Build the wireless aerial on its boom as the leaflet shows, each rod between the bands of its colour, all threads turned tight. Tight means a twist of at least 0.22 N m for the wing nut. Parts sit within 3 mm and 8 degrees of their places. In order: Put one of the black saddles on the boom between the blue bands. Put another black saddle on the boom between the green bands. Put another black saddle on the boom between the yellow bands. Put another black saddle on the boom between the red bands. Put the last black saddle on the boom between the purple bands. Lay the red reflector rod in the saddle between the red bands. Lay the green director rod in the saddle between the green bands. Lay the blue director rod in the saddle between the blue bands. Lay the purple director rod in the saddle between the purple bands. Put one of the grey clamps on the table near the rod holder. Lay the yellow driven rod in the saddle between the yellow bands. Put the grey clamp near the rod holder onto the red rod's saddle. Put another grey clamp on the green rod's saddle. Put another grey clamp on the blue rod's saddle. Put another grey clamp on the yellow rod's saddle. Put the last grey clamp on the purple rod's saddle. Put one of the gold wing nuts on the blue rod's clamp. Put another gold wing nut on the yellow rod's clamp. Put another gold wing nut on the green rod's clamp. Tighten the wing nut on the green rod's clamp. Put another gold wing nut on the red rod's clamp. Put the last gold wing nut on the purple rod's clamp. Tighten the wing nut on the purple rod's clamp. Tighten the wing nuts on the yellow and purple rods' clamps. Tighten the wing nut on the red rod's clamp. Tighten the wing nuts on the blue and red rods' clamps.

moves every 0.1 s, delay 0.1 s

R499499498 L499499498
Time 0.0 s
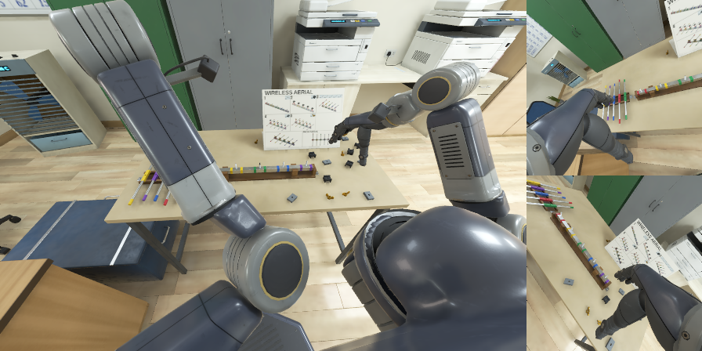C546 R562577355500600500456500590096t515488623i521606624m504606625r487607622l472604602e609580290 L451560337500600500544500410096t515512623i521394624m504394625r487393622l472396602e500560272 E474545

R500497498 L500497498
R500491499e500492500 L500492499e500492500
R499483499e500484500 L499484499e500484500
R499477498e500479501 L499477498e500479500
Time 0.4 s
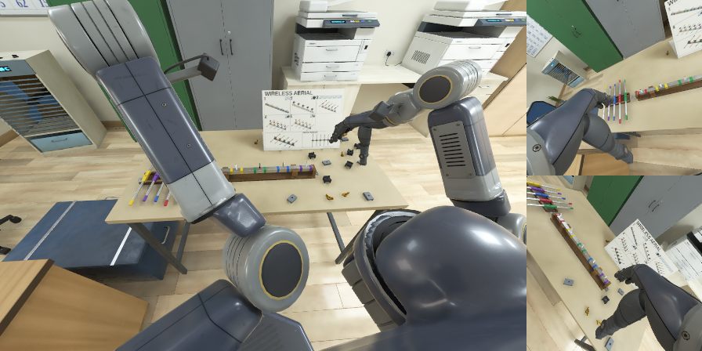C546 R562577355500600500456500590096t515488623i521606624m504606625r487607622l472604602e609581290 L451559337500600500544500410096t515512623i521394624m504394625r487393622l472396602e499561272 E474545

R499474498e500477502 L499474497e499477501
R500475499e500477502 L500475498e499477501
R500478499e500480501 L500479499e500480500
R500481498e500482500 L499481499e500482500
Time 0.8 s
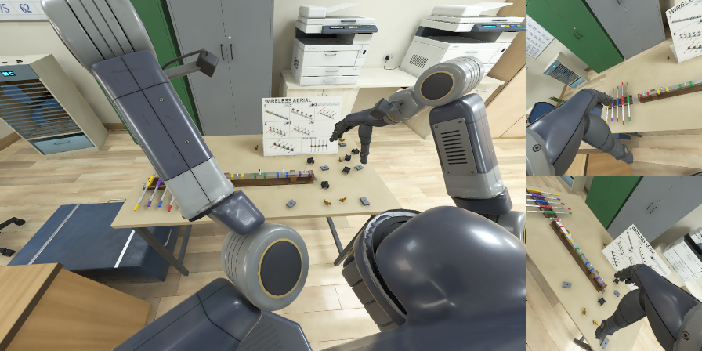C546 R562575355500600500456500590096t515488623i521606624m504606625r487607622l472604602e609579291 L451558337500600500544500410096t515512623i521394624m504394625r487393622l472396602e499560273 E474545

R499482498e500483499 L499483499e500483500
R499481498e500482500 L499481498e500482500
R499482498e499483500 L500482498e500483500
R500482499e499483499 L500482498e500482500
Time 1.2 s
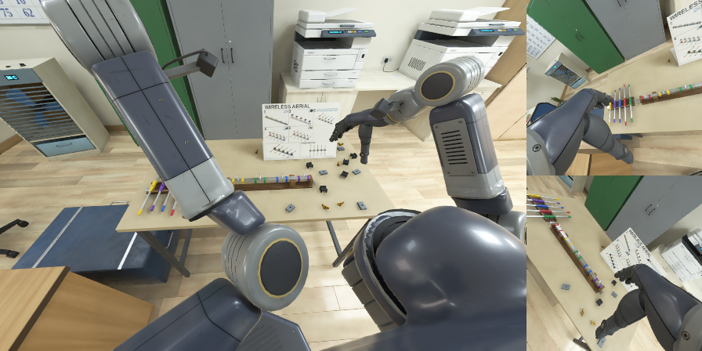C546 R562575355500600500456500590096t515488623i521606624m504606625r487607622l472604602e609579290 L451558337500600500544500410096t515512623i521394624m504394625r487393622l472396602e499560273 E474545

R500484499e499484498 L499485498e501483499
R500490498e500490498 L499491498
R499497498
hold
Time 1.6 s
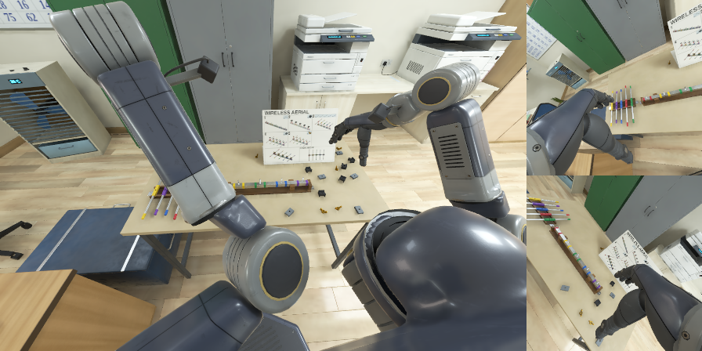C545 R562578355500600500456500590096t515488623i521606624m504606625r487607622l472604602e609580290 L451560337500600500544500410096t515512623i521394624m504394625r487393622l472396602e500560273 E474545

hold
hold
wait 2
L498497499501500500500
L495495501502500501500
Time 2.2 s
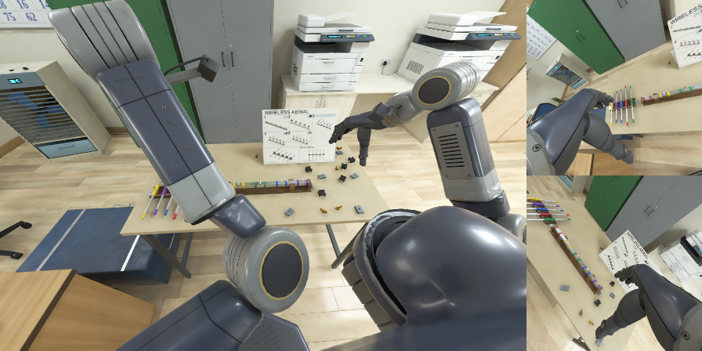C546 R562577355500600500456500590096t515488623i521606624m504606625r487607622l472604602e609580290 L451560337500600500544500410096t515512623i521394624m504394625r487393622l472396602e500560272 E474545

L492493503503501501500e491503508
L489490504505501501500e488506511
L485488504506501502500e486506512
L483486505506501503500e484505513
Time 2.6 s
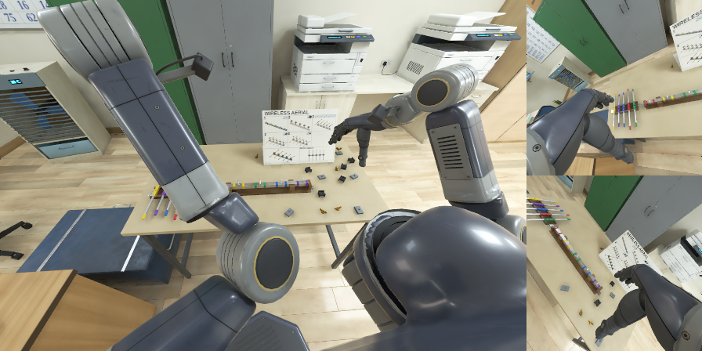C546 R562578355500600500456500590096t515488623i521606624m504606625r487607622l472604602e609580289 L448558339498600504543505410096t515512623i521394624m504394625r487393622l472396602e496562275 E474545

L481483506507502504500e480506515
L479481506508502506500e477507516
L477480505508503507500e474508516
L475479505508504508500e469509517
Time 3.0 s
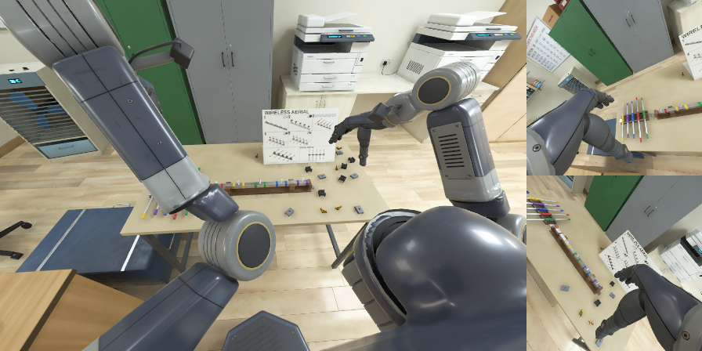C546 R562577355500600500456500590096t515488623i521606624m504606625r487607622l472604602e609580290 L440550342492599515540517410096t515512623i521394624m504394625r487393622l472396602e488564282 E474545

L474478505508504509500e465509517
L475479504507505511500e461511516
L476480503506506513500e458512514
L476483502505507514500e456513511
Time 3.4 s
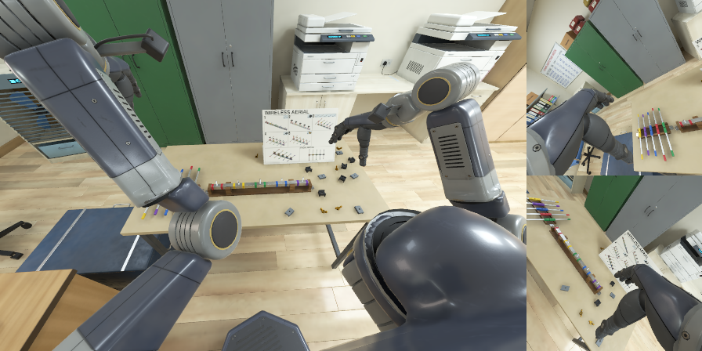C546 R562577355500600500456500590096t515488623i521606624m504606625r487607622l472604602e609580290 L429541346479594526530532410096t515512623i521394624m504394625r487393622l472396602e473568289 E474545

L477486502503508516500e453514508
L478490501501509517500e449513505
L479497501498509517500e446513501
L479503501496510517500e444514496
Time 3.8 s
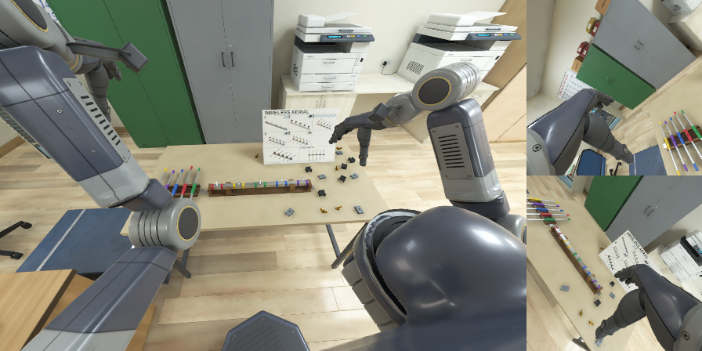C546 R562577355500600500456500590096t515488623i521606624m504606625r487607622l472604602e609580290 L419534348461586534511540409096t515512623i521394624m504394625r487393622l472396602e453573293 E474545

L479511500493511517500e444513491
L479519498489512517500e444513486
L478527496486512515500e444512481
L477535494484512513500e446512476
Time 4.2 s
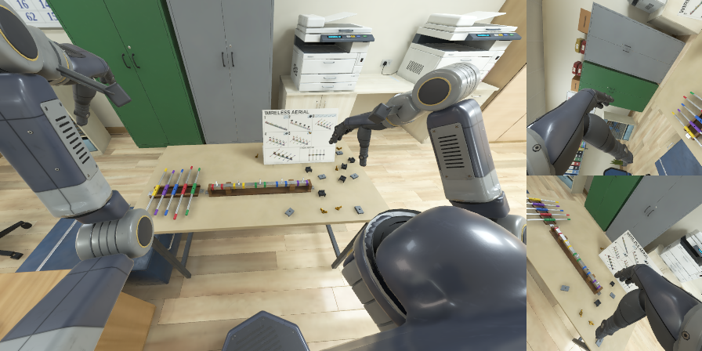C546 R562578355500600500456500590096t515488623i521606624m504606625r487607622l472604602e609580289 L409539348444577532486530406096t515512623i521394624m504394625r487393622l472396602e428579289 E474545

L475543491482512511500e449513471
L473550486480512508500e452513466
L470554480480511504500e456513462
L466555474481509500500e459512458
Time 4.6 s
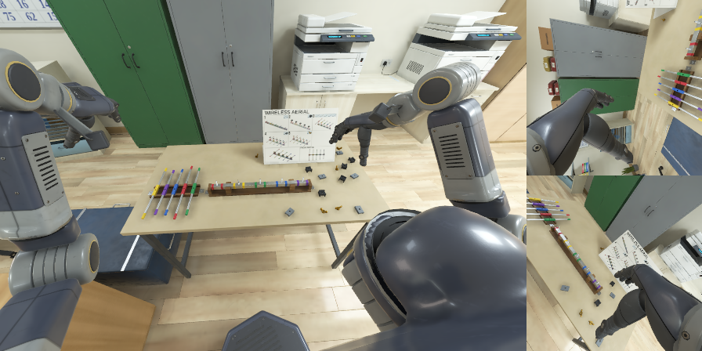C546 R562577355500600500456500590096t515488623i521606624m504606625r487607622l472604602e609580289 L398557345436573523466499406096t515512623i521394624m504394625r487393622l472396602e406584277 E474545

L462555469482506497500e464513455
L459552464485502494500e470513453
L458548461488499491500e475513452
L459544459491496489500e481513452
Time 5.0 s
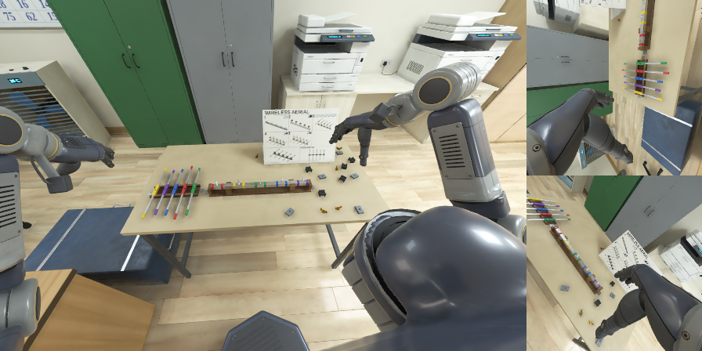C546 R562577355500600500456500590096t515488623i521606624m504606625r487607622l472604602e609580289 L383581332439579508458476413096t515512623i521394624m504394625r487393622l472396602e390590258 E474545

L461541457494494488500e486513452
L464538456496494487500e491513452
L468535455498493487500e495512454
L473532455499492488500e499511456
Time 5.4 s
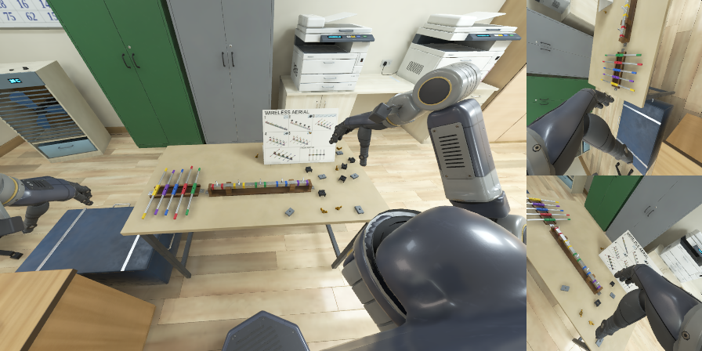C546 R562577355500600500456500590096t515488623i521606624m504606625r487607622l472604602e609580290 L366600314454589495459474412096t515512623i521394624m504394625r487393622l472396602e384596237 E474545

L477529457500492488500e502511459
L482526459501492488500e505510462
L486524461502493489500e507509465
L489522464503493490500e509509468
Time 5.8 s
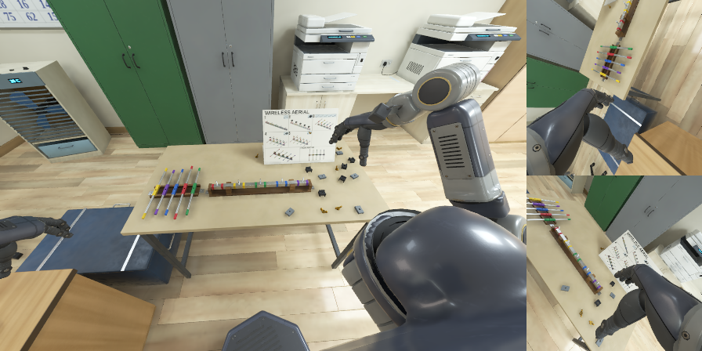C545 R562577355500600500456500590096t515488623i521606624m504606625r487607622l472604602e610580290 L356614295472595491466481408096t515512623i521394624m504394625r487393622l472396602e384601219 E474545

L491519467503493490500e509508471
L493516469503493491500e510507475
L495514473503493493500e511506478
L497512476503494493500e510505480
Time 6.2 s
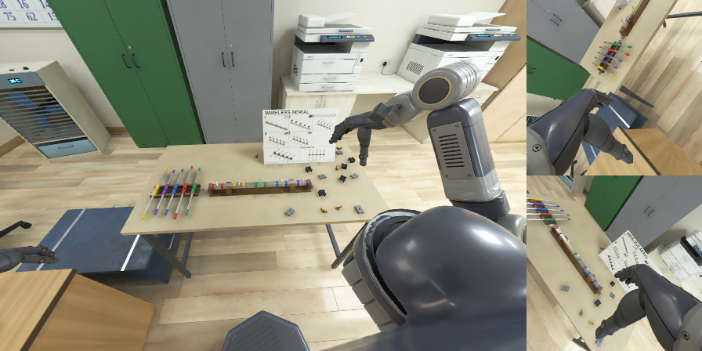C545 R562577355500600500456500590096t515488623i521606624m504606625r487607622l472604602e610580290 L353622281487599493474490404096t515512623i521394624m504394625r487393622l472396602e388604206 E474545

L498510479504495494500e509505483
L499508483503496495500e509504486
L499506486503496496500e507503490
L499505489502497497500e506502492
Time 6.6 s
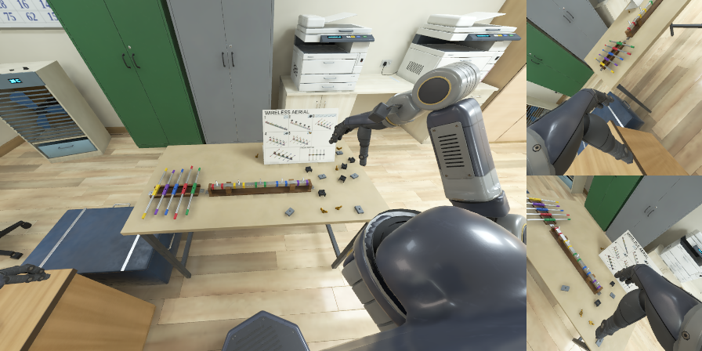C545 R562577355500600500456500590096t515488623i521606624m504606625r487607622l472604602e609580290 L352627272496600498481497402096t515512623i521394624m504394625r487393622l472396602e393607198 E474545

L500503492501498498500e504502495
L500501495501499499500e502501497
L501500497
hold
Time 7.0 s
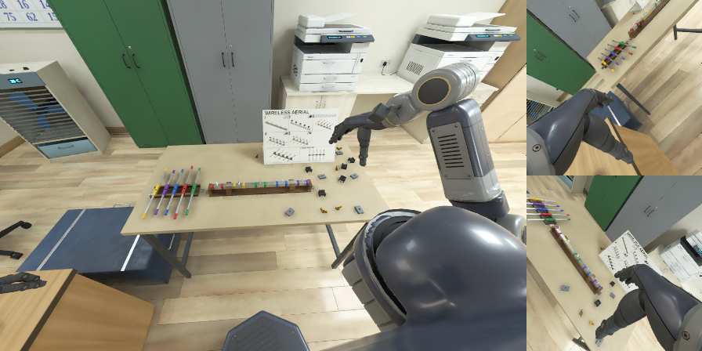C545 R562577355500600500456500590096t515488623i521606624m504606625r487607622l472604602e609580290 L352629269500600500484500401096t515512623i521394624m504394625r487393622l472396602e395608195 E474545

hold
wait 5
E505501
E526506
E558514
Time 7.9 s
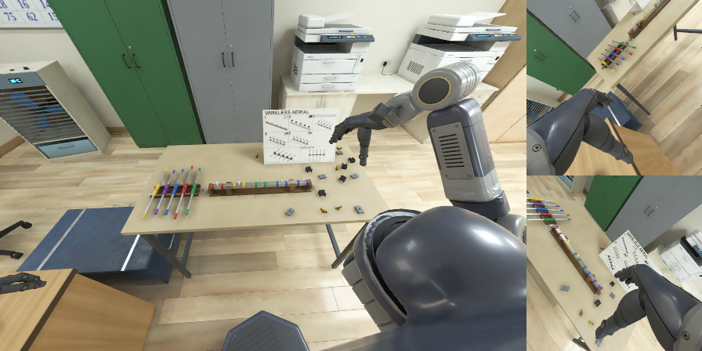C546 R562577355500600500457500590096t515488623i521606624m504606625r487607622l472604602e610580290 L352629269500600500484500401096t515512623i521394624m504394625r487393622l472396602e395608195 E474545

E591522
L500499498 E612528
E615528
E599524
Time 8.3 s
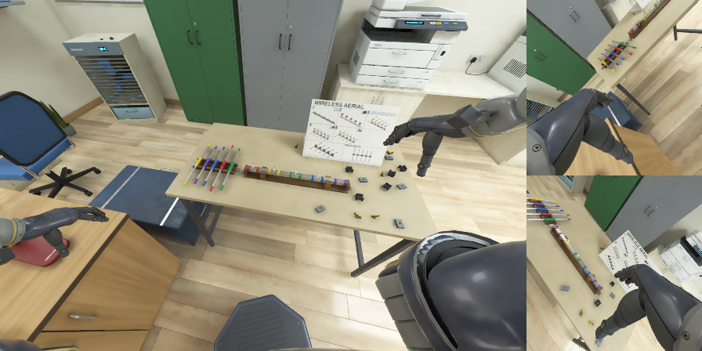C550 R598576330500600500487500599096t515488623i521606624m504606625r487607622l472604602e622579253 L371627315500600500453500412096t515512623i521394624m504394625r487393622l472396602e389606231 E492550

E567516
hold
hold
hold
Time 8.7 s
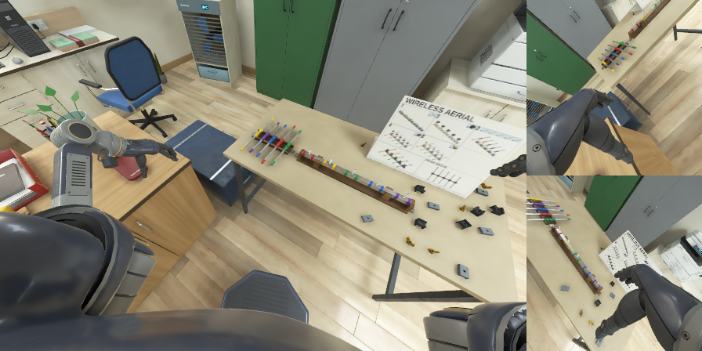C555 R625575292500600500522500598096t515488623i521606624m504606625r487607622l472604602e622577211 L407626355500600500426500433096t515512623i521394624m504394625r487393622l472396602e395605270 E512555

hold
hold
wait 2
B502498498
B507492494
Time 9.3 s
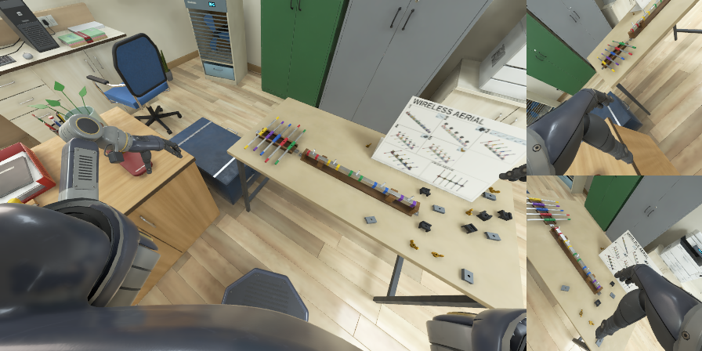C555 R626574290500600500523500597096t515488623i521606624m504606625r487607622l472604602e621577209 L409626356500600500425500434096t515512623i521394624m504394625r487393622l472396602e395605272 E513555

B514484489
B520477483
B526470478
B531464474
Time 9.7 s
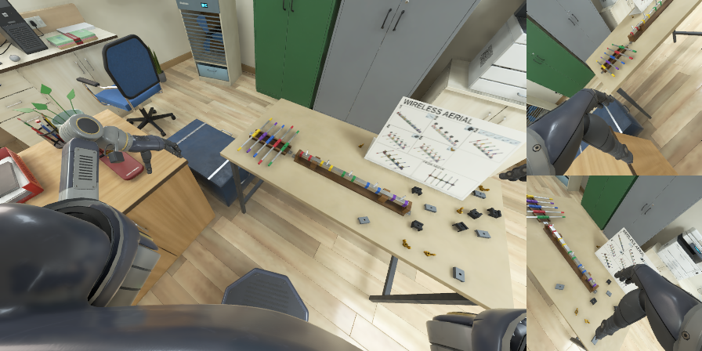C555 R627574290500600500523500597096t515488623i521606624m504606625r487607622l472604602e623577210 L409626357500600500425501434096t515512623i521394624m504394625r487393622l472396602e397605273 E513555

B535459470
B538455467
L501499499 B541451465
B543449463
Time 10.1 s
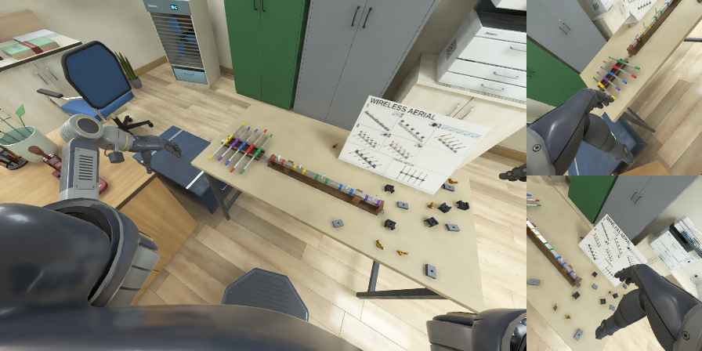C555 R626574290500600500523500597096t515488623i521606624m504606625r487607622l472604602e622577209 L409626357500600500425500434096t515512623i521394624m504394625r487393622l472396602e396605272 E513555

B544448462
B544448462
B543448462
B541451464
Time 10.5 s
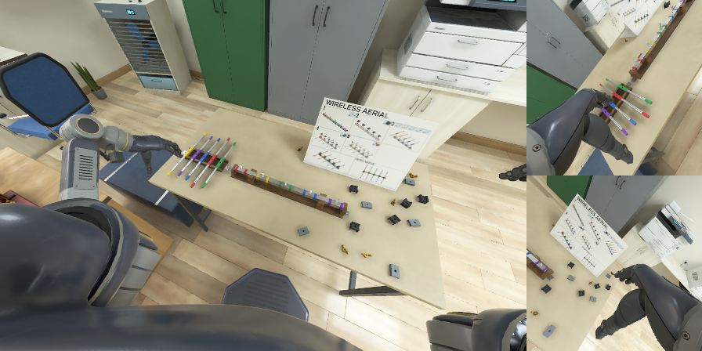C555 R626575290500600500523500597096t515488623i521606624m504606625r487607622l472604602e621577209 L409626356500600500425500434096t515512623i521394624m504394625r487393622l472396602e395605272 E513555

B538454467
B535459470
B531464473
B526470478
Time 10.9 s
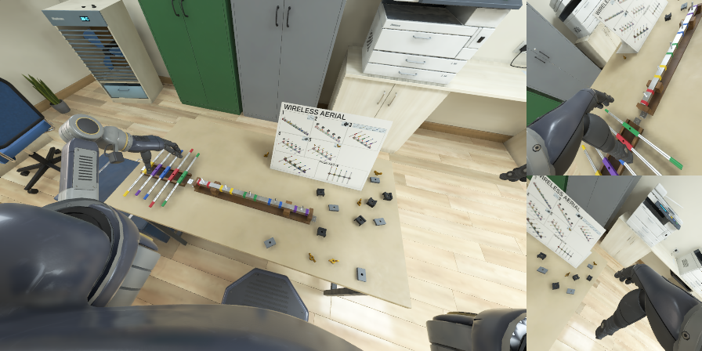C555 R626575290500600500523500597096t515488623i521606624m504606625r487607622l472604602e621577209 L408626356500600500425500434096t515512623i521394624m504394625r487393622l472396602e394605272 E513555

B521476483
R497498498 B515484488
B508491493
hold
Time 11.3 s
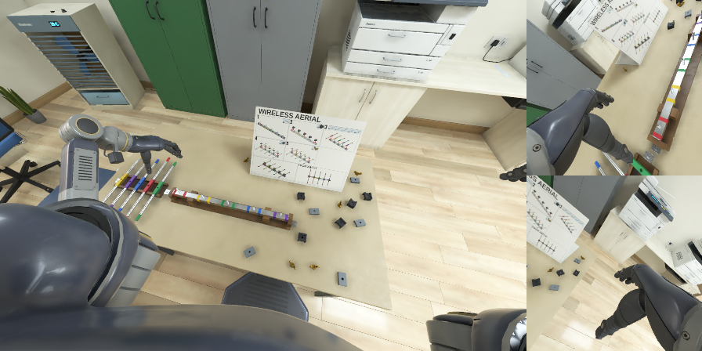C555 R626575289499600500523500597096t515488623i521606624m504606625r487607622l472604602e620577209 L408626356499600500425500434096t515512623i521394624m504394625r487393622l472396602e394605271 E513555

hold
hold
hold
hold
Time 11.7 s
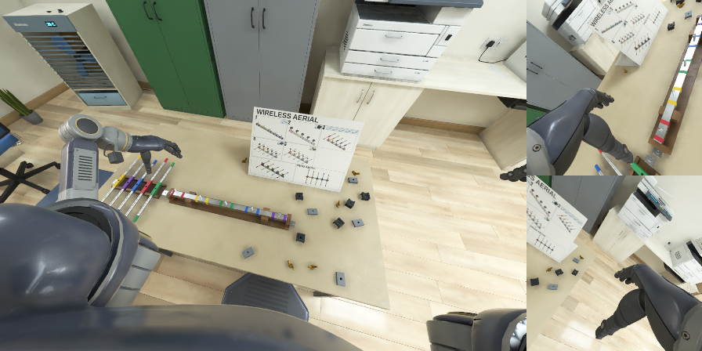C555 R626574290500600500523500597096t515488623i521606624m504606625r487607622l472604602e622577210 L409626356500600500425500434096t515512623i521394624m504394625r487393622l472396602e396605272 E513555

hold
hold
hold
hold
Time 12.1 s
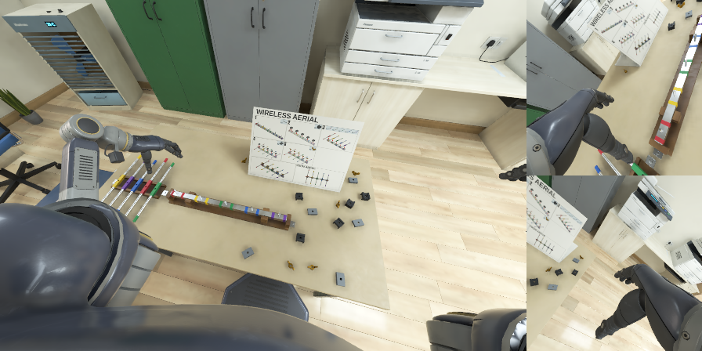C555 R626575290500600500523500597096t515488623i521606624m504606625r487607622l472604602e621577209 L409626356500600500425500434096t515512623i521394624m504394625r487393622l472396602e395605272 E513555

hold
hold
Ri501500500r500494501l500499500
Ri502500500m501500500r500467498l502482507
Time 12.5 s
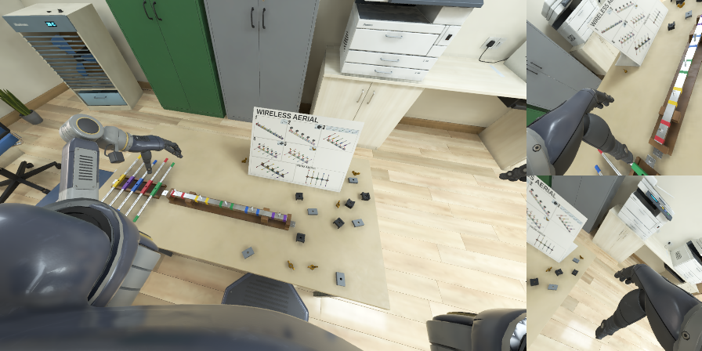C555 R626574290500600500523500597096t515488623i521606624m504606625r487607622l472604602e621577209 L409626357500600500425500434096t515512623i521394624m504394625r487393622l472396602e395605272 E513555

Rm502500500r502438474l505451500
Ri502500500m502500500r502445453l507438474
Rr503470452l505457455
Rl503485459
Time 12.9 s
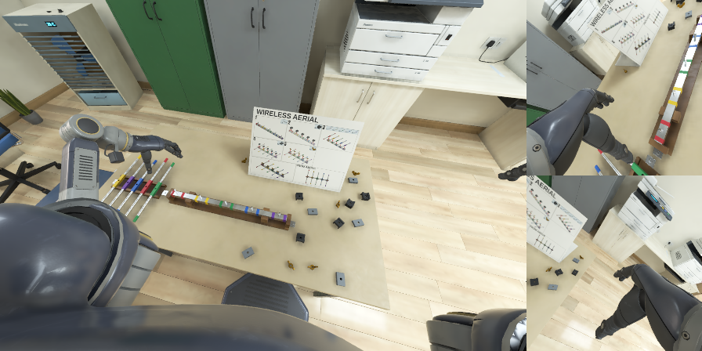C555 R626574290500600500523500597096t515488623i524605624m506606625r490542586l478544591e621577209 L409626357500600500425500434096t515512623i521394624m504394625r487393622l472396602e395605272 E513555

Rl500500480
hold
R499498500500499500500t500507501i500490501m500492500r500501496l500500498
R496493503500497500500t500512501i500485501m500488500
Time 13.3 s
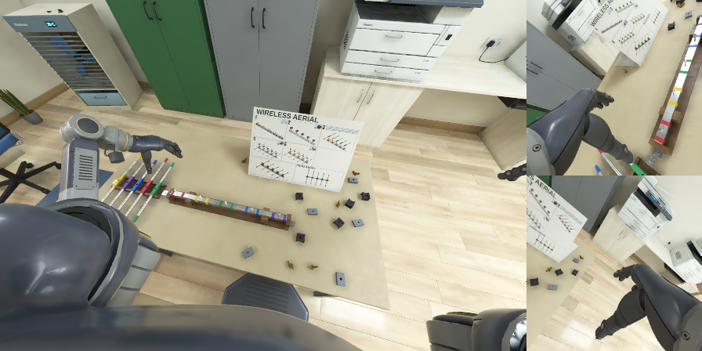C555 R626574290500600500523500597096t515488623i524605624m506606625r490539569l478539561e621577209 L409626357500600500425500434096t515512623i521394624m504394625r487393622l472396602e395605272 E513555

R492490508500493500500t500512501i500487500m500488500
R488489513500489500500t500513500i500489500m500488500
R485490517500487500500t500512500i500488500m500488500
R482492520500484500500t500513500i500495500m500488500
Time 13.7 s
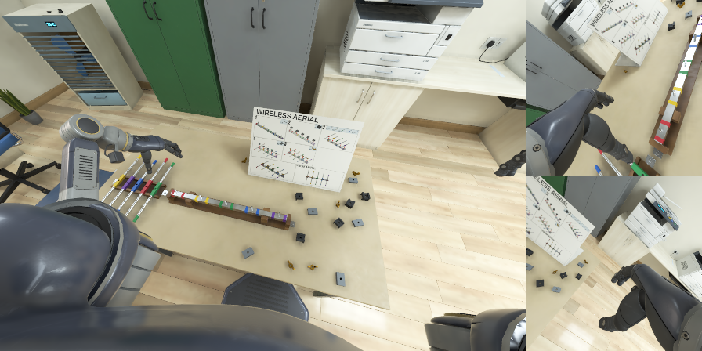C555 R622570295500600500511500599069t515504624i524587625m506590625r490540566l478539560e624574214 L409626357500600500425500434096t515512623i521394624m504394625r487393622l472396602e395605272 E513555

R480495522500482500500t500505500i500495500m500495500
R479498523501482500500t500504500i500497500m500495500
R479502523501482500500t500501500i500499500m500499500e503498523
R480506523500481500500t501512499i499494500m500493499r500500498l501500498
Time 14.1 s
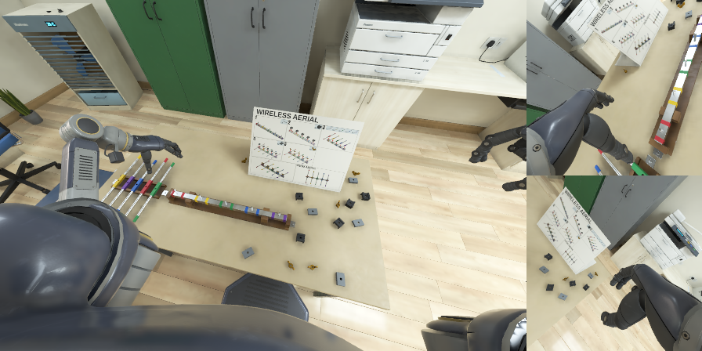C555 R614569305500600500485500599053t515513624i524580625m506581625r490540566l478539560e626572224 L409626356500600500425500434096t515512623i521394624m504394625r487393622l472396602e395605272 E513555

R480511523500481500500t500501500i500499500m500499500r501500500l501500500
R479517523501482500500t500511499i500493499m500493499r500500498l501500499
R479523523501482500500t499496500i500502500m500501500r500500501l500500501
R480530522500482500500i500502500
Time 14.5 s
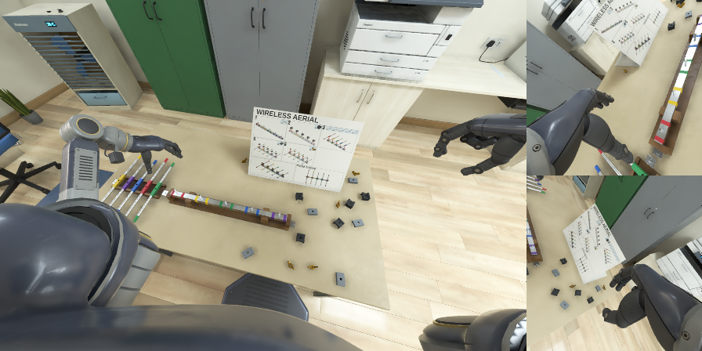C555 R605575315501600500458500591040t515521624i524575625m506576625r490540565l479539559e627574235 L409626356500600500425500434096t515512623i521394624m504394625r487393622l472396602e395605272 E513555

R481537521500483500500e493519518
R483543520500484500500e492521513
R485547517501486501500e490524510
R487549514501488501500e488526507
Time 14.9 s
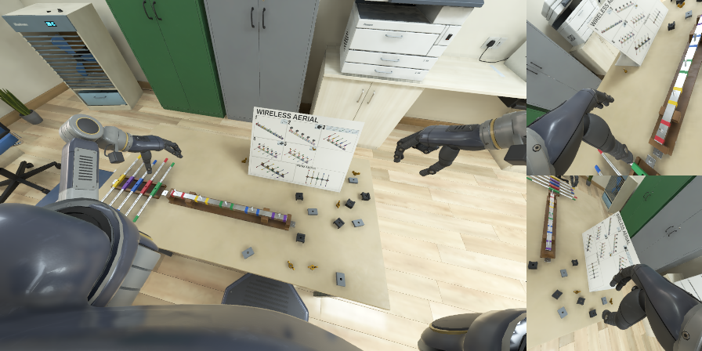C555 R597592325500600499436501577048t515515624i524579625m506578625r490540566l479539560e624581243 L409626356500600500425500434096t515512623i521394624m504394625r487393622l472396602e395605272 E513555

R490550511501491500500e487526505
R492551508500493500500e487525501
R493552507500494500500e487523500
R495552506501495500500e487522498
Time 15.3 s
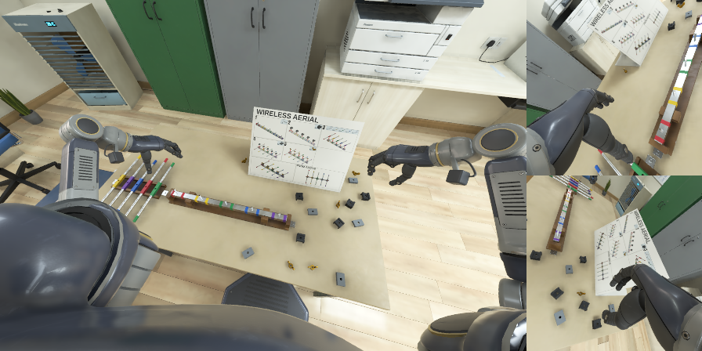C555 R593615330500600499426500568048t515515624i524579625m506578625r490540566l479539560e618593245 L409626356500600500425500434096t515512623i521394624m504394625r487393622l472396602e395605272 E513555

R496552504501496500500e486522497
R497553503501497499500e486521497
R497551502501498499500e486518498
R498546501500498500500e487516498
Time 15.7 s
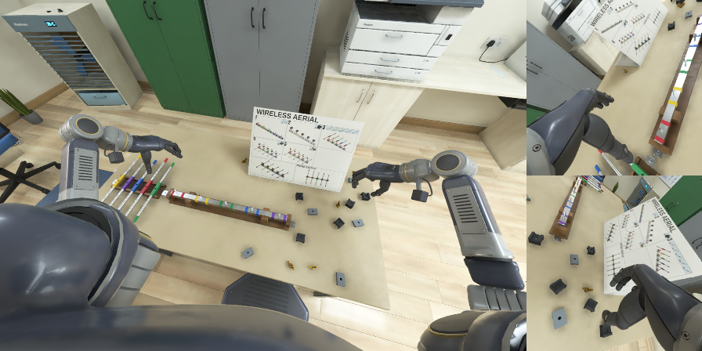C555 R591638332500600500422500563048t515515624i524579625m506578625r490540566l479539560e612602244 L409626356500600500425500434096t515512623i521394624m504394625r487393622l472396602e395605272 E513555

R499541500e489513499
R500535499
R500524499
R500511499
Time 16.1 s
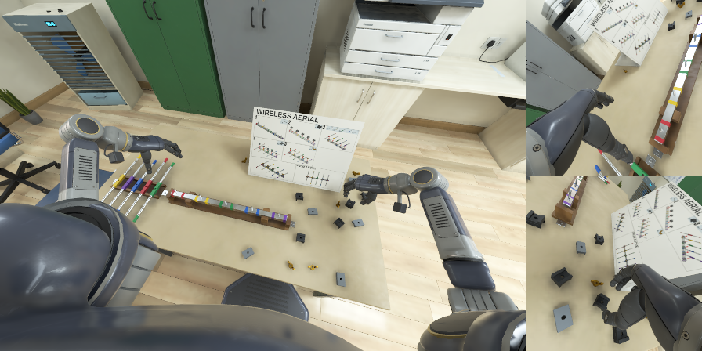C555 R591655333500600499421500562048t515515624i524579625m506578625r490540566l479539560e607608243 L409626356500600500425500434096t515512623i521394624m504394625r487393622l472396602e395605272 E513555

hold
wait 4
R500499498
hold
R500499499
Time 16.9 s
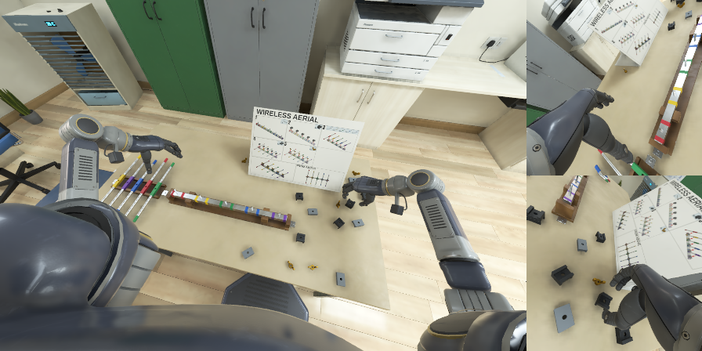C555 R591656333500600500422500562048t515515624i524579625m506578625r490540566l479539560e606609243 L409626356500600500425500434096t515512623i521394624m504394625r487393622l472396602e395605272 E513555

hold
hold
R501505499t500505500i500495500m500496500
R501510499
R500513499t500505500i500495500m500496500
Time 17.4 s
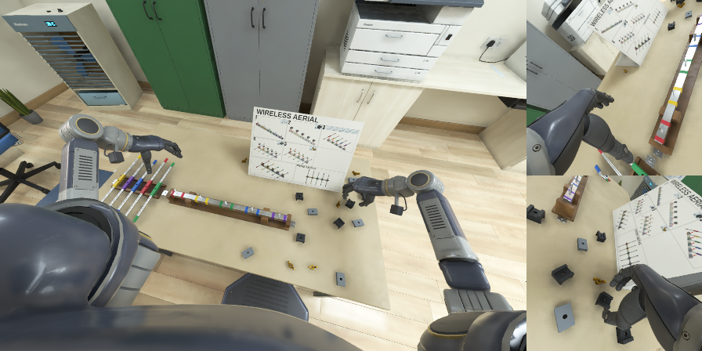C555 R591658333500600500422500562044t515517624i524576625m506576625r490540566l479539560e606609243 L409626356500600500425500434096t515512623i521394624m504394625r487393622l472396602e395605272 E513555

R500513499t500504500i500495500m500496500
R500509499t500503500i500495500m500496500
R500505499t500503500i500495500m500496500
Rt500503500i500495500m500496500
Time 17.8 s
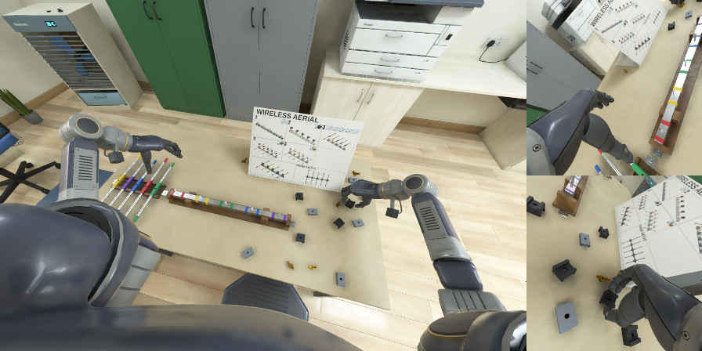C555 R591663333500600500422500562033t515522624i524570625m506571625r490540566l479539560e605611243 L409626356500600500425500434096t515512623i521394624m504394625r487393622l472396602e395605272 E513555

Rt500504500i500495500m500496500
Ri500495500m500496500
Rt500504500i500495500m500496500
Rt500499500i500500499m500496500
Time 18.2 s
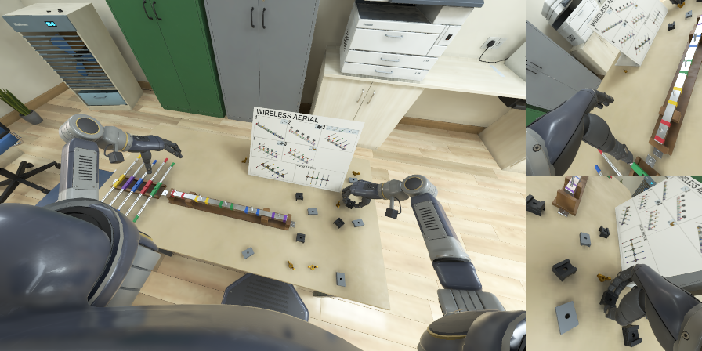C555 R591663333500600500422500562026t515525624i524565626m506566625r490540566l479539560e604611243 L409626356500600500425500434096t515512623i521394624m504394625r487393622l472396602e395605272 E513555

R501499499t500501500i500498500m501500500
R500493499t501508498i499496499m500498499r500500499l500500499
R499484499t502516496i499492498m500496498r500500497l501500497
R494475498501499500500t502520495i499490497m499493497e507493499
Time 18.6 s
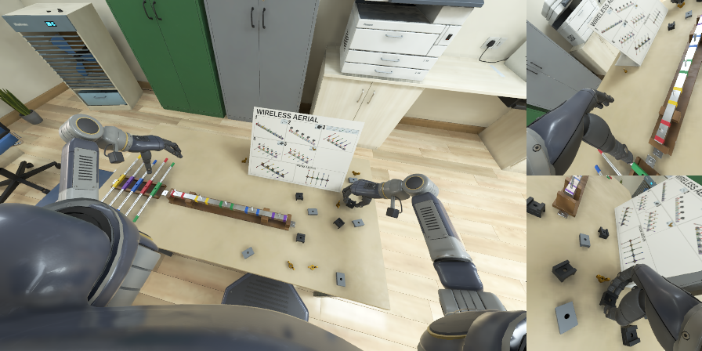C555 R591661333500600500422500562025t515525624i524564626m506565625r490540566l478539559e605611243 L409626356500600500425500434096t515512623i521394624m504394625r487393622l472396602e395605272 E513555

R486469497501498500500t502518495r500500497l501501497
R473467496500497500500i498490497m500492497r500500497l501500497
R461469495500496500500l500500498
R454475494500494500500r500500497l500500498
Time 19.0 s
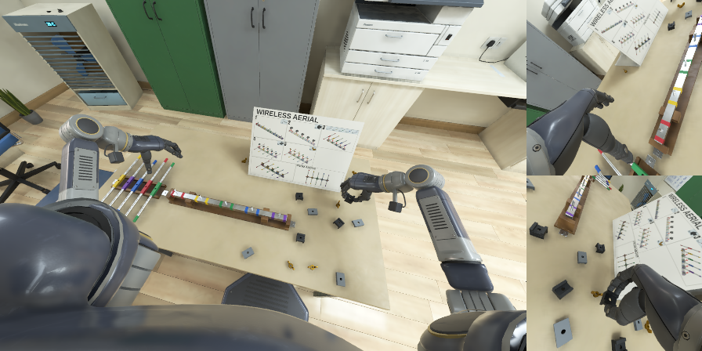C555 R582648332500600501420500559023t515526624i524564626m506565625r490540562l479539555e607609243 L409626356500600500425500434096t515512623i521394624m504394625r487393622l472396602e395605272 E513555

R451480494499494500500e499498511
R450485493499494500500r500501497l500501498e499498513
R449488493500494501500e496500515
R448491493500493501500e493502517
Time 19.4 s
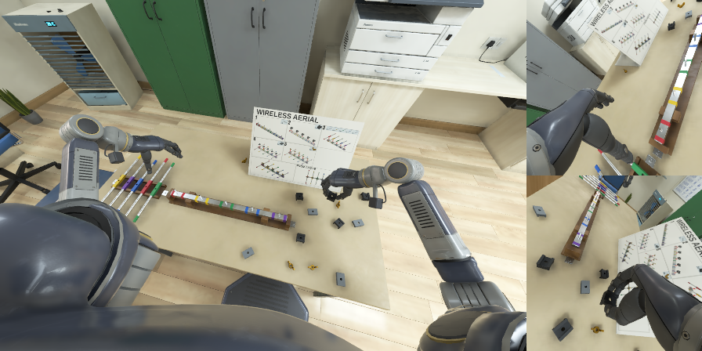C555 R561640329501600500414501552023t515526624i523564626m507565625r490540559l479540553e607608247 L409626356500600500425500434096t515512623i521394624m504394625r487393622l472396602e395605272 E513555

R448493493500493500500r500501498l500501498e492501520
R447495493500494500500e490501522
R447496493500494501500e488501524
R448497493501493501500r499501499l500501500e486500526
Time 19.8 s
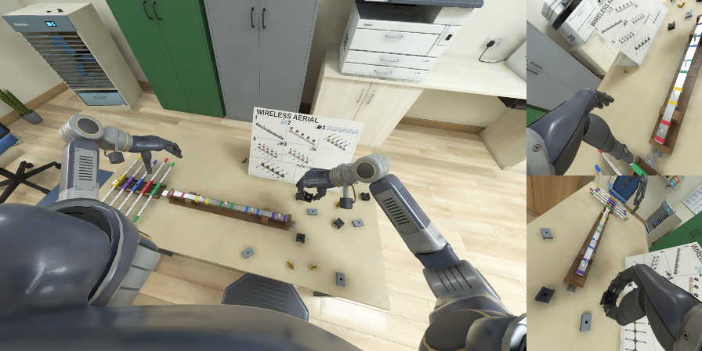C555 R538638327501600500410501543023t515526624i523564626m507565625r490541556l478541551e603609256 L409626356500600500425500434096t515512623i521394624m504394625r487393622l472396602e396605272 E513555

R448499493501493501500e484500527
R448500493500494500500e481499528
R448501492500494500500e478498529
R448502493501494501500e477497528
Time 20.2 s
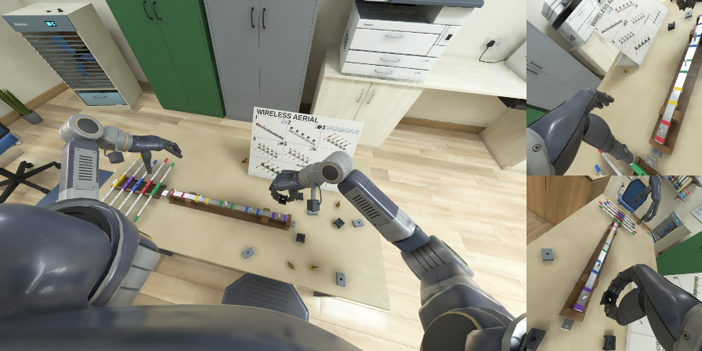C555 R515637324501600499406501534023t515526624i523564626m507565625r490542556l478542551e596608268 L409626356500600500425500434096t515512623i521394624m504394625r487393622l472396602e395605272 E513555

R450504493501494501500
R456505494500495501500
R465507495500496500500
R478509496501497500500
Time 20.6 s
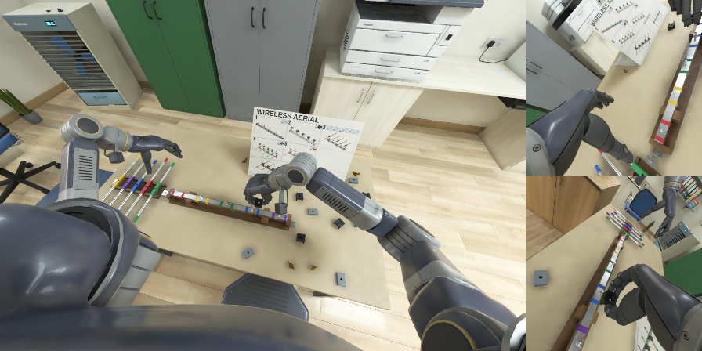C555 R494639322501600500403501526023t515526624i523564626m507565625r490542556l478542551e586607279 L409626356500600500425500434096t515512623i521394624m504394625r487393622l472396602e396605272 E513555

R489510497
R497506498
R500502498500500501500
hold
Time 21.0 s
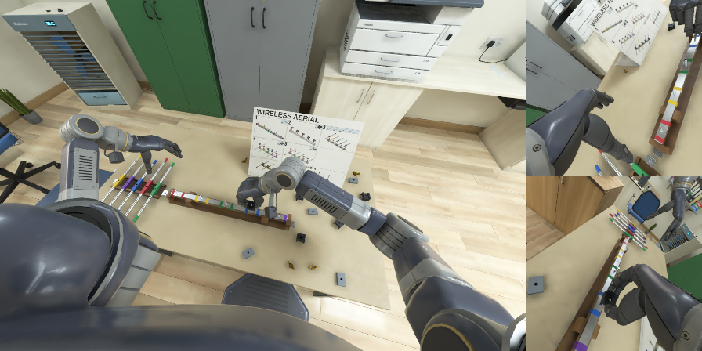C555 R489643322501600500403501524023t515526624i523564626m507565625r490542556l478542551e581608281 L409626356500600500425500434096t515512623i521394624m504394625r487393622l472396602e396605272 E513555

hold
R501501500499502502500
R502503500498505504500
R502504500498504503500
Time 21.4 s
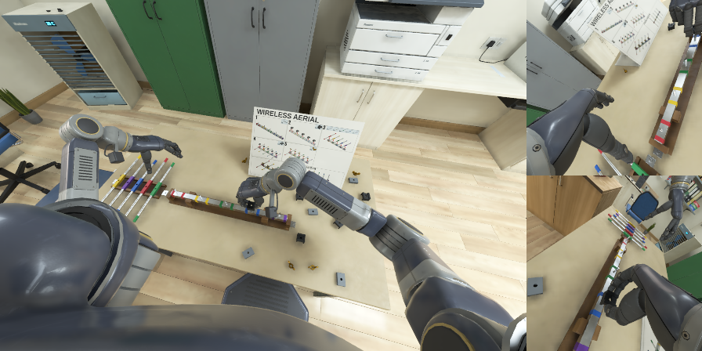C555 R489643322498600499403499526023t515526624i523564626m507565625r490542556l478542551e581608280 L409626356500600500425500434096t515512623i521394624m504394625r487393622l472396602e396605272 E513555

R502505499
R501507499
R500508499
R500509499
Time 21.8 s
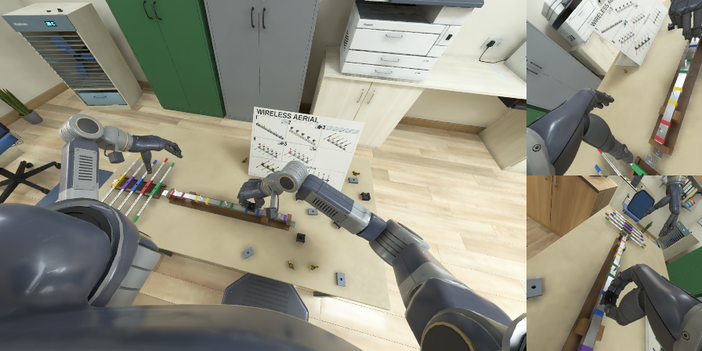C555 R489646322497600498404497528023t515526624i523564626m507565625r490542556l478542551e581610278 L409626356500600500425500434096t515512623i521394624m504394625r487393622l472396602e396605272 E513555

R501511499
R502509499
R501506499
R500503498
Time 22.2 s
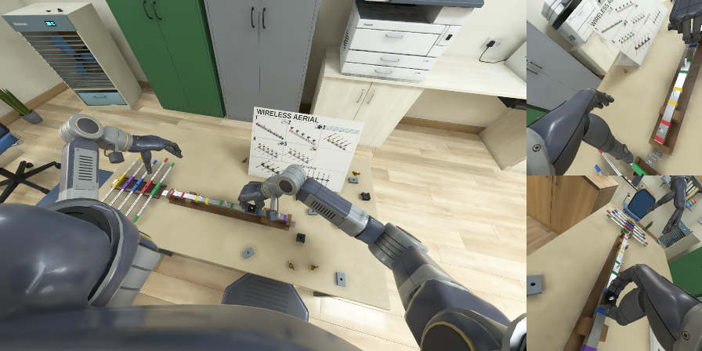C555 R489650322497600498404497528023t515526624i523564626m507565625r490542556l478542551e581612276 L409626356500600500425500434096t515512623i521394624m504394625r487393622l472396602e396605272 E513555

R500501497
R501500498
R501501500
R501504500
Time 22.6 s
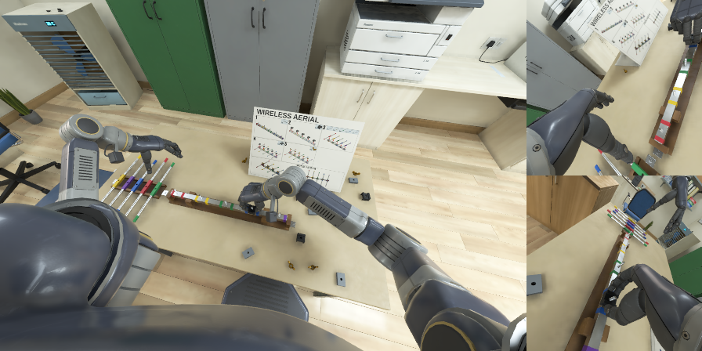C555 R489651322497600498404497528023t515526624i523564626m507565625r490542556l478542551e581612276 L409626356500600500425500434096t515512623i521394624m504394625r487393622l472396602e396605272 E513555

R501506499e501499501
hold
hold
hold
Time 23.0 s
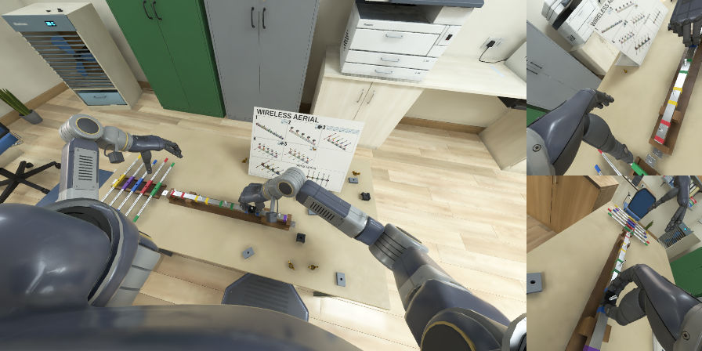C555 R489653322497600498404497528023t515526624i523564626m507565625r490542556l478542551e581612276 L409626356500600500425500434096t515512623i521394624m504394625r487393622l472396602e396605272 E513555

hold
Rt501513497i499492497m499495498r500501500
R500499499t500504499i500497499m500498499r500501500
Rt500499500i500501500m500501500r500499500
R501498499t500498500i500502500m500502500r500499500
R501490499t500497500i500504500m500503500
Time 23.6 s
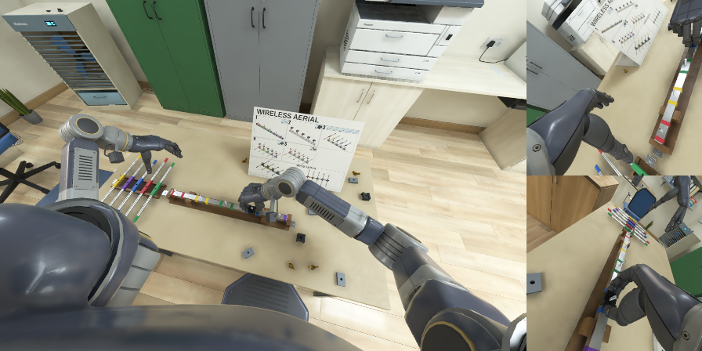C555 R489653322497600498404498528026t515525624i524565626m506566625r490542556l478542551e581612276 L409626356500600500425500434096t515512623i521394624m504394625r487393622l472396602e396605272 E513555

R502482498t500496500i500504500m500504500
R510477497500497500500t500490500i500513500m500511500r500500503l501498502
R520475497500494500500t500493500i500511500r500499504l500499503
R536481496500489500500t500495500r500499507l500499504
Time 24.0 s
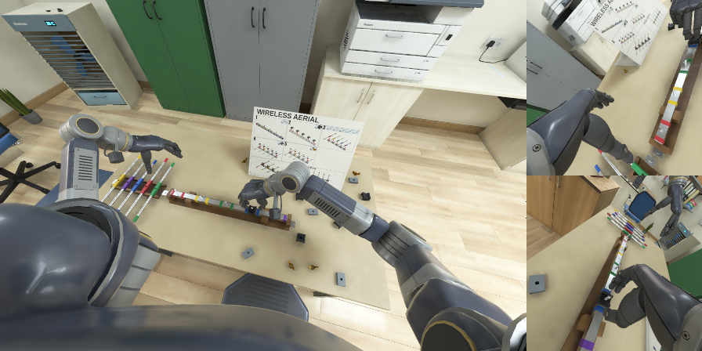C555 R492645321497600498403497526041t515518624i524574626m506574625r490542558l478541552e583610277 L409626356500600500425500434096t515512623i521394624m504394625r487393622l472396602e396605272 E513555

R549489494500485499500l500499503
R555494493500484499500r500500504l501498504e528493483
R556497492500483500500r500500502e526492483
R556499492500483499500r500500502l501499503e523493483
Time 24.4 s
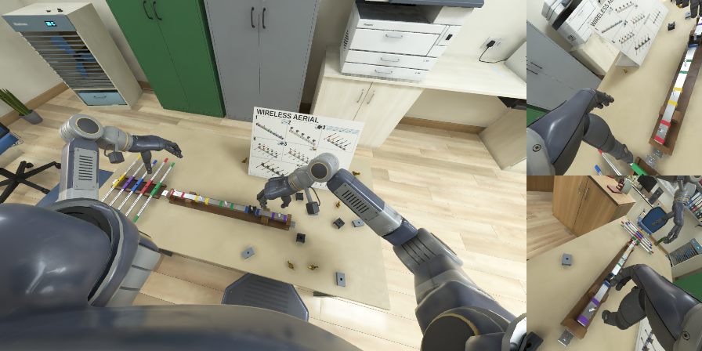C555 R513641319498600498400498505048t515515624i524579625m506578625r490541564l478539557e593608272 L409626356500600500425500434096t515512623i521394624m504394625r487393622l472396602e396605272 E513555

R555501493501483499500e521492485
R556502493500482499500
R556504493500482499500
R556506493500483499500
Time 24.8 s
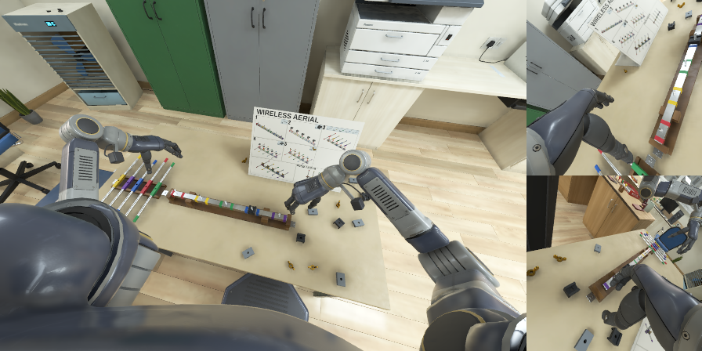C555 R536641316499600499402499479049t515515624i524579625m506578625r490541566l479539559e602605264 L409626356500600500425500434096t515512623i521394624m504394625r487393622l472396602e396605272 E513555

R556508493500484499500
R555511493500484500500e514488492
R553515494500484499500
R546520495501486499500
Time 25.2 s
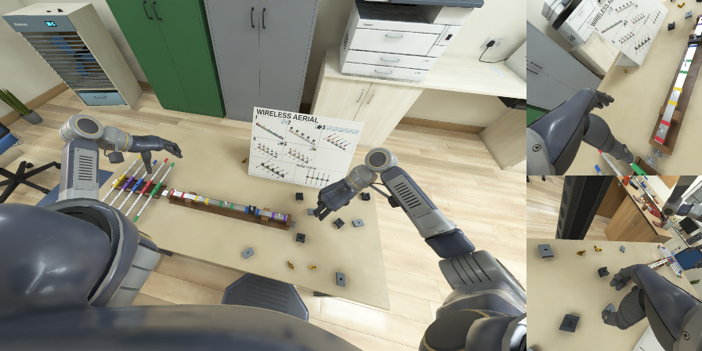C555 R560645314499600500410499456049t515515624i524579625m506578625r490541566l479539559e608601259 L409626356500600500425500434096t515512623i521394624m504394625r487393622l472396602e395605272 E513555

R537523495501488499500
R523523496500492499500
R511520498
R504512499500499500500
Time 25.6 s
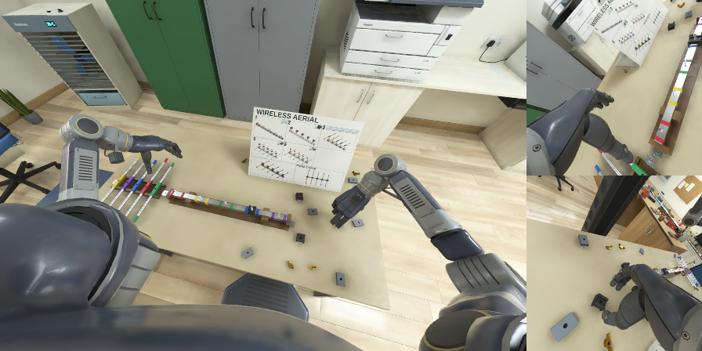C555 R573655312500600500418500443049t515515624i524579625m506578625r490541566l479539559e610600257 L409626356500600500425500434096t515512623i521394624m504394625r487393622l472396602e395605272 E513555

hold
hold
hold
R500504498t500505500i500495500m500496500
R500510498
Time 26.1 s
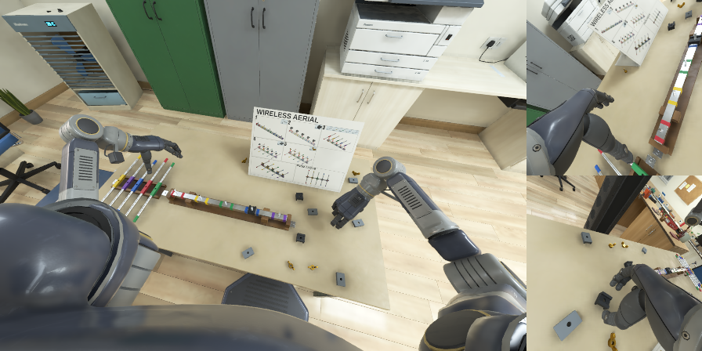C555 R574657312500600500418500443049t515515624i524579625m506578625r490541566l479539559e610601257 L409626356500600500425500434096t515512623i521394624m504394625r487393622l472396602e395605272 E513555

R500513498i500495500m500496500
R500513499t500504500i500495500m500496500e499501502
R500509499i500495500m500496500
R500504500t500503500i500495500m500496500
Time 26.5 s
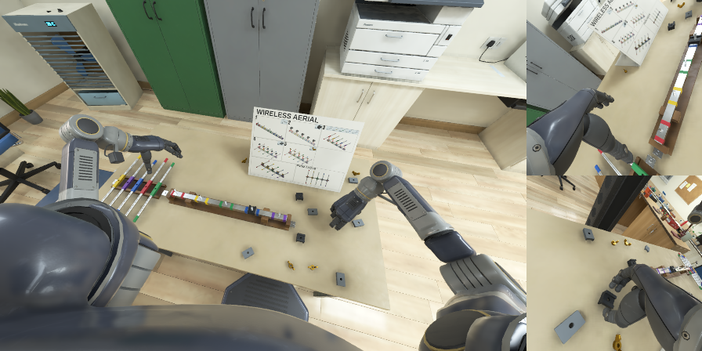C555 R574662312500600500418500443038t515520624i524573625m506573625r490541566l479539559e609602257 L409626356500600500425500434096t515512623i521394624m504394625r487393622l472396602e395605272 E513555

R500502499t500504500i500495500m500496501
Ri500495500m500496501
Rt500504500i500494500m500496500
Rt500504500i500494500m500494500
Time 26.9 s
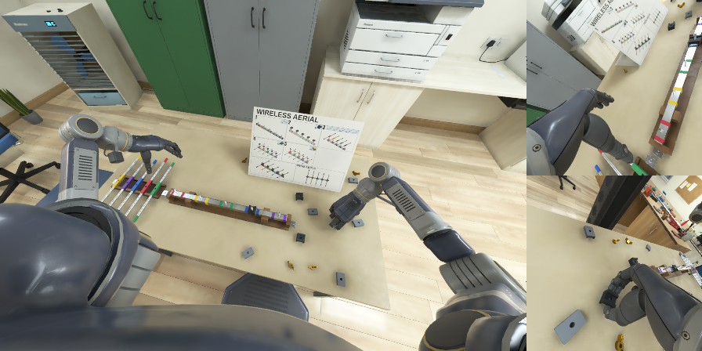C555 R574663312500600500418500443028t515524624i524566626m506568626r490541566l479539559e609602257 L409626356500600500425500434096t515512623i521394624m504394625r487393622l472396602e395605272 E513555

Rt500499500i500499500m500494500
R500498499t500501500i500498500m500499500
R500492499t501509498i499495498m500498498r500500499l500501500
R499485499t501518496i499492497m500496497r500500497l500501498
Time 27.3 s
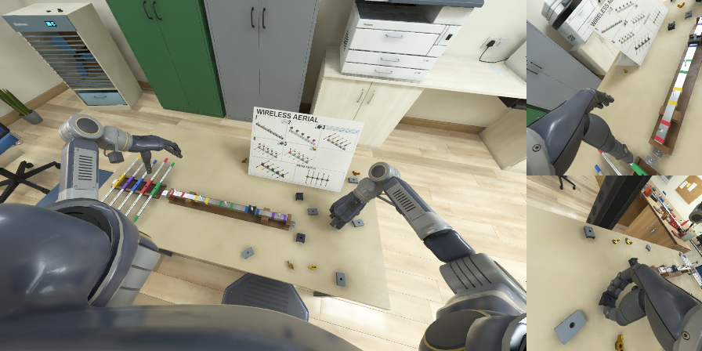C555 R574663312500600500418500443026t515523625i524564626m506564626r490541566l479539559e609602257 L409626356500600500425500434096t515512623i521394624m504394625r487393622l472396602e395605272 E513555

R494476500500502500500t502521495i498490497m500493497l501500497
R486470501500503500500t502519495r500500497l501500497
R474469502500506500500m499492497r500500497l501501498
R463471504500508500500i499489497l500500498e497497510
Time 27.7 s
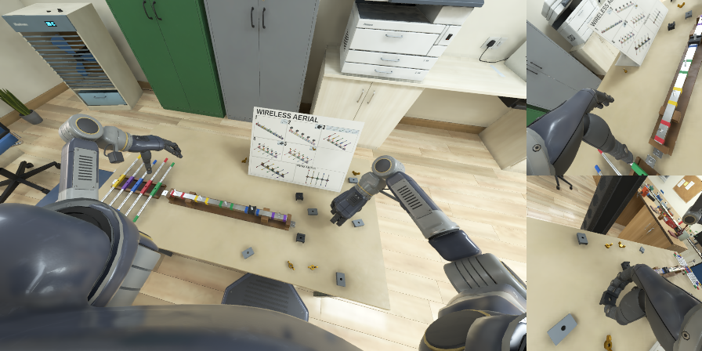C555 R571653312500600500417500445023t515526624i524563626m507565625r490540563l479539556e610600257 L409626356500600500425500434096t515512623i521394624m504394625r487393622l472396602e395605272 E513555

R456476506500510500500r500500497l500500498e494499513
R453480506500511500500e491502515
R450485506500511501500r500501497l500501498e488504516
R450488506500511501500
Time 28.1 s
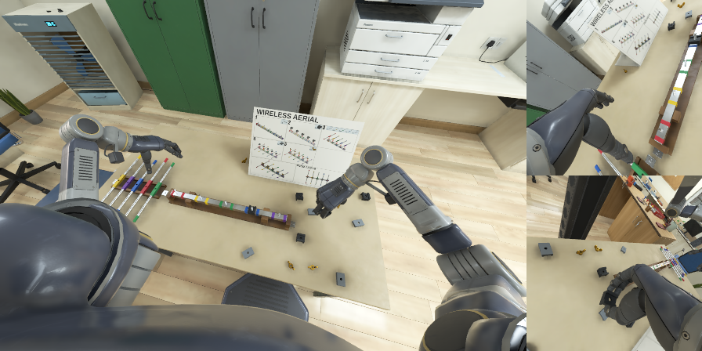C555 R553643315501600500410501457023t515526624i524563626m506565625r490540560l479539554e607600262 L409626356500600500425500434096t515512623i521394624m504394625r487393622l472396602e395605272 E513555

R450491506500511500500
R450492505500511500500r500501498l500501498
R449494506501512501500e482502520
R449495506501512501500e481500520
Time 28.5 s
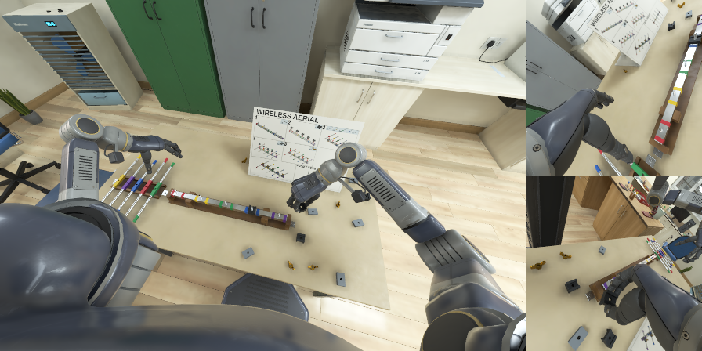C555 R530639318501600499404501472023t515526624i524563626m506565625r490541557l478541552e600602271 L409626356500600500425500434096t515512623i521394624m504394625r487393622l472396602e395605272 E513555

R449497506501511501500e478500521
R449498506501511501500e476500522
R450499506500512500500
R450499506500512500500
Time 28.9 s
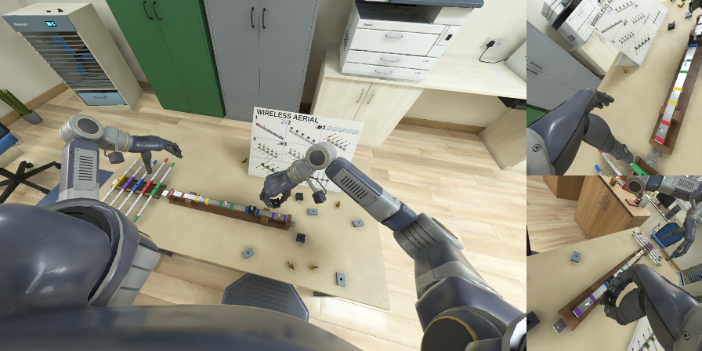C555 R508637322500600500401500489023t515526624i524563626m506565625r490542556l478541551e591602280 L409626356500600500425500434096t515512623i521394624m504394625r487393622l472396602e396605272 E513555

R449501507501512501500
R450502507501512501500
R451503507501511500500e466493519
R452504506501511500500e465492517
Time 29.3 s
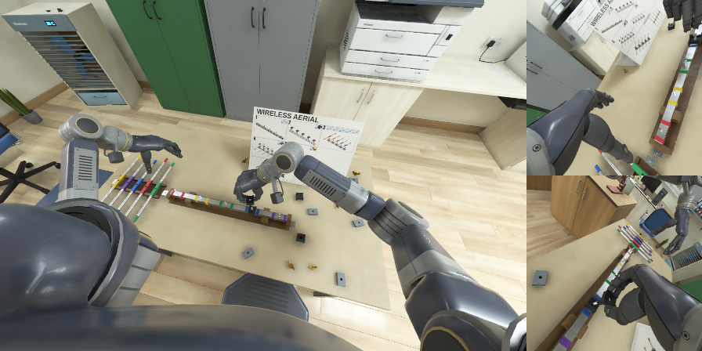C555 R485637325500600499400500507023t515526624i524563626m506565625r490542556l478541551e578601289 L409626356500600500425500434096t515512623i521394624m504394625r487393622l472396602e396605272 E513555

R457506505501510500500e467494512
R466507505501508500500e472496508
R479508504501505501500
R490510502501503501500
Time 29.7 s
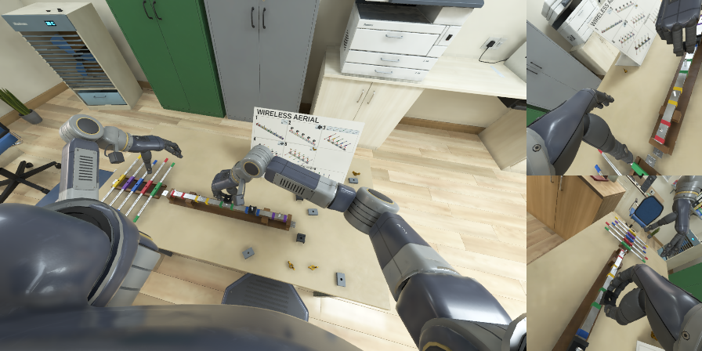C555 R467640327501600499402501521023t515526624i524563626m506565625r490542556l478541551e564598295 L409626356500600500425500434096t515512623i521394624m504394625r487393622l472396602e396605272 E513555

R498507500
hold
hold
hold
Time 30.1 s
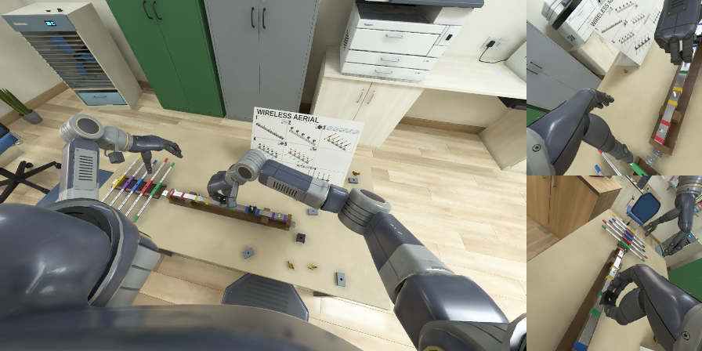C555 R464643328500600500403500523023t515526624i524563626m506565625r490542556l478541551e561599295 L409626356500600500425500434096t515512623i521394624m504394625r487393622l472396602e396605272 E513555

R501501500499504501500
R501504500498507501500
R501505499498505501500
R501506498
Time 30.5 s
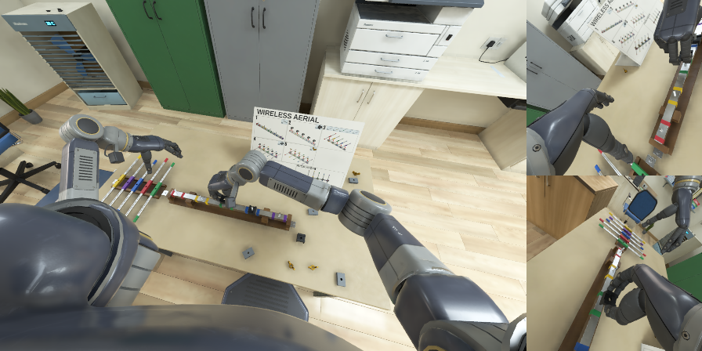C555 R464644328499600498404499529023t515526624i524563626m506565625r490542556l478541551e562600294 L409626356500600500425500434096t515512623i521394624m504394625r487393622l472396602e396605272 E513555

R501506499500501500500
R501507499
R501509499
R501511499
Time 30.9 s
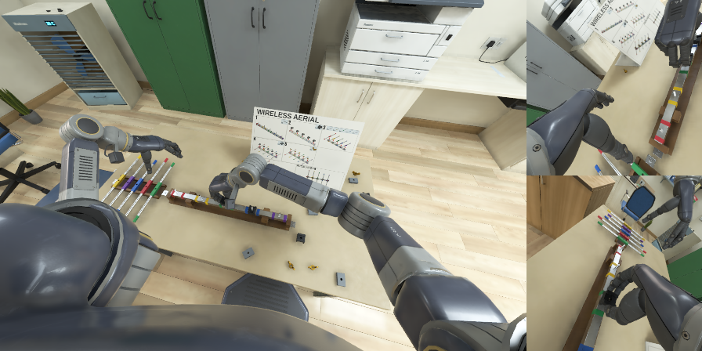C555 R464647328499600497405499531023t515526624i524563626m506565625r490542556l478541551e561601293 L409626356500600500425500434096t515512623i521394624m504394625r487393622l472396602e396605272 E513555

R501509500
R501506500t503518495i497488496r499501499l500501500
R500502498
R500501497
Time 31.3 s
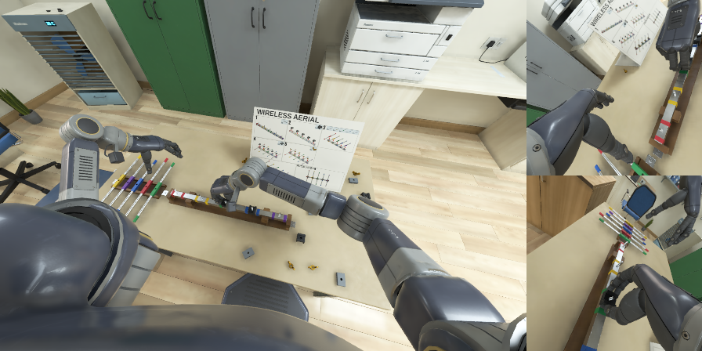C555 R464651329499600497405499530023t515526624i524563626m506565625r490542556l478542551e561603292 L409626356500600500425500434096t515512623i521394624m504394625r487393622l472396602e396605272 E513555

hold
R501501500
R501504500
R501506499
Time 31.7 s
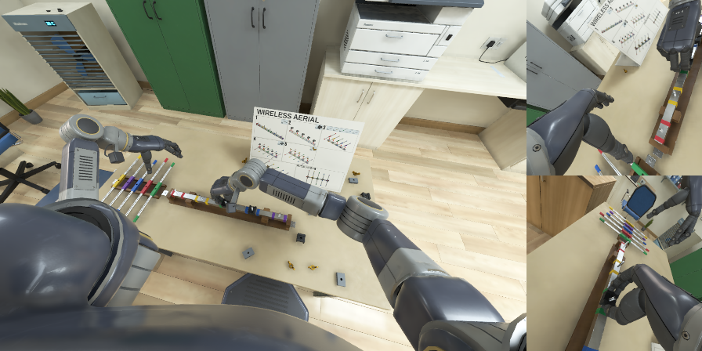C555 R464651328498600497405499531023t515526624i523563626m506564625r489543556l478542551e561603292 L409626356500600500425500434096t515512623i521394624m504394625r487393622l472396602e396605272 E513555

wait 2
R501500499
hold
Rt501514496i499491497m500495498
Rt500505499i500497499m500498499
R501499499t500499500i500501500m500501500
Rt500498500i500502500m500502500
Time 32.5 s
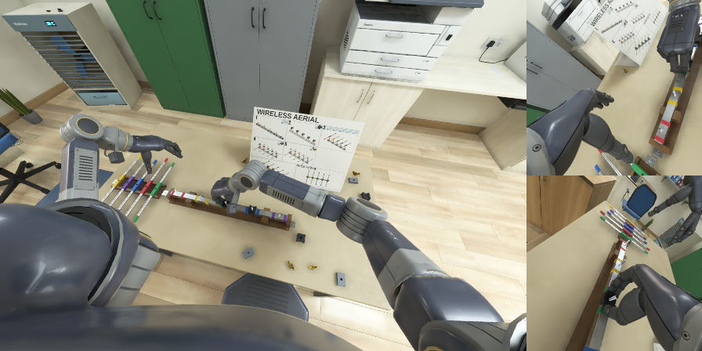C555 R464653328498600497405499531024t515525624i523563626m506564625r489543556l478542551e561604291 L409626356500600500425500434096t515512623i521394624m504394625r487393622l472396602e396605272 E513555

R501498499t500497500i499503500m500503500
R501491499t500496500i500504500m500504500
R502483499t500489500i500514500m500512500r500499504l501498503e502492506
R507477500500503500500t500493500r500499503l501497504e507491506
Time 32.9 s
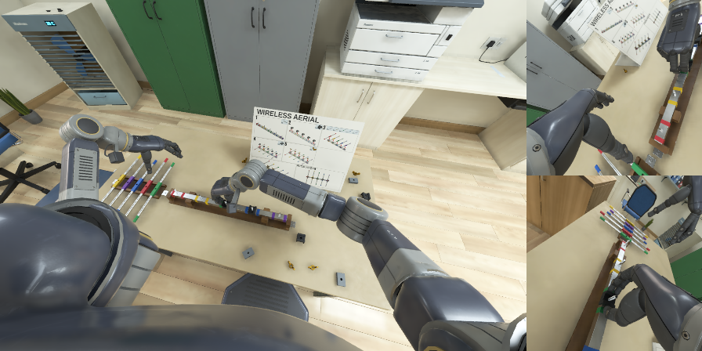C555 R464652328498600497405499530030t515522624i523567626m506568625r489543556l478542551e561603292 L409626356500600500425500434096t515512623i521394624m504394625r487393622l472396602e396605272 E513555

R514475501500507500500i500508499r500498507l500499504
R529481503500514500500r500499504l500499502
R543488506501521500500l500500502
R551494507501525499500r500500502
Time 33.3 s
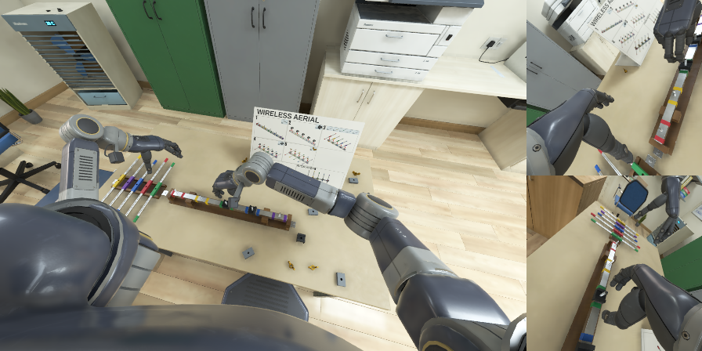C555 R471642329498600498409499541048t515515624i523578625m506578625r490541562l478540555e568602292 L409626356500600500425500434096t515512623i521394624m504394625r487393622l472396602e396605272 E513555

R552496508500525499500i501500500l501500502e529512478
R551498508500525499500r500500502e526511477
R551501508500525499500r500500502l501500502e522512475
R551503508500526499500e517513474
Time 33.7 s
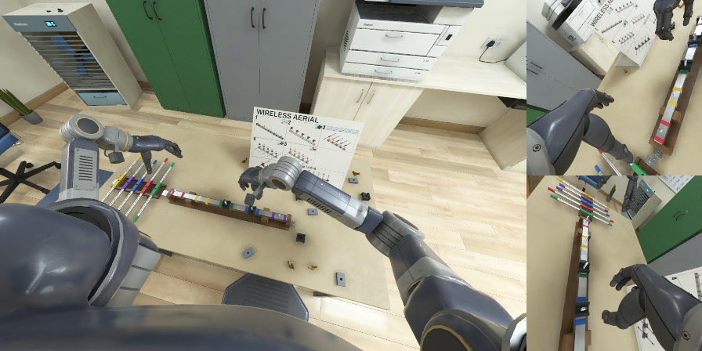C555 R492640333498600499430499572048t515515624i524578625m506578625r490541564l478540557e580608281 L409626356500600500425500434096t515512623i521394624m504394625r487393622l472396602e396605272 E513555

R551504508500526499500l500500502e514513474
R551506508500525499500r500500501e511512475
R550509508500525499500e508511475
R549512508500524498500
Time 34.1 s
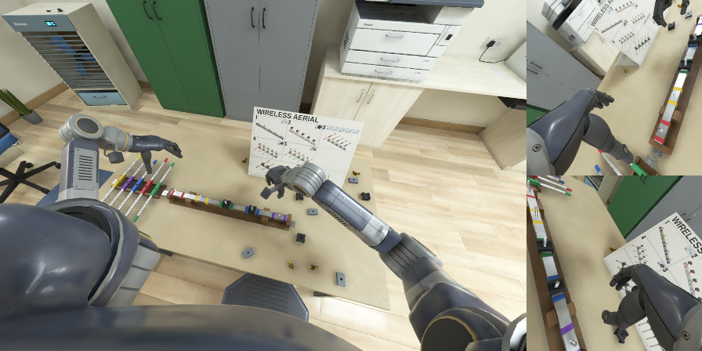C555 R514642337498600500463499593048t515515624i524578625m506578625r490540566l478539559e587614269 L409626356500600500425500434096t515512623i521394624m504394625r487393622l472396602e396605272 E513555

R547516507500523498500
R540521506500519499500
R530523504500515499500
R519522502500509499500
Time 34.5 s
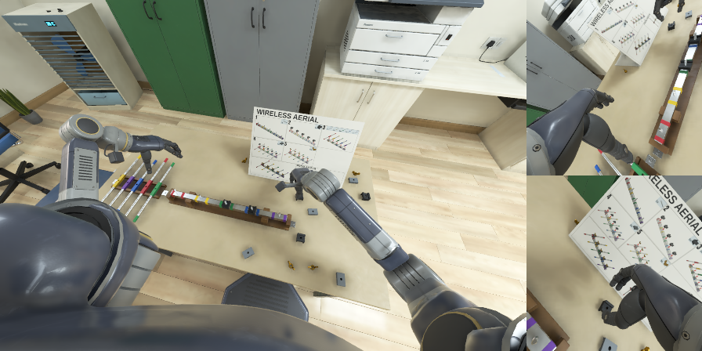C555 R534649341499600501495499600048t515515624i524578625m506578625r490541566l478540560e588619258 L409626356500600500425500434096t515512623i521394624m504394625r487393622l472396602e396605272 E513555

R509518501500504500500
R503510500
R501503499
hold
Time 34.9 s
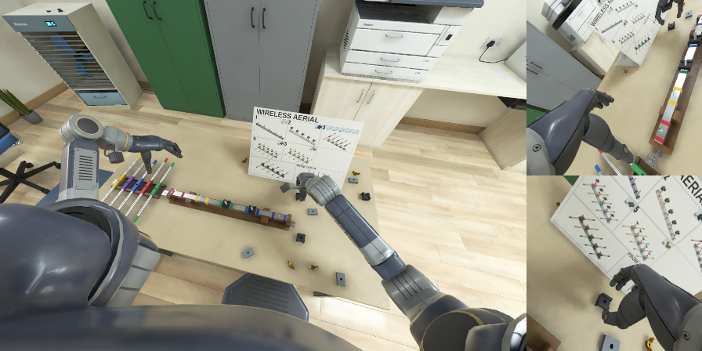C555 R539657342500600500504500600048t515515624i524578625m506578625r490541566l478540560e586621254 L409626356500600500425500434096t515512623i521394624m504394625r487393622l472396602e396605272 E513555

hold
R501504498t500504500i500496500m500496500e502499501
R501509498t500505500i500495500m500495500
R501512498t500505500m500495500
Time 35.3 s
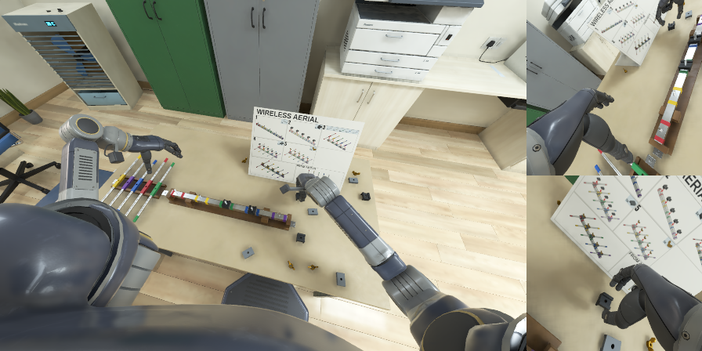C555 R539658341500600500504500600045t515517624i524576625m506576625r490541566l478540560e586621254 L409626356500600500425500434096t515512623i521394624m504394625r487393622l472396602e396605272 E513555

R501513498t500504500i500496500m500495500
R500510498t500504500i500496500m500495500
R500505499t500504500i500496500m500495500
Rt500504500i500496500m500495500
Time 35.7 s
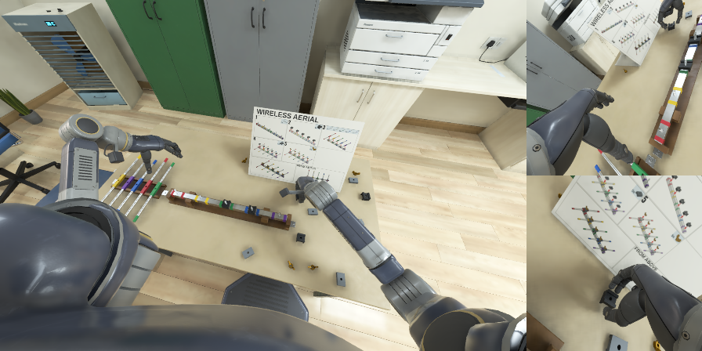C555 R539663341500600500504500600034t515522624i524571625m506570625r490541566l478540560e585622252 L409626356500600500425500434096t515512623i521394624m504394625r487393622l472396602e396605272 E513555

R501500499t500504500i500496500m500495500
Rt500504500i500496500m500495500
Rt500505500i500496500m500495500
Rt500500499i500496500m500501500
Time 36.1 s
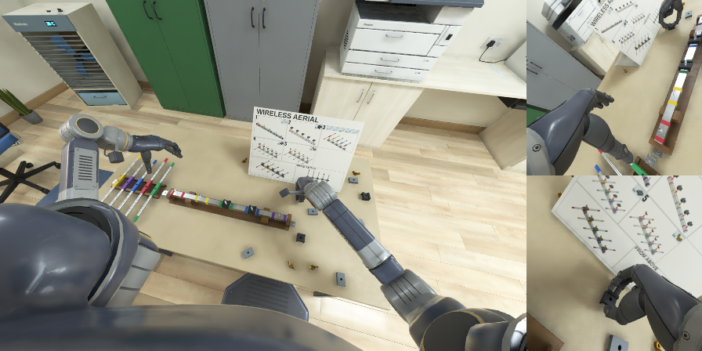C555 R539663341500600500504500600026t515525625i524566625m506565626r490541566l478540560e585622252 L409626356500600500425500434096t515512623i521394624m504394625r487393622l472396602e396605272 E513555

R501498499t500505499i499499500m500498499
R500493499t501513497i499497499m500495498r500500497l501500498
R499485499t502520495i499494498m500491497
R494476499500498500500i499492498r500500497l501500497
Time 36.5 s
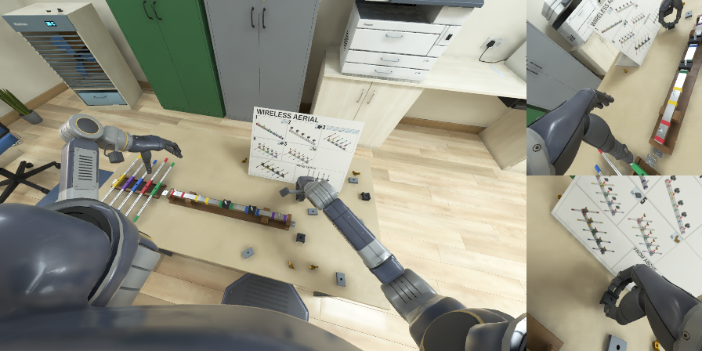C555 R539661341500600500504500600024t515527624i524566625m506565625r490541565l479540559e585622252 L409626356500600500425500434096t515512623i521394624m504394625r487393622l472396602e396605272 E513555

R487469498500495500500i499491497m499489496r500500497e506490519
R475468497500490500500l501500498e505487526
R464469496500486500500r500500497l500500498e501486531
R458475496500483500500t501518495i499492498m500490496l500500498e496486532
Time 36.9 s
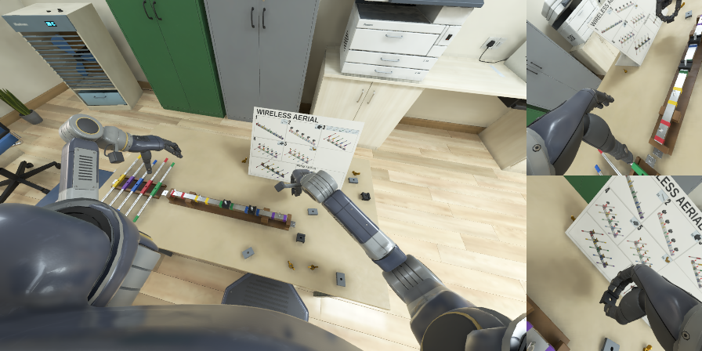C555 R531648341500600500493500600023t515527624i524565625m506564625r490540562l479540556e587619259 L409626356500600500425500434096t515512623i521394624m504394625r487393622l472396602e395605272 E513555

R455480495500482500500r500501497l500500498e493486531
R455485495500482500500
R455488495500482500500r500501497l500501498
R455491496500482501500
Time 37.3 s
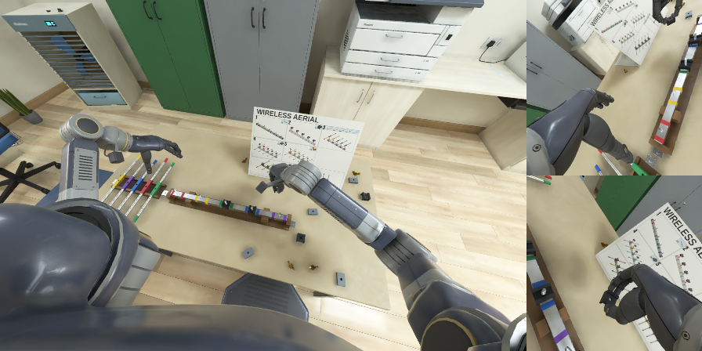C555 R511640339501600500467500594023t515527624i524565625m506564625r490541559l479540553e584613273 L409626356500600500425500434096t515512623i521394624m504394625r487393622l472396602e396605272 E513555

R455493496500482501500
R455494495500482501500r500501499l500501499e481485525
R455495495500482500500e480484524
R455496496501482500500e476485522
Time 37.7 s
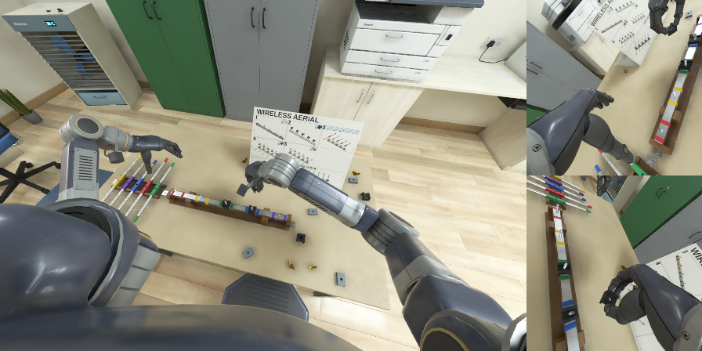C555 R491638338501600500443501582023t515527624i524565625m506564625r490542557l478541552e577607284 L409626356500600500425500434096t515512623i521394624m504394625r487393622l472396602e396605272 E513555

R455497496500482501500e474487519
R455499495500482501500e472487517
R455500495500482501500e470486515
R455500496501482501500e467486513
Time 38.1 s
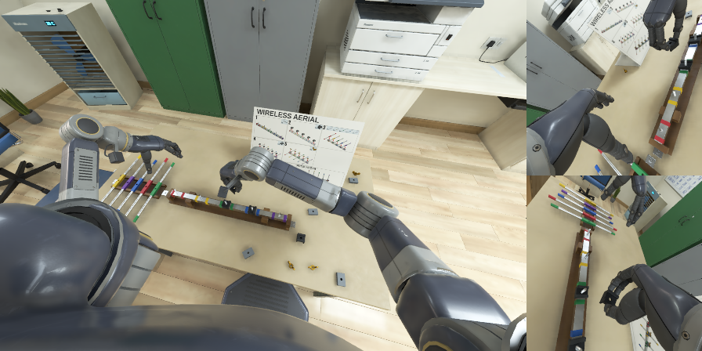C555 R471637336501600500422501563023t515527624i524565625m506564625r490542556l478541551e565601293 L409626356500600500425500434096t515512623i521394624m504394625r487393622l472396602e396605272 E513555

R455501496501482501500e465487510
R456503495500482501500e462487508
R457504496500483501500
R462505496501485501500
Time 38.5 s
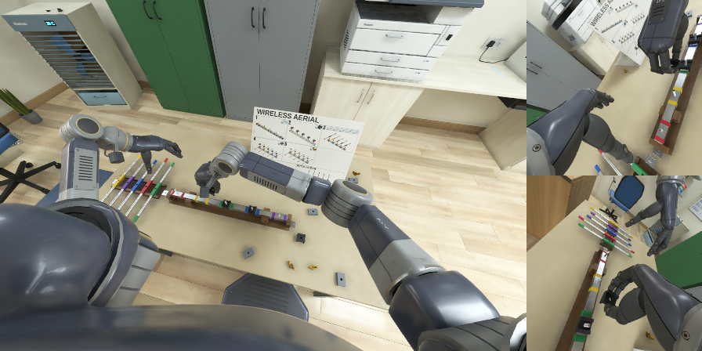C555 R451638335501600500408501540023t515527624i524565625m506564625r490542556l478541551e550594298 L409626356500600500425500434096t515512623i521394624m504394625r487393622l472396602e396605272 E513555

R469506496501488501500
R481509497500492500500
R491510499500496500500
R498507499
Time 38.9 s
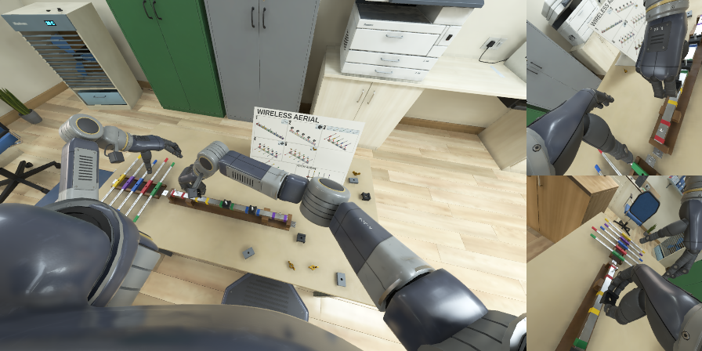C555 R439641334501600500403501525023t515527624i524565625m506564625r490542556l478541551e536591298 L409626356500600500425500434096t515512623i521394624m504394625r487393622l472396602e396605272 E513555

hold
R502499499501500501500
R501499499
hold
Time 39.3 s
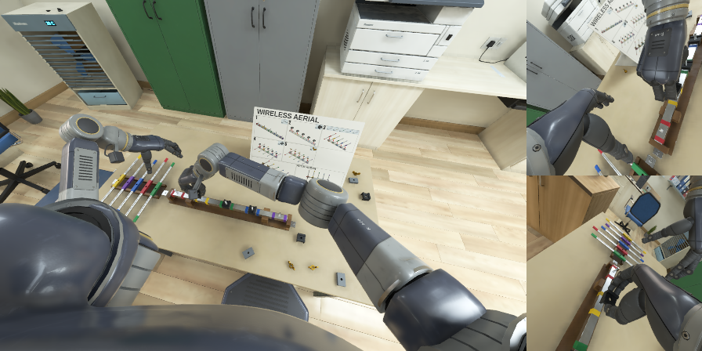C555 R439643334500600500403500524023t515527624i524565625m506564625r490542556l478541551e535591297 L409626356500600500425500434096t515512623i521394624m504394625r487393622l472396602e396605272 E513555

R501500499500499500500
R501501499500497501500
R502502498500495502500
R502504498499496501500
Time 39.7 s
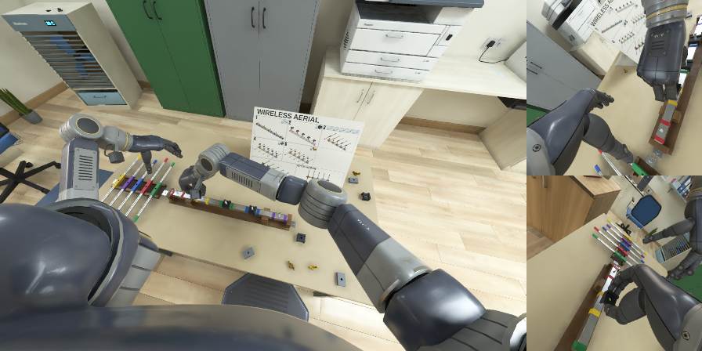C555 R438643334499600500402499521023t515527624i524565625m506564625r490542556l478541551e535592297 L409626356500600500425500434096t515512623i521394624m504394625r487393622l472396602e396605272 E513555

R502505499
R500506498
R501507499
R501509499
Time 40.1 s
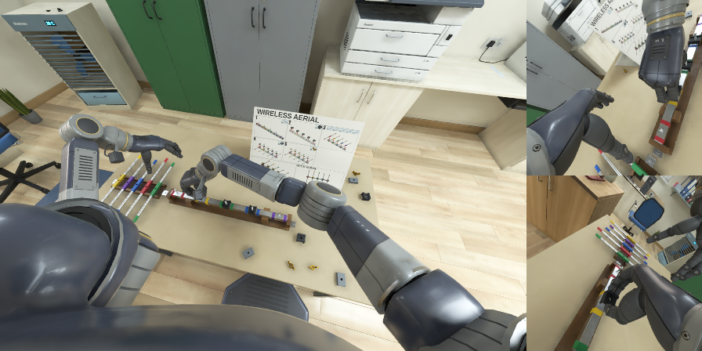C555 R439646334499600499402499519023t515527624i524565625m506564625r490542556l478541551e534593296 L409626356500600500425500434096t515512623i521394624m504394625r487393622l472396602e396605272 E513555

R501511499
R501509499
R501505499
R501502498
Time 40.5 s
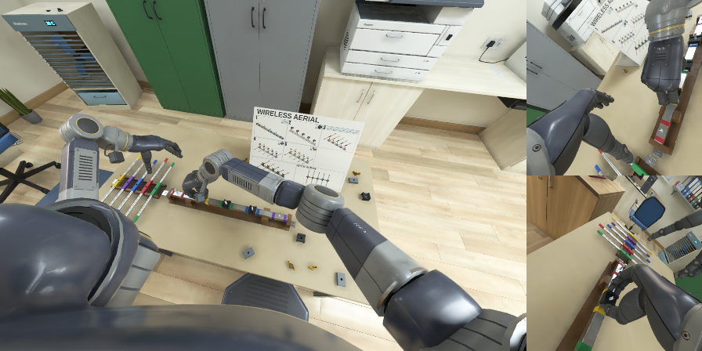C555 R439650334499600499402499519023t515527624i524565625m506564625r490542556l478541551e533594295 L409626356500600500425500434096t515512623i521394624m504394625r487393622l472396602e396605272 E513555

R501501496
R501500498
R501501500
R501503500
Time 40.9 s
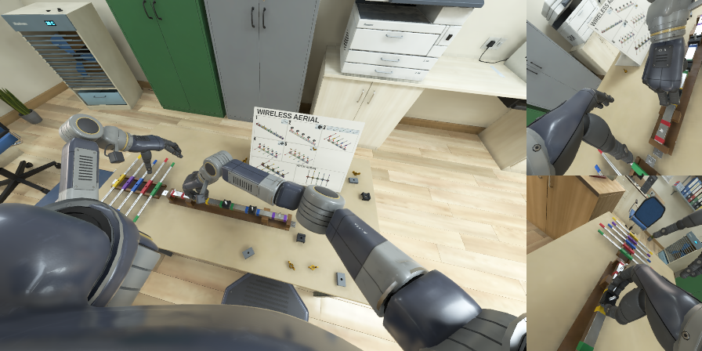C555 R439651334499600499402499519023t515527624i524565625m506564625r490542556l478541551e533595295 L409626356500600500425500434096t515512623i521394624m504394625r487393622l472396602e396605272 E513555

R501505499
R501504498
hold
hold
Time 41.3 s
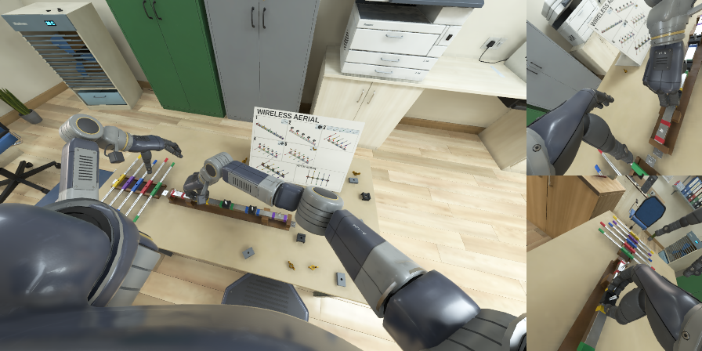C555 R439653334499600499402499519023t515527624i524565625m506564625r490542556l478541551e533595294 L409626356500600500425500434096t515512623i521394624m504394625r487393622l472396602e396605272 E513555

R501500499
hold
Lr500502500
Li501500500m501500500r500520501l501508504
Li502500500r501552487l503537506
Li502500500m502500500r502562457l507561486
Lr502541447l506553460
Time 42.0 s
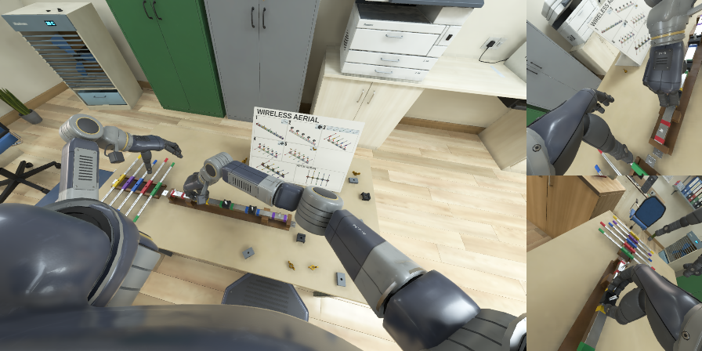C555 R439653334499600499402499519023t515527624i524565625m506564625r490542556l478541551e533595294 L409626356500600500425500434096t515512623i522395624m505394625r488418621l473409608e396605272 E513555

Lr502514461l505526456
Lr501501488l501504474
Lr500500498l500500492
Rt500514496i499494498m499493497r500501499 Lt500496501i501507501m500504500r500500497l500500495
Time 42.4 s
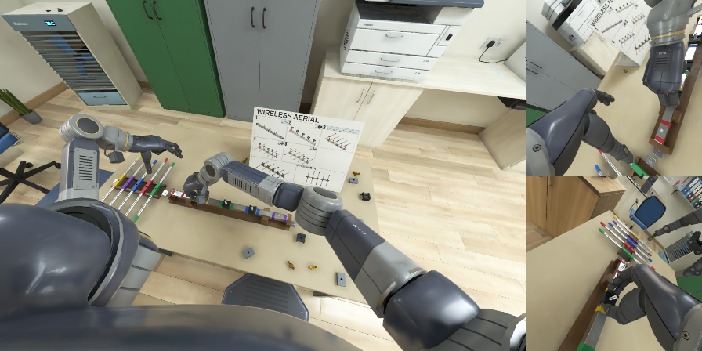C555 R439653334499600499402499519023t515527624i524565625m506564625r490542556l478541551e533595294 L409626356500600500425500434096t515512623i523394624m506394625r490460569l479461565e396605272 E513555

R501499499t500505499i500498499m500497499r500501500 Lt500488501i501515501m500512500
Rt500499500i500501500m500501500r500499500 Li500514501m500512500
Rt500498500i500502500m500502500r500499500 Lt500487500i500511500m500512500
R501497498t500497500i500503500m500503500 Lt500488500i500511500m500512500
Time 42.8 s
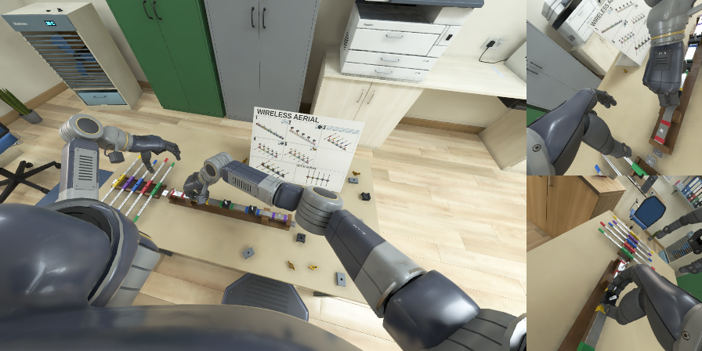C555 R439653334499600499402499519025t515526624i524566625m506565626r490542556l478541551e533595294 L409626356500600500425500434081t515502624i524408626m506404625r490460566l479461560e396605272 E513555

R501490498t500496500i500504500m500504500 Lt500487500i500511500m500512500
R501482499m500505500r500499502l500499501e503492505 Lt500494500i500504500m500511500
R504472498t500498500r500499506l501498505e508489509 Lt500496500i500503500m500505500
R510465497500501500500i500501500r500499505l500499504 Lt500497500m500503500
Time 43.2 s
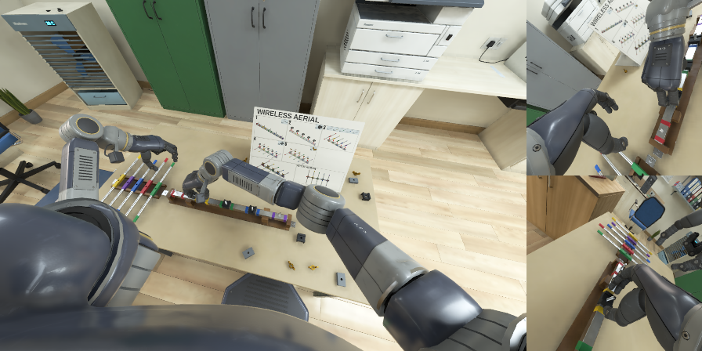C555 R439649334499600499402499519033t515522624i524570625m506570626r490541557l478541552e534594295 L409626356500600500425500434055t515489624i524420626m506418625r490460566l479461560e396605272 E513555

R524465495500504500500l500499503 Lt500493499i500505499m500502499r500500499l500499499
R538469493500506500500r500500502l500500502 Lt500498500i500501500m500501500r500499500
R548476491500507500500r500500502 Lt500494500i500503500m500504500
R551482490500507500500r500500502l501500502e547508497 Lt500501500i500499500m500500501r500500501
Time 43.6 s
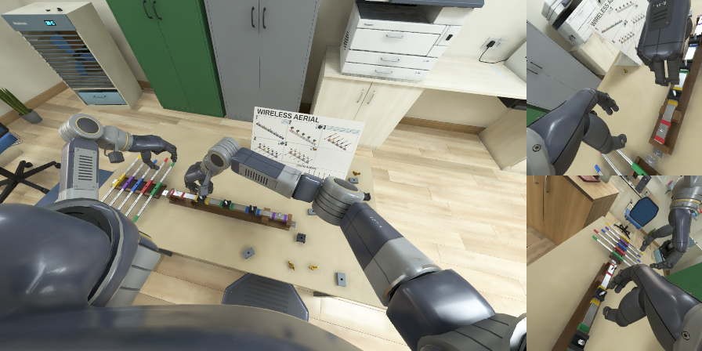C555 R448635333498600500403498524035t515521624i524571625m506572626r490540562l478539556e547593299 L409626356500600500425500434047t515484624i524423625m506422625r490460566l479461559e396605272 E513555

R552486490499507499500r500500502 Lt500501500i500499500m500499500
R553489490499507499500r500500502l500500502
R553490491499507499500r500500502
R553492491499508499500l500500501e540510481
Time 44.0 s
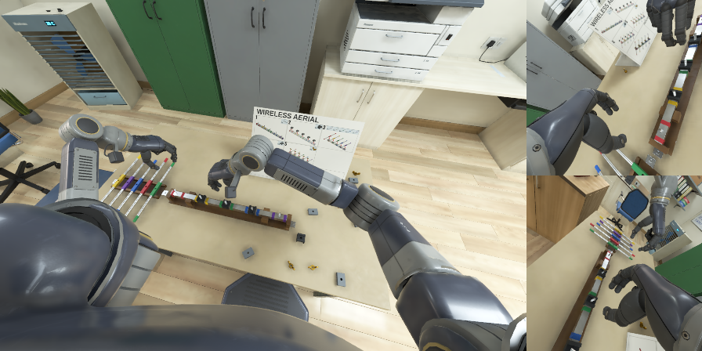C555 R470628329498600500406498534035t515521624i524571625m506572626r490540565l479539558e567597295 L409626356500600500425500434048t515484624i524422625m506422625r490460566l479460559e396605272 E513555

R554493490500508499500e540509478
R554494490500508499500e538509474
R554495490499507500500e535510471
R554495490499507500500e532510468
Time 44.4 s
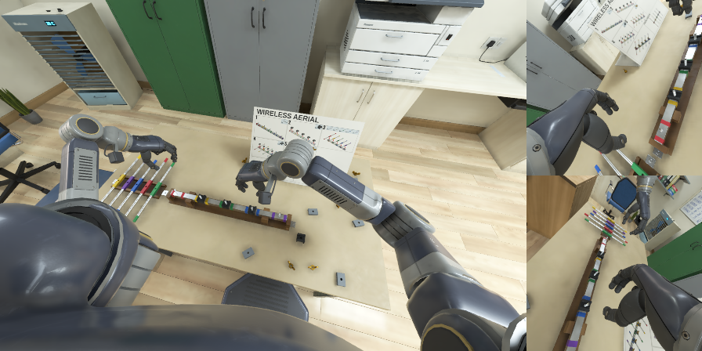C555 R493625325499600501411498546035t515521624i524571625m506572626r490540566l478539559e584602285 L409626356500600500425500434048t515484624i524422625m506421625r490460567l479460559e396605272 E513555

R554496490499508499500e529509466
R554496491499508499500e526507463
R554497491500507499500e523507461
R554498490500507499500e520506460
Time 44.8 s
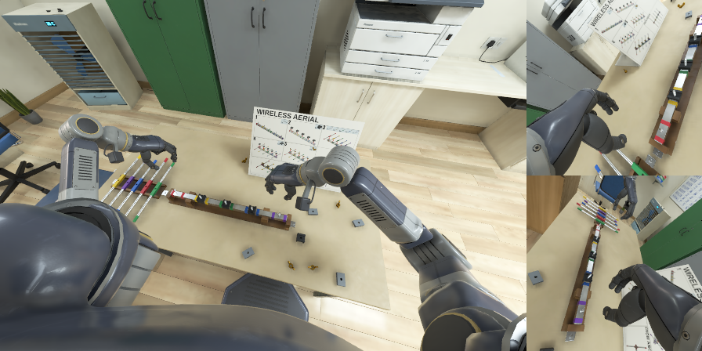C555 R516623321499600501417499556035t515521624i524571625m506572626r490540566l478539559e597607269 L409626356500600500425500434048t515484624i524422625m506421625r490460567l479460559e396605272 E513555

R554498490499508499500e517506460
R555498491499508500500e514504460
R555499491499507500500
R554499491500507499500
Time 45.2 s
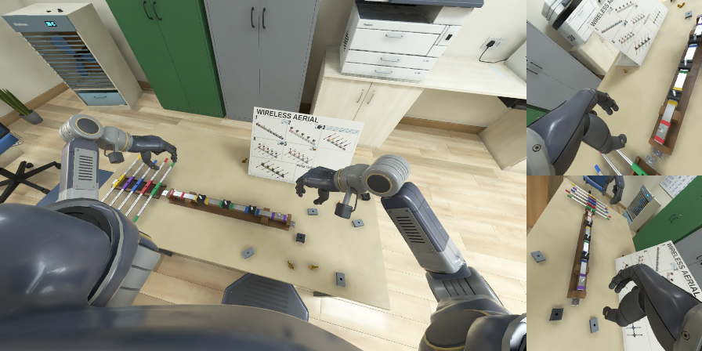C555 R539622317499600501424499565035t515521624i524571625m506572626r490540566l478539559e604609251 L409626356500600500425500434048t515484624i524422625m506421625r490460567l479460559e395605272 E513555

R554499491500508499500
R554499490499508500500
R554500490499508500500e503497471
R553500491500507499500e503496474
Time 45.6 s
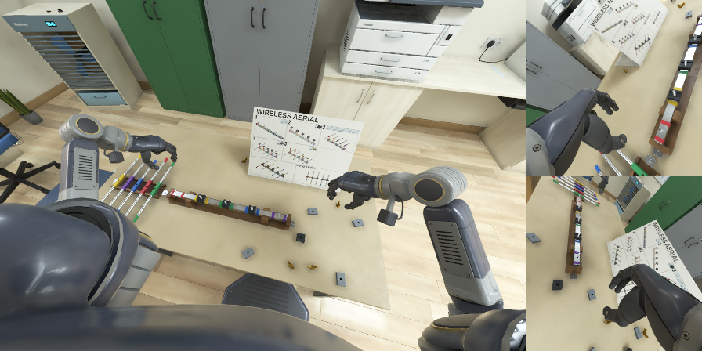C555 R563622314499600501432499574035t515521624i524571625m506572626r490540566l478539559e605611235 L409626356500600500425500434048t515484624i524422625m506421625r490460567l479460559e395605272 E513555

R553500491500508499500e502496478
R554500491500508500500e502496481
R554501490499508500500e503494484
R550501491499507500500e503494488
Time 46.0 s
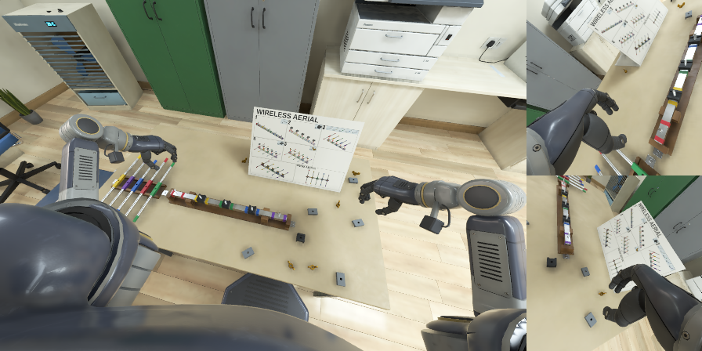C555 R586622310499600501441499581035t515521624i524571625m506572626r490540566l478539559e606610224 L409626356500600500425500434048t515484624i524422625m506421625r490460567l479460559e395605272 E513555

R531501494500504499500e502496493
hold
hold
hold
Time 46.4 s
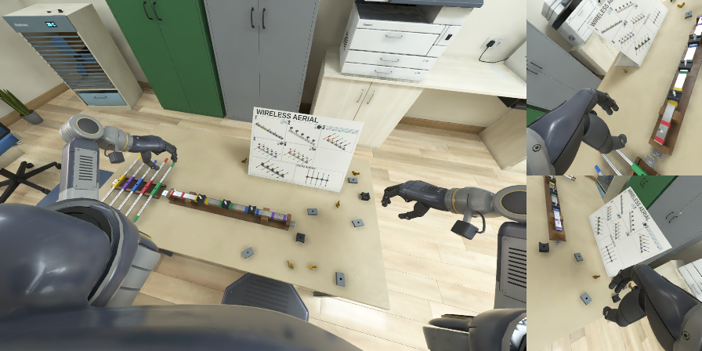C555 R600623307500600500447500585035t515521624i524571625m506572626r490540566l478539559e606608221 L409626356500600500425500434048t515484624i524422625m506421625r490460567l479460559e395605272 E513555

hold
hold
hold
hold
R522501496500504500500
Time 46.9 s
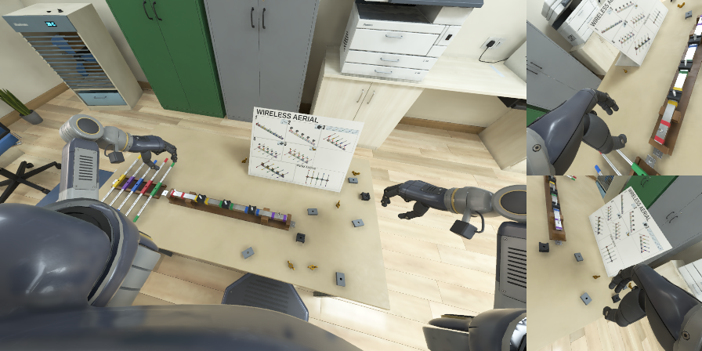C555 R600622308500600500447500585035t515521624i524571625m506572626r490540566l478539559e607608221 L409626356500600500425500434048t515484624i524422625m506421625r490460567l479460559e395605272 E513555

R544502492500507500500
R554503490500508500500
R554503490500508500500e508489495
R548503491500507500500e509489496
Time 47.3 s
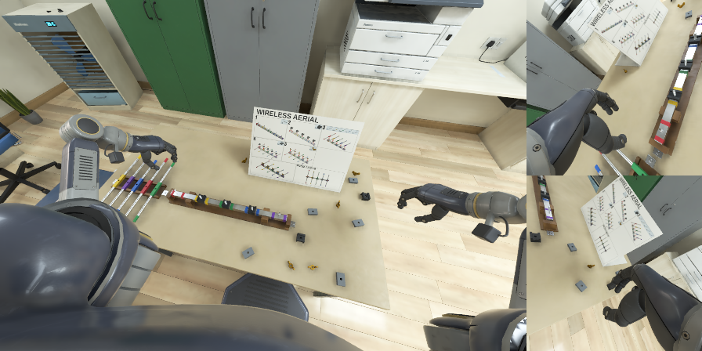C555 R615623305500600500454500589035t515521624i524571625m506572626r490540566l478539559e608606219 L409626356500600500425500434048t515484624i524422625m506421625r490460567l479460559e395605272 E513555

R541504492500506500500e507491498
R531505495500505499500
R521504496500503499500 L501499499
R510503497 L506497496500503500500
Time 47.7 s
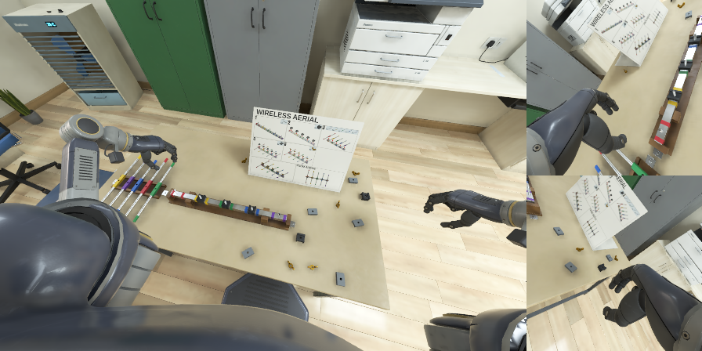C555 R633625302500600500462500593035t515521624i524571625m506572626r490540566l478539559e611603218 L409626356500600500425500434048t515484624i524422625m506421625r490460567l479460559e395605272 E513555

L512494493500508500500
L522493489500513500500
L531493485500518500500
L540494481500523500500
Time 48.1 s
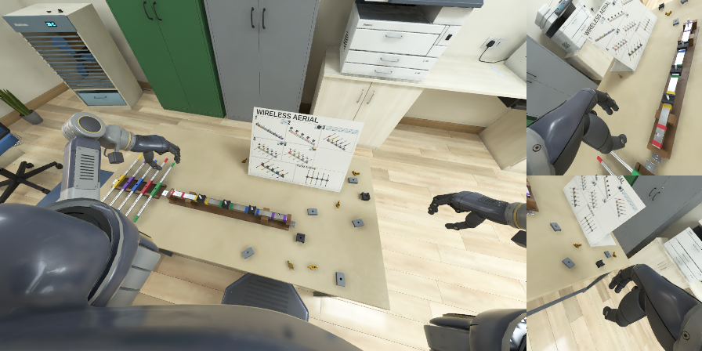C555 R635626302500600500463500593035t515521624i524571625m506572626r490540566l478539559e611602218 L414624354500600500418500443048t515484624i524422625m506421625r490460567l479460559e396605273 E513555

L545495479500526500500e502500508
L548496478500528500500e502499510
R500499499 L548497477500528500500e499495512
L548498477499528499500e497491514
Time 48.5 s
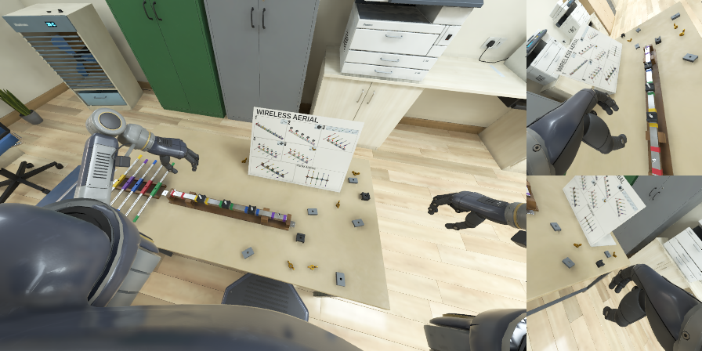C555 R635626302500600500463500593035t515521624i524571625m506572626r490540566l478539559e611602218 L433622345499600501403500477048t515484624i524422625m506421625r490460567l479460559e397605276 E513555

L548498477499528499500e495487518
L548499477500528500500e498486523
L548501477500528500500e505491527
L548502477499528499500e513495531
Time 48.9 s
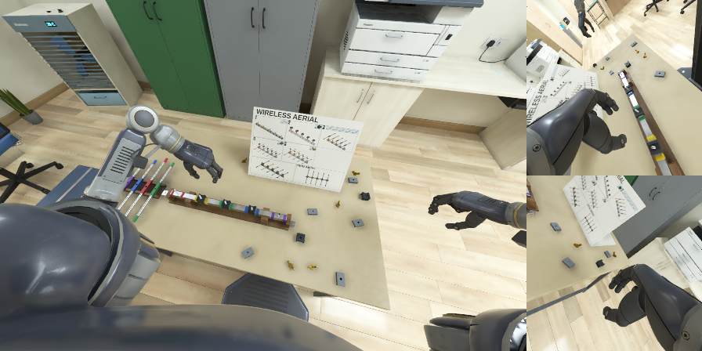C555 R635626301500600500463500593035t515521624i524571625m506572626r490540566l478539559e611602218 L454621335499600501402499519048t515484624i524422625m506421625r490460567l479460559e395600283 E513555

L548503477499528499500e518497533
L547503478500527499500e523497535
L548504478500527499500e528497537
L548506478500527500500e533496538
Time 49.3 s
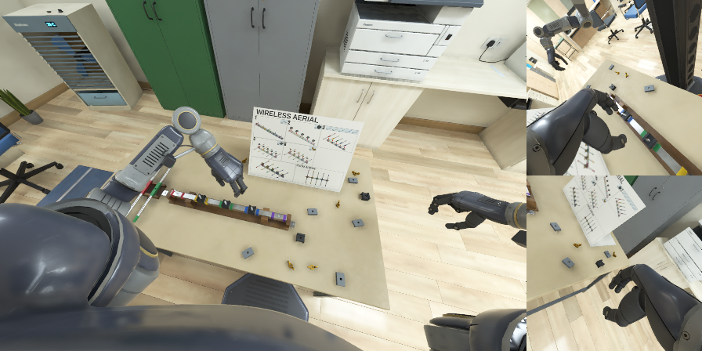C555 R635626301500600500463500593035t515521624i524571625m506572626r490540566l478539559e611602218 L475623326500600500419500558048t515484624i524422625m506421625r490460567l479460559e403599298 E513555

L547508477500527500500e538496536
L547509477500528499500e543496533
L546510478500527499500e548495531
L546513478500527499500e552494527
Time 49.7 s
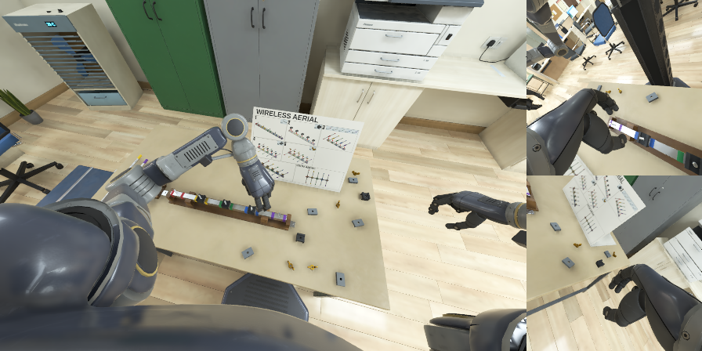C555 R635626301500600500463500593035t515521624i524571625m506572626r490540566l478539559e611602218 L496626316499600500450500586048t515484624i524422625m506421625r490460567l479460559e419596313 E513555

L545515478500526499500
L544518479500526499500
L542522480500525500500
L539528481501523500500
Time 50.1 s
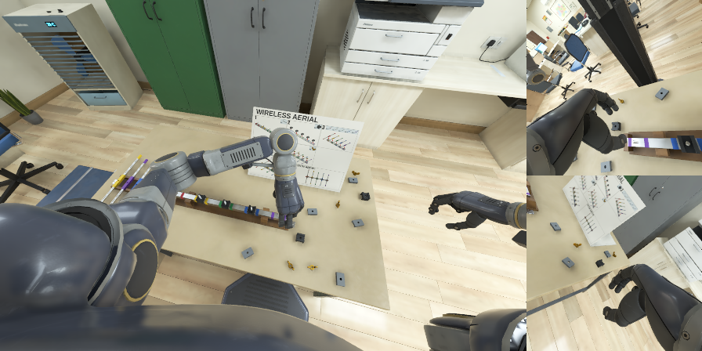C555 R635626301500600500463500593035t515521624i524571625m506572626r490540566l478539559e611602218 L516633307500600500487500599048t515484624i524422625m506421625r490460567l479460559e443594323 E513555

L535532482501521499500e551498497
L526535486500516499500e540500494
L517535491500511499500
L509530495500506499500
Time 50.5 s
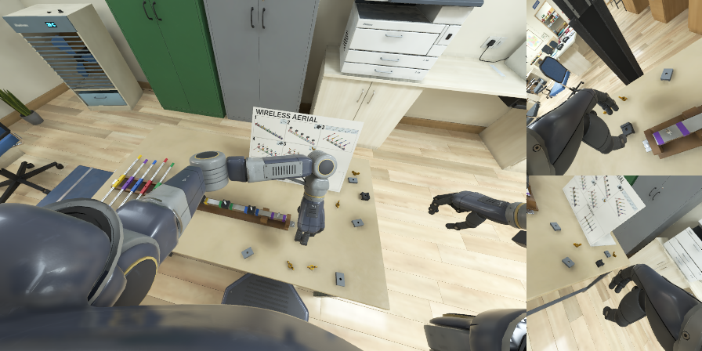C555 R635626301500600500463500593035t515521624i524571625m506572626r490540566l478539559e610602218 L531647300499600500518500598048t515484624i524422625m506421625r490460567l479460559e465594322 E513555

L503523497
L500512498
L499503499
hold
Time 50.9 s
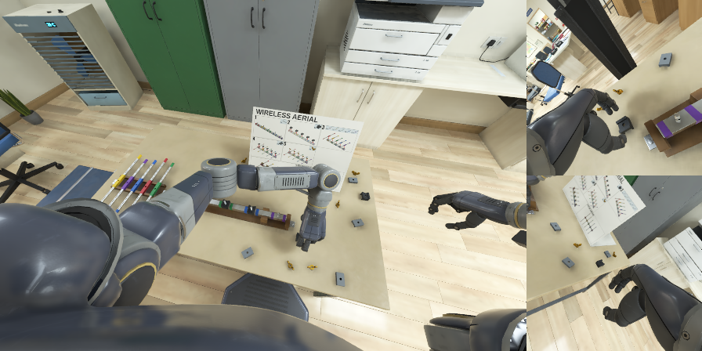C555 R635626301500600500463500593035t515521624i524571625m506572626r490540566l478539559e610602218 L534657298499600500524500597048t515484624i524422625m506421625r490460567l479460559e470596319 E513555

hold
hold
hold
R498499500
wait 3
L498505499500501500500t500495500i500505500m500505500
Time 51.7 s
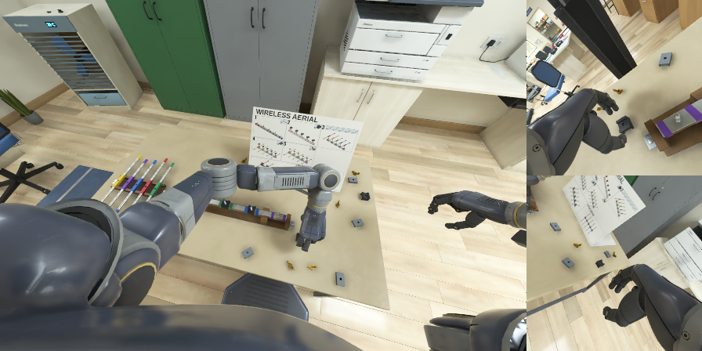C555 R635626302500600500463500593035t515521624i524571625m506572626r490540566l478539559e610602218 L534657298500600500524500597048t515484624i524422625m506421625r490460567l479460559e470596319 E513555

L498510499
L498512498500501499500i500505500m500505500
L498512498t500496500i500505500m500505500
L498509499i500505500m500505500
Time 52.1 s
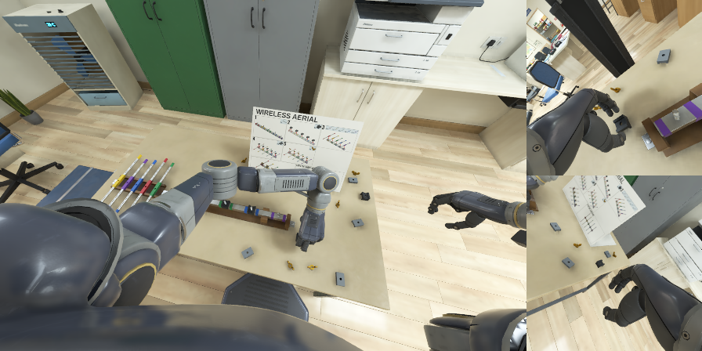C555 R635626302500600500463500593035t515521624i524571625m506572626r490540566l478539559e610602218 L534660298500600500525500597039t515480624i524426625m506426625r490460567l479460559e470598318 E513555

L499505500t500497500i500505500m500505500
Lt500497500i500505500m500505500
Lt500496500i500505500m500505500
Li500505500m500505500
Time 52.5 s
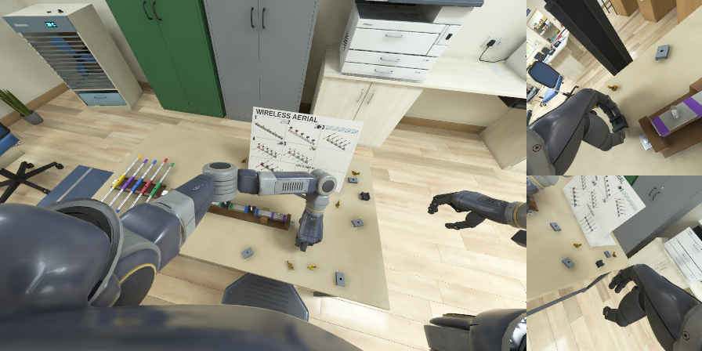C555 R635626302500600500463500593035t515521624i524571625m506572626r490540566l478539559e610602218 L534663298500600500525500597029t515477624i524433625m506432625r490460567l479460559e470599317 E513555

Lt500501500i500505500m500505500
L499500499t500496499i500502499m500501499r500500499
L499499499t501488497i499504498m500503498r500500497l500500498
L499492500t501481495i499506498m500505497
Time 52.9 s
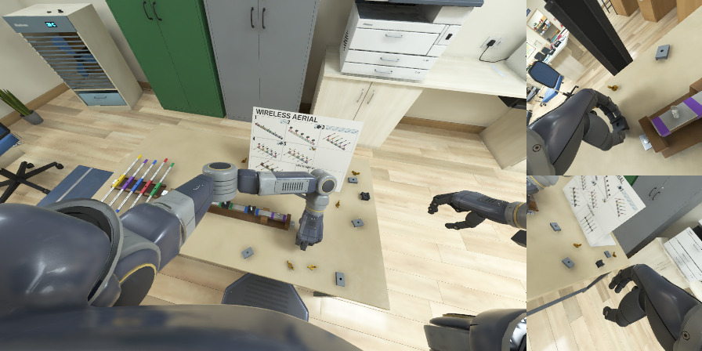C555 R635626302500600500463500593035t515521624i524571625m506572626r490540566l478539559e610602218 L534663298500600500525500597026t515477624i524437626m506436626r490460566l479460559e470599317 E513555

L498484500t501482495i499508498m500507497r500500497l501500497e498492506
L493475501500498500500t501483496m500508497r500500497
L487468503500496500500i498509497r500500497l501499498
L478465507500492500500r500500497l500499498
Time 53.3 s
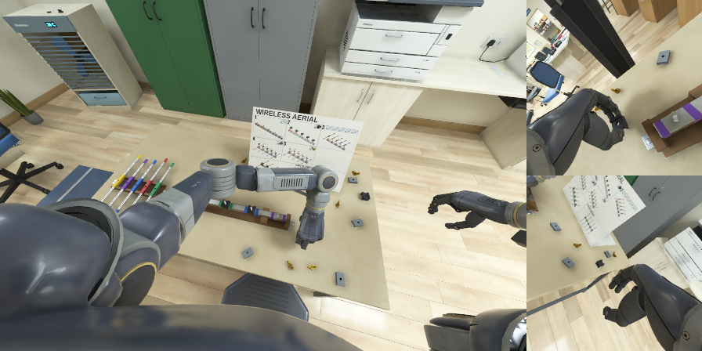C555 R635626302500600500463500593035t515521624i524571625m506572626r490540566l478539559e610602218 L533657298500600500524500597023t515474624i524436625m506435625r490460563l479460556e468596319 E513555

L468465510500488501500r500500497l500500498
L460469512500486500500l500500498e452498505
L456475513500484500500r500499497l500499498e447499500
L453480515499483501500e446502493
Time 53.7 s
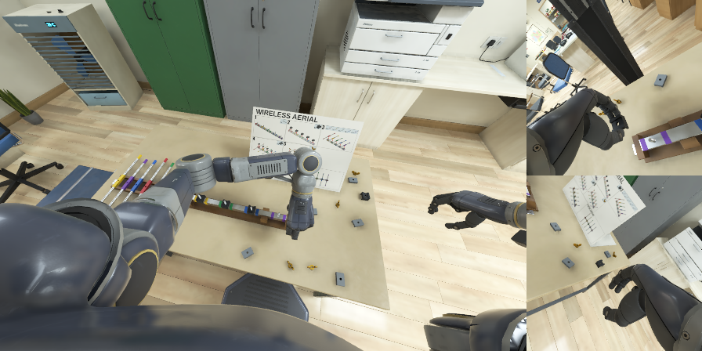C555 R635626302500600500463500593035t515521624i524571625m506572626r490540566l478539559e610602218 L521642303501600501508499600023t515474624i523436625m506436625r491460559l479460554e451595322 E513555

L452484515499483501500e447502488
L452487515500482500500r499499499l500499498e445492488
L451489515500482500500e445490483
R499498499 L450491516500482501500e451495476
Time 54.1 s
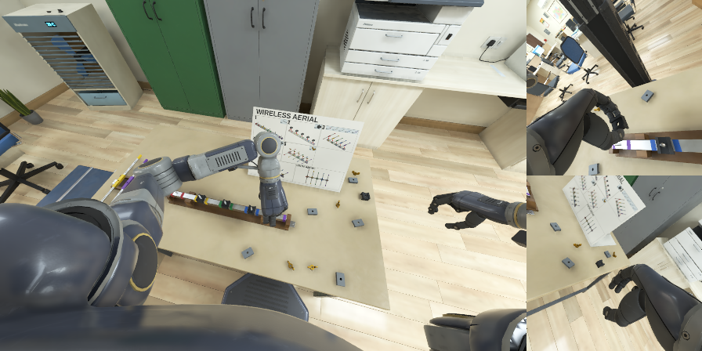C555 R635626302500600500463500593035t515521624i524571625m506572626r490540566l478539559e611602218 L501635310501600500481500598023t515474624i523436625m506436625r490459557l478458552e427595318 E513555

L451493516500482501500t502483495r500498499e453491474
L451495516500482500500e455485474
L451496516500483500500e460489470
L451497516500483500500e468495467
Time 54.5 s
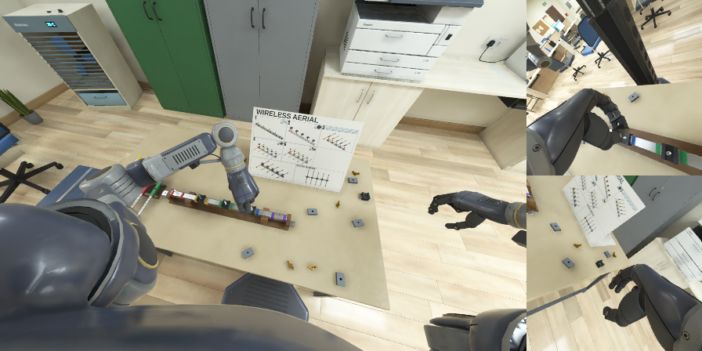C555 R635626302500600500463500593035t515521624i524571625m506572626r490540566l478539559e611602218 L480632317500600501455500589023t515474624i523436625m506436625r490457556l478458550e405591307 E513555

L451498516500482500500e473497466
L451499516500482501500e478497469
L452500516500482501500e482497471
L452502516500482500500e485497473
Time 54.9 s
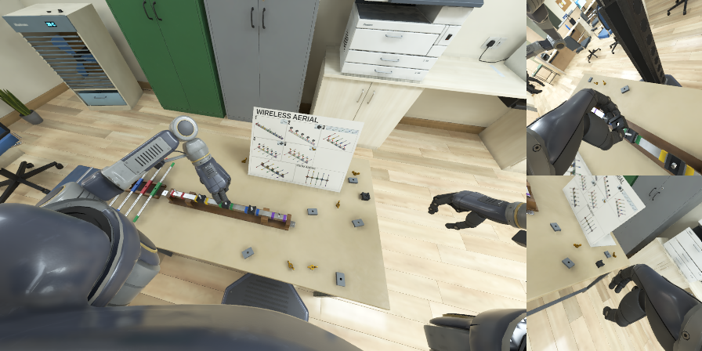C555 R635626302500600500463500593035t515521624i524571625m506572626r490540566l478539559e611602218 L459631325500600500433500574023t515474624i523436625m506436625r490457556l478458550e392589292 E513555

L451503516500482500500e488498476
L451504516500482501500e491498479
L452506516500482501500e493497483
L452509516500482500500e495498486
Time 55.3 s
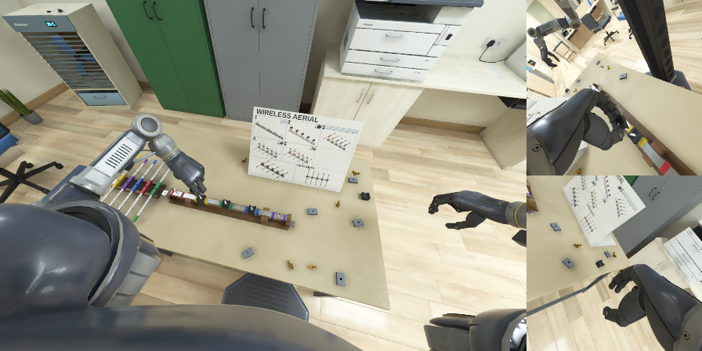C555 R635626302500600500463500593035t515521624i524571625m506572626r490540566l478539559e611602218 L438632332500600500415500553023t515474624i523436625m506436625r490457556l478458550e387588281 E513555

L454511515500483500500e496498490
L460513512500486501500
L469514510501489501500
L482515506501493501500
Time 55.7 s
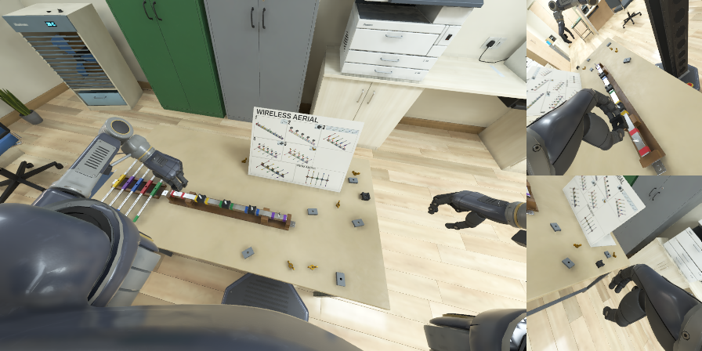C555 R635626302500600500463500593035t515521624i524571625m506572626r490540566l478539559e611602218 L418637339500600499405501530023t515474624i523436625m506436625r490457556l478458550e385588276 E513555

L492514502
L498508499500499500500
hold
hold
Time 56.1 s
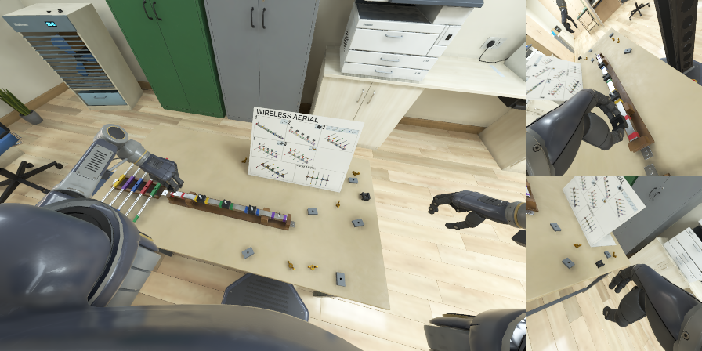C555 R635626302500600500463500593035t515521624i524571625m506572626r490540566l478539559e611602218 L413643341500600500403500524023t515474624i523436625m506436625r490457556l478458550e386590276 E513555

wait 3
R500500499
L501500499
hold
hold
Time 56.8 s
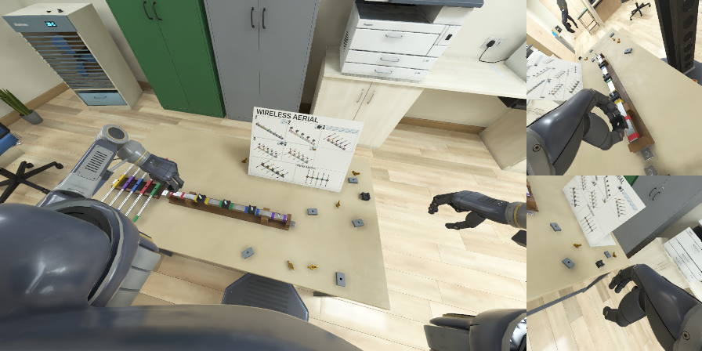C555 R635626302500600500463500593035t515521624i524571625m506572626r490540566l478539559e611602218 L413643341500600500403500524023t515474624i523436625m506436625r490457556l478458550e386590275 E513555

hold
L499502499
L499504499501500499500
L500506499
L500506499
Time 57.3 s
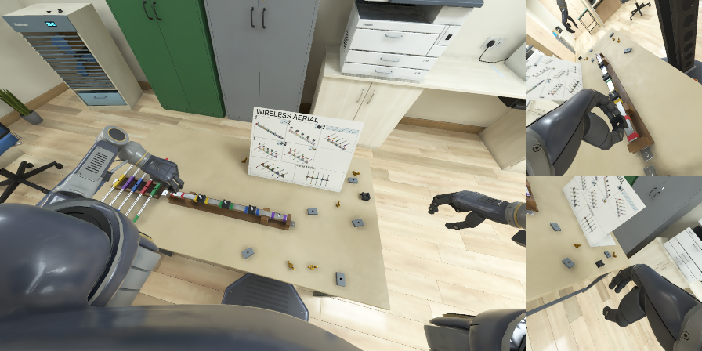C555 R635626302500600500463500593035t515521624i524571625m506572626r490540566l478539559e611602218 L413644341501600501403501524023t515474624i523436625m506436625r490457556l478458550e386590275 E513555

L500507499
L500508499
L500510499
L499510499
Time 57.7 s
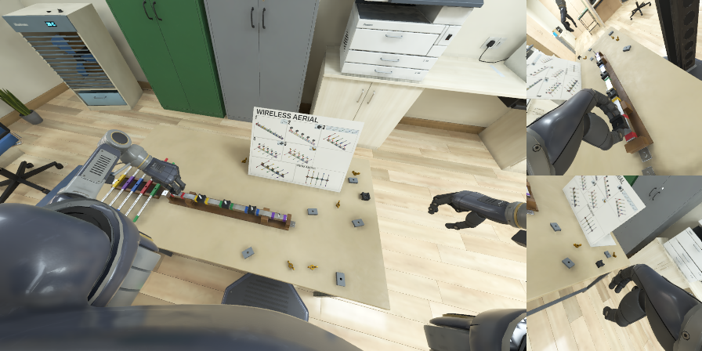C555 R635626302500600500463500593035t515521624i524571625m506572626r490540566l478539559e611602218 L413648341501600501403501524023t516474624i523436625m506436625r490457556l478458550e387592275 E513555

L499508498
L500506498e500499500
L500503500
L500501502
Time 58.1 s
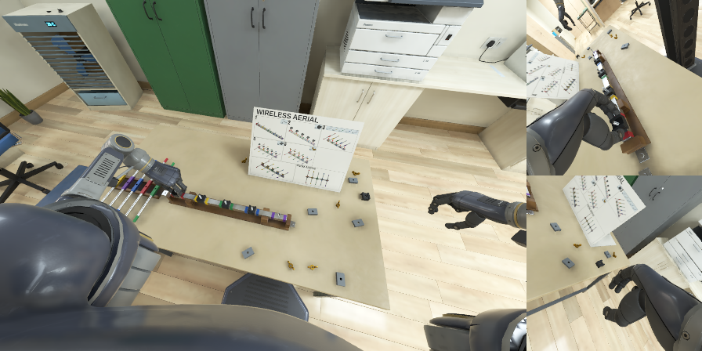C555 R635626302500600500463500593035t515521624i524571625m506572626r490540566l478539559e611602218 L413651340501600501403501524023t516474624i523436625m506436625r490457556l478458550e388593275 E513555

L500501500
L500501498
L500504498
L500506499
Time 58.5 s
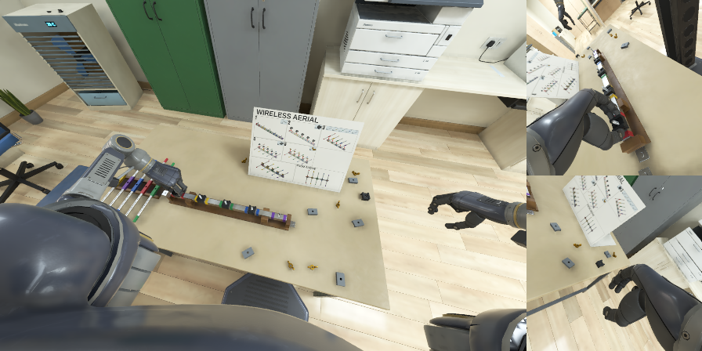C555 R635626302500600500463500593035t515521624i524571625m506572626r490540566l478539559e611602218 L413652341501600501403501524023t516474624i523436625m506436625r490457556l478458550e388593276 E513555

L500504499i500508498m499508497
hold
hold
Lt500492498i499504499m500504499
L500500499t500499500i499500500m501500500
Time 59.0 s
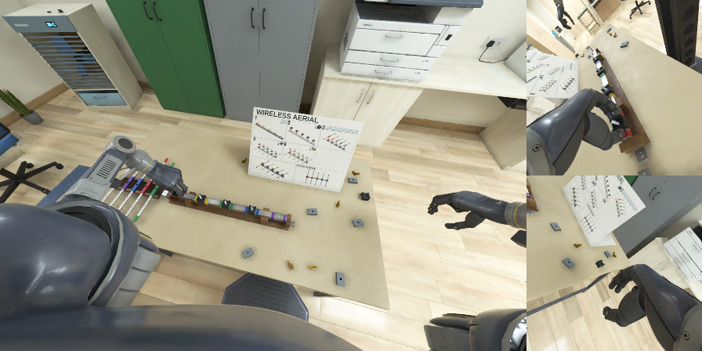C555 R635626302500600500463500593035t515521624i524571625m506572626r490540566l478539559e611602218 L413653341501600501403501524023t516474624i524436625m506436625r490457556l478458550e388594276 E513555

Lt500501500i499498500m500499500
L499499499t500503500i500497500m500497500
L499494499t500504500i500496500m500496500
L499487499t500504500
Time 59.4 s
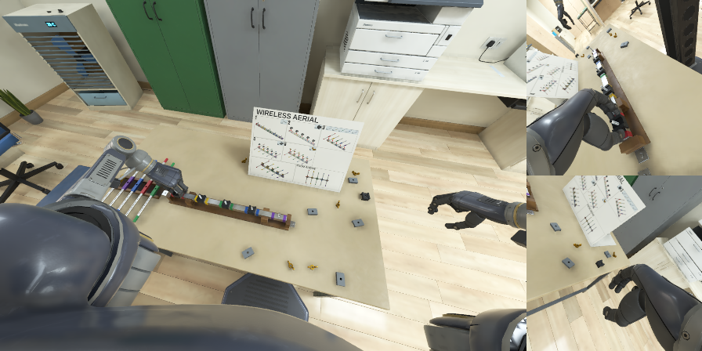C555 R635626302500600500463500593035t515521624i524571625m506572626r490540566l478539559e611602218 L413653341501600501403501524027t516476624i524434625m506434625r490457556l478458550e388594276 E513555

L500479499t500501500i500496500m500496500r500501502l500501501
L500473499i500497500r500502506l501502505
L500469499m500498500r500501504l500502504e493487500
L500468499m500499500r500503504l501502506e493486501
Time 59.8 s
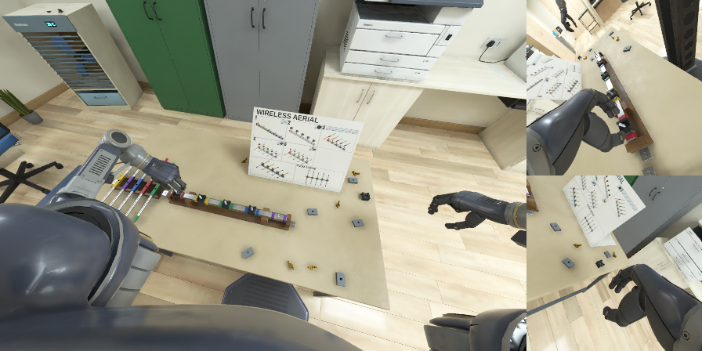C555 R635626302500600500463500593035t515521624i524571625m506572626r490540566l478539559e611602218 L413645341501600501403501524034t516478624i524429625m506429625r490458558l478459552e387591275 E513555

L500472499t499500500r500502504l500500503e494487501
L500480499l500500503
L500489499l500500502
Lr500500502
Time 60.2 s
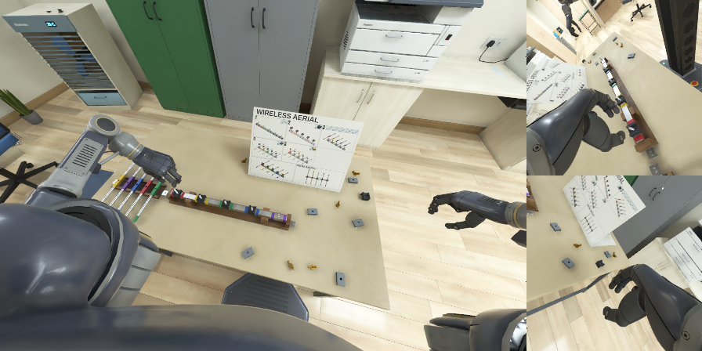C555 R635626302500600500463500593035t515521624i524571625m506572626r490540566l478539559e611602218 L413633341501600501403501524035t515478624i524428625m506428625r490461564l478460557e384586275 E513555

hold
Lr500499501l501500501
Lr500499501 B500501500
B500507500
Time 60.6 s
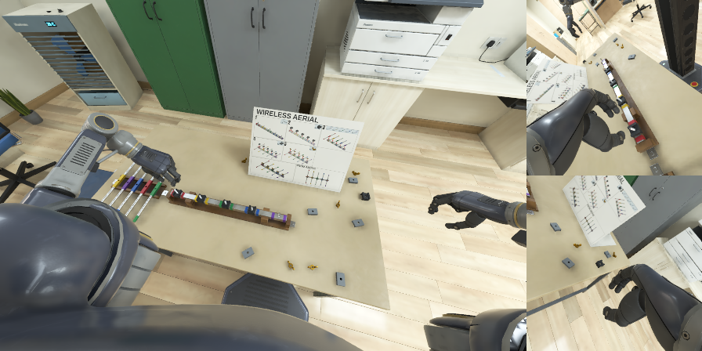C555 R635626302500600500463500593035t515521624i524571625m506572626r490540566l478539559e611602218 L413632341501600501403501524035t515478624i524428625m506428625r490460566l479461559e384585275 E513555

B500519500
B500532500
B500544500
B500553501
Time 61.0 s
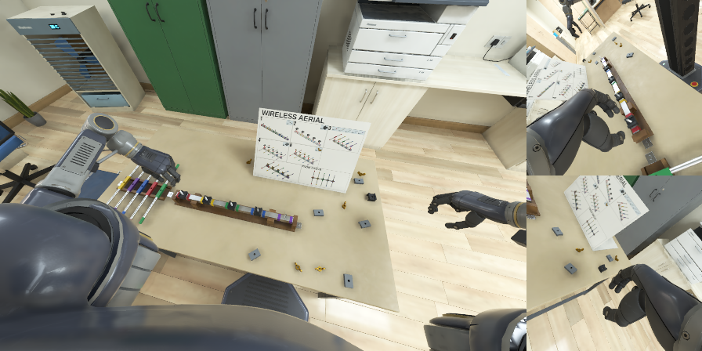C555 R634626302500600500463500593035t515521624i524571625m506572626r490540566l478539559e611602218 L412632341501600501403500524035t515478624i524428625m506428625r490460566l479461560e384586275 E513555

B500559501
B500561500
B500560500
B500555500
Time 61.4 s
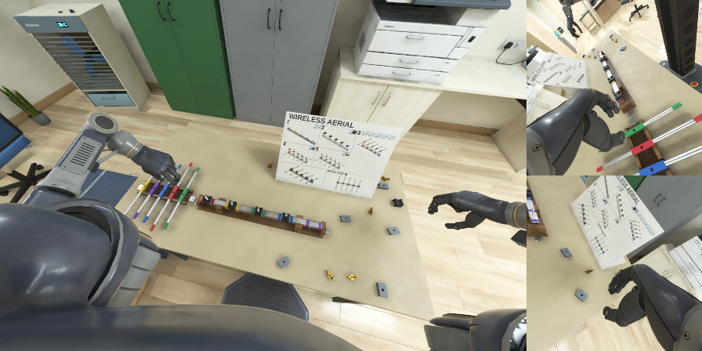C555 R635626302500600500463500593035t515521624i524571625m506572626r490540566l478539559e615602217 L414633341501600501403501524035t515478624i524428625m506428625r490460566l479461560e388585274 E513555

B499548500
B499538500
B500526501
B501513500
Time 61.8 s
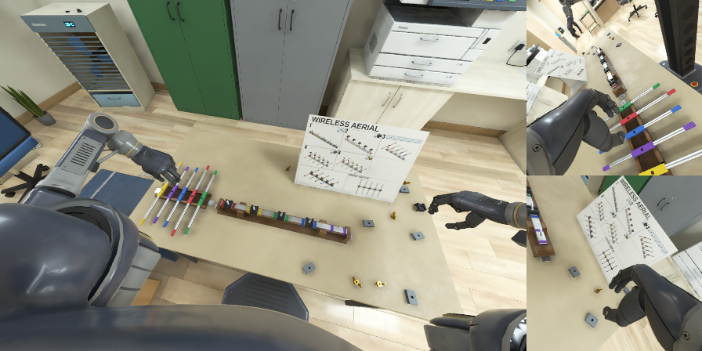C555 R636625301501600500463501593035t515521624i524571625m506572626r490540566l478539559e614602217 L414633340502600501403501524035t515478624i524428625m506428625r490460566l479461560e387585275 E513555

hold
hold
hold
hold
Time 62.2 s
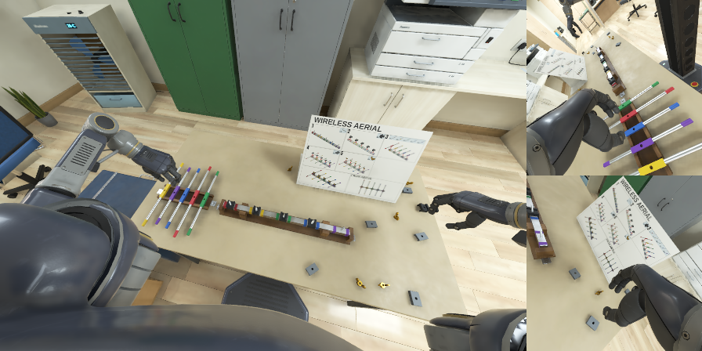C555 R635626302500600500463500593035t515521624i524571625m506572626r490540566l478539559e610602218 L413632341501600501403501524035t515478624i524428625m506428625r490460566l479461560e383586275 E513555

hold
hold
hold
hold
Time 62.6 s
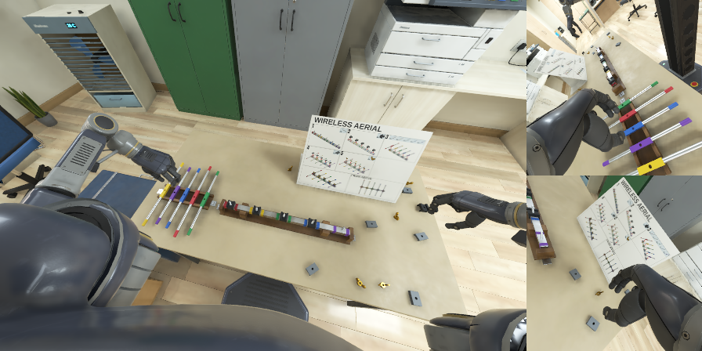C555 R635626302500600500463500593035t515521624i524571625m506572626r490540566l478539559e611602218 L413633341501600501403501524035t515478624i524428625m506428625r490460566l479461560e384585275 E513555

hold
Rt500499500i500503501m500498499
Rt500490501i498513502m499487491
Rt500478501i495522501m499475474
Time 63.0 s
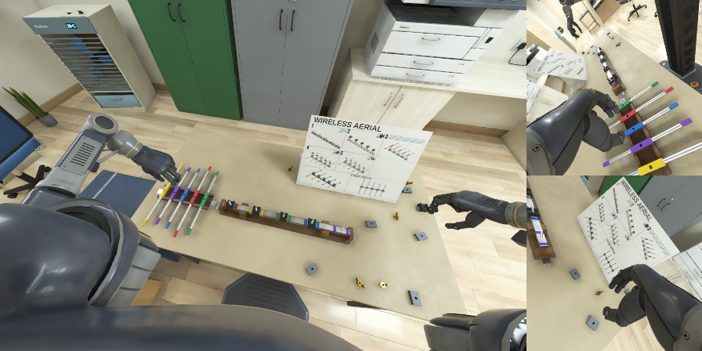C555 R635626302500600500463500593036t515521624i524573626m506570625r490540566l478539559e611602218 L413632341501600501403501524035t515478624i524428625m506428625r490460566l479461560e384585275 E513555

Rt500472500i494526499m500477461
Rt500476498i494521497m501486465
Ri495512497m501495479
hold
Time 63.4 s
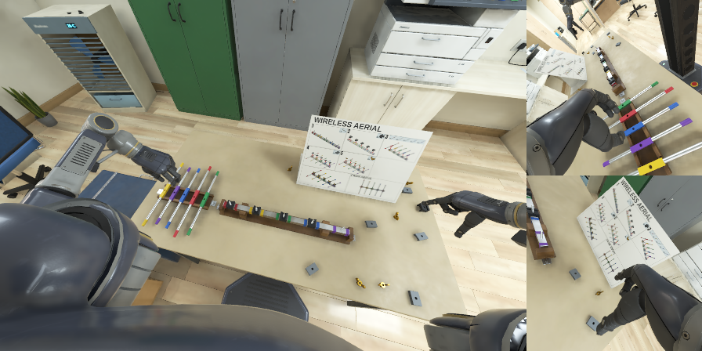C555 R635626302500600500463500593068t515491624i517603625m506544583r490540566l478539559e611602218 L413632341501600501403501524035t515478624i524428625m506428625r490460566l479461560e384585275 E513555

Rm500500494
Rt500504501i500498500
R501498500500503500500t500513501i500490502m500501497
R504495502500508501500t500516501i500488501
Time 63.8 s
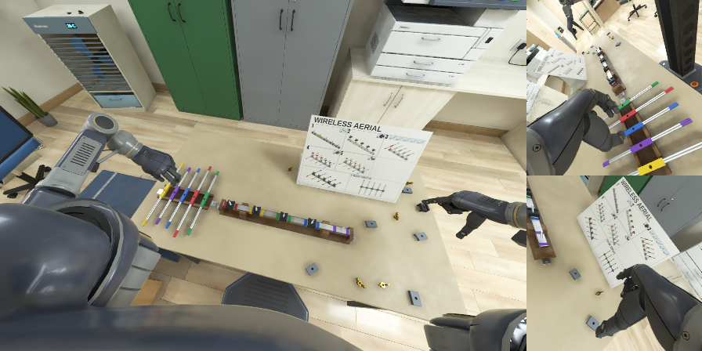C555 R635626302500600500464500593068t515491624i515603624m506543575r490540566l478539559e611602218 L413632341501600501403501524035t515478624i524428625m506428625r490460566l479461560e384585275 E513555

R507494505500514501500t500513500i500485501
R510494508500520502500t500512500i500488500
R513495511500526503500t500507500i500488500
R515497513500530503500t500508500i500495500
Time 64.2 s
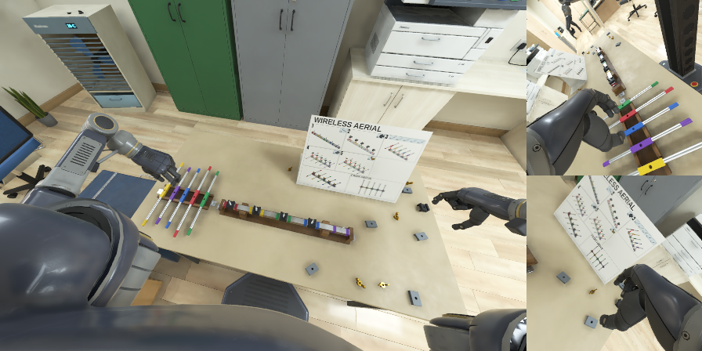C555 R639624305497600500488500599041t515509624i515586625m506544575r490540566l478539559e611603219 L413632341501600501403501524035t515478624i524428625m506428625r490460566l479461560e384585275 E513555

R516498513500532503500i500495500e500501504
R516499513501533503500m500500499e501501505
R516500513501533503500t500499500i500499500m500500499e500503508
R516503513502533503500t500502500i500497500e499504512
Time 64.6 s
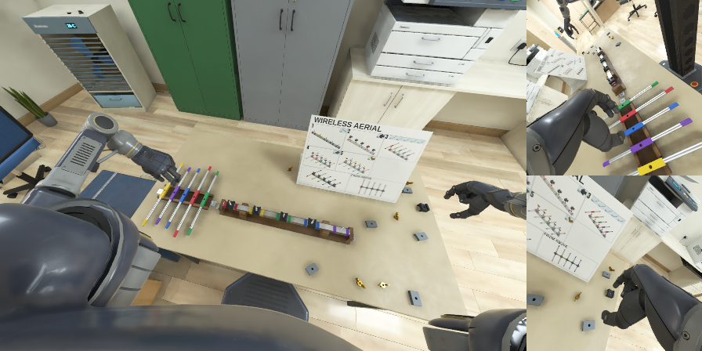C555 R646623311493600502535500594032t515514624i515580625m506544574r490540566l478539559e611603221 L413632341501600501403501524035t515478624i524428625m506428625r490460566l479461560e384585275 E513555

R516504513502533502500t501509499i501490499m500500498r500500498l501500499e499504514
R515506513502533502500t500501500i500499500m500500501r499500500l501500500e499504516
R516509513502534502500m500500501r500500501e499504519
R516512513503534502500e498503521
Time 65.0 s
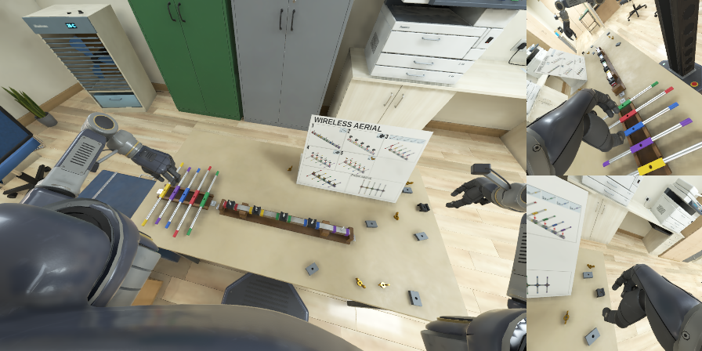C555 R653625317491599509576500566026t516518624i515575625m506544574r490540565l479539559e611605226 L413632341501600501403501524035t515478624i524428625m506428625r490460566l479461560e384585275 E513555

R515516513503533501500
R515520512503533501500
R515529512503533500500
R514538512503532500500
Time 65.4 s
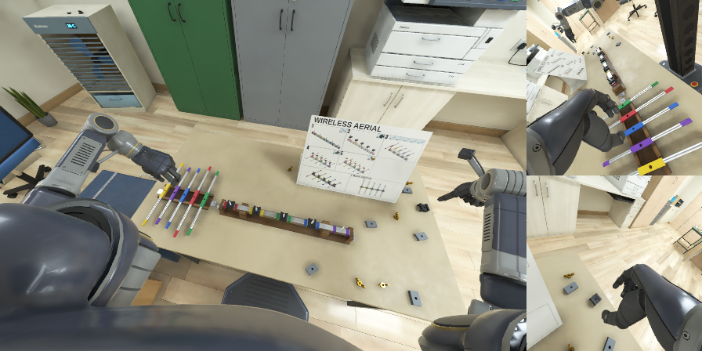C555 R660633323496598517598500521031t515515624i515578625m506544574r490540566l479539559e610606236 L413633341501600501403501524035t515478624i524428625m506428625r490460566l479461560e384586275 E513555

R510542510502525500500e494503524
R507542506502517499500e494503516
R504536502501509499500
R501528500501504500500
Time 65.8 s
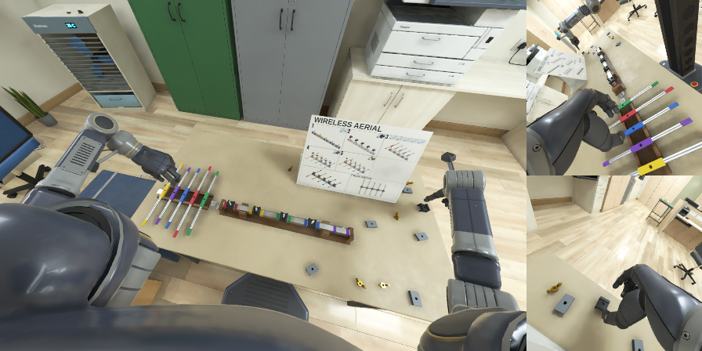C555 R665651327502598520599500489031t515515624i515578625m506544574r490540566l479539559e607608246 L413632340501600501403501524035t515478624i524428625m506428625r490460566l479461560e384586275 E513555

R500516499
R500506499
hold
hold
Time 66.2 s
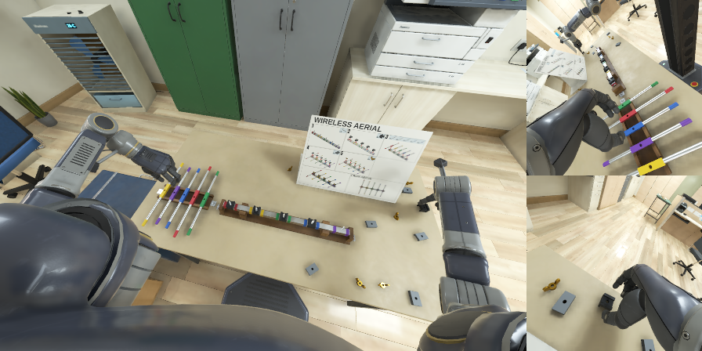C555 R665657328503598521599500487031t515515624i515578625m506544574r490540566l479539559e605610247 L413632340501600501403501524035t515478624i524428625m506428625r490460566l479461560e384586275 E513555

R500499499
hold
hold
R501499499
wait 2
R500505498500501500500t500502500i500498500
R501510498t500505500i500495500
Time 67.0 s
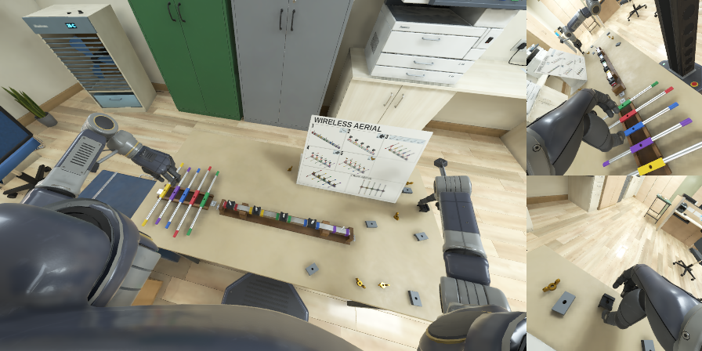C555 R665657328503598521599500487031t515515624i515578625m506544574r490540566l479539559e605609247 L413632340501600501403501524035t515478624i524428625m506428625r490460566l479461560e384585275 E513555

R500513499t500505500i500495500
R500512499t500505500i500495500
R500509499t500504500i500495500
R500505499t500504500i500495500
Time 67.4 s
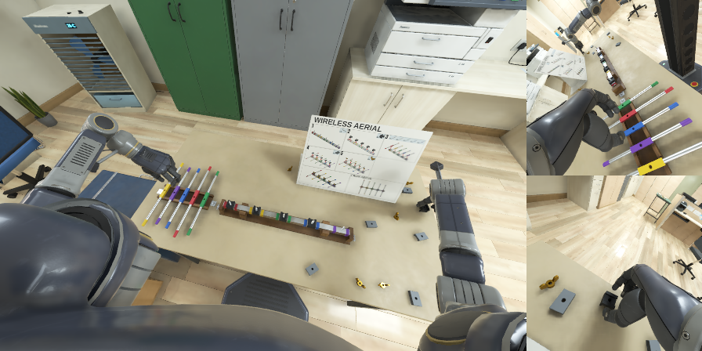C555 R665662327503598521599500486024t515520624i515573625m506544574r490540566l479539559e604610248 L413632340501600501403501524035t515478624i524428625m506428625r490460566l479461560e384585275 E513555

Rt500504500i500495500
Rt500504500i500495500
Rt500504500i500495500
Rt500505500i500495500
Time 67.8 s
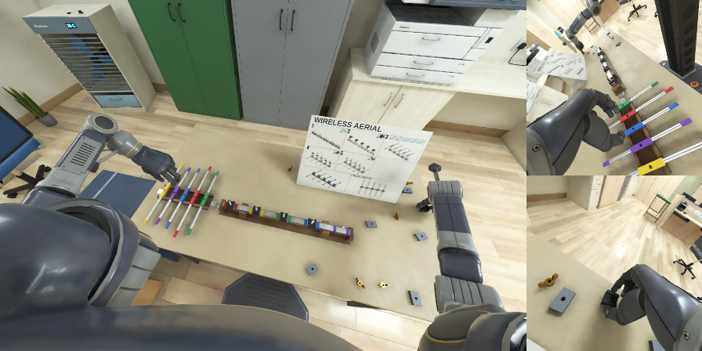C555 R665663327503598521599500486016t515525625i515568626m506544574r490540566l479539559e604611248 L413632340501600501403501524035t515478624i524428625m506428625r490460566l479461560e384585275 E513555

Rt500501499i500498499
R500498499t500507498i501492498m500500499r500500499l500500499
R499492499t501514496i502486495m500500497r500500497l500500497
R498484499500499500500t501518495i502483494
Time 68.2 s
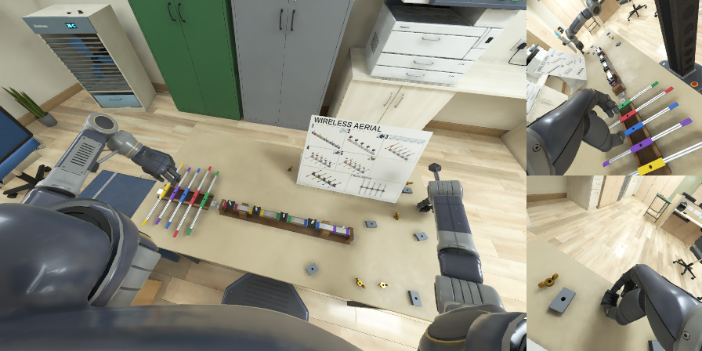C555 R665663327503598521599500486013t515526624i516565625m506544574r490540566l479539559e604611248 L413632340501600501403501524035t515478624i524428625m506428625r490460566l479461560e384585275 E513555

R494475497500494500500m500500497r500500497
R488469495500487500500t501518495i502484495m500500497r500500497l501500498e504500482
R478469492500479500500m500500497l501501498e501504473
R470472490500472500500t502518495m500500497r500500497l501501498e496508469
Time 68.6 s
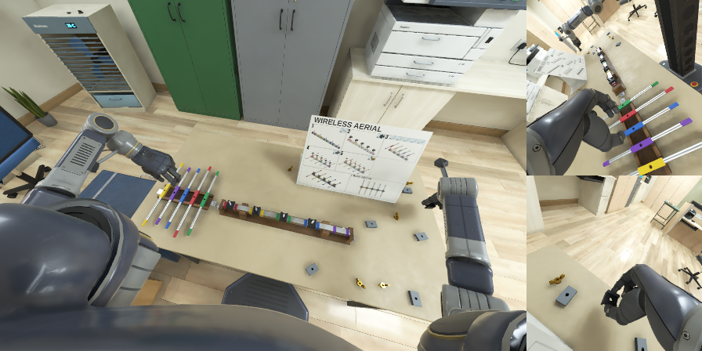C555 R661652326500598521600500499012t515527624i515564625m506544570r491540562l479540556e604611244 L413632340501600501403501524035t515478624i524428625m506428625r490460566l479461560e384586275 E513555

R466477490500468501500m500500497r500500497l500500498e493508469
R465482490500466500500e494506472
R465487490500466500500m500500497r499501497l500500498e494504474
R465490491500467501500e495501478
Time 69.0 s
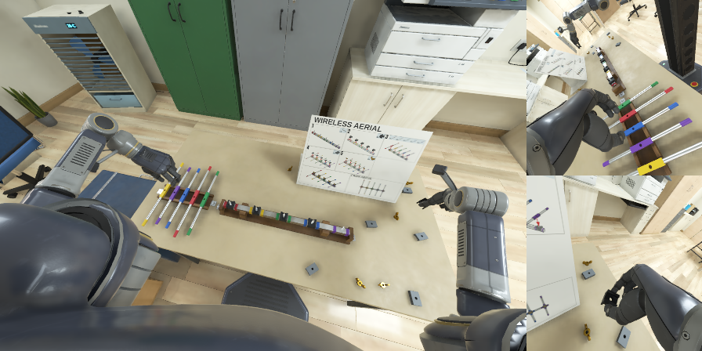C555 R646642322491598519589499545012t515527624i515564625m506544566r491540559l479540553e602614230 L413632341501600501403501524035t515478624i524428625m506428625r490460566l479461560e384585275 E513555

R465491491500467501500m500500497e497499481
R465493490500467501500m500501498r500501499l500501499e499498483
R465494490500466501500e502496486
R465495491500466501500e503495489
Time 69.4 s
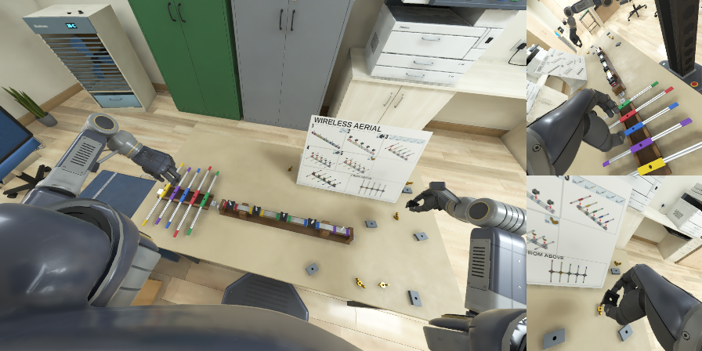C555 R631639318483598512557500582013t515527624i515564625m506545563r490541557l479541552e600614221 L413633341501600501403501524035t515478624i524428625m506428625r490460566l479461560e384586275 E513555

R465496491500467501500r500501499l500501499e505495493
R465497490500467501500e506494496
R465498490500467501500e507493499
R465499491500467501500
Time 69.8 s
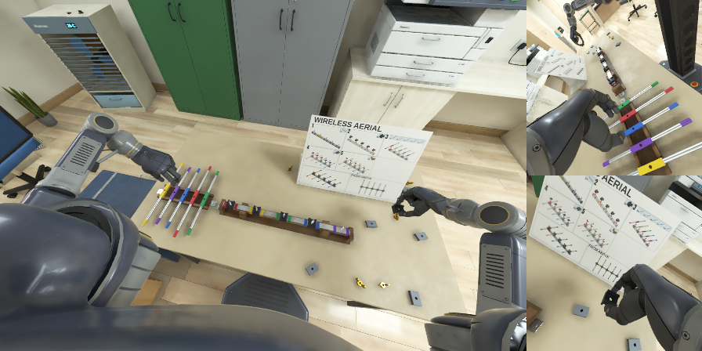C555 R615637314480598502511500599013t515527624i515564625m506545563r490542556l478542551e601612217 L413632341501600501403501524035t515478624i524428625m506428625r490460566l479461560e384586275 E513555

R464499491500467501500
R464500491500467501500
R464501491500466500500
R465501490499467500500e512492513
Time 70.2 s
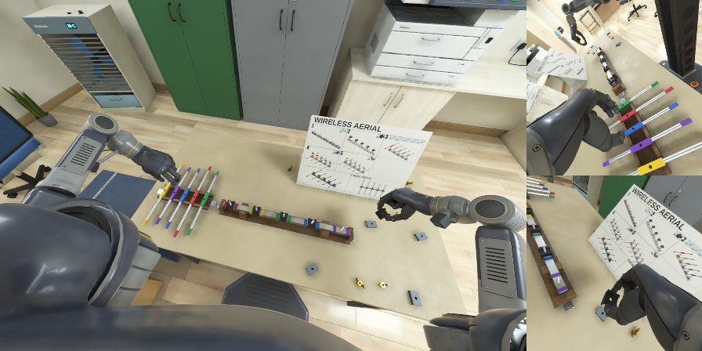C555 R600637310481598493462500593013t515527624i515564625m506545563r490542556l478542551e604610219 L413633341501600501403501524035t515478624i524428625m506428625r490460566l479461560e384586275 E513555

R464501490499467501500e512492515
R464502490500467501500e509493518
R464503491500468501500e507494520
R465504491500469500500
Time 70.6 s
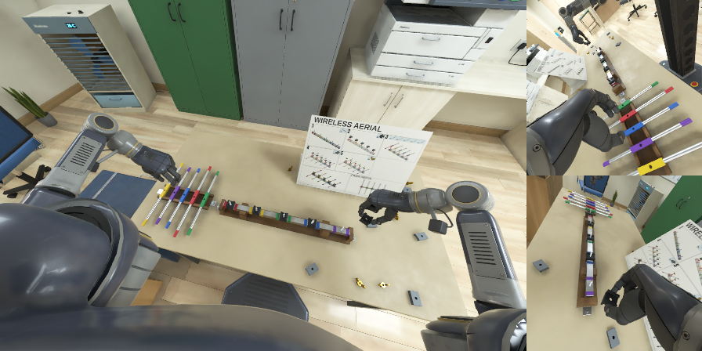C555 R584638306487598484422500563013t515527624i515564625m506545563r490542556l478542551e608607225 L413632341501600501403501524035t515478624i524428625m506428625r490460566l479461560e384586275 E513555

R469505491500472500500
R474506492500477501500
R483508494500485501500
R491509496500492500500
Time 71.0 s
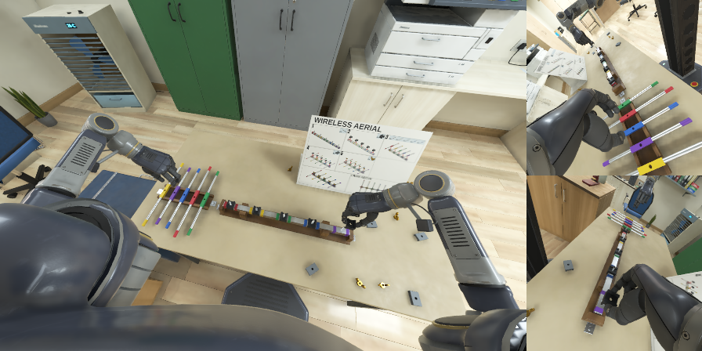C555 R572641303494598480404500529013t515527624i515564625m506545563r490542556l478542551e610606234 L413633341501600501403501524035t515478624i524428625m506428625r490460566l479461560e384586275 E513555

R497506498500497500500
hold
hold
hold
R500503499499500500500
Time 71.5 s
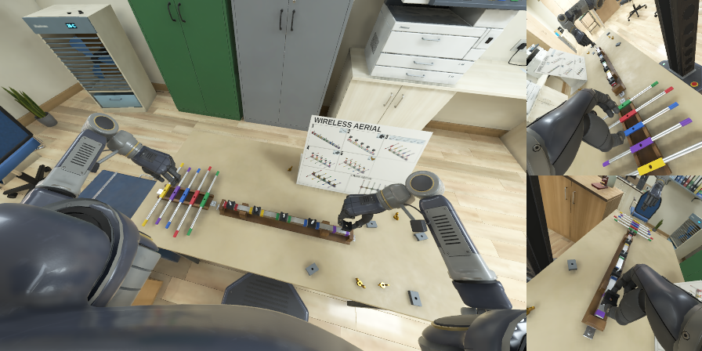C555 R570643302495598480403500524013t515527624i515564625m506545563r490542556l478542551e609607235 L413633341501600501403501524035t515478624i524428625m506428625r490460566l479461560e384586275 E513555

R500505500
R500506500499500501500
R500506499
R500507498500500500500
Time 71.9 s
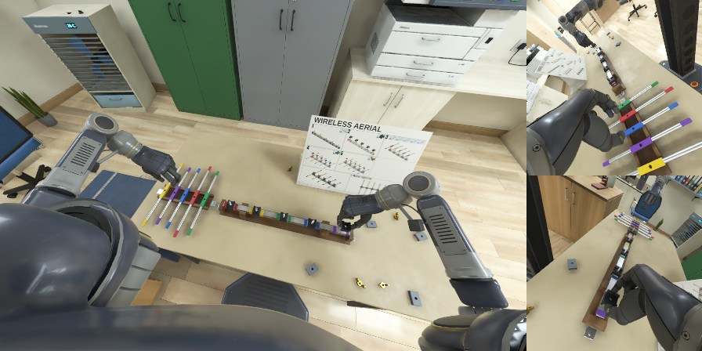C555 R570645303494597478403499524013t515527624i515564625m506545563r490542556l478542551e609607236 L413633341501600501403501524035t515478624i524428625m506428625r490460566l479461560e384586275 E513555

R500508499
R500509499
R500510500
R501509500e501500501
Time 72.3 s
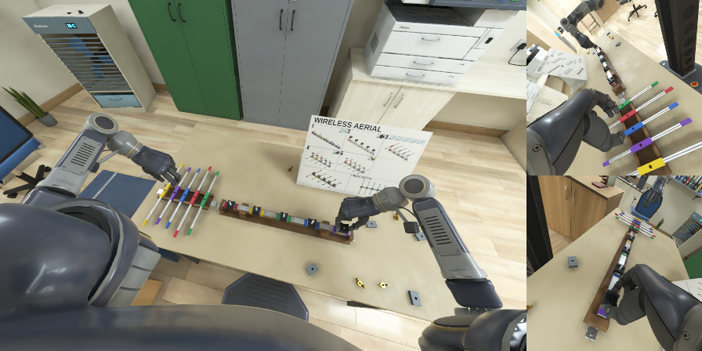C555 R570649302494597478403500524013t515527624i515564625m506545563r490542556l478542551e608609236 L413633341501600501403501524035t515478624i524428625m506428625r490460566l479461560e384586275 E513555

R501506500
R501503498
R499502497
R500501498
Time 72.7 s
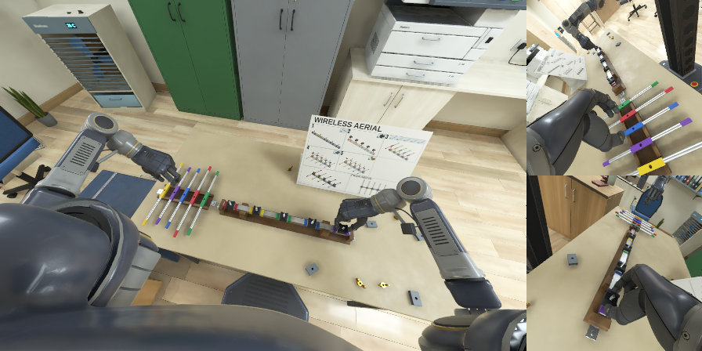C555 R570651302494597478403500524013t515527624i515564625m506545563r490542556l478542551e608609235 L413632341501600501403501524035t515478624i524428625m506428625r490460566l479461560e384585275 E513555

R501501500
R501503500
R500506499
hold
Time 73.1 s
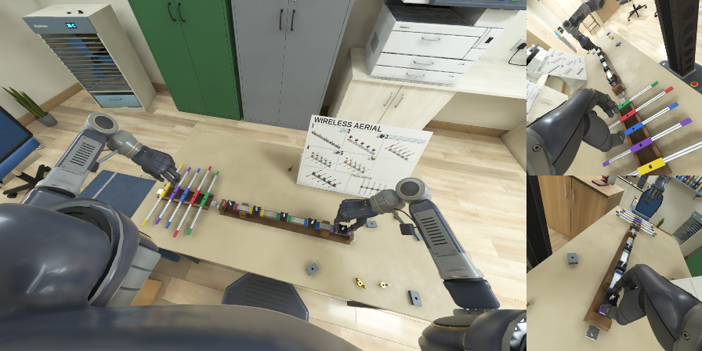C555 R570652303494597478403500524013t515527624i515564625m506545563r490542556l478542551e607609235 L413632341501600501403501524035t515478624i524428625m506428625r490460566l479461560e384585275 E513555

hold
hold
Rt500513497i502488497 L506501499
Rt500504499i501496499 L512504498
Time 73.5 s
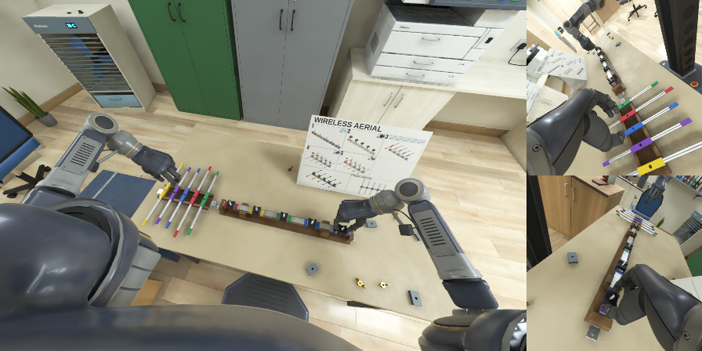C555 R570653303495597478403500524013t515527624i515564625m506545563r490542556l478542551e607609235 L414632341501600501403501524035t515478624i524428625m506428625r490460566l479461560e384585275 E513555

R500500499t500499500i500501500 L518509498
R501499499t500498500i500502500 L522515498500500501500
R501492499t500497500i500503500 L524525498
R501482499t500496500i500503500 L523532498e508514502
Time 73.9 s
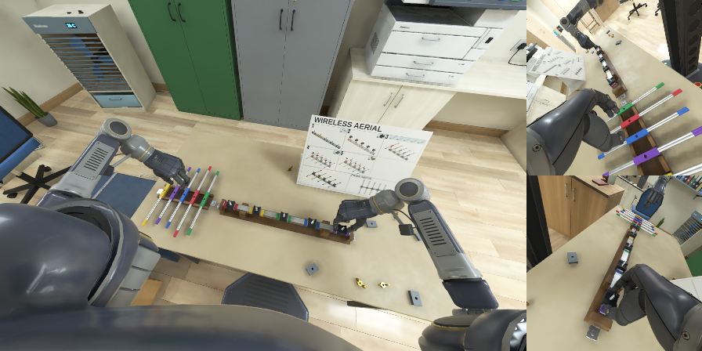C555 R570653303494597478403500524016t515525624i515567625m506545563r490542556l478542551e607609235 L422638340500600501403500524035t515478624i524428625m506428625r490460566l479461560e386589275 E513555

R501471499 L517533498500500500500
R504462498500502500500t500498500i500503500m500499505r500500503l500498504 L509530499
R515458498501506500500m500499506r500499503l500499503e512486496 L505524499500500500500
R527459498503511499500i500502500m500500506r500498507l501498506e513484490 L502518498
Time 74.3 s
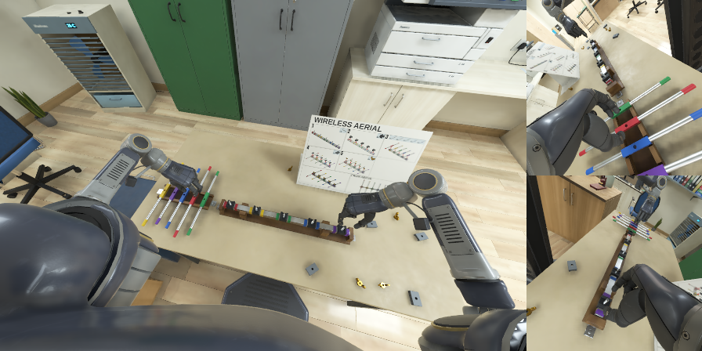C555 R572639302494598479404500527020t515522624i515571625m506544565r490542557l478541552e610606236 L428652340500600500403500524035t515478624i524428625m506428625r490460566l479461560e389595275 E513555

R537466498503515499500m500500506r500500504l500499503e510487484 L501509498
R542474498503517499500m500500505r500499503l500500503e506491481
R544482498504518498500m500499504r500500502l500500502e504493480
R544487498504518497500m500500502e502495481
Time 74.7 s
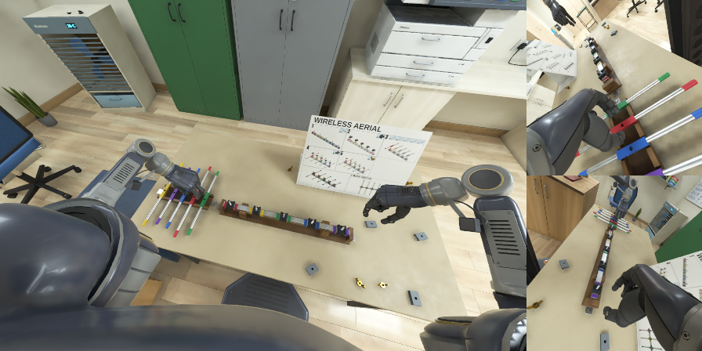C555 R588626302492599486412500548021t515522624i515572625m506544573r490541563l478540557e614601229 L428656340500600500403500524035t515478624i524428625m506428625r490460566l479461560e390597276 E513555

R544491498503518497500r500500502e501496483
R544494498503518497500r500500502l501500501e500496485
R544497498503518497500e500497486
R544499498503518497500e499498488
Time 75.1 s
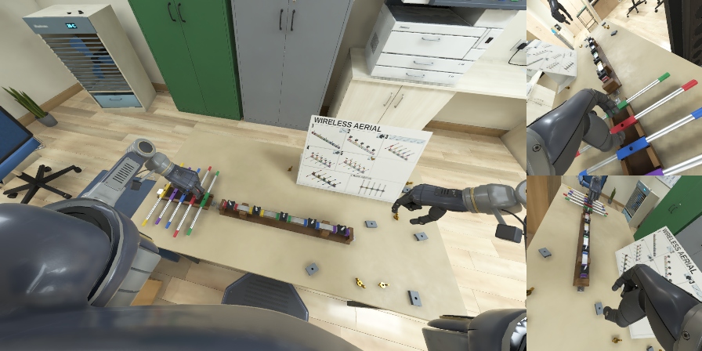C555 R607622302493599493429500570021t515522624i515572625m506544574r490541565l479540559e614599222 L428656340500600500403500524035t515478624i524428625m506428625r490460566l479461560e390597276 E513555

R544501498503519496500l500499501e499499490
R542502498503518496500e499498491
R538504498502516496500
R534506499502514496500
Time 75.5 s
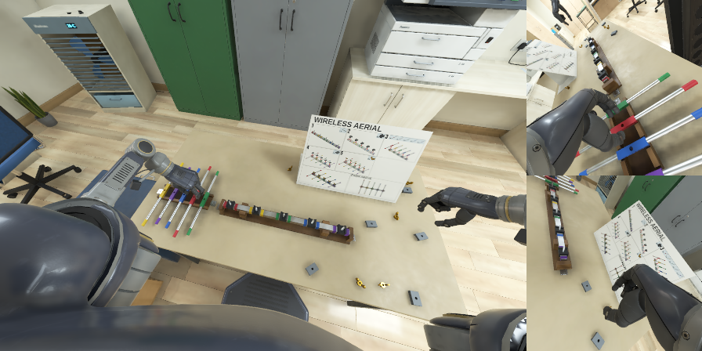C555 R626623302496600498450500587021t515522624i515572625m506544574r490541566l479539560e614598217 L428655340500600500403500524035t515478624i524428625m506428625r490460566l479461560e390597276 E513555

R525507499501511497500
R516507499501507498500
R508505499501504499500
hold
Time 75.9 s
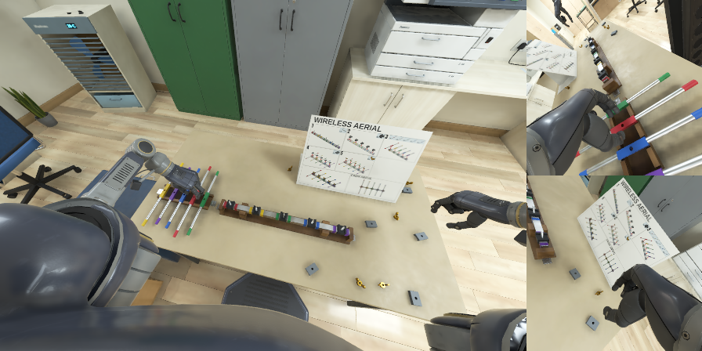C555 R636626302500600500463500593021t515522624i515572625m506544574r490541566l479539560e613599216 L428656340500600500403500524035t515478624i524428625m506428625r490460566l479461560e390597276 E513555

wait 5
R499500499
hold
hold
hold
L500505500t500496501i500505500m500505500
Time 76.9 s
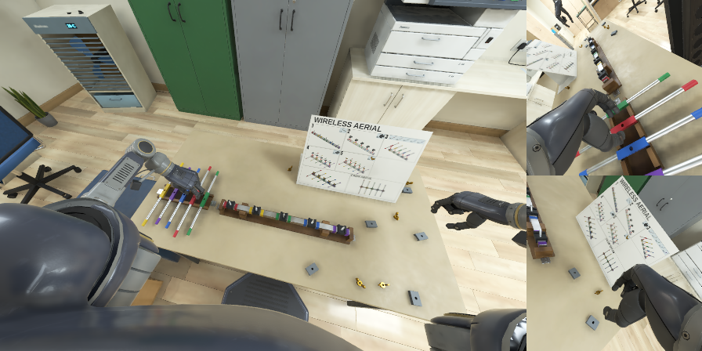C555 R636626302500600500464500593021t515522624i515572625m506544574r490541566l479539560e612599215 L428656340500600500403500524035t515478624i524428625m506428625r490460566l479461560e390597276 E513555

L500510500
L500513500t500496500i500505500m500505500
L500512499t500494500i500505500m500505500
L500509499t500494500i500505500m500505500
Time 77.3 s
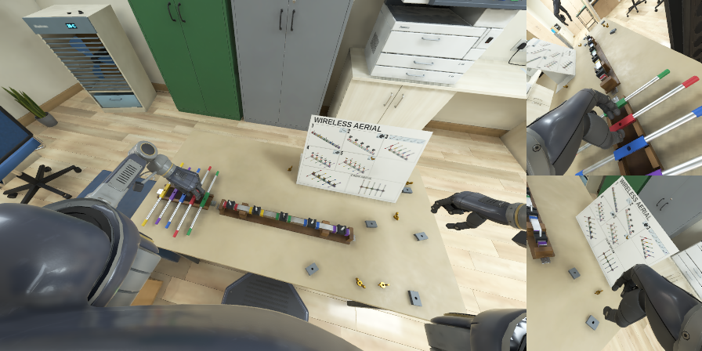C555 R636626302500600500464500593021t515522624i515572625m506544574r490541566l479539560e612599215 L428659340500600500403500524027t515475625i524433625m506433625r490460566l479461560e391599276 E513555

L499505499i500505500m500505500
L499502499t500495500i500506500m500505500
Lt500495500i500506500m500505500
Lt500494500i500506500m500505500
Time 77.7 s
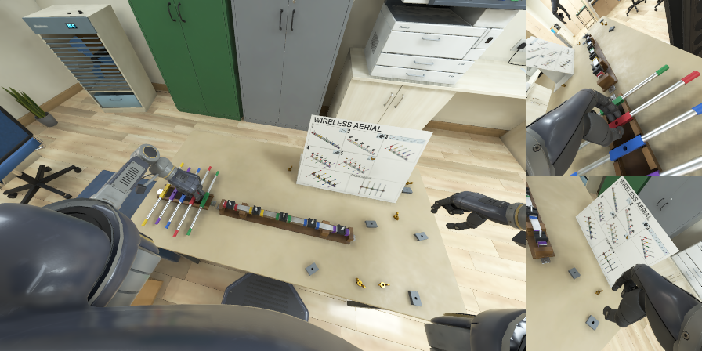C555 R636626302500600500464500593021t515522624i515572625m506544574r490541566l479539560e612599215 L428662340500600500403500524015t515469625i524439626m506439625r490460566l479461560e392600276 E513555

Lt500498499i500502499m500501499
Lt501491497i499504498m500503498r500500499l500500499
Lt502484494i498507497m500506497r500500497l500500497
Lt502479493i498509497m499509496
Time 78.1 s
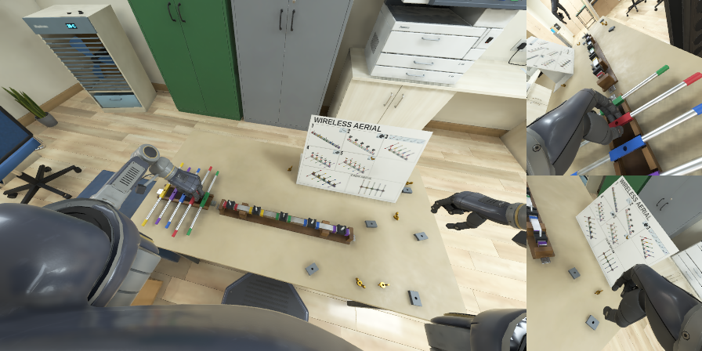C555 R636626302500600500464500593021t515522624i515572625m506544574r490541566l479539560e612599216 L428662340500600500403500524011t515467625i524442626m506441625r490460566l479461559e392600276 E513555

L500498500t502481493i498510496r500500497
L500492499r500500497l501500498
L500484499l501499498
L503474498r500500497l501499498e493489500
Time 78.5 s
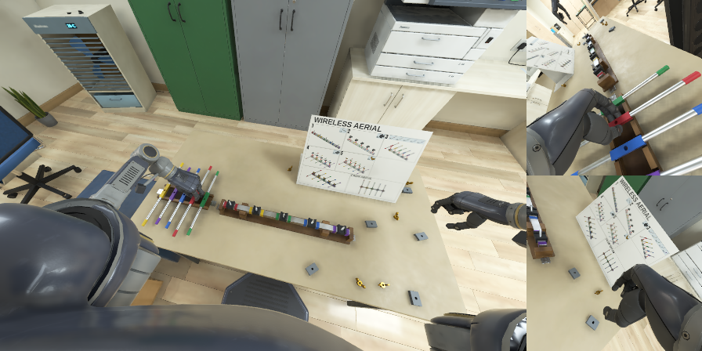C555 R636626301500600500464500593021t515522624i515572625m506544574r490541566l479539560e613599215 L428661340500600500403500524009t515465624i524442625m506441625r490460562l479461556e392599276 E513555

L509466496r500500497l500500498e492488499
L521464493e494492499
L533467490r500499497l500500498e497496500
L543475486e501500502
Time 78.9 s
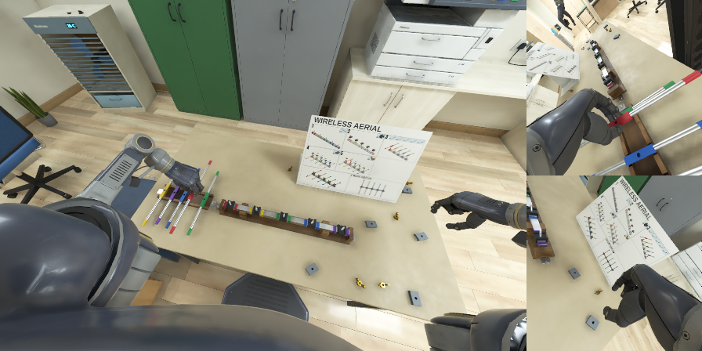C555 R636626301500600500464500593021t515522624i515572625m506544574r490541566l479539560e613599215 L433648339500600500403500524009t515465624i524442625m506441625r491460559l479460554e389595275 E513555

L548484485e504504504
L550492484m500509496r499499499l500499499e507508507
L548497485e509509509
L542502486e509510509
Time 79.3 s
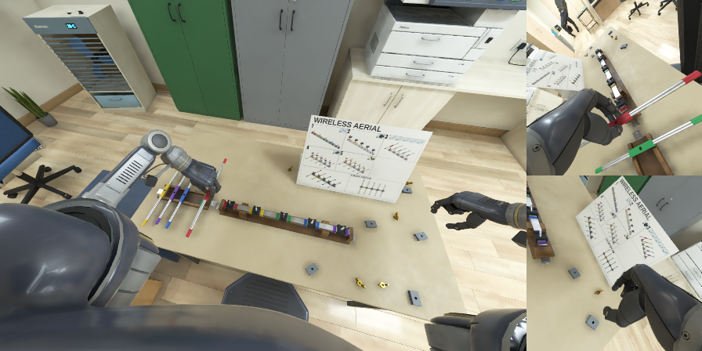C555 R636626302500600500464500593021t515522624i515572625m506544574r490541566l479539560e612599216 L453640333499600500403499524009t515465624i524442625m506441625r490459557l479460552e390597277 E513555

L535506488t502482494r500498499l500499499e509509508
L523509492
L511510496
L503507498
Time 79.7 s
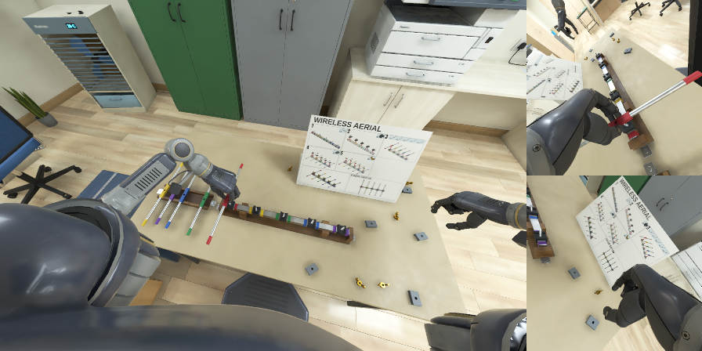C555 R636626302500600500464500593021t515522624i515572625m506544574r490541566l479539560e612599215 L468642328499600500403499524009t515465624i524442625m506441625r490457556l478458551e394600280 E513555

hold
hold
hold
hold
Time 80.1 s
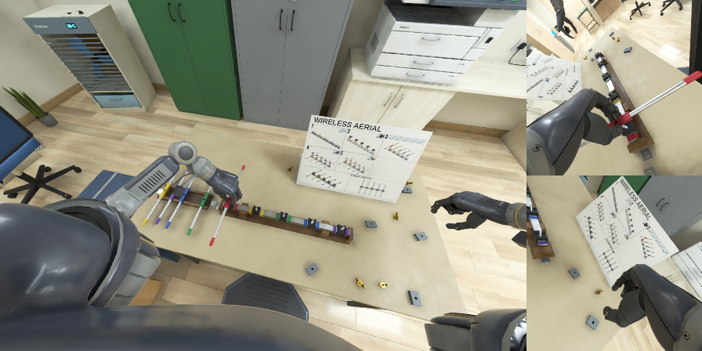C555 R636626302500600500464500593021t515522624i515572625m506544574r490541566l479539560e612599215 L469644328500600500403500524009t515465624i524442625m506441625r490457556l478458551e395601280 E513555

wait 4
L497500499500498499500
L496502500500497497500
L497503499
L499504499
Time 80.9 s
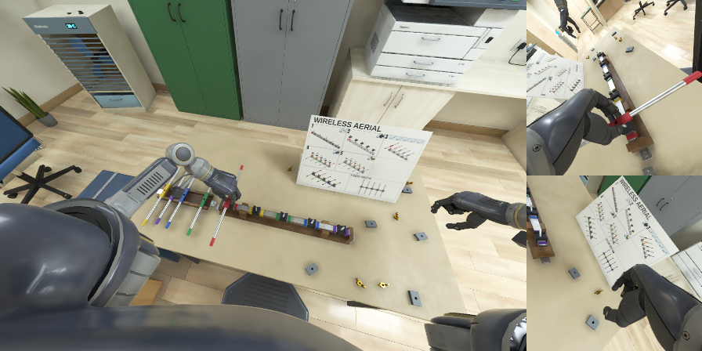C555 R636626302500600500464500593021t515522624i515572625m506544574r490541566l479539560e612599216 L468645328502600500402502521009t515465624i524442625m506441625r490457556l478458551e395602278 E513555

L500505499
L500507499
L499509500
L499510500
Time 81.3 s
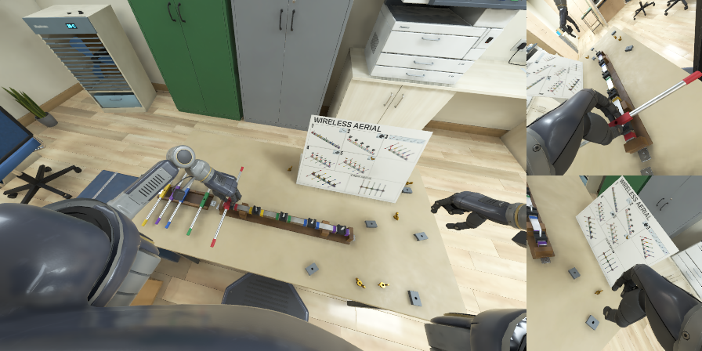C555 R636626302500600500464500593021t515522624i515572625m506544574r490541566l479539560e612599215 L468648328502600500402502521009t515465624i524442625m506441625r490457556l478458551e395603277 E513555

L499508499
L499504499
L499501499
hold
hold
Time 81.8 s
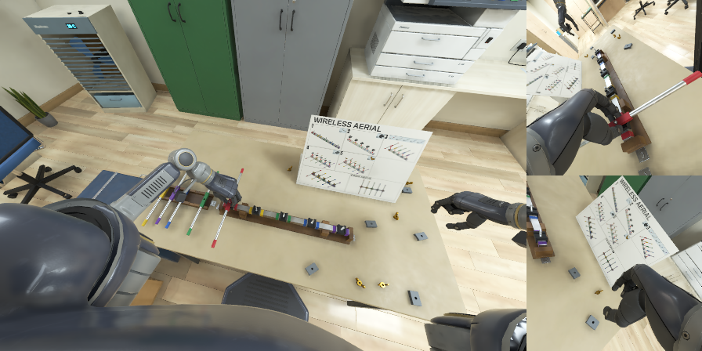C555 R636626302500600500464500593021t515522624i515572625m506544574r490541566l479539560e612599216 L468650328503600500402503521009t515466624i524442625m506442625r490457556l478458551e396605276 E513555

Lt501490497i499505499m500505498
L499500499t500499500i500500501m500501500
Lt500501500i500498500m500498500
L499499499t500502500i500497500m500497500
L499492499t500503499i500495499m500496499
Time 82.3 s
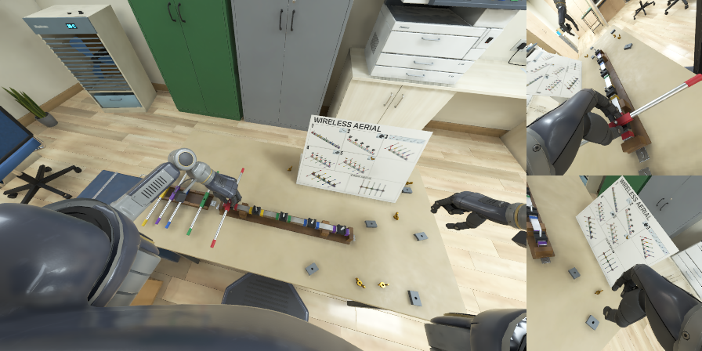C555 R636626302500600500464500593021t515522624i515572625m506544574r490541566l479539560e612599216 L468650328503600500402503521012t514468625i524442626m507441626r490457556l478458551e396605276 E513555

L498483500t500507500i500492500m500493500r500501502l500501501
L492474502t501510500i500489500m500490500r500503503l501503503
L483470504r500501505l500501504e489484505
L467476509500501501500r500501503l500501503e487482501
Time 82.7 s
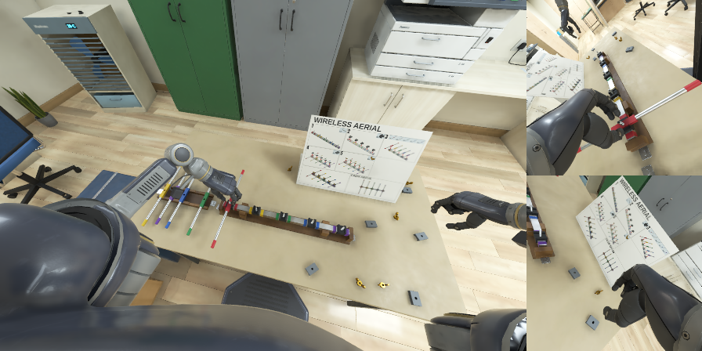C555 R636626302500600500464500593021t515522624i515572625m506544574r490541566l479539560e612599215 L467644328502600500402502521026t515474625i524433625m507433625r490458557l478459552e394602277 E513555

L454488513r500499505l500499504e488484497
L451505515500501501500r500501505l501501504
L454520514500502501500r500501505l501501504
L466531510
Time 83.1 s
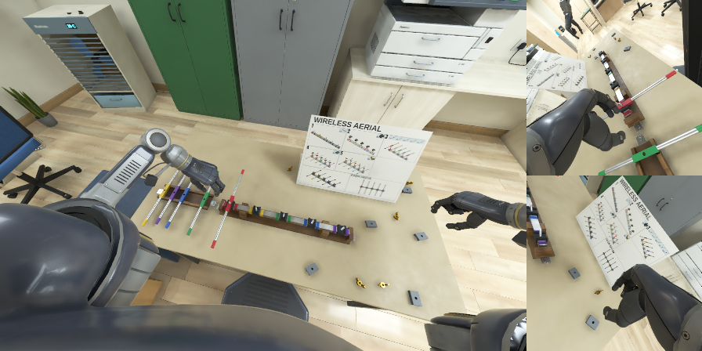C555 R636626302500600500464500593021t515522624i515572625m506544574r490541566l479539560e612599216 L450638334501600500403501522035t515478624i524428625m507428625r490459563l478460557e390596276 E513555

L478536506
L489532503500500501500e504506500
L496523501
L499512499
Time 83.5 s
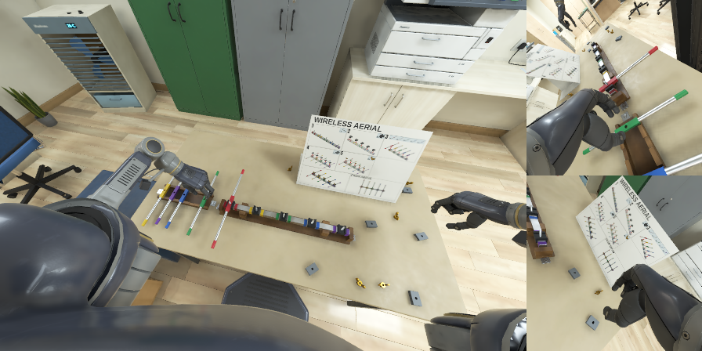C555 R636626302500600500464500593021t515522624i515572625m506544574r490541566l479539560e613599215 L439652337501600500403501524035t515479624i524428625m507428625r490460566l479461559e391599275 E513555

hold
hold
hold
L500505500t500495500i500505500m500505500
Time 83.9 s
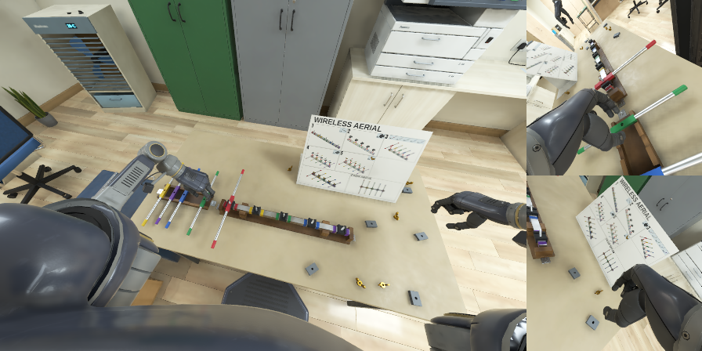C555 R636626302500600500464500593021t515522624i515572625m506544574r490541566l479539560e612599216 L439655337500600500403500524035t515479624i524428625m507428625r490460566l479461559e392600275 E513555

L501510500
L501513499t500495500i500505500m500505500
L500512499t500495500i500505500m500505500
L500509499t500496500i500505500m500505500
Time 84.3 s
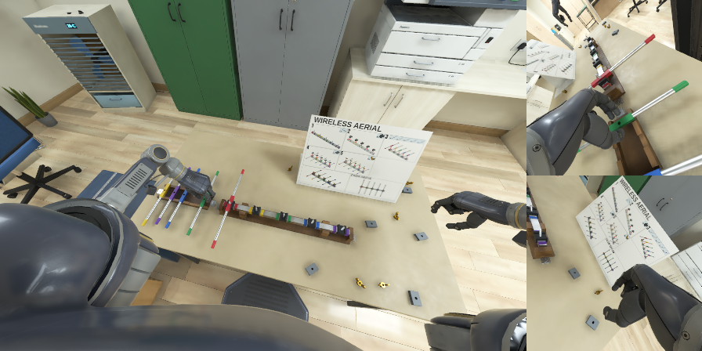C555 R636626302500600500464500593021t515522624i515572625m506544574r490541566l479539560e612599215 L439660337500600500403500524025t515473624i524434625m507434625r490460566l479461559e393601275 E513555

L500505499t500496500i500505500m500505500
L499502499t500496500i500505500m500505500
Lt499496500i500505500m500505500
Lt499495500i500505500m500505500
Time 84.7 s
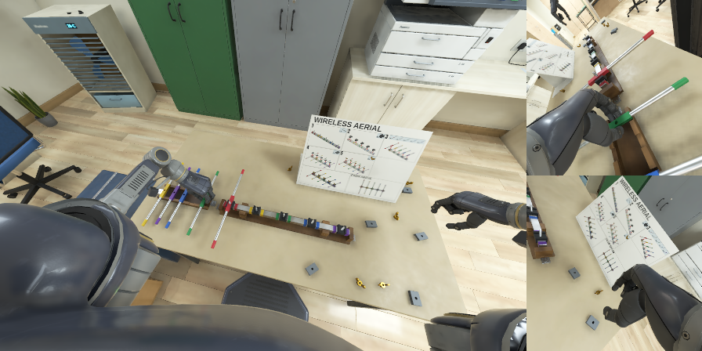C555 R636626302500600500464500593021t515522624i515572625m506544574r490541566l479539560e612599215 L439662337500600500403500524013t516468625i524440625m507440625r490460566l479461559e394602275 E513555

Lt499500500m500501500
Lt501493498i499503499m499503499r500500499
L500499500t502485495i499505498m499506497r500500497l500500498
L500492499t502480493i498507497m499508496l501500497
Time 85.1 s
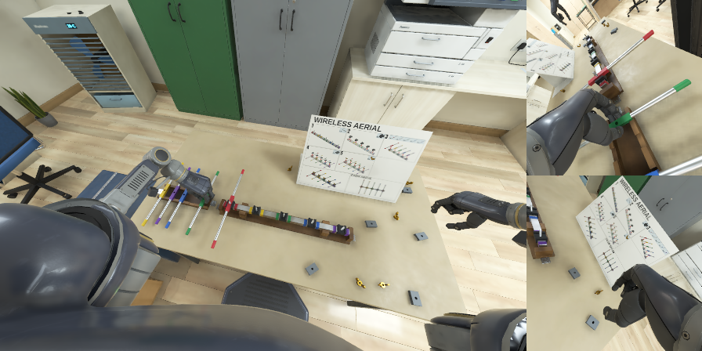C555 R636626302500600500464500593021t515522624i515572625m506544574r490541566l479539560e612599216 L439662337500600500403500524011t515468625i524442626m506442626r490460566l479461559e394602275 E513555

L501483499i499508496r500500497
L506473497i498510496m500510495r500500497l501499497e493490501
L514467495t502482494r500500497
L528467491500501500500r500500497l500500498
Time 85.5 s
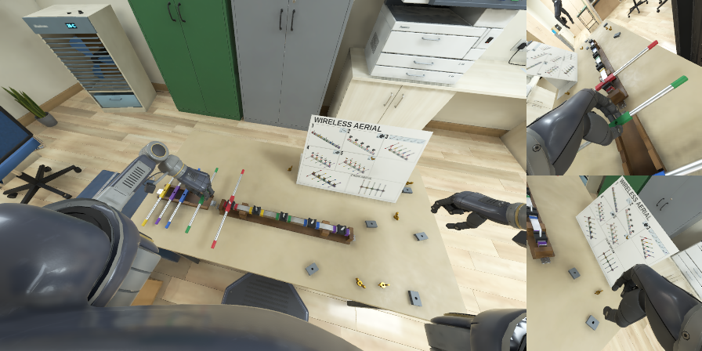C555 R636626301500600500464500593021t515522624i515572625m506544574r490541566l479539560e613599215 L441653337500600500403500524009t515466624i523442625m507442625r490460562l479460556e392600275 E513555

L540471488m499509496r500500497l500500498
L547478486e504500511
L551484486500500500500r500499498l500499498e506501515
L552488485e510504519
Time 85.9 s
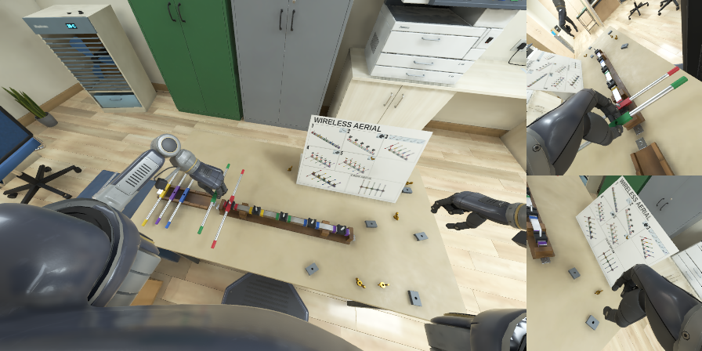C555 R636626302500600500464500593021t515522624i515572625m506544574r490541566l479539560e612599216 L459642332500600500403500525009t515466624i523442625m507442625r491460559l479460553e392599278 E513555

L552492485e513506521
L552494485i499509497r499499499l500499499e516506523
L553496484e519506526
L553498484500501499500
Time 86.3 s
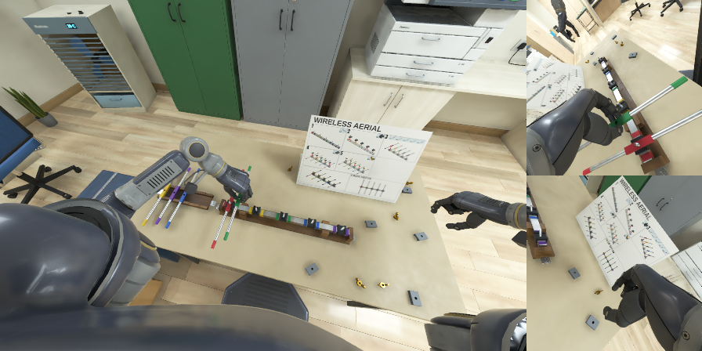C555 R636626302500600500464500593021t515522624i515572625m506544574r490541566l479539560e612599215 L482639326499600500403499525009t515466624i523442625m507442625r490459557l479459552e397601287 E513555

L552500485r500499499
L552502485
L551503485
L545505487e531503523
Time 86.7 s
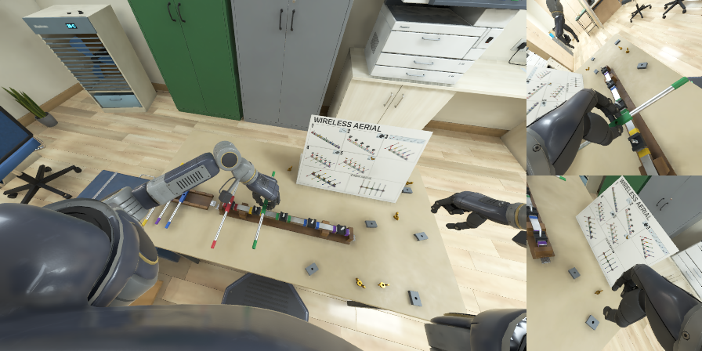C555 R636626301500600500464500593021t515522624i515572625m506544574r490541566l479539560e612599215 L505639319500600500403500526009t515466624i524442625m507442625r490458556l478459551e409603299 E513555

L537507489e526502518
L523510493
L511511497
L503506499
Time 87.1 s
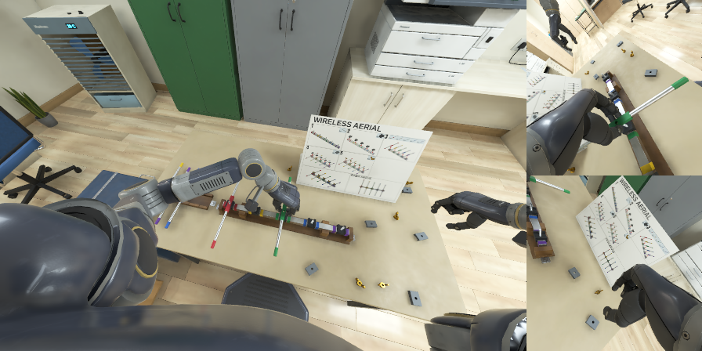C555 R636626301500600500464500593021t515522624i515572625m506544574r490541566l479539560e612599215 L519643315500600500403500526009t515466624i524442625m507442625r490458556l478459551e420605307 E513555

L499502499
hold
hold
L498500499500501498500
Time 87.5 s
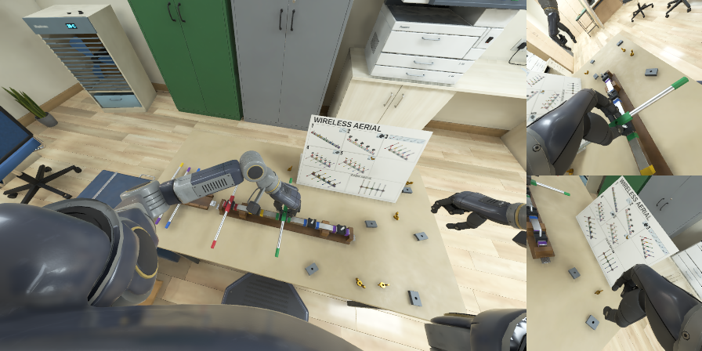C555 R636626301500600500464500593021t515522624i515572625m506544574r490541566l479539560e612599215 L519644315500600500403500526009t515466624i524442625m507442625r490458556l478459551e421606306 E513555

L498501500499501497500
L498502500
L498504500
L498506499
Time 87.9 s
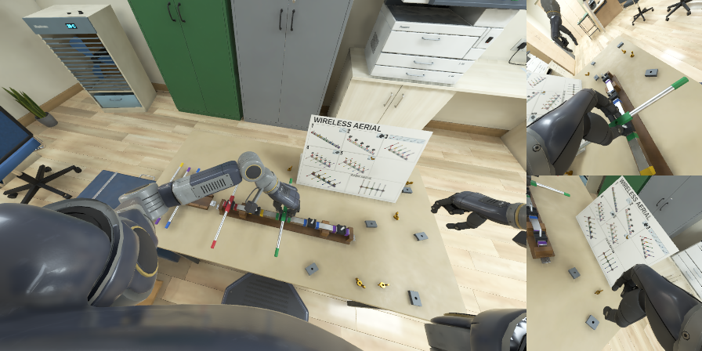C555 R636626301500600500464500593021t515522624i515572625m506544574r490541566l479539560e612599215 L519645315503600499404503526009t515466624i524442625m507442625r490458556l478459551e420607305 E513555

L499507499
L499508499
L499510499
L499508500
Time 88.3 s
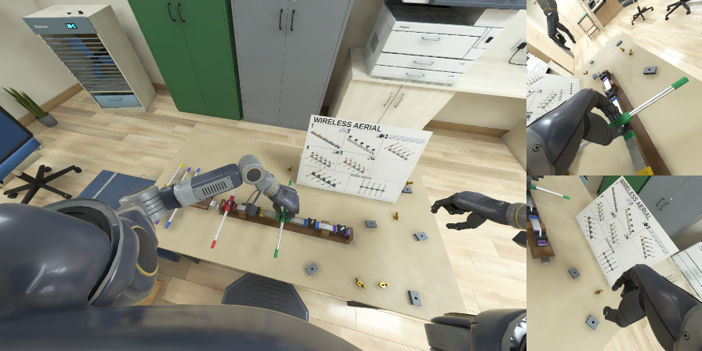C555 R636626301500600500464500593021t515522624i515572625m506544574r490541566l479539560e612599215 L519649315502600499404503526009t515466624i524442625m507442625r490458556l478459551e420608304 E513555

L499504500
hold
hold
Lt501486496i499507498m499507497
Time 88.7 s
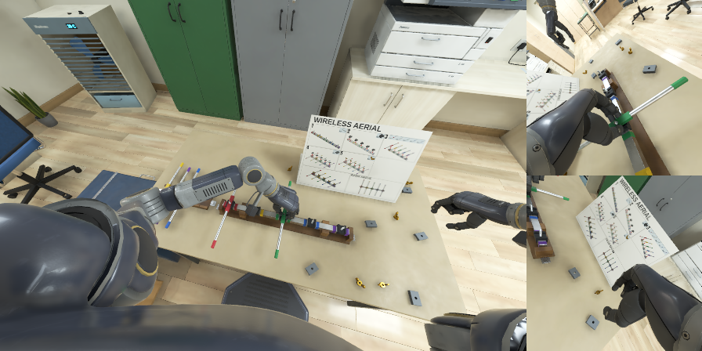C555 R636626302500600500464500593021t515522624i515572625m506544574r490541566l479539560e612599216 L519650315503600499404503526009t516466624i524442625m507442625r490458556l478459551e420609303 E513555

R499499500 L498501499t500495499i500502499m500502499
Lt500501500i500499500m500499500
L499499499t500502500i500498500m500498500
L499492499t500503500i500497500m500497500
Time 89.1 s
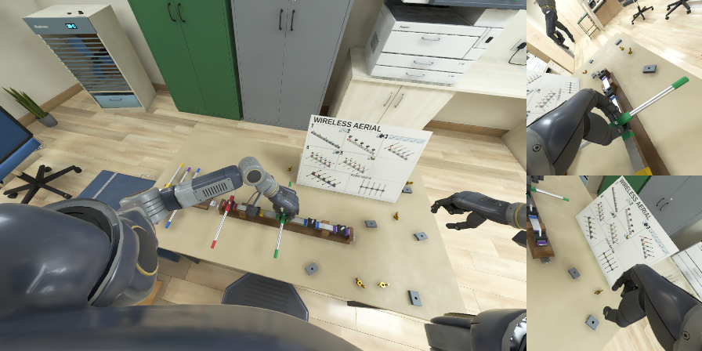C555 R636626302500600500464500593021t515522624i515572625m506544574r490541566l479539560e612599216 L519650315502600499404503526012t516468625i524441625m507441625r490458556l478459551e420609303 E513555

L497483500t500504500i500496500m500496500
L489476502t500511500i500489500m500488500r500500503l500501502
L479474505t500509500r500501504l500502505
L464478508r500502507l500501504e475488493
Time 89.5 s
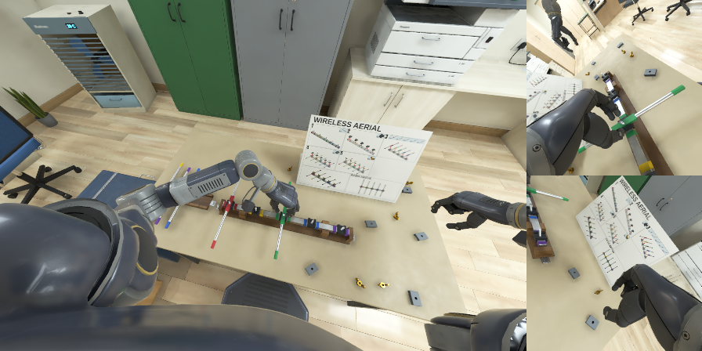C555 R636626302500600500464500593021t515522624i515572625m506544574r490541566l479539560e612599215 L516642316503600499404503526027t516475625i524433626m507433625r490458558l478459552e419607304 E513555

L453483511m499498500r500501505
L447488513500500501500r500501505l500500502
L446491513r500500502
L447495513r500500502e473491474
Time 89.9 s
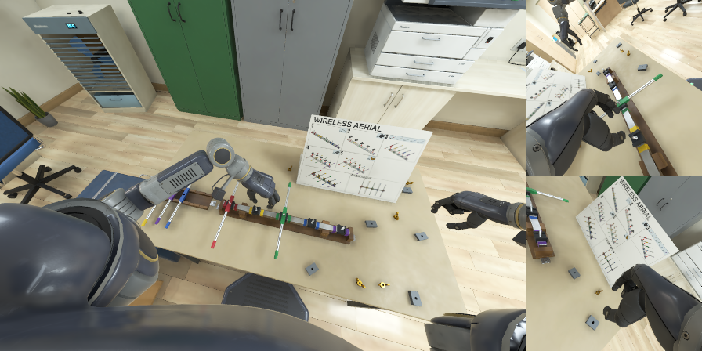C555 R636626302500600500464500593021t515522624i515572625m506544574r490541566l479539560e612599215 L497636321502600500403502526035t515479624i524429626m506428625r490460565l478460557e407603298 E513555

L447497513l501500502e476490475
L446499514500499501500e479491476
L446500514
L446501514l500501501
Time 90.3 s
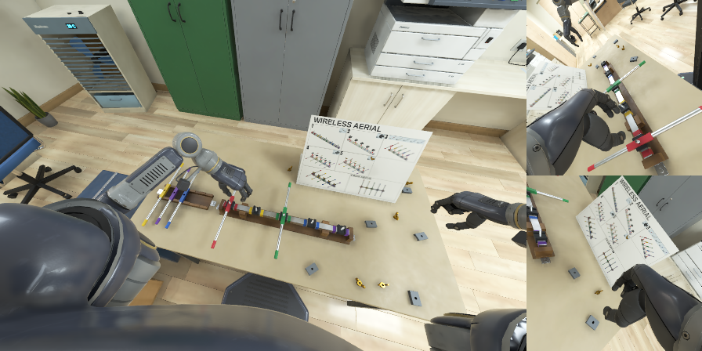C555 R636627302500600500464500593021t515522624i515572625m506544574r490541566l479539560e612599216 L474635327502600500403502525035t515479624i524429626m506428625r490460566l479460559e396599286 E513555

L446502513500500501500
L447505513e489490487
L447507513e490490490
L447509513500500501500e493492493
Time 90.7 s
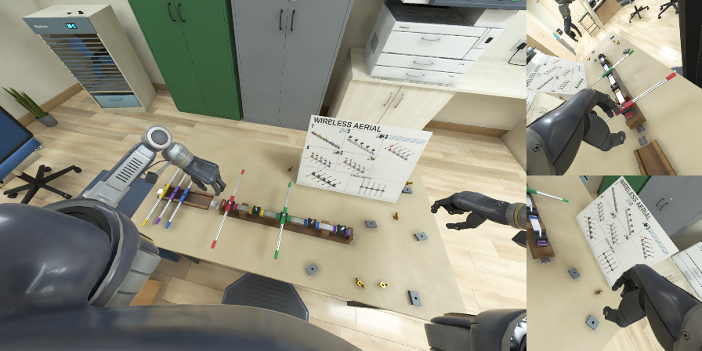C555 R636626302500600500464500593021t515522624i515572625m506544574r490541566l479539560e612599216 L450636334502600500403501525035t515479624i524429626m506428625r490460566l478461559e391597278 E513555

L448512513e494493496
L450516513500499501500e496494500
L452520512e498496503
L460525510e501498505
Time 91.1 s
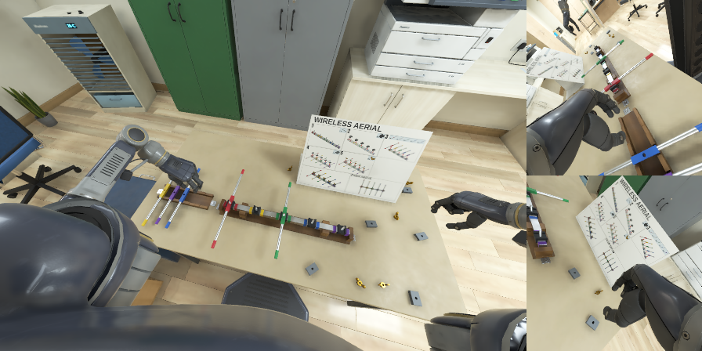C555 R636626302500600500464500593021t515522624i515572625m506544574r490541566l479539560e613599216 L428642340501600500403501524035t515479624i524429626m506428625r490460566l478461559e388593276 E513555

L470528507
L482526504
L491521501
L497511500501500501500
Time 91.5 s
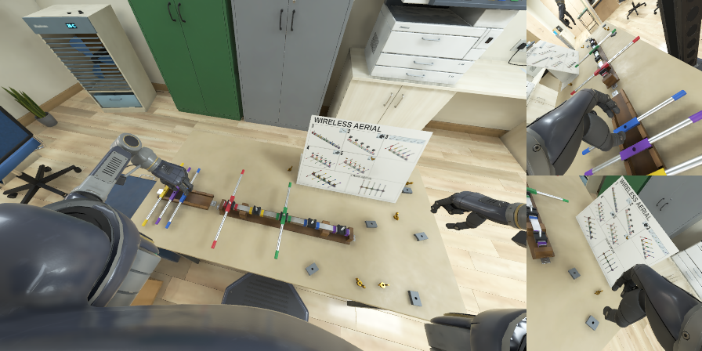C555 R636626302500600500464500593021t515522624i515572625m506544574r490541566l479539560e613599215 L417654343501600500403501524035t515479624i524429626m506428625r490460566l478461559e389594278 E513555

hold
L500500499
hold
hold
hold
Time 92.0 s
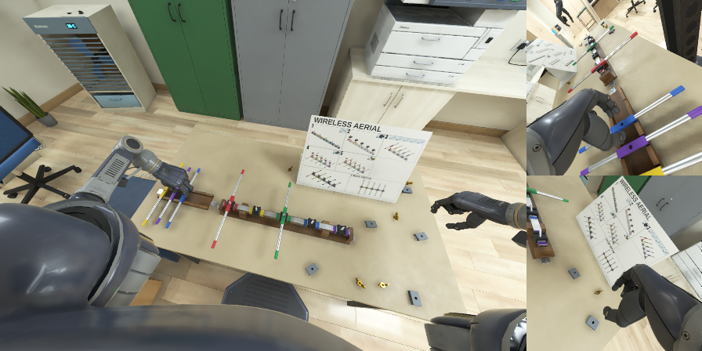C555 R636626302500600500464500593021t515522624i515572625m506544574r490541566l479539560e613599215 L416656343500600500403500524035t515479624i524429626m506428625r490460566l478461559e390595278 E513555

hold
L501499499
hold
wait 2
L500504500t500494500i499506500m500505500
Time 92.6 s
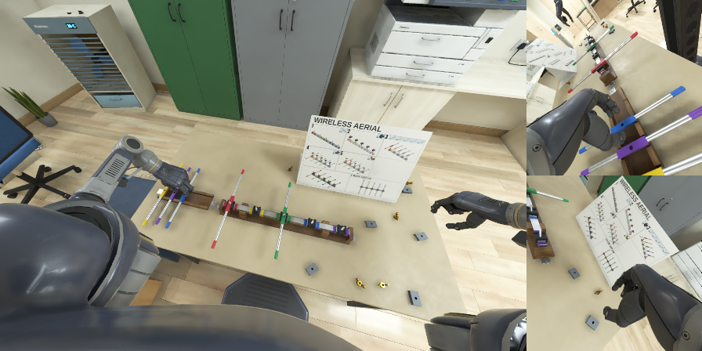C555 R636626302500600500464500593021t515522624i515572625m506544574r490541566l479539560e613599216 L417656343500600500403500524035t515479624i524429626m506428625r490460566l478461559e390595278 E513555

L501510500
L501513499i500506500m500505500
L499512499t499495500i500506500m500505500
L499509499t499496500i500506500m500505500
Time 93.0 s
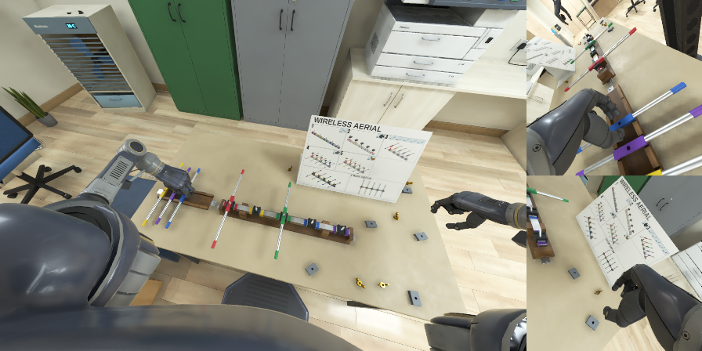C555 R636626302500600500464500593021t515522624i515572625m506544574r490541566l479539560e612599215 L417660343500600500403500524024t516473624i524435626m506434625r490460566l478461559e391597278 E513555

L500505499t500495500i500506500m500505500
L500502499t500495500i500506500m500505500
Lt500495500i500506500m500505500
Lt500500499i500501500m500505500
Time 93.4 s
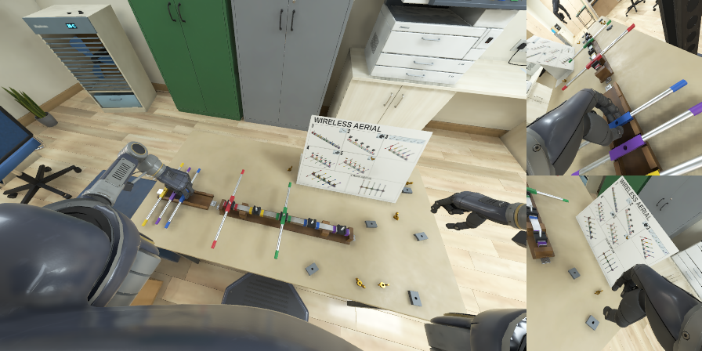C555 R636626302500600500464500593021t515522624i515572625m506544574r490541566l479539560e612599216 L417662343500600500403500524012t515468625i524442626m506440626r490460566l478461559e392598279 E513555

Lm500506500
Lt501491498i499506498m500503498
Lt501482496i498510497m500504497r500500497l501499498
Lt502477493i498511496m500506496
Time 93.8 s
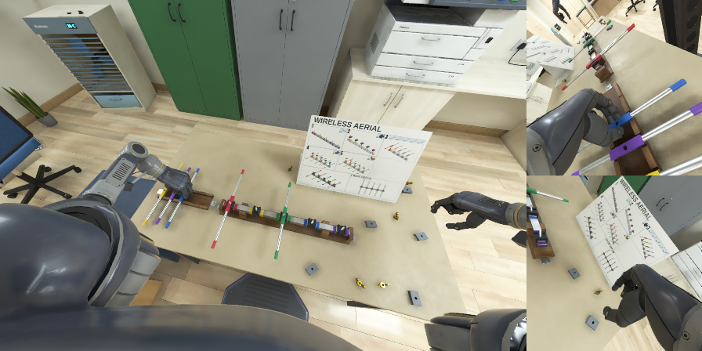C555 R636626302500600500464500593021t515522624i515572625m506544574r490541566l479539560e613599216 L417662343500600500403500524010t515468624i524443626m506443626r490460566l478461559e392598279 E513555

L500498499t502479493i498511496m499508496r500500497l501499497
L500492499r500500497
L501483499r500500497l500500498e494492499
L508474497r500500497l500500498e493491497
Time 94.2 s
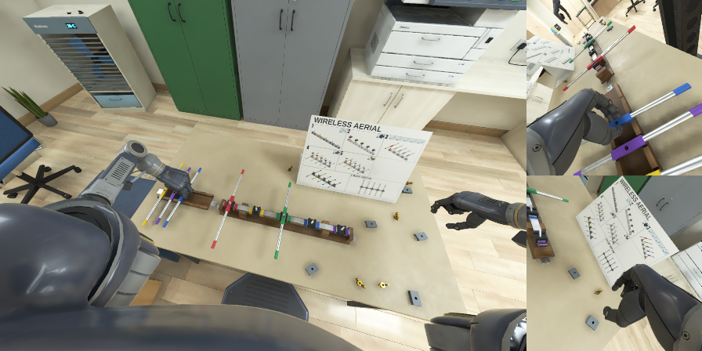C555 R636626302500600500464500593021t515522624i515572625m506544574r490541566l479539560e613599215 L417660343500600500403500524009t514466625i524443626m506442625r490460562l479460556e391597278 E513555

L518470494e494494495
L532471491t503481493r500499497l500499498e497498494
L543475488e500502495
L549481486e503505498
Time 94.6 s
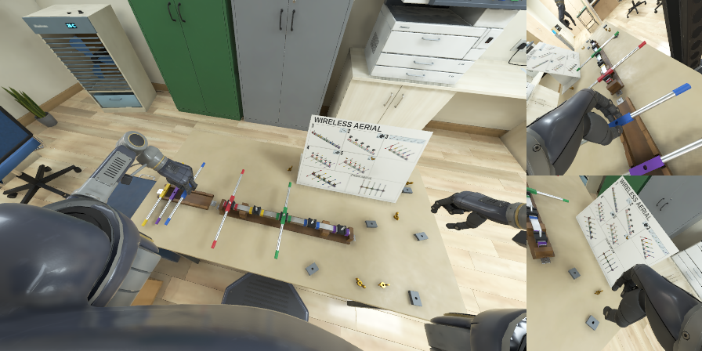C555 R636626302500600500464500593021t515522624i515572625m506544574r490541566l479539560e613599216 L427648340500600501403500524009t514466624i524443626m506442625r490459559l479459554e389595276 E513555

L551486485r500499498l500499498e505507501
L552489486e506508505
L552491486e508508509
L552492485t504481493i497512495r499499499e509507512
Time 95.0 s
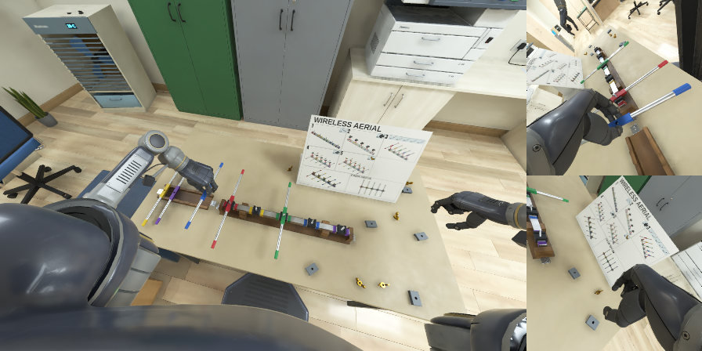C555 R636626302500600500464500593021t515522624i515572625m506544574r490541566l479539560e612599216 L450642334500600500403500524009t514466624i524443626m506442625r490458557l478458552e390597276 E513555

L552493485
L552495485
L552496486
L552497486e517506525
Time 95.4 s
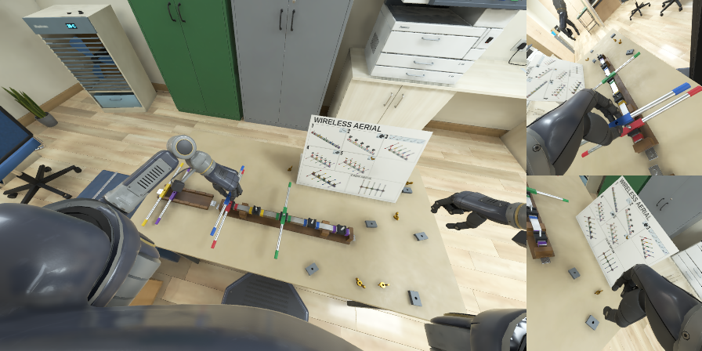C555 R636626302500600500464500593021t515522624i515572625m506544574r490541566l479539560e612599216 L472639328500600500403500524009t515467624i524444626m505442625r490458556l478458551e395601282 E513555

L552497485e519504527
L552498485e524505528
L553499485e528505529
L553500485
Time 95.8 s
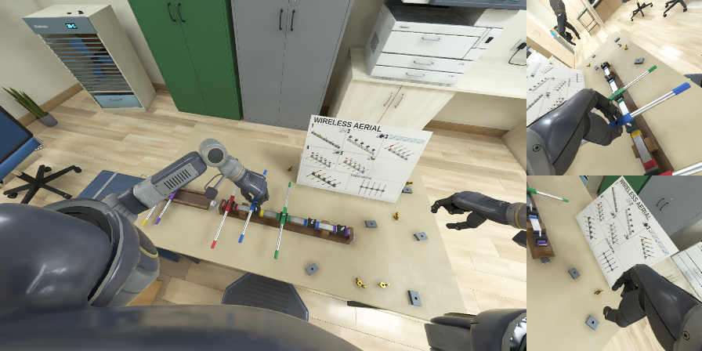C555 R636626302500600500464500593021t515522624i515572625m506544574r490541566l479539560e612599216 L496639322500600500403500524009t515467624i524444626m505442625r490458556l478458551e404603294 E513555

L552500486
L551501486
L552502486e540500527
L552502486e543498525
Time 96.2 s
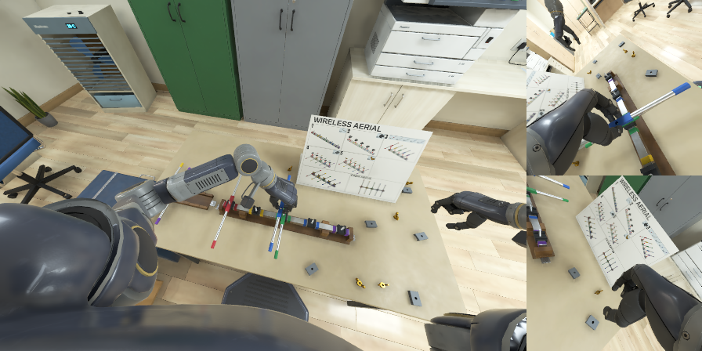C555 R636626302500600500464500593021t515522624i515572625m506544574r490541566l479539560e612599215 L519639315500600500403500524009t515467624i524444626m505442625r490458556l478458551e419605306 E513555

L550503487e544498520
L544505488e540498514
L537506490
L524508495
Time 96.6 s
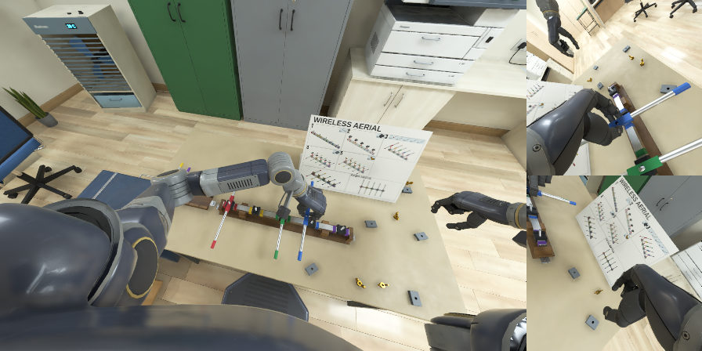C555 R636626301500600500464500593021t515522624i515572625m506544574r490541566l479539560e612599215 L540641309499600500403499524009t515467624i524444626m505442625r490458556l478458551e437604315 E513555

L511509498
L503506499
hold
hold
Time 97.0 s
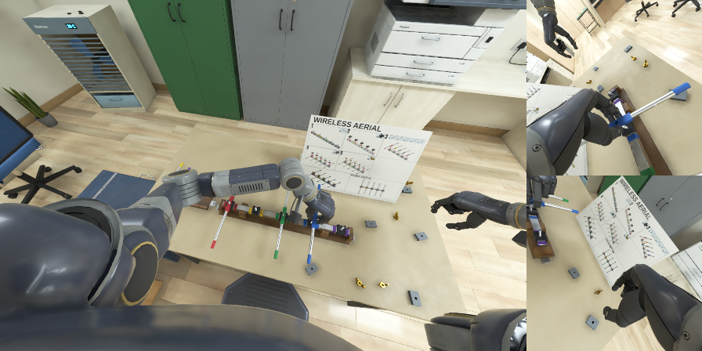C555 R636626302500600500464500593021t515522624i515572625m506544574r490541566l479539560e612599215 L545644308500600500403500524009t515467624i524444626m505442625r490458556l478458551e444604316 E513555

hold
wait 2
L498499500
hold
hold
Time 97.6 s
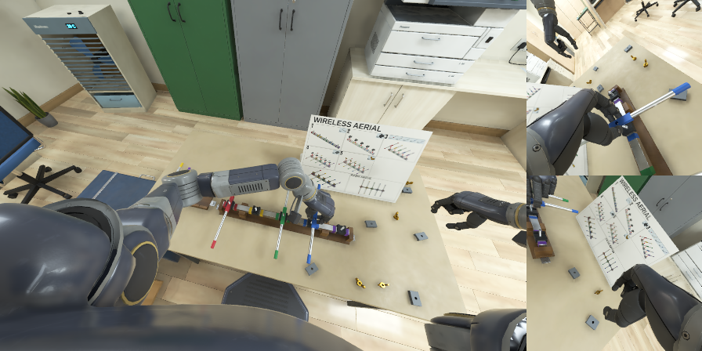C555 R636626302500600500464500593021t515522624i515572625m506544574r490541566l479539560e612599215 L545644309500600500403500524009t515467624i524444626m505442625r490458556l478458551e443605316 E513555

L498500499
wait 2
L499500500498498499500
L498501500497495498500
L498502500498496499500
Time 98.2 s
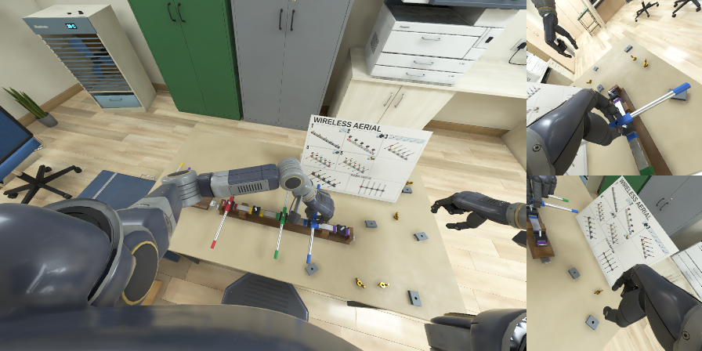C555 R636626302500600500464500593021t515522624i515572625m506544574r490541566l479539560e612599215 L545644309501600499403501523009t515467624i524444626m505442625r490458556l478458551e443605315 E513555

L499503499
L499505499
L499507499
L499510500
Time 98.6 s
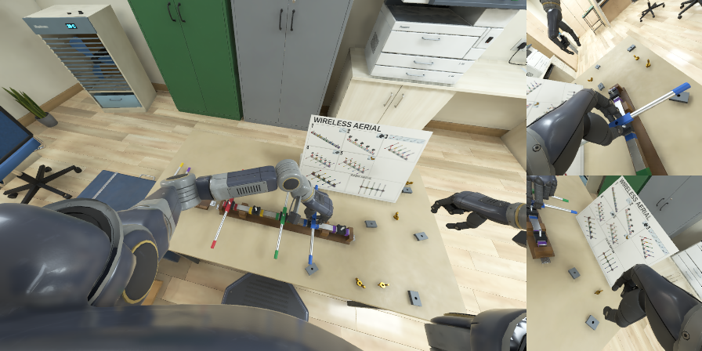C555 R636626302500600500464500593021t515522624i515572625m506544574r490541566l479539560e612599215 L545646309501600497402502520009t515467624i524444626m505442625r490458556l478458551e442607314 E513555

L498511500
L498507500
L499503499
hold
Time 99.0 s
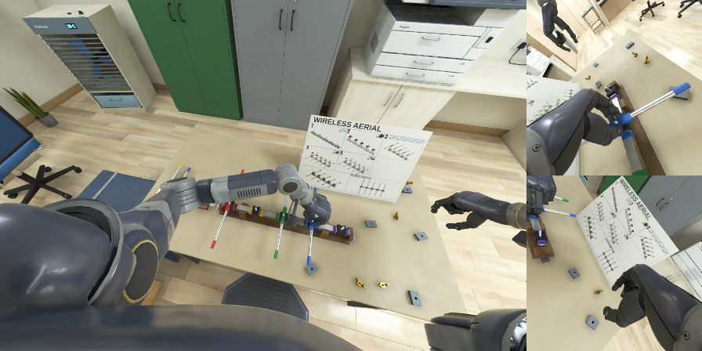C555 R636626302500600500464500593021t515522624i515572625m506544574r490541566l479539560e612599215 L544650309501600497402502520009t515467624i524444626m505442625r490458556l478458551e442608312 E513555

hold
Lt503485496i498509497m500506497
Lt501495499i499503499m500502499
L499500499t500501500i500499500m500499500
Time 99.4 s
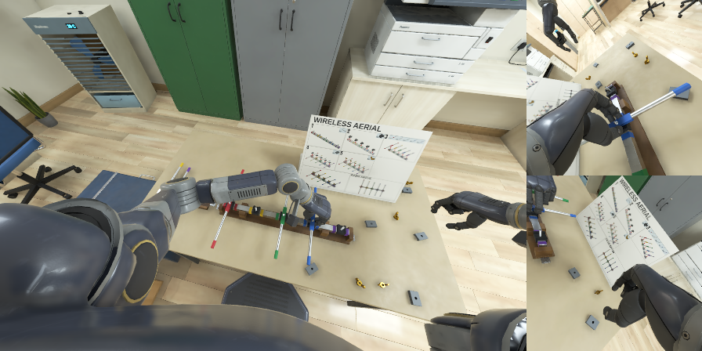C555 R636626302500600500464500593021t515522624i515572625m506544574r490541566l479539560e612599216 L545650309502600497402502520009t515467624i524444626m506442625r490458556l478458551e442608312 E513555

L499499499t500502500i500497500m500498500
L498492499t500503500i500496500m500496500
L497483500t500503500i500496500m500495500
L488477502t501510500i500487500m500488500r500500503l501502502
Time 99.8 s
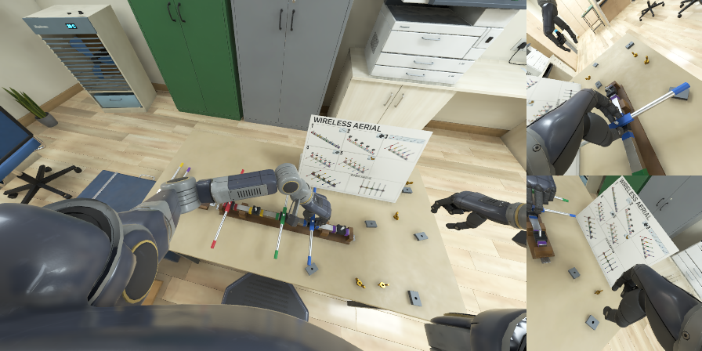C555 R636626302500600500464500593021t515522624i515572625m506544574r490541566l479539560e612599215 L544649309501600497402502520014t514470625i524441626m506440625r490458556l478458551e442608312 E513555

L477475505t501508500r500501504l500501503e482491504
L463479508r500500505l501502506e470493498
L452485511t500501500r500500504e461497490
L447489512500501500500m501499500r500500504l500500503e458499483
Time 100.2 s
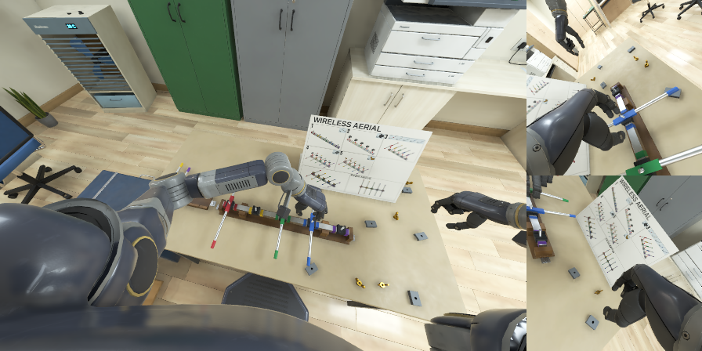C555 R636626302500600500464500593021t515522624i515572625m506544574r490541566l479539560e612599215 L535639311502600498402502520035t515478625i524429626m506429625r490458560l478460555e434605313 E513555

L446492513r500500502l500500502e459498480
L446494513r500500502l500500502
L446495513500501501500
L446497512r500501501
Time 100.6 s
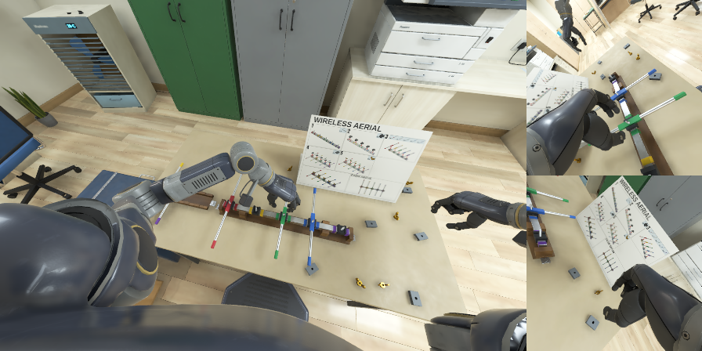C555 R636626301500600500464500593021t515522624i515572625m506544574r490541566l479539560e612599215 L513635317502600498402503520035t515478625i524428626m507428625r490458564l478461559e416605304 E513555

L446498513r500501501e470493474
L446499513500501501500
L445499513r500501501
L445500513
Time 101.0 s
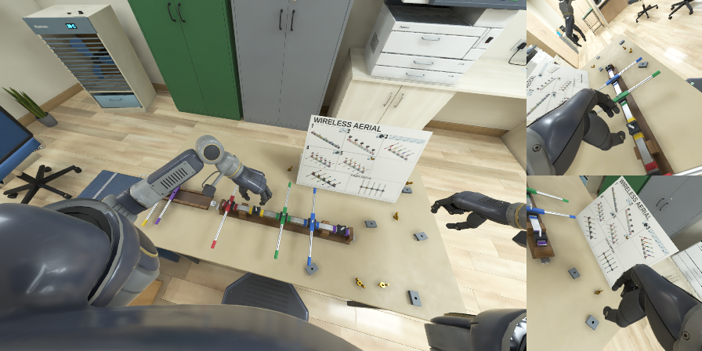C555 R636626302500600500464500593021t515522624i515572625m506544574r490541566l479539560e612599216 L490635323502600499402502521035t515478625i524428626m507428625r490459565l478461559e402603292 E513555

L446501514500501501500e482491479
L446502514e484490483
L446503513e486491484
L446504513e489492486
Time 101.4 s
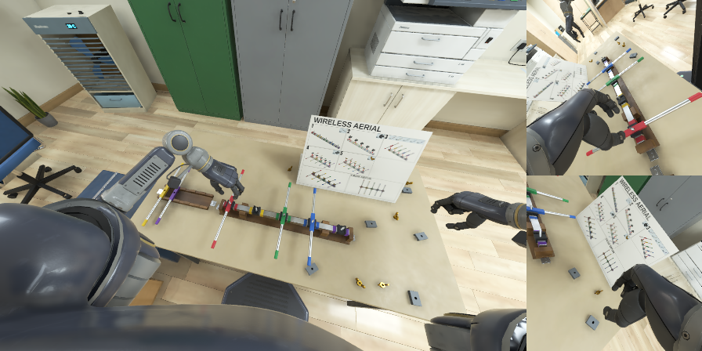C555 R636626302500600500464500593021t515522624i515572625m506544574r490541566l479539560e612599216 L466635329501600499402501522035t515478625i524428626m507428625r490460566l478461559e394600281 E513555

L447505513500501501500e491491490
L447506513e491490493
L447507513e492490496
L447509513e494491499
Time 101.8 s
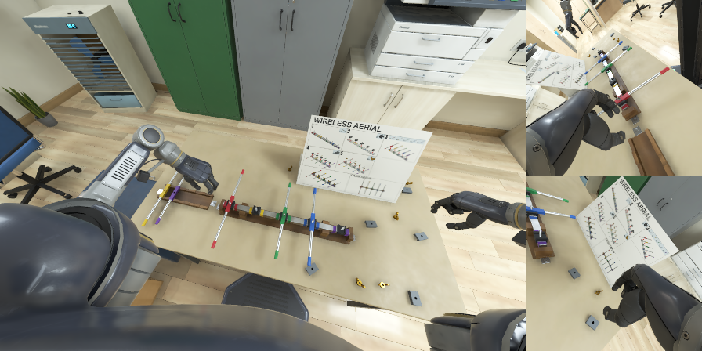C555 R636626302500600500464500593021t515522624i515572625m506544574r490541566l479539560e612599216 L443637336501600499403501523035t515478625i524428626m507428625r490460566l478461559e390596276 E513555

L448512513501501501500e496491503
L449515512e497492506
L452518511e498492509
L459522510
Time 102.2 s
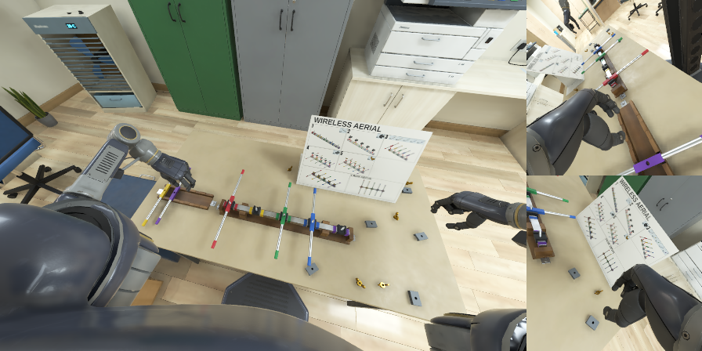C555 R636626302500600500464500593021t515522624i515572625m506544574r490541566l479539560e613599216 L421642342501600500403501524035t515478625i524428626m507428625r490460566l478461559e388593277 E513555

L466524508
L479524505
L490520502
L496511500
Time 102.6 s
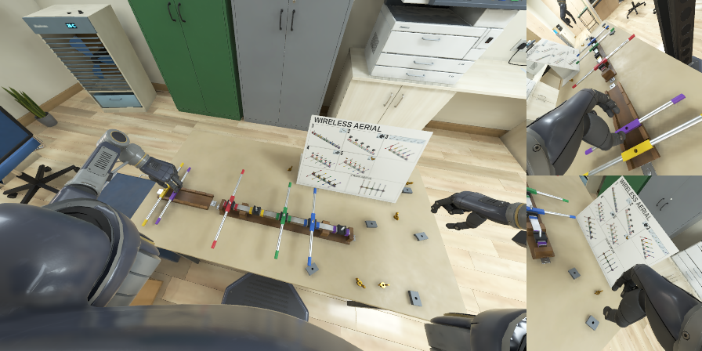C555 R636626302500600500464500593021t515522624i515572625m506544574r490541566l479539560e613599215 L406653345501600499403501524035t515478625i524428626m507428625r490460566l478461559e389592282 E513555

L499503499
hold
hold
hold
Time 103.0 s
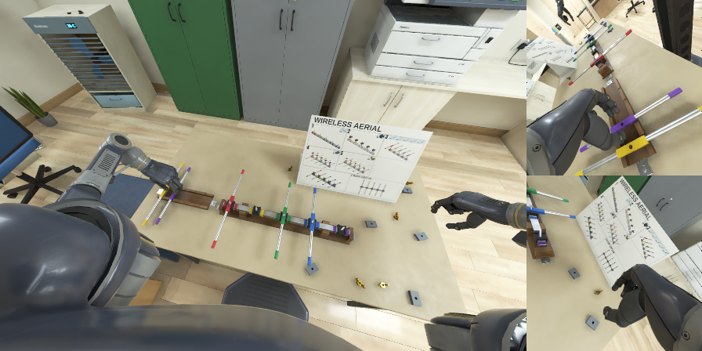C555 R636626302500600500464500593021t515522624i515572625m506544574r490541566l479539560e613599216 L405656346500600500403500524035t515478625i524428626m507428625r490460566l478461559e390593282 E513555

hold
hold
L501500499
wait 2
L500499499
hold
L500502499t500494500i500506500m500505500
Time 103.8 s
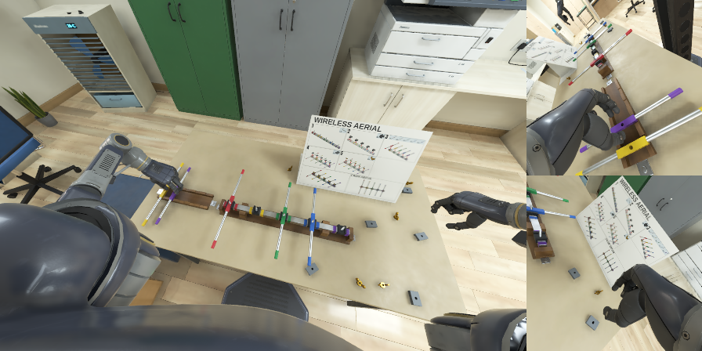C555 R636626302500600500464500593021t515522624i515572625m506544574r490541566l479539560e613599215 L406656346500600500403500524035t515478625i524428626m507428625r490460566l478461559e390593282 E513555

L501507499501501500500
L501511499t500494500i500506500m500505500
L500513499500500500500t500494500i500507500m500505500
L500511500t500495500i500506500m500505500
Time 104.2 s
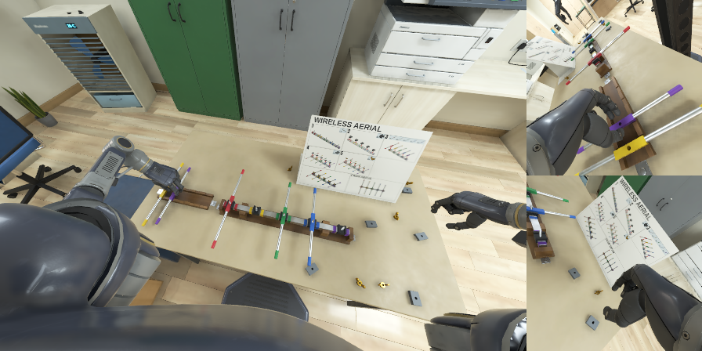C555 R636626302500600500464500593021t515522624i515572625m506544574r490541566l479539560e613599216 L406659346500600500403500525023t515472625i524435626m507433625r490460566l478461559e391594282 E513555

L500507500t500495500i500507500m500505500
L500503499t500494500i500507500m500505500
Lt500494500i500507500m500505500
Lt500499499i499501499m500505500
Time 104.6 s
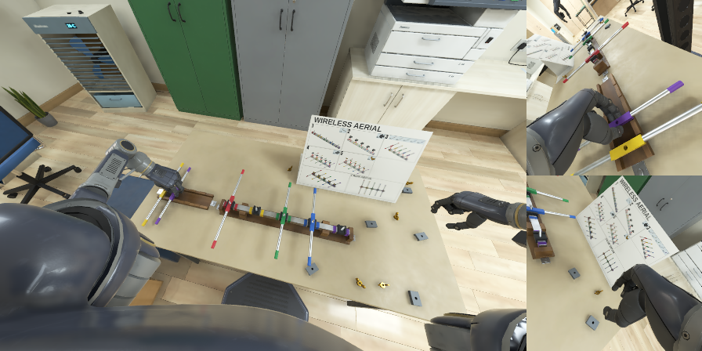C555 R636626302500600500464500593021t515522624i515572625m506544574r490541566l479539560e613599215 L406662346500600500403500524012t515467625i525441627m507440625r490460566l478461559e392595283 E513555

Lm500505500
Lt501489497i498508498m499503499
Lt502481494i498511497m499504497r500500497l501500498
L500496499t502475492i498513496m499507496
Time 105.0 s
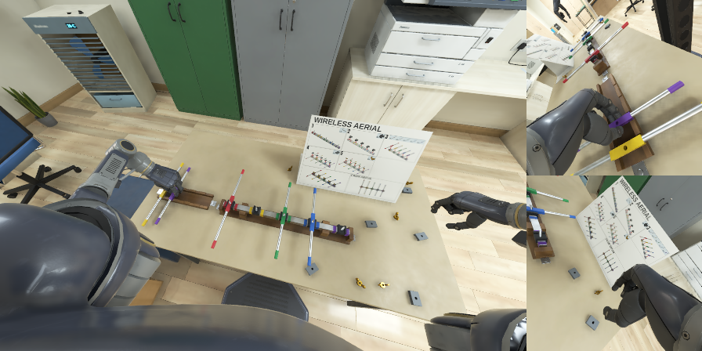C555 R636626302500600500464500593021t515522624i515572625m506544574r490541566l479539560e613599216 L406662346500600500403500524010t515468625i524443626m506442626r490460566l478461559e392595283 E513555

L500488499m500508496r500500497l501500497e495493499
L505479498t503478492r500500497
L513472495m499509495l501500498
L527471492r500500497l500500498
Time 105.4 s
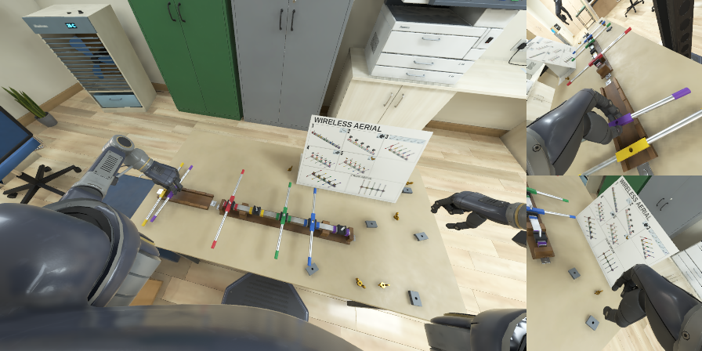C555 R636626302500600500464500593021t515522624i515572625m506544574r490541566l479539560e613599215 L408656345500600500403500524009t514466625i524443626m507441626r490460562l479461556e390593282 E513555

L540475489e498503488
L548480487r500499497l500500498e500506490
L551484486e503508493
L552488486t504478493r500499498l500499498e505509496
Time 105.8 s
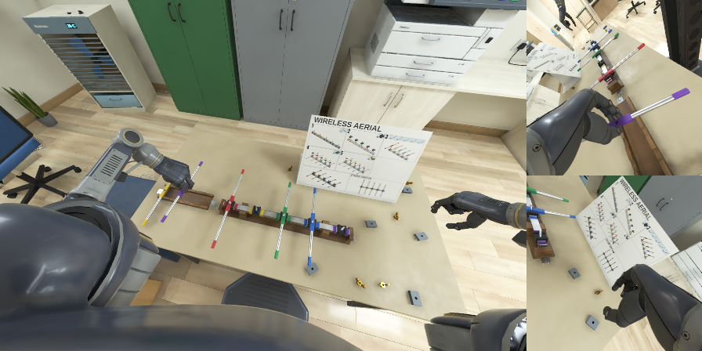C555 R636626302500600500464500593021t515522624i515572625m506544574r490541566l479539560e613599216 L425646341499600500403499524009t514466625i524443626m506441625r490460559l479460554e389594276 E513555

L552491485e506509499
L552492485e507510503
L553493486t504478492i497513495r500499499l500499499e509510506
L553494486e510509510
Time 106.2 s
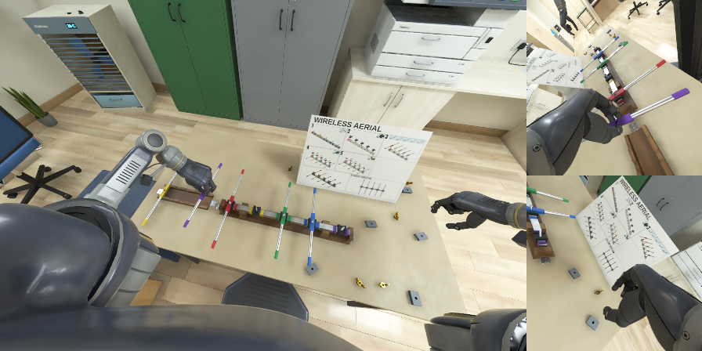C555 R636626302500600500464500593021t515522624i515572625m506544574r490541566l479539560e613599216 L448642334499600500403499524009t514466625i524443626m506441625r490459557l478459552e391598276 E513555

L553494486e511508513
L552495485r499499499l500499499e512508516
L552496485e514508519
L553497486e517508522
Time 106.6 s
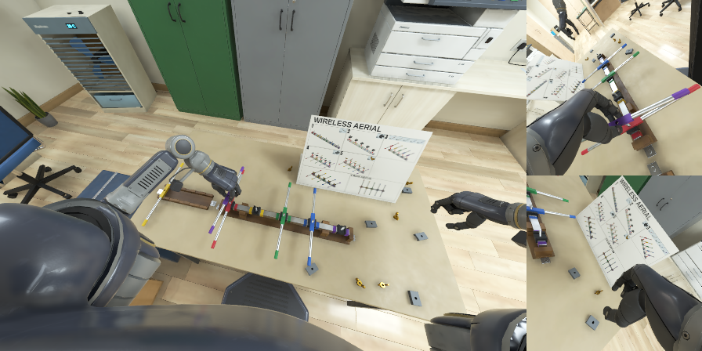C555 R636627302500600500464500593021t515522624i515572625m506544574r490541566l479539560e612599216 L471640328499600500403499524009t514466625i524443626m506441625r490458556l478458551e396602281 E513555

L553498486e520507525
L552498485e522506526
L552498485e526505528
L553498486e530504529
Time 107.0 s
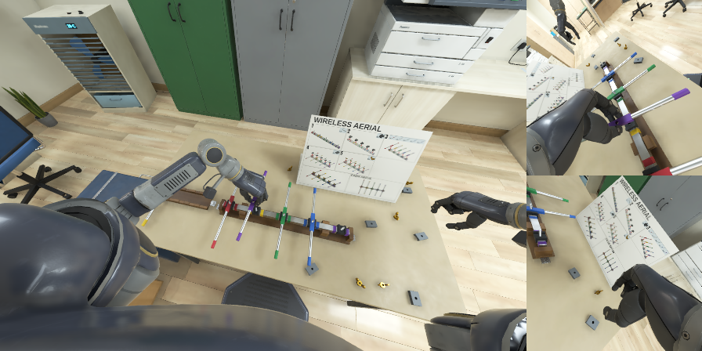C555 R636626302500600500464500593021t515522624i515572625m506544574r490541566l479539560e612599215 L494639322499600500403499524009t514466625i524443626m506441625r489458556l478458551e404605292 E513555

L552499486e533503528
L552500486e536502527
L552500486500499499500e539501526
L552500486e542499525
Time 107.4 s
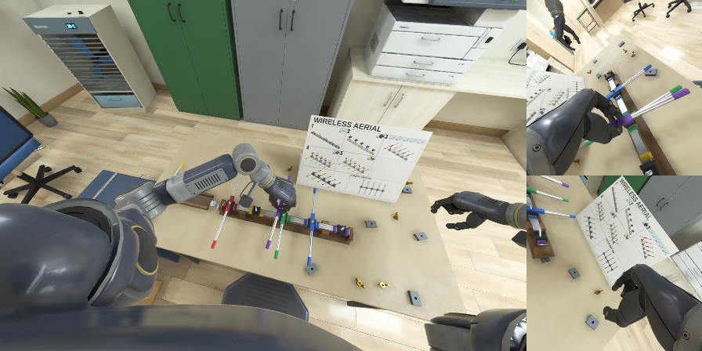C555 R636627302500600500464500593021t515522624i515572625m506544574r490541566l479539560e612599215 L518639316499600500403499524009t514466625i524443626m506441625r489458556l478458551e419606305 E513555

L552500486e544497522
L552501486e547495519
L552502487e548494515
L552502487e549493511
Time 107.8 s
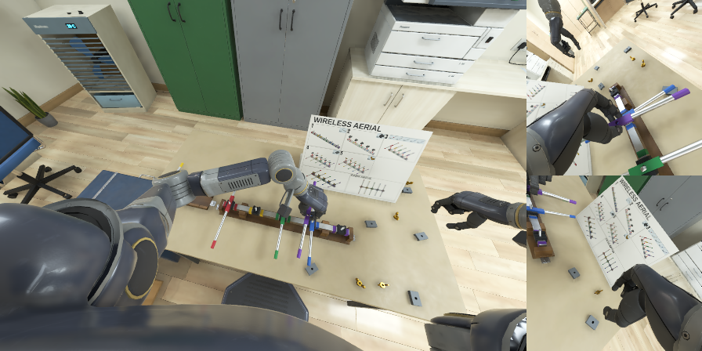C555 R636626301500600500464500593021t515522624i515572625m506544574r490541566l479539560e612599215 L541639309499600499403499524009t514466625i524443626m506441625r489458556l478458551e438604315 E513555

L552502487e550492507
L548504488e547491503
L542504490e540492500
L531506493t505478492r500499500
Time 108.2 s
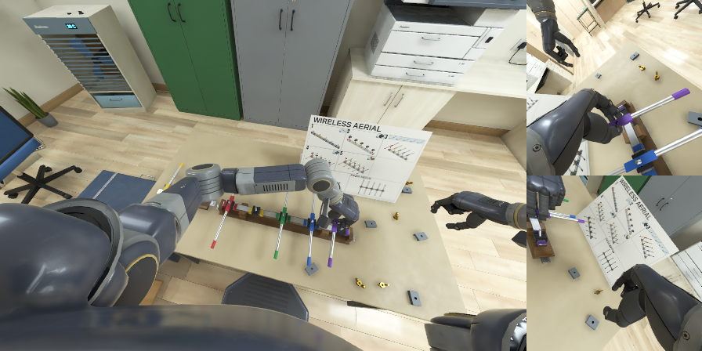C555 R636627302500600500464500593021t515522624i515572625m506544574r490541566l479539560e612599215 L563641303499600499403499524009t514466625i524443626m506441625r489458556l478458551e459601318 E513555

L518508497
L507507500
hold
L499501500
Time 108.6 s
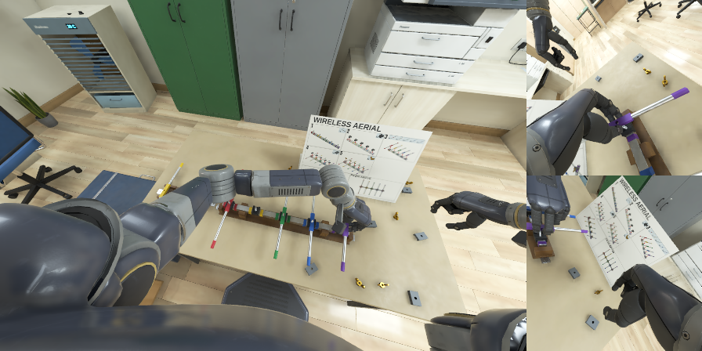C555 R636627302500600500464500593021t515522624i515572625m506544574r490541566l479539560e612599215 L570644302500600500403500524009t514466625i524443626m506441625r490457556l478458551e468600317 E513555

hold
hold
hold
L498499500
L497498500
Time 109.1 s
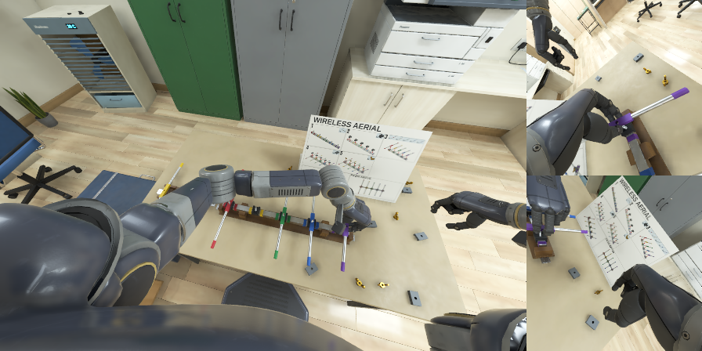C555 R636627302500600500464500593021t515522624i515572625m506544574r490541566l479539560e612599215 L570645302500600500403500524009t514466625i524443626m506441625r490457556l478458551e468600317 E513555

hold
hold
hold
L499500501498495501500
L499501502495491501500
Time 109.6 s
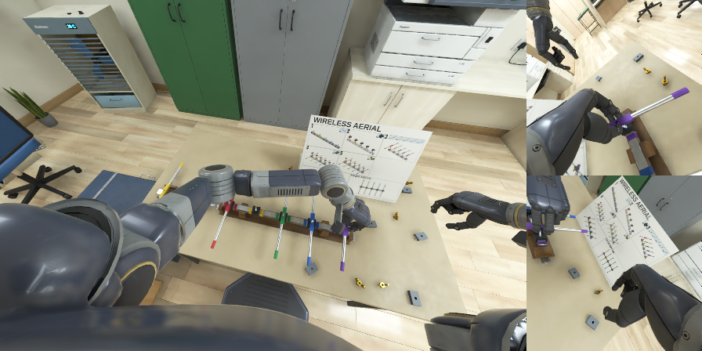C555 R636626302500600500464500593021t515522624i515572625m506544574r490541566l479539560e612599215 L570644302500600500403500524009t514466625i524443626m506441625r490457556l478458551e468600317 E513555

L498502501496493500500
L498503500
L499505499
L499508499
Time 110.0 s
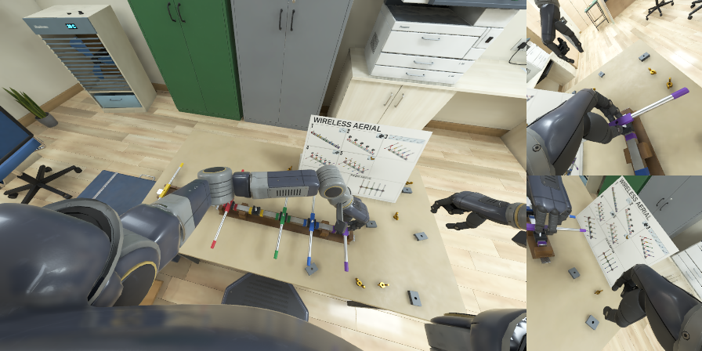C555 R636626302500600500464500593021t515522624i515572625m506544574r490541566l479539560e612599215 L570645303500600495401500515009t514466625i524443626m506441625r490457556l478458551e467602316 E513555

L499510499
L499510499
L499507499
L499504499
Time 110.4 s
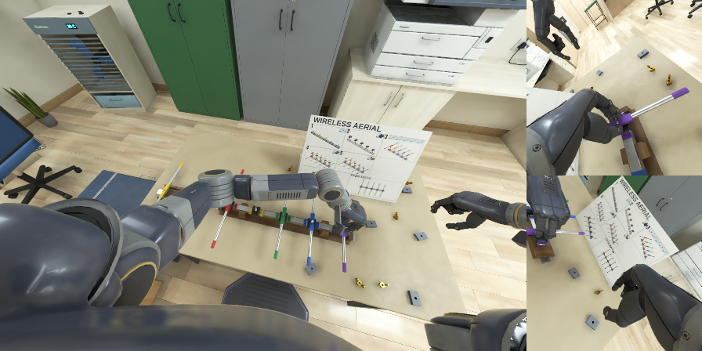C555 R636627302500600500464500593021t515522624i515572625m506544574r490541566l479539560e612599215 L570650303499600495401500515009t514466625i524443626m506441625r490457556l478458551e467603315 E513555

hold
hold
hold
Lt502489497i498507498m500505498
L498501499t500499500i500499500m500500501
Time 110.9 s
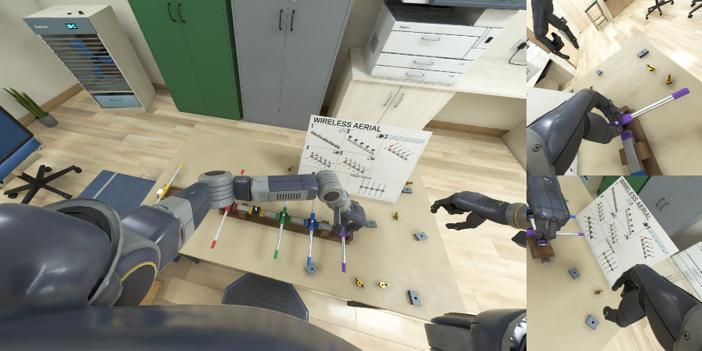C555 R636627302500600500464500593021t515522624i515572625m506544574r490541566l479539560e612599216 L570650303500600495401500515009t514466625i524444626m506441625r490457556l478458551e467604314 E513555

Lt500501500i500498500m500498500
L498499500t500502500i500497500m500497500
L498492500t500503500i500497500m500495500
L499483499t501504499i500493499m500493500r500501502l500501501
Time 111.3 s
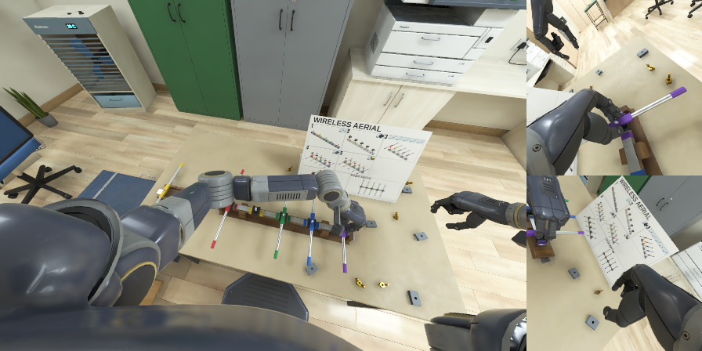C555 R636627302500600500464500593021t515522624i515572625m506544574r490541566l479539560e612599215 L570650303499600495401500515014t514469625i524441626m506439625r490457556l478458551e467604314 E513555

L499472499t501502499i500495499m500497500r500500504l501502505e504486510
L499465499t501500499i499497499m500501500r500501504l500501503
L499467499i499500500r501503504l501501505
L499474498t500499500r500502504l500500503
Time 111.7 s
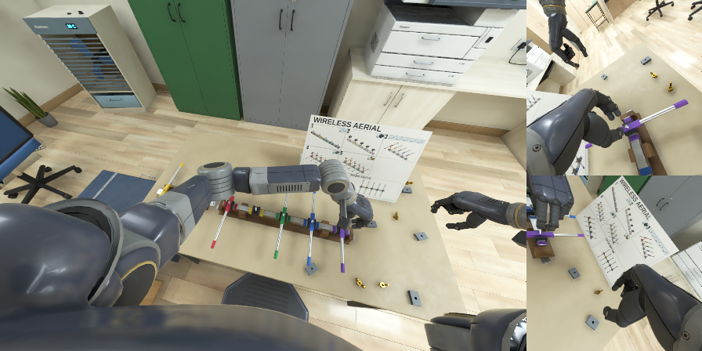C555 R636626302500600500464500593021t515522624i515572625m506544574r490541566l479539560e612599215 L570638303500600495401500515020t515471624i524436625m506436625r490458560l478459554e468599318 E513555

L499485499i500501500r500501505
Ll500500502
L499499499
Lr500500501
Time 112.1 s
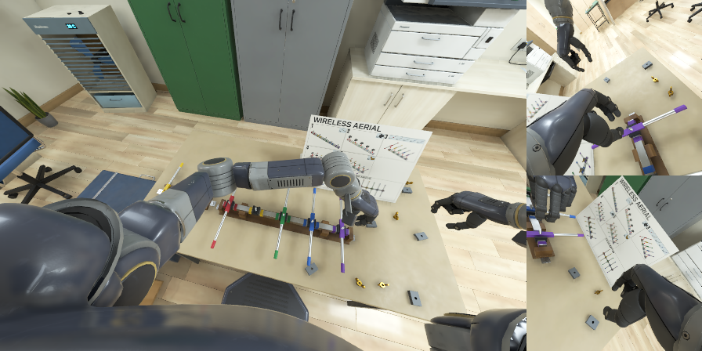C555 R636626302500600500464500593021t515522624i515572625m506544574r490541566l479539560e612599215 L570632302499600495401500515018t515470625i524436625m506437625r490460565l478460558e469596319 E513555

B500501500
Ll501501501 B497508500
B491522499
B485536499
L492497498 B482546499
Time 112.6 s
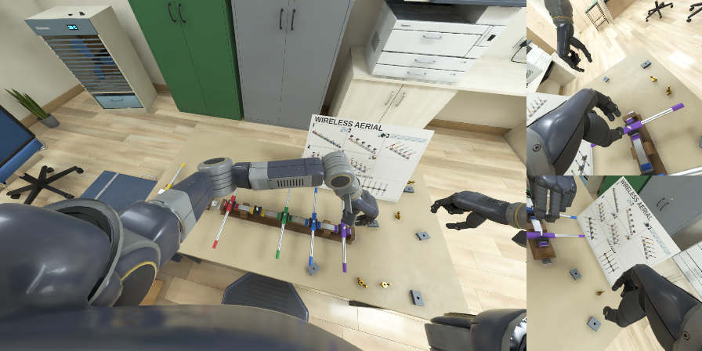C555 R635627301499600500464500593021t515522624i515572625m506544574r490541566l479539560e609599215 L569633302499600495401499515018t515470625i524436625m506437625r490460566l479461559e466596319 E513555

B480549499
B481547498
B484540498
B490527499
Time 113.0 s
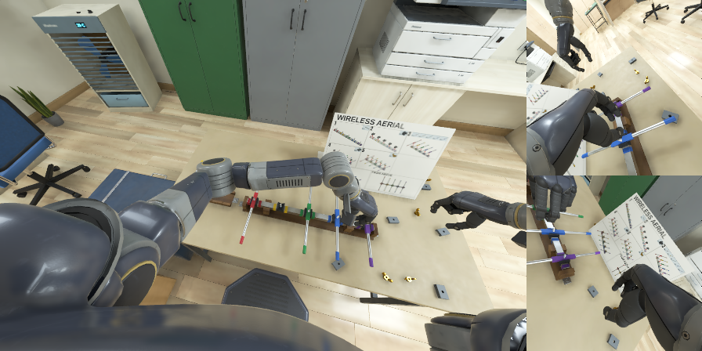C555 R636626302500600500464500593021t515522624i515572625m506544574r490541566l479539560e614599215 L570632303500600495401501515018t515470625i524436625m506437625r490460566l479461559e470596320 E513555

B495512500
hold
hold
hold
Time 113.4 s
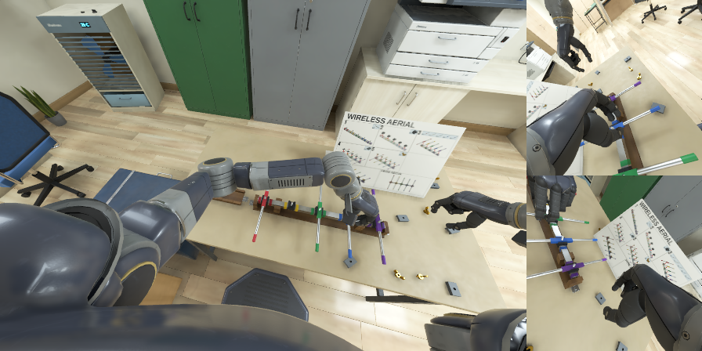C555 R637626302500600500464500593021t515522624i515572625m506544574r490541566l479539560e613599216 L571632303500600495401501515018t515470625i524436625m506437625r490460566l479461559e470596319 E513555

hold
hold
hold
hold
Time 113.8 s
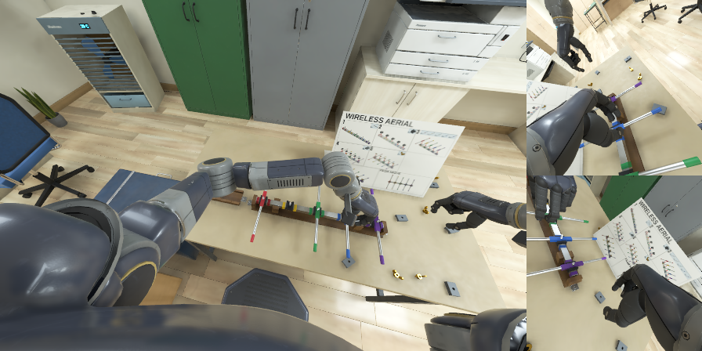C555 R636626302500600500464500593021t515522624i515572625m506544574r490541566l479539560e612599215 L570632303500600495401500515018t515470625i524436625m506437625r490460566l479461559e469596319 E513555

hold
hold
hold
Lt500503501i500495502m500502498
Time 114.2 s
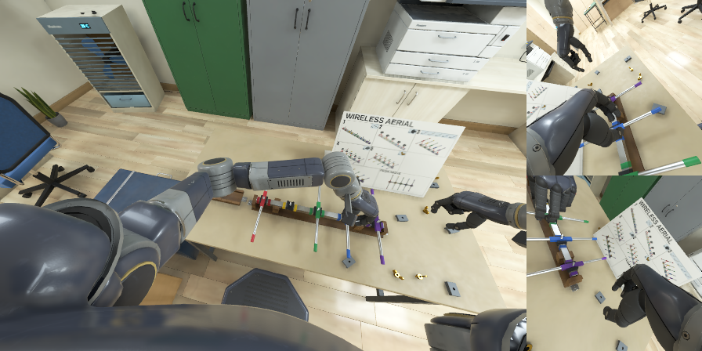C555 R636627302500600500464500593021t515522624i515572625m506544574r490541566l479539560e612599215 L570633302499600495401500515018t515470625i524436625m506437625r490460566l479461559e469596319 E513555

Lt500515502i499482503m499513488
Lt500530501i498468501m499520469
Lt500536498i494466497m500515461
Lt500528496i494476495m501505468
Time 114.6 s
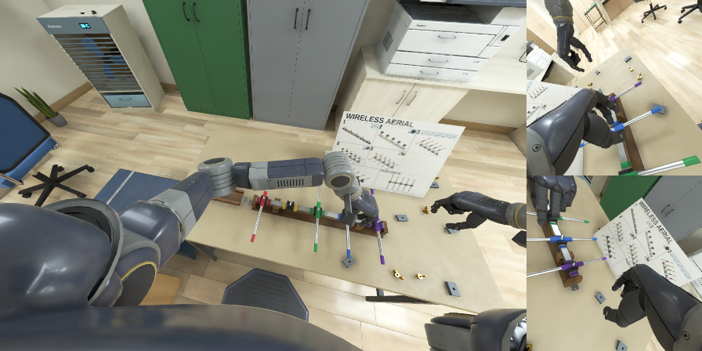C555 R636626302500600500464500593021t515522624i515572625m506544574r490541566l479539560e612599215 L570632303499600495401500515035t515484627i523418629m505451610r490460566l479461559e469596319 E513555

Li494489497m501501483
hold
Lm500500495
hold
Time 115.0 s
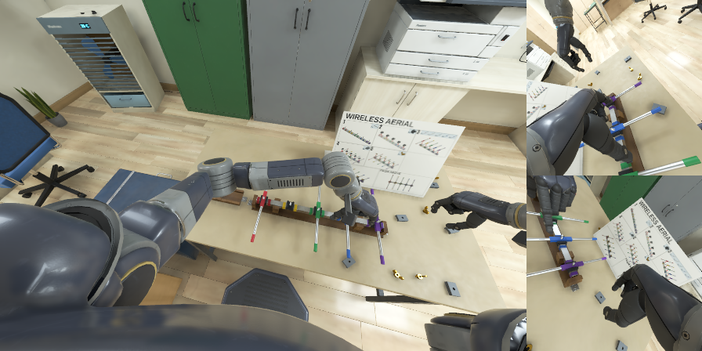C555 R636626302500600500464500593021t515522624i515572625m506544574r490541566l479539560e612599215 L570632302499600495401500515071t515512623i516395624m506457578r490460566l479461559e469596319 E513555

hold
hold
L498498495502504499500t500492502i499503501
L498497490505508499500t500483502i499512501
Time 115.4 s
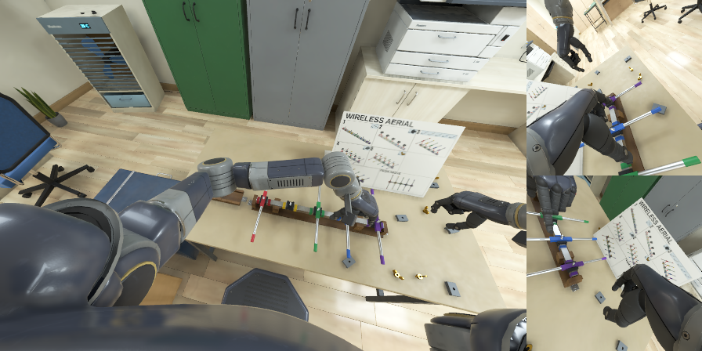C555 R636626302500600500464500593021t515522624i515572625m506544574r490541566l479539560e612599215 L570632302500600495401500516071t515512623i515396624m506456574r490460566l479461559e469596319 E513555

L498498483509513498500t500484501i500512501
L498500478511518497500t500488500i500511500
L497503473513523495500t500490500i500510500
L496507469515526493500t500487500i500511500
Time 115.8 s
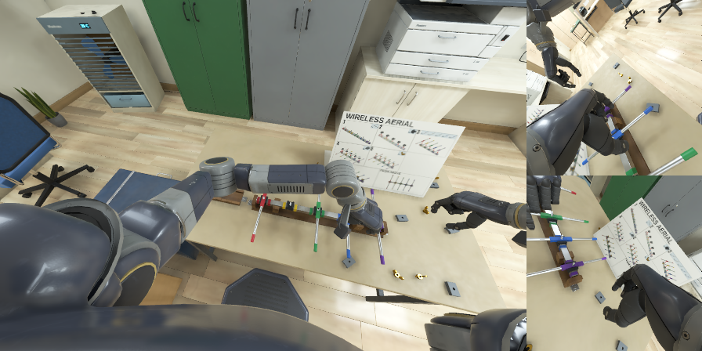C555 R636626302500600500464500593021t515522624i515572625m506544574r490541566l479539560e612599215 L570632295504600509407500537046t515494624i515410626m506456574r490460566l479461559e470596319 E513555

L496512468515528491500t500488500i500511500e497504498
L496517469514528489500t500501500i500506500e494507497
L495527470512527488500t501497499i501504499m500500499e490513494
L495536472510525488500t500499500i500504500m501500500e488517491
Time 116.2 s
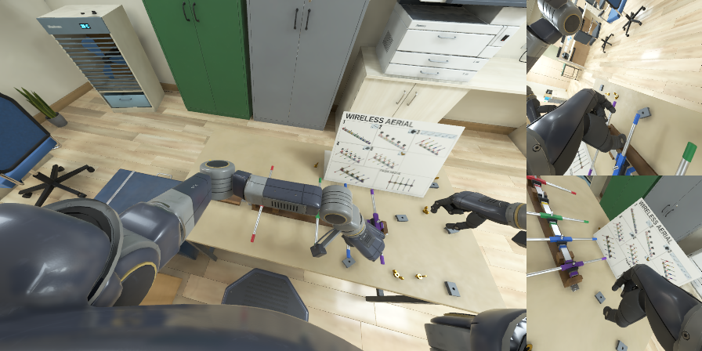C555 R636626302500600500464500593021t515522624i515572625m506544574r490541566l479539560e612599216 L569638282526593525431500572031t515485625i515422626m506457574r490460566l479461559e469598318 E513555

L496540480507519490500e490517490
L497539487504512494500t500498500i500503500
L498532493502506497500t501489498i501511498m500500498r500500498l500500498
L498523497t500498500i500501500m499500500r500500501l500500501
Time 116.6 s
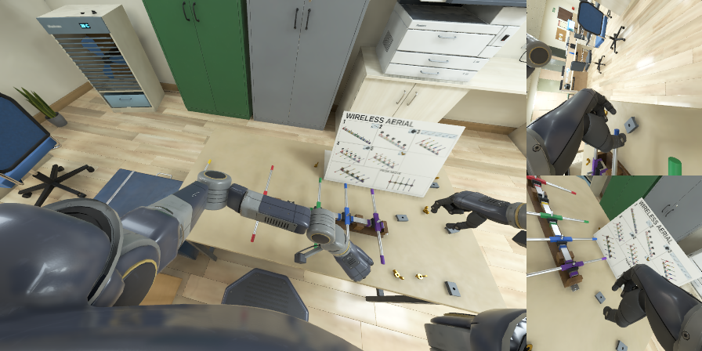C555 R636626302500600500464500593021t515522624i515572625m506544574r490541566l479539560e612599216 L569655275543587525450500587025t515482624i515426625m507457574r490460566l479461559e464605314 E513555

L498512499500501499500i500497500r500500501l500500501
Lr500500501
hold
Lt500501500
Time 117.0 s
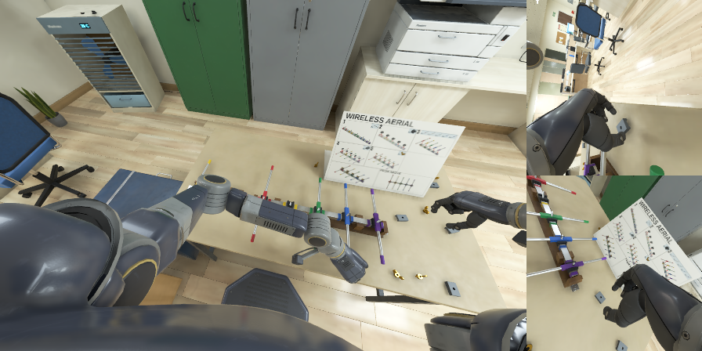C555 R636626302500600500464500593021t515522624i515572625m506544574r490541566l479539560e612599216 L568660275544586524452500588024t515480625i515425625m506457574r490460566l478461560e463607312 E513555

L500500499t500495500i499503500
L502504501t500494500
L504509502i500504500
L506512503t500495500i500504500
L506512503t500496500i500504500
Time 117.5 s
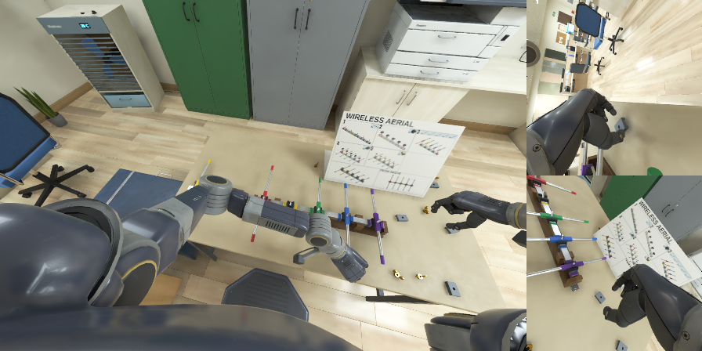C555 R636626302500600500464500593021t515522624i515572625m506544574r490541566l479539560e612599216 L570662275544587524452500588017t515475624i515428625m506457574r490460566l478461560e464607312 E513555

L504508502t500496500i500504500
L501504501500500500500t500496500i500504500
Lt500496500i500504500
L499501499t501496500i500504500
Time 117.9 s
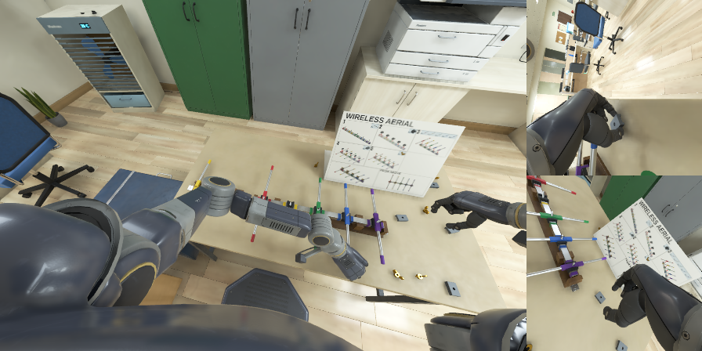C555 R636626302500600500464500593021t515522624i515572625m506544574r490541566l479539560e612599216 L572665276544587524452500588011t514471625i515432625m506457574r490460566l478461560e466608311 E513555

Lt501496499i500504499l500500499
L499501498t501490496i501510497m500500498r500500497l501500498
L497500491t502483494i502516495m500500497l501500497
L495497484t503483494m500500497r500500497
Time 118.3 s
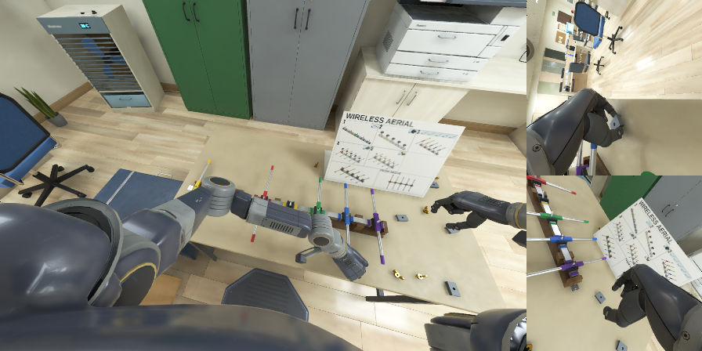C555 R636626302500600500464500593021t515522624i515572625m506544574r490541566l479539560e612599216 L572665276544587524452500587009t514469624i515434625m506457573r490460565l479461558e467608311 E513555

L492488481t502486496i502513496m500500497r500500497l501500497
L490476482t501492498i501508498m500500497r500500497
L488463486t501494499i501506499m500500497r500500497l500500498e497493507
L486453492m500500497r500500497l500500498e496488512
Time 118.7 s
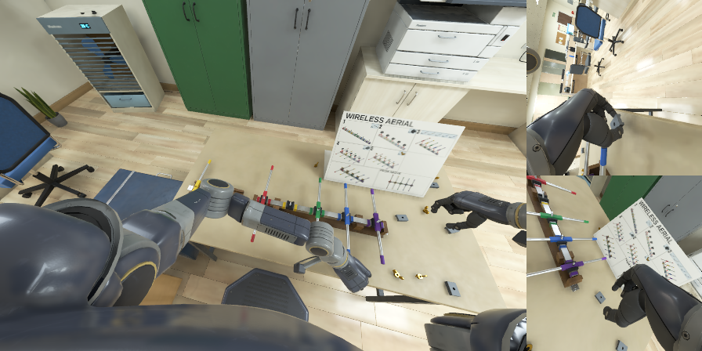C555 R636626302500600500464500593021t515522624i515572625m506544574r490541566l479539560e612599216 L568658268544587524452500588009t515469624i515434625m506457569r490460561l479461555e465609310 E513555

L480452499t501492498i501507498m500500497l500500498
L474457507t501490497i502510497m500500497r500499497l500499498
L464467513t501488497i502511497m500500497l500499498
L456476517t501487496i502513497m500499498
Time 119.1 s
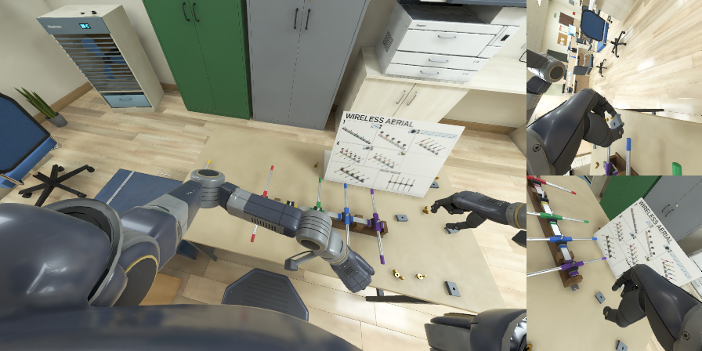C555 R636626302500600500464500593021t515522624i515572625m506544574r490541566l479539560e612599216 L559639270544586524452500588009t515469624i516434625m506456565r490460558l479460553e460604316 E513555

L452483518t501485495i501514496m500499498r500499499l500499499e451490506
L450488519t502484495i502516495m500499499
L450492520r499499499l500499499
L450495520r499499499
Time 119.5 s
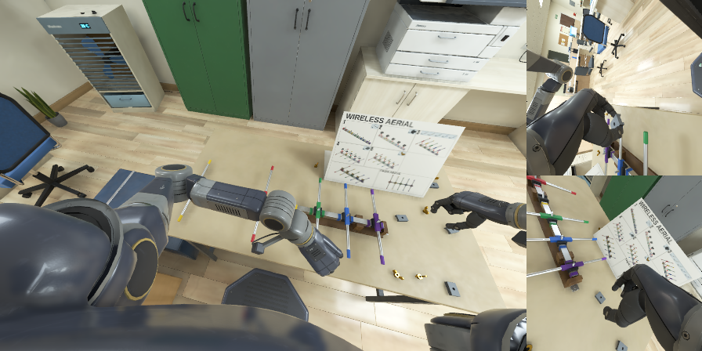C555 R636627302500600500464500593021t515522624i515572625m506544574r490541566l479539560e612599215 L539632278545586524452500588009t515468624i515434625m506455563r490459557l478459551e439601318 E513555

L449498520t501484495r499498499
L449501520
L449503520
L449505520
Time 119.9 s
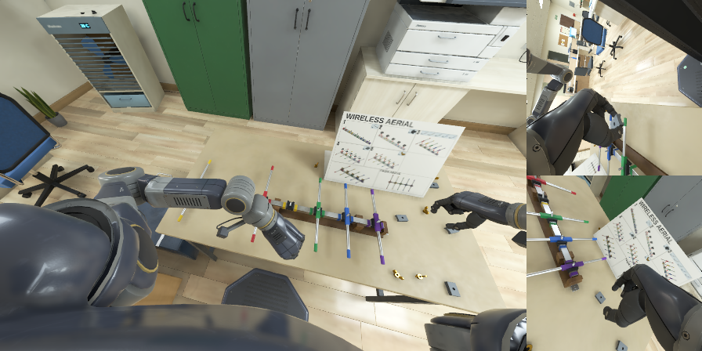C555 R636627302500600500464500593021t515522624i515572625m506544574r490541566l479539560e612599215 L518632287544586524452500588009t514468624i516434625m506455563r490457556l478458551e412595310 E513555

L450508520
L450511520
L451515520e468485458
L452519520e476488461
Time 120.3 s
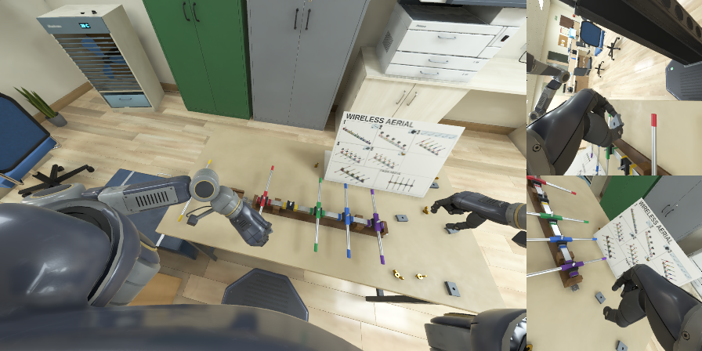C555 R636626302500600500464500593021t515522624i515572625m506544574r490541566l479539560e612599216 L496635296544586524452500588009t514468624i516434625m506455563r489457556l478458551e392587293 E513555

L454524519e484493465
L458529517
L464535515
L470539512
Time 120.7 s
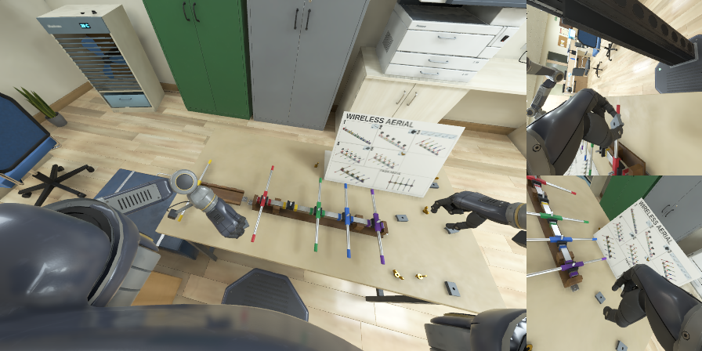C555 R636626302500600500464500593021t515522624i515572625m506544574r490541566l479539560e612599216 L478647304544586524452500588009t514468624i516434625m506455563r489457556l478458551e384584277 E513555

L480539507
L489535503e505511499
L495526501
L498518500
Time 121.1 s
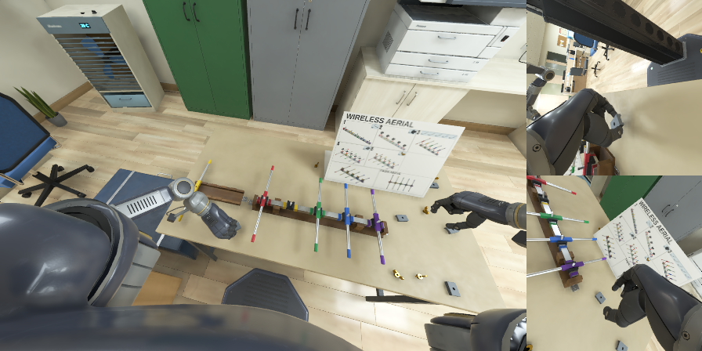C555 R636626302500600500464500593021t515522624i515572625m506544574r490541566l479539560e613599216 L470663307544586524452501588009t514468624i516434625m506455563r489457556l478458551e385589272 E513555

L500509499t503487496i502513496
Lt502492498i500508498
Lt503490497i501509498
Lt502488496i501511497
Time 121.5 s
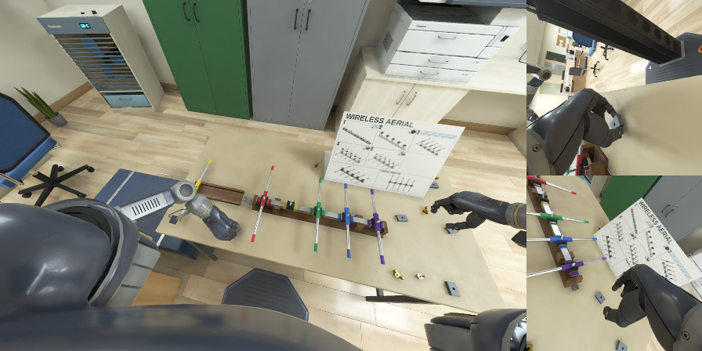C555 R636627302500600500464500593021t515522624i515572625m506544574r490541566l479539560e612599216 L470666307544586524452500588009t514469624i515434625m506455563r489457556l478458551e386591272 E513555

Lt503486496i502513496
Lt503484495i502515495
Lt502487497i502512497
L499500500t501496499i501504499
Lt500501500i500499500
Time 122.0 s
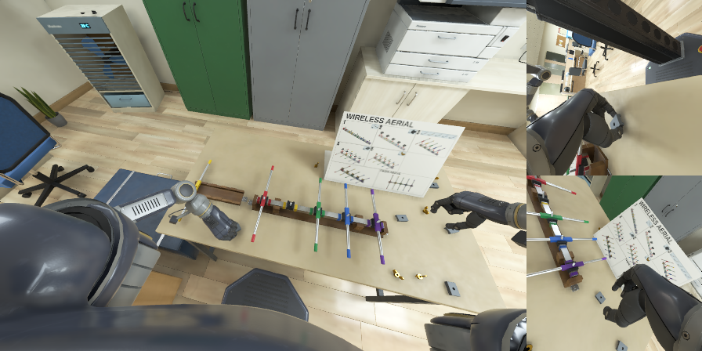C555 R636627302500600500464500593021t515522624i515572625m506544574r490541566l479539560e612599216 L470666307544586524452500588009t514469624i515434625m506455563r489457556l478458551e386591272 E513555

L500499500t500502500i500498500
L500498500t500503500i500496500
L499493499t500504500i500496500
L499485499t500504500m500500501
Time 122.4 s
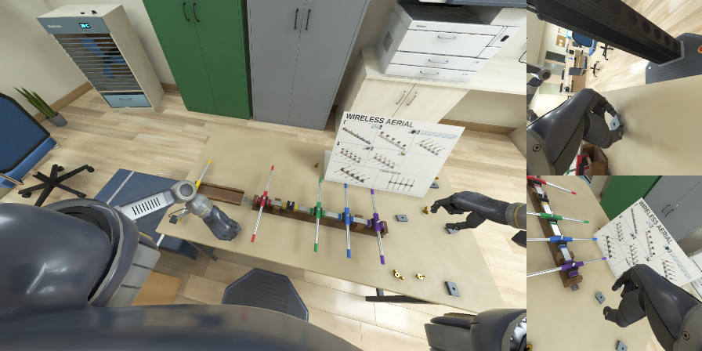C555 R636627302500600500464500593021t515522624i515572625m506544574r490541566l479539560e612599216 L470666307544587524452500588013t514471624i515431625m506455563r489457556l478458551e386591273 E513555

L500477499t501505500i500499500m500501505r500501502l500501501
L500470499m500500506r500502506l501502506e493485501
L499462499m500500506r500501504l501502504e491480501
L500457499m500500506r501503504l501502504e492480501
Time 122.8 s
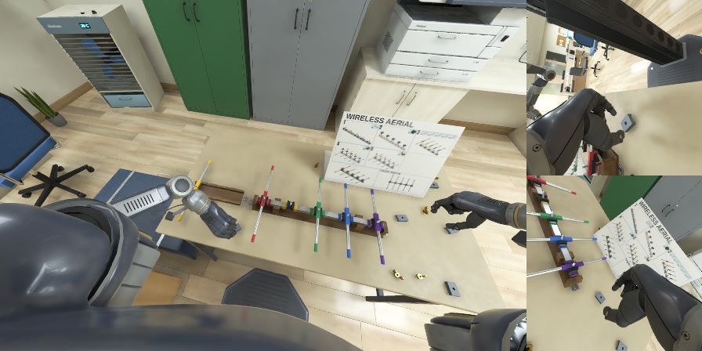C555 R636626302500600500464500593021t515522624i515572625m506544574r490541566l479539560e612599216 L470656307544587524452500588019t515477624i515429625m506456567r490458558l478460553e384587272 E513555

L500458499t500501500m500501504r500501505l501501503e493481500
L499462499m500501503e495484500
L499470500m500500502e496487500
L500478500l500500501e497490501
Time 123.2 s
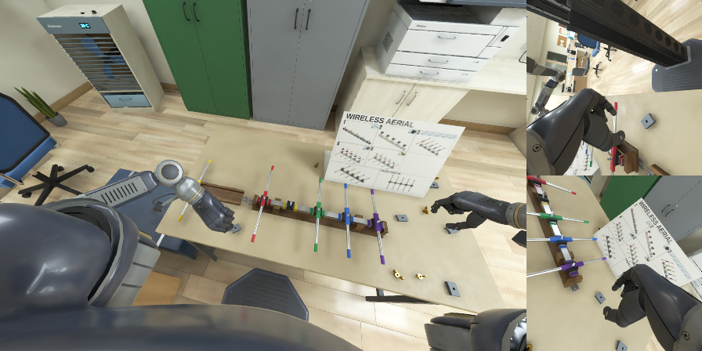C555 R636626302500600500464500593021t515522624i515572625m506544574r490541566l479539560e612599216 L470638307544587524452500588020t515478624i515429625m506457573r490460564l479462558e380578272 E513555

L500488499r500500501l500500501
L500496499
Ll500499501
hold
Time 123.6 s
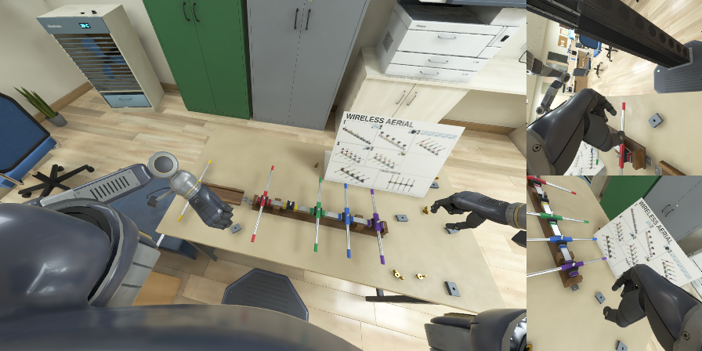C555 R636626302500600500464500593021t515522624i515572625m506544574r490541566l479539560e612599216 L470633307544587524452500588020t515478624i515429625m506457574r490460566l479461559e380575272 E513555

hold
hold
hold
L500500499
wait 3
Lt500501501i500498501m500500501
Lt500508502i501491502m499499510
Lt500520502i501479502m498486535
Lt500528499i505473499m498463547
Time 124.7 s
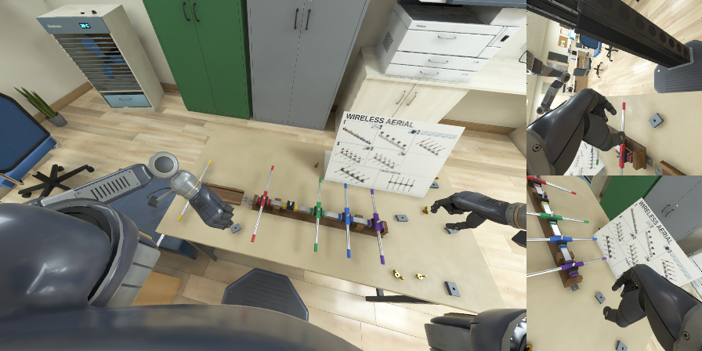C555 R636626302500600500464500593021t515522624i515572625m506544574r490541566l479539560e612599216 L471633307544587524452500588024t515480625i515425626m506457577r490460566l478461560e380576273 E513555

Lt500526497i504478498m499443538
Li507486497m502456516
Lm502473501
Lm502488499
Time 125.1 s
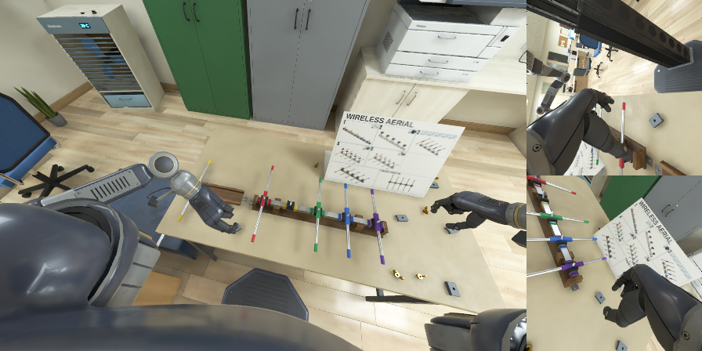C555 R636626302500600500464500593021t515522624i515572625m506544574r490541566l479539560e612599216 L471633307544587524452500588095t515510624i521396625m505405626r490460566l478461560e380576273 E513555

Li501500500
L498498501500499501500t500492501i500512501m500512500
L495494504499497501500t500484501i500515501m500512500
L490492509498494502500t500485501i500513500m500512500
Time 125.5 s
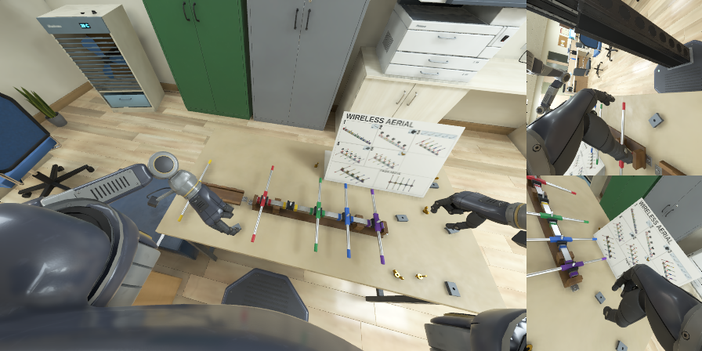C555 R636626302500600500464500593021t515522624i515572625m506544574r490541566l479539560e612599216 L470632307543587524451500587096t515510623i524398625m506397625r490460566l478461560e380575273 E513555

L484492515497492505500t500488500i500512500m500512500
L480493520496489506500t500487500i500513500m500512500
L477494524495487506500t500486500i500513500m500512500e498486504
L475496527495486507500t500488500i500512500m500512500e498485506
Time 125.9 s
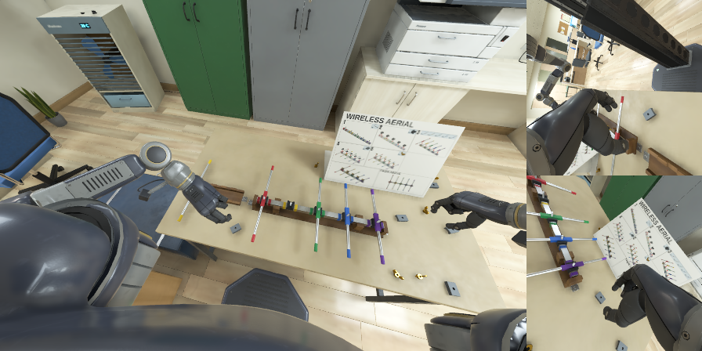C555 R636626302500600500464500593021t515522624i515572625m506544574r490541566l479539560e612599216 L464629314535590525441500581062t515492624i524416625m506415625r490460566l478461560e379572273 E513555

L474498528494485507500t500491500i500505500m500507500e499487507
L474500528493485507500t500498500i500504500m500505500e500489509
L473502528493485507500t500498500m500503500e502491512
L473505529493485506500i500502500e502493512
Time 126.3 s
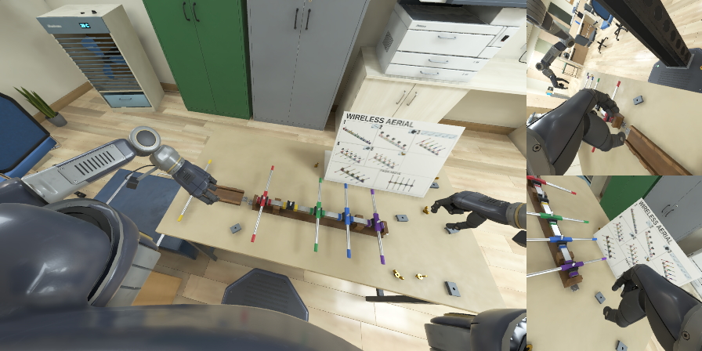C555 R636626302500600500464500593021t515522624i515572625m506544574r490541566l479539560e613599216 L452628326520595522425501566039t515480624i524427625m506425625r490460566l478461560e379566276 E513555

L473507529493485505500t501492499i500505500m500505499r500500498l501500498e504496515
L473511528492485505500t500497500i500501500m500502500r501500500l501500500e505500516
L474515528492485505500t500501500i500499500m500499500e506503517
L474522528492485504500t500503500r500500501l500500501e508506520
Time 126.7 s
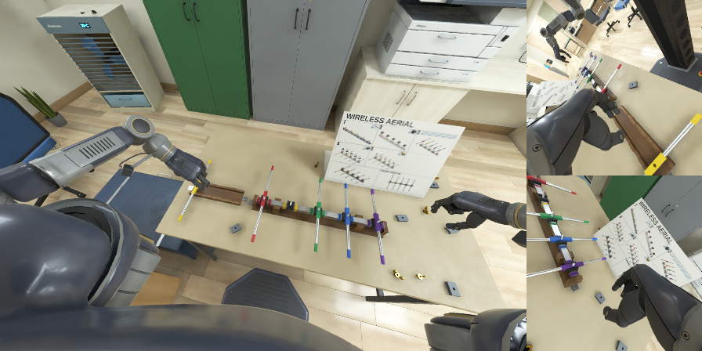C555 R636626302500600500464500593021t515522624i515572625m506544574r490541566l479539560e612599216 L440632339508599514412501547030t515475624i524431625m506430625r490460565l479461558e380564282 E513555

L475529527492486503500t500502500m500499500e510511521
L479534523494488503500e511516519
L485536515496492502500e511519515
L491532508498495501500e509517510
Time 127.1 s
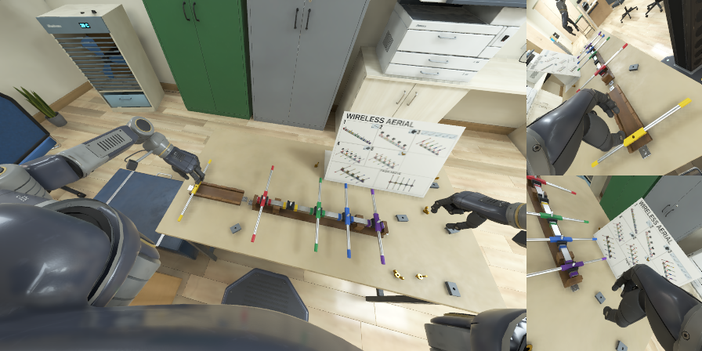C555 R636626302500600500464500593021t515522624i515572625m506544574r490541566l479539560e613599215 L430644350501600502404501528035t515478624i524428625m506428625r490460566l479461559e385569290 E513555

L496526503
L499516500
L500506499500500501500
hold
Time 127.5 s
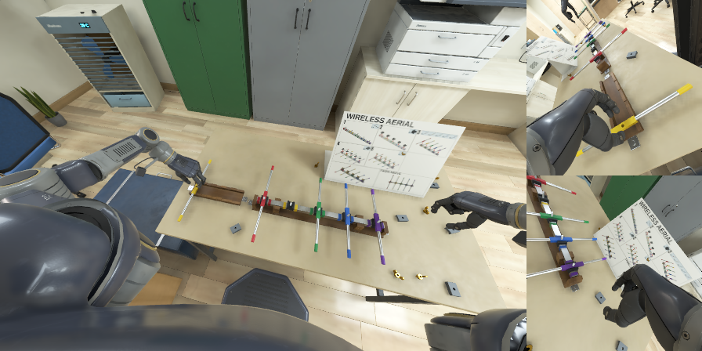C555 R636626301500600500464500593021t515522624i515572625m506544574r490541566l479539560e613599215 L427655352501600500403501523035t515478624i524428625m506428625r490460566l479461559e388576293 E513555

hold
hold
hold
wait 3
L500504500t500495500i500505500m500505500
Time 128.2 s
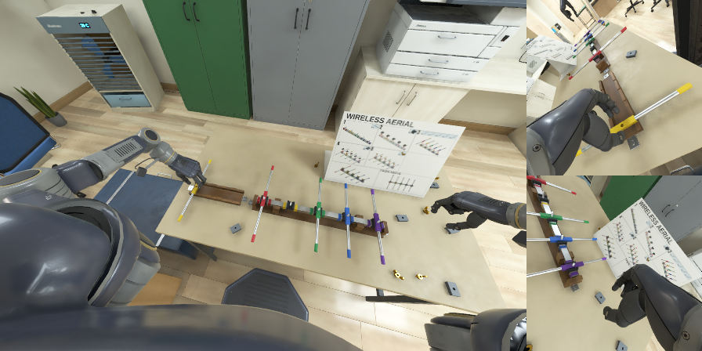C555 R636626302500600500464500593021t515522624i515572625m506544574r490541566l479539560e613599215 L427656352500600500403500523035t515478624i524428625m506428625r490460566l479461559e388575294 E513555

L500509500
L500513500i500505500m500505500
L499513500t500496500i500505500m500505500
L500509499i500505500m500505500
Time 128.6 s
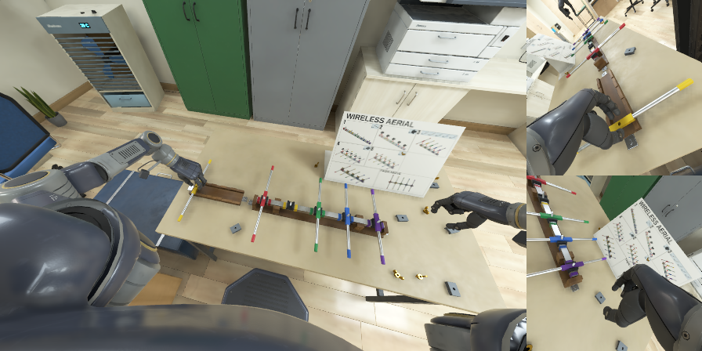C555 R636626302500600500464500593021t515522624i515572625m506544574r490541566l479539560e613599215 L427660353500600500403500523025t515473624i524434625m506434625r490460566l479461559e389578294 E513555

L500505499t500496500i500505500m500505500
Lt500496500i500505500m500505500
Lt500496500i500505500m500505500
Lt500496500i500505500m500505500
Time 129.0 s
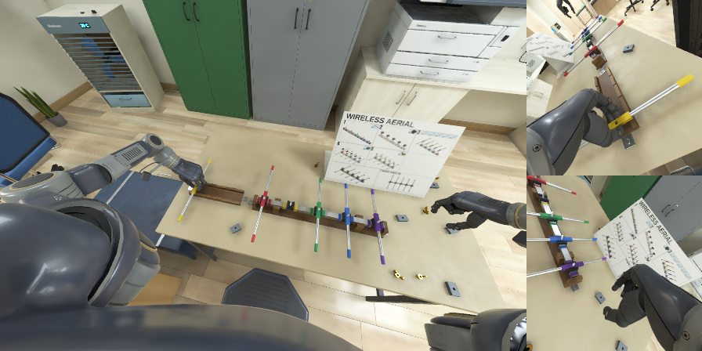C555 R636626301500600500464500593021t515522624i515572625m506544574r490541566l479539560e613599215 L427662353500600500403500523014t515469624i524440626m506440625r490460566l479461559e390580295 E513555

Lt500501500i500506500m500505500
Lt500496499i499502499m500502499
L500498499t501488496i499504497m500504497r500500498l500500498
L499492499t502480493i498506497m499506496r500500497
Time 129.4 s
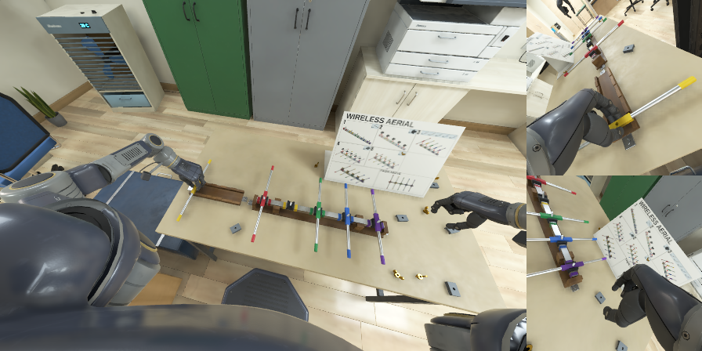C555 R636626302500600500464500593021t515522624i515572625m506544574r490541566l479539560e612599215 L427662353500600500403500523011t515469625i524443626m506443626r490460566l479461559e390580295 E513555

L500484499t502481493i499508497m499507496l501500497e496489499
L506475497t502483494m499508496r500500497e494484498
L514469495t501484495i498510497r500500497l501499498e493483497
L527469492l500500498e494484497
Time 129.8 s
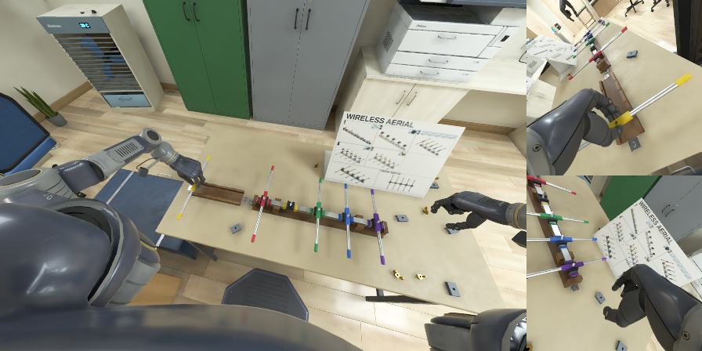C555 R636626301500600500464500593021t515522624i515572625m506544574r490541566l479539560e613599215 L429654352500600500403500523009t516466624i524442625m506442625r490460562l479461556e388576294 E513555

L539473489r500500497l500500498e497485501
L546478487e500488504
L549484486t502483494r500499497l500499498e503492508
L550488486e506496512
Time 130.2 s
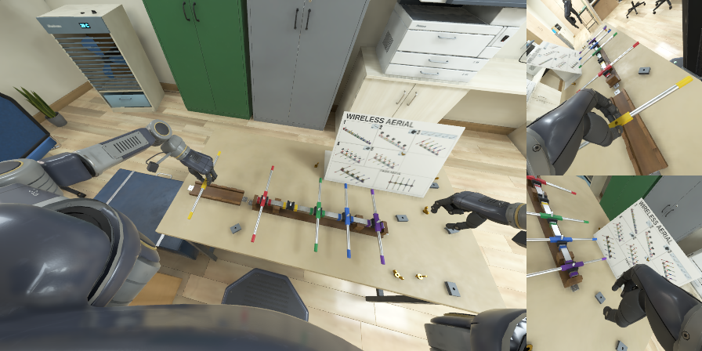C555 R636626302500600500464500593021t515522624i515572625m506544574r490541566l479539560e612599215 L446643348499600500403499523009t515467624i523443626m506443625r490460559l479460554e386569294 E513555

L550491486500501499500e508496515
L551492487r500499498l500499498e511495519
L551494486e514495522
L551496486e517499523
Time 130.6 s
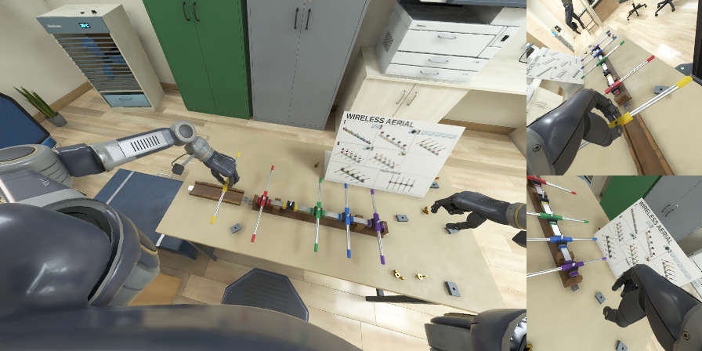C555 R636626302500600500464500593021t515522624i515572625m506544574r490541566l479539560e612599215 L469640342500600500403500524009t515466624i523443626m506443625r490459557l478459552e390566300 E513555

L551496486r499498499e520497525
L551497485e524496527
L550499485e528496528
L551500486
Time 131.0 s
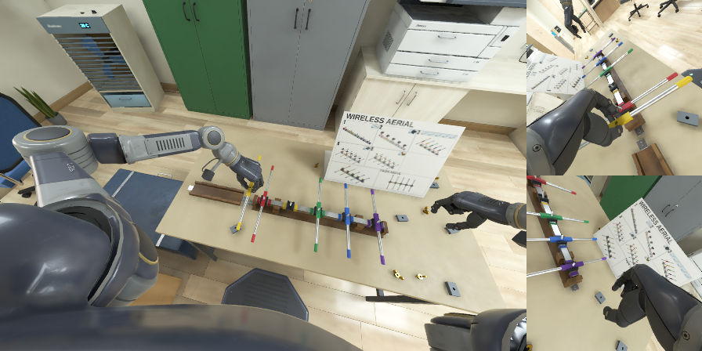C555 R636626301500600500464500593021t515522624i515572625m506544574r490541566l479539560e612599215 L491639336500600500403500524009t515466624i523443626m506443625r490457556l478458551e399564312 E513555

L551501486
L550502486e541499526
L548504487e543496524
L543505488e540498519
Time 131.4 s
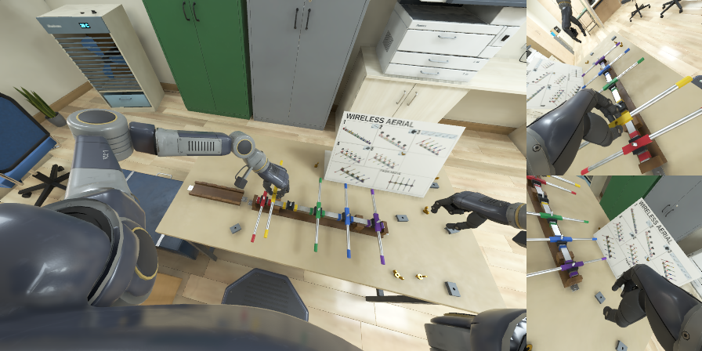C555 R636626301500600500464500593021t515522624i515572625m506544574r490541566l479539560e612599215 L513640330500600499403500524009t515466624i523443626m506443625r490457556l478458551e415564323 E513555

L535506490e533503513
L522508493e522506507
L510509496
L502506498
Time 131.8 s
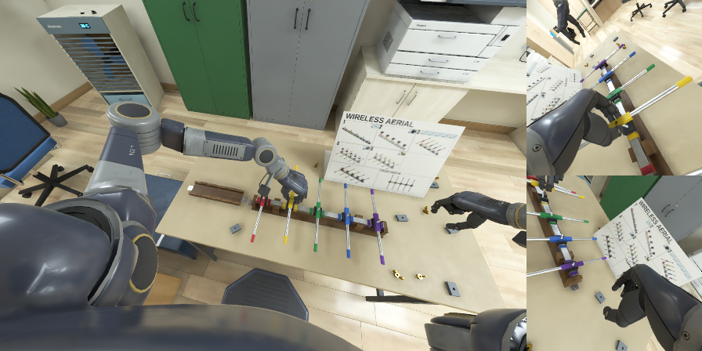C555 R636627301500600500464500593021t515522624i515572625m506544574r490541566l479539560e612599215 L527643326500600500403500524009t515466624i523443626m506443625r490457556l478458551e429564330 E513555

hold
hold
hold
L498500500498501498500
L497501501495502497500
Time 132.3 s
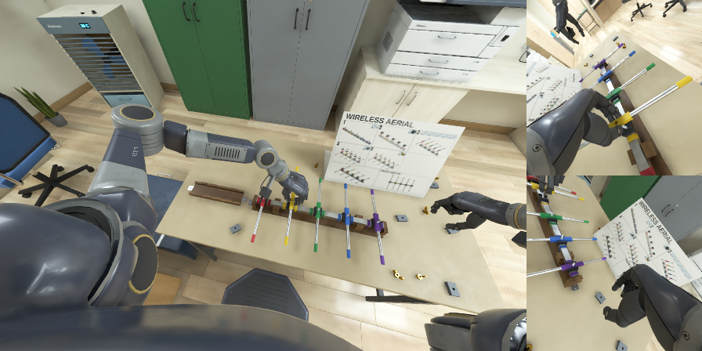C555 R636627301500600500464500593021t515522624i515572625m506544574r490541566l479539560e612599215 L527644326500600500403500524009t515466624i523443626m506443625r490457556l478458551e430565330 E513555

L497502501496501497500t501484495i499510496m500507497
L498503499
L499505499
L499507499
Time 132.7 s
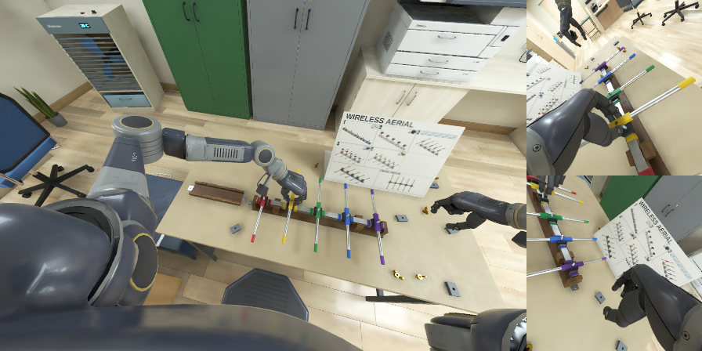C555 R636627301500600500464500593021t515522624i515572625m506544574r490541566l479539560e612599215 L527645326504600495403505525009t515467624i524443625m506442625r490457556l478458551e428571328 E513555

L499510499
L499511499
L499508499
L499504499
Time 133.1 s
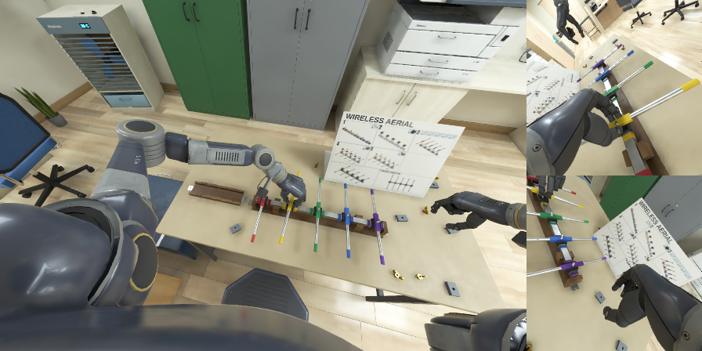C555 R636627301500600500464500593021t515522624i515572625m506544574r490541566l479539560e612599215 L527650326503600495403505525009t514467624i524444625m506442625r490457556l478458551e428574328 E513555

hold
hold
Lt503483494i498508497
hold
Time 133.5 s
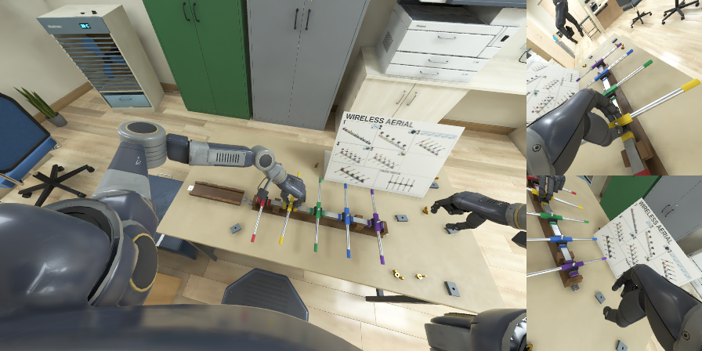C555 R636627302500600500464500593021t515522624i515572625m506544574r490541566l479539560e612599216 L527650326504600495403505525009t514467624i524444625m506442625r490457556l478458551e429574328 E513555

Lt502487496i498506498m500506498
Lt500496499i499502499m500502499
L499500499t500501500i500499500m500499500
Lt500503500i501499500m500498500
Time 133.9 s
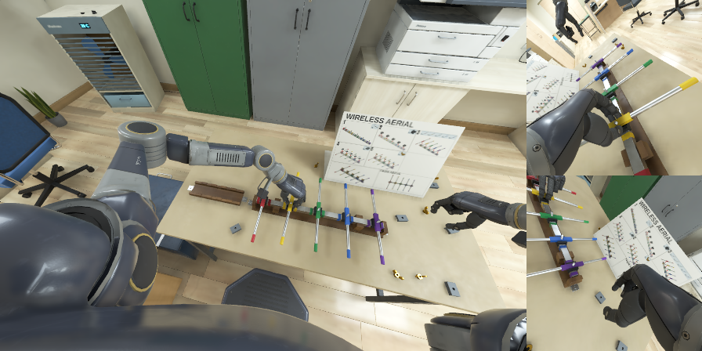C555 R636627302500600500464500593021t515522624i515572625m506544574r490541566l479539560e612599215 L527650326503600495403505525010t514467624i524443625m506442625r490457556l478458551e429574328 E513555

L499499499t500504500i501497500m500497500
L498492499t500504500i500496500m500495500e500493502
L497485499500501500500t500511500i500486500m500486500r500502504l500500503
L490481497500504500500t501513500i499483500m500484500r500501504l500501503
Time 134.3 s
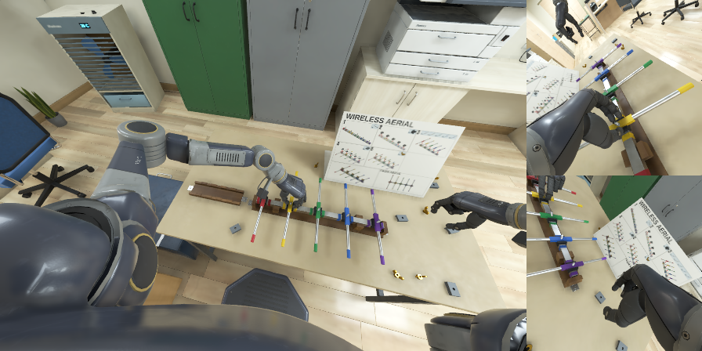C555 R636626301500600500464500593021t515522624i515572625m506544574r490541566l479539560e612599215 L527649326503600495403505525017t514471624i525440625m506439625r490457556l478458551e428573328 E513555

L482481493500507500500t501510500r500502507l501502506
L471486489501512500500l500501503
L462492487501516501500r500500504l500500503e474497489
L458496486501517501500r500500502l500500502e475497488
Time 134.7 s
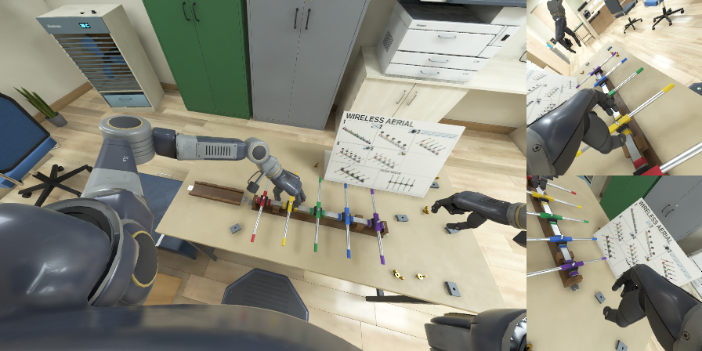C555 R636626301500600500464500593021t515522624i515572625m506544574r490541566l479539560e612599215 L519642324503600496407504536045t515483624i524423625m506423625r490459563l478460556e421570326 E513555

L458499485501518501500r500500502e476499487
L459501485501518501500e477501486
L459503485501518500500r500500502l501500501e480501486
L458507485501518500500e480501485
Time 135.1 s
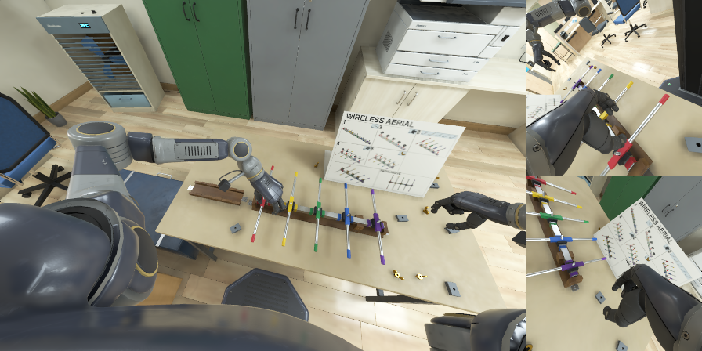C555 R636626301500600500464500593021t515522624i515572625m506544574r490541566l479539560e612599215 L502641318501600497419502559046t515484624i524423625m506423625r490459565l478460558e410569320 E513555

L458510485501518501500e481501485
L458515485501518501500l500501501e484502486
L461520486501517500500e486502487
L468525489501513500500
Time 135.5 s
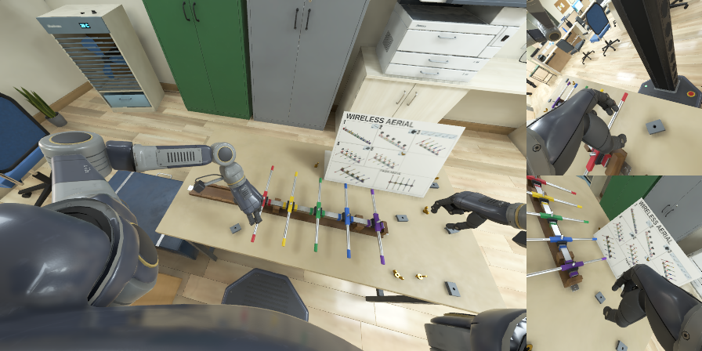C555 R636626301500600500464500593021t515522624i515572625m506544574r490541566l479539560e612599215 L484645312500600499438501578046t515484624i524423625m506423625r490459566l479461559e402570313 E513555

L476528492501510501500
L486525495500506501500
L494519498500503500500
L498511499
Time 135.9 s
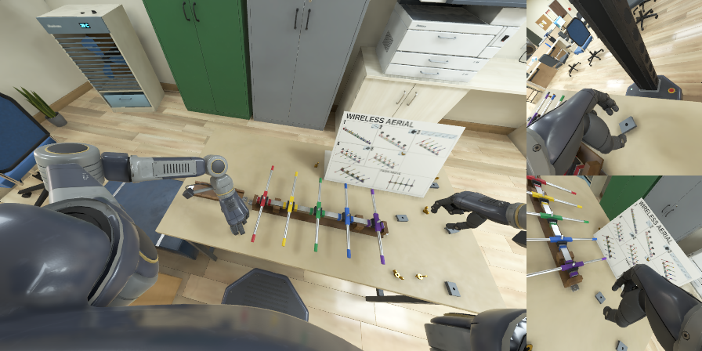C555 R636626302500600500464500593021t515522624i515572625m506544574r490541566l479539560e612599216 L473657309500600500451500587046t515484624i524423625m506423625r490459566l478461560e399574309 E513555

hold
hold
hold
L500504498500499500500t500495500i500505500m500505500
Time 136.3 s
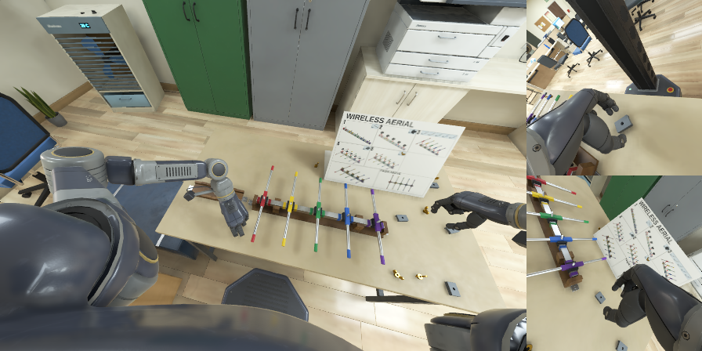C555 R636626302500600500464500593021t515522624i515572625m506544574r490541566l479539560e612599215 L473659309500600500452500588046t515484624i524423625m506423625r490459566l478461560e399576309 E513555

L501510497
L500513498i500505500m500505500e504505502
L500512499t500496500i500505500m500505500
L500509499i500505500m500505500
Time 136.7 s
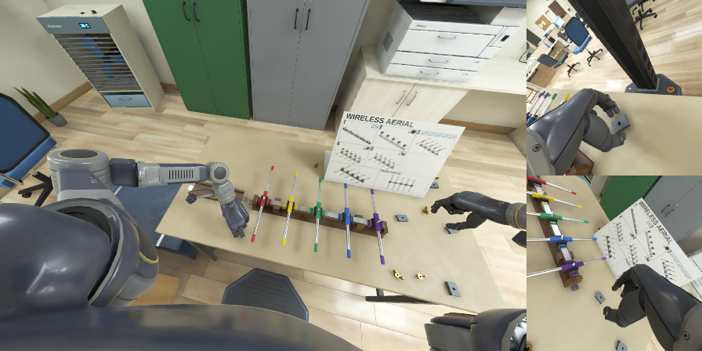C555 R636626302500600500464500593021t515522624i515572625m506544574r490541566l479539560e612599215 L473664308500600500451500587036t515479624i524428625m506428625r490459566l478461560e400577309 E513555

L500505499t500497500i500505500m500505500
L499502499t500497500i500505500m500505500
Lt500496500i500505500m500505500
Lt500496500i500506500m500505500
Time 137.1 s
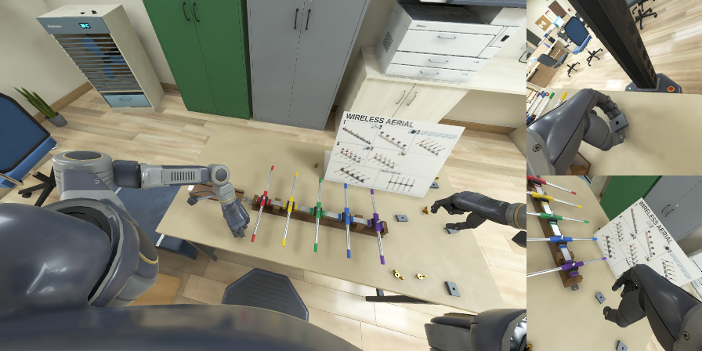C555 R636627302500600500464500593021t515522624i515572625m506544574r490541566l479539560e612599216 L474666308500600500451500587027t515476624i524434626m506434625r490459566l478461560e401579310 E513555

Lt500496500i500506500m500505500
Lt500501500i500506500m500501500
L498500501t500499500i500503499m500501499
L498495501t500491498i499505498m500504498r500500499l501500499
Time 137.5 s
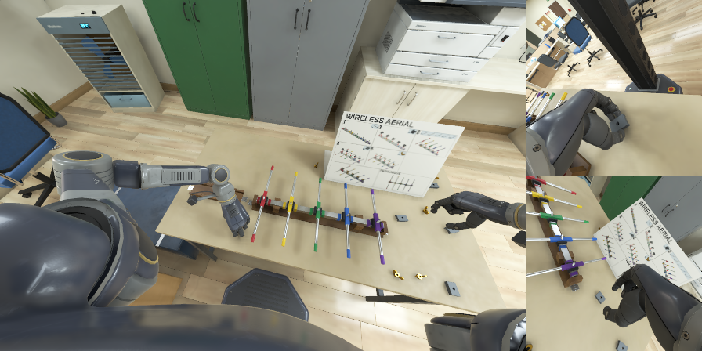C555 R636627302500600500464500593021t515522624i515572625m506544574r490541566l479539560e612599216 L474665308501600500451501587023t515476625i524438626m506437626r490459566l478461560e401579310 E513555

L499486501501499500500t501483496i499506497m500507497r500500497l501500497
L502475501500498500500t502479494i498508497m499509496
L505468503500496500500t502481495r500500497l501500497e496483502
L511465509500490500500i499509498r500500497l501500497e498481504
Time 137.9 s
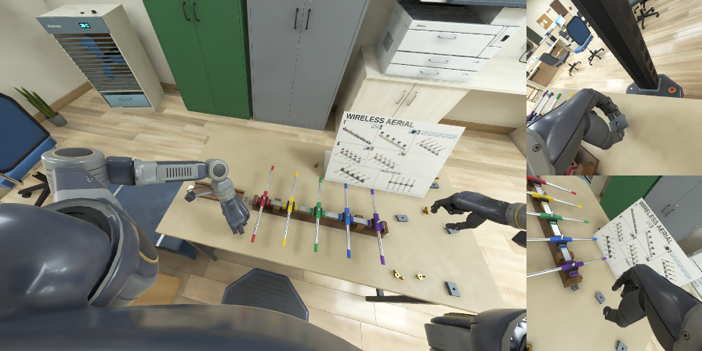C555 R636626302500600500464500593021t515522624i515572625m506544574r490541566l479539560e612599215 L474658308500600500449500586020t515473624i524438625m506438625r490460564l479461557e399576309 E513555

L517466514500485500500m500509497
L520473517500483500500i499509497r500500497l500500498
L520481518500483500500r500500497l500500498
L520487519500483500500
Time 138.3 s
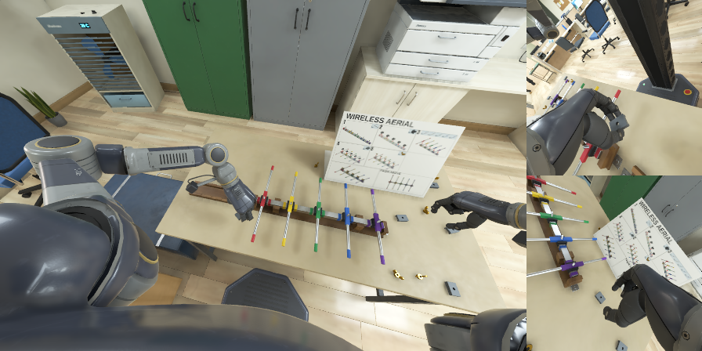C555 R636626302500600500464500593021t515522624i515572625m506544574r490541566l479539560e612599215 L482645315500600500432500573020t515473624i524439626m506438625r490460560l479461554e399569311 E513555

L521491518500482500500r500499497l500499498e507495508
L521494518500482499500
L521496518501482499500
L520499518501483500500
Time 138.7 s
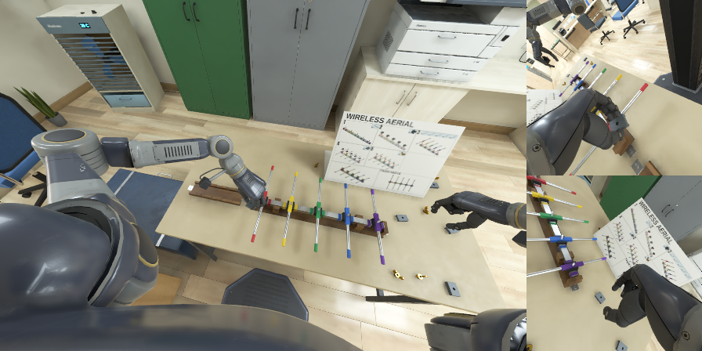C555 R636626301500600500464500593021t515522624i515572625m506544574r490541566l479539560e612599215 L491641323500600500415500552020t515473624i524439625m506438625r490459557l479460552e402568314 E513555

L520501517500483500500r500499499l500499499
L517502515500485499500e511497509
L514504512501488499500e510497508
L509507507501492500500r499499499l500499500
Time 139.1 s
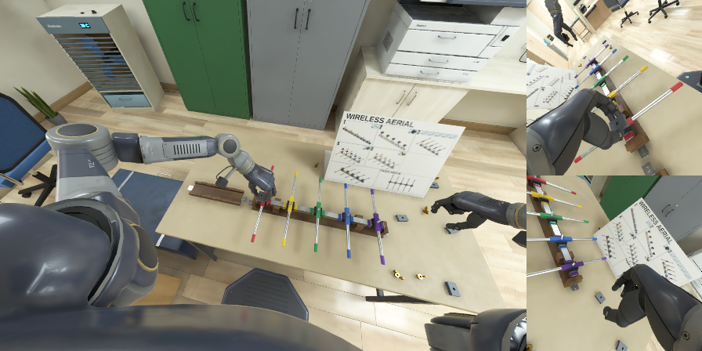C555 R636626301500600500464500593021t515522624i515572625m506544574r490541566l479539560e612599215 L500642331500600500405500531020t515473624i524439625m506438625r490458557l478459551e406567317 E513555

L504509503500495500500
hold
L499501499
L499500499
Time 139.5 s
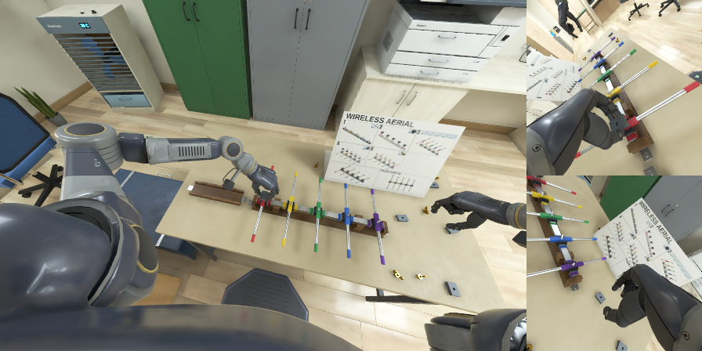C555 R636626301500600500464500593021t515522624i515572625m506544574r490541566l479539560e612599215 L502645332500600500403500524020t515473624i524439625m506438625r490457556l478458551e408568319 E513555

hold
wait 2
L499499499501501499500
hold
L500501500
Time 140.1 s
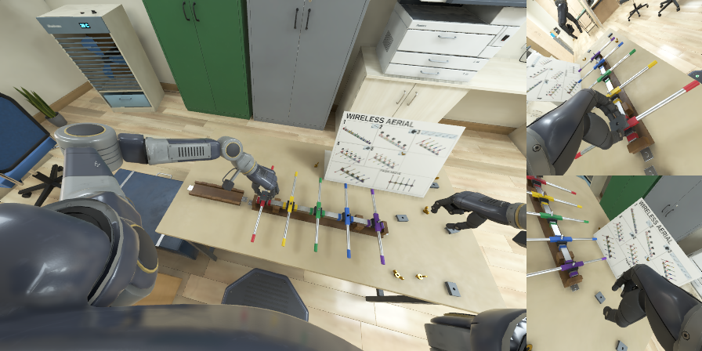C555 R636626301500600500464500593021t515522624i515572625m506544574r490541566l479539560e612599215 L502645332501600501403500525020t515473624i524439625m506438625r490457556l478458551e408568318 E513555

L500503500
L499505499
L499507499
L498508500
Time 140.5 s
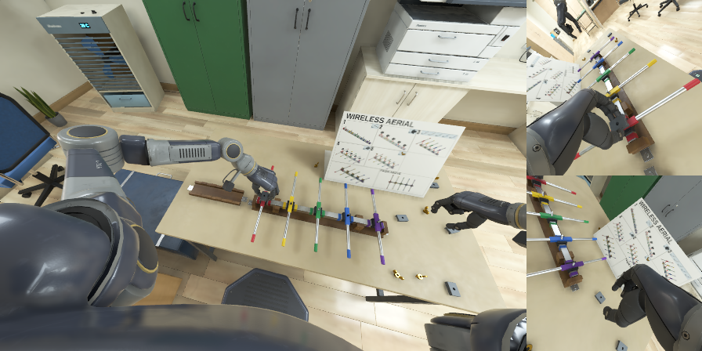C555 R636626301500600500464500593021t515522624i515572625m506544574r490541566l479539560e612599215 L502647332501600501403501525020t515473624i524439625m506438625r490457556l478458551e408569318 E513555

L498507500
L500504499
L502501498
L500500499t503481495m499509496
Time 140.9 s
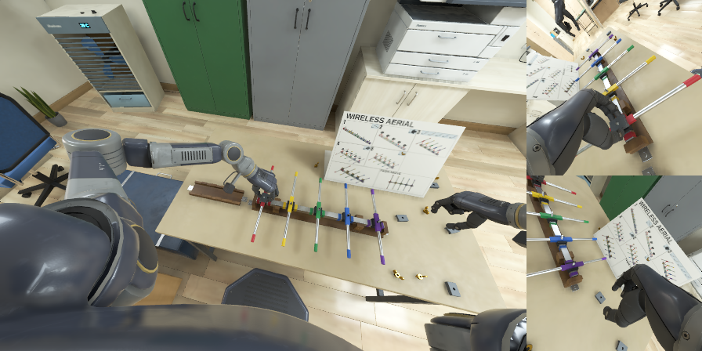C555 R636626301500600500464500593021t515522624i515572625m506544574r490541566l479539560e612599215 L502649332501600501403500525020t515473624i524439625m506439625r490457556l478458551e408571318 E513555

L498500499
L498501499
L499501499
hold
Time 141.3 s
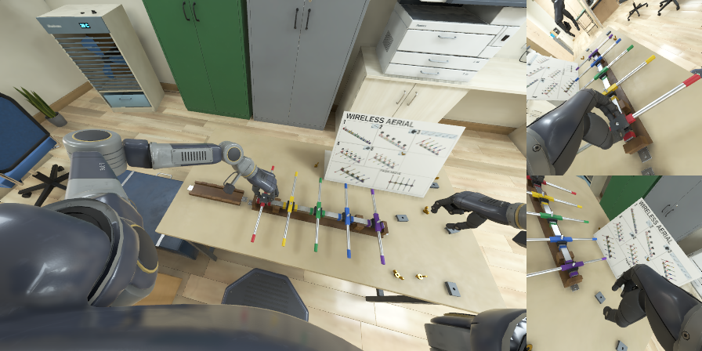C555 R636626301500600500464500593021t515522624i515572625m506544574r490541566l479539560e612599215 L502650332501600501403500525020t516473624i524438625m506439625r490457556l478458551e408572318 E513555

hold
L499500499
Rt500496501i500505501m499500504
Rt500486502i501516502m499503521
Rt500475501i504523501m498525543
Rt500473499i506524499m498548544
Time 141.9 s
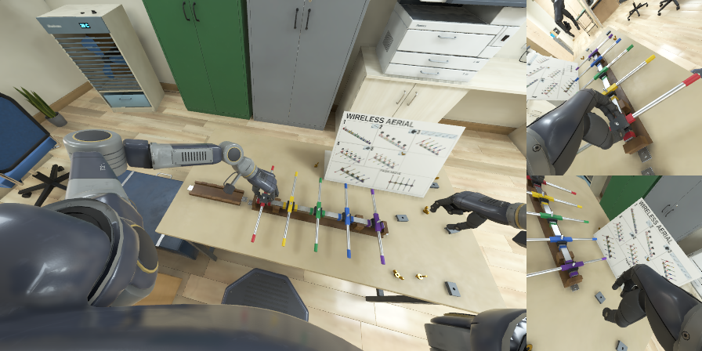C555 R636626301500600500464500593029t515517625i515579627m506543581r490541566l479539560e612599215 L502650332501600501403500525020t516473624i524438625m506439625r490457556l478458551e408572318 E513555

Rt500479497i506518497m501559527
Ri505510498m502535508
Rt500496499m502519500
Lt501481495i499508498
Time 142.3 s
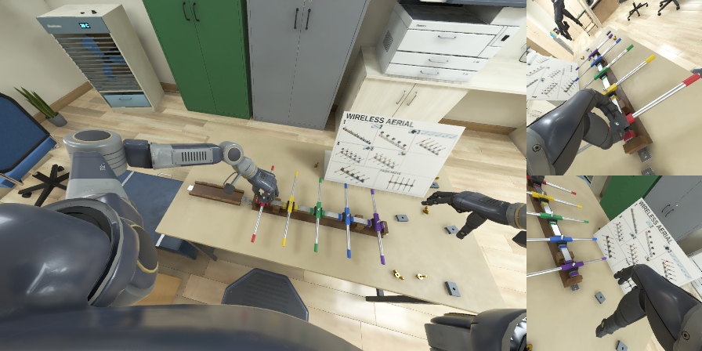C555 R636626301500600500464500593096t515489623i522605625m505600626r490541566l479539560e612599215 L502650332501600501403500525020t516473624i524438625m506439625r490457556l478458551e408572318 E513555

Rt500504501i500494501m500495500 Lt500486496i499506498m500507497
R499500502500502500500t500512501i500486501m500488500 Lt500495499i500502499m500502499
R500502506500505500500t500512501i500486500m500488500 L499499499t500501500i500499500m500499500
R501506511500508500500t500513500i500489500m500488500 Lt500502500i500498500m500498500
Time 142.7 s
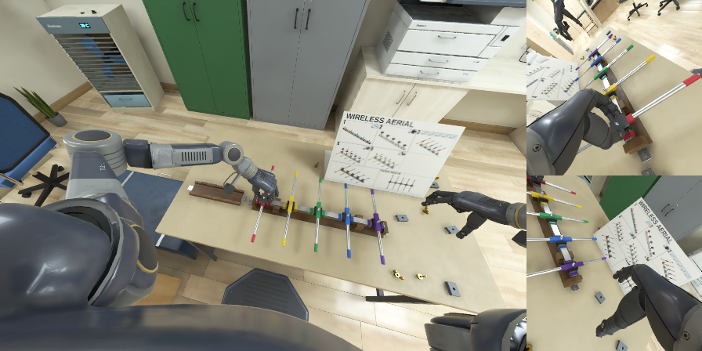C555 R636626302500600500465500594090t515493624i523598626m506598625r490541566l479539560e612599216 L502650332501600501403500525021t516474624i524438625m506438625r490457556l478458551e408572318 E513555

R501511515500511500500t500512500i500489500m500488500 L500497500t500503500i500497500m500497500
R501520519500514500500t500513500i500488500m500488500 L500491500t500504500i500496500m500496500
R502528522500516499500t500502500i501500500m500499500 L498483499t500503500i500494500m500494500r500500503l501502502e498488501
R502537521500515499500t500507500i500499500m500498500l500500499 L494473500500499500500t499500500r500501504l501503503e491480498
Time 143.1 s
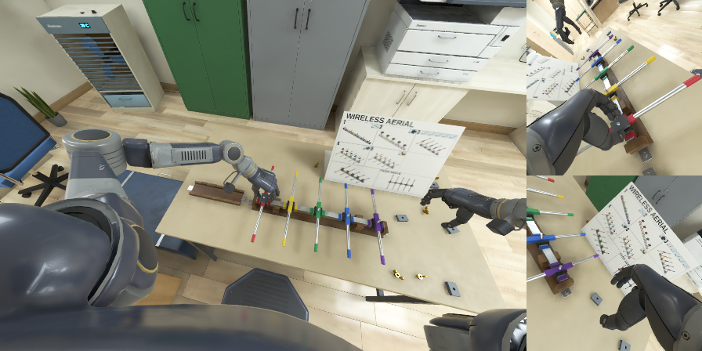C555 R637632308499600500480500598058t515509624i523582626m506583625r490541566l479539560e611602218 L502648333501600501403500525027t516477624i524434625m506435625r490457556l478458551e408571318 E513555

R502543517500513499500t500502500i500496500m500496500l500501500 L488465502500497500500r500502507l500501504e487477494
R501542511501509499500t500504500i500495500m500495500 L475463505500493500500r500500504l500501503e476478483
R500537506501505499500t500501500i500499500m500499500 L462467508500489500500t500499500r500500504e468478473
R499529502t500509499i500497499m500497499r500500499l501500499 L453474510500486500500l501500502e466482466
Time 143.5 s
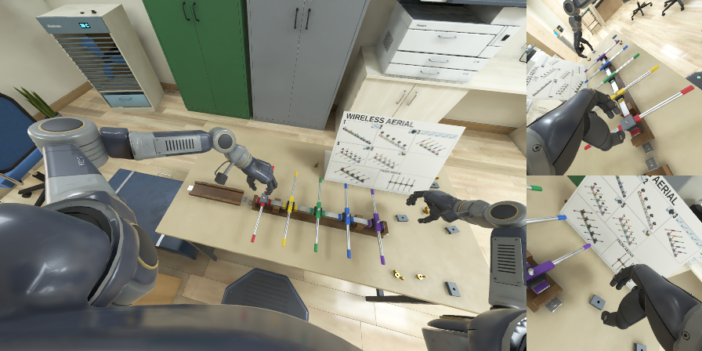C555 R638650316500600500499500600050t515513624i524578626m506579625r490541566l478539559e606609222 L496635334501600501402500520032t515477624i524430625m506430625r490459562l478460555e401562314 E513555

R498521500500501500500t500502500i500499500m500498500r500500501l501500500 L450480511500485500500r500500502l501500502e468487462
R499511499t500505500i500496500m500496500r500499500 L448485512499485500500e471490460
Rt500498500i500500501m500500501r500500501 L447488512499484500500r500501501l500500502e476492460
Re501499500 L447492513500484500500e480495462
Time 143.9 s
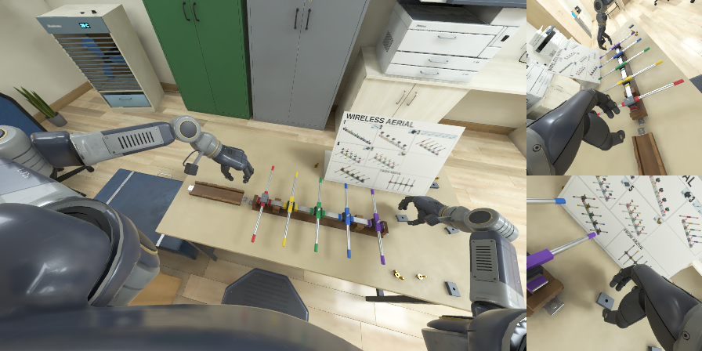C555 R638659317500600500501500600044t515518624i524577625m506577625r490540566l479539559e603612224 L475625339501600501400501498032t515477624i524430625m506430625r490459565l479461557e388555298 E513555

Ri500501500 L447494512500484501500r500501501l500500502e484497464
L447495513500484501500e488499468
L446497513500484500500e490499469
L446499512500484500500e493499473
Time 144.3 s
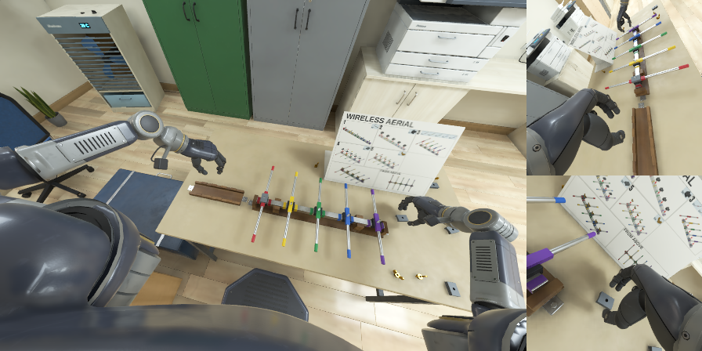C555 R639659317500600500501500600045t515517624i524577626m506577626r490540566l479540560e604612224 L452622345500600501403501474032t515477624i524430625m506430625r490460566l478461559e380554282 E513555

L446501512499484500500e495501478
L447502512499484500500e496504481
L448503512500484501500e497504484
L452505511500486501500e499504491
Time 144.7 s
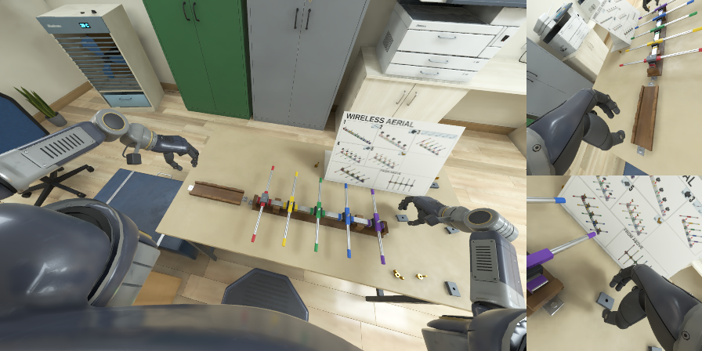C555 R639660317500600500501500600045t515517624i524577626m506577626r490540566l479540560e604612224 L429623351501600500413501451032t515477624i524430625m506430625r490460566l478461560e377555271 E513555

L458506510500488500500e499503493
L469506507500491500500
L479506504500494501500
L490504501500497501500
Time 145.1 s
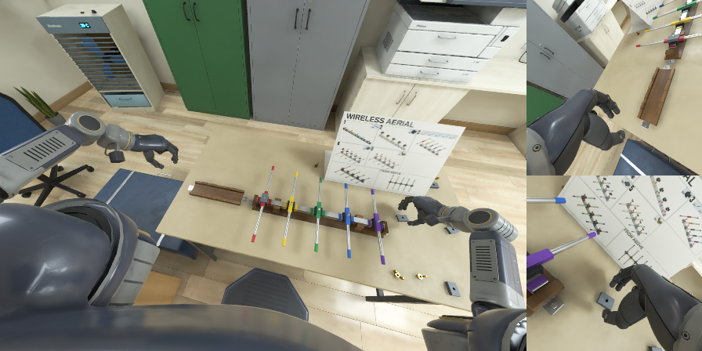C555 R639659317500600500501500600045t515517624i524577626m506577626r490540566l479540560e604612224 L411625356501600500423501436032t515477624i524430625m506430625r490460566l478461560e377557267 E513555

L497501500
hold
hold
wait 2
R501504499t500505501i500494500m500494500
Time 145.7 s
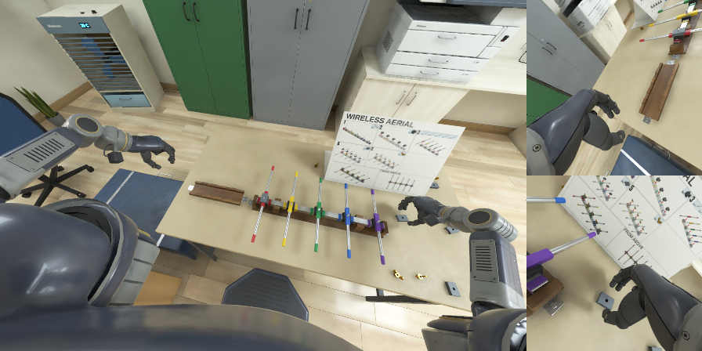C555 R639659317500600500501500600045t515517624i524577626m506577626r490540566l479540560e604612224 L408626356500600500425500434032t515477624i524430625m506430625r490460566l478461560e377557267 E513555

R501510500
R501513500t500505500i500494500m500494499
R500512499t500505500i500494500m500494500
R500509499t500505500i500494500m500494500
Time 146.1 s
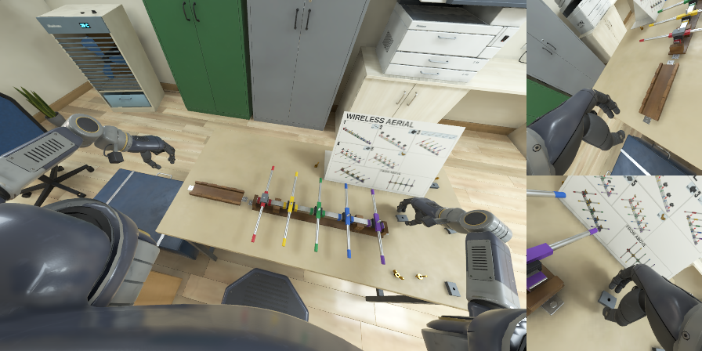C555 R639663317500600500501500600035t515521625i524571626m506572626r490540566l479540560e603612224 L408626356500600500425500434032t515477624i524430625m506430625r490460566l478461560e377557267 E513555

R500505499t500505500i500494500
R500502499t500505500i500494500m500494500
Rt500506500i500494500m500494500
Rt500504500i500498500m500494500
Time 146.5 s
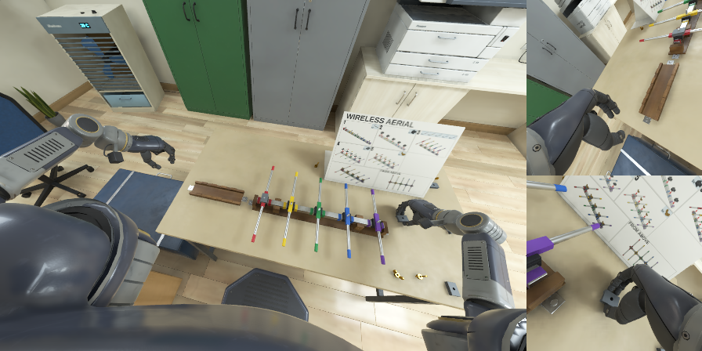C555 R639665317500600500501500600024t515525625i524564626m506565626r490540566l479540560e603613225 L408626356500600500425500434032t515477624i524430625m506430625r490460566l478461560e377557267 E513555

Rt500506499i500497499m500498499
Rt501513496i499494498m500496497r500500498l500500498
R500501499t501520494i498491497m500493496r500500497
R500494499t502521493m500492496l500500497
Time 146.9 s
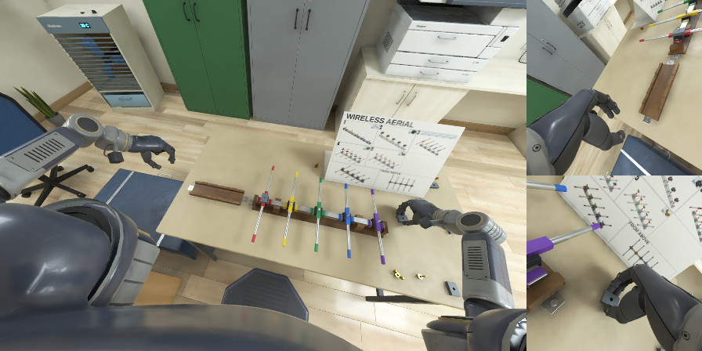C555 R639665317500600500501500600021t515526625i524562626m506563625r490540565l479540559e603613225 L408626356500600500425500434032t515477624i524430625m506430625r490460566l478461560e377557267 E513555

R498484499501499500500i498490497m500491497r500500497
R493473499501497500500t502520494r500500497l501500498
R485466499500494500500l501501498e508492495
R473465500500488500500m499490496r500500497l500500498e509491495
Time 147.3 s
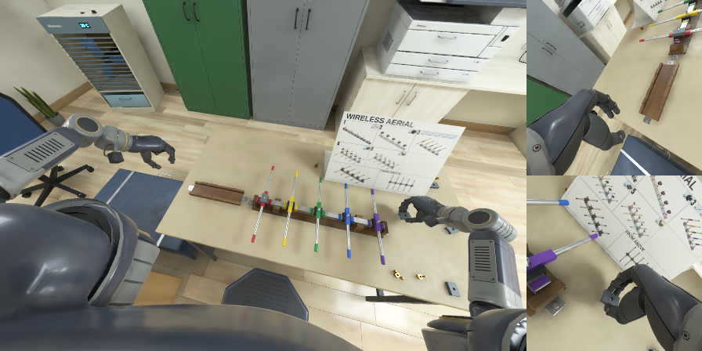C555 R637657317500600501498499600020t515528624i523562626m507563626r491540562l479540556e603612224 L408626356500600500425500434032t515477624i524430625m506430625r490460566l478461560e377557267 E513555

R463468500500483500500e507493497
R458475500500481500500r499500497l500500498e504496500
R457481501500481500500e504497502
R457486501500481501500
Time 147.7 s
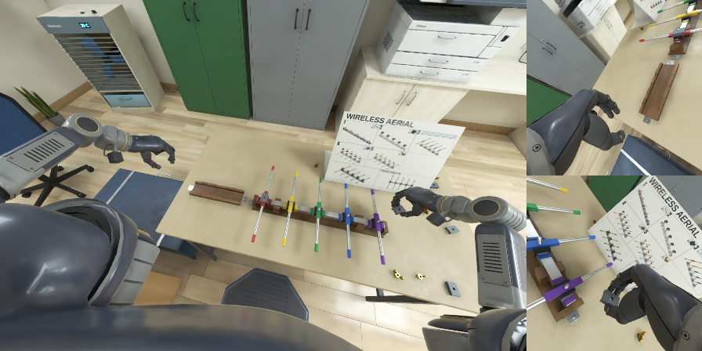C555 R621645318501600501474500596020t515528624i523562626m506563626r490540559l479540553e606609222 L408626356500600500425500434032t515477624i524430625m506430625r490460566l478461560e377557267 E513555

R457489500499481501500r500501498l500501498
R457492500500481500500
R457494501500481500500
R456495501500481501500t502519495r500502499l500501499e504497512
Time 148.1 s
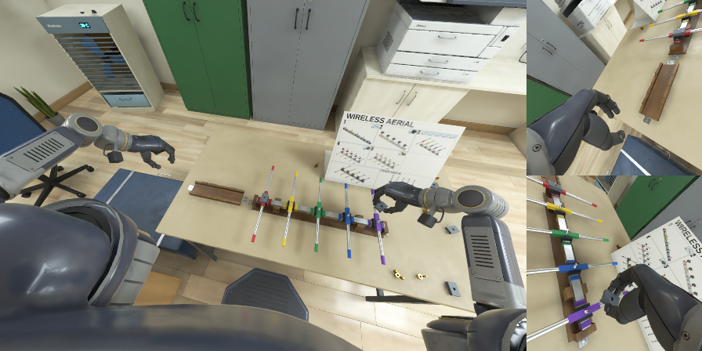C555 R602640319501600501447500585020t515528624i523562626m506563626r490541556l478541551e607609224 L408626356500600500425500434032t515477624i524430625m506430625r490460566l478461560e377557267 E513555

R457496500500481501500
R457498500500481500500
R457500500500481500500
R457500500500481500500
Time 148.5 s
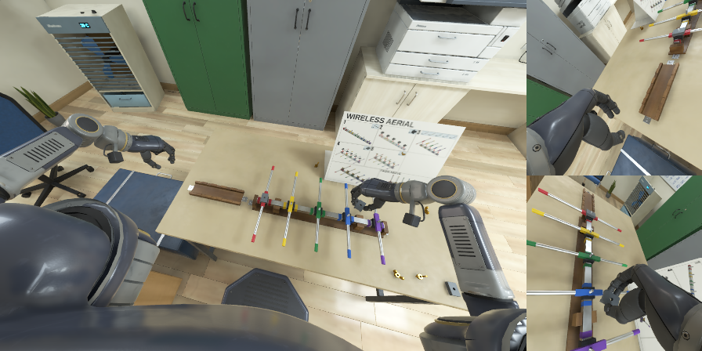C555 R583639319501600500425500566020t515528625i523562626m506562626r490543556l478542551e608609230 L408626356500600500425500434032t515477624i524430625m506430625r490460566l478461560e377557267 E513555

R457501501500481501500e502497522
R457503500500481501500e502496524
R459504500500481500500
R463505500500483500500
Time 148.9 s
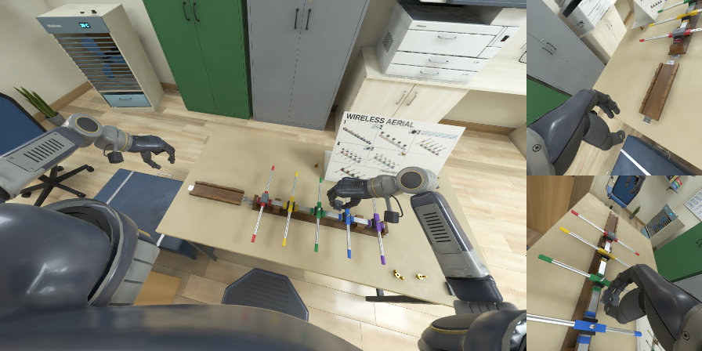C555 R564640320500600500409500542020t515528625i523562626m506562626r490543556l478542551e608608239 L408626356500600500425500434032t515477624i524430625m506430625r490460566l478461560e377557267 E513555

R469507500500486500500
R480509500500491501500
R489510499500496501500
R496507499
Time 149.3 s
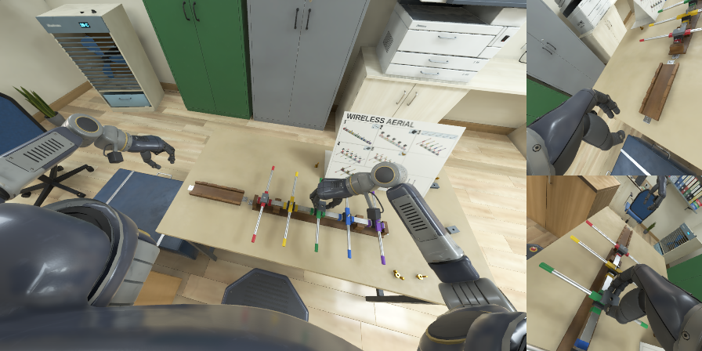C555 R553644320500600500403500525020t515528625i523562626m506562626r490543556l478542551e607608247 L408626356500600500425500434032t515477624i524430625m506430625r490460566l478461560e377557267 E513555

R500502499501499500500
hold
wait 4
R501500498
hold
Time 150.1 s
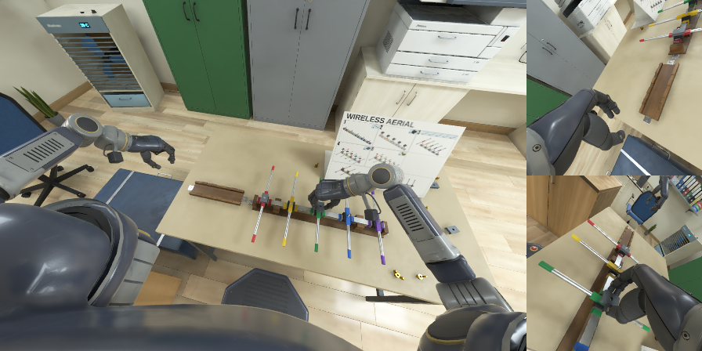C555 R552645320500600500403500524020t515528625i523562626m506562626r490543556l478542551e606609248 L408626356500600500425500434032t515477624i524430625m506430625r490460566l478461560e377557267 E513555

R501500499
hold
hold
R501498499498501501500
R501498499497501502500
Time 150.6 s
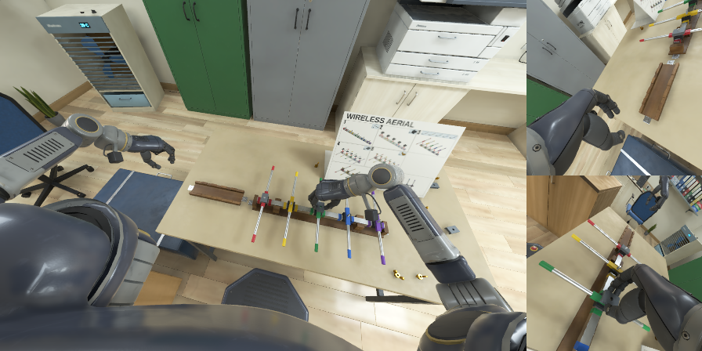C555 R552645320500600500403500524020t515528625i523562626m506562626r490543556l478542551e606609248 L408626356500600500425500434032t515477624i524430625m506430625r490460566l478461560e377557267 E513555

R501500499
R501503498
R501505498
R500506499
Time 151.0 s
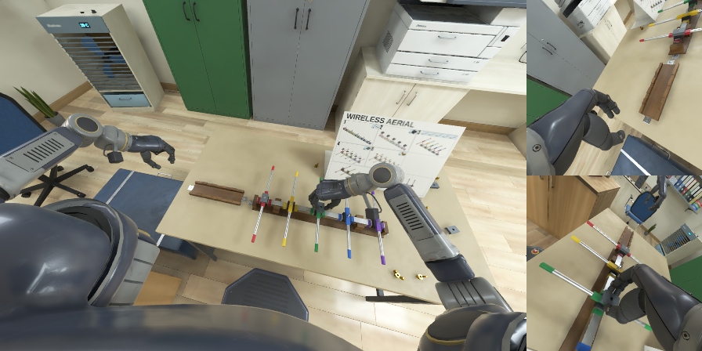C555 R552646320499600498403499525020t515528625i523562626m506562626r490543556l478542551e606609248 L408626356500600500425500434032t515477624i524430625m506430625r490460566l478461560e377557267 E513555

R500504499
hold
R501500499
hold
R501500499t501519494
R501503499
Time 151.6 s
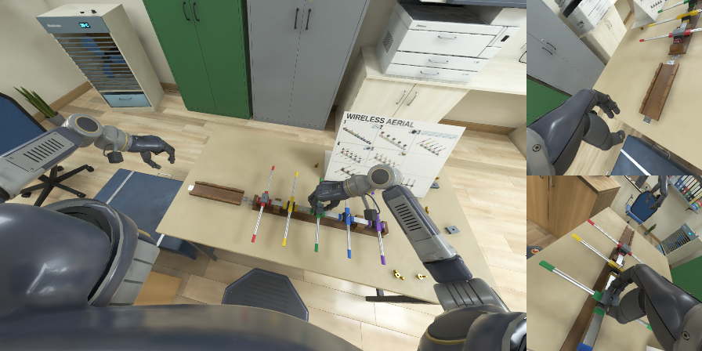C555 R552647320499600498403499525020t515528625i523562626m506562626r490543556l478542551e605609247 L408626356500600500425500434032t515477624i524430625m506430625r490460566l478461560e377557267 E513555

R501505499
R500504499
R499502499
R500501499
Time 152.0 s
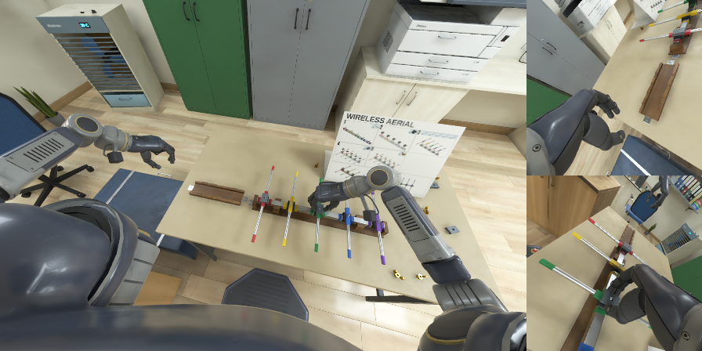C555 R552649320499600498403499525020t515528625i523562626m506562626r490543556l478542551e605610247 L408626356500600500425500434032t515477624i524430625m506430625r490460566l478461560e377557267 E513555

R502501498
hold
R500501499
hold
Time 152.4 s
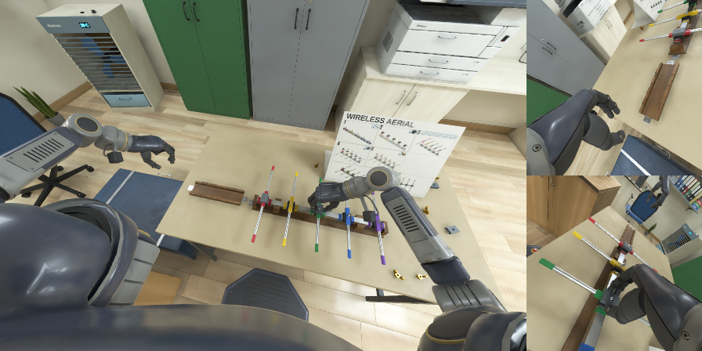C555 R552649320499600498403499525020t515528624i523562626m506563626r490543556l478542551e605610247 L408626356500600500425500434032t515477624i524430625m506430625r490460566l478461560e377557267 E513555

hold
hold
Rt500510498i500495498m500495498
R501499499t501500500i500499500m500499500
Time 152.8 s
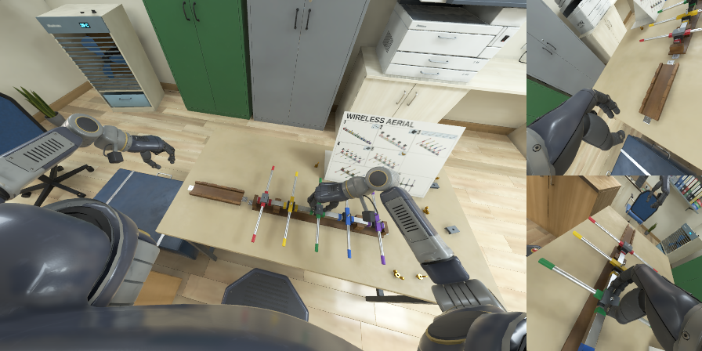C555 R552650320499600498403499525020t515527625i523562626m506562626r490543556l478542551e604610247 L408626356500600500425500434032t515477624i524430625m506430625r490460566l478461560e377557267 E513555

Rt500499500i500502500m500502500
R500497499t500498500i499503500m500503500
R500491499t500497500i499504500m500504500
R501484499t500495500i500507500m500506500r500499502l500499501e506492504
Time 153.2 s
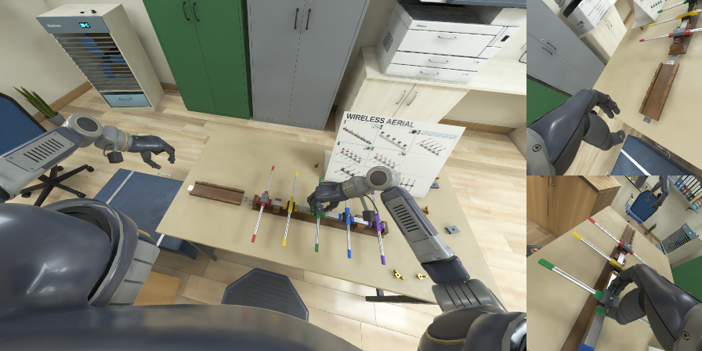C555 R552649320499600498403499525025t515525625i523565626m506565626r490543556l478542551e605610247 L408626356500600500425500434032t515477624i524430625m506430625r490460566l478461560e377557267 E513555

R501474499t500498500i500505500r500498506l501497503e509488507
R500468499t500500499r500498506l500499504e509487509
R500469498t500502500r500498504l500499503e508489509
R500475498i501500500r500500504l501499505
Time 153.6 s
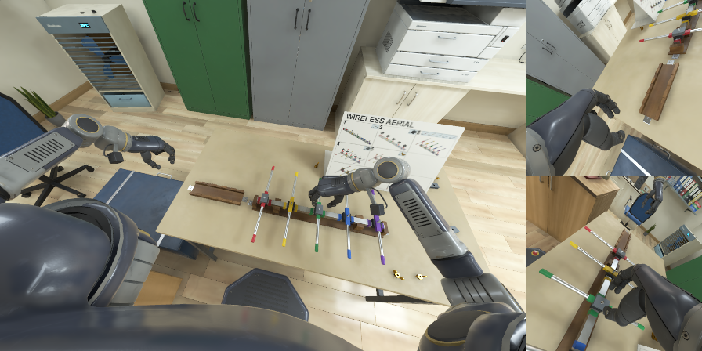C555 R552638320499600498403499525033t515523624i523570626m506570626r490540561l478540554e608606250 L408626356500600500425500434032t515477624i524430625m506430625r490460566l478461560e377558267 E513555

R501486499
R501495499r500501503l501500504
Rr500500502
hold
hold
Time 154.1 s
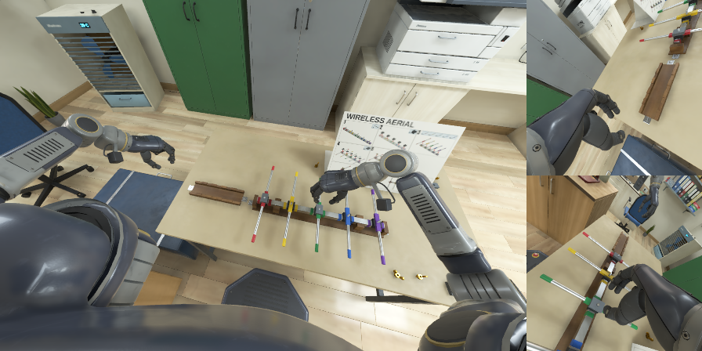C555 R552632320499600498403499525032t515524625i524570626m506570626r490541566l479539559e609604251 L408626356500600500425500434032t515477624i524430625m506430625r490460566l478461560e377557267 E513555

B500494500
B500484500
B500472500
B500461500
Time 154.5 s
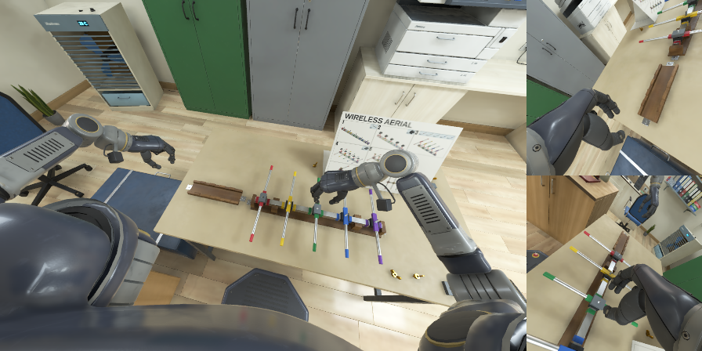C555 R553632320499600498403500525032t515524625i524570626m506571626r490540566l479539559e610604251 L409627356501600500425500434032t515477624i524430625m506430625r490460566l478461560e378557267 E513555

B500451499
B500444499
B500439500
B500436500
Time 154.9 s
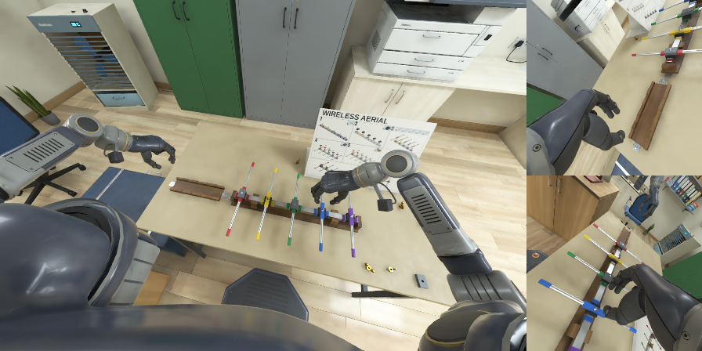C555 R553632320499600498403499525032t515524625i524570626m506571626r490540566l479539559e606604252 L409626356500600500425500434032t515477624i524430625m506430625r490460566l478461560e374557268 E513555

B500435499
B500436499
B500438500
B501444500
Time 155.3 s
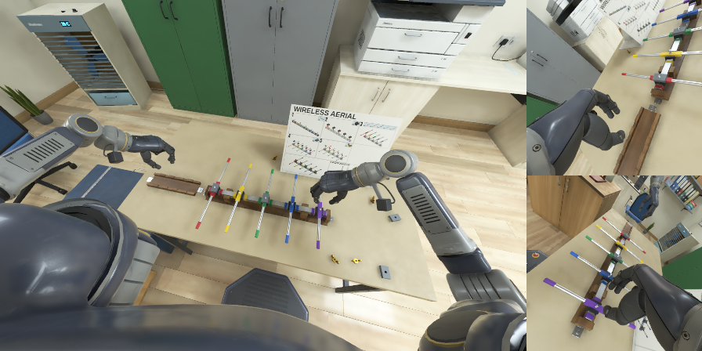C555 R552632320499600498403499525032t515524625i524570626m506571626r490540566l479539559e606604252 L408626356500600500425500434032t515477624i524430625m506430625r490460566l478461560e373557268 E513555

B501451500
B500460499
R497499500 B500471499
B500483500
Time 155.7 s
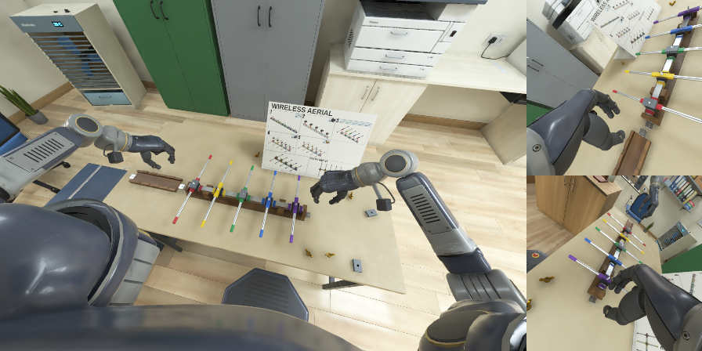C555 R552633320498600498403499525032t515524625i524570626m506571626r490540566l479539559e606604252 L408626356500600500425500434032t515477624i524430625m506430625r490460566l478461560e374557267 E513555

B500493500
hold
hold
hold
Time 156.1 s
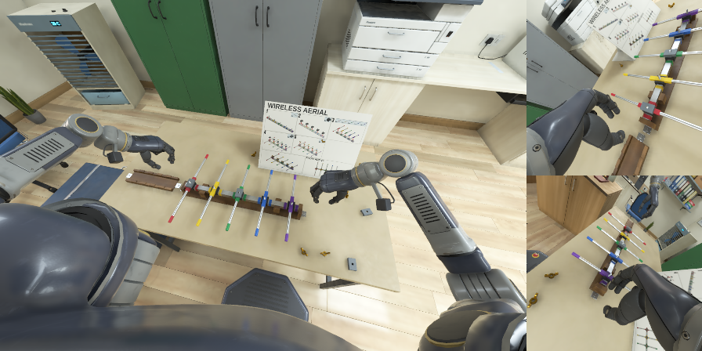C555 R552632320499600498403499525032t515524625i524570626m506571626r490540566l479539559e610604252 L408626356500600500425500434032t515477624i524430625m506430625r490460566l478461560e377557267 E513555

hold
R503499498m500499500
R507496499500503500500t500493500i500507500m500507500
R513492500500508500500
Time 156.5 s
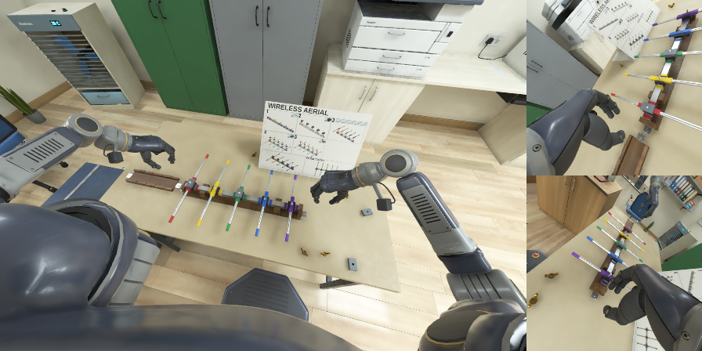C555 R552632320499600498403499525032t515524625i524570626m506570626r490540566l479539559e609604251 L408626356500600500425500434032t515477624i524430625m506430625r490460566l478461560e377557267 E513555

R524491501501515500500
R535492501501521500500
R544495502500526500500
R551499503500529499500e502503471
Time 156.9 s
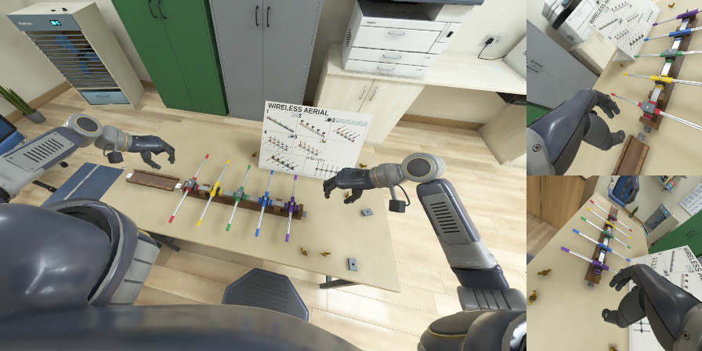C555 R564629321498600499413499549045t515517625i524577626m506577626r490540566l479539559e611604244 L408626356500600500425500434032t515477624i524430625m506430625r490460566l478461560e377557267 E513555

R553504503501531499500e499504471
R552510503501531499500e494507473
R550517503500530499500e490510478
R547524502500528499500e488512482
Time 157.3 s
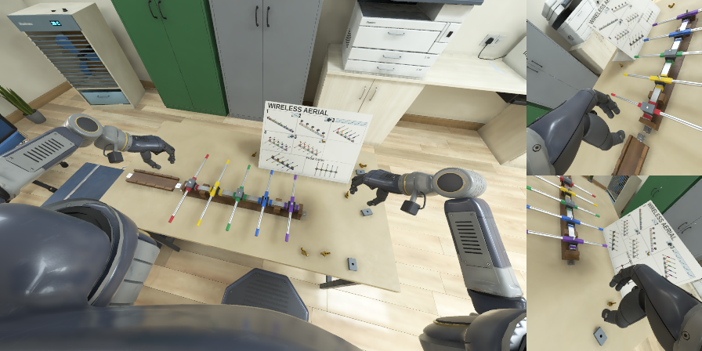C555 R587632323499600500444499583045t515517625i524577626m506577626r490540566l479539559e610607232 L408626356500600500425500434032t515477624i524430625m506430625r490460566l478461560e377557267 E513555

R540533502500524499500
R533539502500520499500
R522541501500514499500
R513540500501508499500
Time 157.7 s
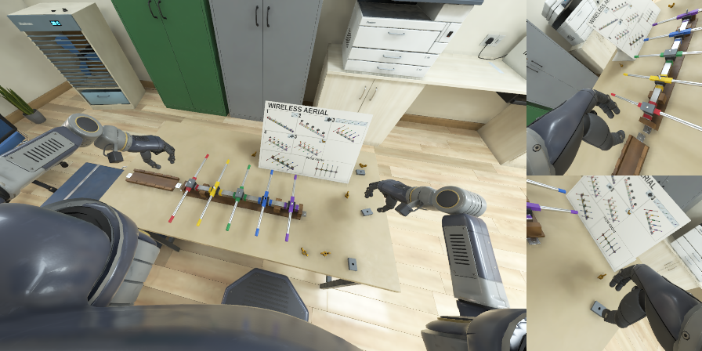C555 R603646324499600500475500597045t515517625i524577626m506577626r490540566l479539559e603613226 L408626356500600500425500434032t515477624i524430625m506430625r490460566l478461560e377557267 E513555

R506533500501504499500
R502524499e493504499
R501513499
hold
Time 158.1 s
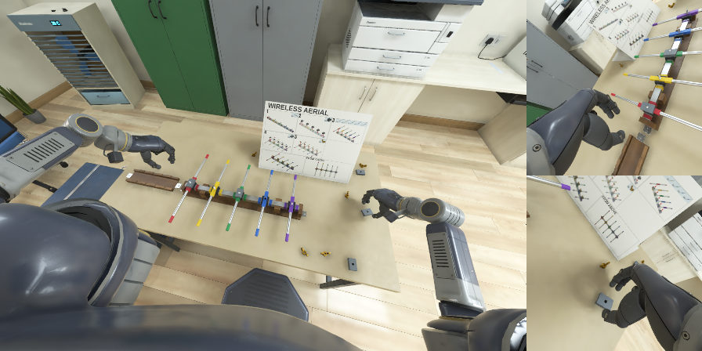C555 R606660324500600500480500598045t515517625i524577626m506577626r490540566l479539559e597617224 L408626356500600500425500434032t515477624i524430625m506430625r490460566l478461560e377557267 E513555

hold
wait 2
R501504498t500507500i500494500m500495500
R501510498t500508500m500494500
R501513498i500493500m500494500
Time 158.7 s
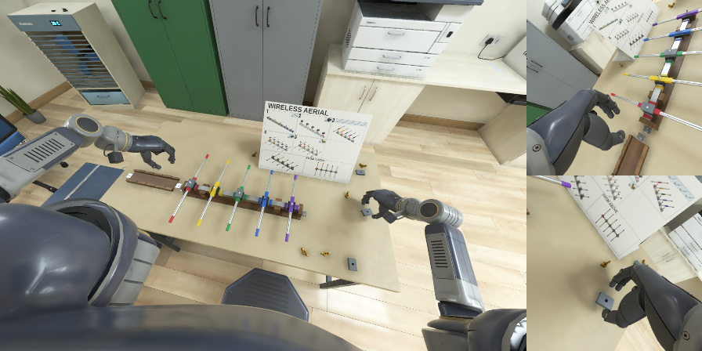C555 R606661324500600500480500598043t515518625i524576626m506576626r490540566l479539559e597617224 L408626356500600500425500434032t515477624i524430625m506430625r490460566l478461560e377557267 E513555

R500512499t500506500i500493500m500494500
R500509499t500505500i500493500m500494500
R500505499t500505499i500493499m500494499
Rt499505499i500493499m500494499
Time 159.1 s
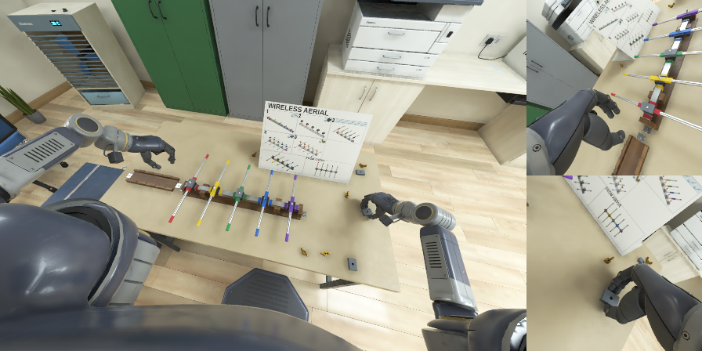C555 R606665324500600501480499598026t516527625i524566626m506568626r490540566l479539559e595619224 L408626356500600500425500434032t515477624i524430625m506430625r490460566l478461560e377557267 E513555

Rt499500500i500498500m500494500
Rt500503499i499498499m500499499
Rt501511497i499495498m500497498r500500498l500500498
Rt502518495i498492497m500495497r500500497
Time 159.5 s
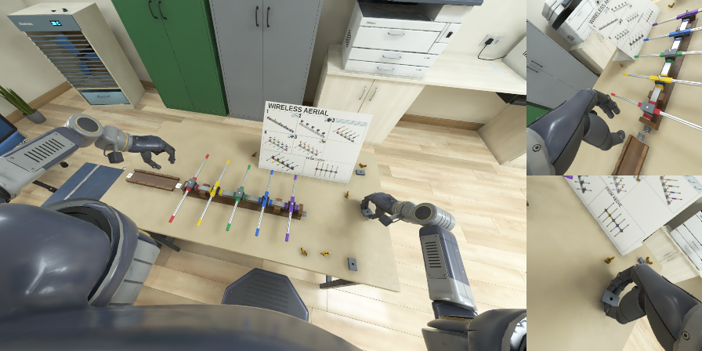C555 R606666324500600500480499598022t515526625i524563626m506564626r490540566l479539559e595619224 L408626356500600500425500434032t515477624i524430625m506430625r490460566l478461560e377557267 E513555

Rt502520494i499492497m500493497l501500497
R500494499r500500497
R499485500500499500500t501518495i499491498r500500497l501500498
R493475500500498500500l500500498
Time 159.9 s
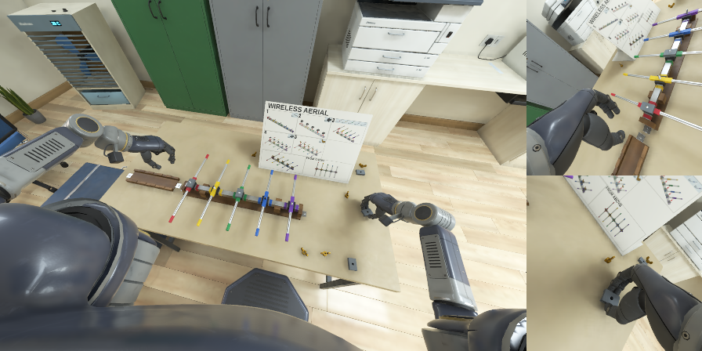C555 R606665324500600500480500598020t515529624i524563625m507564625r490540563l479539557e595619224 L408626356500600500425500434032t515477624i524430625m506430625r490460566l478461560e377557267 E513555

R484468500500495500500r500500497l500500498
R472466501500491500500e512493504
R462469502500488500500t502517495i498491497r500501497l500501498e512492508
R454475502500486501500e509494512
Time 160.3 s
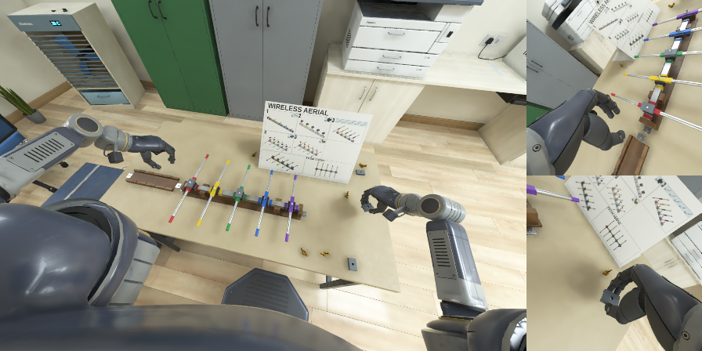C555 R599652324500600500473500596020t515529624i524563626m507564625r491540559l479539554e599616225 L408626356500600500425500434032t515477624i524430625m506430625r490460566l478461560e377557267 E513555

R450480503500484501500e507495515
R448485503500483500500r499501498l500501498e506496519
R448488503500483500500e505496522
R447490503500484500500e504497525
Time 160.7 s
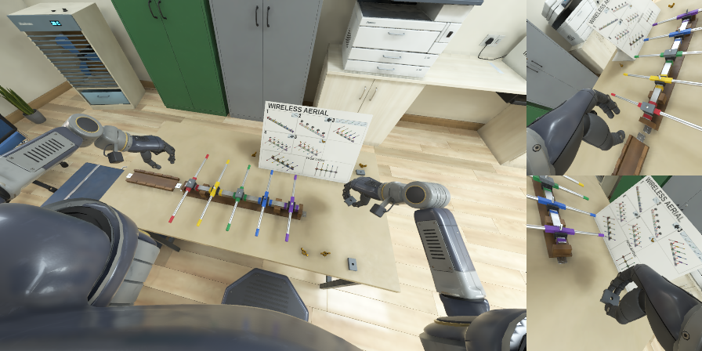C555 R578643326500600500451500587020t515529624i524563626m507564625r490541557l479541552e602614231 L408626356500600500425500434032t515477624i524430625m506430625r490460566l478461560e377557267 E513555

R447492503500484501500r500502499e502497528
R447495503500483501500e500496531
R447496503501483500500e498495533
R446497502501483500500e496495535
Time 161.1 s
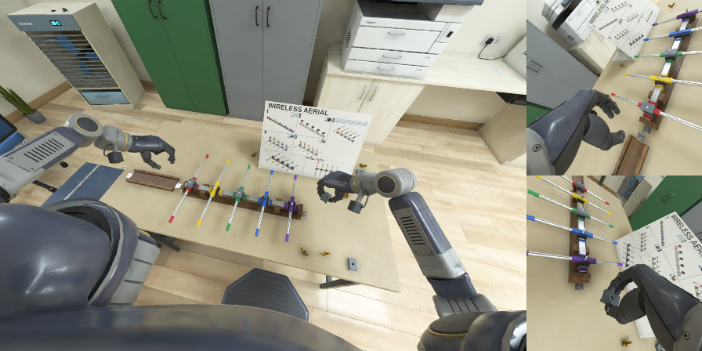C555 R555640328500600500431500572020t515529624i524563626m507564625r490543556l478541551e603612243 L408626356500600500425500434032t515477624i524430625m506430625r490460566l478461560e377557267 E513555

R447498502500483501500e492494538
R447500503500483501500e489493539
R447501503500483501500
R447502503501484501500
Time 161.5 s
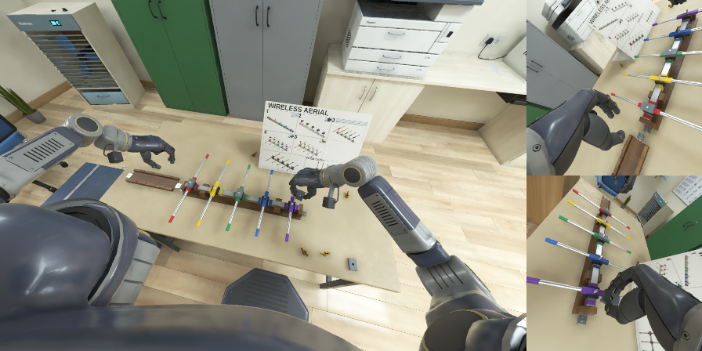C555 R531639330500600500415500552020t515529624i524563626m507564625r490543556l478541551e600609260 L408626356500600500425500434032t515477624i524430625m506430625r490460566l478461560e377557267 E513555

R449504503501484501500
R455505502501486500500
R463506501501488500500
R476509500500492501500e486496516
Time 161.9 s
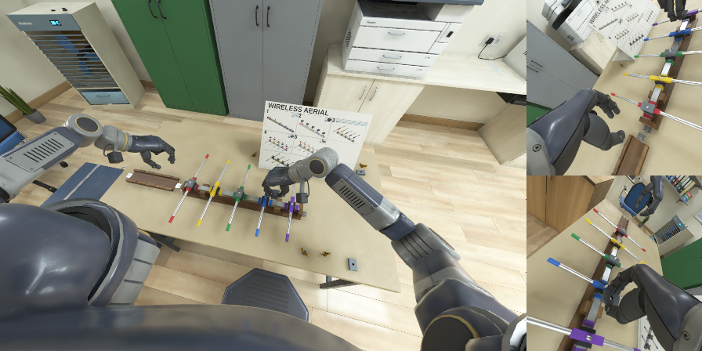C555 R509641331500600500405500530020t515529624i524563626m507564625r490543556l478541551e591606276 L408626356500600500425500434032t515477624i524430625m506430625r490460566l478461560e377557267 E513555

R488510500500496501500
R497506499
R500502498
R501500499
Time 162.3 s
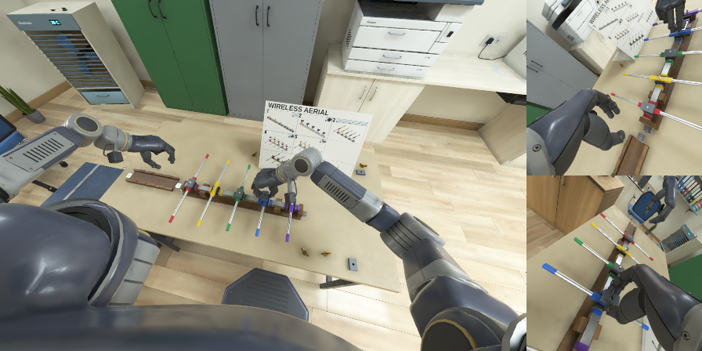C555 R502645332500600500403500522020t515529624i524563626m507564625r490543556l478541551e587605280 L409626356500600500425500434032t515477624i524430625m506430625r490460566l478461560e377557267 E513555

hold
hold
R502499499501503501500
R503500498501505502500
R502501498501503502500
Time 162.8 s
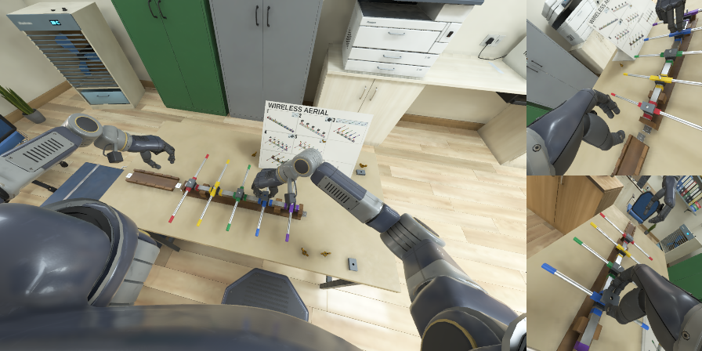C555 R502645332499600501403499524020t515529624i524563626m507564625r490543556l478541551e587606279 L409626356500600500425500434032t515477624i524430625m506430625r490460566l478461560e377557267 E513555

R501503499
R501505499
R501507499
R501507499
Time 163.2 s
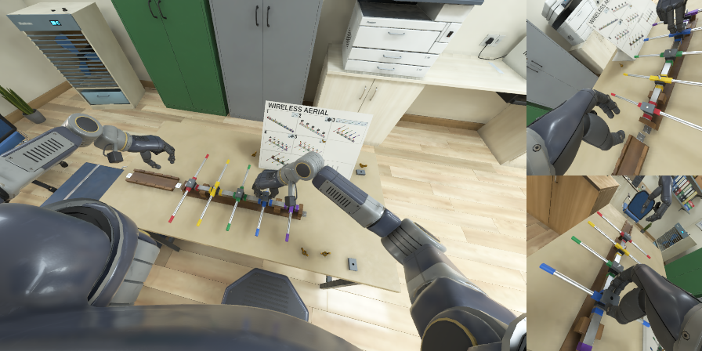C555 R502646332498600501404497527020t515529624i524563626m507564625r490543556l478541551e587607277 L409626356500600500425500434032t515477624i524430625m506430625r490460566l478461560e377557267 E513555

R502506499
R500503499
R498502499
R500501499
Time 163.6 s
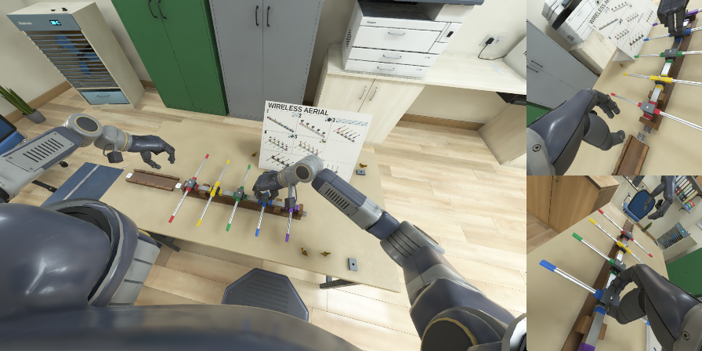C555 R502649332498600501404497527020t515529624i524563626m507564625r490543556l478541551e587608276 L409626356500600500425500434032t515477624i524430625m506430625r490460566l478461560e377557267 E513555

R503501499t503517495i499491497m499493498l500501500
R502501498
hold
R500500499
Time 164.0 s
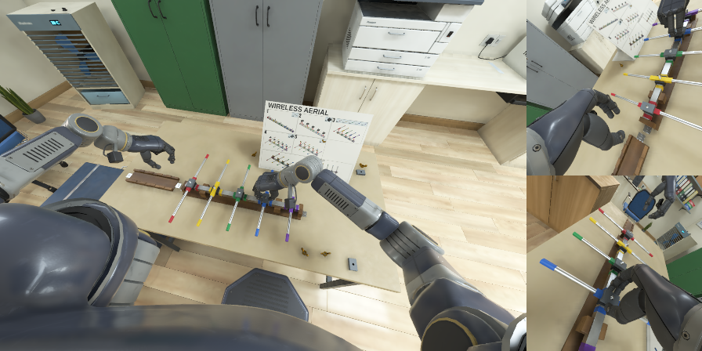C555 R502650332498600501404497527020t515529624i524563625m506564625r490543556l478542551e587609276 L409626356500600500425500434032t515477624i524430625m506430625r490460566l478461560e377557267 E513555

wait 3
Rt501509498i499495499m500497499
R501499499t499500500i500499500m500499500
Rt500498500i500502500m500502500
R501498499t500497500i500503500m500503500
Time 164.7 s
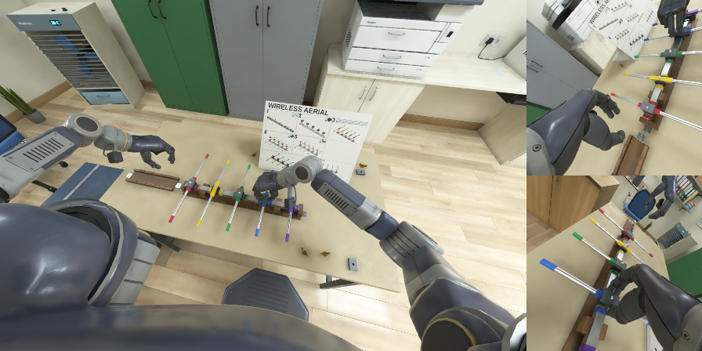C555 R502650332498600501404498527022t515527624i524564626m506565625r490543556l478542551e587609276 L409626356500600500425500434032t515477624i524430625m506430625r490460566l478461560e377557267 E513555

R501492499t500497500i500504500m500504500
R502485497t500493500i500509500m500508500r500499502l500499501
R510482491t500491500i500511500m500510500r500496504l501498505
R521483484500499500500r500499505l500499503e517498487
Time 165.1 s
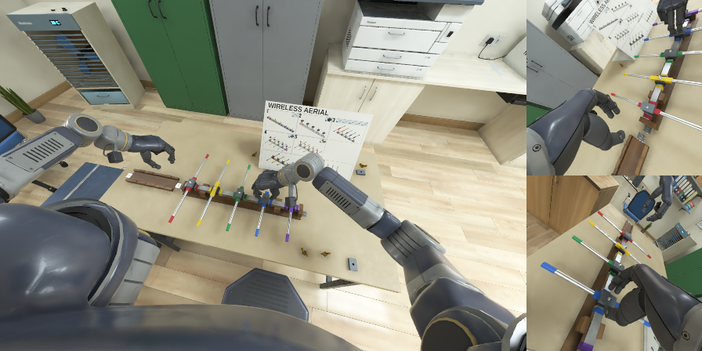C555 R503645331498600501404497527034t515522624i524571626m506571625r490543557l478542551e587608277 L409626356500600500425500434032t515477624i524430625m506430625r490460566l478461560e377557267 E513555

R532488475r500499503l501498506e523502475
R540492470500498500500r500501504e524506465
R543495468499498500500e522507459
R543497467499498499500r500501503l500500502e520506457
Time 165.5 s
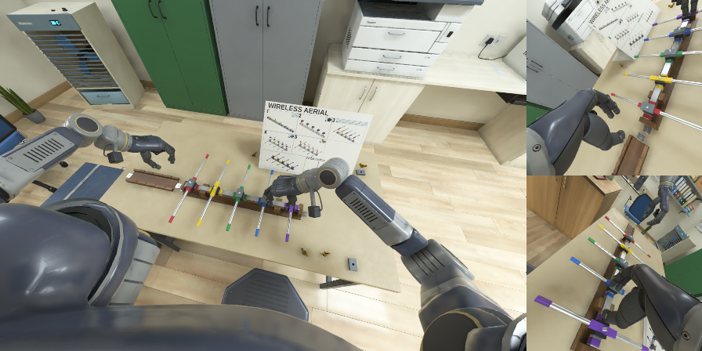C555 R517641321497600502403497525046t515516624i524577626m506577625r490541562l479539558e596609266 L409626356500600500425500434032t515477624i524430625m506430625r490460566l478461560e377557267 E513555

R543499467499498499500r500500502e517504455
R543501467499498499500e514502453
R543502467499498499500r500499501e512499452
R543503467499498499500r500499501
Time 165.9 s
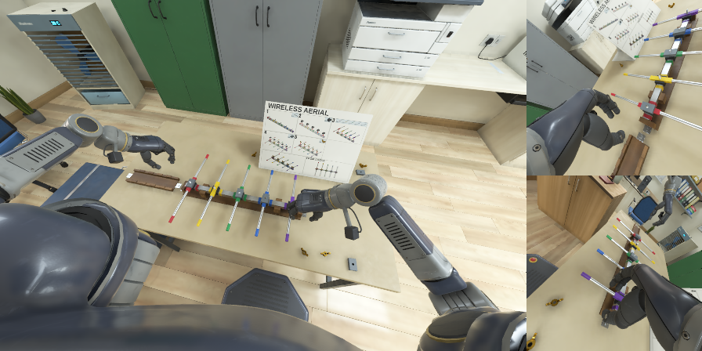C555 R536641307498600502403498523046t515516624i524578626m506577625r490541565l478539559e603612245 L408626356500600500425500434032t515477624i524430625m506430625r490460566l478461560e377557267 E513555

R543504467499498499500
R543506467499497500500
R543509468r500500501
R543511468499498499500
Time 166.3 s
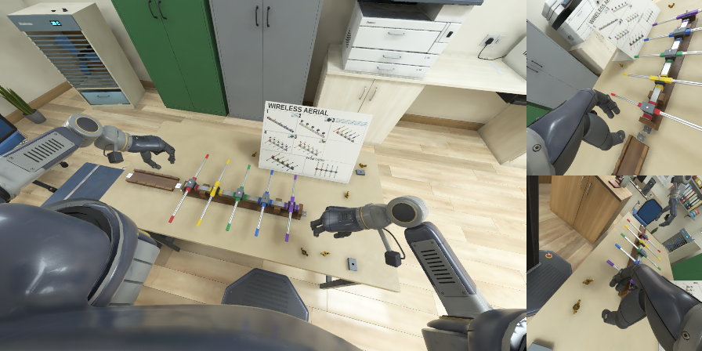C555 R554643293498600501402498520046t515516624i524578626m506577625r490540565l479539559e605610223 L408626356500600500425500434032t515477624i524430625m506430625r490460566l478461560e377557267 E513555

R542515469499498499500
R540519470499498499500e498485465
R533523475e504480473
R525525480499499500500e510476483
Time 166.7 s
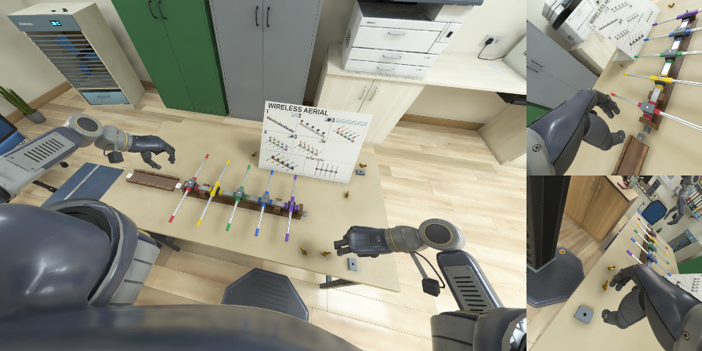C555 R571650280499600501401499517046t515516624i524578626m506577625r490540566l479539559e604605205 L408626357500600500425500434032t515477624i524430625m506430625r490460566l478461560e377557267 E513555

R516524488e512480493
R508520494500499499500e510486499
R503511497e506493501
R501503498500500500500e502497500
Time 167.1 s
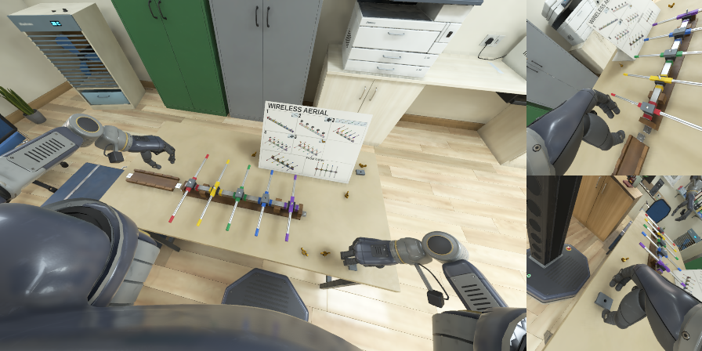C555 R577660276500600500401500516046t515516624i524578626m506577625r490540566l479539559e608597200 L408626357500600500425500434032t515477624i524430625m506430625r490460566l478461560e377558267 E513555

hold
hold
R500505500t500504500i500495500m500496500e502499502
R501510500t500505500i500494500m500495500e504498503
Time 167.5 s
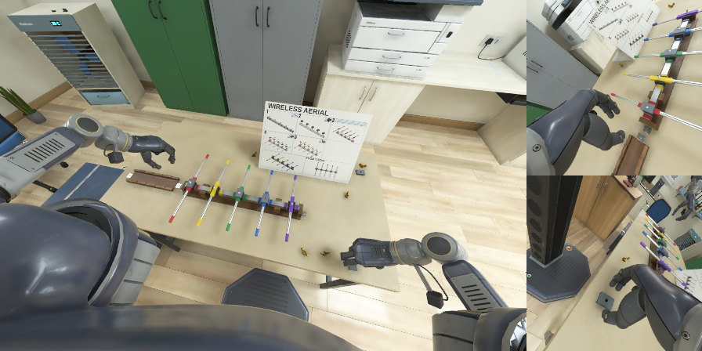C555 R577660276500600500401500516046t515516624i524577626m506577625r490540566l479539559e608596201 L408626357500600500425500434032t515477624i524430625m506430625r490460566l478461560e377558267 E513555

R501512499i500494500m500495500e505497504
R500512499t500504500i500494500m500495500e504497503
R500509499t500504500i500494500m500495500e504496503
R500505499i500494500m500495500e505495503
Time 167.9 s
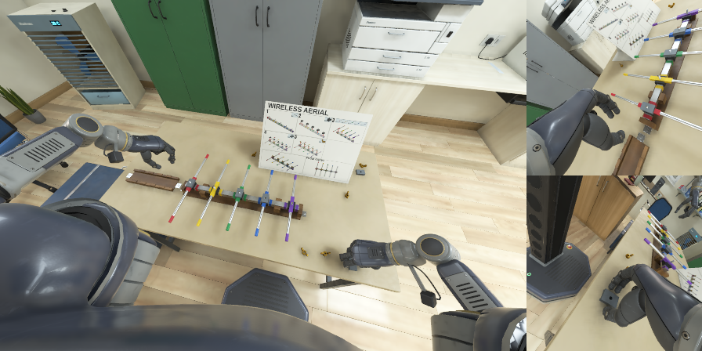C555 R577665276500600500401500516033t516522624i524569626m506570625r490540566l479539559e610595202 L408626357500600500425500434032t515477624i524430625m506430625r490460566l478461560e377557267 E513555

R500502499t499504500i500494500m500495500e506493503
Rt499505500i499493500m500495500e506493503
Rt500505500i500493499m500495500
Rt500505500i500492499m500495500
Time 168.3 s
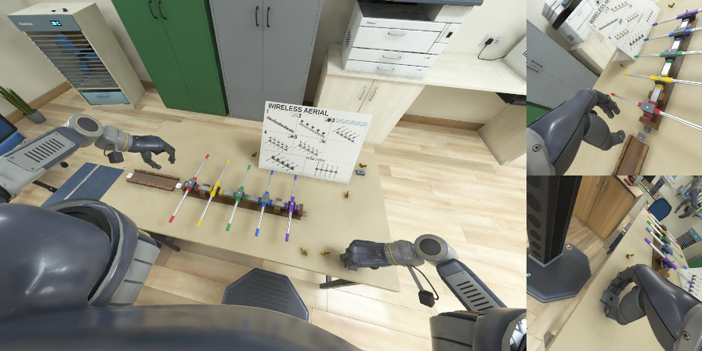C555 R577665276499600500401499516024t515526625i524564626m506564626r490540566l479539559e613592203 L409626357500600500425500434032t515477624i524430625m506430625r490460566l478461560e377557268 E513555

Rt500501500i500495499m500499500
R502501499t501508498i499495498m500497498r500500499
R502495499t501515496i498492497m500494497r500500497l500500497
R500486500t502520494i498490497m500491496l501500497
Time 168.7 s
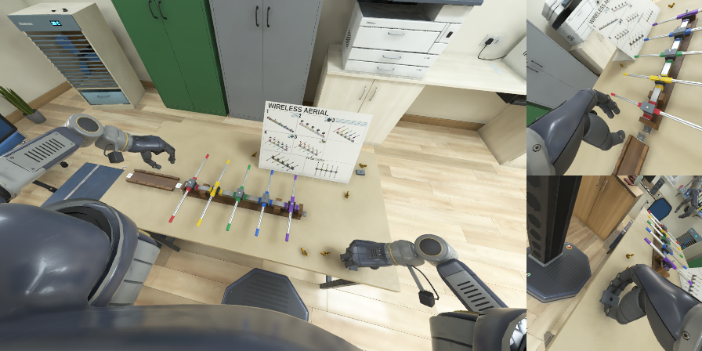C555 R577665276500600500401500516021t515526625i525562626m506563625r490540566l479539559e613592203 L408626357500600500425500434032t515477624i524430625m506430625r490460566l478461560e377557268 E513555

R492475503i498490497r500500497
R483469508i498489497r500500497l501501498
R472469514500501500500l501501498e510496517
R462473519r500500497l500500498e511501527
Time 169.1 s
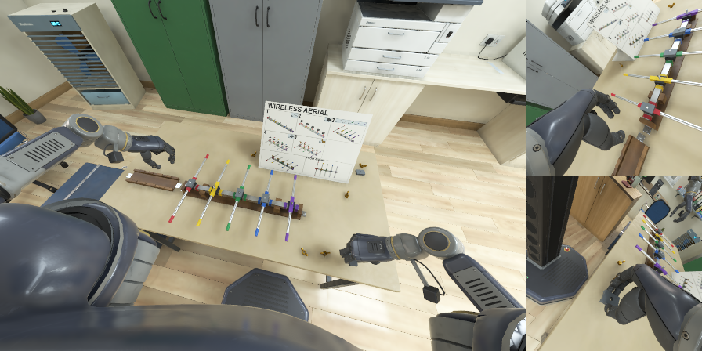C555 R572654279500600500401500516020t515527624i524562626m507563625r490540562l479540556e614589204 L408626357500600500425500434032t515477624i524430625m506430625r490460566l478461560e377557268 E513555

R457478522500501500500r500500497l500500498e509507536
R454482523e505513542
R453486524501501500500r499501497l500501498e499519546
R453488524
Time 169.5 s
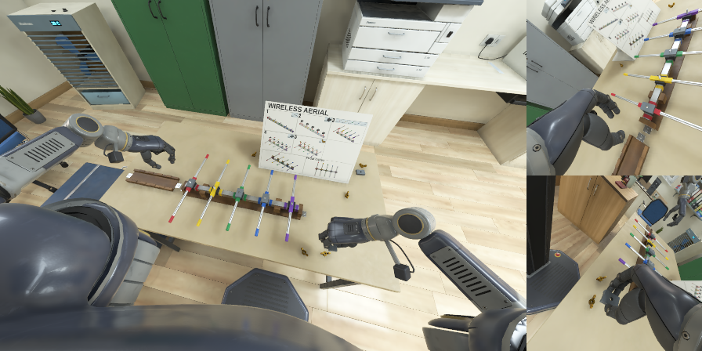C555 R553645289500600500402500517020t515527624i524562626m507563625r491540559l479540553e618592219 L408626356500600500425500434032t515477624i524430625m506430625r490460566l478461560e377557267 E513555

R453490524500501501500
R452492524500502501500t503519495r500501499l500501499
R452493524
R453494524501501500500
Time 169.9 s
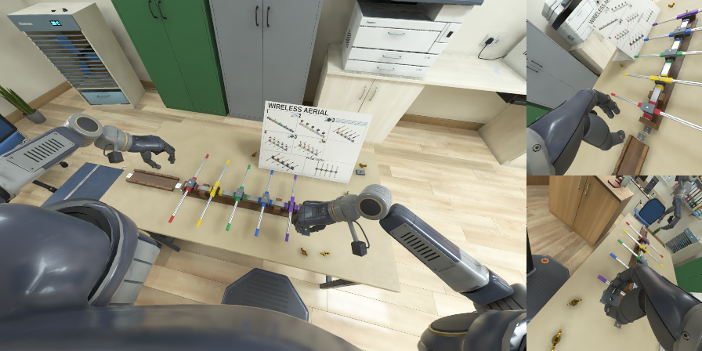C555 R532641300500600499402500519020t515527624i524562626m507563625r490541557l478541552e615599243 L408626356500600500425500434032t515477624i524430625m506430625r490460566l478461560e377557267 E513555

R453495525501501500500r500501499
R453496525e472500551
R453498525501501501500e469497548
R453498525501502501500e466496544
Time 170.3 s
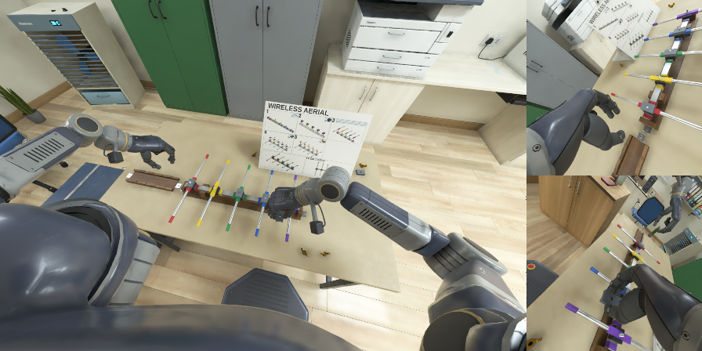C555 R511640311500600500402500520020t515527624i524562626m507563625r490542556l478542551e604601267 L408626356500600500425500434032t515477624i524430625m506430625r490460566l478461560e377557267 E513555

R453499525e463495541
R453499526501501500500e460493537
R454500526501501500500e458491533
R454500525e457490529
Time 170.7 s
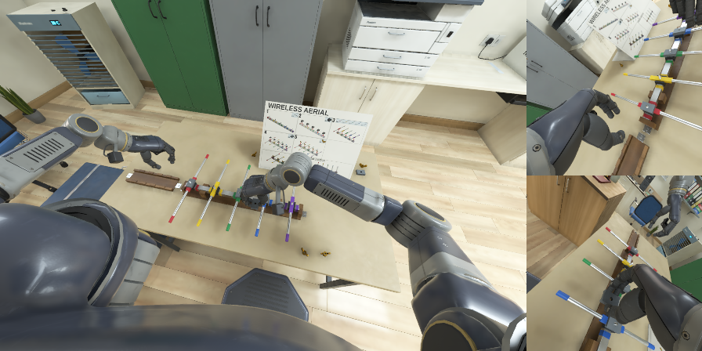C555 R490639322500600499402501522020t515527624i524562626m507563625r490542556l478542551e588599285 L409626356500600500425500434032t515477624i524430625m506430625r490460566l478461560e377557267 E513555

R454501526501502501500e456489526
R453502526e453488522
R454503526e451487517
R456503525501501500500
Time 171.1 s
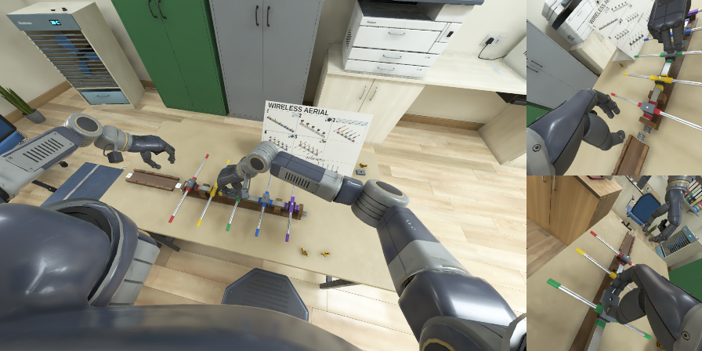C555 R469640333500600499403500523020t515527624i524562626m507563625r490542556l478542551e568594297 L409626356500600500425500434032t515477624i524430625m506430625r490460566l478461560e377557267 E513555

R461504523
R467505519502501501500
R479507514502501501500
R491509508
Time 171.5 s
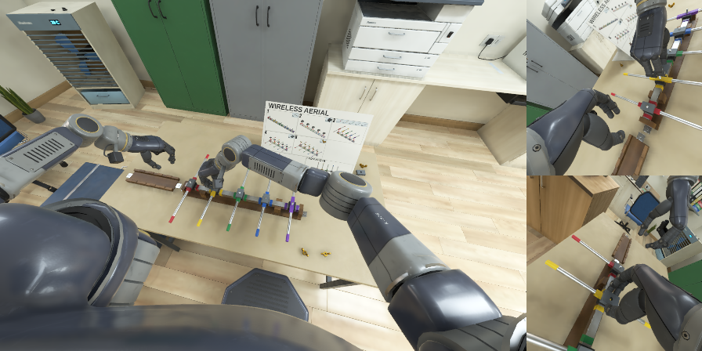C555 R452643342500600499403500524020t515527624i524562626m507563625r490542556l478542551e548589301 L409626356500600500425500434032t515477624i524430625m506430625r490460566l478461560e378557267 E513555

R499505505
hold
R502499500
hold
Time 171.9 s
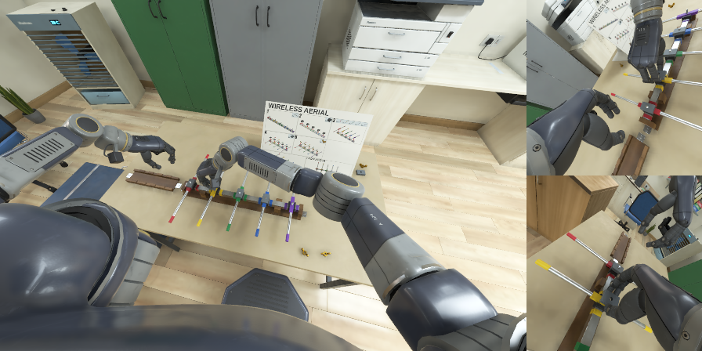C555 R451645344500600500403500525020t515527624i524562626m507563625r490542556l478542551e543589300 L409626356500600500425500434032t515477624i524430625m506430625r490460566l478461560e377557267 E513555

R501500499500501500500
R501499498501502500500
R501499498502503500500
R501500498
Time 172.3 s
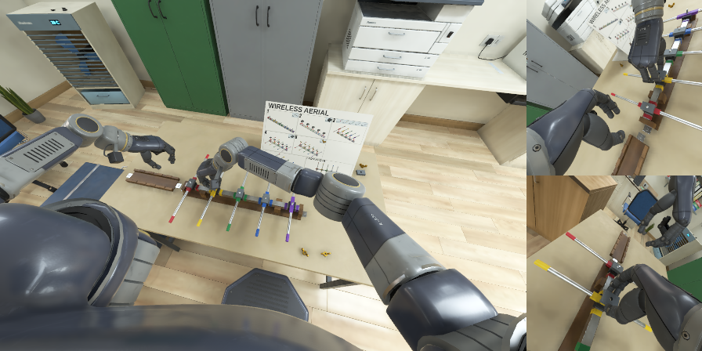C555 R451645344500600501404500527020t515527624i524562626m507563625r490542556l478542551e544589300 L409626356500600500425500434032t515477624i524430625m506430625r490460566l478461560e377557267 E513555

R502503499
R501505499
R501506499
R502507498
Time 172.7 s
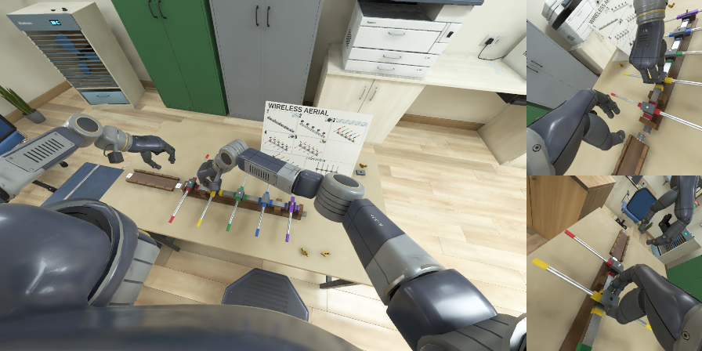C555 R451647344500600502404500528020t515527624i524562626m507563625r490542556l478542551e544590300 L409626356500600500425500434032t515477624i524430625m506430625r490460566l478461560e377557267 E513555

R502506498
R500503499
R499501500
R500500499
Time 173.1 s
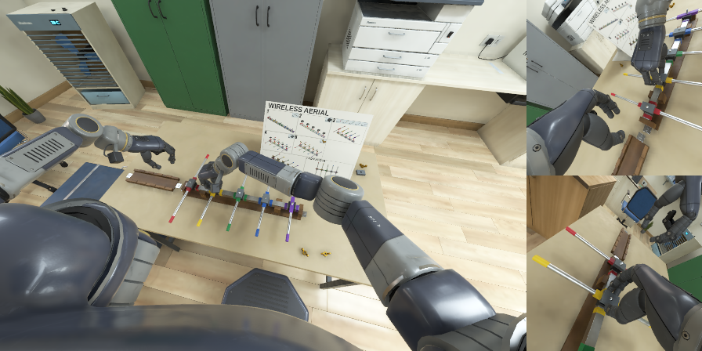C555 R451649344500600502404500528020t515527624i524562626m507563625r490542556l478542551e544591299 L409626356500600500425500434032t515477624i524430625m506430625r490460566l478461560e377557267 E513555

R502500498
R502501498
R501501499
Rt504519494m499491497r500501500
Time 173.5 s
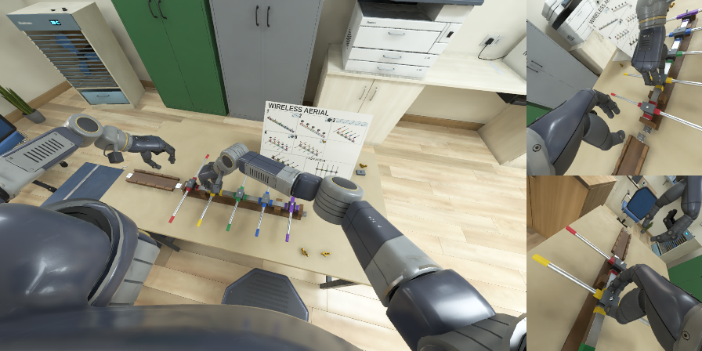C555 R451650344500600502404500528020t515527624i524562626m507563625r490542556l478542551e544591299 L409626356500600500425500434032t515477624i524430625m506430625r490460566l478461560e377557267 E513555

hold
hold
Rt501510497i499495498m500496498
R501499498t499500500i500499500m500501500r500499500
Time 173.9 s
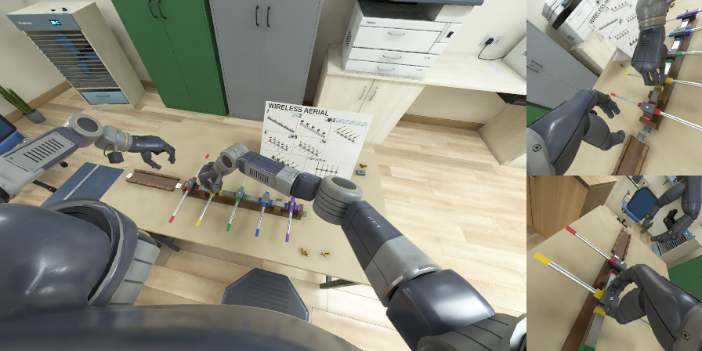C555 R451650344500600502404500528020t516527624i524562626m507562625r490543556l478542551e544591299 L409626356500600500425500434032t515477624i524430625m506430625r490460566l478461560e377557267 E513555

Rt499499500i500502500m500502500
R501497499t499498500i500503500m500503500
R501491499t500497500i500504500m500504500
R500483499t500493500i500510500m500508500r500499502l500499501e502491505
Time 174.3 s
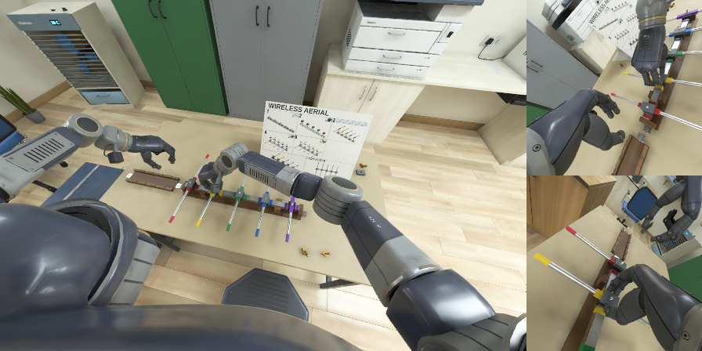C555 R451649344500600502404500528025t515525625i524565626m507565625r490542556l478542551e544591299 L409626356500600500425500434032t515477624i524430625m506430625r490460566l478461560e377557267 E513555

R500473499t500490500i499513499m500512500r500499504l500498504e504486507
R501467499t500494500i499510499m500509500l500499503
R501468498r500499506l501499505
R501474498i500501500l501499504
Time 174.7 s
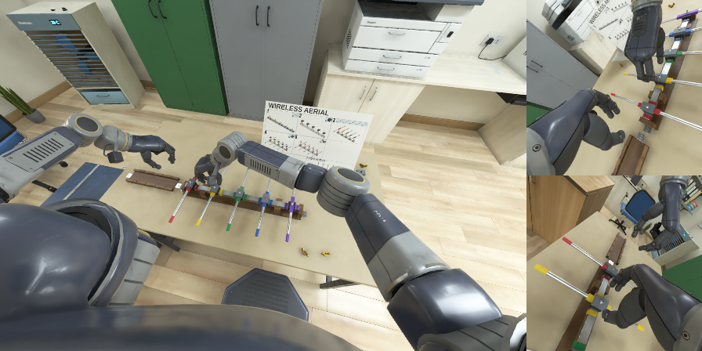C555 R451637344500600502404499528045t515516625i524577625m507576626r490541560l478540554e546586302 L409626356500600500425500434032t515477624i524430625m506430625r490460566l478461560e377557267 E513555

R501485498r500499505l501499504
Rr500500502l500500502
Rr500500502
R501500499l500500501
hold
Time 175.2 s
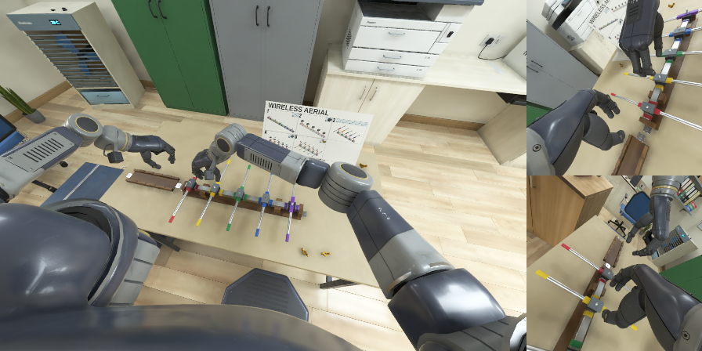C555 R451632344500600502404500528046t515516625i524578625m507577626r490540566l479539559e546584303 L409626356500600500425500434032t515477624i524430625m506430625r490460566l478461560e377557267 E513555

Rt500497500i499504501m499496498
Rt500488501i497513501m498482488
Rt500479500i495519500m499469469
Rt500476498i494522497m500473460
Rt500483497i494516497m501486467
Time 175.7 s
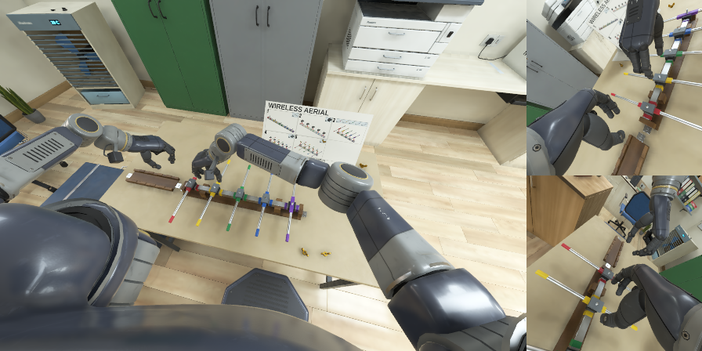C555 R451632344500600502404500528053t515505626i521590627m505557611r490540566l479539560e546584303 L409626356500600500425500434032t515477624i524430625m506430625r490460566l478461560e377557267 E513555

Rt500491498
Rm501498493
Rm500500495
hold
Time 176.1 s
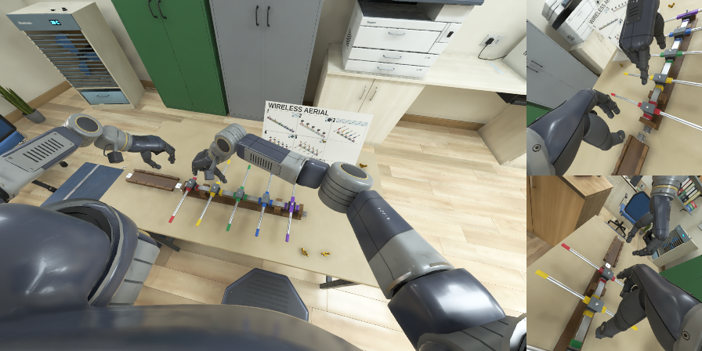C555 R451632344500600502404500528071t515488623i515606623m506543578r490540566l479539560e546584303 L409626356500600500425500434032t515477624i524430625m506430625r490460566l478461560e377557267 E513555

hold
R506494496501501500500t500510502i500496502
R514489493501502500500t500517502i500488502
R525487488500503500500t500516501
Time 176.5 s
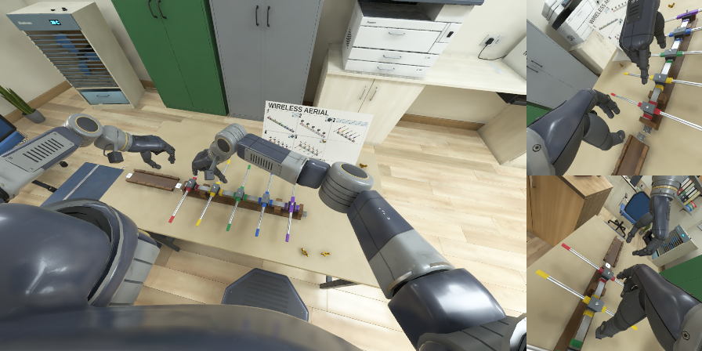C555 R452632344500600502404499528069t515490623i515605624m506543575r490540566l479539560e548584303 L409626356500600500425500434032t515477624i524430625m506430625r490460566l478461560e377557267 E513555

R534488484500504500500t500511500i500487500e537500500
R543488481501505500500t500510500i500489500
R549489479501506499500t500507500i500489500
R551491479500507499500t500506500i500489500
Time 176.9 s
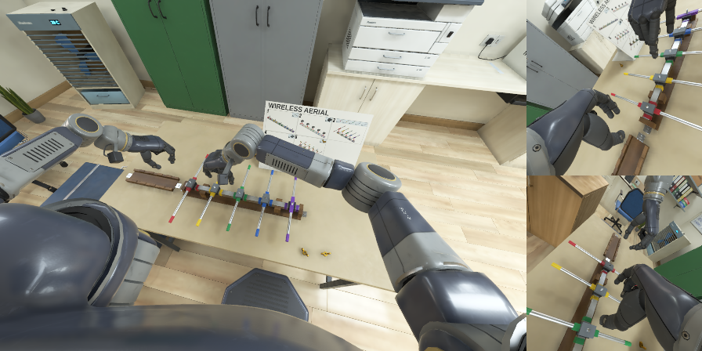C555 R466626338500600503406499534043t515508625i515588625m506543575r490540566l479539560e564585302 L409626356500600500425500434032t515477624i524430625m506430625r490460566l478461560e377557267 E513555

R551492480500507499500t500504500i500495500e546507483
R552493481500507499500i500496500e545505480
R553494482500508499500t500502500i500498500e544506475
R554495483501508499500t500499500e542505471
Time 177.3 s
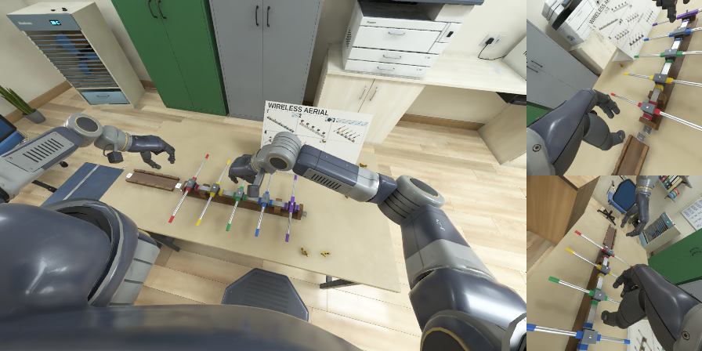C555 R487623329501600505410499544032t515514625i515579625m506543575r490540566l479539560e584588294 L409626356500600500425500434032t515477624i524430625m506430625r490460566l478461560e377557267 E513555

R554495485501508499500t500506499i500492499m500500498r500500499l500500499
R554495486500509499500t500503500i500497500m500500499l500500499
R554495487500509498500t501509499i501492499m500500498r500500498l500500498
R555496489500509498500t500499500i500504500m500500501r500500501l500500501e533500459
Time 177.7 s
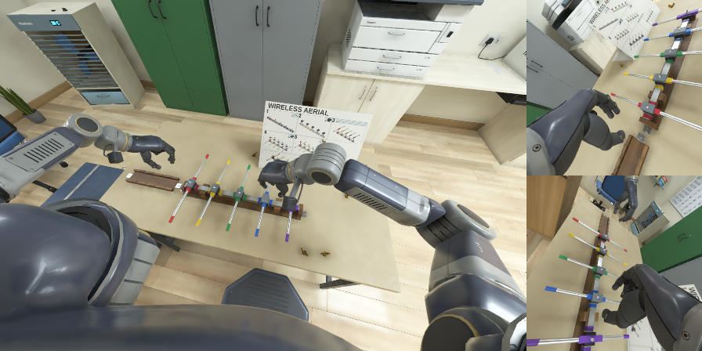C555 R510621323502600506417498555025t515518624i515573625m506543573r490540566l479539559e602592279 L408626356500600500425500434032t515477624i524430625m506430625r490460566l478461560e377557267 E513555

R555497491500509498500t500497500e531499456
R556497492501510499500e525499453
R555497494501511499500
R555498496501511498500
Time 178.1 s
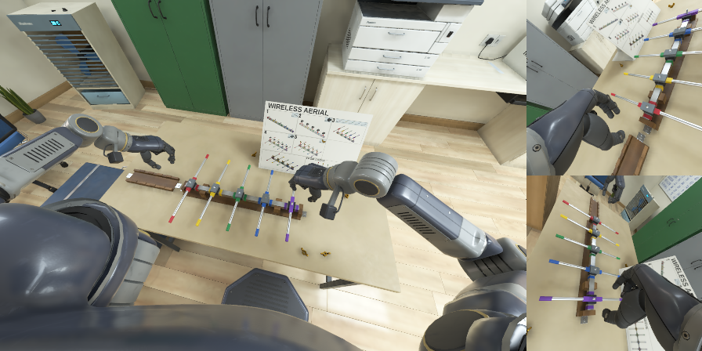C555 R534619319504600507426499567028t515517624i515577625m506543574r490540566l478539560e614592259 L408626356500600500425500434032t515477624i524430625m506430625r490460566l478461560e377557267 E513555

R555498498500511498500
R555499502500512498500e510496461
R555500505501512498500
R555500508501513498500
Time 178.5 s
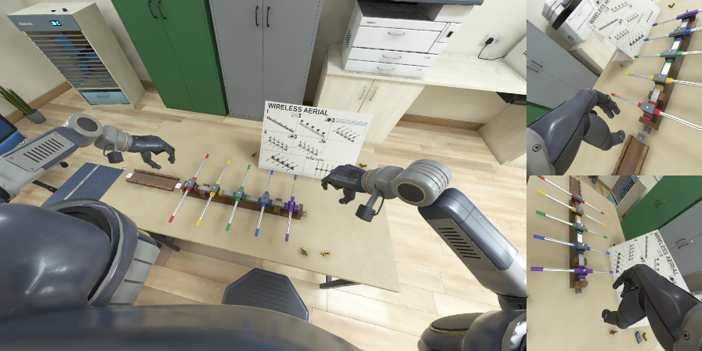C555 R558619319508599507438499579029t515516624i515577625m506543574r490540567l478539560e619592240 L408626356500600500425500434032t515477624i524430625m506430625r490460566l478461560e377557267 E513555

R554501511501514499500
R552503515501514498500
R550504519501514498500e502495499
R548506524501515497500e503494507
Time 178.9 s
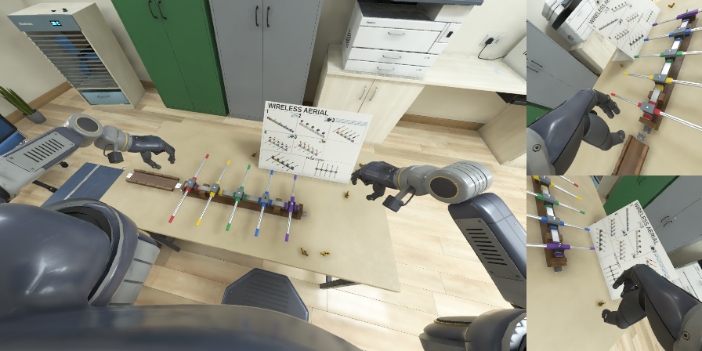C555 R581619324511599506455499589029t515516624i515577625m506543574r490540567l478539560e620592231 L408626356500600500425500434032t515477624i524430625m506430625r490460566l478461560e377557267 E513555

R544508529501515497500e502496514
R540510534501515498500e501497522
R536513538501515498500
R530517541501514497500
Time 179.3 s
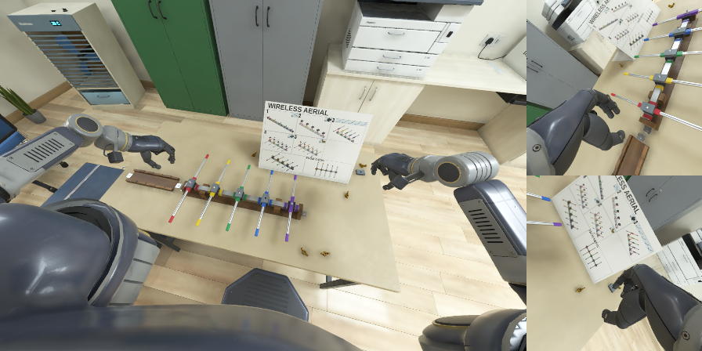C555 R601623336515599504476500597029t515516624i515577625m506543574r490540567l478539560e621590236 L408626356500600500425500434032t515477624i524430625m506430625r490460566l478461560e377557267 E513555

R524520543501514497500
R517524544501513498500e491499540
R512529544501511498500
R508534541501509498500
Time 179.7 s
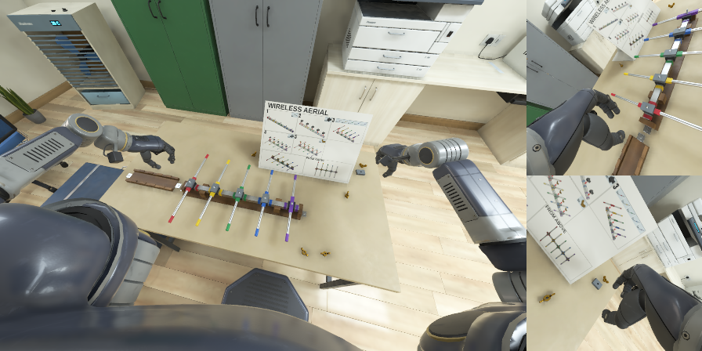C555 R613632354518598500497500600029t515516624i515577625m506543574r490540567l478539560e618590252 L408626356500600500425500434032t515477624i524430625m506430625r490460566l478461560e377557267 E513555

R504538537501508498500
R501541528501506498500
R499540519501504499500
R498534511e485507515
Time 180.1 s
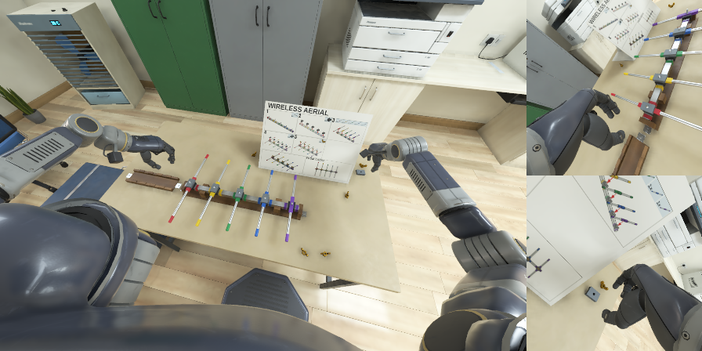C555 R616648370520598498509501600029t515516624i515577625m506543574r490540567l478539560e610592267 L408626356500600500425500434032t515477624i524430625m506430625r490460566l478461560e377557267 E513555

R498526505501501499500e490505510
R498515501
hold
hold
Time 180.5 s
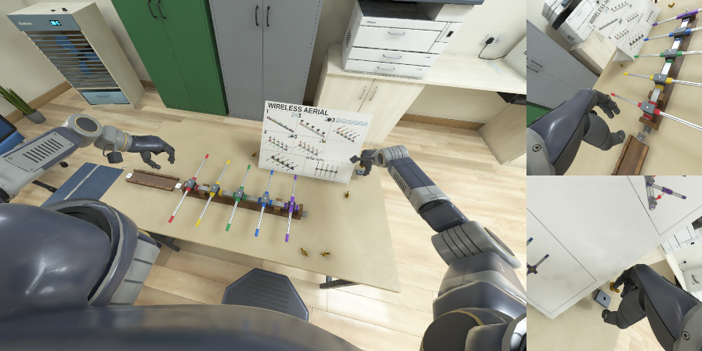C555 R615659373521598497512500599029t515516624i515577625m506543574r490540567l478539560e606594271 L408626356500600500425500434032t515477624i524430625m506430625r490460566l478461560e377557266 E513555

hold
hold
R500500499
R501503499t500506500i500496500
R501507499
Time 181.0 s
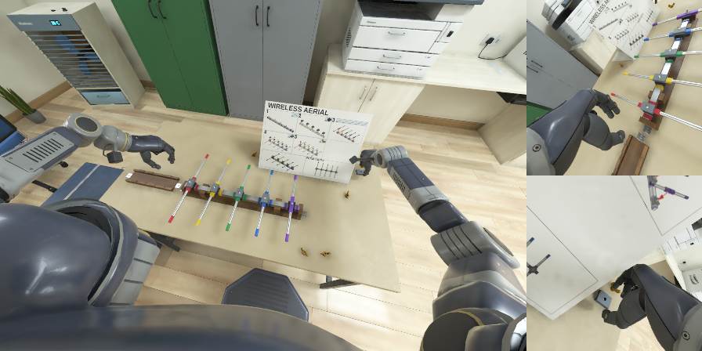C555 R615659374521598498511500599029t515516624i515577625m506543574r490540567l478539560e606595271 L408626356500600500425500434032t515477624i524430625m506430625r490460566l478461560e377557267 E513555

R501511500i500496500
R501513499t500504500i500496500
R500511499t500504500
R500507499i500496500
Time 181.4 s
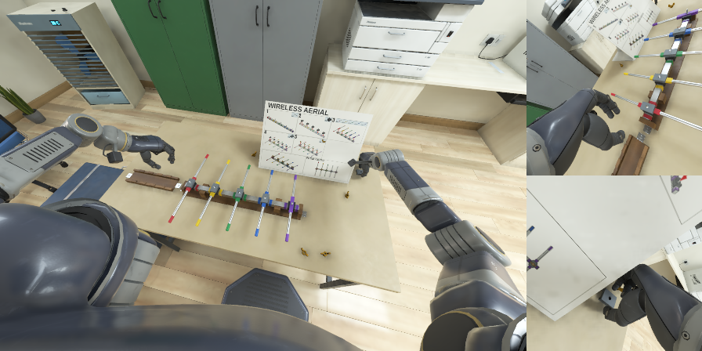C555 R616664374521598498511500599020t515523624i515572625m506543574r490540567l478539560e604596272 L408626356500600500425500434032t515477624i524430625m506430625r490460566l478461560e377557267 E513555

R500503499t500504500i500496500
Rt500504500
Rt500504500i499496500
Rt500505500
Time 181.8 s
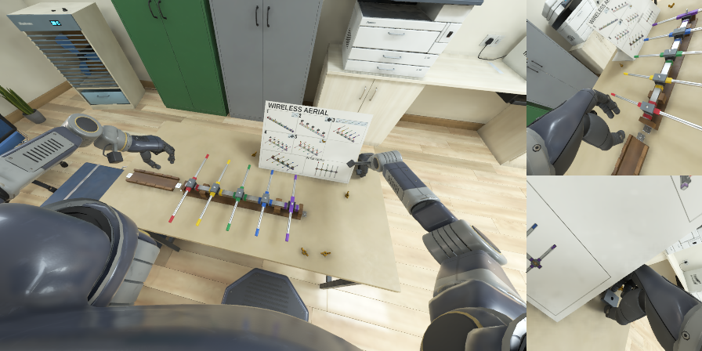C555 R616665374521598498511500599016t515525625i516569625m506543574r490540567l478539560e604597273 L408626356500600500425500434032t515477624i524430625m506430625r490460566l478461560e377557267 E513555

Rt501506500i500496500
Rt501506500i500496500
R502498498t501507499i500495500
R502490498t501508499i500498500
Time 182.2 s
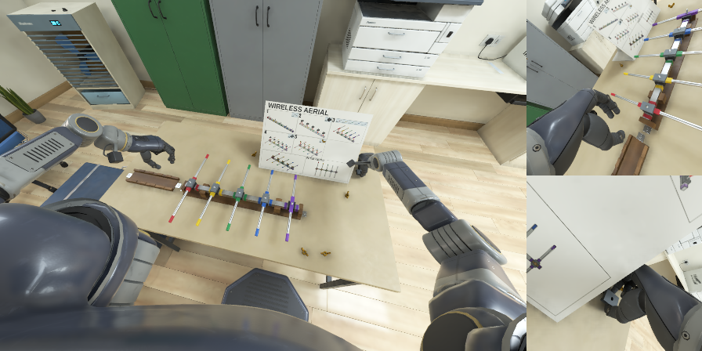C555 R615665374521598497511500599012t514527625i515565626m506543574r490540567l478539560e604596273 L408626356500600500425500434032t515477624i524430625m506430625r490460566l478461560e377557267 E513555

R501479495t501507498i501493498r500500499l500500499
R499468489500498501500t501512497i502487496m500500497r500500497l501500497
R498462479500496501500t500508498i501490497e520492478
R496460469500494500500t501510497i502489497m500500497r500500497l501501497e522492469
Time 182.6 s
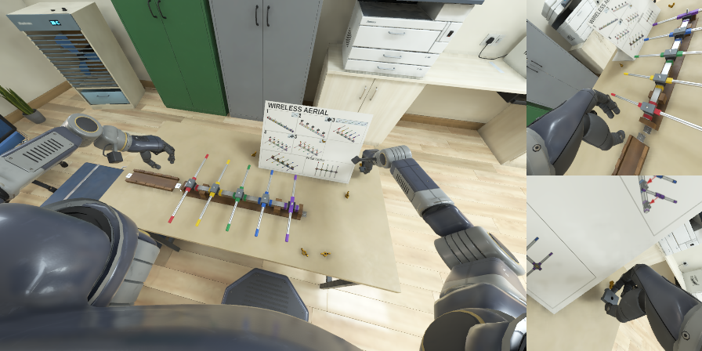C555 R615655371520598498509500600009t515530625i515565625m506543573r491540565l479539558e607595269 L408626356500600500425500434032t515477624i524430625m506430625r490460566l478461560e377557266 E513555

R493464460500491500500t501512496i502488496m500500497r500500497l501500497e521496462
R490469455500489500500t501514496i502486496m500500497l500500498e517499457
R487475451499487501500t502516495i502485495m500500497r500500497l500500498e513501456
R484479450499486501500t502518495i502484495m500500497r499500497l500500498e510500456
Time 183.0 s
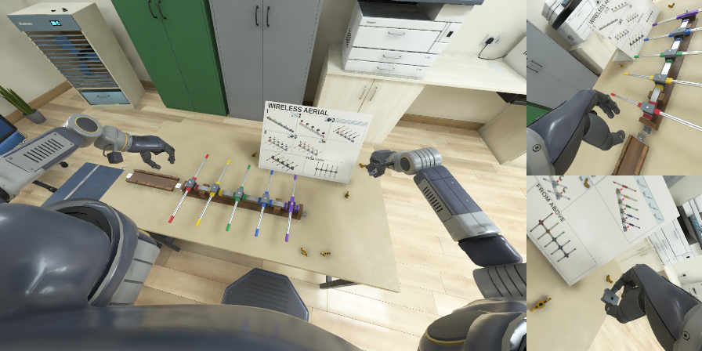C555 R611640354521598502496499600009t514529624i516564625m506543569r491540561l479539555e616594252 L408626356500600500425500434032t515477624i524430625m506430625r490460566l478461560e377558267 E513555

R481483450499484500500t502519494i502483494m500500497l500501498e507500456
R477485450499483500500m500500497r500501497l500501498e503499457
R473488452499482501500m500500497r500501498e500498460
R470491456499481501500e499498465
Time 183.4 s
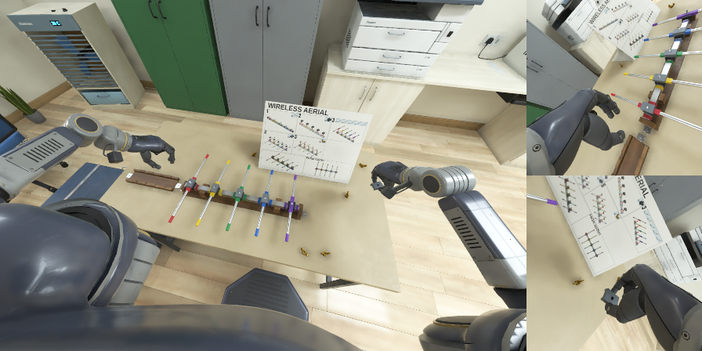C555 R602633333521598507472499596009t514530624i515564625m506543565r490540558l479540552e618594233 L408626356500600500425500434032t515477624i524430625m506430625r490460566l478461560e377557267 E513555

R467494460499481501500m500501498r500501499l500501499e498498471
R465495465499480500500
R462497471499480500500
R460499477499481501500m500501500r499501499
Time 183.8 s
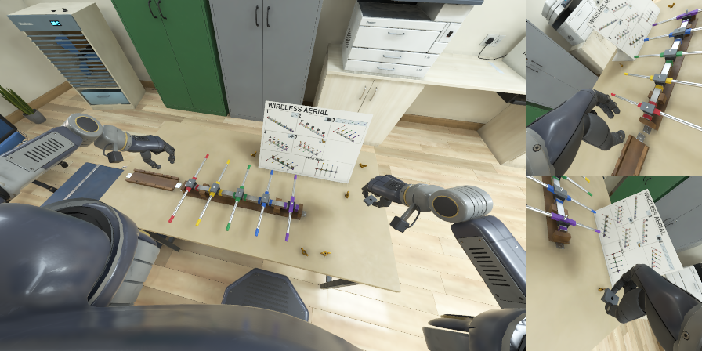C555 R588630318518598512446500584009t514530624i515564625m506544563r490541557l478541551e617594219 L408626356500600500425500434032t515477624i524430625m506430625r490460566l478461560e377557267 E513555

R458501482499481501500t501515496i502485496
R456502487499480501500t501513496i502487496r500501499
R454503494500480500500t500508498i501492498r500501499
R452505500500481500500t501508498r500501500e504502532
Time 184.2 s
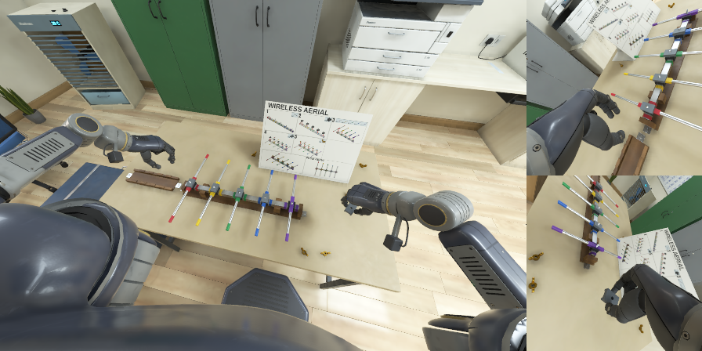C555 R569631311514598516424500565010t514530624i515564625m506545563r490542556l478541551e617594219 L408626356500600500425500434032t515477624i524430625m506430625r490460566l478461560e377557267 E513555

R450507505500482501500e501503542
R449508510500482501500e497505549
R450510515500483500500e492506554
R452512520500484500500t501510497i502490497e487506556
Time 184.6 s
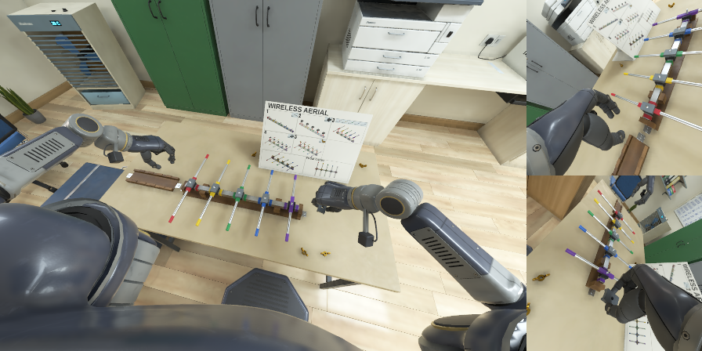C555 R547634315509598519409500542010t514529624i515565625m506545563r490543556l478541551e618596237 L408626356500600500425500434032t515477624i524430625m506430625r490460566l478461560e377557267 E513555

R458514521500486501500t501512497i502488496e484506549
R466516519501490501500t501514497i502486496e483506538
R477516514501494501500t501516496i502485496
R489515508501497500500t502518495i503483495
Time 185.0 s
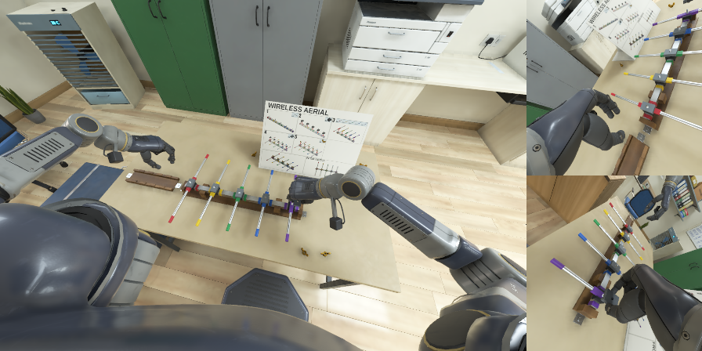C555 R530641324505598520403500524010t514529625i515564625m506545563r490543556l478541551e612598258 L408626356500600500425500434032t515477624i524430625m506430625r490460566l478461560e377557267 E513555

R497511503i503482494
R500506499501499501500t502515496i502484495
Rt501510497i501490497
Rt501508498i501492498
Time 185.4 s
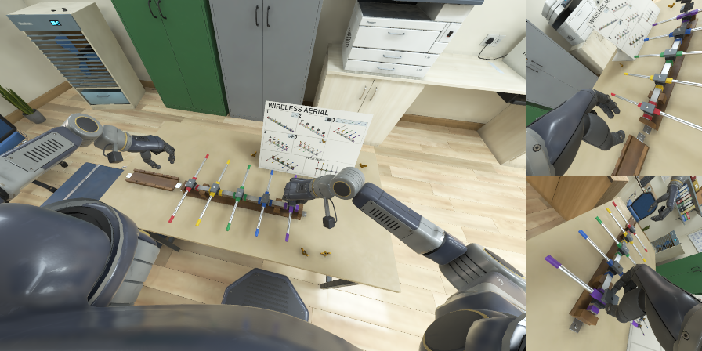C555 R528645325504598520402500522010t514530625i515564625m506545563r490543556l478541551e609600261 L408626356500600500425500434032t515477624i524430625m506430625r490460566l478461560e377557267 E513555

hold
R501499499500500501500
R501498499499501503500
R502499498499501504500
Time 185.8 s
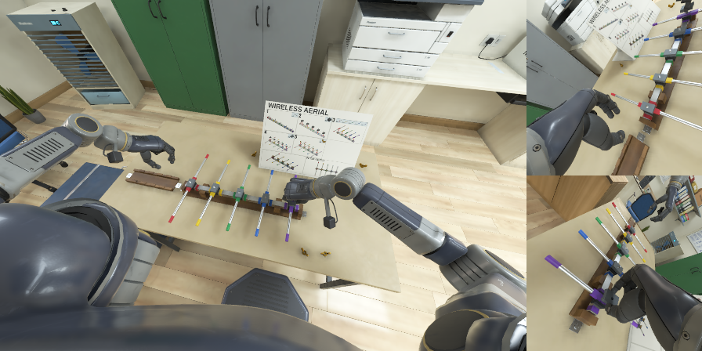C555 R528645325503598520402499522011t514529625i515564625m506545563r490543556l478541551e609600260 L408626356500600500425500434032t515477624i524430625m506430625r490460566l478461560e377557267 E513555

R502502498
R501504498
R500506499
R501507499
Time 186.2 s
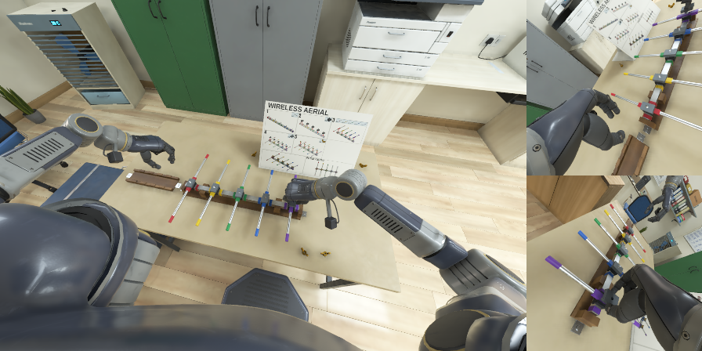C555 R528646325500598520403496523011t514529625i515564625m506545563r490543556l478541551e609601258 L408626356500600500425500434032t515477624i524430625m506430625r490460566l478461560e377557267 E513555

R501507499
R501505499
R499503499
hold
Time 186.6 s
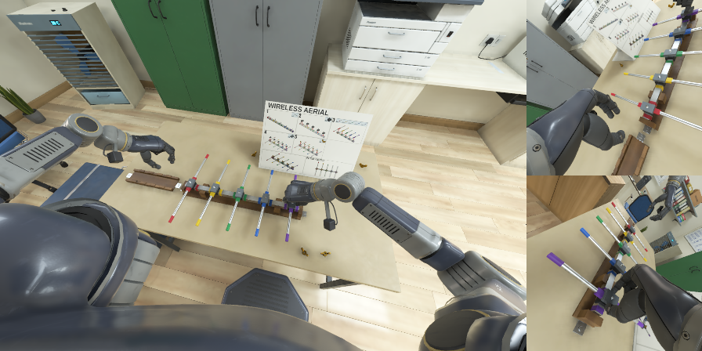C555 R528649325501598520403496523011t514529625i515564625m506545563r490543556l478541551e608602258 L408626356500600500425500434032t515477624i524430625m506430625r490460566l478461560e377557267 E513555

R501501499
R502501499
hold
R501501498
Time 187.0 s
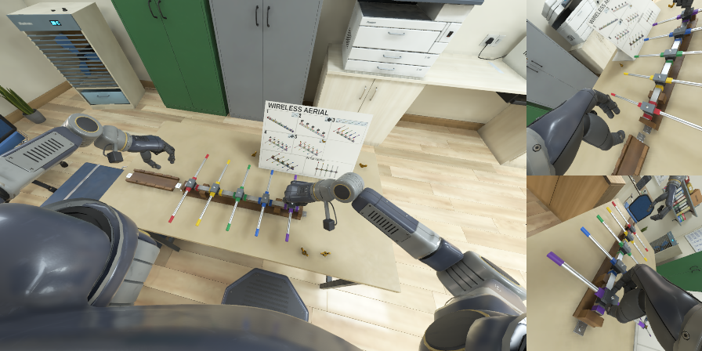C555 R528649325501598520403496523011t514529625i515564625m506545563r490543556l478541551e608603258 L408626356500600500425500434032t515477624i524430625m506430625r490460566l478461560e377557267 E513555

hold
R500500499
Rt502510498i502489497
R501500499t502508498i502491497
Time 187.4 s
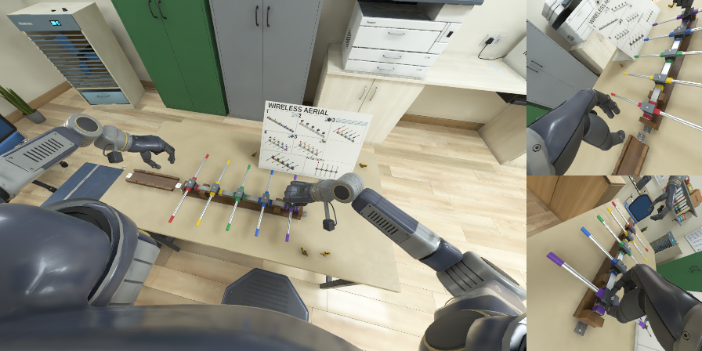C555 R528650325501598520403496523011t514529625i515564625m506545563r490543556l478541551e608603258 L408626356500600500425500434032t515477624i524430625m506430625r490460566l478461560e377557267 E513555

Rt501504499i501496499
R501499499t499500500i499500500
Rt499499500i499502500
Rt500497500i500503500
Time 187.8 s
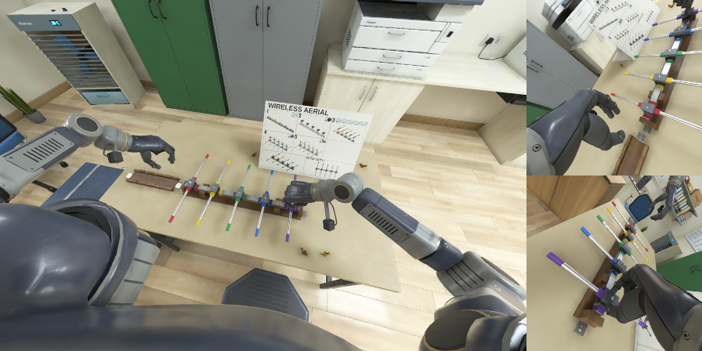C555 R528649325501598520403496523012t514528625i515566625m506545563r490543556l478541551e608603258 L408626356500600500425500434032t515477624i524430625m506430625r490460566l478461560e377557267 E513555

R500495499t500496500i500504500
R500488499t501495500i500504500m500500502r500499502l500499501
R507484501t501497500i500502500m500499507r500498504l500499504
R518483504499501500500m500498507r500499503l500499503
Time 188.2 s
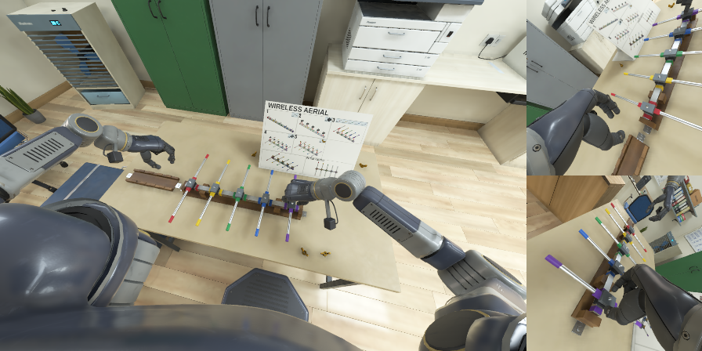C555 R528646325501598520403496523019t514524625i515570625m506545564r490542557l478541552e608602258 L408626356500600500425500434032t515477624i524430625m506430625r490460566l478461560e377557267 E513555

R530485508497501500500m500499507r500499506l501499505
R541489513496502500500m500500505l501499504e511486496
R547494515496502500500m500500502r500499505l501499504e511487495
R550497516496502501500t501500500m500500502r500500502e509489496
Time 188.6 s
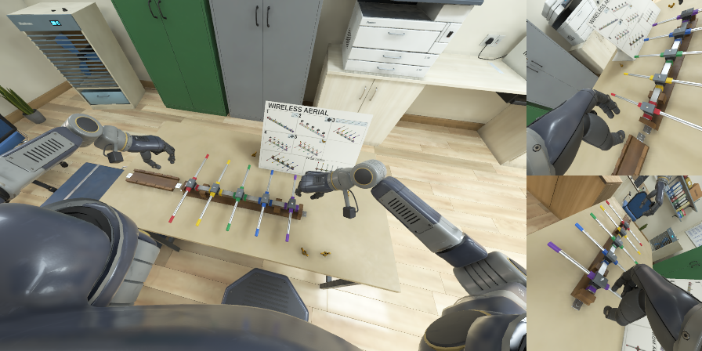C555 R542641330501599515403497525019t514523625i515570625m506543572r490541564l479539558e612597257 L408626356500600500425500434032t515477624i524430625m506430625r490460566l478461560e377557267 E513555

R550500516495503501500r500500502
R550502516496503500500l500500501
R549504515496502500500
R548506515496502500500
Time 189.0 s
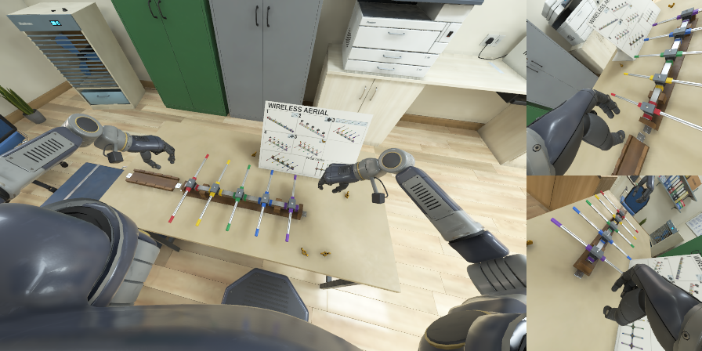C555 R564641337500600509404498529019t515523625i515570625m506543574r490540566l479539559e615594255 L408626356500600500425500434032t515477624i524430625m506430625r490460566l478461560e377557267 E513555

R547511515496503500500e500491512
R547516515496503500500
R541520513496502500500
R532524509497501500500
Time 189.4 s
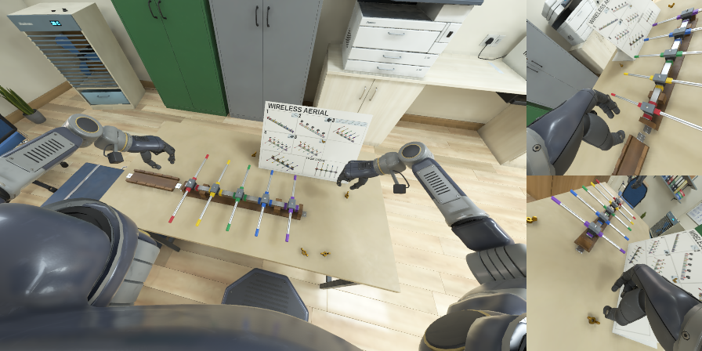C555 R584647343500600502405499532019t515523625i515570625m506543574r490540566l479539560e615591260 L408626356500600500425500434032t515477624i524430625m506430625r490460566l478461560e377557267 E513555

R521524506
R511522502500501499500
R505515500500501499500
R502506499
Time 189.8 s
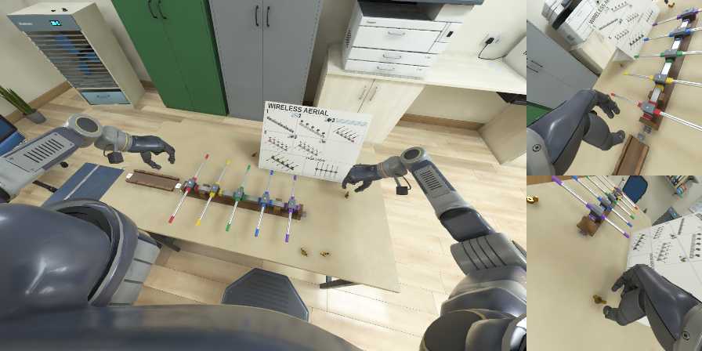C555 R592657345500600500406500533019t515523625i515570625m506543574r490540566l479539560e611593265 L408626356500600500425500434032t515477624i524430625m506430625r490460566l478461560e377557267 E513555

hold
hold
R500505499t500506500i500495500
R501510499500501500500
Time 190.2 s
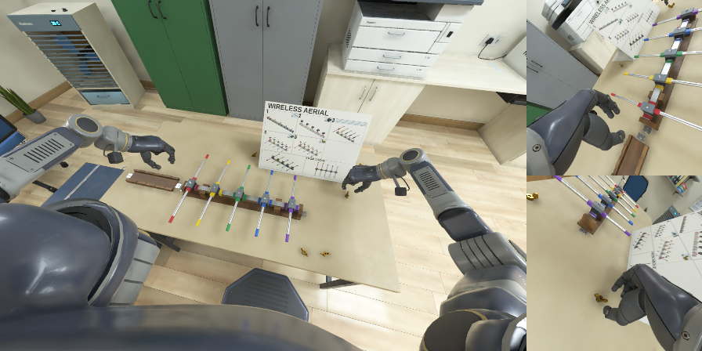C555 R592658346500600500406500533018t515523625i515570625m506543574r490540566l479539560e611593265 L408626356500600500425500434032t515477624i524430625m506430625r490460566l478461560e377557267 E513555

R500512499t500506500i500495500
R500512499t500505500i500495500
R500509499t500505500i500495500
R500505500t500505500i500495500
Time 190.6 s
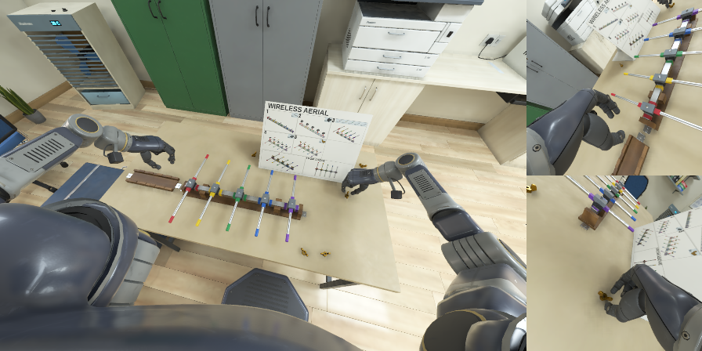C555 R592664346500600500406500534008t515531625i515564626m506543574r490540566l479539560e609595266 L408626356500600500425500434032t515477624i524430625m506430625r490460566l478461560e377557267 E513555

R500502499t500505500i501494500
Rt500505500i501495500e502497502
Rt500505500i501494500
Rt499506500i500494500
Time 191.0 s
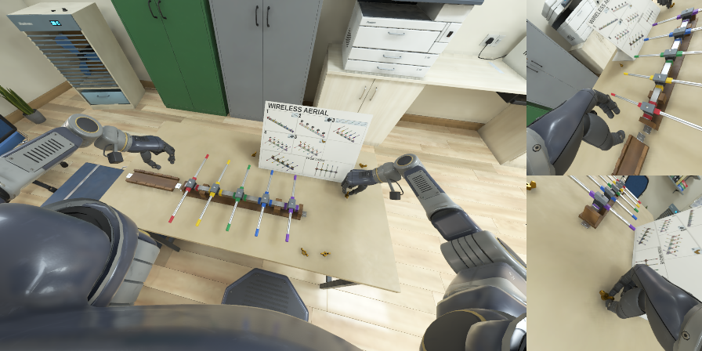C555 R592665346500600500406500534000t515537625i516557626m506543574r490540566l479539560e609595267 L408626356500600500425500434032t515477624i524430625m506430625r490460566l478461560e377557267 E513555

Rt499506500i500494500
Rt500505498i500494498
Rt502513494i503487494m500500498r500500497l500500498
Rt503521490i504481491m500500497l501500497
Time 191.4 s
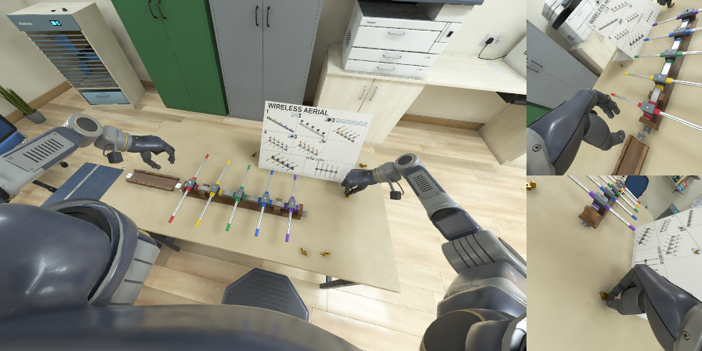C555 R592664346500600500406500534000t515538625i516553626m506543574r490540566l479539560e609594267 L408626356500600500425500434032t515477624i524430625m506430625r490460566l478461560e377557267 E513555

Rt503523490i503481490m500500497r500500497
R500498499t503522491i504479490m500500497r500500497l501501497
R500492499m500500497r500500497
R499484499m500500497r500500497l500500498
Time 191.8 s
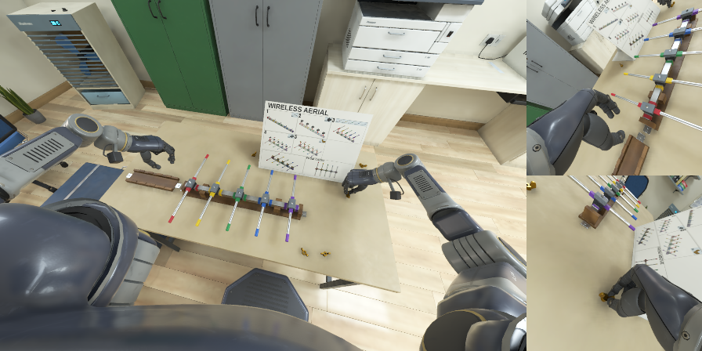C555 R592664346500600500406500534000t514541624i518553626m506543570r490540562l479540556e609594267 L408626356500600500425500434032t515477624i524430625m506430625r490460566l478461560e377557267 E513555

R495475498500501500500t504521491m500500497r500500497l500500498
R488468497500503501500
R477465495500507501500t505521491m500500497r500501497l500501498
R466466494500510501500e510495486
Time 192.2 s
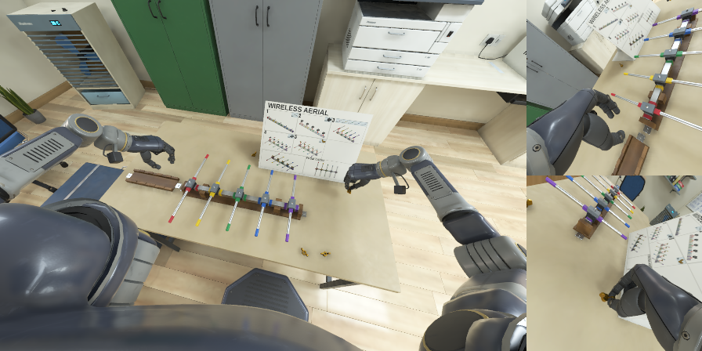C555 R588652345500600500407500538000t514541624i517553625m506543566r490540559l479540553e612592263 L408626356500600500425500434032t515477624i524430625m506430625r490460566l478461560e377557267 E513555

R458472493499512502500e508496488
R453478492499513502500m500501498r499501499l500501499e504499491
R451483492500514502500e501502494
R450487492500514502500e500502498
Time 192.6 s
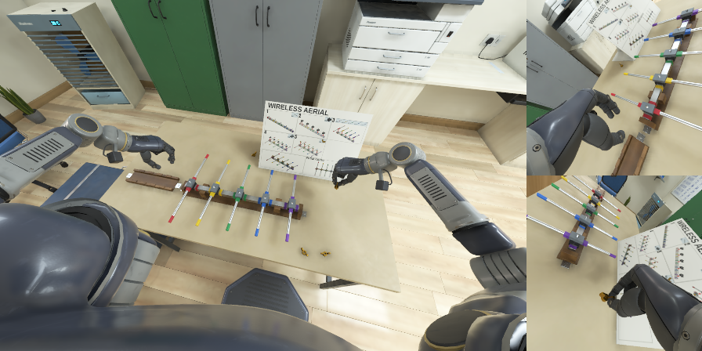C555 R569641343498600500416499554000t514541624i517553625m506544564r490542557l478541552e616591258 L408626356500600500425500434032t515477624i524430625m506430625r490460566l478461560e377557267 E513555

R449491491500515503500t506521492m500501499r500501499l500501499e497503503
R448493491500515503500e495503507
R448495491500515502500
R448496491501515502500
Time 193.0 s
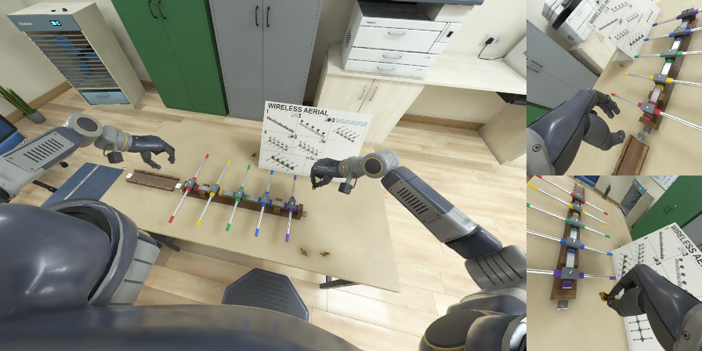C555 R547638340495600501429496571000t515541624i517553625m506545563r490543556l478542551e615592259 L408626356500600500425500434032t515477624i524430625m506430625r490460566l478461560e377557267 E513555

R448498491501515503500
R449500491501515502500
R449502492501515502500
R451504492501514502500
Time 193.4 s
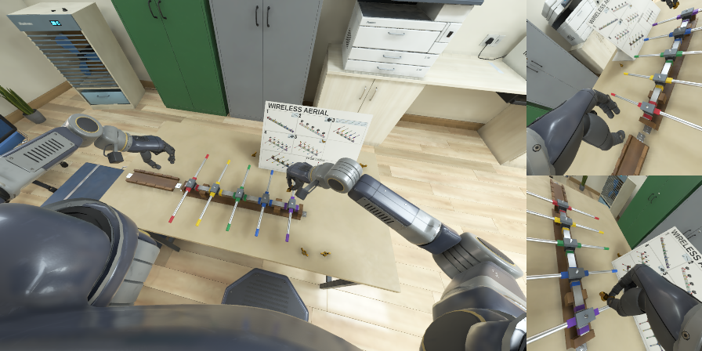C555 R524637336493600503447494584000t515541624i517553625m506545563r490543556l478542551e607598266 L408626356500600500425500434032t515477624i524430625m506430625r490460566l478461560e377557267 E513555

R457506492501513501500e466517519
R465507493501511501500e471513516
R478509496501507501500
R490510498
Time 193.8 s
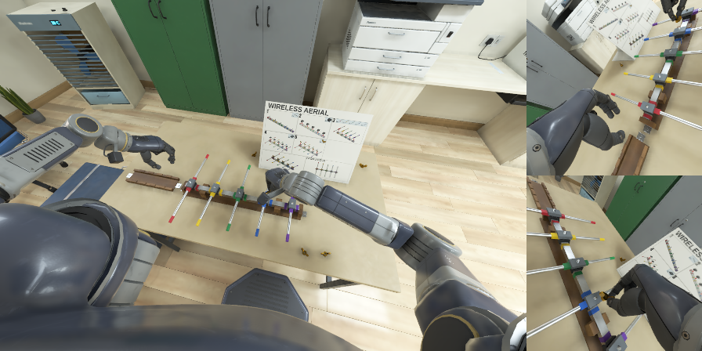C555 R506640334492600505462492592000t515541624i517553625m506545563r490543556l478542551e593606274 L409626356500600500425500434032t515477624i524430625m506430625r490460566l478461560e377557267 E513555

R497506498
R500502498
hold
hold
R500501498503501496500
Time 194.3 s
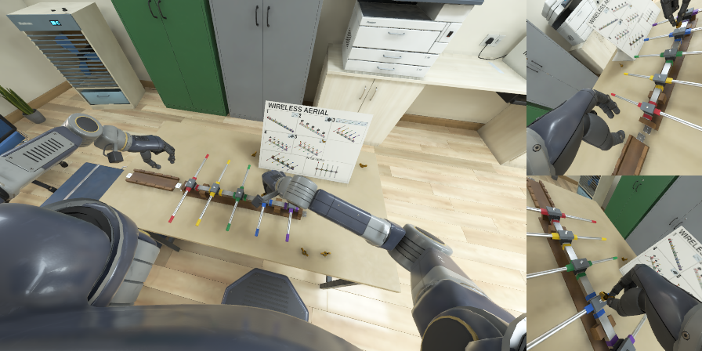C555 R505643334492599506463492593000t515541624i517553625m506545563r490543556l478542551e590608274 L409626356500600500425500434032t515477624i524430625m506430625r490460566l478461560e377557267 E513555

R500502496506501492500
R500502496504501494500
R500503498
R501504499
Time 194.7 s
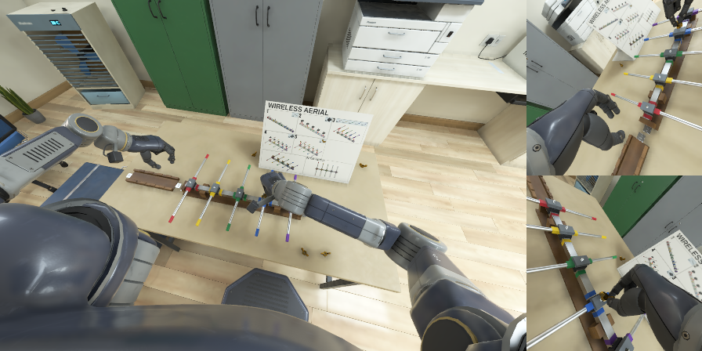C555 R505643333499599511464490593000t515541624i517553625m506545563r490543556l478542551e588608275 L409626356500600500425500434032t515477624i524430625m506430625r490460566l478461560e377557267 E513555

R501505499
R501504499
Rt506522491
hold
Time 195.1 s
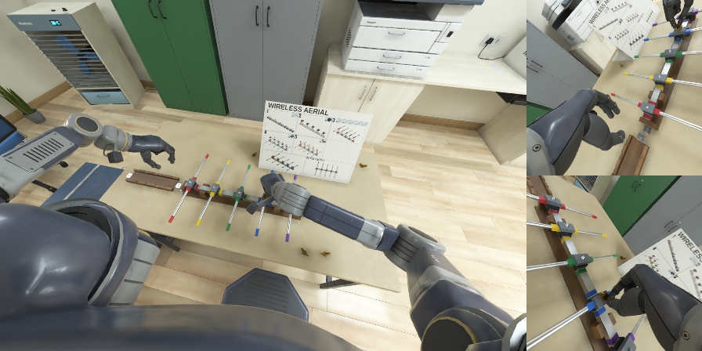C555 R505645333499599511464490593000t515541624i517553625m506545563r490543556l478542551e588609275 L409626356500600500425500434032t515477624i524430625m506430625r490460566l478461560e377557267 E513555

hold
R501501498500507500500
R501501497500515500500
R500501496500527500500e472510505
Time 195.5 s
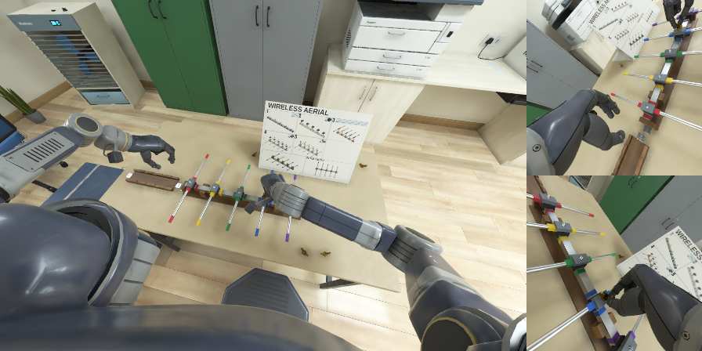C555 R505645333500599511471489595000t515541624i517553625m506545563r490543556l478542551e587610275 L408626356500600500425500434032t515477624i524430625m506430625r490460566l478461560e377557267 E513555

R500501496500537499500e461510510
R500501495500542499500e454508513
R499501495500542500500e453504514
R499501495500536500500e460500512
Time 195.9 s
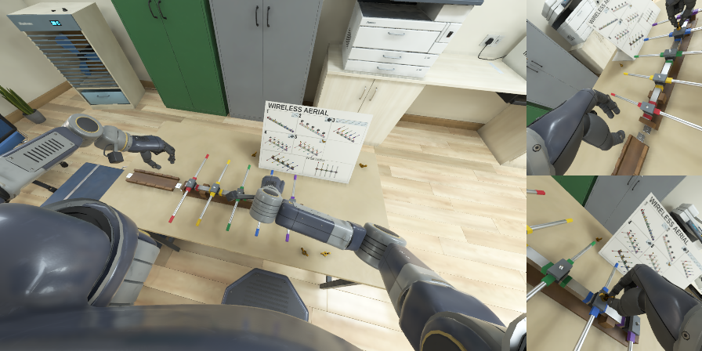C555 R505645332506599509523490597000t514541624i517554625m506545563r490543556l478542551e572614278 L409626356500600500425500434032t515477624i524430625m506430625r490460566l478461560e377557267 E513555

R499501496500527500500t509521491i504479491e469497509
R500501497500516500500
R500501497
hold
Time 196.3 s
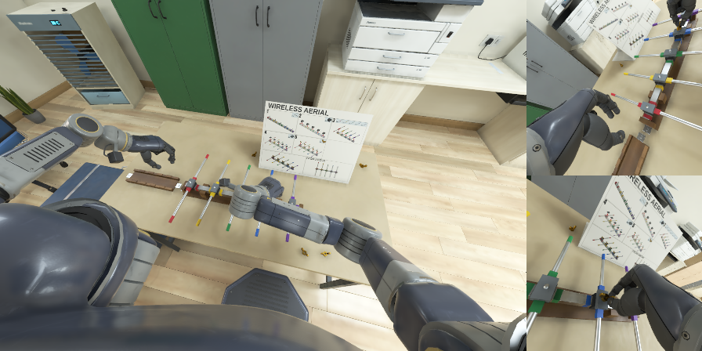C555 R505645331508599507554489584000t514541624i516554626m506545563r490543556l478542551e560614282 L409626356500600500425500434032t515477624i524430625m506430625r490460566l478461560e377557267 E513555

hold
hold
Lt500504501i499495501m500503498
Lt500514502i497483502m499517486
Lt500526500i496472500m499523470
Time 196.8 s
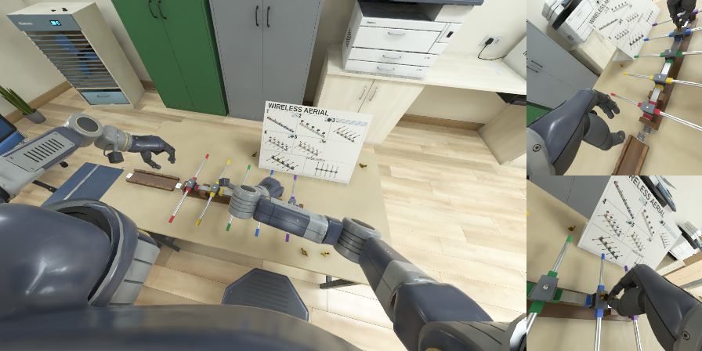C555 R505645331509599507554489584000t514541624i516554626m506545563r490543556l478542551e559614282 L409626356500600500425500434034t515479625i524427626m506433624r490460566l478461560e377557267 E513555

Lt500530498i495472498m500519460
Lt500522497i494482496m501509469
Lm501503481
Lm501501491
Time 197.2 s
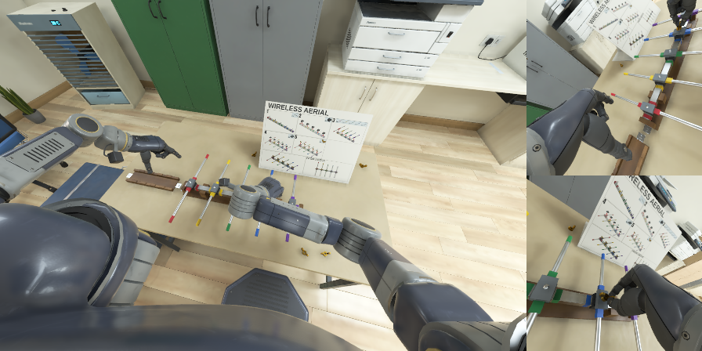C555 R505645331509599507554489584000t514541624i516554626m506545563r490543556l478542551e559614282 L409626356500600500425500434070t515510624i517396624m506456581r490460566l478461560e377557267 E513555

Li499499500
Lm500500498
hold
Rt507516494i503484493 L502499498t500496501i499510502
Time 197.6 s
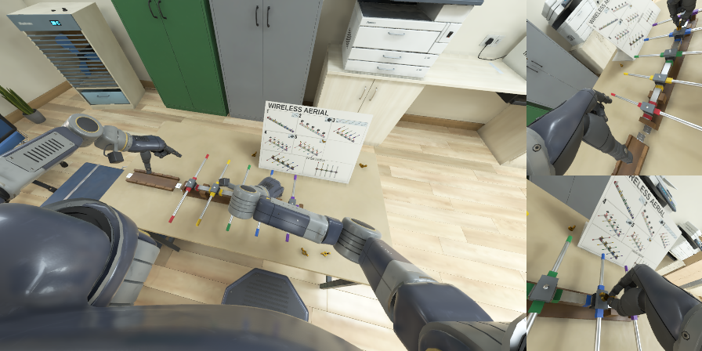C555 R505645331509599507554489584000t514541624i516554626m506545563r490543556l478542551e559614282 L409626356500600500425500434072t515512623i515394624m506456575r490460566l478461560e377557267 E513555

R500500499t502505498i501494498 L507496496t500489502i499512502
Rt500499500i500501500 L513494492t500486501i500512501
Rt500498500i499502500 L523493487t500487500i500511500
R501498498t501497500i500503500 L533493481500501500500t500490500i500510500e500487494
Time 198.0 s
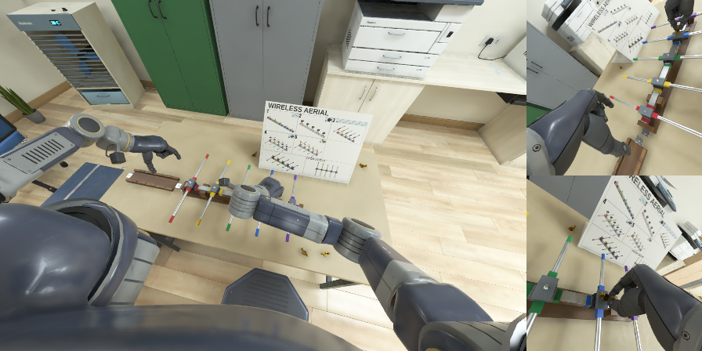C555 R505645331509599507554489584000t513540624i516555626m506545563r490543556l478542551e559614282 L413625354500600500425500434053t515500625i515408626m506456574r490460566l478461560e377556266 E513555

R502492498t501496500i499504500 L542493477t500489500i500511500e500483493
R504485498500499500500t501494500i499505499m500498504r500500503l501498503 L547494475500501500500t500488500i500511500e501480496
R512477497500498500500t501496500m500499504r500499504l501497504 L549496473t500490500i500511500e502480500
R522472495500496500500i500502500m500500506r500498507l500499504 L549496473500502500500t500491500i500512500e504479507
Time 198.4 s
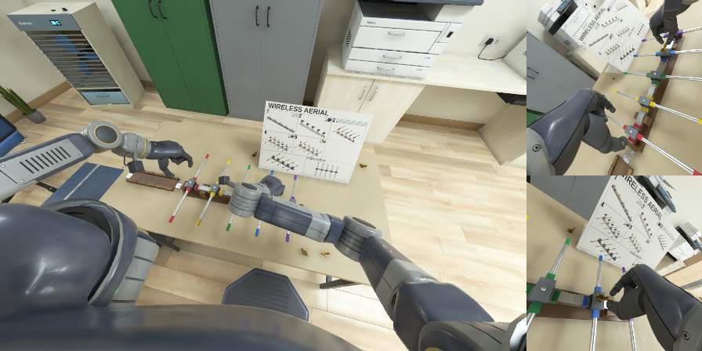C555 R506641330509599507553490584002t514535624i516560625m506544565r490542557l478541552e560613283 L431622344500600500424500435032t515486625i515422626m506456574r490460566l478461560e377549263 E513555

R534472492499493501500m500500503r500499504l500499502 L550497473t500491500i500506500e505475513
R544476489499491501500i500499500m500498505r500500504l500500502 L550499473t500491500i500507500e506479518
R550481488499490501500m500498504r500500502 L550500473500501500500t501498499i501506499e506490523
R552485488499490500500m500500505r500500502l501500502 L549500473t501493498i502512497m500500498r500500498l501500498e505499526
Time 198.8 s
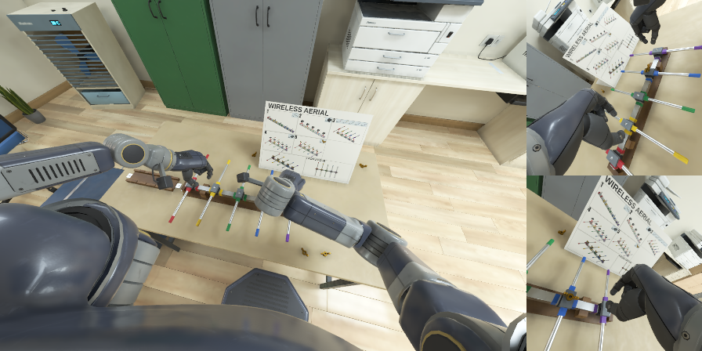C555 R521630327506600507543491590003t515534624i516561626m507543570r490541563l478540556e572613279 L452622333499600500423500437017t515476625i515431626m506457574r490460566l478461560e379539268 E513555

R552488488499490500500m500500502r500500502 L549501473500501499500t500499499i500503499m500499500r501500500l501500500e505508531
R552490488499489500500m500501502l500500502 L549503473500501499500t500492499i500505499m500500499r500500499l501500499e505524536
R553491488499489501500r500499501l500500502 L549504474500501500500t501488498i501509498m500500497r500500497l500499498
R554493488499490501500r500499501e534498444 L548504475t501485496i502513496l501500497
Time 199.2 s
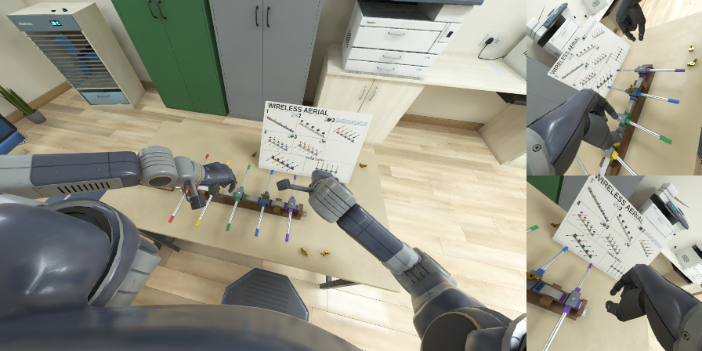C555 R543625322504600506528493596003t515534624i516560625m507543574r490541565l478540558e591615263 L473623321500600500421500439008t515470623i516439624m506456573r490460565l479461559e381542281 E513555

R554494488499490500500e529493442 L548505475501500500500t500505502i499492502m500500502r500500502l500500501
R555496487499489500500e523490441 L549507475501501500500t499510503m500500502r500500502l500500502
R555497487499489501500 L548509474t499511503m500500502r500500502l500500502
R555497488499490500500 L548510474500501500500m500500501r500500501l500500501
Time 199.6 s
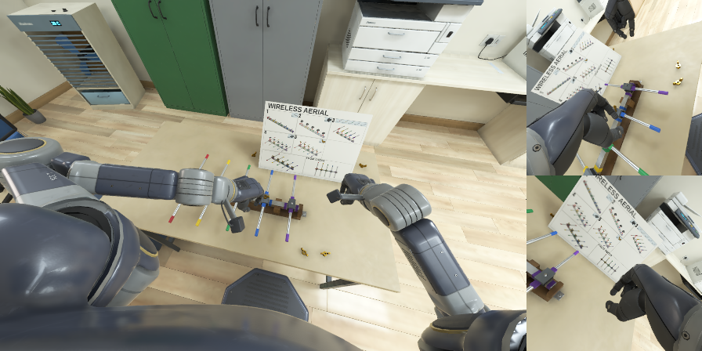C555 R566623317502600506512494599003t515534624i516560625m507543574r490540566l478540559e603613237 L494626311500600500420500440010t515470624i516436625m506456573r490460565l479461559e392564304 E513555

R554497488498490500500 L547513474
R553499487498489500500 L546516475500501500500e569536530
R553500487499489501500 L545519475e567531520
R553500487499489501500 L544522475501501500500e564529511
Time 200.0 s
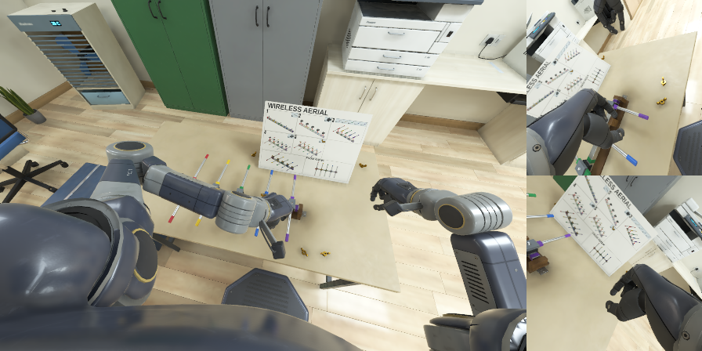C555 R589622312501600503496497600003t515534624i516560625m507543574r490540566l478540559e606607218 L514632300500600500420500440013t515473625i515434626m506456574r490460566l479461559e420583321 E513555

R552500488499489500500 L540528476501502500500
R552501488499489500500 L536533480
R551502488499489500500 L527536484
R550503488499489500500 L519537489e518517491
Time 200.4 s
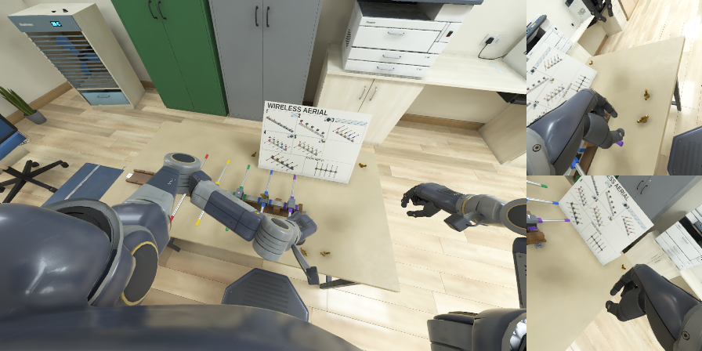C555 R613623307500600502480498598003t515534624i516560625m507543574r490540566l478540559e609601210 L531645291499600501419499442013t515473625i515434626m506456574r490460566l479461559e444595322 E513555

R545504489499490499500 L510532494e508511493
R539505491499491499500 L503524497e501507495
R529505493499493499500 L500513498
R519505495499495499500
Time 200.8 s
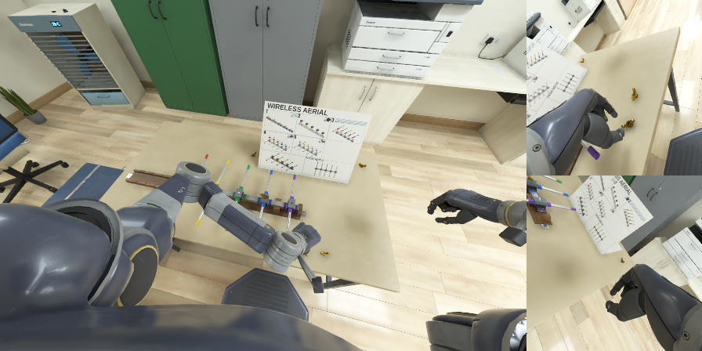C555 R632625302499600501466499594003t515534624i516560625m507543574r490540566l478540559e613596211 L535658288499600501419500442013t515473625i515434626m506456574r490460566l479461559e449601319 E513555

R509503497
hold
hold
hold
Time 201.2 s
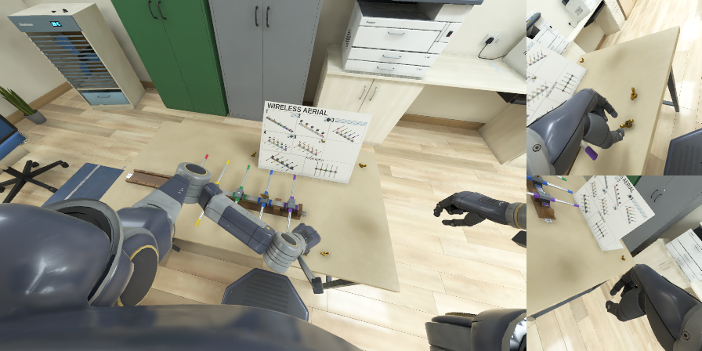C555 R636626301500600500463500593003t515534624i516560625m507543574r490540566l478540559e614595213 L535658288499600501419500442013t515473625i515434626m506456574r490460566l479461559e449602318 E513555

hold
hold
R497499500 L498500500
hold
hold
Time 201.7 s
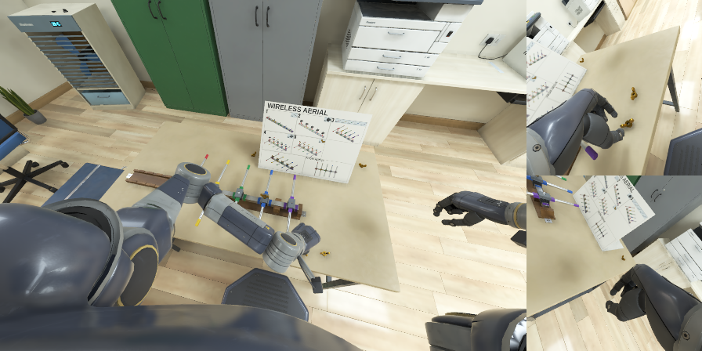C555 R635626302500600500463500593003t515534624i516560625m507543574r490540566l478540559e614595213 L535658288499600501419500442013t515473625i515434626m506456574r490460566l479461559e449602318 E513555

hold
Le496506495
Le489518485
Le484525477
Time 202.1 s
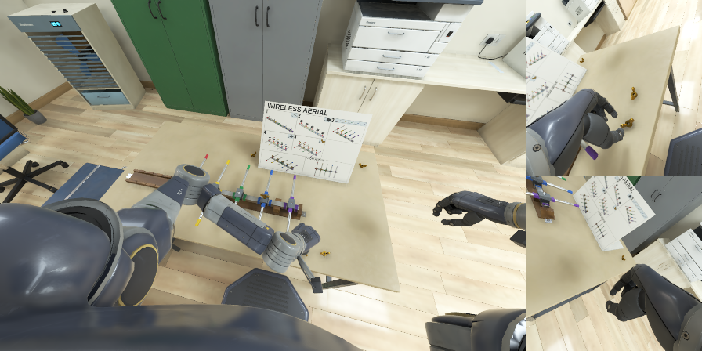C555 R635626302500600500463500593003t515534624i516560625m507543574r490540566l478540559e614595213 L535658288499600501419500442013t515473625i515434626m506456574r490460566l479461559e448603317 E513555

Le485527473
Le486526471
Le488525469
Le490522467
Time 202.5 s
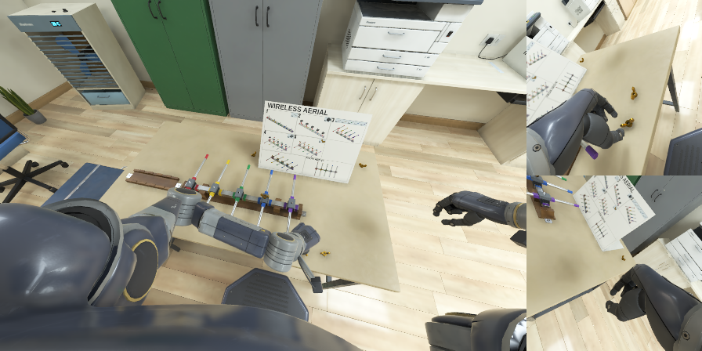C555 R635626302500600500463500593003t515534624i516560625m507543574r490540566l478540559e614595213 L535658288499600500419500442013t515473625i515434626m506456574r490460566l479461559e442614306 E513555

Lt500498500i500501500e492520466
L499503499t500494500i500505500e494514474
L499507499e496507487
L499511499t500495500i500506500
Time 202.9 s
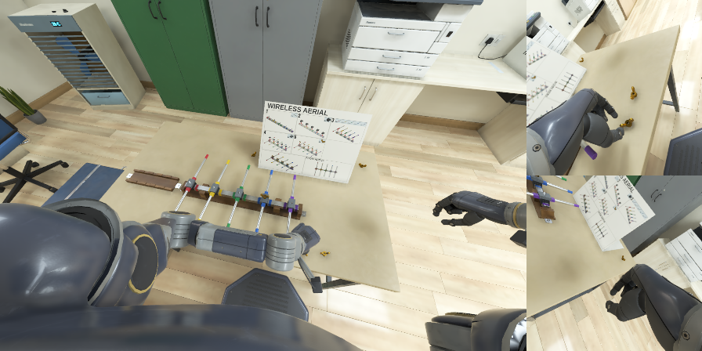C555 R635626302500600500463500593003t515534624i516560625m507543574r490540566l478540559e614595213 L535659288499600501419500442009t515470625i515436626m506456574r490460566l479461559e438622293 E513555

L499513499t500495500i501506500
L499510499t500495500i501506500
L499506499t500495500i501506500
L499503499t500495500i501506500
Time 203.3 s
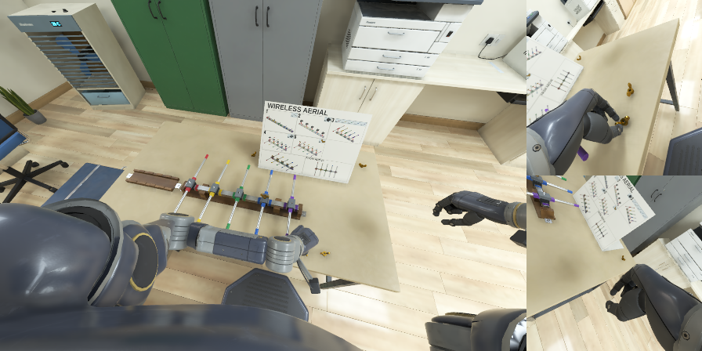C555 R635626302500600500463500593003t515534624i516560625m507543574r490540566l478540559e614595213 L535664288499600501419500442000t515464625i516443626m506456574r490460566l479461559e437622292 E513555

Lt499495500i500505500
Lt500498499
Lt501490496i502511496m500500499r500500499l500500499
Lt502483493i503519492m500500497r500500497l501500497
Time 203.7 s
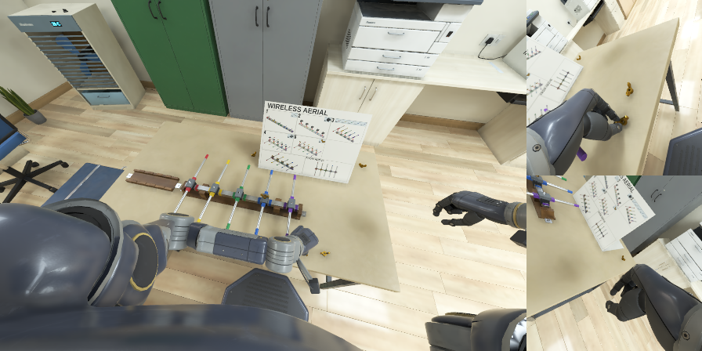C555 R635626302500600500463500593003t515534624i516560625m507543574r490540566l478540559e614595213 L535664288500600501419500442000t515462625i516446626m506456574r490460566l479461559e437622292 E513555

Lt502484494i503515493
L499495500t501491497i498509496m500500497r500500497l501499497
L498486500t505493498m500500497r500500497l501499498
L496476501499501499500t508493498m500500497l500500498
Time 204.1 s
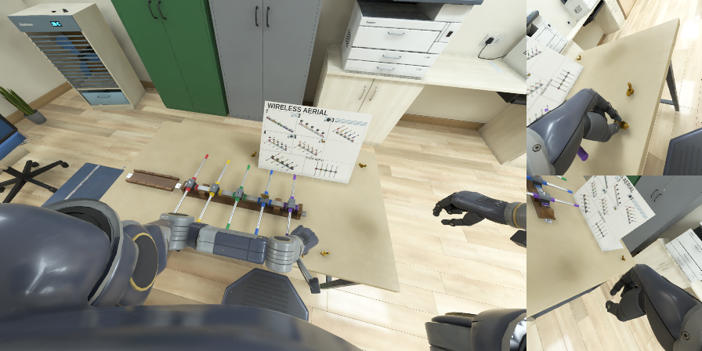C555 R635626302500600500463500593003t515534624i516560625m507543574r490540566l478540559e614595213 L535663288499600501419500442000t511459623i518448625m506456570r490460562l479460556e437622292 E513555

L493468504500503499500t509492498m500500497r500500497l500500498
L485462510500506500500
L476459516500510500500i501508497m500500497r500499497l500499498
L468463522500513499500t507489496i501509496m500500497l500499498
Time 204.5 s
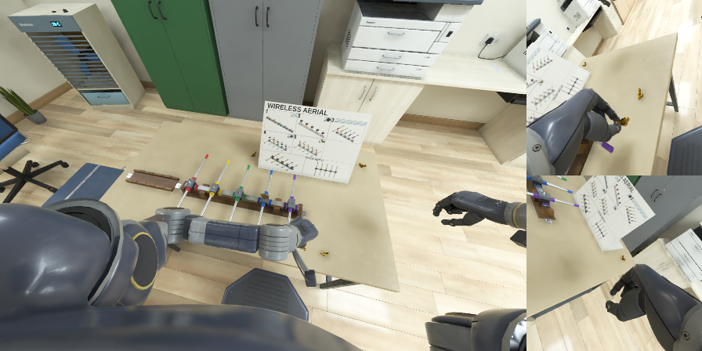C555 R635626302500600500463500593003t515534624i516560625m507543574r490540566l478540559e614595213 L530649292500600500415500447000t513461624i517447625m506456567r490460559l479460554e435620296 E513555

L462469525499515499500t507487495i502511495m500500497
L458475527499517499500t506485494i503514494m500499498r499499499l500499499
L456481528499518499500t506483494i503516494m500499498l500499499e440449505
L455486529499518499500t505482493i503518493r500499499
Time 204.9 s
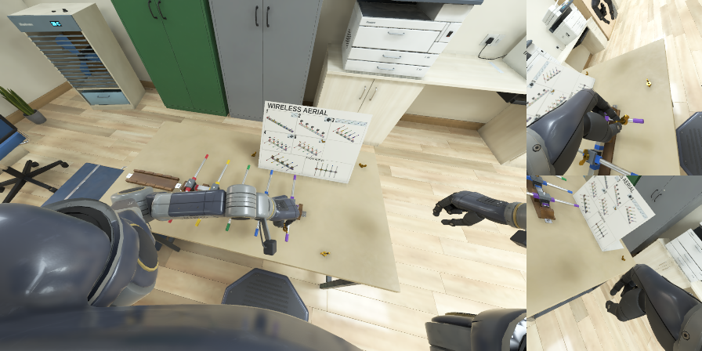C555 R635626302500600500463500593003t515534624i516560625m507543574r490540566l478540559e614595213 L514636303502600500405502469000t515460624i518447625m506456564r490459557l478459552e415606303 E513555

L455489531499518498500t505480492i502521491r500499499
L454491532499518498500t506480492
L454494532499518499500r500499499e474475482
L455497532498519499500i504520491e486495483
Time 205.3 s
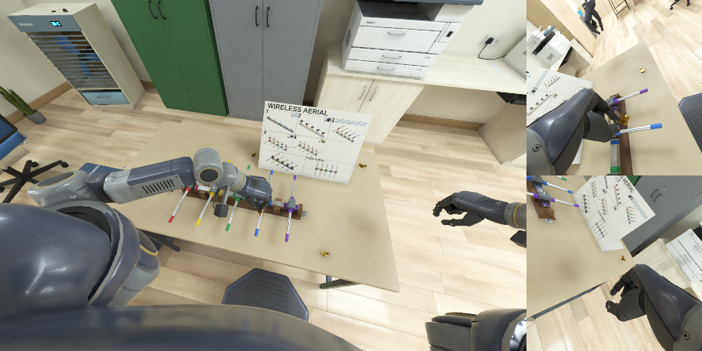C555 R635626302500600500463500593003t515534624i516560625m507543574r490540566l478540559e614595213 L495632316503600498400503495000t515460624i517447626m506455563r490458556l478458551e394584299 E513555

L455499532498519498500e495504488
L455501531498519498500e499502496
L455504530499520499500e502498505
L455507530499520499500e506496513
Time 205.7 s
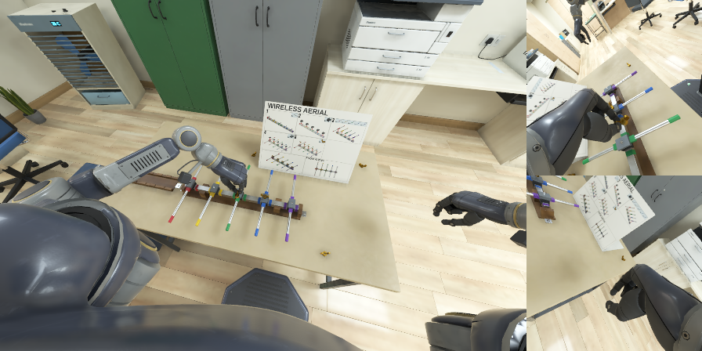C555 R635626302500600500463500593003t515534624i516560625m507543574r490540566l478540559e614595213 L476632331505600494403506523000t515460624i516447626m506455563r490457556l478458551e390583293 E513555

L456510530498519500500e509495518
L461514527498517500500e511496520
L468517522499514500500e512498519
L478518514500510501500
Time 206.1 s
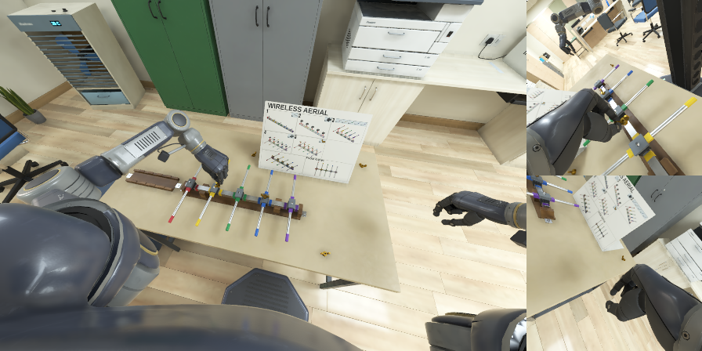C555 R635626302500600500463500593003t515534624i516560625m507543574r490540566l478540559e614595213 L458636343505599491412509547000t515460624i516447626m506455563r490457556l478458551e393581299 E513555

L489517506500505501500
L496513501500502501500
Lt506486494i502514494
Lt506491497i502508497
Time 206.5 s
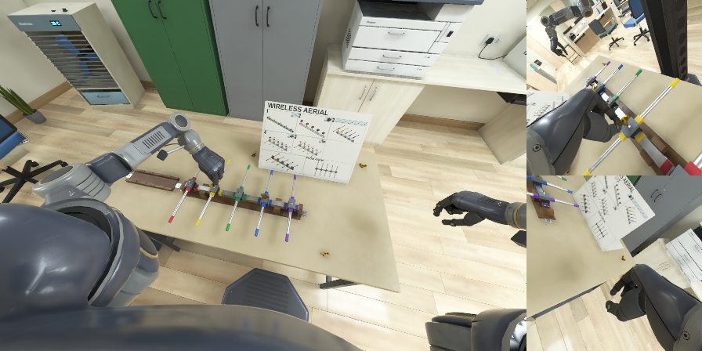C555 R635626301500600500463500593003t515534624i516560625m507543574r490540566l478540559e614595213 L454642346504599490416508553000t515460624i516447626m506455563r490457556l478458551e396583302 E513555

hold
L499500499i501508497
L498500499502500499500i501509496
L497500499504500496500
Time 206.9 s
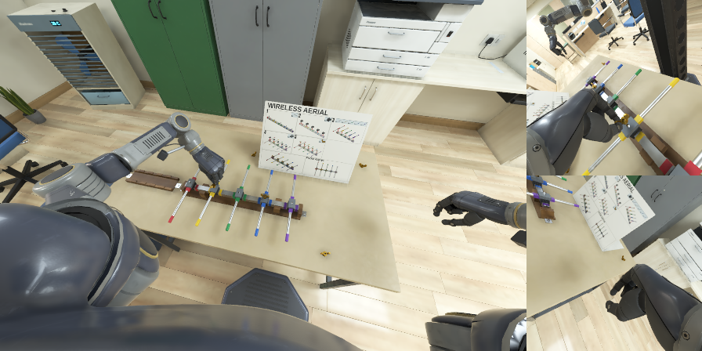C555 R635626301500600500463500593003t515534624i516560625m507543574r490540566l478540559e614595213 L453643346504600491416508553000t517461624i516447626m506455563r490457556l478458551e396583302 E513555

L497500499505499494500
L497500499505499494500
L497500500504500495500t501491497i501509497
hold
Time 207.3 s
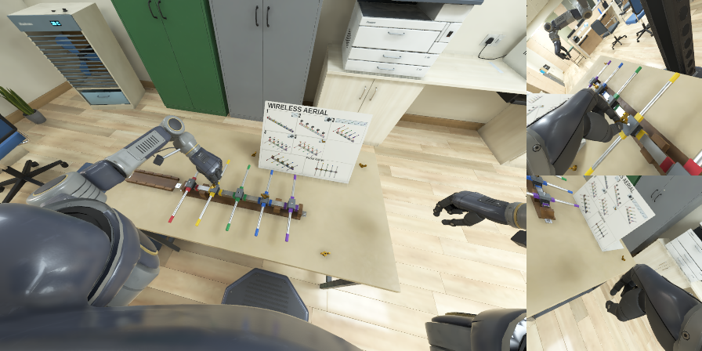C555 R635626302500600500463500593003t515534624i516560625m507543574r490540566l478540559e614595213 L453643346512599498416511553000t518461624i516447625m506455563r490457556l478458551e394585298 E513555

hold
hold
hold
L500499498
L500500498
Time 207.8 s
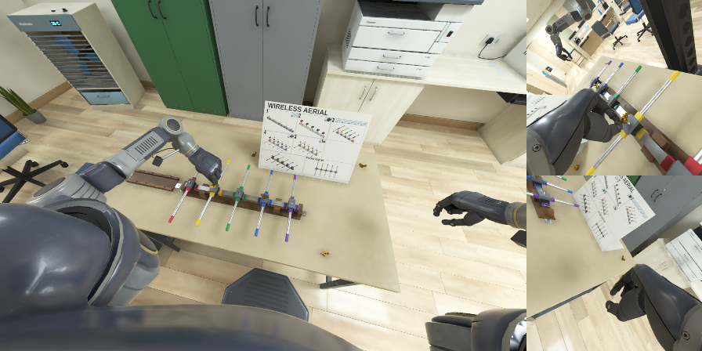C555 R635626302500600500463500593003t515534624i516560625m507543574r490540566l478540559e614595213 L452643347513599499416512553000t517461624i516446626m506455563r490457556l478458551e394586297 E513555

L500500498
hold
hold
hold
L499500500502500502500
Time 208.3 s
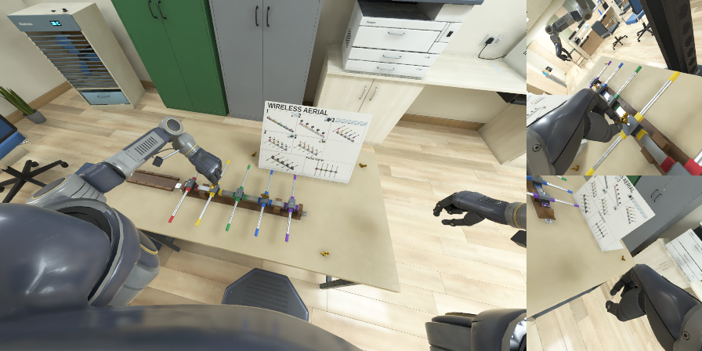C555 R635626302500600500463500593003t515534624i516560625m507543574r490540566l478540559e614595213 L453643346513599499416512553000t517461624i516446626m506455563r490457556l478458551e394586297 E513555

L499500500503500505500
L499501500
L499503500
L499505500t501491497i502510496e500499500
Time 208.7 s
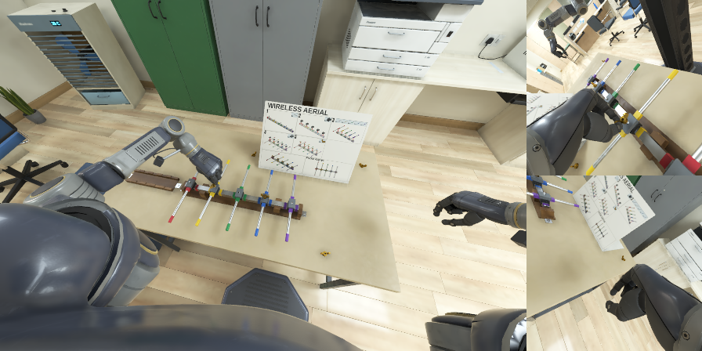C555 R635626302500600500463500593003t515534624i516560625m507543574r490540566l478540559e614595213 L452643347508600501416506554000t517461624i516446626m506455563r490457556l478458551e393585297 E513555

L500506499
hold
hold
L500501499500507500500t501487496i502512496
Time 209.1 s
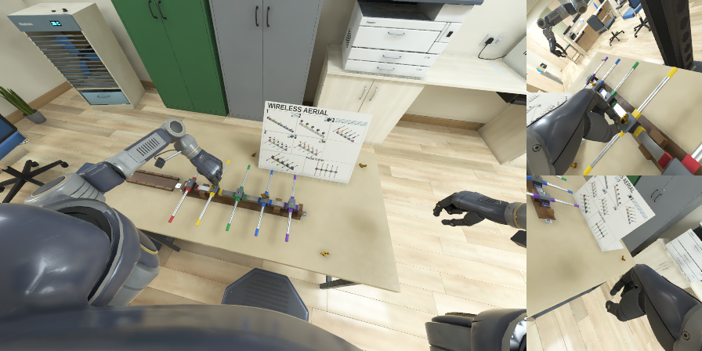C555 R635626302500600500463500593003t515534624i516560625m507543574r490540566l478540559e614595213 L452645347508600501416506553000t516461624i517447625m506455563r490457556l478458551e394585297 E513555

L501501498500515500500t501485495i502514495
L502501497500527500500t501483494i502517493
L503502497500537500500t502481493i503519492e523488534
L504502496500542501500t502479491i504520490
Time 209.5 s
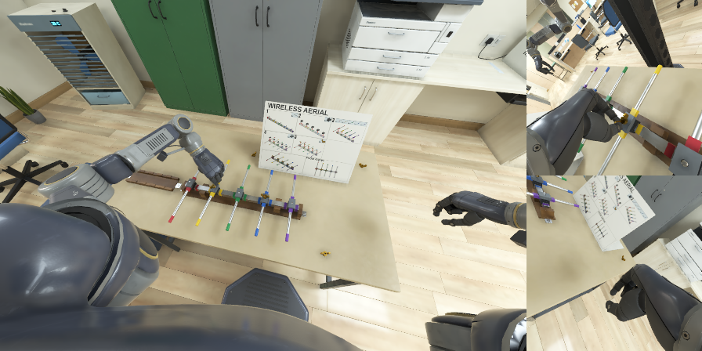C555 R635626302500600500463500593003t515534624i516560625m507543574r490540566l478540559e614595213 L453645346509600499435506576000t516461624i516447625m506455563r490457556l478458551e397584303 E513555

L503501496500542501500
L502501496500536500500e522491523
L502501497500527500500i504520491e517492517
L501501497500516500500
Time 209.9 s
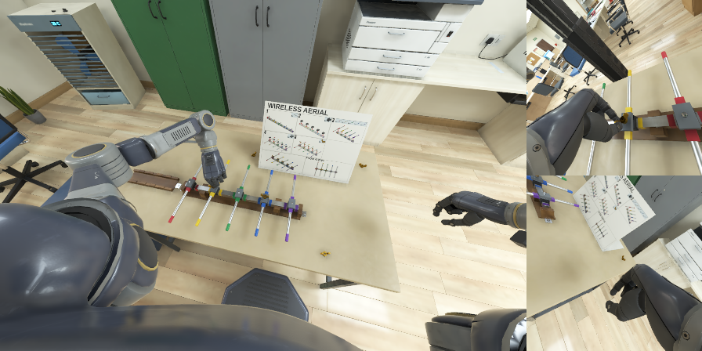C555 R635626302500600500463500593003t515534624i516560625m507543574r490540566l478540559e614595213 L454645345506600495485506599000t517460624i516447625m506455563r490457556l478458551e407579315 E513555

hold
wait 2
Lt500490497i502511496
L501500499t500501500i500501500
Lt500502500i500499500
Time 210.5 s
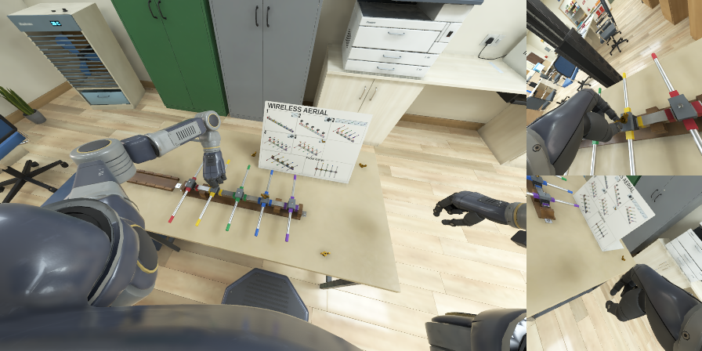C555 R635626302500600500463500593003t515534624i516560625m507543574r490540566l478540559e614595213 L454645345506600494494506600000t517461624i516447626m506455563r490457556l478458551e409578317 E513555

L501499498t500502500i500497500
L502493497t500503500i500496500
L505486496t499507500i499491500m500500502r500501502l500501501e499489503
L515483490t499511500i499490500m500503504r500503503l501503503e500484505
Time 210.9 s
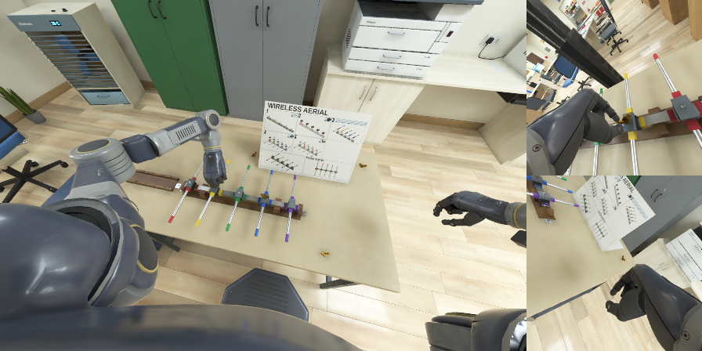C555 R635626301500600500463500593003t515534624i516560625m507543574r490540566l478540559e614595212 L455643344506600494494506600001t517465625i516443626m506455563r490457556l478458551e409578316 E513555

L526484483t499509500m500500505r500502506l500501504e504487507
L536486478501501501500t499504500i499496500m500500504r500501504l500501503
L542488475m500500507r500500503l500500502
L546491473r500500502l500500503e517503510
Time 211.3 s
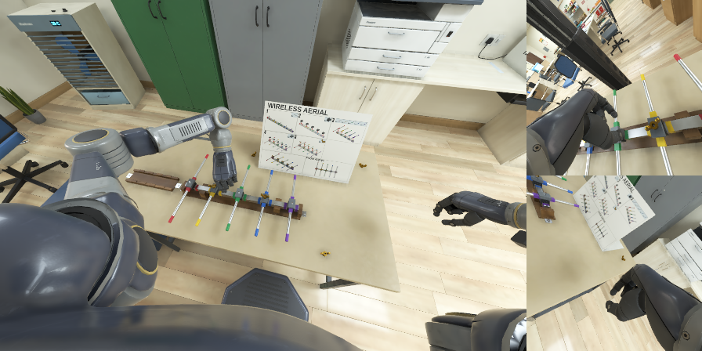C555 R635626301500600500463500593003t515534624i516560625m507543574r490540566l478540559e614595213 L467637337504600496495505600014t516474624i515434626m507456568r490460561l478460555e410572319 E513555

L546493472500500500500m500500505r500500502e521502512
L546495472501501500500r500500502l500500503e525503513
L546497472501501500500r500500502e527505512
L546498473r500500502l501500501e531505512
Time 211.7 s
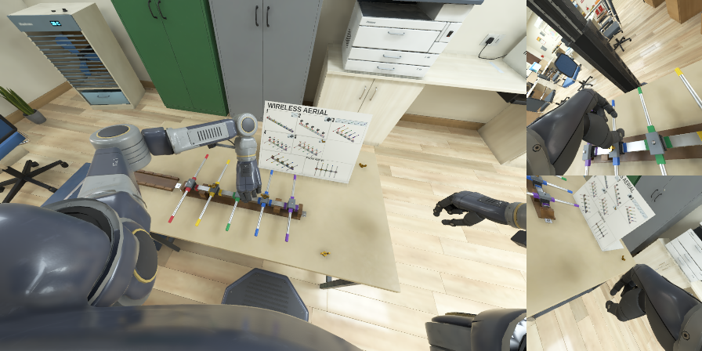C555 R635626301500600500463500593003t515534624i516560625m507543574r490540566l478540559e614595213 L488634325503600496496504600013t515473624i515434626m507457574r490460564l478460558e418573324 E513555

L546499473500500500500r500500502l501500501e536505512
L546501472501501500500
L546502472501501500500
R499499499 L546503472
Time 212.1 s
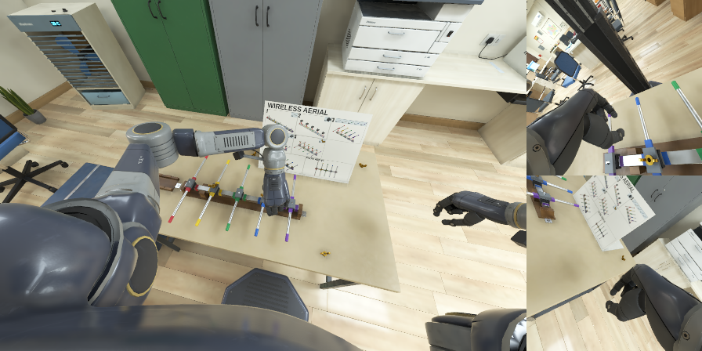C555 R635626301500600500463500593003t515534624i516560625m507543574r490540566l478540559e614595212 L508634313502600497497503600013t515473624i515434626m507457574r490460566l479461559e434576329 E513555

L545505473501500500500
L545507473501501500500
L545508473501501500500e548503497
L544511473e548502494
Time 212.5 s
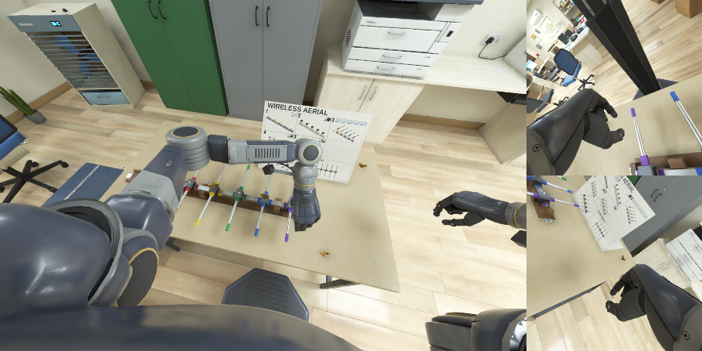C555 R635626301500600500463500593003t515534624i516560625m507543574r490540566l478540559e614595213 L529637301501600498498502600013t515473624i515434626m507457574r490460566l479461560e453580330 E513555

L544514473501500500500e547504490
L542519474501501500500e547507485
L539522476e544507482
L533526480
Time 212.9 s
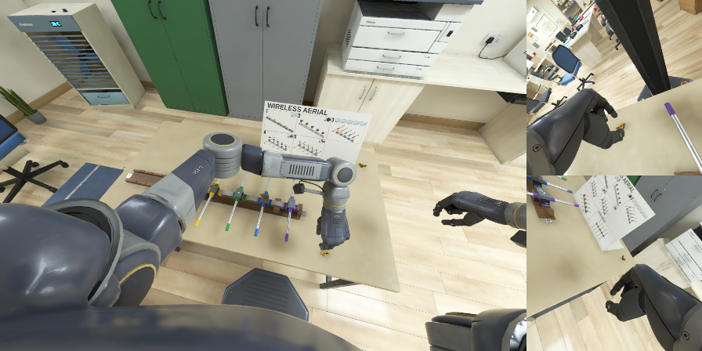C555 R635626301500600500463500593003t515534624i516560625m507543574r490540566l478540559e614595213 L547644290499600499499501600013t515473624i515434626m507457574r490460566l479461560e474581325 E513555

L524529485501500499500
L514527492
L506522496
L501512499
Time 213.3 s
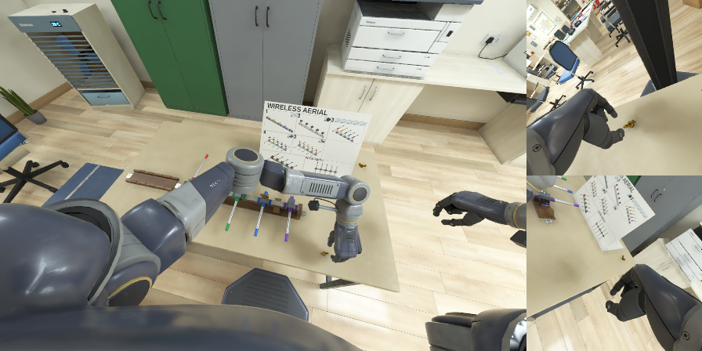C555 R635626302500600500463500593003t515534624i516560625m507543574r490540566l478540559e613595213 L557656285500600500499500600013t515473624i515434626m507457574r490460566l479461560e487586317 E513555

hold
hold
L498499499
hold
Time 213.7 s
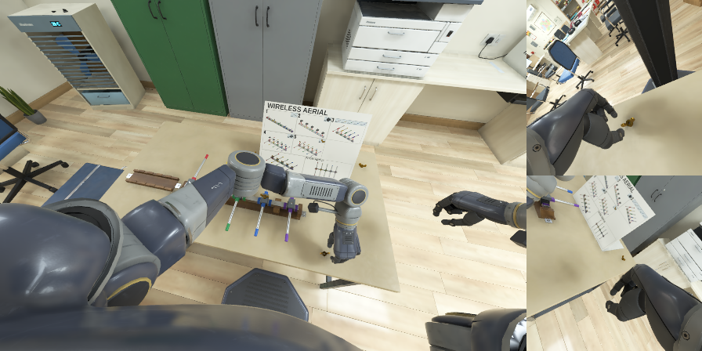C555 R635626302500600500463500593003t515534624i516560625m507543574r490540566l478540559e614595213 L557658284500600500499500600013t515473624i515434626m507457574r490460566l479461560e487588316 E513555

L499500499t500496500i501505500
L499504499t500495500i501506500
L499509499t500495500i501506500
L499512500500499500500t499495500i500506500
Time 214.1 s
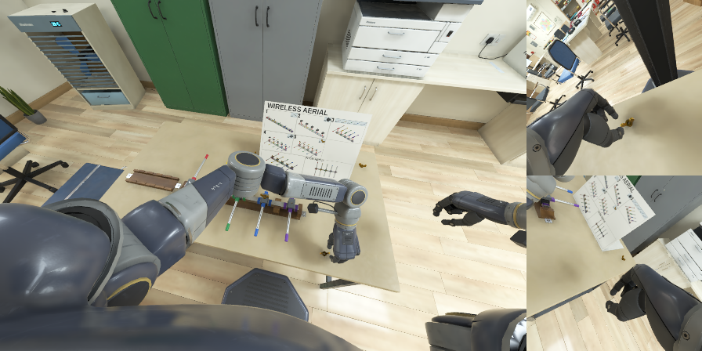C555 R635626302500600500463500593003t515534624i516560625m507543574r490540566l478540559e614595213 L557659284500600500499500600007t515470624i516438626m507457574r490460566l479461560e487588316 E513555

L499512500t499496500i500506500
L499509499t500496500i501506500
L499505499t500495500i501506500
Lt500495500i500505499
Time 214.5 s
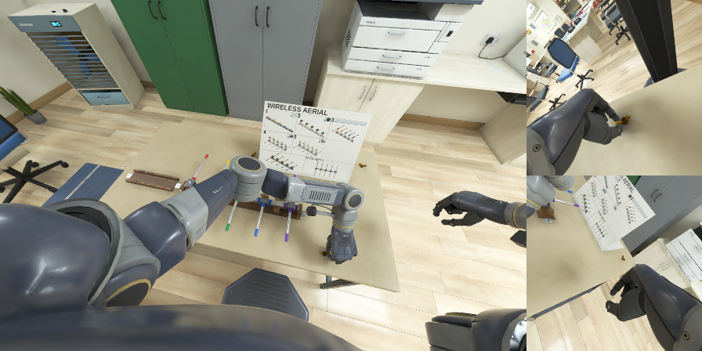C555 R635626302500600500463500593003t515534624i516560625m507543574r490540566l478540559e614595213 L557664284500600500498500600000t515465624i516445626m507456574r490460566l479461560e488590314 E513555

Lt500495500i500504499
Lt501495498i501506498
Lt502488495i503514495m500500497r500500498l500500498
Lt502481492i504522491r500500497
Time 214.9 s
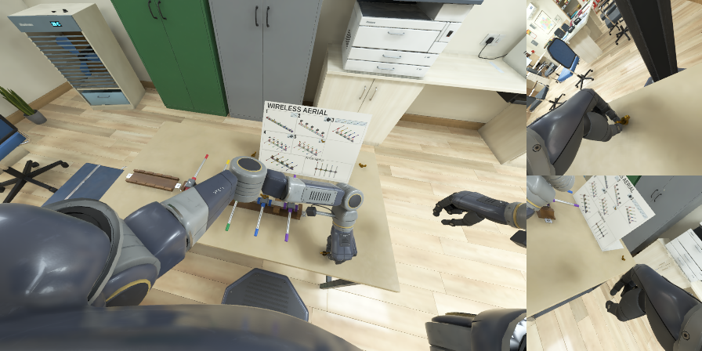C555 R635626302500600500463500593003t515534624i516560625m507543574r490540566l478540559e614595213 L557664285500600500498500600000t515462625i516447626m507456574r490460566l479461559e488591314 E513555

L498498499t503479492i504522490m500500497l501500497
L498491499t503479492i503522490m500500497r500500497e501493504
L497483500m500500497r500500497l501500498
L493473504500498500500t504479491i504521490m500500497r500500497l500500498
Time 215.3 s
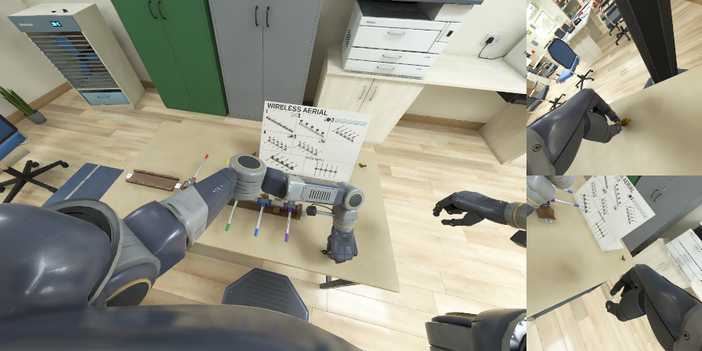C555 R635626302500600500463500593003t515534624i516560625m507543574r490540566l478540559e614595213 L557662284500600500498500600000t514462624i517449625m507456570r490460562l479460556e488590315 E513555

L486466509500495500500m500500497r500500497l500500498
L475464517499492501500
L466467523499489501500m500500497r500499497l500499498e456488523
L459473527498487501500e448491520
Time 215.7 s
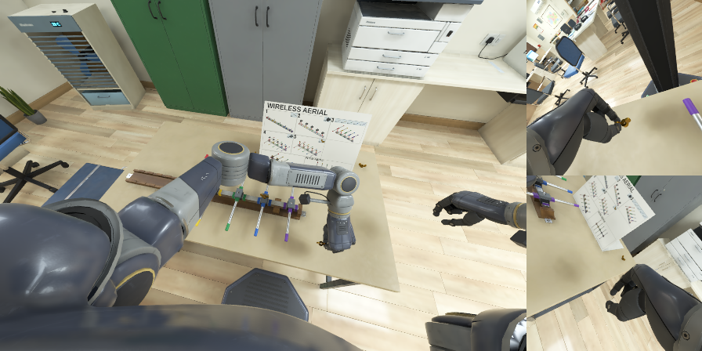C555 R635626302500600500463500593003t515534624i516560625m507543574r490540566l478540559e613595213 L549648290500600499489501599000t514461624i517449626m507456566r491460559l479460554e478585322 E513555

L456480528498486501500t505479492m500500497l500499498e444494514
L455485529498485501500e443497508
L455488530498485501500m500499498r499499499l500499499e443497503
L454491531498485501500e444499497
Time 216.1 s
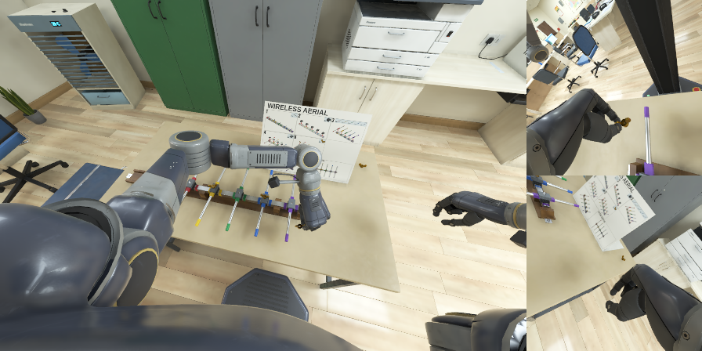C555 R635626301500600500463500593003t515534624i516560625m507543574r490540566l478540559e614595212 L531640303499600497468503595000t514462624i517449625m507456563r491459557l479459552e454582329 E513555

L453493531499484501500e446499492
L453496531498484501500r500498499l500500499e448499488
L453497531498485500500e453499485
L453499531498485500500e457499482
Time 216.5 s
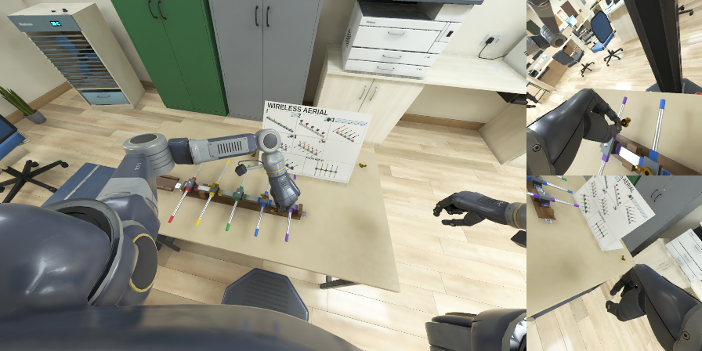C555 R635626301500600500463500593003t515534624i516560625m507543574r490540566l478540559e614595213 L511637317500600494446505584000t514462624i517449625m507455562r490458556l478458551e429581326 E513555

L453501531499485501500e461499480
L453503531498484501500e466500480
L454504531498485500500e471501480
L459505527499487500500e477501482
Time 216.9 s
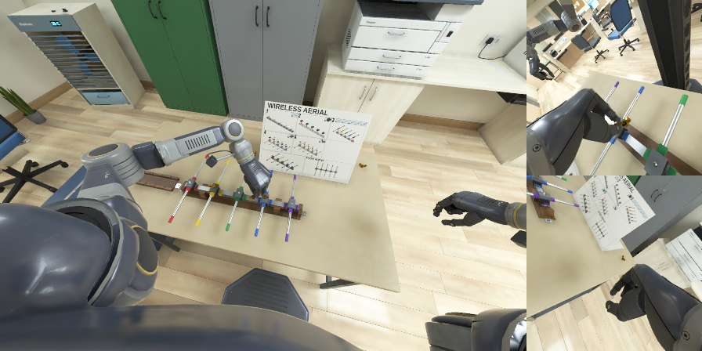C555 R635626301500600500463500593003t515534624i516560625m507543574r490540566l478540559e614595213 L491638331502600491428507569000t514462624i517449625m507455562r490457556l478458551e411581317 E513555

L466507522499489500500e485503486
L478510514499492500500e492503492
L489510508500496500500
L496506503
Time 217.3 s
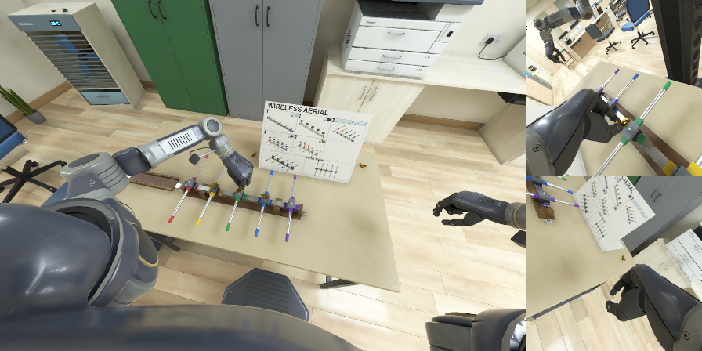C555 R635626301500600500463500593003t515534624i516560625m507543574r490540566l478540559e614595213 L479642339504599490419509557000t514462624i517449625m507455562r490457556l478458551e404583310 E513555

L498502500
Lt506479491i504520491
hold
hold
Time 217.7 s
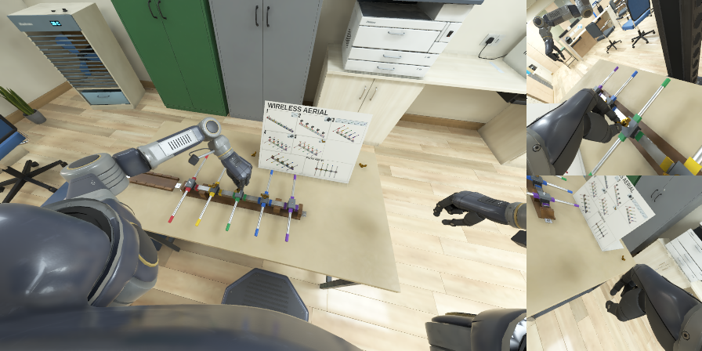C555 R635626301500600500463500593003t515534624i516560625m507543574r490540566l478540559e614595213 L479643340504599490418509557000t514461624i517449625m507455562r490457556l478458551e404583310 E513555

L499500500501500497500
L499500500502499494500
L499502499502499495500
L499503499
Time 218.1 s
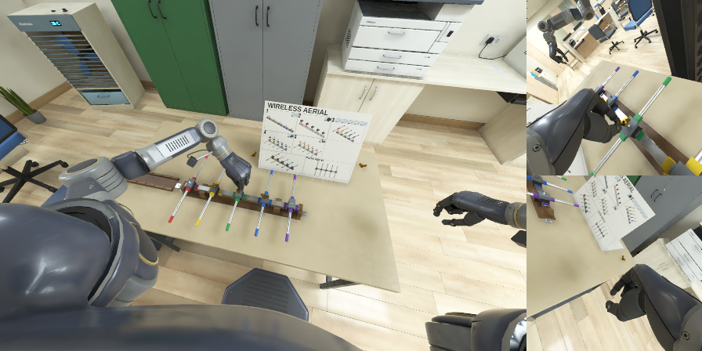C555 R635626301500600500463500593003t515534624i516560625m507543574r490540566l478540559e614595212 L479643340509599492418512557000t515461624i517449626m507455562r490457556l478458551e403585308 E513555

L499505499
L500506499
hold
L499502499
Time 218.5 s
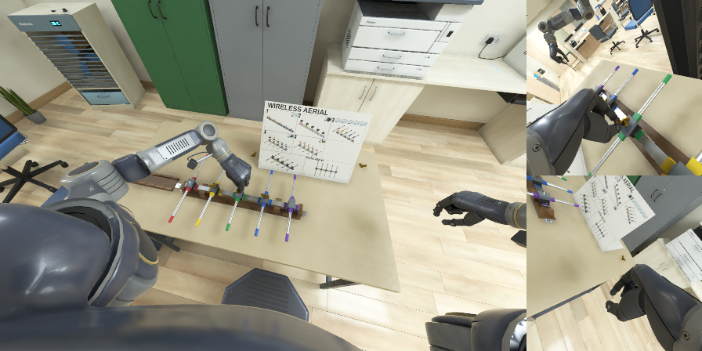C555 R635626301500600500463500593003t515534624i516560625m507543574r490540566l478540559e614595213 L479645340509599493418512557000t514461624i517449626m507455562r490457556l478458551e403586307 E513555

hold
hold
L500500498500507500500
L501500498500516500500
L502501497500527500500e524491525
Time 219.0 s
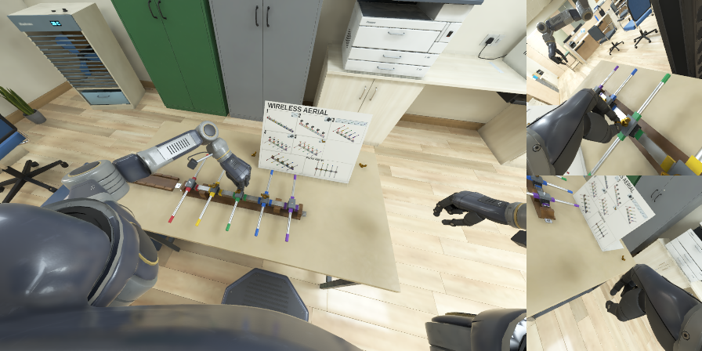C555 R635626302500600500463500593003t515534624i516560625m507543574r490540566l478540559e614595213 L479645340509599492421512560000t514461624i517449626m507455562r490457556l478458551e404586308 E513555

L502501495500536500500
L502501494500540501500
L502501494499541501500e540489527
L501501494499541500500e538487523
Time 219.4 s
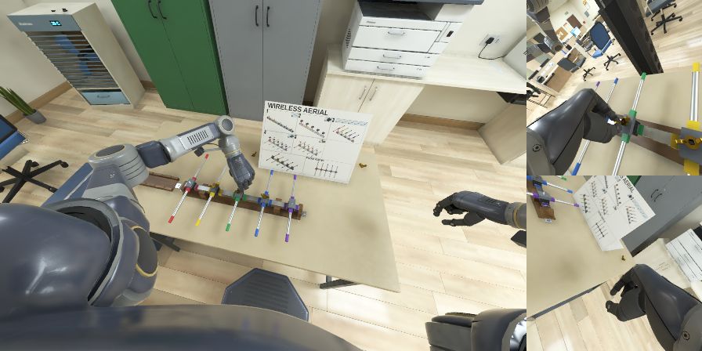C555 R635626301500600500463500593003t515534624i516560625m507543574r490540566l478540559e614595212 L479645339505599489458512590000t515461624i517449626m507455562r490457556l478458551e416583319 E513555

L500501494500540500500e534489518
L499501494500535500500e528489514
L499501495500527501500e522485511
L499500497500515500500e513488507
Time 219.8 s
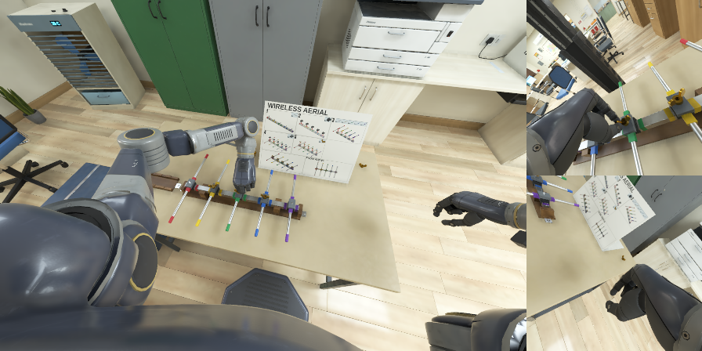C555 R635626301500600500463500593003t515534624i516560625m507543574r490540566l478540559e614595212 L479645337498599488513512598000t516461624i517449626m507455562r490457556l478458551e429577327 E513555

L499501498500506500500
hold
hold
L499500498t503484494i503516493
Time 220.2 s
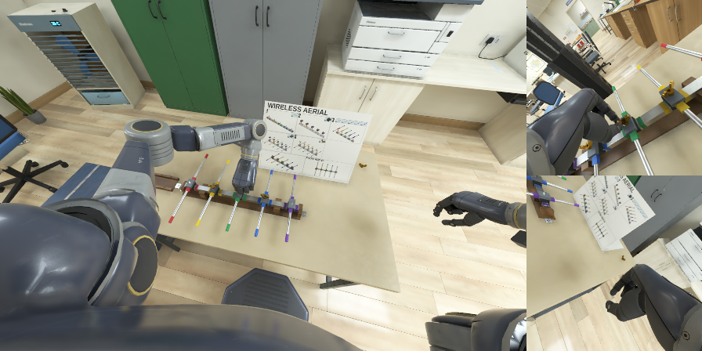C555 R635626301500600500463500593003t515534624i516560625m507543574r490540566l478540559e614595212 L479645336496599489527512596000t516461624i517449626m507455562r490457556l478458551e432574329 E513555

Lt501495498i501505498
L499499499t500501500i500499500
L498497499500496500500t500502500i499498500
L493494502503477499500t500503500i499497500
L488492504506456499500t500503500i499496500e452500482
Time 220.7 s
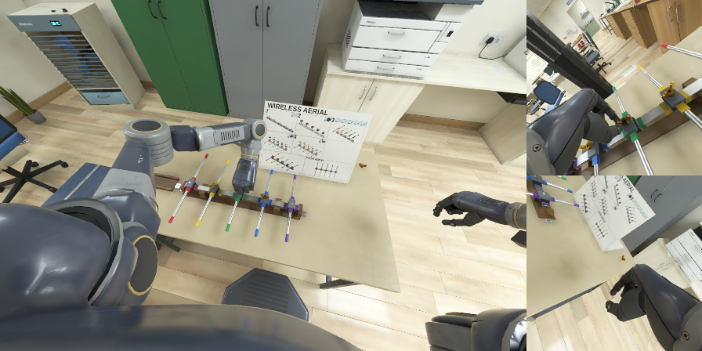C555 R635626301500600500463500593003t515534624i516560625m507543574r490540566l478540559e614595212 L479645336496599488524512596000t515464624i516447626m507455562r490457556l478458551e432574328 E513555

L489491502507447500500t500506500i499491500m500501505r500502504l500501504e444499474
L494491499507445502500t500503500m500501504l500501503e447501469
L499494498506445503500m500501507r500502507l501502505e452504465
L501497499506445504500r500500504l500500503e458503464
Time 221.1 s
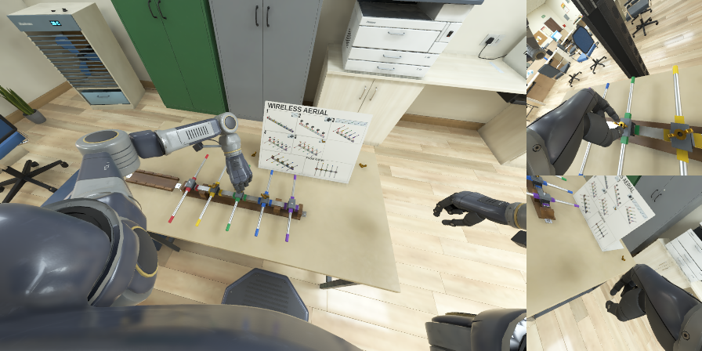C555 R635626301500600500463500593003t515534624i516560625m507543574r490540566l478540559e614595212 L476641338500600497454502589006t515469624i516440625m507456566r490459559l478459553e410574318 E513555

L501499499505445505500r500500504l500500503e464499465
L501499499504446505500m500500502r500500502l500500503e471490471
L500499500502449503500m499500502r500500502l500500502
L500499500501452500500m499500502r500500502l501500501
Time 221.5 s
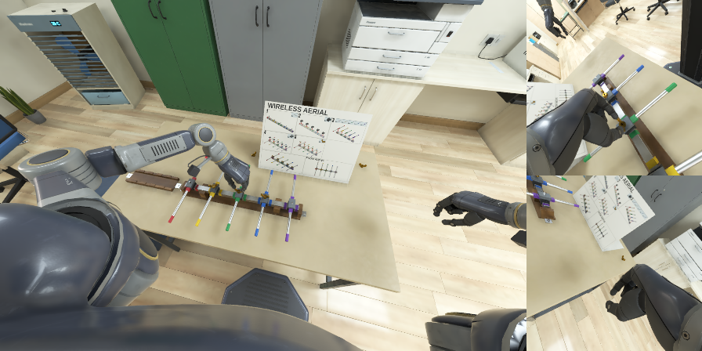C555 R635626301500600500463500593003t515534624i516560625m507543574r490540566l478540559e614595213 L476641338492600502404492527007t516469624i515437626m507457571r490459564l478460557e394573305 E513555

L500501499501455500500m500500502l501500501e487500481
L500504498500457500500m500500502r500501501e493524478
L500505499500461499500l500501501e499546473
L499507501501480499500e503535482
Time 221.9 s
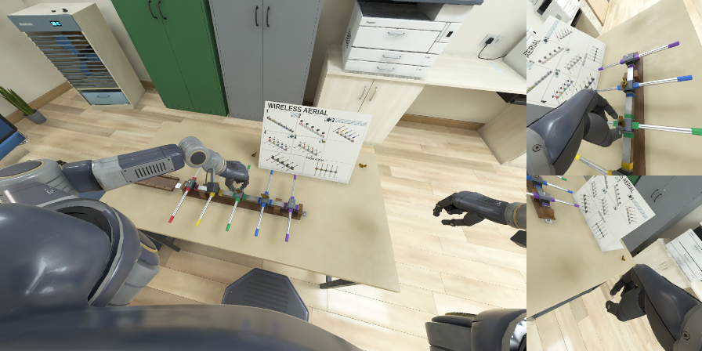C555 R635626302500600500463500593003t515534624i516560625m507543574r490540566l478540559e614595213 L477642338491600496409491461007t516469624i515437626m506457573r490459566l479460559e388575295 E513555

L499509501501504500500e503510497
L499507500500525501500e502491511
L499503499500539501500e505488518
L500500499500546500500
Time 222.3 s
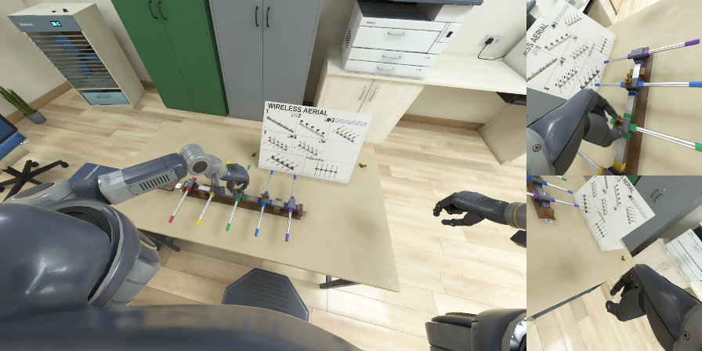C555 R635626302500600500463500593003t515534624i516560625m507543574r490540566l478540559e614595213 L477645338492600496409491459007t516469624i515437626m506457574r490460566l478461560e389582293 E513555

L500500498500548500500
L499500498500549499500t499500500
L499500498500550499500i500502499e524497531
L499500498500550500500t498499500
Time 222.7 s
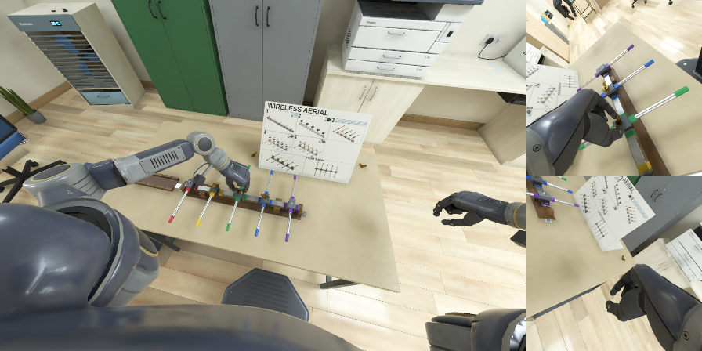C555 R635626302500600500463500593003t515534624i516560625m507543574r490540566l478540559e614595213 L476645338491600503404491528007t516469624i515437626m506457574r490460566l478461560e395581302 E513555

L499499498500550500500
L499499498500550500500t498499500i500501500e532490531
L499499499500549500500t500495499i501504499r500500499
L499500499501549500500t500490497i501508498m500500497r500500497l501500497e532482527
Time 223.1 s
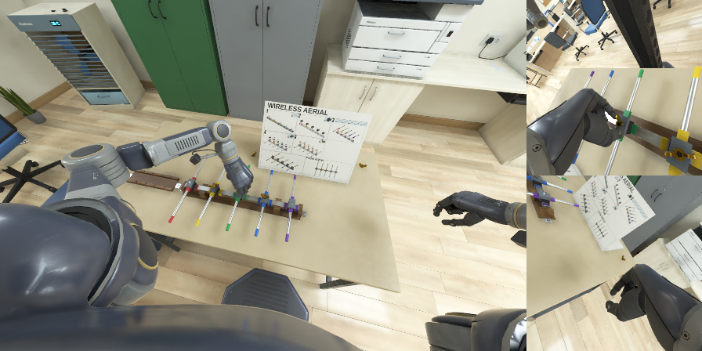C555 R635626301500600500463500593003t515534624i516560625m507543574r490540566l478540559e614595212 L476645337496600507449492586008t515470625i515438625m506457574r490460566l478461560e407578315 E513555

L499500499501546500500t500492498i501507498
L499496500500513501500i501504499m500500497r500500497
L500493499500471501500t499497500i500501500m500500497r500500497l500500497
L499491499500448500500t499499500m500500497
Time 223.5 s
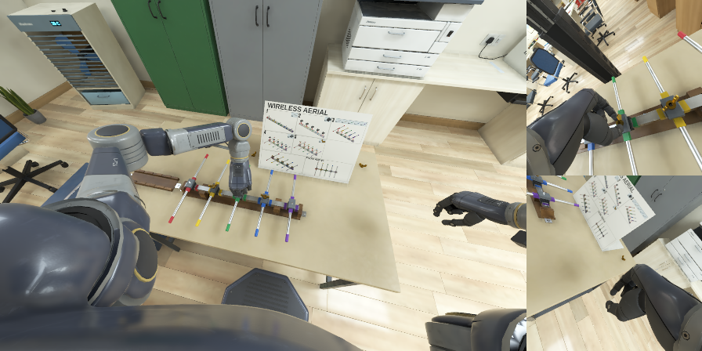C555 R635626301500600500463500593003t515534624i516560625m507543574r490540566l478540559e614595212 L476644338500600509499491600001t517465624i516442624m506457571r490460563l479461557e417573323 E513555

L499490499500442499500t499501500i499499500r500499498l500499499e462509470
L499493500501441499500t499505501i499495501m500500502r500500503l500501503e463506467
L500497500501442500500m500500503l500501503e466506465
L500499500500443500500r500501503
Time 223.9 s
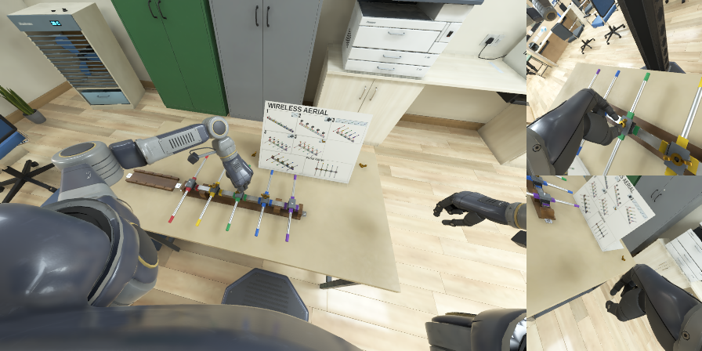C555 R635626301500600500463500593003t515534624i516560625m507543574r490540566l478540559e614595212 L477641338493600506426491567001t515465624i516441624m506457569r490460561l479461556e402577311 E513555

L500499500500444499500m500500502r500500502l500500502e474500467
L499500500500447499500m500500502
L499500499500451499500m500500502e488512473
L500500499500453500500m500500502r500499501l500499501e499543467
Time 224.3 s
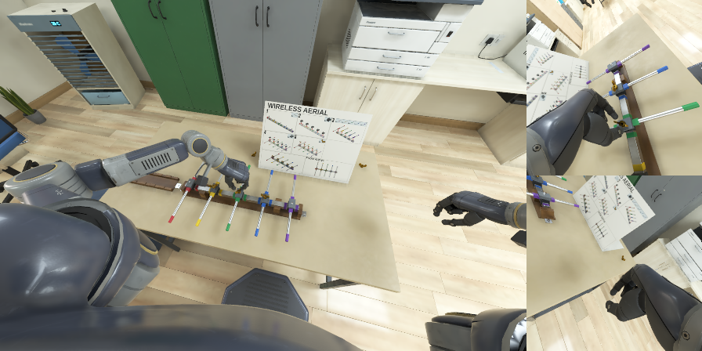C555 R635626302500600500463500593003t515534624i516560625m507543574r490540566l478540559e614595213 L476641338491600499401491490006t515468625i515438625m506457572r490460565l478462559e390577297 E513555

L500499500501452500500e511556468
L499499501501449500500
L499499500500446501500
L499500500500443501500
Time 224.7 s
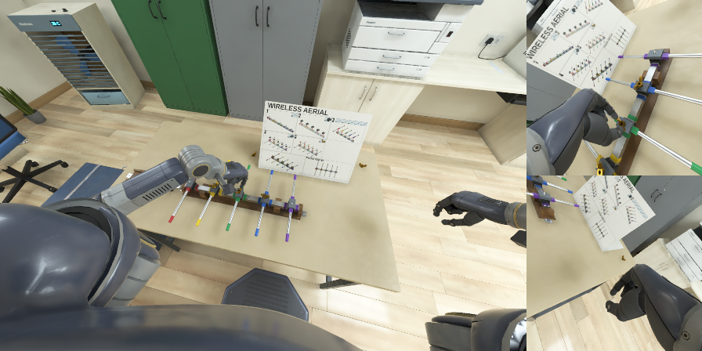C555 R635626302500600500463500593003t515534624i516560625m507543574r490540566l478540559e614595213 L477641338495600494432492427006t515468625i515437625m506457574r490460566l478461560e393596285 E513555

L498503500500442501500
L498506499500444501500
L498505498500463501500
L499502497500486501500
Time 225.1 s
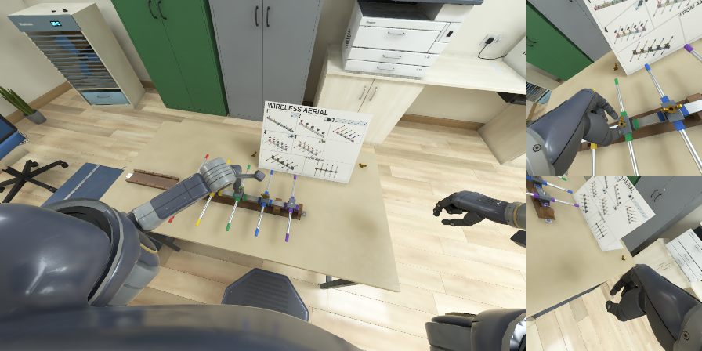C555 R635626302500600500463500593003t515534624i516560625m507543574r490540566l478540559e614595213 L476642339502600492510491401006t515468625i515437625m506457574r490460566l478461560e409613286 E513555

L498501498
hold
hold
hold
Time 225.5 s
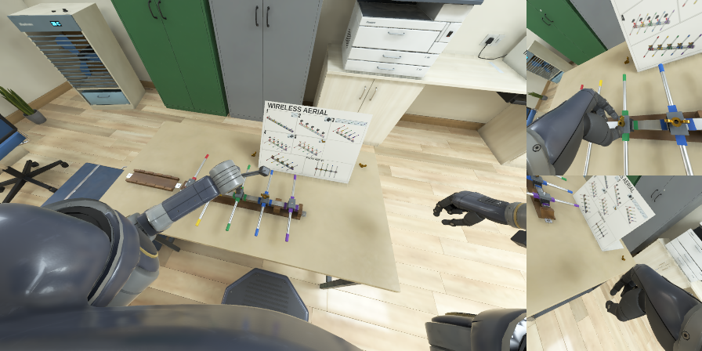C555 R635626302500600500463500593003t515534624i516560625m507543574r490540566l478540559e614595213 L476642338502600492522492403006t515468625i515437625m506457574r490460566l478461560e413615286 E513555

L500505499500506500500
L499509499500514500500
L499507500500531500500e470480493
L500503500500548500500e459465496
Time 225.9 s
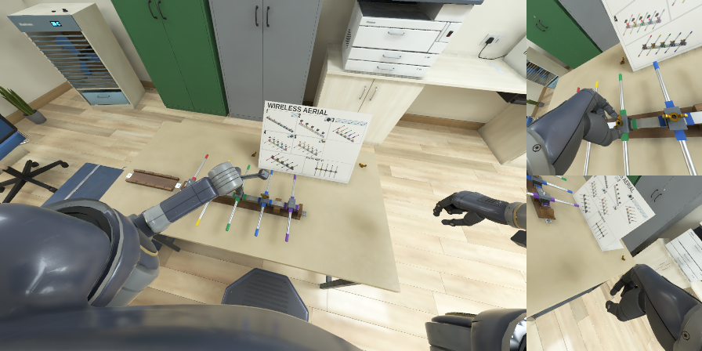C555 R635626302500600500463500593003t515534624i516560625m507543574r490540566l478540559e614595213 L476644338501600492512492401006t515468625i515437625m506457574r490460566l478461560e410614284 E513555

L499500498500555500500
L500499498499556499500i500501500
L500499498499553499500
L500499499500549499500
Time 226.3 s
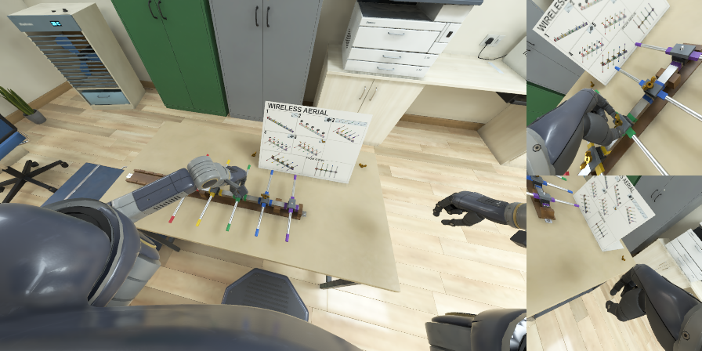C555 R635626302500600500463500593003t515534624i516560625m507543574r490540566l478540559e614595213 L477645338494600493441490420007t515469625i515436626m506457574r490460566l478461560e394597286 E513555

L500499499500547499500i500503500
L500499499500547499500
L500499499500549499500
L500499498500552499500i501503499
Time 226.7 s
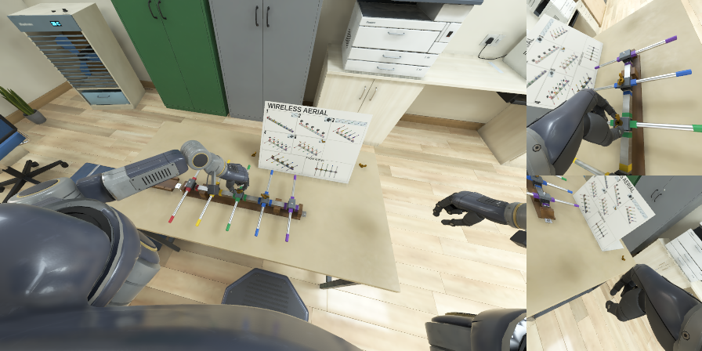C555 R635626302500600500463500593003t515534624i516560625m507543574r490540566l478540559e614595213 L476645338490600498403490479007t515469625i515436626m506457574r490460566l478461560e391583294 E513555

L499500498500555499500t499500499
L499500498500557500500i501503498
L499499498500557500500i500503499e532490538
L499499499500557500500i500503499
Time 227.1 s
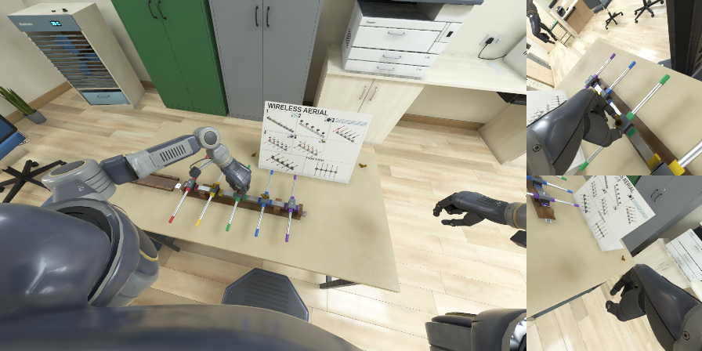C555 R635626301500600500463500593003t515534624i516560625m507543574r490540566l478540559e614595213 L476645338493600505418491556007t515469624i516437625m506457574r490460566l478461560e400582307 E513555

L499499499500556500500e536486533
L499499499500556500500t499499500
L499498499500542500500
L499495499500500500500t498498500e500497501
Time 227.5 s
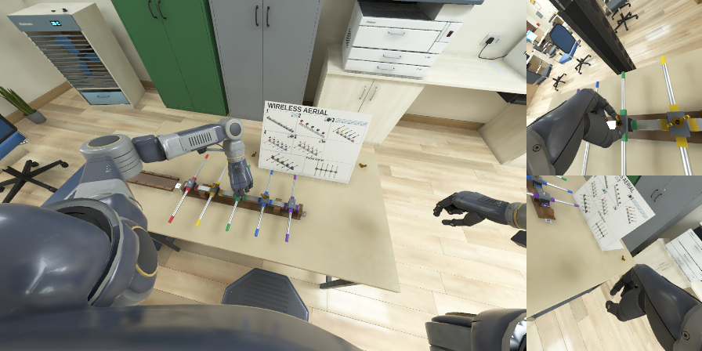C555 R635626301500600500463500593003t515534624i516560625m507543574r490540566l478540559e614595212 L476645338499600509487491599007t516470624i515438625m506457574r490460566l478461560e415577321 E513555

L499492499500461501500e477503485
L499490499500444500500i500499501e466507475
L499492499501441500500t500499500e463508469
L499495500501441500500t501500500i500498500e465509465
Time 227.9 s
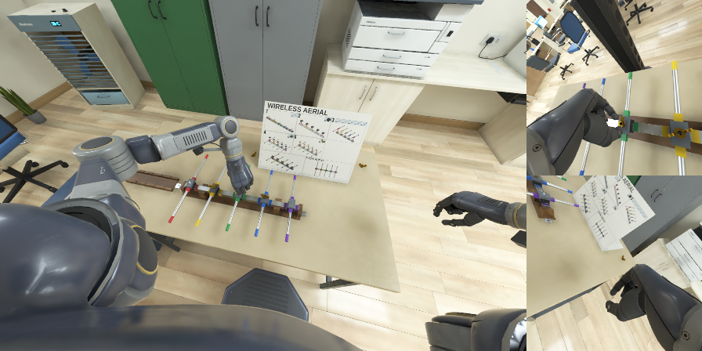C555 R635626301500600500463500593003t515534624i516560625m507543574r490540566l478540559e614595212 L476642338496600508454491588005t514468624i516440625m506457574r490460566l478461560e408577316 E513555

L500498501500442499500t501501500i500499500e469508464
L500499500500444499500
L500500500501445500500
L500500500501448499500
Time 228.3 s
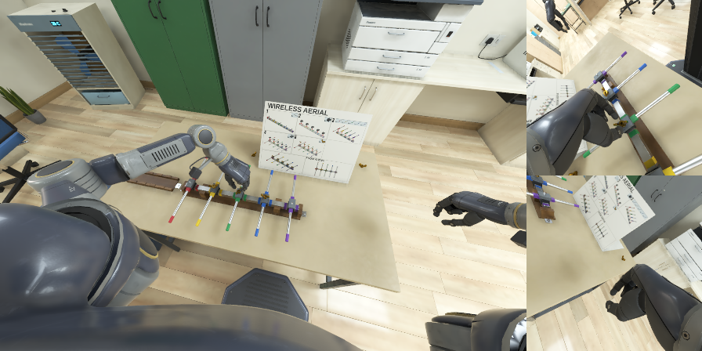C555 R635626301500600500463500593003t515534624i516560625m507543574r490540566l478540559e614595213 L476641338491600502403491522006t515469624i516438625m506457574r490460566l478461560e394580301 E513555

L500500499500451499500e493528468
L500499499500450499500e509555463
L499499500500448500500e518555469
L499499500500446501500
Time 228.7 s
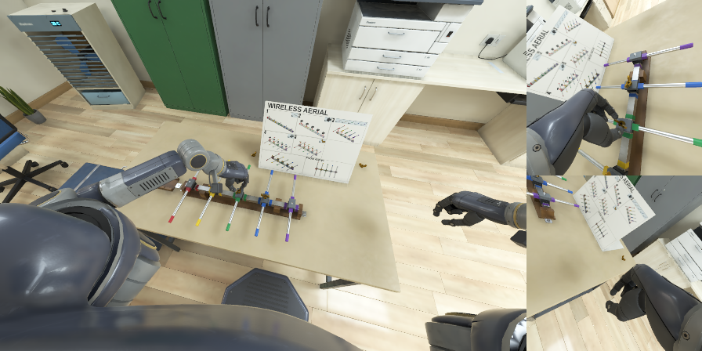C555 R635626302500600500463500593003t515534624i516560625m507543574r490540566l478540559e614595213 L477641338493600495415491449007t515469624i516438625m506457574r490460566l478461560e392592287 E513555

L499500500500444501500
L499502500501442501500
L498504500500441501500
L498507499500457501500
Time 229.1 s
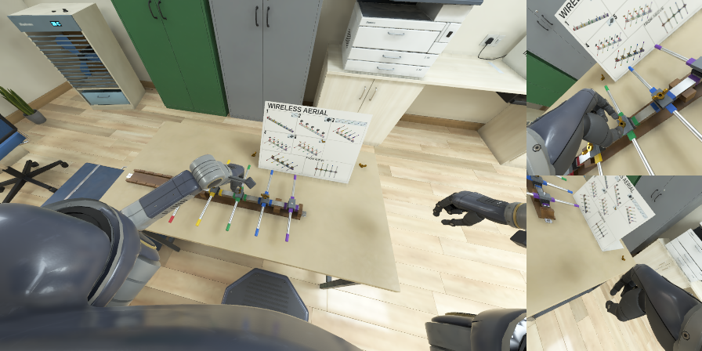C555 R635626302500600500463500593003t515534624i516560625m507543574r490540566l478540559e614595213 L477641338499600492481492402007t515469624i516438625m506457574r490460566l478461560e404610282 E513555

L499511498500486501500
L498511498500516501500e484490496
L498506498499540501500e463474496
L499502498499553501500e457463499
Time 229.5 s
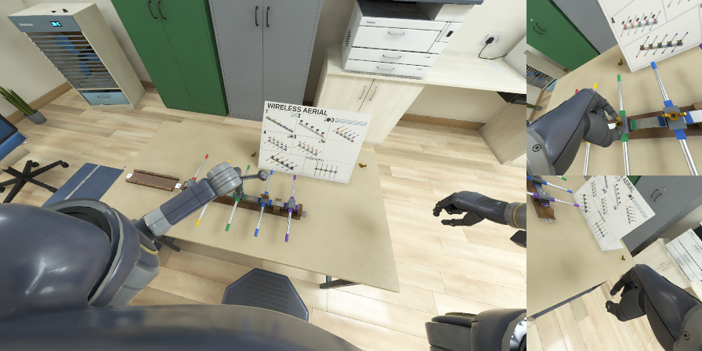C555 R635627302500600500463500593003t515534624i516560625m507543574r490540566l478540559e614595213 L476645338501600492506492401007t515469624i516437626m506457574r490460566l478461560e409615282 E513555

L500500498500557500500
L500500498500555499500
L500500498500552499500i500502499
L500499498500550499500t499499500
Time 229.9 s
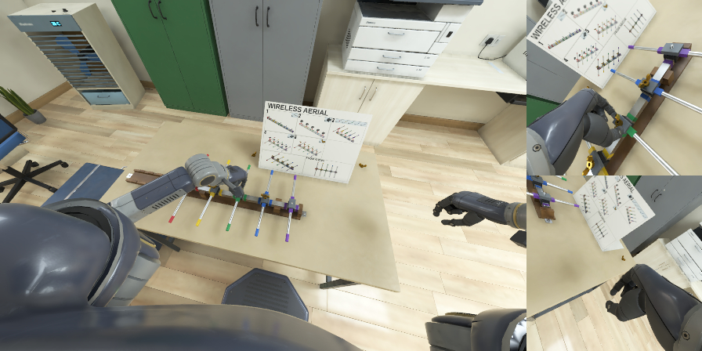C555 R635626302500600500463500593003t515534624i516560625m507543574r490540566l478540559e614595213 L476645338493600494433491426008t516469624i515436626m506457574r490460566l478461560e394598284 E513555

L500499499499550499500i500503499e499476525
L500499499499550499500
L500499498500552499500
L500499498500555500500i500503500
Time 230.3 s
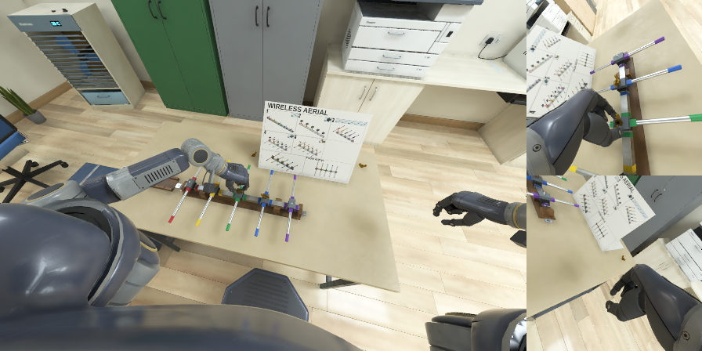C555 R635626302500600500463500593003t515534624i516560625m507543574r490540566l478540559e614595213 L476645338491600499401491491007t516469624i515437625m506457574r490460566l478461560e392586294 E513555

L500499498500557500500e527491539
L499499498500557500500t498499500
L499499499500556500500i500503499e533488537
L499500499500556500500e535482536
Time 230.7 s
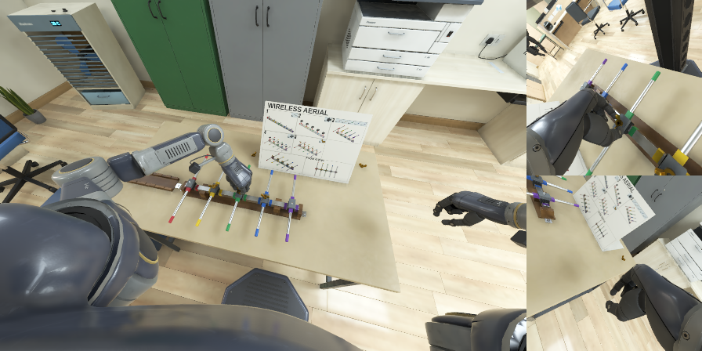C555 R635626301500600500463500593003t515534624i516560625m507543574r490540566l478540559e614595212 L476645338493600507427491568007t515469624i515437626m506457574r490460566l478461560e403583309 E513555

L499500499500557500500i500503499e535479532
L499499499500554500500
L499499499500535500500
L499500499500513500500
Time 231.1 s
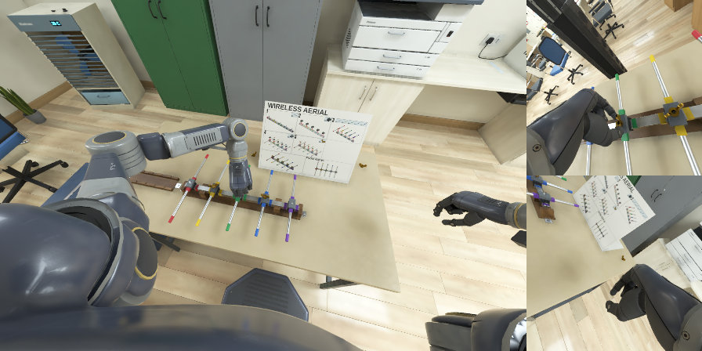C555 R635626301500600500463500593003t515534624i516560625m507543574r490540566l478540559e614595212 L476645338500600509501491600007t515469625i515438625m506457574r490460566l478461560e417576322 E513555

hold
Li500501500
L499499499500497500500t499498500
L500496499500478500500e489500494
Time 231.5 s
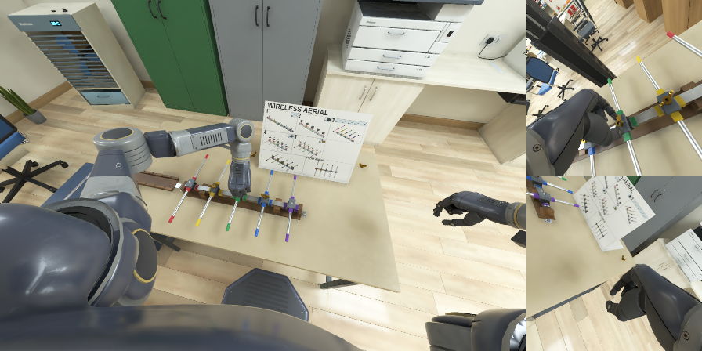C555 R635626301500600500463500593003t515534624i516560625m507543574r490540566l478540559e614595212 L476645338501600509512491599006t515469625i515439625m506457574r490460566l478461560e419575323 E513555

L500493499500456500500i499500500e474503484
L500491499500445500500t499498499i500499500e466508476
L499491500500442500500t500500499i500498500e464508471
L499493500500442500500t501501500e464509466
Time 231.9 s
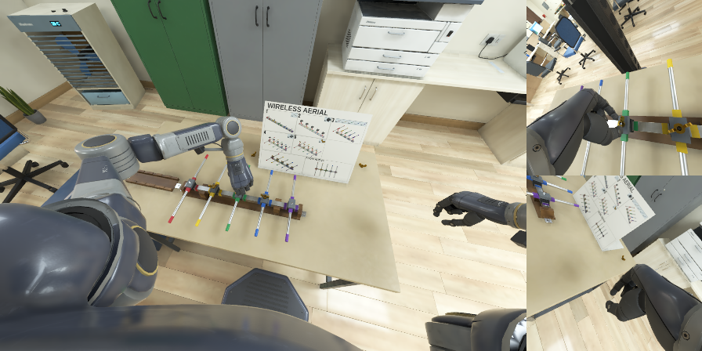C555 R635626301500600500463500593003t515534624i516560625m507543574r490540566l478540559e614595212 L476643337496600508459491591004t514467625i515439625m506457574r490460566l478461560e409577317 E513555

L500497500500442499500e466509463
L500499500501443499500
L500499500501444500500
L500499500500447500500e481499473
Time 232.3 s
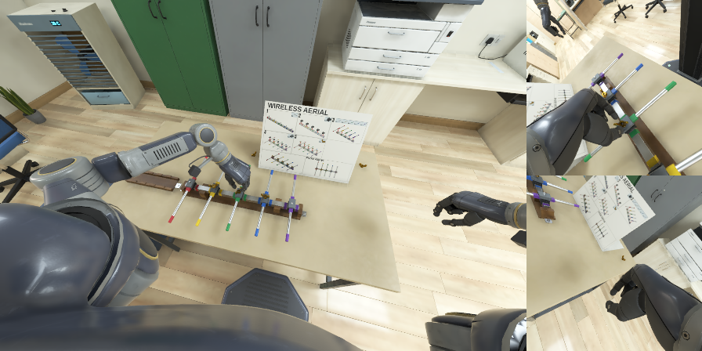C555 R635626301500600500463500593003t515534624i516560625m507543574r490540566l478540559e614595213 L476641338491600503404491528006t515468625i516438625m506457574r490460566l478461560e395580302 E513555

L500500499500450499500e490517471
L499500499500452499500e504549463
L499499500500450500500e514558466
L499500500500448501500
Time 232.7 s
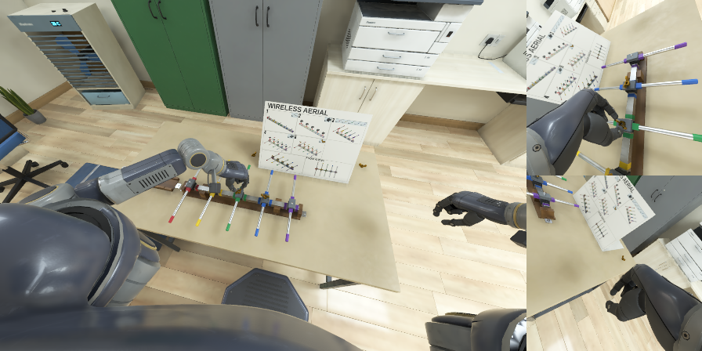C555 R635626302500600500463500593003t515534624i516560625m507543574r490540566l478540559e614595213 L477641338492600496412491454006t515468625i516438625m506457574r490460566l478461560e391590288 E513555

L499500500500446501500
L499501500500443501500
L498503500500441501500
L498506499500448501500
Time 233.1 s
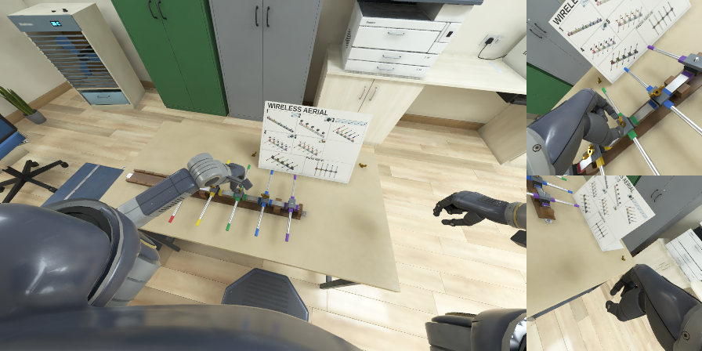C555 R635626302500600500463500593003t515534624i516560625m507543574r490540566l478540559e614595213 L477641338498600491472491404006t515468625i516438625m506457574r490460566l478461560e402608283 E513555

L499510498500474501500
L499512498500504501500
L498508498500532501500e470480494
L498503498500549501500
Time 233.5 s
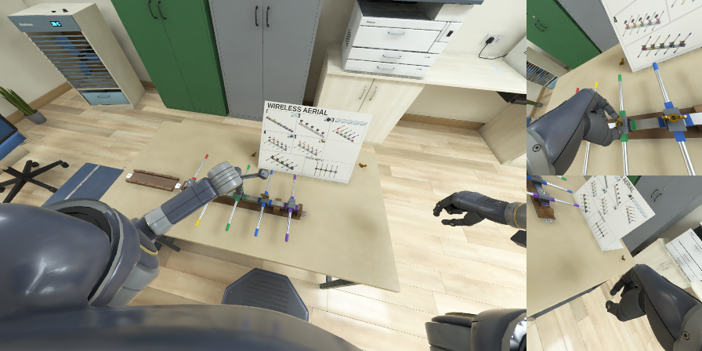C555 R635626302500600500463500593003t515534624i516560625m507543574r490540566l478540559e614595213 L476644338502600492512492401006t515468625i516438625m506457574r490460566l478461560e411616282 E513555

L499501498500556501500
L500501497499556500500
L500500498499553500500
L500499498500549499500t499500500i500502500
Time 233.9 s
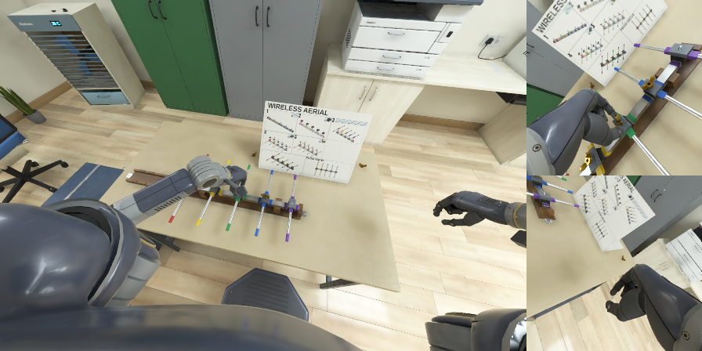C555 R635626302500600500463500593003t515534624i516560625m507543574r490540566l478540559e614595213 L477645338494600493439491421007t516468625i515436625m506457574r490460566l478461560e395599284 E513555

L500499499500548499500
L500499499499548499500
L500499498499549499500t498500499i500503499
L500500498500552499500
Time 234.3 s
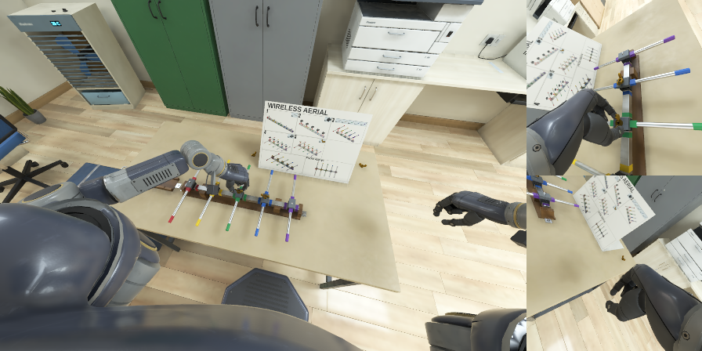C555 R635626302500600500463500593003t515534624i516560625m507543574r490540566l478540559e614595213 L476645338491600499402490481007t516469625i515436626m506457574r490460566l478461560e391585293 E513555

L500500498500556500500
L499499498500557500500
L499499499500557500500e532488538
L499499499500557500500
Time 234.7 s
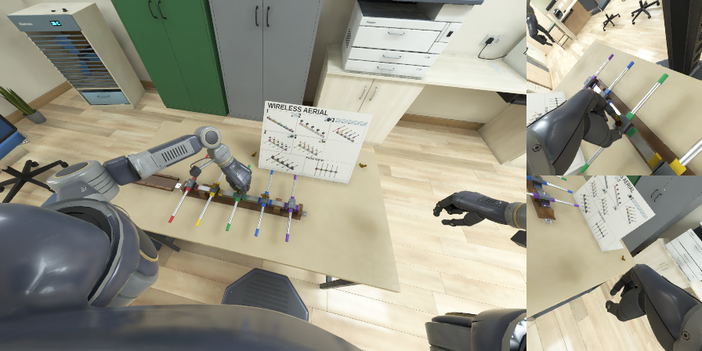C555 R635626301500600500463500593003t515534624i516560625m507543574r490540566l478540559e614595213 L476645338493600505419491558007t515469624i515438625m506457574r490460566l478461560e401584307 E513555

L499499499500556500500e535481534
L499499499500556500500e534478530
L499498499500539500500t498498500i500502500
L500495499500495500500
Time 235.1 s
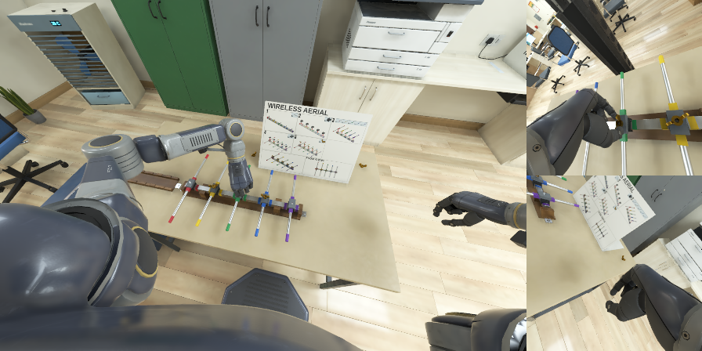C555 R635626301500600500463500593003t515534624i516560625m507543574r490540566l478540559e614595212 L476645338499600509490491599008t515470624i515438625m506457574r490460566l478461560e415576321 E513555

L500492499501458500500
L499490499501444500500t498498500i500499500
L498492499500442500500t500499500e465512468
L499495500500441500500t501500500e466510465
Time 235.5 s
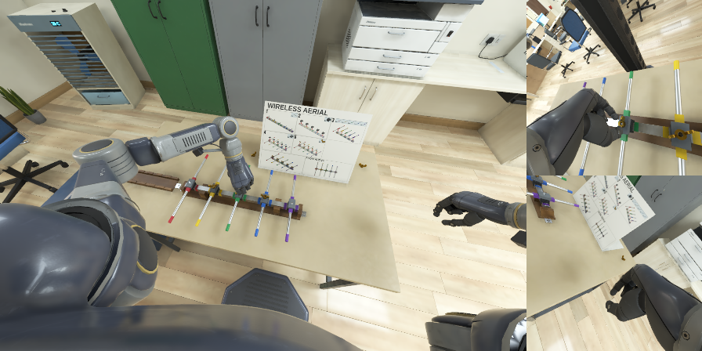C555 R635626301500600500463500593003t515534624i516560625m507543574r490540566l478540559e614595212 L477642337496600508452491587005t513468624i516440625m506457574r490460566l478461560e408579315 E513555

L500498501500442500500i500499500e469509463
L500499500500443499500t501501500
L500500500500445499500e477503467
L500500499500448500500e486515468
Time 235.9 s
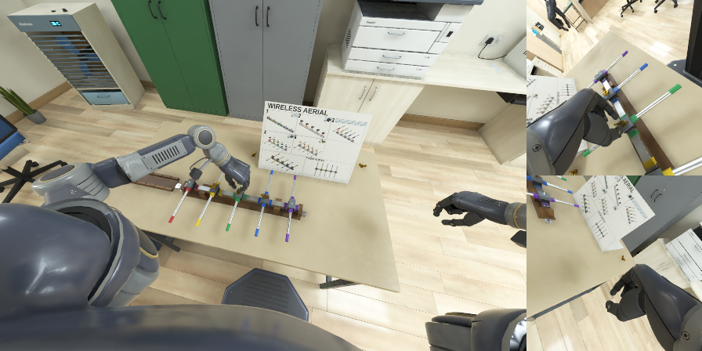C555 R635626301500600500463500593003t515534624i516560625m507543574r490540566l478540559e614595213 L476641338491600502402491520006t514468624i516438625m506457574r490460566l478461560e394583300 E513555

L500500499500449500500e499537465
L500499500501449500500e507541469
L499499500501449500500
L499500500500447500500
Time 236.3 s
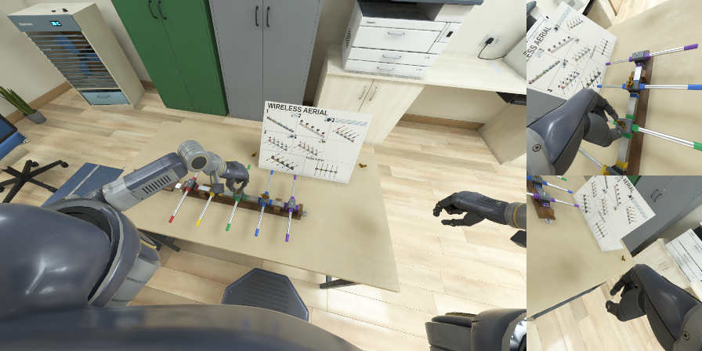C555 R635626302500600500463500593003t515534624i516560625m507543574r490540566l478540559e614595213 L477641338493600495417491446006t515469624i516438625m506457574r490460566l478461560e392594286 E513555

L499500500500444500500
L498502500500443501500
L498505500500442501500
L498505498500456501500e538524510
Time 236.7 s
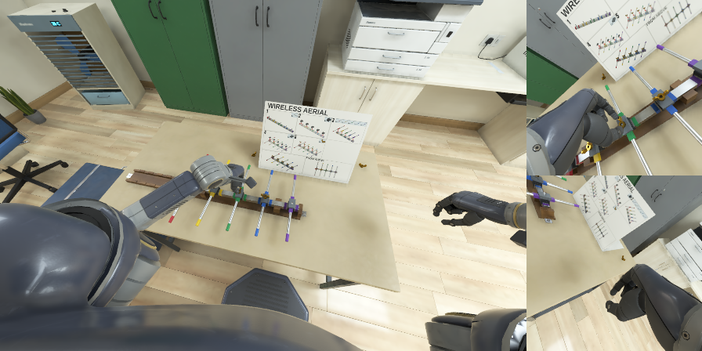C555 R635626302500600500463500593003t515534624i516560625m507543574r490540566l478540559e614595213 L477641338500600492482492402006t515469624i516438625m506457574r490460566l478461560e404610282 E513555

L498503497500480502500
L498502498499495502500
hold
hold
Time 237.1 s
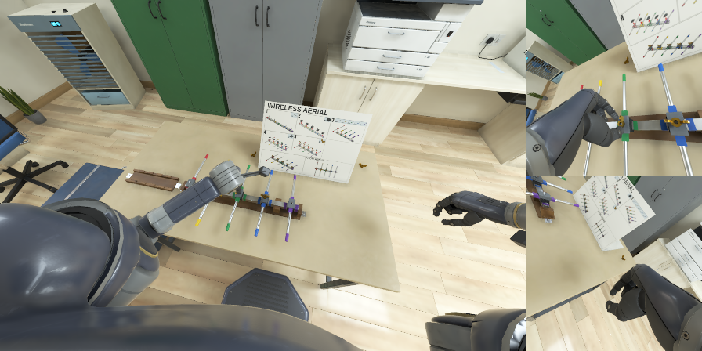C555 R635626302500600500463500593003t515534624i516560625m507543574r490540566l478540559e614595213 L476642338502600492522492403006t515469624i516438625m506457574r490460566l478461560e414616285 E513555

L499503499500504500500
L500508500500510500500
L500508500500524500500
L500504499500542500500e462473493
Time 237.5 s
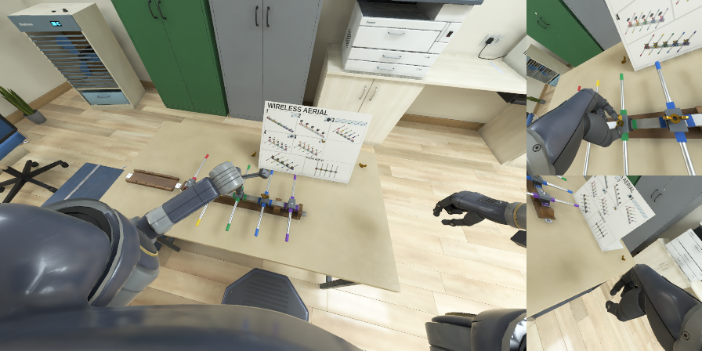C555 R635626302500600500463500593003t515534624i516560625m507543574r490540566l478540559e614595213 L476644338501600491516491402006t515469624i516438625m506457574r490460566l478461560e412616284 E513555

L499501498500553500500e455461498
L500500498500556499500
L500500498499554499500i500501500
L500499498500550499500
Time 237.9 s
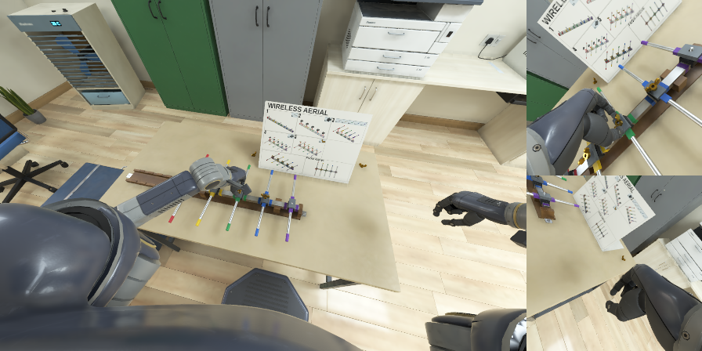C555 R635626302500600500463500593003t515534624i516560625m507543574r490540566l478540559e614595213 L477646338494600493447491416007t515469624i515437625m506457574r490460566l478461560e396601283 E513555

L500499499500548499500i500502500
L500499499500547499500
L500499498500547499500
L500500498499550500500
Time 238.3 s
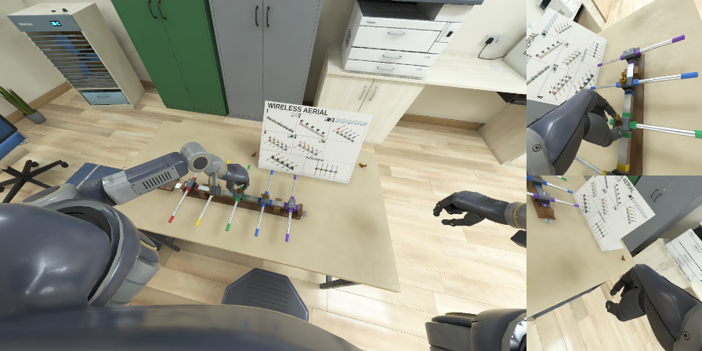C555 R635626302500600500463500593003t515534624i516560625m507543574r490540566l478540559e614595213 L476645338491600498404491472007t515469624i515437626m506457574r490460566l478461560e391586292 E513555

L500500498499555500500t499499500i500503499
L499499498500557499500
L499499498500557499500e530491537
L499500498500556500500
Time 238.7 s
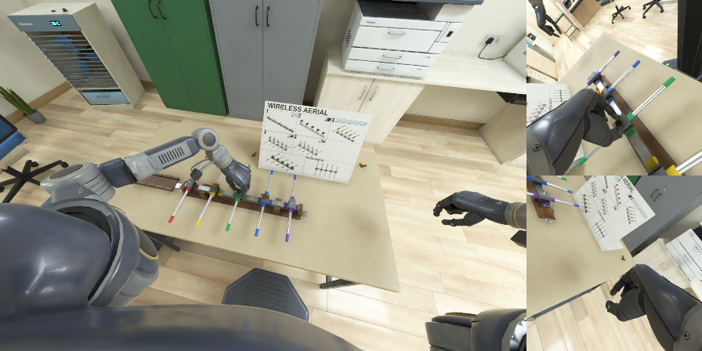C555 R635626301500600500463500593003t515534624i516560625m507543574r490540566l478540559e614595213 L476645338492600504413491549007t515469625i515437626m506457574r490460566l478461560e399584305 E513555

L499500499500556500500e536486535
L499499499500556500500
L499499499501553500500t499498500
L499497499500518500500e512494509
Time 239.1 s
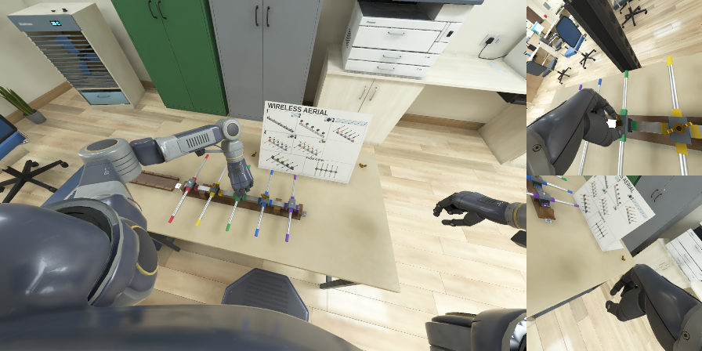C555 R635626301500600500463500593003t515534624i516560625m507543574r490540566l478540559e614595212 L476645338499600508479492597007t516470625i515438625m506457574r490460566l478461560e413578319 E513555

L500493499500473501500
L499491499501448500500t498498499i500499500e469507478
L499491499501442500500e464508471
L499493500500441500500e465509467
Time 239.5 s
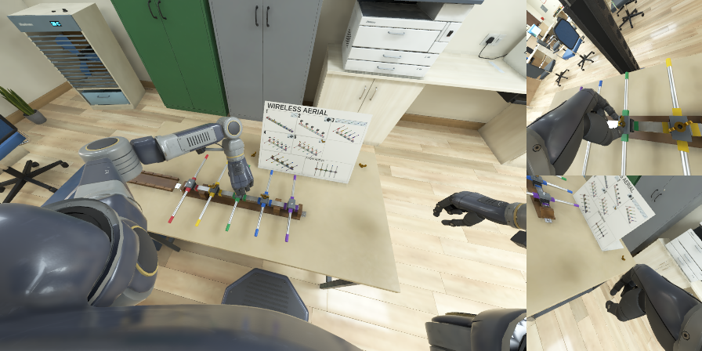C555 R635626301500600500463500593003t515534624i516560625m507543574r490540566l478540559e614595212 L476643337496600508461491592005t515468625i515439625m506457574r490460566l478461560e410578317 E513555

L500497500500442499500t501501500e467510463
L500499501501443499500
L499499501501444500500e475505465
L499500499500446500500
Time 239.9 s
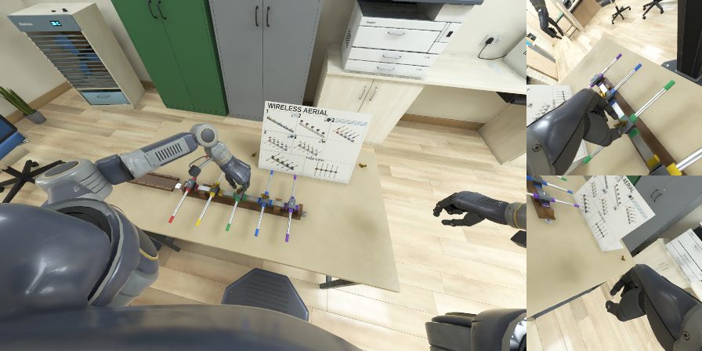C555 R635626301500600500463500593003t515534624i516560625m507543574r490540566l478540559e614595213 L477642338491600503405491529006t515468624i516438625m506457574r490460566l478461560e396582302 E513555

L500500499500449499500e493529465
L500499500500450499500e503543465
L499499500500449500500
L499500500501448501500
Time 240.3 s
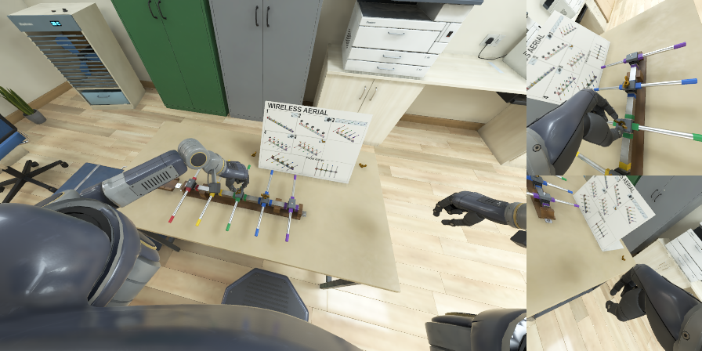C555 R635626302500600500463500593003t515534624i516560625m507543574r490540566l478540559e614595213 L477641338492600495412491454006t515468624i516438625m506457574r490460566l478461560e392592288 E513555

L499500500501446501500
L499500500500443500500
L499503500500441500500
L498507499500448501500
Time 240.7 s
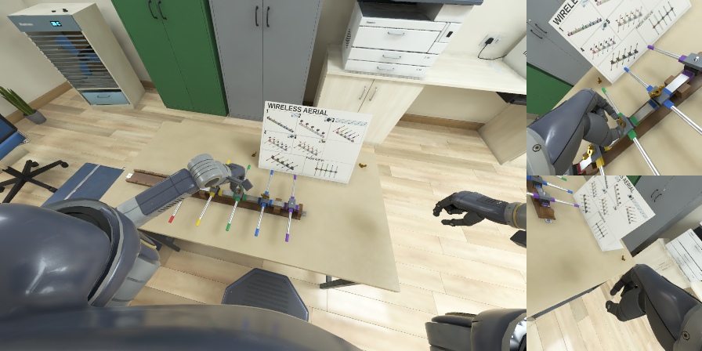C555 R635626302500600500463500593003t515534624i516560625m507543574r490540566l478540559e614595213 L477641338498600492472491404006t515468624i516438625m506457574r490460566l478461560e401607283 E513555

L498510498
L499511498500504502500
L499508498500532501500e471481495
L499503498499549500500e457466497
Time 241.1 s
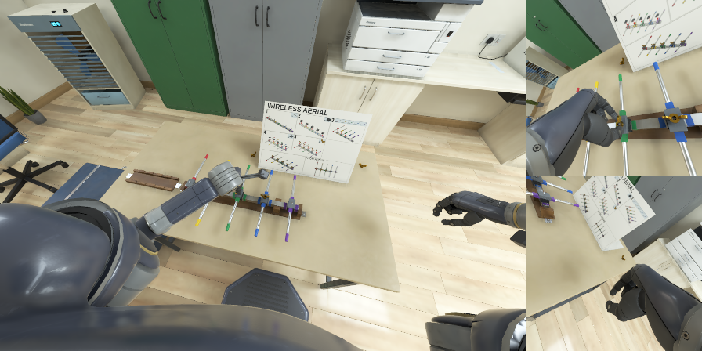C555 R635627302500600500463500593003t515534624i516560625m507543574r490540566l478540559e614595213 L476645338501600492512492401006t515468624i515438625m506457574r490460566l478461560e411615283 E513555

L499501497499556500500
L500501497500556500500i500501500
L500500498500553500500t499500500
L500499499500549499500i500502500
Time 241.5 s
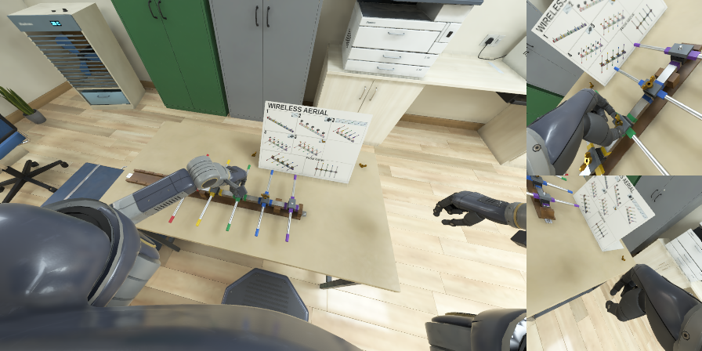C555 R635626302500600500463500593003t515534624i516560625m507543574r490540566l478540559e614595213 L477646338494600493439491421007t516468624i515437625m506457574r490460566l478461560e394599284 E513555

L500499499499548499500t498500500
L500500498499548500500
L500500498500549499500t498500500
L499499498500552499500i500503499
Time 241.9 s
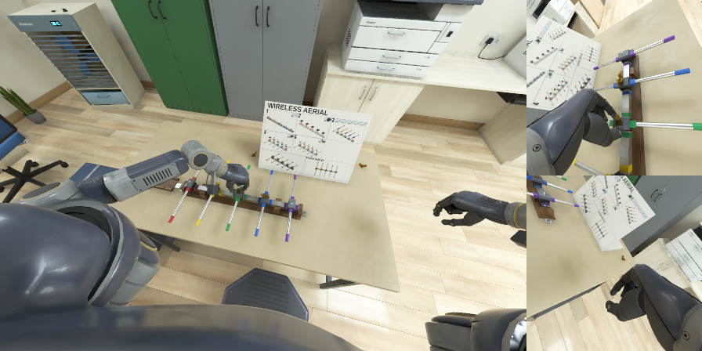C555 R635626302500600500463500593003t515534624i516560625m507543574r490540566l478540559e614595213 L476646338490600498402490481007t515469624i515437626m506457574r490460566l478461560e391585294 E513555

L499499499500555500500
L500500499500557500500
L500500498500557500500e533490538
L499499499500557500500
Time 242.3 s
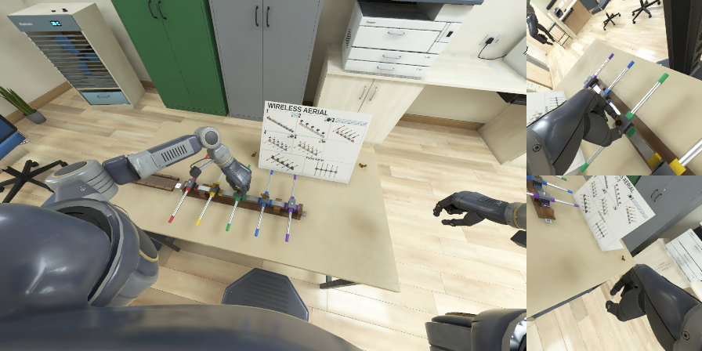C555 R635626302500600500463500593003t515534624i516560625m507543574r490540566l478540559e614595213 L476646338493600506419491558007t515469624i515437625m506457574r490460566l478461560e401583307 E513555

L499499499500557500500i500502500e536481535
L499500499500556500500e536479531
L499499500500547501500
L499499499500526501500t498498500
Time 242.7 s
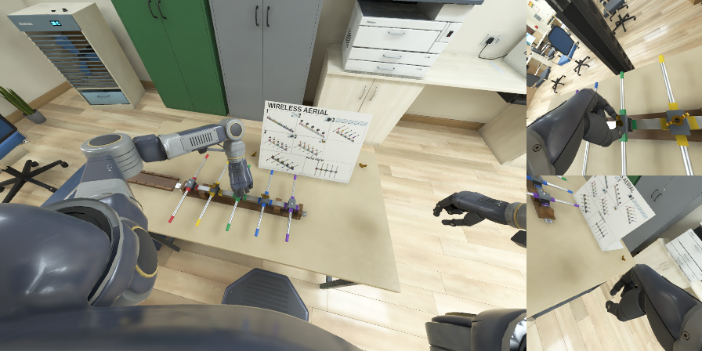C555 R635626301500600500463500593003t515534624i516560625m507543574r490540566l478540559e614595212 L476646338500600509489491599007t515470625i515438626m506457574r490460566l478461560e415576321 E513555

L499500499
L499500499501501500500
Lt498498499
Li500500499
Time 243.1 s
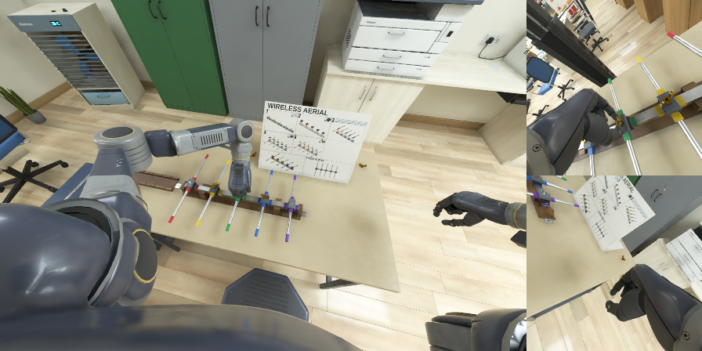C555 R635626301500600500463500593003t515534624i516560625m507543574r490540566l478540559e614595212 L476645338501600509512491599007t515469625i515439626m506457574r490460566l478461560e419574324 E513555

L499499499500491500500
L500495499500469500500t498498499e483504490
L500491499500450500500e470505481
L499490500500443500500i500499501e463507473
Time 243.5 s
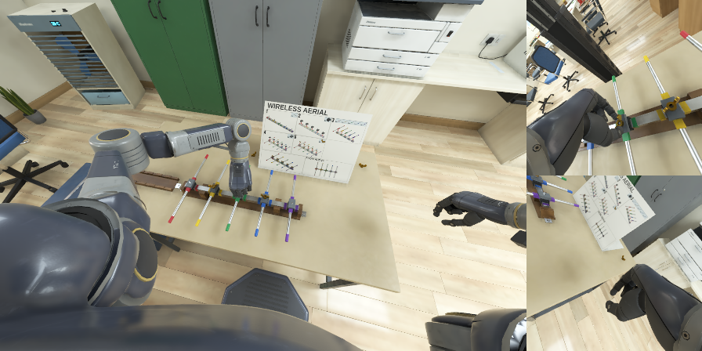C555 R635626301500600500463500593003t515534624i516560625m507543574r490540566l478540559e614595212 L476645337499600509492491599006t514468624i516439625m506457574r490460566l478461560e415575322 E513555

L499492500501442499500t501500500e463509468
L500495500501442499500t501501501i500499501e464507465
L500498500500442500500e467505464
L499500500500443500500
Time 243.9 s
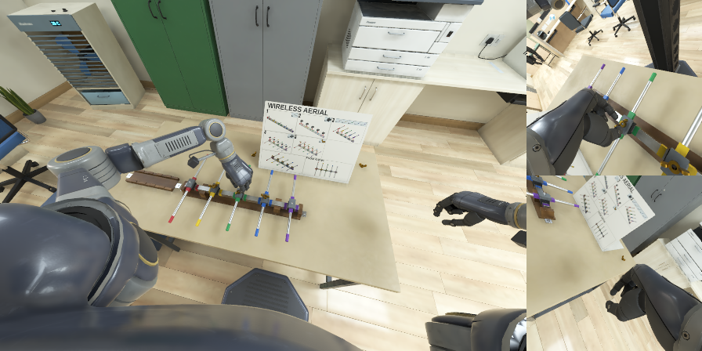C555 R635626301500600500463500593003t515534624i516560625m507543574r490540566l478540559e614595213 L477642338493600506419491558005t514468624i516438626m506457574r490460566l478461560e400578309 E513555

L499500500500445499500e477499469
L500499499500449499500e483502474
L500499498500453499500e494527470
L500500499500452500500e507555464
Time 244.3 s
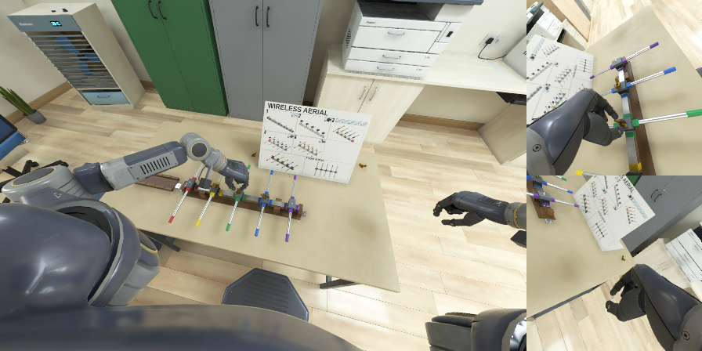C555 R635626302500600500463500593003t515534624i516560625m507543574r490540566l478540559e614595213 L476641338491600498402491480006t514468625i516438626m506457574r490460566l478461560e390579296 E513555

L499500500500450500500e516555470
L498500501500447501500
L498500500500444501500
L499501500501442501500
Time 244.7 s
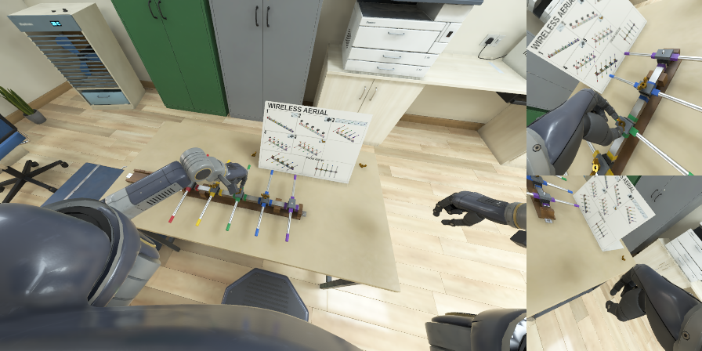C555 R635626302500600500463500593003t515534624i516560625m507543574r490540566l478540559e614595213 L477641338495600492441491420006t514468625i516438626m506457574r490460566l478461560e395600284 E513555

L499504500500442501500
L498507499500455501500
L498511497500483502500
L498511498500513502500e487492497
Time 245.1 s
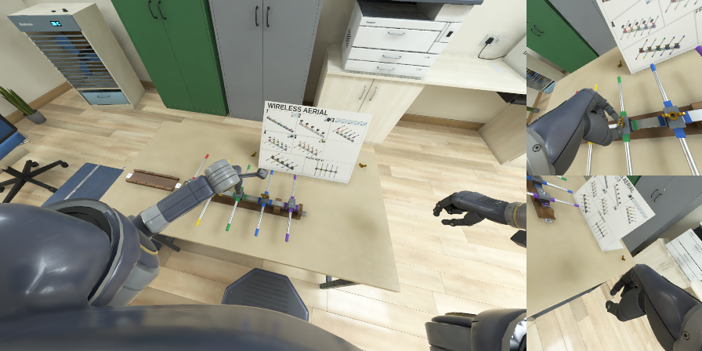C555 R635626302500600500463500593003t515534624i516560625m507543574r490540566l478540559e614595213 L477643338503600492516492402006t514468625i516438626m506457574r490460566l478461560e412615284 E513555

L499506499499538501500e465475496
L499502498499552500500e457462498
L500501498500557500500
L500500498500556500500i500501499
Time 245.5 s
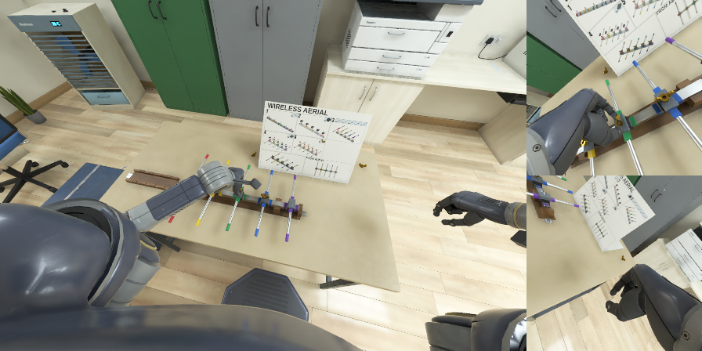C555 R635626302500600500463500593003t515534624i516560625m507543574r490540566l478540559e614595213 L477646338497600492472491404006t515468625i515437626m506457574r490460566l478461560e401607283 E513555

L500500498499552499500t500500499
L500499498499549499500
L500499499500548499500t499500499
L500499499500548499500
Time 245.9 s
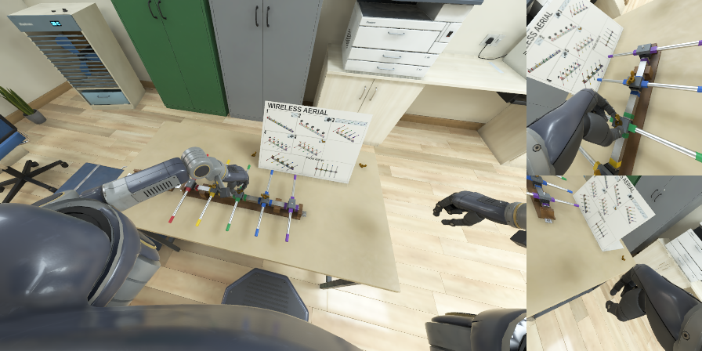C555 R635626302500600500463500593003t515534624i516560625m507543574r490540566l478540559e614595213 L476646338491600495413490452007t516469624i515437625m506457574r490460566l478461560e390587290 E513555

L499499498500550499500
L499499498500554499500t499500500i500502500
L500499498500556500500
L500499498500557500500
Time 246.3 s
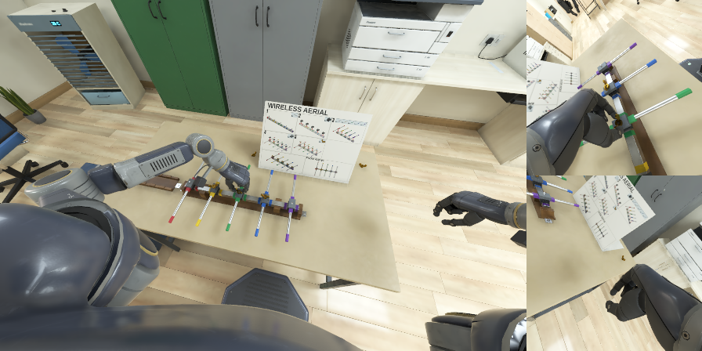C555 R635626302500600500463500593003t515534624i516560625m507543574r490540566l478540559e614595213 L476646338491600503404491525007t516469624i515437625m506457574r490460566l478461560e395583301 E513555

L499499498500557500500i500503499e534489538
L499499499500557500500t498499500
L499499499500557500500e537480534
L498499499500556500500
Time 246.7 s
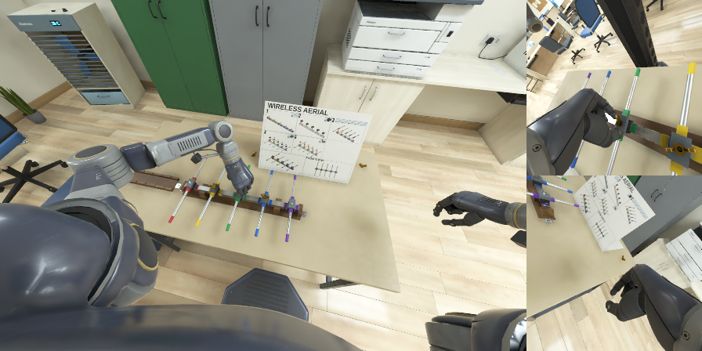C555 R635626301500600500463500593003t515534624i516560625m507543574r490540566l478540559e614595212 L476646338496600508455491589007t515470624i515438625m506457574r490460566l478461560e409580316 E513555

L499497499500527500500t498498500e518489514
L500494499500481501500
L499491499501451500500i500499500
L499491499501443500500t499498500
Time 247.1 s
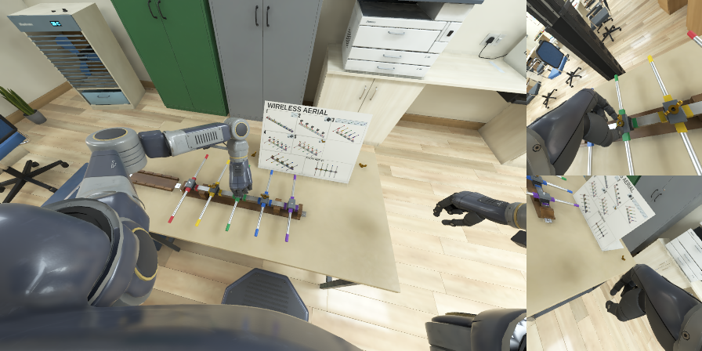C555 R635626301500600500463500593003t515534624i516560625m507543574r490540566l478540559e614595212 L476644337498600509486491599006t515469625i516439625m506457574r490460566l478461560e414575321 E513555

L499493500500442500500t501500500
L500497501500442499500e467511464
L500499501500442499500
L499499500500443500500e473501466
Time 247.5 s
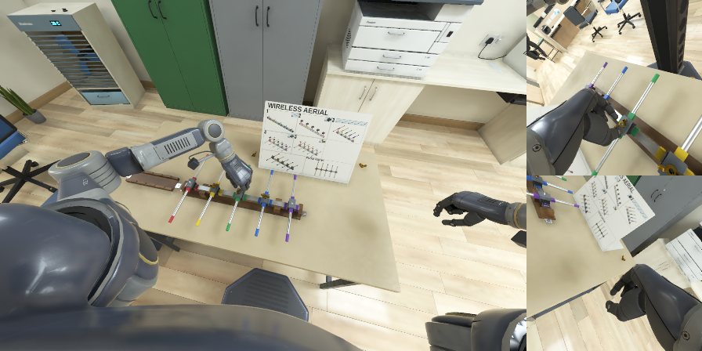C555 R635626301500600500463500593003t515534624i516560625m507543574r490540566l478540559e614595213 L477642338492600505416491553005t514468624i516438625m506457574r490460566l478461560e400581307 E513555

L499499499500446500500
L500499499501449499500e489523466
L500500499501449499500e505553459
L499500500500448500500e515555464
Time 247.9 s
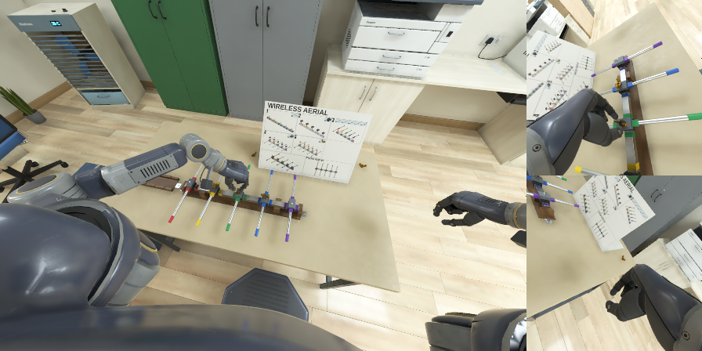C555 R635626302500600500463500593003t515534624i516560625m507543574r490540566l478540559e614595213 L476642338491600498403491476006t515468624i516438625m506457574r490460566l478461560e391585293 E513555

L499499501500447500500
L499500500500445501500
L499501500500442501500
L498503500500441501500
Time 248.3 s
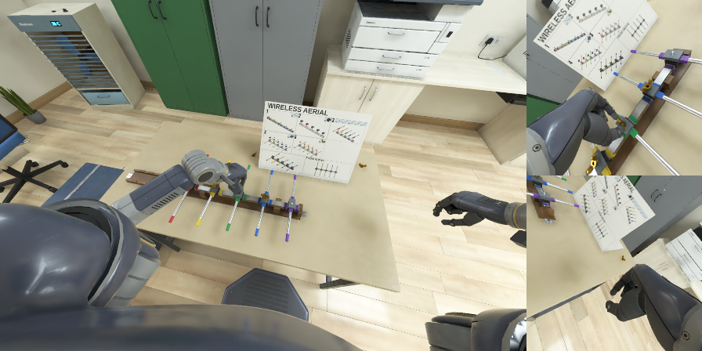C555 R635626302500600500463500593003t515534624i516560625m507543574r490540566l478540559e614595213 L477642338496600492450491414006t515468624i516438625m506457574r490460566l478461560e398605281 E513555

L498505499500445501500
L498505498500466501500
L498503497500488502500
hold
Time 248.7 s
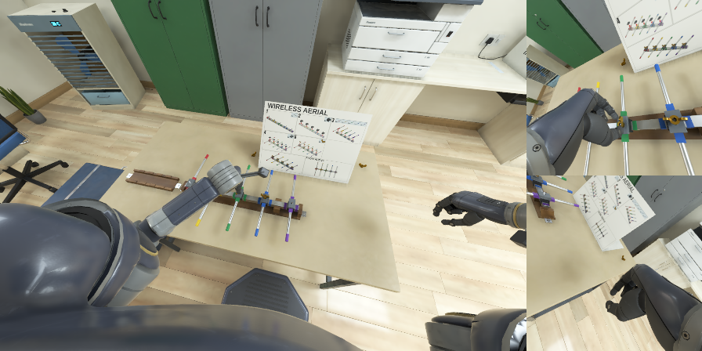C555 R635627302500600500463500593003t515534624i516560625m507543574r490540566l478540559e614595213 L477643338503600492520492402006t515468624i516438625m506457574r490460566l478461560e415618282 E513555

L499501498499500501500
hold
hold
L499505499500506500500
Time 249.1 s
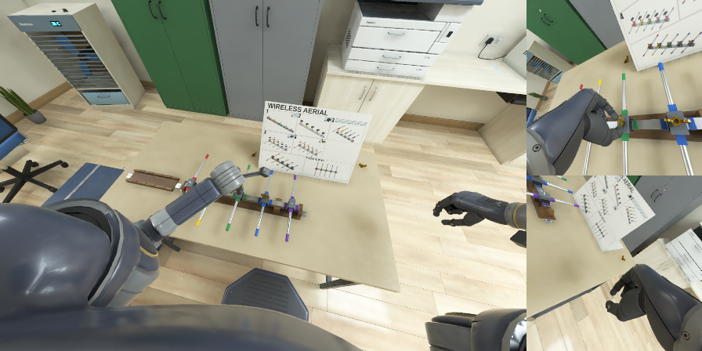C555 R635626302500600500463500593003t515534624i516560625m507543574r490540566l478540559e614595213 L476643338502600492522492403006t515468624i516438625m506457574r490460566l478461560e416619283 E513555

L499509499500515500500e484493494
L499507500500531500500e468481494
L500502499500547500500e458469497
L500500498500555499500i500500501
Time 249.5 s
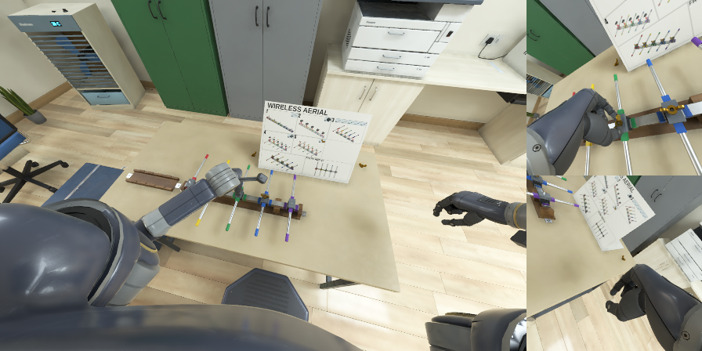C555 R635626302500600500463500593003t515534624i516560625m507543574r490540566l478540559e614595213 L476646338499600491497491400006t515468624i515438625m506457574r490460566l478461560e409615281 E513555

L500500498499556499500
L500500498499554499500
L500499499500551499500
L500499499500549499500i500502499
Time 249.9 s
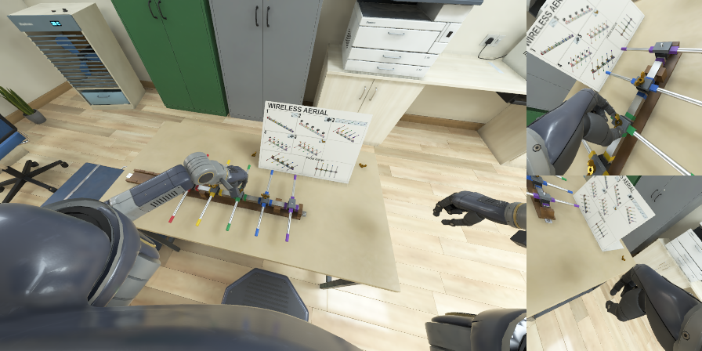C555 R635626302500600500463500593003t515534624i516560625m507543574r490540566l478540559e614595213 L476646338492600494426490434007t515468624i515436626m506457574r490460566l478461560e393596285 E513555

L500499499500549499500i500503499
L500499498500551499500
L500499498500554499500
L500499498500556499500
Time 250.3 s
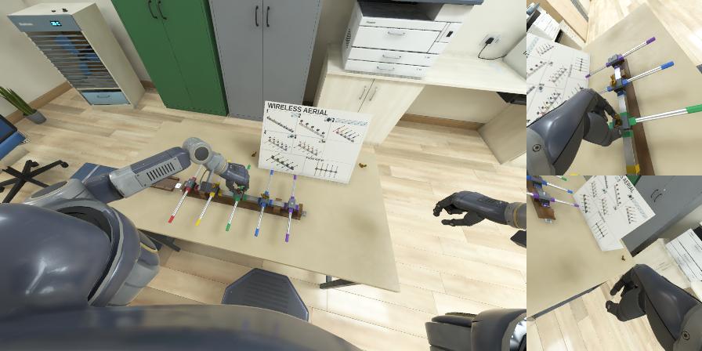C555 R635626302500600500463500593003t515534624i516560625m507543574r490540566l478540559e614595213 L476646338490600500400490501007t515469625i515437626m506457574r490460566l478461560e393586296 E513555

L500499498500556500500
L499499498500556500500i501503499e532487539
L499499498500557500500t499499499
L499499499500557500500e536486533
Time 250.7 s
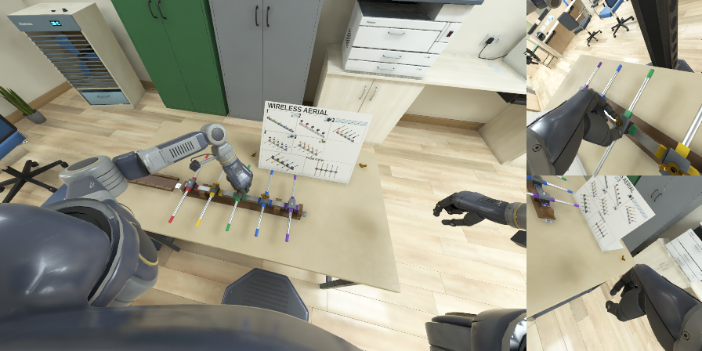C555 R635626301500600500463500593003t515534624i516560625m507543574r490540566l478540559e614595212 L476646338494600507434491575007t515469625i515437626m506457574r490460566l478461560e405583311 E513555

L498499499500556500500
L499497499500534500500i500502499
L500494499500490501500t498498500e496498498
L500492499500456501500e475504483
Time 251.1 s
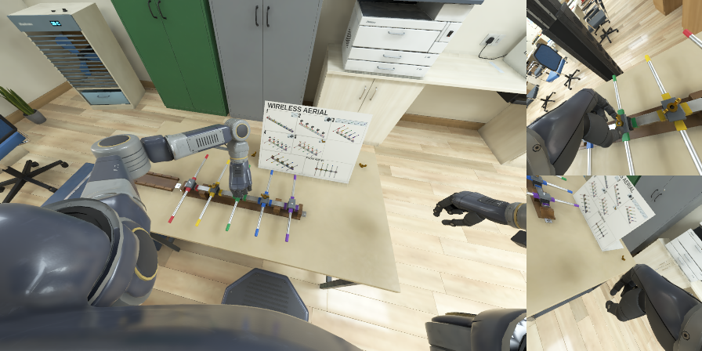C555 R635626301500600500463500593003t515534624i516560625m507543574r490540566l478540559e614595212 L476645337500600509500491600007t516470624i516438625m506457574r490460566l478461560e417578321 E513555

L499491499500443500500i500499501e465510472
L499492500500441499500e464511467
L499495500501442499500t501501500e466510464
L500498500501442500500i499499500e469509462
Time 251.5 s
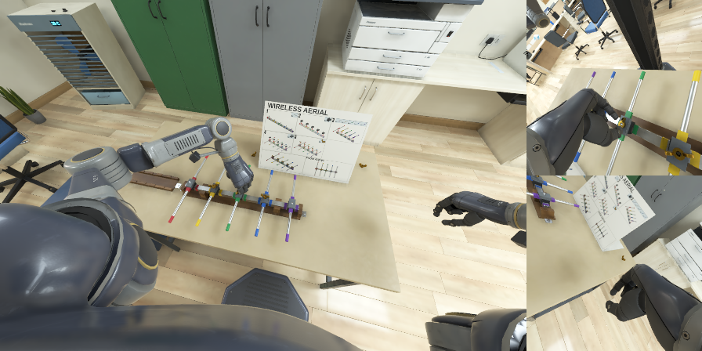C555 R635626301500600500463500593003t515534624i516560625m507543574r490540566l478540559e614595212 L477642338493600506432491573005t514468624i516439625m506457574r490460566l478461560e404581311 E513555

L500499500500442500500
L500500500500443499500
L500500499500446499500e489524463
L500499499501449499500e502539464
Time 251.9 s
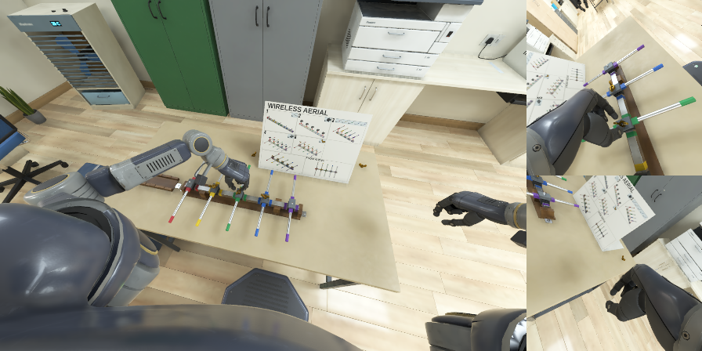C555 R635626302500600500463500593003t515534624i516560625m507543574r490540566l478540559e614595213 L476642338490600499401490496007t515469624i515438625m506457574r490460566l478461560e392585296 E513555

L499499500501449500500
L499499501500449500500e515534480
L499500500500447500500
L499501500500444501500
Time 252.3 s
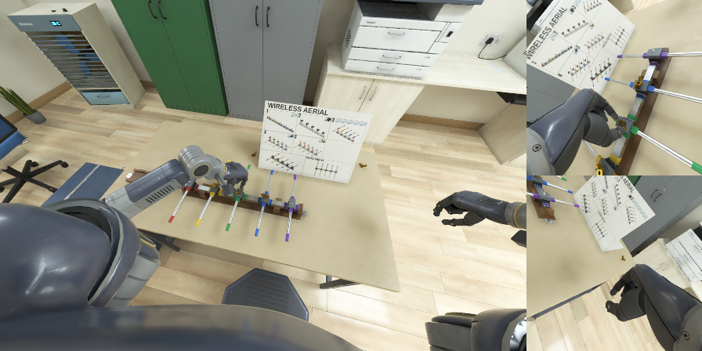C555 R635626302500600500463500593003t515534624i516560625m507543574r490540566l478540559e614595213 L477641338494600494431491428007t515469624i515438625m506457574r490460566l478461560e395600283 E513555

L498502500500442501500
L498505499500443501500
L499509498500466501500
L499512498500495501500e502502499
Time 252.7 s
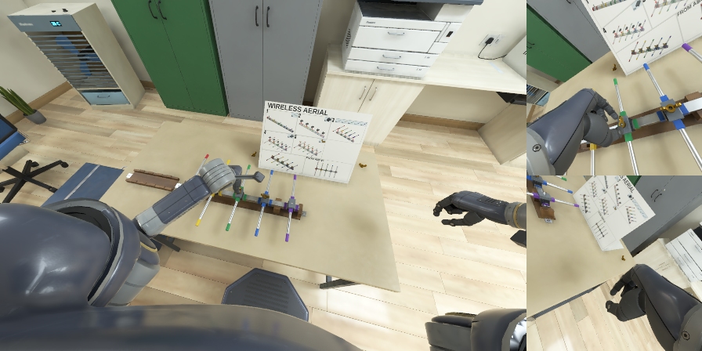C555 R635626302500600500463500593003t515534624i516560625m507543574r490540566l478540559e614595213 L476642339502600492508492401007t515469624i515438625m506457574r490460566l478461560e412617282 E513555

L498509498501521501500e477486495
L498504498502538501500e464475493
L499501497503545500500i500501500e459467494
L500501497503546499500
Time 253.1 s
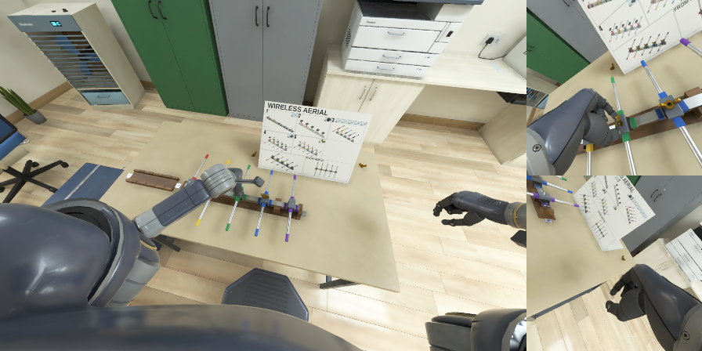C555 R635626302500600500463500593003t515534624i516560625m507543574r490540566l478540559e614595213 L476646338499600494488494401007t516469624i515437626m506457574r490460566l478461560e405612280 E513555

L499501498501546499500
L499501498500547499500
L500500499500546499500
L500500499500544499500t498499500i500503499
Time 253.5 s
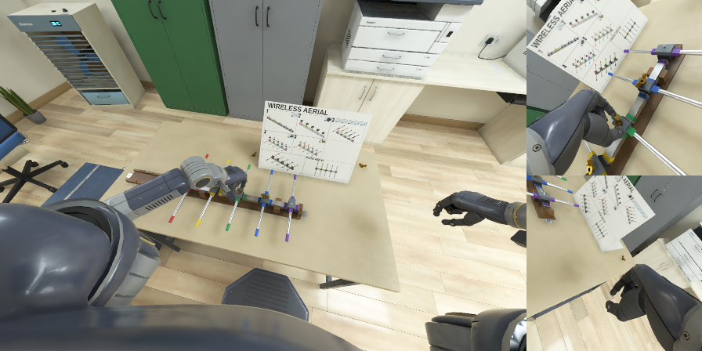C555 R635626302500600500463500593003t515534624i516560625m507543574r490540566l478540559e614595213 L476646338497600498427496431008t516469624i515436626m506457574r490460566l478461560e391594283 E513555

L500500500500545500500e503479526
L500500500500546500500t497499500i501504499
L500499499499547499500
L500499499499547499500
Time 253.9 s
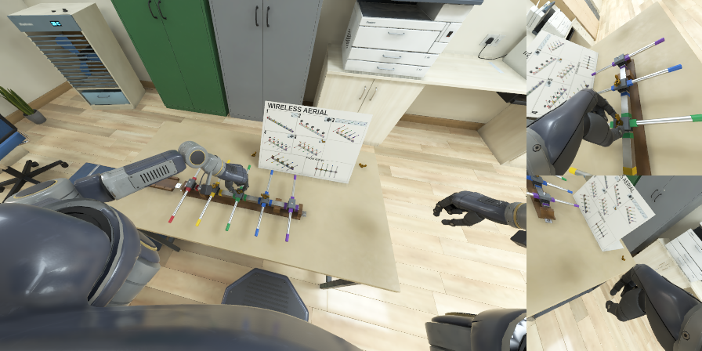C555 R635626302500600500463500593003t515534624i516560625m507543574r490540566l478540559e614595213 L476646338496600500401496491008t517469625i515436626m506457574r490460566l478461560e390583294 E513555

L500500499500547500500t495499500i501505499e524496534
L500500498500546500500t493498500
L500500498500540500500i501506498
L500500498500532500500t491498499e522493524
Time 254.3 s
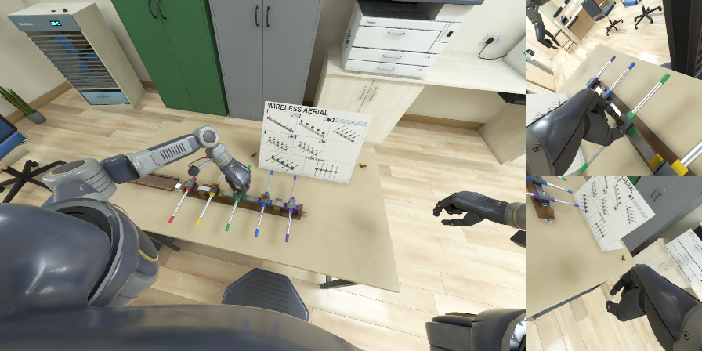C555 R635626301500600500463500593003t515534624i516560625m507543574r490540566l478540559e614595212 L477646338497600502417496556008t519470625i515436626m506457574r490460566l478461560e400582307 E513555

L499500498500525500500t490497498i501506498
L499500498500519500500t488497498i501507499
L499500499500511500500t487496498
L499499499500505500500t486496498
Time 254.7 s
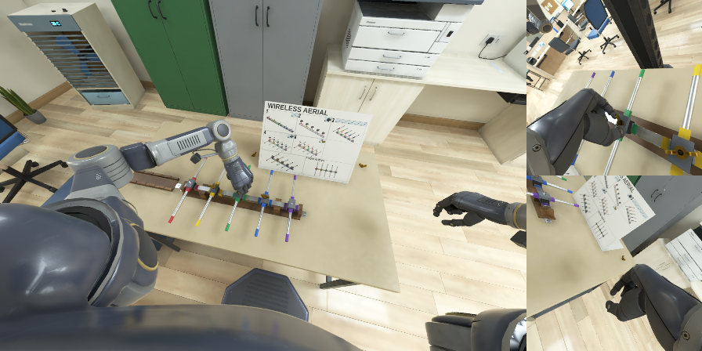C555 R635626301500600500463500593003t515534624i516560625m507543574r490540566l478540559e614595212 L477646338498600503444496583009t520470625i515436626m506457574r490460566l478461560e407580314 E513555

Lt485495498i501507498
L499500499t484495498
Lt484496497
L499500499500492500500t483503497i501500498
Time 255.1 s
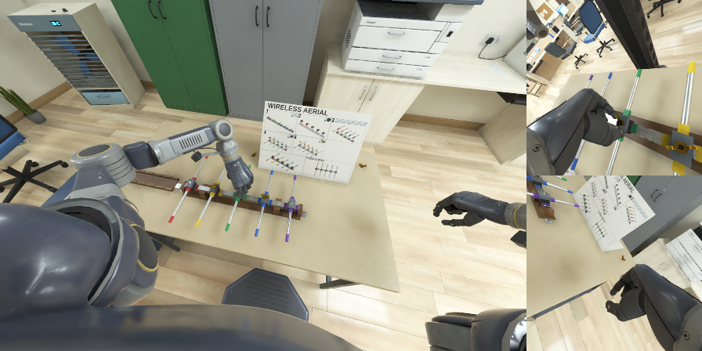C555 R635626301500600500463500593003t515534624i516560625m507543574r490540566l478540559e614595212 L477646338498600503447496585009t520470625i515436626m506457574r490460566l478461560e408580315 E513555

L500499499500478500500t482504497i501499498e486504487
L500498499500471500500t483504497i501498498
L500498499500470500500t486504498i501497500e481504480
L500492500500478499500i500497500
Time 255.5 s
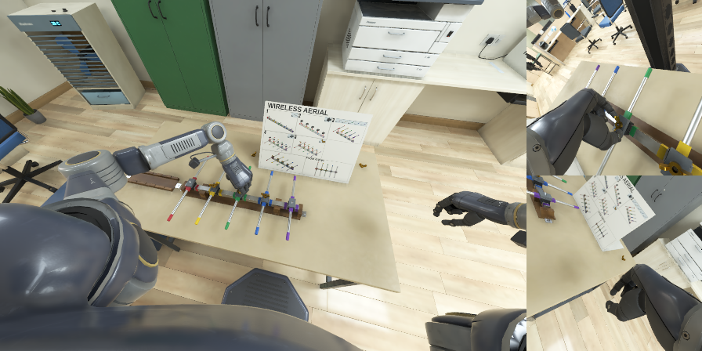C555 R635626301500600500463500593003t515534624i516560625m507543574r490540566l478540559e614595213 L477646338497600502426496567013t509474623i516435624m507457574r490460566l478461560e403582310 E513555

L500485500500490499500t497501500i499497501
L500482500500491500500t508500502
L499483499498484501500t512500502i499499501e491491494
L498487501496476501500t512499502e488492490
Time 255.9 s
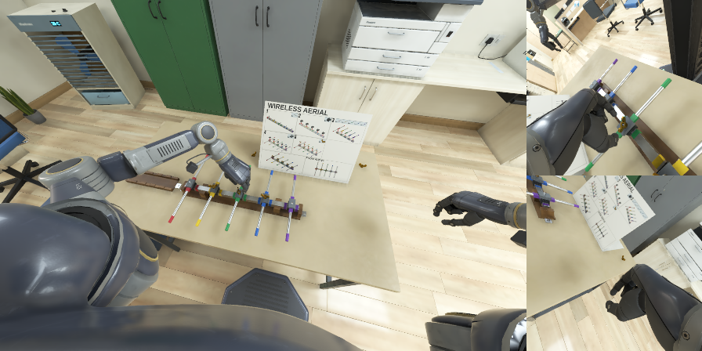C555 R635626302500600500463500593003t515534624i516560625m507543574r490540566l478540559e614595213 L477641338497600501412497547018t503477623i515431625m506457574r490460566l478461560e397581305 E513555

L497491504496469501500e488495487
L498494508495466500500e489498486
L499495510495466499500e490497487
L500496512495466499500e492496490
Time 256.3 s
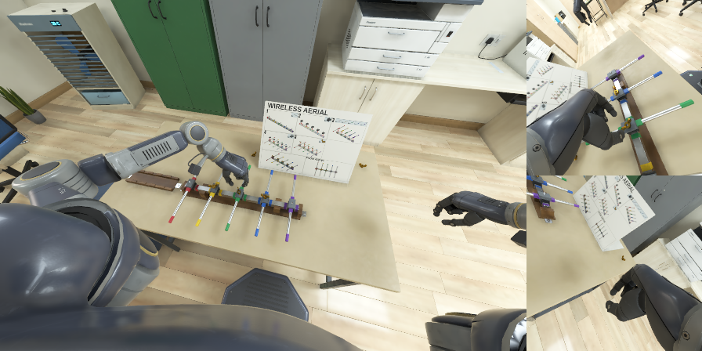C555 R635626302500600500463500593003t515534624i516560625m507543574r490540566l478540559e614595213 L476636340497600493400497506017t515476625i515431625m507457574r490460566l478461560e392578300 E513555

L500497514496466499500e493495492
L500498516496466498500e495494495
L501498517496466497500e496494497
L501498520496465496500e498495500
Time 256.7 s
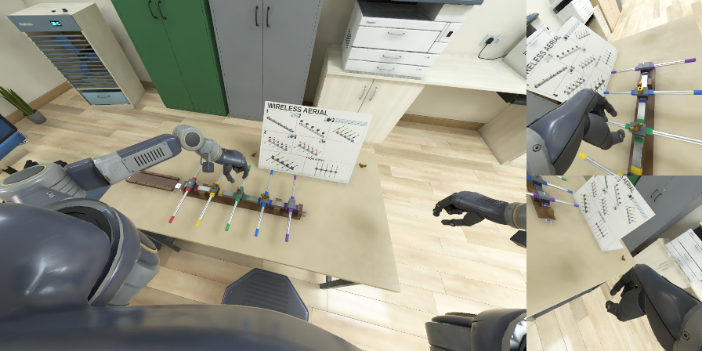C555 R635626302500600500463500593003t515534624i516560625m507543574r490540566l478540559e614595213 L477635346504599486410497456017t515476625i515431625m507457574r490460566l478461560e389576297 E513555

L501499521497465496500
L502500523498465496500
L503501524498466495500
L503502526498466495500
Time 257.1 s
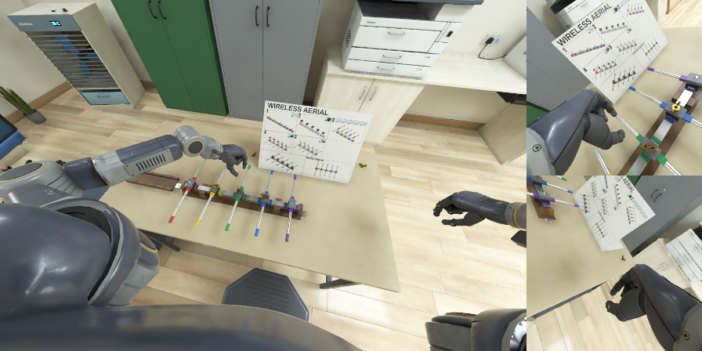C555 R635626302500600500463500593003t515534624i516560625m507543574r490540566l478540559e614595213 L478635356517598487444498417017t515476625i515431625m507457574r490460566l478461560e390575297 E513555

L503503528499465495500
L504504530500465495500
L504506531500465495500e527527515
L505509533501465496500e532524519
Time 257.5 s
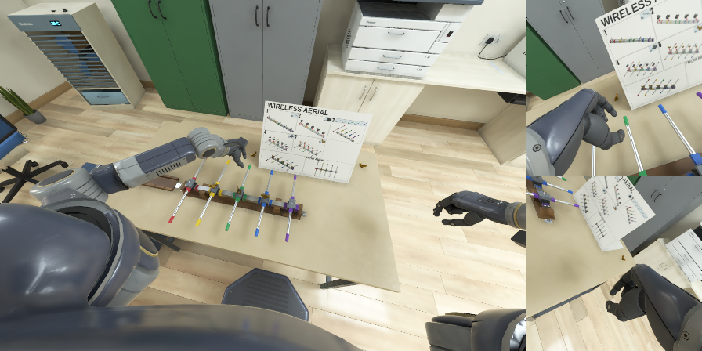C555 R635626302500600500463500593003t515534624i516560625m507543574r490540566l478540559e614595213 L480636368529596497491499400017t515476625i515431625m507457574r490460566l478461560e396586301 E513555

L506511535502465496500e538523521
L507516538502465496500e543521523
L507521540502465496500e548516525
L507528535503469497500e548512521
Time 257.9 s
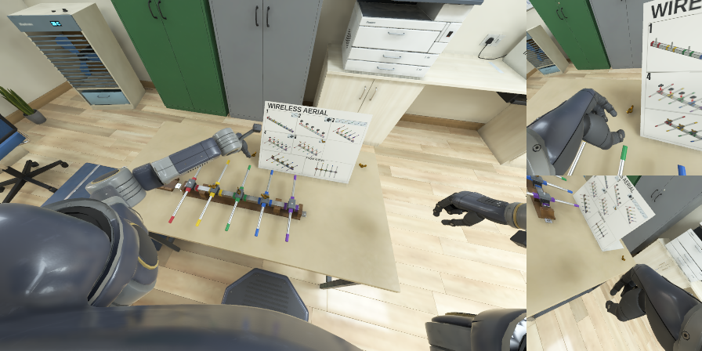C555 R635626302500600500463500593003t515534624i516560625m507543574r490540566l478540559e614595213 L483641385533593515542500409017t515475625i515431625m507457574r490460566l478461560e412595309 E513555

L506532529503476498500e543509516
L503531518502484499500e533508509
L501526509501492499500e521506504
L499517502
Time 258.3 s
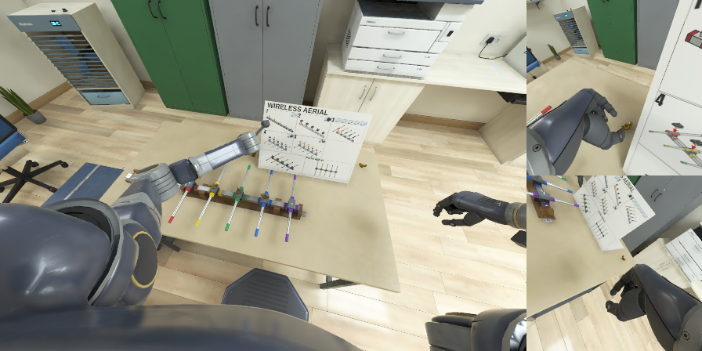C555 R635626301500600500463500593003t515534624i516560625m507543574r490540566l478540559e614595212 L486653398528592529571500430017t515475625i515431625m507457574r490460566l478461560e429599316 E513555

L498507499500499500500
hold
hold
hold
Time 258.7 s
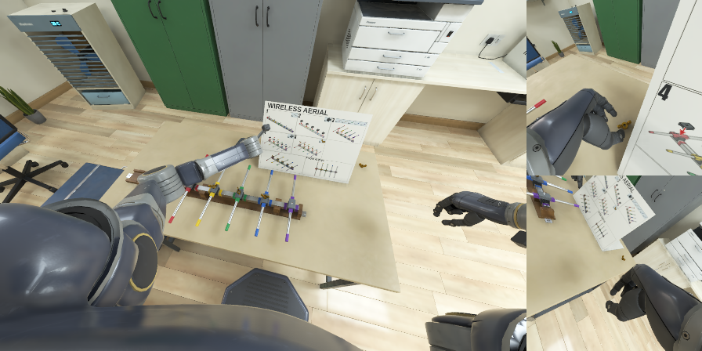C555 R635626301500600500463500593003t515534624i516560625m507543574r490540566l478540559e614595212 L486658399528591530573500432017t515475625i515431625m507457574r490460566l478461560e431600316 E513555

hold
L499499500
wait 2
L499505500t500498500i500501500
L500510501500499500500t500494500i500505500
L500513500
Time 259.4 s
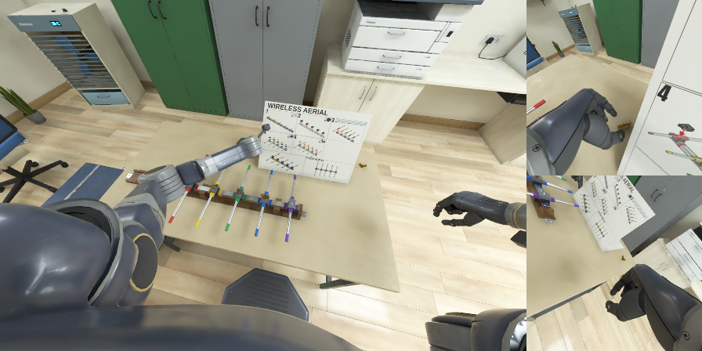C555 R635626301500600500463500593003t515534624i516560625m507543574r490540566l478540559e614595212 L486659400528591530573500431016t515475625i515431625m507457574r490460566l478461560e431601316 E513555

L499513499t500495500i500505500
L498510499t500495500i501505500
L499505499t500495500i501505500
Lt500495500i501505500
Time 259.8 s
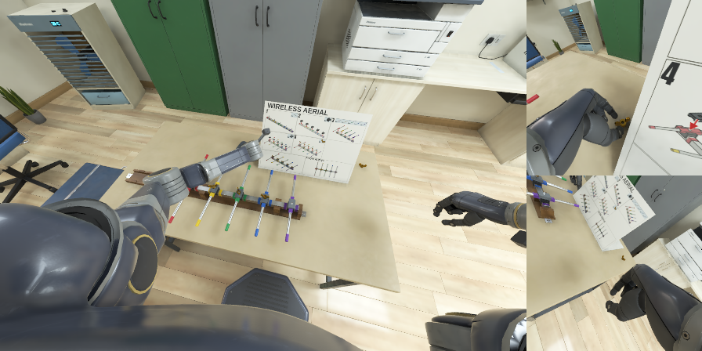C555 R635626301500600500463500593003t515534624i516560625m507543574r490540566l478540559e614595212 L486664400527591530573500432007t515469625i515437625m507457574r490460566l478461560e434602315 E513555

Lt500495500i500505500
Lt500495500i500505500
Lt499495500i500505500
Lt500495500i501505500
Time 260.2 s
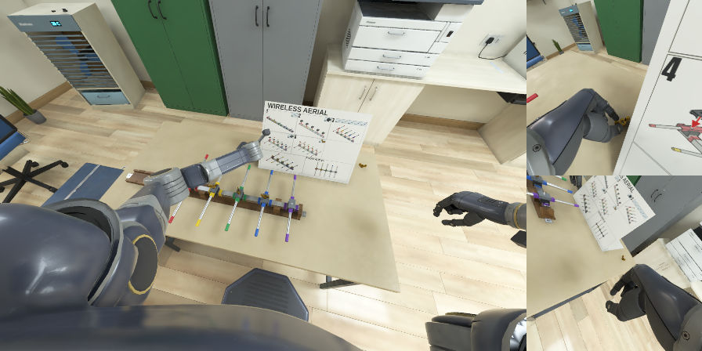C555 R635626301500600500463500593003t515534624i516560625m507543574r490540566l478540559e614595212 L486664400527591530573500432000t515462625i516443626m506457574r490460566l478461560e434602315 E513555

Lt500498499
Lt501490496i502509496m500500499r500500499l501500499
L499499499t502482493i503516493m500500497r500500497l501500497
L499492499t503477490i504520490
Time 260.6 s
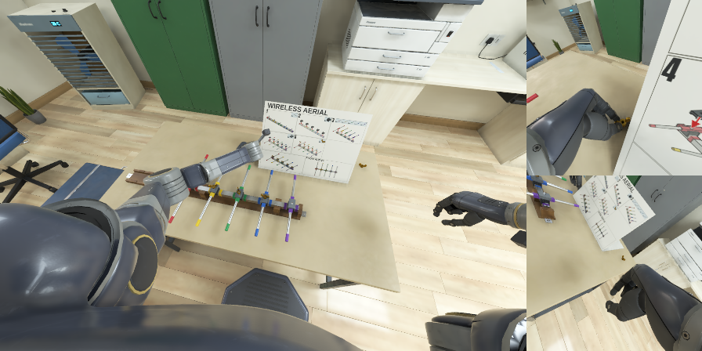C555 R635626301500600500463500593003t515534624i516560625m507543574r490540566l478540559e614595213 L486664400527591530573500432000t515461625i517446626m506457574r490459566l479461560e434602315 E513555

L498483499500501500500m500500497r500500497l501500497
L494473496500506500500t503479491i503521490m500500497r499500497l501500498e482492500
L489467493500512500500m500500497l500500498e469490495
L480466487500521499500m500500497r500500497l500500498e455490486
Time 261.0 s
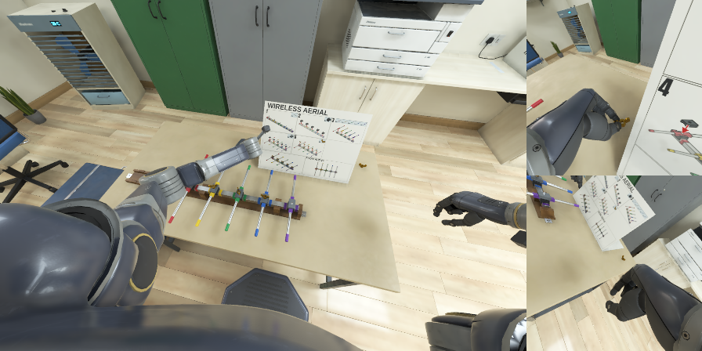C555 R635626301500600500463500593003t515534624i516560625m507543574r490540566l478540559e614595212 L485658399528591529571500429000t514459624i516446625m507457570r490460562l479461556e430601315 E513555

L474468482500529499500e445488476
L471474480500532499500i502521490m500500497r500499497l500499498e445484472
L472480480500533499500e451477474
L474486481500533499500t505480491m500500497r500499498l500499498e459472478
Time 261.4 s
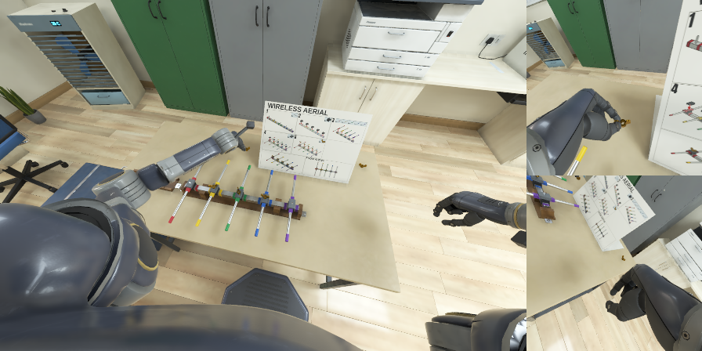C555 R635626301500600500463500593003t515534624i516560625m507543574r490540566l478540559e614595212 L476644392538591516539500408000t514458624i518446625m507457567r490460559l479460554e408595306 E513555

L475489482500531499500e467467484
L476492484499529499500e475471487
L477493485499527499500i504520491m500499499r499499499l500499499e484484488
L478494485500527498500e492499488
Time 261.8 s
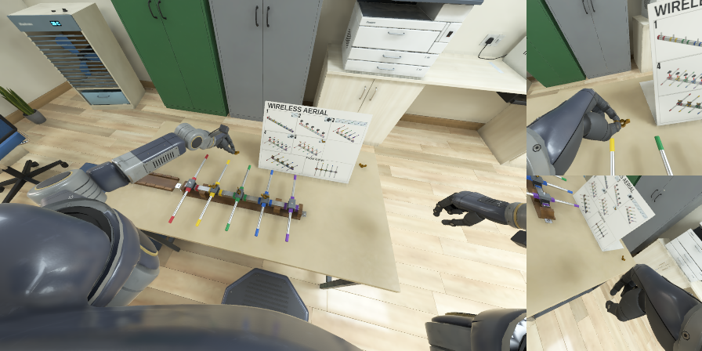C555 R635626302500600500463500593003t515534624i516560625m507543574r490540566l478540559e614595213 L466640384541591497494499400000t514459624i516446625m507457564r490459557l479459552e393583298 E513555

L477495484500529498500
L476495482500531499500
L475496481500533499500
L475498480499534499500
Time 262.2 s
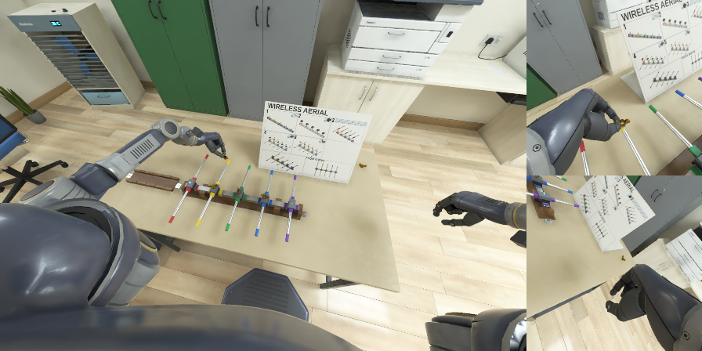C555 R635626302500600500463500593003t515534624i516560625m507543574r490540566l478540559e614595213 L456638376537590480454499411000t514459624i516446625m507456563r490458556l478458551e391585294 E513555

L475499479499534499500e508495518
L475499479499535500500t506480492m500499499r500499499e510491521
L475500480499535500500e513489524
L476502479499534500500e514489525
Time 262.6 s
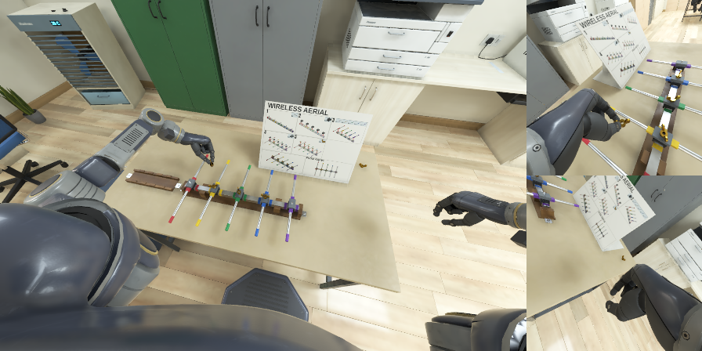C555 R635626301500600500463500593003t515534624i516560625m507543574r490540566l478540559e614595213 L444637367524590463416500445000t514459624i516446625m507455563r490458556l478458551e394584299 E513555

L475503479499534500500e515489523
L476505478499533501500e515491522
L478506481499530501500
L482507483499525501500
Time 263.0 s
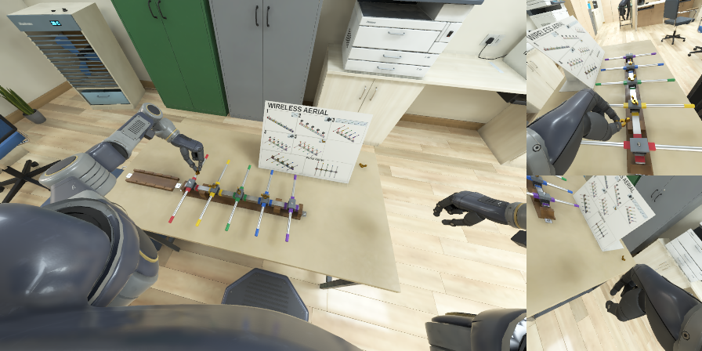C555 R635626301500600500463500593003t515534624i516560625m507543574r490540566l478540559e614595212 L433638358504590456400501492000t515459624i516446625m507455563r490457556l478458551e399580307 E513555

L488509488499517502500
L493510493499509502500
L497506497499504501500
hold
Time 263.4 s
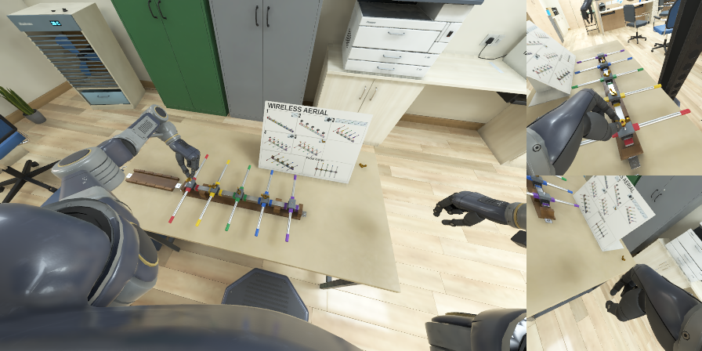C555 R635626301500600500463500593003t515534624i516560625m507543574r490540566l478540559e614595212 L427642353492589456402500518000t515459624i516446625m507455563r490457556l478458551e403580311 E513555

L500500499
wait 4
L500500499
hold
hold
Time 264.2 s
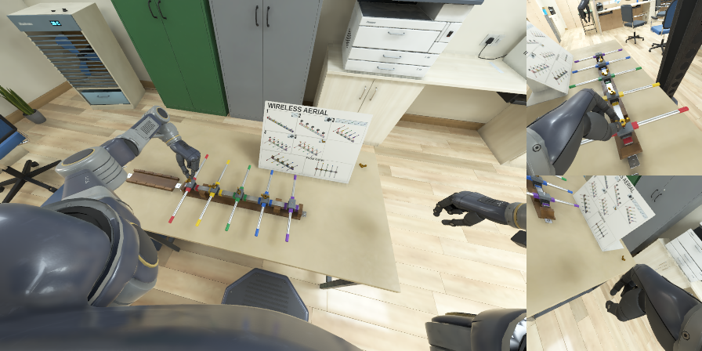C555 R635626301500600500463500593003t515534624i516560625m507543574r490540566l478540559e614595212 L427643353491589455402499519000t515459624i516446625m507455563r490457556l478458551e404580312 E513555

hold
L498500498502500498500
L497501498503499496500
L497502498
L498503499
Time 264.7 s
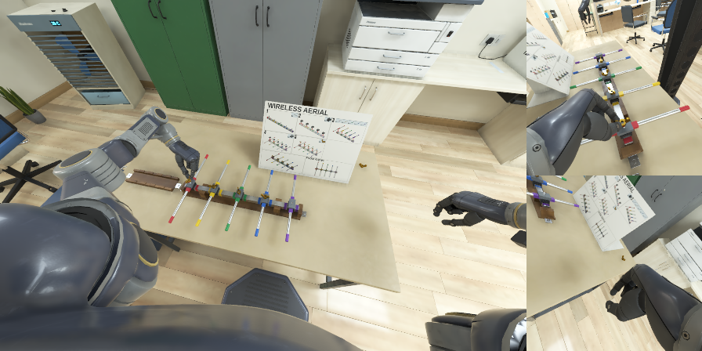C555 R635626301500600500463500593003t515534624i516560625m507543574r490540566l478540559e614595212 L427643353493590457402502519000t515459624i516446625m507455563r490457556l478458551e403580310 E513555

L499505499
L500506499
hold
hold
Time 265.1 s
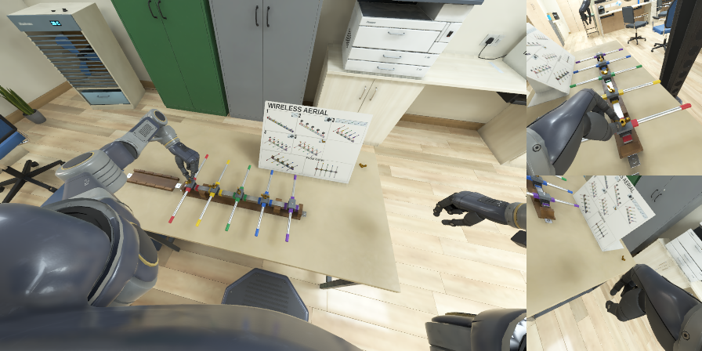C555 R635626301500600500463500593003t515534624i516560625m507543574r490540566l478540559e614595212 L426645353494590457402502518000t515459624i516446625m507455563r490457556l478458551e403581310 E513555

L503501498501519500500
L507502496500539500500e530491527
L508502495500547500500e530490526
L507501494500544500500e521493516
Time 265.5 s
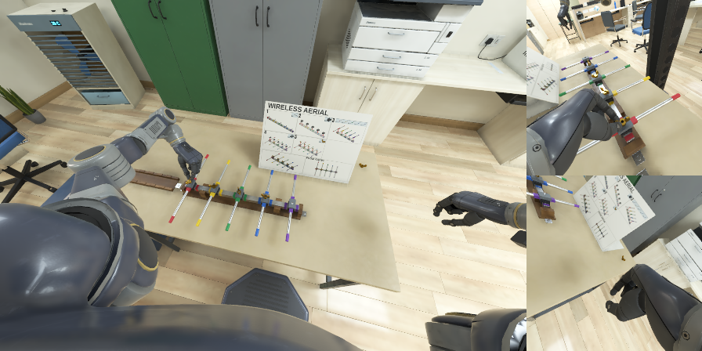C555 R636626302500600500463500593003t515534624i516560625m507543574r490540566l478540559e615595213 L427645353483591461411502545000t516459624i516447625m507455563r490457556l478458551e410580316 E513555

L504501495500528500500e512497509
hold
L500501498
L500501498
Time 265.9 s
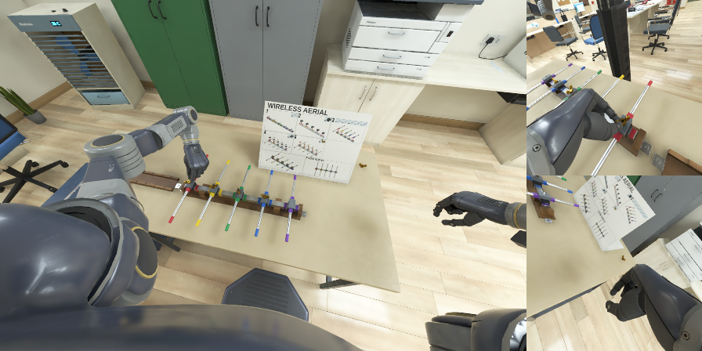C555 R635626301500600500463500593003t515534624i516560625m507543574r490540566l478540559e614595213 L428645352468591472436502577000t517460625i516447625m507455562r490457556l478458551e414577320 E513555

hold
Lt503483494i503514494
Lt501494498i501505498
L500500498t500501500i500499500
Lt500502500i499498500
L500499498t500503500i499497500
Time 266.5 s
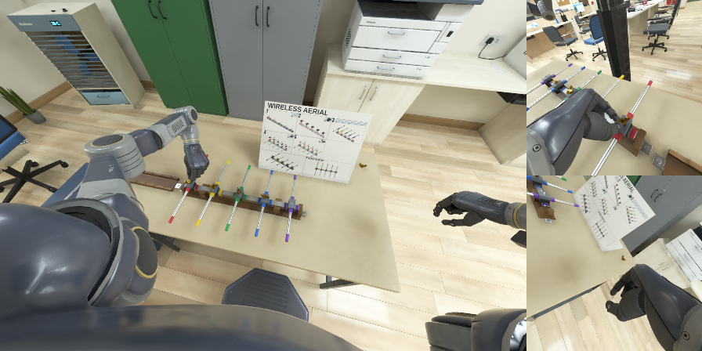C555 R635626301500600500463500593003t515534624i516560625m507543574r490540566l478540559e614595212 L428645352468590472436502577000t517461625i517446625m507455562r490457556l478458551e414577320 E513555

L500494498t500503500i499496500
L499487498e497492502
L499480499t500502499e496483504
L500476499m500501504r500501504l501502502e495477503
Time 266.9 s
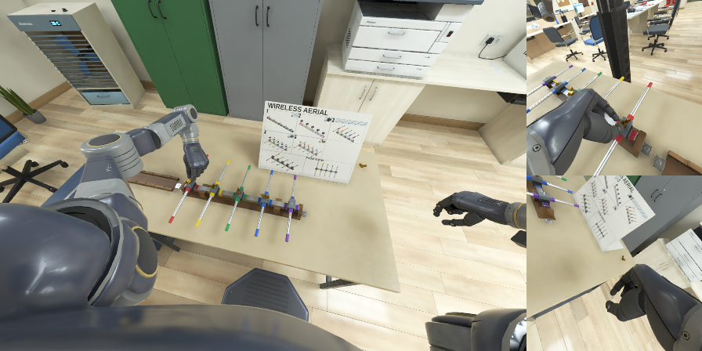C555 R635626301500600500463500593003t515534624i516560625m507543574r490540566l478540559e614595212 L428643352468590471437502577002t517465625i516442625m507455562r490457556l478458551e413576320 E513555

L500476499t499501500i500499500m500500505l501503503e496477503
L499480499i500499500m500501504r500502507l500502505e498481503
L499489499i500499500m500502505e500491502
Lt499500500m500502505r500500504l500500502e502496502
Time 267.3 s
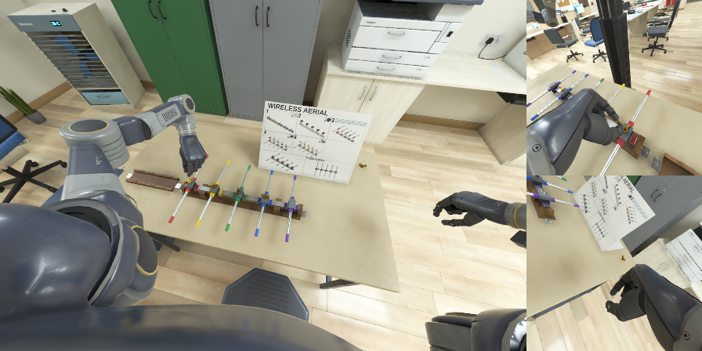C555 R635626301500600500463500593003t515534624i516560625m507543574r490540566l478540559e614595212 L428633352468591472437502577004t516466625i516441625m507455567r490459560l479461554e411566321 E513555

Lm500500503r500500502l501500502
L499499499m500500502r500500502
Lm499500502l501500502 B500500501
Lr500500502l500500502 B502496511
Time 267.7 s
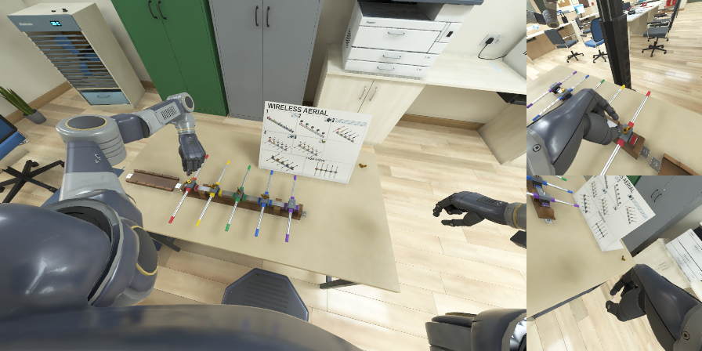C555 R635626301500600500463500593003t515534624i516560625m507543574r490540566l478540559e614595212 L428633352468591472437502577003t515466625i516440625m507457571r490459564l479461557e411565321 E513555

Lm500500502 B506490529
Lm500499502 B510484545
L502500500 B512481551
B511483547
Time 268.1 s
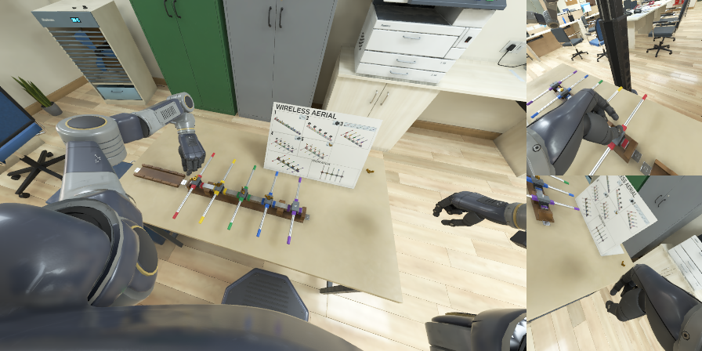C555 R636626302500600500463500593003t515534624i516560625m507543574r490540566l478540559e615595213 L428633352469591472436502577003t515466625i516440625m506457574r490459566l478461559e412565321 E513555

B508488535
B504494516
hold
hold
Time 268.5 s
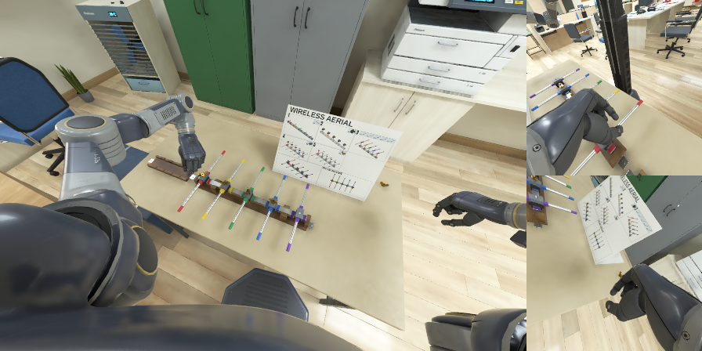C555 R635627301500600500463500593003t515534624i516560625m507543574r490540566l478540559e613595212 L428633351468590471436502577003t515466625i516440625m506456575r490459566l478461559e409565320 E513555

hold
hold
hold
hold
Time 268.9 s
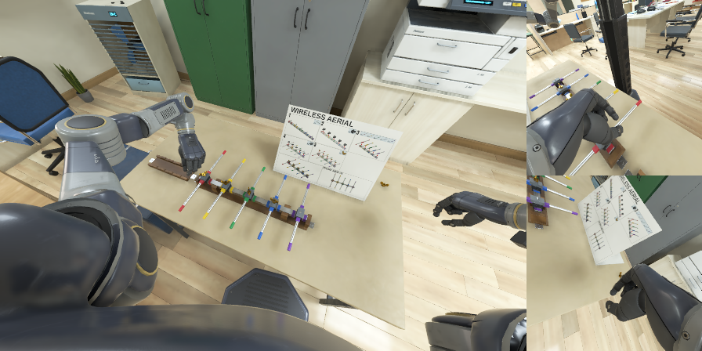C555 R635626301500600500463500593003t515534624i516560625m507543574r490540566l478540559e614595213 L428633352469591472436502577003t515466625i516440625m506456575r490459566l478461559e411565321 E513555

hold
hold
hold
R500496504500502500500t500495500i499505500
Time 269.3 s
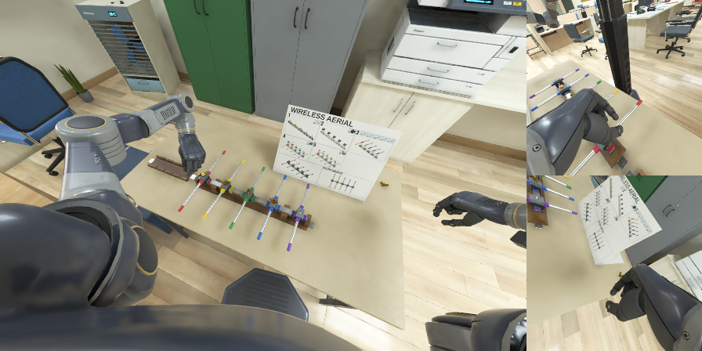C555 R635626301500600500463500593003t515534624i516560625m507543574r490540566l478540559e614595212 L428633352468591471436502577003t515466625i516440625m506456575r490459566l478461559e410565321 E513555

R500493510500505500500t500493500i499506500
R500492516500509500500
R500492522500512500500
R501493528500515500500i500501500
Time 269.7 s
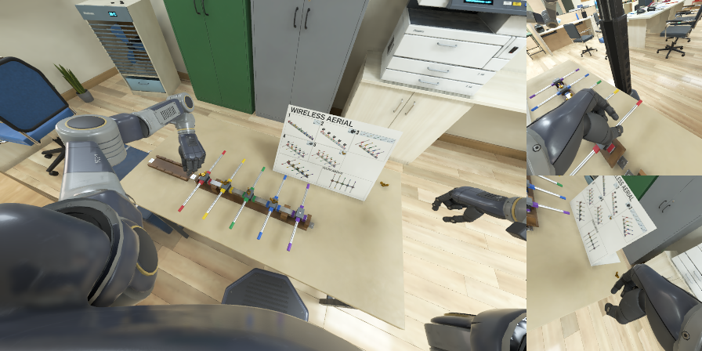C555 R636624306500600500471500596012t515528624i515565625m507544574r490540566l478540559e615594215 L428633352468591472436502577003t515466625i516440625m506456575r490459566l478461559e410565321 E513555

R501495532501517500500
R501498534501518499500e507494521
R501500534500518499500e507493523
R501503534500518500500e505495525
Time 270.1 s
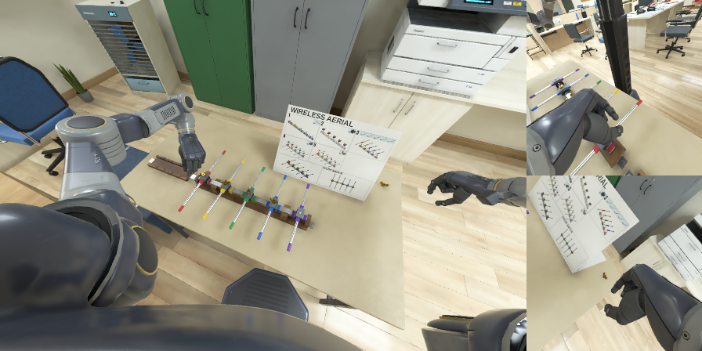C555 R636623319500600500495500600013t515527624i515566625m507544574r490540566l478540559e618593223 L428633352468591472436502577003t515466625i516440625m506456575r490459566l478461559e410565321 E513555

R501507535501518500500e503498527
R502510535501518499500e501499529
R502514534500518499500e499500531
R501521534500518499500e496502533
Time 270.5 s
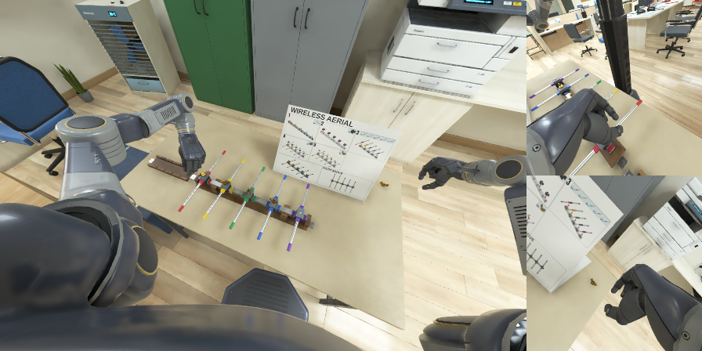C555 R637625335500600500522500598013t515527624i515566625m507544574r490540566l478540559e620591234 L428633352468591472437502577003t515466625i516440625m506456575r490459566l478461559e410565320 E513555

R501528533501518499500e493505533
R501537529501516499500e490509531
R501543524500513500500e487511528
R500544516500509500500e486512522
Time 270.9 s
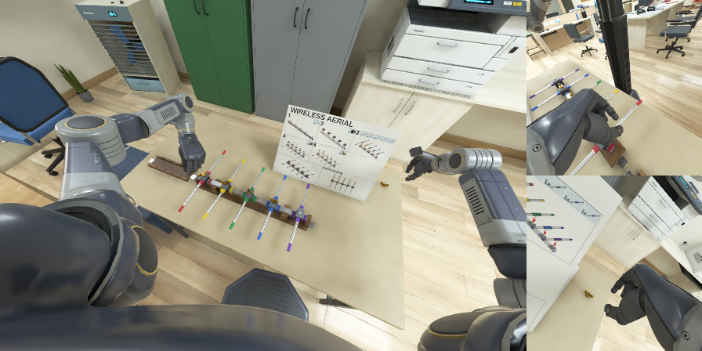C555 R638637349500600500546500589013t515527624i515566625m507544574r490540566l478540559e618593248 L428633352468591472437502577003t515466625i516440625m506456575r490459566l478461559e410565320 E513555

R500541509500506499500e487512514
R500534503e490510509
R500524500e493508505
R500512499e496504503
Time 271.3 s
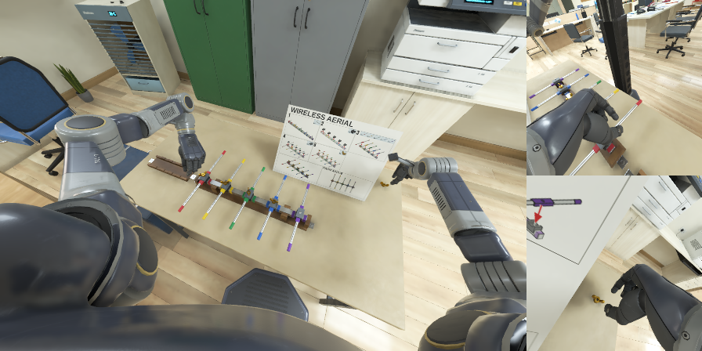C555 R638655355500600499554501584013t515527624i515566625m507544574r490540566l478540559e613597254 L428633351468591472436502577003t515466625i516440625m506456575r490459566l478461559e410565320 E513555

Re498501501
R500500498
hold
hold
hold
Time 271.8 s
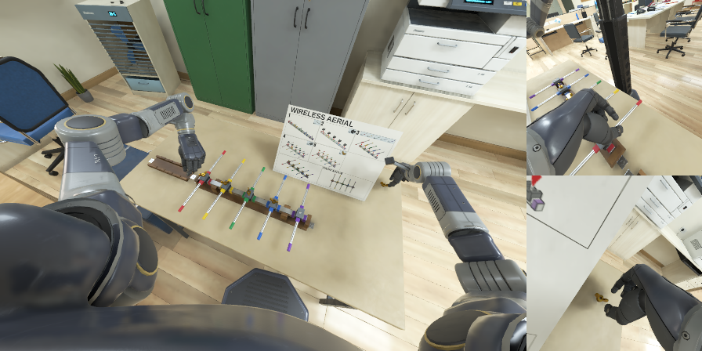C555 R639658355500600500554500584013t515527624i515566625m507544574r490540566l478540559e612599255 L428633352468591471436502577003t515466625i516440625m506456575r490459566l478461559e410565320 E513555

hold
R501499499
hold
R500499499501501500500
hold
R500499499500500500500
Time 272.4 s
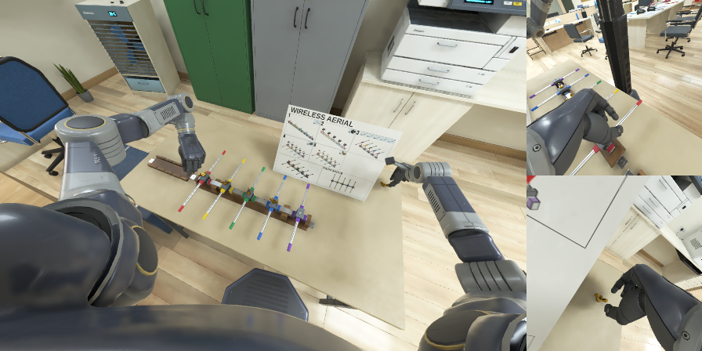C555 R639658355500600500555500584013t515527624i515566625m507544574r490540566l478540559e612599255 L428633352468591471436502577003t515466625i516440625m506456575r490459566l478461559e410565320 E513555

R500502499t500504500i500495500
R500507499500499500500
R500511499t500504500i500495500
R500512499t500504500i501495500
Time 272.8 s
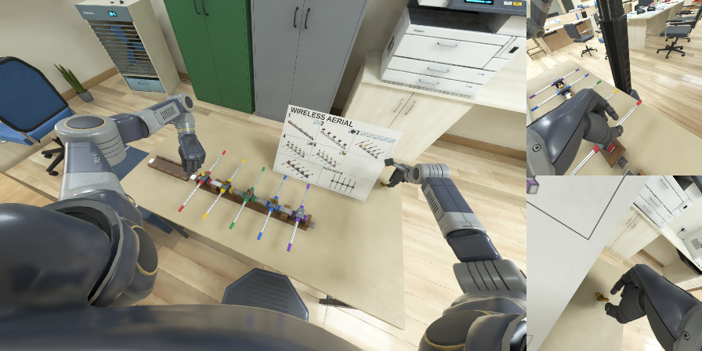C555 R639660355500600500554500584008t515530624i515562625m507544574r490540566l478540559e611599255 L428633352468591471436502577003t515466625i516440625m506456575r490459566l478461559e410565320 E513555

R499511499i501495500
R499507499t500503500i501495500
R499503499t500503500i500495500
Rt500504500i500495500
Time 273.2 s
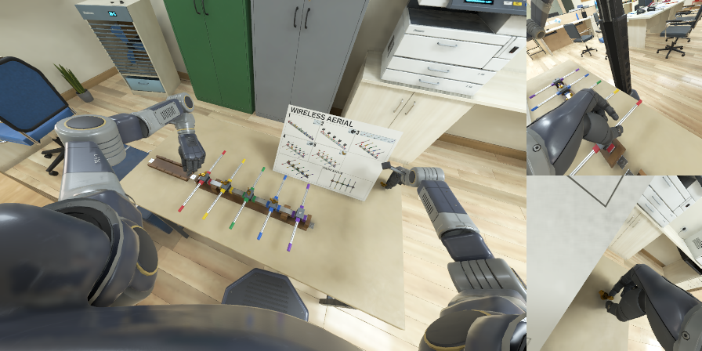C555 R639664355500600500554500584001t515534624i516556626m507544574r490540566l478540559e610601256 L428633352468591471436502577003t515466625i516440625m506456575r490459566l478461559e410565320 E513555

Rt500504500i501495499
R500499499t500504500
Rt500502499i500496499
Rt501510496i501489496m500500498r500500498l501500499
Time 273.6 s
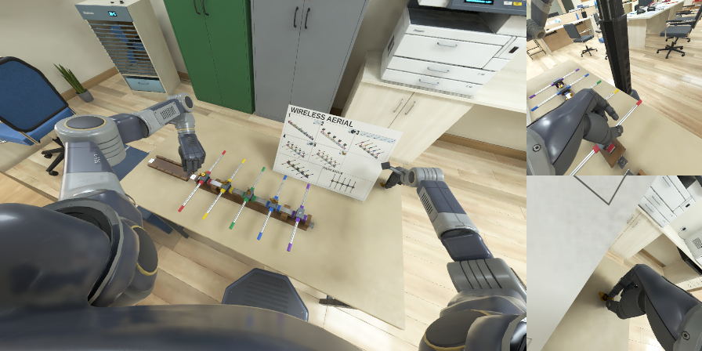C555 R639665355500600500554500584000t515537625i517553625m507544574r490540566l478540559e610601256 L428633352468591471436502577003t515466625i516440625m506456575r490459566l478461559e410565320 E513555

R500495499t502517493i503481492m500500497r500500497l501500497
R500487498t503520492i504480490m500500497
R498477495500498500500m500500497r500500497l500500497
R495469489500494500500m500500497r500500497e511492486
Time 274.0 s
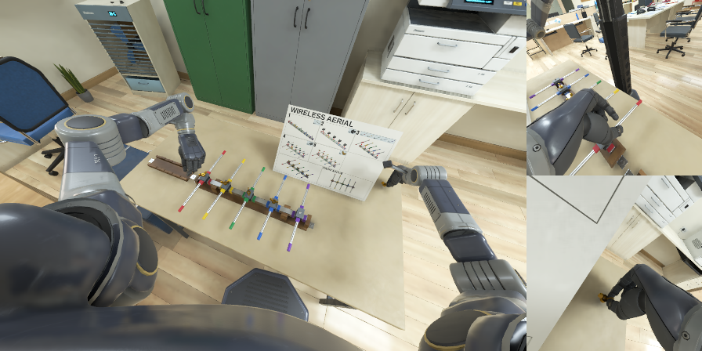C555 R639661354500600500554500584000t515538623i517551625m507544571r490540563l479540557e610600255 L428633351468591471436502577003t515466625i516440625m506456575r490459566l478461559e410565320 E513555

R489465480500488500500i503481491m500500497l500500498
R482464470500481501500m500500497r500500497l501501498
R476468463501474501500
R471475460501469501500m500500497r500501497l500501498e505499460
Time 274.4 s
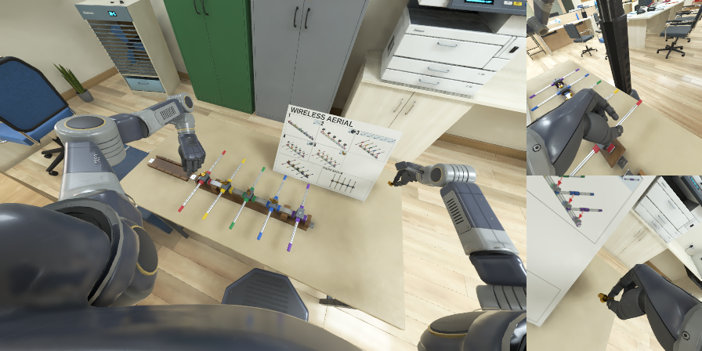C555 R633646345500600501534499594000t515538623i518551625m507544568r490540560l479540554e615598244 L428633351468591471436502577003t515466625i516440625m506456575r490459566l478461559e410565320 E513555

R467481461500466501500e503497465
R465485463500465501500m500500497r500501498l500500498e500498472
R464489466500465502500e499500478
R462491469500465502500e499500485
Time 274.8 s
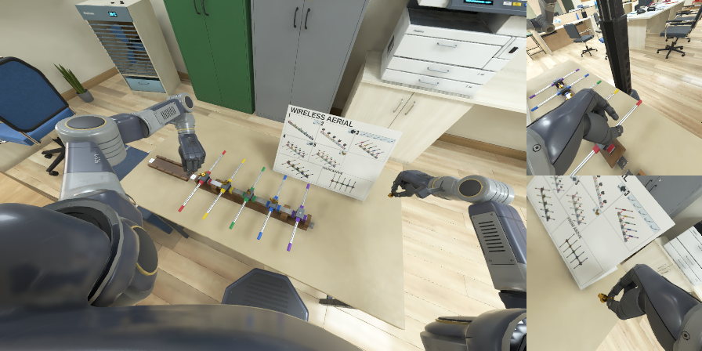C555 R619639329500600502485498599000t515538623i518551625m507544564r490541557l479541552e615598228 L428633352469591471436502577003t515466625i516440625m506456575r490459566l478461559e410565321 E513555

R461493472500465502500t504519493m500501499r499501499l500501499e500499492
R461495474500465502500e500498498
R460496477500465502500e502498505
R459497480500465502500r500502499e503498511
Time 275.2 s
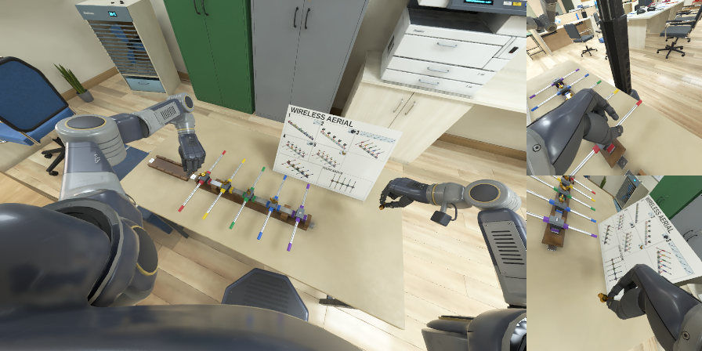C555 R602636318497600502438497579000t515539623i518551625m507545563r490542556l478542551e615598223 L428633352469591471436502577003t515466625i516440625m506456575r490459566l478461559e410565321 E513555

R457499484499465502500e504497517
R456499486499465502500e505496523
R456500489499465502500e504496528
R456501491499466502500e503496534
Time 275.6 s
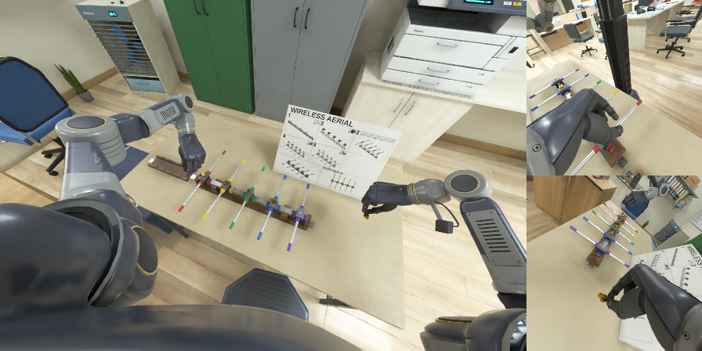C555 R584635311495600499407496537000t515539624i518551625m507545563r490543556l478542551e616597228 L428633352468591472437502577003t515466625i516440625m506456575r490459566l478461559e410565321 E513555

R455501494499466502500e500495540
R454502497499466501500e497495547
R453503500499466501500e492494553
R451503503499466501500t505519493e486494558
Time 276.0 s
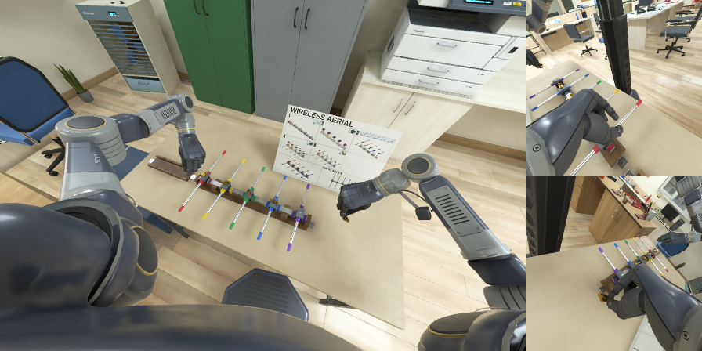C555 R564636309495600495401494487000t515539624i518551625m507545563r490543556l478542551e617595245 L428633352468591472437502577003t515466625i516440625m506456575r490459566l478461559e410565321 E513555

R451504507499466501500e478493562
R450505509499467501500e469492564
R452505511499469501500e462491560
R458506513500473501500e459491552
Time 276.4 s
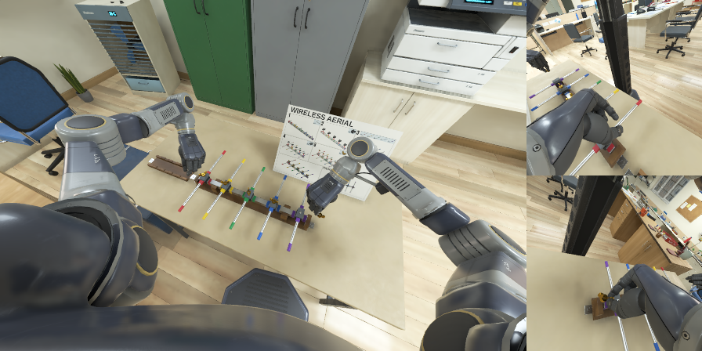C555 R543638313498600491420492440000t515539624i518552625m507545563r490543556l478542551e608592271 L428633352468591471437502577003t515466625i516440625m506456575r490459566l478461559e410565320 E513555

R469508511500481500500e465494537
R482510506500489500500e477498521
R493509502500495500500
hold
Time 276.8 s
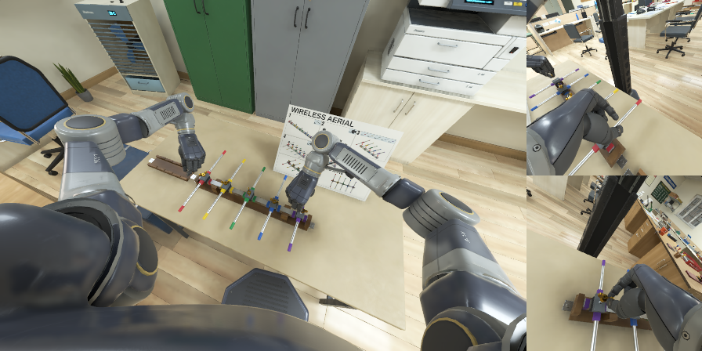C555 R532642317500599489438492422000t515539624i518552625m507545563r490543556l478542551e594589287 L428633351469591471437502577003t515466625i516440625m506456575r490459566l478461559e411565320 E513555

hold
hold
R500500499
R500500499501500502500
R501500499502500504500
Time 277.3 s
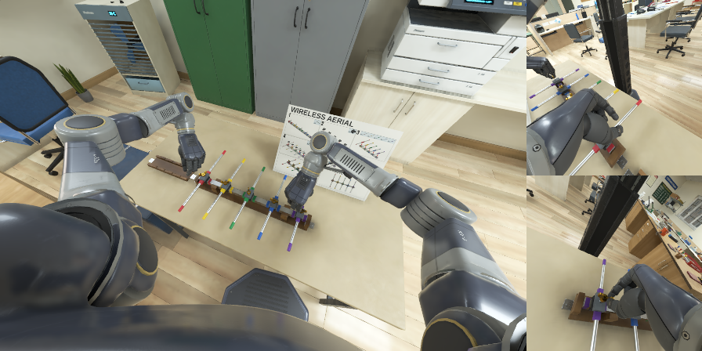C555 R532643317500599489438492422000t515539624i518552625m507545563r490543556l478542551e593590288 L428633351469591471436502577003t515466625i516440625m506456575r490459566l478461559e410565320 E513555

R501501499501500504500t506519492
R501503499
R501504499500500501500
R501506499
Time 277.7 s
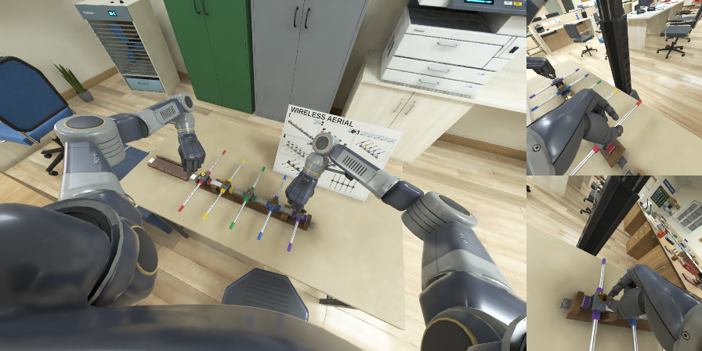C555 R531643318495599491439490422000t516539624i518552625m507545563r490543556l478542551e594591286 L428633351469591471436502577003t515466625i516440625m506456575r490459566l478461559e410565320 E513555

R501505499
hold
R500501498
hold
hold
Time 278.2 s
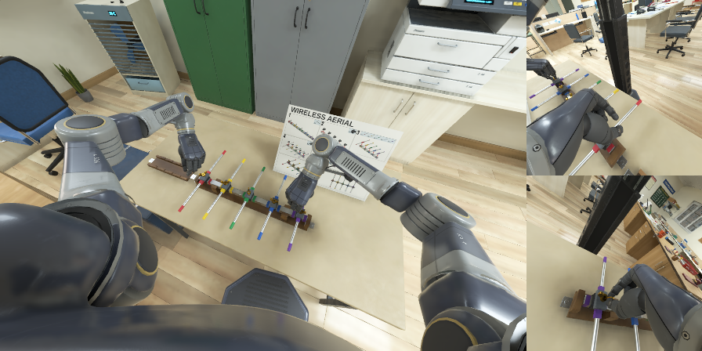C555 R531645318495599491439490422000t516539624i518552625m507545563r490543556l478542551e594592286 L428633351469591471436502577003t515466625i516440625m506456575r490459566l478461559e411565320 E513555

R501501499500508500500
R502501500500519500500
R503501501500532500500e521512472
R505501501500543500500
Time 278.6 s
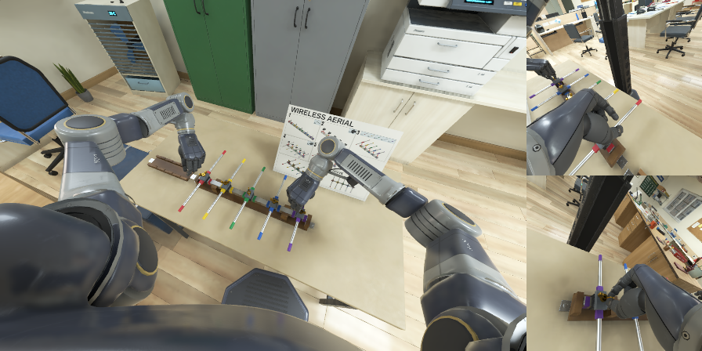C555 R532645318494599492425490435000t516539624i518552625m507545563r490543556l478542551e596594283 L428633351469591471436502577003t515466625i516440625m506456575r490459566l478461559e411565320 E513555

R506501501500548500500
R506501501500548500500e519521447
R505501500500542500500e513516454
R504501499501532500500e507513463
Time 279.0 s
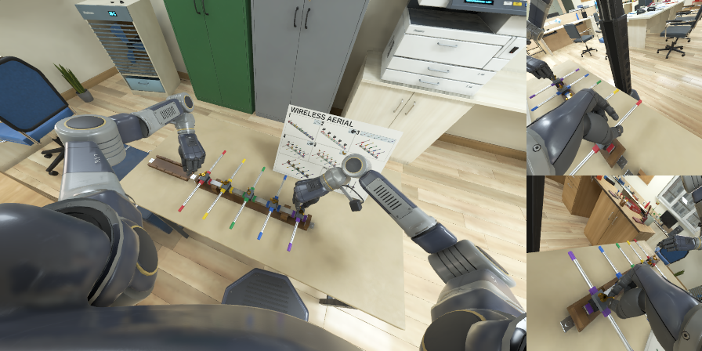C555 R533645319490599498401490497000t516539623i518552625m507545563r490543556l478542551e606602263 L428633352469591471436502577003t515466625i516440625m506456575r490459566l478461559e411565320 E513555

R503501499501518500500e502508479
hold
hold
R501500499t505514495i502485494 L503498499501496499500t500498500
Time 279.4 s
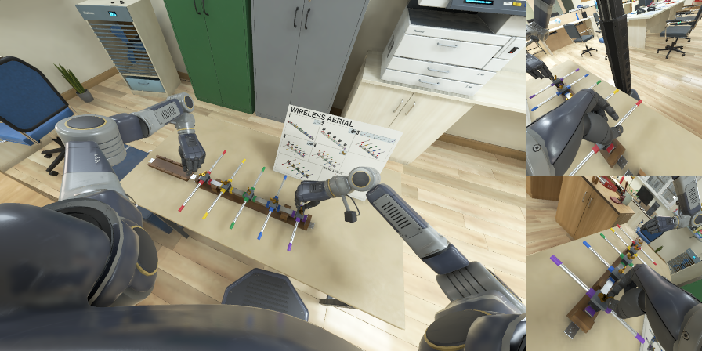C555 R534645320490599501402490519000t516539624i518552625m507545563r490543556l478542551e607605254 L428633352469591471436502577003t515466625i516440625m506456575r490459566l478461559e411565321 E513555

Rt501505498i500495498 L506496498502491499500t500499500i500501500
R500499498t499499500i498501500 L509495498503485498500
R500498496499501500500t499498500i497502500 L511496497505480498500
R501495492499506498500t500497500i499503500 L515497496506475498500e477500481
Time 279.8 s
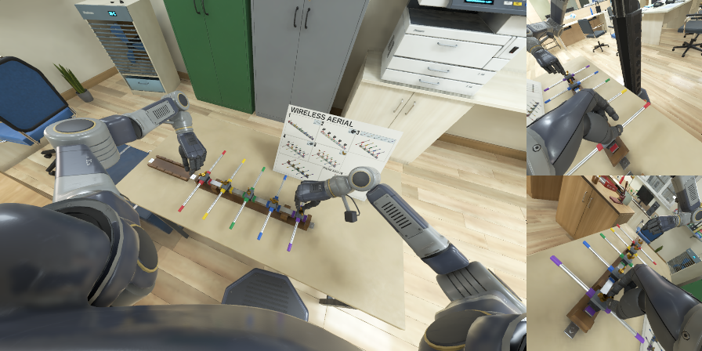C555 R534645319490599501402490519000t515538624i518554626m507545563r490543556l478542551e607605253 L431631351476592470425501566002t515465625i516441625m506456575r490459566l478461559e407565318 E513555

R500491488499511495500t501496500i500503499 L517497496507471498500e473500475
R500490491499513494500t500494500i499507499m500499505r500498504l500498504 L518497496507469498500e472502471
R499491496499513494500t499496501i498506500m500498507l500499503 L519499496508469498500e473502469
R499494499499514494500m500498507r500498507l501498506 L519500497508469500500
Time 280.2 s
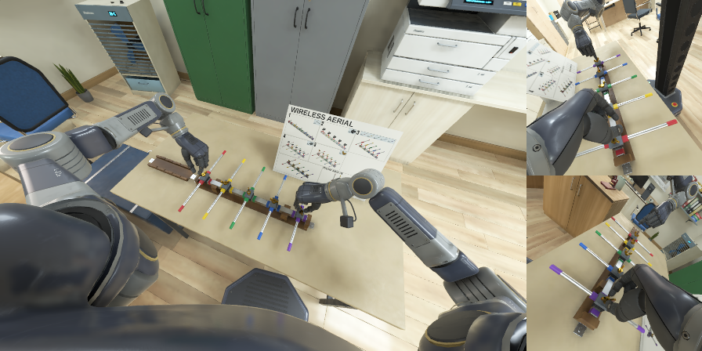C555 R535642316497600500406497534004t516533624i517559625m507544566r490542558l478540553e609604251 L439631350490596472404498528002t515465625i516441625m506456575r490459566l478461559e396565308 E513555

R499498500498514494500i499502500m500500502r500500504l501499503 L519500497508468501500
R499503500498513494500i499501500m500500502r500500504l500500502 L520501496508468501500
R500506499498513494500m500500502r500500502l500500502 L520501496508469502500e484495471
R500508498498513497500r500500502 L520502496507469504500e489486480
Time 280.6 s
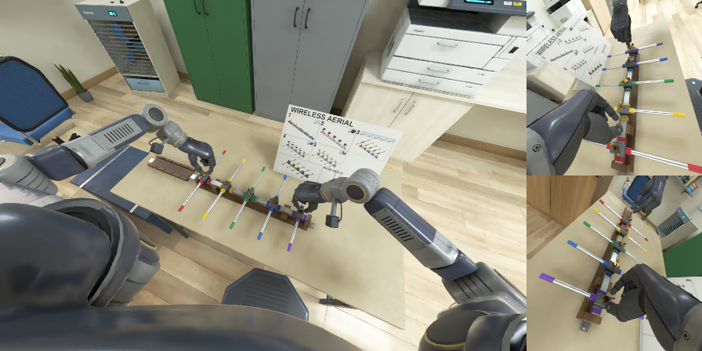C555 R534642317506600497415506553006t515531625i516562625m507543571r490541563l478540556e609604253 L448631350500598481402496481002t515465625i516441625m506456575r490459566l478461559e386566293 E513555

R500509499499515499500m500500502r500500502 L520503496506469505500e492477487
R501507499500524500500l500500502 L519504496506472505500e497472497
R501503499501533500500m499501502r500499501 L517505496505476504500e505462510
R501500499500537500500 L515506496504478504500e512460519
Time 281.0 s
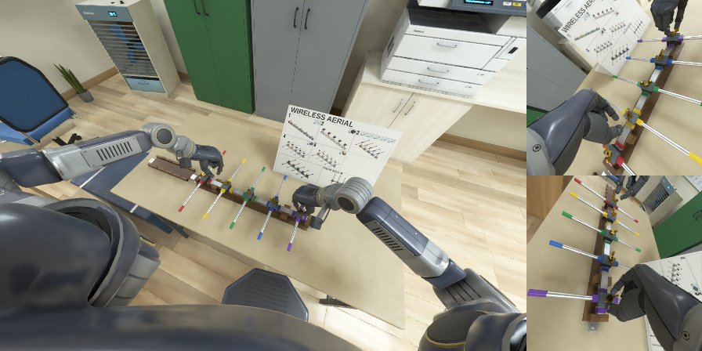C555 R534645316506600493435509576006t515531625i515563626m507542573r490541566l478539559e606608250 L456633349499599489420493441002t515465625i516441625m506456575r490459566l478461559e382557288 E513555

R501499500500539500500l501500500 L513507497503480504500e513477520
R500500500500541500500i500499500 L514509497502482503500e507508514
R500499500500545499500 L510512498502485502500
R501499499500549499500 L505514500501491501500
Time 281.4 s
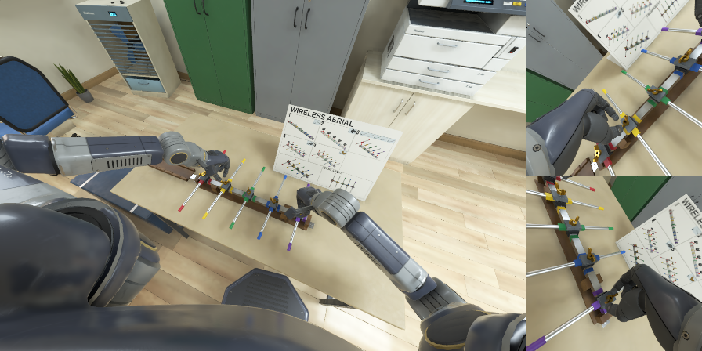C555 R534645317500600491490509599007t514531625i516563626m506543574r490540566l479539559e595618247 L462637348496600492439491421002t515465625i516441625m506456575r490459566l478461559e386548295 E513555

R501497499501520499500t502501499 L501511500501496501500
R500494499500475499500 L500505499
R501491499500449500500e542474499
R501490498500442500500 L502499499
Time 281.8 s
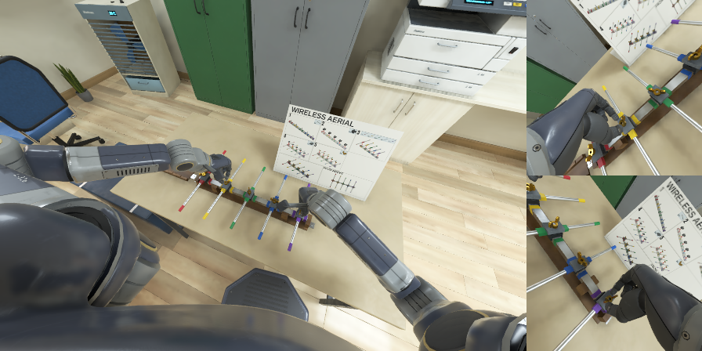C555 R535643317501600491493509599007t515531624i516562626m506543574r490540566l479539559e589621248 L463641348495600493444492417002t515465625i516441625m506456575r490459566l478461559e387555296 E513555

R500493498500441500500
R500496499500441501500t500500501
R499498499500441501500
R499498499500442501500
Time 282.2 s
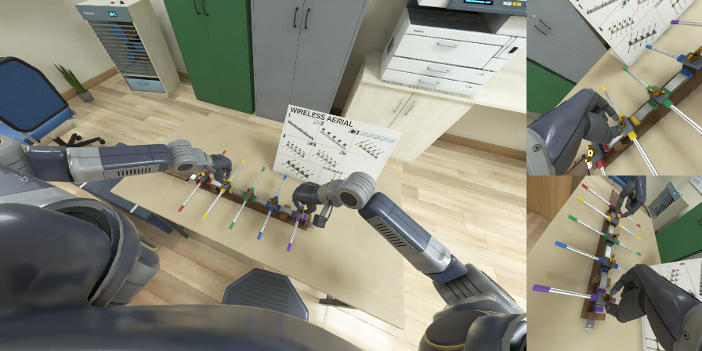C555 R535642316509599495420510558006t516531624i516562626m506543574r490540566l479539559e606607253 L462641348495600493444492417002t515465625i516441625m506456575r490459566l478461559e386556296 E513555

R500498499500442502500
R500498499499441502500
R500498499499441501500
R499499499500442500500
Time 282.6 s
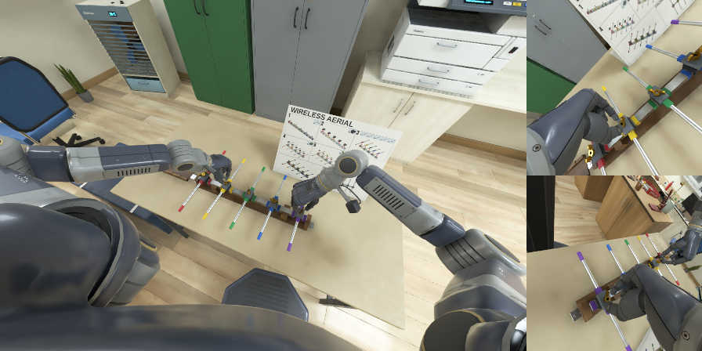C555 R534641316509600502404509475006t516532625i516562626m506543574r490540566l479539559e607596268 L462641348495600493444492417002t515465625i516441625m506456575r490459566l478461559e386556296 E513555

R500499499500442500500e476479543
R500499499500442500500
R501502499500442500500e471480535
R501505498500443500500e473473532
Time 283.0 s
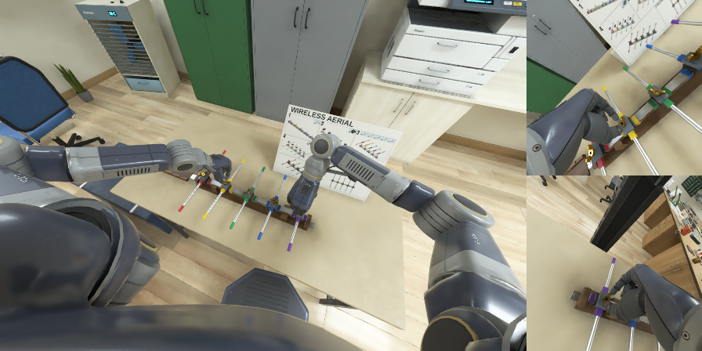C555 R534641316504600508457509410006t516532625i516562626m506543574r490540566l479539559e598588285 L462641348495600493444492417002t515465625i516441625m506456575r490459566l478461559e386556296 E513555

R501507499500464500500e482479521
R500509499500493500500e495495505
R501508499500522500500e509509491
R501504499500544500500e522515479
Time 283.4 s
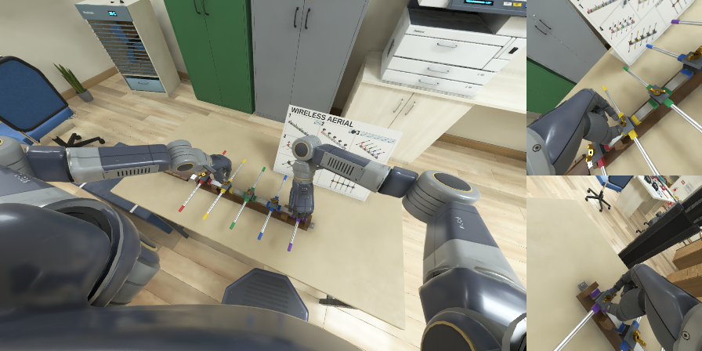C555 R534645316501600509491509401006t516532625i516562626m506543574r490540566l479539559e591581294 L462641348495600493444492417002t515465625i516441625m506456575r490459566l478461559e387556295 E513555

R500501499500554501500e528519470
R500500499501556501500t500500499
R500500499501556500500
R500500499500556500500
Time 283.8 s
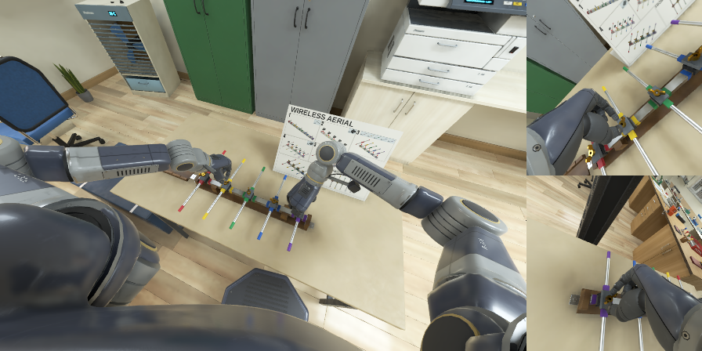C555 R534645316507600506423509437007t514531624i516563626m506543574r490540566l479539559e601588282 L462641348495600493444492417002t515465625i516441625m506456575r490459566l478461559e386555296 E513555

R501500500500557501500t502501500
R501500500501557500500i499499499
R501500499501555500500e510515462
R500499499500554500500t502501500
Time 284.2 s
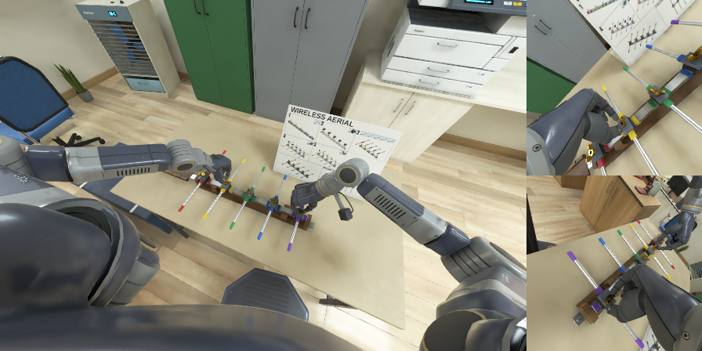C555 R534645317509600499402510516007t514531624i515563625m506543574r490540566l479539559e609597264 L462641348495600493444492417002t515465625i516441625m506456575r490459566l478461559e386555296 E513555

R500499500500554500500t503501500
R500499500501554500500t502501500
R500499499501554500500t502506499i501495499m500500499r500500499l500500499e472536479
R501499499500555500500t501510497i501491497m500500497r500500497l500500497
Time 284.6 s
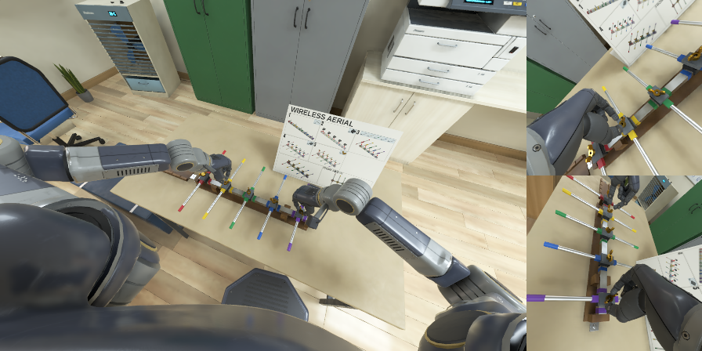C555 R534645317505600493443509582007t515531624i515562625m506544574r490540566l479539559e607606251 L462641348495600493444492417002t515465625i516441625m506456575r490459566l478461559e386555296 E513555

R501499499500557500500i501492498
R501500499500557499500t501506499i501495499m500500497r500500497l501500497e452529508
R501500498500544499500i500498500m500500497r500500497l501501498
R500501498500522499500t502502500i500499500m500500497l500501498
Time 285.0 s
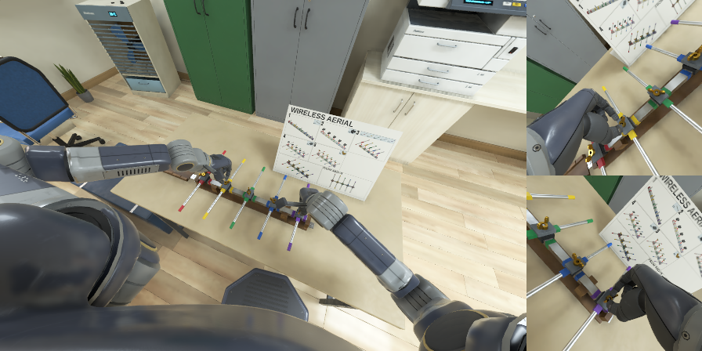C555 R534645317497600492521509597001t514535623i516558624m506544571r490540562l479539556e589621249 L462641348495600493444492417002t515465625i516441625m506456575r490459566l478461559e387556296 E513555

Rt503501500i500501500m500500497r500501498l500501498
Rt503500500i500502500
Rt503499500i499503501m501500500r500501500l500500501
Rm500500502r500500501
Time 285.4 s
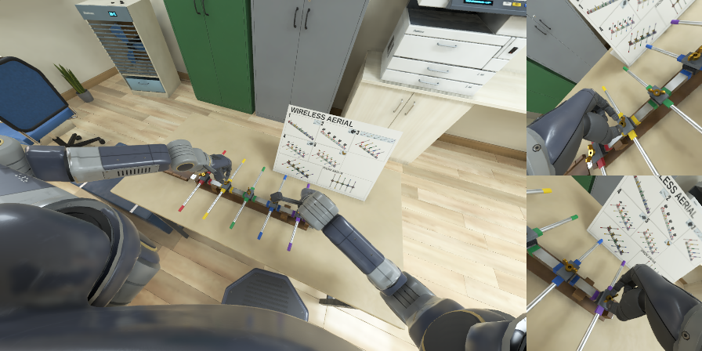C555 R534645317497600492531508595001t514535624i516559624m506544567r490541560l479541554e584623250 L462641348495600493444492417002t515465625i516441625m506456575r490459566l478461559e387556296 E513555

R500500499500496500500r500500502l500499502 L500501499500501500500t500503500i500497500
R500496499500477500500t501499500i500501500m500500503r500500502l500499502 L500507499500506500500
R500492499500457499500r500500502e536481497 L501513498500512500500i499497500
R501492499500458500500t500498500i500501500m500500502r500500502l500500502e537477500 L501510498500518500500
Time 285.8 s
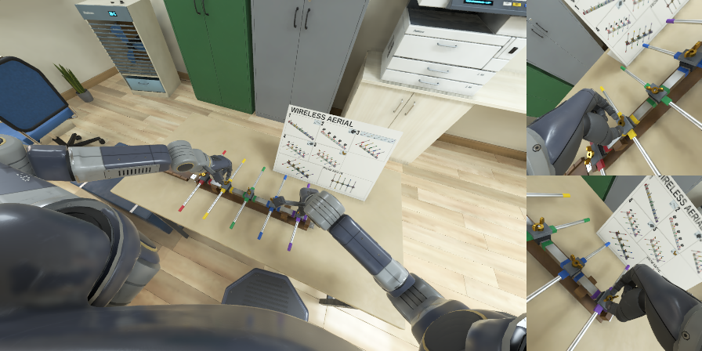C555 R534644317499600491509509599004t516533624i516561625m506544570r490541562l478540556e588622249 L462643348495600493439492421005t515468625i516439625m506456575r490459566l478461559e387556296 E513555

R501494499500467501500m500500502r500500502 L501503499500522500500
R500495498500472501500m500500502r500500502l500500502 L500500500500523500500e501498502
R500495498500472500500m500500502r500500502 L500499499500525500500e492528491
R499496499500467500500m500500502 L500499498500530500500e491550485
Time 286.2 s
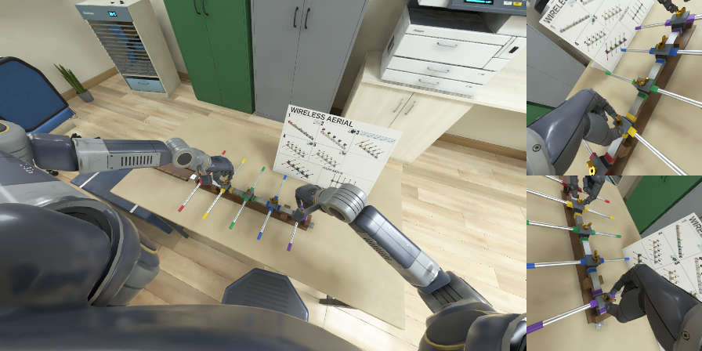C555 R534642316504600492459509591006t515531624i516562625m507544573r490541565l478540559e600613249 L462645348493600495417491444007t516469625i515438625m506456575r490459566l478461559e389551300 E513555

R499498499500461500500 L500499498500536500500e498551491
R500499499500457500500 L501500498500541500500t498500499
R501500499500451501500 L501500498500546500500
R501500499500446501500 L501499498501550500500e521510527
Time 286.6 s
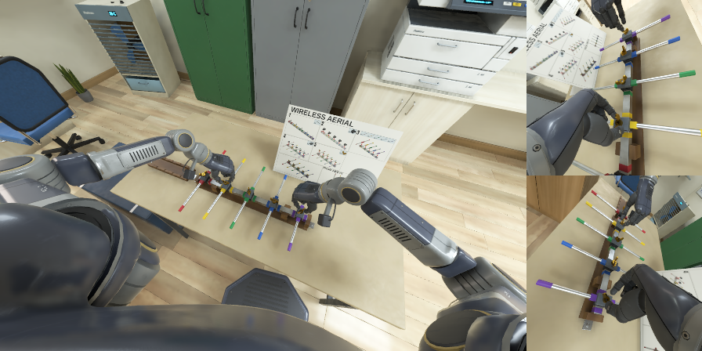C555 R534641316509600495415510552006t515532624i516562625m507543574r490541566l478539559e609602255 L462645348491600499400491496007t516469624i515437625m506456575r490459566l478461559e388569297 E513555

R501499499500444501500 L500499498501552500500i500501500
R500499498500443500500 L500499498500552500500t499501500e529499534
R499499497500443500500 L499499498500552501500t500496499i501505499m500500499r500500499
R500499498500443500500 L499499498500552501500t500491498i501508498m500500497r500500497l501499498e532493531
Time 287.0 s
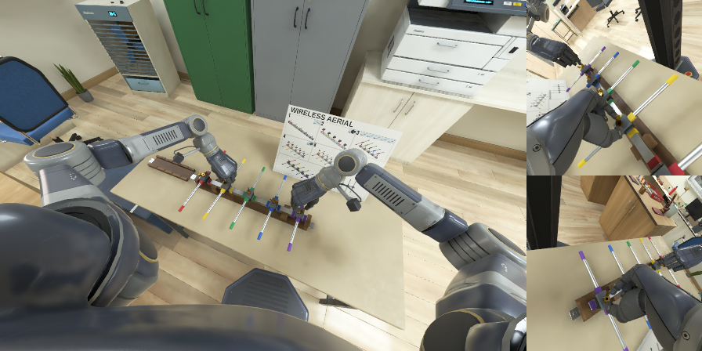C555 R534641316509600503405510471006t515532624i516562625m507543574r490541566l478539559e608593269 L462645348494600506426492566008t516470624i515437626m506456575r490459566l478461559e398572308 E513555

R501500498500443500500 L499500498500552501500t500490498i501509497e532491528
R501500498500443500500 L499498499500538501500t500495499i501506498m500500497r500500497l501499497
R500503498500444500500 L500494500501496500500t499500500i500502500m500500497r500500497e499497500
R500506499500453500500 L500491499501459500500m500500497r500500497l500500498e476500482
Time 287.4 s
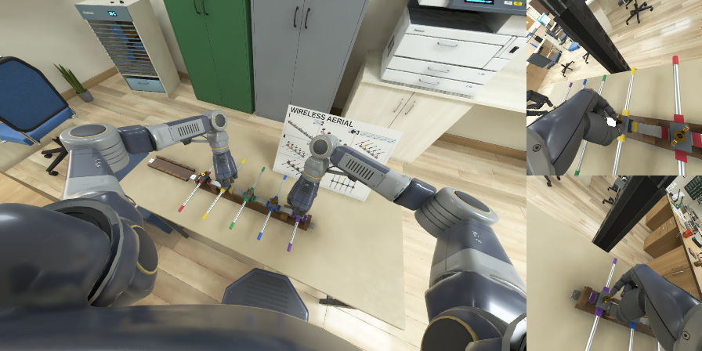C555 R534641316503600509459509409006t515532624i516562625m507543574r490541566l478539559e598586286 L462645347498600508476492597001t517465623i516442624m506456571r490459563l479460557e409569319 E513555

R499509499500479500500 L500490499500444500500m500500497l500500498e467501472
R500509499500508499500 L501491499500442500500t499504501i499495501m500501504r500500504l500501504e467502468
R502506499500533500500 L502494499500441500500e468502464
R502502499500547500500 L502497500500442500500m500501504r500500504e472499465
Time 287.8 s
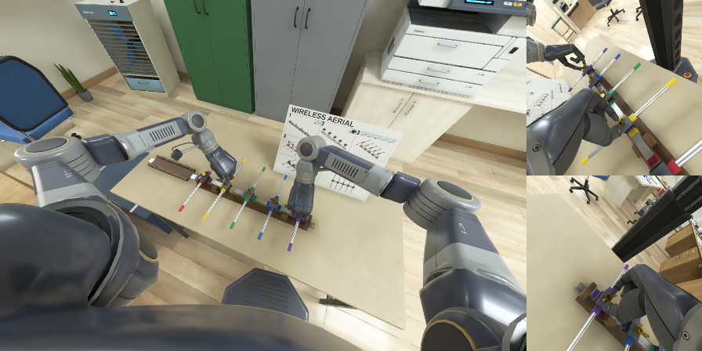C555 R535645316503600509475509404006t515532624i516562625m507543574r490541566l478539559e593584291 L463641348492600505413491549004t515467624i516440625m506457571r490460563l479461557e398569308 E513555

R501500499500550500500 L502499500500445499500m500500502e477490470
R500500499500548500500t501500501 L501499500501449499500
R500500499501542501500 L500499499501456499500
R500500500501535501500e515511474 L500499499501463499500
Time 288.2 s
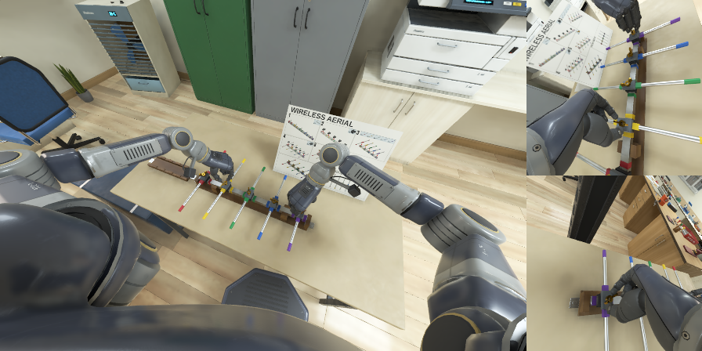C555 R534645316508600505418509444007t514531624i516562625m507543574r490541566l478539559e602591279 L462641348491600497404491472007t515469624i515438626m506457574r490460566l479461560e387565296 E513555

R500499500500531500500t502501500 L501499499500467500500e497490496
R501500499500531500500 L501499499499467500500e496516490
R500500499501534500500t502502500i499499500 L501500499500464500500e497545482
R500499499501536500500 L500500499501462500500e503560480
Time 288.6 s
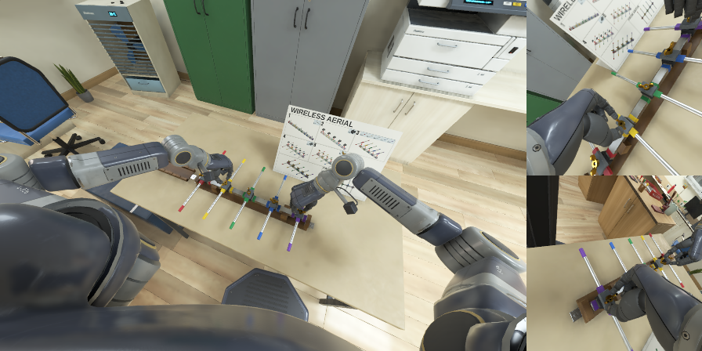C555 R534646316509600501401509490007t514531625i516563626m507543574r490541566l478539559e607595268 L462641348494600493430491429007t515469624i515438626m506457575r490460566l479461560e385563292 E513555

R500499499500538500500t502502500 L498499500501458500500
R501500499500544501500 L498499501500452501500
R501500500500550501500t503501499 L499501501500446501500
R500500500500554500500 L500503500500443501500
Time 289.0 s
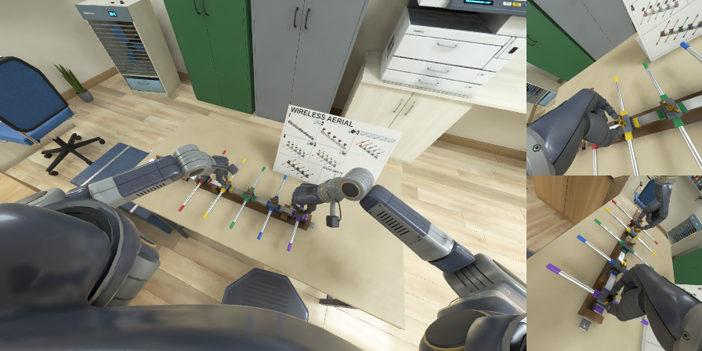C555 R535645317508600496413509549007t514531625i515563626m507543574r490541566l478539559e610601256 L462641348500600491489491401007t515469624i515438626m506457575r490460566l479461560e388585287 E513555

R500500499500555500500 L500506498500451501500e535532523
R500499499500555500500 L500510498500477501500e517514511
R500499499500555499500i500499499 L499510499500507501500e496497497
R500499499500555499500 L499506499499534501500e477480487
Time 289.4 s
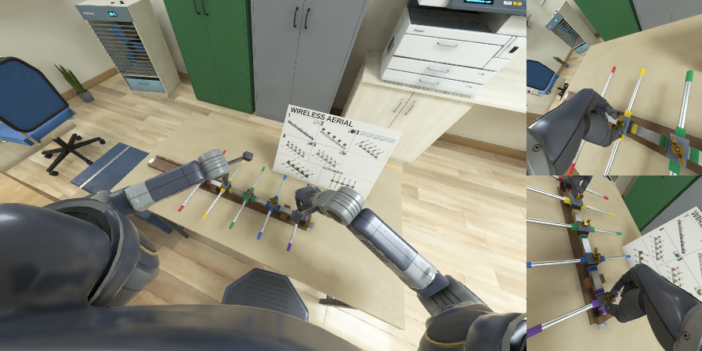C555 R534645317501600491477509597007t515531624i515562626m507543574r490541566l478540559e599614248 L462644348504600493538492408007t515469624i515438626m506457575r490460566l479461560e399598293 E513555

R500499498500542499500t502502499i500499499e460522506 L500502498499550500500e469466483
R500496498500501499500 L501500498500555500500
R500494499499464499500 L501500498500553500500e477452496
R502493499500455499500t501503500i500501501 L502500498500546499500i500501499
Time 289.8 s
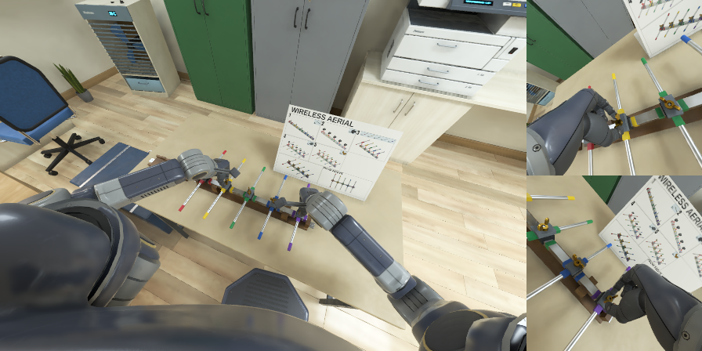C555 R535644317499600492505508600006t516531624i516561625m507544574r490541566l478539559e588622248 L463645348497600491469491405008t516469624i515436626m506457575r490460566l479461560e390586288 E513555

R501494498500460500500t499501501 L502499499500539499500t499499500i500502499
R500494498500463500500t498499501 L501499498500536499500
R500496498500463500500 L501499498500535499500
R500498498500463500500 L501499499501535499500i500502500
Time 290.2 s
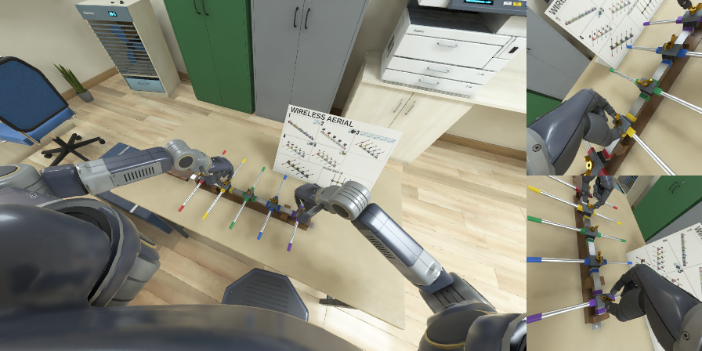C555 R534641317505600493448508585006t516532624i516562626m507544574r490541566l478540559e601613249 L462646348493600494422491438007t515469625i515437625m506457575r490460566l479461560e385569291 E513555

R500499498499463500500 L501498499501536500500e506517505
R500500498499457500500 L501499498500542500500e511527509
R500500499500449500500 L500499498500550500500
R500499499500444501500 L501499498500556500500
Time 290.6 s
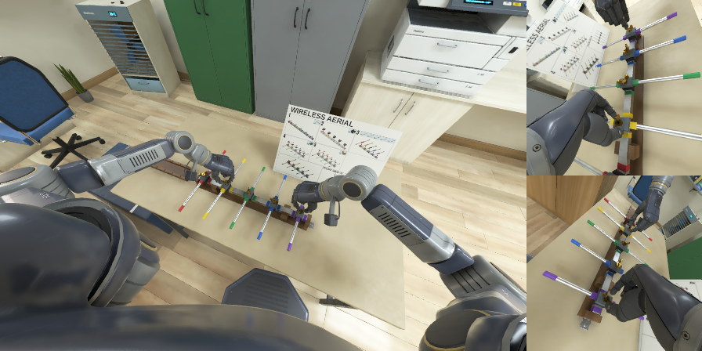C555 R534641317509600497409510539006t515532624i516562626m507544574r490541566l478539559e609602256 L462645348491600500401491492007t515469625i515437626m506457575r490460566l479461560e388574294 E513555

R500499498499442501500 L501499498500557500500i500503499e528500538
R501500498500441500500 L500500497500557500500
R501499498500441500500 L499499498500557500500e533491537
R500499497500442500500 L499499498500556501500t499498499e534487535
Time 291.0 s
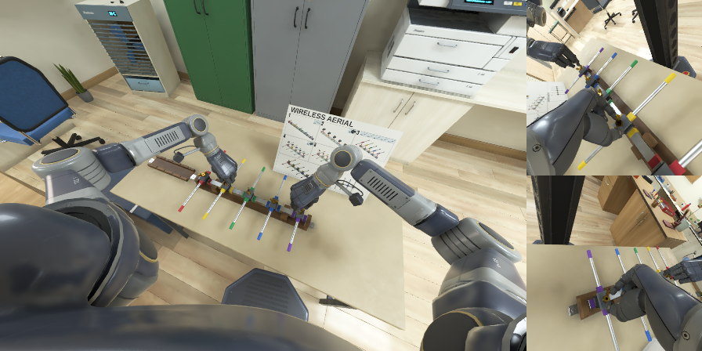C555 R534641316508600504411510455006t515532624i515562626m507544574r490541566l478540559e606593272 L462646347495600506428492569007t515470625i515438625m506457575r490460566l479461560e398576307 E513555

R500500497500442500500 L499499498501556501500i500501499e534483532
R501502498500442500500 L499499498500540501500
R501504499500443500500e471475533 L500499499500517501500
R500504499500459500500e480475524 L500499499i500501500
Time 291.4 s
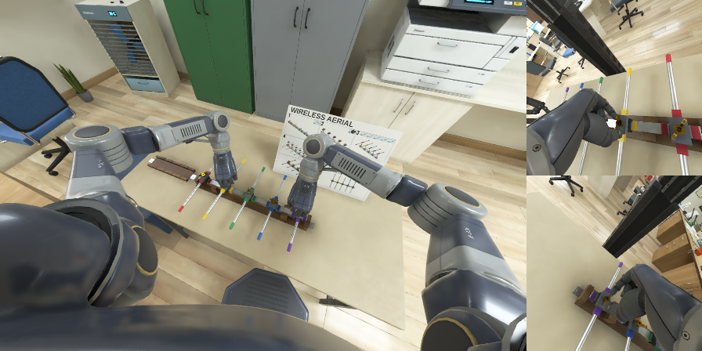C555 R534642316502600509477509403006t515532624i516562626m507544574r490541566l478540559e595585288 L462646347499600508487492599007t515469624i515439625m506457575r490460566l479461560e411570319 E513555

R500501499500483500500 Lt499497499
R501500499500497500500
Li500501500
Lt499498500
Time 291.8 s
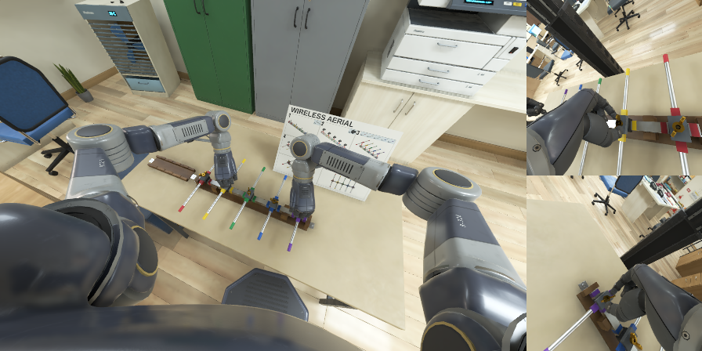C555 R534643316500600509503509400006t515532624i516562626m507544574r490541566l478540559e590579295 L462646347499600509488491599006t515468624i515438625m506457575r490460566l479461560e412570320 E513555

hold
R500499499500499500500 L500498499500493500500
R500496499500497500500 L501495499500471500500e485502489
R500494499500495500500 L501492499500451500500t499499500e472503478
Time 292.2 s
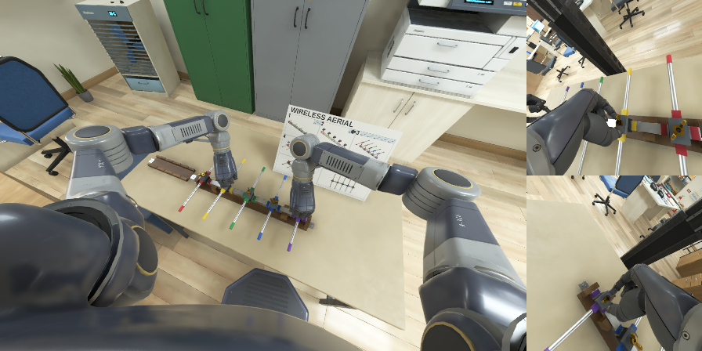C555 R534643316500600509504509400006t515532624i516562626m507544574r490541566l478540559e590579295 L462645348498600509478491597005t515468624i515438625m506457575r490460566l479461560e411571319 E513555

R500496498500494500500e497492504 L501490499501444499500i500499500e466503471
R500498498500493500500e497490505 L501491499501443499500t501501500e466503466
R501499499500493500500e497490505 L501494499500442500500t501502500e469503464
R501500499500494500500 L501497500500443500500e472499465
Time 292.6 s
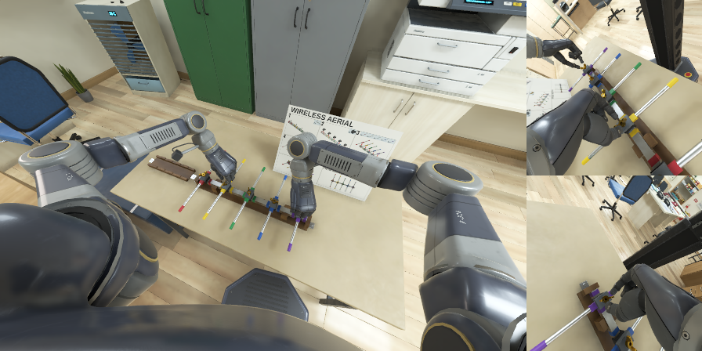C555 R534641316499600508513509401006t515532624i516562626m507544574r490541566l478540559e589576296 L462642348492600505413491549005t515467624i516438625m506457575r490460566l479461560e398571308 E513555

R501503499500494500500 L501499500500445499500
R501506499500495500500e497498502 L501499500501448499500e482482476
R501507499500501500500 L501499499501455500500
R501506499501506500500 L501499498500461500500
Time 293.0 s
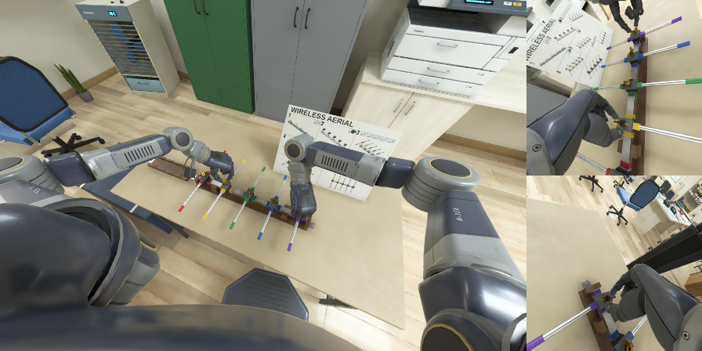C555 R534643316498600508521508403006t515532624i516562626m507544574r490541566l478540559e588574298 L462641348491600498405491471007t515469624i516438625m506457575r490460566l479461560e387568295 E513555

R501507499500508500500 L501499498500464499500e495498491
R501505499500517500500 L501499498500464499500e496530483
R500502499500528500500 L501500499500462500500e502557479
R500499498501535500500 L500499501501459501500e511565482
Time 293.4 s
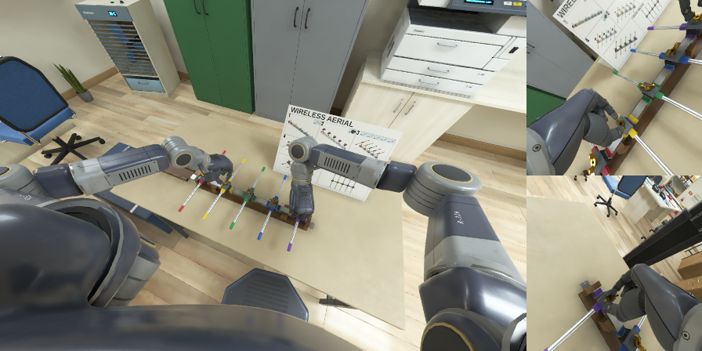C555 R534646316501600509500509400006t515532624i516562626m507544574r490541566l478540559e589577296 L463641347495600493433491426007t515469624i516438625m506457575r490460566l479461560e384568289 E513555

R500499498501541501500 L499499500500454501500
R500500499500546501500 L499499500500448501500
R500500500500550501500 L500501500500445501500
R500499500500552500500 L500505499500444501500
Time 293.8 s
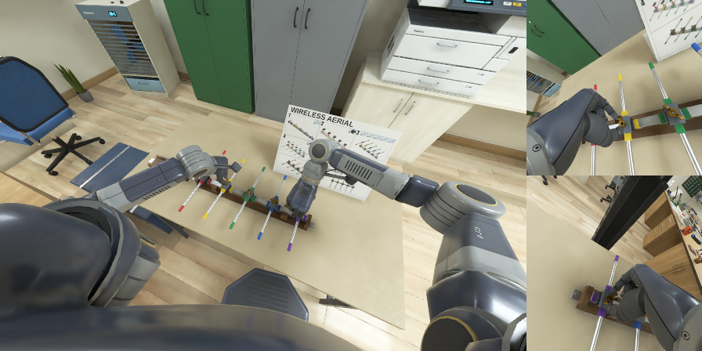C555 R534646316506600507440509420007t514531625i516562626m507544574r490541566l478540559e599582288 L462641348501600491498491400007t515469624i516438625m506457575r490460566l479461560e391592286 E513555

R500499499500552500500e526513463 L499509498500463501500
R500500500500553500500 L500511497500492501500
R500500499501553500500i499500499e521509463 L500509498499522501500e485487493
R500499499501553500500t502501499i499499499 L500504499499543501500e470471488
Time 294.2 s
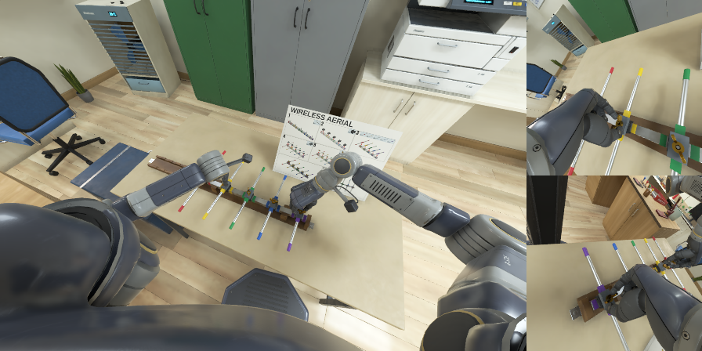C555 R534646317509600501401509487007t514531625i516563626m507544574r490541566l478539559e609588272 L462645348504600492533492406007t515469624i516438625m506457575r490460566l479461560e401603290 E513555

R500499499500552500500e510512469 L500501498500553501500e467461487
R500500500500551501500t502501500e500523471 L501500498500555500500
R500499500500547501500 L501500498500551499500
R501499499500541500500 L501499498500544499500
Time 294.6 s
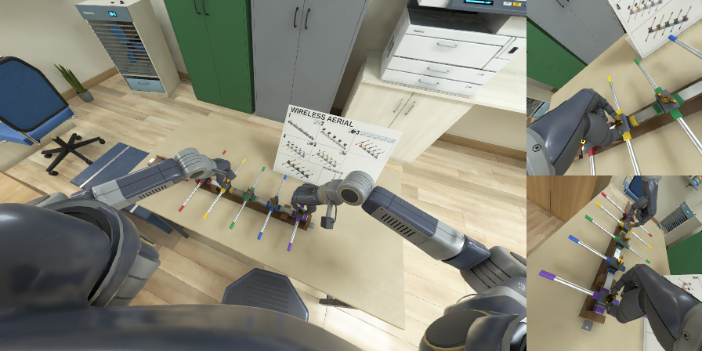C555 R534646317507600495420509559007t514531624i515562625m507544574r490541566l478540559e614594258 L462646348496600492459491409007t516469624i515437625m506457575r490460566l479461560e388587286 E513555

R501500499500538500500t502502500 L501499498500540499500t499499500
R501500499500537500500 L501499499500539499500i500502500
R501500499500536499500i499499500 L501499499500538499500
R500500499500535499500 L501499499500538500500
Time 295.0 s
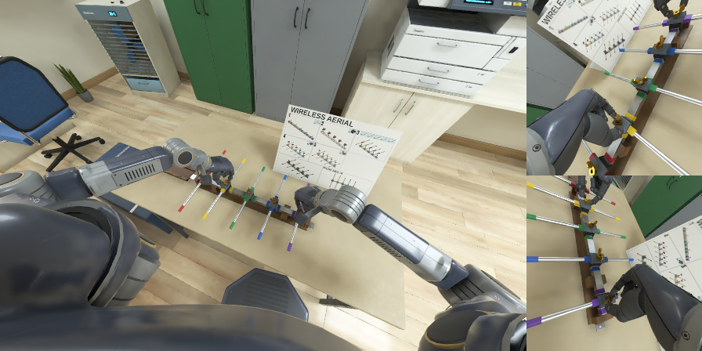C555 R534645317502600492464508593007t515531625i515562625m507544574r490541566l478540559e607606252 L462646348492600495415491448007t515469624i515437626m506457575r490460566l479461560e385573290 E513555

R500500499499539499500t502502499 L500499498500543500500i500502500
R501500499499545499500t502503499 L500499498500549500500t499499500
R501498498499522499500e481510508 L501500498500553500500e522506531
R500495498500479499500 L501500498500556500500
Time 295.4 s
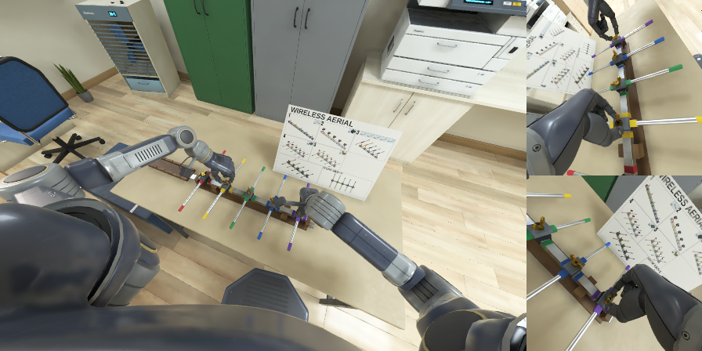C555 R534645317497600492520508598007t515531624i515562625m507544574r490541566l478540559e593617253 L462645348491600501401491512007t515469625i515437626m506457575r490460566l479461560e390576297 E513555

R501492498500451499500 L501499498500557500500t499499500i501502499e530495538
R501492497499442499500t502502500i500501500 L501499498500556500500i500503499
R500493497499442500500t500499500 L500499498500555500500i500502499e533491533
R500496498500445501500t499498500 L499499499500553500500t499498499
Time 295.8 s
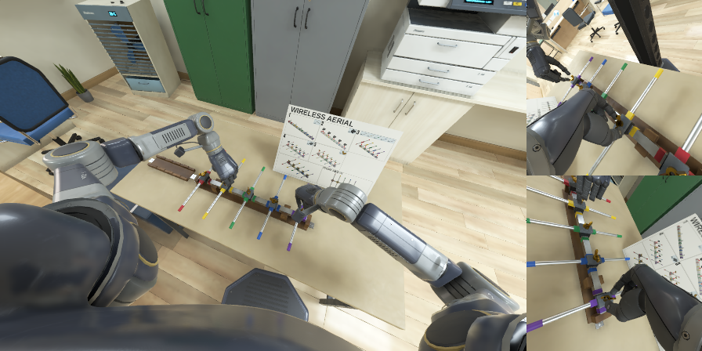C555 R534642316505600492453509588005t517533624i515562625m507544574r490541566l478540559e605607253 L462645348495600507443492582007t516470625i515439625m506457575r490460566l479461560e402575312 E513555

R500498499500446501500 L499498499501532500500t498497499
R500499499500446500500 L500495499501491501500e495497497
R499499499500446501500 L500492499500459501500i500499500e477500482
R498499498499444501500 L500490499500446500500t498497499e469504472
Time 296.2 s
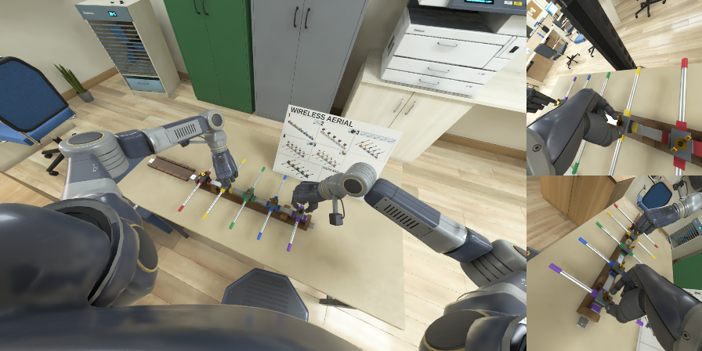C555 R534642316510600498404510528007t516531624i515563625m507544574r490541566l478540559e613592260 L462644348496600508459491591006t515469624i516440625m506457575r490460566l479461560e407573317 E513555

R499499498499442500500 L500491499500443500500t500499500e467505466
R500499499500442500500 L499495500500442500500t501501500e469504464
R500499499500443501500 L500498500500442500500e472500464
R500499498499445500500i500499500 L500499500501445500500
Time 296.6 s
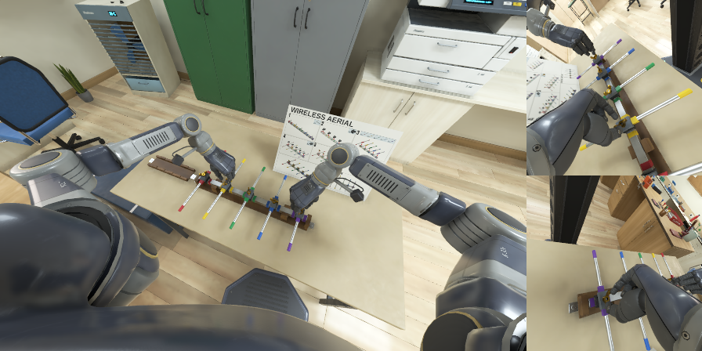C555 R534641316508600505416509446007t516531624i515563625m507544574r490541566l478540559e607585277 L462641348491600502405491529005t514468624i516439625m506457575r490460566l479461560e394574303 E513555

R501499498500449500500 L500499500501449500500
R501501499500454500500 L501499499501454499500e486486481
R501504499500457500500 L501499499501458499500e491490487
R501504499500462500500 L501499499500459500500e495516483
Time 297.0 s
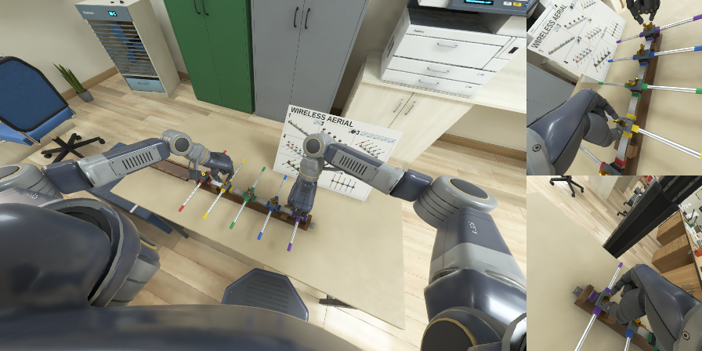C555 R534642316502600508475509404006t516531624i515562625m507544574r490541566l478540559e596581290 L462641348492600496410491457006t515468624i516439625m506457575r490460566l479461560e386570292 E513555

R501502499500477500500 L501499499500458500500e503543480
R501501499 L500499500500456500500
L500499500500453500500
L500500499500448501500
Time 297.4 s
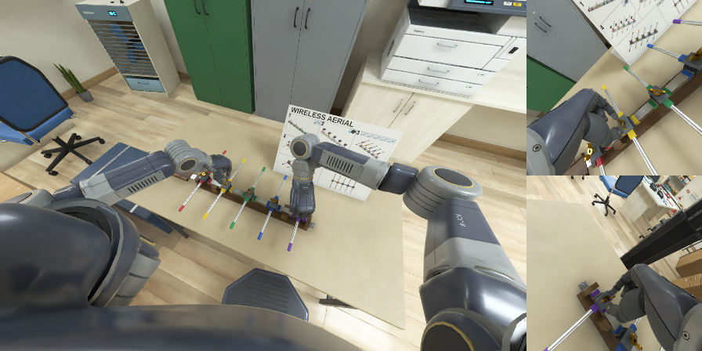C555 R535643316500600508503508400006t516531624i515562625m507544574r490541566l478540559e590579295 L462641348497600492453491412006t515468624i516439625m506457575r490460566l479461560e386582285 E513555

L500501499500444501500
L500503499500443501500
L500505499500451501500
L500504498500472501500e522515515
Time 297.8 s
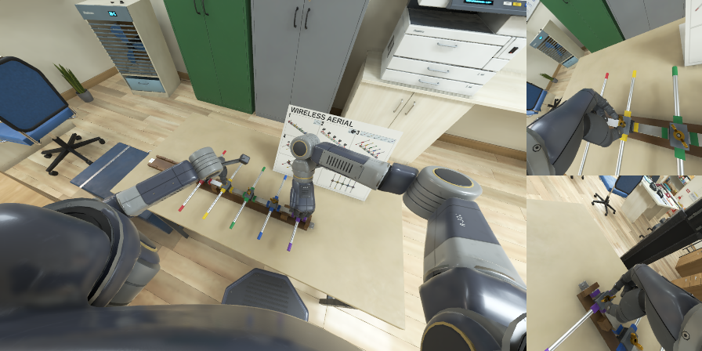C555 R534643316500600508503508400006t516531624i515562625m507544574r490541566l478540559e590579295 L462642348504600492531491405006t515468624i516439625m506457575r490460566l479461560e398599289 E513555

hold
hold
hold
hold
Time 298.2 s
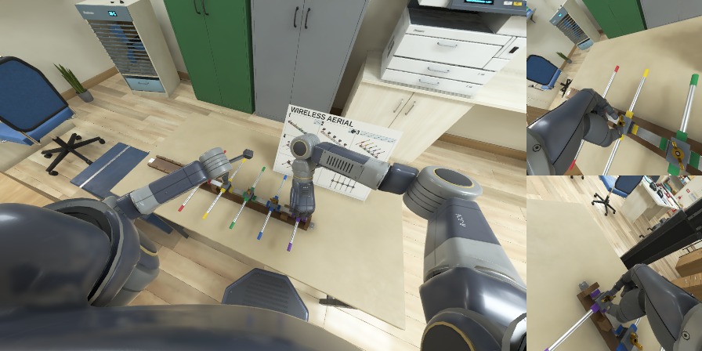C555 R534643316500600509503509400006t516531624i515562625m507544574r490541566l478540559e590579295 L462643348505600493545492411006t515468624i516439625m506457575r490460566l479461560e403603292 E513555

hold
R501500499
R501500499
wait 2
R500505499500505500500 L500504499500506500500
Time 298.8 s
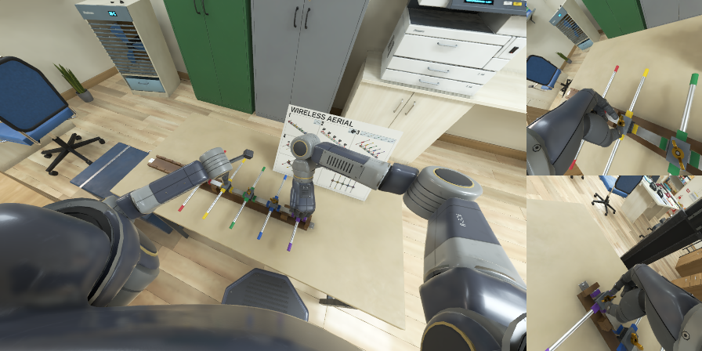C555 R535643316500600509503509400006t516531624i515562625m507544574r490541566l478540559e590579295 L462643348504600493545491411006t515468624i516439625m506457575r490460566l479461560e403603292 E513555

R500509499500514500500 L500509499500515500500
R500507499501532500500e515511486 L500507499500531501500
R500502499501548500500e525513477 L501502499500547500500
R500500499500554500500 L502500498500554500500
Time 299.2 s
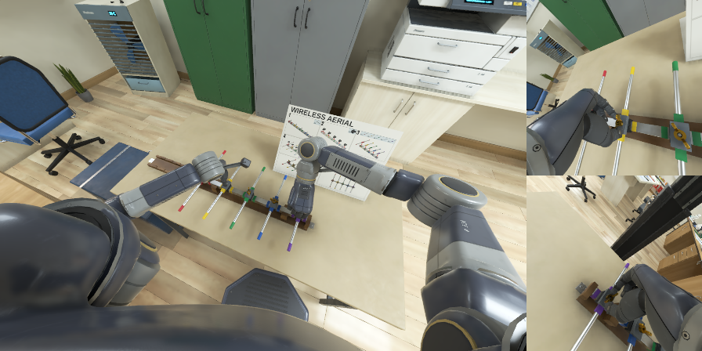C555 R535646316503600509469509405007t515531624i515562625m507544574r490541566l478540559e593582292 L462646348501600491513491401007t516469624i515438625m506457575r490460566l479461560e398600288 E513555

R500500499500553501500t500500501e528515467 L501499498500554500500e473454495
R500500499500548501500t500501501 L501499498500549499500
R500500500500542500500 L501499498500543499500i500501500
R500500500500539500500e516510472 L501499499500539499500
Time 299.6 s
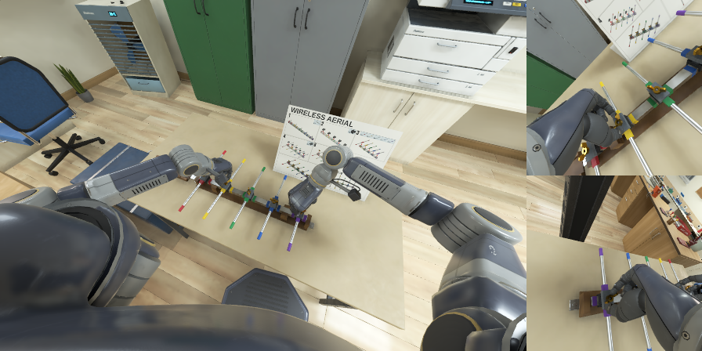C555 R534646317508600504413509452007t514530625i516562625m507544574r490541566l478540559e605588278 L462646348494600493442491419007t516469624i515437625m506457575r490460566l479461560e386582286 E513555

R501500500500538500500i499500500 L501499499500538499500e500476515
R501499499500538500500t501501499 L501499499500538499500
R501500499501538500500 L501499499500539499500i500502500
R500500500501543500500 L501499498500544500500
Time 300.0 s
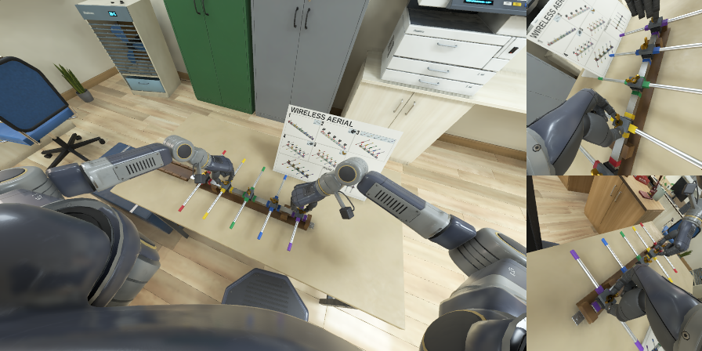C555 R535646317509600499401509508007t514531625i515562625m507544574r490541566l478540559e611592266 L462646348492600497407491464007t516469624i515437625m506457575r490460566l479461560e386572292 E513555

R500500499500548500500t502501500 L501499498501549500500t498499500
R501500499500551501500 L501500498500551500500
R501499499500551501500 L500500498500551500500
R501499499500553500500 L500499498500553500500e528495535
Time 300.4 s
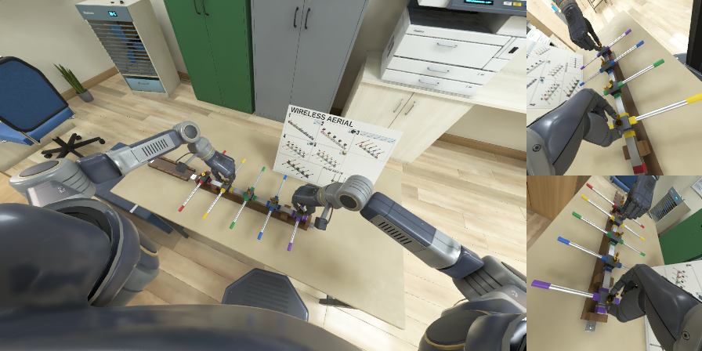C555 R535646317506600494430508571007t514531624i515563625m507544574r490541566l478540559e612599255 L462646348492600503406491534007t515469625i515438626m506457575r490460566l479461560e393577300 E513555

R501500500500555499500 L499499498500555500500
R501500500500557499500 L499500498500556500500t499498500e534489535
R501500499500557499500 L499500499500556501500i500502499
R501498498500527499500 L500497499500527501500
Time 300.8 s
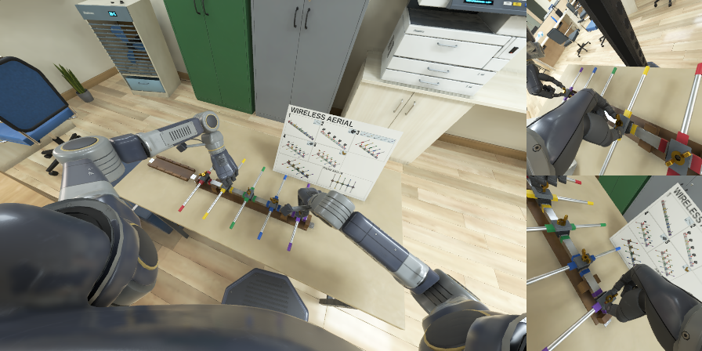C555 R534646317499600492504508600008t515530625i515562625m507544574r490541566l478539559e598615250 L462646348497600508461492592007t515469625i515438626m506457575r490460566l479461560e405574315 E513555

R500494498499481499500t502503499e517487502 L501493499500480500500e489500492
R500491498499451499500e542469501 L501491499501451500500e471503476
R500491497500442499500e545461503 L501490499500443500500i500499500e466505468
R500493497500442500500t499499500 L500492499500443500500t501500500e467504465
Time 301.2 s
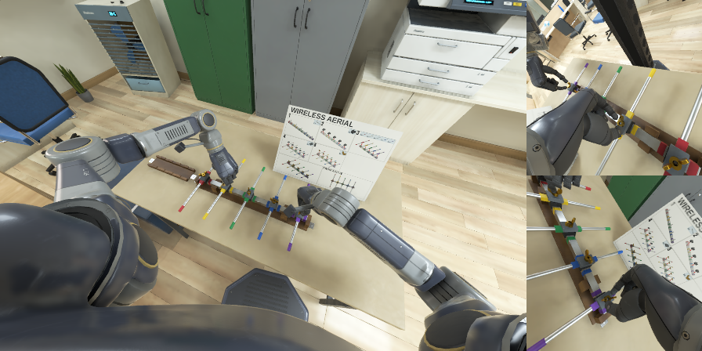C555 R534643317503600491474509596005t516533624i515562625m507544574r490541566l478539559e600613251 L462643348494600507435491576005t514468625i516439625m506457575r490460566l479461560e404573313 E513555

R500496498500445500500 L500496500500445500500t501501500e470502464
R500499499500447501500e516468519 L500499500500447499500e475501466
R500500499499448501500 L500499500501448499500
R500499499500450501500 L500499500501450500500
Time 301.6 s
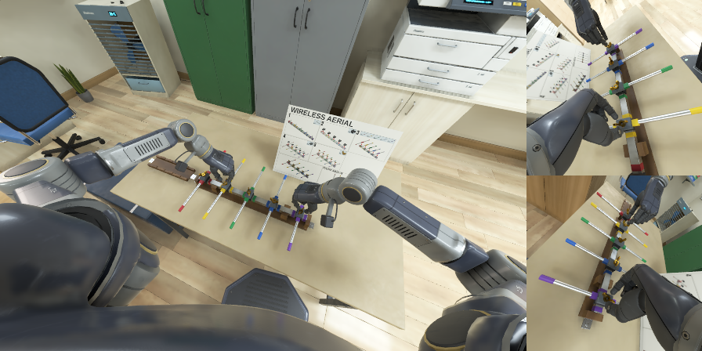C555 R535642316509600496412510547006t515532624i515562625m507544574r490541566l478540559e613596257 L462642348491600500401491504006t515469625i516439625m506457575r490460566l479461560e391574299 E513555

R499498499500454501500 L501499500500454500500e488487484
R499499499499457501500 L501499499500458499500e492494487
R500500499500458500500 L501499498500459499500e497523481
R501500499500457500500 L501499499500457500500e507558474
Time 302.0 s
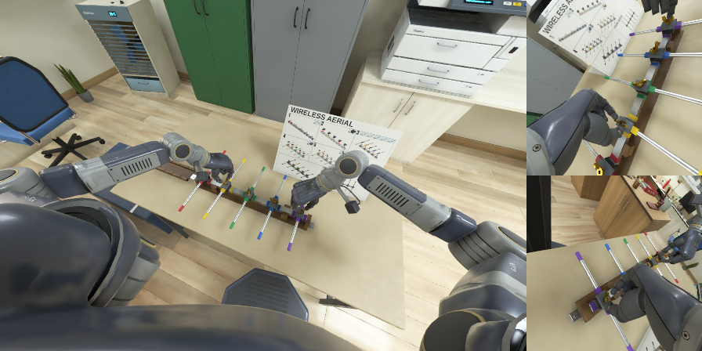C555 R534642317509600502402509481006t515532624i515562625m507544574r490541566l478540559e610590269 L462642348493600494419491441006t515469625i516439625m506457575r490460566l479461560e385571290 E513555

R501499498500455500500 L499499500501454500500e519568477
R500499498500451500500 L498499500500450501500
R501500498500447500500i500499500 L499500500500447501500
R501502499500445500500e469484533 L500502500500444501500
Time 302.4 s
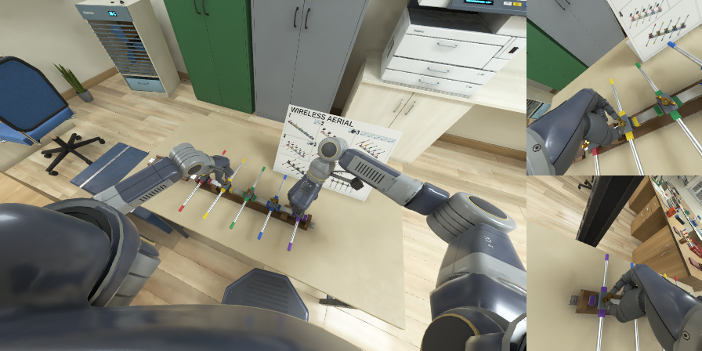C555 R535641316505600507438509422006t515532624i515562625m507544574r490541566l478540559e602585283 L462641348499600491477491403006t515469625i516439625m506457575r490460566l479461560e391594281 E513555

R501505499500444500500 L499505499500442501500
R501507500500461500500 L499508498500460501500
R500510499500490499500 L500511497499489501500
R500508498501519499500e508507492 L500508498499519501500e486491493
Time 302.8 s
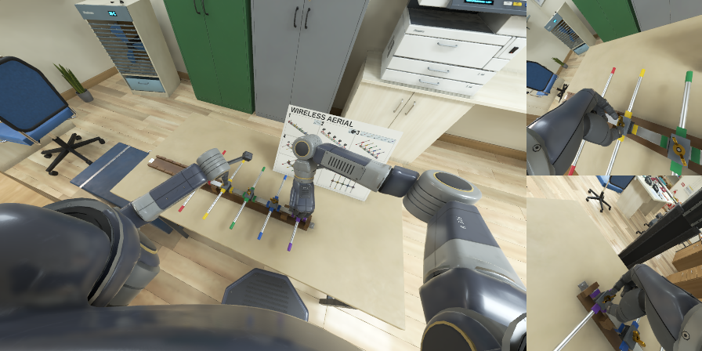C555 R535644316500600508498508400006t515532624i515562626m507544574r490541566l478540559e591580294 L462644348505600493541492409006t515469625i516439625m506457575r490460566l479461560e405608286 E513555

R500504498501542500500e521511481 L501504498500542501500e469475487
R500501499500553501500e528515472 L501501498500554501500e464465486
R500500500500556501500 L501500497500557500500
R500500500500553500500t501501501e527516465 L501500498500553500500
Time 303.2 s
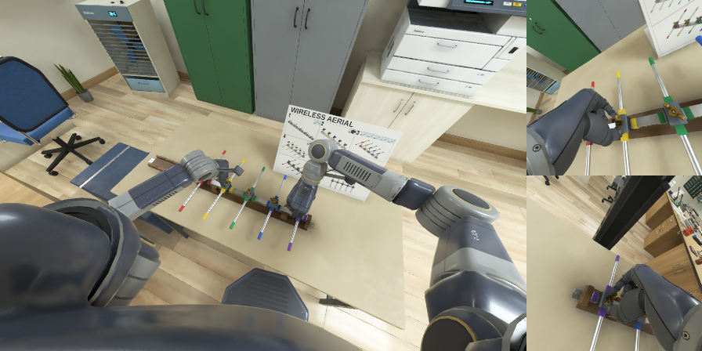C555 R535646317506600507440509420007t514531624i515562626m507544574r490541566l478540559e598585287 L462646348498600491480491402007t516469625i515437625m506457575r490460566l479461560e395600282 E513555

R501500500500547500500t502501501 L501500498500547499500i500501500
R501500499500543501500i500500499 L501499499500544499500t498499499
R500499499501542501500e516510468 L501499499500542499500
R500499499501542500500 L501499498500542500500i500501500
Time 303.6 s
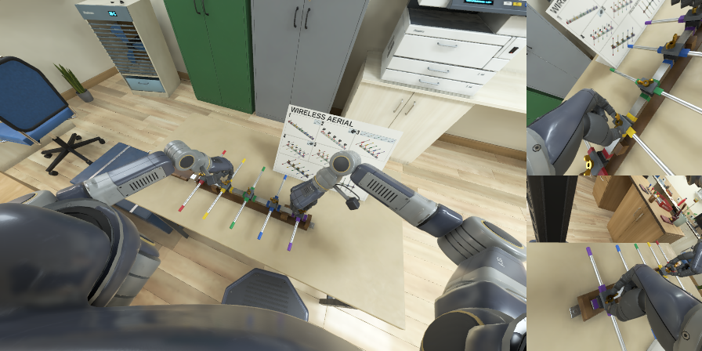C555 R535646317509600502403509478007t514531625i515563625m507544574r490541566l478540559e608591272 L462646348493600495422491438007t516469624i515437625m506457575r490460566l479461560e386583285 E513555

R501500499500543500500t502501499i500499500 L501499498500544500500
R501500499500546500500 L501499498500547499500i500502500
R500500499500549500500t503501499 L501499498500550499500
R500499499500551501500i500498500 L501500498500552500500t498499500e522498535
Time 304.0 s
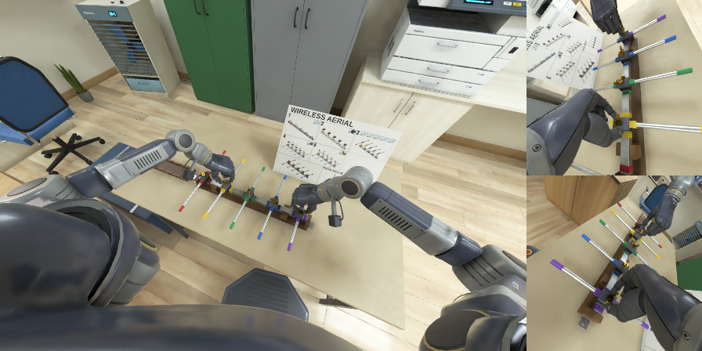C555 R535646317509600496410509543007t515531624i515563625m507544574r490541566l478540559e612596259 L462646348491600500400491500007t515469624i515437626m506457575r490460566l479461560e389581293 E513555

R501499499500552500500 L500500498500552500500i500502500
R501500499500553500500 L500499499500553500500e528490538
R501499500500555500500 L500499499500555500500
R501499500500557499500 L499500499500556501500e533483536
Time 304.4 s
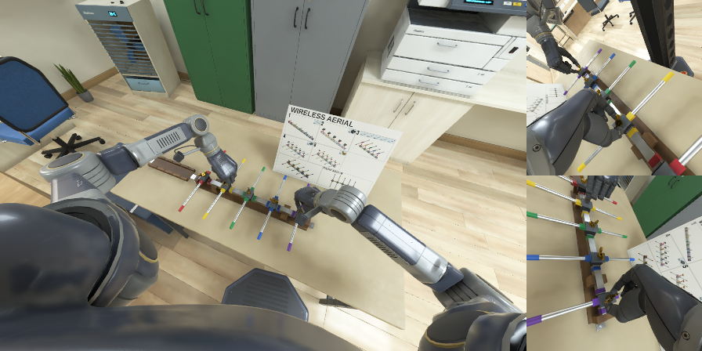C555 R534646317502600492466509594007t516531624i515562626m507544574r490541566l478540559e606608250 L462646348494600506430492571007t514469624i515438626m506457575r490460566l479461560e399579307 E513555

R501500499500556499500t501502500 L499500499501555501500t499498500
R501501498500538499500i500499500 L500499499500537500500i500501499e522489519
R500501497500515499500 L500499499500515500500
Lt499498499
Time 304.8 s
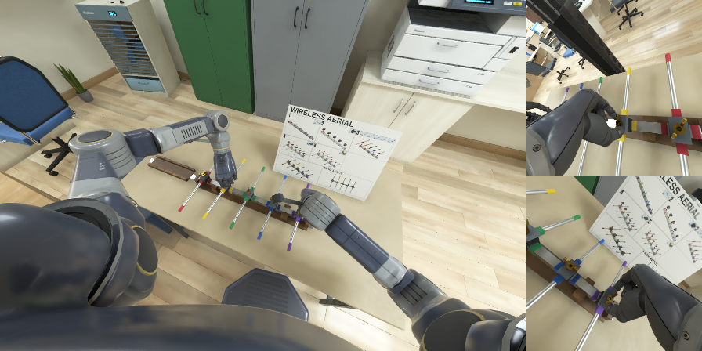C555 R534646317496600492530508595007t515531624i515562626m507544574r490541566l478540559e588621251 L462646348500600508487492599007t515469625i515438626m506457575r490460566l479461560e411573319 E513555

R500500498499500499500
Rt501502500
Rt501502500
R501500499500499500500i500498499 L500499498500498500500
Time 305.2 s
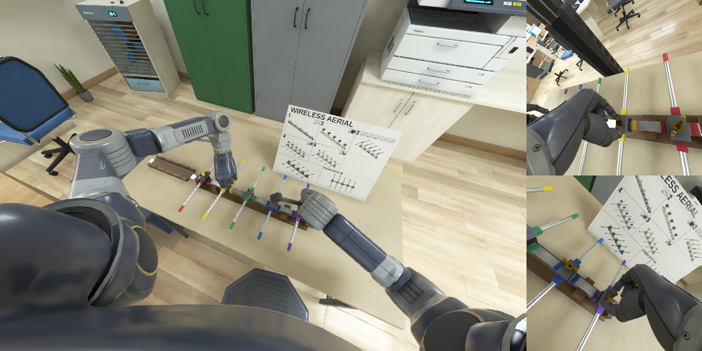C555 R534646317497600492531509595007t515531625i515562626m507544574r490541566l478540559e587621252 L462646348499600509488491599006t515469624i515438625m506457575r490460566l479461560e411573319 E513555

R500497499500481500500 L501496498500481500500
R500493499500457500500e537479495 L501493499500458500500e477505482
R500491499500444500500i499500500e547467498 L501491499500445500500t500498500i500499500e469505473
R500491498500442500500t500499500i500501501e545461504 L501490499500442500500t501500500e466505467
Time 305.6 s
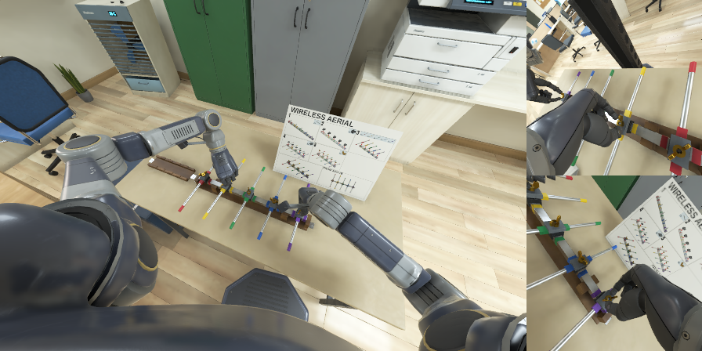C555 R534644317501600491490509599004t516533624i516561625m507544574r490541566l478540559e595617251 L462644348495600508449491585005t514468624i515439625m506457575r490460566l479461560e407574315 E513555

R500493498500443501500t499499500e537460509 L501493500500444500500t501501500e469506465
R500496499500445501500i500501500 L500496500500446500500e472505464
R500497499500447501500t499499500 L500498500500447499500e475501465
R500498499500449501500 L500499500501449499500
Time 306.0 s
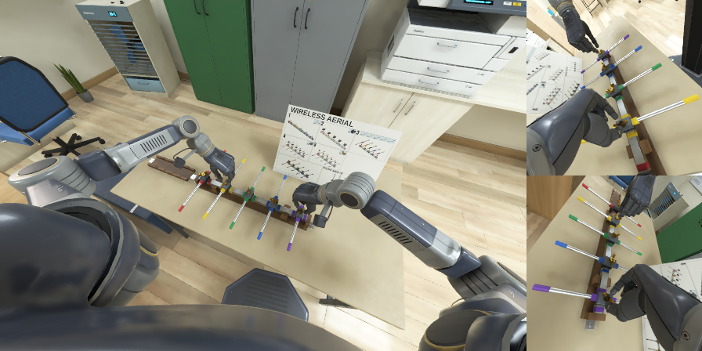C555 R535642316508599494420510559006t515532624i516562626m507544574r490541566l478540559e611600255 L462642348491600501402491519006t515468624i516438625m506457575r490460566l479461560e393576301 E513555

R500499499500450501500 L500500500501451500500
R500499499500454501500 L500499499500454500500
R500499499500457501500 L500499498500457499500e494504484
R500499499500457501500 L501500498500458499500e502535478
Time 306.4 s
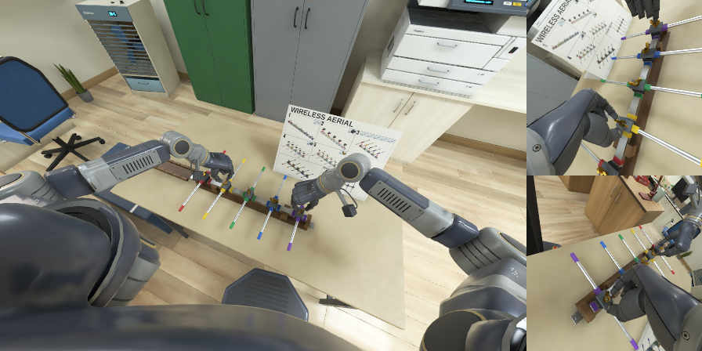C555 R535642316509600501401509492007t515531625i516562625m507544574r490541566l478540559e611592267 L462642348492600496413491451006t515468624i516438625m506457575r490460566l479461560e386574290 E513555

R500499499500455500500 L501500499500456500500e515564474
R501500499500453500500 L499499500500453501500e524564481
R501500499500449500500 L498499500500448501500
R501500499500444500500 L499500500500443501500
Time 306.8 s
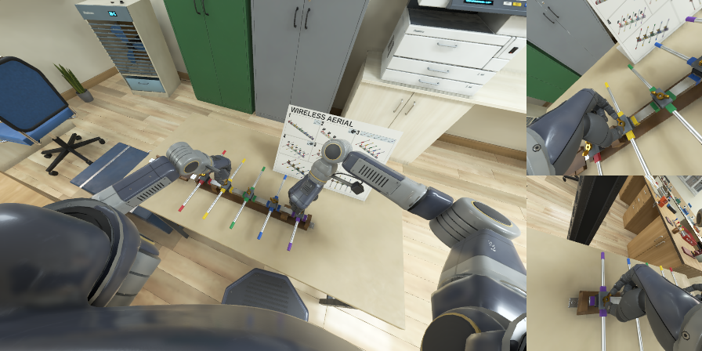C555 R535642317506600506429509430007t515531625i515562625m507544574r490541566l478540559e604586281 L462642348497600492463491407006t515468624i516438625m506457575r490460566l479461560e390594280 E513555

R501503499500442500500e468484532 L499503500500441501500
R501506499500447500500 L499506499500446501500
R501508499 L500509498
R500510498500502499500 L501511497499501501500e499500499
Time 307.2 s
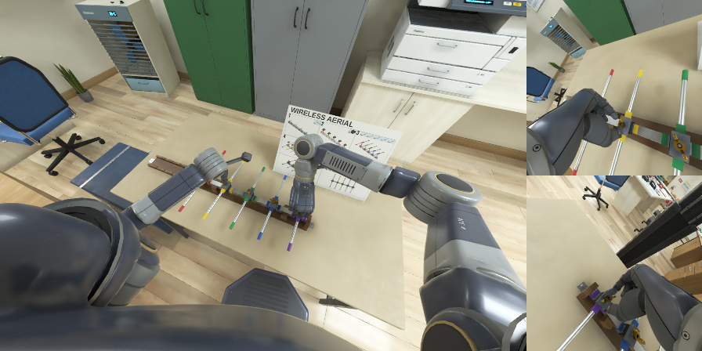C555 R534644316500600509499509400007t515531625i515562625m507544574r490541566l478540559e591581293 L462643348505600493539492408006t515468624i516438625m506457575r490460566l479461560e406610284 E513555

R500507498501530500500e513510488 L500507498499529501500e476484490
R500502499501548500500e525514477 L500503498500548501500e465472486
R500500499500555500500 L501500497500556500500
R500500499500556501500e528517465 L501500497500556500500
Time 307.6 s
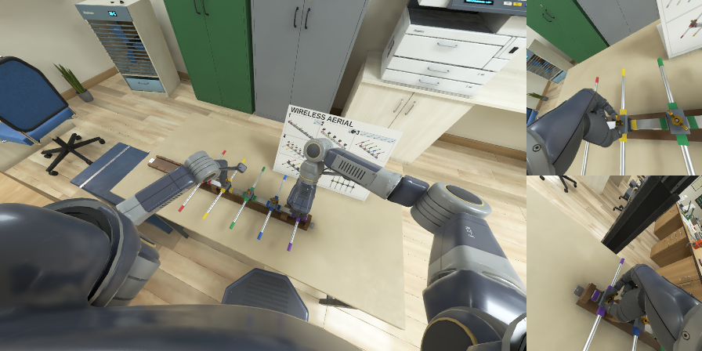C555 R535646317505600508452509413007t514531625i516562625m507544574r490541566l478539559e596584289 L462646348499600491492491401007t516469624i515437625m506457575r490460566l479461560e398604281 E513555

R500499500500553501500t502501500 L501500498500552500500
R500499500500548501500 L501500499500548500500t499500501
R500499500501545500500e518512467 L501499499500546499500i500502500
R501500499501544500500t502501500 L501499498500544499500e500485517
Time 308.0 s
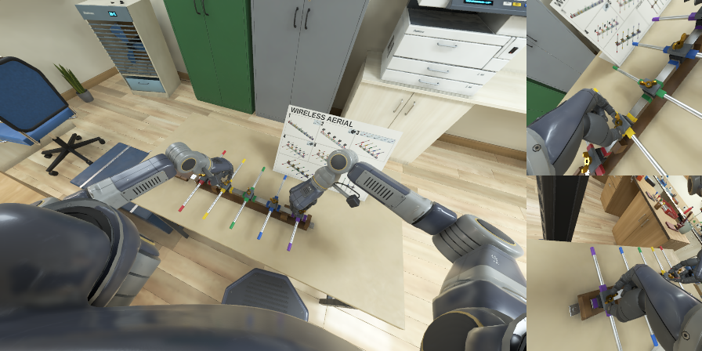C555 R534646317509600502405509470007t514531625i516563625m507544574r490541566l478540559e606592274 L462646348493600494426491433007t516469625i515437625m506457575r490460566l479461560e387587283 E513555

R501500499500544500500t502501500 L501499498500544499500t498500500
R501499499500547500500 L501500498500547500500
R500500499500550500500t502501500i499499500 L501500499500550500500i500503500
R500500499500552501500 L500499498500552500500e521496536
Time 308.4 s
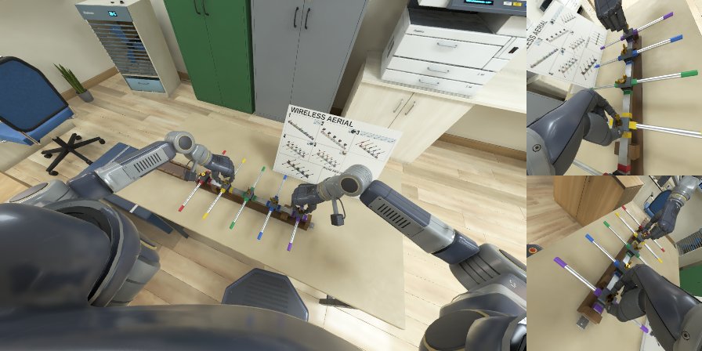C555 R535646317509600497408510538007t515531625i515563626m507544574r490541566l478540559e611597260 L462646348491600500401491495007t515469625i515437626m506457575r490460566l479461560e389583291 E513555

R500499500500553501500 L500499498500553500500t499499499
R501499500500554500500i500498500 L500499499500554500500i500502499e528490540
R501500499500556499500t503501499 L500500499500556500500
R501500499500557499500 L499500498500557500500e532482537
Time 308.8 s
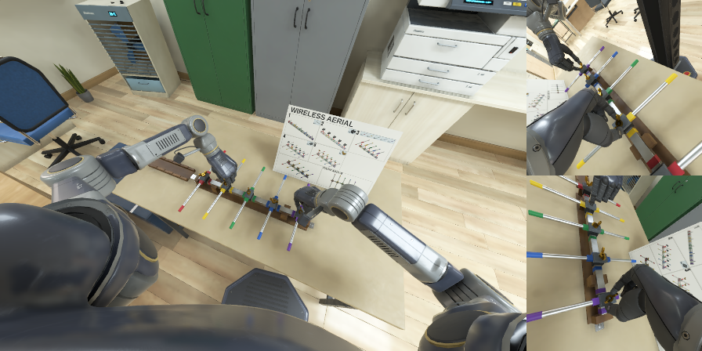C555 R534646317503600492462509592007t515531625i515563626m507544574r490541566l478540559e605608250 L462646348494600506427491568007t515470624i515438626m506457575r490460566l479461560e399581306 E513555

R501499499500557499500t502501499i500499499 L499499499500556500500t499498499
R501497498500527499500 L500496499500526501500e515489515
R500495498500481499500 L501493499500480501500e489501491
R500492498500451499500t501502500 L500491499501451500500t499497500i500499500
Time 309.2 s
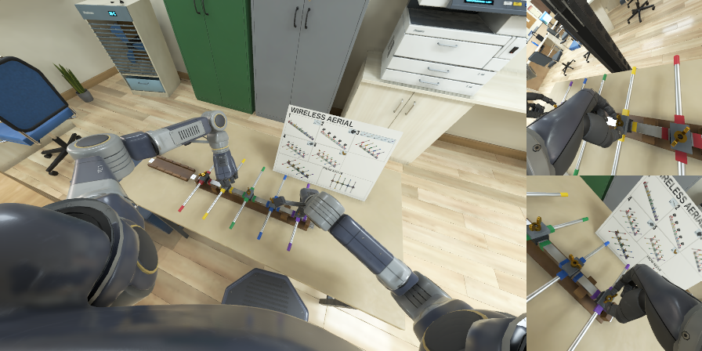C555 R534645317498600492513508599007t516531624i515561625m507544574r490541566l478540559e590620250 L462645347497600508470492595006t515469624i515439625m506457575r490460566l479461560e410575317 E513555

R500491497500443499500i500501500 L501490499501443500500t500499500
R500493497500442499500t499500500 L501492499500443500500e470511464
R500497498499443500500 L500496500500444499500t501501500e472508462
R500499499499444501500e519467522 L500499501500445499500e476506463
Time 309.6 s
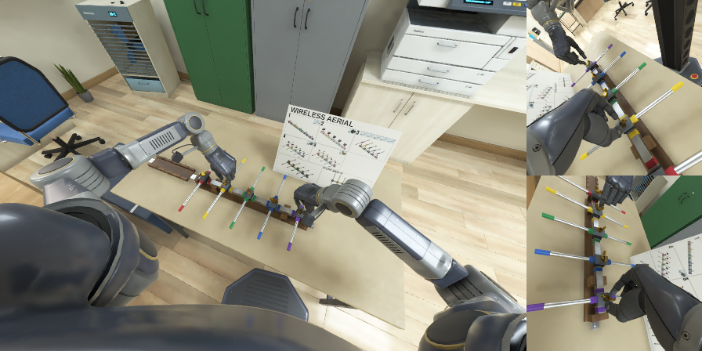C555 R535642317507600494436509577005t516532624i516562625m507544574r490541566l478540559e606607252 L462642348492600504409491542005t514467624i516438625m506457575r490460566l479461560e397579305 E513555

R500499500500445501500t499499501 L500499500500446500500
R499499499500447501500 L500499499500447500500
R500499498500449501500 L501499499500450500500e490512471
R500499499500451501500 L501500499500452499500e505539469
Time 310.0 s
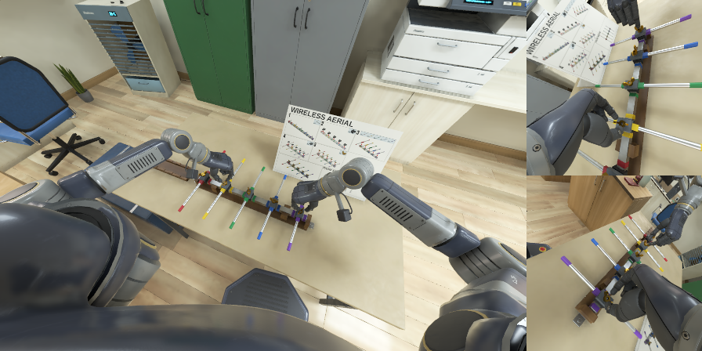C555 R535642317509600500401509508007t515531625i516562625m507544574r490541566l478540559e611595263 L462642348491600496407491464006t515468624i516438625m506457575r490460566l479461560e388581290 E513555

R500499499500451500500 L500500499501450500500e515551472
R500499498500450500500 L499499500500449501500
R501500498499447500500 L499499500500447500500
R501500498500444500500e471482538 L500500500500444500500
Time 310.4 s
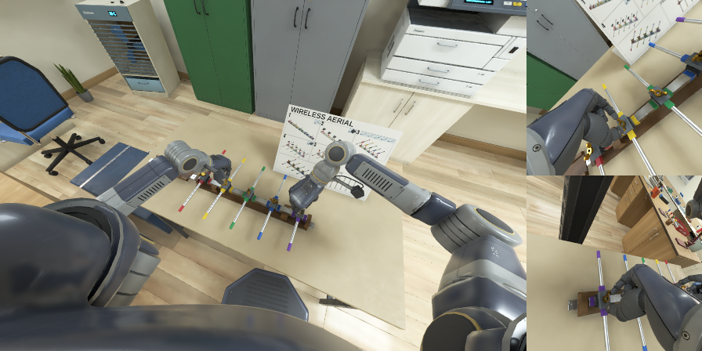C555 R535642317507600506422509438007t515531625i515562625m507544574r490541566l478539559e605589278 L462641348497600492456491411006t515468624i516438625m506457575r490460566l479461560e392597279 E513555

R501501499500443500500 L500502499500442501500
R501504499500443499500e468483531 L499504499499442501500
R501505499500457500500 L499505497499456501500
R500502500500480500500 L500503497499480502500
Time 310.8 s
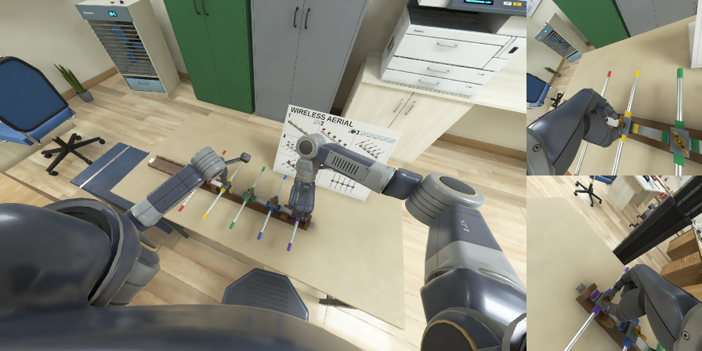C555 R534643316501600509494509401007t515531625i516562625m507544574r490541566l478540559e592582292 L462643348505600492537491407006t515468624i516438625m506457575r490460566l479461560e406611282 E513555

R500500499
L500500498500500501500
hold
hold
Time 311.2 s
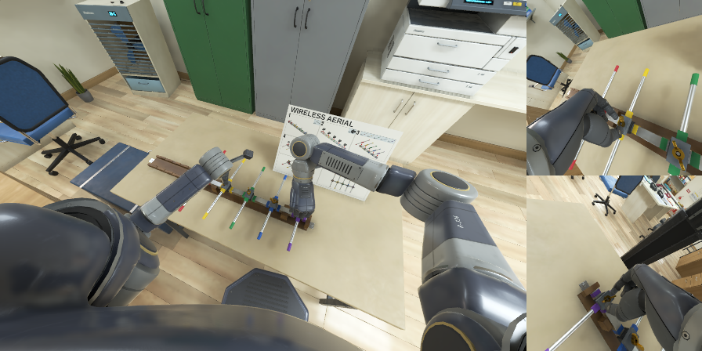C555 R534643317500600508503508400007t515531625i516562625m507544574r490541566l478540559e590581295 L462643348504600493545492411006t515468624i516438625m506457575r490460566l479461560e410614285 E513555

R500498499500498500500 L500503499500504500500
R500495499500496500500e499491504 L500508499500509500500
R500494499501494500500e499487505 L501508499500524500500
R500497498500493500500e498488505 L501504499500542500500
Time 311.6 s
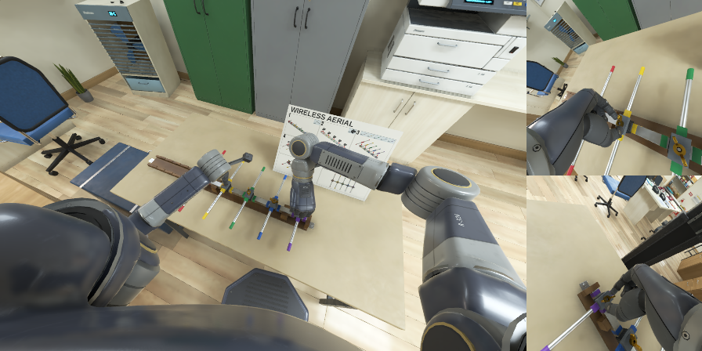C555 R534642317499600509507509401007t515531625i516562625m507544574r490541566l478540559e589579295 L462645348504600492535491407006t515468624i516438625m506457575r490460566l479461560e409614283 E513555

R500499498500493500500 L501500498500553500500
R501500499500493500500 L501499498500557500500
R501501500500494500500 L501499498500555500500t499500501e468457503
R501504500500494500500 L501499498500550499500t498500501
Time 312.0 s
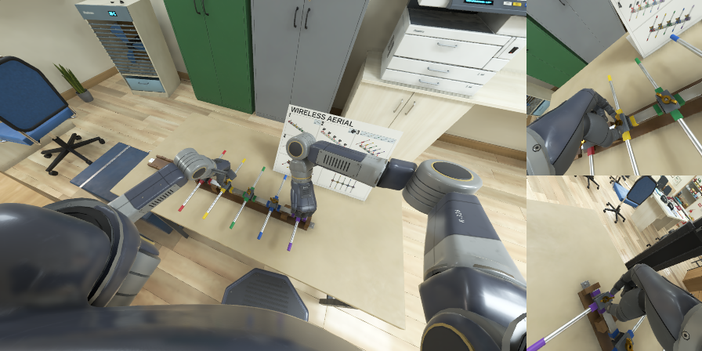C555 R535642317498600509518509402007t515531625i516562625m507544574r490541566l478540559e589576297 L462646348496600492460491409007t516468624i515437625m506457575r490460566l479461560e395602278 E513555

R501506499 L501499498500548499500
R501507498500503500500 L501499498500547499500t498500500
R500508498500510500500 L501499499500547499500
R500507499500525500500e511508491 L501499498500551499500i500502500
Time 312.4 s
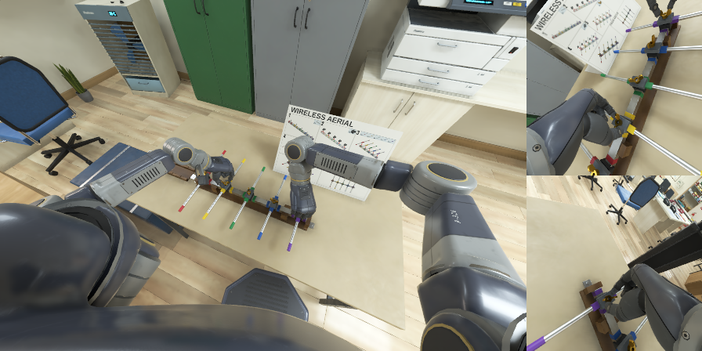C555 R535645316499600508518509402007t515531625i516562625m507544574r490541566l478540559e588577297 L462646348491600496410491457007t515469625i515437626m506457575r490460566l479461560e388588284 E513555

R500503499501542500500e521510484 L501499498500555499500
R501500499501551500500 L501499498500556500500i500503500
R500499499500553501500 L501499498500557500500
R500499499500553501500t501501499 L501499498500557500500t499500499e528489540
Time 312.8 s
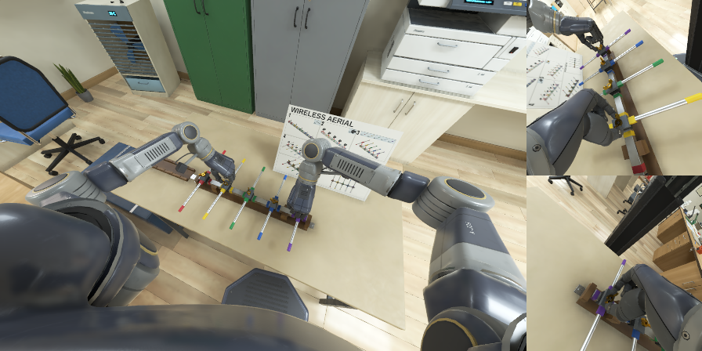C555 R535646316504600508457509410007t514531625i516562625m507544574r490541566l478539559e595581290 L462646348492600503407491536007t515469625i515437626m506457575r490460566l479461560e394585298 E513555

R500499499500553500500 L500499498500556500500i501503499
R500499499500553500500i499500500 L499499498500556500500t499499499i500502499e531485535
R500500499501553500500i499500501 L499499498500553500500
R500500499501553500500 L500496499500518500500t499498500i500502499
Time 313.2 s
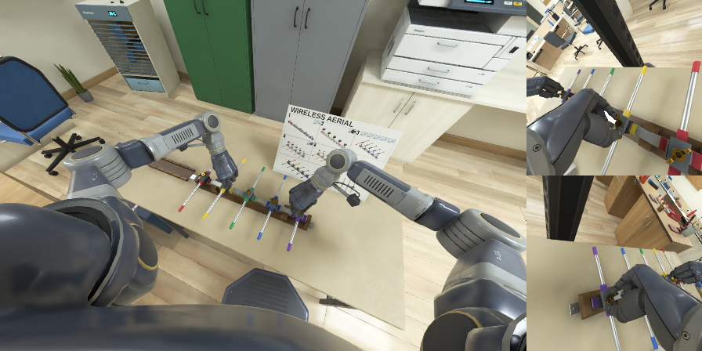C555 R534646316509600503406509468007t514531624i515563625m507544574r490541566l478540559e607589275 L462646347497600508465492593008t515470624i515438626m506457575r490460566l479461560e406580313 E513555

R500499500500553501500e514511465 L501492499500473500500e486502489
R500499500500552500500t502501500 L500490499501449500500i500501499e473506475
R499499499500551500500e501516473 L500490500500444500500t500499500i500499500e470509468
R500500499500552500500i500499499 L500494500500443500500t501500500i500498501e472511464
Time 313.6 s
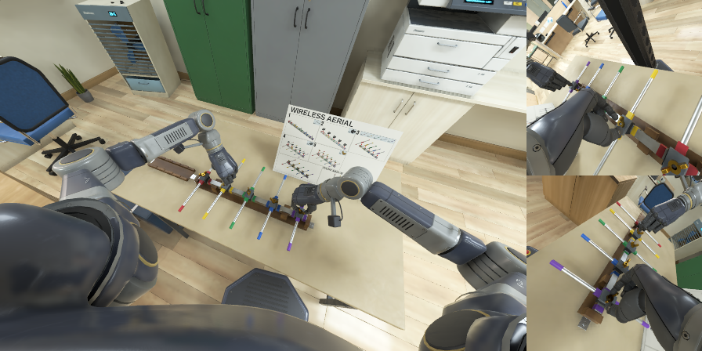C555 R535646317509600496411509544007t515531624i515563626m507544574r490541566l478540559e613594260 L462643348494600507432491573005t514468624i516440624m506457575r490460566l479461560e403580311 E513555

R501500500500553500500t502502500 L501497500500442500500e473510461
R501500500500552500500i500499499 L501499500501443499500
R501500500500552500500 L500499500501444499500e481506463
R501500499500550499500t501502500i500499500 L500499500500446500500
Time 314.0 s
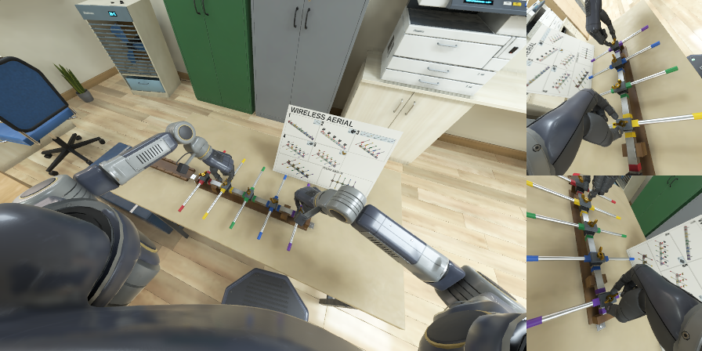C555 R534646317502600492467509594007t515531624i515562625m507544574r490541566l478540559e606607251 L462642348491600500400491497006t515468624i516438626m506457575r490460566l479461560e391584295 E513555

R501500499500547499500i500499500 L501499499500450500500e498524470
R501499499500534499500t501503500 L501500499500451499500e509541470
R501497498499497498500 L500499500500450500500
R500494498499464498500 L500499500500449501500
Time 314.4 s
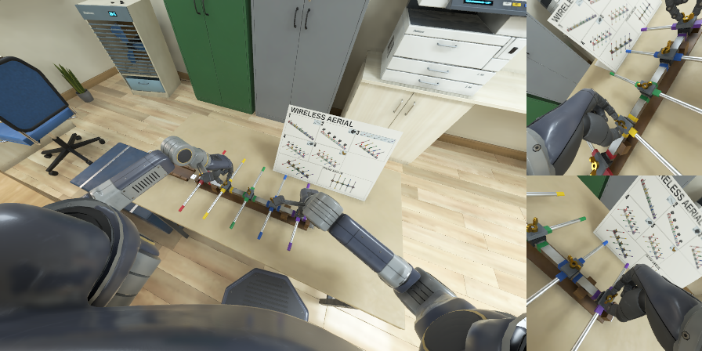C555 R534646317497600492521508597007t514531625i515562625m507544574r490541566l478540559e591619252 L462642348494600493430491429006t515468624i516438626m506457575r490460566l479461560e390593281 E513555

R501492498500449499500 L501499500500447501500
R501492498499444500500t500500499i500501500 L500500500500444501500
R501495498499443500500t499499500 L499502499500443501500
R500497499500445500500t499498500 L499505498500446501500
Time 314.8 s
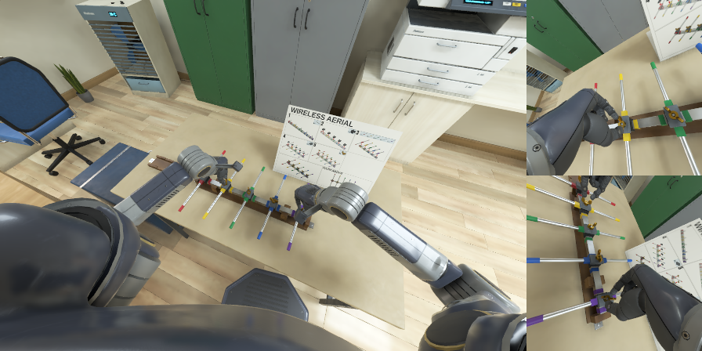C555 R534643317505600492448509585005t516533624i515562625m507544574r490541566l478540559e605608253 L462642349501600491503491400006t515468624i516438626m506457575r490460566l479461560e399606280 E513555

R500499499500446501500 L499508498500466501500
R500499499499447501500 L499511498500492501500
R499499499500446501500 L499509498499518501500
R498499498500443500500 L500505498499540501500e469480487
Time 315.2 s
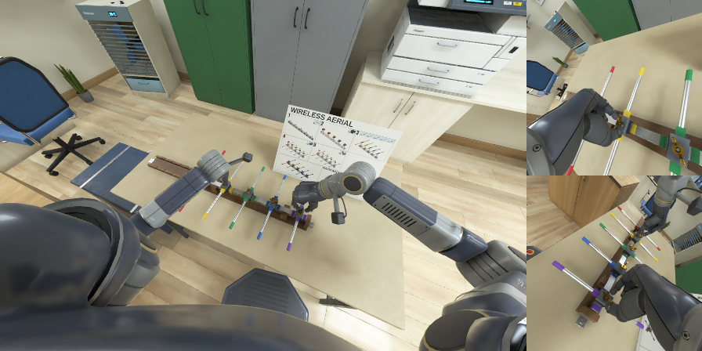C555 R535642317509600498403510522007t515531624i515562625m507544574r490541566l478540559e612594261 L462645348504600492537492407006t515468624i516438626m506457575r490460566l479461560e409614282 E513555

R499499498499442500500 L501502498500553500500i499500500e460468489
R500499499499442500500 L501501498500556500500
R500499499500444501500 L501500498500555500500
R501500498500447500500i500499500e474480537 L500499498500551499500t499500500i500501499
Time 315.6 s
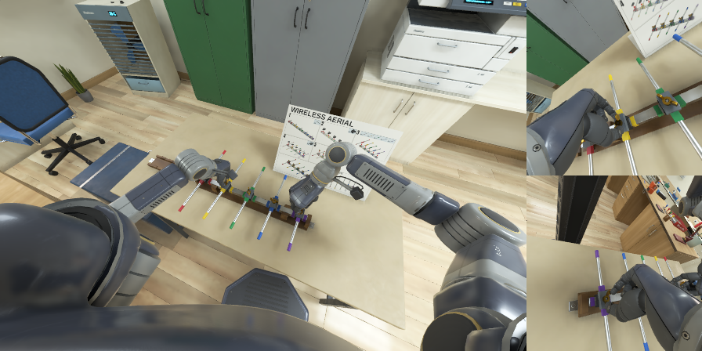C555 R535642317507600505420509441007t515531624i515563625m507544574r490541566l478539559e606587278 L462646348496600492462491408007t516468624i515437626m506457575r490460566l479461560e395602278 E513555

R501500498500450500500 L500499498500548499500
R501502499500452500500e473483528 L501499498500547499500
R501505499500453500500 L501498499500547499500i500502499e504488523
R501504499500466499500 L501499499500550500500
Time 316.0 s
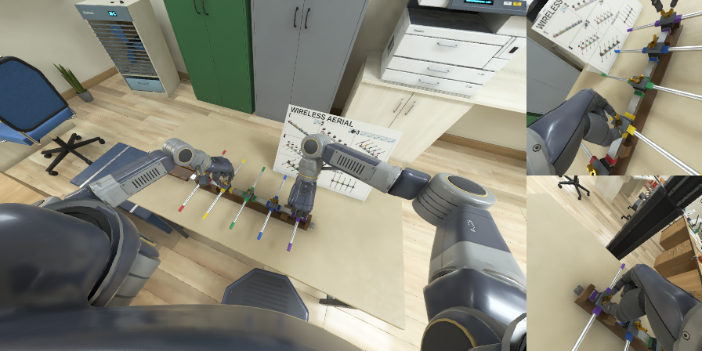C555 R534643316501600509482509402007t515531624i515562626m507544574r490541566l478539559e595580292 L462646348492600496411491456007t516469624i515436625m506457575r490460566l479461560e388588284 E513555

L501499498500554500500t498500500i500503499
R501500499500497500500 L501499498500557500500i500503500e520491540
L501499498500557500500
L501499498500557500500e527487541
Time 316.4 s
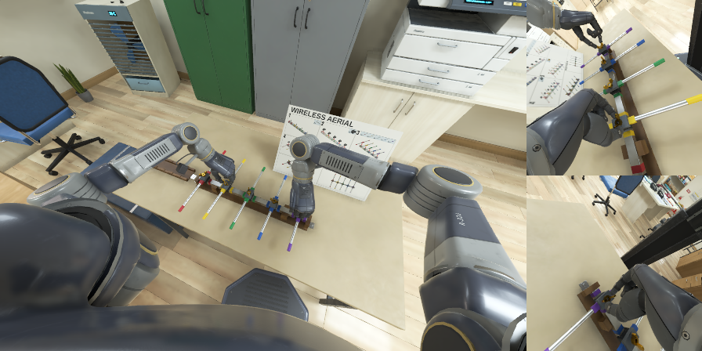C555 R534644316500600508504508400006t515531624i515562625m507544574r490541566l478539559e590578295 L462647348491600503406491534007t515469624i515437625m506457575r490460566l479461560e394586297 E513555

L500499498500557500500i500503500e529483540
L500499498500556500500e530480537
L500499498500555500500i500503499
L500499499500540500500
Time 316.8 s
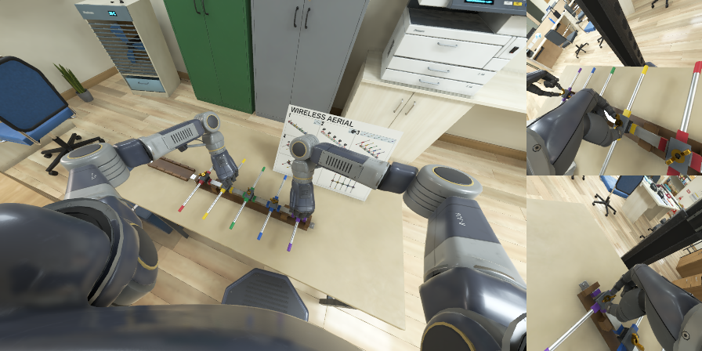C555 R534644316500600508503508400006t515531624i515562625m507544574r490541566l478540559e590578295 L462646347497600508463491593007t515470625i515438626m506457575r490460566l479461560e406578313 E513555

L500499499500517500500
Lt499498499
hold
L500499499
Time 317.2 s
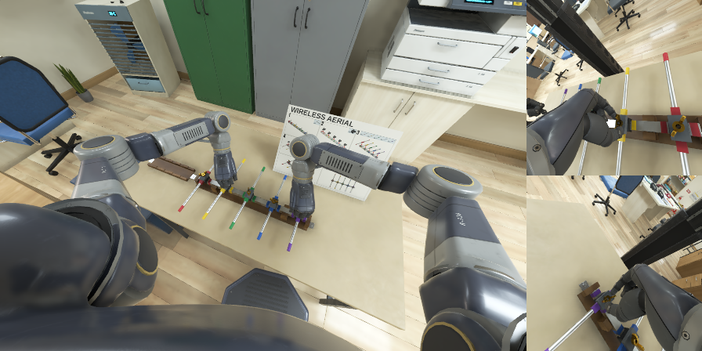C555 R534643316500600508503508400006t515531624i515562625m507544574r490541566l478540559e590578295 L462646348500600509488491599007t515469624i515438625m506457575r490460566l479461560e411577318 E513555

L500496499500483501500e492499494
L501493499500459501500t499498500e479503483
R500497499501498500500 L501490499500445500500i500501500e470507473
R500494498501495500500 L500490499500442499500t501500500i500499500e468510466
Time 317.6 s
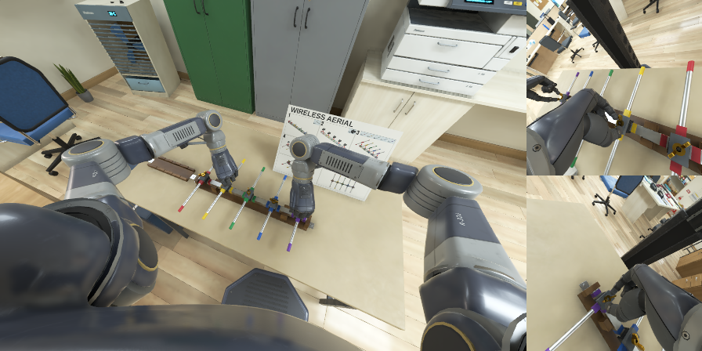C555 R534644316500600508504508400006t515531624i515562625m507544574r490541566l478540559e589578295 L462644348495600508450491586005t514468624i516440625m506457575r490460566l479461560e407577315 E513555

R500495498500494500500 L500492499501442500500t501501500i500498500e469509462
R501498499500494500500 L501496500501441500500e472508461
R501500500500493500500 L502499500500443499500e476507462
R501500499500493500500 L501499500500445499500
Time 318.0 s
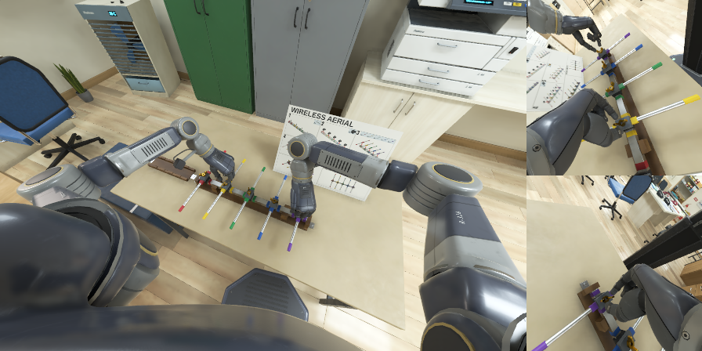C555 R535642316499600509513509401006t515531624i515562625m507544574r490541566l478540559e589576296 L462642348491600501402491517006t515468624i516439625m506457575r490460566l479461560e394580299 E513555

R501501499500494500500 L501499499500448500500
R501503499500494500500 L501499498500450500500e495519471
R501505499500496500500 L502499498501451499500e509546468
R501507499500503500500 L501499500501450500500e518552473
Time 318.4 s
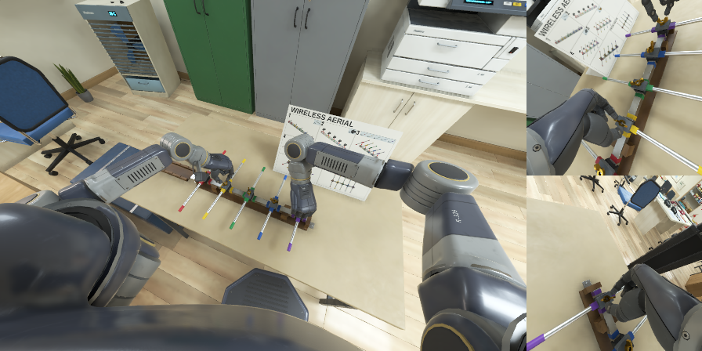C555 R534643316498600508522509403006t515531624i515562625m507544574r490541566l478540559e588576297 L462642348493600495418491444006t515469624i516438625m506457575r490460566l479461560e387585285 E513555

R501509499500510500500 L499499500500449501500
R501507499499523500500 L500499500500447501500
R500503499498537500500e515511487 L500500500500443501500
R501500500497544501500 L500502500500441501500
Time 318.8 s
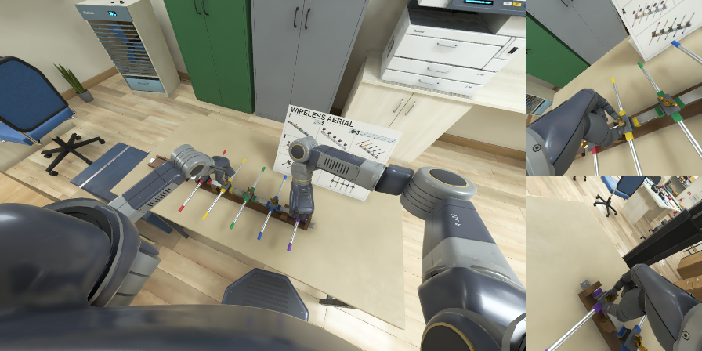C555 R535646317501600507497507400006t515531624i515562625m507544574r490541566l478540559e589579296 L462642348499600492481492402006t515469624i516438625m506457575r490460566l479461560e396603277 E513555

R501500500497546502500e525513477 L500505498500443501500
R500500499498546502500 L500509497499466501500
R500499499500546501500 L500511497499495501500
R500499499500546500500t502501500e527513466 L499508498501521501500e483492489
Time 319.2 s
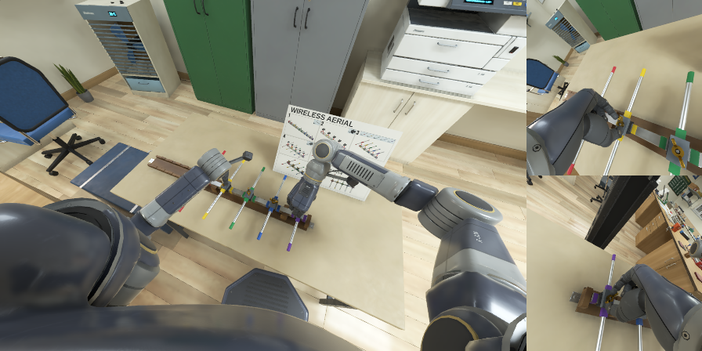C555 R534647316502600503434503425007t514531624i515563626m507544574r490541566l478540559e599585286 L462645348505600492541491409006t515469624i516438625m506457575r490460566l479461560e410615282 E513555

R500499499500546500500 L499504498502538501500e469481484
R500500499500546500500 L500501497503546501500e464473483
R500500499500546500500 L500500498504548500500
R500499499500546500500 L500500498502549500500
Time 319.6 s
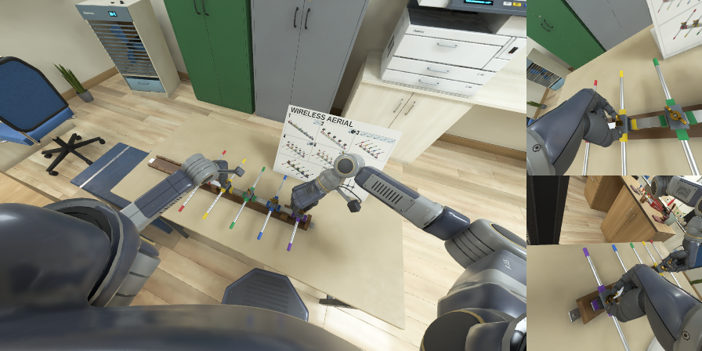C555 R535647317504600501401504484007t514531625i515563626m507544574r490541566l478539559e610590270 L462646348499600495487495401007t516469624i515437625m506457575r490460566l479461560e400608277 E513555

R500499499500546500500 L500501498500549500500t498500500
R500500499500544500500i500498499 L500500498500546499500i500501500
R500500499500542500500 L500499499500543499500
R501500499500541500500t503501499 L500500499500542499500t497500500i500502500
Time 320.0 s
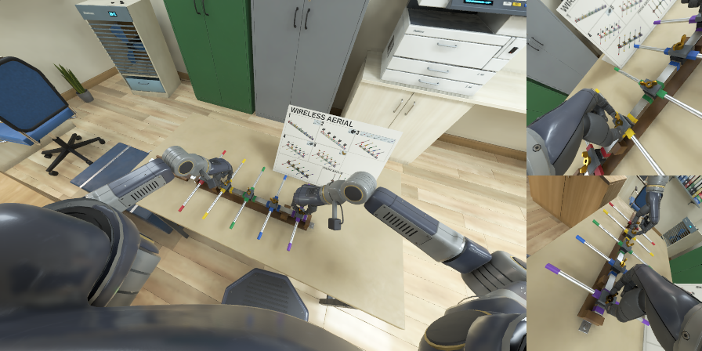C555 R534647317504600498413504549007t514531625i515563625m507544574r490541566l478539559e614595256 L462646348497600497427496432007t517469624i515436625m506457575r490460566l479461560e387590278 E513555

R501500499500541500500 L501500500500543499500i500503500
R501499499501543500500t504502500 L501499499500545499500i500504500
R501499500501545500500 L501499499500547500500t495500500
R501499500500546500500e461536496 L501500499500549500500
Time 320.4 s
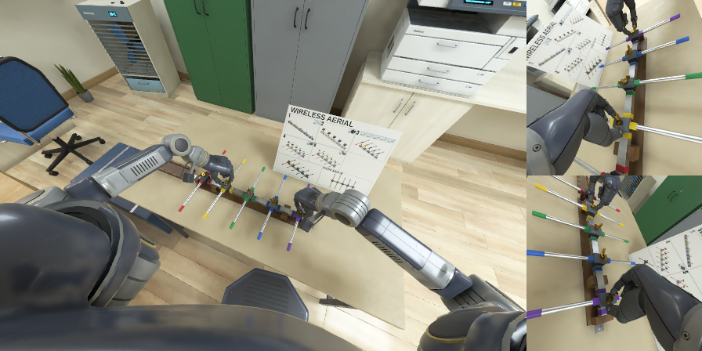C555 R534647317501600497458503591008t514530624i516563625m507544574r490541566l478540559e607607247 L462646348496600500401496489008t518469624i515436626m506457575r490460566l479461560e388585288 E513555

R501499500500547499500t505503500 L501500499500549500500t494499500i501505499
R502499499500544499500i499498500 L501500499499545500500t493499500e524491538
R502500499500536499500t507504499i499498500 L501500498499536500500t491499499i501506498
R502500499500527499500t508505499 L501500498500528500500t490499499
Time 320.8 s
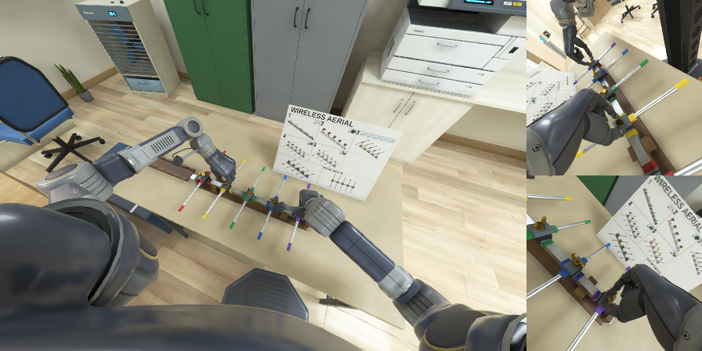C555 R534646317498600497522504598009t512529625i516563626m507544574r490541566l478540559e590621246 L462646348498600502416497554008t520469625i515436626m506457575r490460566l479461560e397583303 E513555

R502500498500520499500 L500500498500521501500t488498499
R501500498500514499500t510506499 L500500498500514501500i501507498
R502500498500508499500t511506499 L500500498500508501500t486498499
Rt511507498i498498499 Li501508498
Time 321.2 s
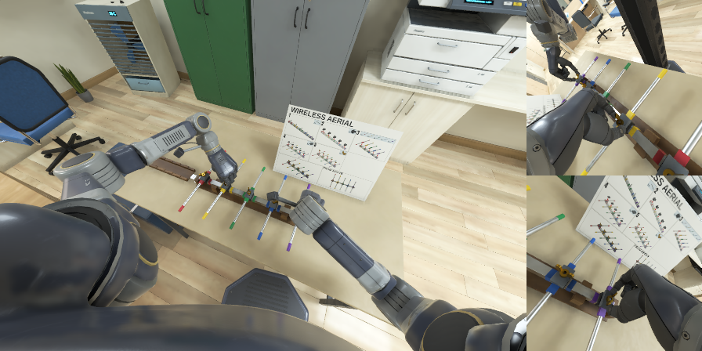C555 R534646317498600497546503589009t511529624i516562626m507544574r490541566l478540559e580625248 L462646348498600503432497573008t520469625i515436626m506457575r490460566l479461560e403581309 E513555

Rt512507498 Lt485498498
Rt513507498 L500500498500501500500t484498498i501509498
Rt513507499 Lt483498497
Rt514508499
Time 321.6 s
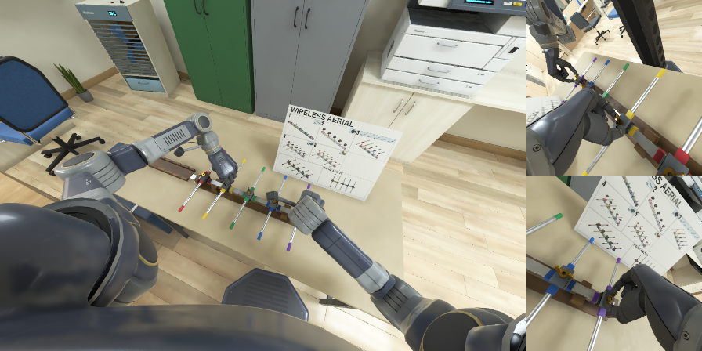C555 R534646316498600497547503588008t512530624i516562625m507544574r490541566l478540559e579626249 L462646348498600503433497574008t519469625i515436626m506457575r490460566l479461560e403581310 E513555

Lt483497497i502510497
Rt514508498i498497499 Lt483497497
R501499499500499500500t514505498i497501499 L501499498500500500500t482501497i501507497
R501499499500488500500t514500498i497505499e513495498 L501499498500489500500t482505497i501502497e494499495
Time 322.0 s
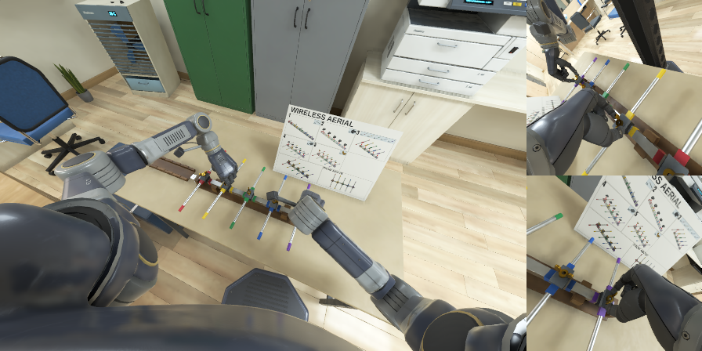C555 R534646316498600497546503589008t513530625i515563625m507544574r490541566l478540559e579626249 L462646348498600503432497574008t517470624i515436626m506457575r490460566l479461560e403581310 E513555

R501499499500476500500t514499498i497507499 L500499499500477500500t482505497i501501497
R501498499500470500500t513498499i497507500 L500498499500471500500t483505498i501499499
R500498499500467500500t508498499i497506500 L501496499500470500500t487505499i501498500e484505478
R500496499499459500500t503499500i499501500 L501491499500480500500t502502501i500497501e488498486
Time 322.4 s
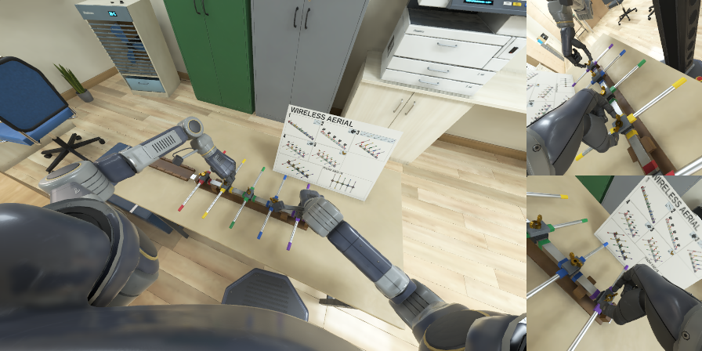C555 R535646317500600497512503599015t527527623i514570625m507544574r490541566l478540559e588622246 L462646348497600501411497546014t501476622i516436623m506457575r490460566l479461560e398583304 E513555

R500493499498450500500t496499501i500499501 L500486500500492500500t513500502i499495501
R500491499498446500500t490498501i501498500 L498484501500492500500t514499502i499496502
R500490499498448500500t489498501 L495486502500487500500t510498501
R499492499499466501500t492499501e522467517 L494492501501489500500
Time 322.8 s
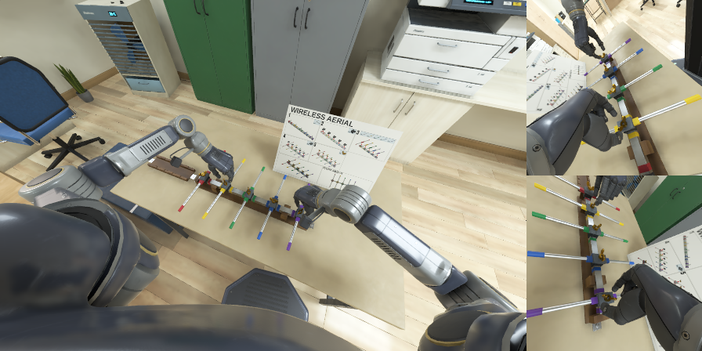C555 R534643316505600495443507582016t521526624i515570625m507543574r490541566l478540559e606608249 L461641349497600501404497527018t512477624i515431625m506457575r490460566l479461560e393581299 E513555

R499496500500486502500 L497497499
R500499499500497501500
hold
hold
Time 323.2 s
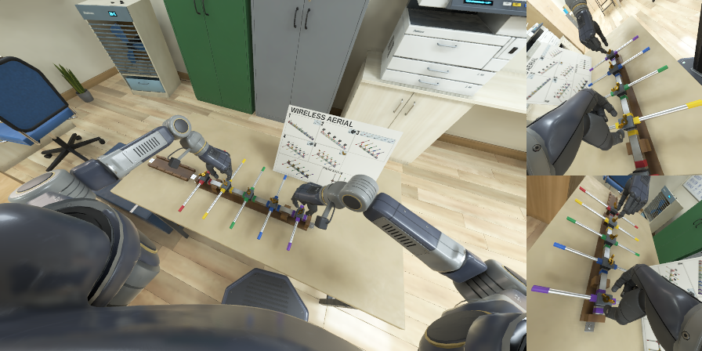C555 R535642317505600496427506568017t515525625i515569625m507543574r490541566l478540559e612600253 L460640349497600501402496521017t515476624i515431626m506457575r490460566l479461560e392581296 E513555

hold
R499500499500478499500t500506499i500494500 L494498502500487501500t501493500i500506500
R499500499500456499500i501490501 L488497504500474501500t501490500e488498481
R500499499500448499500t500506500 L485497505500469501500t500496500i500506500e486495478
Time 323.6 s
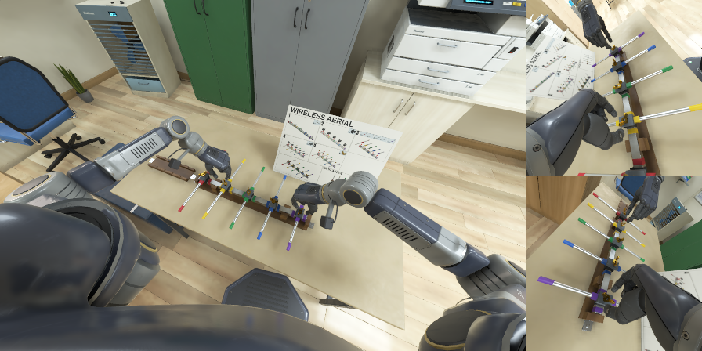C555 R534643317507600497414507550012t515527624i515566625m507543574r490541566l478540559e613597255 L459639350496600501400496508012t515472624i515433626m506457575r490460566l479461560e390581295 E513555

R499499499500446499500i500495500e490485537 L485497505500468501500t499497500i500506500
R499499499500445499500t500503500 L485497505500468500500t500498500i500504499
R500499498500445500500t500501499i500498499 L486498505500468500500t501487496i502514495m500500498r500500498l500500498
R501499498500445500500t500505498i501494498m500500499r500500499l501500500e476485541 L486499506500468501500t500499499i500503499m500499500r500500501l501500500
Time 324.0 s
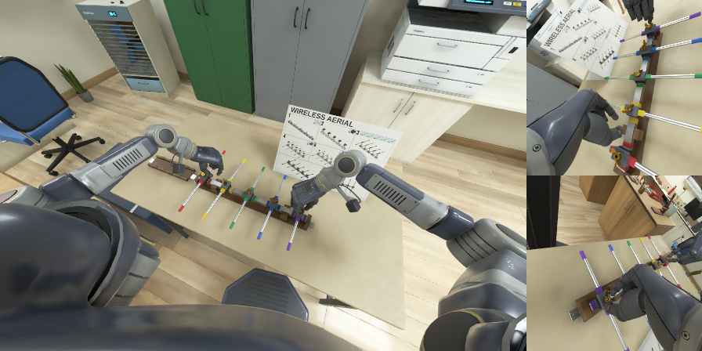C555 R534642317509600503404509472004t516532624i516560626m507544574r490541566l478540559e610590270 L452638352495600498408495461003t515467624i516441625m506457574r490460566l479461560e385579285 E513555

R501500498500445500500t500509497i502488496m500500497r500500497l501500498 L485499505499468501500t501492497i502509497m500500498r500500499l500500499
R501500499500445500500t501513496i502486495e470484537 L485498505499468501500t501487495i502514495m500500497r500500497l500500498
R501499499500445500500t499497502i499506502m500500501r500500501l500500501 L486499505500468501500t502483493i503517492r500500497l501500497
R501499499500445500500t500497502i499505502m500500502e470483529 L486499505500468500500t499506503i498492503m500500502r500500502l500500501
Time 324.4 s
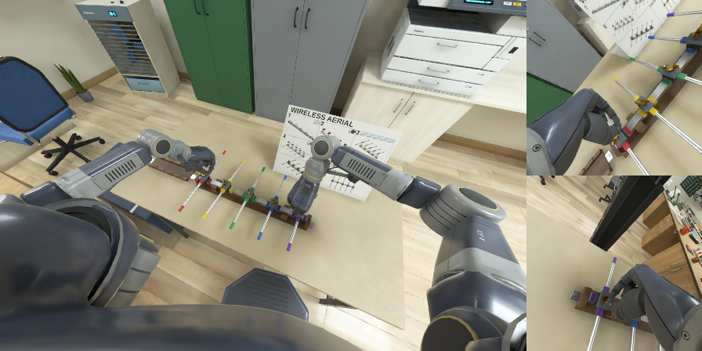C555 R534642316504600508456509411000t516539622i517550623m507544572r491540563l479540557e599583287 L446638355495600494437493423000t516460622i517450623m506456571r490460563l479461558e382577279 E513555

R501500499500448499500t500496502i499508502e471481526 L487500505499468500500i498491503r500500502l500500502
R501500499500466499500e483482516 L487501505499470500500r500500502
R501500499500487500500 L489501504500475501500i499496501r500500501l500500501
L493504502500482501500t500501500
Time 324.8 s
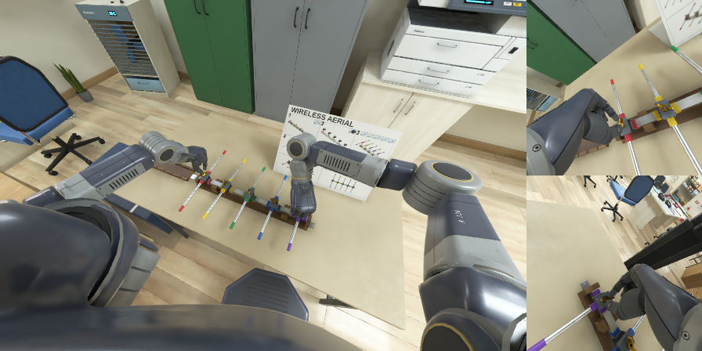C555 R535642316499600508515508402001t515535624i516559625m507544574r490541566l479540559e589576297 L440639358499600492477492403002t515465625i516441626m506456574r490460565l479461559e383579277 E513555

L497507501500490500500
L499506499500496500500
hold
hold
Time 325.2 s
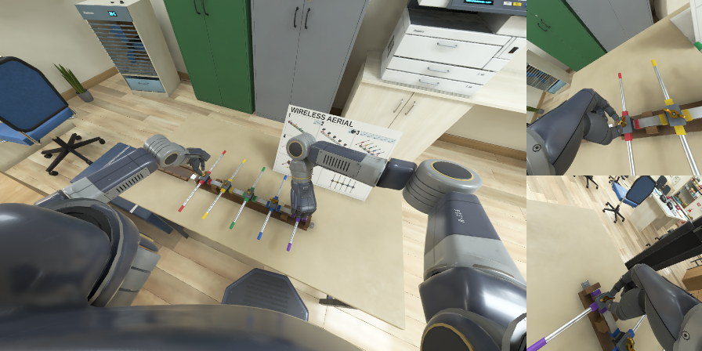C555 R535642316499600508516508402002t515535624i516559625m507544574r490541566l479540559e588575297 L438641358500600492490492401003t515466624i516441626m506456574r490460566l478461559e383583277 E513555

L501499499
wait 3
L501499499
hold
hold
R501507499500506500500t499497500i499503500 L501507499500506500500t500503500i499497500e499497501
R500514499500512500500 L501514499500513500500e498493502
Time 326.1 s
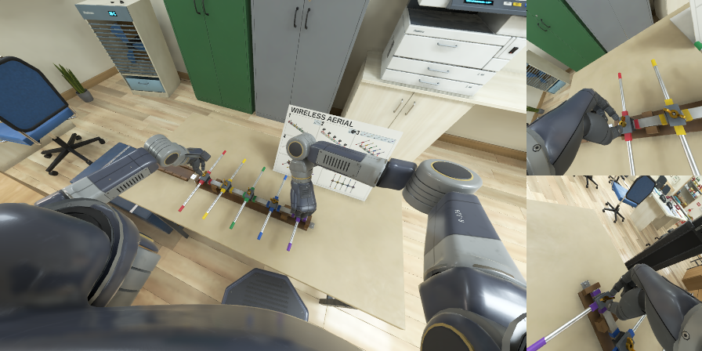C555 R535642316499600508516508402002t515535624i516559625m507544574r490541566l479540559e589575297 L438641358499600492490492401003t515466624i516441626m506456574r490460566l478461559e384583277 E513555

R500511499499519500500t500497500 L501510498499523500500e495481505
R501504499499523500500 L501503498500532500500e494475506
R501500500498525501500 L501499499501537500500i500499500
R500499499498526501500 L501499499501538500500
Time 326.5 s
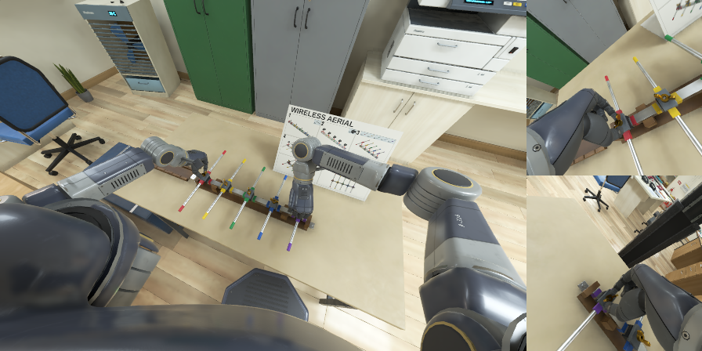C555 R535646316501600507490507401006t515531624i515562625m507544574r490541566l479540559e591579294 L438645358496600491459491409007t515469625i515438626m506456574r490460566l478461559e382575278 E513555

R500499499498526501500 L502499499500538500500
R500500500498525501500e514506487 L502499498500539500500t499499500
R500500500499524501500t502501500 L502499498500545499500
R500499500500523501500t504502500 L501499498500550499500i500501499
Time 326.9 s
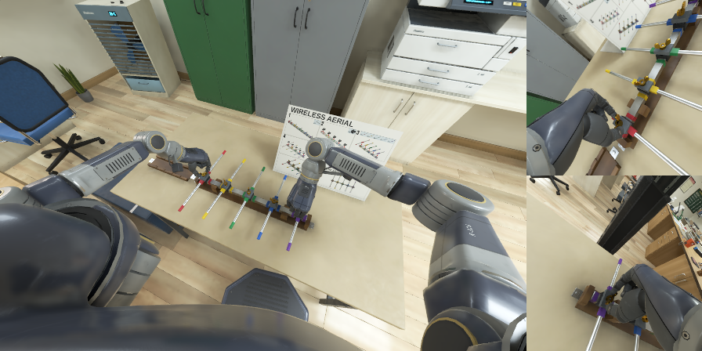C555 R534646316502600503453504412008t512530624i516562625m507544574r490541566l479540559e597583289 L438645359492600495417491446008t515470625i515437626m506456574r490460566l478461559e383576283 E513555

R500499500501520500500t507502500i499500500 L501499498500553500500t499498499e518502536
R500500500501516500500t510503500 L501499498500554500500
Rt512503500 L500499498500555500500e525492542
Rt515504500 L500499498500555500500t499497499
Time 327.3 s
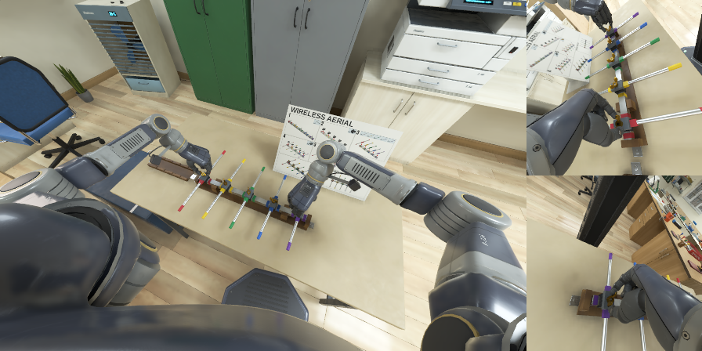C555 R535646316503600502430504429008t506529624i517562625m507544574r490541566l479540559e602586283 L438645358492600502402492520008t515469624i515437625m506456574r490460566l478461559e390578297 E513555

Rt516505500 L500499498501555501500t500493498i501505499m500500499r500500499l501500499e528489538
Rt517505500i497501501 L500498498500544501500t501488497i502509497m500500497r500500497l501500497
Rt518506499 L500495499500503501500t501485496i502512497
Rt519506499i497501500 L500492499500463501500t500488496i501508497m500500497r500500497l501500497e481502478
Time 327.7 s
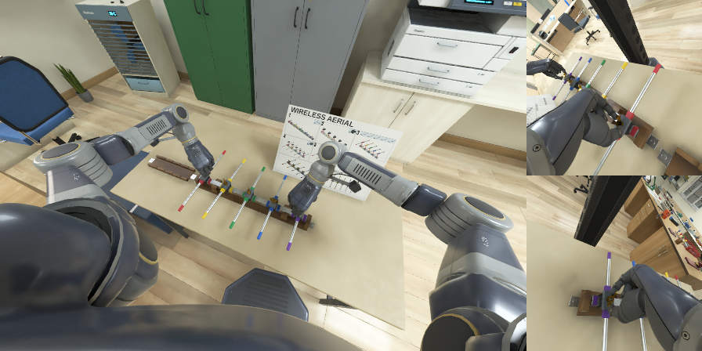C555 R535646316503600502429504430008t508530624i517562626m507544574r490541566l479540559e602586283 L438645358496600507443492581004t516467624i516441624m507456573r490460565l479461558e401574311 E513555

R499500500t520506499i497500499 L499490499500445500500t499493498m500500497r500500497l501500497e472503466
Rt521506499i497500499 L499491500500441500500t498510503i498491503m500500502r500500502l500500502e471503459
L500495500500441500500m500501503r500500502l500500502e474503458
Rt520507498i497500500 L500498500500442500500e478502459
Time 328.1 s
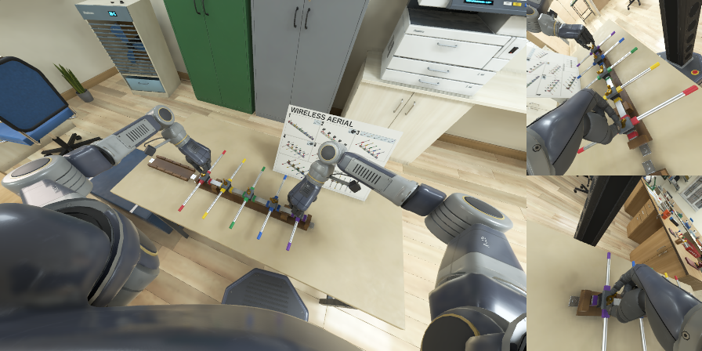C555 R535646317503600502429504429008t511530624i516562626m507544574r490541566l479540559e602586283 L438642358492600502404492527000t516460622i516445623m507456570r491460562l479461556e391575298 E513555

Rt520508498 L500499500501446500500i500498500m500500502r500500502l500500502
Rt520508497 L500499500501451500500
Rt520508497 L500499499501455500500e490485482
Rt520509497 L501499499501459500500
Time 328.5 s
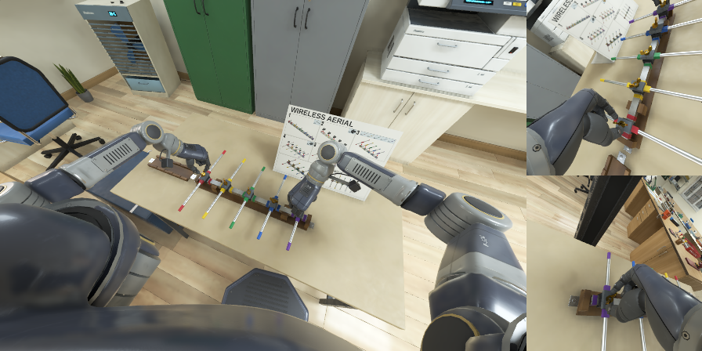C555 R534646317503600502429504429008t513530625i515563626m507544574r490541566l479540559e602586283 L438641359492600495414491450006t515468624i516438625m507457574r491460565l479461559e383575283 E513555

Rt520509497 L501499499501462500500e497501490
Rt520509497i497499499 L501499499500461499500e505535486
L501499499500457499500e515560485
Rt521510497 L499499500500453500500e525563493
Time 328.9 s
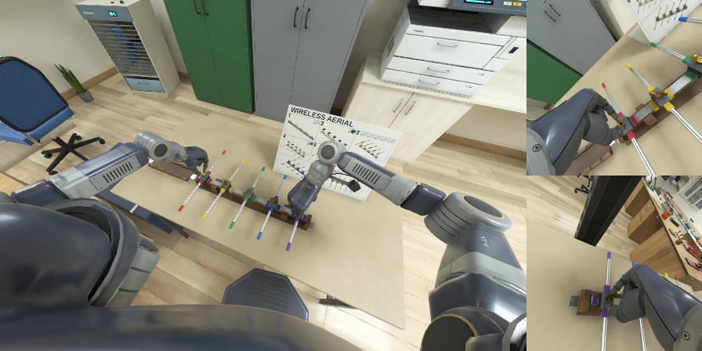C555 R534646317503600502430504429008t513530624i515563626m507544574r490541566l479540559e602586283 L439641358497600492457491410006t515468624i516438625m507457574r491460566l479461559e382577277 E513555

L498499500500448501500
L499500499499444501500
Rt521510496 L500502499499441501500
L500506498499446501500e531521534
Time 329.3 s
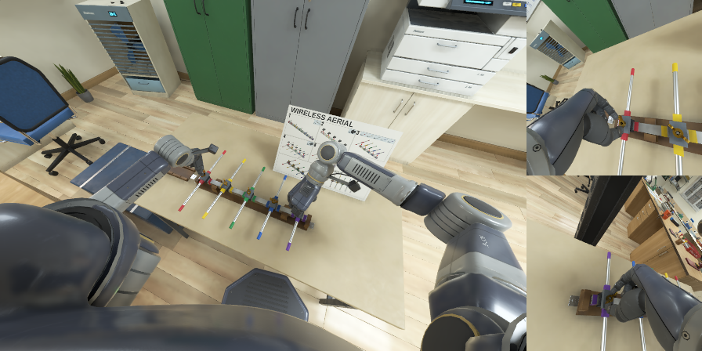C555 R534647317503600503430504429008t514531625i515563625m507544574r490541566l479540559e602586283 L438641359504600492530491405006t515468624i516438625m507457574r491460566l479461559e392598279 E513555

Ri498498499 L500509497
Ri498497499 L500510498500501501500
R500499498500503500500 L500507498500529501500e485491483
Ri498496499 L501503498499548501500e474481475
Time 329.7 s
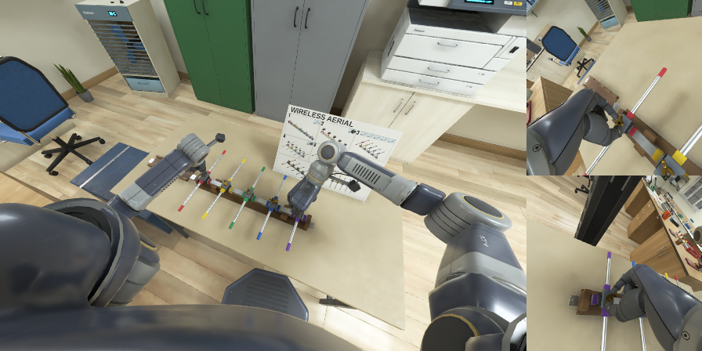C555 R534646317503600502430504429007t515531624i515564625m507544574r490541566l479540559e601586283 L438644358507600494567491427006t515468624i516438625m507457574r491460566l479461559e399604284 E513555

Rt520510496 L501500498500555500500
Rt519510496 L502499498500556499500e474469482
L502499498500552500500
Rt519511496 L502499499501547500500
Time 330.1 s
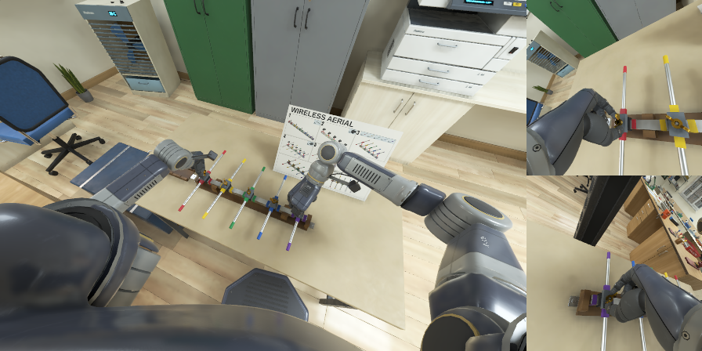C555 R534646317503600502429504430008t515530624i515563625m507544574r490541566l479540559e602586283 L438645358500600491498491400007t515468625i515437625m507457574r491460566l479461559e388593275 E513555

Ri498496499 L502499499500544499500
L502499498500542499500i500502500
Rt518511496 L502499498500542499500
Rt518512496 L502499498500545499500
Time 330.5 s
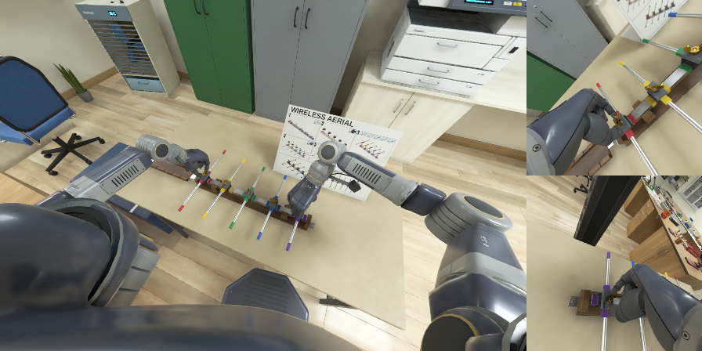C555 R534646317503600502429504430008t515530624i515563625m507544574r490541566l479540559e602586283 L438645358494600493437491423007t515469625i515437625m507457574r491460566l479461559e384584277 E513555

L502499498500549500500
L502499497501552500500e513497535
L501499497500555500500
L501499498500557500500e522490545
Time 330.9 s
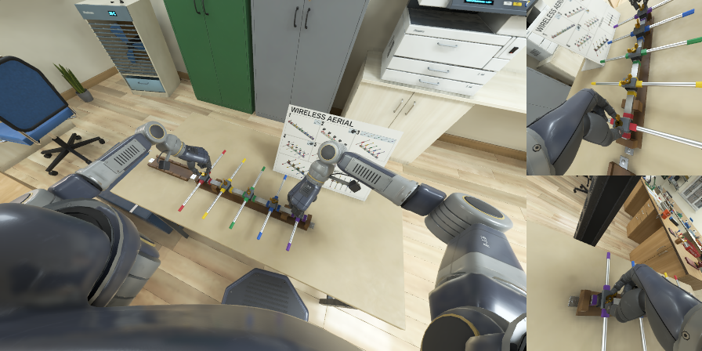C555 R534646316503600502429504430008t515531624i515563626m507544574r490541566l479540559e602586283 L438645358491600499402491483007t515469625i515438626m507457574r491460566l479461559e388583287 E513555

Rt517512496i498495499 L501499498500557500500
L501499497500556500500t499499499e526482543
L500499497500556500500
L500499498500544500500e522487528
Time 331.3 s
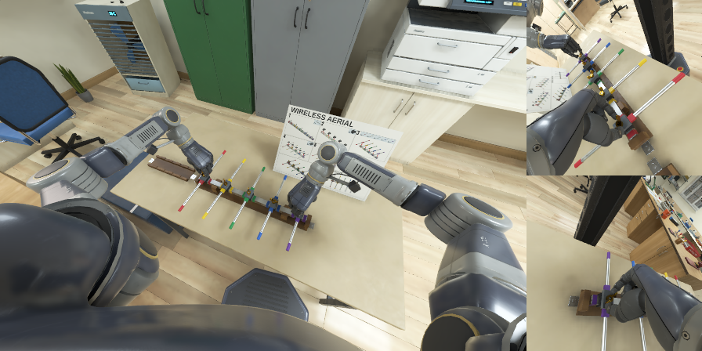C555 R534646316503600502429504430007t515531624i515563626m507544574r490541566l479540559e602586283 L439645358493600505422491562008t515470625i515438625m507457574r491460566l479461559e397578305 E513555

Rt517513496 L500499499500522500500
hold
Ri499495498 Lt498497500
Rt516513496
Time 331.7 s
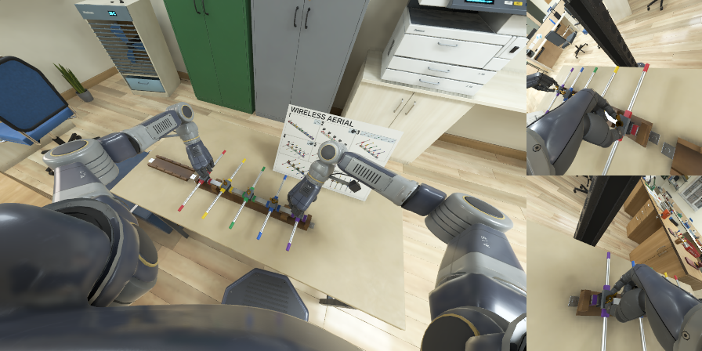C555 R534646316503600502429503430007t515531624i515563626m507544574r490541566l479540559e602586283 L438645358497600507453492588008t516470624i515438626m507457574r491460566l479461559e403574312 E513555

R501500499500494500500t516506497i498502498 L501497499500488501500
R501499499500481500500t515504497i497504499e488493514 L501493499500467500500t498497499
R501499498500472500500t514503497i497504499 L501491499500453500500
R500498498500469500500t512501498i497504500 L500490499500448500500t500499500i500499500e475507467
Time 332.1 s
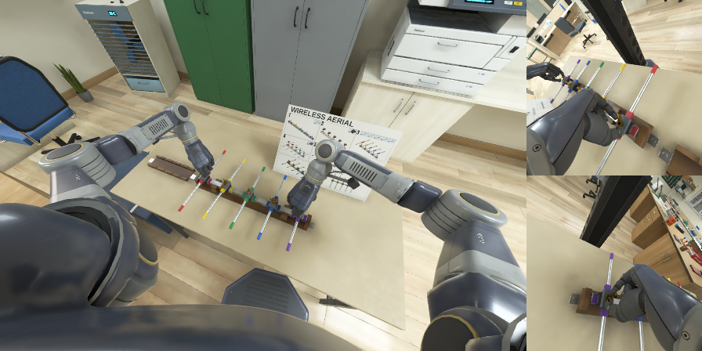C555 R534646317502600503439503421007t518532624i515564624m507544574r490541566l479540559e599584285 L438644358494600506435491575006t514468624i515438625m507457574r491460566l479461559e399575308 E513555

R501494497500476500500t508500499i497503500 L500492498501448500500t501501500e475505464
R503488497501488500500t504498500i499502501 L501495498501448500500t501502500e478505463
R503488497t499498500i500501500 L503497499500459500500
R502493499500500500500t493496501 L502498499500480499500
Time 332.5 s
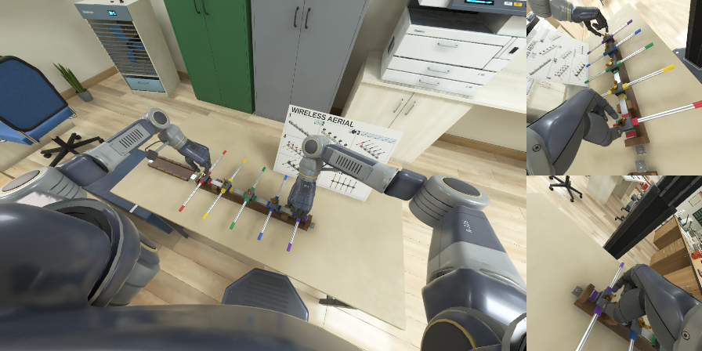C555 R535644316501600503469504405011t528530623i514569625m507544574r490541566l479540559e595581291 L438642358491600501401491508005t514468624i515438625m507457574r491460566l479461559e389578293 E513555

Rt489495502i501500500
Rt490496501 L500500500
hold
R500500498t497499500
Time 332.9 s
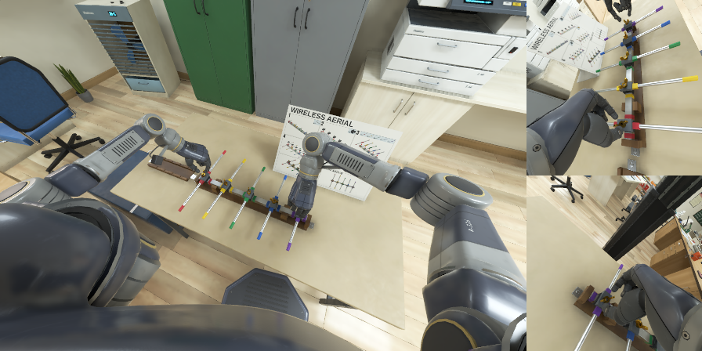C555 R535642317501600503469503405016t518525624i515569625m507544574r490541566l479540559e594580292 L438641358492600499401492490006t515469624i515438625m507457574r491460566l479461559e387579289 E513555

hold
R500500497 L501499497
hold
L500499498
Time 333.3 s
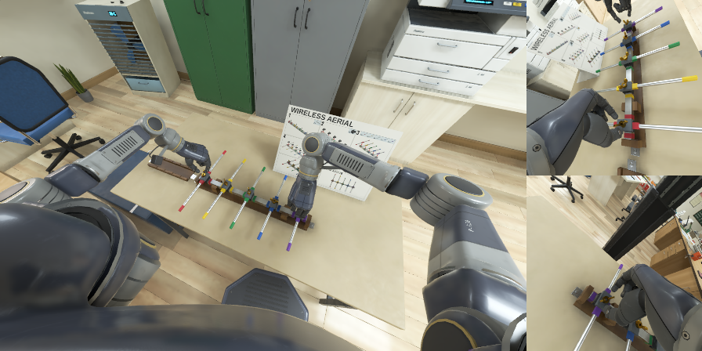C555 R534642316501600503469504405017t515524624i515569625m507544574r490541566l479540559e594581292 L438641358492600499401492490006t515469624i515438625m507457574r491460566l479461559e387579289 E513555

hold
R501499499
R500498499500501500500t500504500i500496500 L501499499500496501500
R493493502501508500500t500508500i500492500 L501499500500478501500
R485488505501515500500t501510498i501491498m500500499l500500499e499496503 L500499500500459500500e489497476
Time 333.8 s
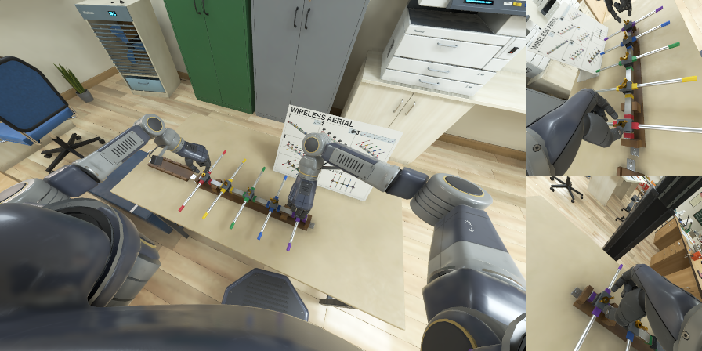C555 R534642316501600503469503405016t515525624i515569625m507544574r490541566l479540559e594581292 L438641358492600499401491488006t515469624i515438625m507457574r491460566l479461559e387579288 E513555

R479489507501520499500t500502500i500498500m499500500l500499500e497497503 L500499499500453500500
R475494508501524499500t500502500i500497500e496501502 L500499498501455500500e492493481
R474498510502526500500i499499501l500500501 L501499499501457500500e499514481
R474499511502526500500t500502500i500497500m500500501 L502499499500457499500e510540482
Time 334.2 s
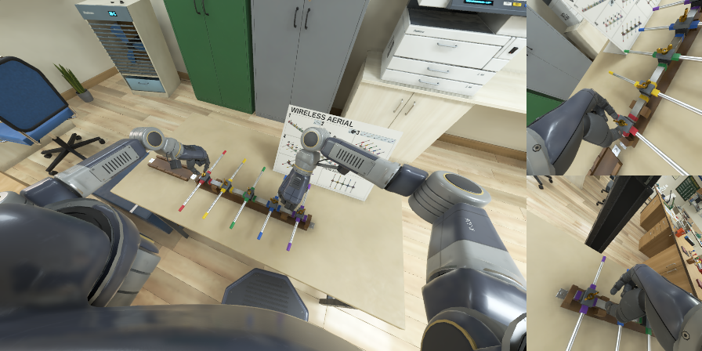C555 R526638320504600504443506418007t515531624i516562625m506544574r490541566l479539559e593580293 L438641358493600494428491432007t515469624i515438625m507457574r491460566l479461559e382577279 E513555

R474499510501525499500t500507498i501493498m501500500l501500500 L501499500500455500500e521556486
R476500509501524499500t500499500i500499500 L499499500500451500500e526551496
R479502508502521500500t500504499i500495499l500500499 L498499499500448500500
R486506505502514500500t501513496i502487495m500500497r500500498l500500498 L499499499500447501500
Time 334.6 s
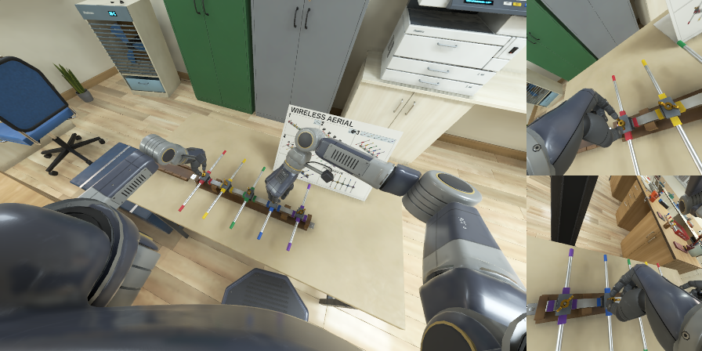C555 R514638325507600504417508445000t515536623i516556624m507544574r491541566l479539560e591581294 L438641358500600491486491401007t515469624i515438625m507457574r491460566l479461559e389596273 E513555

R493509502501507500500t500497501i500502501m499500499r499500500l500500499 L501501499499447501500e527521529
R499506500500503500500t500499501i500501501m499500501l500500501 L500504498499447501500
Rt500495502i499507502 L500507498499455501500e526513529
Rr500500501 L501510497499480501500
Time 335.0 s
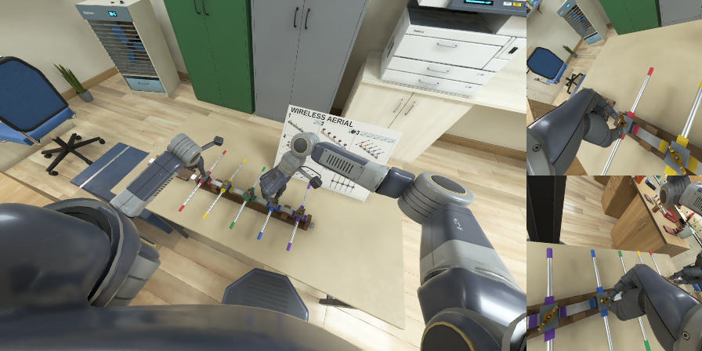C555 R510641327508600504410509458000t515536623i516555625m506544573r490540565l479539559e590583294 L438642358506600494560491421007t515469624i515438625m507457574r491460566l479461559e401606282 E513555

L500510498499508501500
R500499498 L500506498499534501500e482492479
L501501498500551500500e472482473
L501499498500557500500
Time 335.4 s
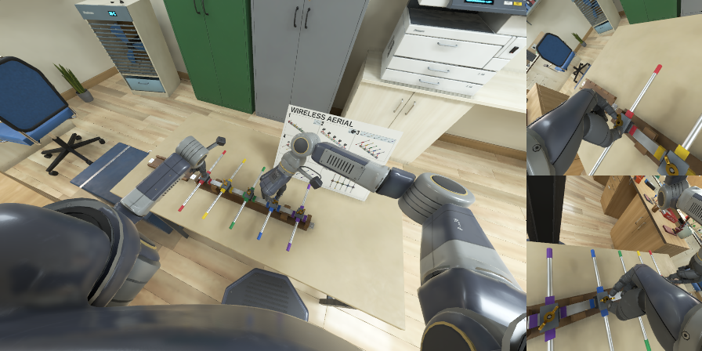C555 R510641326508600504410509458001t515535624i516558625m506544574r490540566l478539560e590583293 L438645358505600493557491418007t515469624i515438625m507457574r491460566l479461559e400607280 E513555

L501499498500556500500i500501500e473470482
L502499499500552499500t499500501
L502499499500548499500
L502499498500546499500
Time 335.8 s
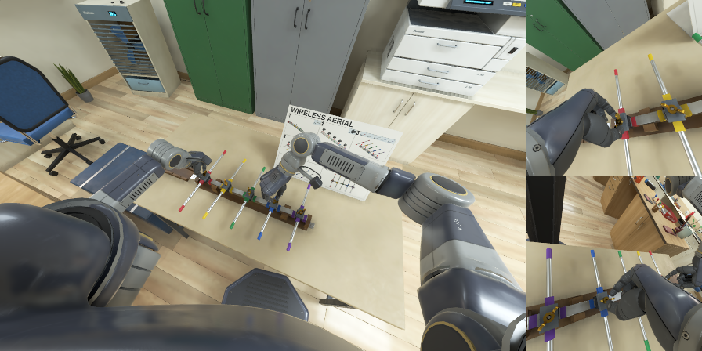C555 R510641327508600504410509458001t515535624i516558625m506544574r490540566l478539560e590583294 L438646358498600491479491403008t516469624i515436626m507457574r491460566l479461559e389595273 E513555

L502499498501546499500i500503499
L502499498501547499500
L502499498500549500500
L502499498500552500500t500499499
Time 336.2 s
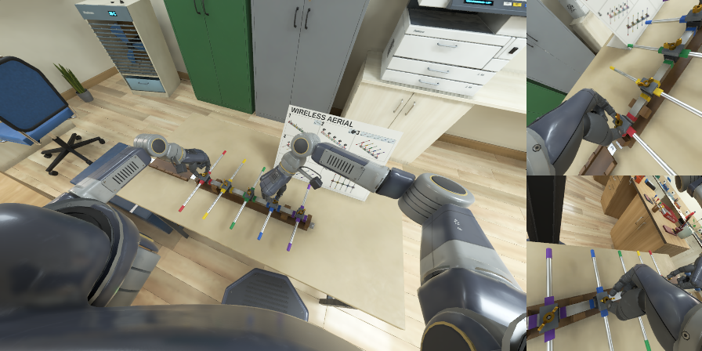C555 R510641327508600504410509458001t515535624i516558625m506544574r490540566l478539560e590583294 L438646358493600495422491438007t515469625i515437625m507457574r491460566l479461559e386588277 E513555

L502499497500555499500e513492540
L501499497500556499500i500502500
L501499497500557500500e521486545
L500498497500557500500e523480545
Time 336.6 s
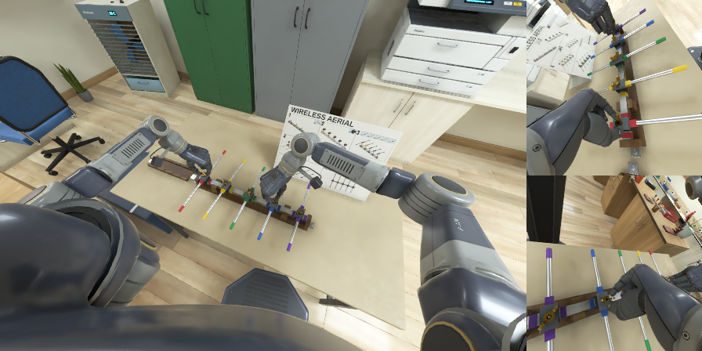C555 R510641326508600504410509458001t515535624i516558625m506544574r490540566l478539560e590583293 L438645358492600501401492513006t515468624i515438625m507457574r491460566l479461559e391584293 E513555

L500499498500557500500
L500498498501550500500e524485534
L500495498500510500500
L500492499500466501500t499499500
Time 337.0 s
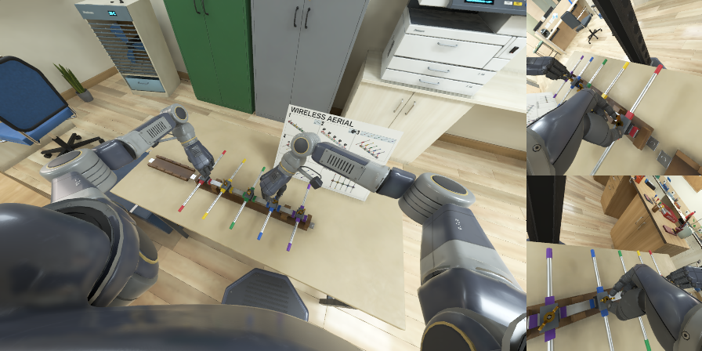C555 R510641326508600504410509458001t515535624i516558625m506544574r490540566l478539560e590583293 L438645358496600507442492581007t516469624i515439626m507457574r491460566l479461559e401577309 E513555

L500490499500445501500i500500499
L500490499500442500500i500499500
L501493500501441500500e478512457
L502497500501442500500e481509457
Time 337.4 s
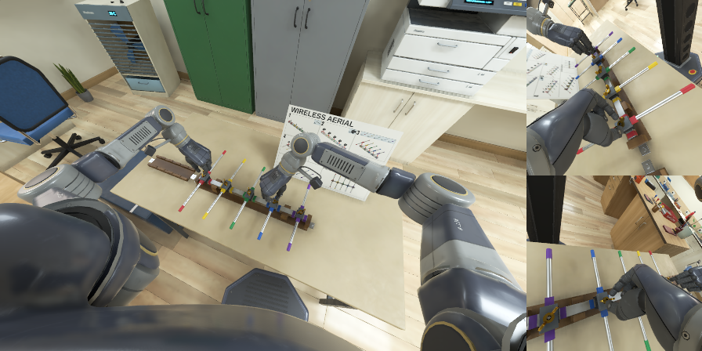C555 R510641326508600504410509458001t515535624i516558625m506544574r490540566l478539560e590583294 L438642358491600502405491529006t515468624i516439625m507457574r491460566l479461559e393582297 E513555

L502499500500445499500
L501499500501448499500e489504467
L500499499501450500500e495509472
L501499499500451500500e508532475
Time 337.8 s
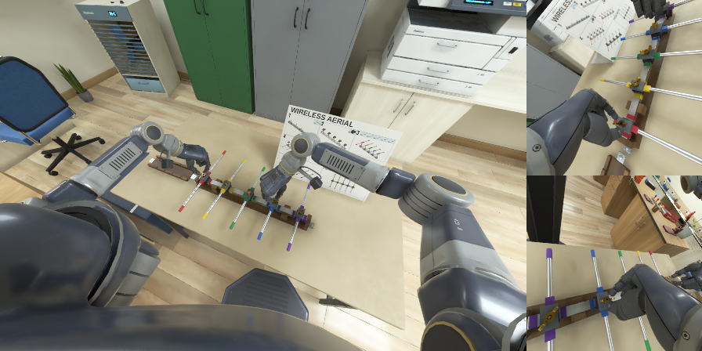C555 R510641327508600504410509458001t515535624i516558625m506544574r490540566l478539560e590583294 L438642358492600495414491449006t515468624i516438625m507457574r491460566l479461559e386585280 E513555

L501499499500451499500e521548480
L500499500500450500500
L499499499500449501500
L500499499500446501500
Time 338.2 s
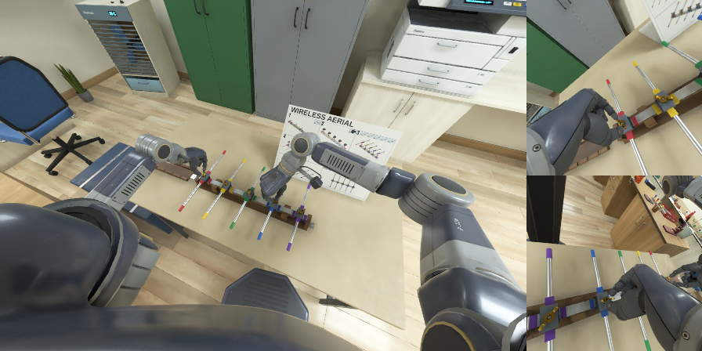C555 R510641327508600504410509458001t515535624i516558625m506544574r490540566l478539560e590583294 L438641358498600491471491405006t515468624i516438625m507457574r491460566l479461559e391599271 E513555

L500500499500443501500
L500503499499443501500
L500505498499446501500e527511534
L500504497499465501500e514501525
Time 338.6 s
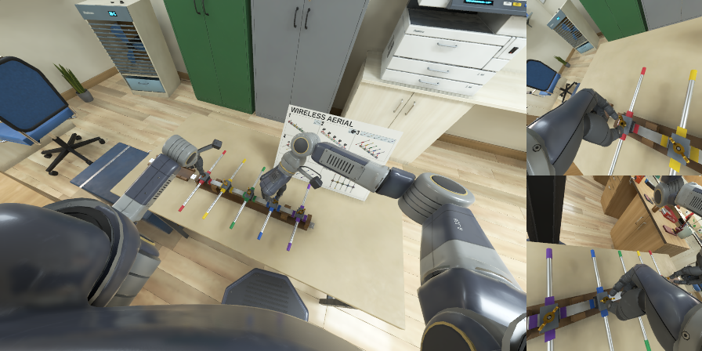C555 R510641327508600504410509458001t515535624i516558625m506544574r490540566l478539560e590583294 L438641359505600493550491414006t515468624i516438625m507457574r491460566l479461559e403610278 E513555

L500502498499486501500
L500500498
hold
hold
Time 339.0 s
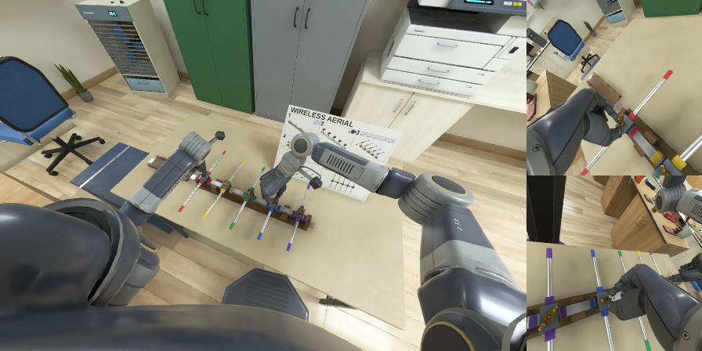C555 R510641326508600504410509458001t515535624i516558625m506544574r490540566l478539560e590583294 L438643358507600495575491434006t515468624i516438625m507457574r491460566l479461559e406610284 E513555

hold
R501499500 L501500499
R501499500 L501501499
R501499500
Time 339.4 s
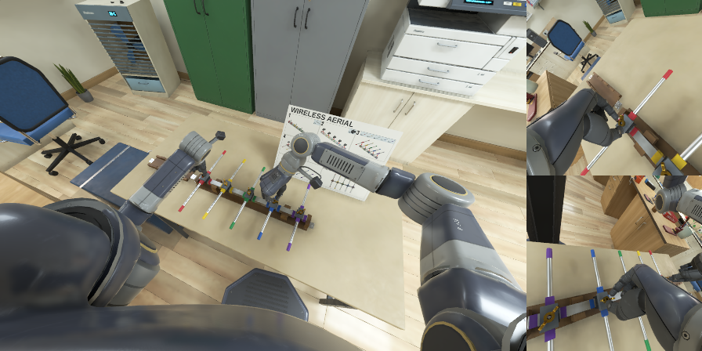C555 R510641327508600504410509458001t515535624i516558625m506544574r490540566l478539560e590583294 L438643358507600494574491434006t515468624i516438625m507457574r491460566l479461559e406610284 E513555

hold
hold
R500508499500506500500t499497500i499504500 L501504499500506500500
R501514499500514500500 L501508499500515500500
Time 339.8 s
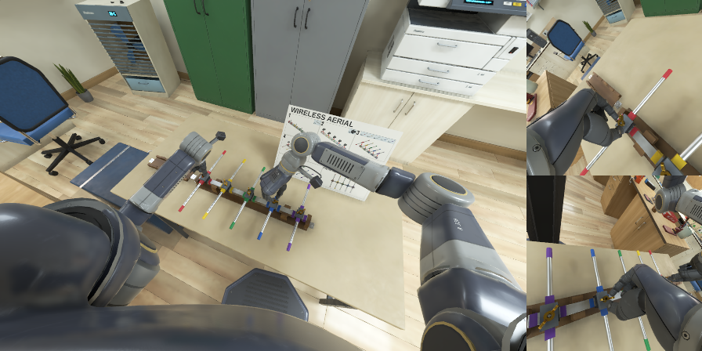C555 R510641327508600504409509459001t515535624i516558625m506544574r490540566l478539560e590583294 L438643358507600494574491433006t515468624i516438625m507457574r491460566l479461559e406611284 E513555

R501511499500528500500t500497500e516507486 L501506499501532500500e482494479
R501504499501542500500e523502483 L501502499501547500500e473484474
R501500498501547500500e521508480 L501500498500553500500
R500499498500547501500e510529474 L502499499500554499500t499500500
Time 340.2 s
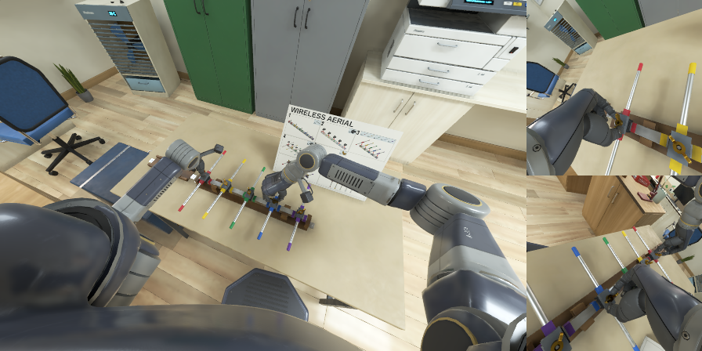C555 R511646327509600500401509505007t515531624i515562625m506544574r490540566l478539560e596585289 L438646358502600491529491405007t516468624i515437626m507456574r491460566l479461559e399608276 E513555

R500499500500545501500e497545471 L502499499500552499500
R501499500500543500500 L502499499501549499500
R501500500500542500500t502501500 L502499498501547499500
R501500500500542500500t502502500 L501499498500547499500
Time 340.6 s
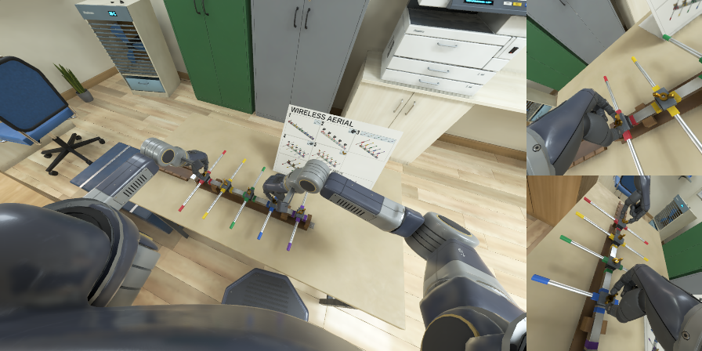C555 R510645327506600494425509565008t514530624i515562625m506544574r490540566l478539560e597599278 L438646358496600492455491411007t515469624i515437626m507456574r491460566l479461559e389595272 E513555

R502499499500542499500i500500501 L502499499500548500500
R502500499500544499500 L502499498500550500500
R501500500500547499500t502502500 L502499498500553499500i500502499
R501500499500549499500e463513509 L502499498500555499500
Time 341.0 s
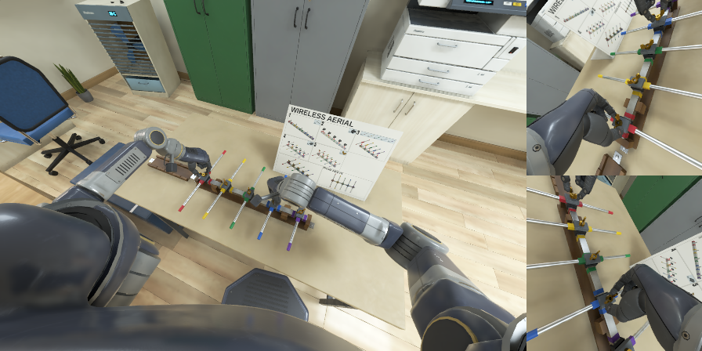C555 R511645327501600491479509597007t514531625i516562626m506544574r490540566l478539560e589608275 L438646358491600496407491463007t515469625i515437626m507456574r491460566l479461559e388589281 E513555

R502499498500542499500 L501499498501556500500
R501496499500505499500t502503499i499500499 L501499498501557500500i500501500e519483544
R500493499500465499500e526489498 L501499497500557500500
R501491498500445500500e540481496 L501498498500557500500
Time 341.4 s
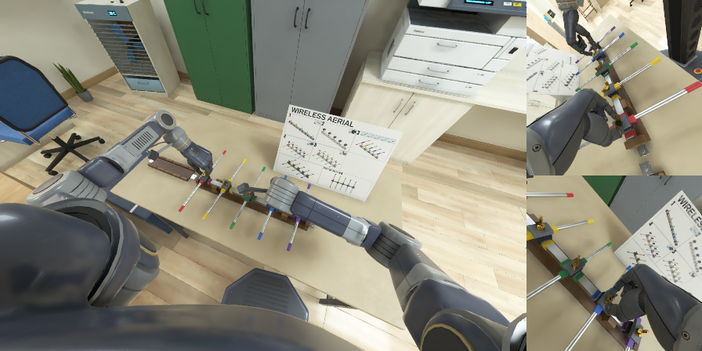C555 R511644327499600491507509599007t515531625i515562626m506544574r490540566l478539560e579612277 L439646358493600504411491545007t515469625i515438625m507456574r491460566l479461559e395584298 E513555

R501491497500442500500i500501500e537477498 L501498498500549500500
R500494498500444500500t500499500e529475503 L500496499500512500500
R500497498500447500500t499499500 L500493499500472501500t498497499
R499498497499449500500 L500491498500453501500i500499500
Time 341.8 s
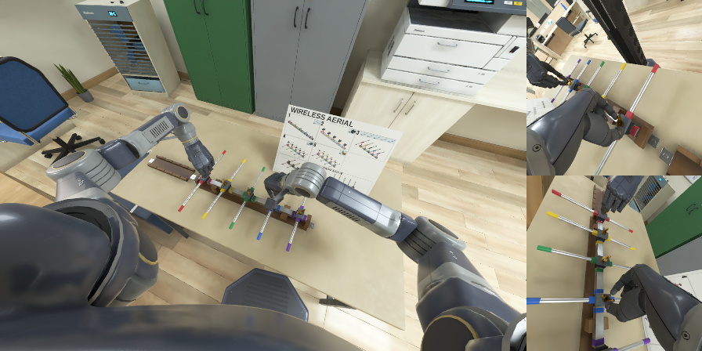C555 R510642327507600494431509572005t516533624i516562625m506544574r490540566l478539560e593603277 L438645358495600506435492576007t515470625i515439625m507457574r491460566l479461559e401579309 E513555

R500499498499449500500 L500491499500449500500t500499500e478511466
R500499499500448501500 L500493500501448500500t501501500e479510463
R501499499499446501500 L501496500500447500500e481511460
R500499499499446501500 L501498500500446500500e485511460
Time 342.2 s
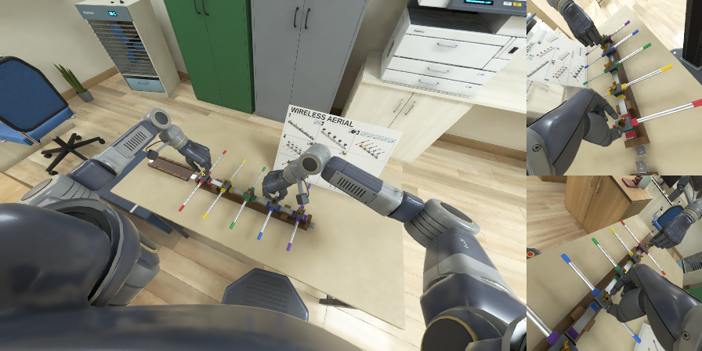C555 R511642327510600500401510504006t515532624i516562625m506544574r490540566l478539560e596594283 L438642358491600501401491510006t515468624i515438625m507457574r491460566l479461559e392584295 E513555

R500499498500446501500 L500499499500446500500
R500499498500447501500 L500499499501447500500
R501499498500448500500e463483526 L501499499501448499500e506529470
R502499498500449500500e463478524 L501499499501449499500e514537477
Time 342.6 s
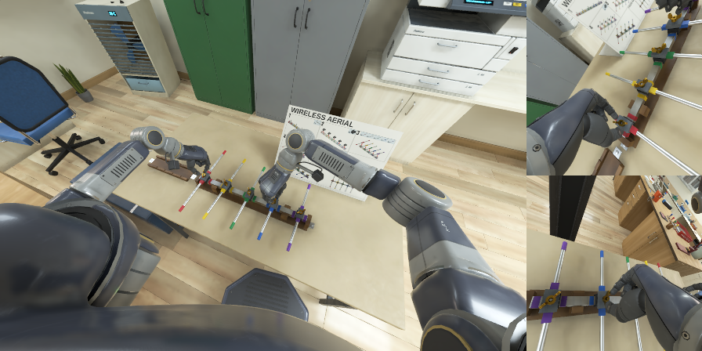C555 R510642327506600506428509432006t515532624i515562625m506544574r490540566l478539560e584588294 L438642358493600494424491436007t515469624i515438625m507457574r491460566l479461559e387589278 E513555

R502501498500449500500 L501499499500449500500
R502504498500449500500 L501499499500449501500
R501507499500464500500e472491509 L500499499499448501500
R501511500500490499500i500499500 L500500499499445500500
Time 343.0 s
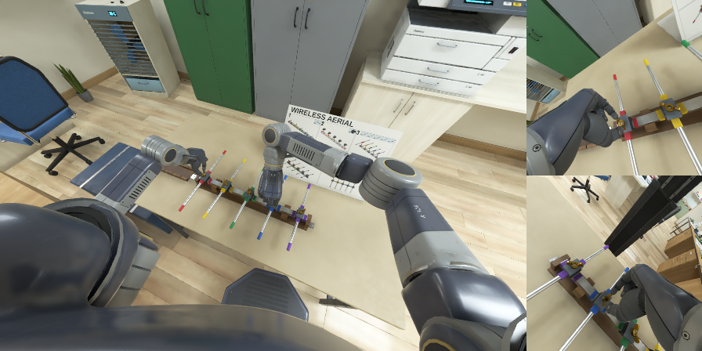C555 R510642327500600508493508401006t515532624i515562625m506544574r490540566l478539560e569581303 L439641358500600492489492401007t515469624i515438625m507457574r491460566l479461559e393601271 E513555

R502512501501518499500 L500502499500442501500
R503511502502541500500i500501501 L500505500499441501500
R503511503501553500500t501503499i500500501 L501508500499457501500e524511526
R503511503501557499500t502508498i501496499m500500498r500500498l501500498 L502511499499486501500
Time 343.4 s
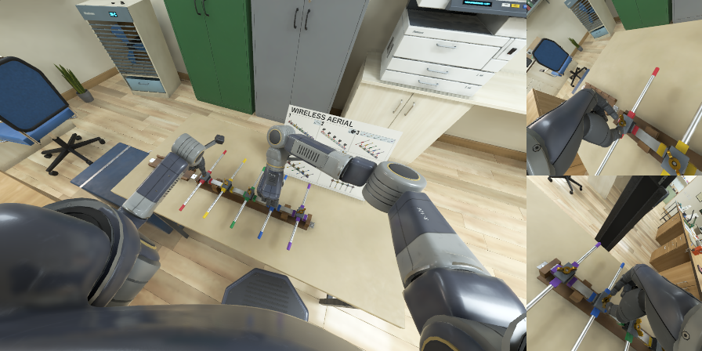C555 R510643327503600508461508408006t513531624i516560624m506544574r490540566l478539560e571582303 L439643359507600495566491425007t515469624i515438625m507457574r491460566l479461559e405611281 E513555

R503511503501559499500t503512497i501492498m500500497r500500497 L500510499499516501500
R504511502501559499500m500500497l501500497 L500506499499540501500e479491477
R506510502501558499500t503509498i501492498m500500497r500500497l501500497 L502501499499551501500e471482475
R507509503501555499500t500491502i499505502m500500502r500500502l500500502 L502500499500553501500
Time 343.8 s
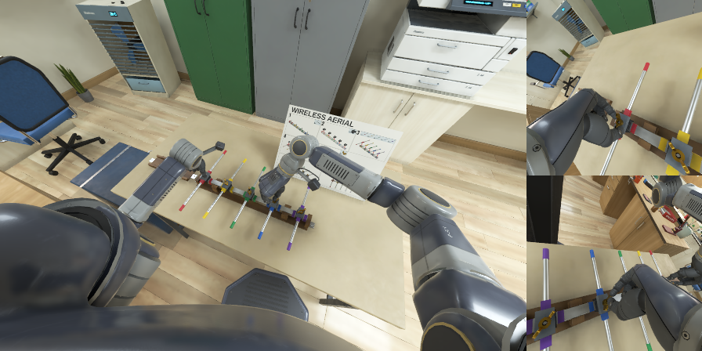C555 R509643327508600502406508468000t515542621i516557623m506544571r490540563l479539557e588591292 L439646359504600492539491408007t517469624i515437625m507457574r491460566l479461559e403611278 E513555

R508508504500553499500t500489503i499506502m500500502r500500502l500500502 L502500500500552500500t498499500
R507508504500552499500t500489503i499508503 L502500499500551500500i500502500
R504502503501552500500t500496502m500500502r500500502l500500501 L502499499500550499500i500503500
R500498499502551501500t500499500i500499500e497517486 L502499498500549499500t498499500i500503500
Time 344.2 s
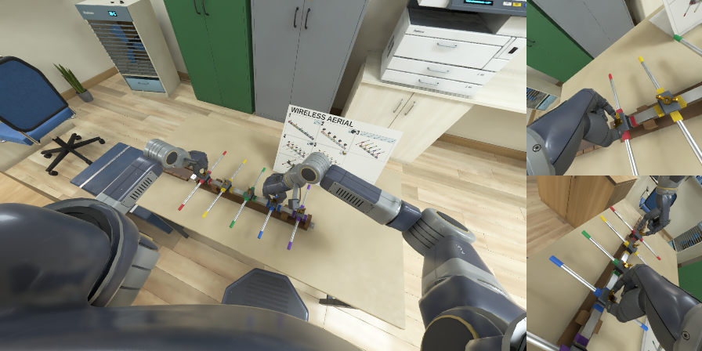C555 R511646327509599495410510543008t515532624i515565626m506544573r490540565l479539559e596598280 L438646358496600491464491407008t515469624i515436626m507457574r491460566l479461559e392600271 E513555

R499497498502550501500i500497500r500500501 L501498497501549499500
R499497499501551501500 L501498497500551499500
R499497500501554501500i500498499 L501498498500553500500t499499500
R500498500501556501500i500499499e463518506 L502499499500555500500i501504499
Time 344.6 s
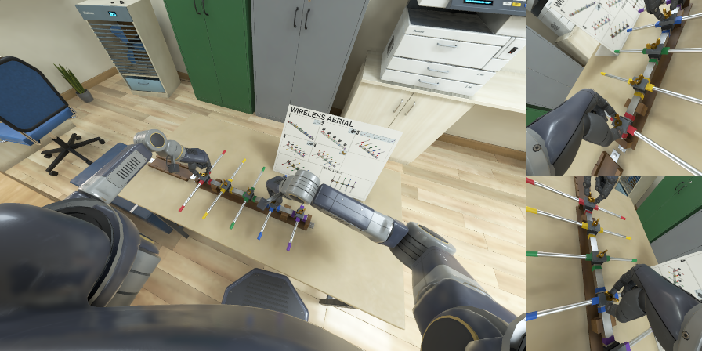C555 R511646327504599491464510593007t515531624i515563626m506544575r490540566l479539559e591607275 L438646358492600496411491456007t514469624i515436626m507457574r491460566l479461559e389592279 E513555

R501498500502557501500 L501499498500556499500
R501498499502543500500 L501499498501556499500e517484544
R500498498501520500500 L501499498501556500500t500498500i500503499e519478545
L500499498500557501500e523477543
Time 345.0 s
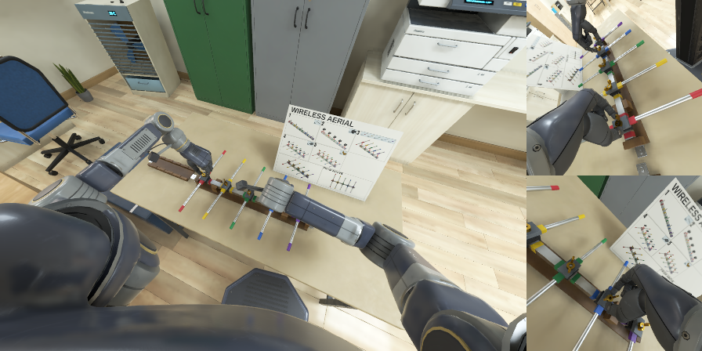C555 R511646327498600491530509595007t515531624i516562625m506544575r490540566l479539559e576613278 L439646358492600503407492537007t514469625i515438626m507457574r491460566l479461559e394587296 E513555

L500499498500557500500i500503498
L501498499500542500500t500498499e519487524
R500500499 L501499499500519500500
Li500501500
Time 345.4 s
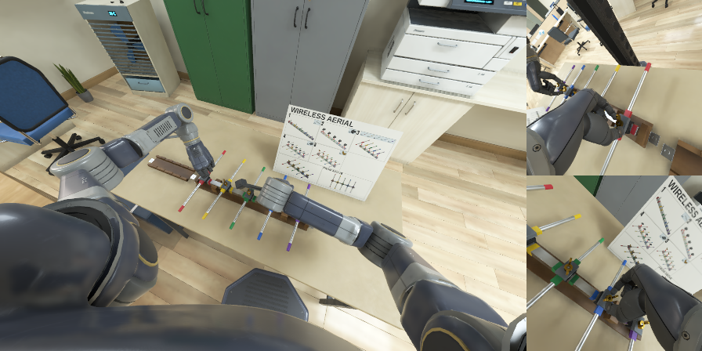C555 R511645327498600492531509595007t515531624i516562625m506544575r490540566l479539559e574613278 L438646358496600508452492587006t516469625i516440624m507457574r491460566l479461559e403579310 E513555

L500499498
Li500500501
hold
R501499499500495500500 L501498499500494500500
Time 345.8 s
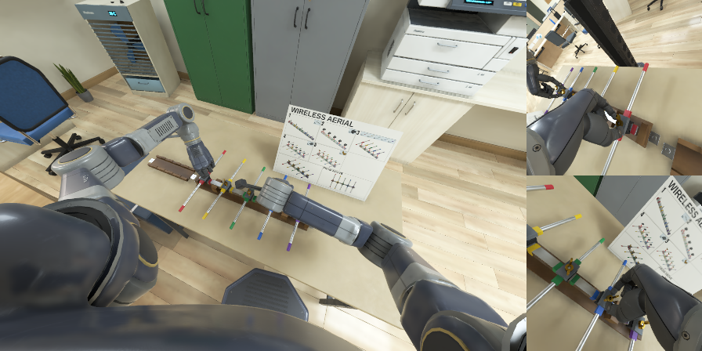C555 R511645327498600492531509595007t515531624i516562625m506544575r490540566l479539559e574613278 L439646358496600507453492588006t516469624i515439625m507457574r491460566l479461559e404578311 E513555

R500495499500476500500e520494497 L501495499500473500500t498498499i500499500
R500491499500456500500e535488495 L501492498501453501500
R500490498500447501500e540484494 L501490498500444501500t499499500
R500491498500446501500e537480497 L501490499500442500500t501501500
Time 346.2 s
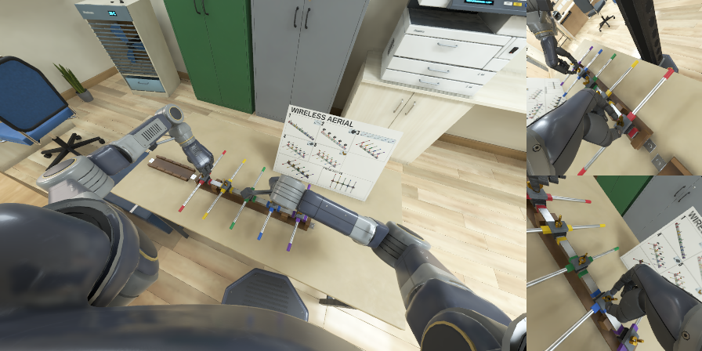C555 R511643327502600491488509599007t515531624i516562625m506544575r490540566l479539559e582611277 L439644358492600505418491556005t514467624i516438625m507457574r491460566l479461559e398581305 E513555

R501494498500446501500e531476501 L501494500501442499500t501502501
R501497499500446501500 L500498500501443499500
R500498499500448501500 L500499500500445500500e486508461
R500499499500450501500 L501499500500446500500
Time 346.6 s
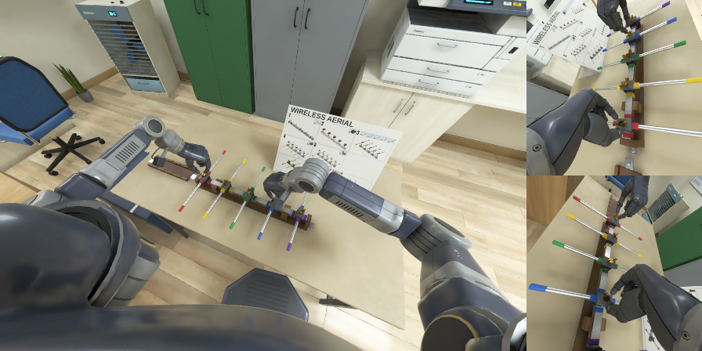C555 R511642327508600495420510560007t515531624i516562625m506544575r490540566l479539559e595601278 L438642358491600498404491474007t515469625i516438625m507457574r491460566l479461559e389586287 E513555

R500499499500451501500 L501499499500448500500e499517471
R501499499500452501500 L501499499500450499500e512534475
R501498499500453501500 L501499499500450500500
R500499498500453501500 L500500499500449500500
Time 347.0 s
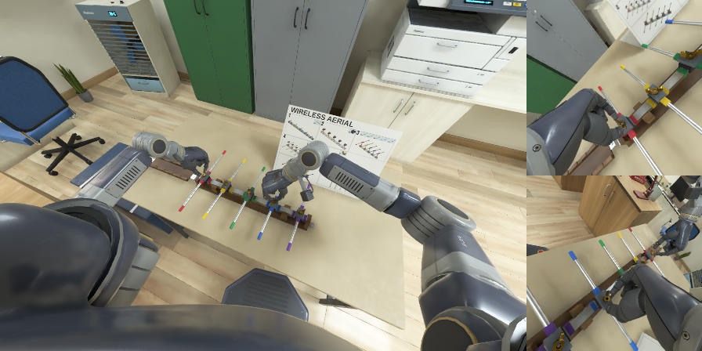C555 R511642327509600501401509492007t515531624i515562625m506544575r490540566l479539559e594593285 L439642358496600492449491414007t515469625i516438625m507457574r491460566l479461559e388594274 E513555

R500500498500451500500 L500500499500448500500
R501500497500449500500i500499500 L500500499500445501500
R502501497500447500500e464482525 L499501499499443501500
R502503498500446500500 L500503498499442501500
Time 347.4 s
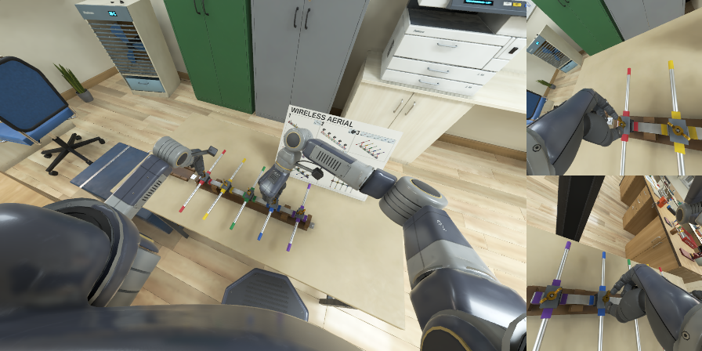C555 R510642327506600507433509427007t515531624i515562625m506544575r490540566l479539559e583588295 L439642358503600492525491404007t515469625i516438625m507457574r491460566l479461559e396605273 E513555

R502506499500456499500 L500507497499453501500
R502510499500483499500 L501510497499480501500
R503512499501511499500 L501510498499510501500e495498494
R503511499501534500500e524513488 L502506499499536501500e479489481
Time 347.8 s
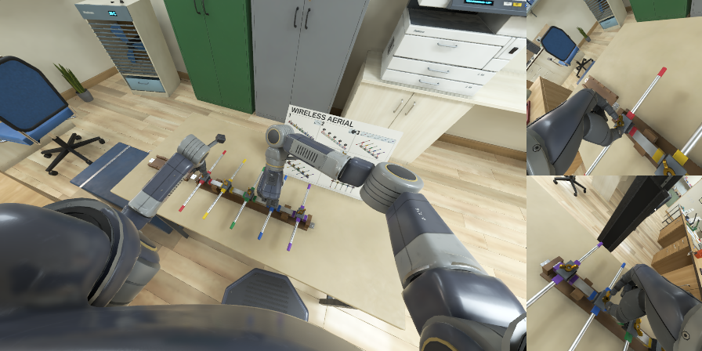C555 R510643327502600508471508405006t514532624i515561625m506544575r490540566l479539559e571583302 L439645358507600494567491427007t515469625i516438625m507457574r491460566l479461559e407612282 E513555

R503510499500548500500e534517481 L502502499500551501500e472482475
R503510499499553500500t504499502i500501500e536521476 L502500499500556500500
R502509499499553500500e534522473 L502500499500555500500
R502509499499550500500t507498503e530520472 L502499499500553500500
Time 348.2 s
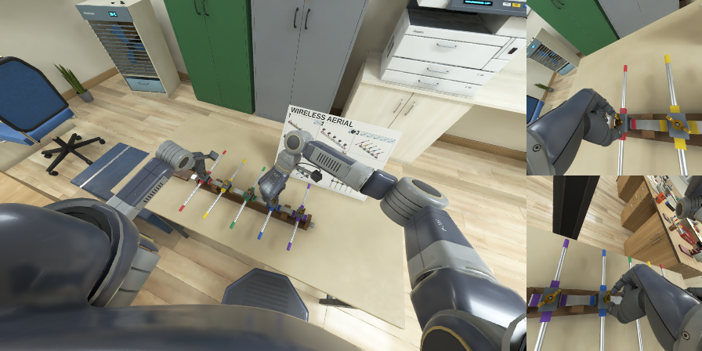C555 R510643328508600506418510444005t510533623i515562625m506544575r490540566l479539559e583588295 L438646359500600491501491400007t515469625i515437625m507456574r491460566l479461559e396605273 E513555

R502510499499548501500t508497502e525518473 L502499499500551499500t499499499
R502510498499546501500t509496502e521516474 L502499499500548499500
R502510497499545501500t509495502 L503499499500547499500e498489516
R501510497499546502500e506528472 L502499499500549499500i500502500
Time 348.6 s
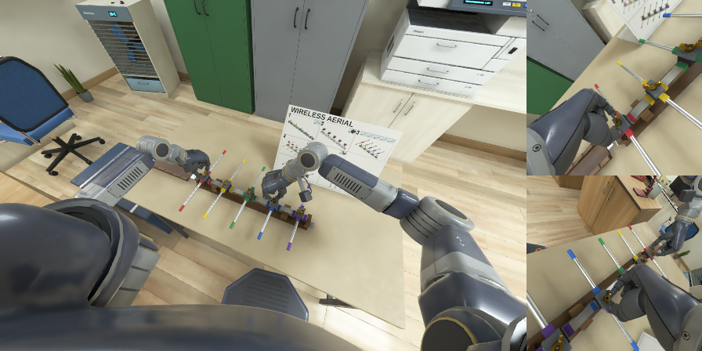C555 R511643328510599500401510510004t513534624i515562625m506544575r490540566l479539559e594593286 L438646359493600493434490426007t515468624i515437626m507456574r491460566l479461559e388593275 E513555

R501510497499549502500t509495502e496536470 L502499498500552499500t500500501
R501511497499551501500t508495502e490535474 L502499498501554500500
R501511497500553501500t508494502i500499500e483531481 L501500498500556500500
R500510497500553501500e476529486 L501500498500557500500
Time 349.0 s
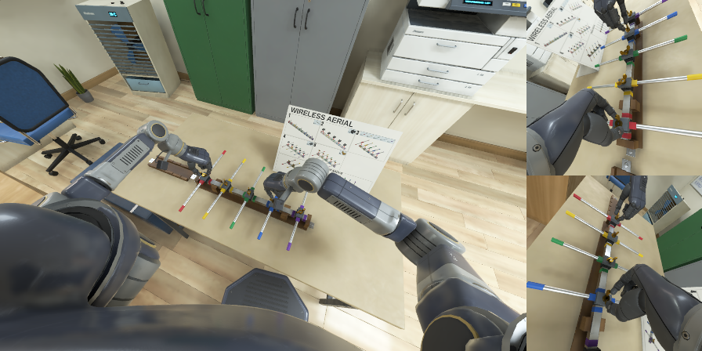C555 R511643328507600494432510573005t515533624i515563625m506544575r490540566l479539559e593604277 L438646359491600500401491494007t515469625i515438626m507457574r491460566l479461559e390589287 E513555

R499510497500553501500t507493502e469525492 L500499499500556500500i500502499
R499510497501554501500e465521498 L500499499500556500500t500499499e523480541
R499510497501554501500e462516504 L500499499500556500500
R499508498501529501500 L500497500500531500500
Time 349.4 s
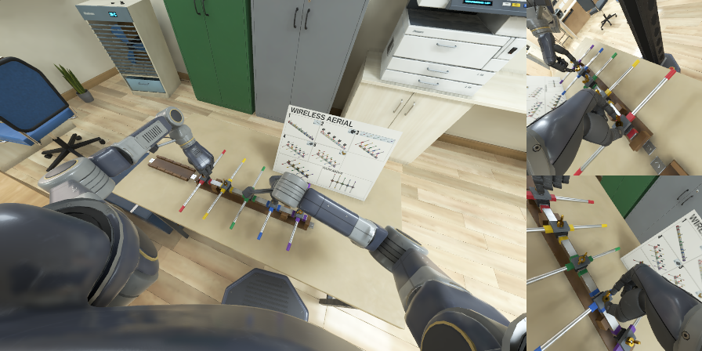C555 R511643328500600490504509599006t516531624i515562625m506544575r490540566l479539559e581613276 L438646358494600506430491571007t516470625i515438625m507457574r491460566l479461559e398582305 E513555

R498504498501485501500t505495502 L500494501500485500500t498498499
R497501498501454501500i500501500e534492489 L501491500500453500500i500499500
R497497497501443501500 L501490499500443500500
R497495496501442501500t501497501 L500492499500443500500
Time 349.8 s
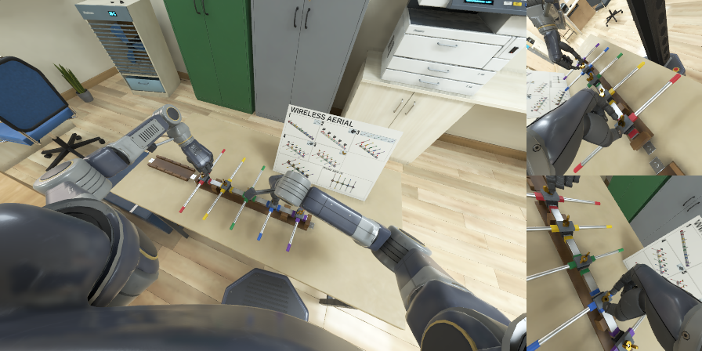C555 R511643327503599490476510597009t520529626i515562625m506544575r490540566l479539559e582612275 L439643358492600504413491549005t515468624i516439625m507457574r491460566l479461559e397581304 E513555

R498496497501445502500t499499500 L500495500500445500500t500501500e482514458
R499497498501447502500t496503499i500498500 L500498500500446500500e485510461
R500498498500447502500t495504498 L500499499500447500500
R501499498500447501500 L501500499500448500500
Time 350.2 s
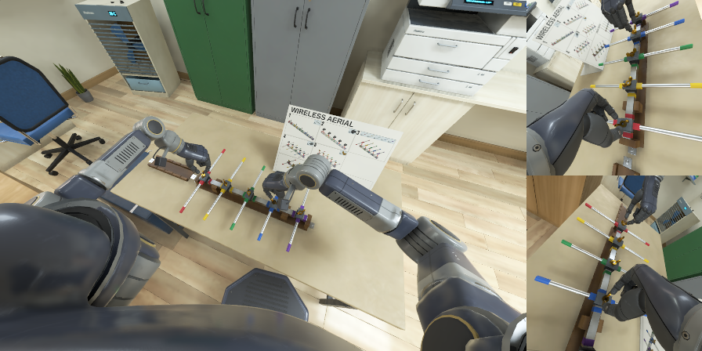C555 R510642327509600496413510548010t518528626i515564626m506544575r490540566l479539559e594603277 L438642358491600497405491469006t515469624i516438625m507457574r491460566l479461559e389587286 E513555

R501500498500448501500t498502499i500498500 L501499499501449500500e508530470
R501500499500449501500 L501499499501449500500e516539475
R501499499500449501500 L500499500500449500500
R500499499500449501500 L500500500500449500500
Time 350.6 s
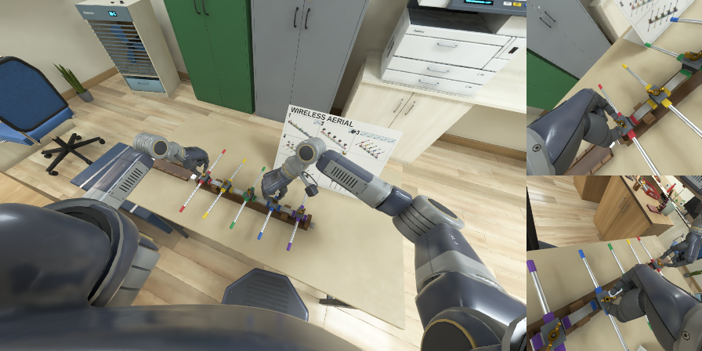C555 R511642327509600502404509473007t515531624i515562626m506544575r490540566l479539559e591594287 L439642358496600492453491412007t515469624i516438625m507457574r491460566l479461559e390598273 E513555

R500499498500448500500e467479528 L499500499500447500500
R501500498500445500500e464474528 L499500498499444501500
R502501499500443500500 L500502498499442501500
R501504499500442500500e457482519 L500505498499442501500
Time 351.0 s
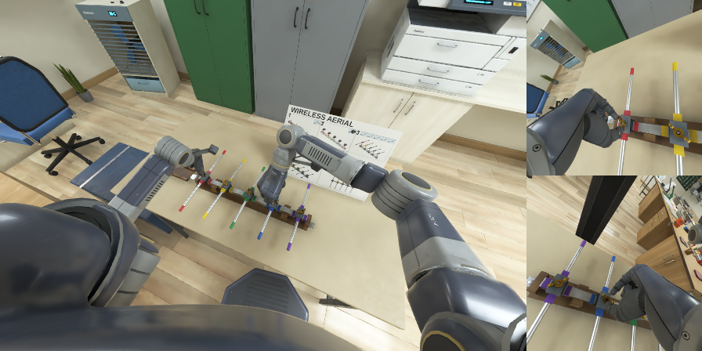C555 R511641327504600508453509412007t515531624i515562626m506544575r490540566l479539559e578586298 L438641358504600492531491405007t515469624i516438625m507457574r491460566l479461559e398607274 E513555

R501505499500455500500e468486512 L500505498499455501500
R501502499500478500500 L501503497499478501500
L501501497499494501500
hold
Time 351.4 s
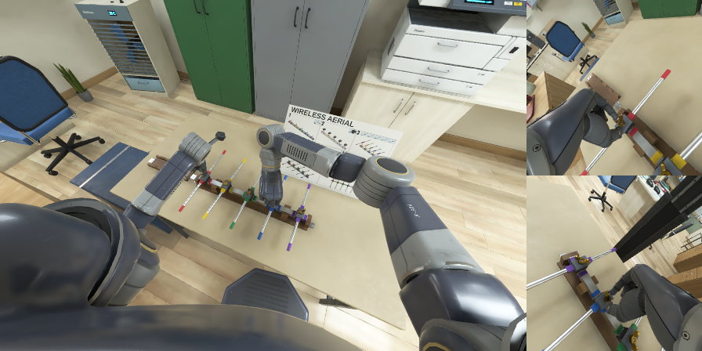C555 R511643327500600508503508400007t515531624i515562626m506544575r490540566l479539559e565580303 L438643358507600495574491433007t515469624i516438625m507457574r491460566l479461559e409613283 E513555

hold
hold
hold
R500500498
R500500498
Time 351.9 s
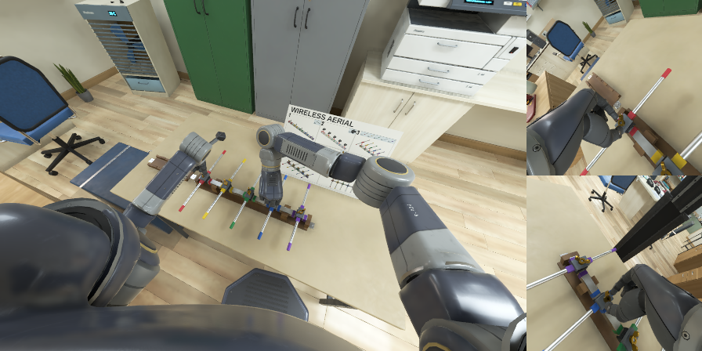C555 R511643327500600509503509400007t515531624i515562626m506544575r490540566l479539559e565580304 L438643358507600494574491433007t515469624i516438625m507457574r491460566l479461559e409613283 E513555

hold
hold
R501496499500519500500 L501504499500505500500
R501493500500539500500 L501509500500514500500
R501493500500546500500e533511488 L501507500500532500500e484495479
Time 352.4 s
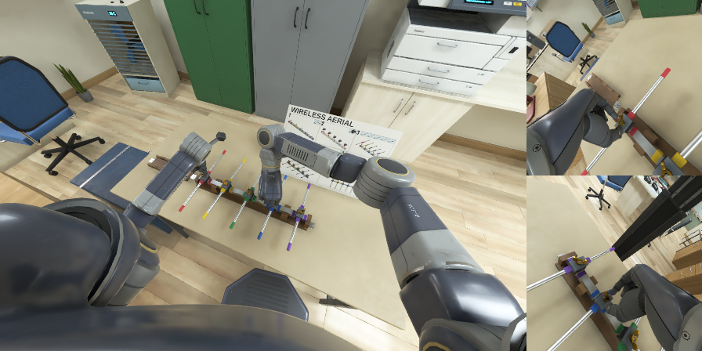C555 R510642327501600509492509401007t515531624i515562626m506544575r490540566l479539559e567581303 L439644358507600494572491431007t515469624i516438625m507457574r491460566l479461559e409613282 E513555

R500494499501546501500e534511485 L502502499501548500500e474487473
R500496498501546500500e534514481 L502499498501555500500
R500499499500546500500e531515479 L502499498500555500500t500499501
R501503500500544501500 L502500499500553499500
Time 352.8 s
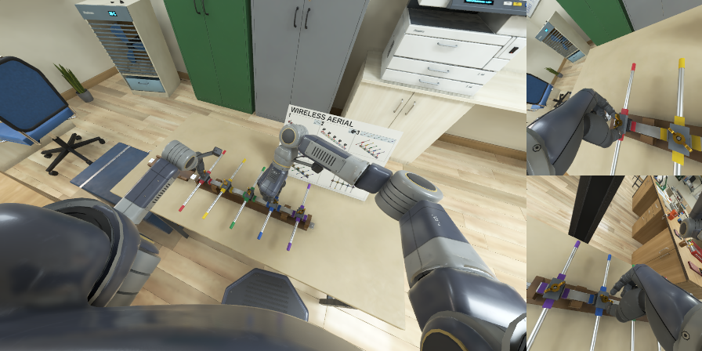C555 R510640327507600507430510429007t515531624i515562626m506544575r490540566l479539559e581587296 L438646358501600491518491402008t515469624i515437625m507456574r491460566l479461559e399608273 E513555

R501507500500542501500 L502500499500551499500i500502500
R501509499500533501500e517513482 L502499499501549499500
R501511498500520501500 L502499498501549499500
R501510499500521500500 L501499498500550499500i500502500
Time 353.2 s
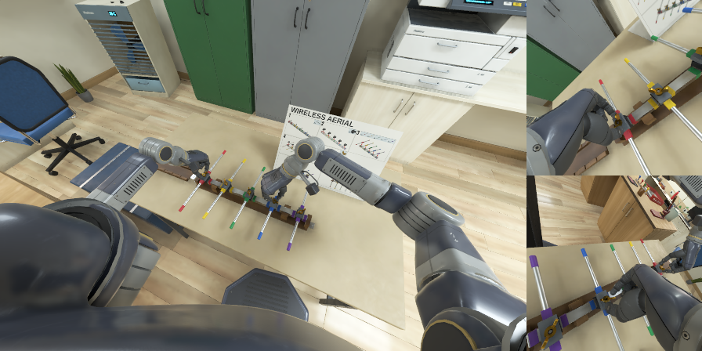C555 R510643327509600502402509481007t515531624i515562626m506544575r490540566l479539559e591593287 L438646358495600492445491417007t515469625i515437626m507457574r491460566l479461559e389596273 E513555

R501506499500534499500 L501499498500552500500
R501501499500545500500 L502499498500554500500t499500499
R501499499500549501500i500500499e501526475 L502499497500554500500
R501500499500551500500i500500499 L501499497500554500500
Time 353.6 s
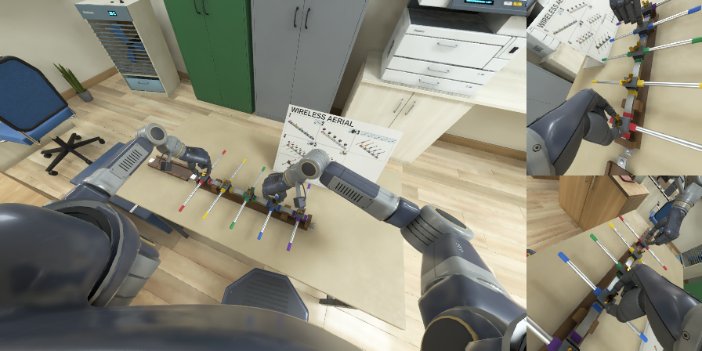C555 R511645327509600497404509528007t515531624i515562626m506544575r490540566l479539559e596598280 L439646358491600498403491479007t516469625i515437626m507457574r491460566l479461559e391591285 E513555

R501500499500552500500 L500499498500555500500e519482544
R501499500501553500500 L500499498500556500500
R501499499500553499500 L500499498500557500500t499498499e525482539
R501499499500554499500t502501500 L501498499500542500500
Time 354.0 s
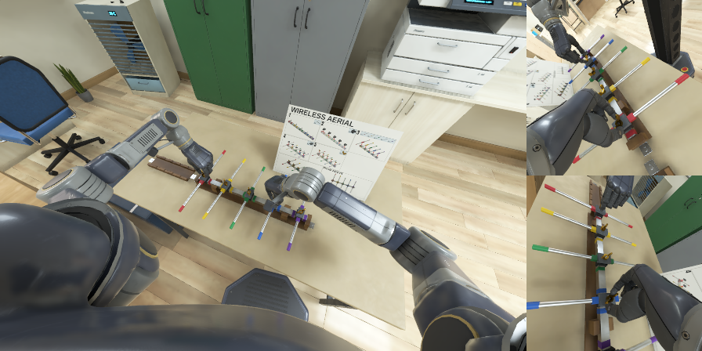C555 R510646327504600492451508587008t514531624i515562625m506544575r490540566l479539559e590610272 L438646358493600505419491557007t515470624i515438626m507457574r491460566l479461559e398584303 E513555

R501500499500554499500t502502500 L501494499500499500500t499498500i500501499
R501499498500540499500 L501491499500460500500e482507477
R500495497500498499500 L500490499500444500500e475510465
R500492498500460499500t503502500e529490497 L501491499500442500500i500499500e477513459
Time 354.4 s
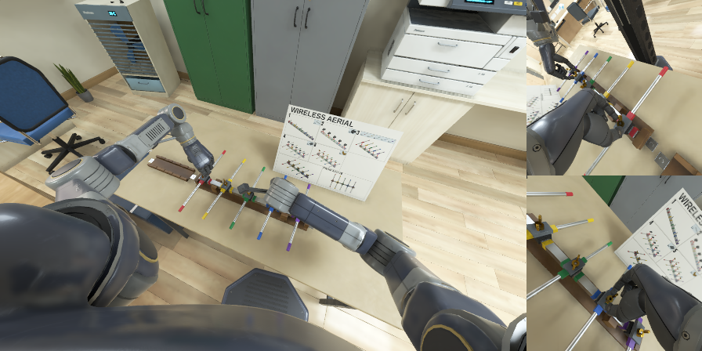C555 R510645327497600492521509597008t514530625i515562625m506544575r490540566l479539559e575616274 L438644358493600505423491563006t515468624i516439625m507457574r491460566l479461559e398583304 E513555

R502491499500444499500e538482497 L502494500501442500500t501501500e481516456
R502491499500442499500t501501500e536478502 L502497500501442500500e485515456
R501492499500442500500t499499500 L501499500500443500500
R500494498499444500500 L500500500500444499500e498521463
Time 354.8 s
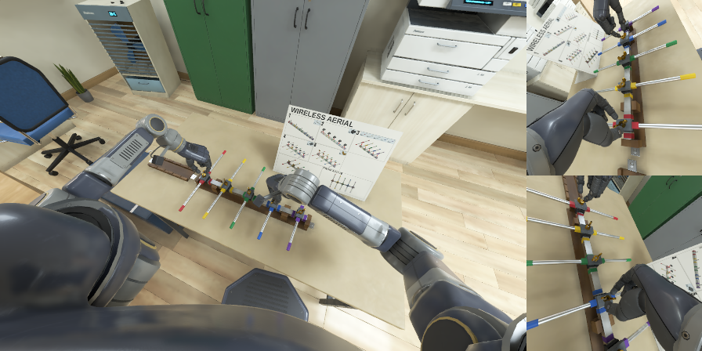C555 R510642327505600493452509588006t517532625i515562625m506544575r490540566l479539559e588610274 L439642358491600498402491482006t515468624i516439625m507457574r491460566l479461559e390589286 E513555

R500496498499445500500 L500499499501446499500e512536467
R500498499499446501500t499500500 L500498499501447500500
R500499499499447501500 L500499500500447501500e517527487
R500499499500447501500 L500499500500447500500
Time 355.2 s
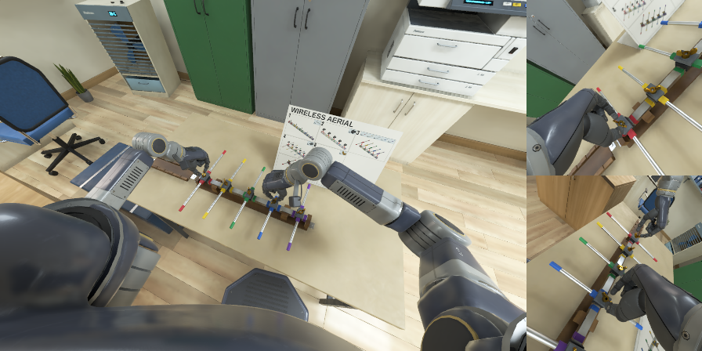C555 R511641327510599498404510525007t515531625i515562625m506544575r490540566l479539559e594599281 L439642358496600493446491416006t515469624i516439625m507457574r491460566l479461559e392600272 E513555

R500499499500445501500 L500499499500445500500
R500499498499443501500 L499500499499443501500e525521519
R500499498499442500500e464477531 L500502499499442501500
R501500499500442500500e462473529 L500505498499442501500
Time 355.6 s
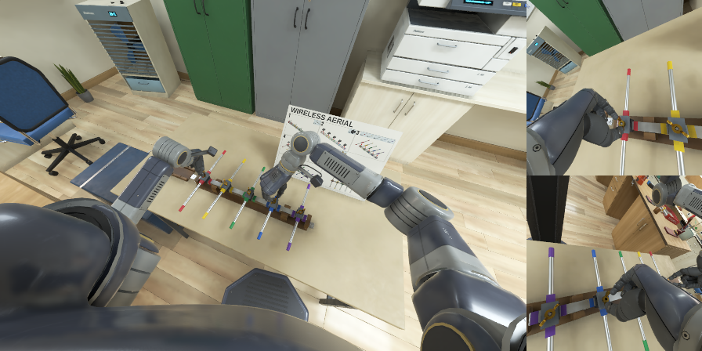C555 R510640327508600505416509446006t515531625i515562625m506544575r490540566l479539559e584591293 L438642359503600492524491403006t515469624i516439625m507457574r491460566l479461559e402611274 E513555

R501502499500442500500 L500508497500463501500
R501506498500443500500 L501511497500493501500
R501510498500463500500 L501509498499522501500
R500513498500492500500 L501504498499543501500e478490478
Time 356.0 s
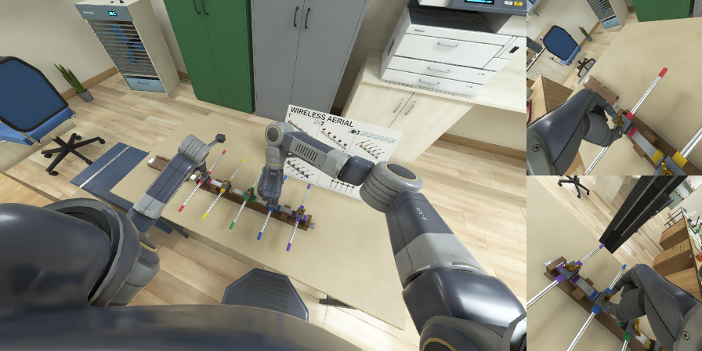C555 R510642327501600508487509401006t515532625i515562625m506544575r490540566l479539559e568582302 L438645358507600495569492428007t515469624i516438625m507457574r491460566l479461559e410615279 E513555

R501510499501522500500e512508495 L502500498500554501500e470482477
R502505499501544500500e529513489 L503500498500556500500t499499500i500500501
R501501500500552500500e535520481 L503500499500555500500
R501500500500553500500 L503499499500553499500t498499500
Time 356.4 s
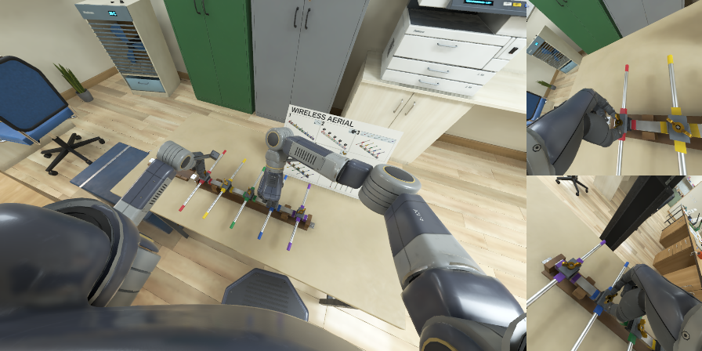C555 R511646327503600509465509407007t514531625i515562625m506544575r490540566l479539559e572585300 L439646358500600491504491400007t516469624i515437625m507457574r491460566l479461559e399609271 E513555

R501500500500552500500t502500500i500500501 L502499498500552499500t499500500
R500500500501551501500 L501499498500552499500i500502499
R500500499501552501500e529518471 L501499498500552499500
R501500499500554500500 L502499498500554500500
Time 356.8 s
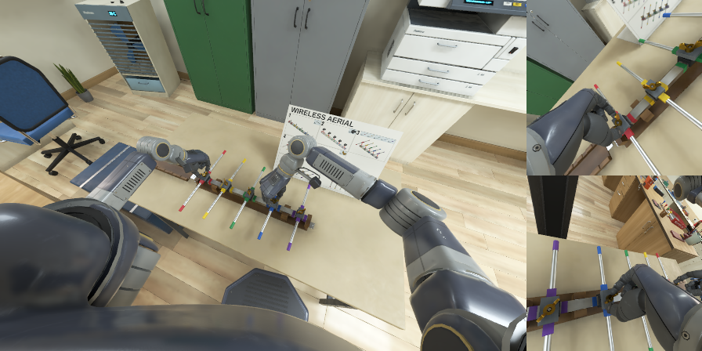C555 R511646327508600504410509458007t514531625i516563626m506544575r490540566l479539559e586595289 L439646358494600493432491427007t515469624i515436626m507457574r491460566l479461559e391597274 E513555

R501499499500555500500 L502499498501555500500
R501499499500554501500t502501499 L501499498500554499500i501502499
R501500499500552501500i499499499 L501499498500553499500
R501500499500552500500 L501498498500553500500i500502500e516480543
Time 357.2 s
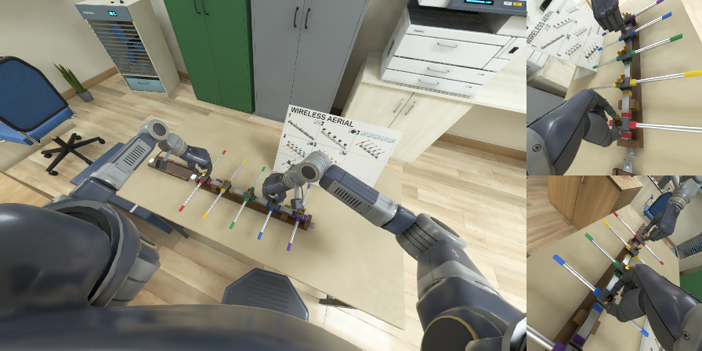C555 R511646327508600497407509537008t514531624i516563626m506544575r490540566l479539559e594603277 L439646358491600500400491498007t515469624i515437625m507457574r491460566l479461559e393591289 E513555

R501499499500554499500t502501500 L501498498500554500500i500502500e518475542
R501499499500555499500i500499499 L500499498500555500500
R501499499500556500500 L500499498501552500500t499498500e522483533
R501500499500557500500 L500499499500533500500
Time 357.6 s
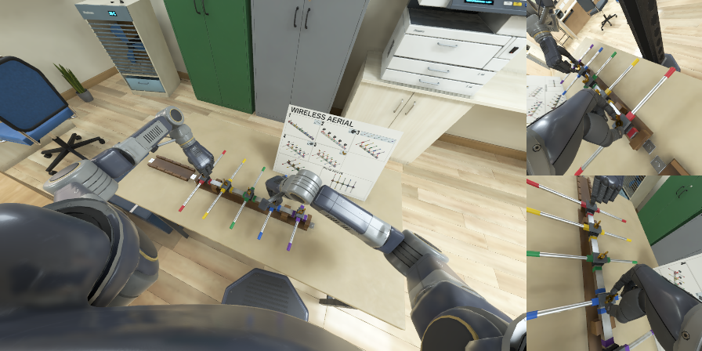C555 R510646327503600492461509592008t515531624i515562625m506544575r490540566l479539559e587612271 L439646358494600506430492571008t516470625i515438626m507457574r491460566l479461559e400583306 E513555

R501500498500553499500 L500499499
R501500498500534498500e474500512 Lt498497499
Rt502503500
R501500499500502499500 Lt498497499
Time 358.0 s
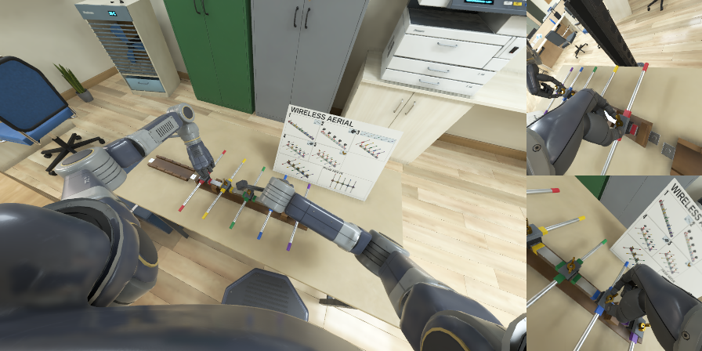C555 R510646327496600492530509595008t515530624i515562625m506544575r490540566l479539559e573617274 L439646358496600507453492588007t516470625i515438625m507457574r491460566l479461559e404580311 E513555

Ri499499501
hold
Ri499500501
Li500501500
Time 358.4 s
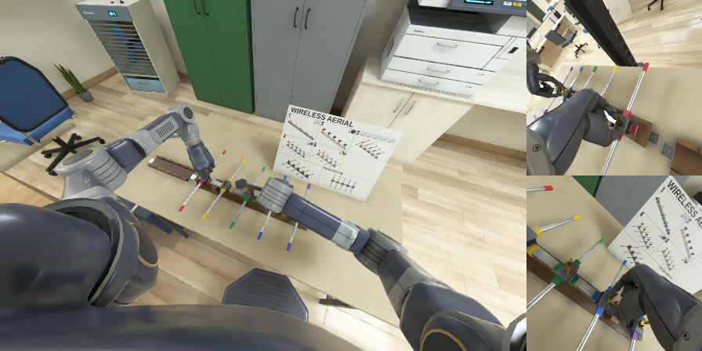C555 R510646327497600492532508594007t515531625i515562626m506544575r490540566l479539559e572616275 L438646358496600507453492588007t515469625i515438625m507457574r491460566l479461559e404580311 E513555

R501498499500487500500 Lt499497499
R500494499499464500500i500500499
R500491499500447500500e537489494
R500490498500442500500e540482498 Lt498497499i500500499
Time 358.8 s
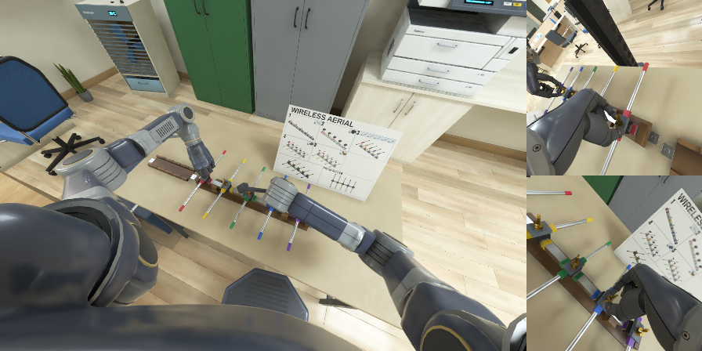C555 R511645327500600491508509599006t516532625i515562626m506544575r490540566l479539559e577616273 L439646358496600507453492588007t515469624i515438626m507457574r491460566l479461559e404580311 E513555

R500491498500442500500t499499500e535478503 Lt498496499
R500492498500443501500e528475509
R500494498500445501500
R500496498500446501500t499499500
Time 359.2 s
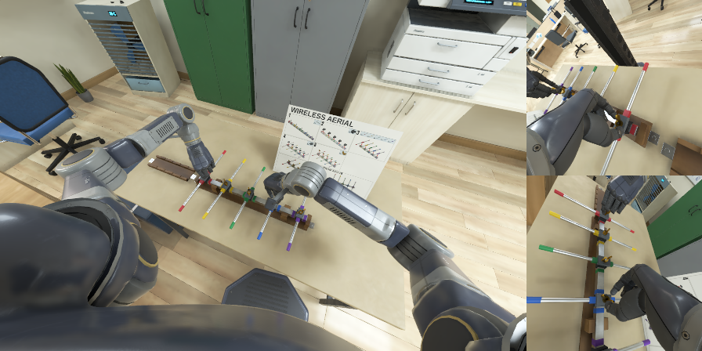C555 R510641327507600494430510571006t516532624i515562625m506544575r490540566l479539559e591607275 L438646358496600507453492588007t515469624i515438625m507456574r491460566l479461559e404580311 E513555

R500497499499445501500
R501498499499444501500 Li500501500
R500499498500442501500
R500499497500441501500
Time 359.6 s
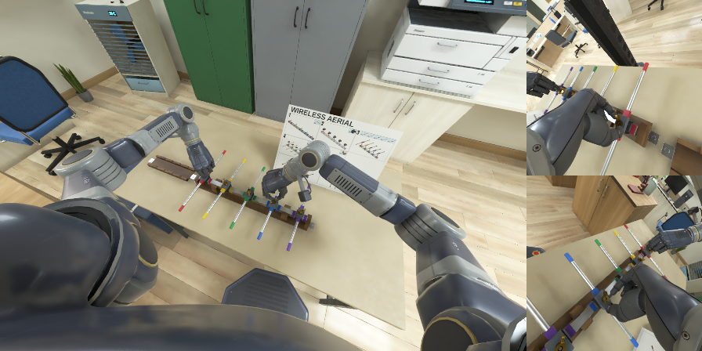C555 R511640327510600500401510497007t515531624i515562625m506544575r490540566l479539559e591597284 L438646358496600507453492588006t515468624i515438625m507456574r491460566l479461559e404580311 E513555

R500499498500441501500e466477532 L501497498501493500500t499497499i500501500
R501499498500442500500 L501494498501472500500
R501500498500442500500 L501491499500452500500e480510473
R501504498500442500500 L501490499500443500500i500500501e476511465
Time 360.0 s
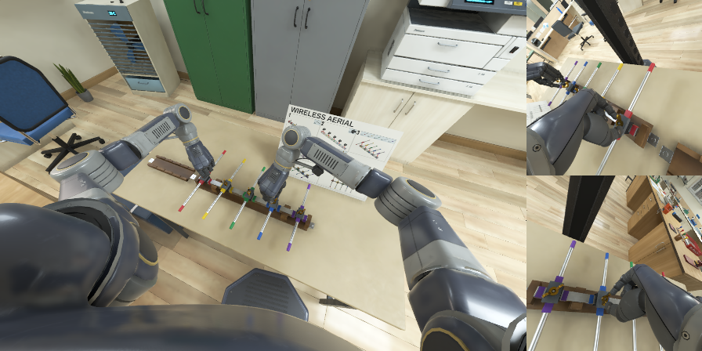C555 R510640327505600507439509421007t515531624i515562625m506544575r490540566l479539559e578588296 L438645358495600507437491577005t515467624i515438625m507457574r491460566l479461559e401581307 E513555

R501508498500451500500 L501491499500442500500t501501501e477513460
R501512499500477499500 L501494500500442500500t501503501e481515457
R502512500500507499500 L501497500500442500500e485515457
R502508499500531500500 L501498499500444500500i500500499
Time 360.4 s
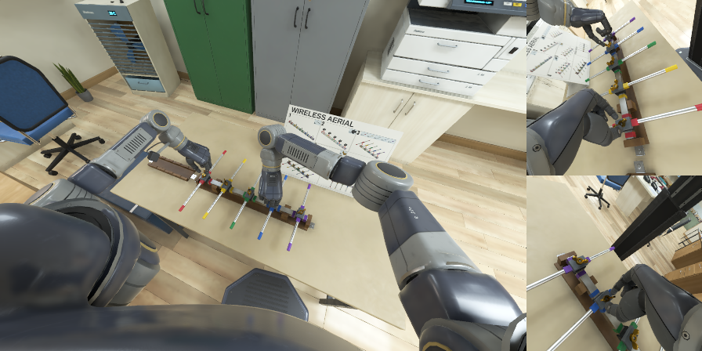C555 R511644327500600509499509400007t515531624i515562625m506544575r490540566l479539559e566583302 L439642358491600500400491503005t515467624i515438626m507457574r491460566l479461559e392587291 E513555

R501502499501546501500e530516487 L501499499500446500500
R500500499501551500500 L502499499501448500500e508530469
R500500499500551500500 L501499499501448500500e518540475
R500499500500551501500 L499499500500446500500
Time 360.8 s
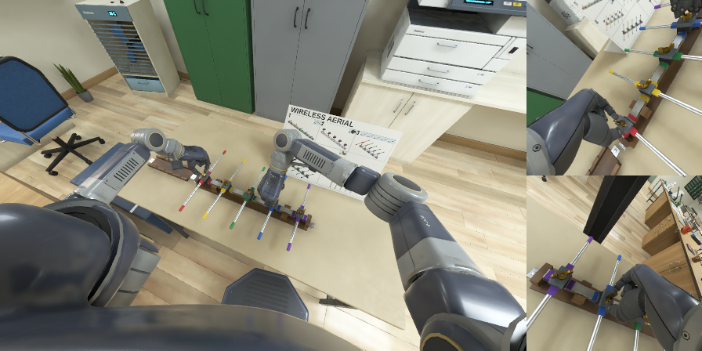C555 R510646327506600507443509418007t514531624i515562625m506544575r490540566l479539559e576589297 L439642358493600494429491430006t515469624i516439625m507457574r491460566l479461559e389595275 E513555

R500499500500552501500t501501500 L499500500500446500500
R500500500500553500500e527518470 L500500499500446500500
R501500500500555500500t502501500 L500500499499444500500
R501499500501555500500 L499502499499443501500
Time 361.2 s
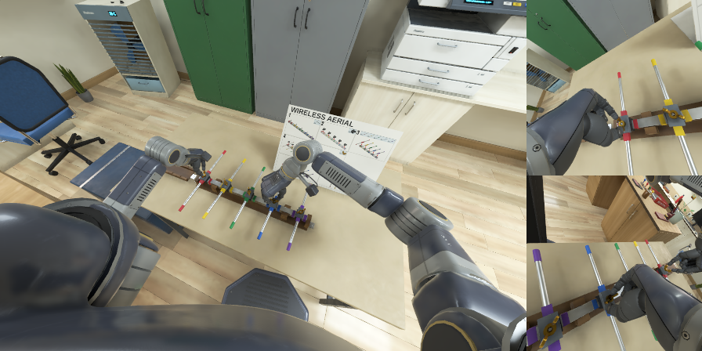C555 R510646327509600501402509482007t514531625i516562625m506544575r490540566l479539559e589598285 L439642359501600492501492400006t515469624i516438625m507457574r491460566l479461559e398608271 E513555

R501499499500553500500t502501500 L499505498499445501500e529515531
R500500499500552500500i500501501 L500507498499459501500e521508525
R500500500500553500500 L500510498499485501500
R501499499501555500500 L500510497500510502500
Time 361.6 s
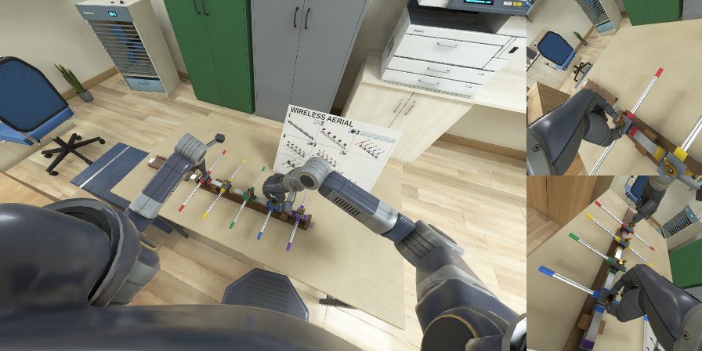C555 R510646327508600495419509558007t515531625i515562625m506544575r490540566l479539559e593606274 L438643359507600495569491428006t515469624i516438625m507457574r491460566l479461559e409614281 E513555

R500500499501556500500i499500500 L500506497501529502500
R500500499500557499500t501502499 L501502498502541502500e478491475
R501500499499557499500t502502499i499499499 L501500499503545501500
R501499499500539499500e472503512 L501500499503545500500e473480478
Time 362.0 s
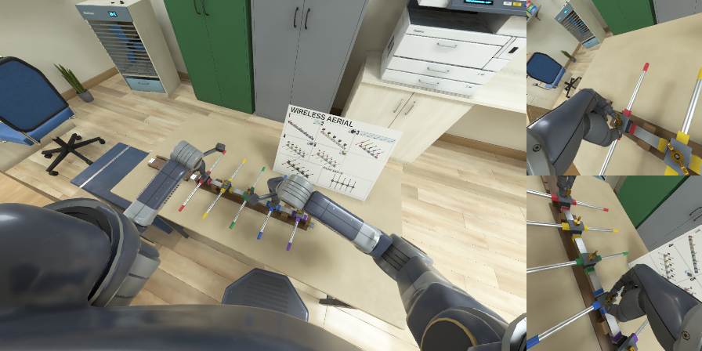C555 R510646327500600491488509599008t514531625i515563626m506544575r490540566l479539559e581616271 L438646359503600494540494409007t515469624i515437625m507456574r491460566l479461559e404613274 E513555

R500495499500495499500 L501500498502545500500
R501492500500459499500e529490497 L502500498500546500500
R502491499500444499500t502503500e537484498 L502499498500546500500
R501491498500442499500t500501500i500501500e535479503 L502499499500545499500
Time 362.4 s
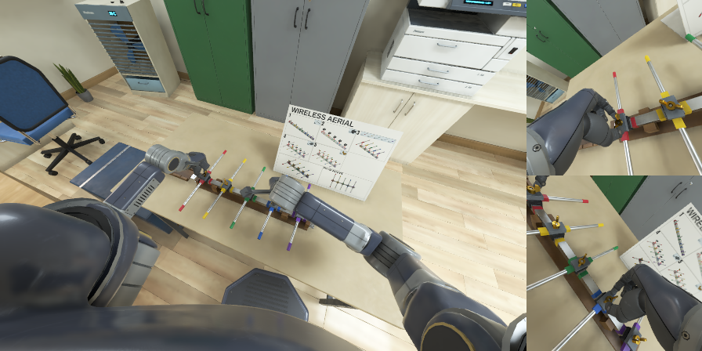C555 R510644328500600492491508599007t516531624i515562625m506544575r490540566l479539559e581615273 L439646359499600496474496404008t516469624i515437625m507456574r491460566l479461559e393602268 E513555

R500492498500443500500t499499500 L501499499500544499500t498499500
R500494498499443500500 L502499499500544499500
R501497498499444500500 L502499499501544499500i500502500
R501498498499444501500 L502499499501544499500
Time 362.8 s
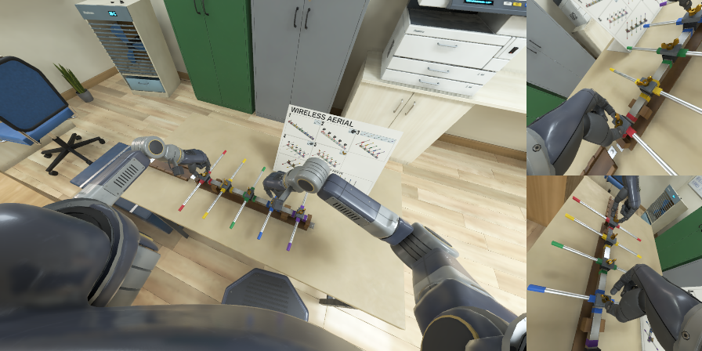C555 R510641327508600495420509559006t516532624i515562625m506544575r490540566l479539559e592605276 L438646359497600497420496440008t516469625i515437625m507456574r491460566l479461559e388593275 E513555

R501499498499443501500 L502499498500544500500t496498499i500503500
R500499499500441501500 L502499498500545500500
R500499498500441501500 L502499498500546500500t495497499e515484543
R501499497499442500500 L502499498500545500500t494496499
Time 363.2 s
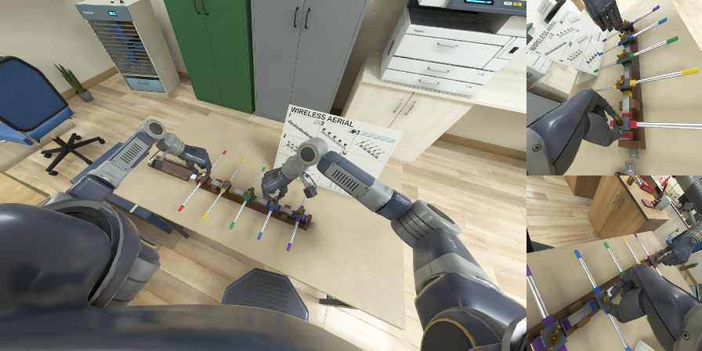C555 R511641327509600503403510478007t515531624i515562625m506544575r490540566l479539559e589596286 L438646359497600500400497501009t518470625i515437626m507457574r491460566l479461559e392590289 E513555

R501498498500442500500e462475531 L502499497500537500500t492496498e516483534
R501499498500441500500 L502499497500529500500i501503499
R501503498500442500500 L501499497500522501500t489495498
R501507498500448500500e463484516 L501499498501516501500t488494498i501503499
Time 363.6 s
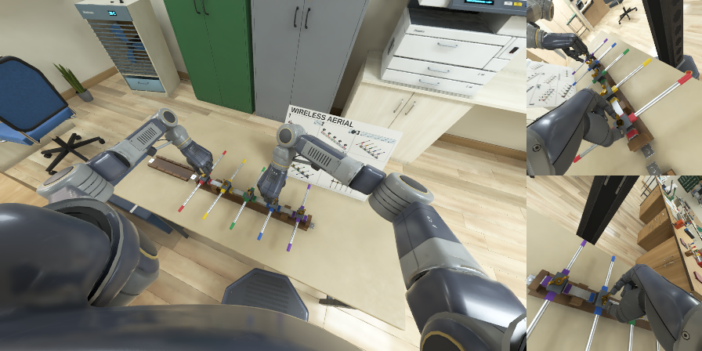C555 R511641327504600508455509411007t515531624i515562625m506544575r490540566l479539559e575587298 L439647358498600502415498553009t521471625i515437626m507457574r491460566l479461559e398583303 E513555

R501504498500468500500 L501499498501509501500t487494498
Lt486494498i501504499
Lt484494498
Lt483493498
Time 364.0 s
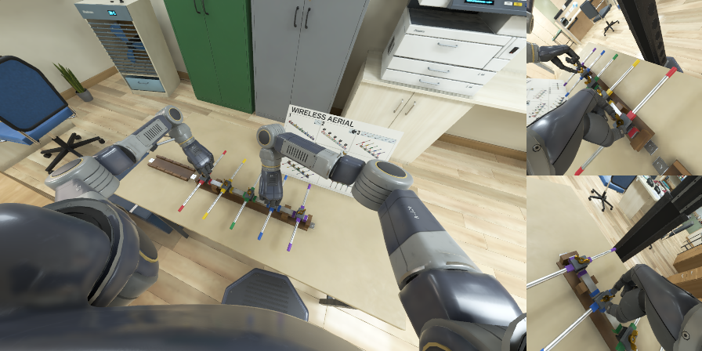C555 R511642327499600509503509400007t515531624i515562625m506544575r490540566l479539559e565582302 L439646358498600502423497564009t521470625i515437626m507456574r491460566l479461559e400582306 E513555

R501500499 Lt482493497
L501499498500501500500t482492496
Lt482492496i501505499
Lt482492496
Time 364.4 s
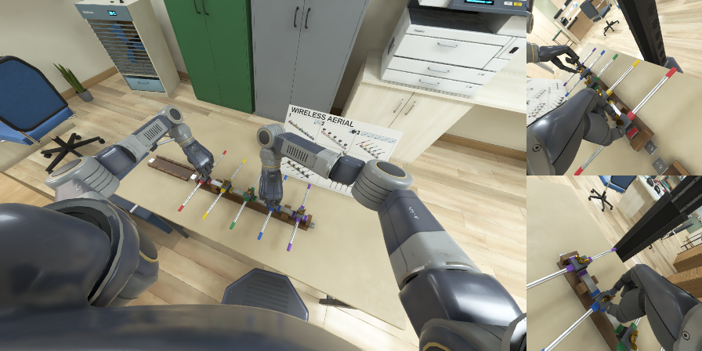C555 R511642327500600509502509400007t515531624i515562625m506544575r490540566l479539559e565582303 L439646358498600502423497564008t518470625i515436626m507456574r491460566l479461559e400582306 E513555

Li501506498
R501501498500502500500 L502499498500497500500t482498496i501501498
R501507498500507500500 L502499498500485500500t482500496i501498498e493501491
R501510499500517500500 L502498498500474501500t482501496i501497499
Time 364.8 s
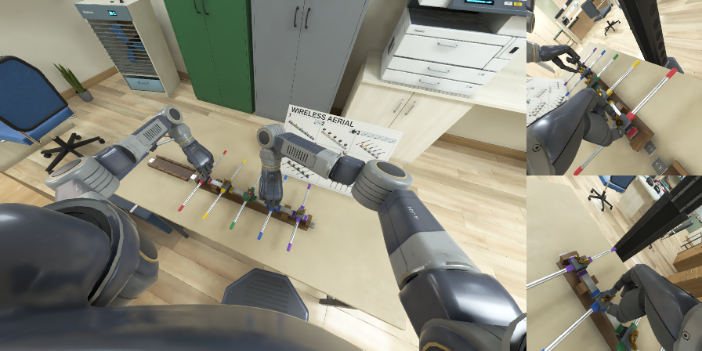C555 R511643327500600509501509400007t515531624i515562625m506544575r490540566l479539559e565583302 L439646358498600502422497562009t517470625i515436625m507456574r491460566l479461559e400583305 E513555

R501507499501534500500 L502498499501469501500t484501496i501496499
R501502499501549500500e532518484 L502495500501472500500t490501498i501498500
R501500499500555501500 L502490500501484500500t495500498i500498500
R501500499500556501500e537520475 L500483499500495500500t502501500i499499501
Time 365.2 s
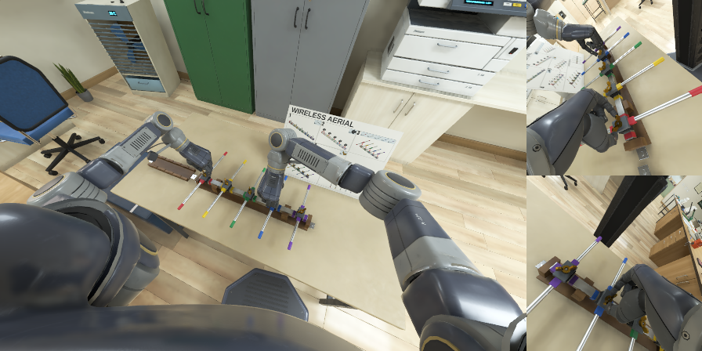C555 R511646327505600508456510411008t514531624i516563625m506544575r490540566l479539559e574589298 L439646358497600501403497526014t500473621i516432624m507456574r491460566l479461559e394586296 E513555

R501500500500557500500t502501501i500498500 L497475499500497500500t512502503i499499501e494488500
R501500500500557500500 L492469498500493500500t514502504e490486494
R500499500501557500500 L481468497500484499500t512501503e486489483
R500499499501556500500 L472471496500476499500e483491473
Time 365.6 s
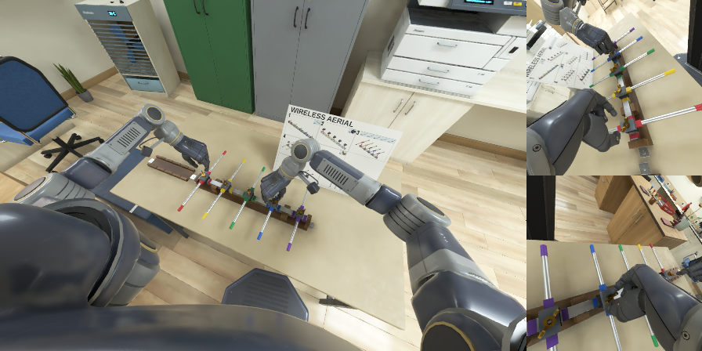C555 R510646327509600502404509474008t514531625i515564626m506544575r490540566l479539559e588597286 L437636358497600500401497517017t509475624i515430625m507457574r491460566l479461559e390581293 E513555

R500499499501555501500i500497500e509521472 L468479496500472499500
R501499499500554501500i500497499 L468486497500471499500
R501499500500554501500 L468492497501471499500
R501500500500554500500t502502499 L469496497501472499500
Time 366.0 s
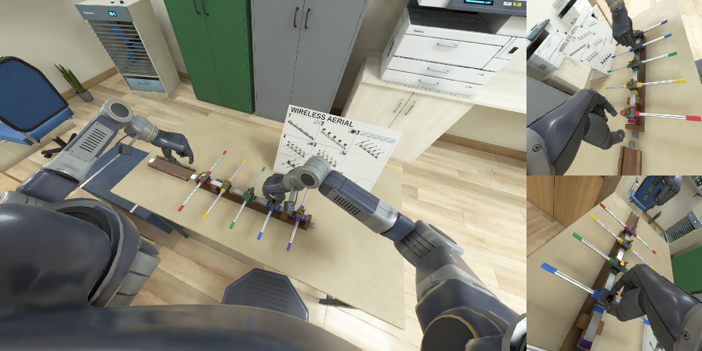C555 R510646327508600495416509553008t515531625i515563626m506544575r490540566l479539559e593606274 L424626358498600499403498477017t515475625i515430625m507457574r491460566l479461559e384579281 E513555

R501500499500555499500 L472498497500475499500e495501474
R501499499500556499500 L476500497500478500500e496499478
R501499499500556499500 L481502498501483500500
R501500499500549499500t502503499i499499500 L487503498501489500500
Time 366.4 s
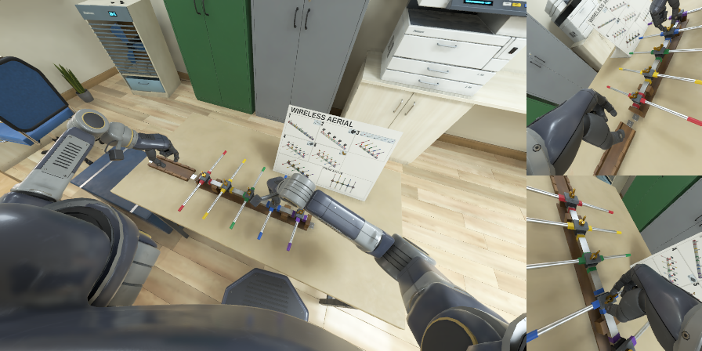C555 R510646327501600491481509598007t515530625i516561625m506544575r490540566l479539559e582615271 L412626357500600500418500442017t515475625i515430625m507457574r491460566l479461559e381580269 E513555

R501496499500509499500e493499506 L494501498500494500500
R500493499500466499500e524492499
R502491499500446499500i499500500e536486497
R501491497500442500500i500501500e535481501 L502499499
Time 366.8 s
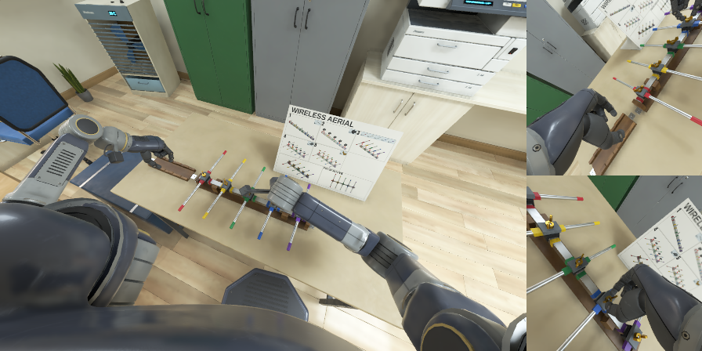C555 R511644328500600491497509600005t516532624i515561625m506544575r490540566l479539559e580616272 L408627357501600500425500433017t515475625i515430625m507457574r491460566l479461559e382581265 E513555

R500492497500442500500t499499500
R500493498500444500500i500501500 L500500499
R500496498499444500500t499498501
R500498498499444500500
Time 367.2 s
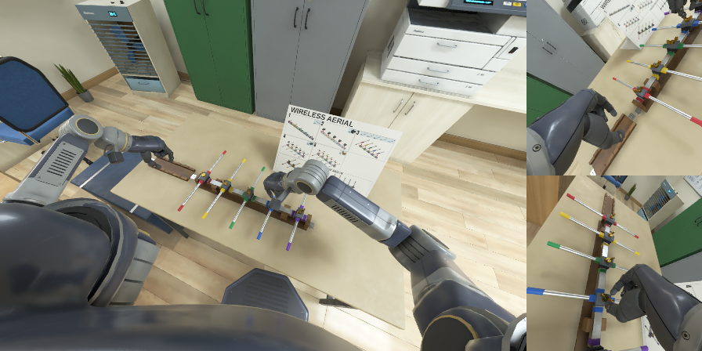C555 R510641327508600495423509563005t516532624i516561625m506544575r490540566l479539559e592607275 L408627357500600500425500434017t515475625i515430625m507457574r491460566l479461559e381581265 E513555

R500499499499443501500
R500499499499442501500
R500498498499441501500
R500498498500442501500
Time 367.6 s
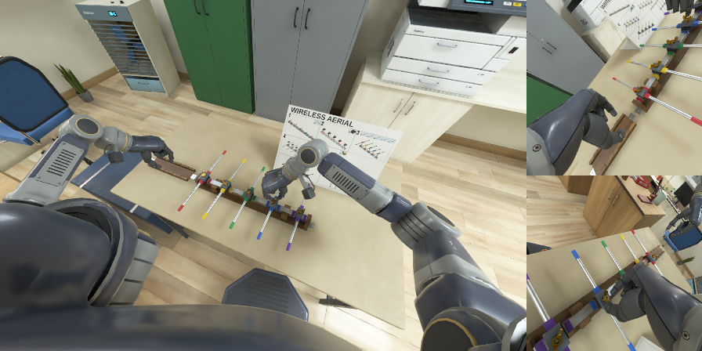C555 R511641327510600502402510484007t515531625i516562625m506544575r490540566l479539559e590597285 L408627357500600500425500434017t515475625i515430625m507457574r491460566l479461559e381581265 E513555

R500499498500442501500e465476531
R501500498500442500500
R501502498500442500500
R501507498500444500500e461482517
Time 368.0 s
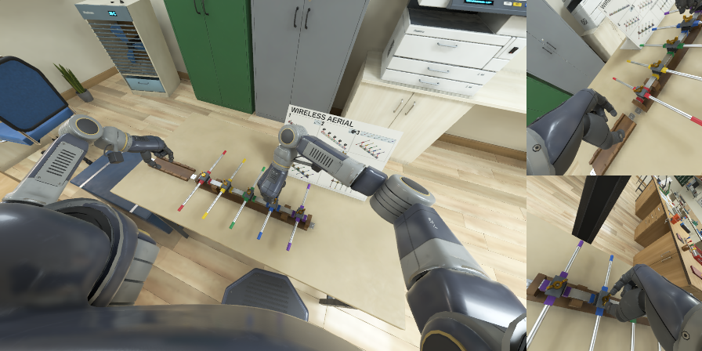C555 R511641327504600508449509415007t515531625i516562625m506544575r490540566l479539559e576588298 L408627357500600500425500434017t515475625i515430625m507457574r491460566l479461559e381581265 E513555

R501511499500466500500
R501512499500495500500
R502510499500524500500
R502504499501545500500
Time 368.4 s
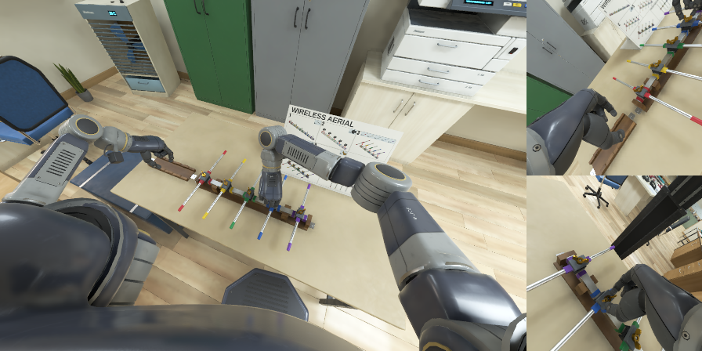C555 R511645327500600508495508400007t515531625i516562625m506544575r490540566l479539559e566584302 L408627356500600500425500434017t515475625i515430625m507457574r491460566l479461559e381581265 E513555

R501501499501555500500e536518482
R500500499500557500500t501501500
R500499499500557500500
R500499500500557500500e532522469
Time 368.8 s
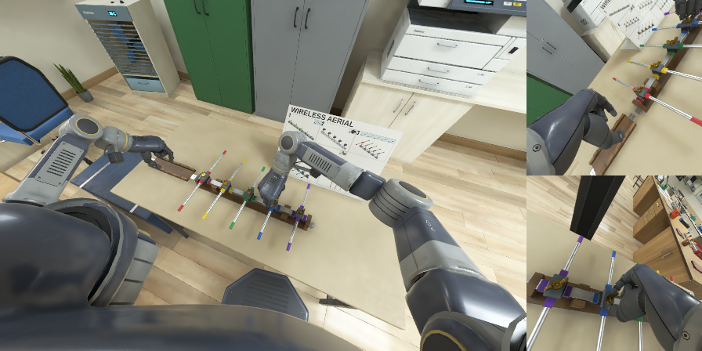C555 R511646327507600506429509430008t514531625i516562625m506544575r490540566l479539559e580592294 L408627357500600500425500434017t515475625i515430625m507457574r491460566l479461559e381581265 E513555

R500500500501557501500
R501499500501556501500t502501499
R501499500500555501500i499500500e514518472
R500500499500555500500t502501499
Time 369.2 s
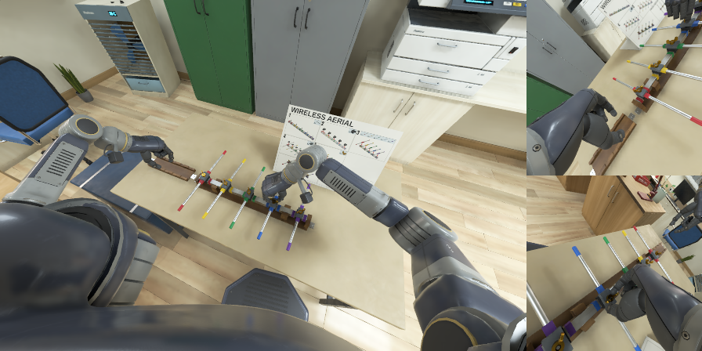C555 R511646327509600500401509507007t514531625i516563626m506544575r490540566l479539559e591602280 L408627357500600500425500434017t515475625i515430625m507457574r491460566l479461559e381581265 E513555

R500499499500554500500
R501499500501554500500
R502499500501555500500
R501499500500556500500
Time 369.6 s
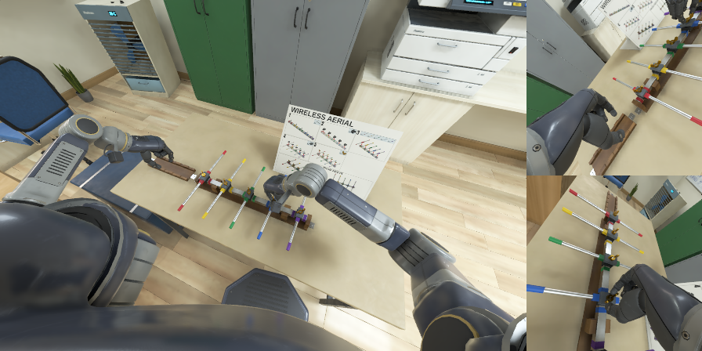C555 R510646327506600493437509577007t515531624i515563626m506544575r490540566l479539559e590611271 L408627357500600500425500434017t515475625i515430625m507457574r491460566l479461559e381581265 E513555

R501500500500556499500t501502501e464513507
R502500499500557499500
R502500499500543499500
R501500499500520499500i500499500
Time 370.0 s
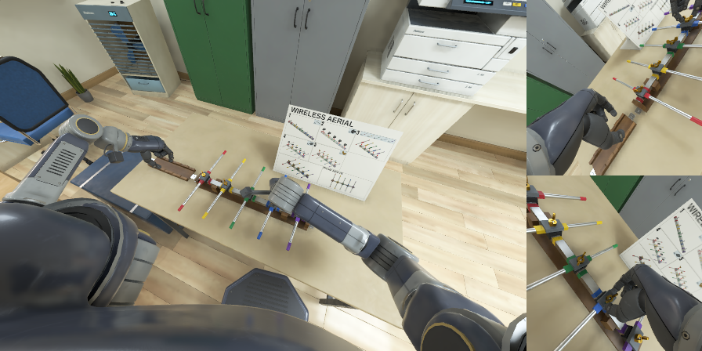C555 R510646327498600491515509599008t515530625i515562626m506544575r490540566l479539559e575618272 L408627357500600500425500434017t515475625i515430625m507457574r491460566l479461559e381581265 E513555

hold
Rt502503499
Ri500499499
hold
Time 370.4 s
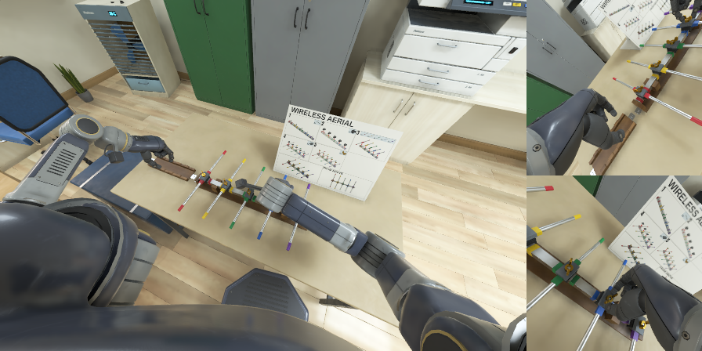C555 R510646327497600492532509594007t515531625i515562626m506544575r490540566l479539559e571618273 L408627357500600500425500434017t515475625i515430625m507457574r491460566l479461559e381581265 E513555

R501500499
R501499499500494500500t501503499
R500495499500473500500e520495497
R499492499500453500500i499500500e534491495
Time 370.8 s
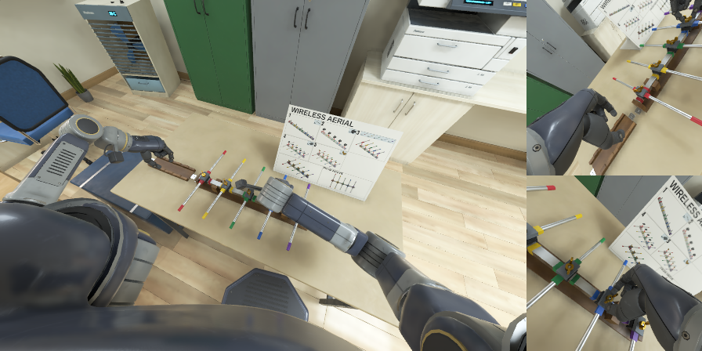C555 R511646327497600492528509596006t515531625i515562625m506544575r490540566l479539559e572618273 L408627357500600500425500434017t515475625i515430625m507457574r491460566l479461559e381581265 E513555

R500490499500444500500e538486496
R500490498500441500500t500499500i500501501e535482501
R500491498500442501500e530477507
R500493498500444501500t499498500
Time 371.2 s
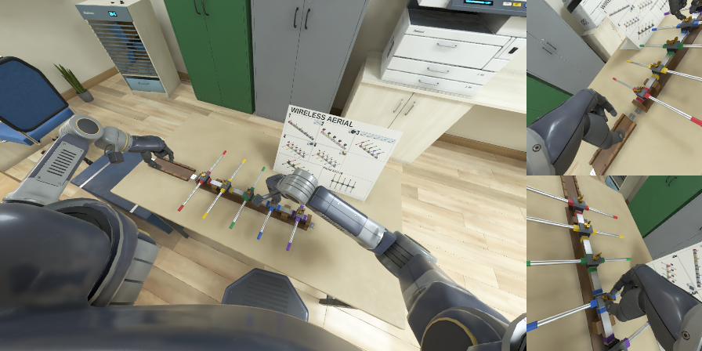C555 R510643327505600492453509588004t516534624i515562625m506544575r490540566l479539559e586612272 L408627357500600500425500434017t515475625i515430625m507457574r491460566l479461559e381581265 E513555

R500496498500444501500
R500498498500444501500
R500498499499443501500
R500498499499442501500
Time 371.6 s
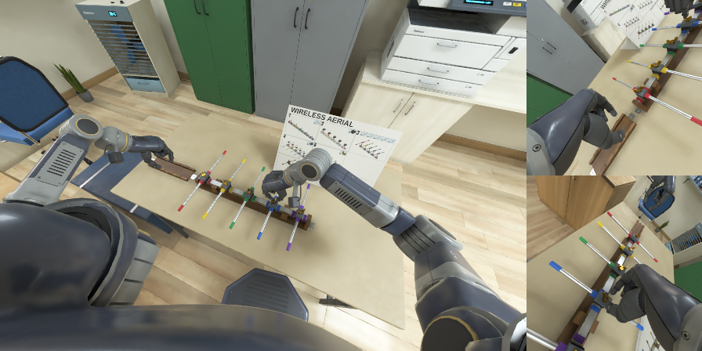C555 R510641327510600498403510524006t515532624i516562626m506544575r490540566l479539559e592602279 L408627357500600500425500434017t515475625i515430625m507457574r491460566l479461559e381581265 E513555

R500498498500441501500
R500499498500441501500
R501499498500442500500e464475532
R501500498500442500500
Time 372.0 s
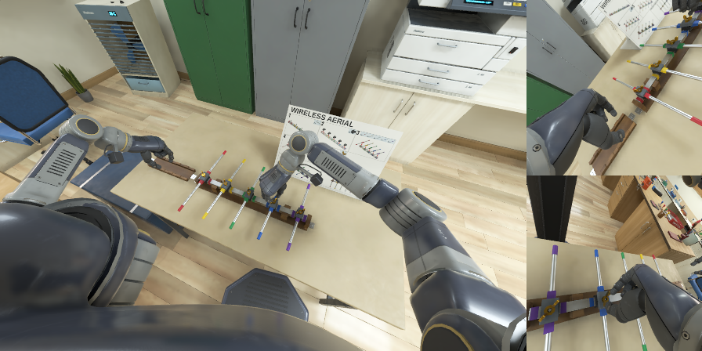C555 R510641327507600506420509441006t515532624i516562626m506544575r490540566l479539559e582593292 L408627357500600500425500434017t515475625i515430625m507457574r491460566l479461559e381581265 E513555

R501503499500442500500
R501507499500445500500e462482516
R501511499500469500500
R501512499500498500500
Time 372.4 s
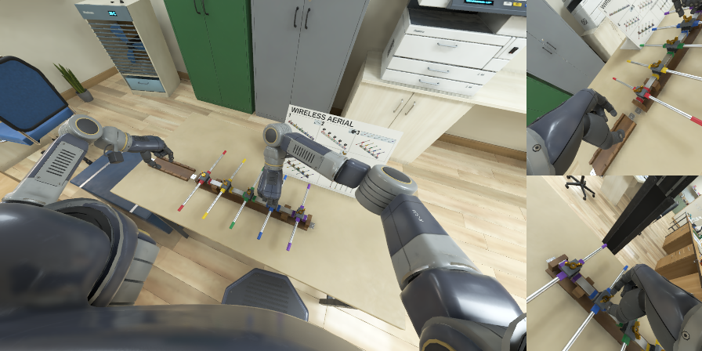C555 R510642327500600509491509401006t515532624i516562626m506544575r490540566l479539559e567584302 L408627356500600500425500434017t515475625i515430625m507457574r491460566l479461559e381581265 E513555

R502510498500527500500
R501504499500547500500
R501500499500555500500e536519481
R500499499500557500500t501500501
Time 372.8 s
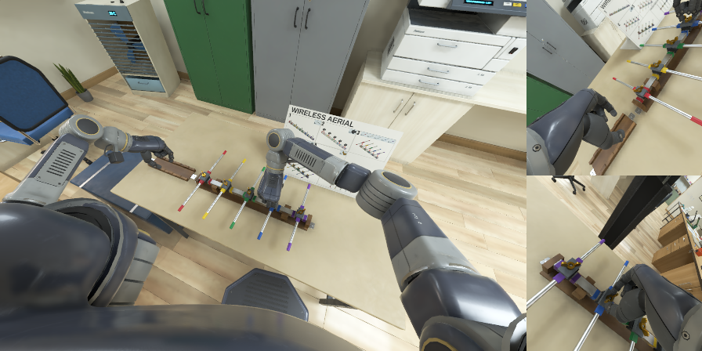C555 R510647327503600508463509408007t515531624i516562626m506544575r490540566l479539559e571589299 L408627356500600500425500434017t515475625i515430625m507457574r491460566l479461559e381581265 E513555

R500499499500557500500
R500499500501557500500e532521469
R500500500501557500500i499499499
R501500499500557501500
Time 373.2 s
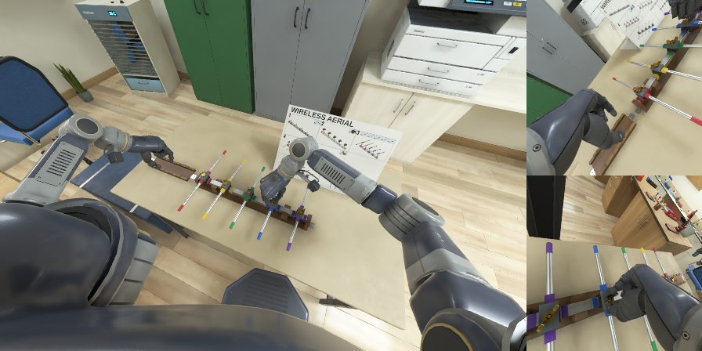C555 R510646327509600503406510467007t514531625i516563626m506544575r490540566l479539559e586598287 L408627357500600500425500434017t515475625i515430625m507457574r491460566l479461559e381581265 E513555

R501499499500556501500t502501500
R501499500500554500500e504518476
R500499500500554500500
R501499499501554500500t502501499
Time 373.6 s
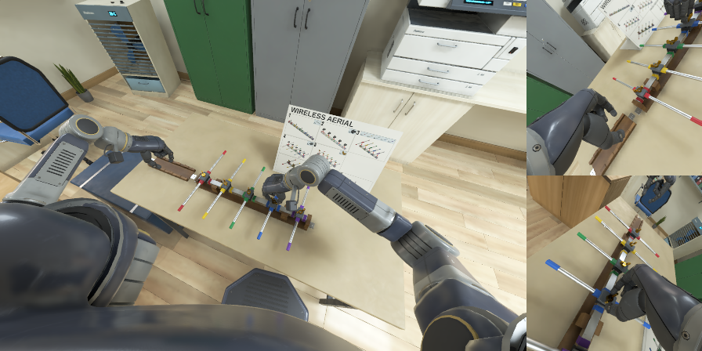C555 R510647327508600495413509548007t515531625i515563625m506544575r490540566l479539559e592607274 L408627357500600500425500434017t515475625i515430625m507457574r491460566l479461559e381581265 E513555

R501499499501555500500
R501499499500557500500e468518500
R501500499500557499500i500499500
R501500499500556499500
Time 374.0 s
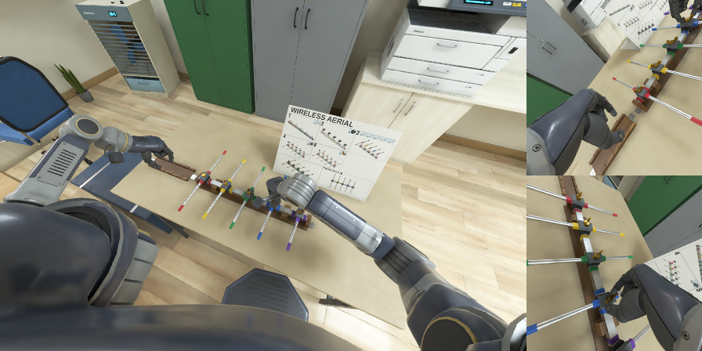C555 R510646327501600491476509597008t515531624i515562625m506544575r490540566l479539559e582616269 L408627357500600500425500434017t515475625i515430625m507457574r491460566l479461559e381581265 E513555

R501497499500523499500t502502500e483500509
R500494499500477499500t502503500
R501491499500450499500e534489497
R501490498500442499500i500501500e537483501
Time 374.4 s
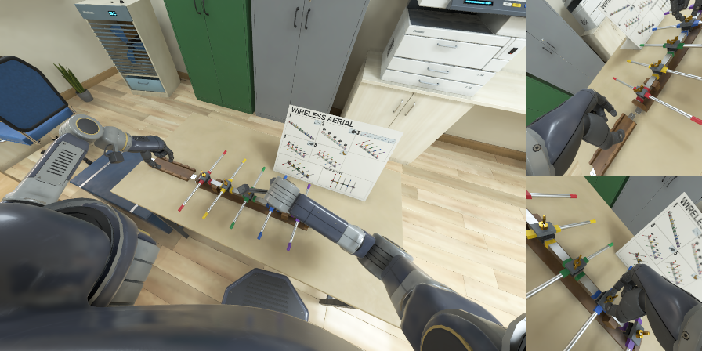C555 R510645327499600491504509600007t516531624i515562625m506544575r490540566l479539559e577617271 L408627357500600500425500434017t515475625i515430625m507457574r491460566l479461559e382581265 E513555

R501492498499441500500t499500500e533478506
R500493498499441500500t499499500
R500495498500442500500
R500497499500443501500t499499500
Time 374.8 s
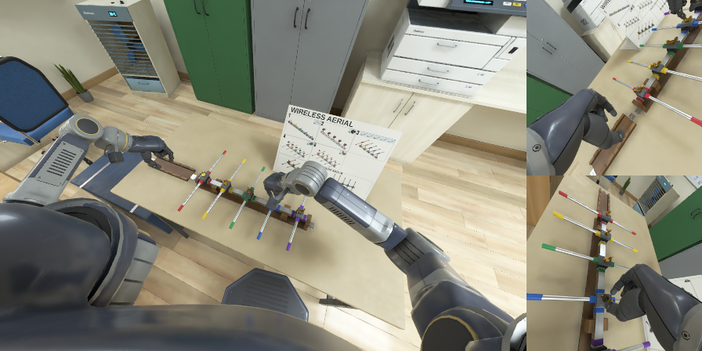C555 R510642327507600494427509568006t516532624i516562625m506544575r490540566l479539559e590609274 L408627357500600500425500434017t515475625i515430625m507457574r491460566l479461559e381581265 E513555

R500499499499443501500
R501499498499442501500
R500499498499441501500
R500499498500442501500
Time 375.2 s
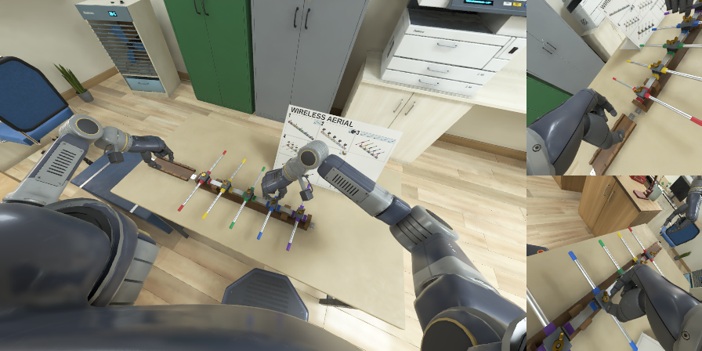C555 R510641327510600501401510490006t515532624i516562625m506544575r490540566l479539559e590599284 L408627357500600500425500434017t515475625i515430625m507457574r491460566l479461559e381581265 E513555

R500498498500442500500e466475532
R501498498500442500500
R501502499500442500500
R501507499500442500500e460480519
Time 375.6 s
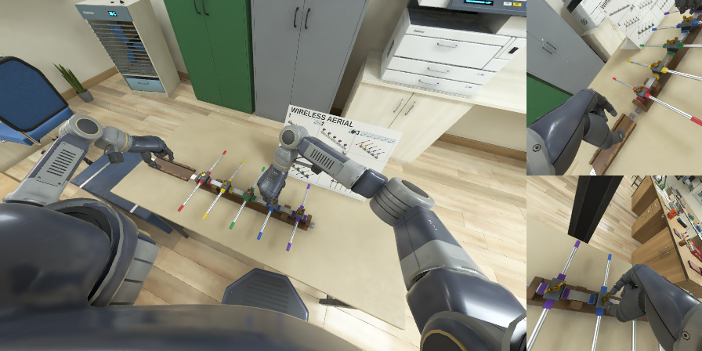C555 R510641327505600508444509417006t515532624i516562625m506544575r490540566l479539559e576589297 L408627357500600500425500434017t515475625i515430625m507457574r491460566l479461559e381581265 E513555

R501506499500457500500e470484513
R501502499500480500500
hold
hold
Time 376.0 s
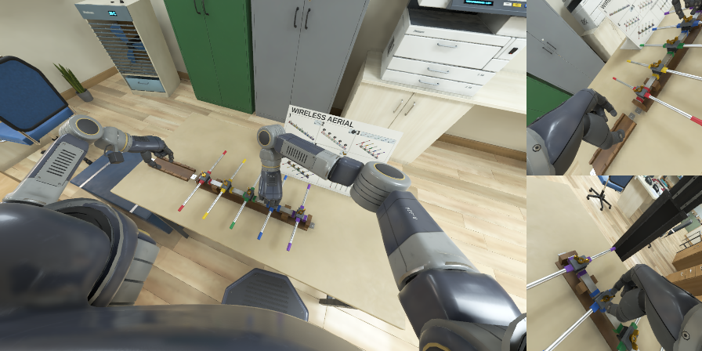C555 R510643327500600509502509400006t515532624i516562625m506544575r490540566l479539559e565583302 L408627356500600500425500434017t515475625i515430625m507457574r491460566l479461559e381581265 E513555

hold
hold
R500506498500506500500
R501511498500515500500
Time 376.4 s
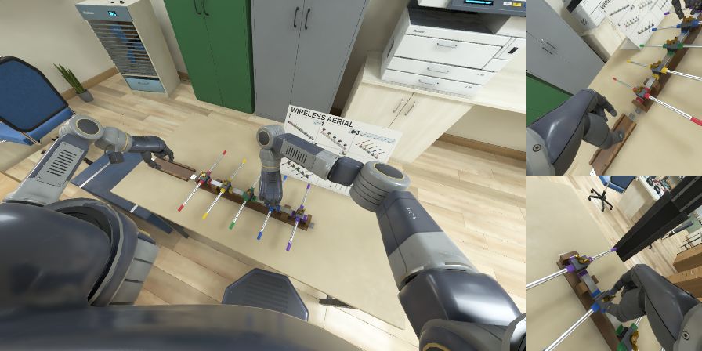C555 R510643327500600509502509400006t515532624i516562625m506544575r490540566l479539559e565583303 L408627357500600500425500434017t515475625i515430625m507457574r491460566l479461559e381581265 E513555

R501508499500532500500
R501503499501547500500e530517486
R501500499501554500500
R501499499500556501500
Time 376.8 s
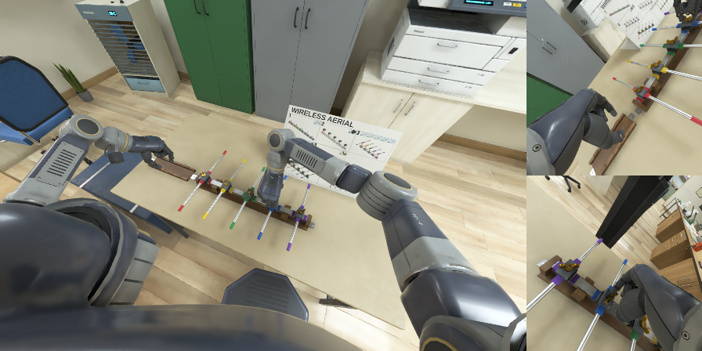C555 R511647327504600508459509409007t514531624i516563625m506544575r490540566l479539559e572589298 L408627356500600500425500434017t515475625i515430625m507457574r491460566l479461559e381581265 E513555

R500500500500557501500e535522471
R500500500500557500500t502500500
R501499499500556500500i499499500
R501499499500556500500t502500500
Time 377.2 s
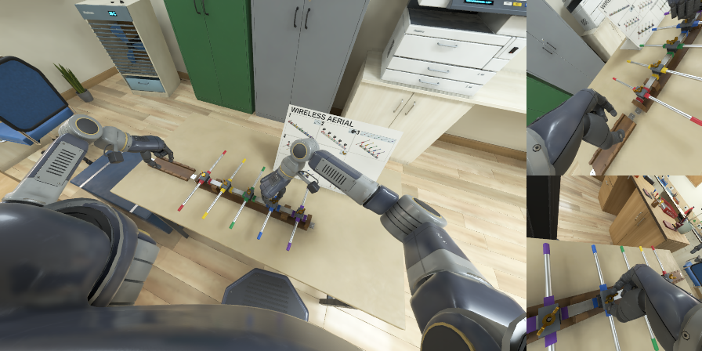C555 R510646327509600503405509471007t514531624i516563625m506544575r490540566l479539559e587598286 L408626357500600500425500434017t515475625i515430625m507457574r491460566l479461559e381581265 E513555

R501500500501555500500
R501500500501554501500i500498500
R501499499500555501500t502501500
R501500499500556500500e482521486
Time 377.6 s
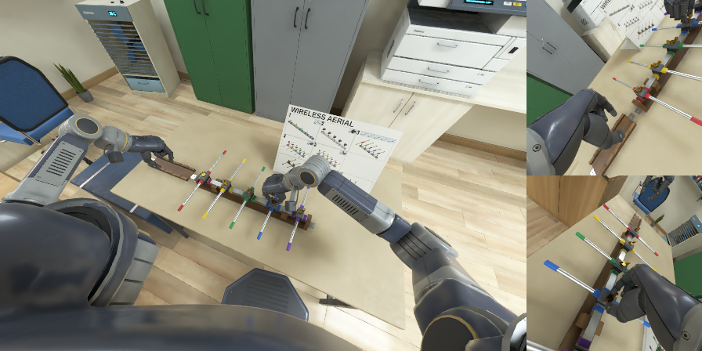C555 R510646327508600496414509550008t515531624i515563626m506544575r490540566l479539559e591608273 L408626357500600500425500434017t515475625i515430625m507457574r491460566l479461559e381581265 E513555

R501500500500557499500
R501500500500557499500
R501500499500557499500e464511508
R501500498500551499500t502502500
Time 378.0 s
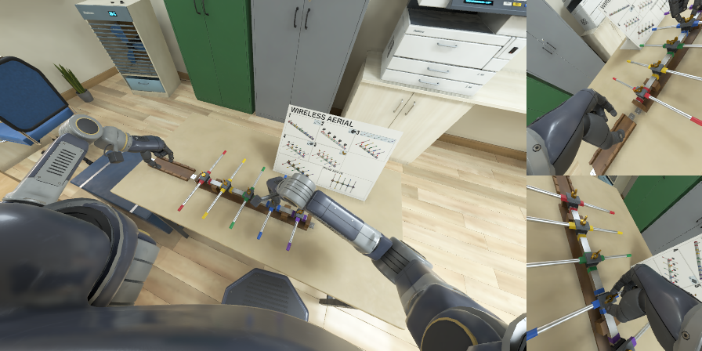C555 R510646327501600491480509598008t515530625i515562626m506544575r490540566l479539559e581617269 L408627357500600500425500434017t515475625i515430625m507457574r491460566l479461559e381581265 E513555

R501496499500513499500i500499499
R500493499500469499500e520494498
R501491499500447499500t502502500e536488497
R501491498500442500500i500501500e536483502
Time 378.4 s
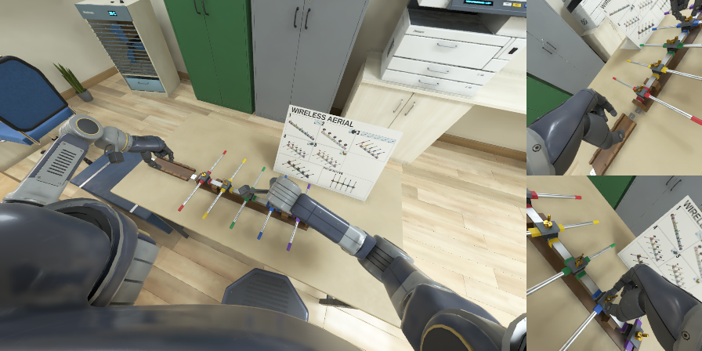C555 R510645327500600491499509600006t516531625i515561625m506544575r490540566l479539559e578618271 L408627357500600500425500434017t515475625i515430625m507457574r491460566l479461559e382581265 E513555

R500491498500441500500t499500500e532478508
R500493498500442500500
R500496498499443500500
R500498499499443500500t499499500
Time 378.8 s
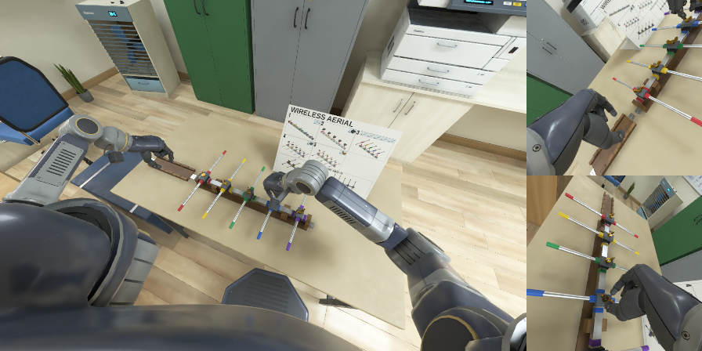C555 R510641327508600495424509564006t516532625i516561625m506544575r490540566l479539559e590609274 L408626357500600500425500434017t515475625i515430625m507457574r491460566l479461559e381581265 E513555

R500498499499442501500
R501498498499442501500
R500499498500442501500
R500499498500442501500
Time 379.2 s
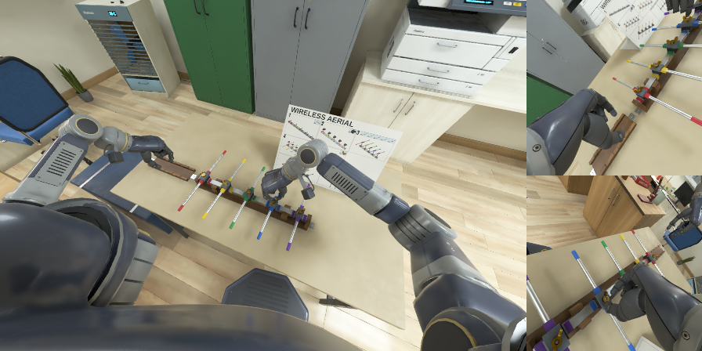C555 R511641327510600502402510485006t515531625i516561625m506544575r490540566l479539559e589599285 L408627357500600500425500434017t515475625i515430625m507457574r491460566l479461559e381581265 E513555

R500499498499441500500e465474532
R501499499500441500500
R501502499500442500500
R501507498500444500500e461481518
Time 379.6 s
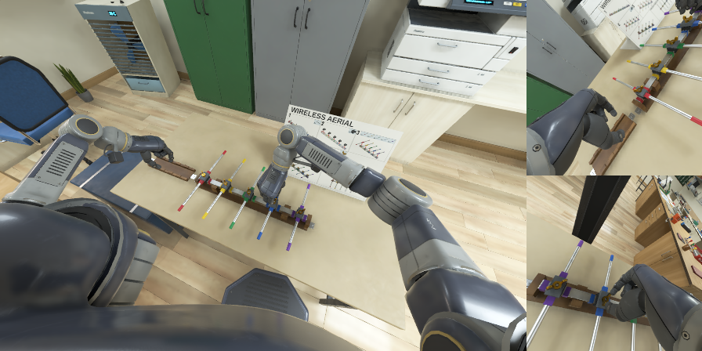C555 R510641327505600508449509414007t515531625i516561625m506544575r490540566l479539559e575589298 L408627357500600500425500434017t515475625i515430625m507457574r491460566l479461559e381581265 E513555

R501510499500466500500
R501512499500496500500
R502510499499521500500
R502504499498536501500
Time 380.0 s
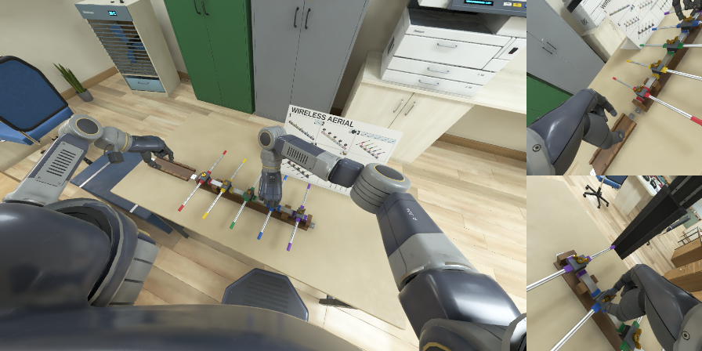C555 R511645327501600509495509401007t515531625i516561625m506544575r490540566l479539559e566585302 L408627356500600500425500434017t515475625i515430625m507457574r491460566l479461559e381581265 E513555

R501500499497543502500e527515486
R500500500497545502500
R500500500498545501500
R500500499500544501500i499500501e530520475
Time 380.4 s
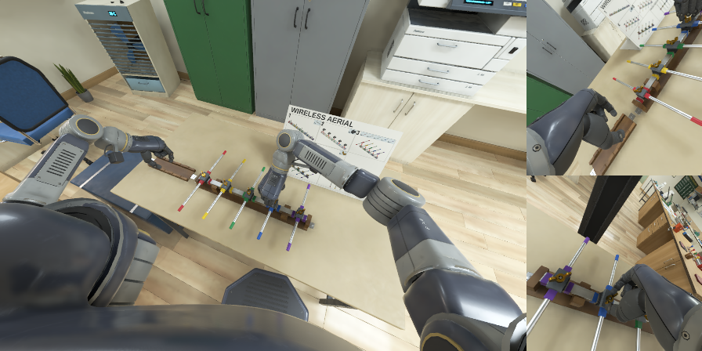C555 R510647327503600503439504421007t514531625i516562625m506544575r490540566l479539559e576592296 L408627357500600500425500434017t515475625i515430625m507457574r491460566l479461559e381581265 E513555

R501499499501544501500t502501500
R501500499500545500500t502502499
R501500499500545500500i499500500e520518471
R501500499500544500500t503502499
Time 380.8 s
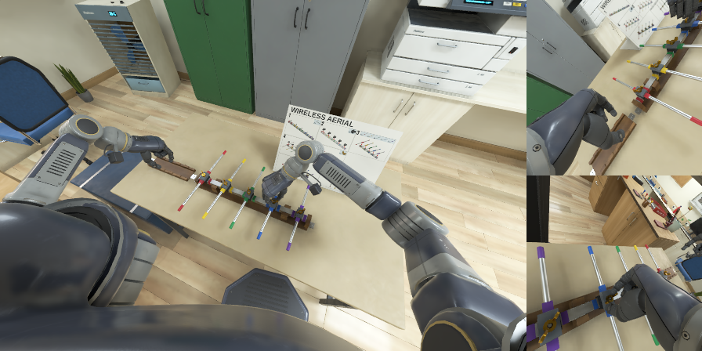C555 R510646327504600501403504475007t514531625i515562626m506544575r490540566l479539559e588601284 L408627357500600500425500434017t515475625i515430625m507457574r491460566l479461559e381581265 E513555

R501500500500544501500
R500500500500545501500t504502500
R501500499500545500500t505503500i500500499
R501500499500545499500
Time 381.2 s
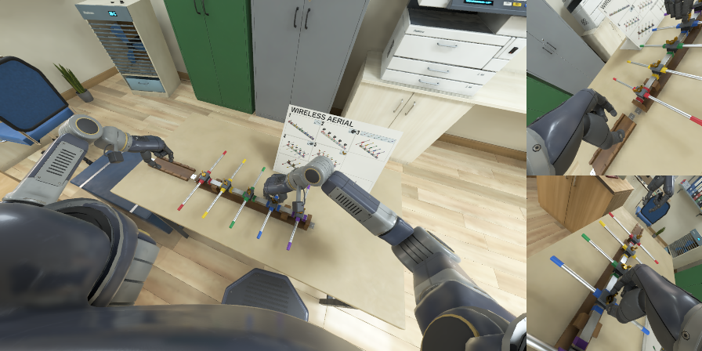C555 R510646327503600499408503540008t512530624i515562626m506544575r490540566l479539559e592609271 L408626357500600500425500434017t515475625i515430625m507457574r491460566l479461559e381581265 E513555

R501500499500545499500t507503500
R501499500501545500500t508503500
R502499500501539500500t509504500i498500500e477513495
R502499500500531500500t511504500
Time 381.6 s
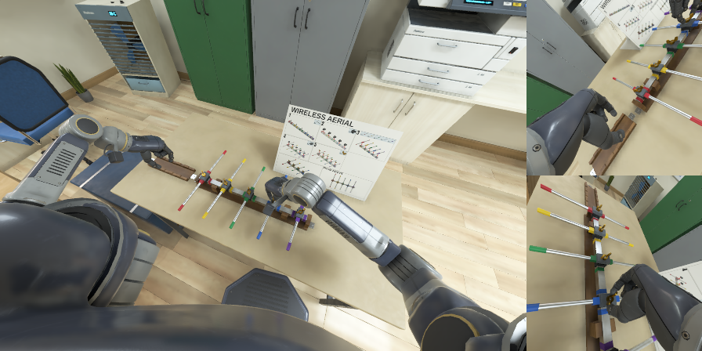C555 R510646327501600497452503588008t510530624i516563625m506544575r490540566l479539559e584618264 L408627357500600500425500434017t515475625i515430625m507457574r491460566l479461559e381581265 E513555

R502500500500524500500t513504500i498499500
R502500500500518499500t514505499
R502499499500511499500t515505499
Rt516506498i497499499
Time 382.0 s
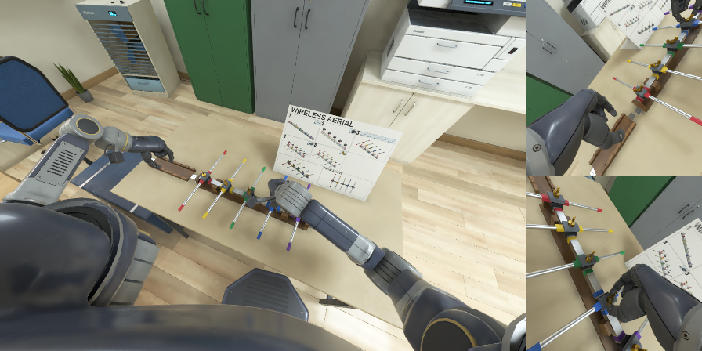C555 R510647327500600496487504599008t509530624i516562626m506544575r490540566l479539559e578621264 L408627357500600500425500434017t515475625i515430625m507457574r491460566l479461559e381581265 E513555

Rt517506498
Rt518507498
R502499499t519507499
Rt519504499i497503500
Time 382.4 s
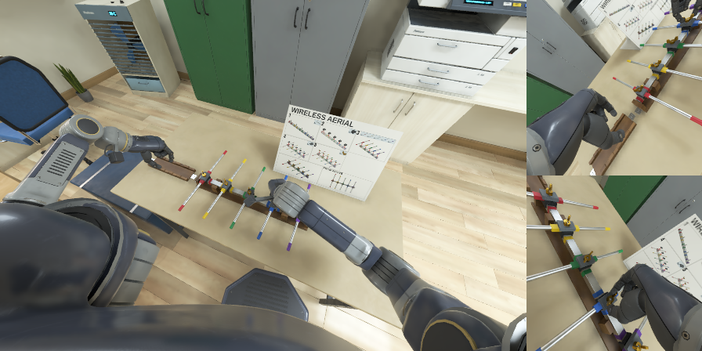C555 R510647327500600496489504599008t510530624i515562625m506544575r490540566l479539559e577621264 L408627357500600500425500434017t515475625i515430625m507457574r491460566l479461559e381581265 E513555

R501499499501491500500t519494499i496514500
R501499499500478500500t521483499i496525499e516494499
R501498499500470500500t520479498i496530498
R499498498500469500500t510482498i499515499
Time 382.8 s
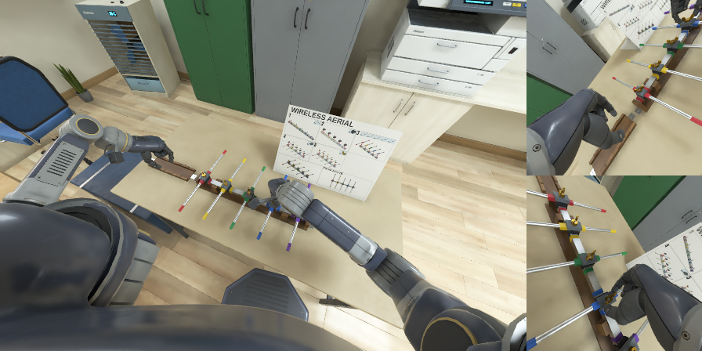C555 R511647327501600497474503596022t522522624i514574625m506544575r490540566l479539559e581620264 L408627357500600500425500434017t515475625i515430625m507457574r491460566l479461559e381581265 E513555

R500493499500479500500t490492501i502501501
R500486499t484499502i503494502
R501477498t486503501i502495501e505491512
R504469497e505489515
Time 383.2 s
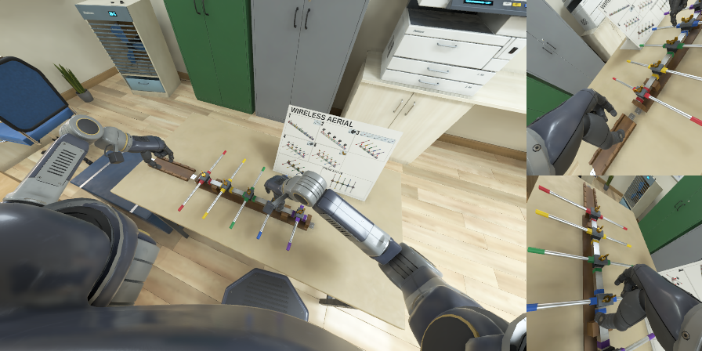C555 R510644327502600497445504584044t522507624i514587625m506544575r490540566l479539559e586616266 L408627357500600500425500434017t515475625i515430625m507457574r491460566l479461559e381581265 E513555

R513462496500503501500t497501500e508488512
R523460495500505501500
R533465493501507500500
R541472491501509500500
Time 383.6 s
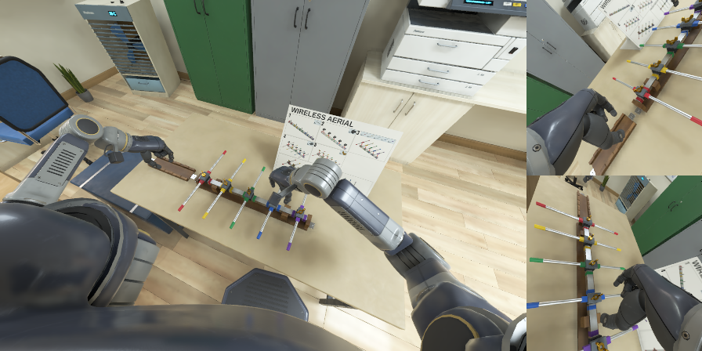C555 R516628326501600497449503586040t515509624i515584625m506544575r490540566l479539559e590611270 L408627357500600500425500434017t515475625i515430625m507457574r491460566l479461559e381581265 E513555

R547480490500510500500
R549487489500511500500e518503472
R550493489501511500500e516505465
R550498489501511500500e511508461
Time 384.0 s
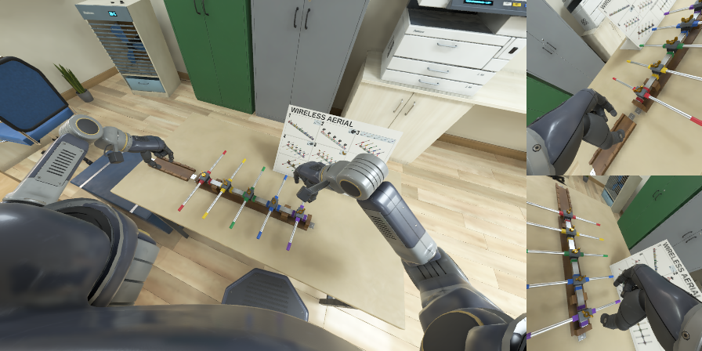C555 R534619322501600499462501592040t515509624i515584625m506544575r490540566l479539559e597612261 L408627357500600500425500434017t515475625i515430625m507457574r491460566l479461559e381581265 E513555

R546502489500510500500
R540505491500509500500
R530507493500506500500
R520508495500504500500
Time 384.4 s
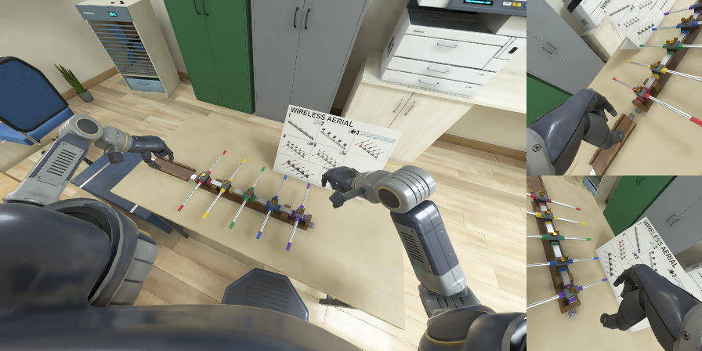C555 R554619318500600500476500597040t515509624i515584625m506544575r490540566l479539559e599616245 L408627357500600500425500434017t515475625i515430625m507457574r491460566l479461559e381581265 E513555

R511505497
R504502499
hold
hold
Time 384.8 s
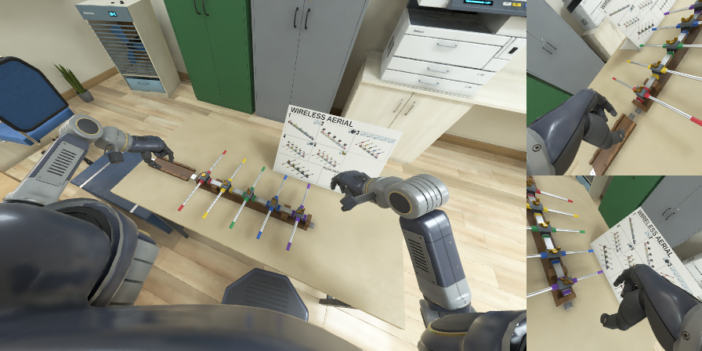C555 R559622317500600500480500598040t515509624i515584625m506544575r490540566l479539559e597618239 L408627357500600500425500434017t515475625i515430625m507457574r491460566l479461559e381581266 E513555

hold
hold
hold
hold
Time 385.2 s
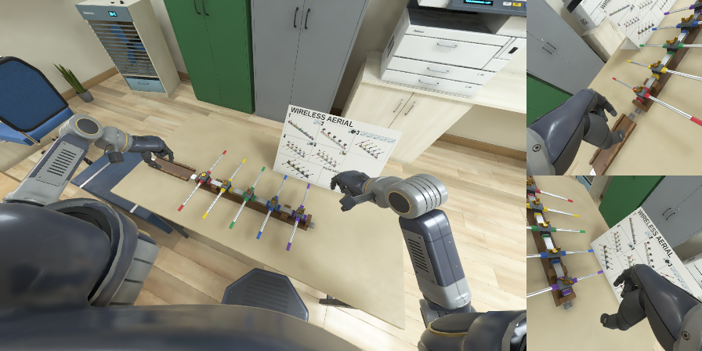C555 R559622317500600500479500598040t515509624i515584625m506544575r490540566l479539559e597618239 L408627357500600500425500434017t515475625i515430625m507457574r491460566l479461559e381581265 E513555

hold
hold
hold
hold
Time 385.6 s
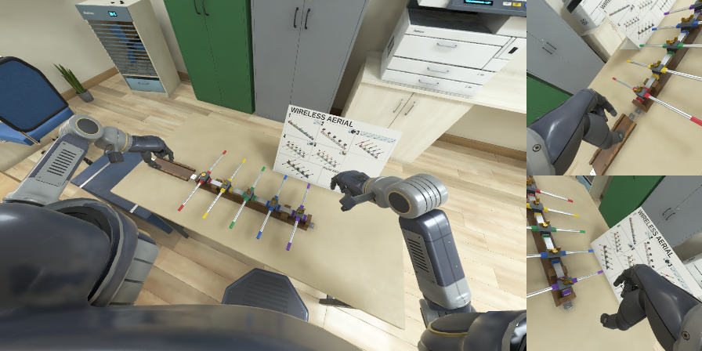C555 R559622317500600500479500598040t515509624i515584625m506544575r490540566l479539559e597618239 L408627357500600500425500434017t515475625i515430625m507457574r491460566l479461559e381581265 E513555

done
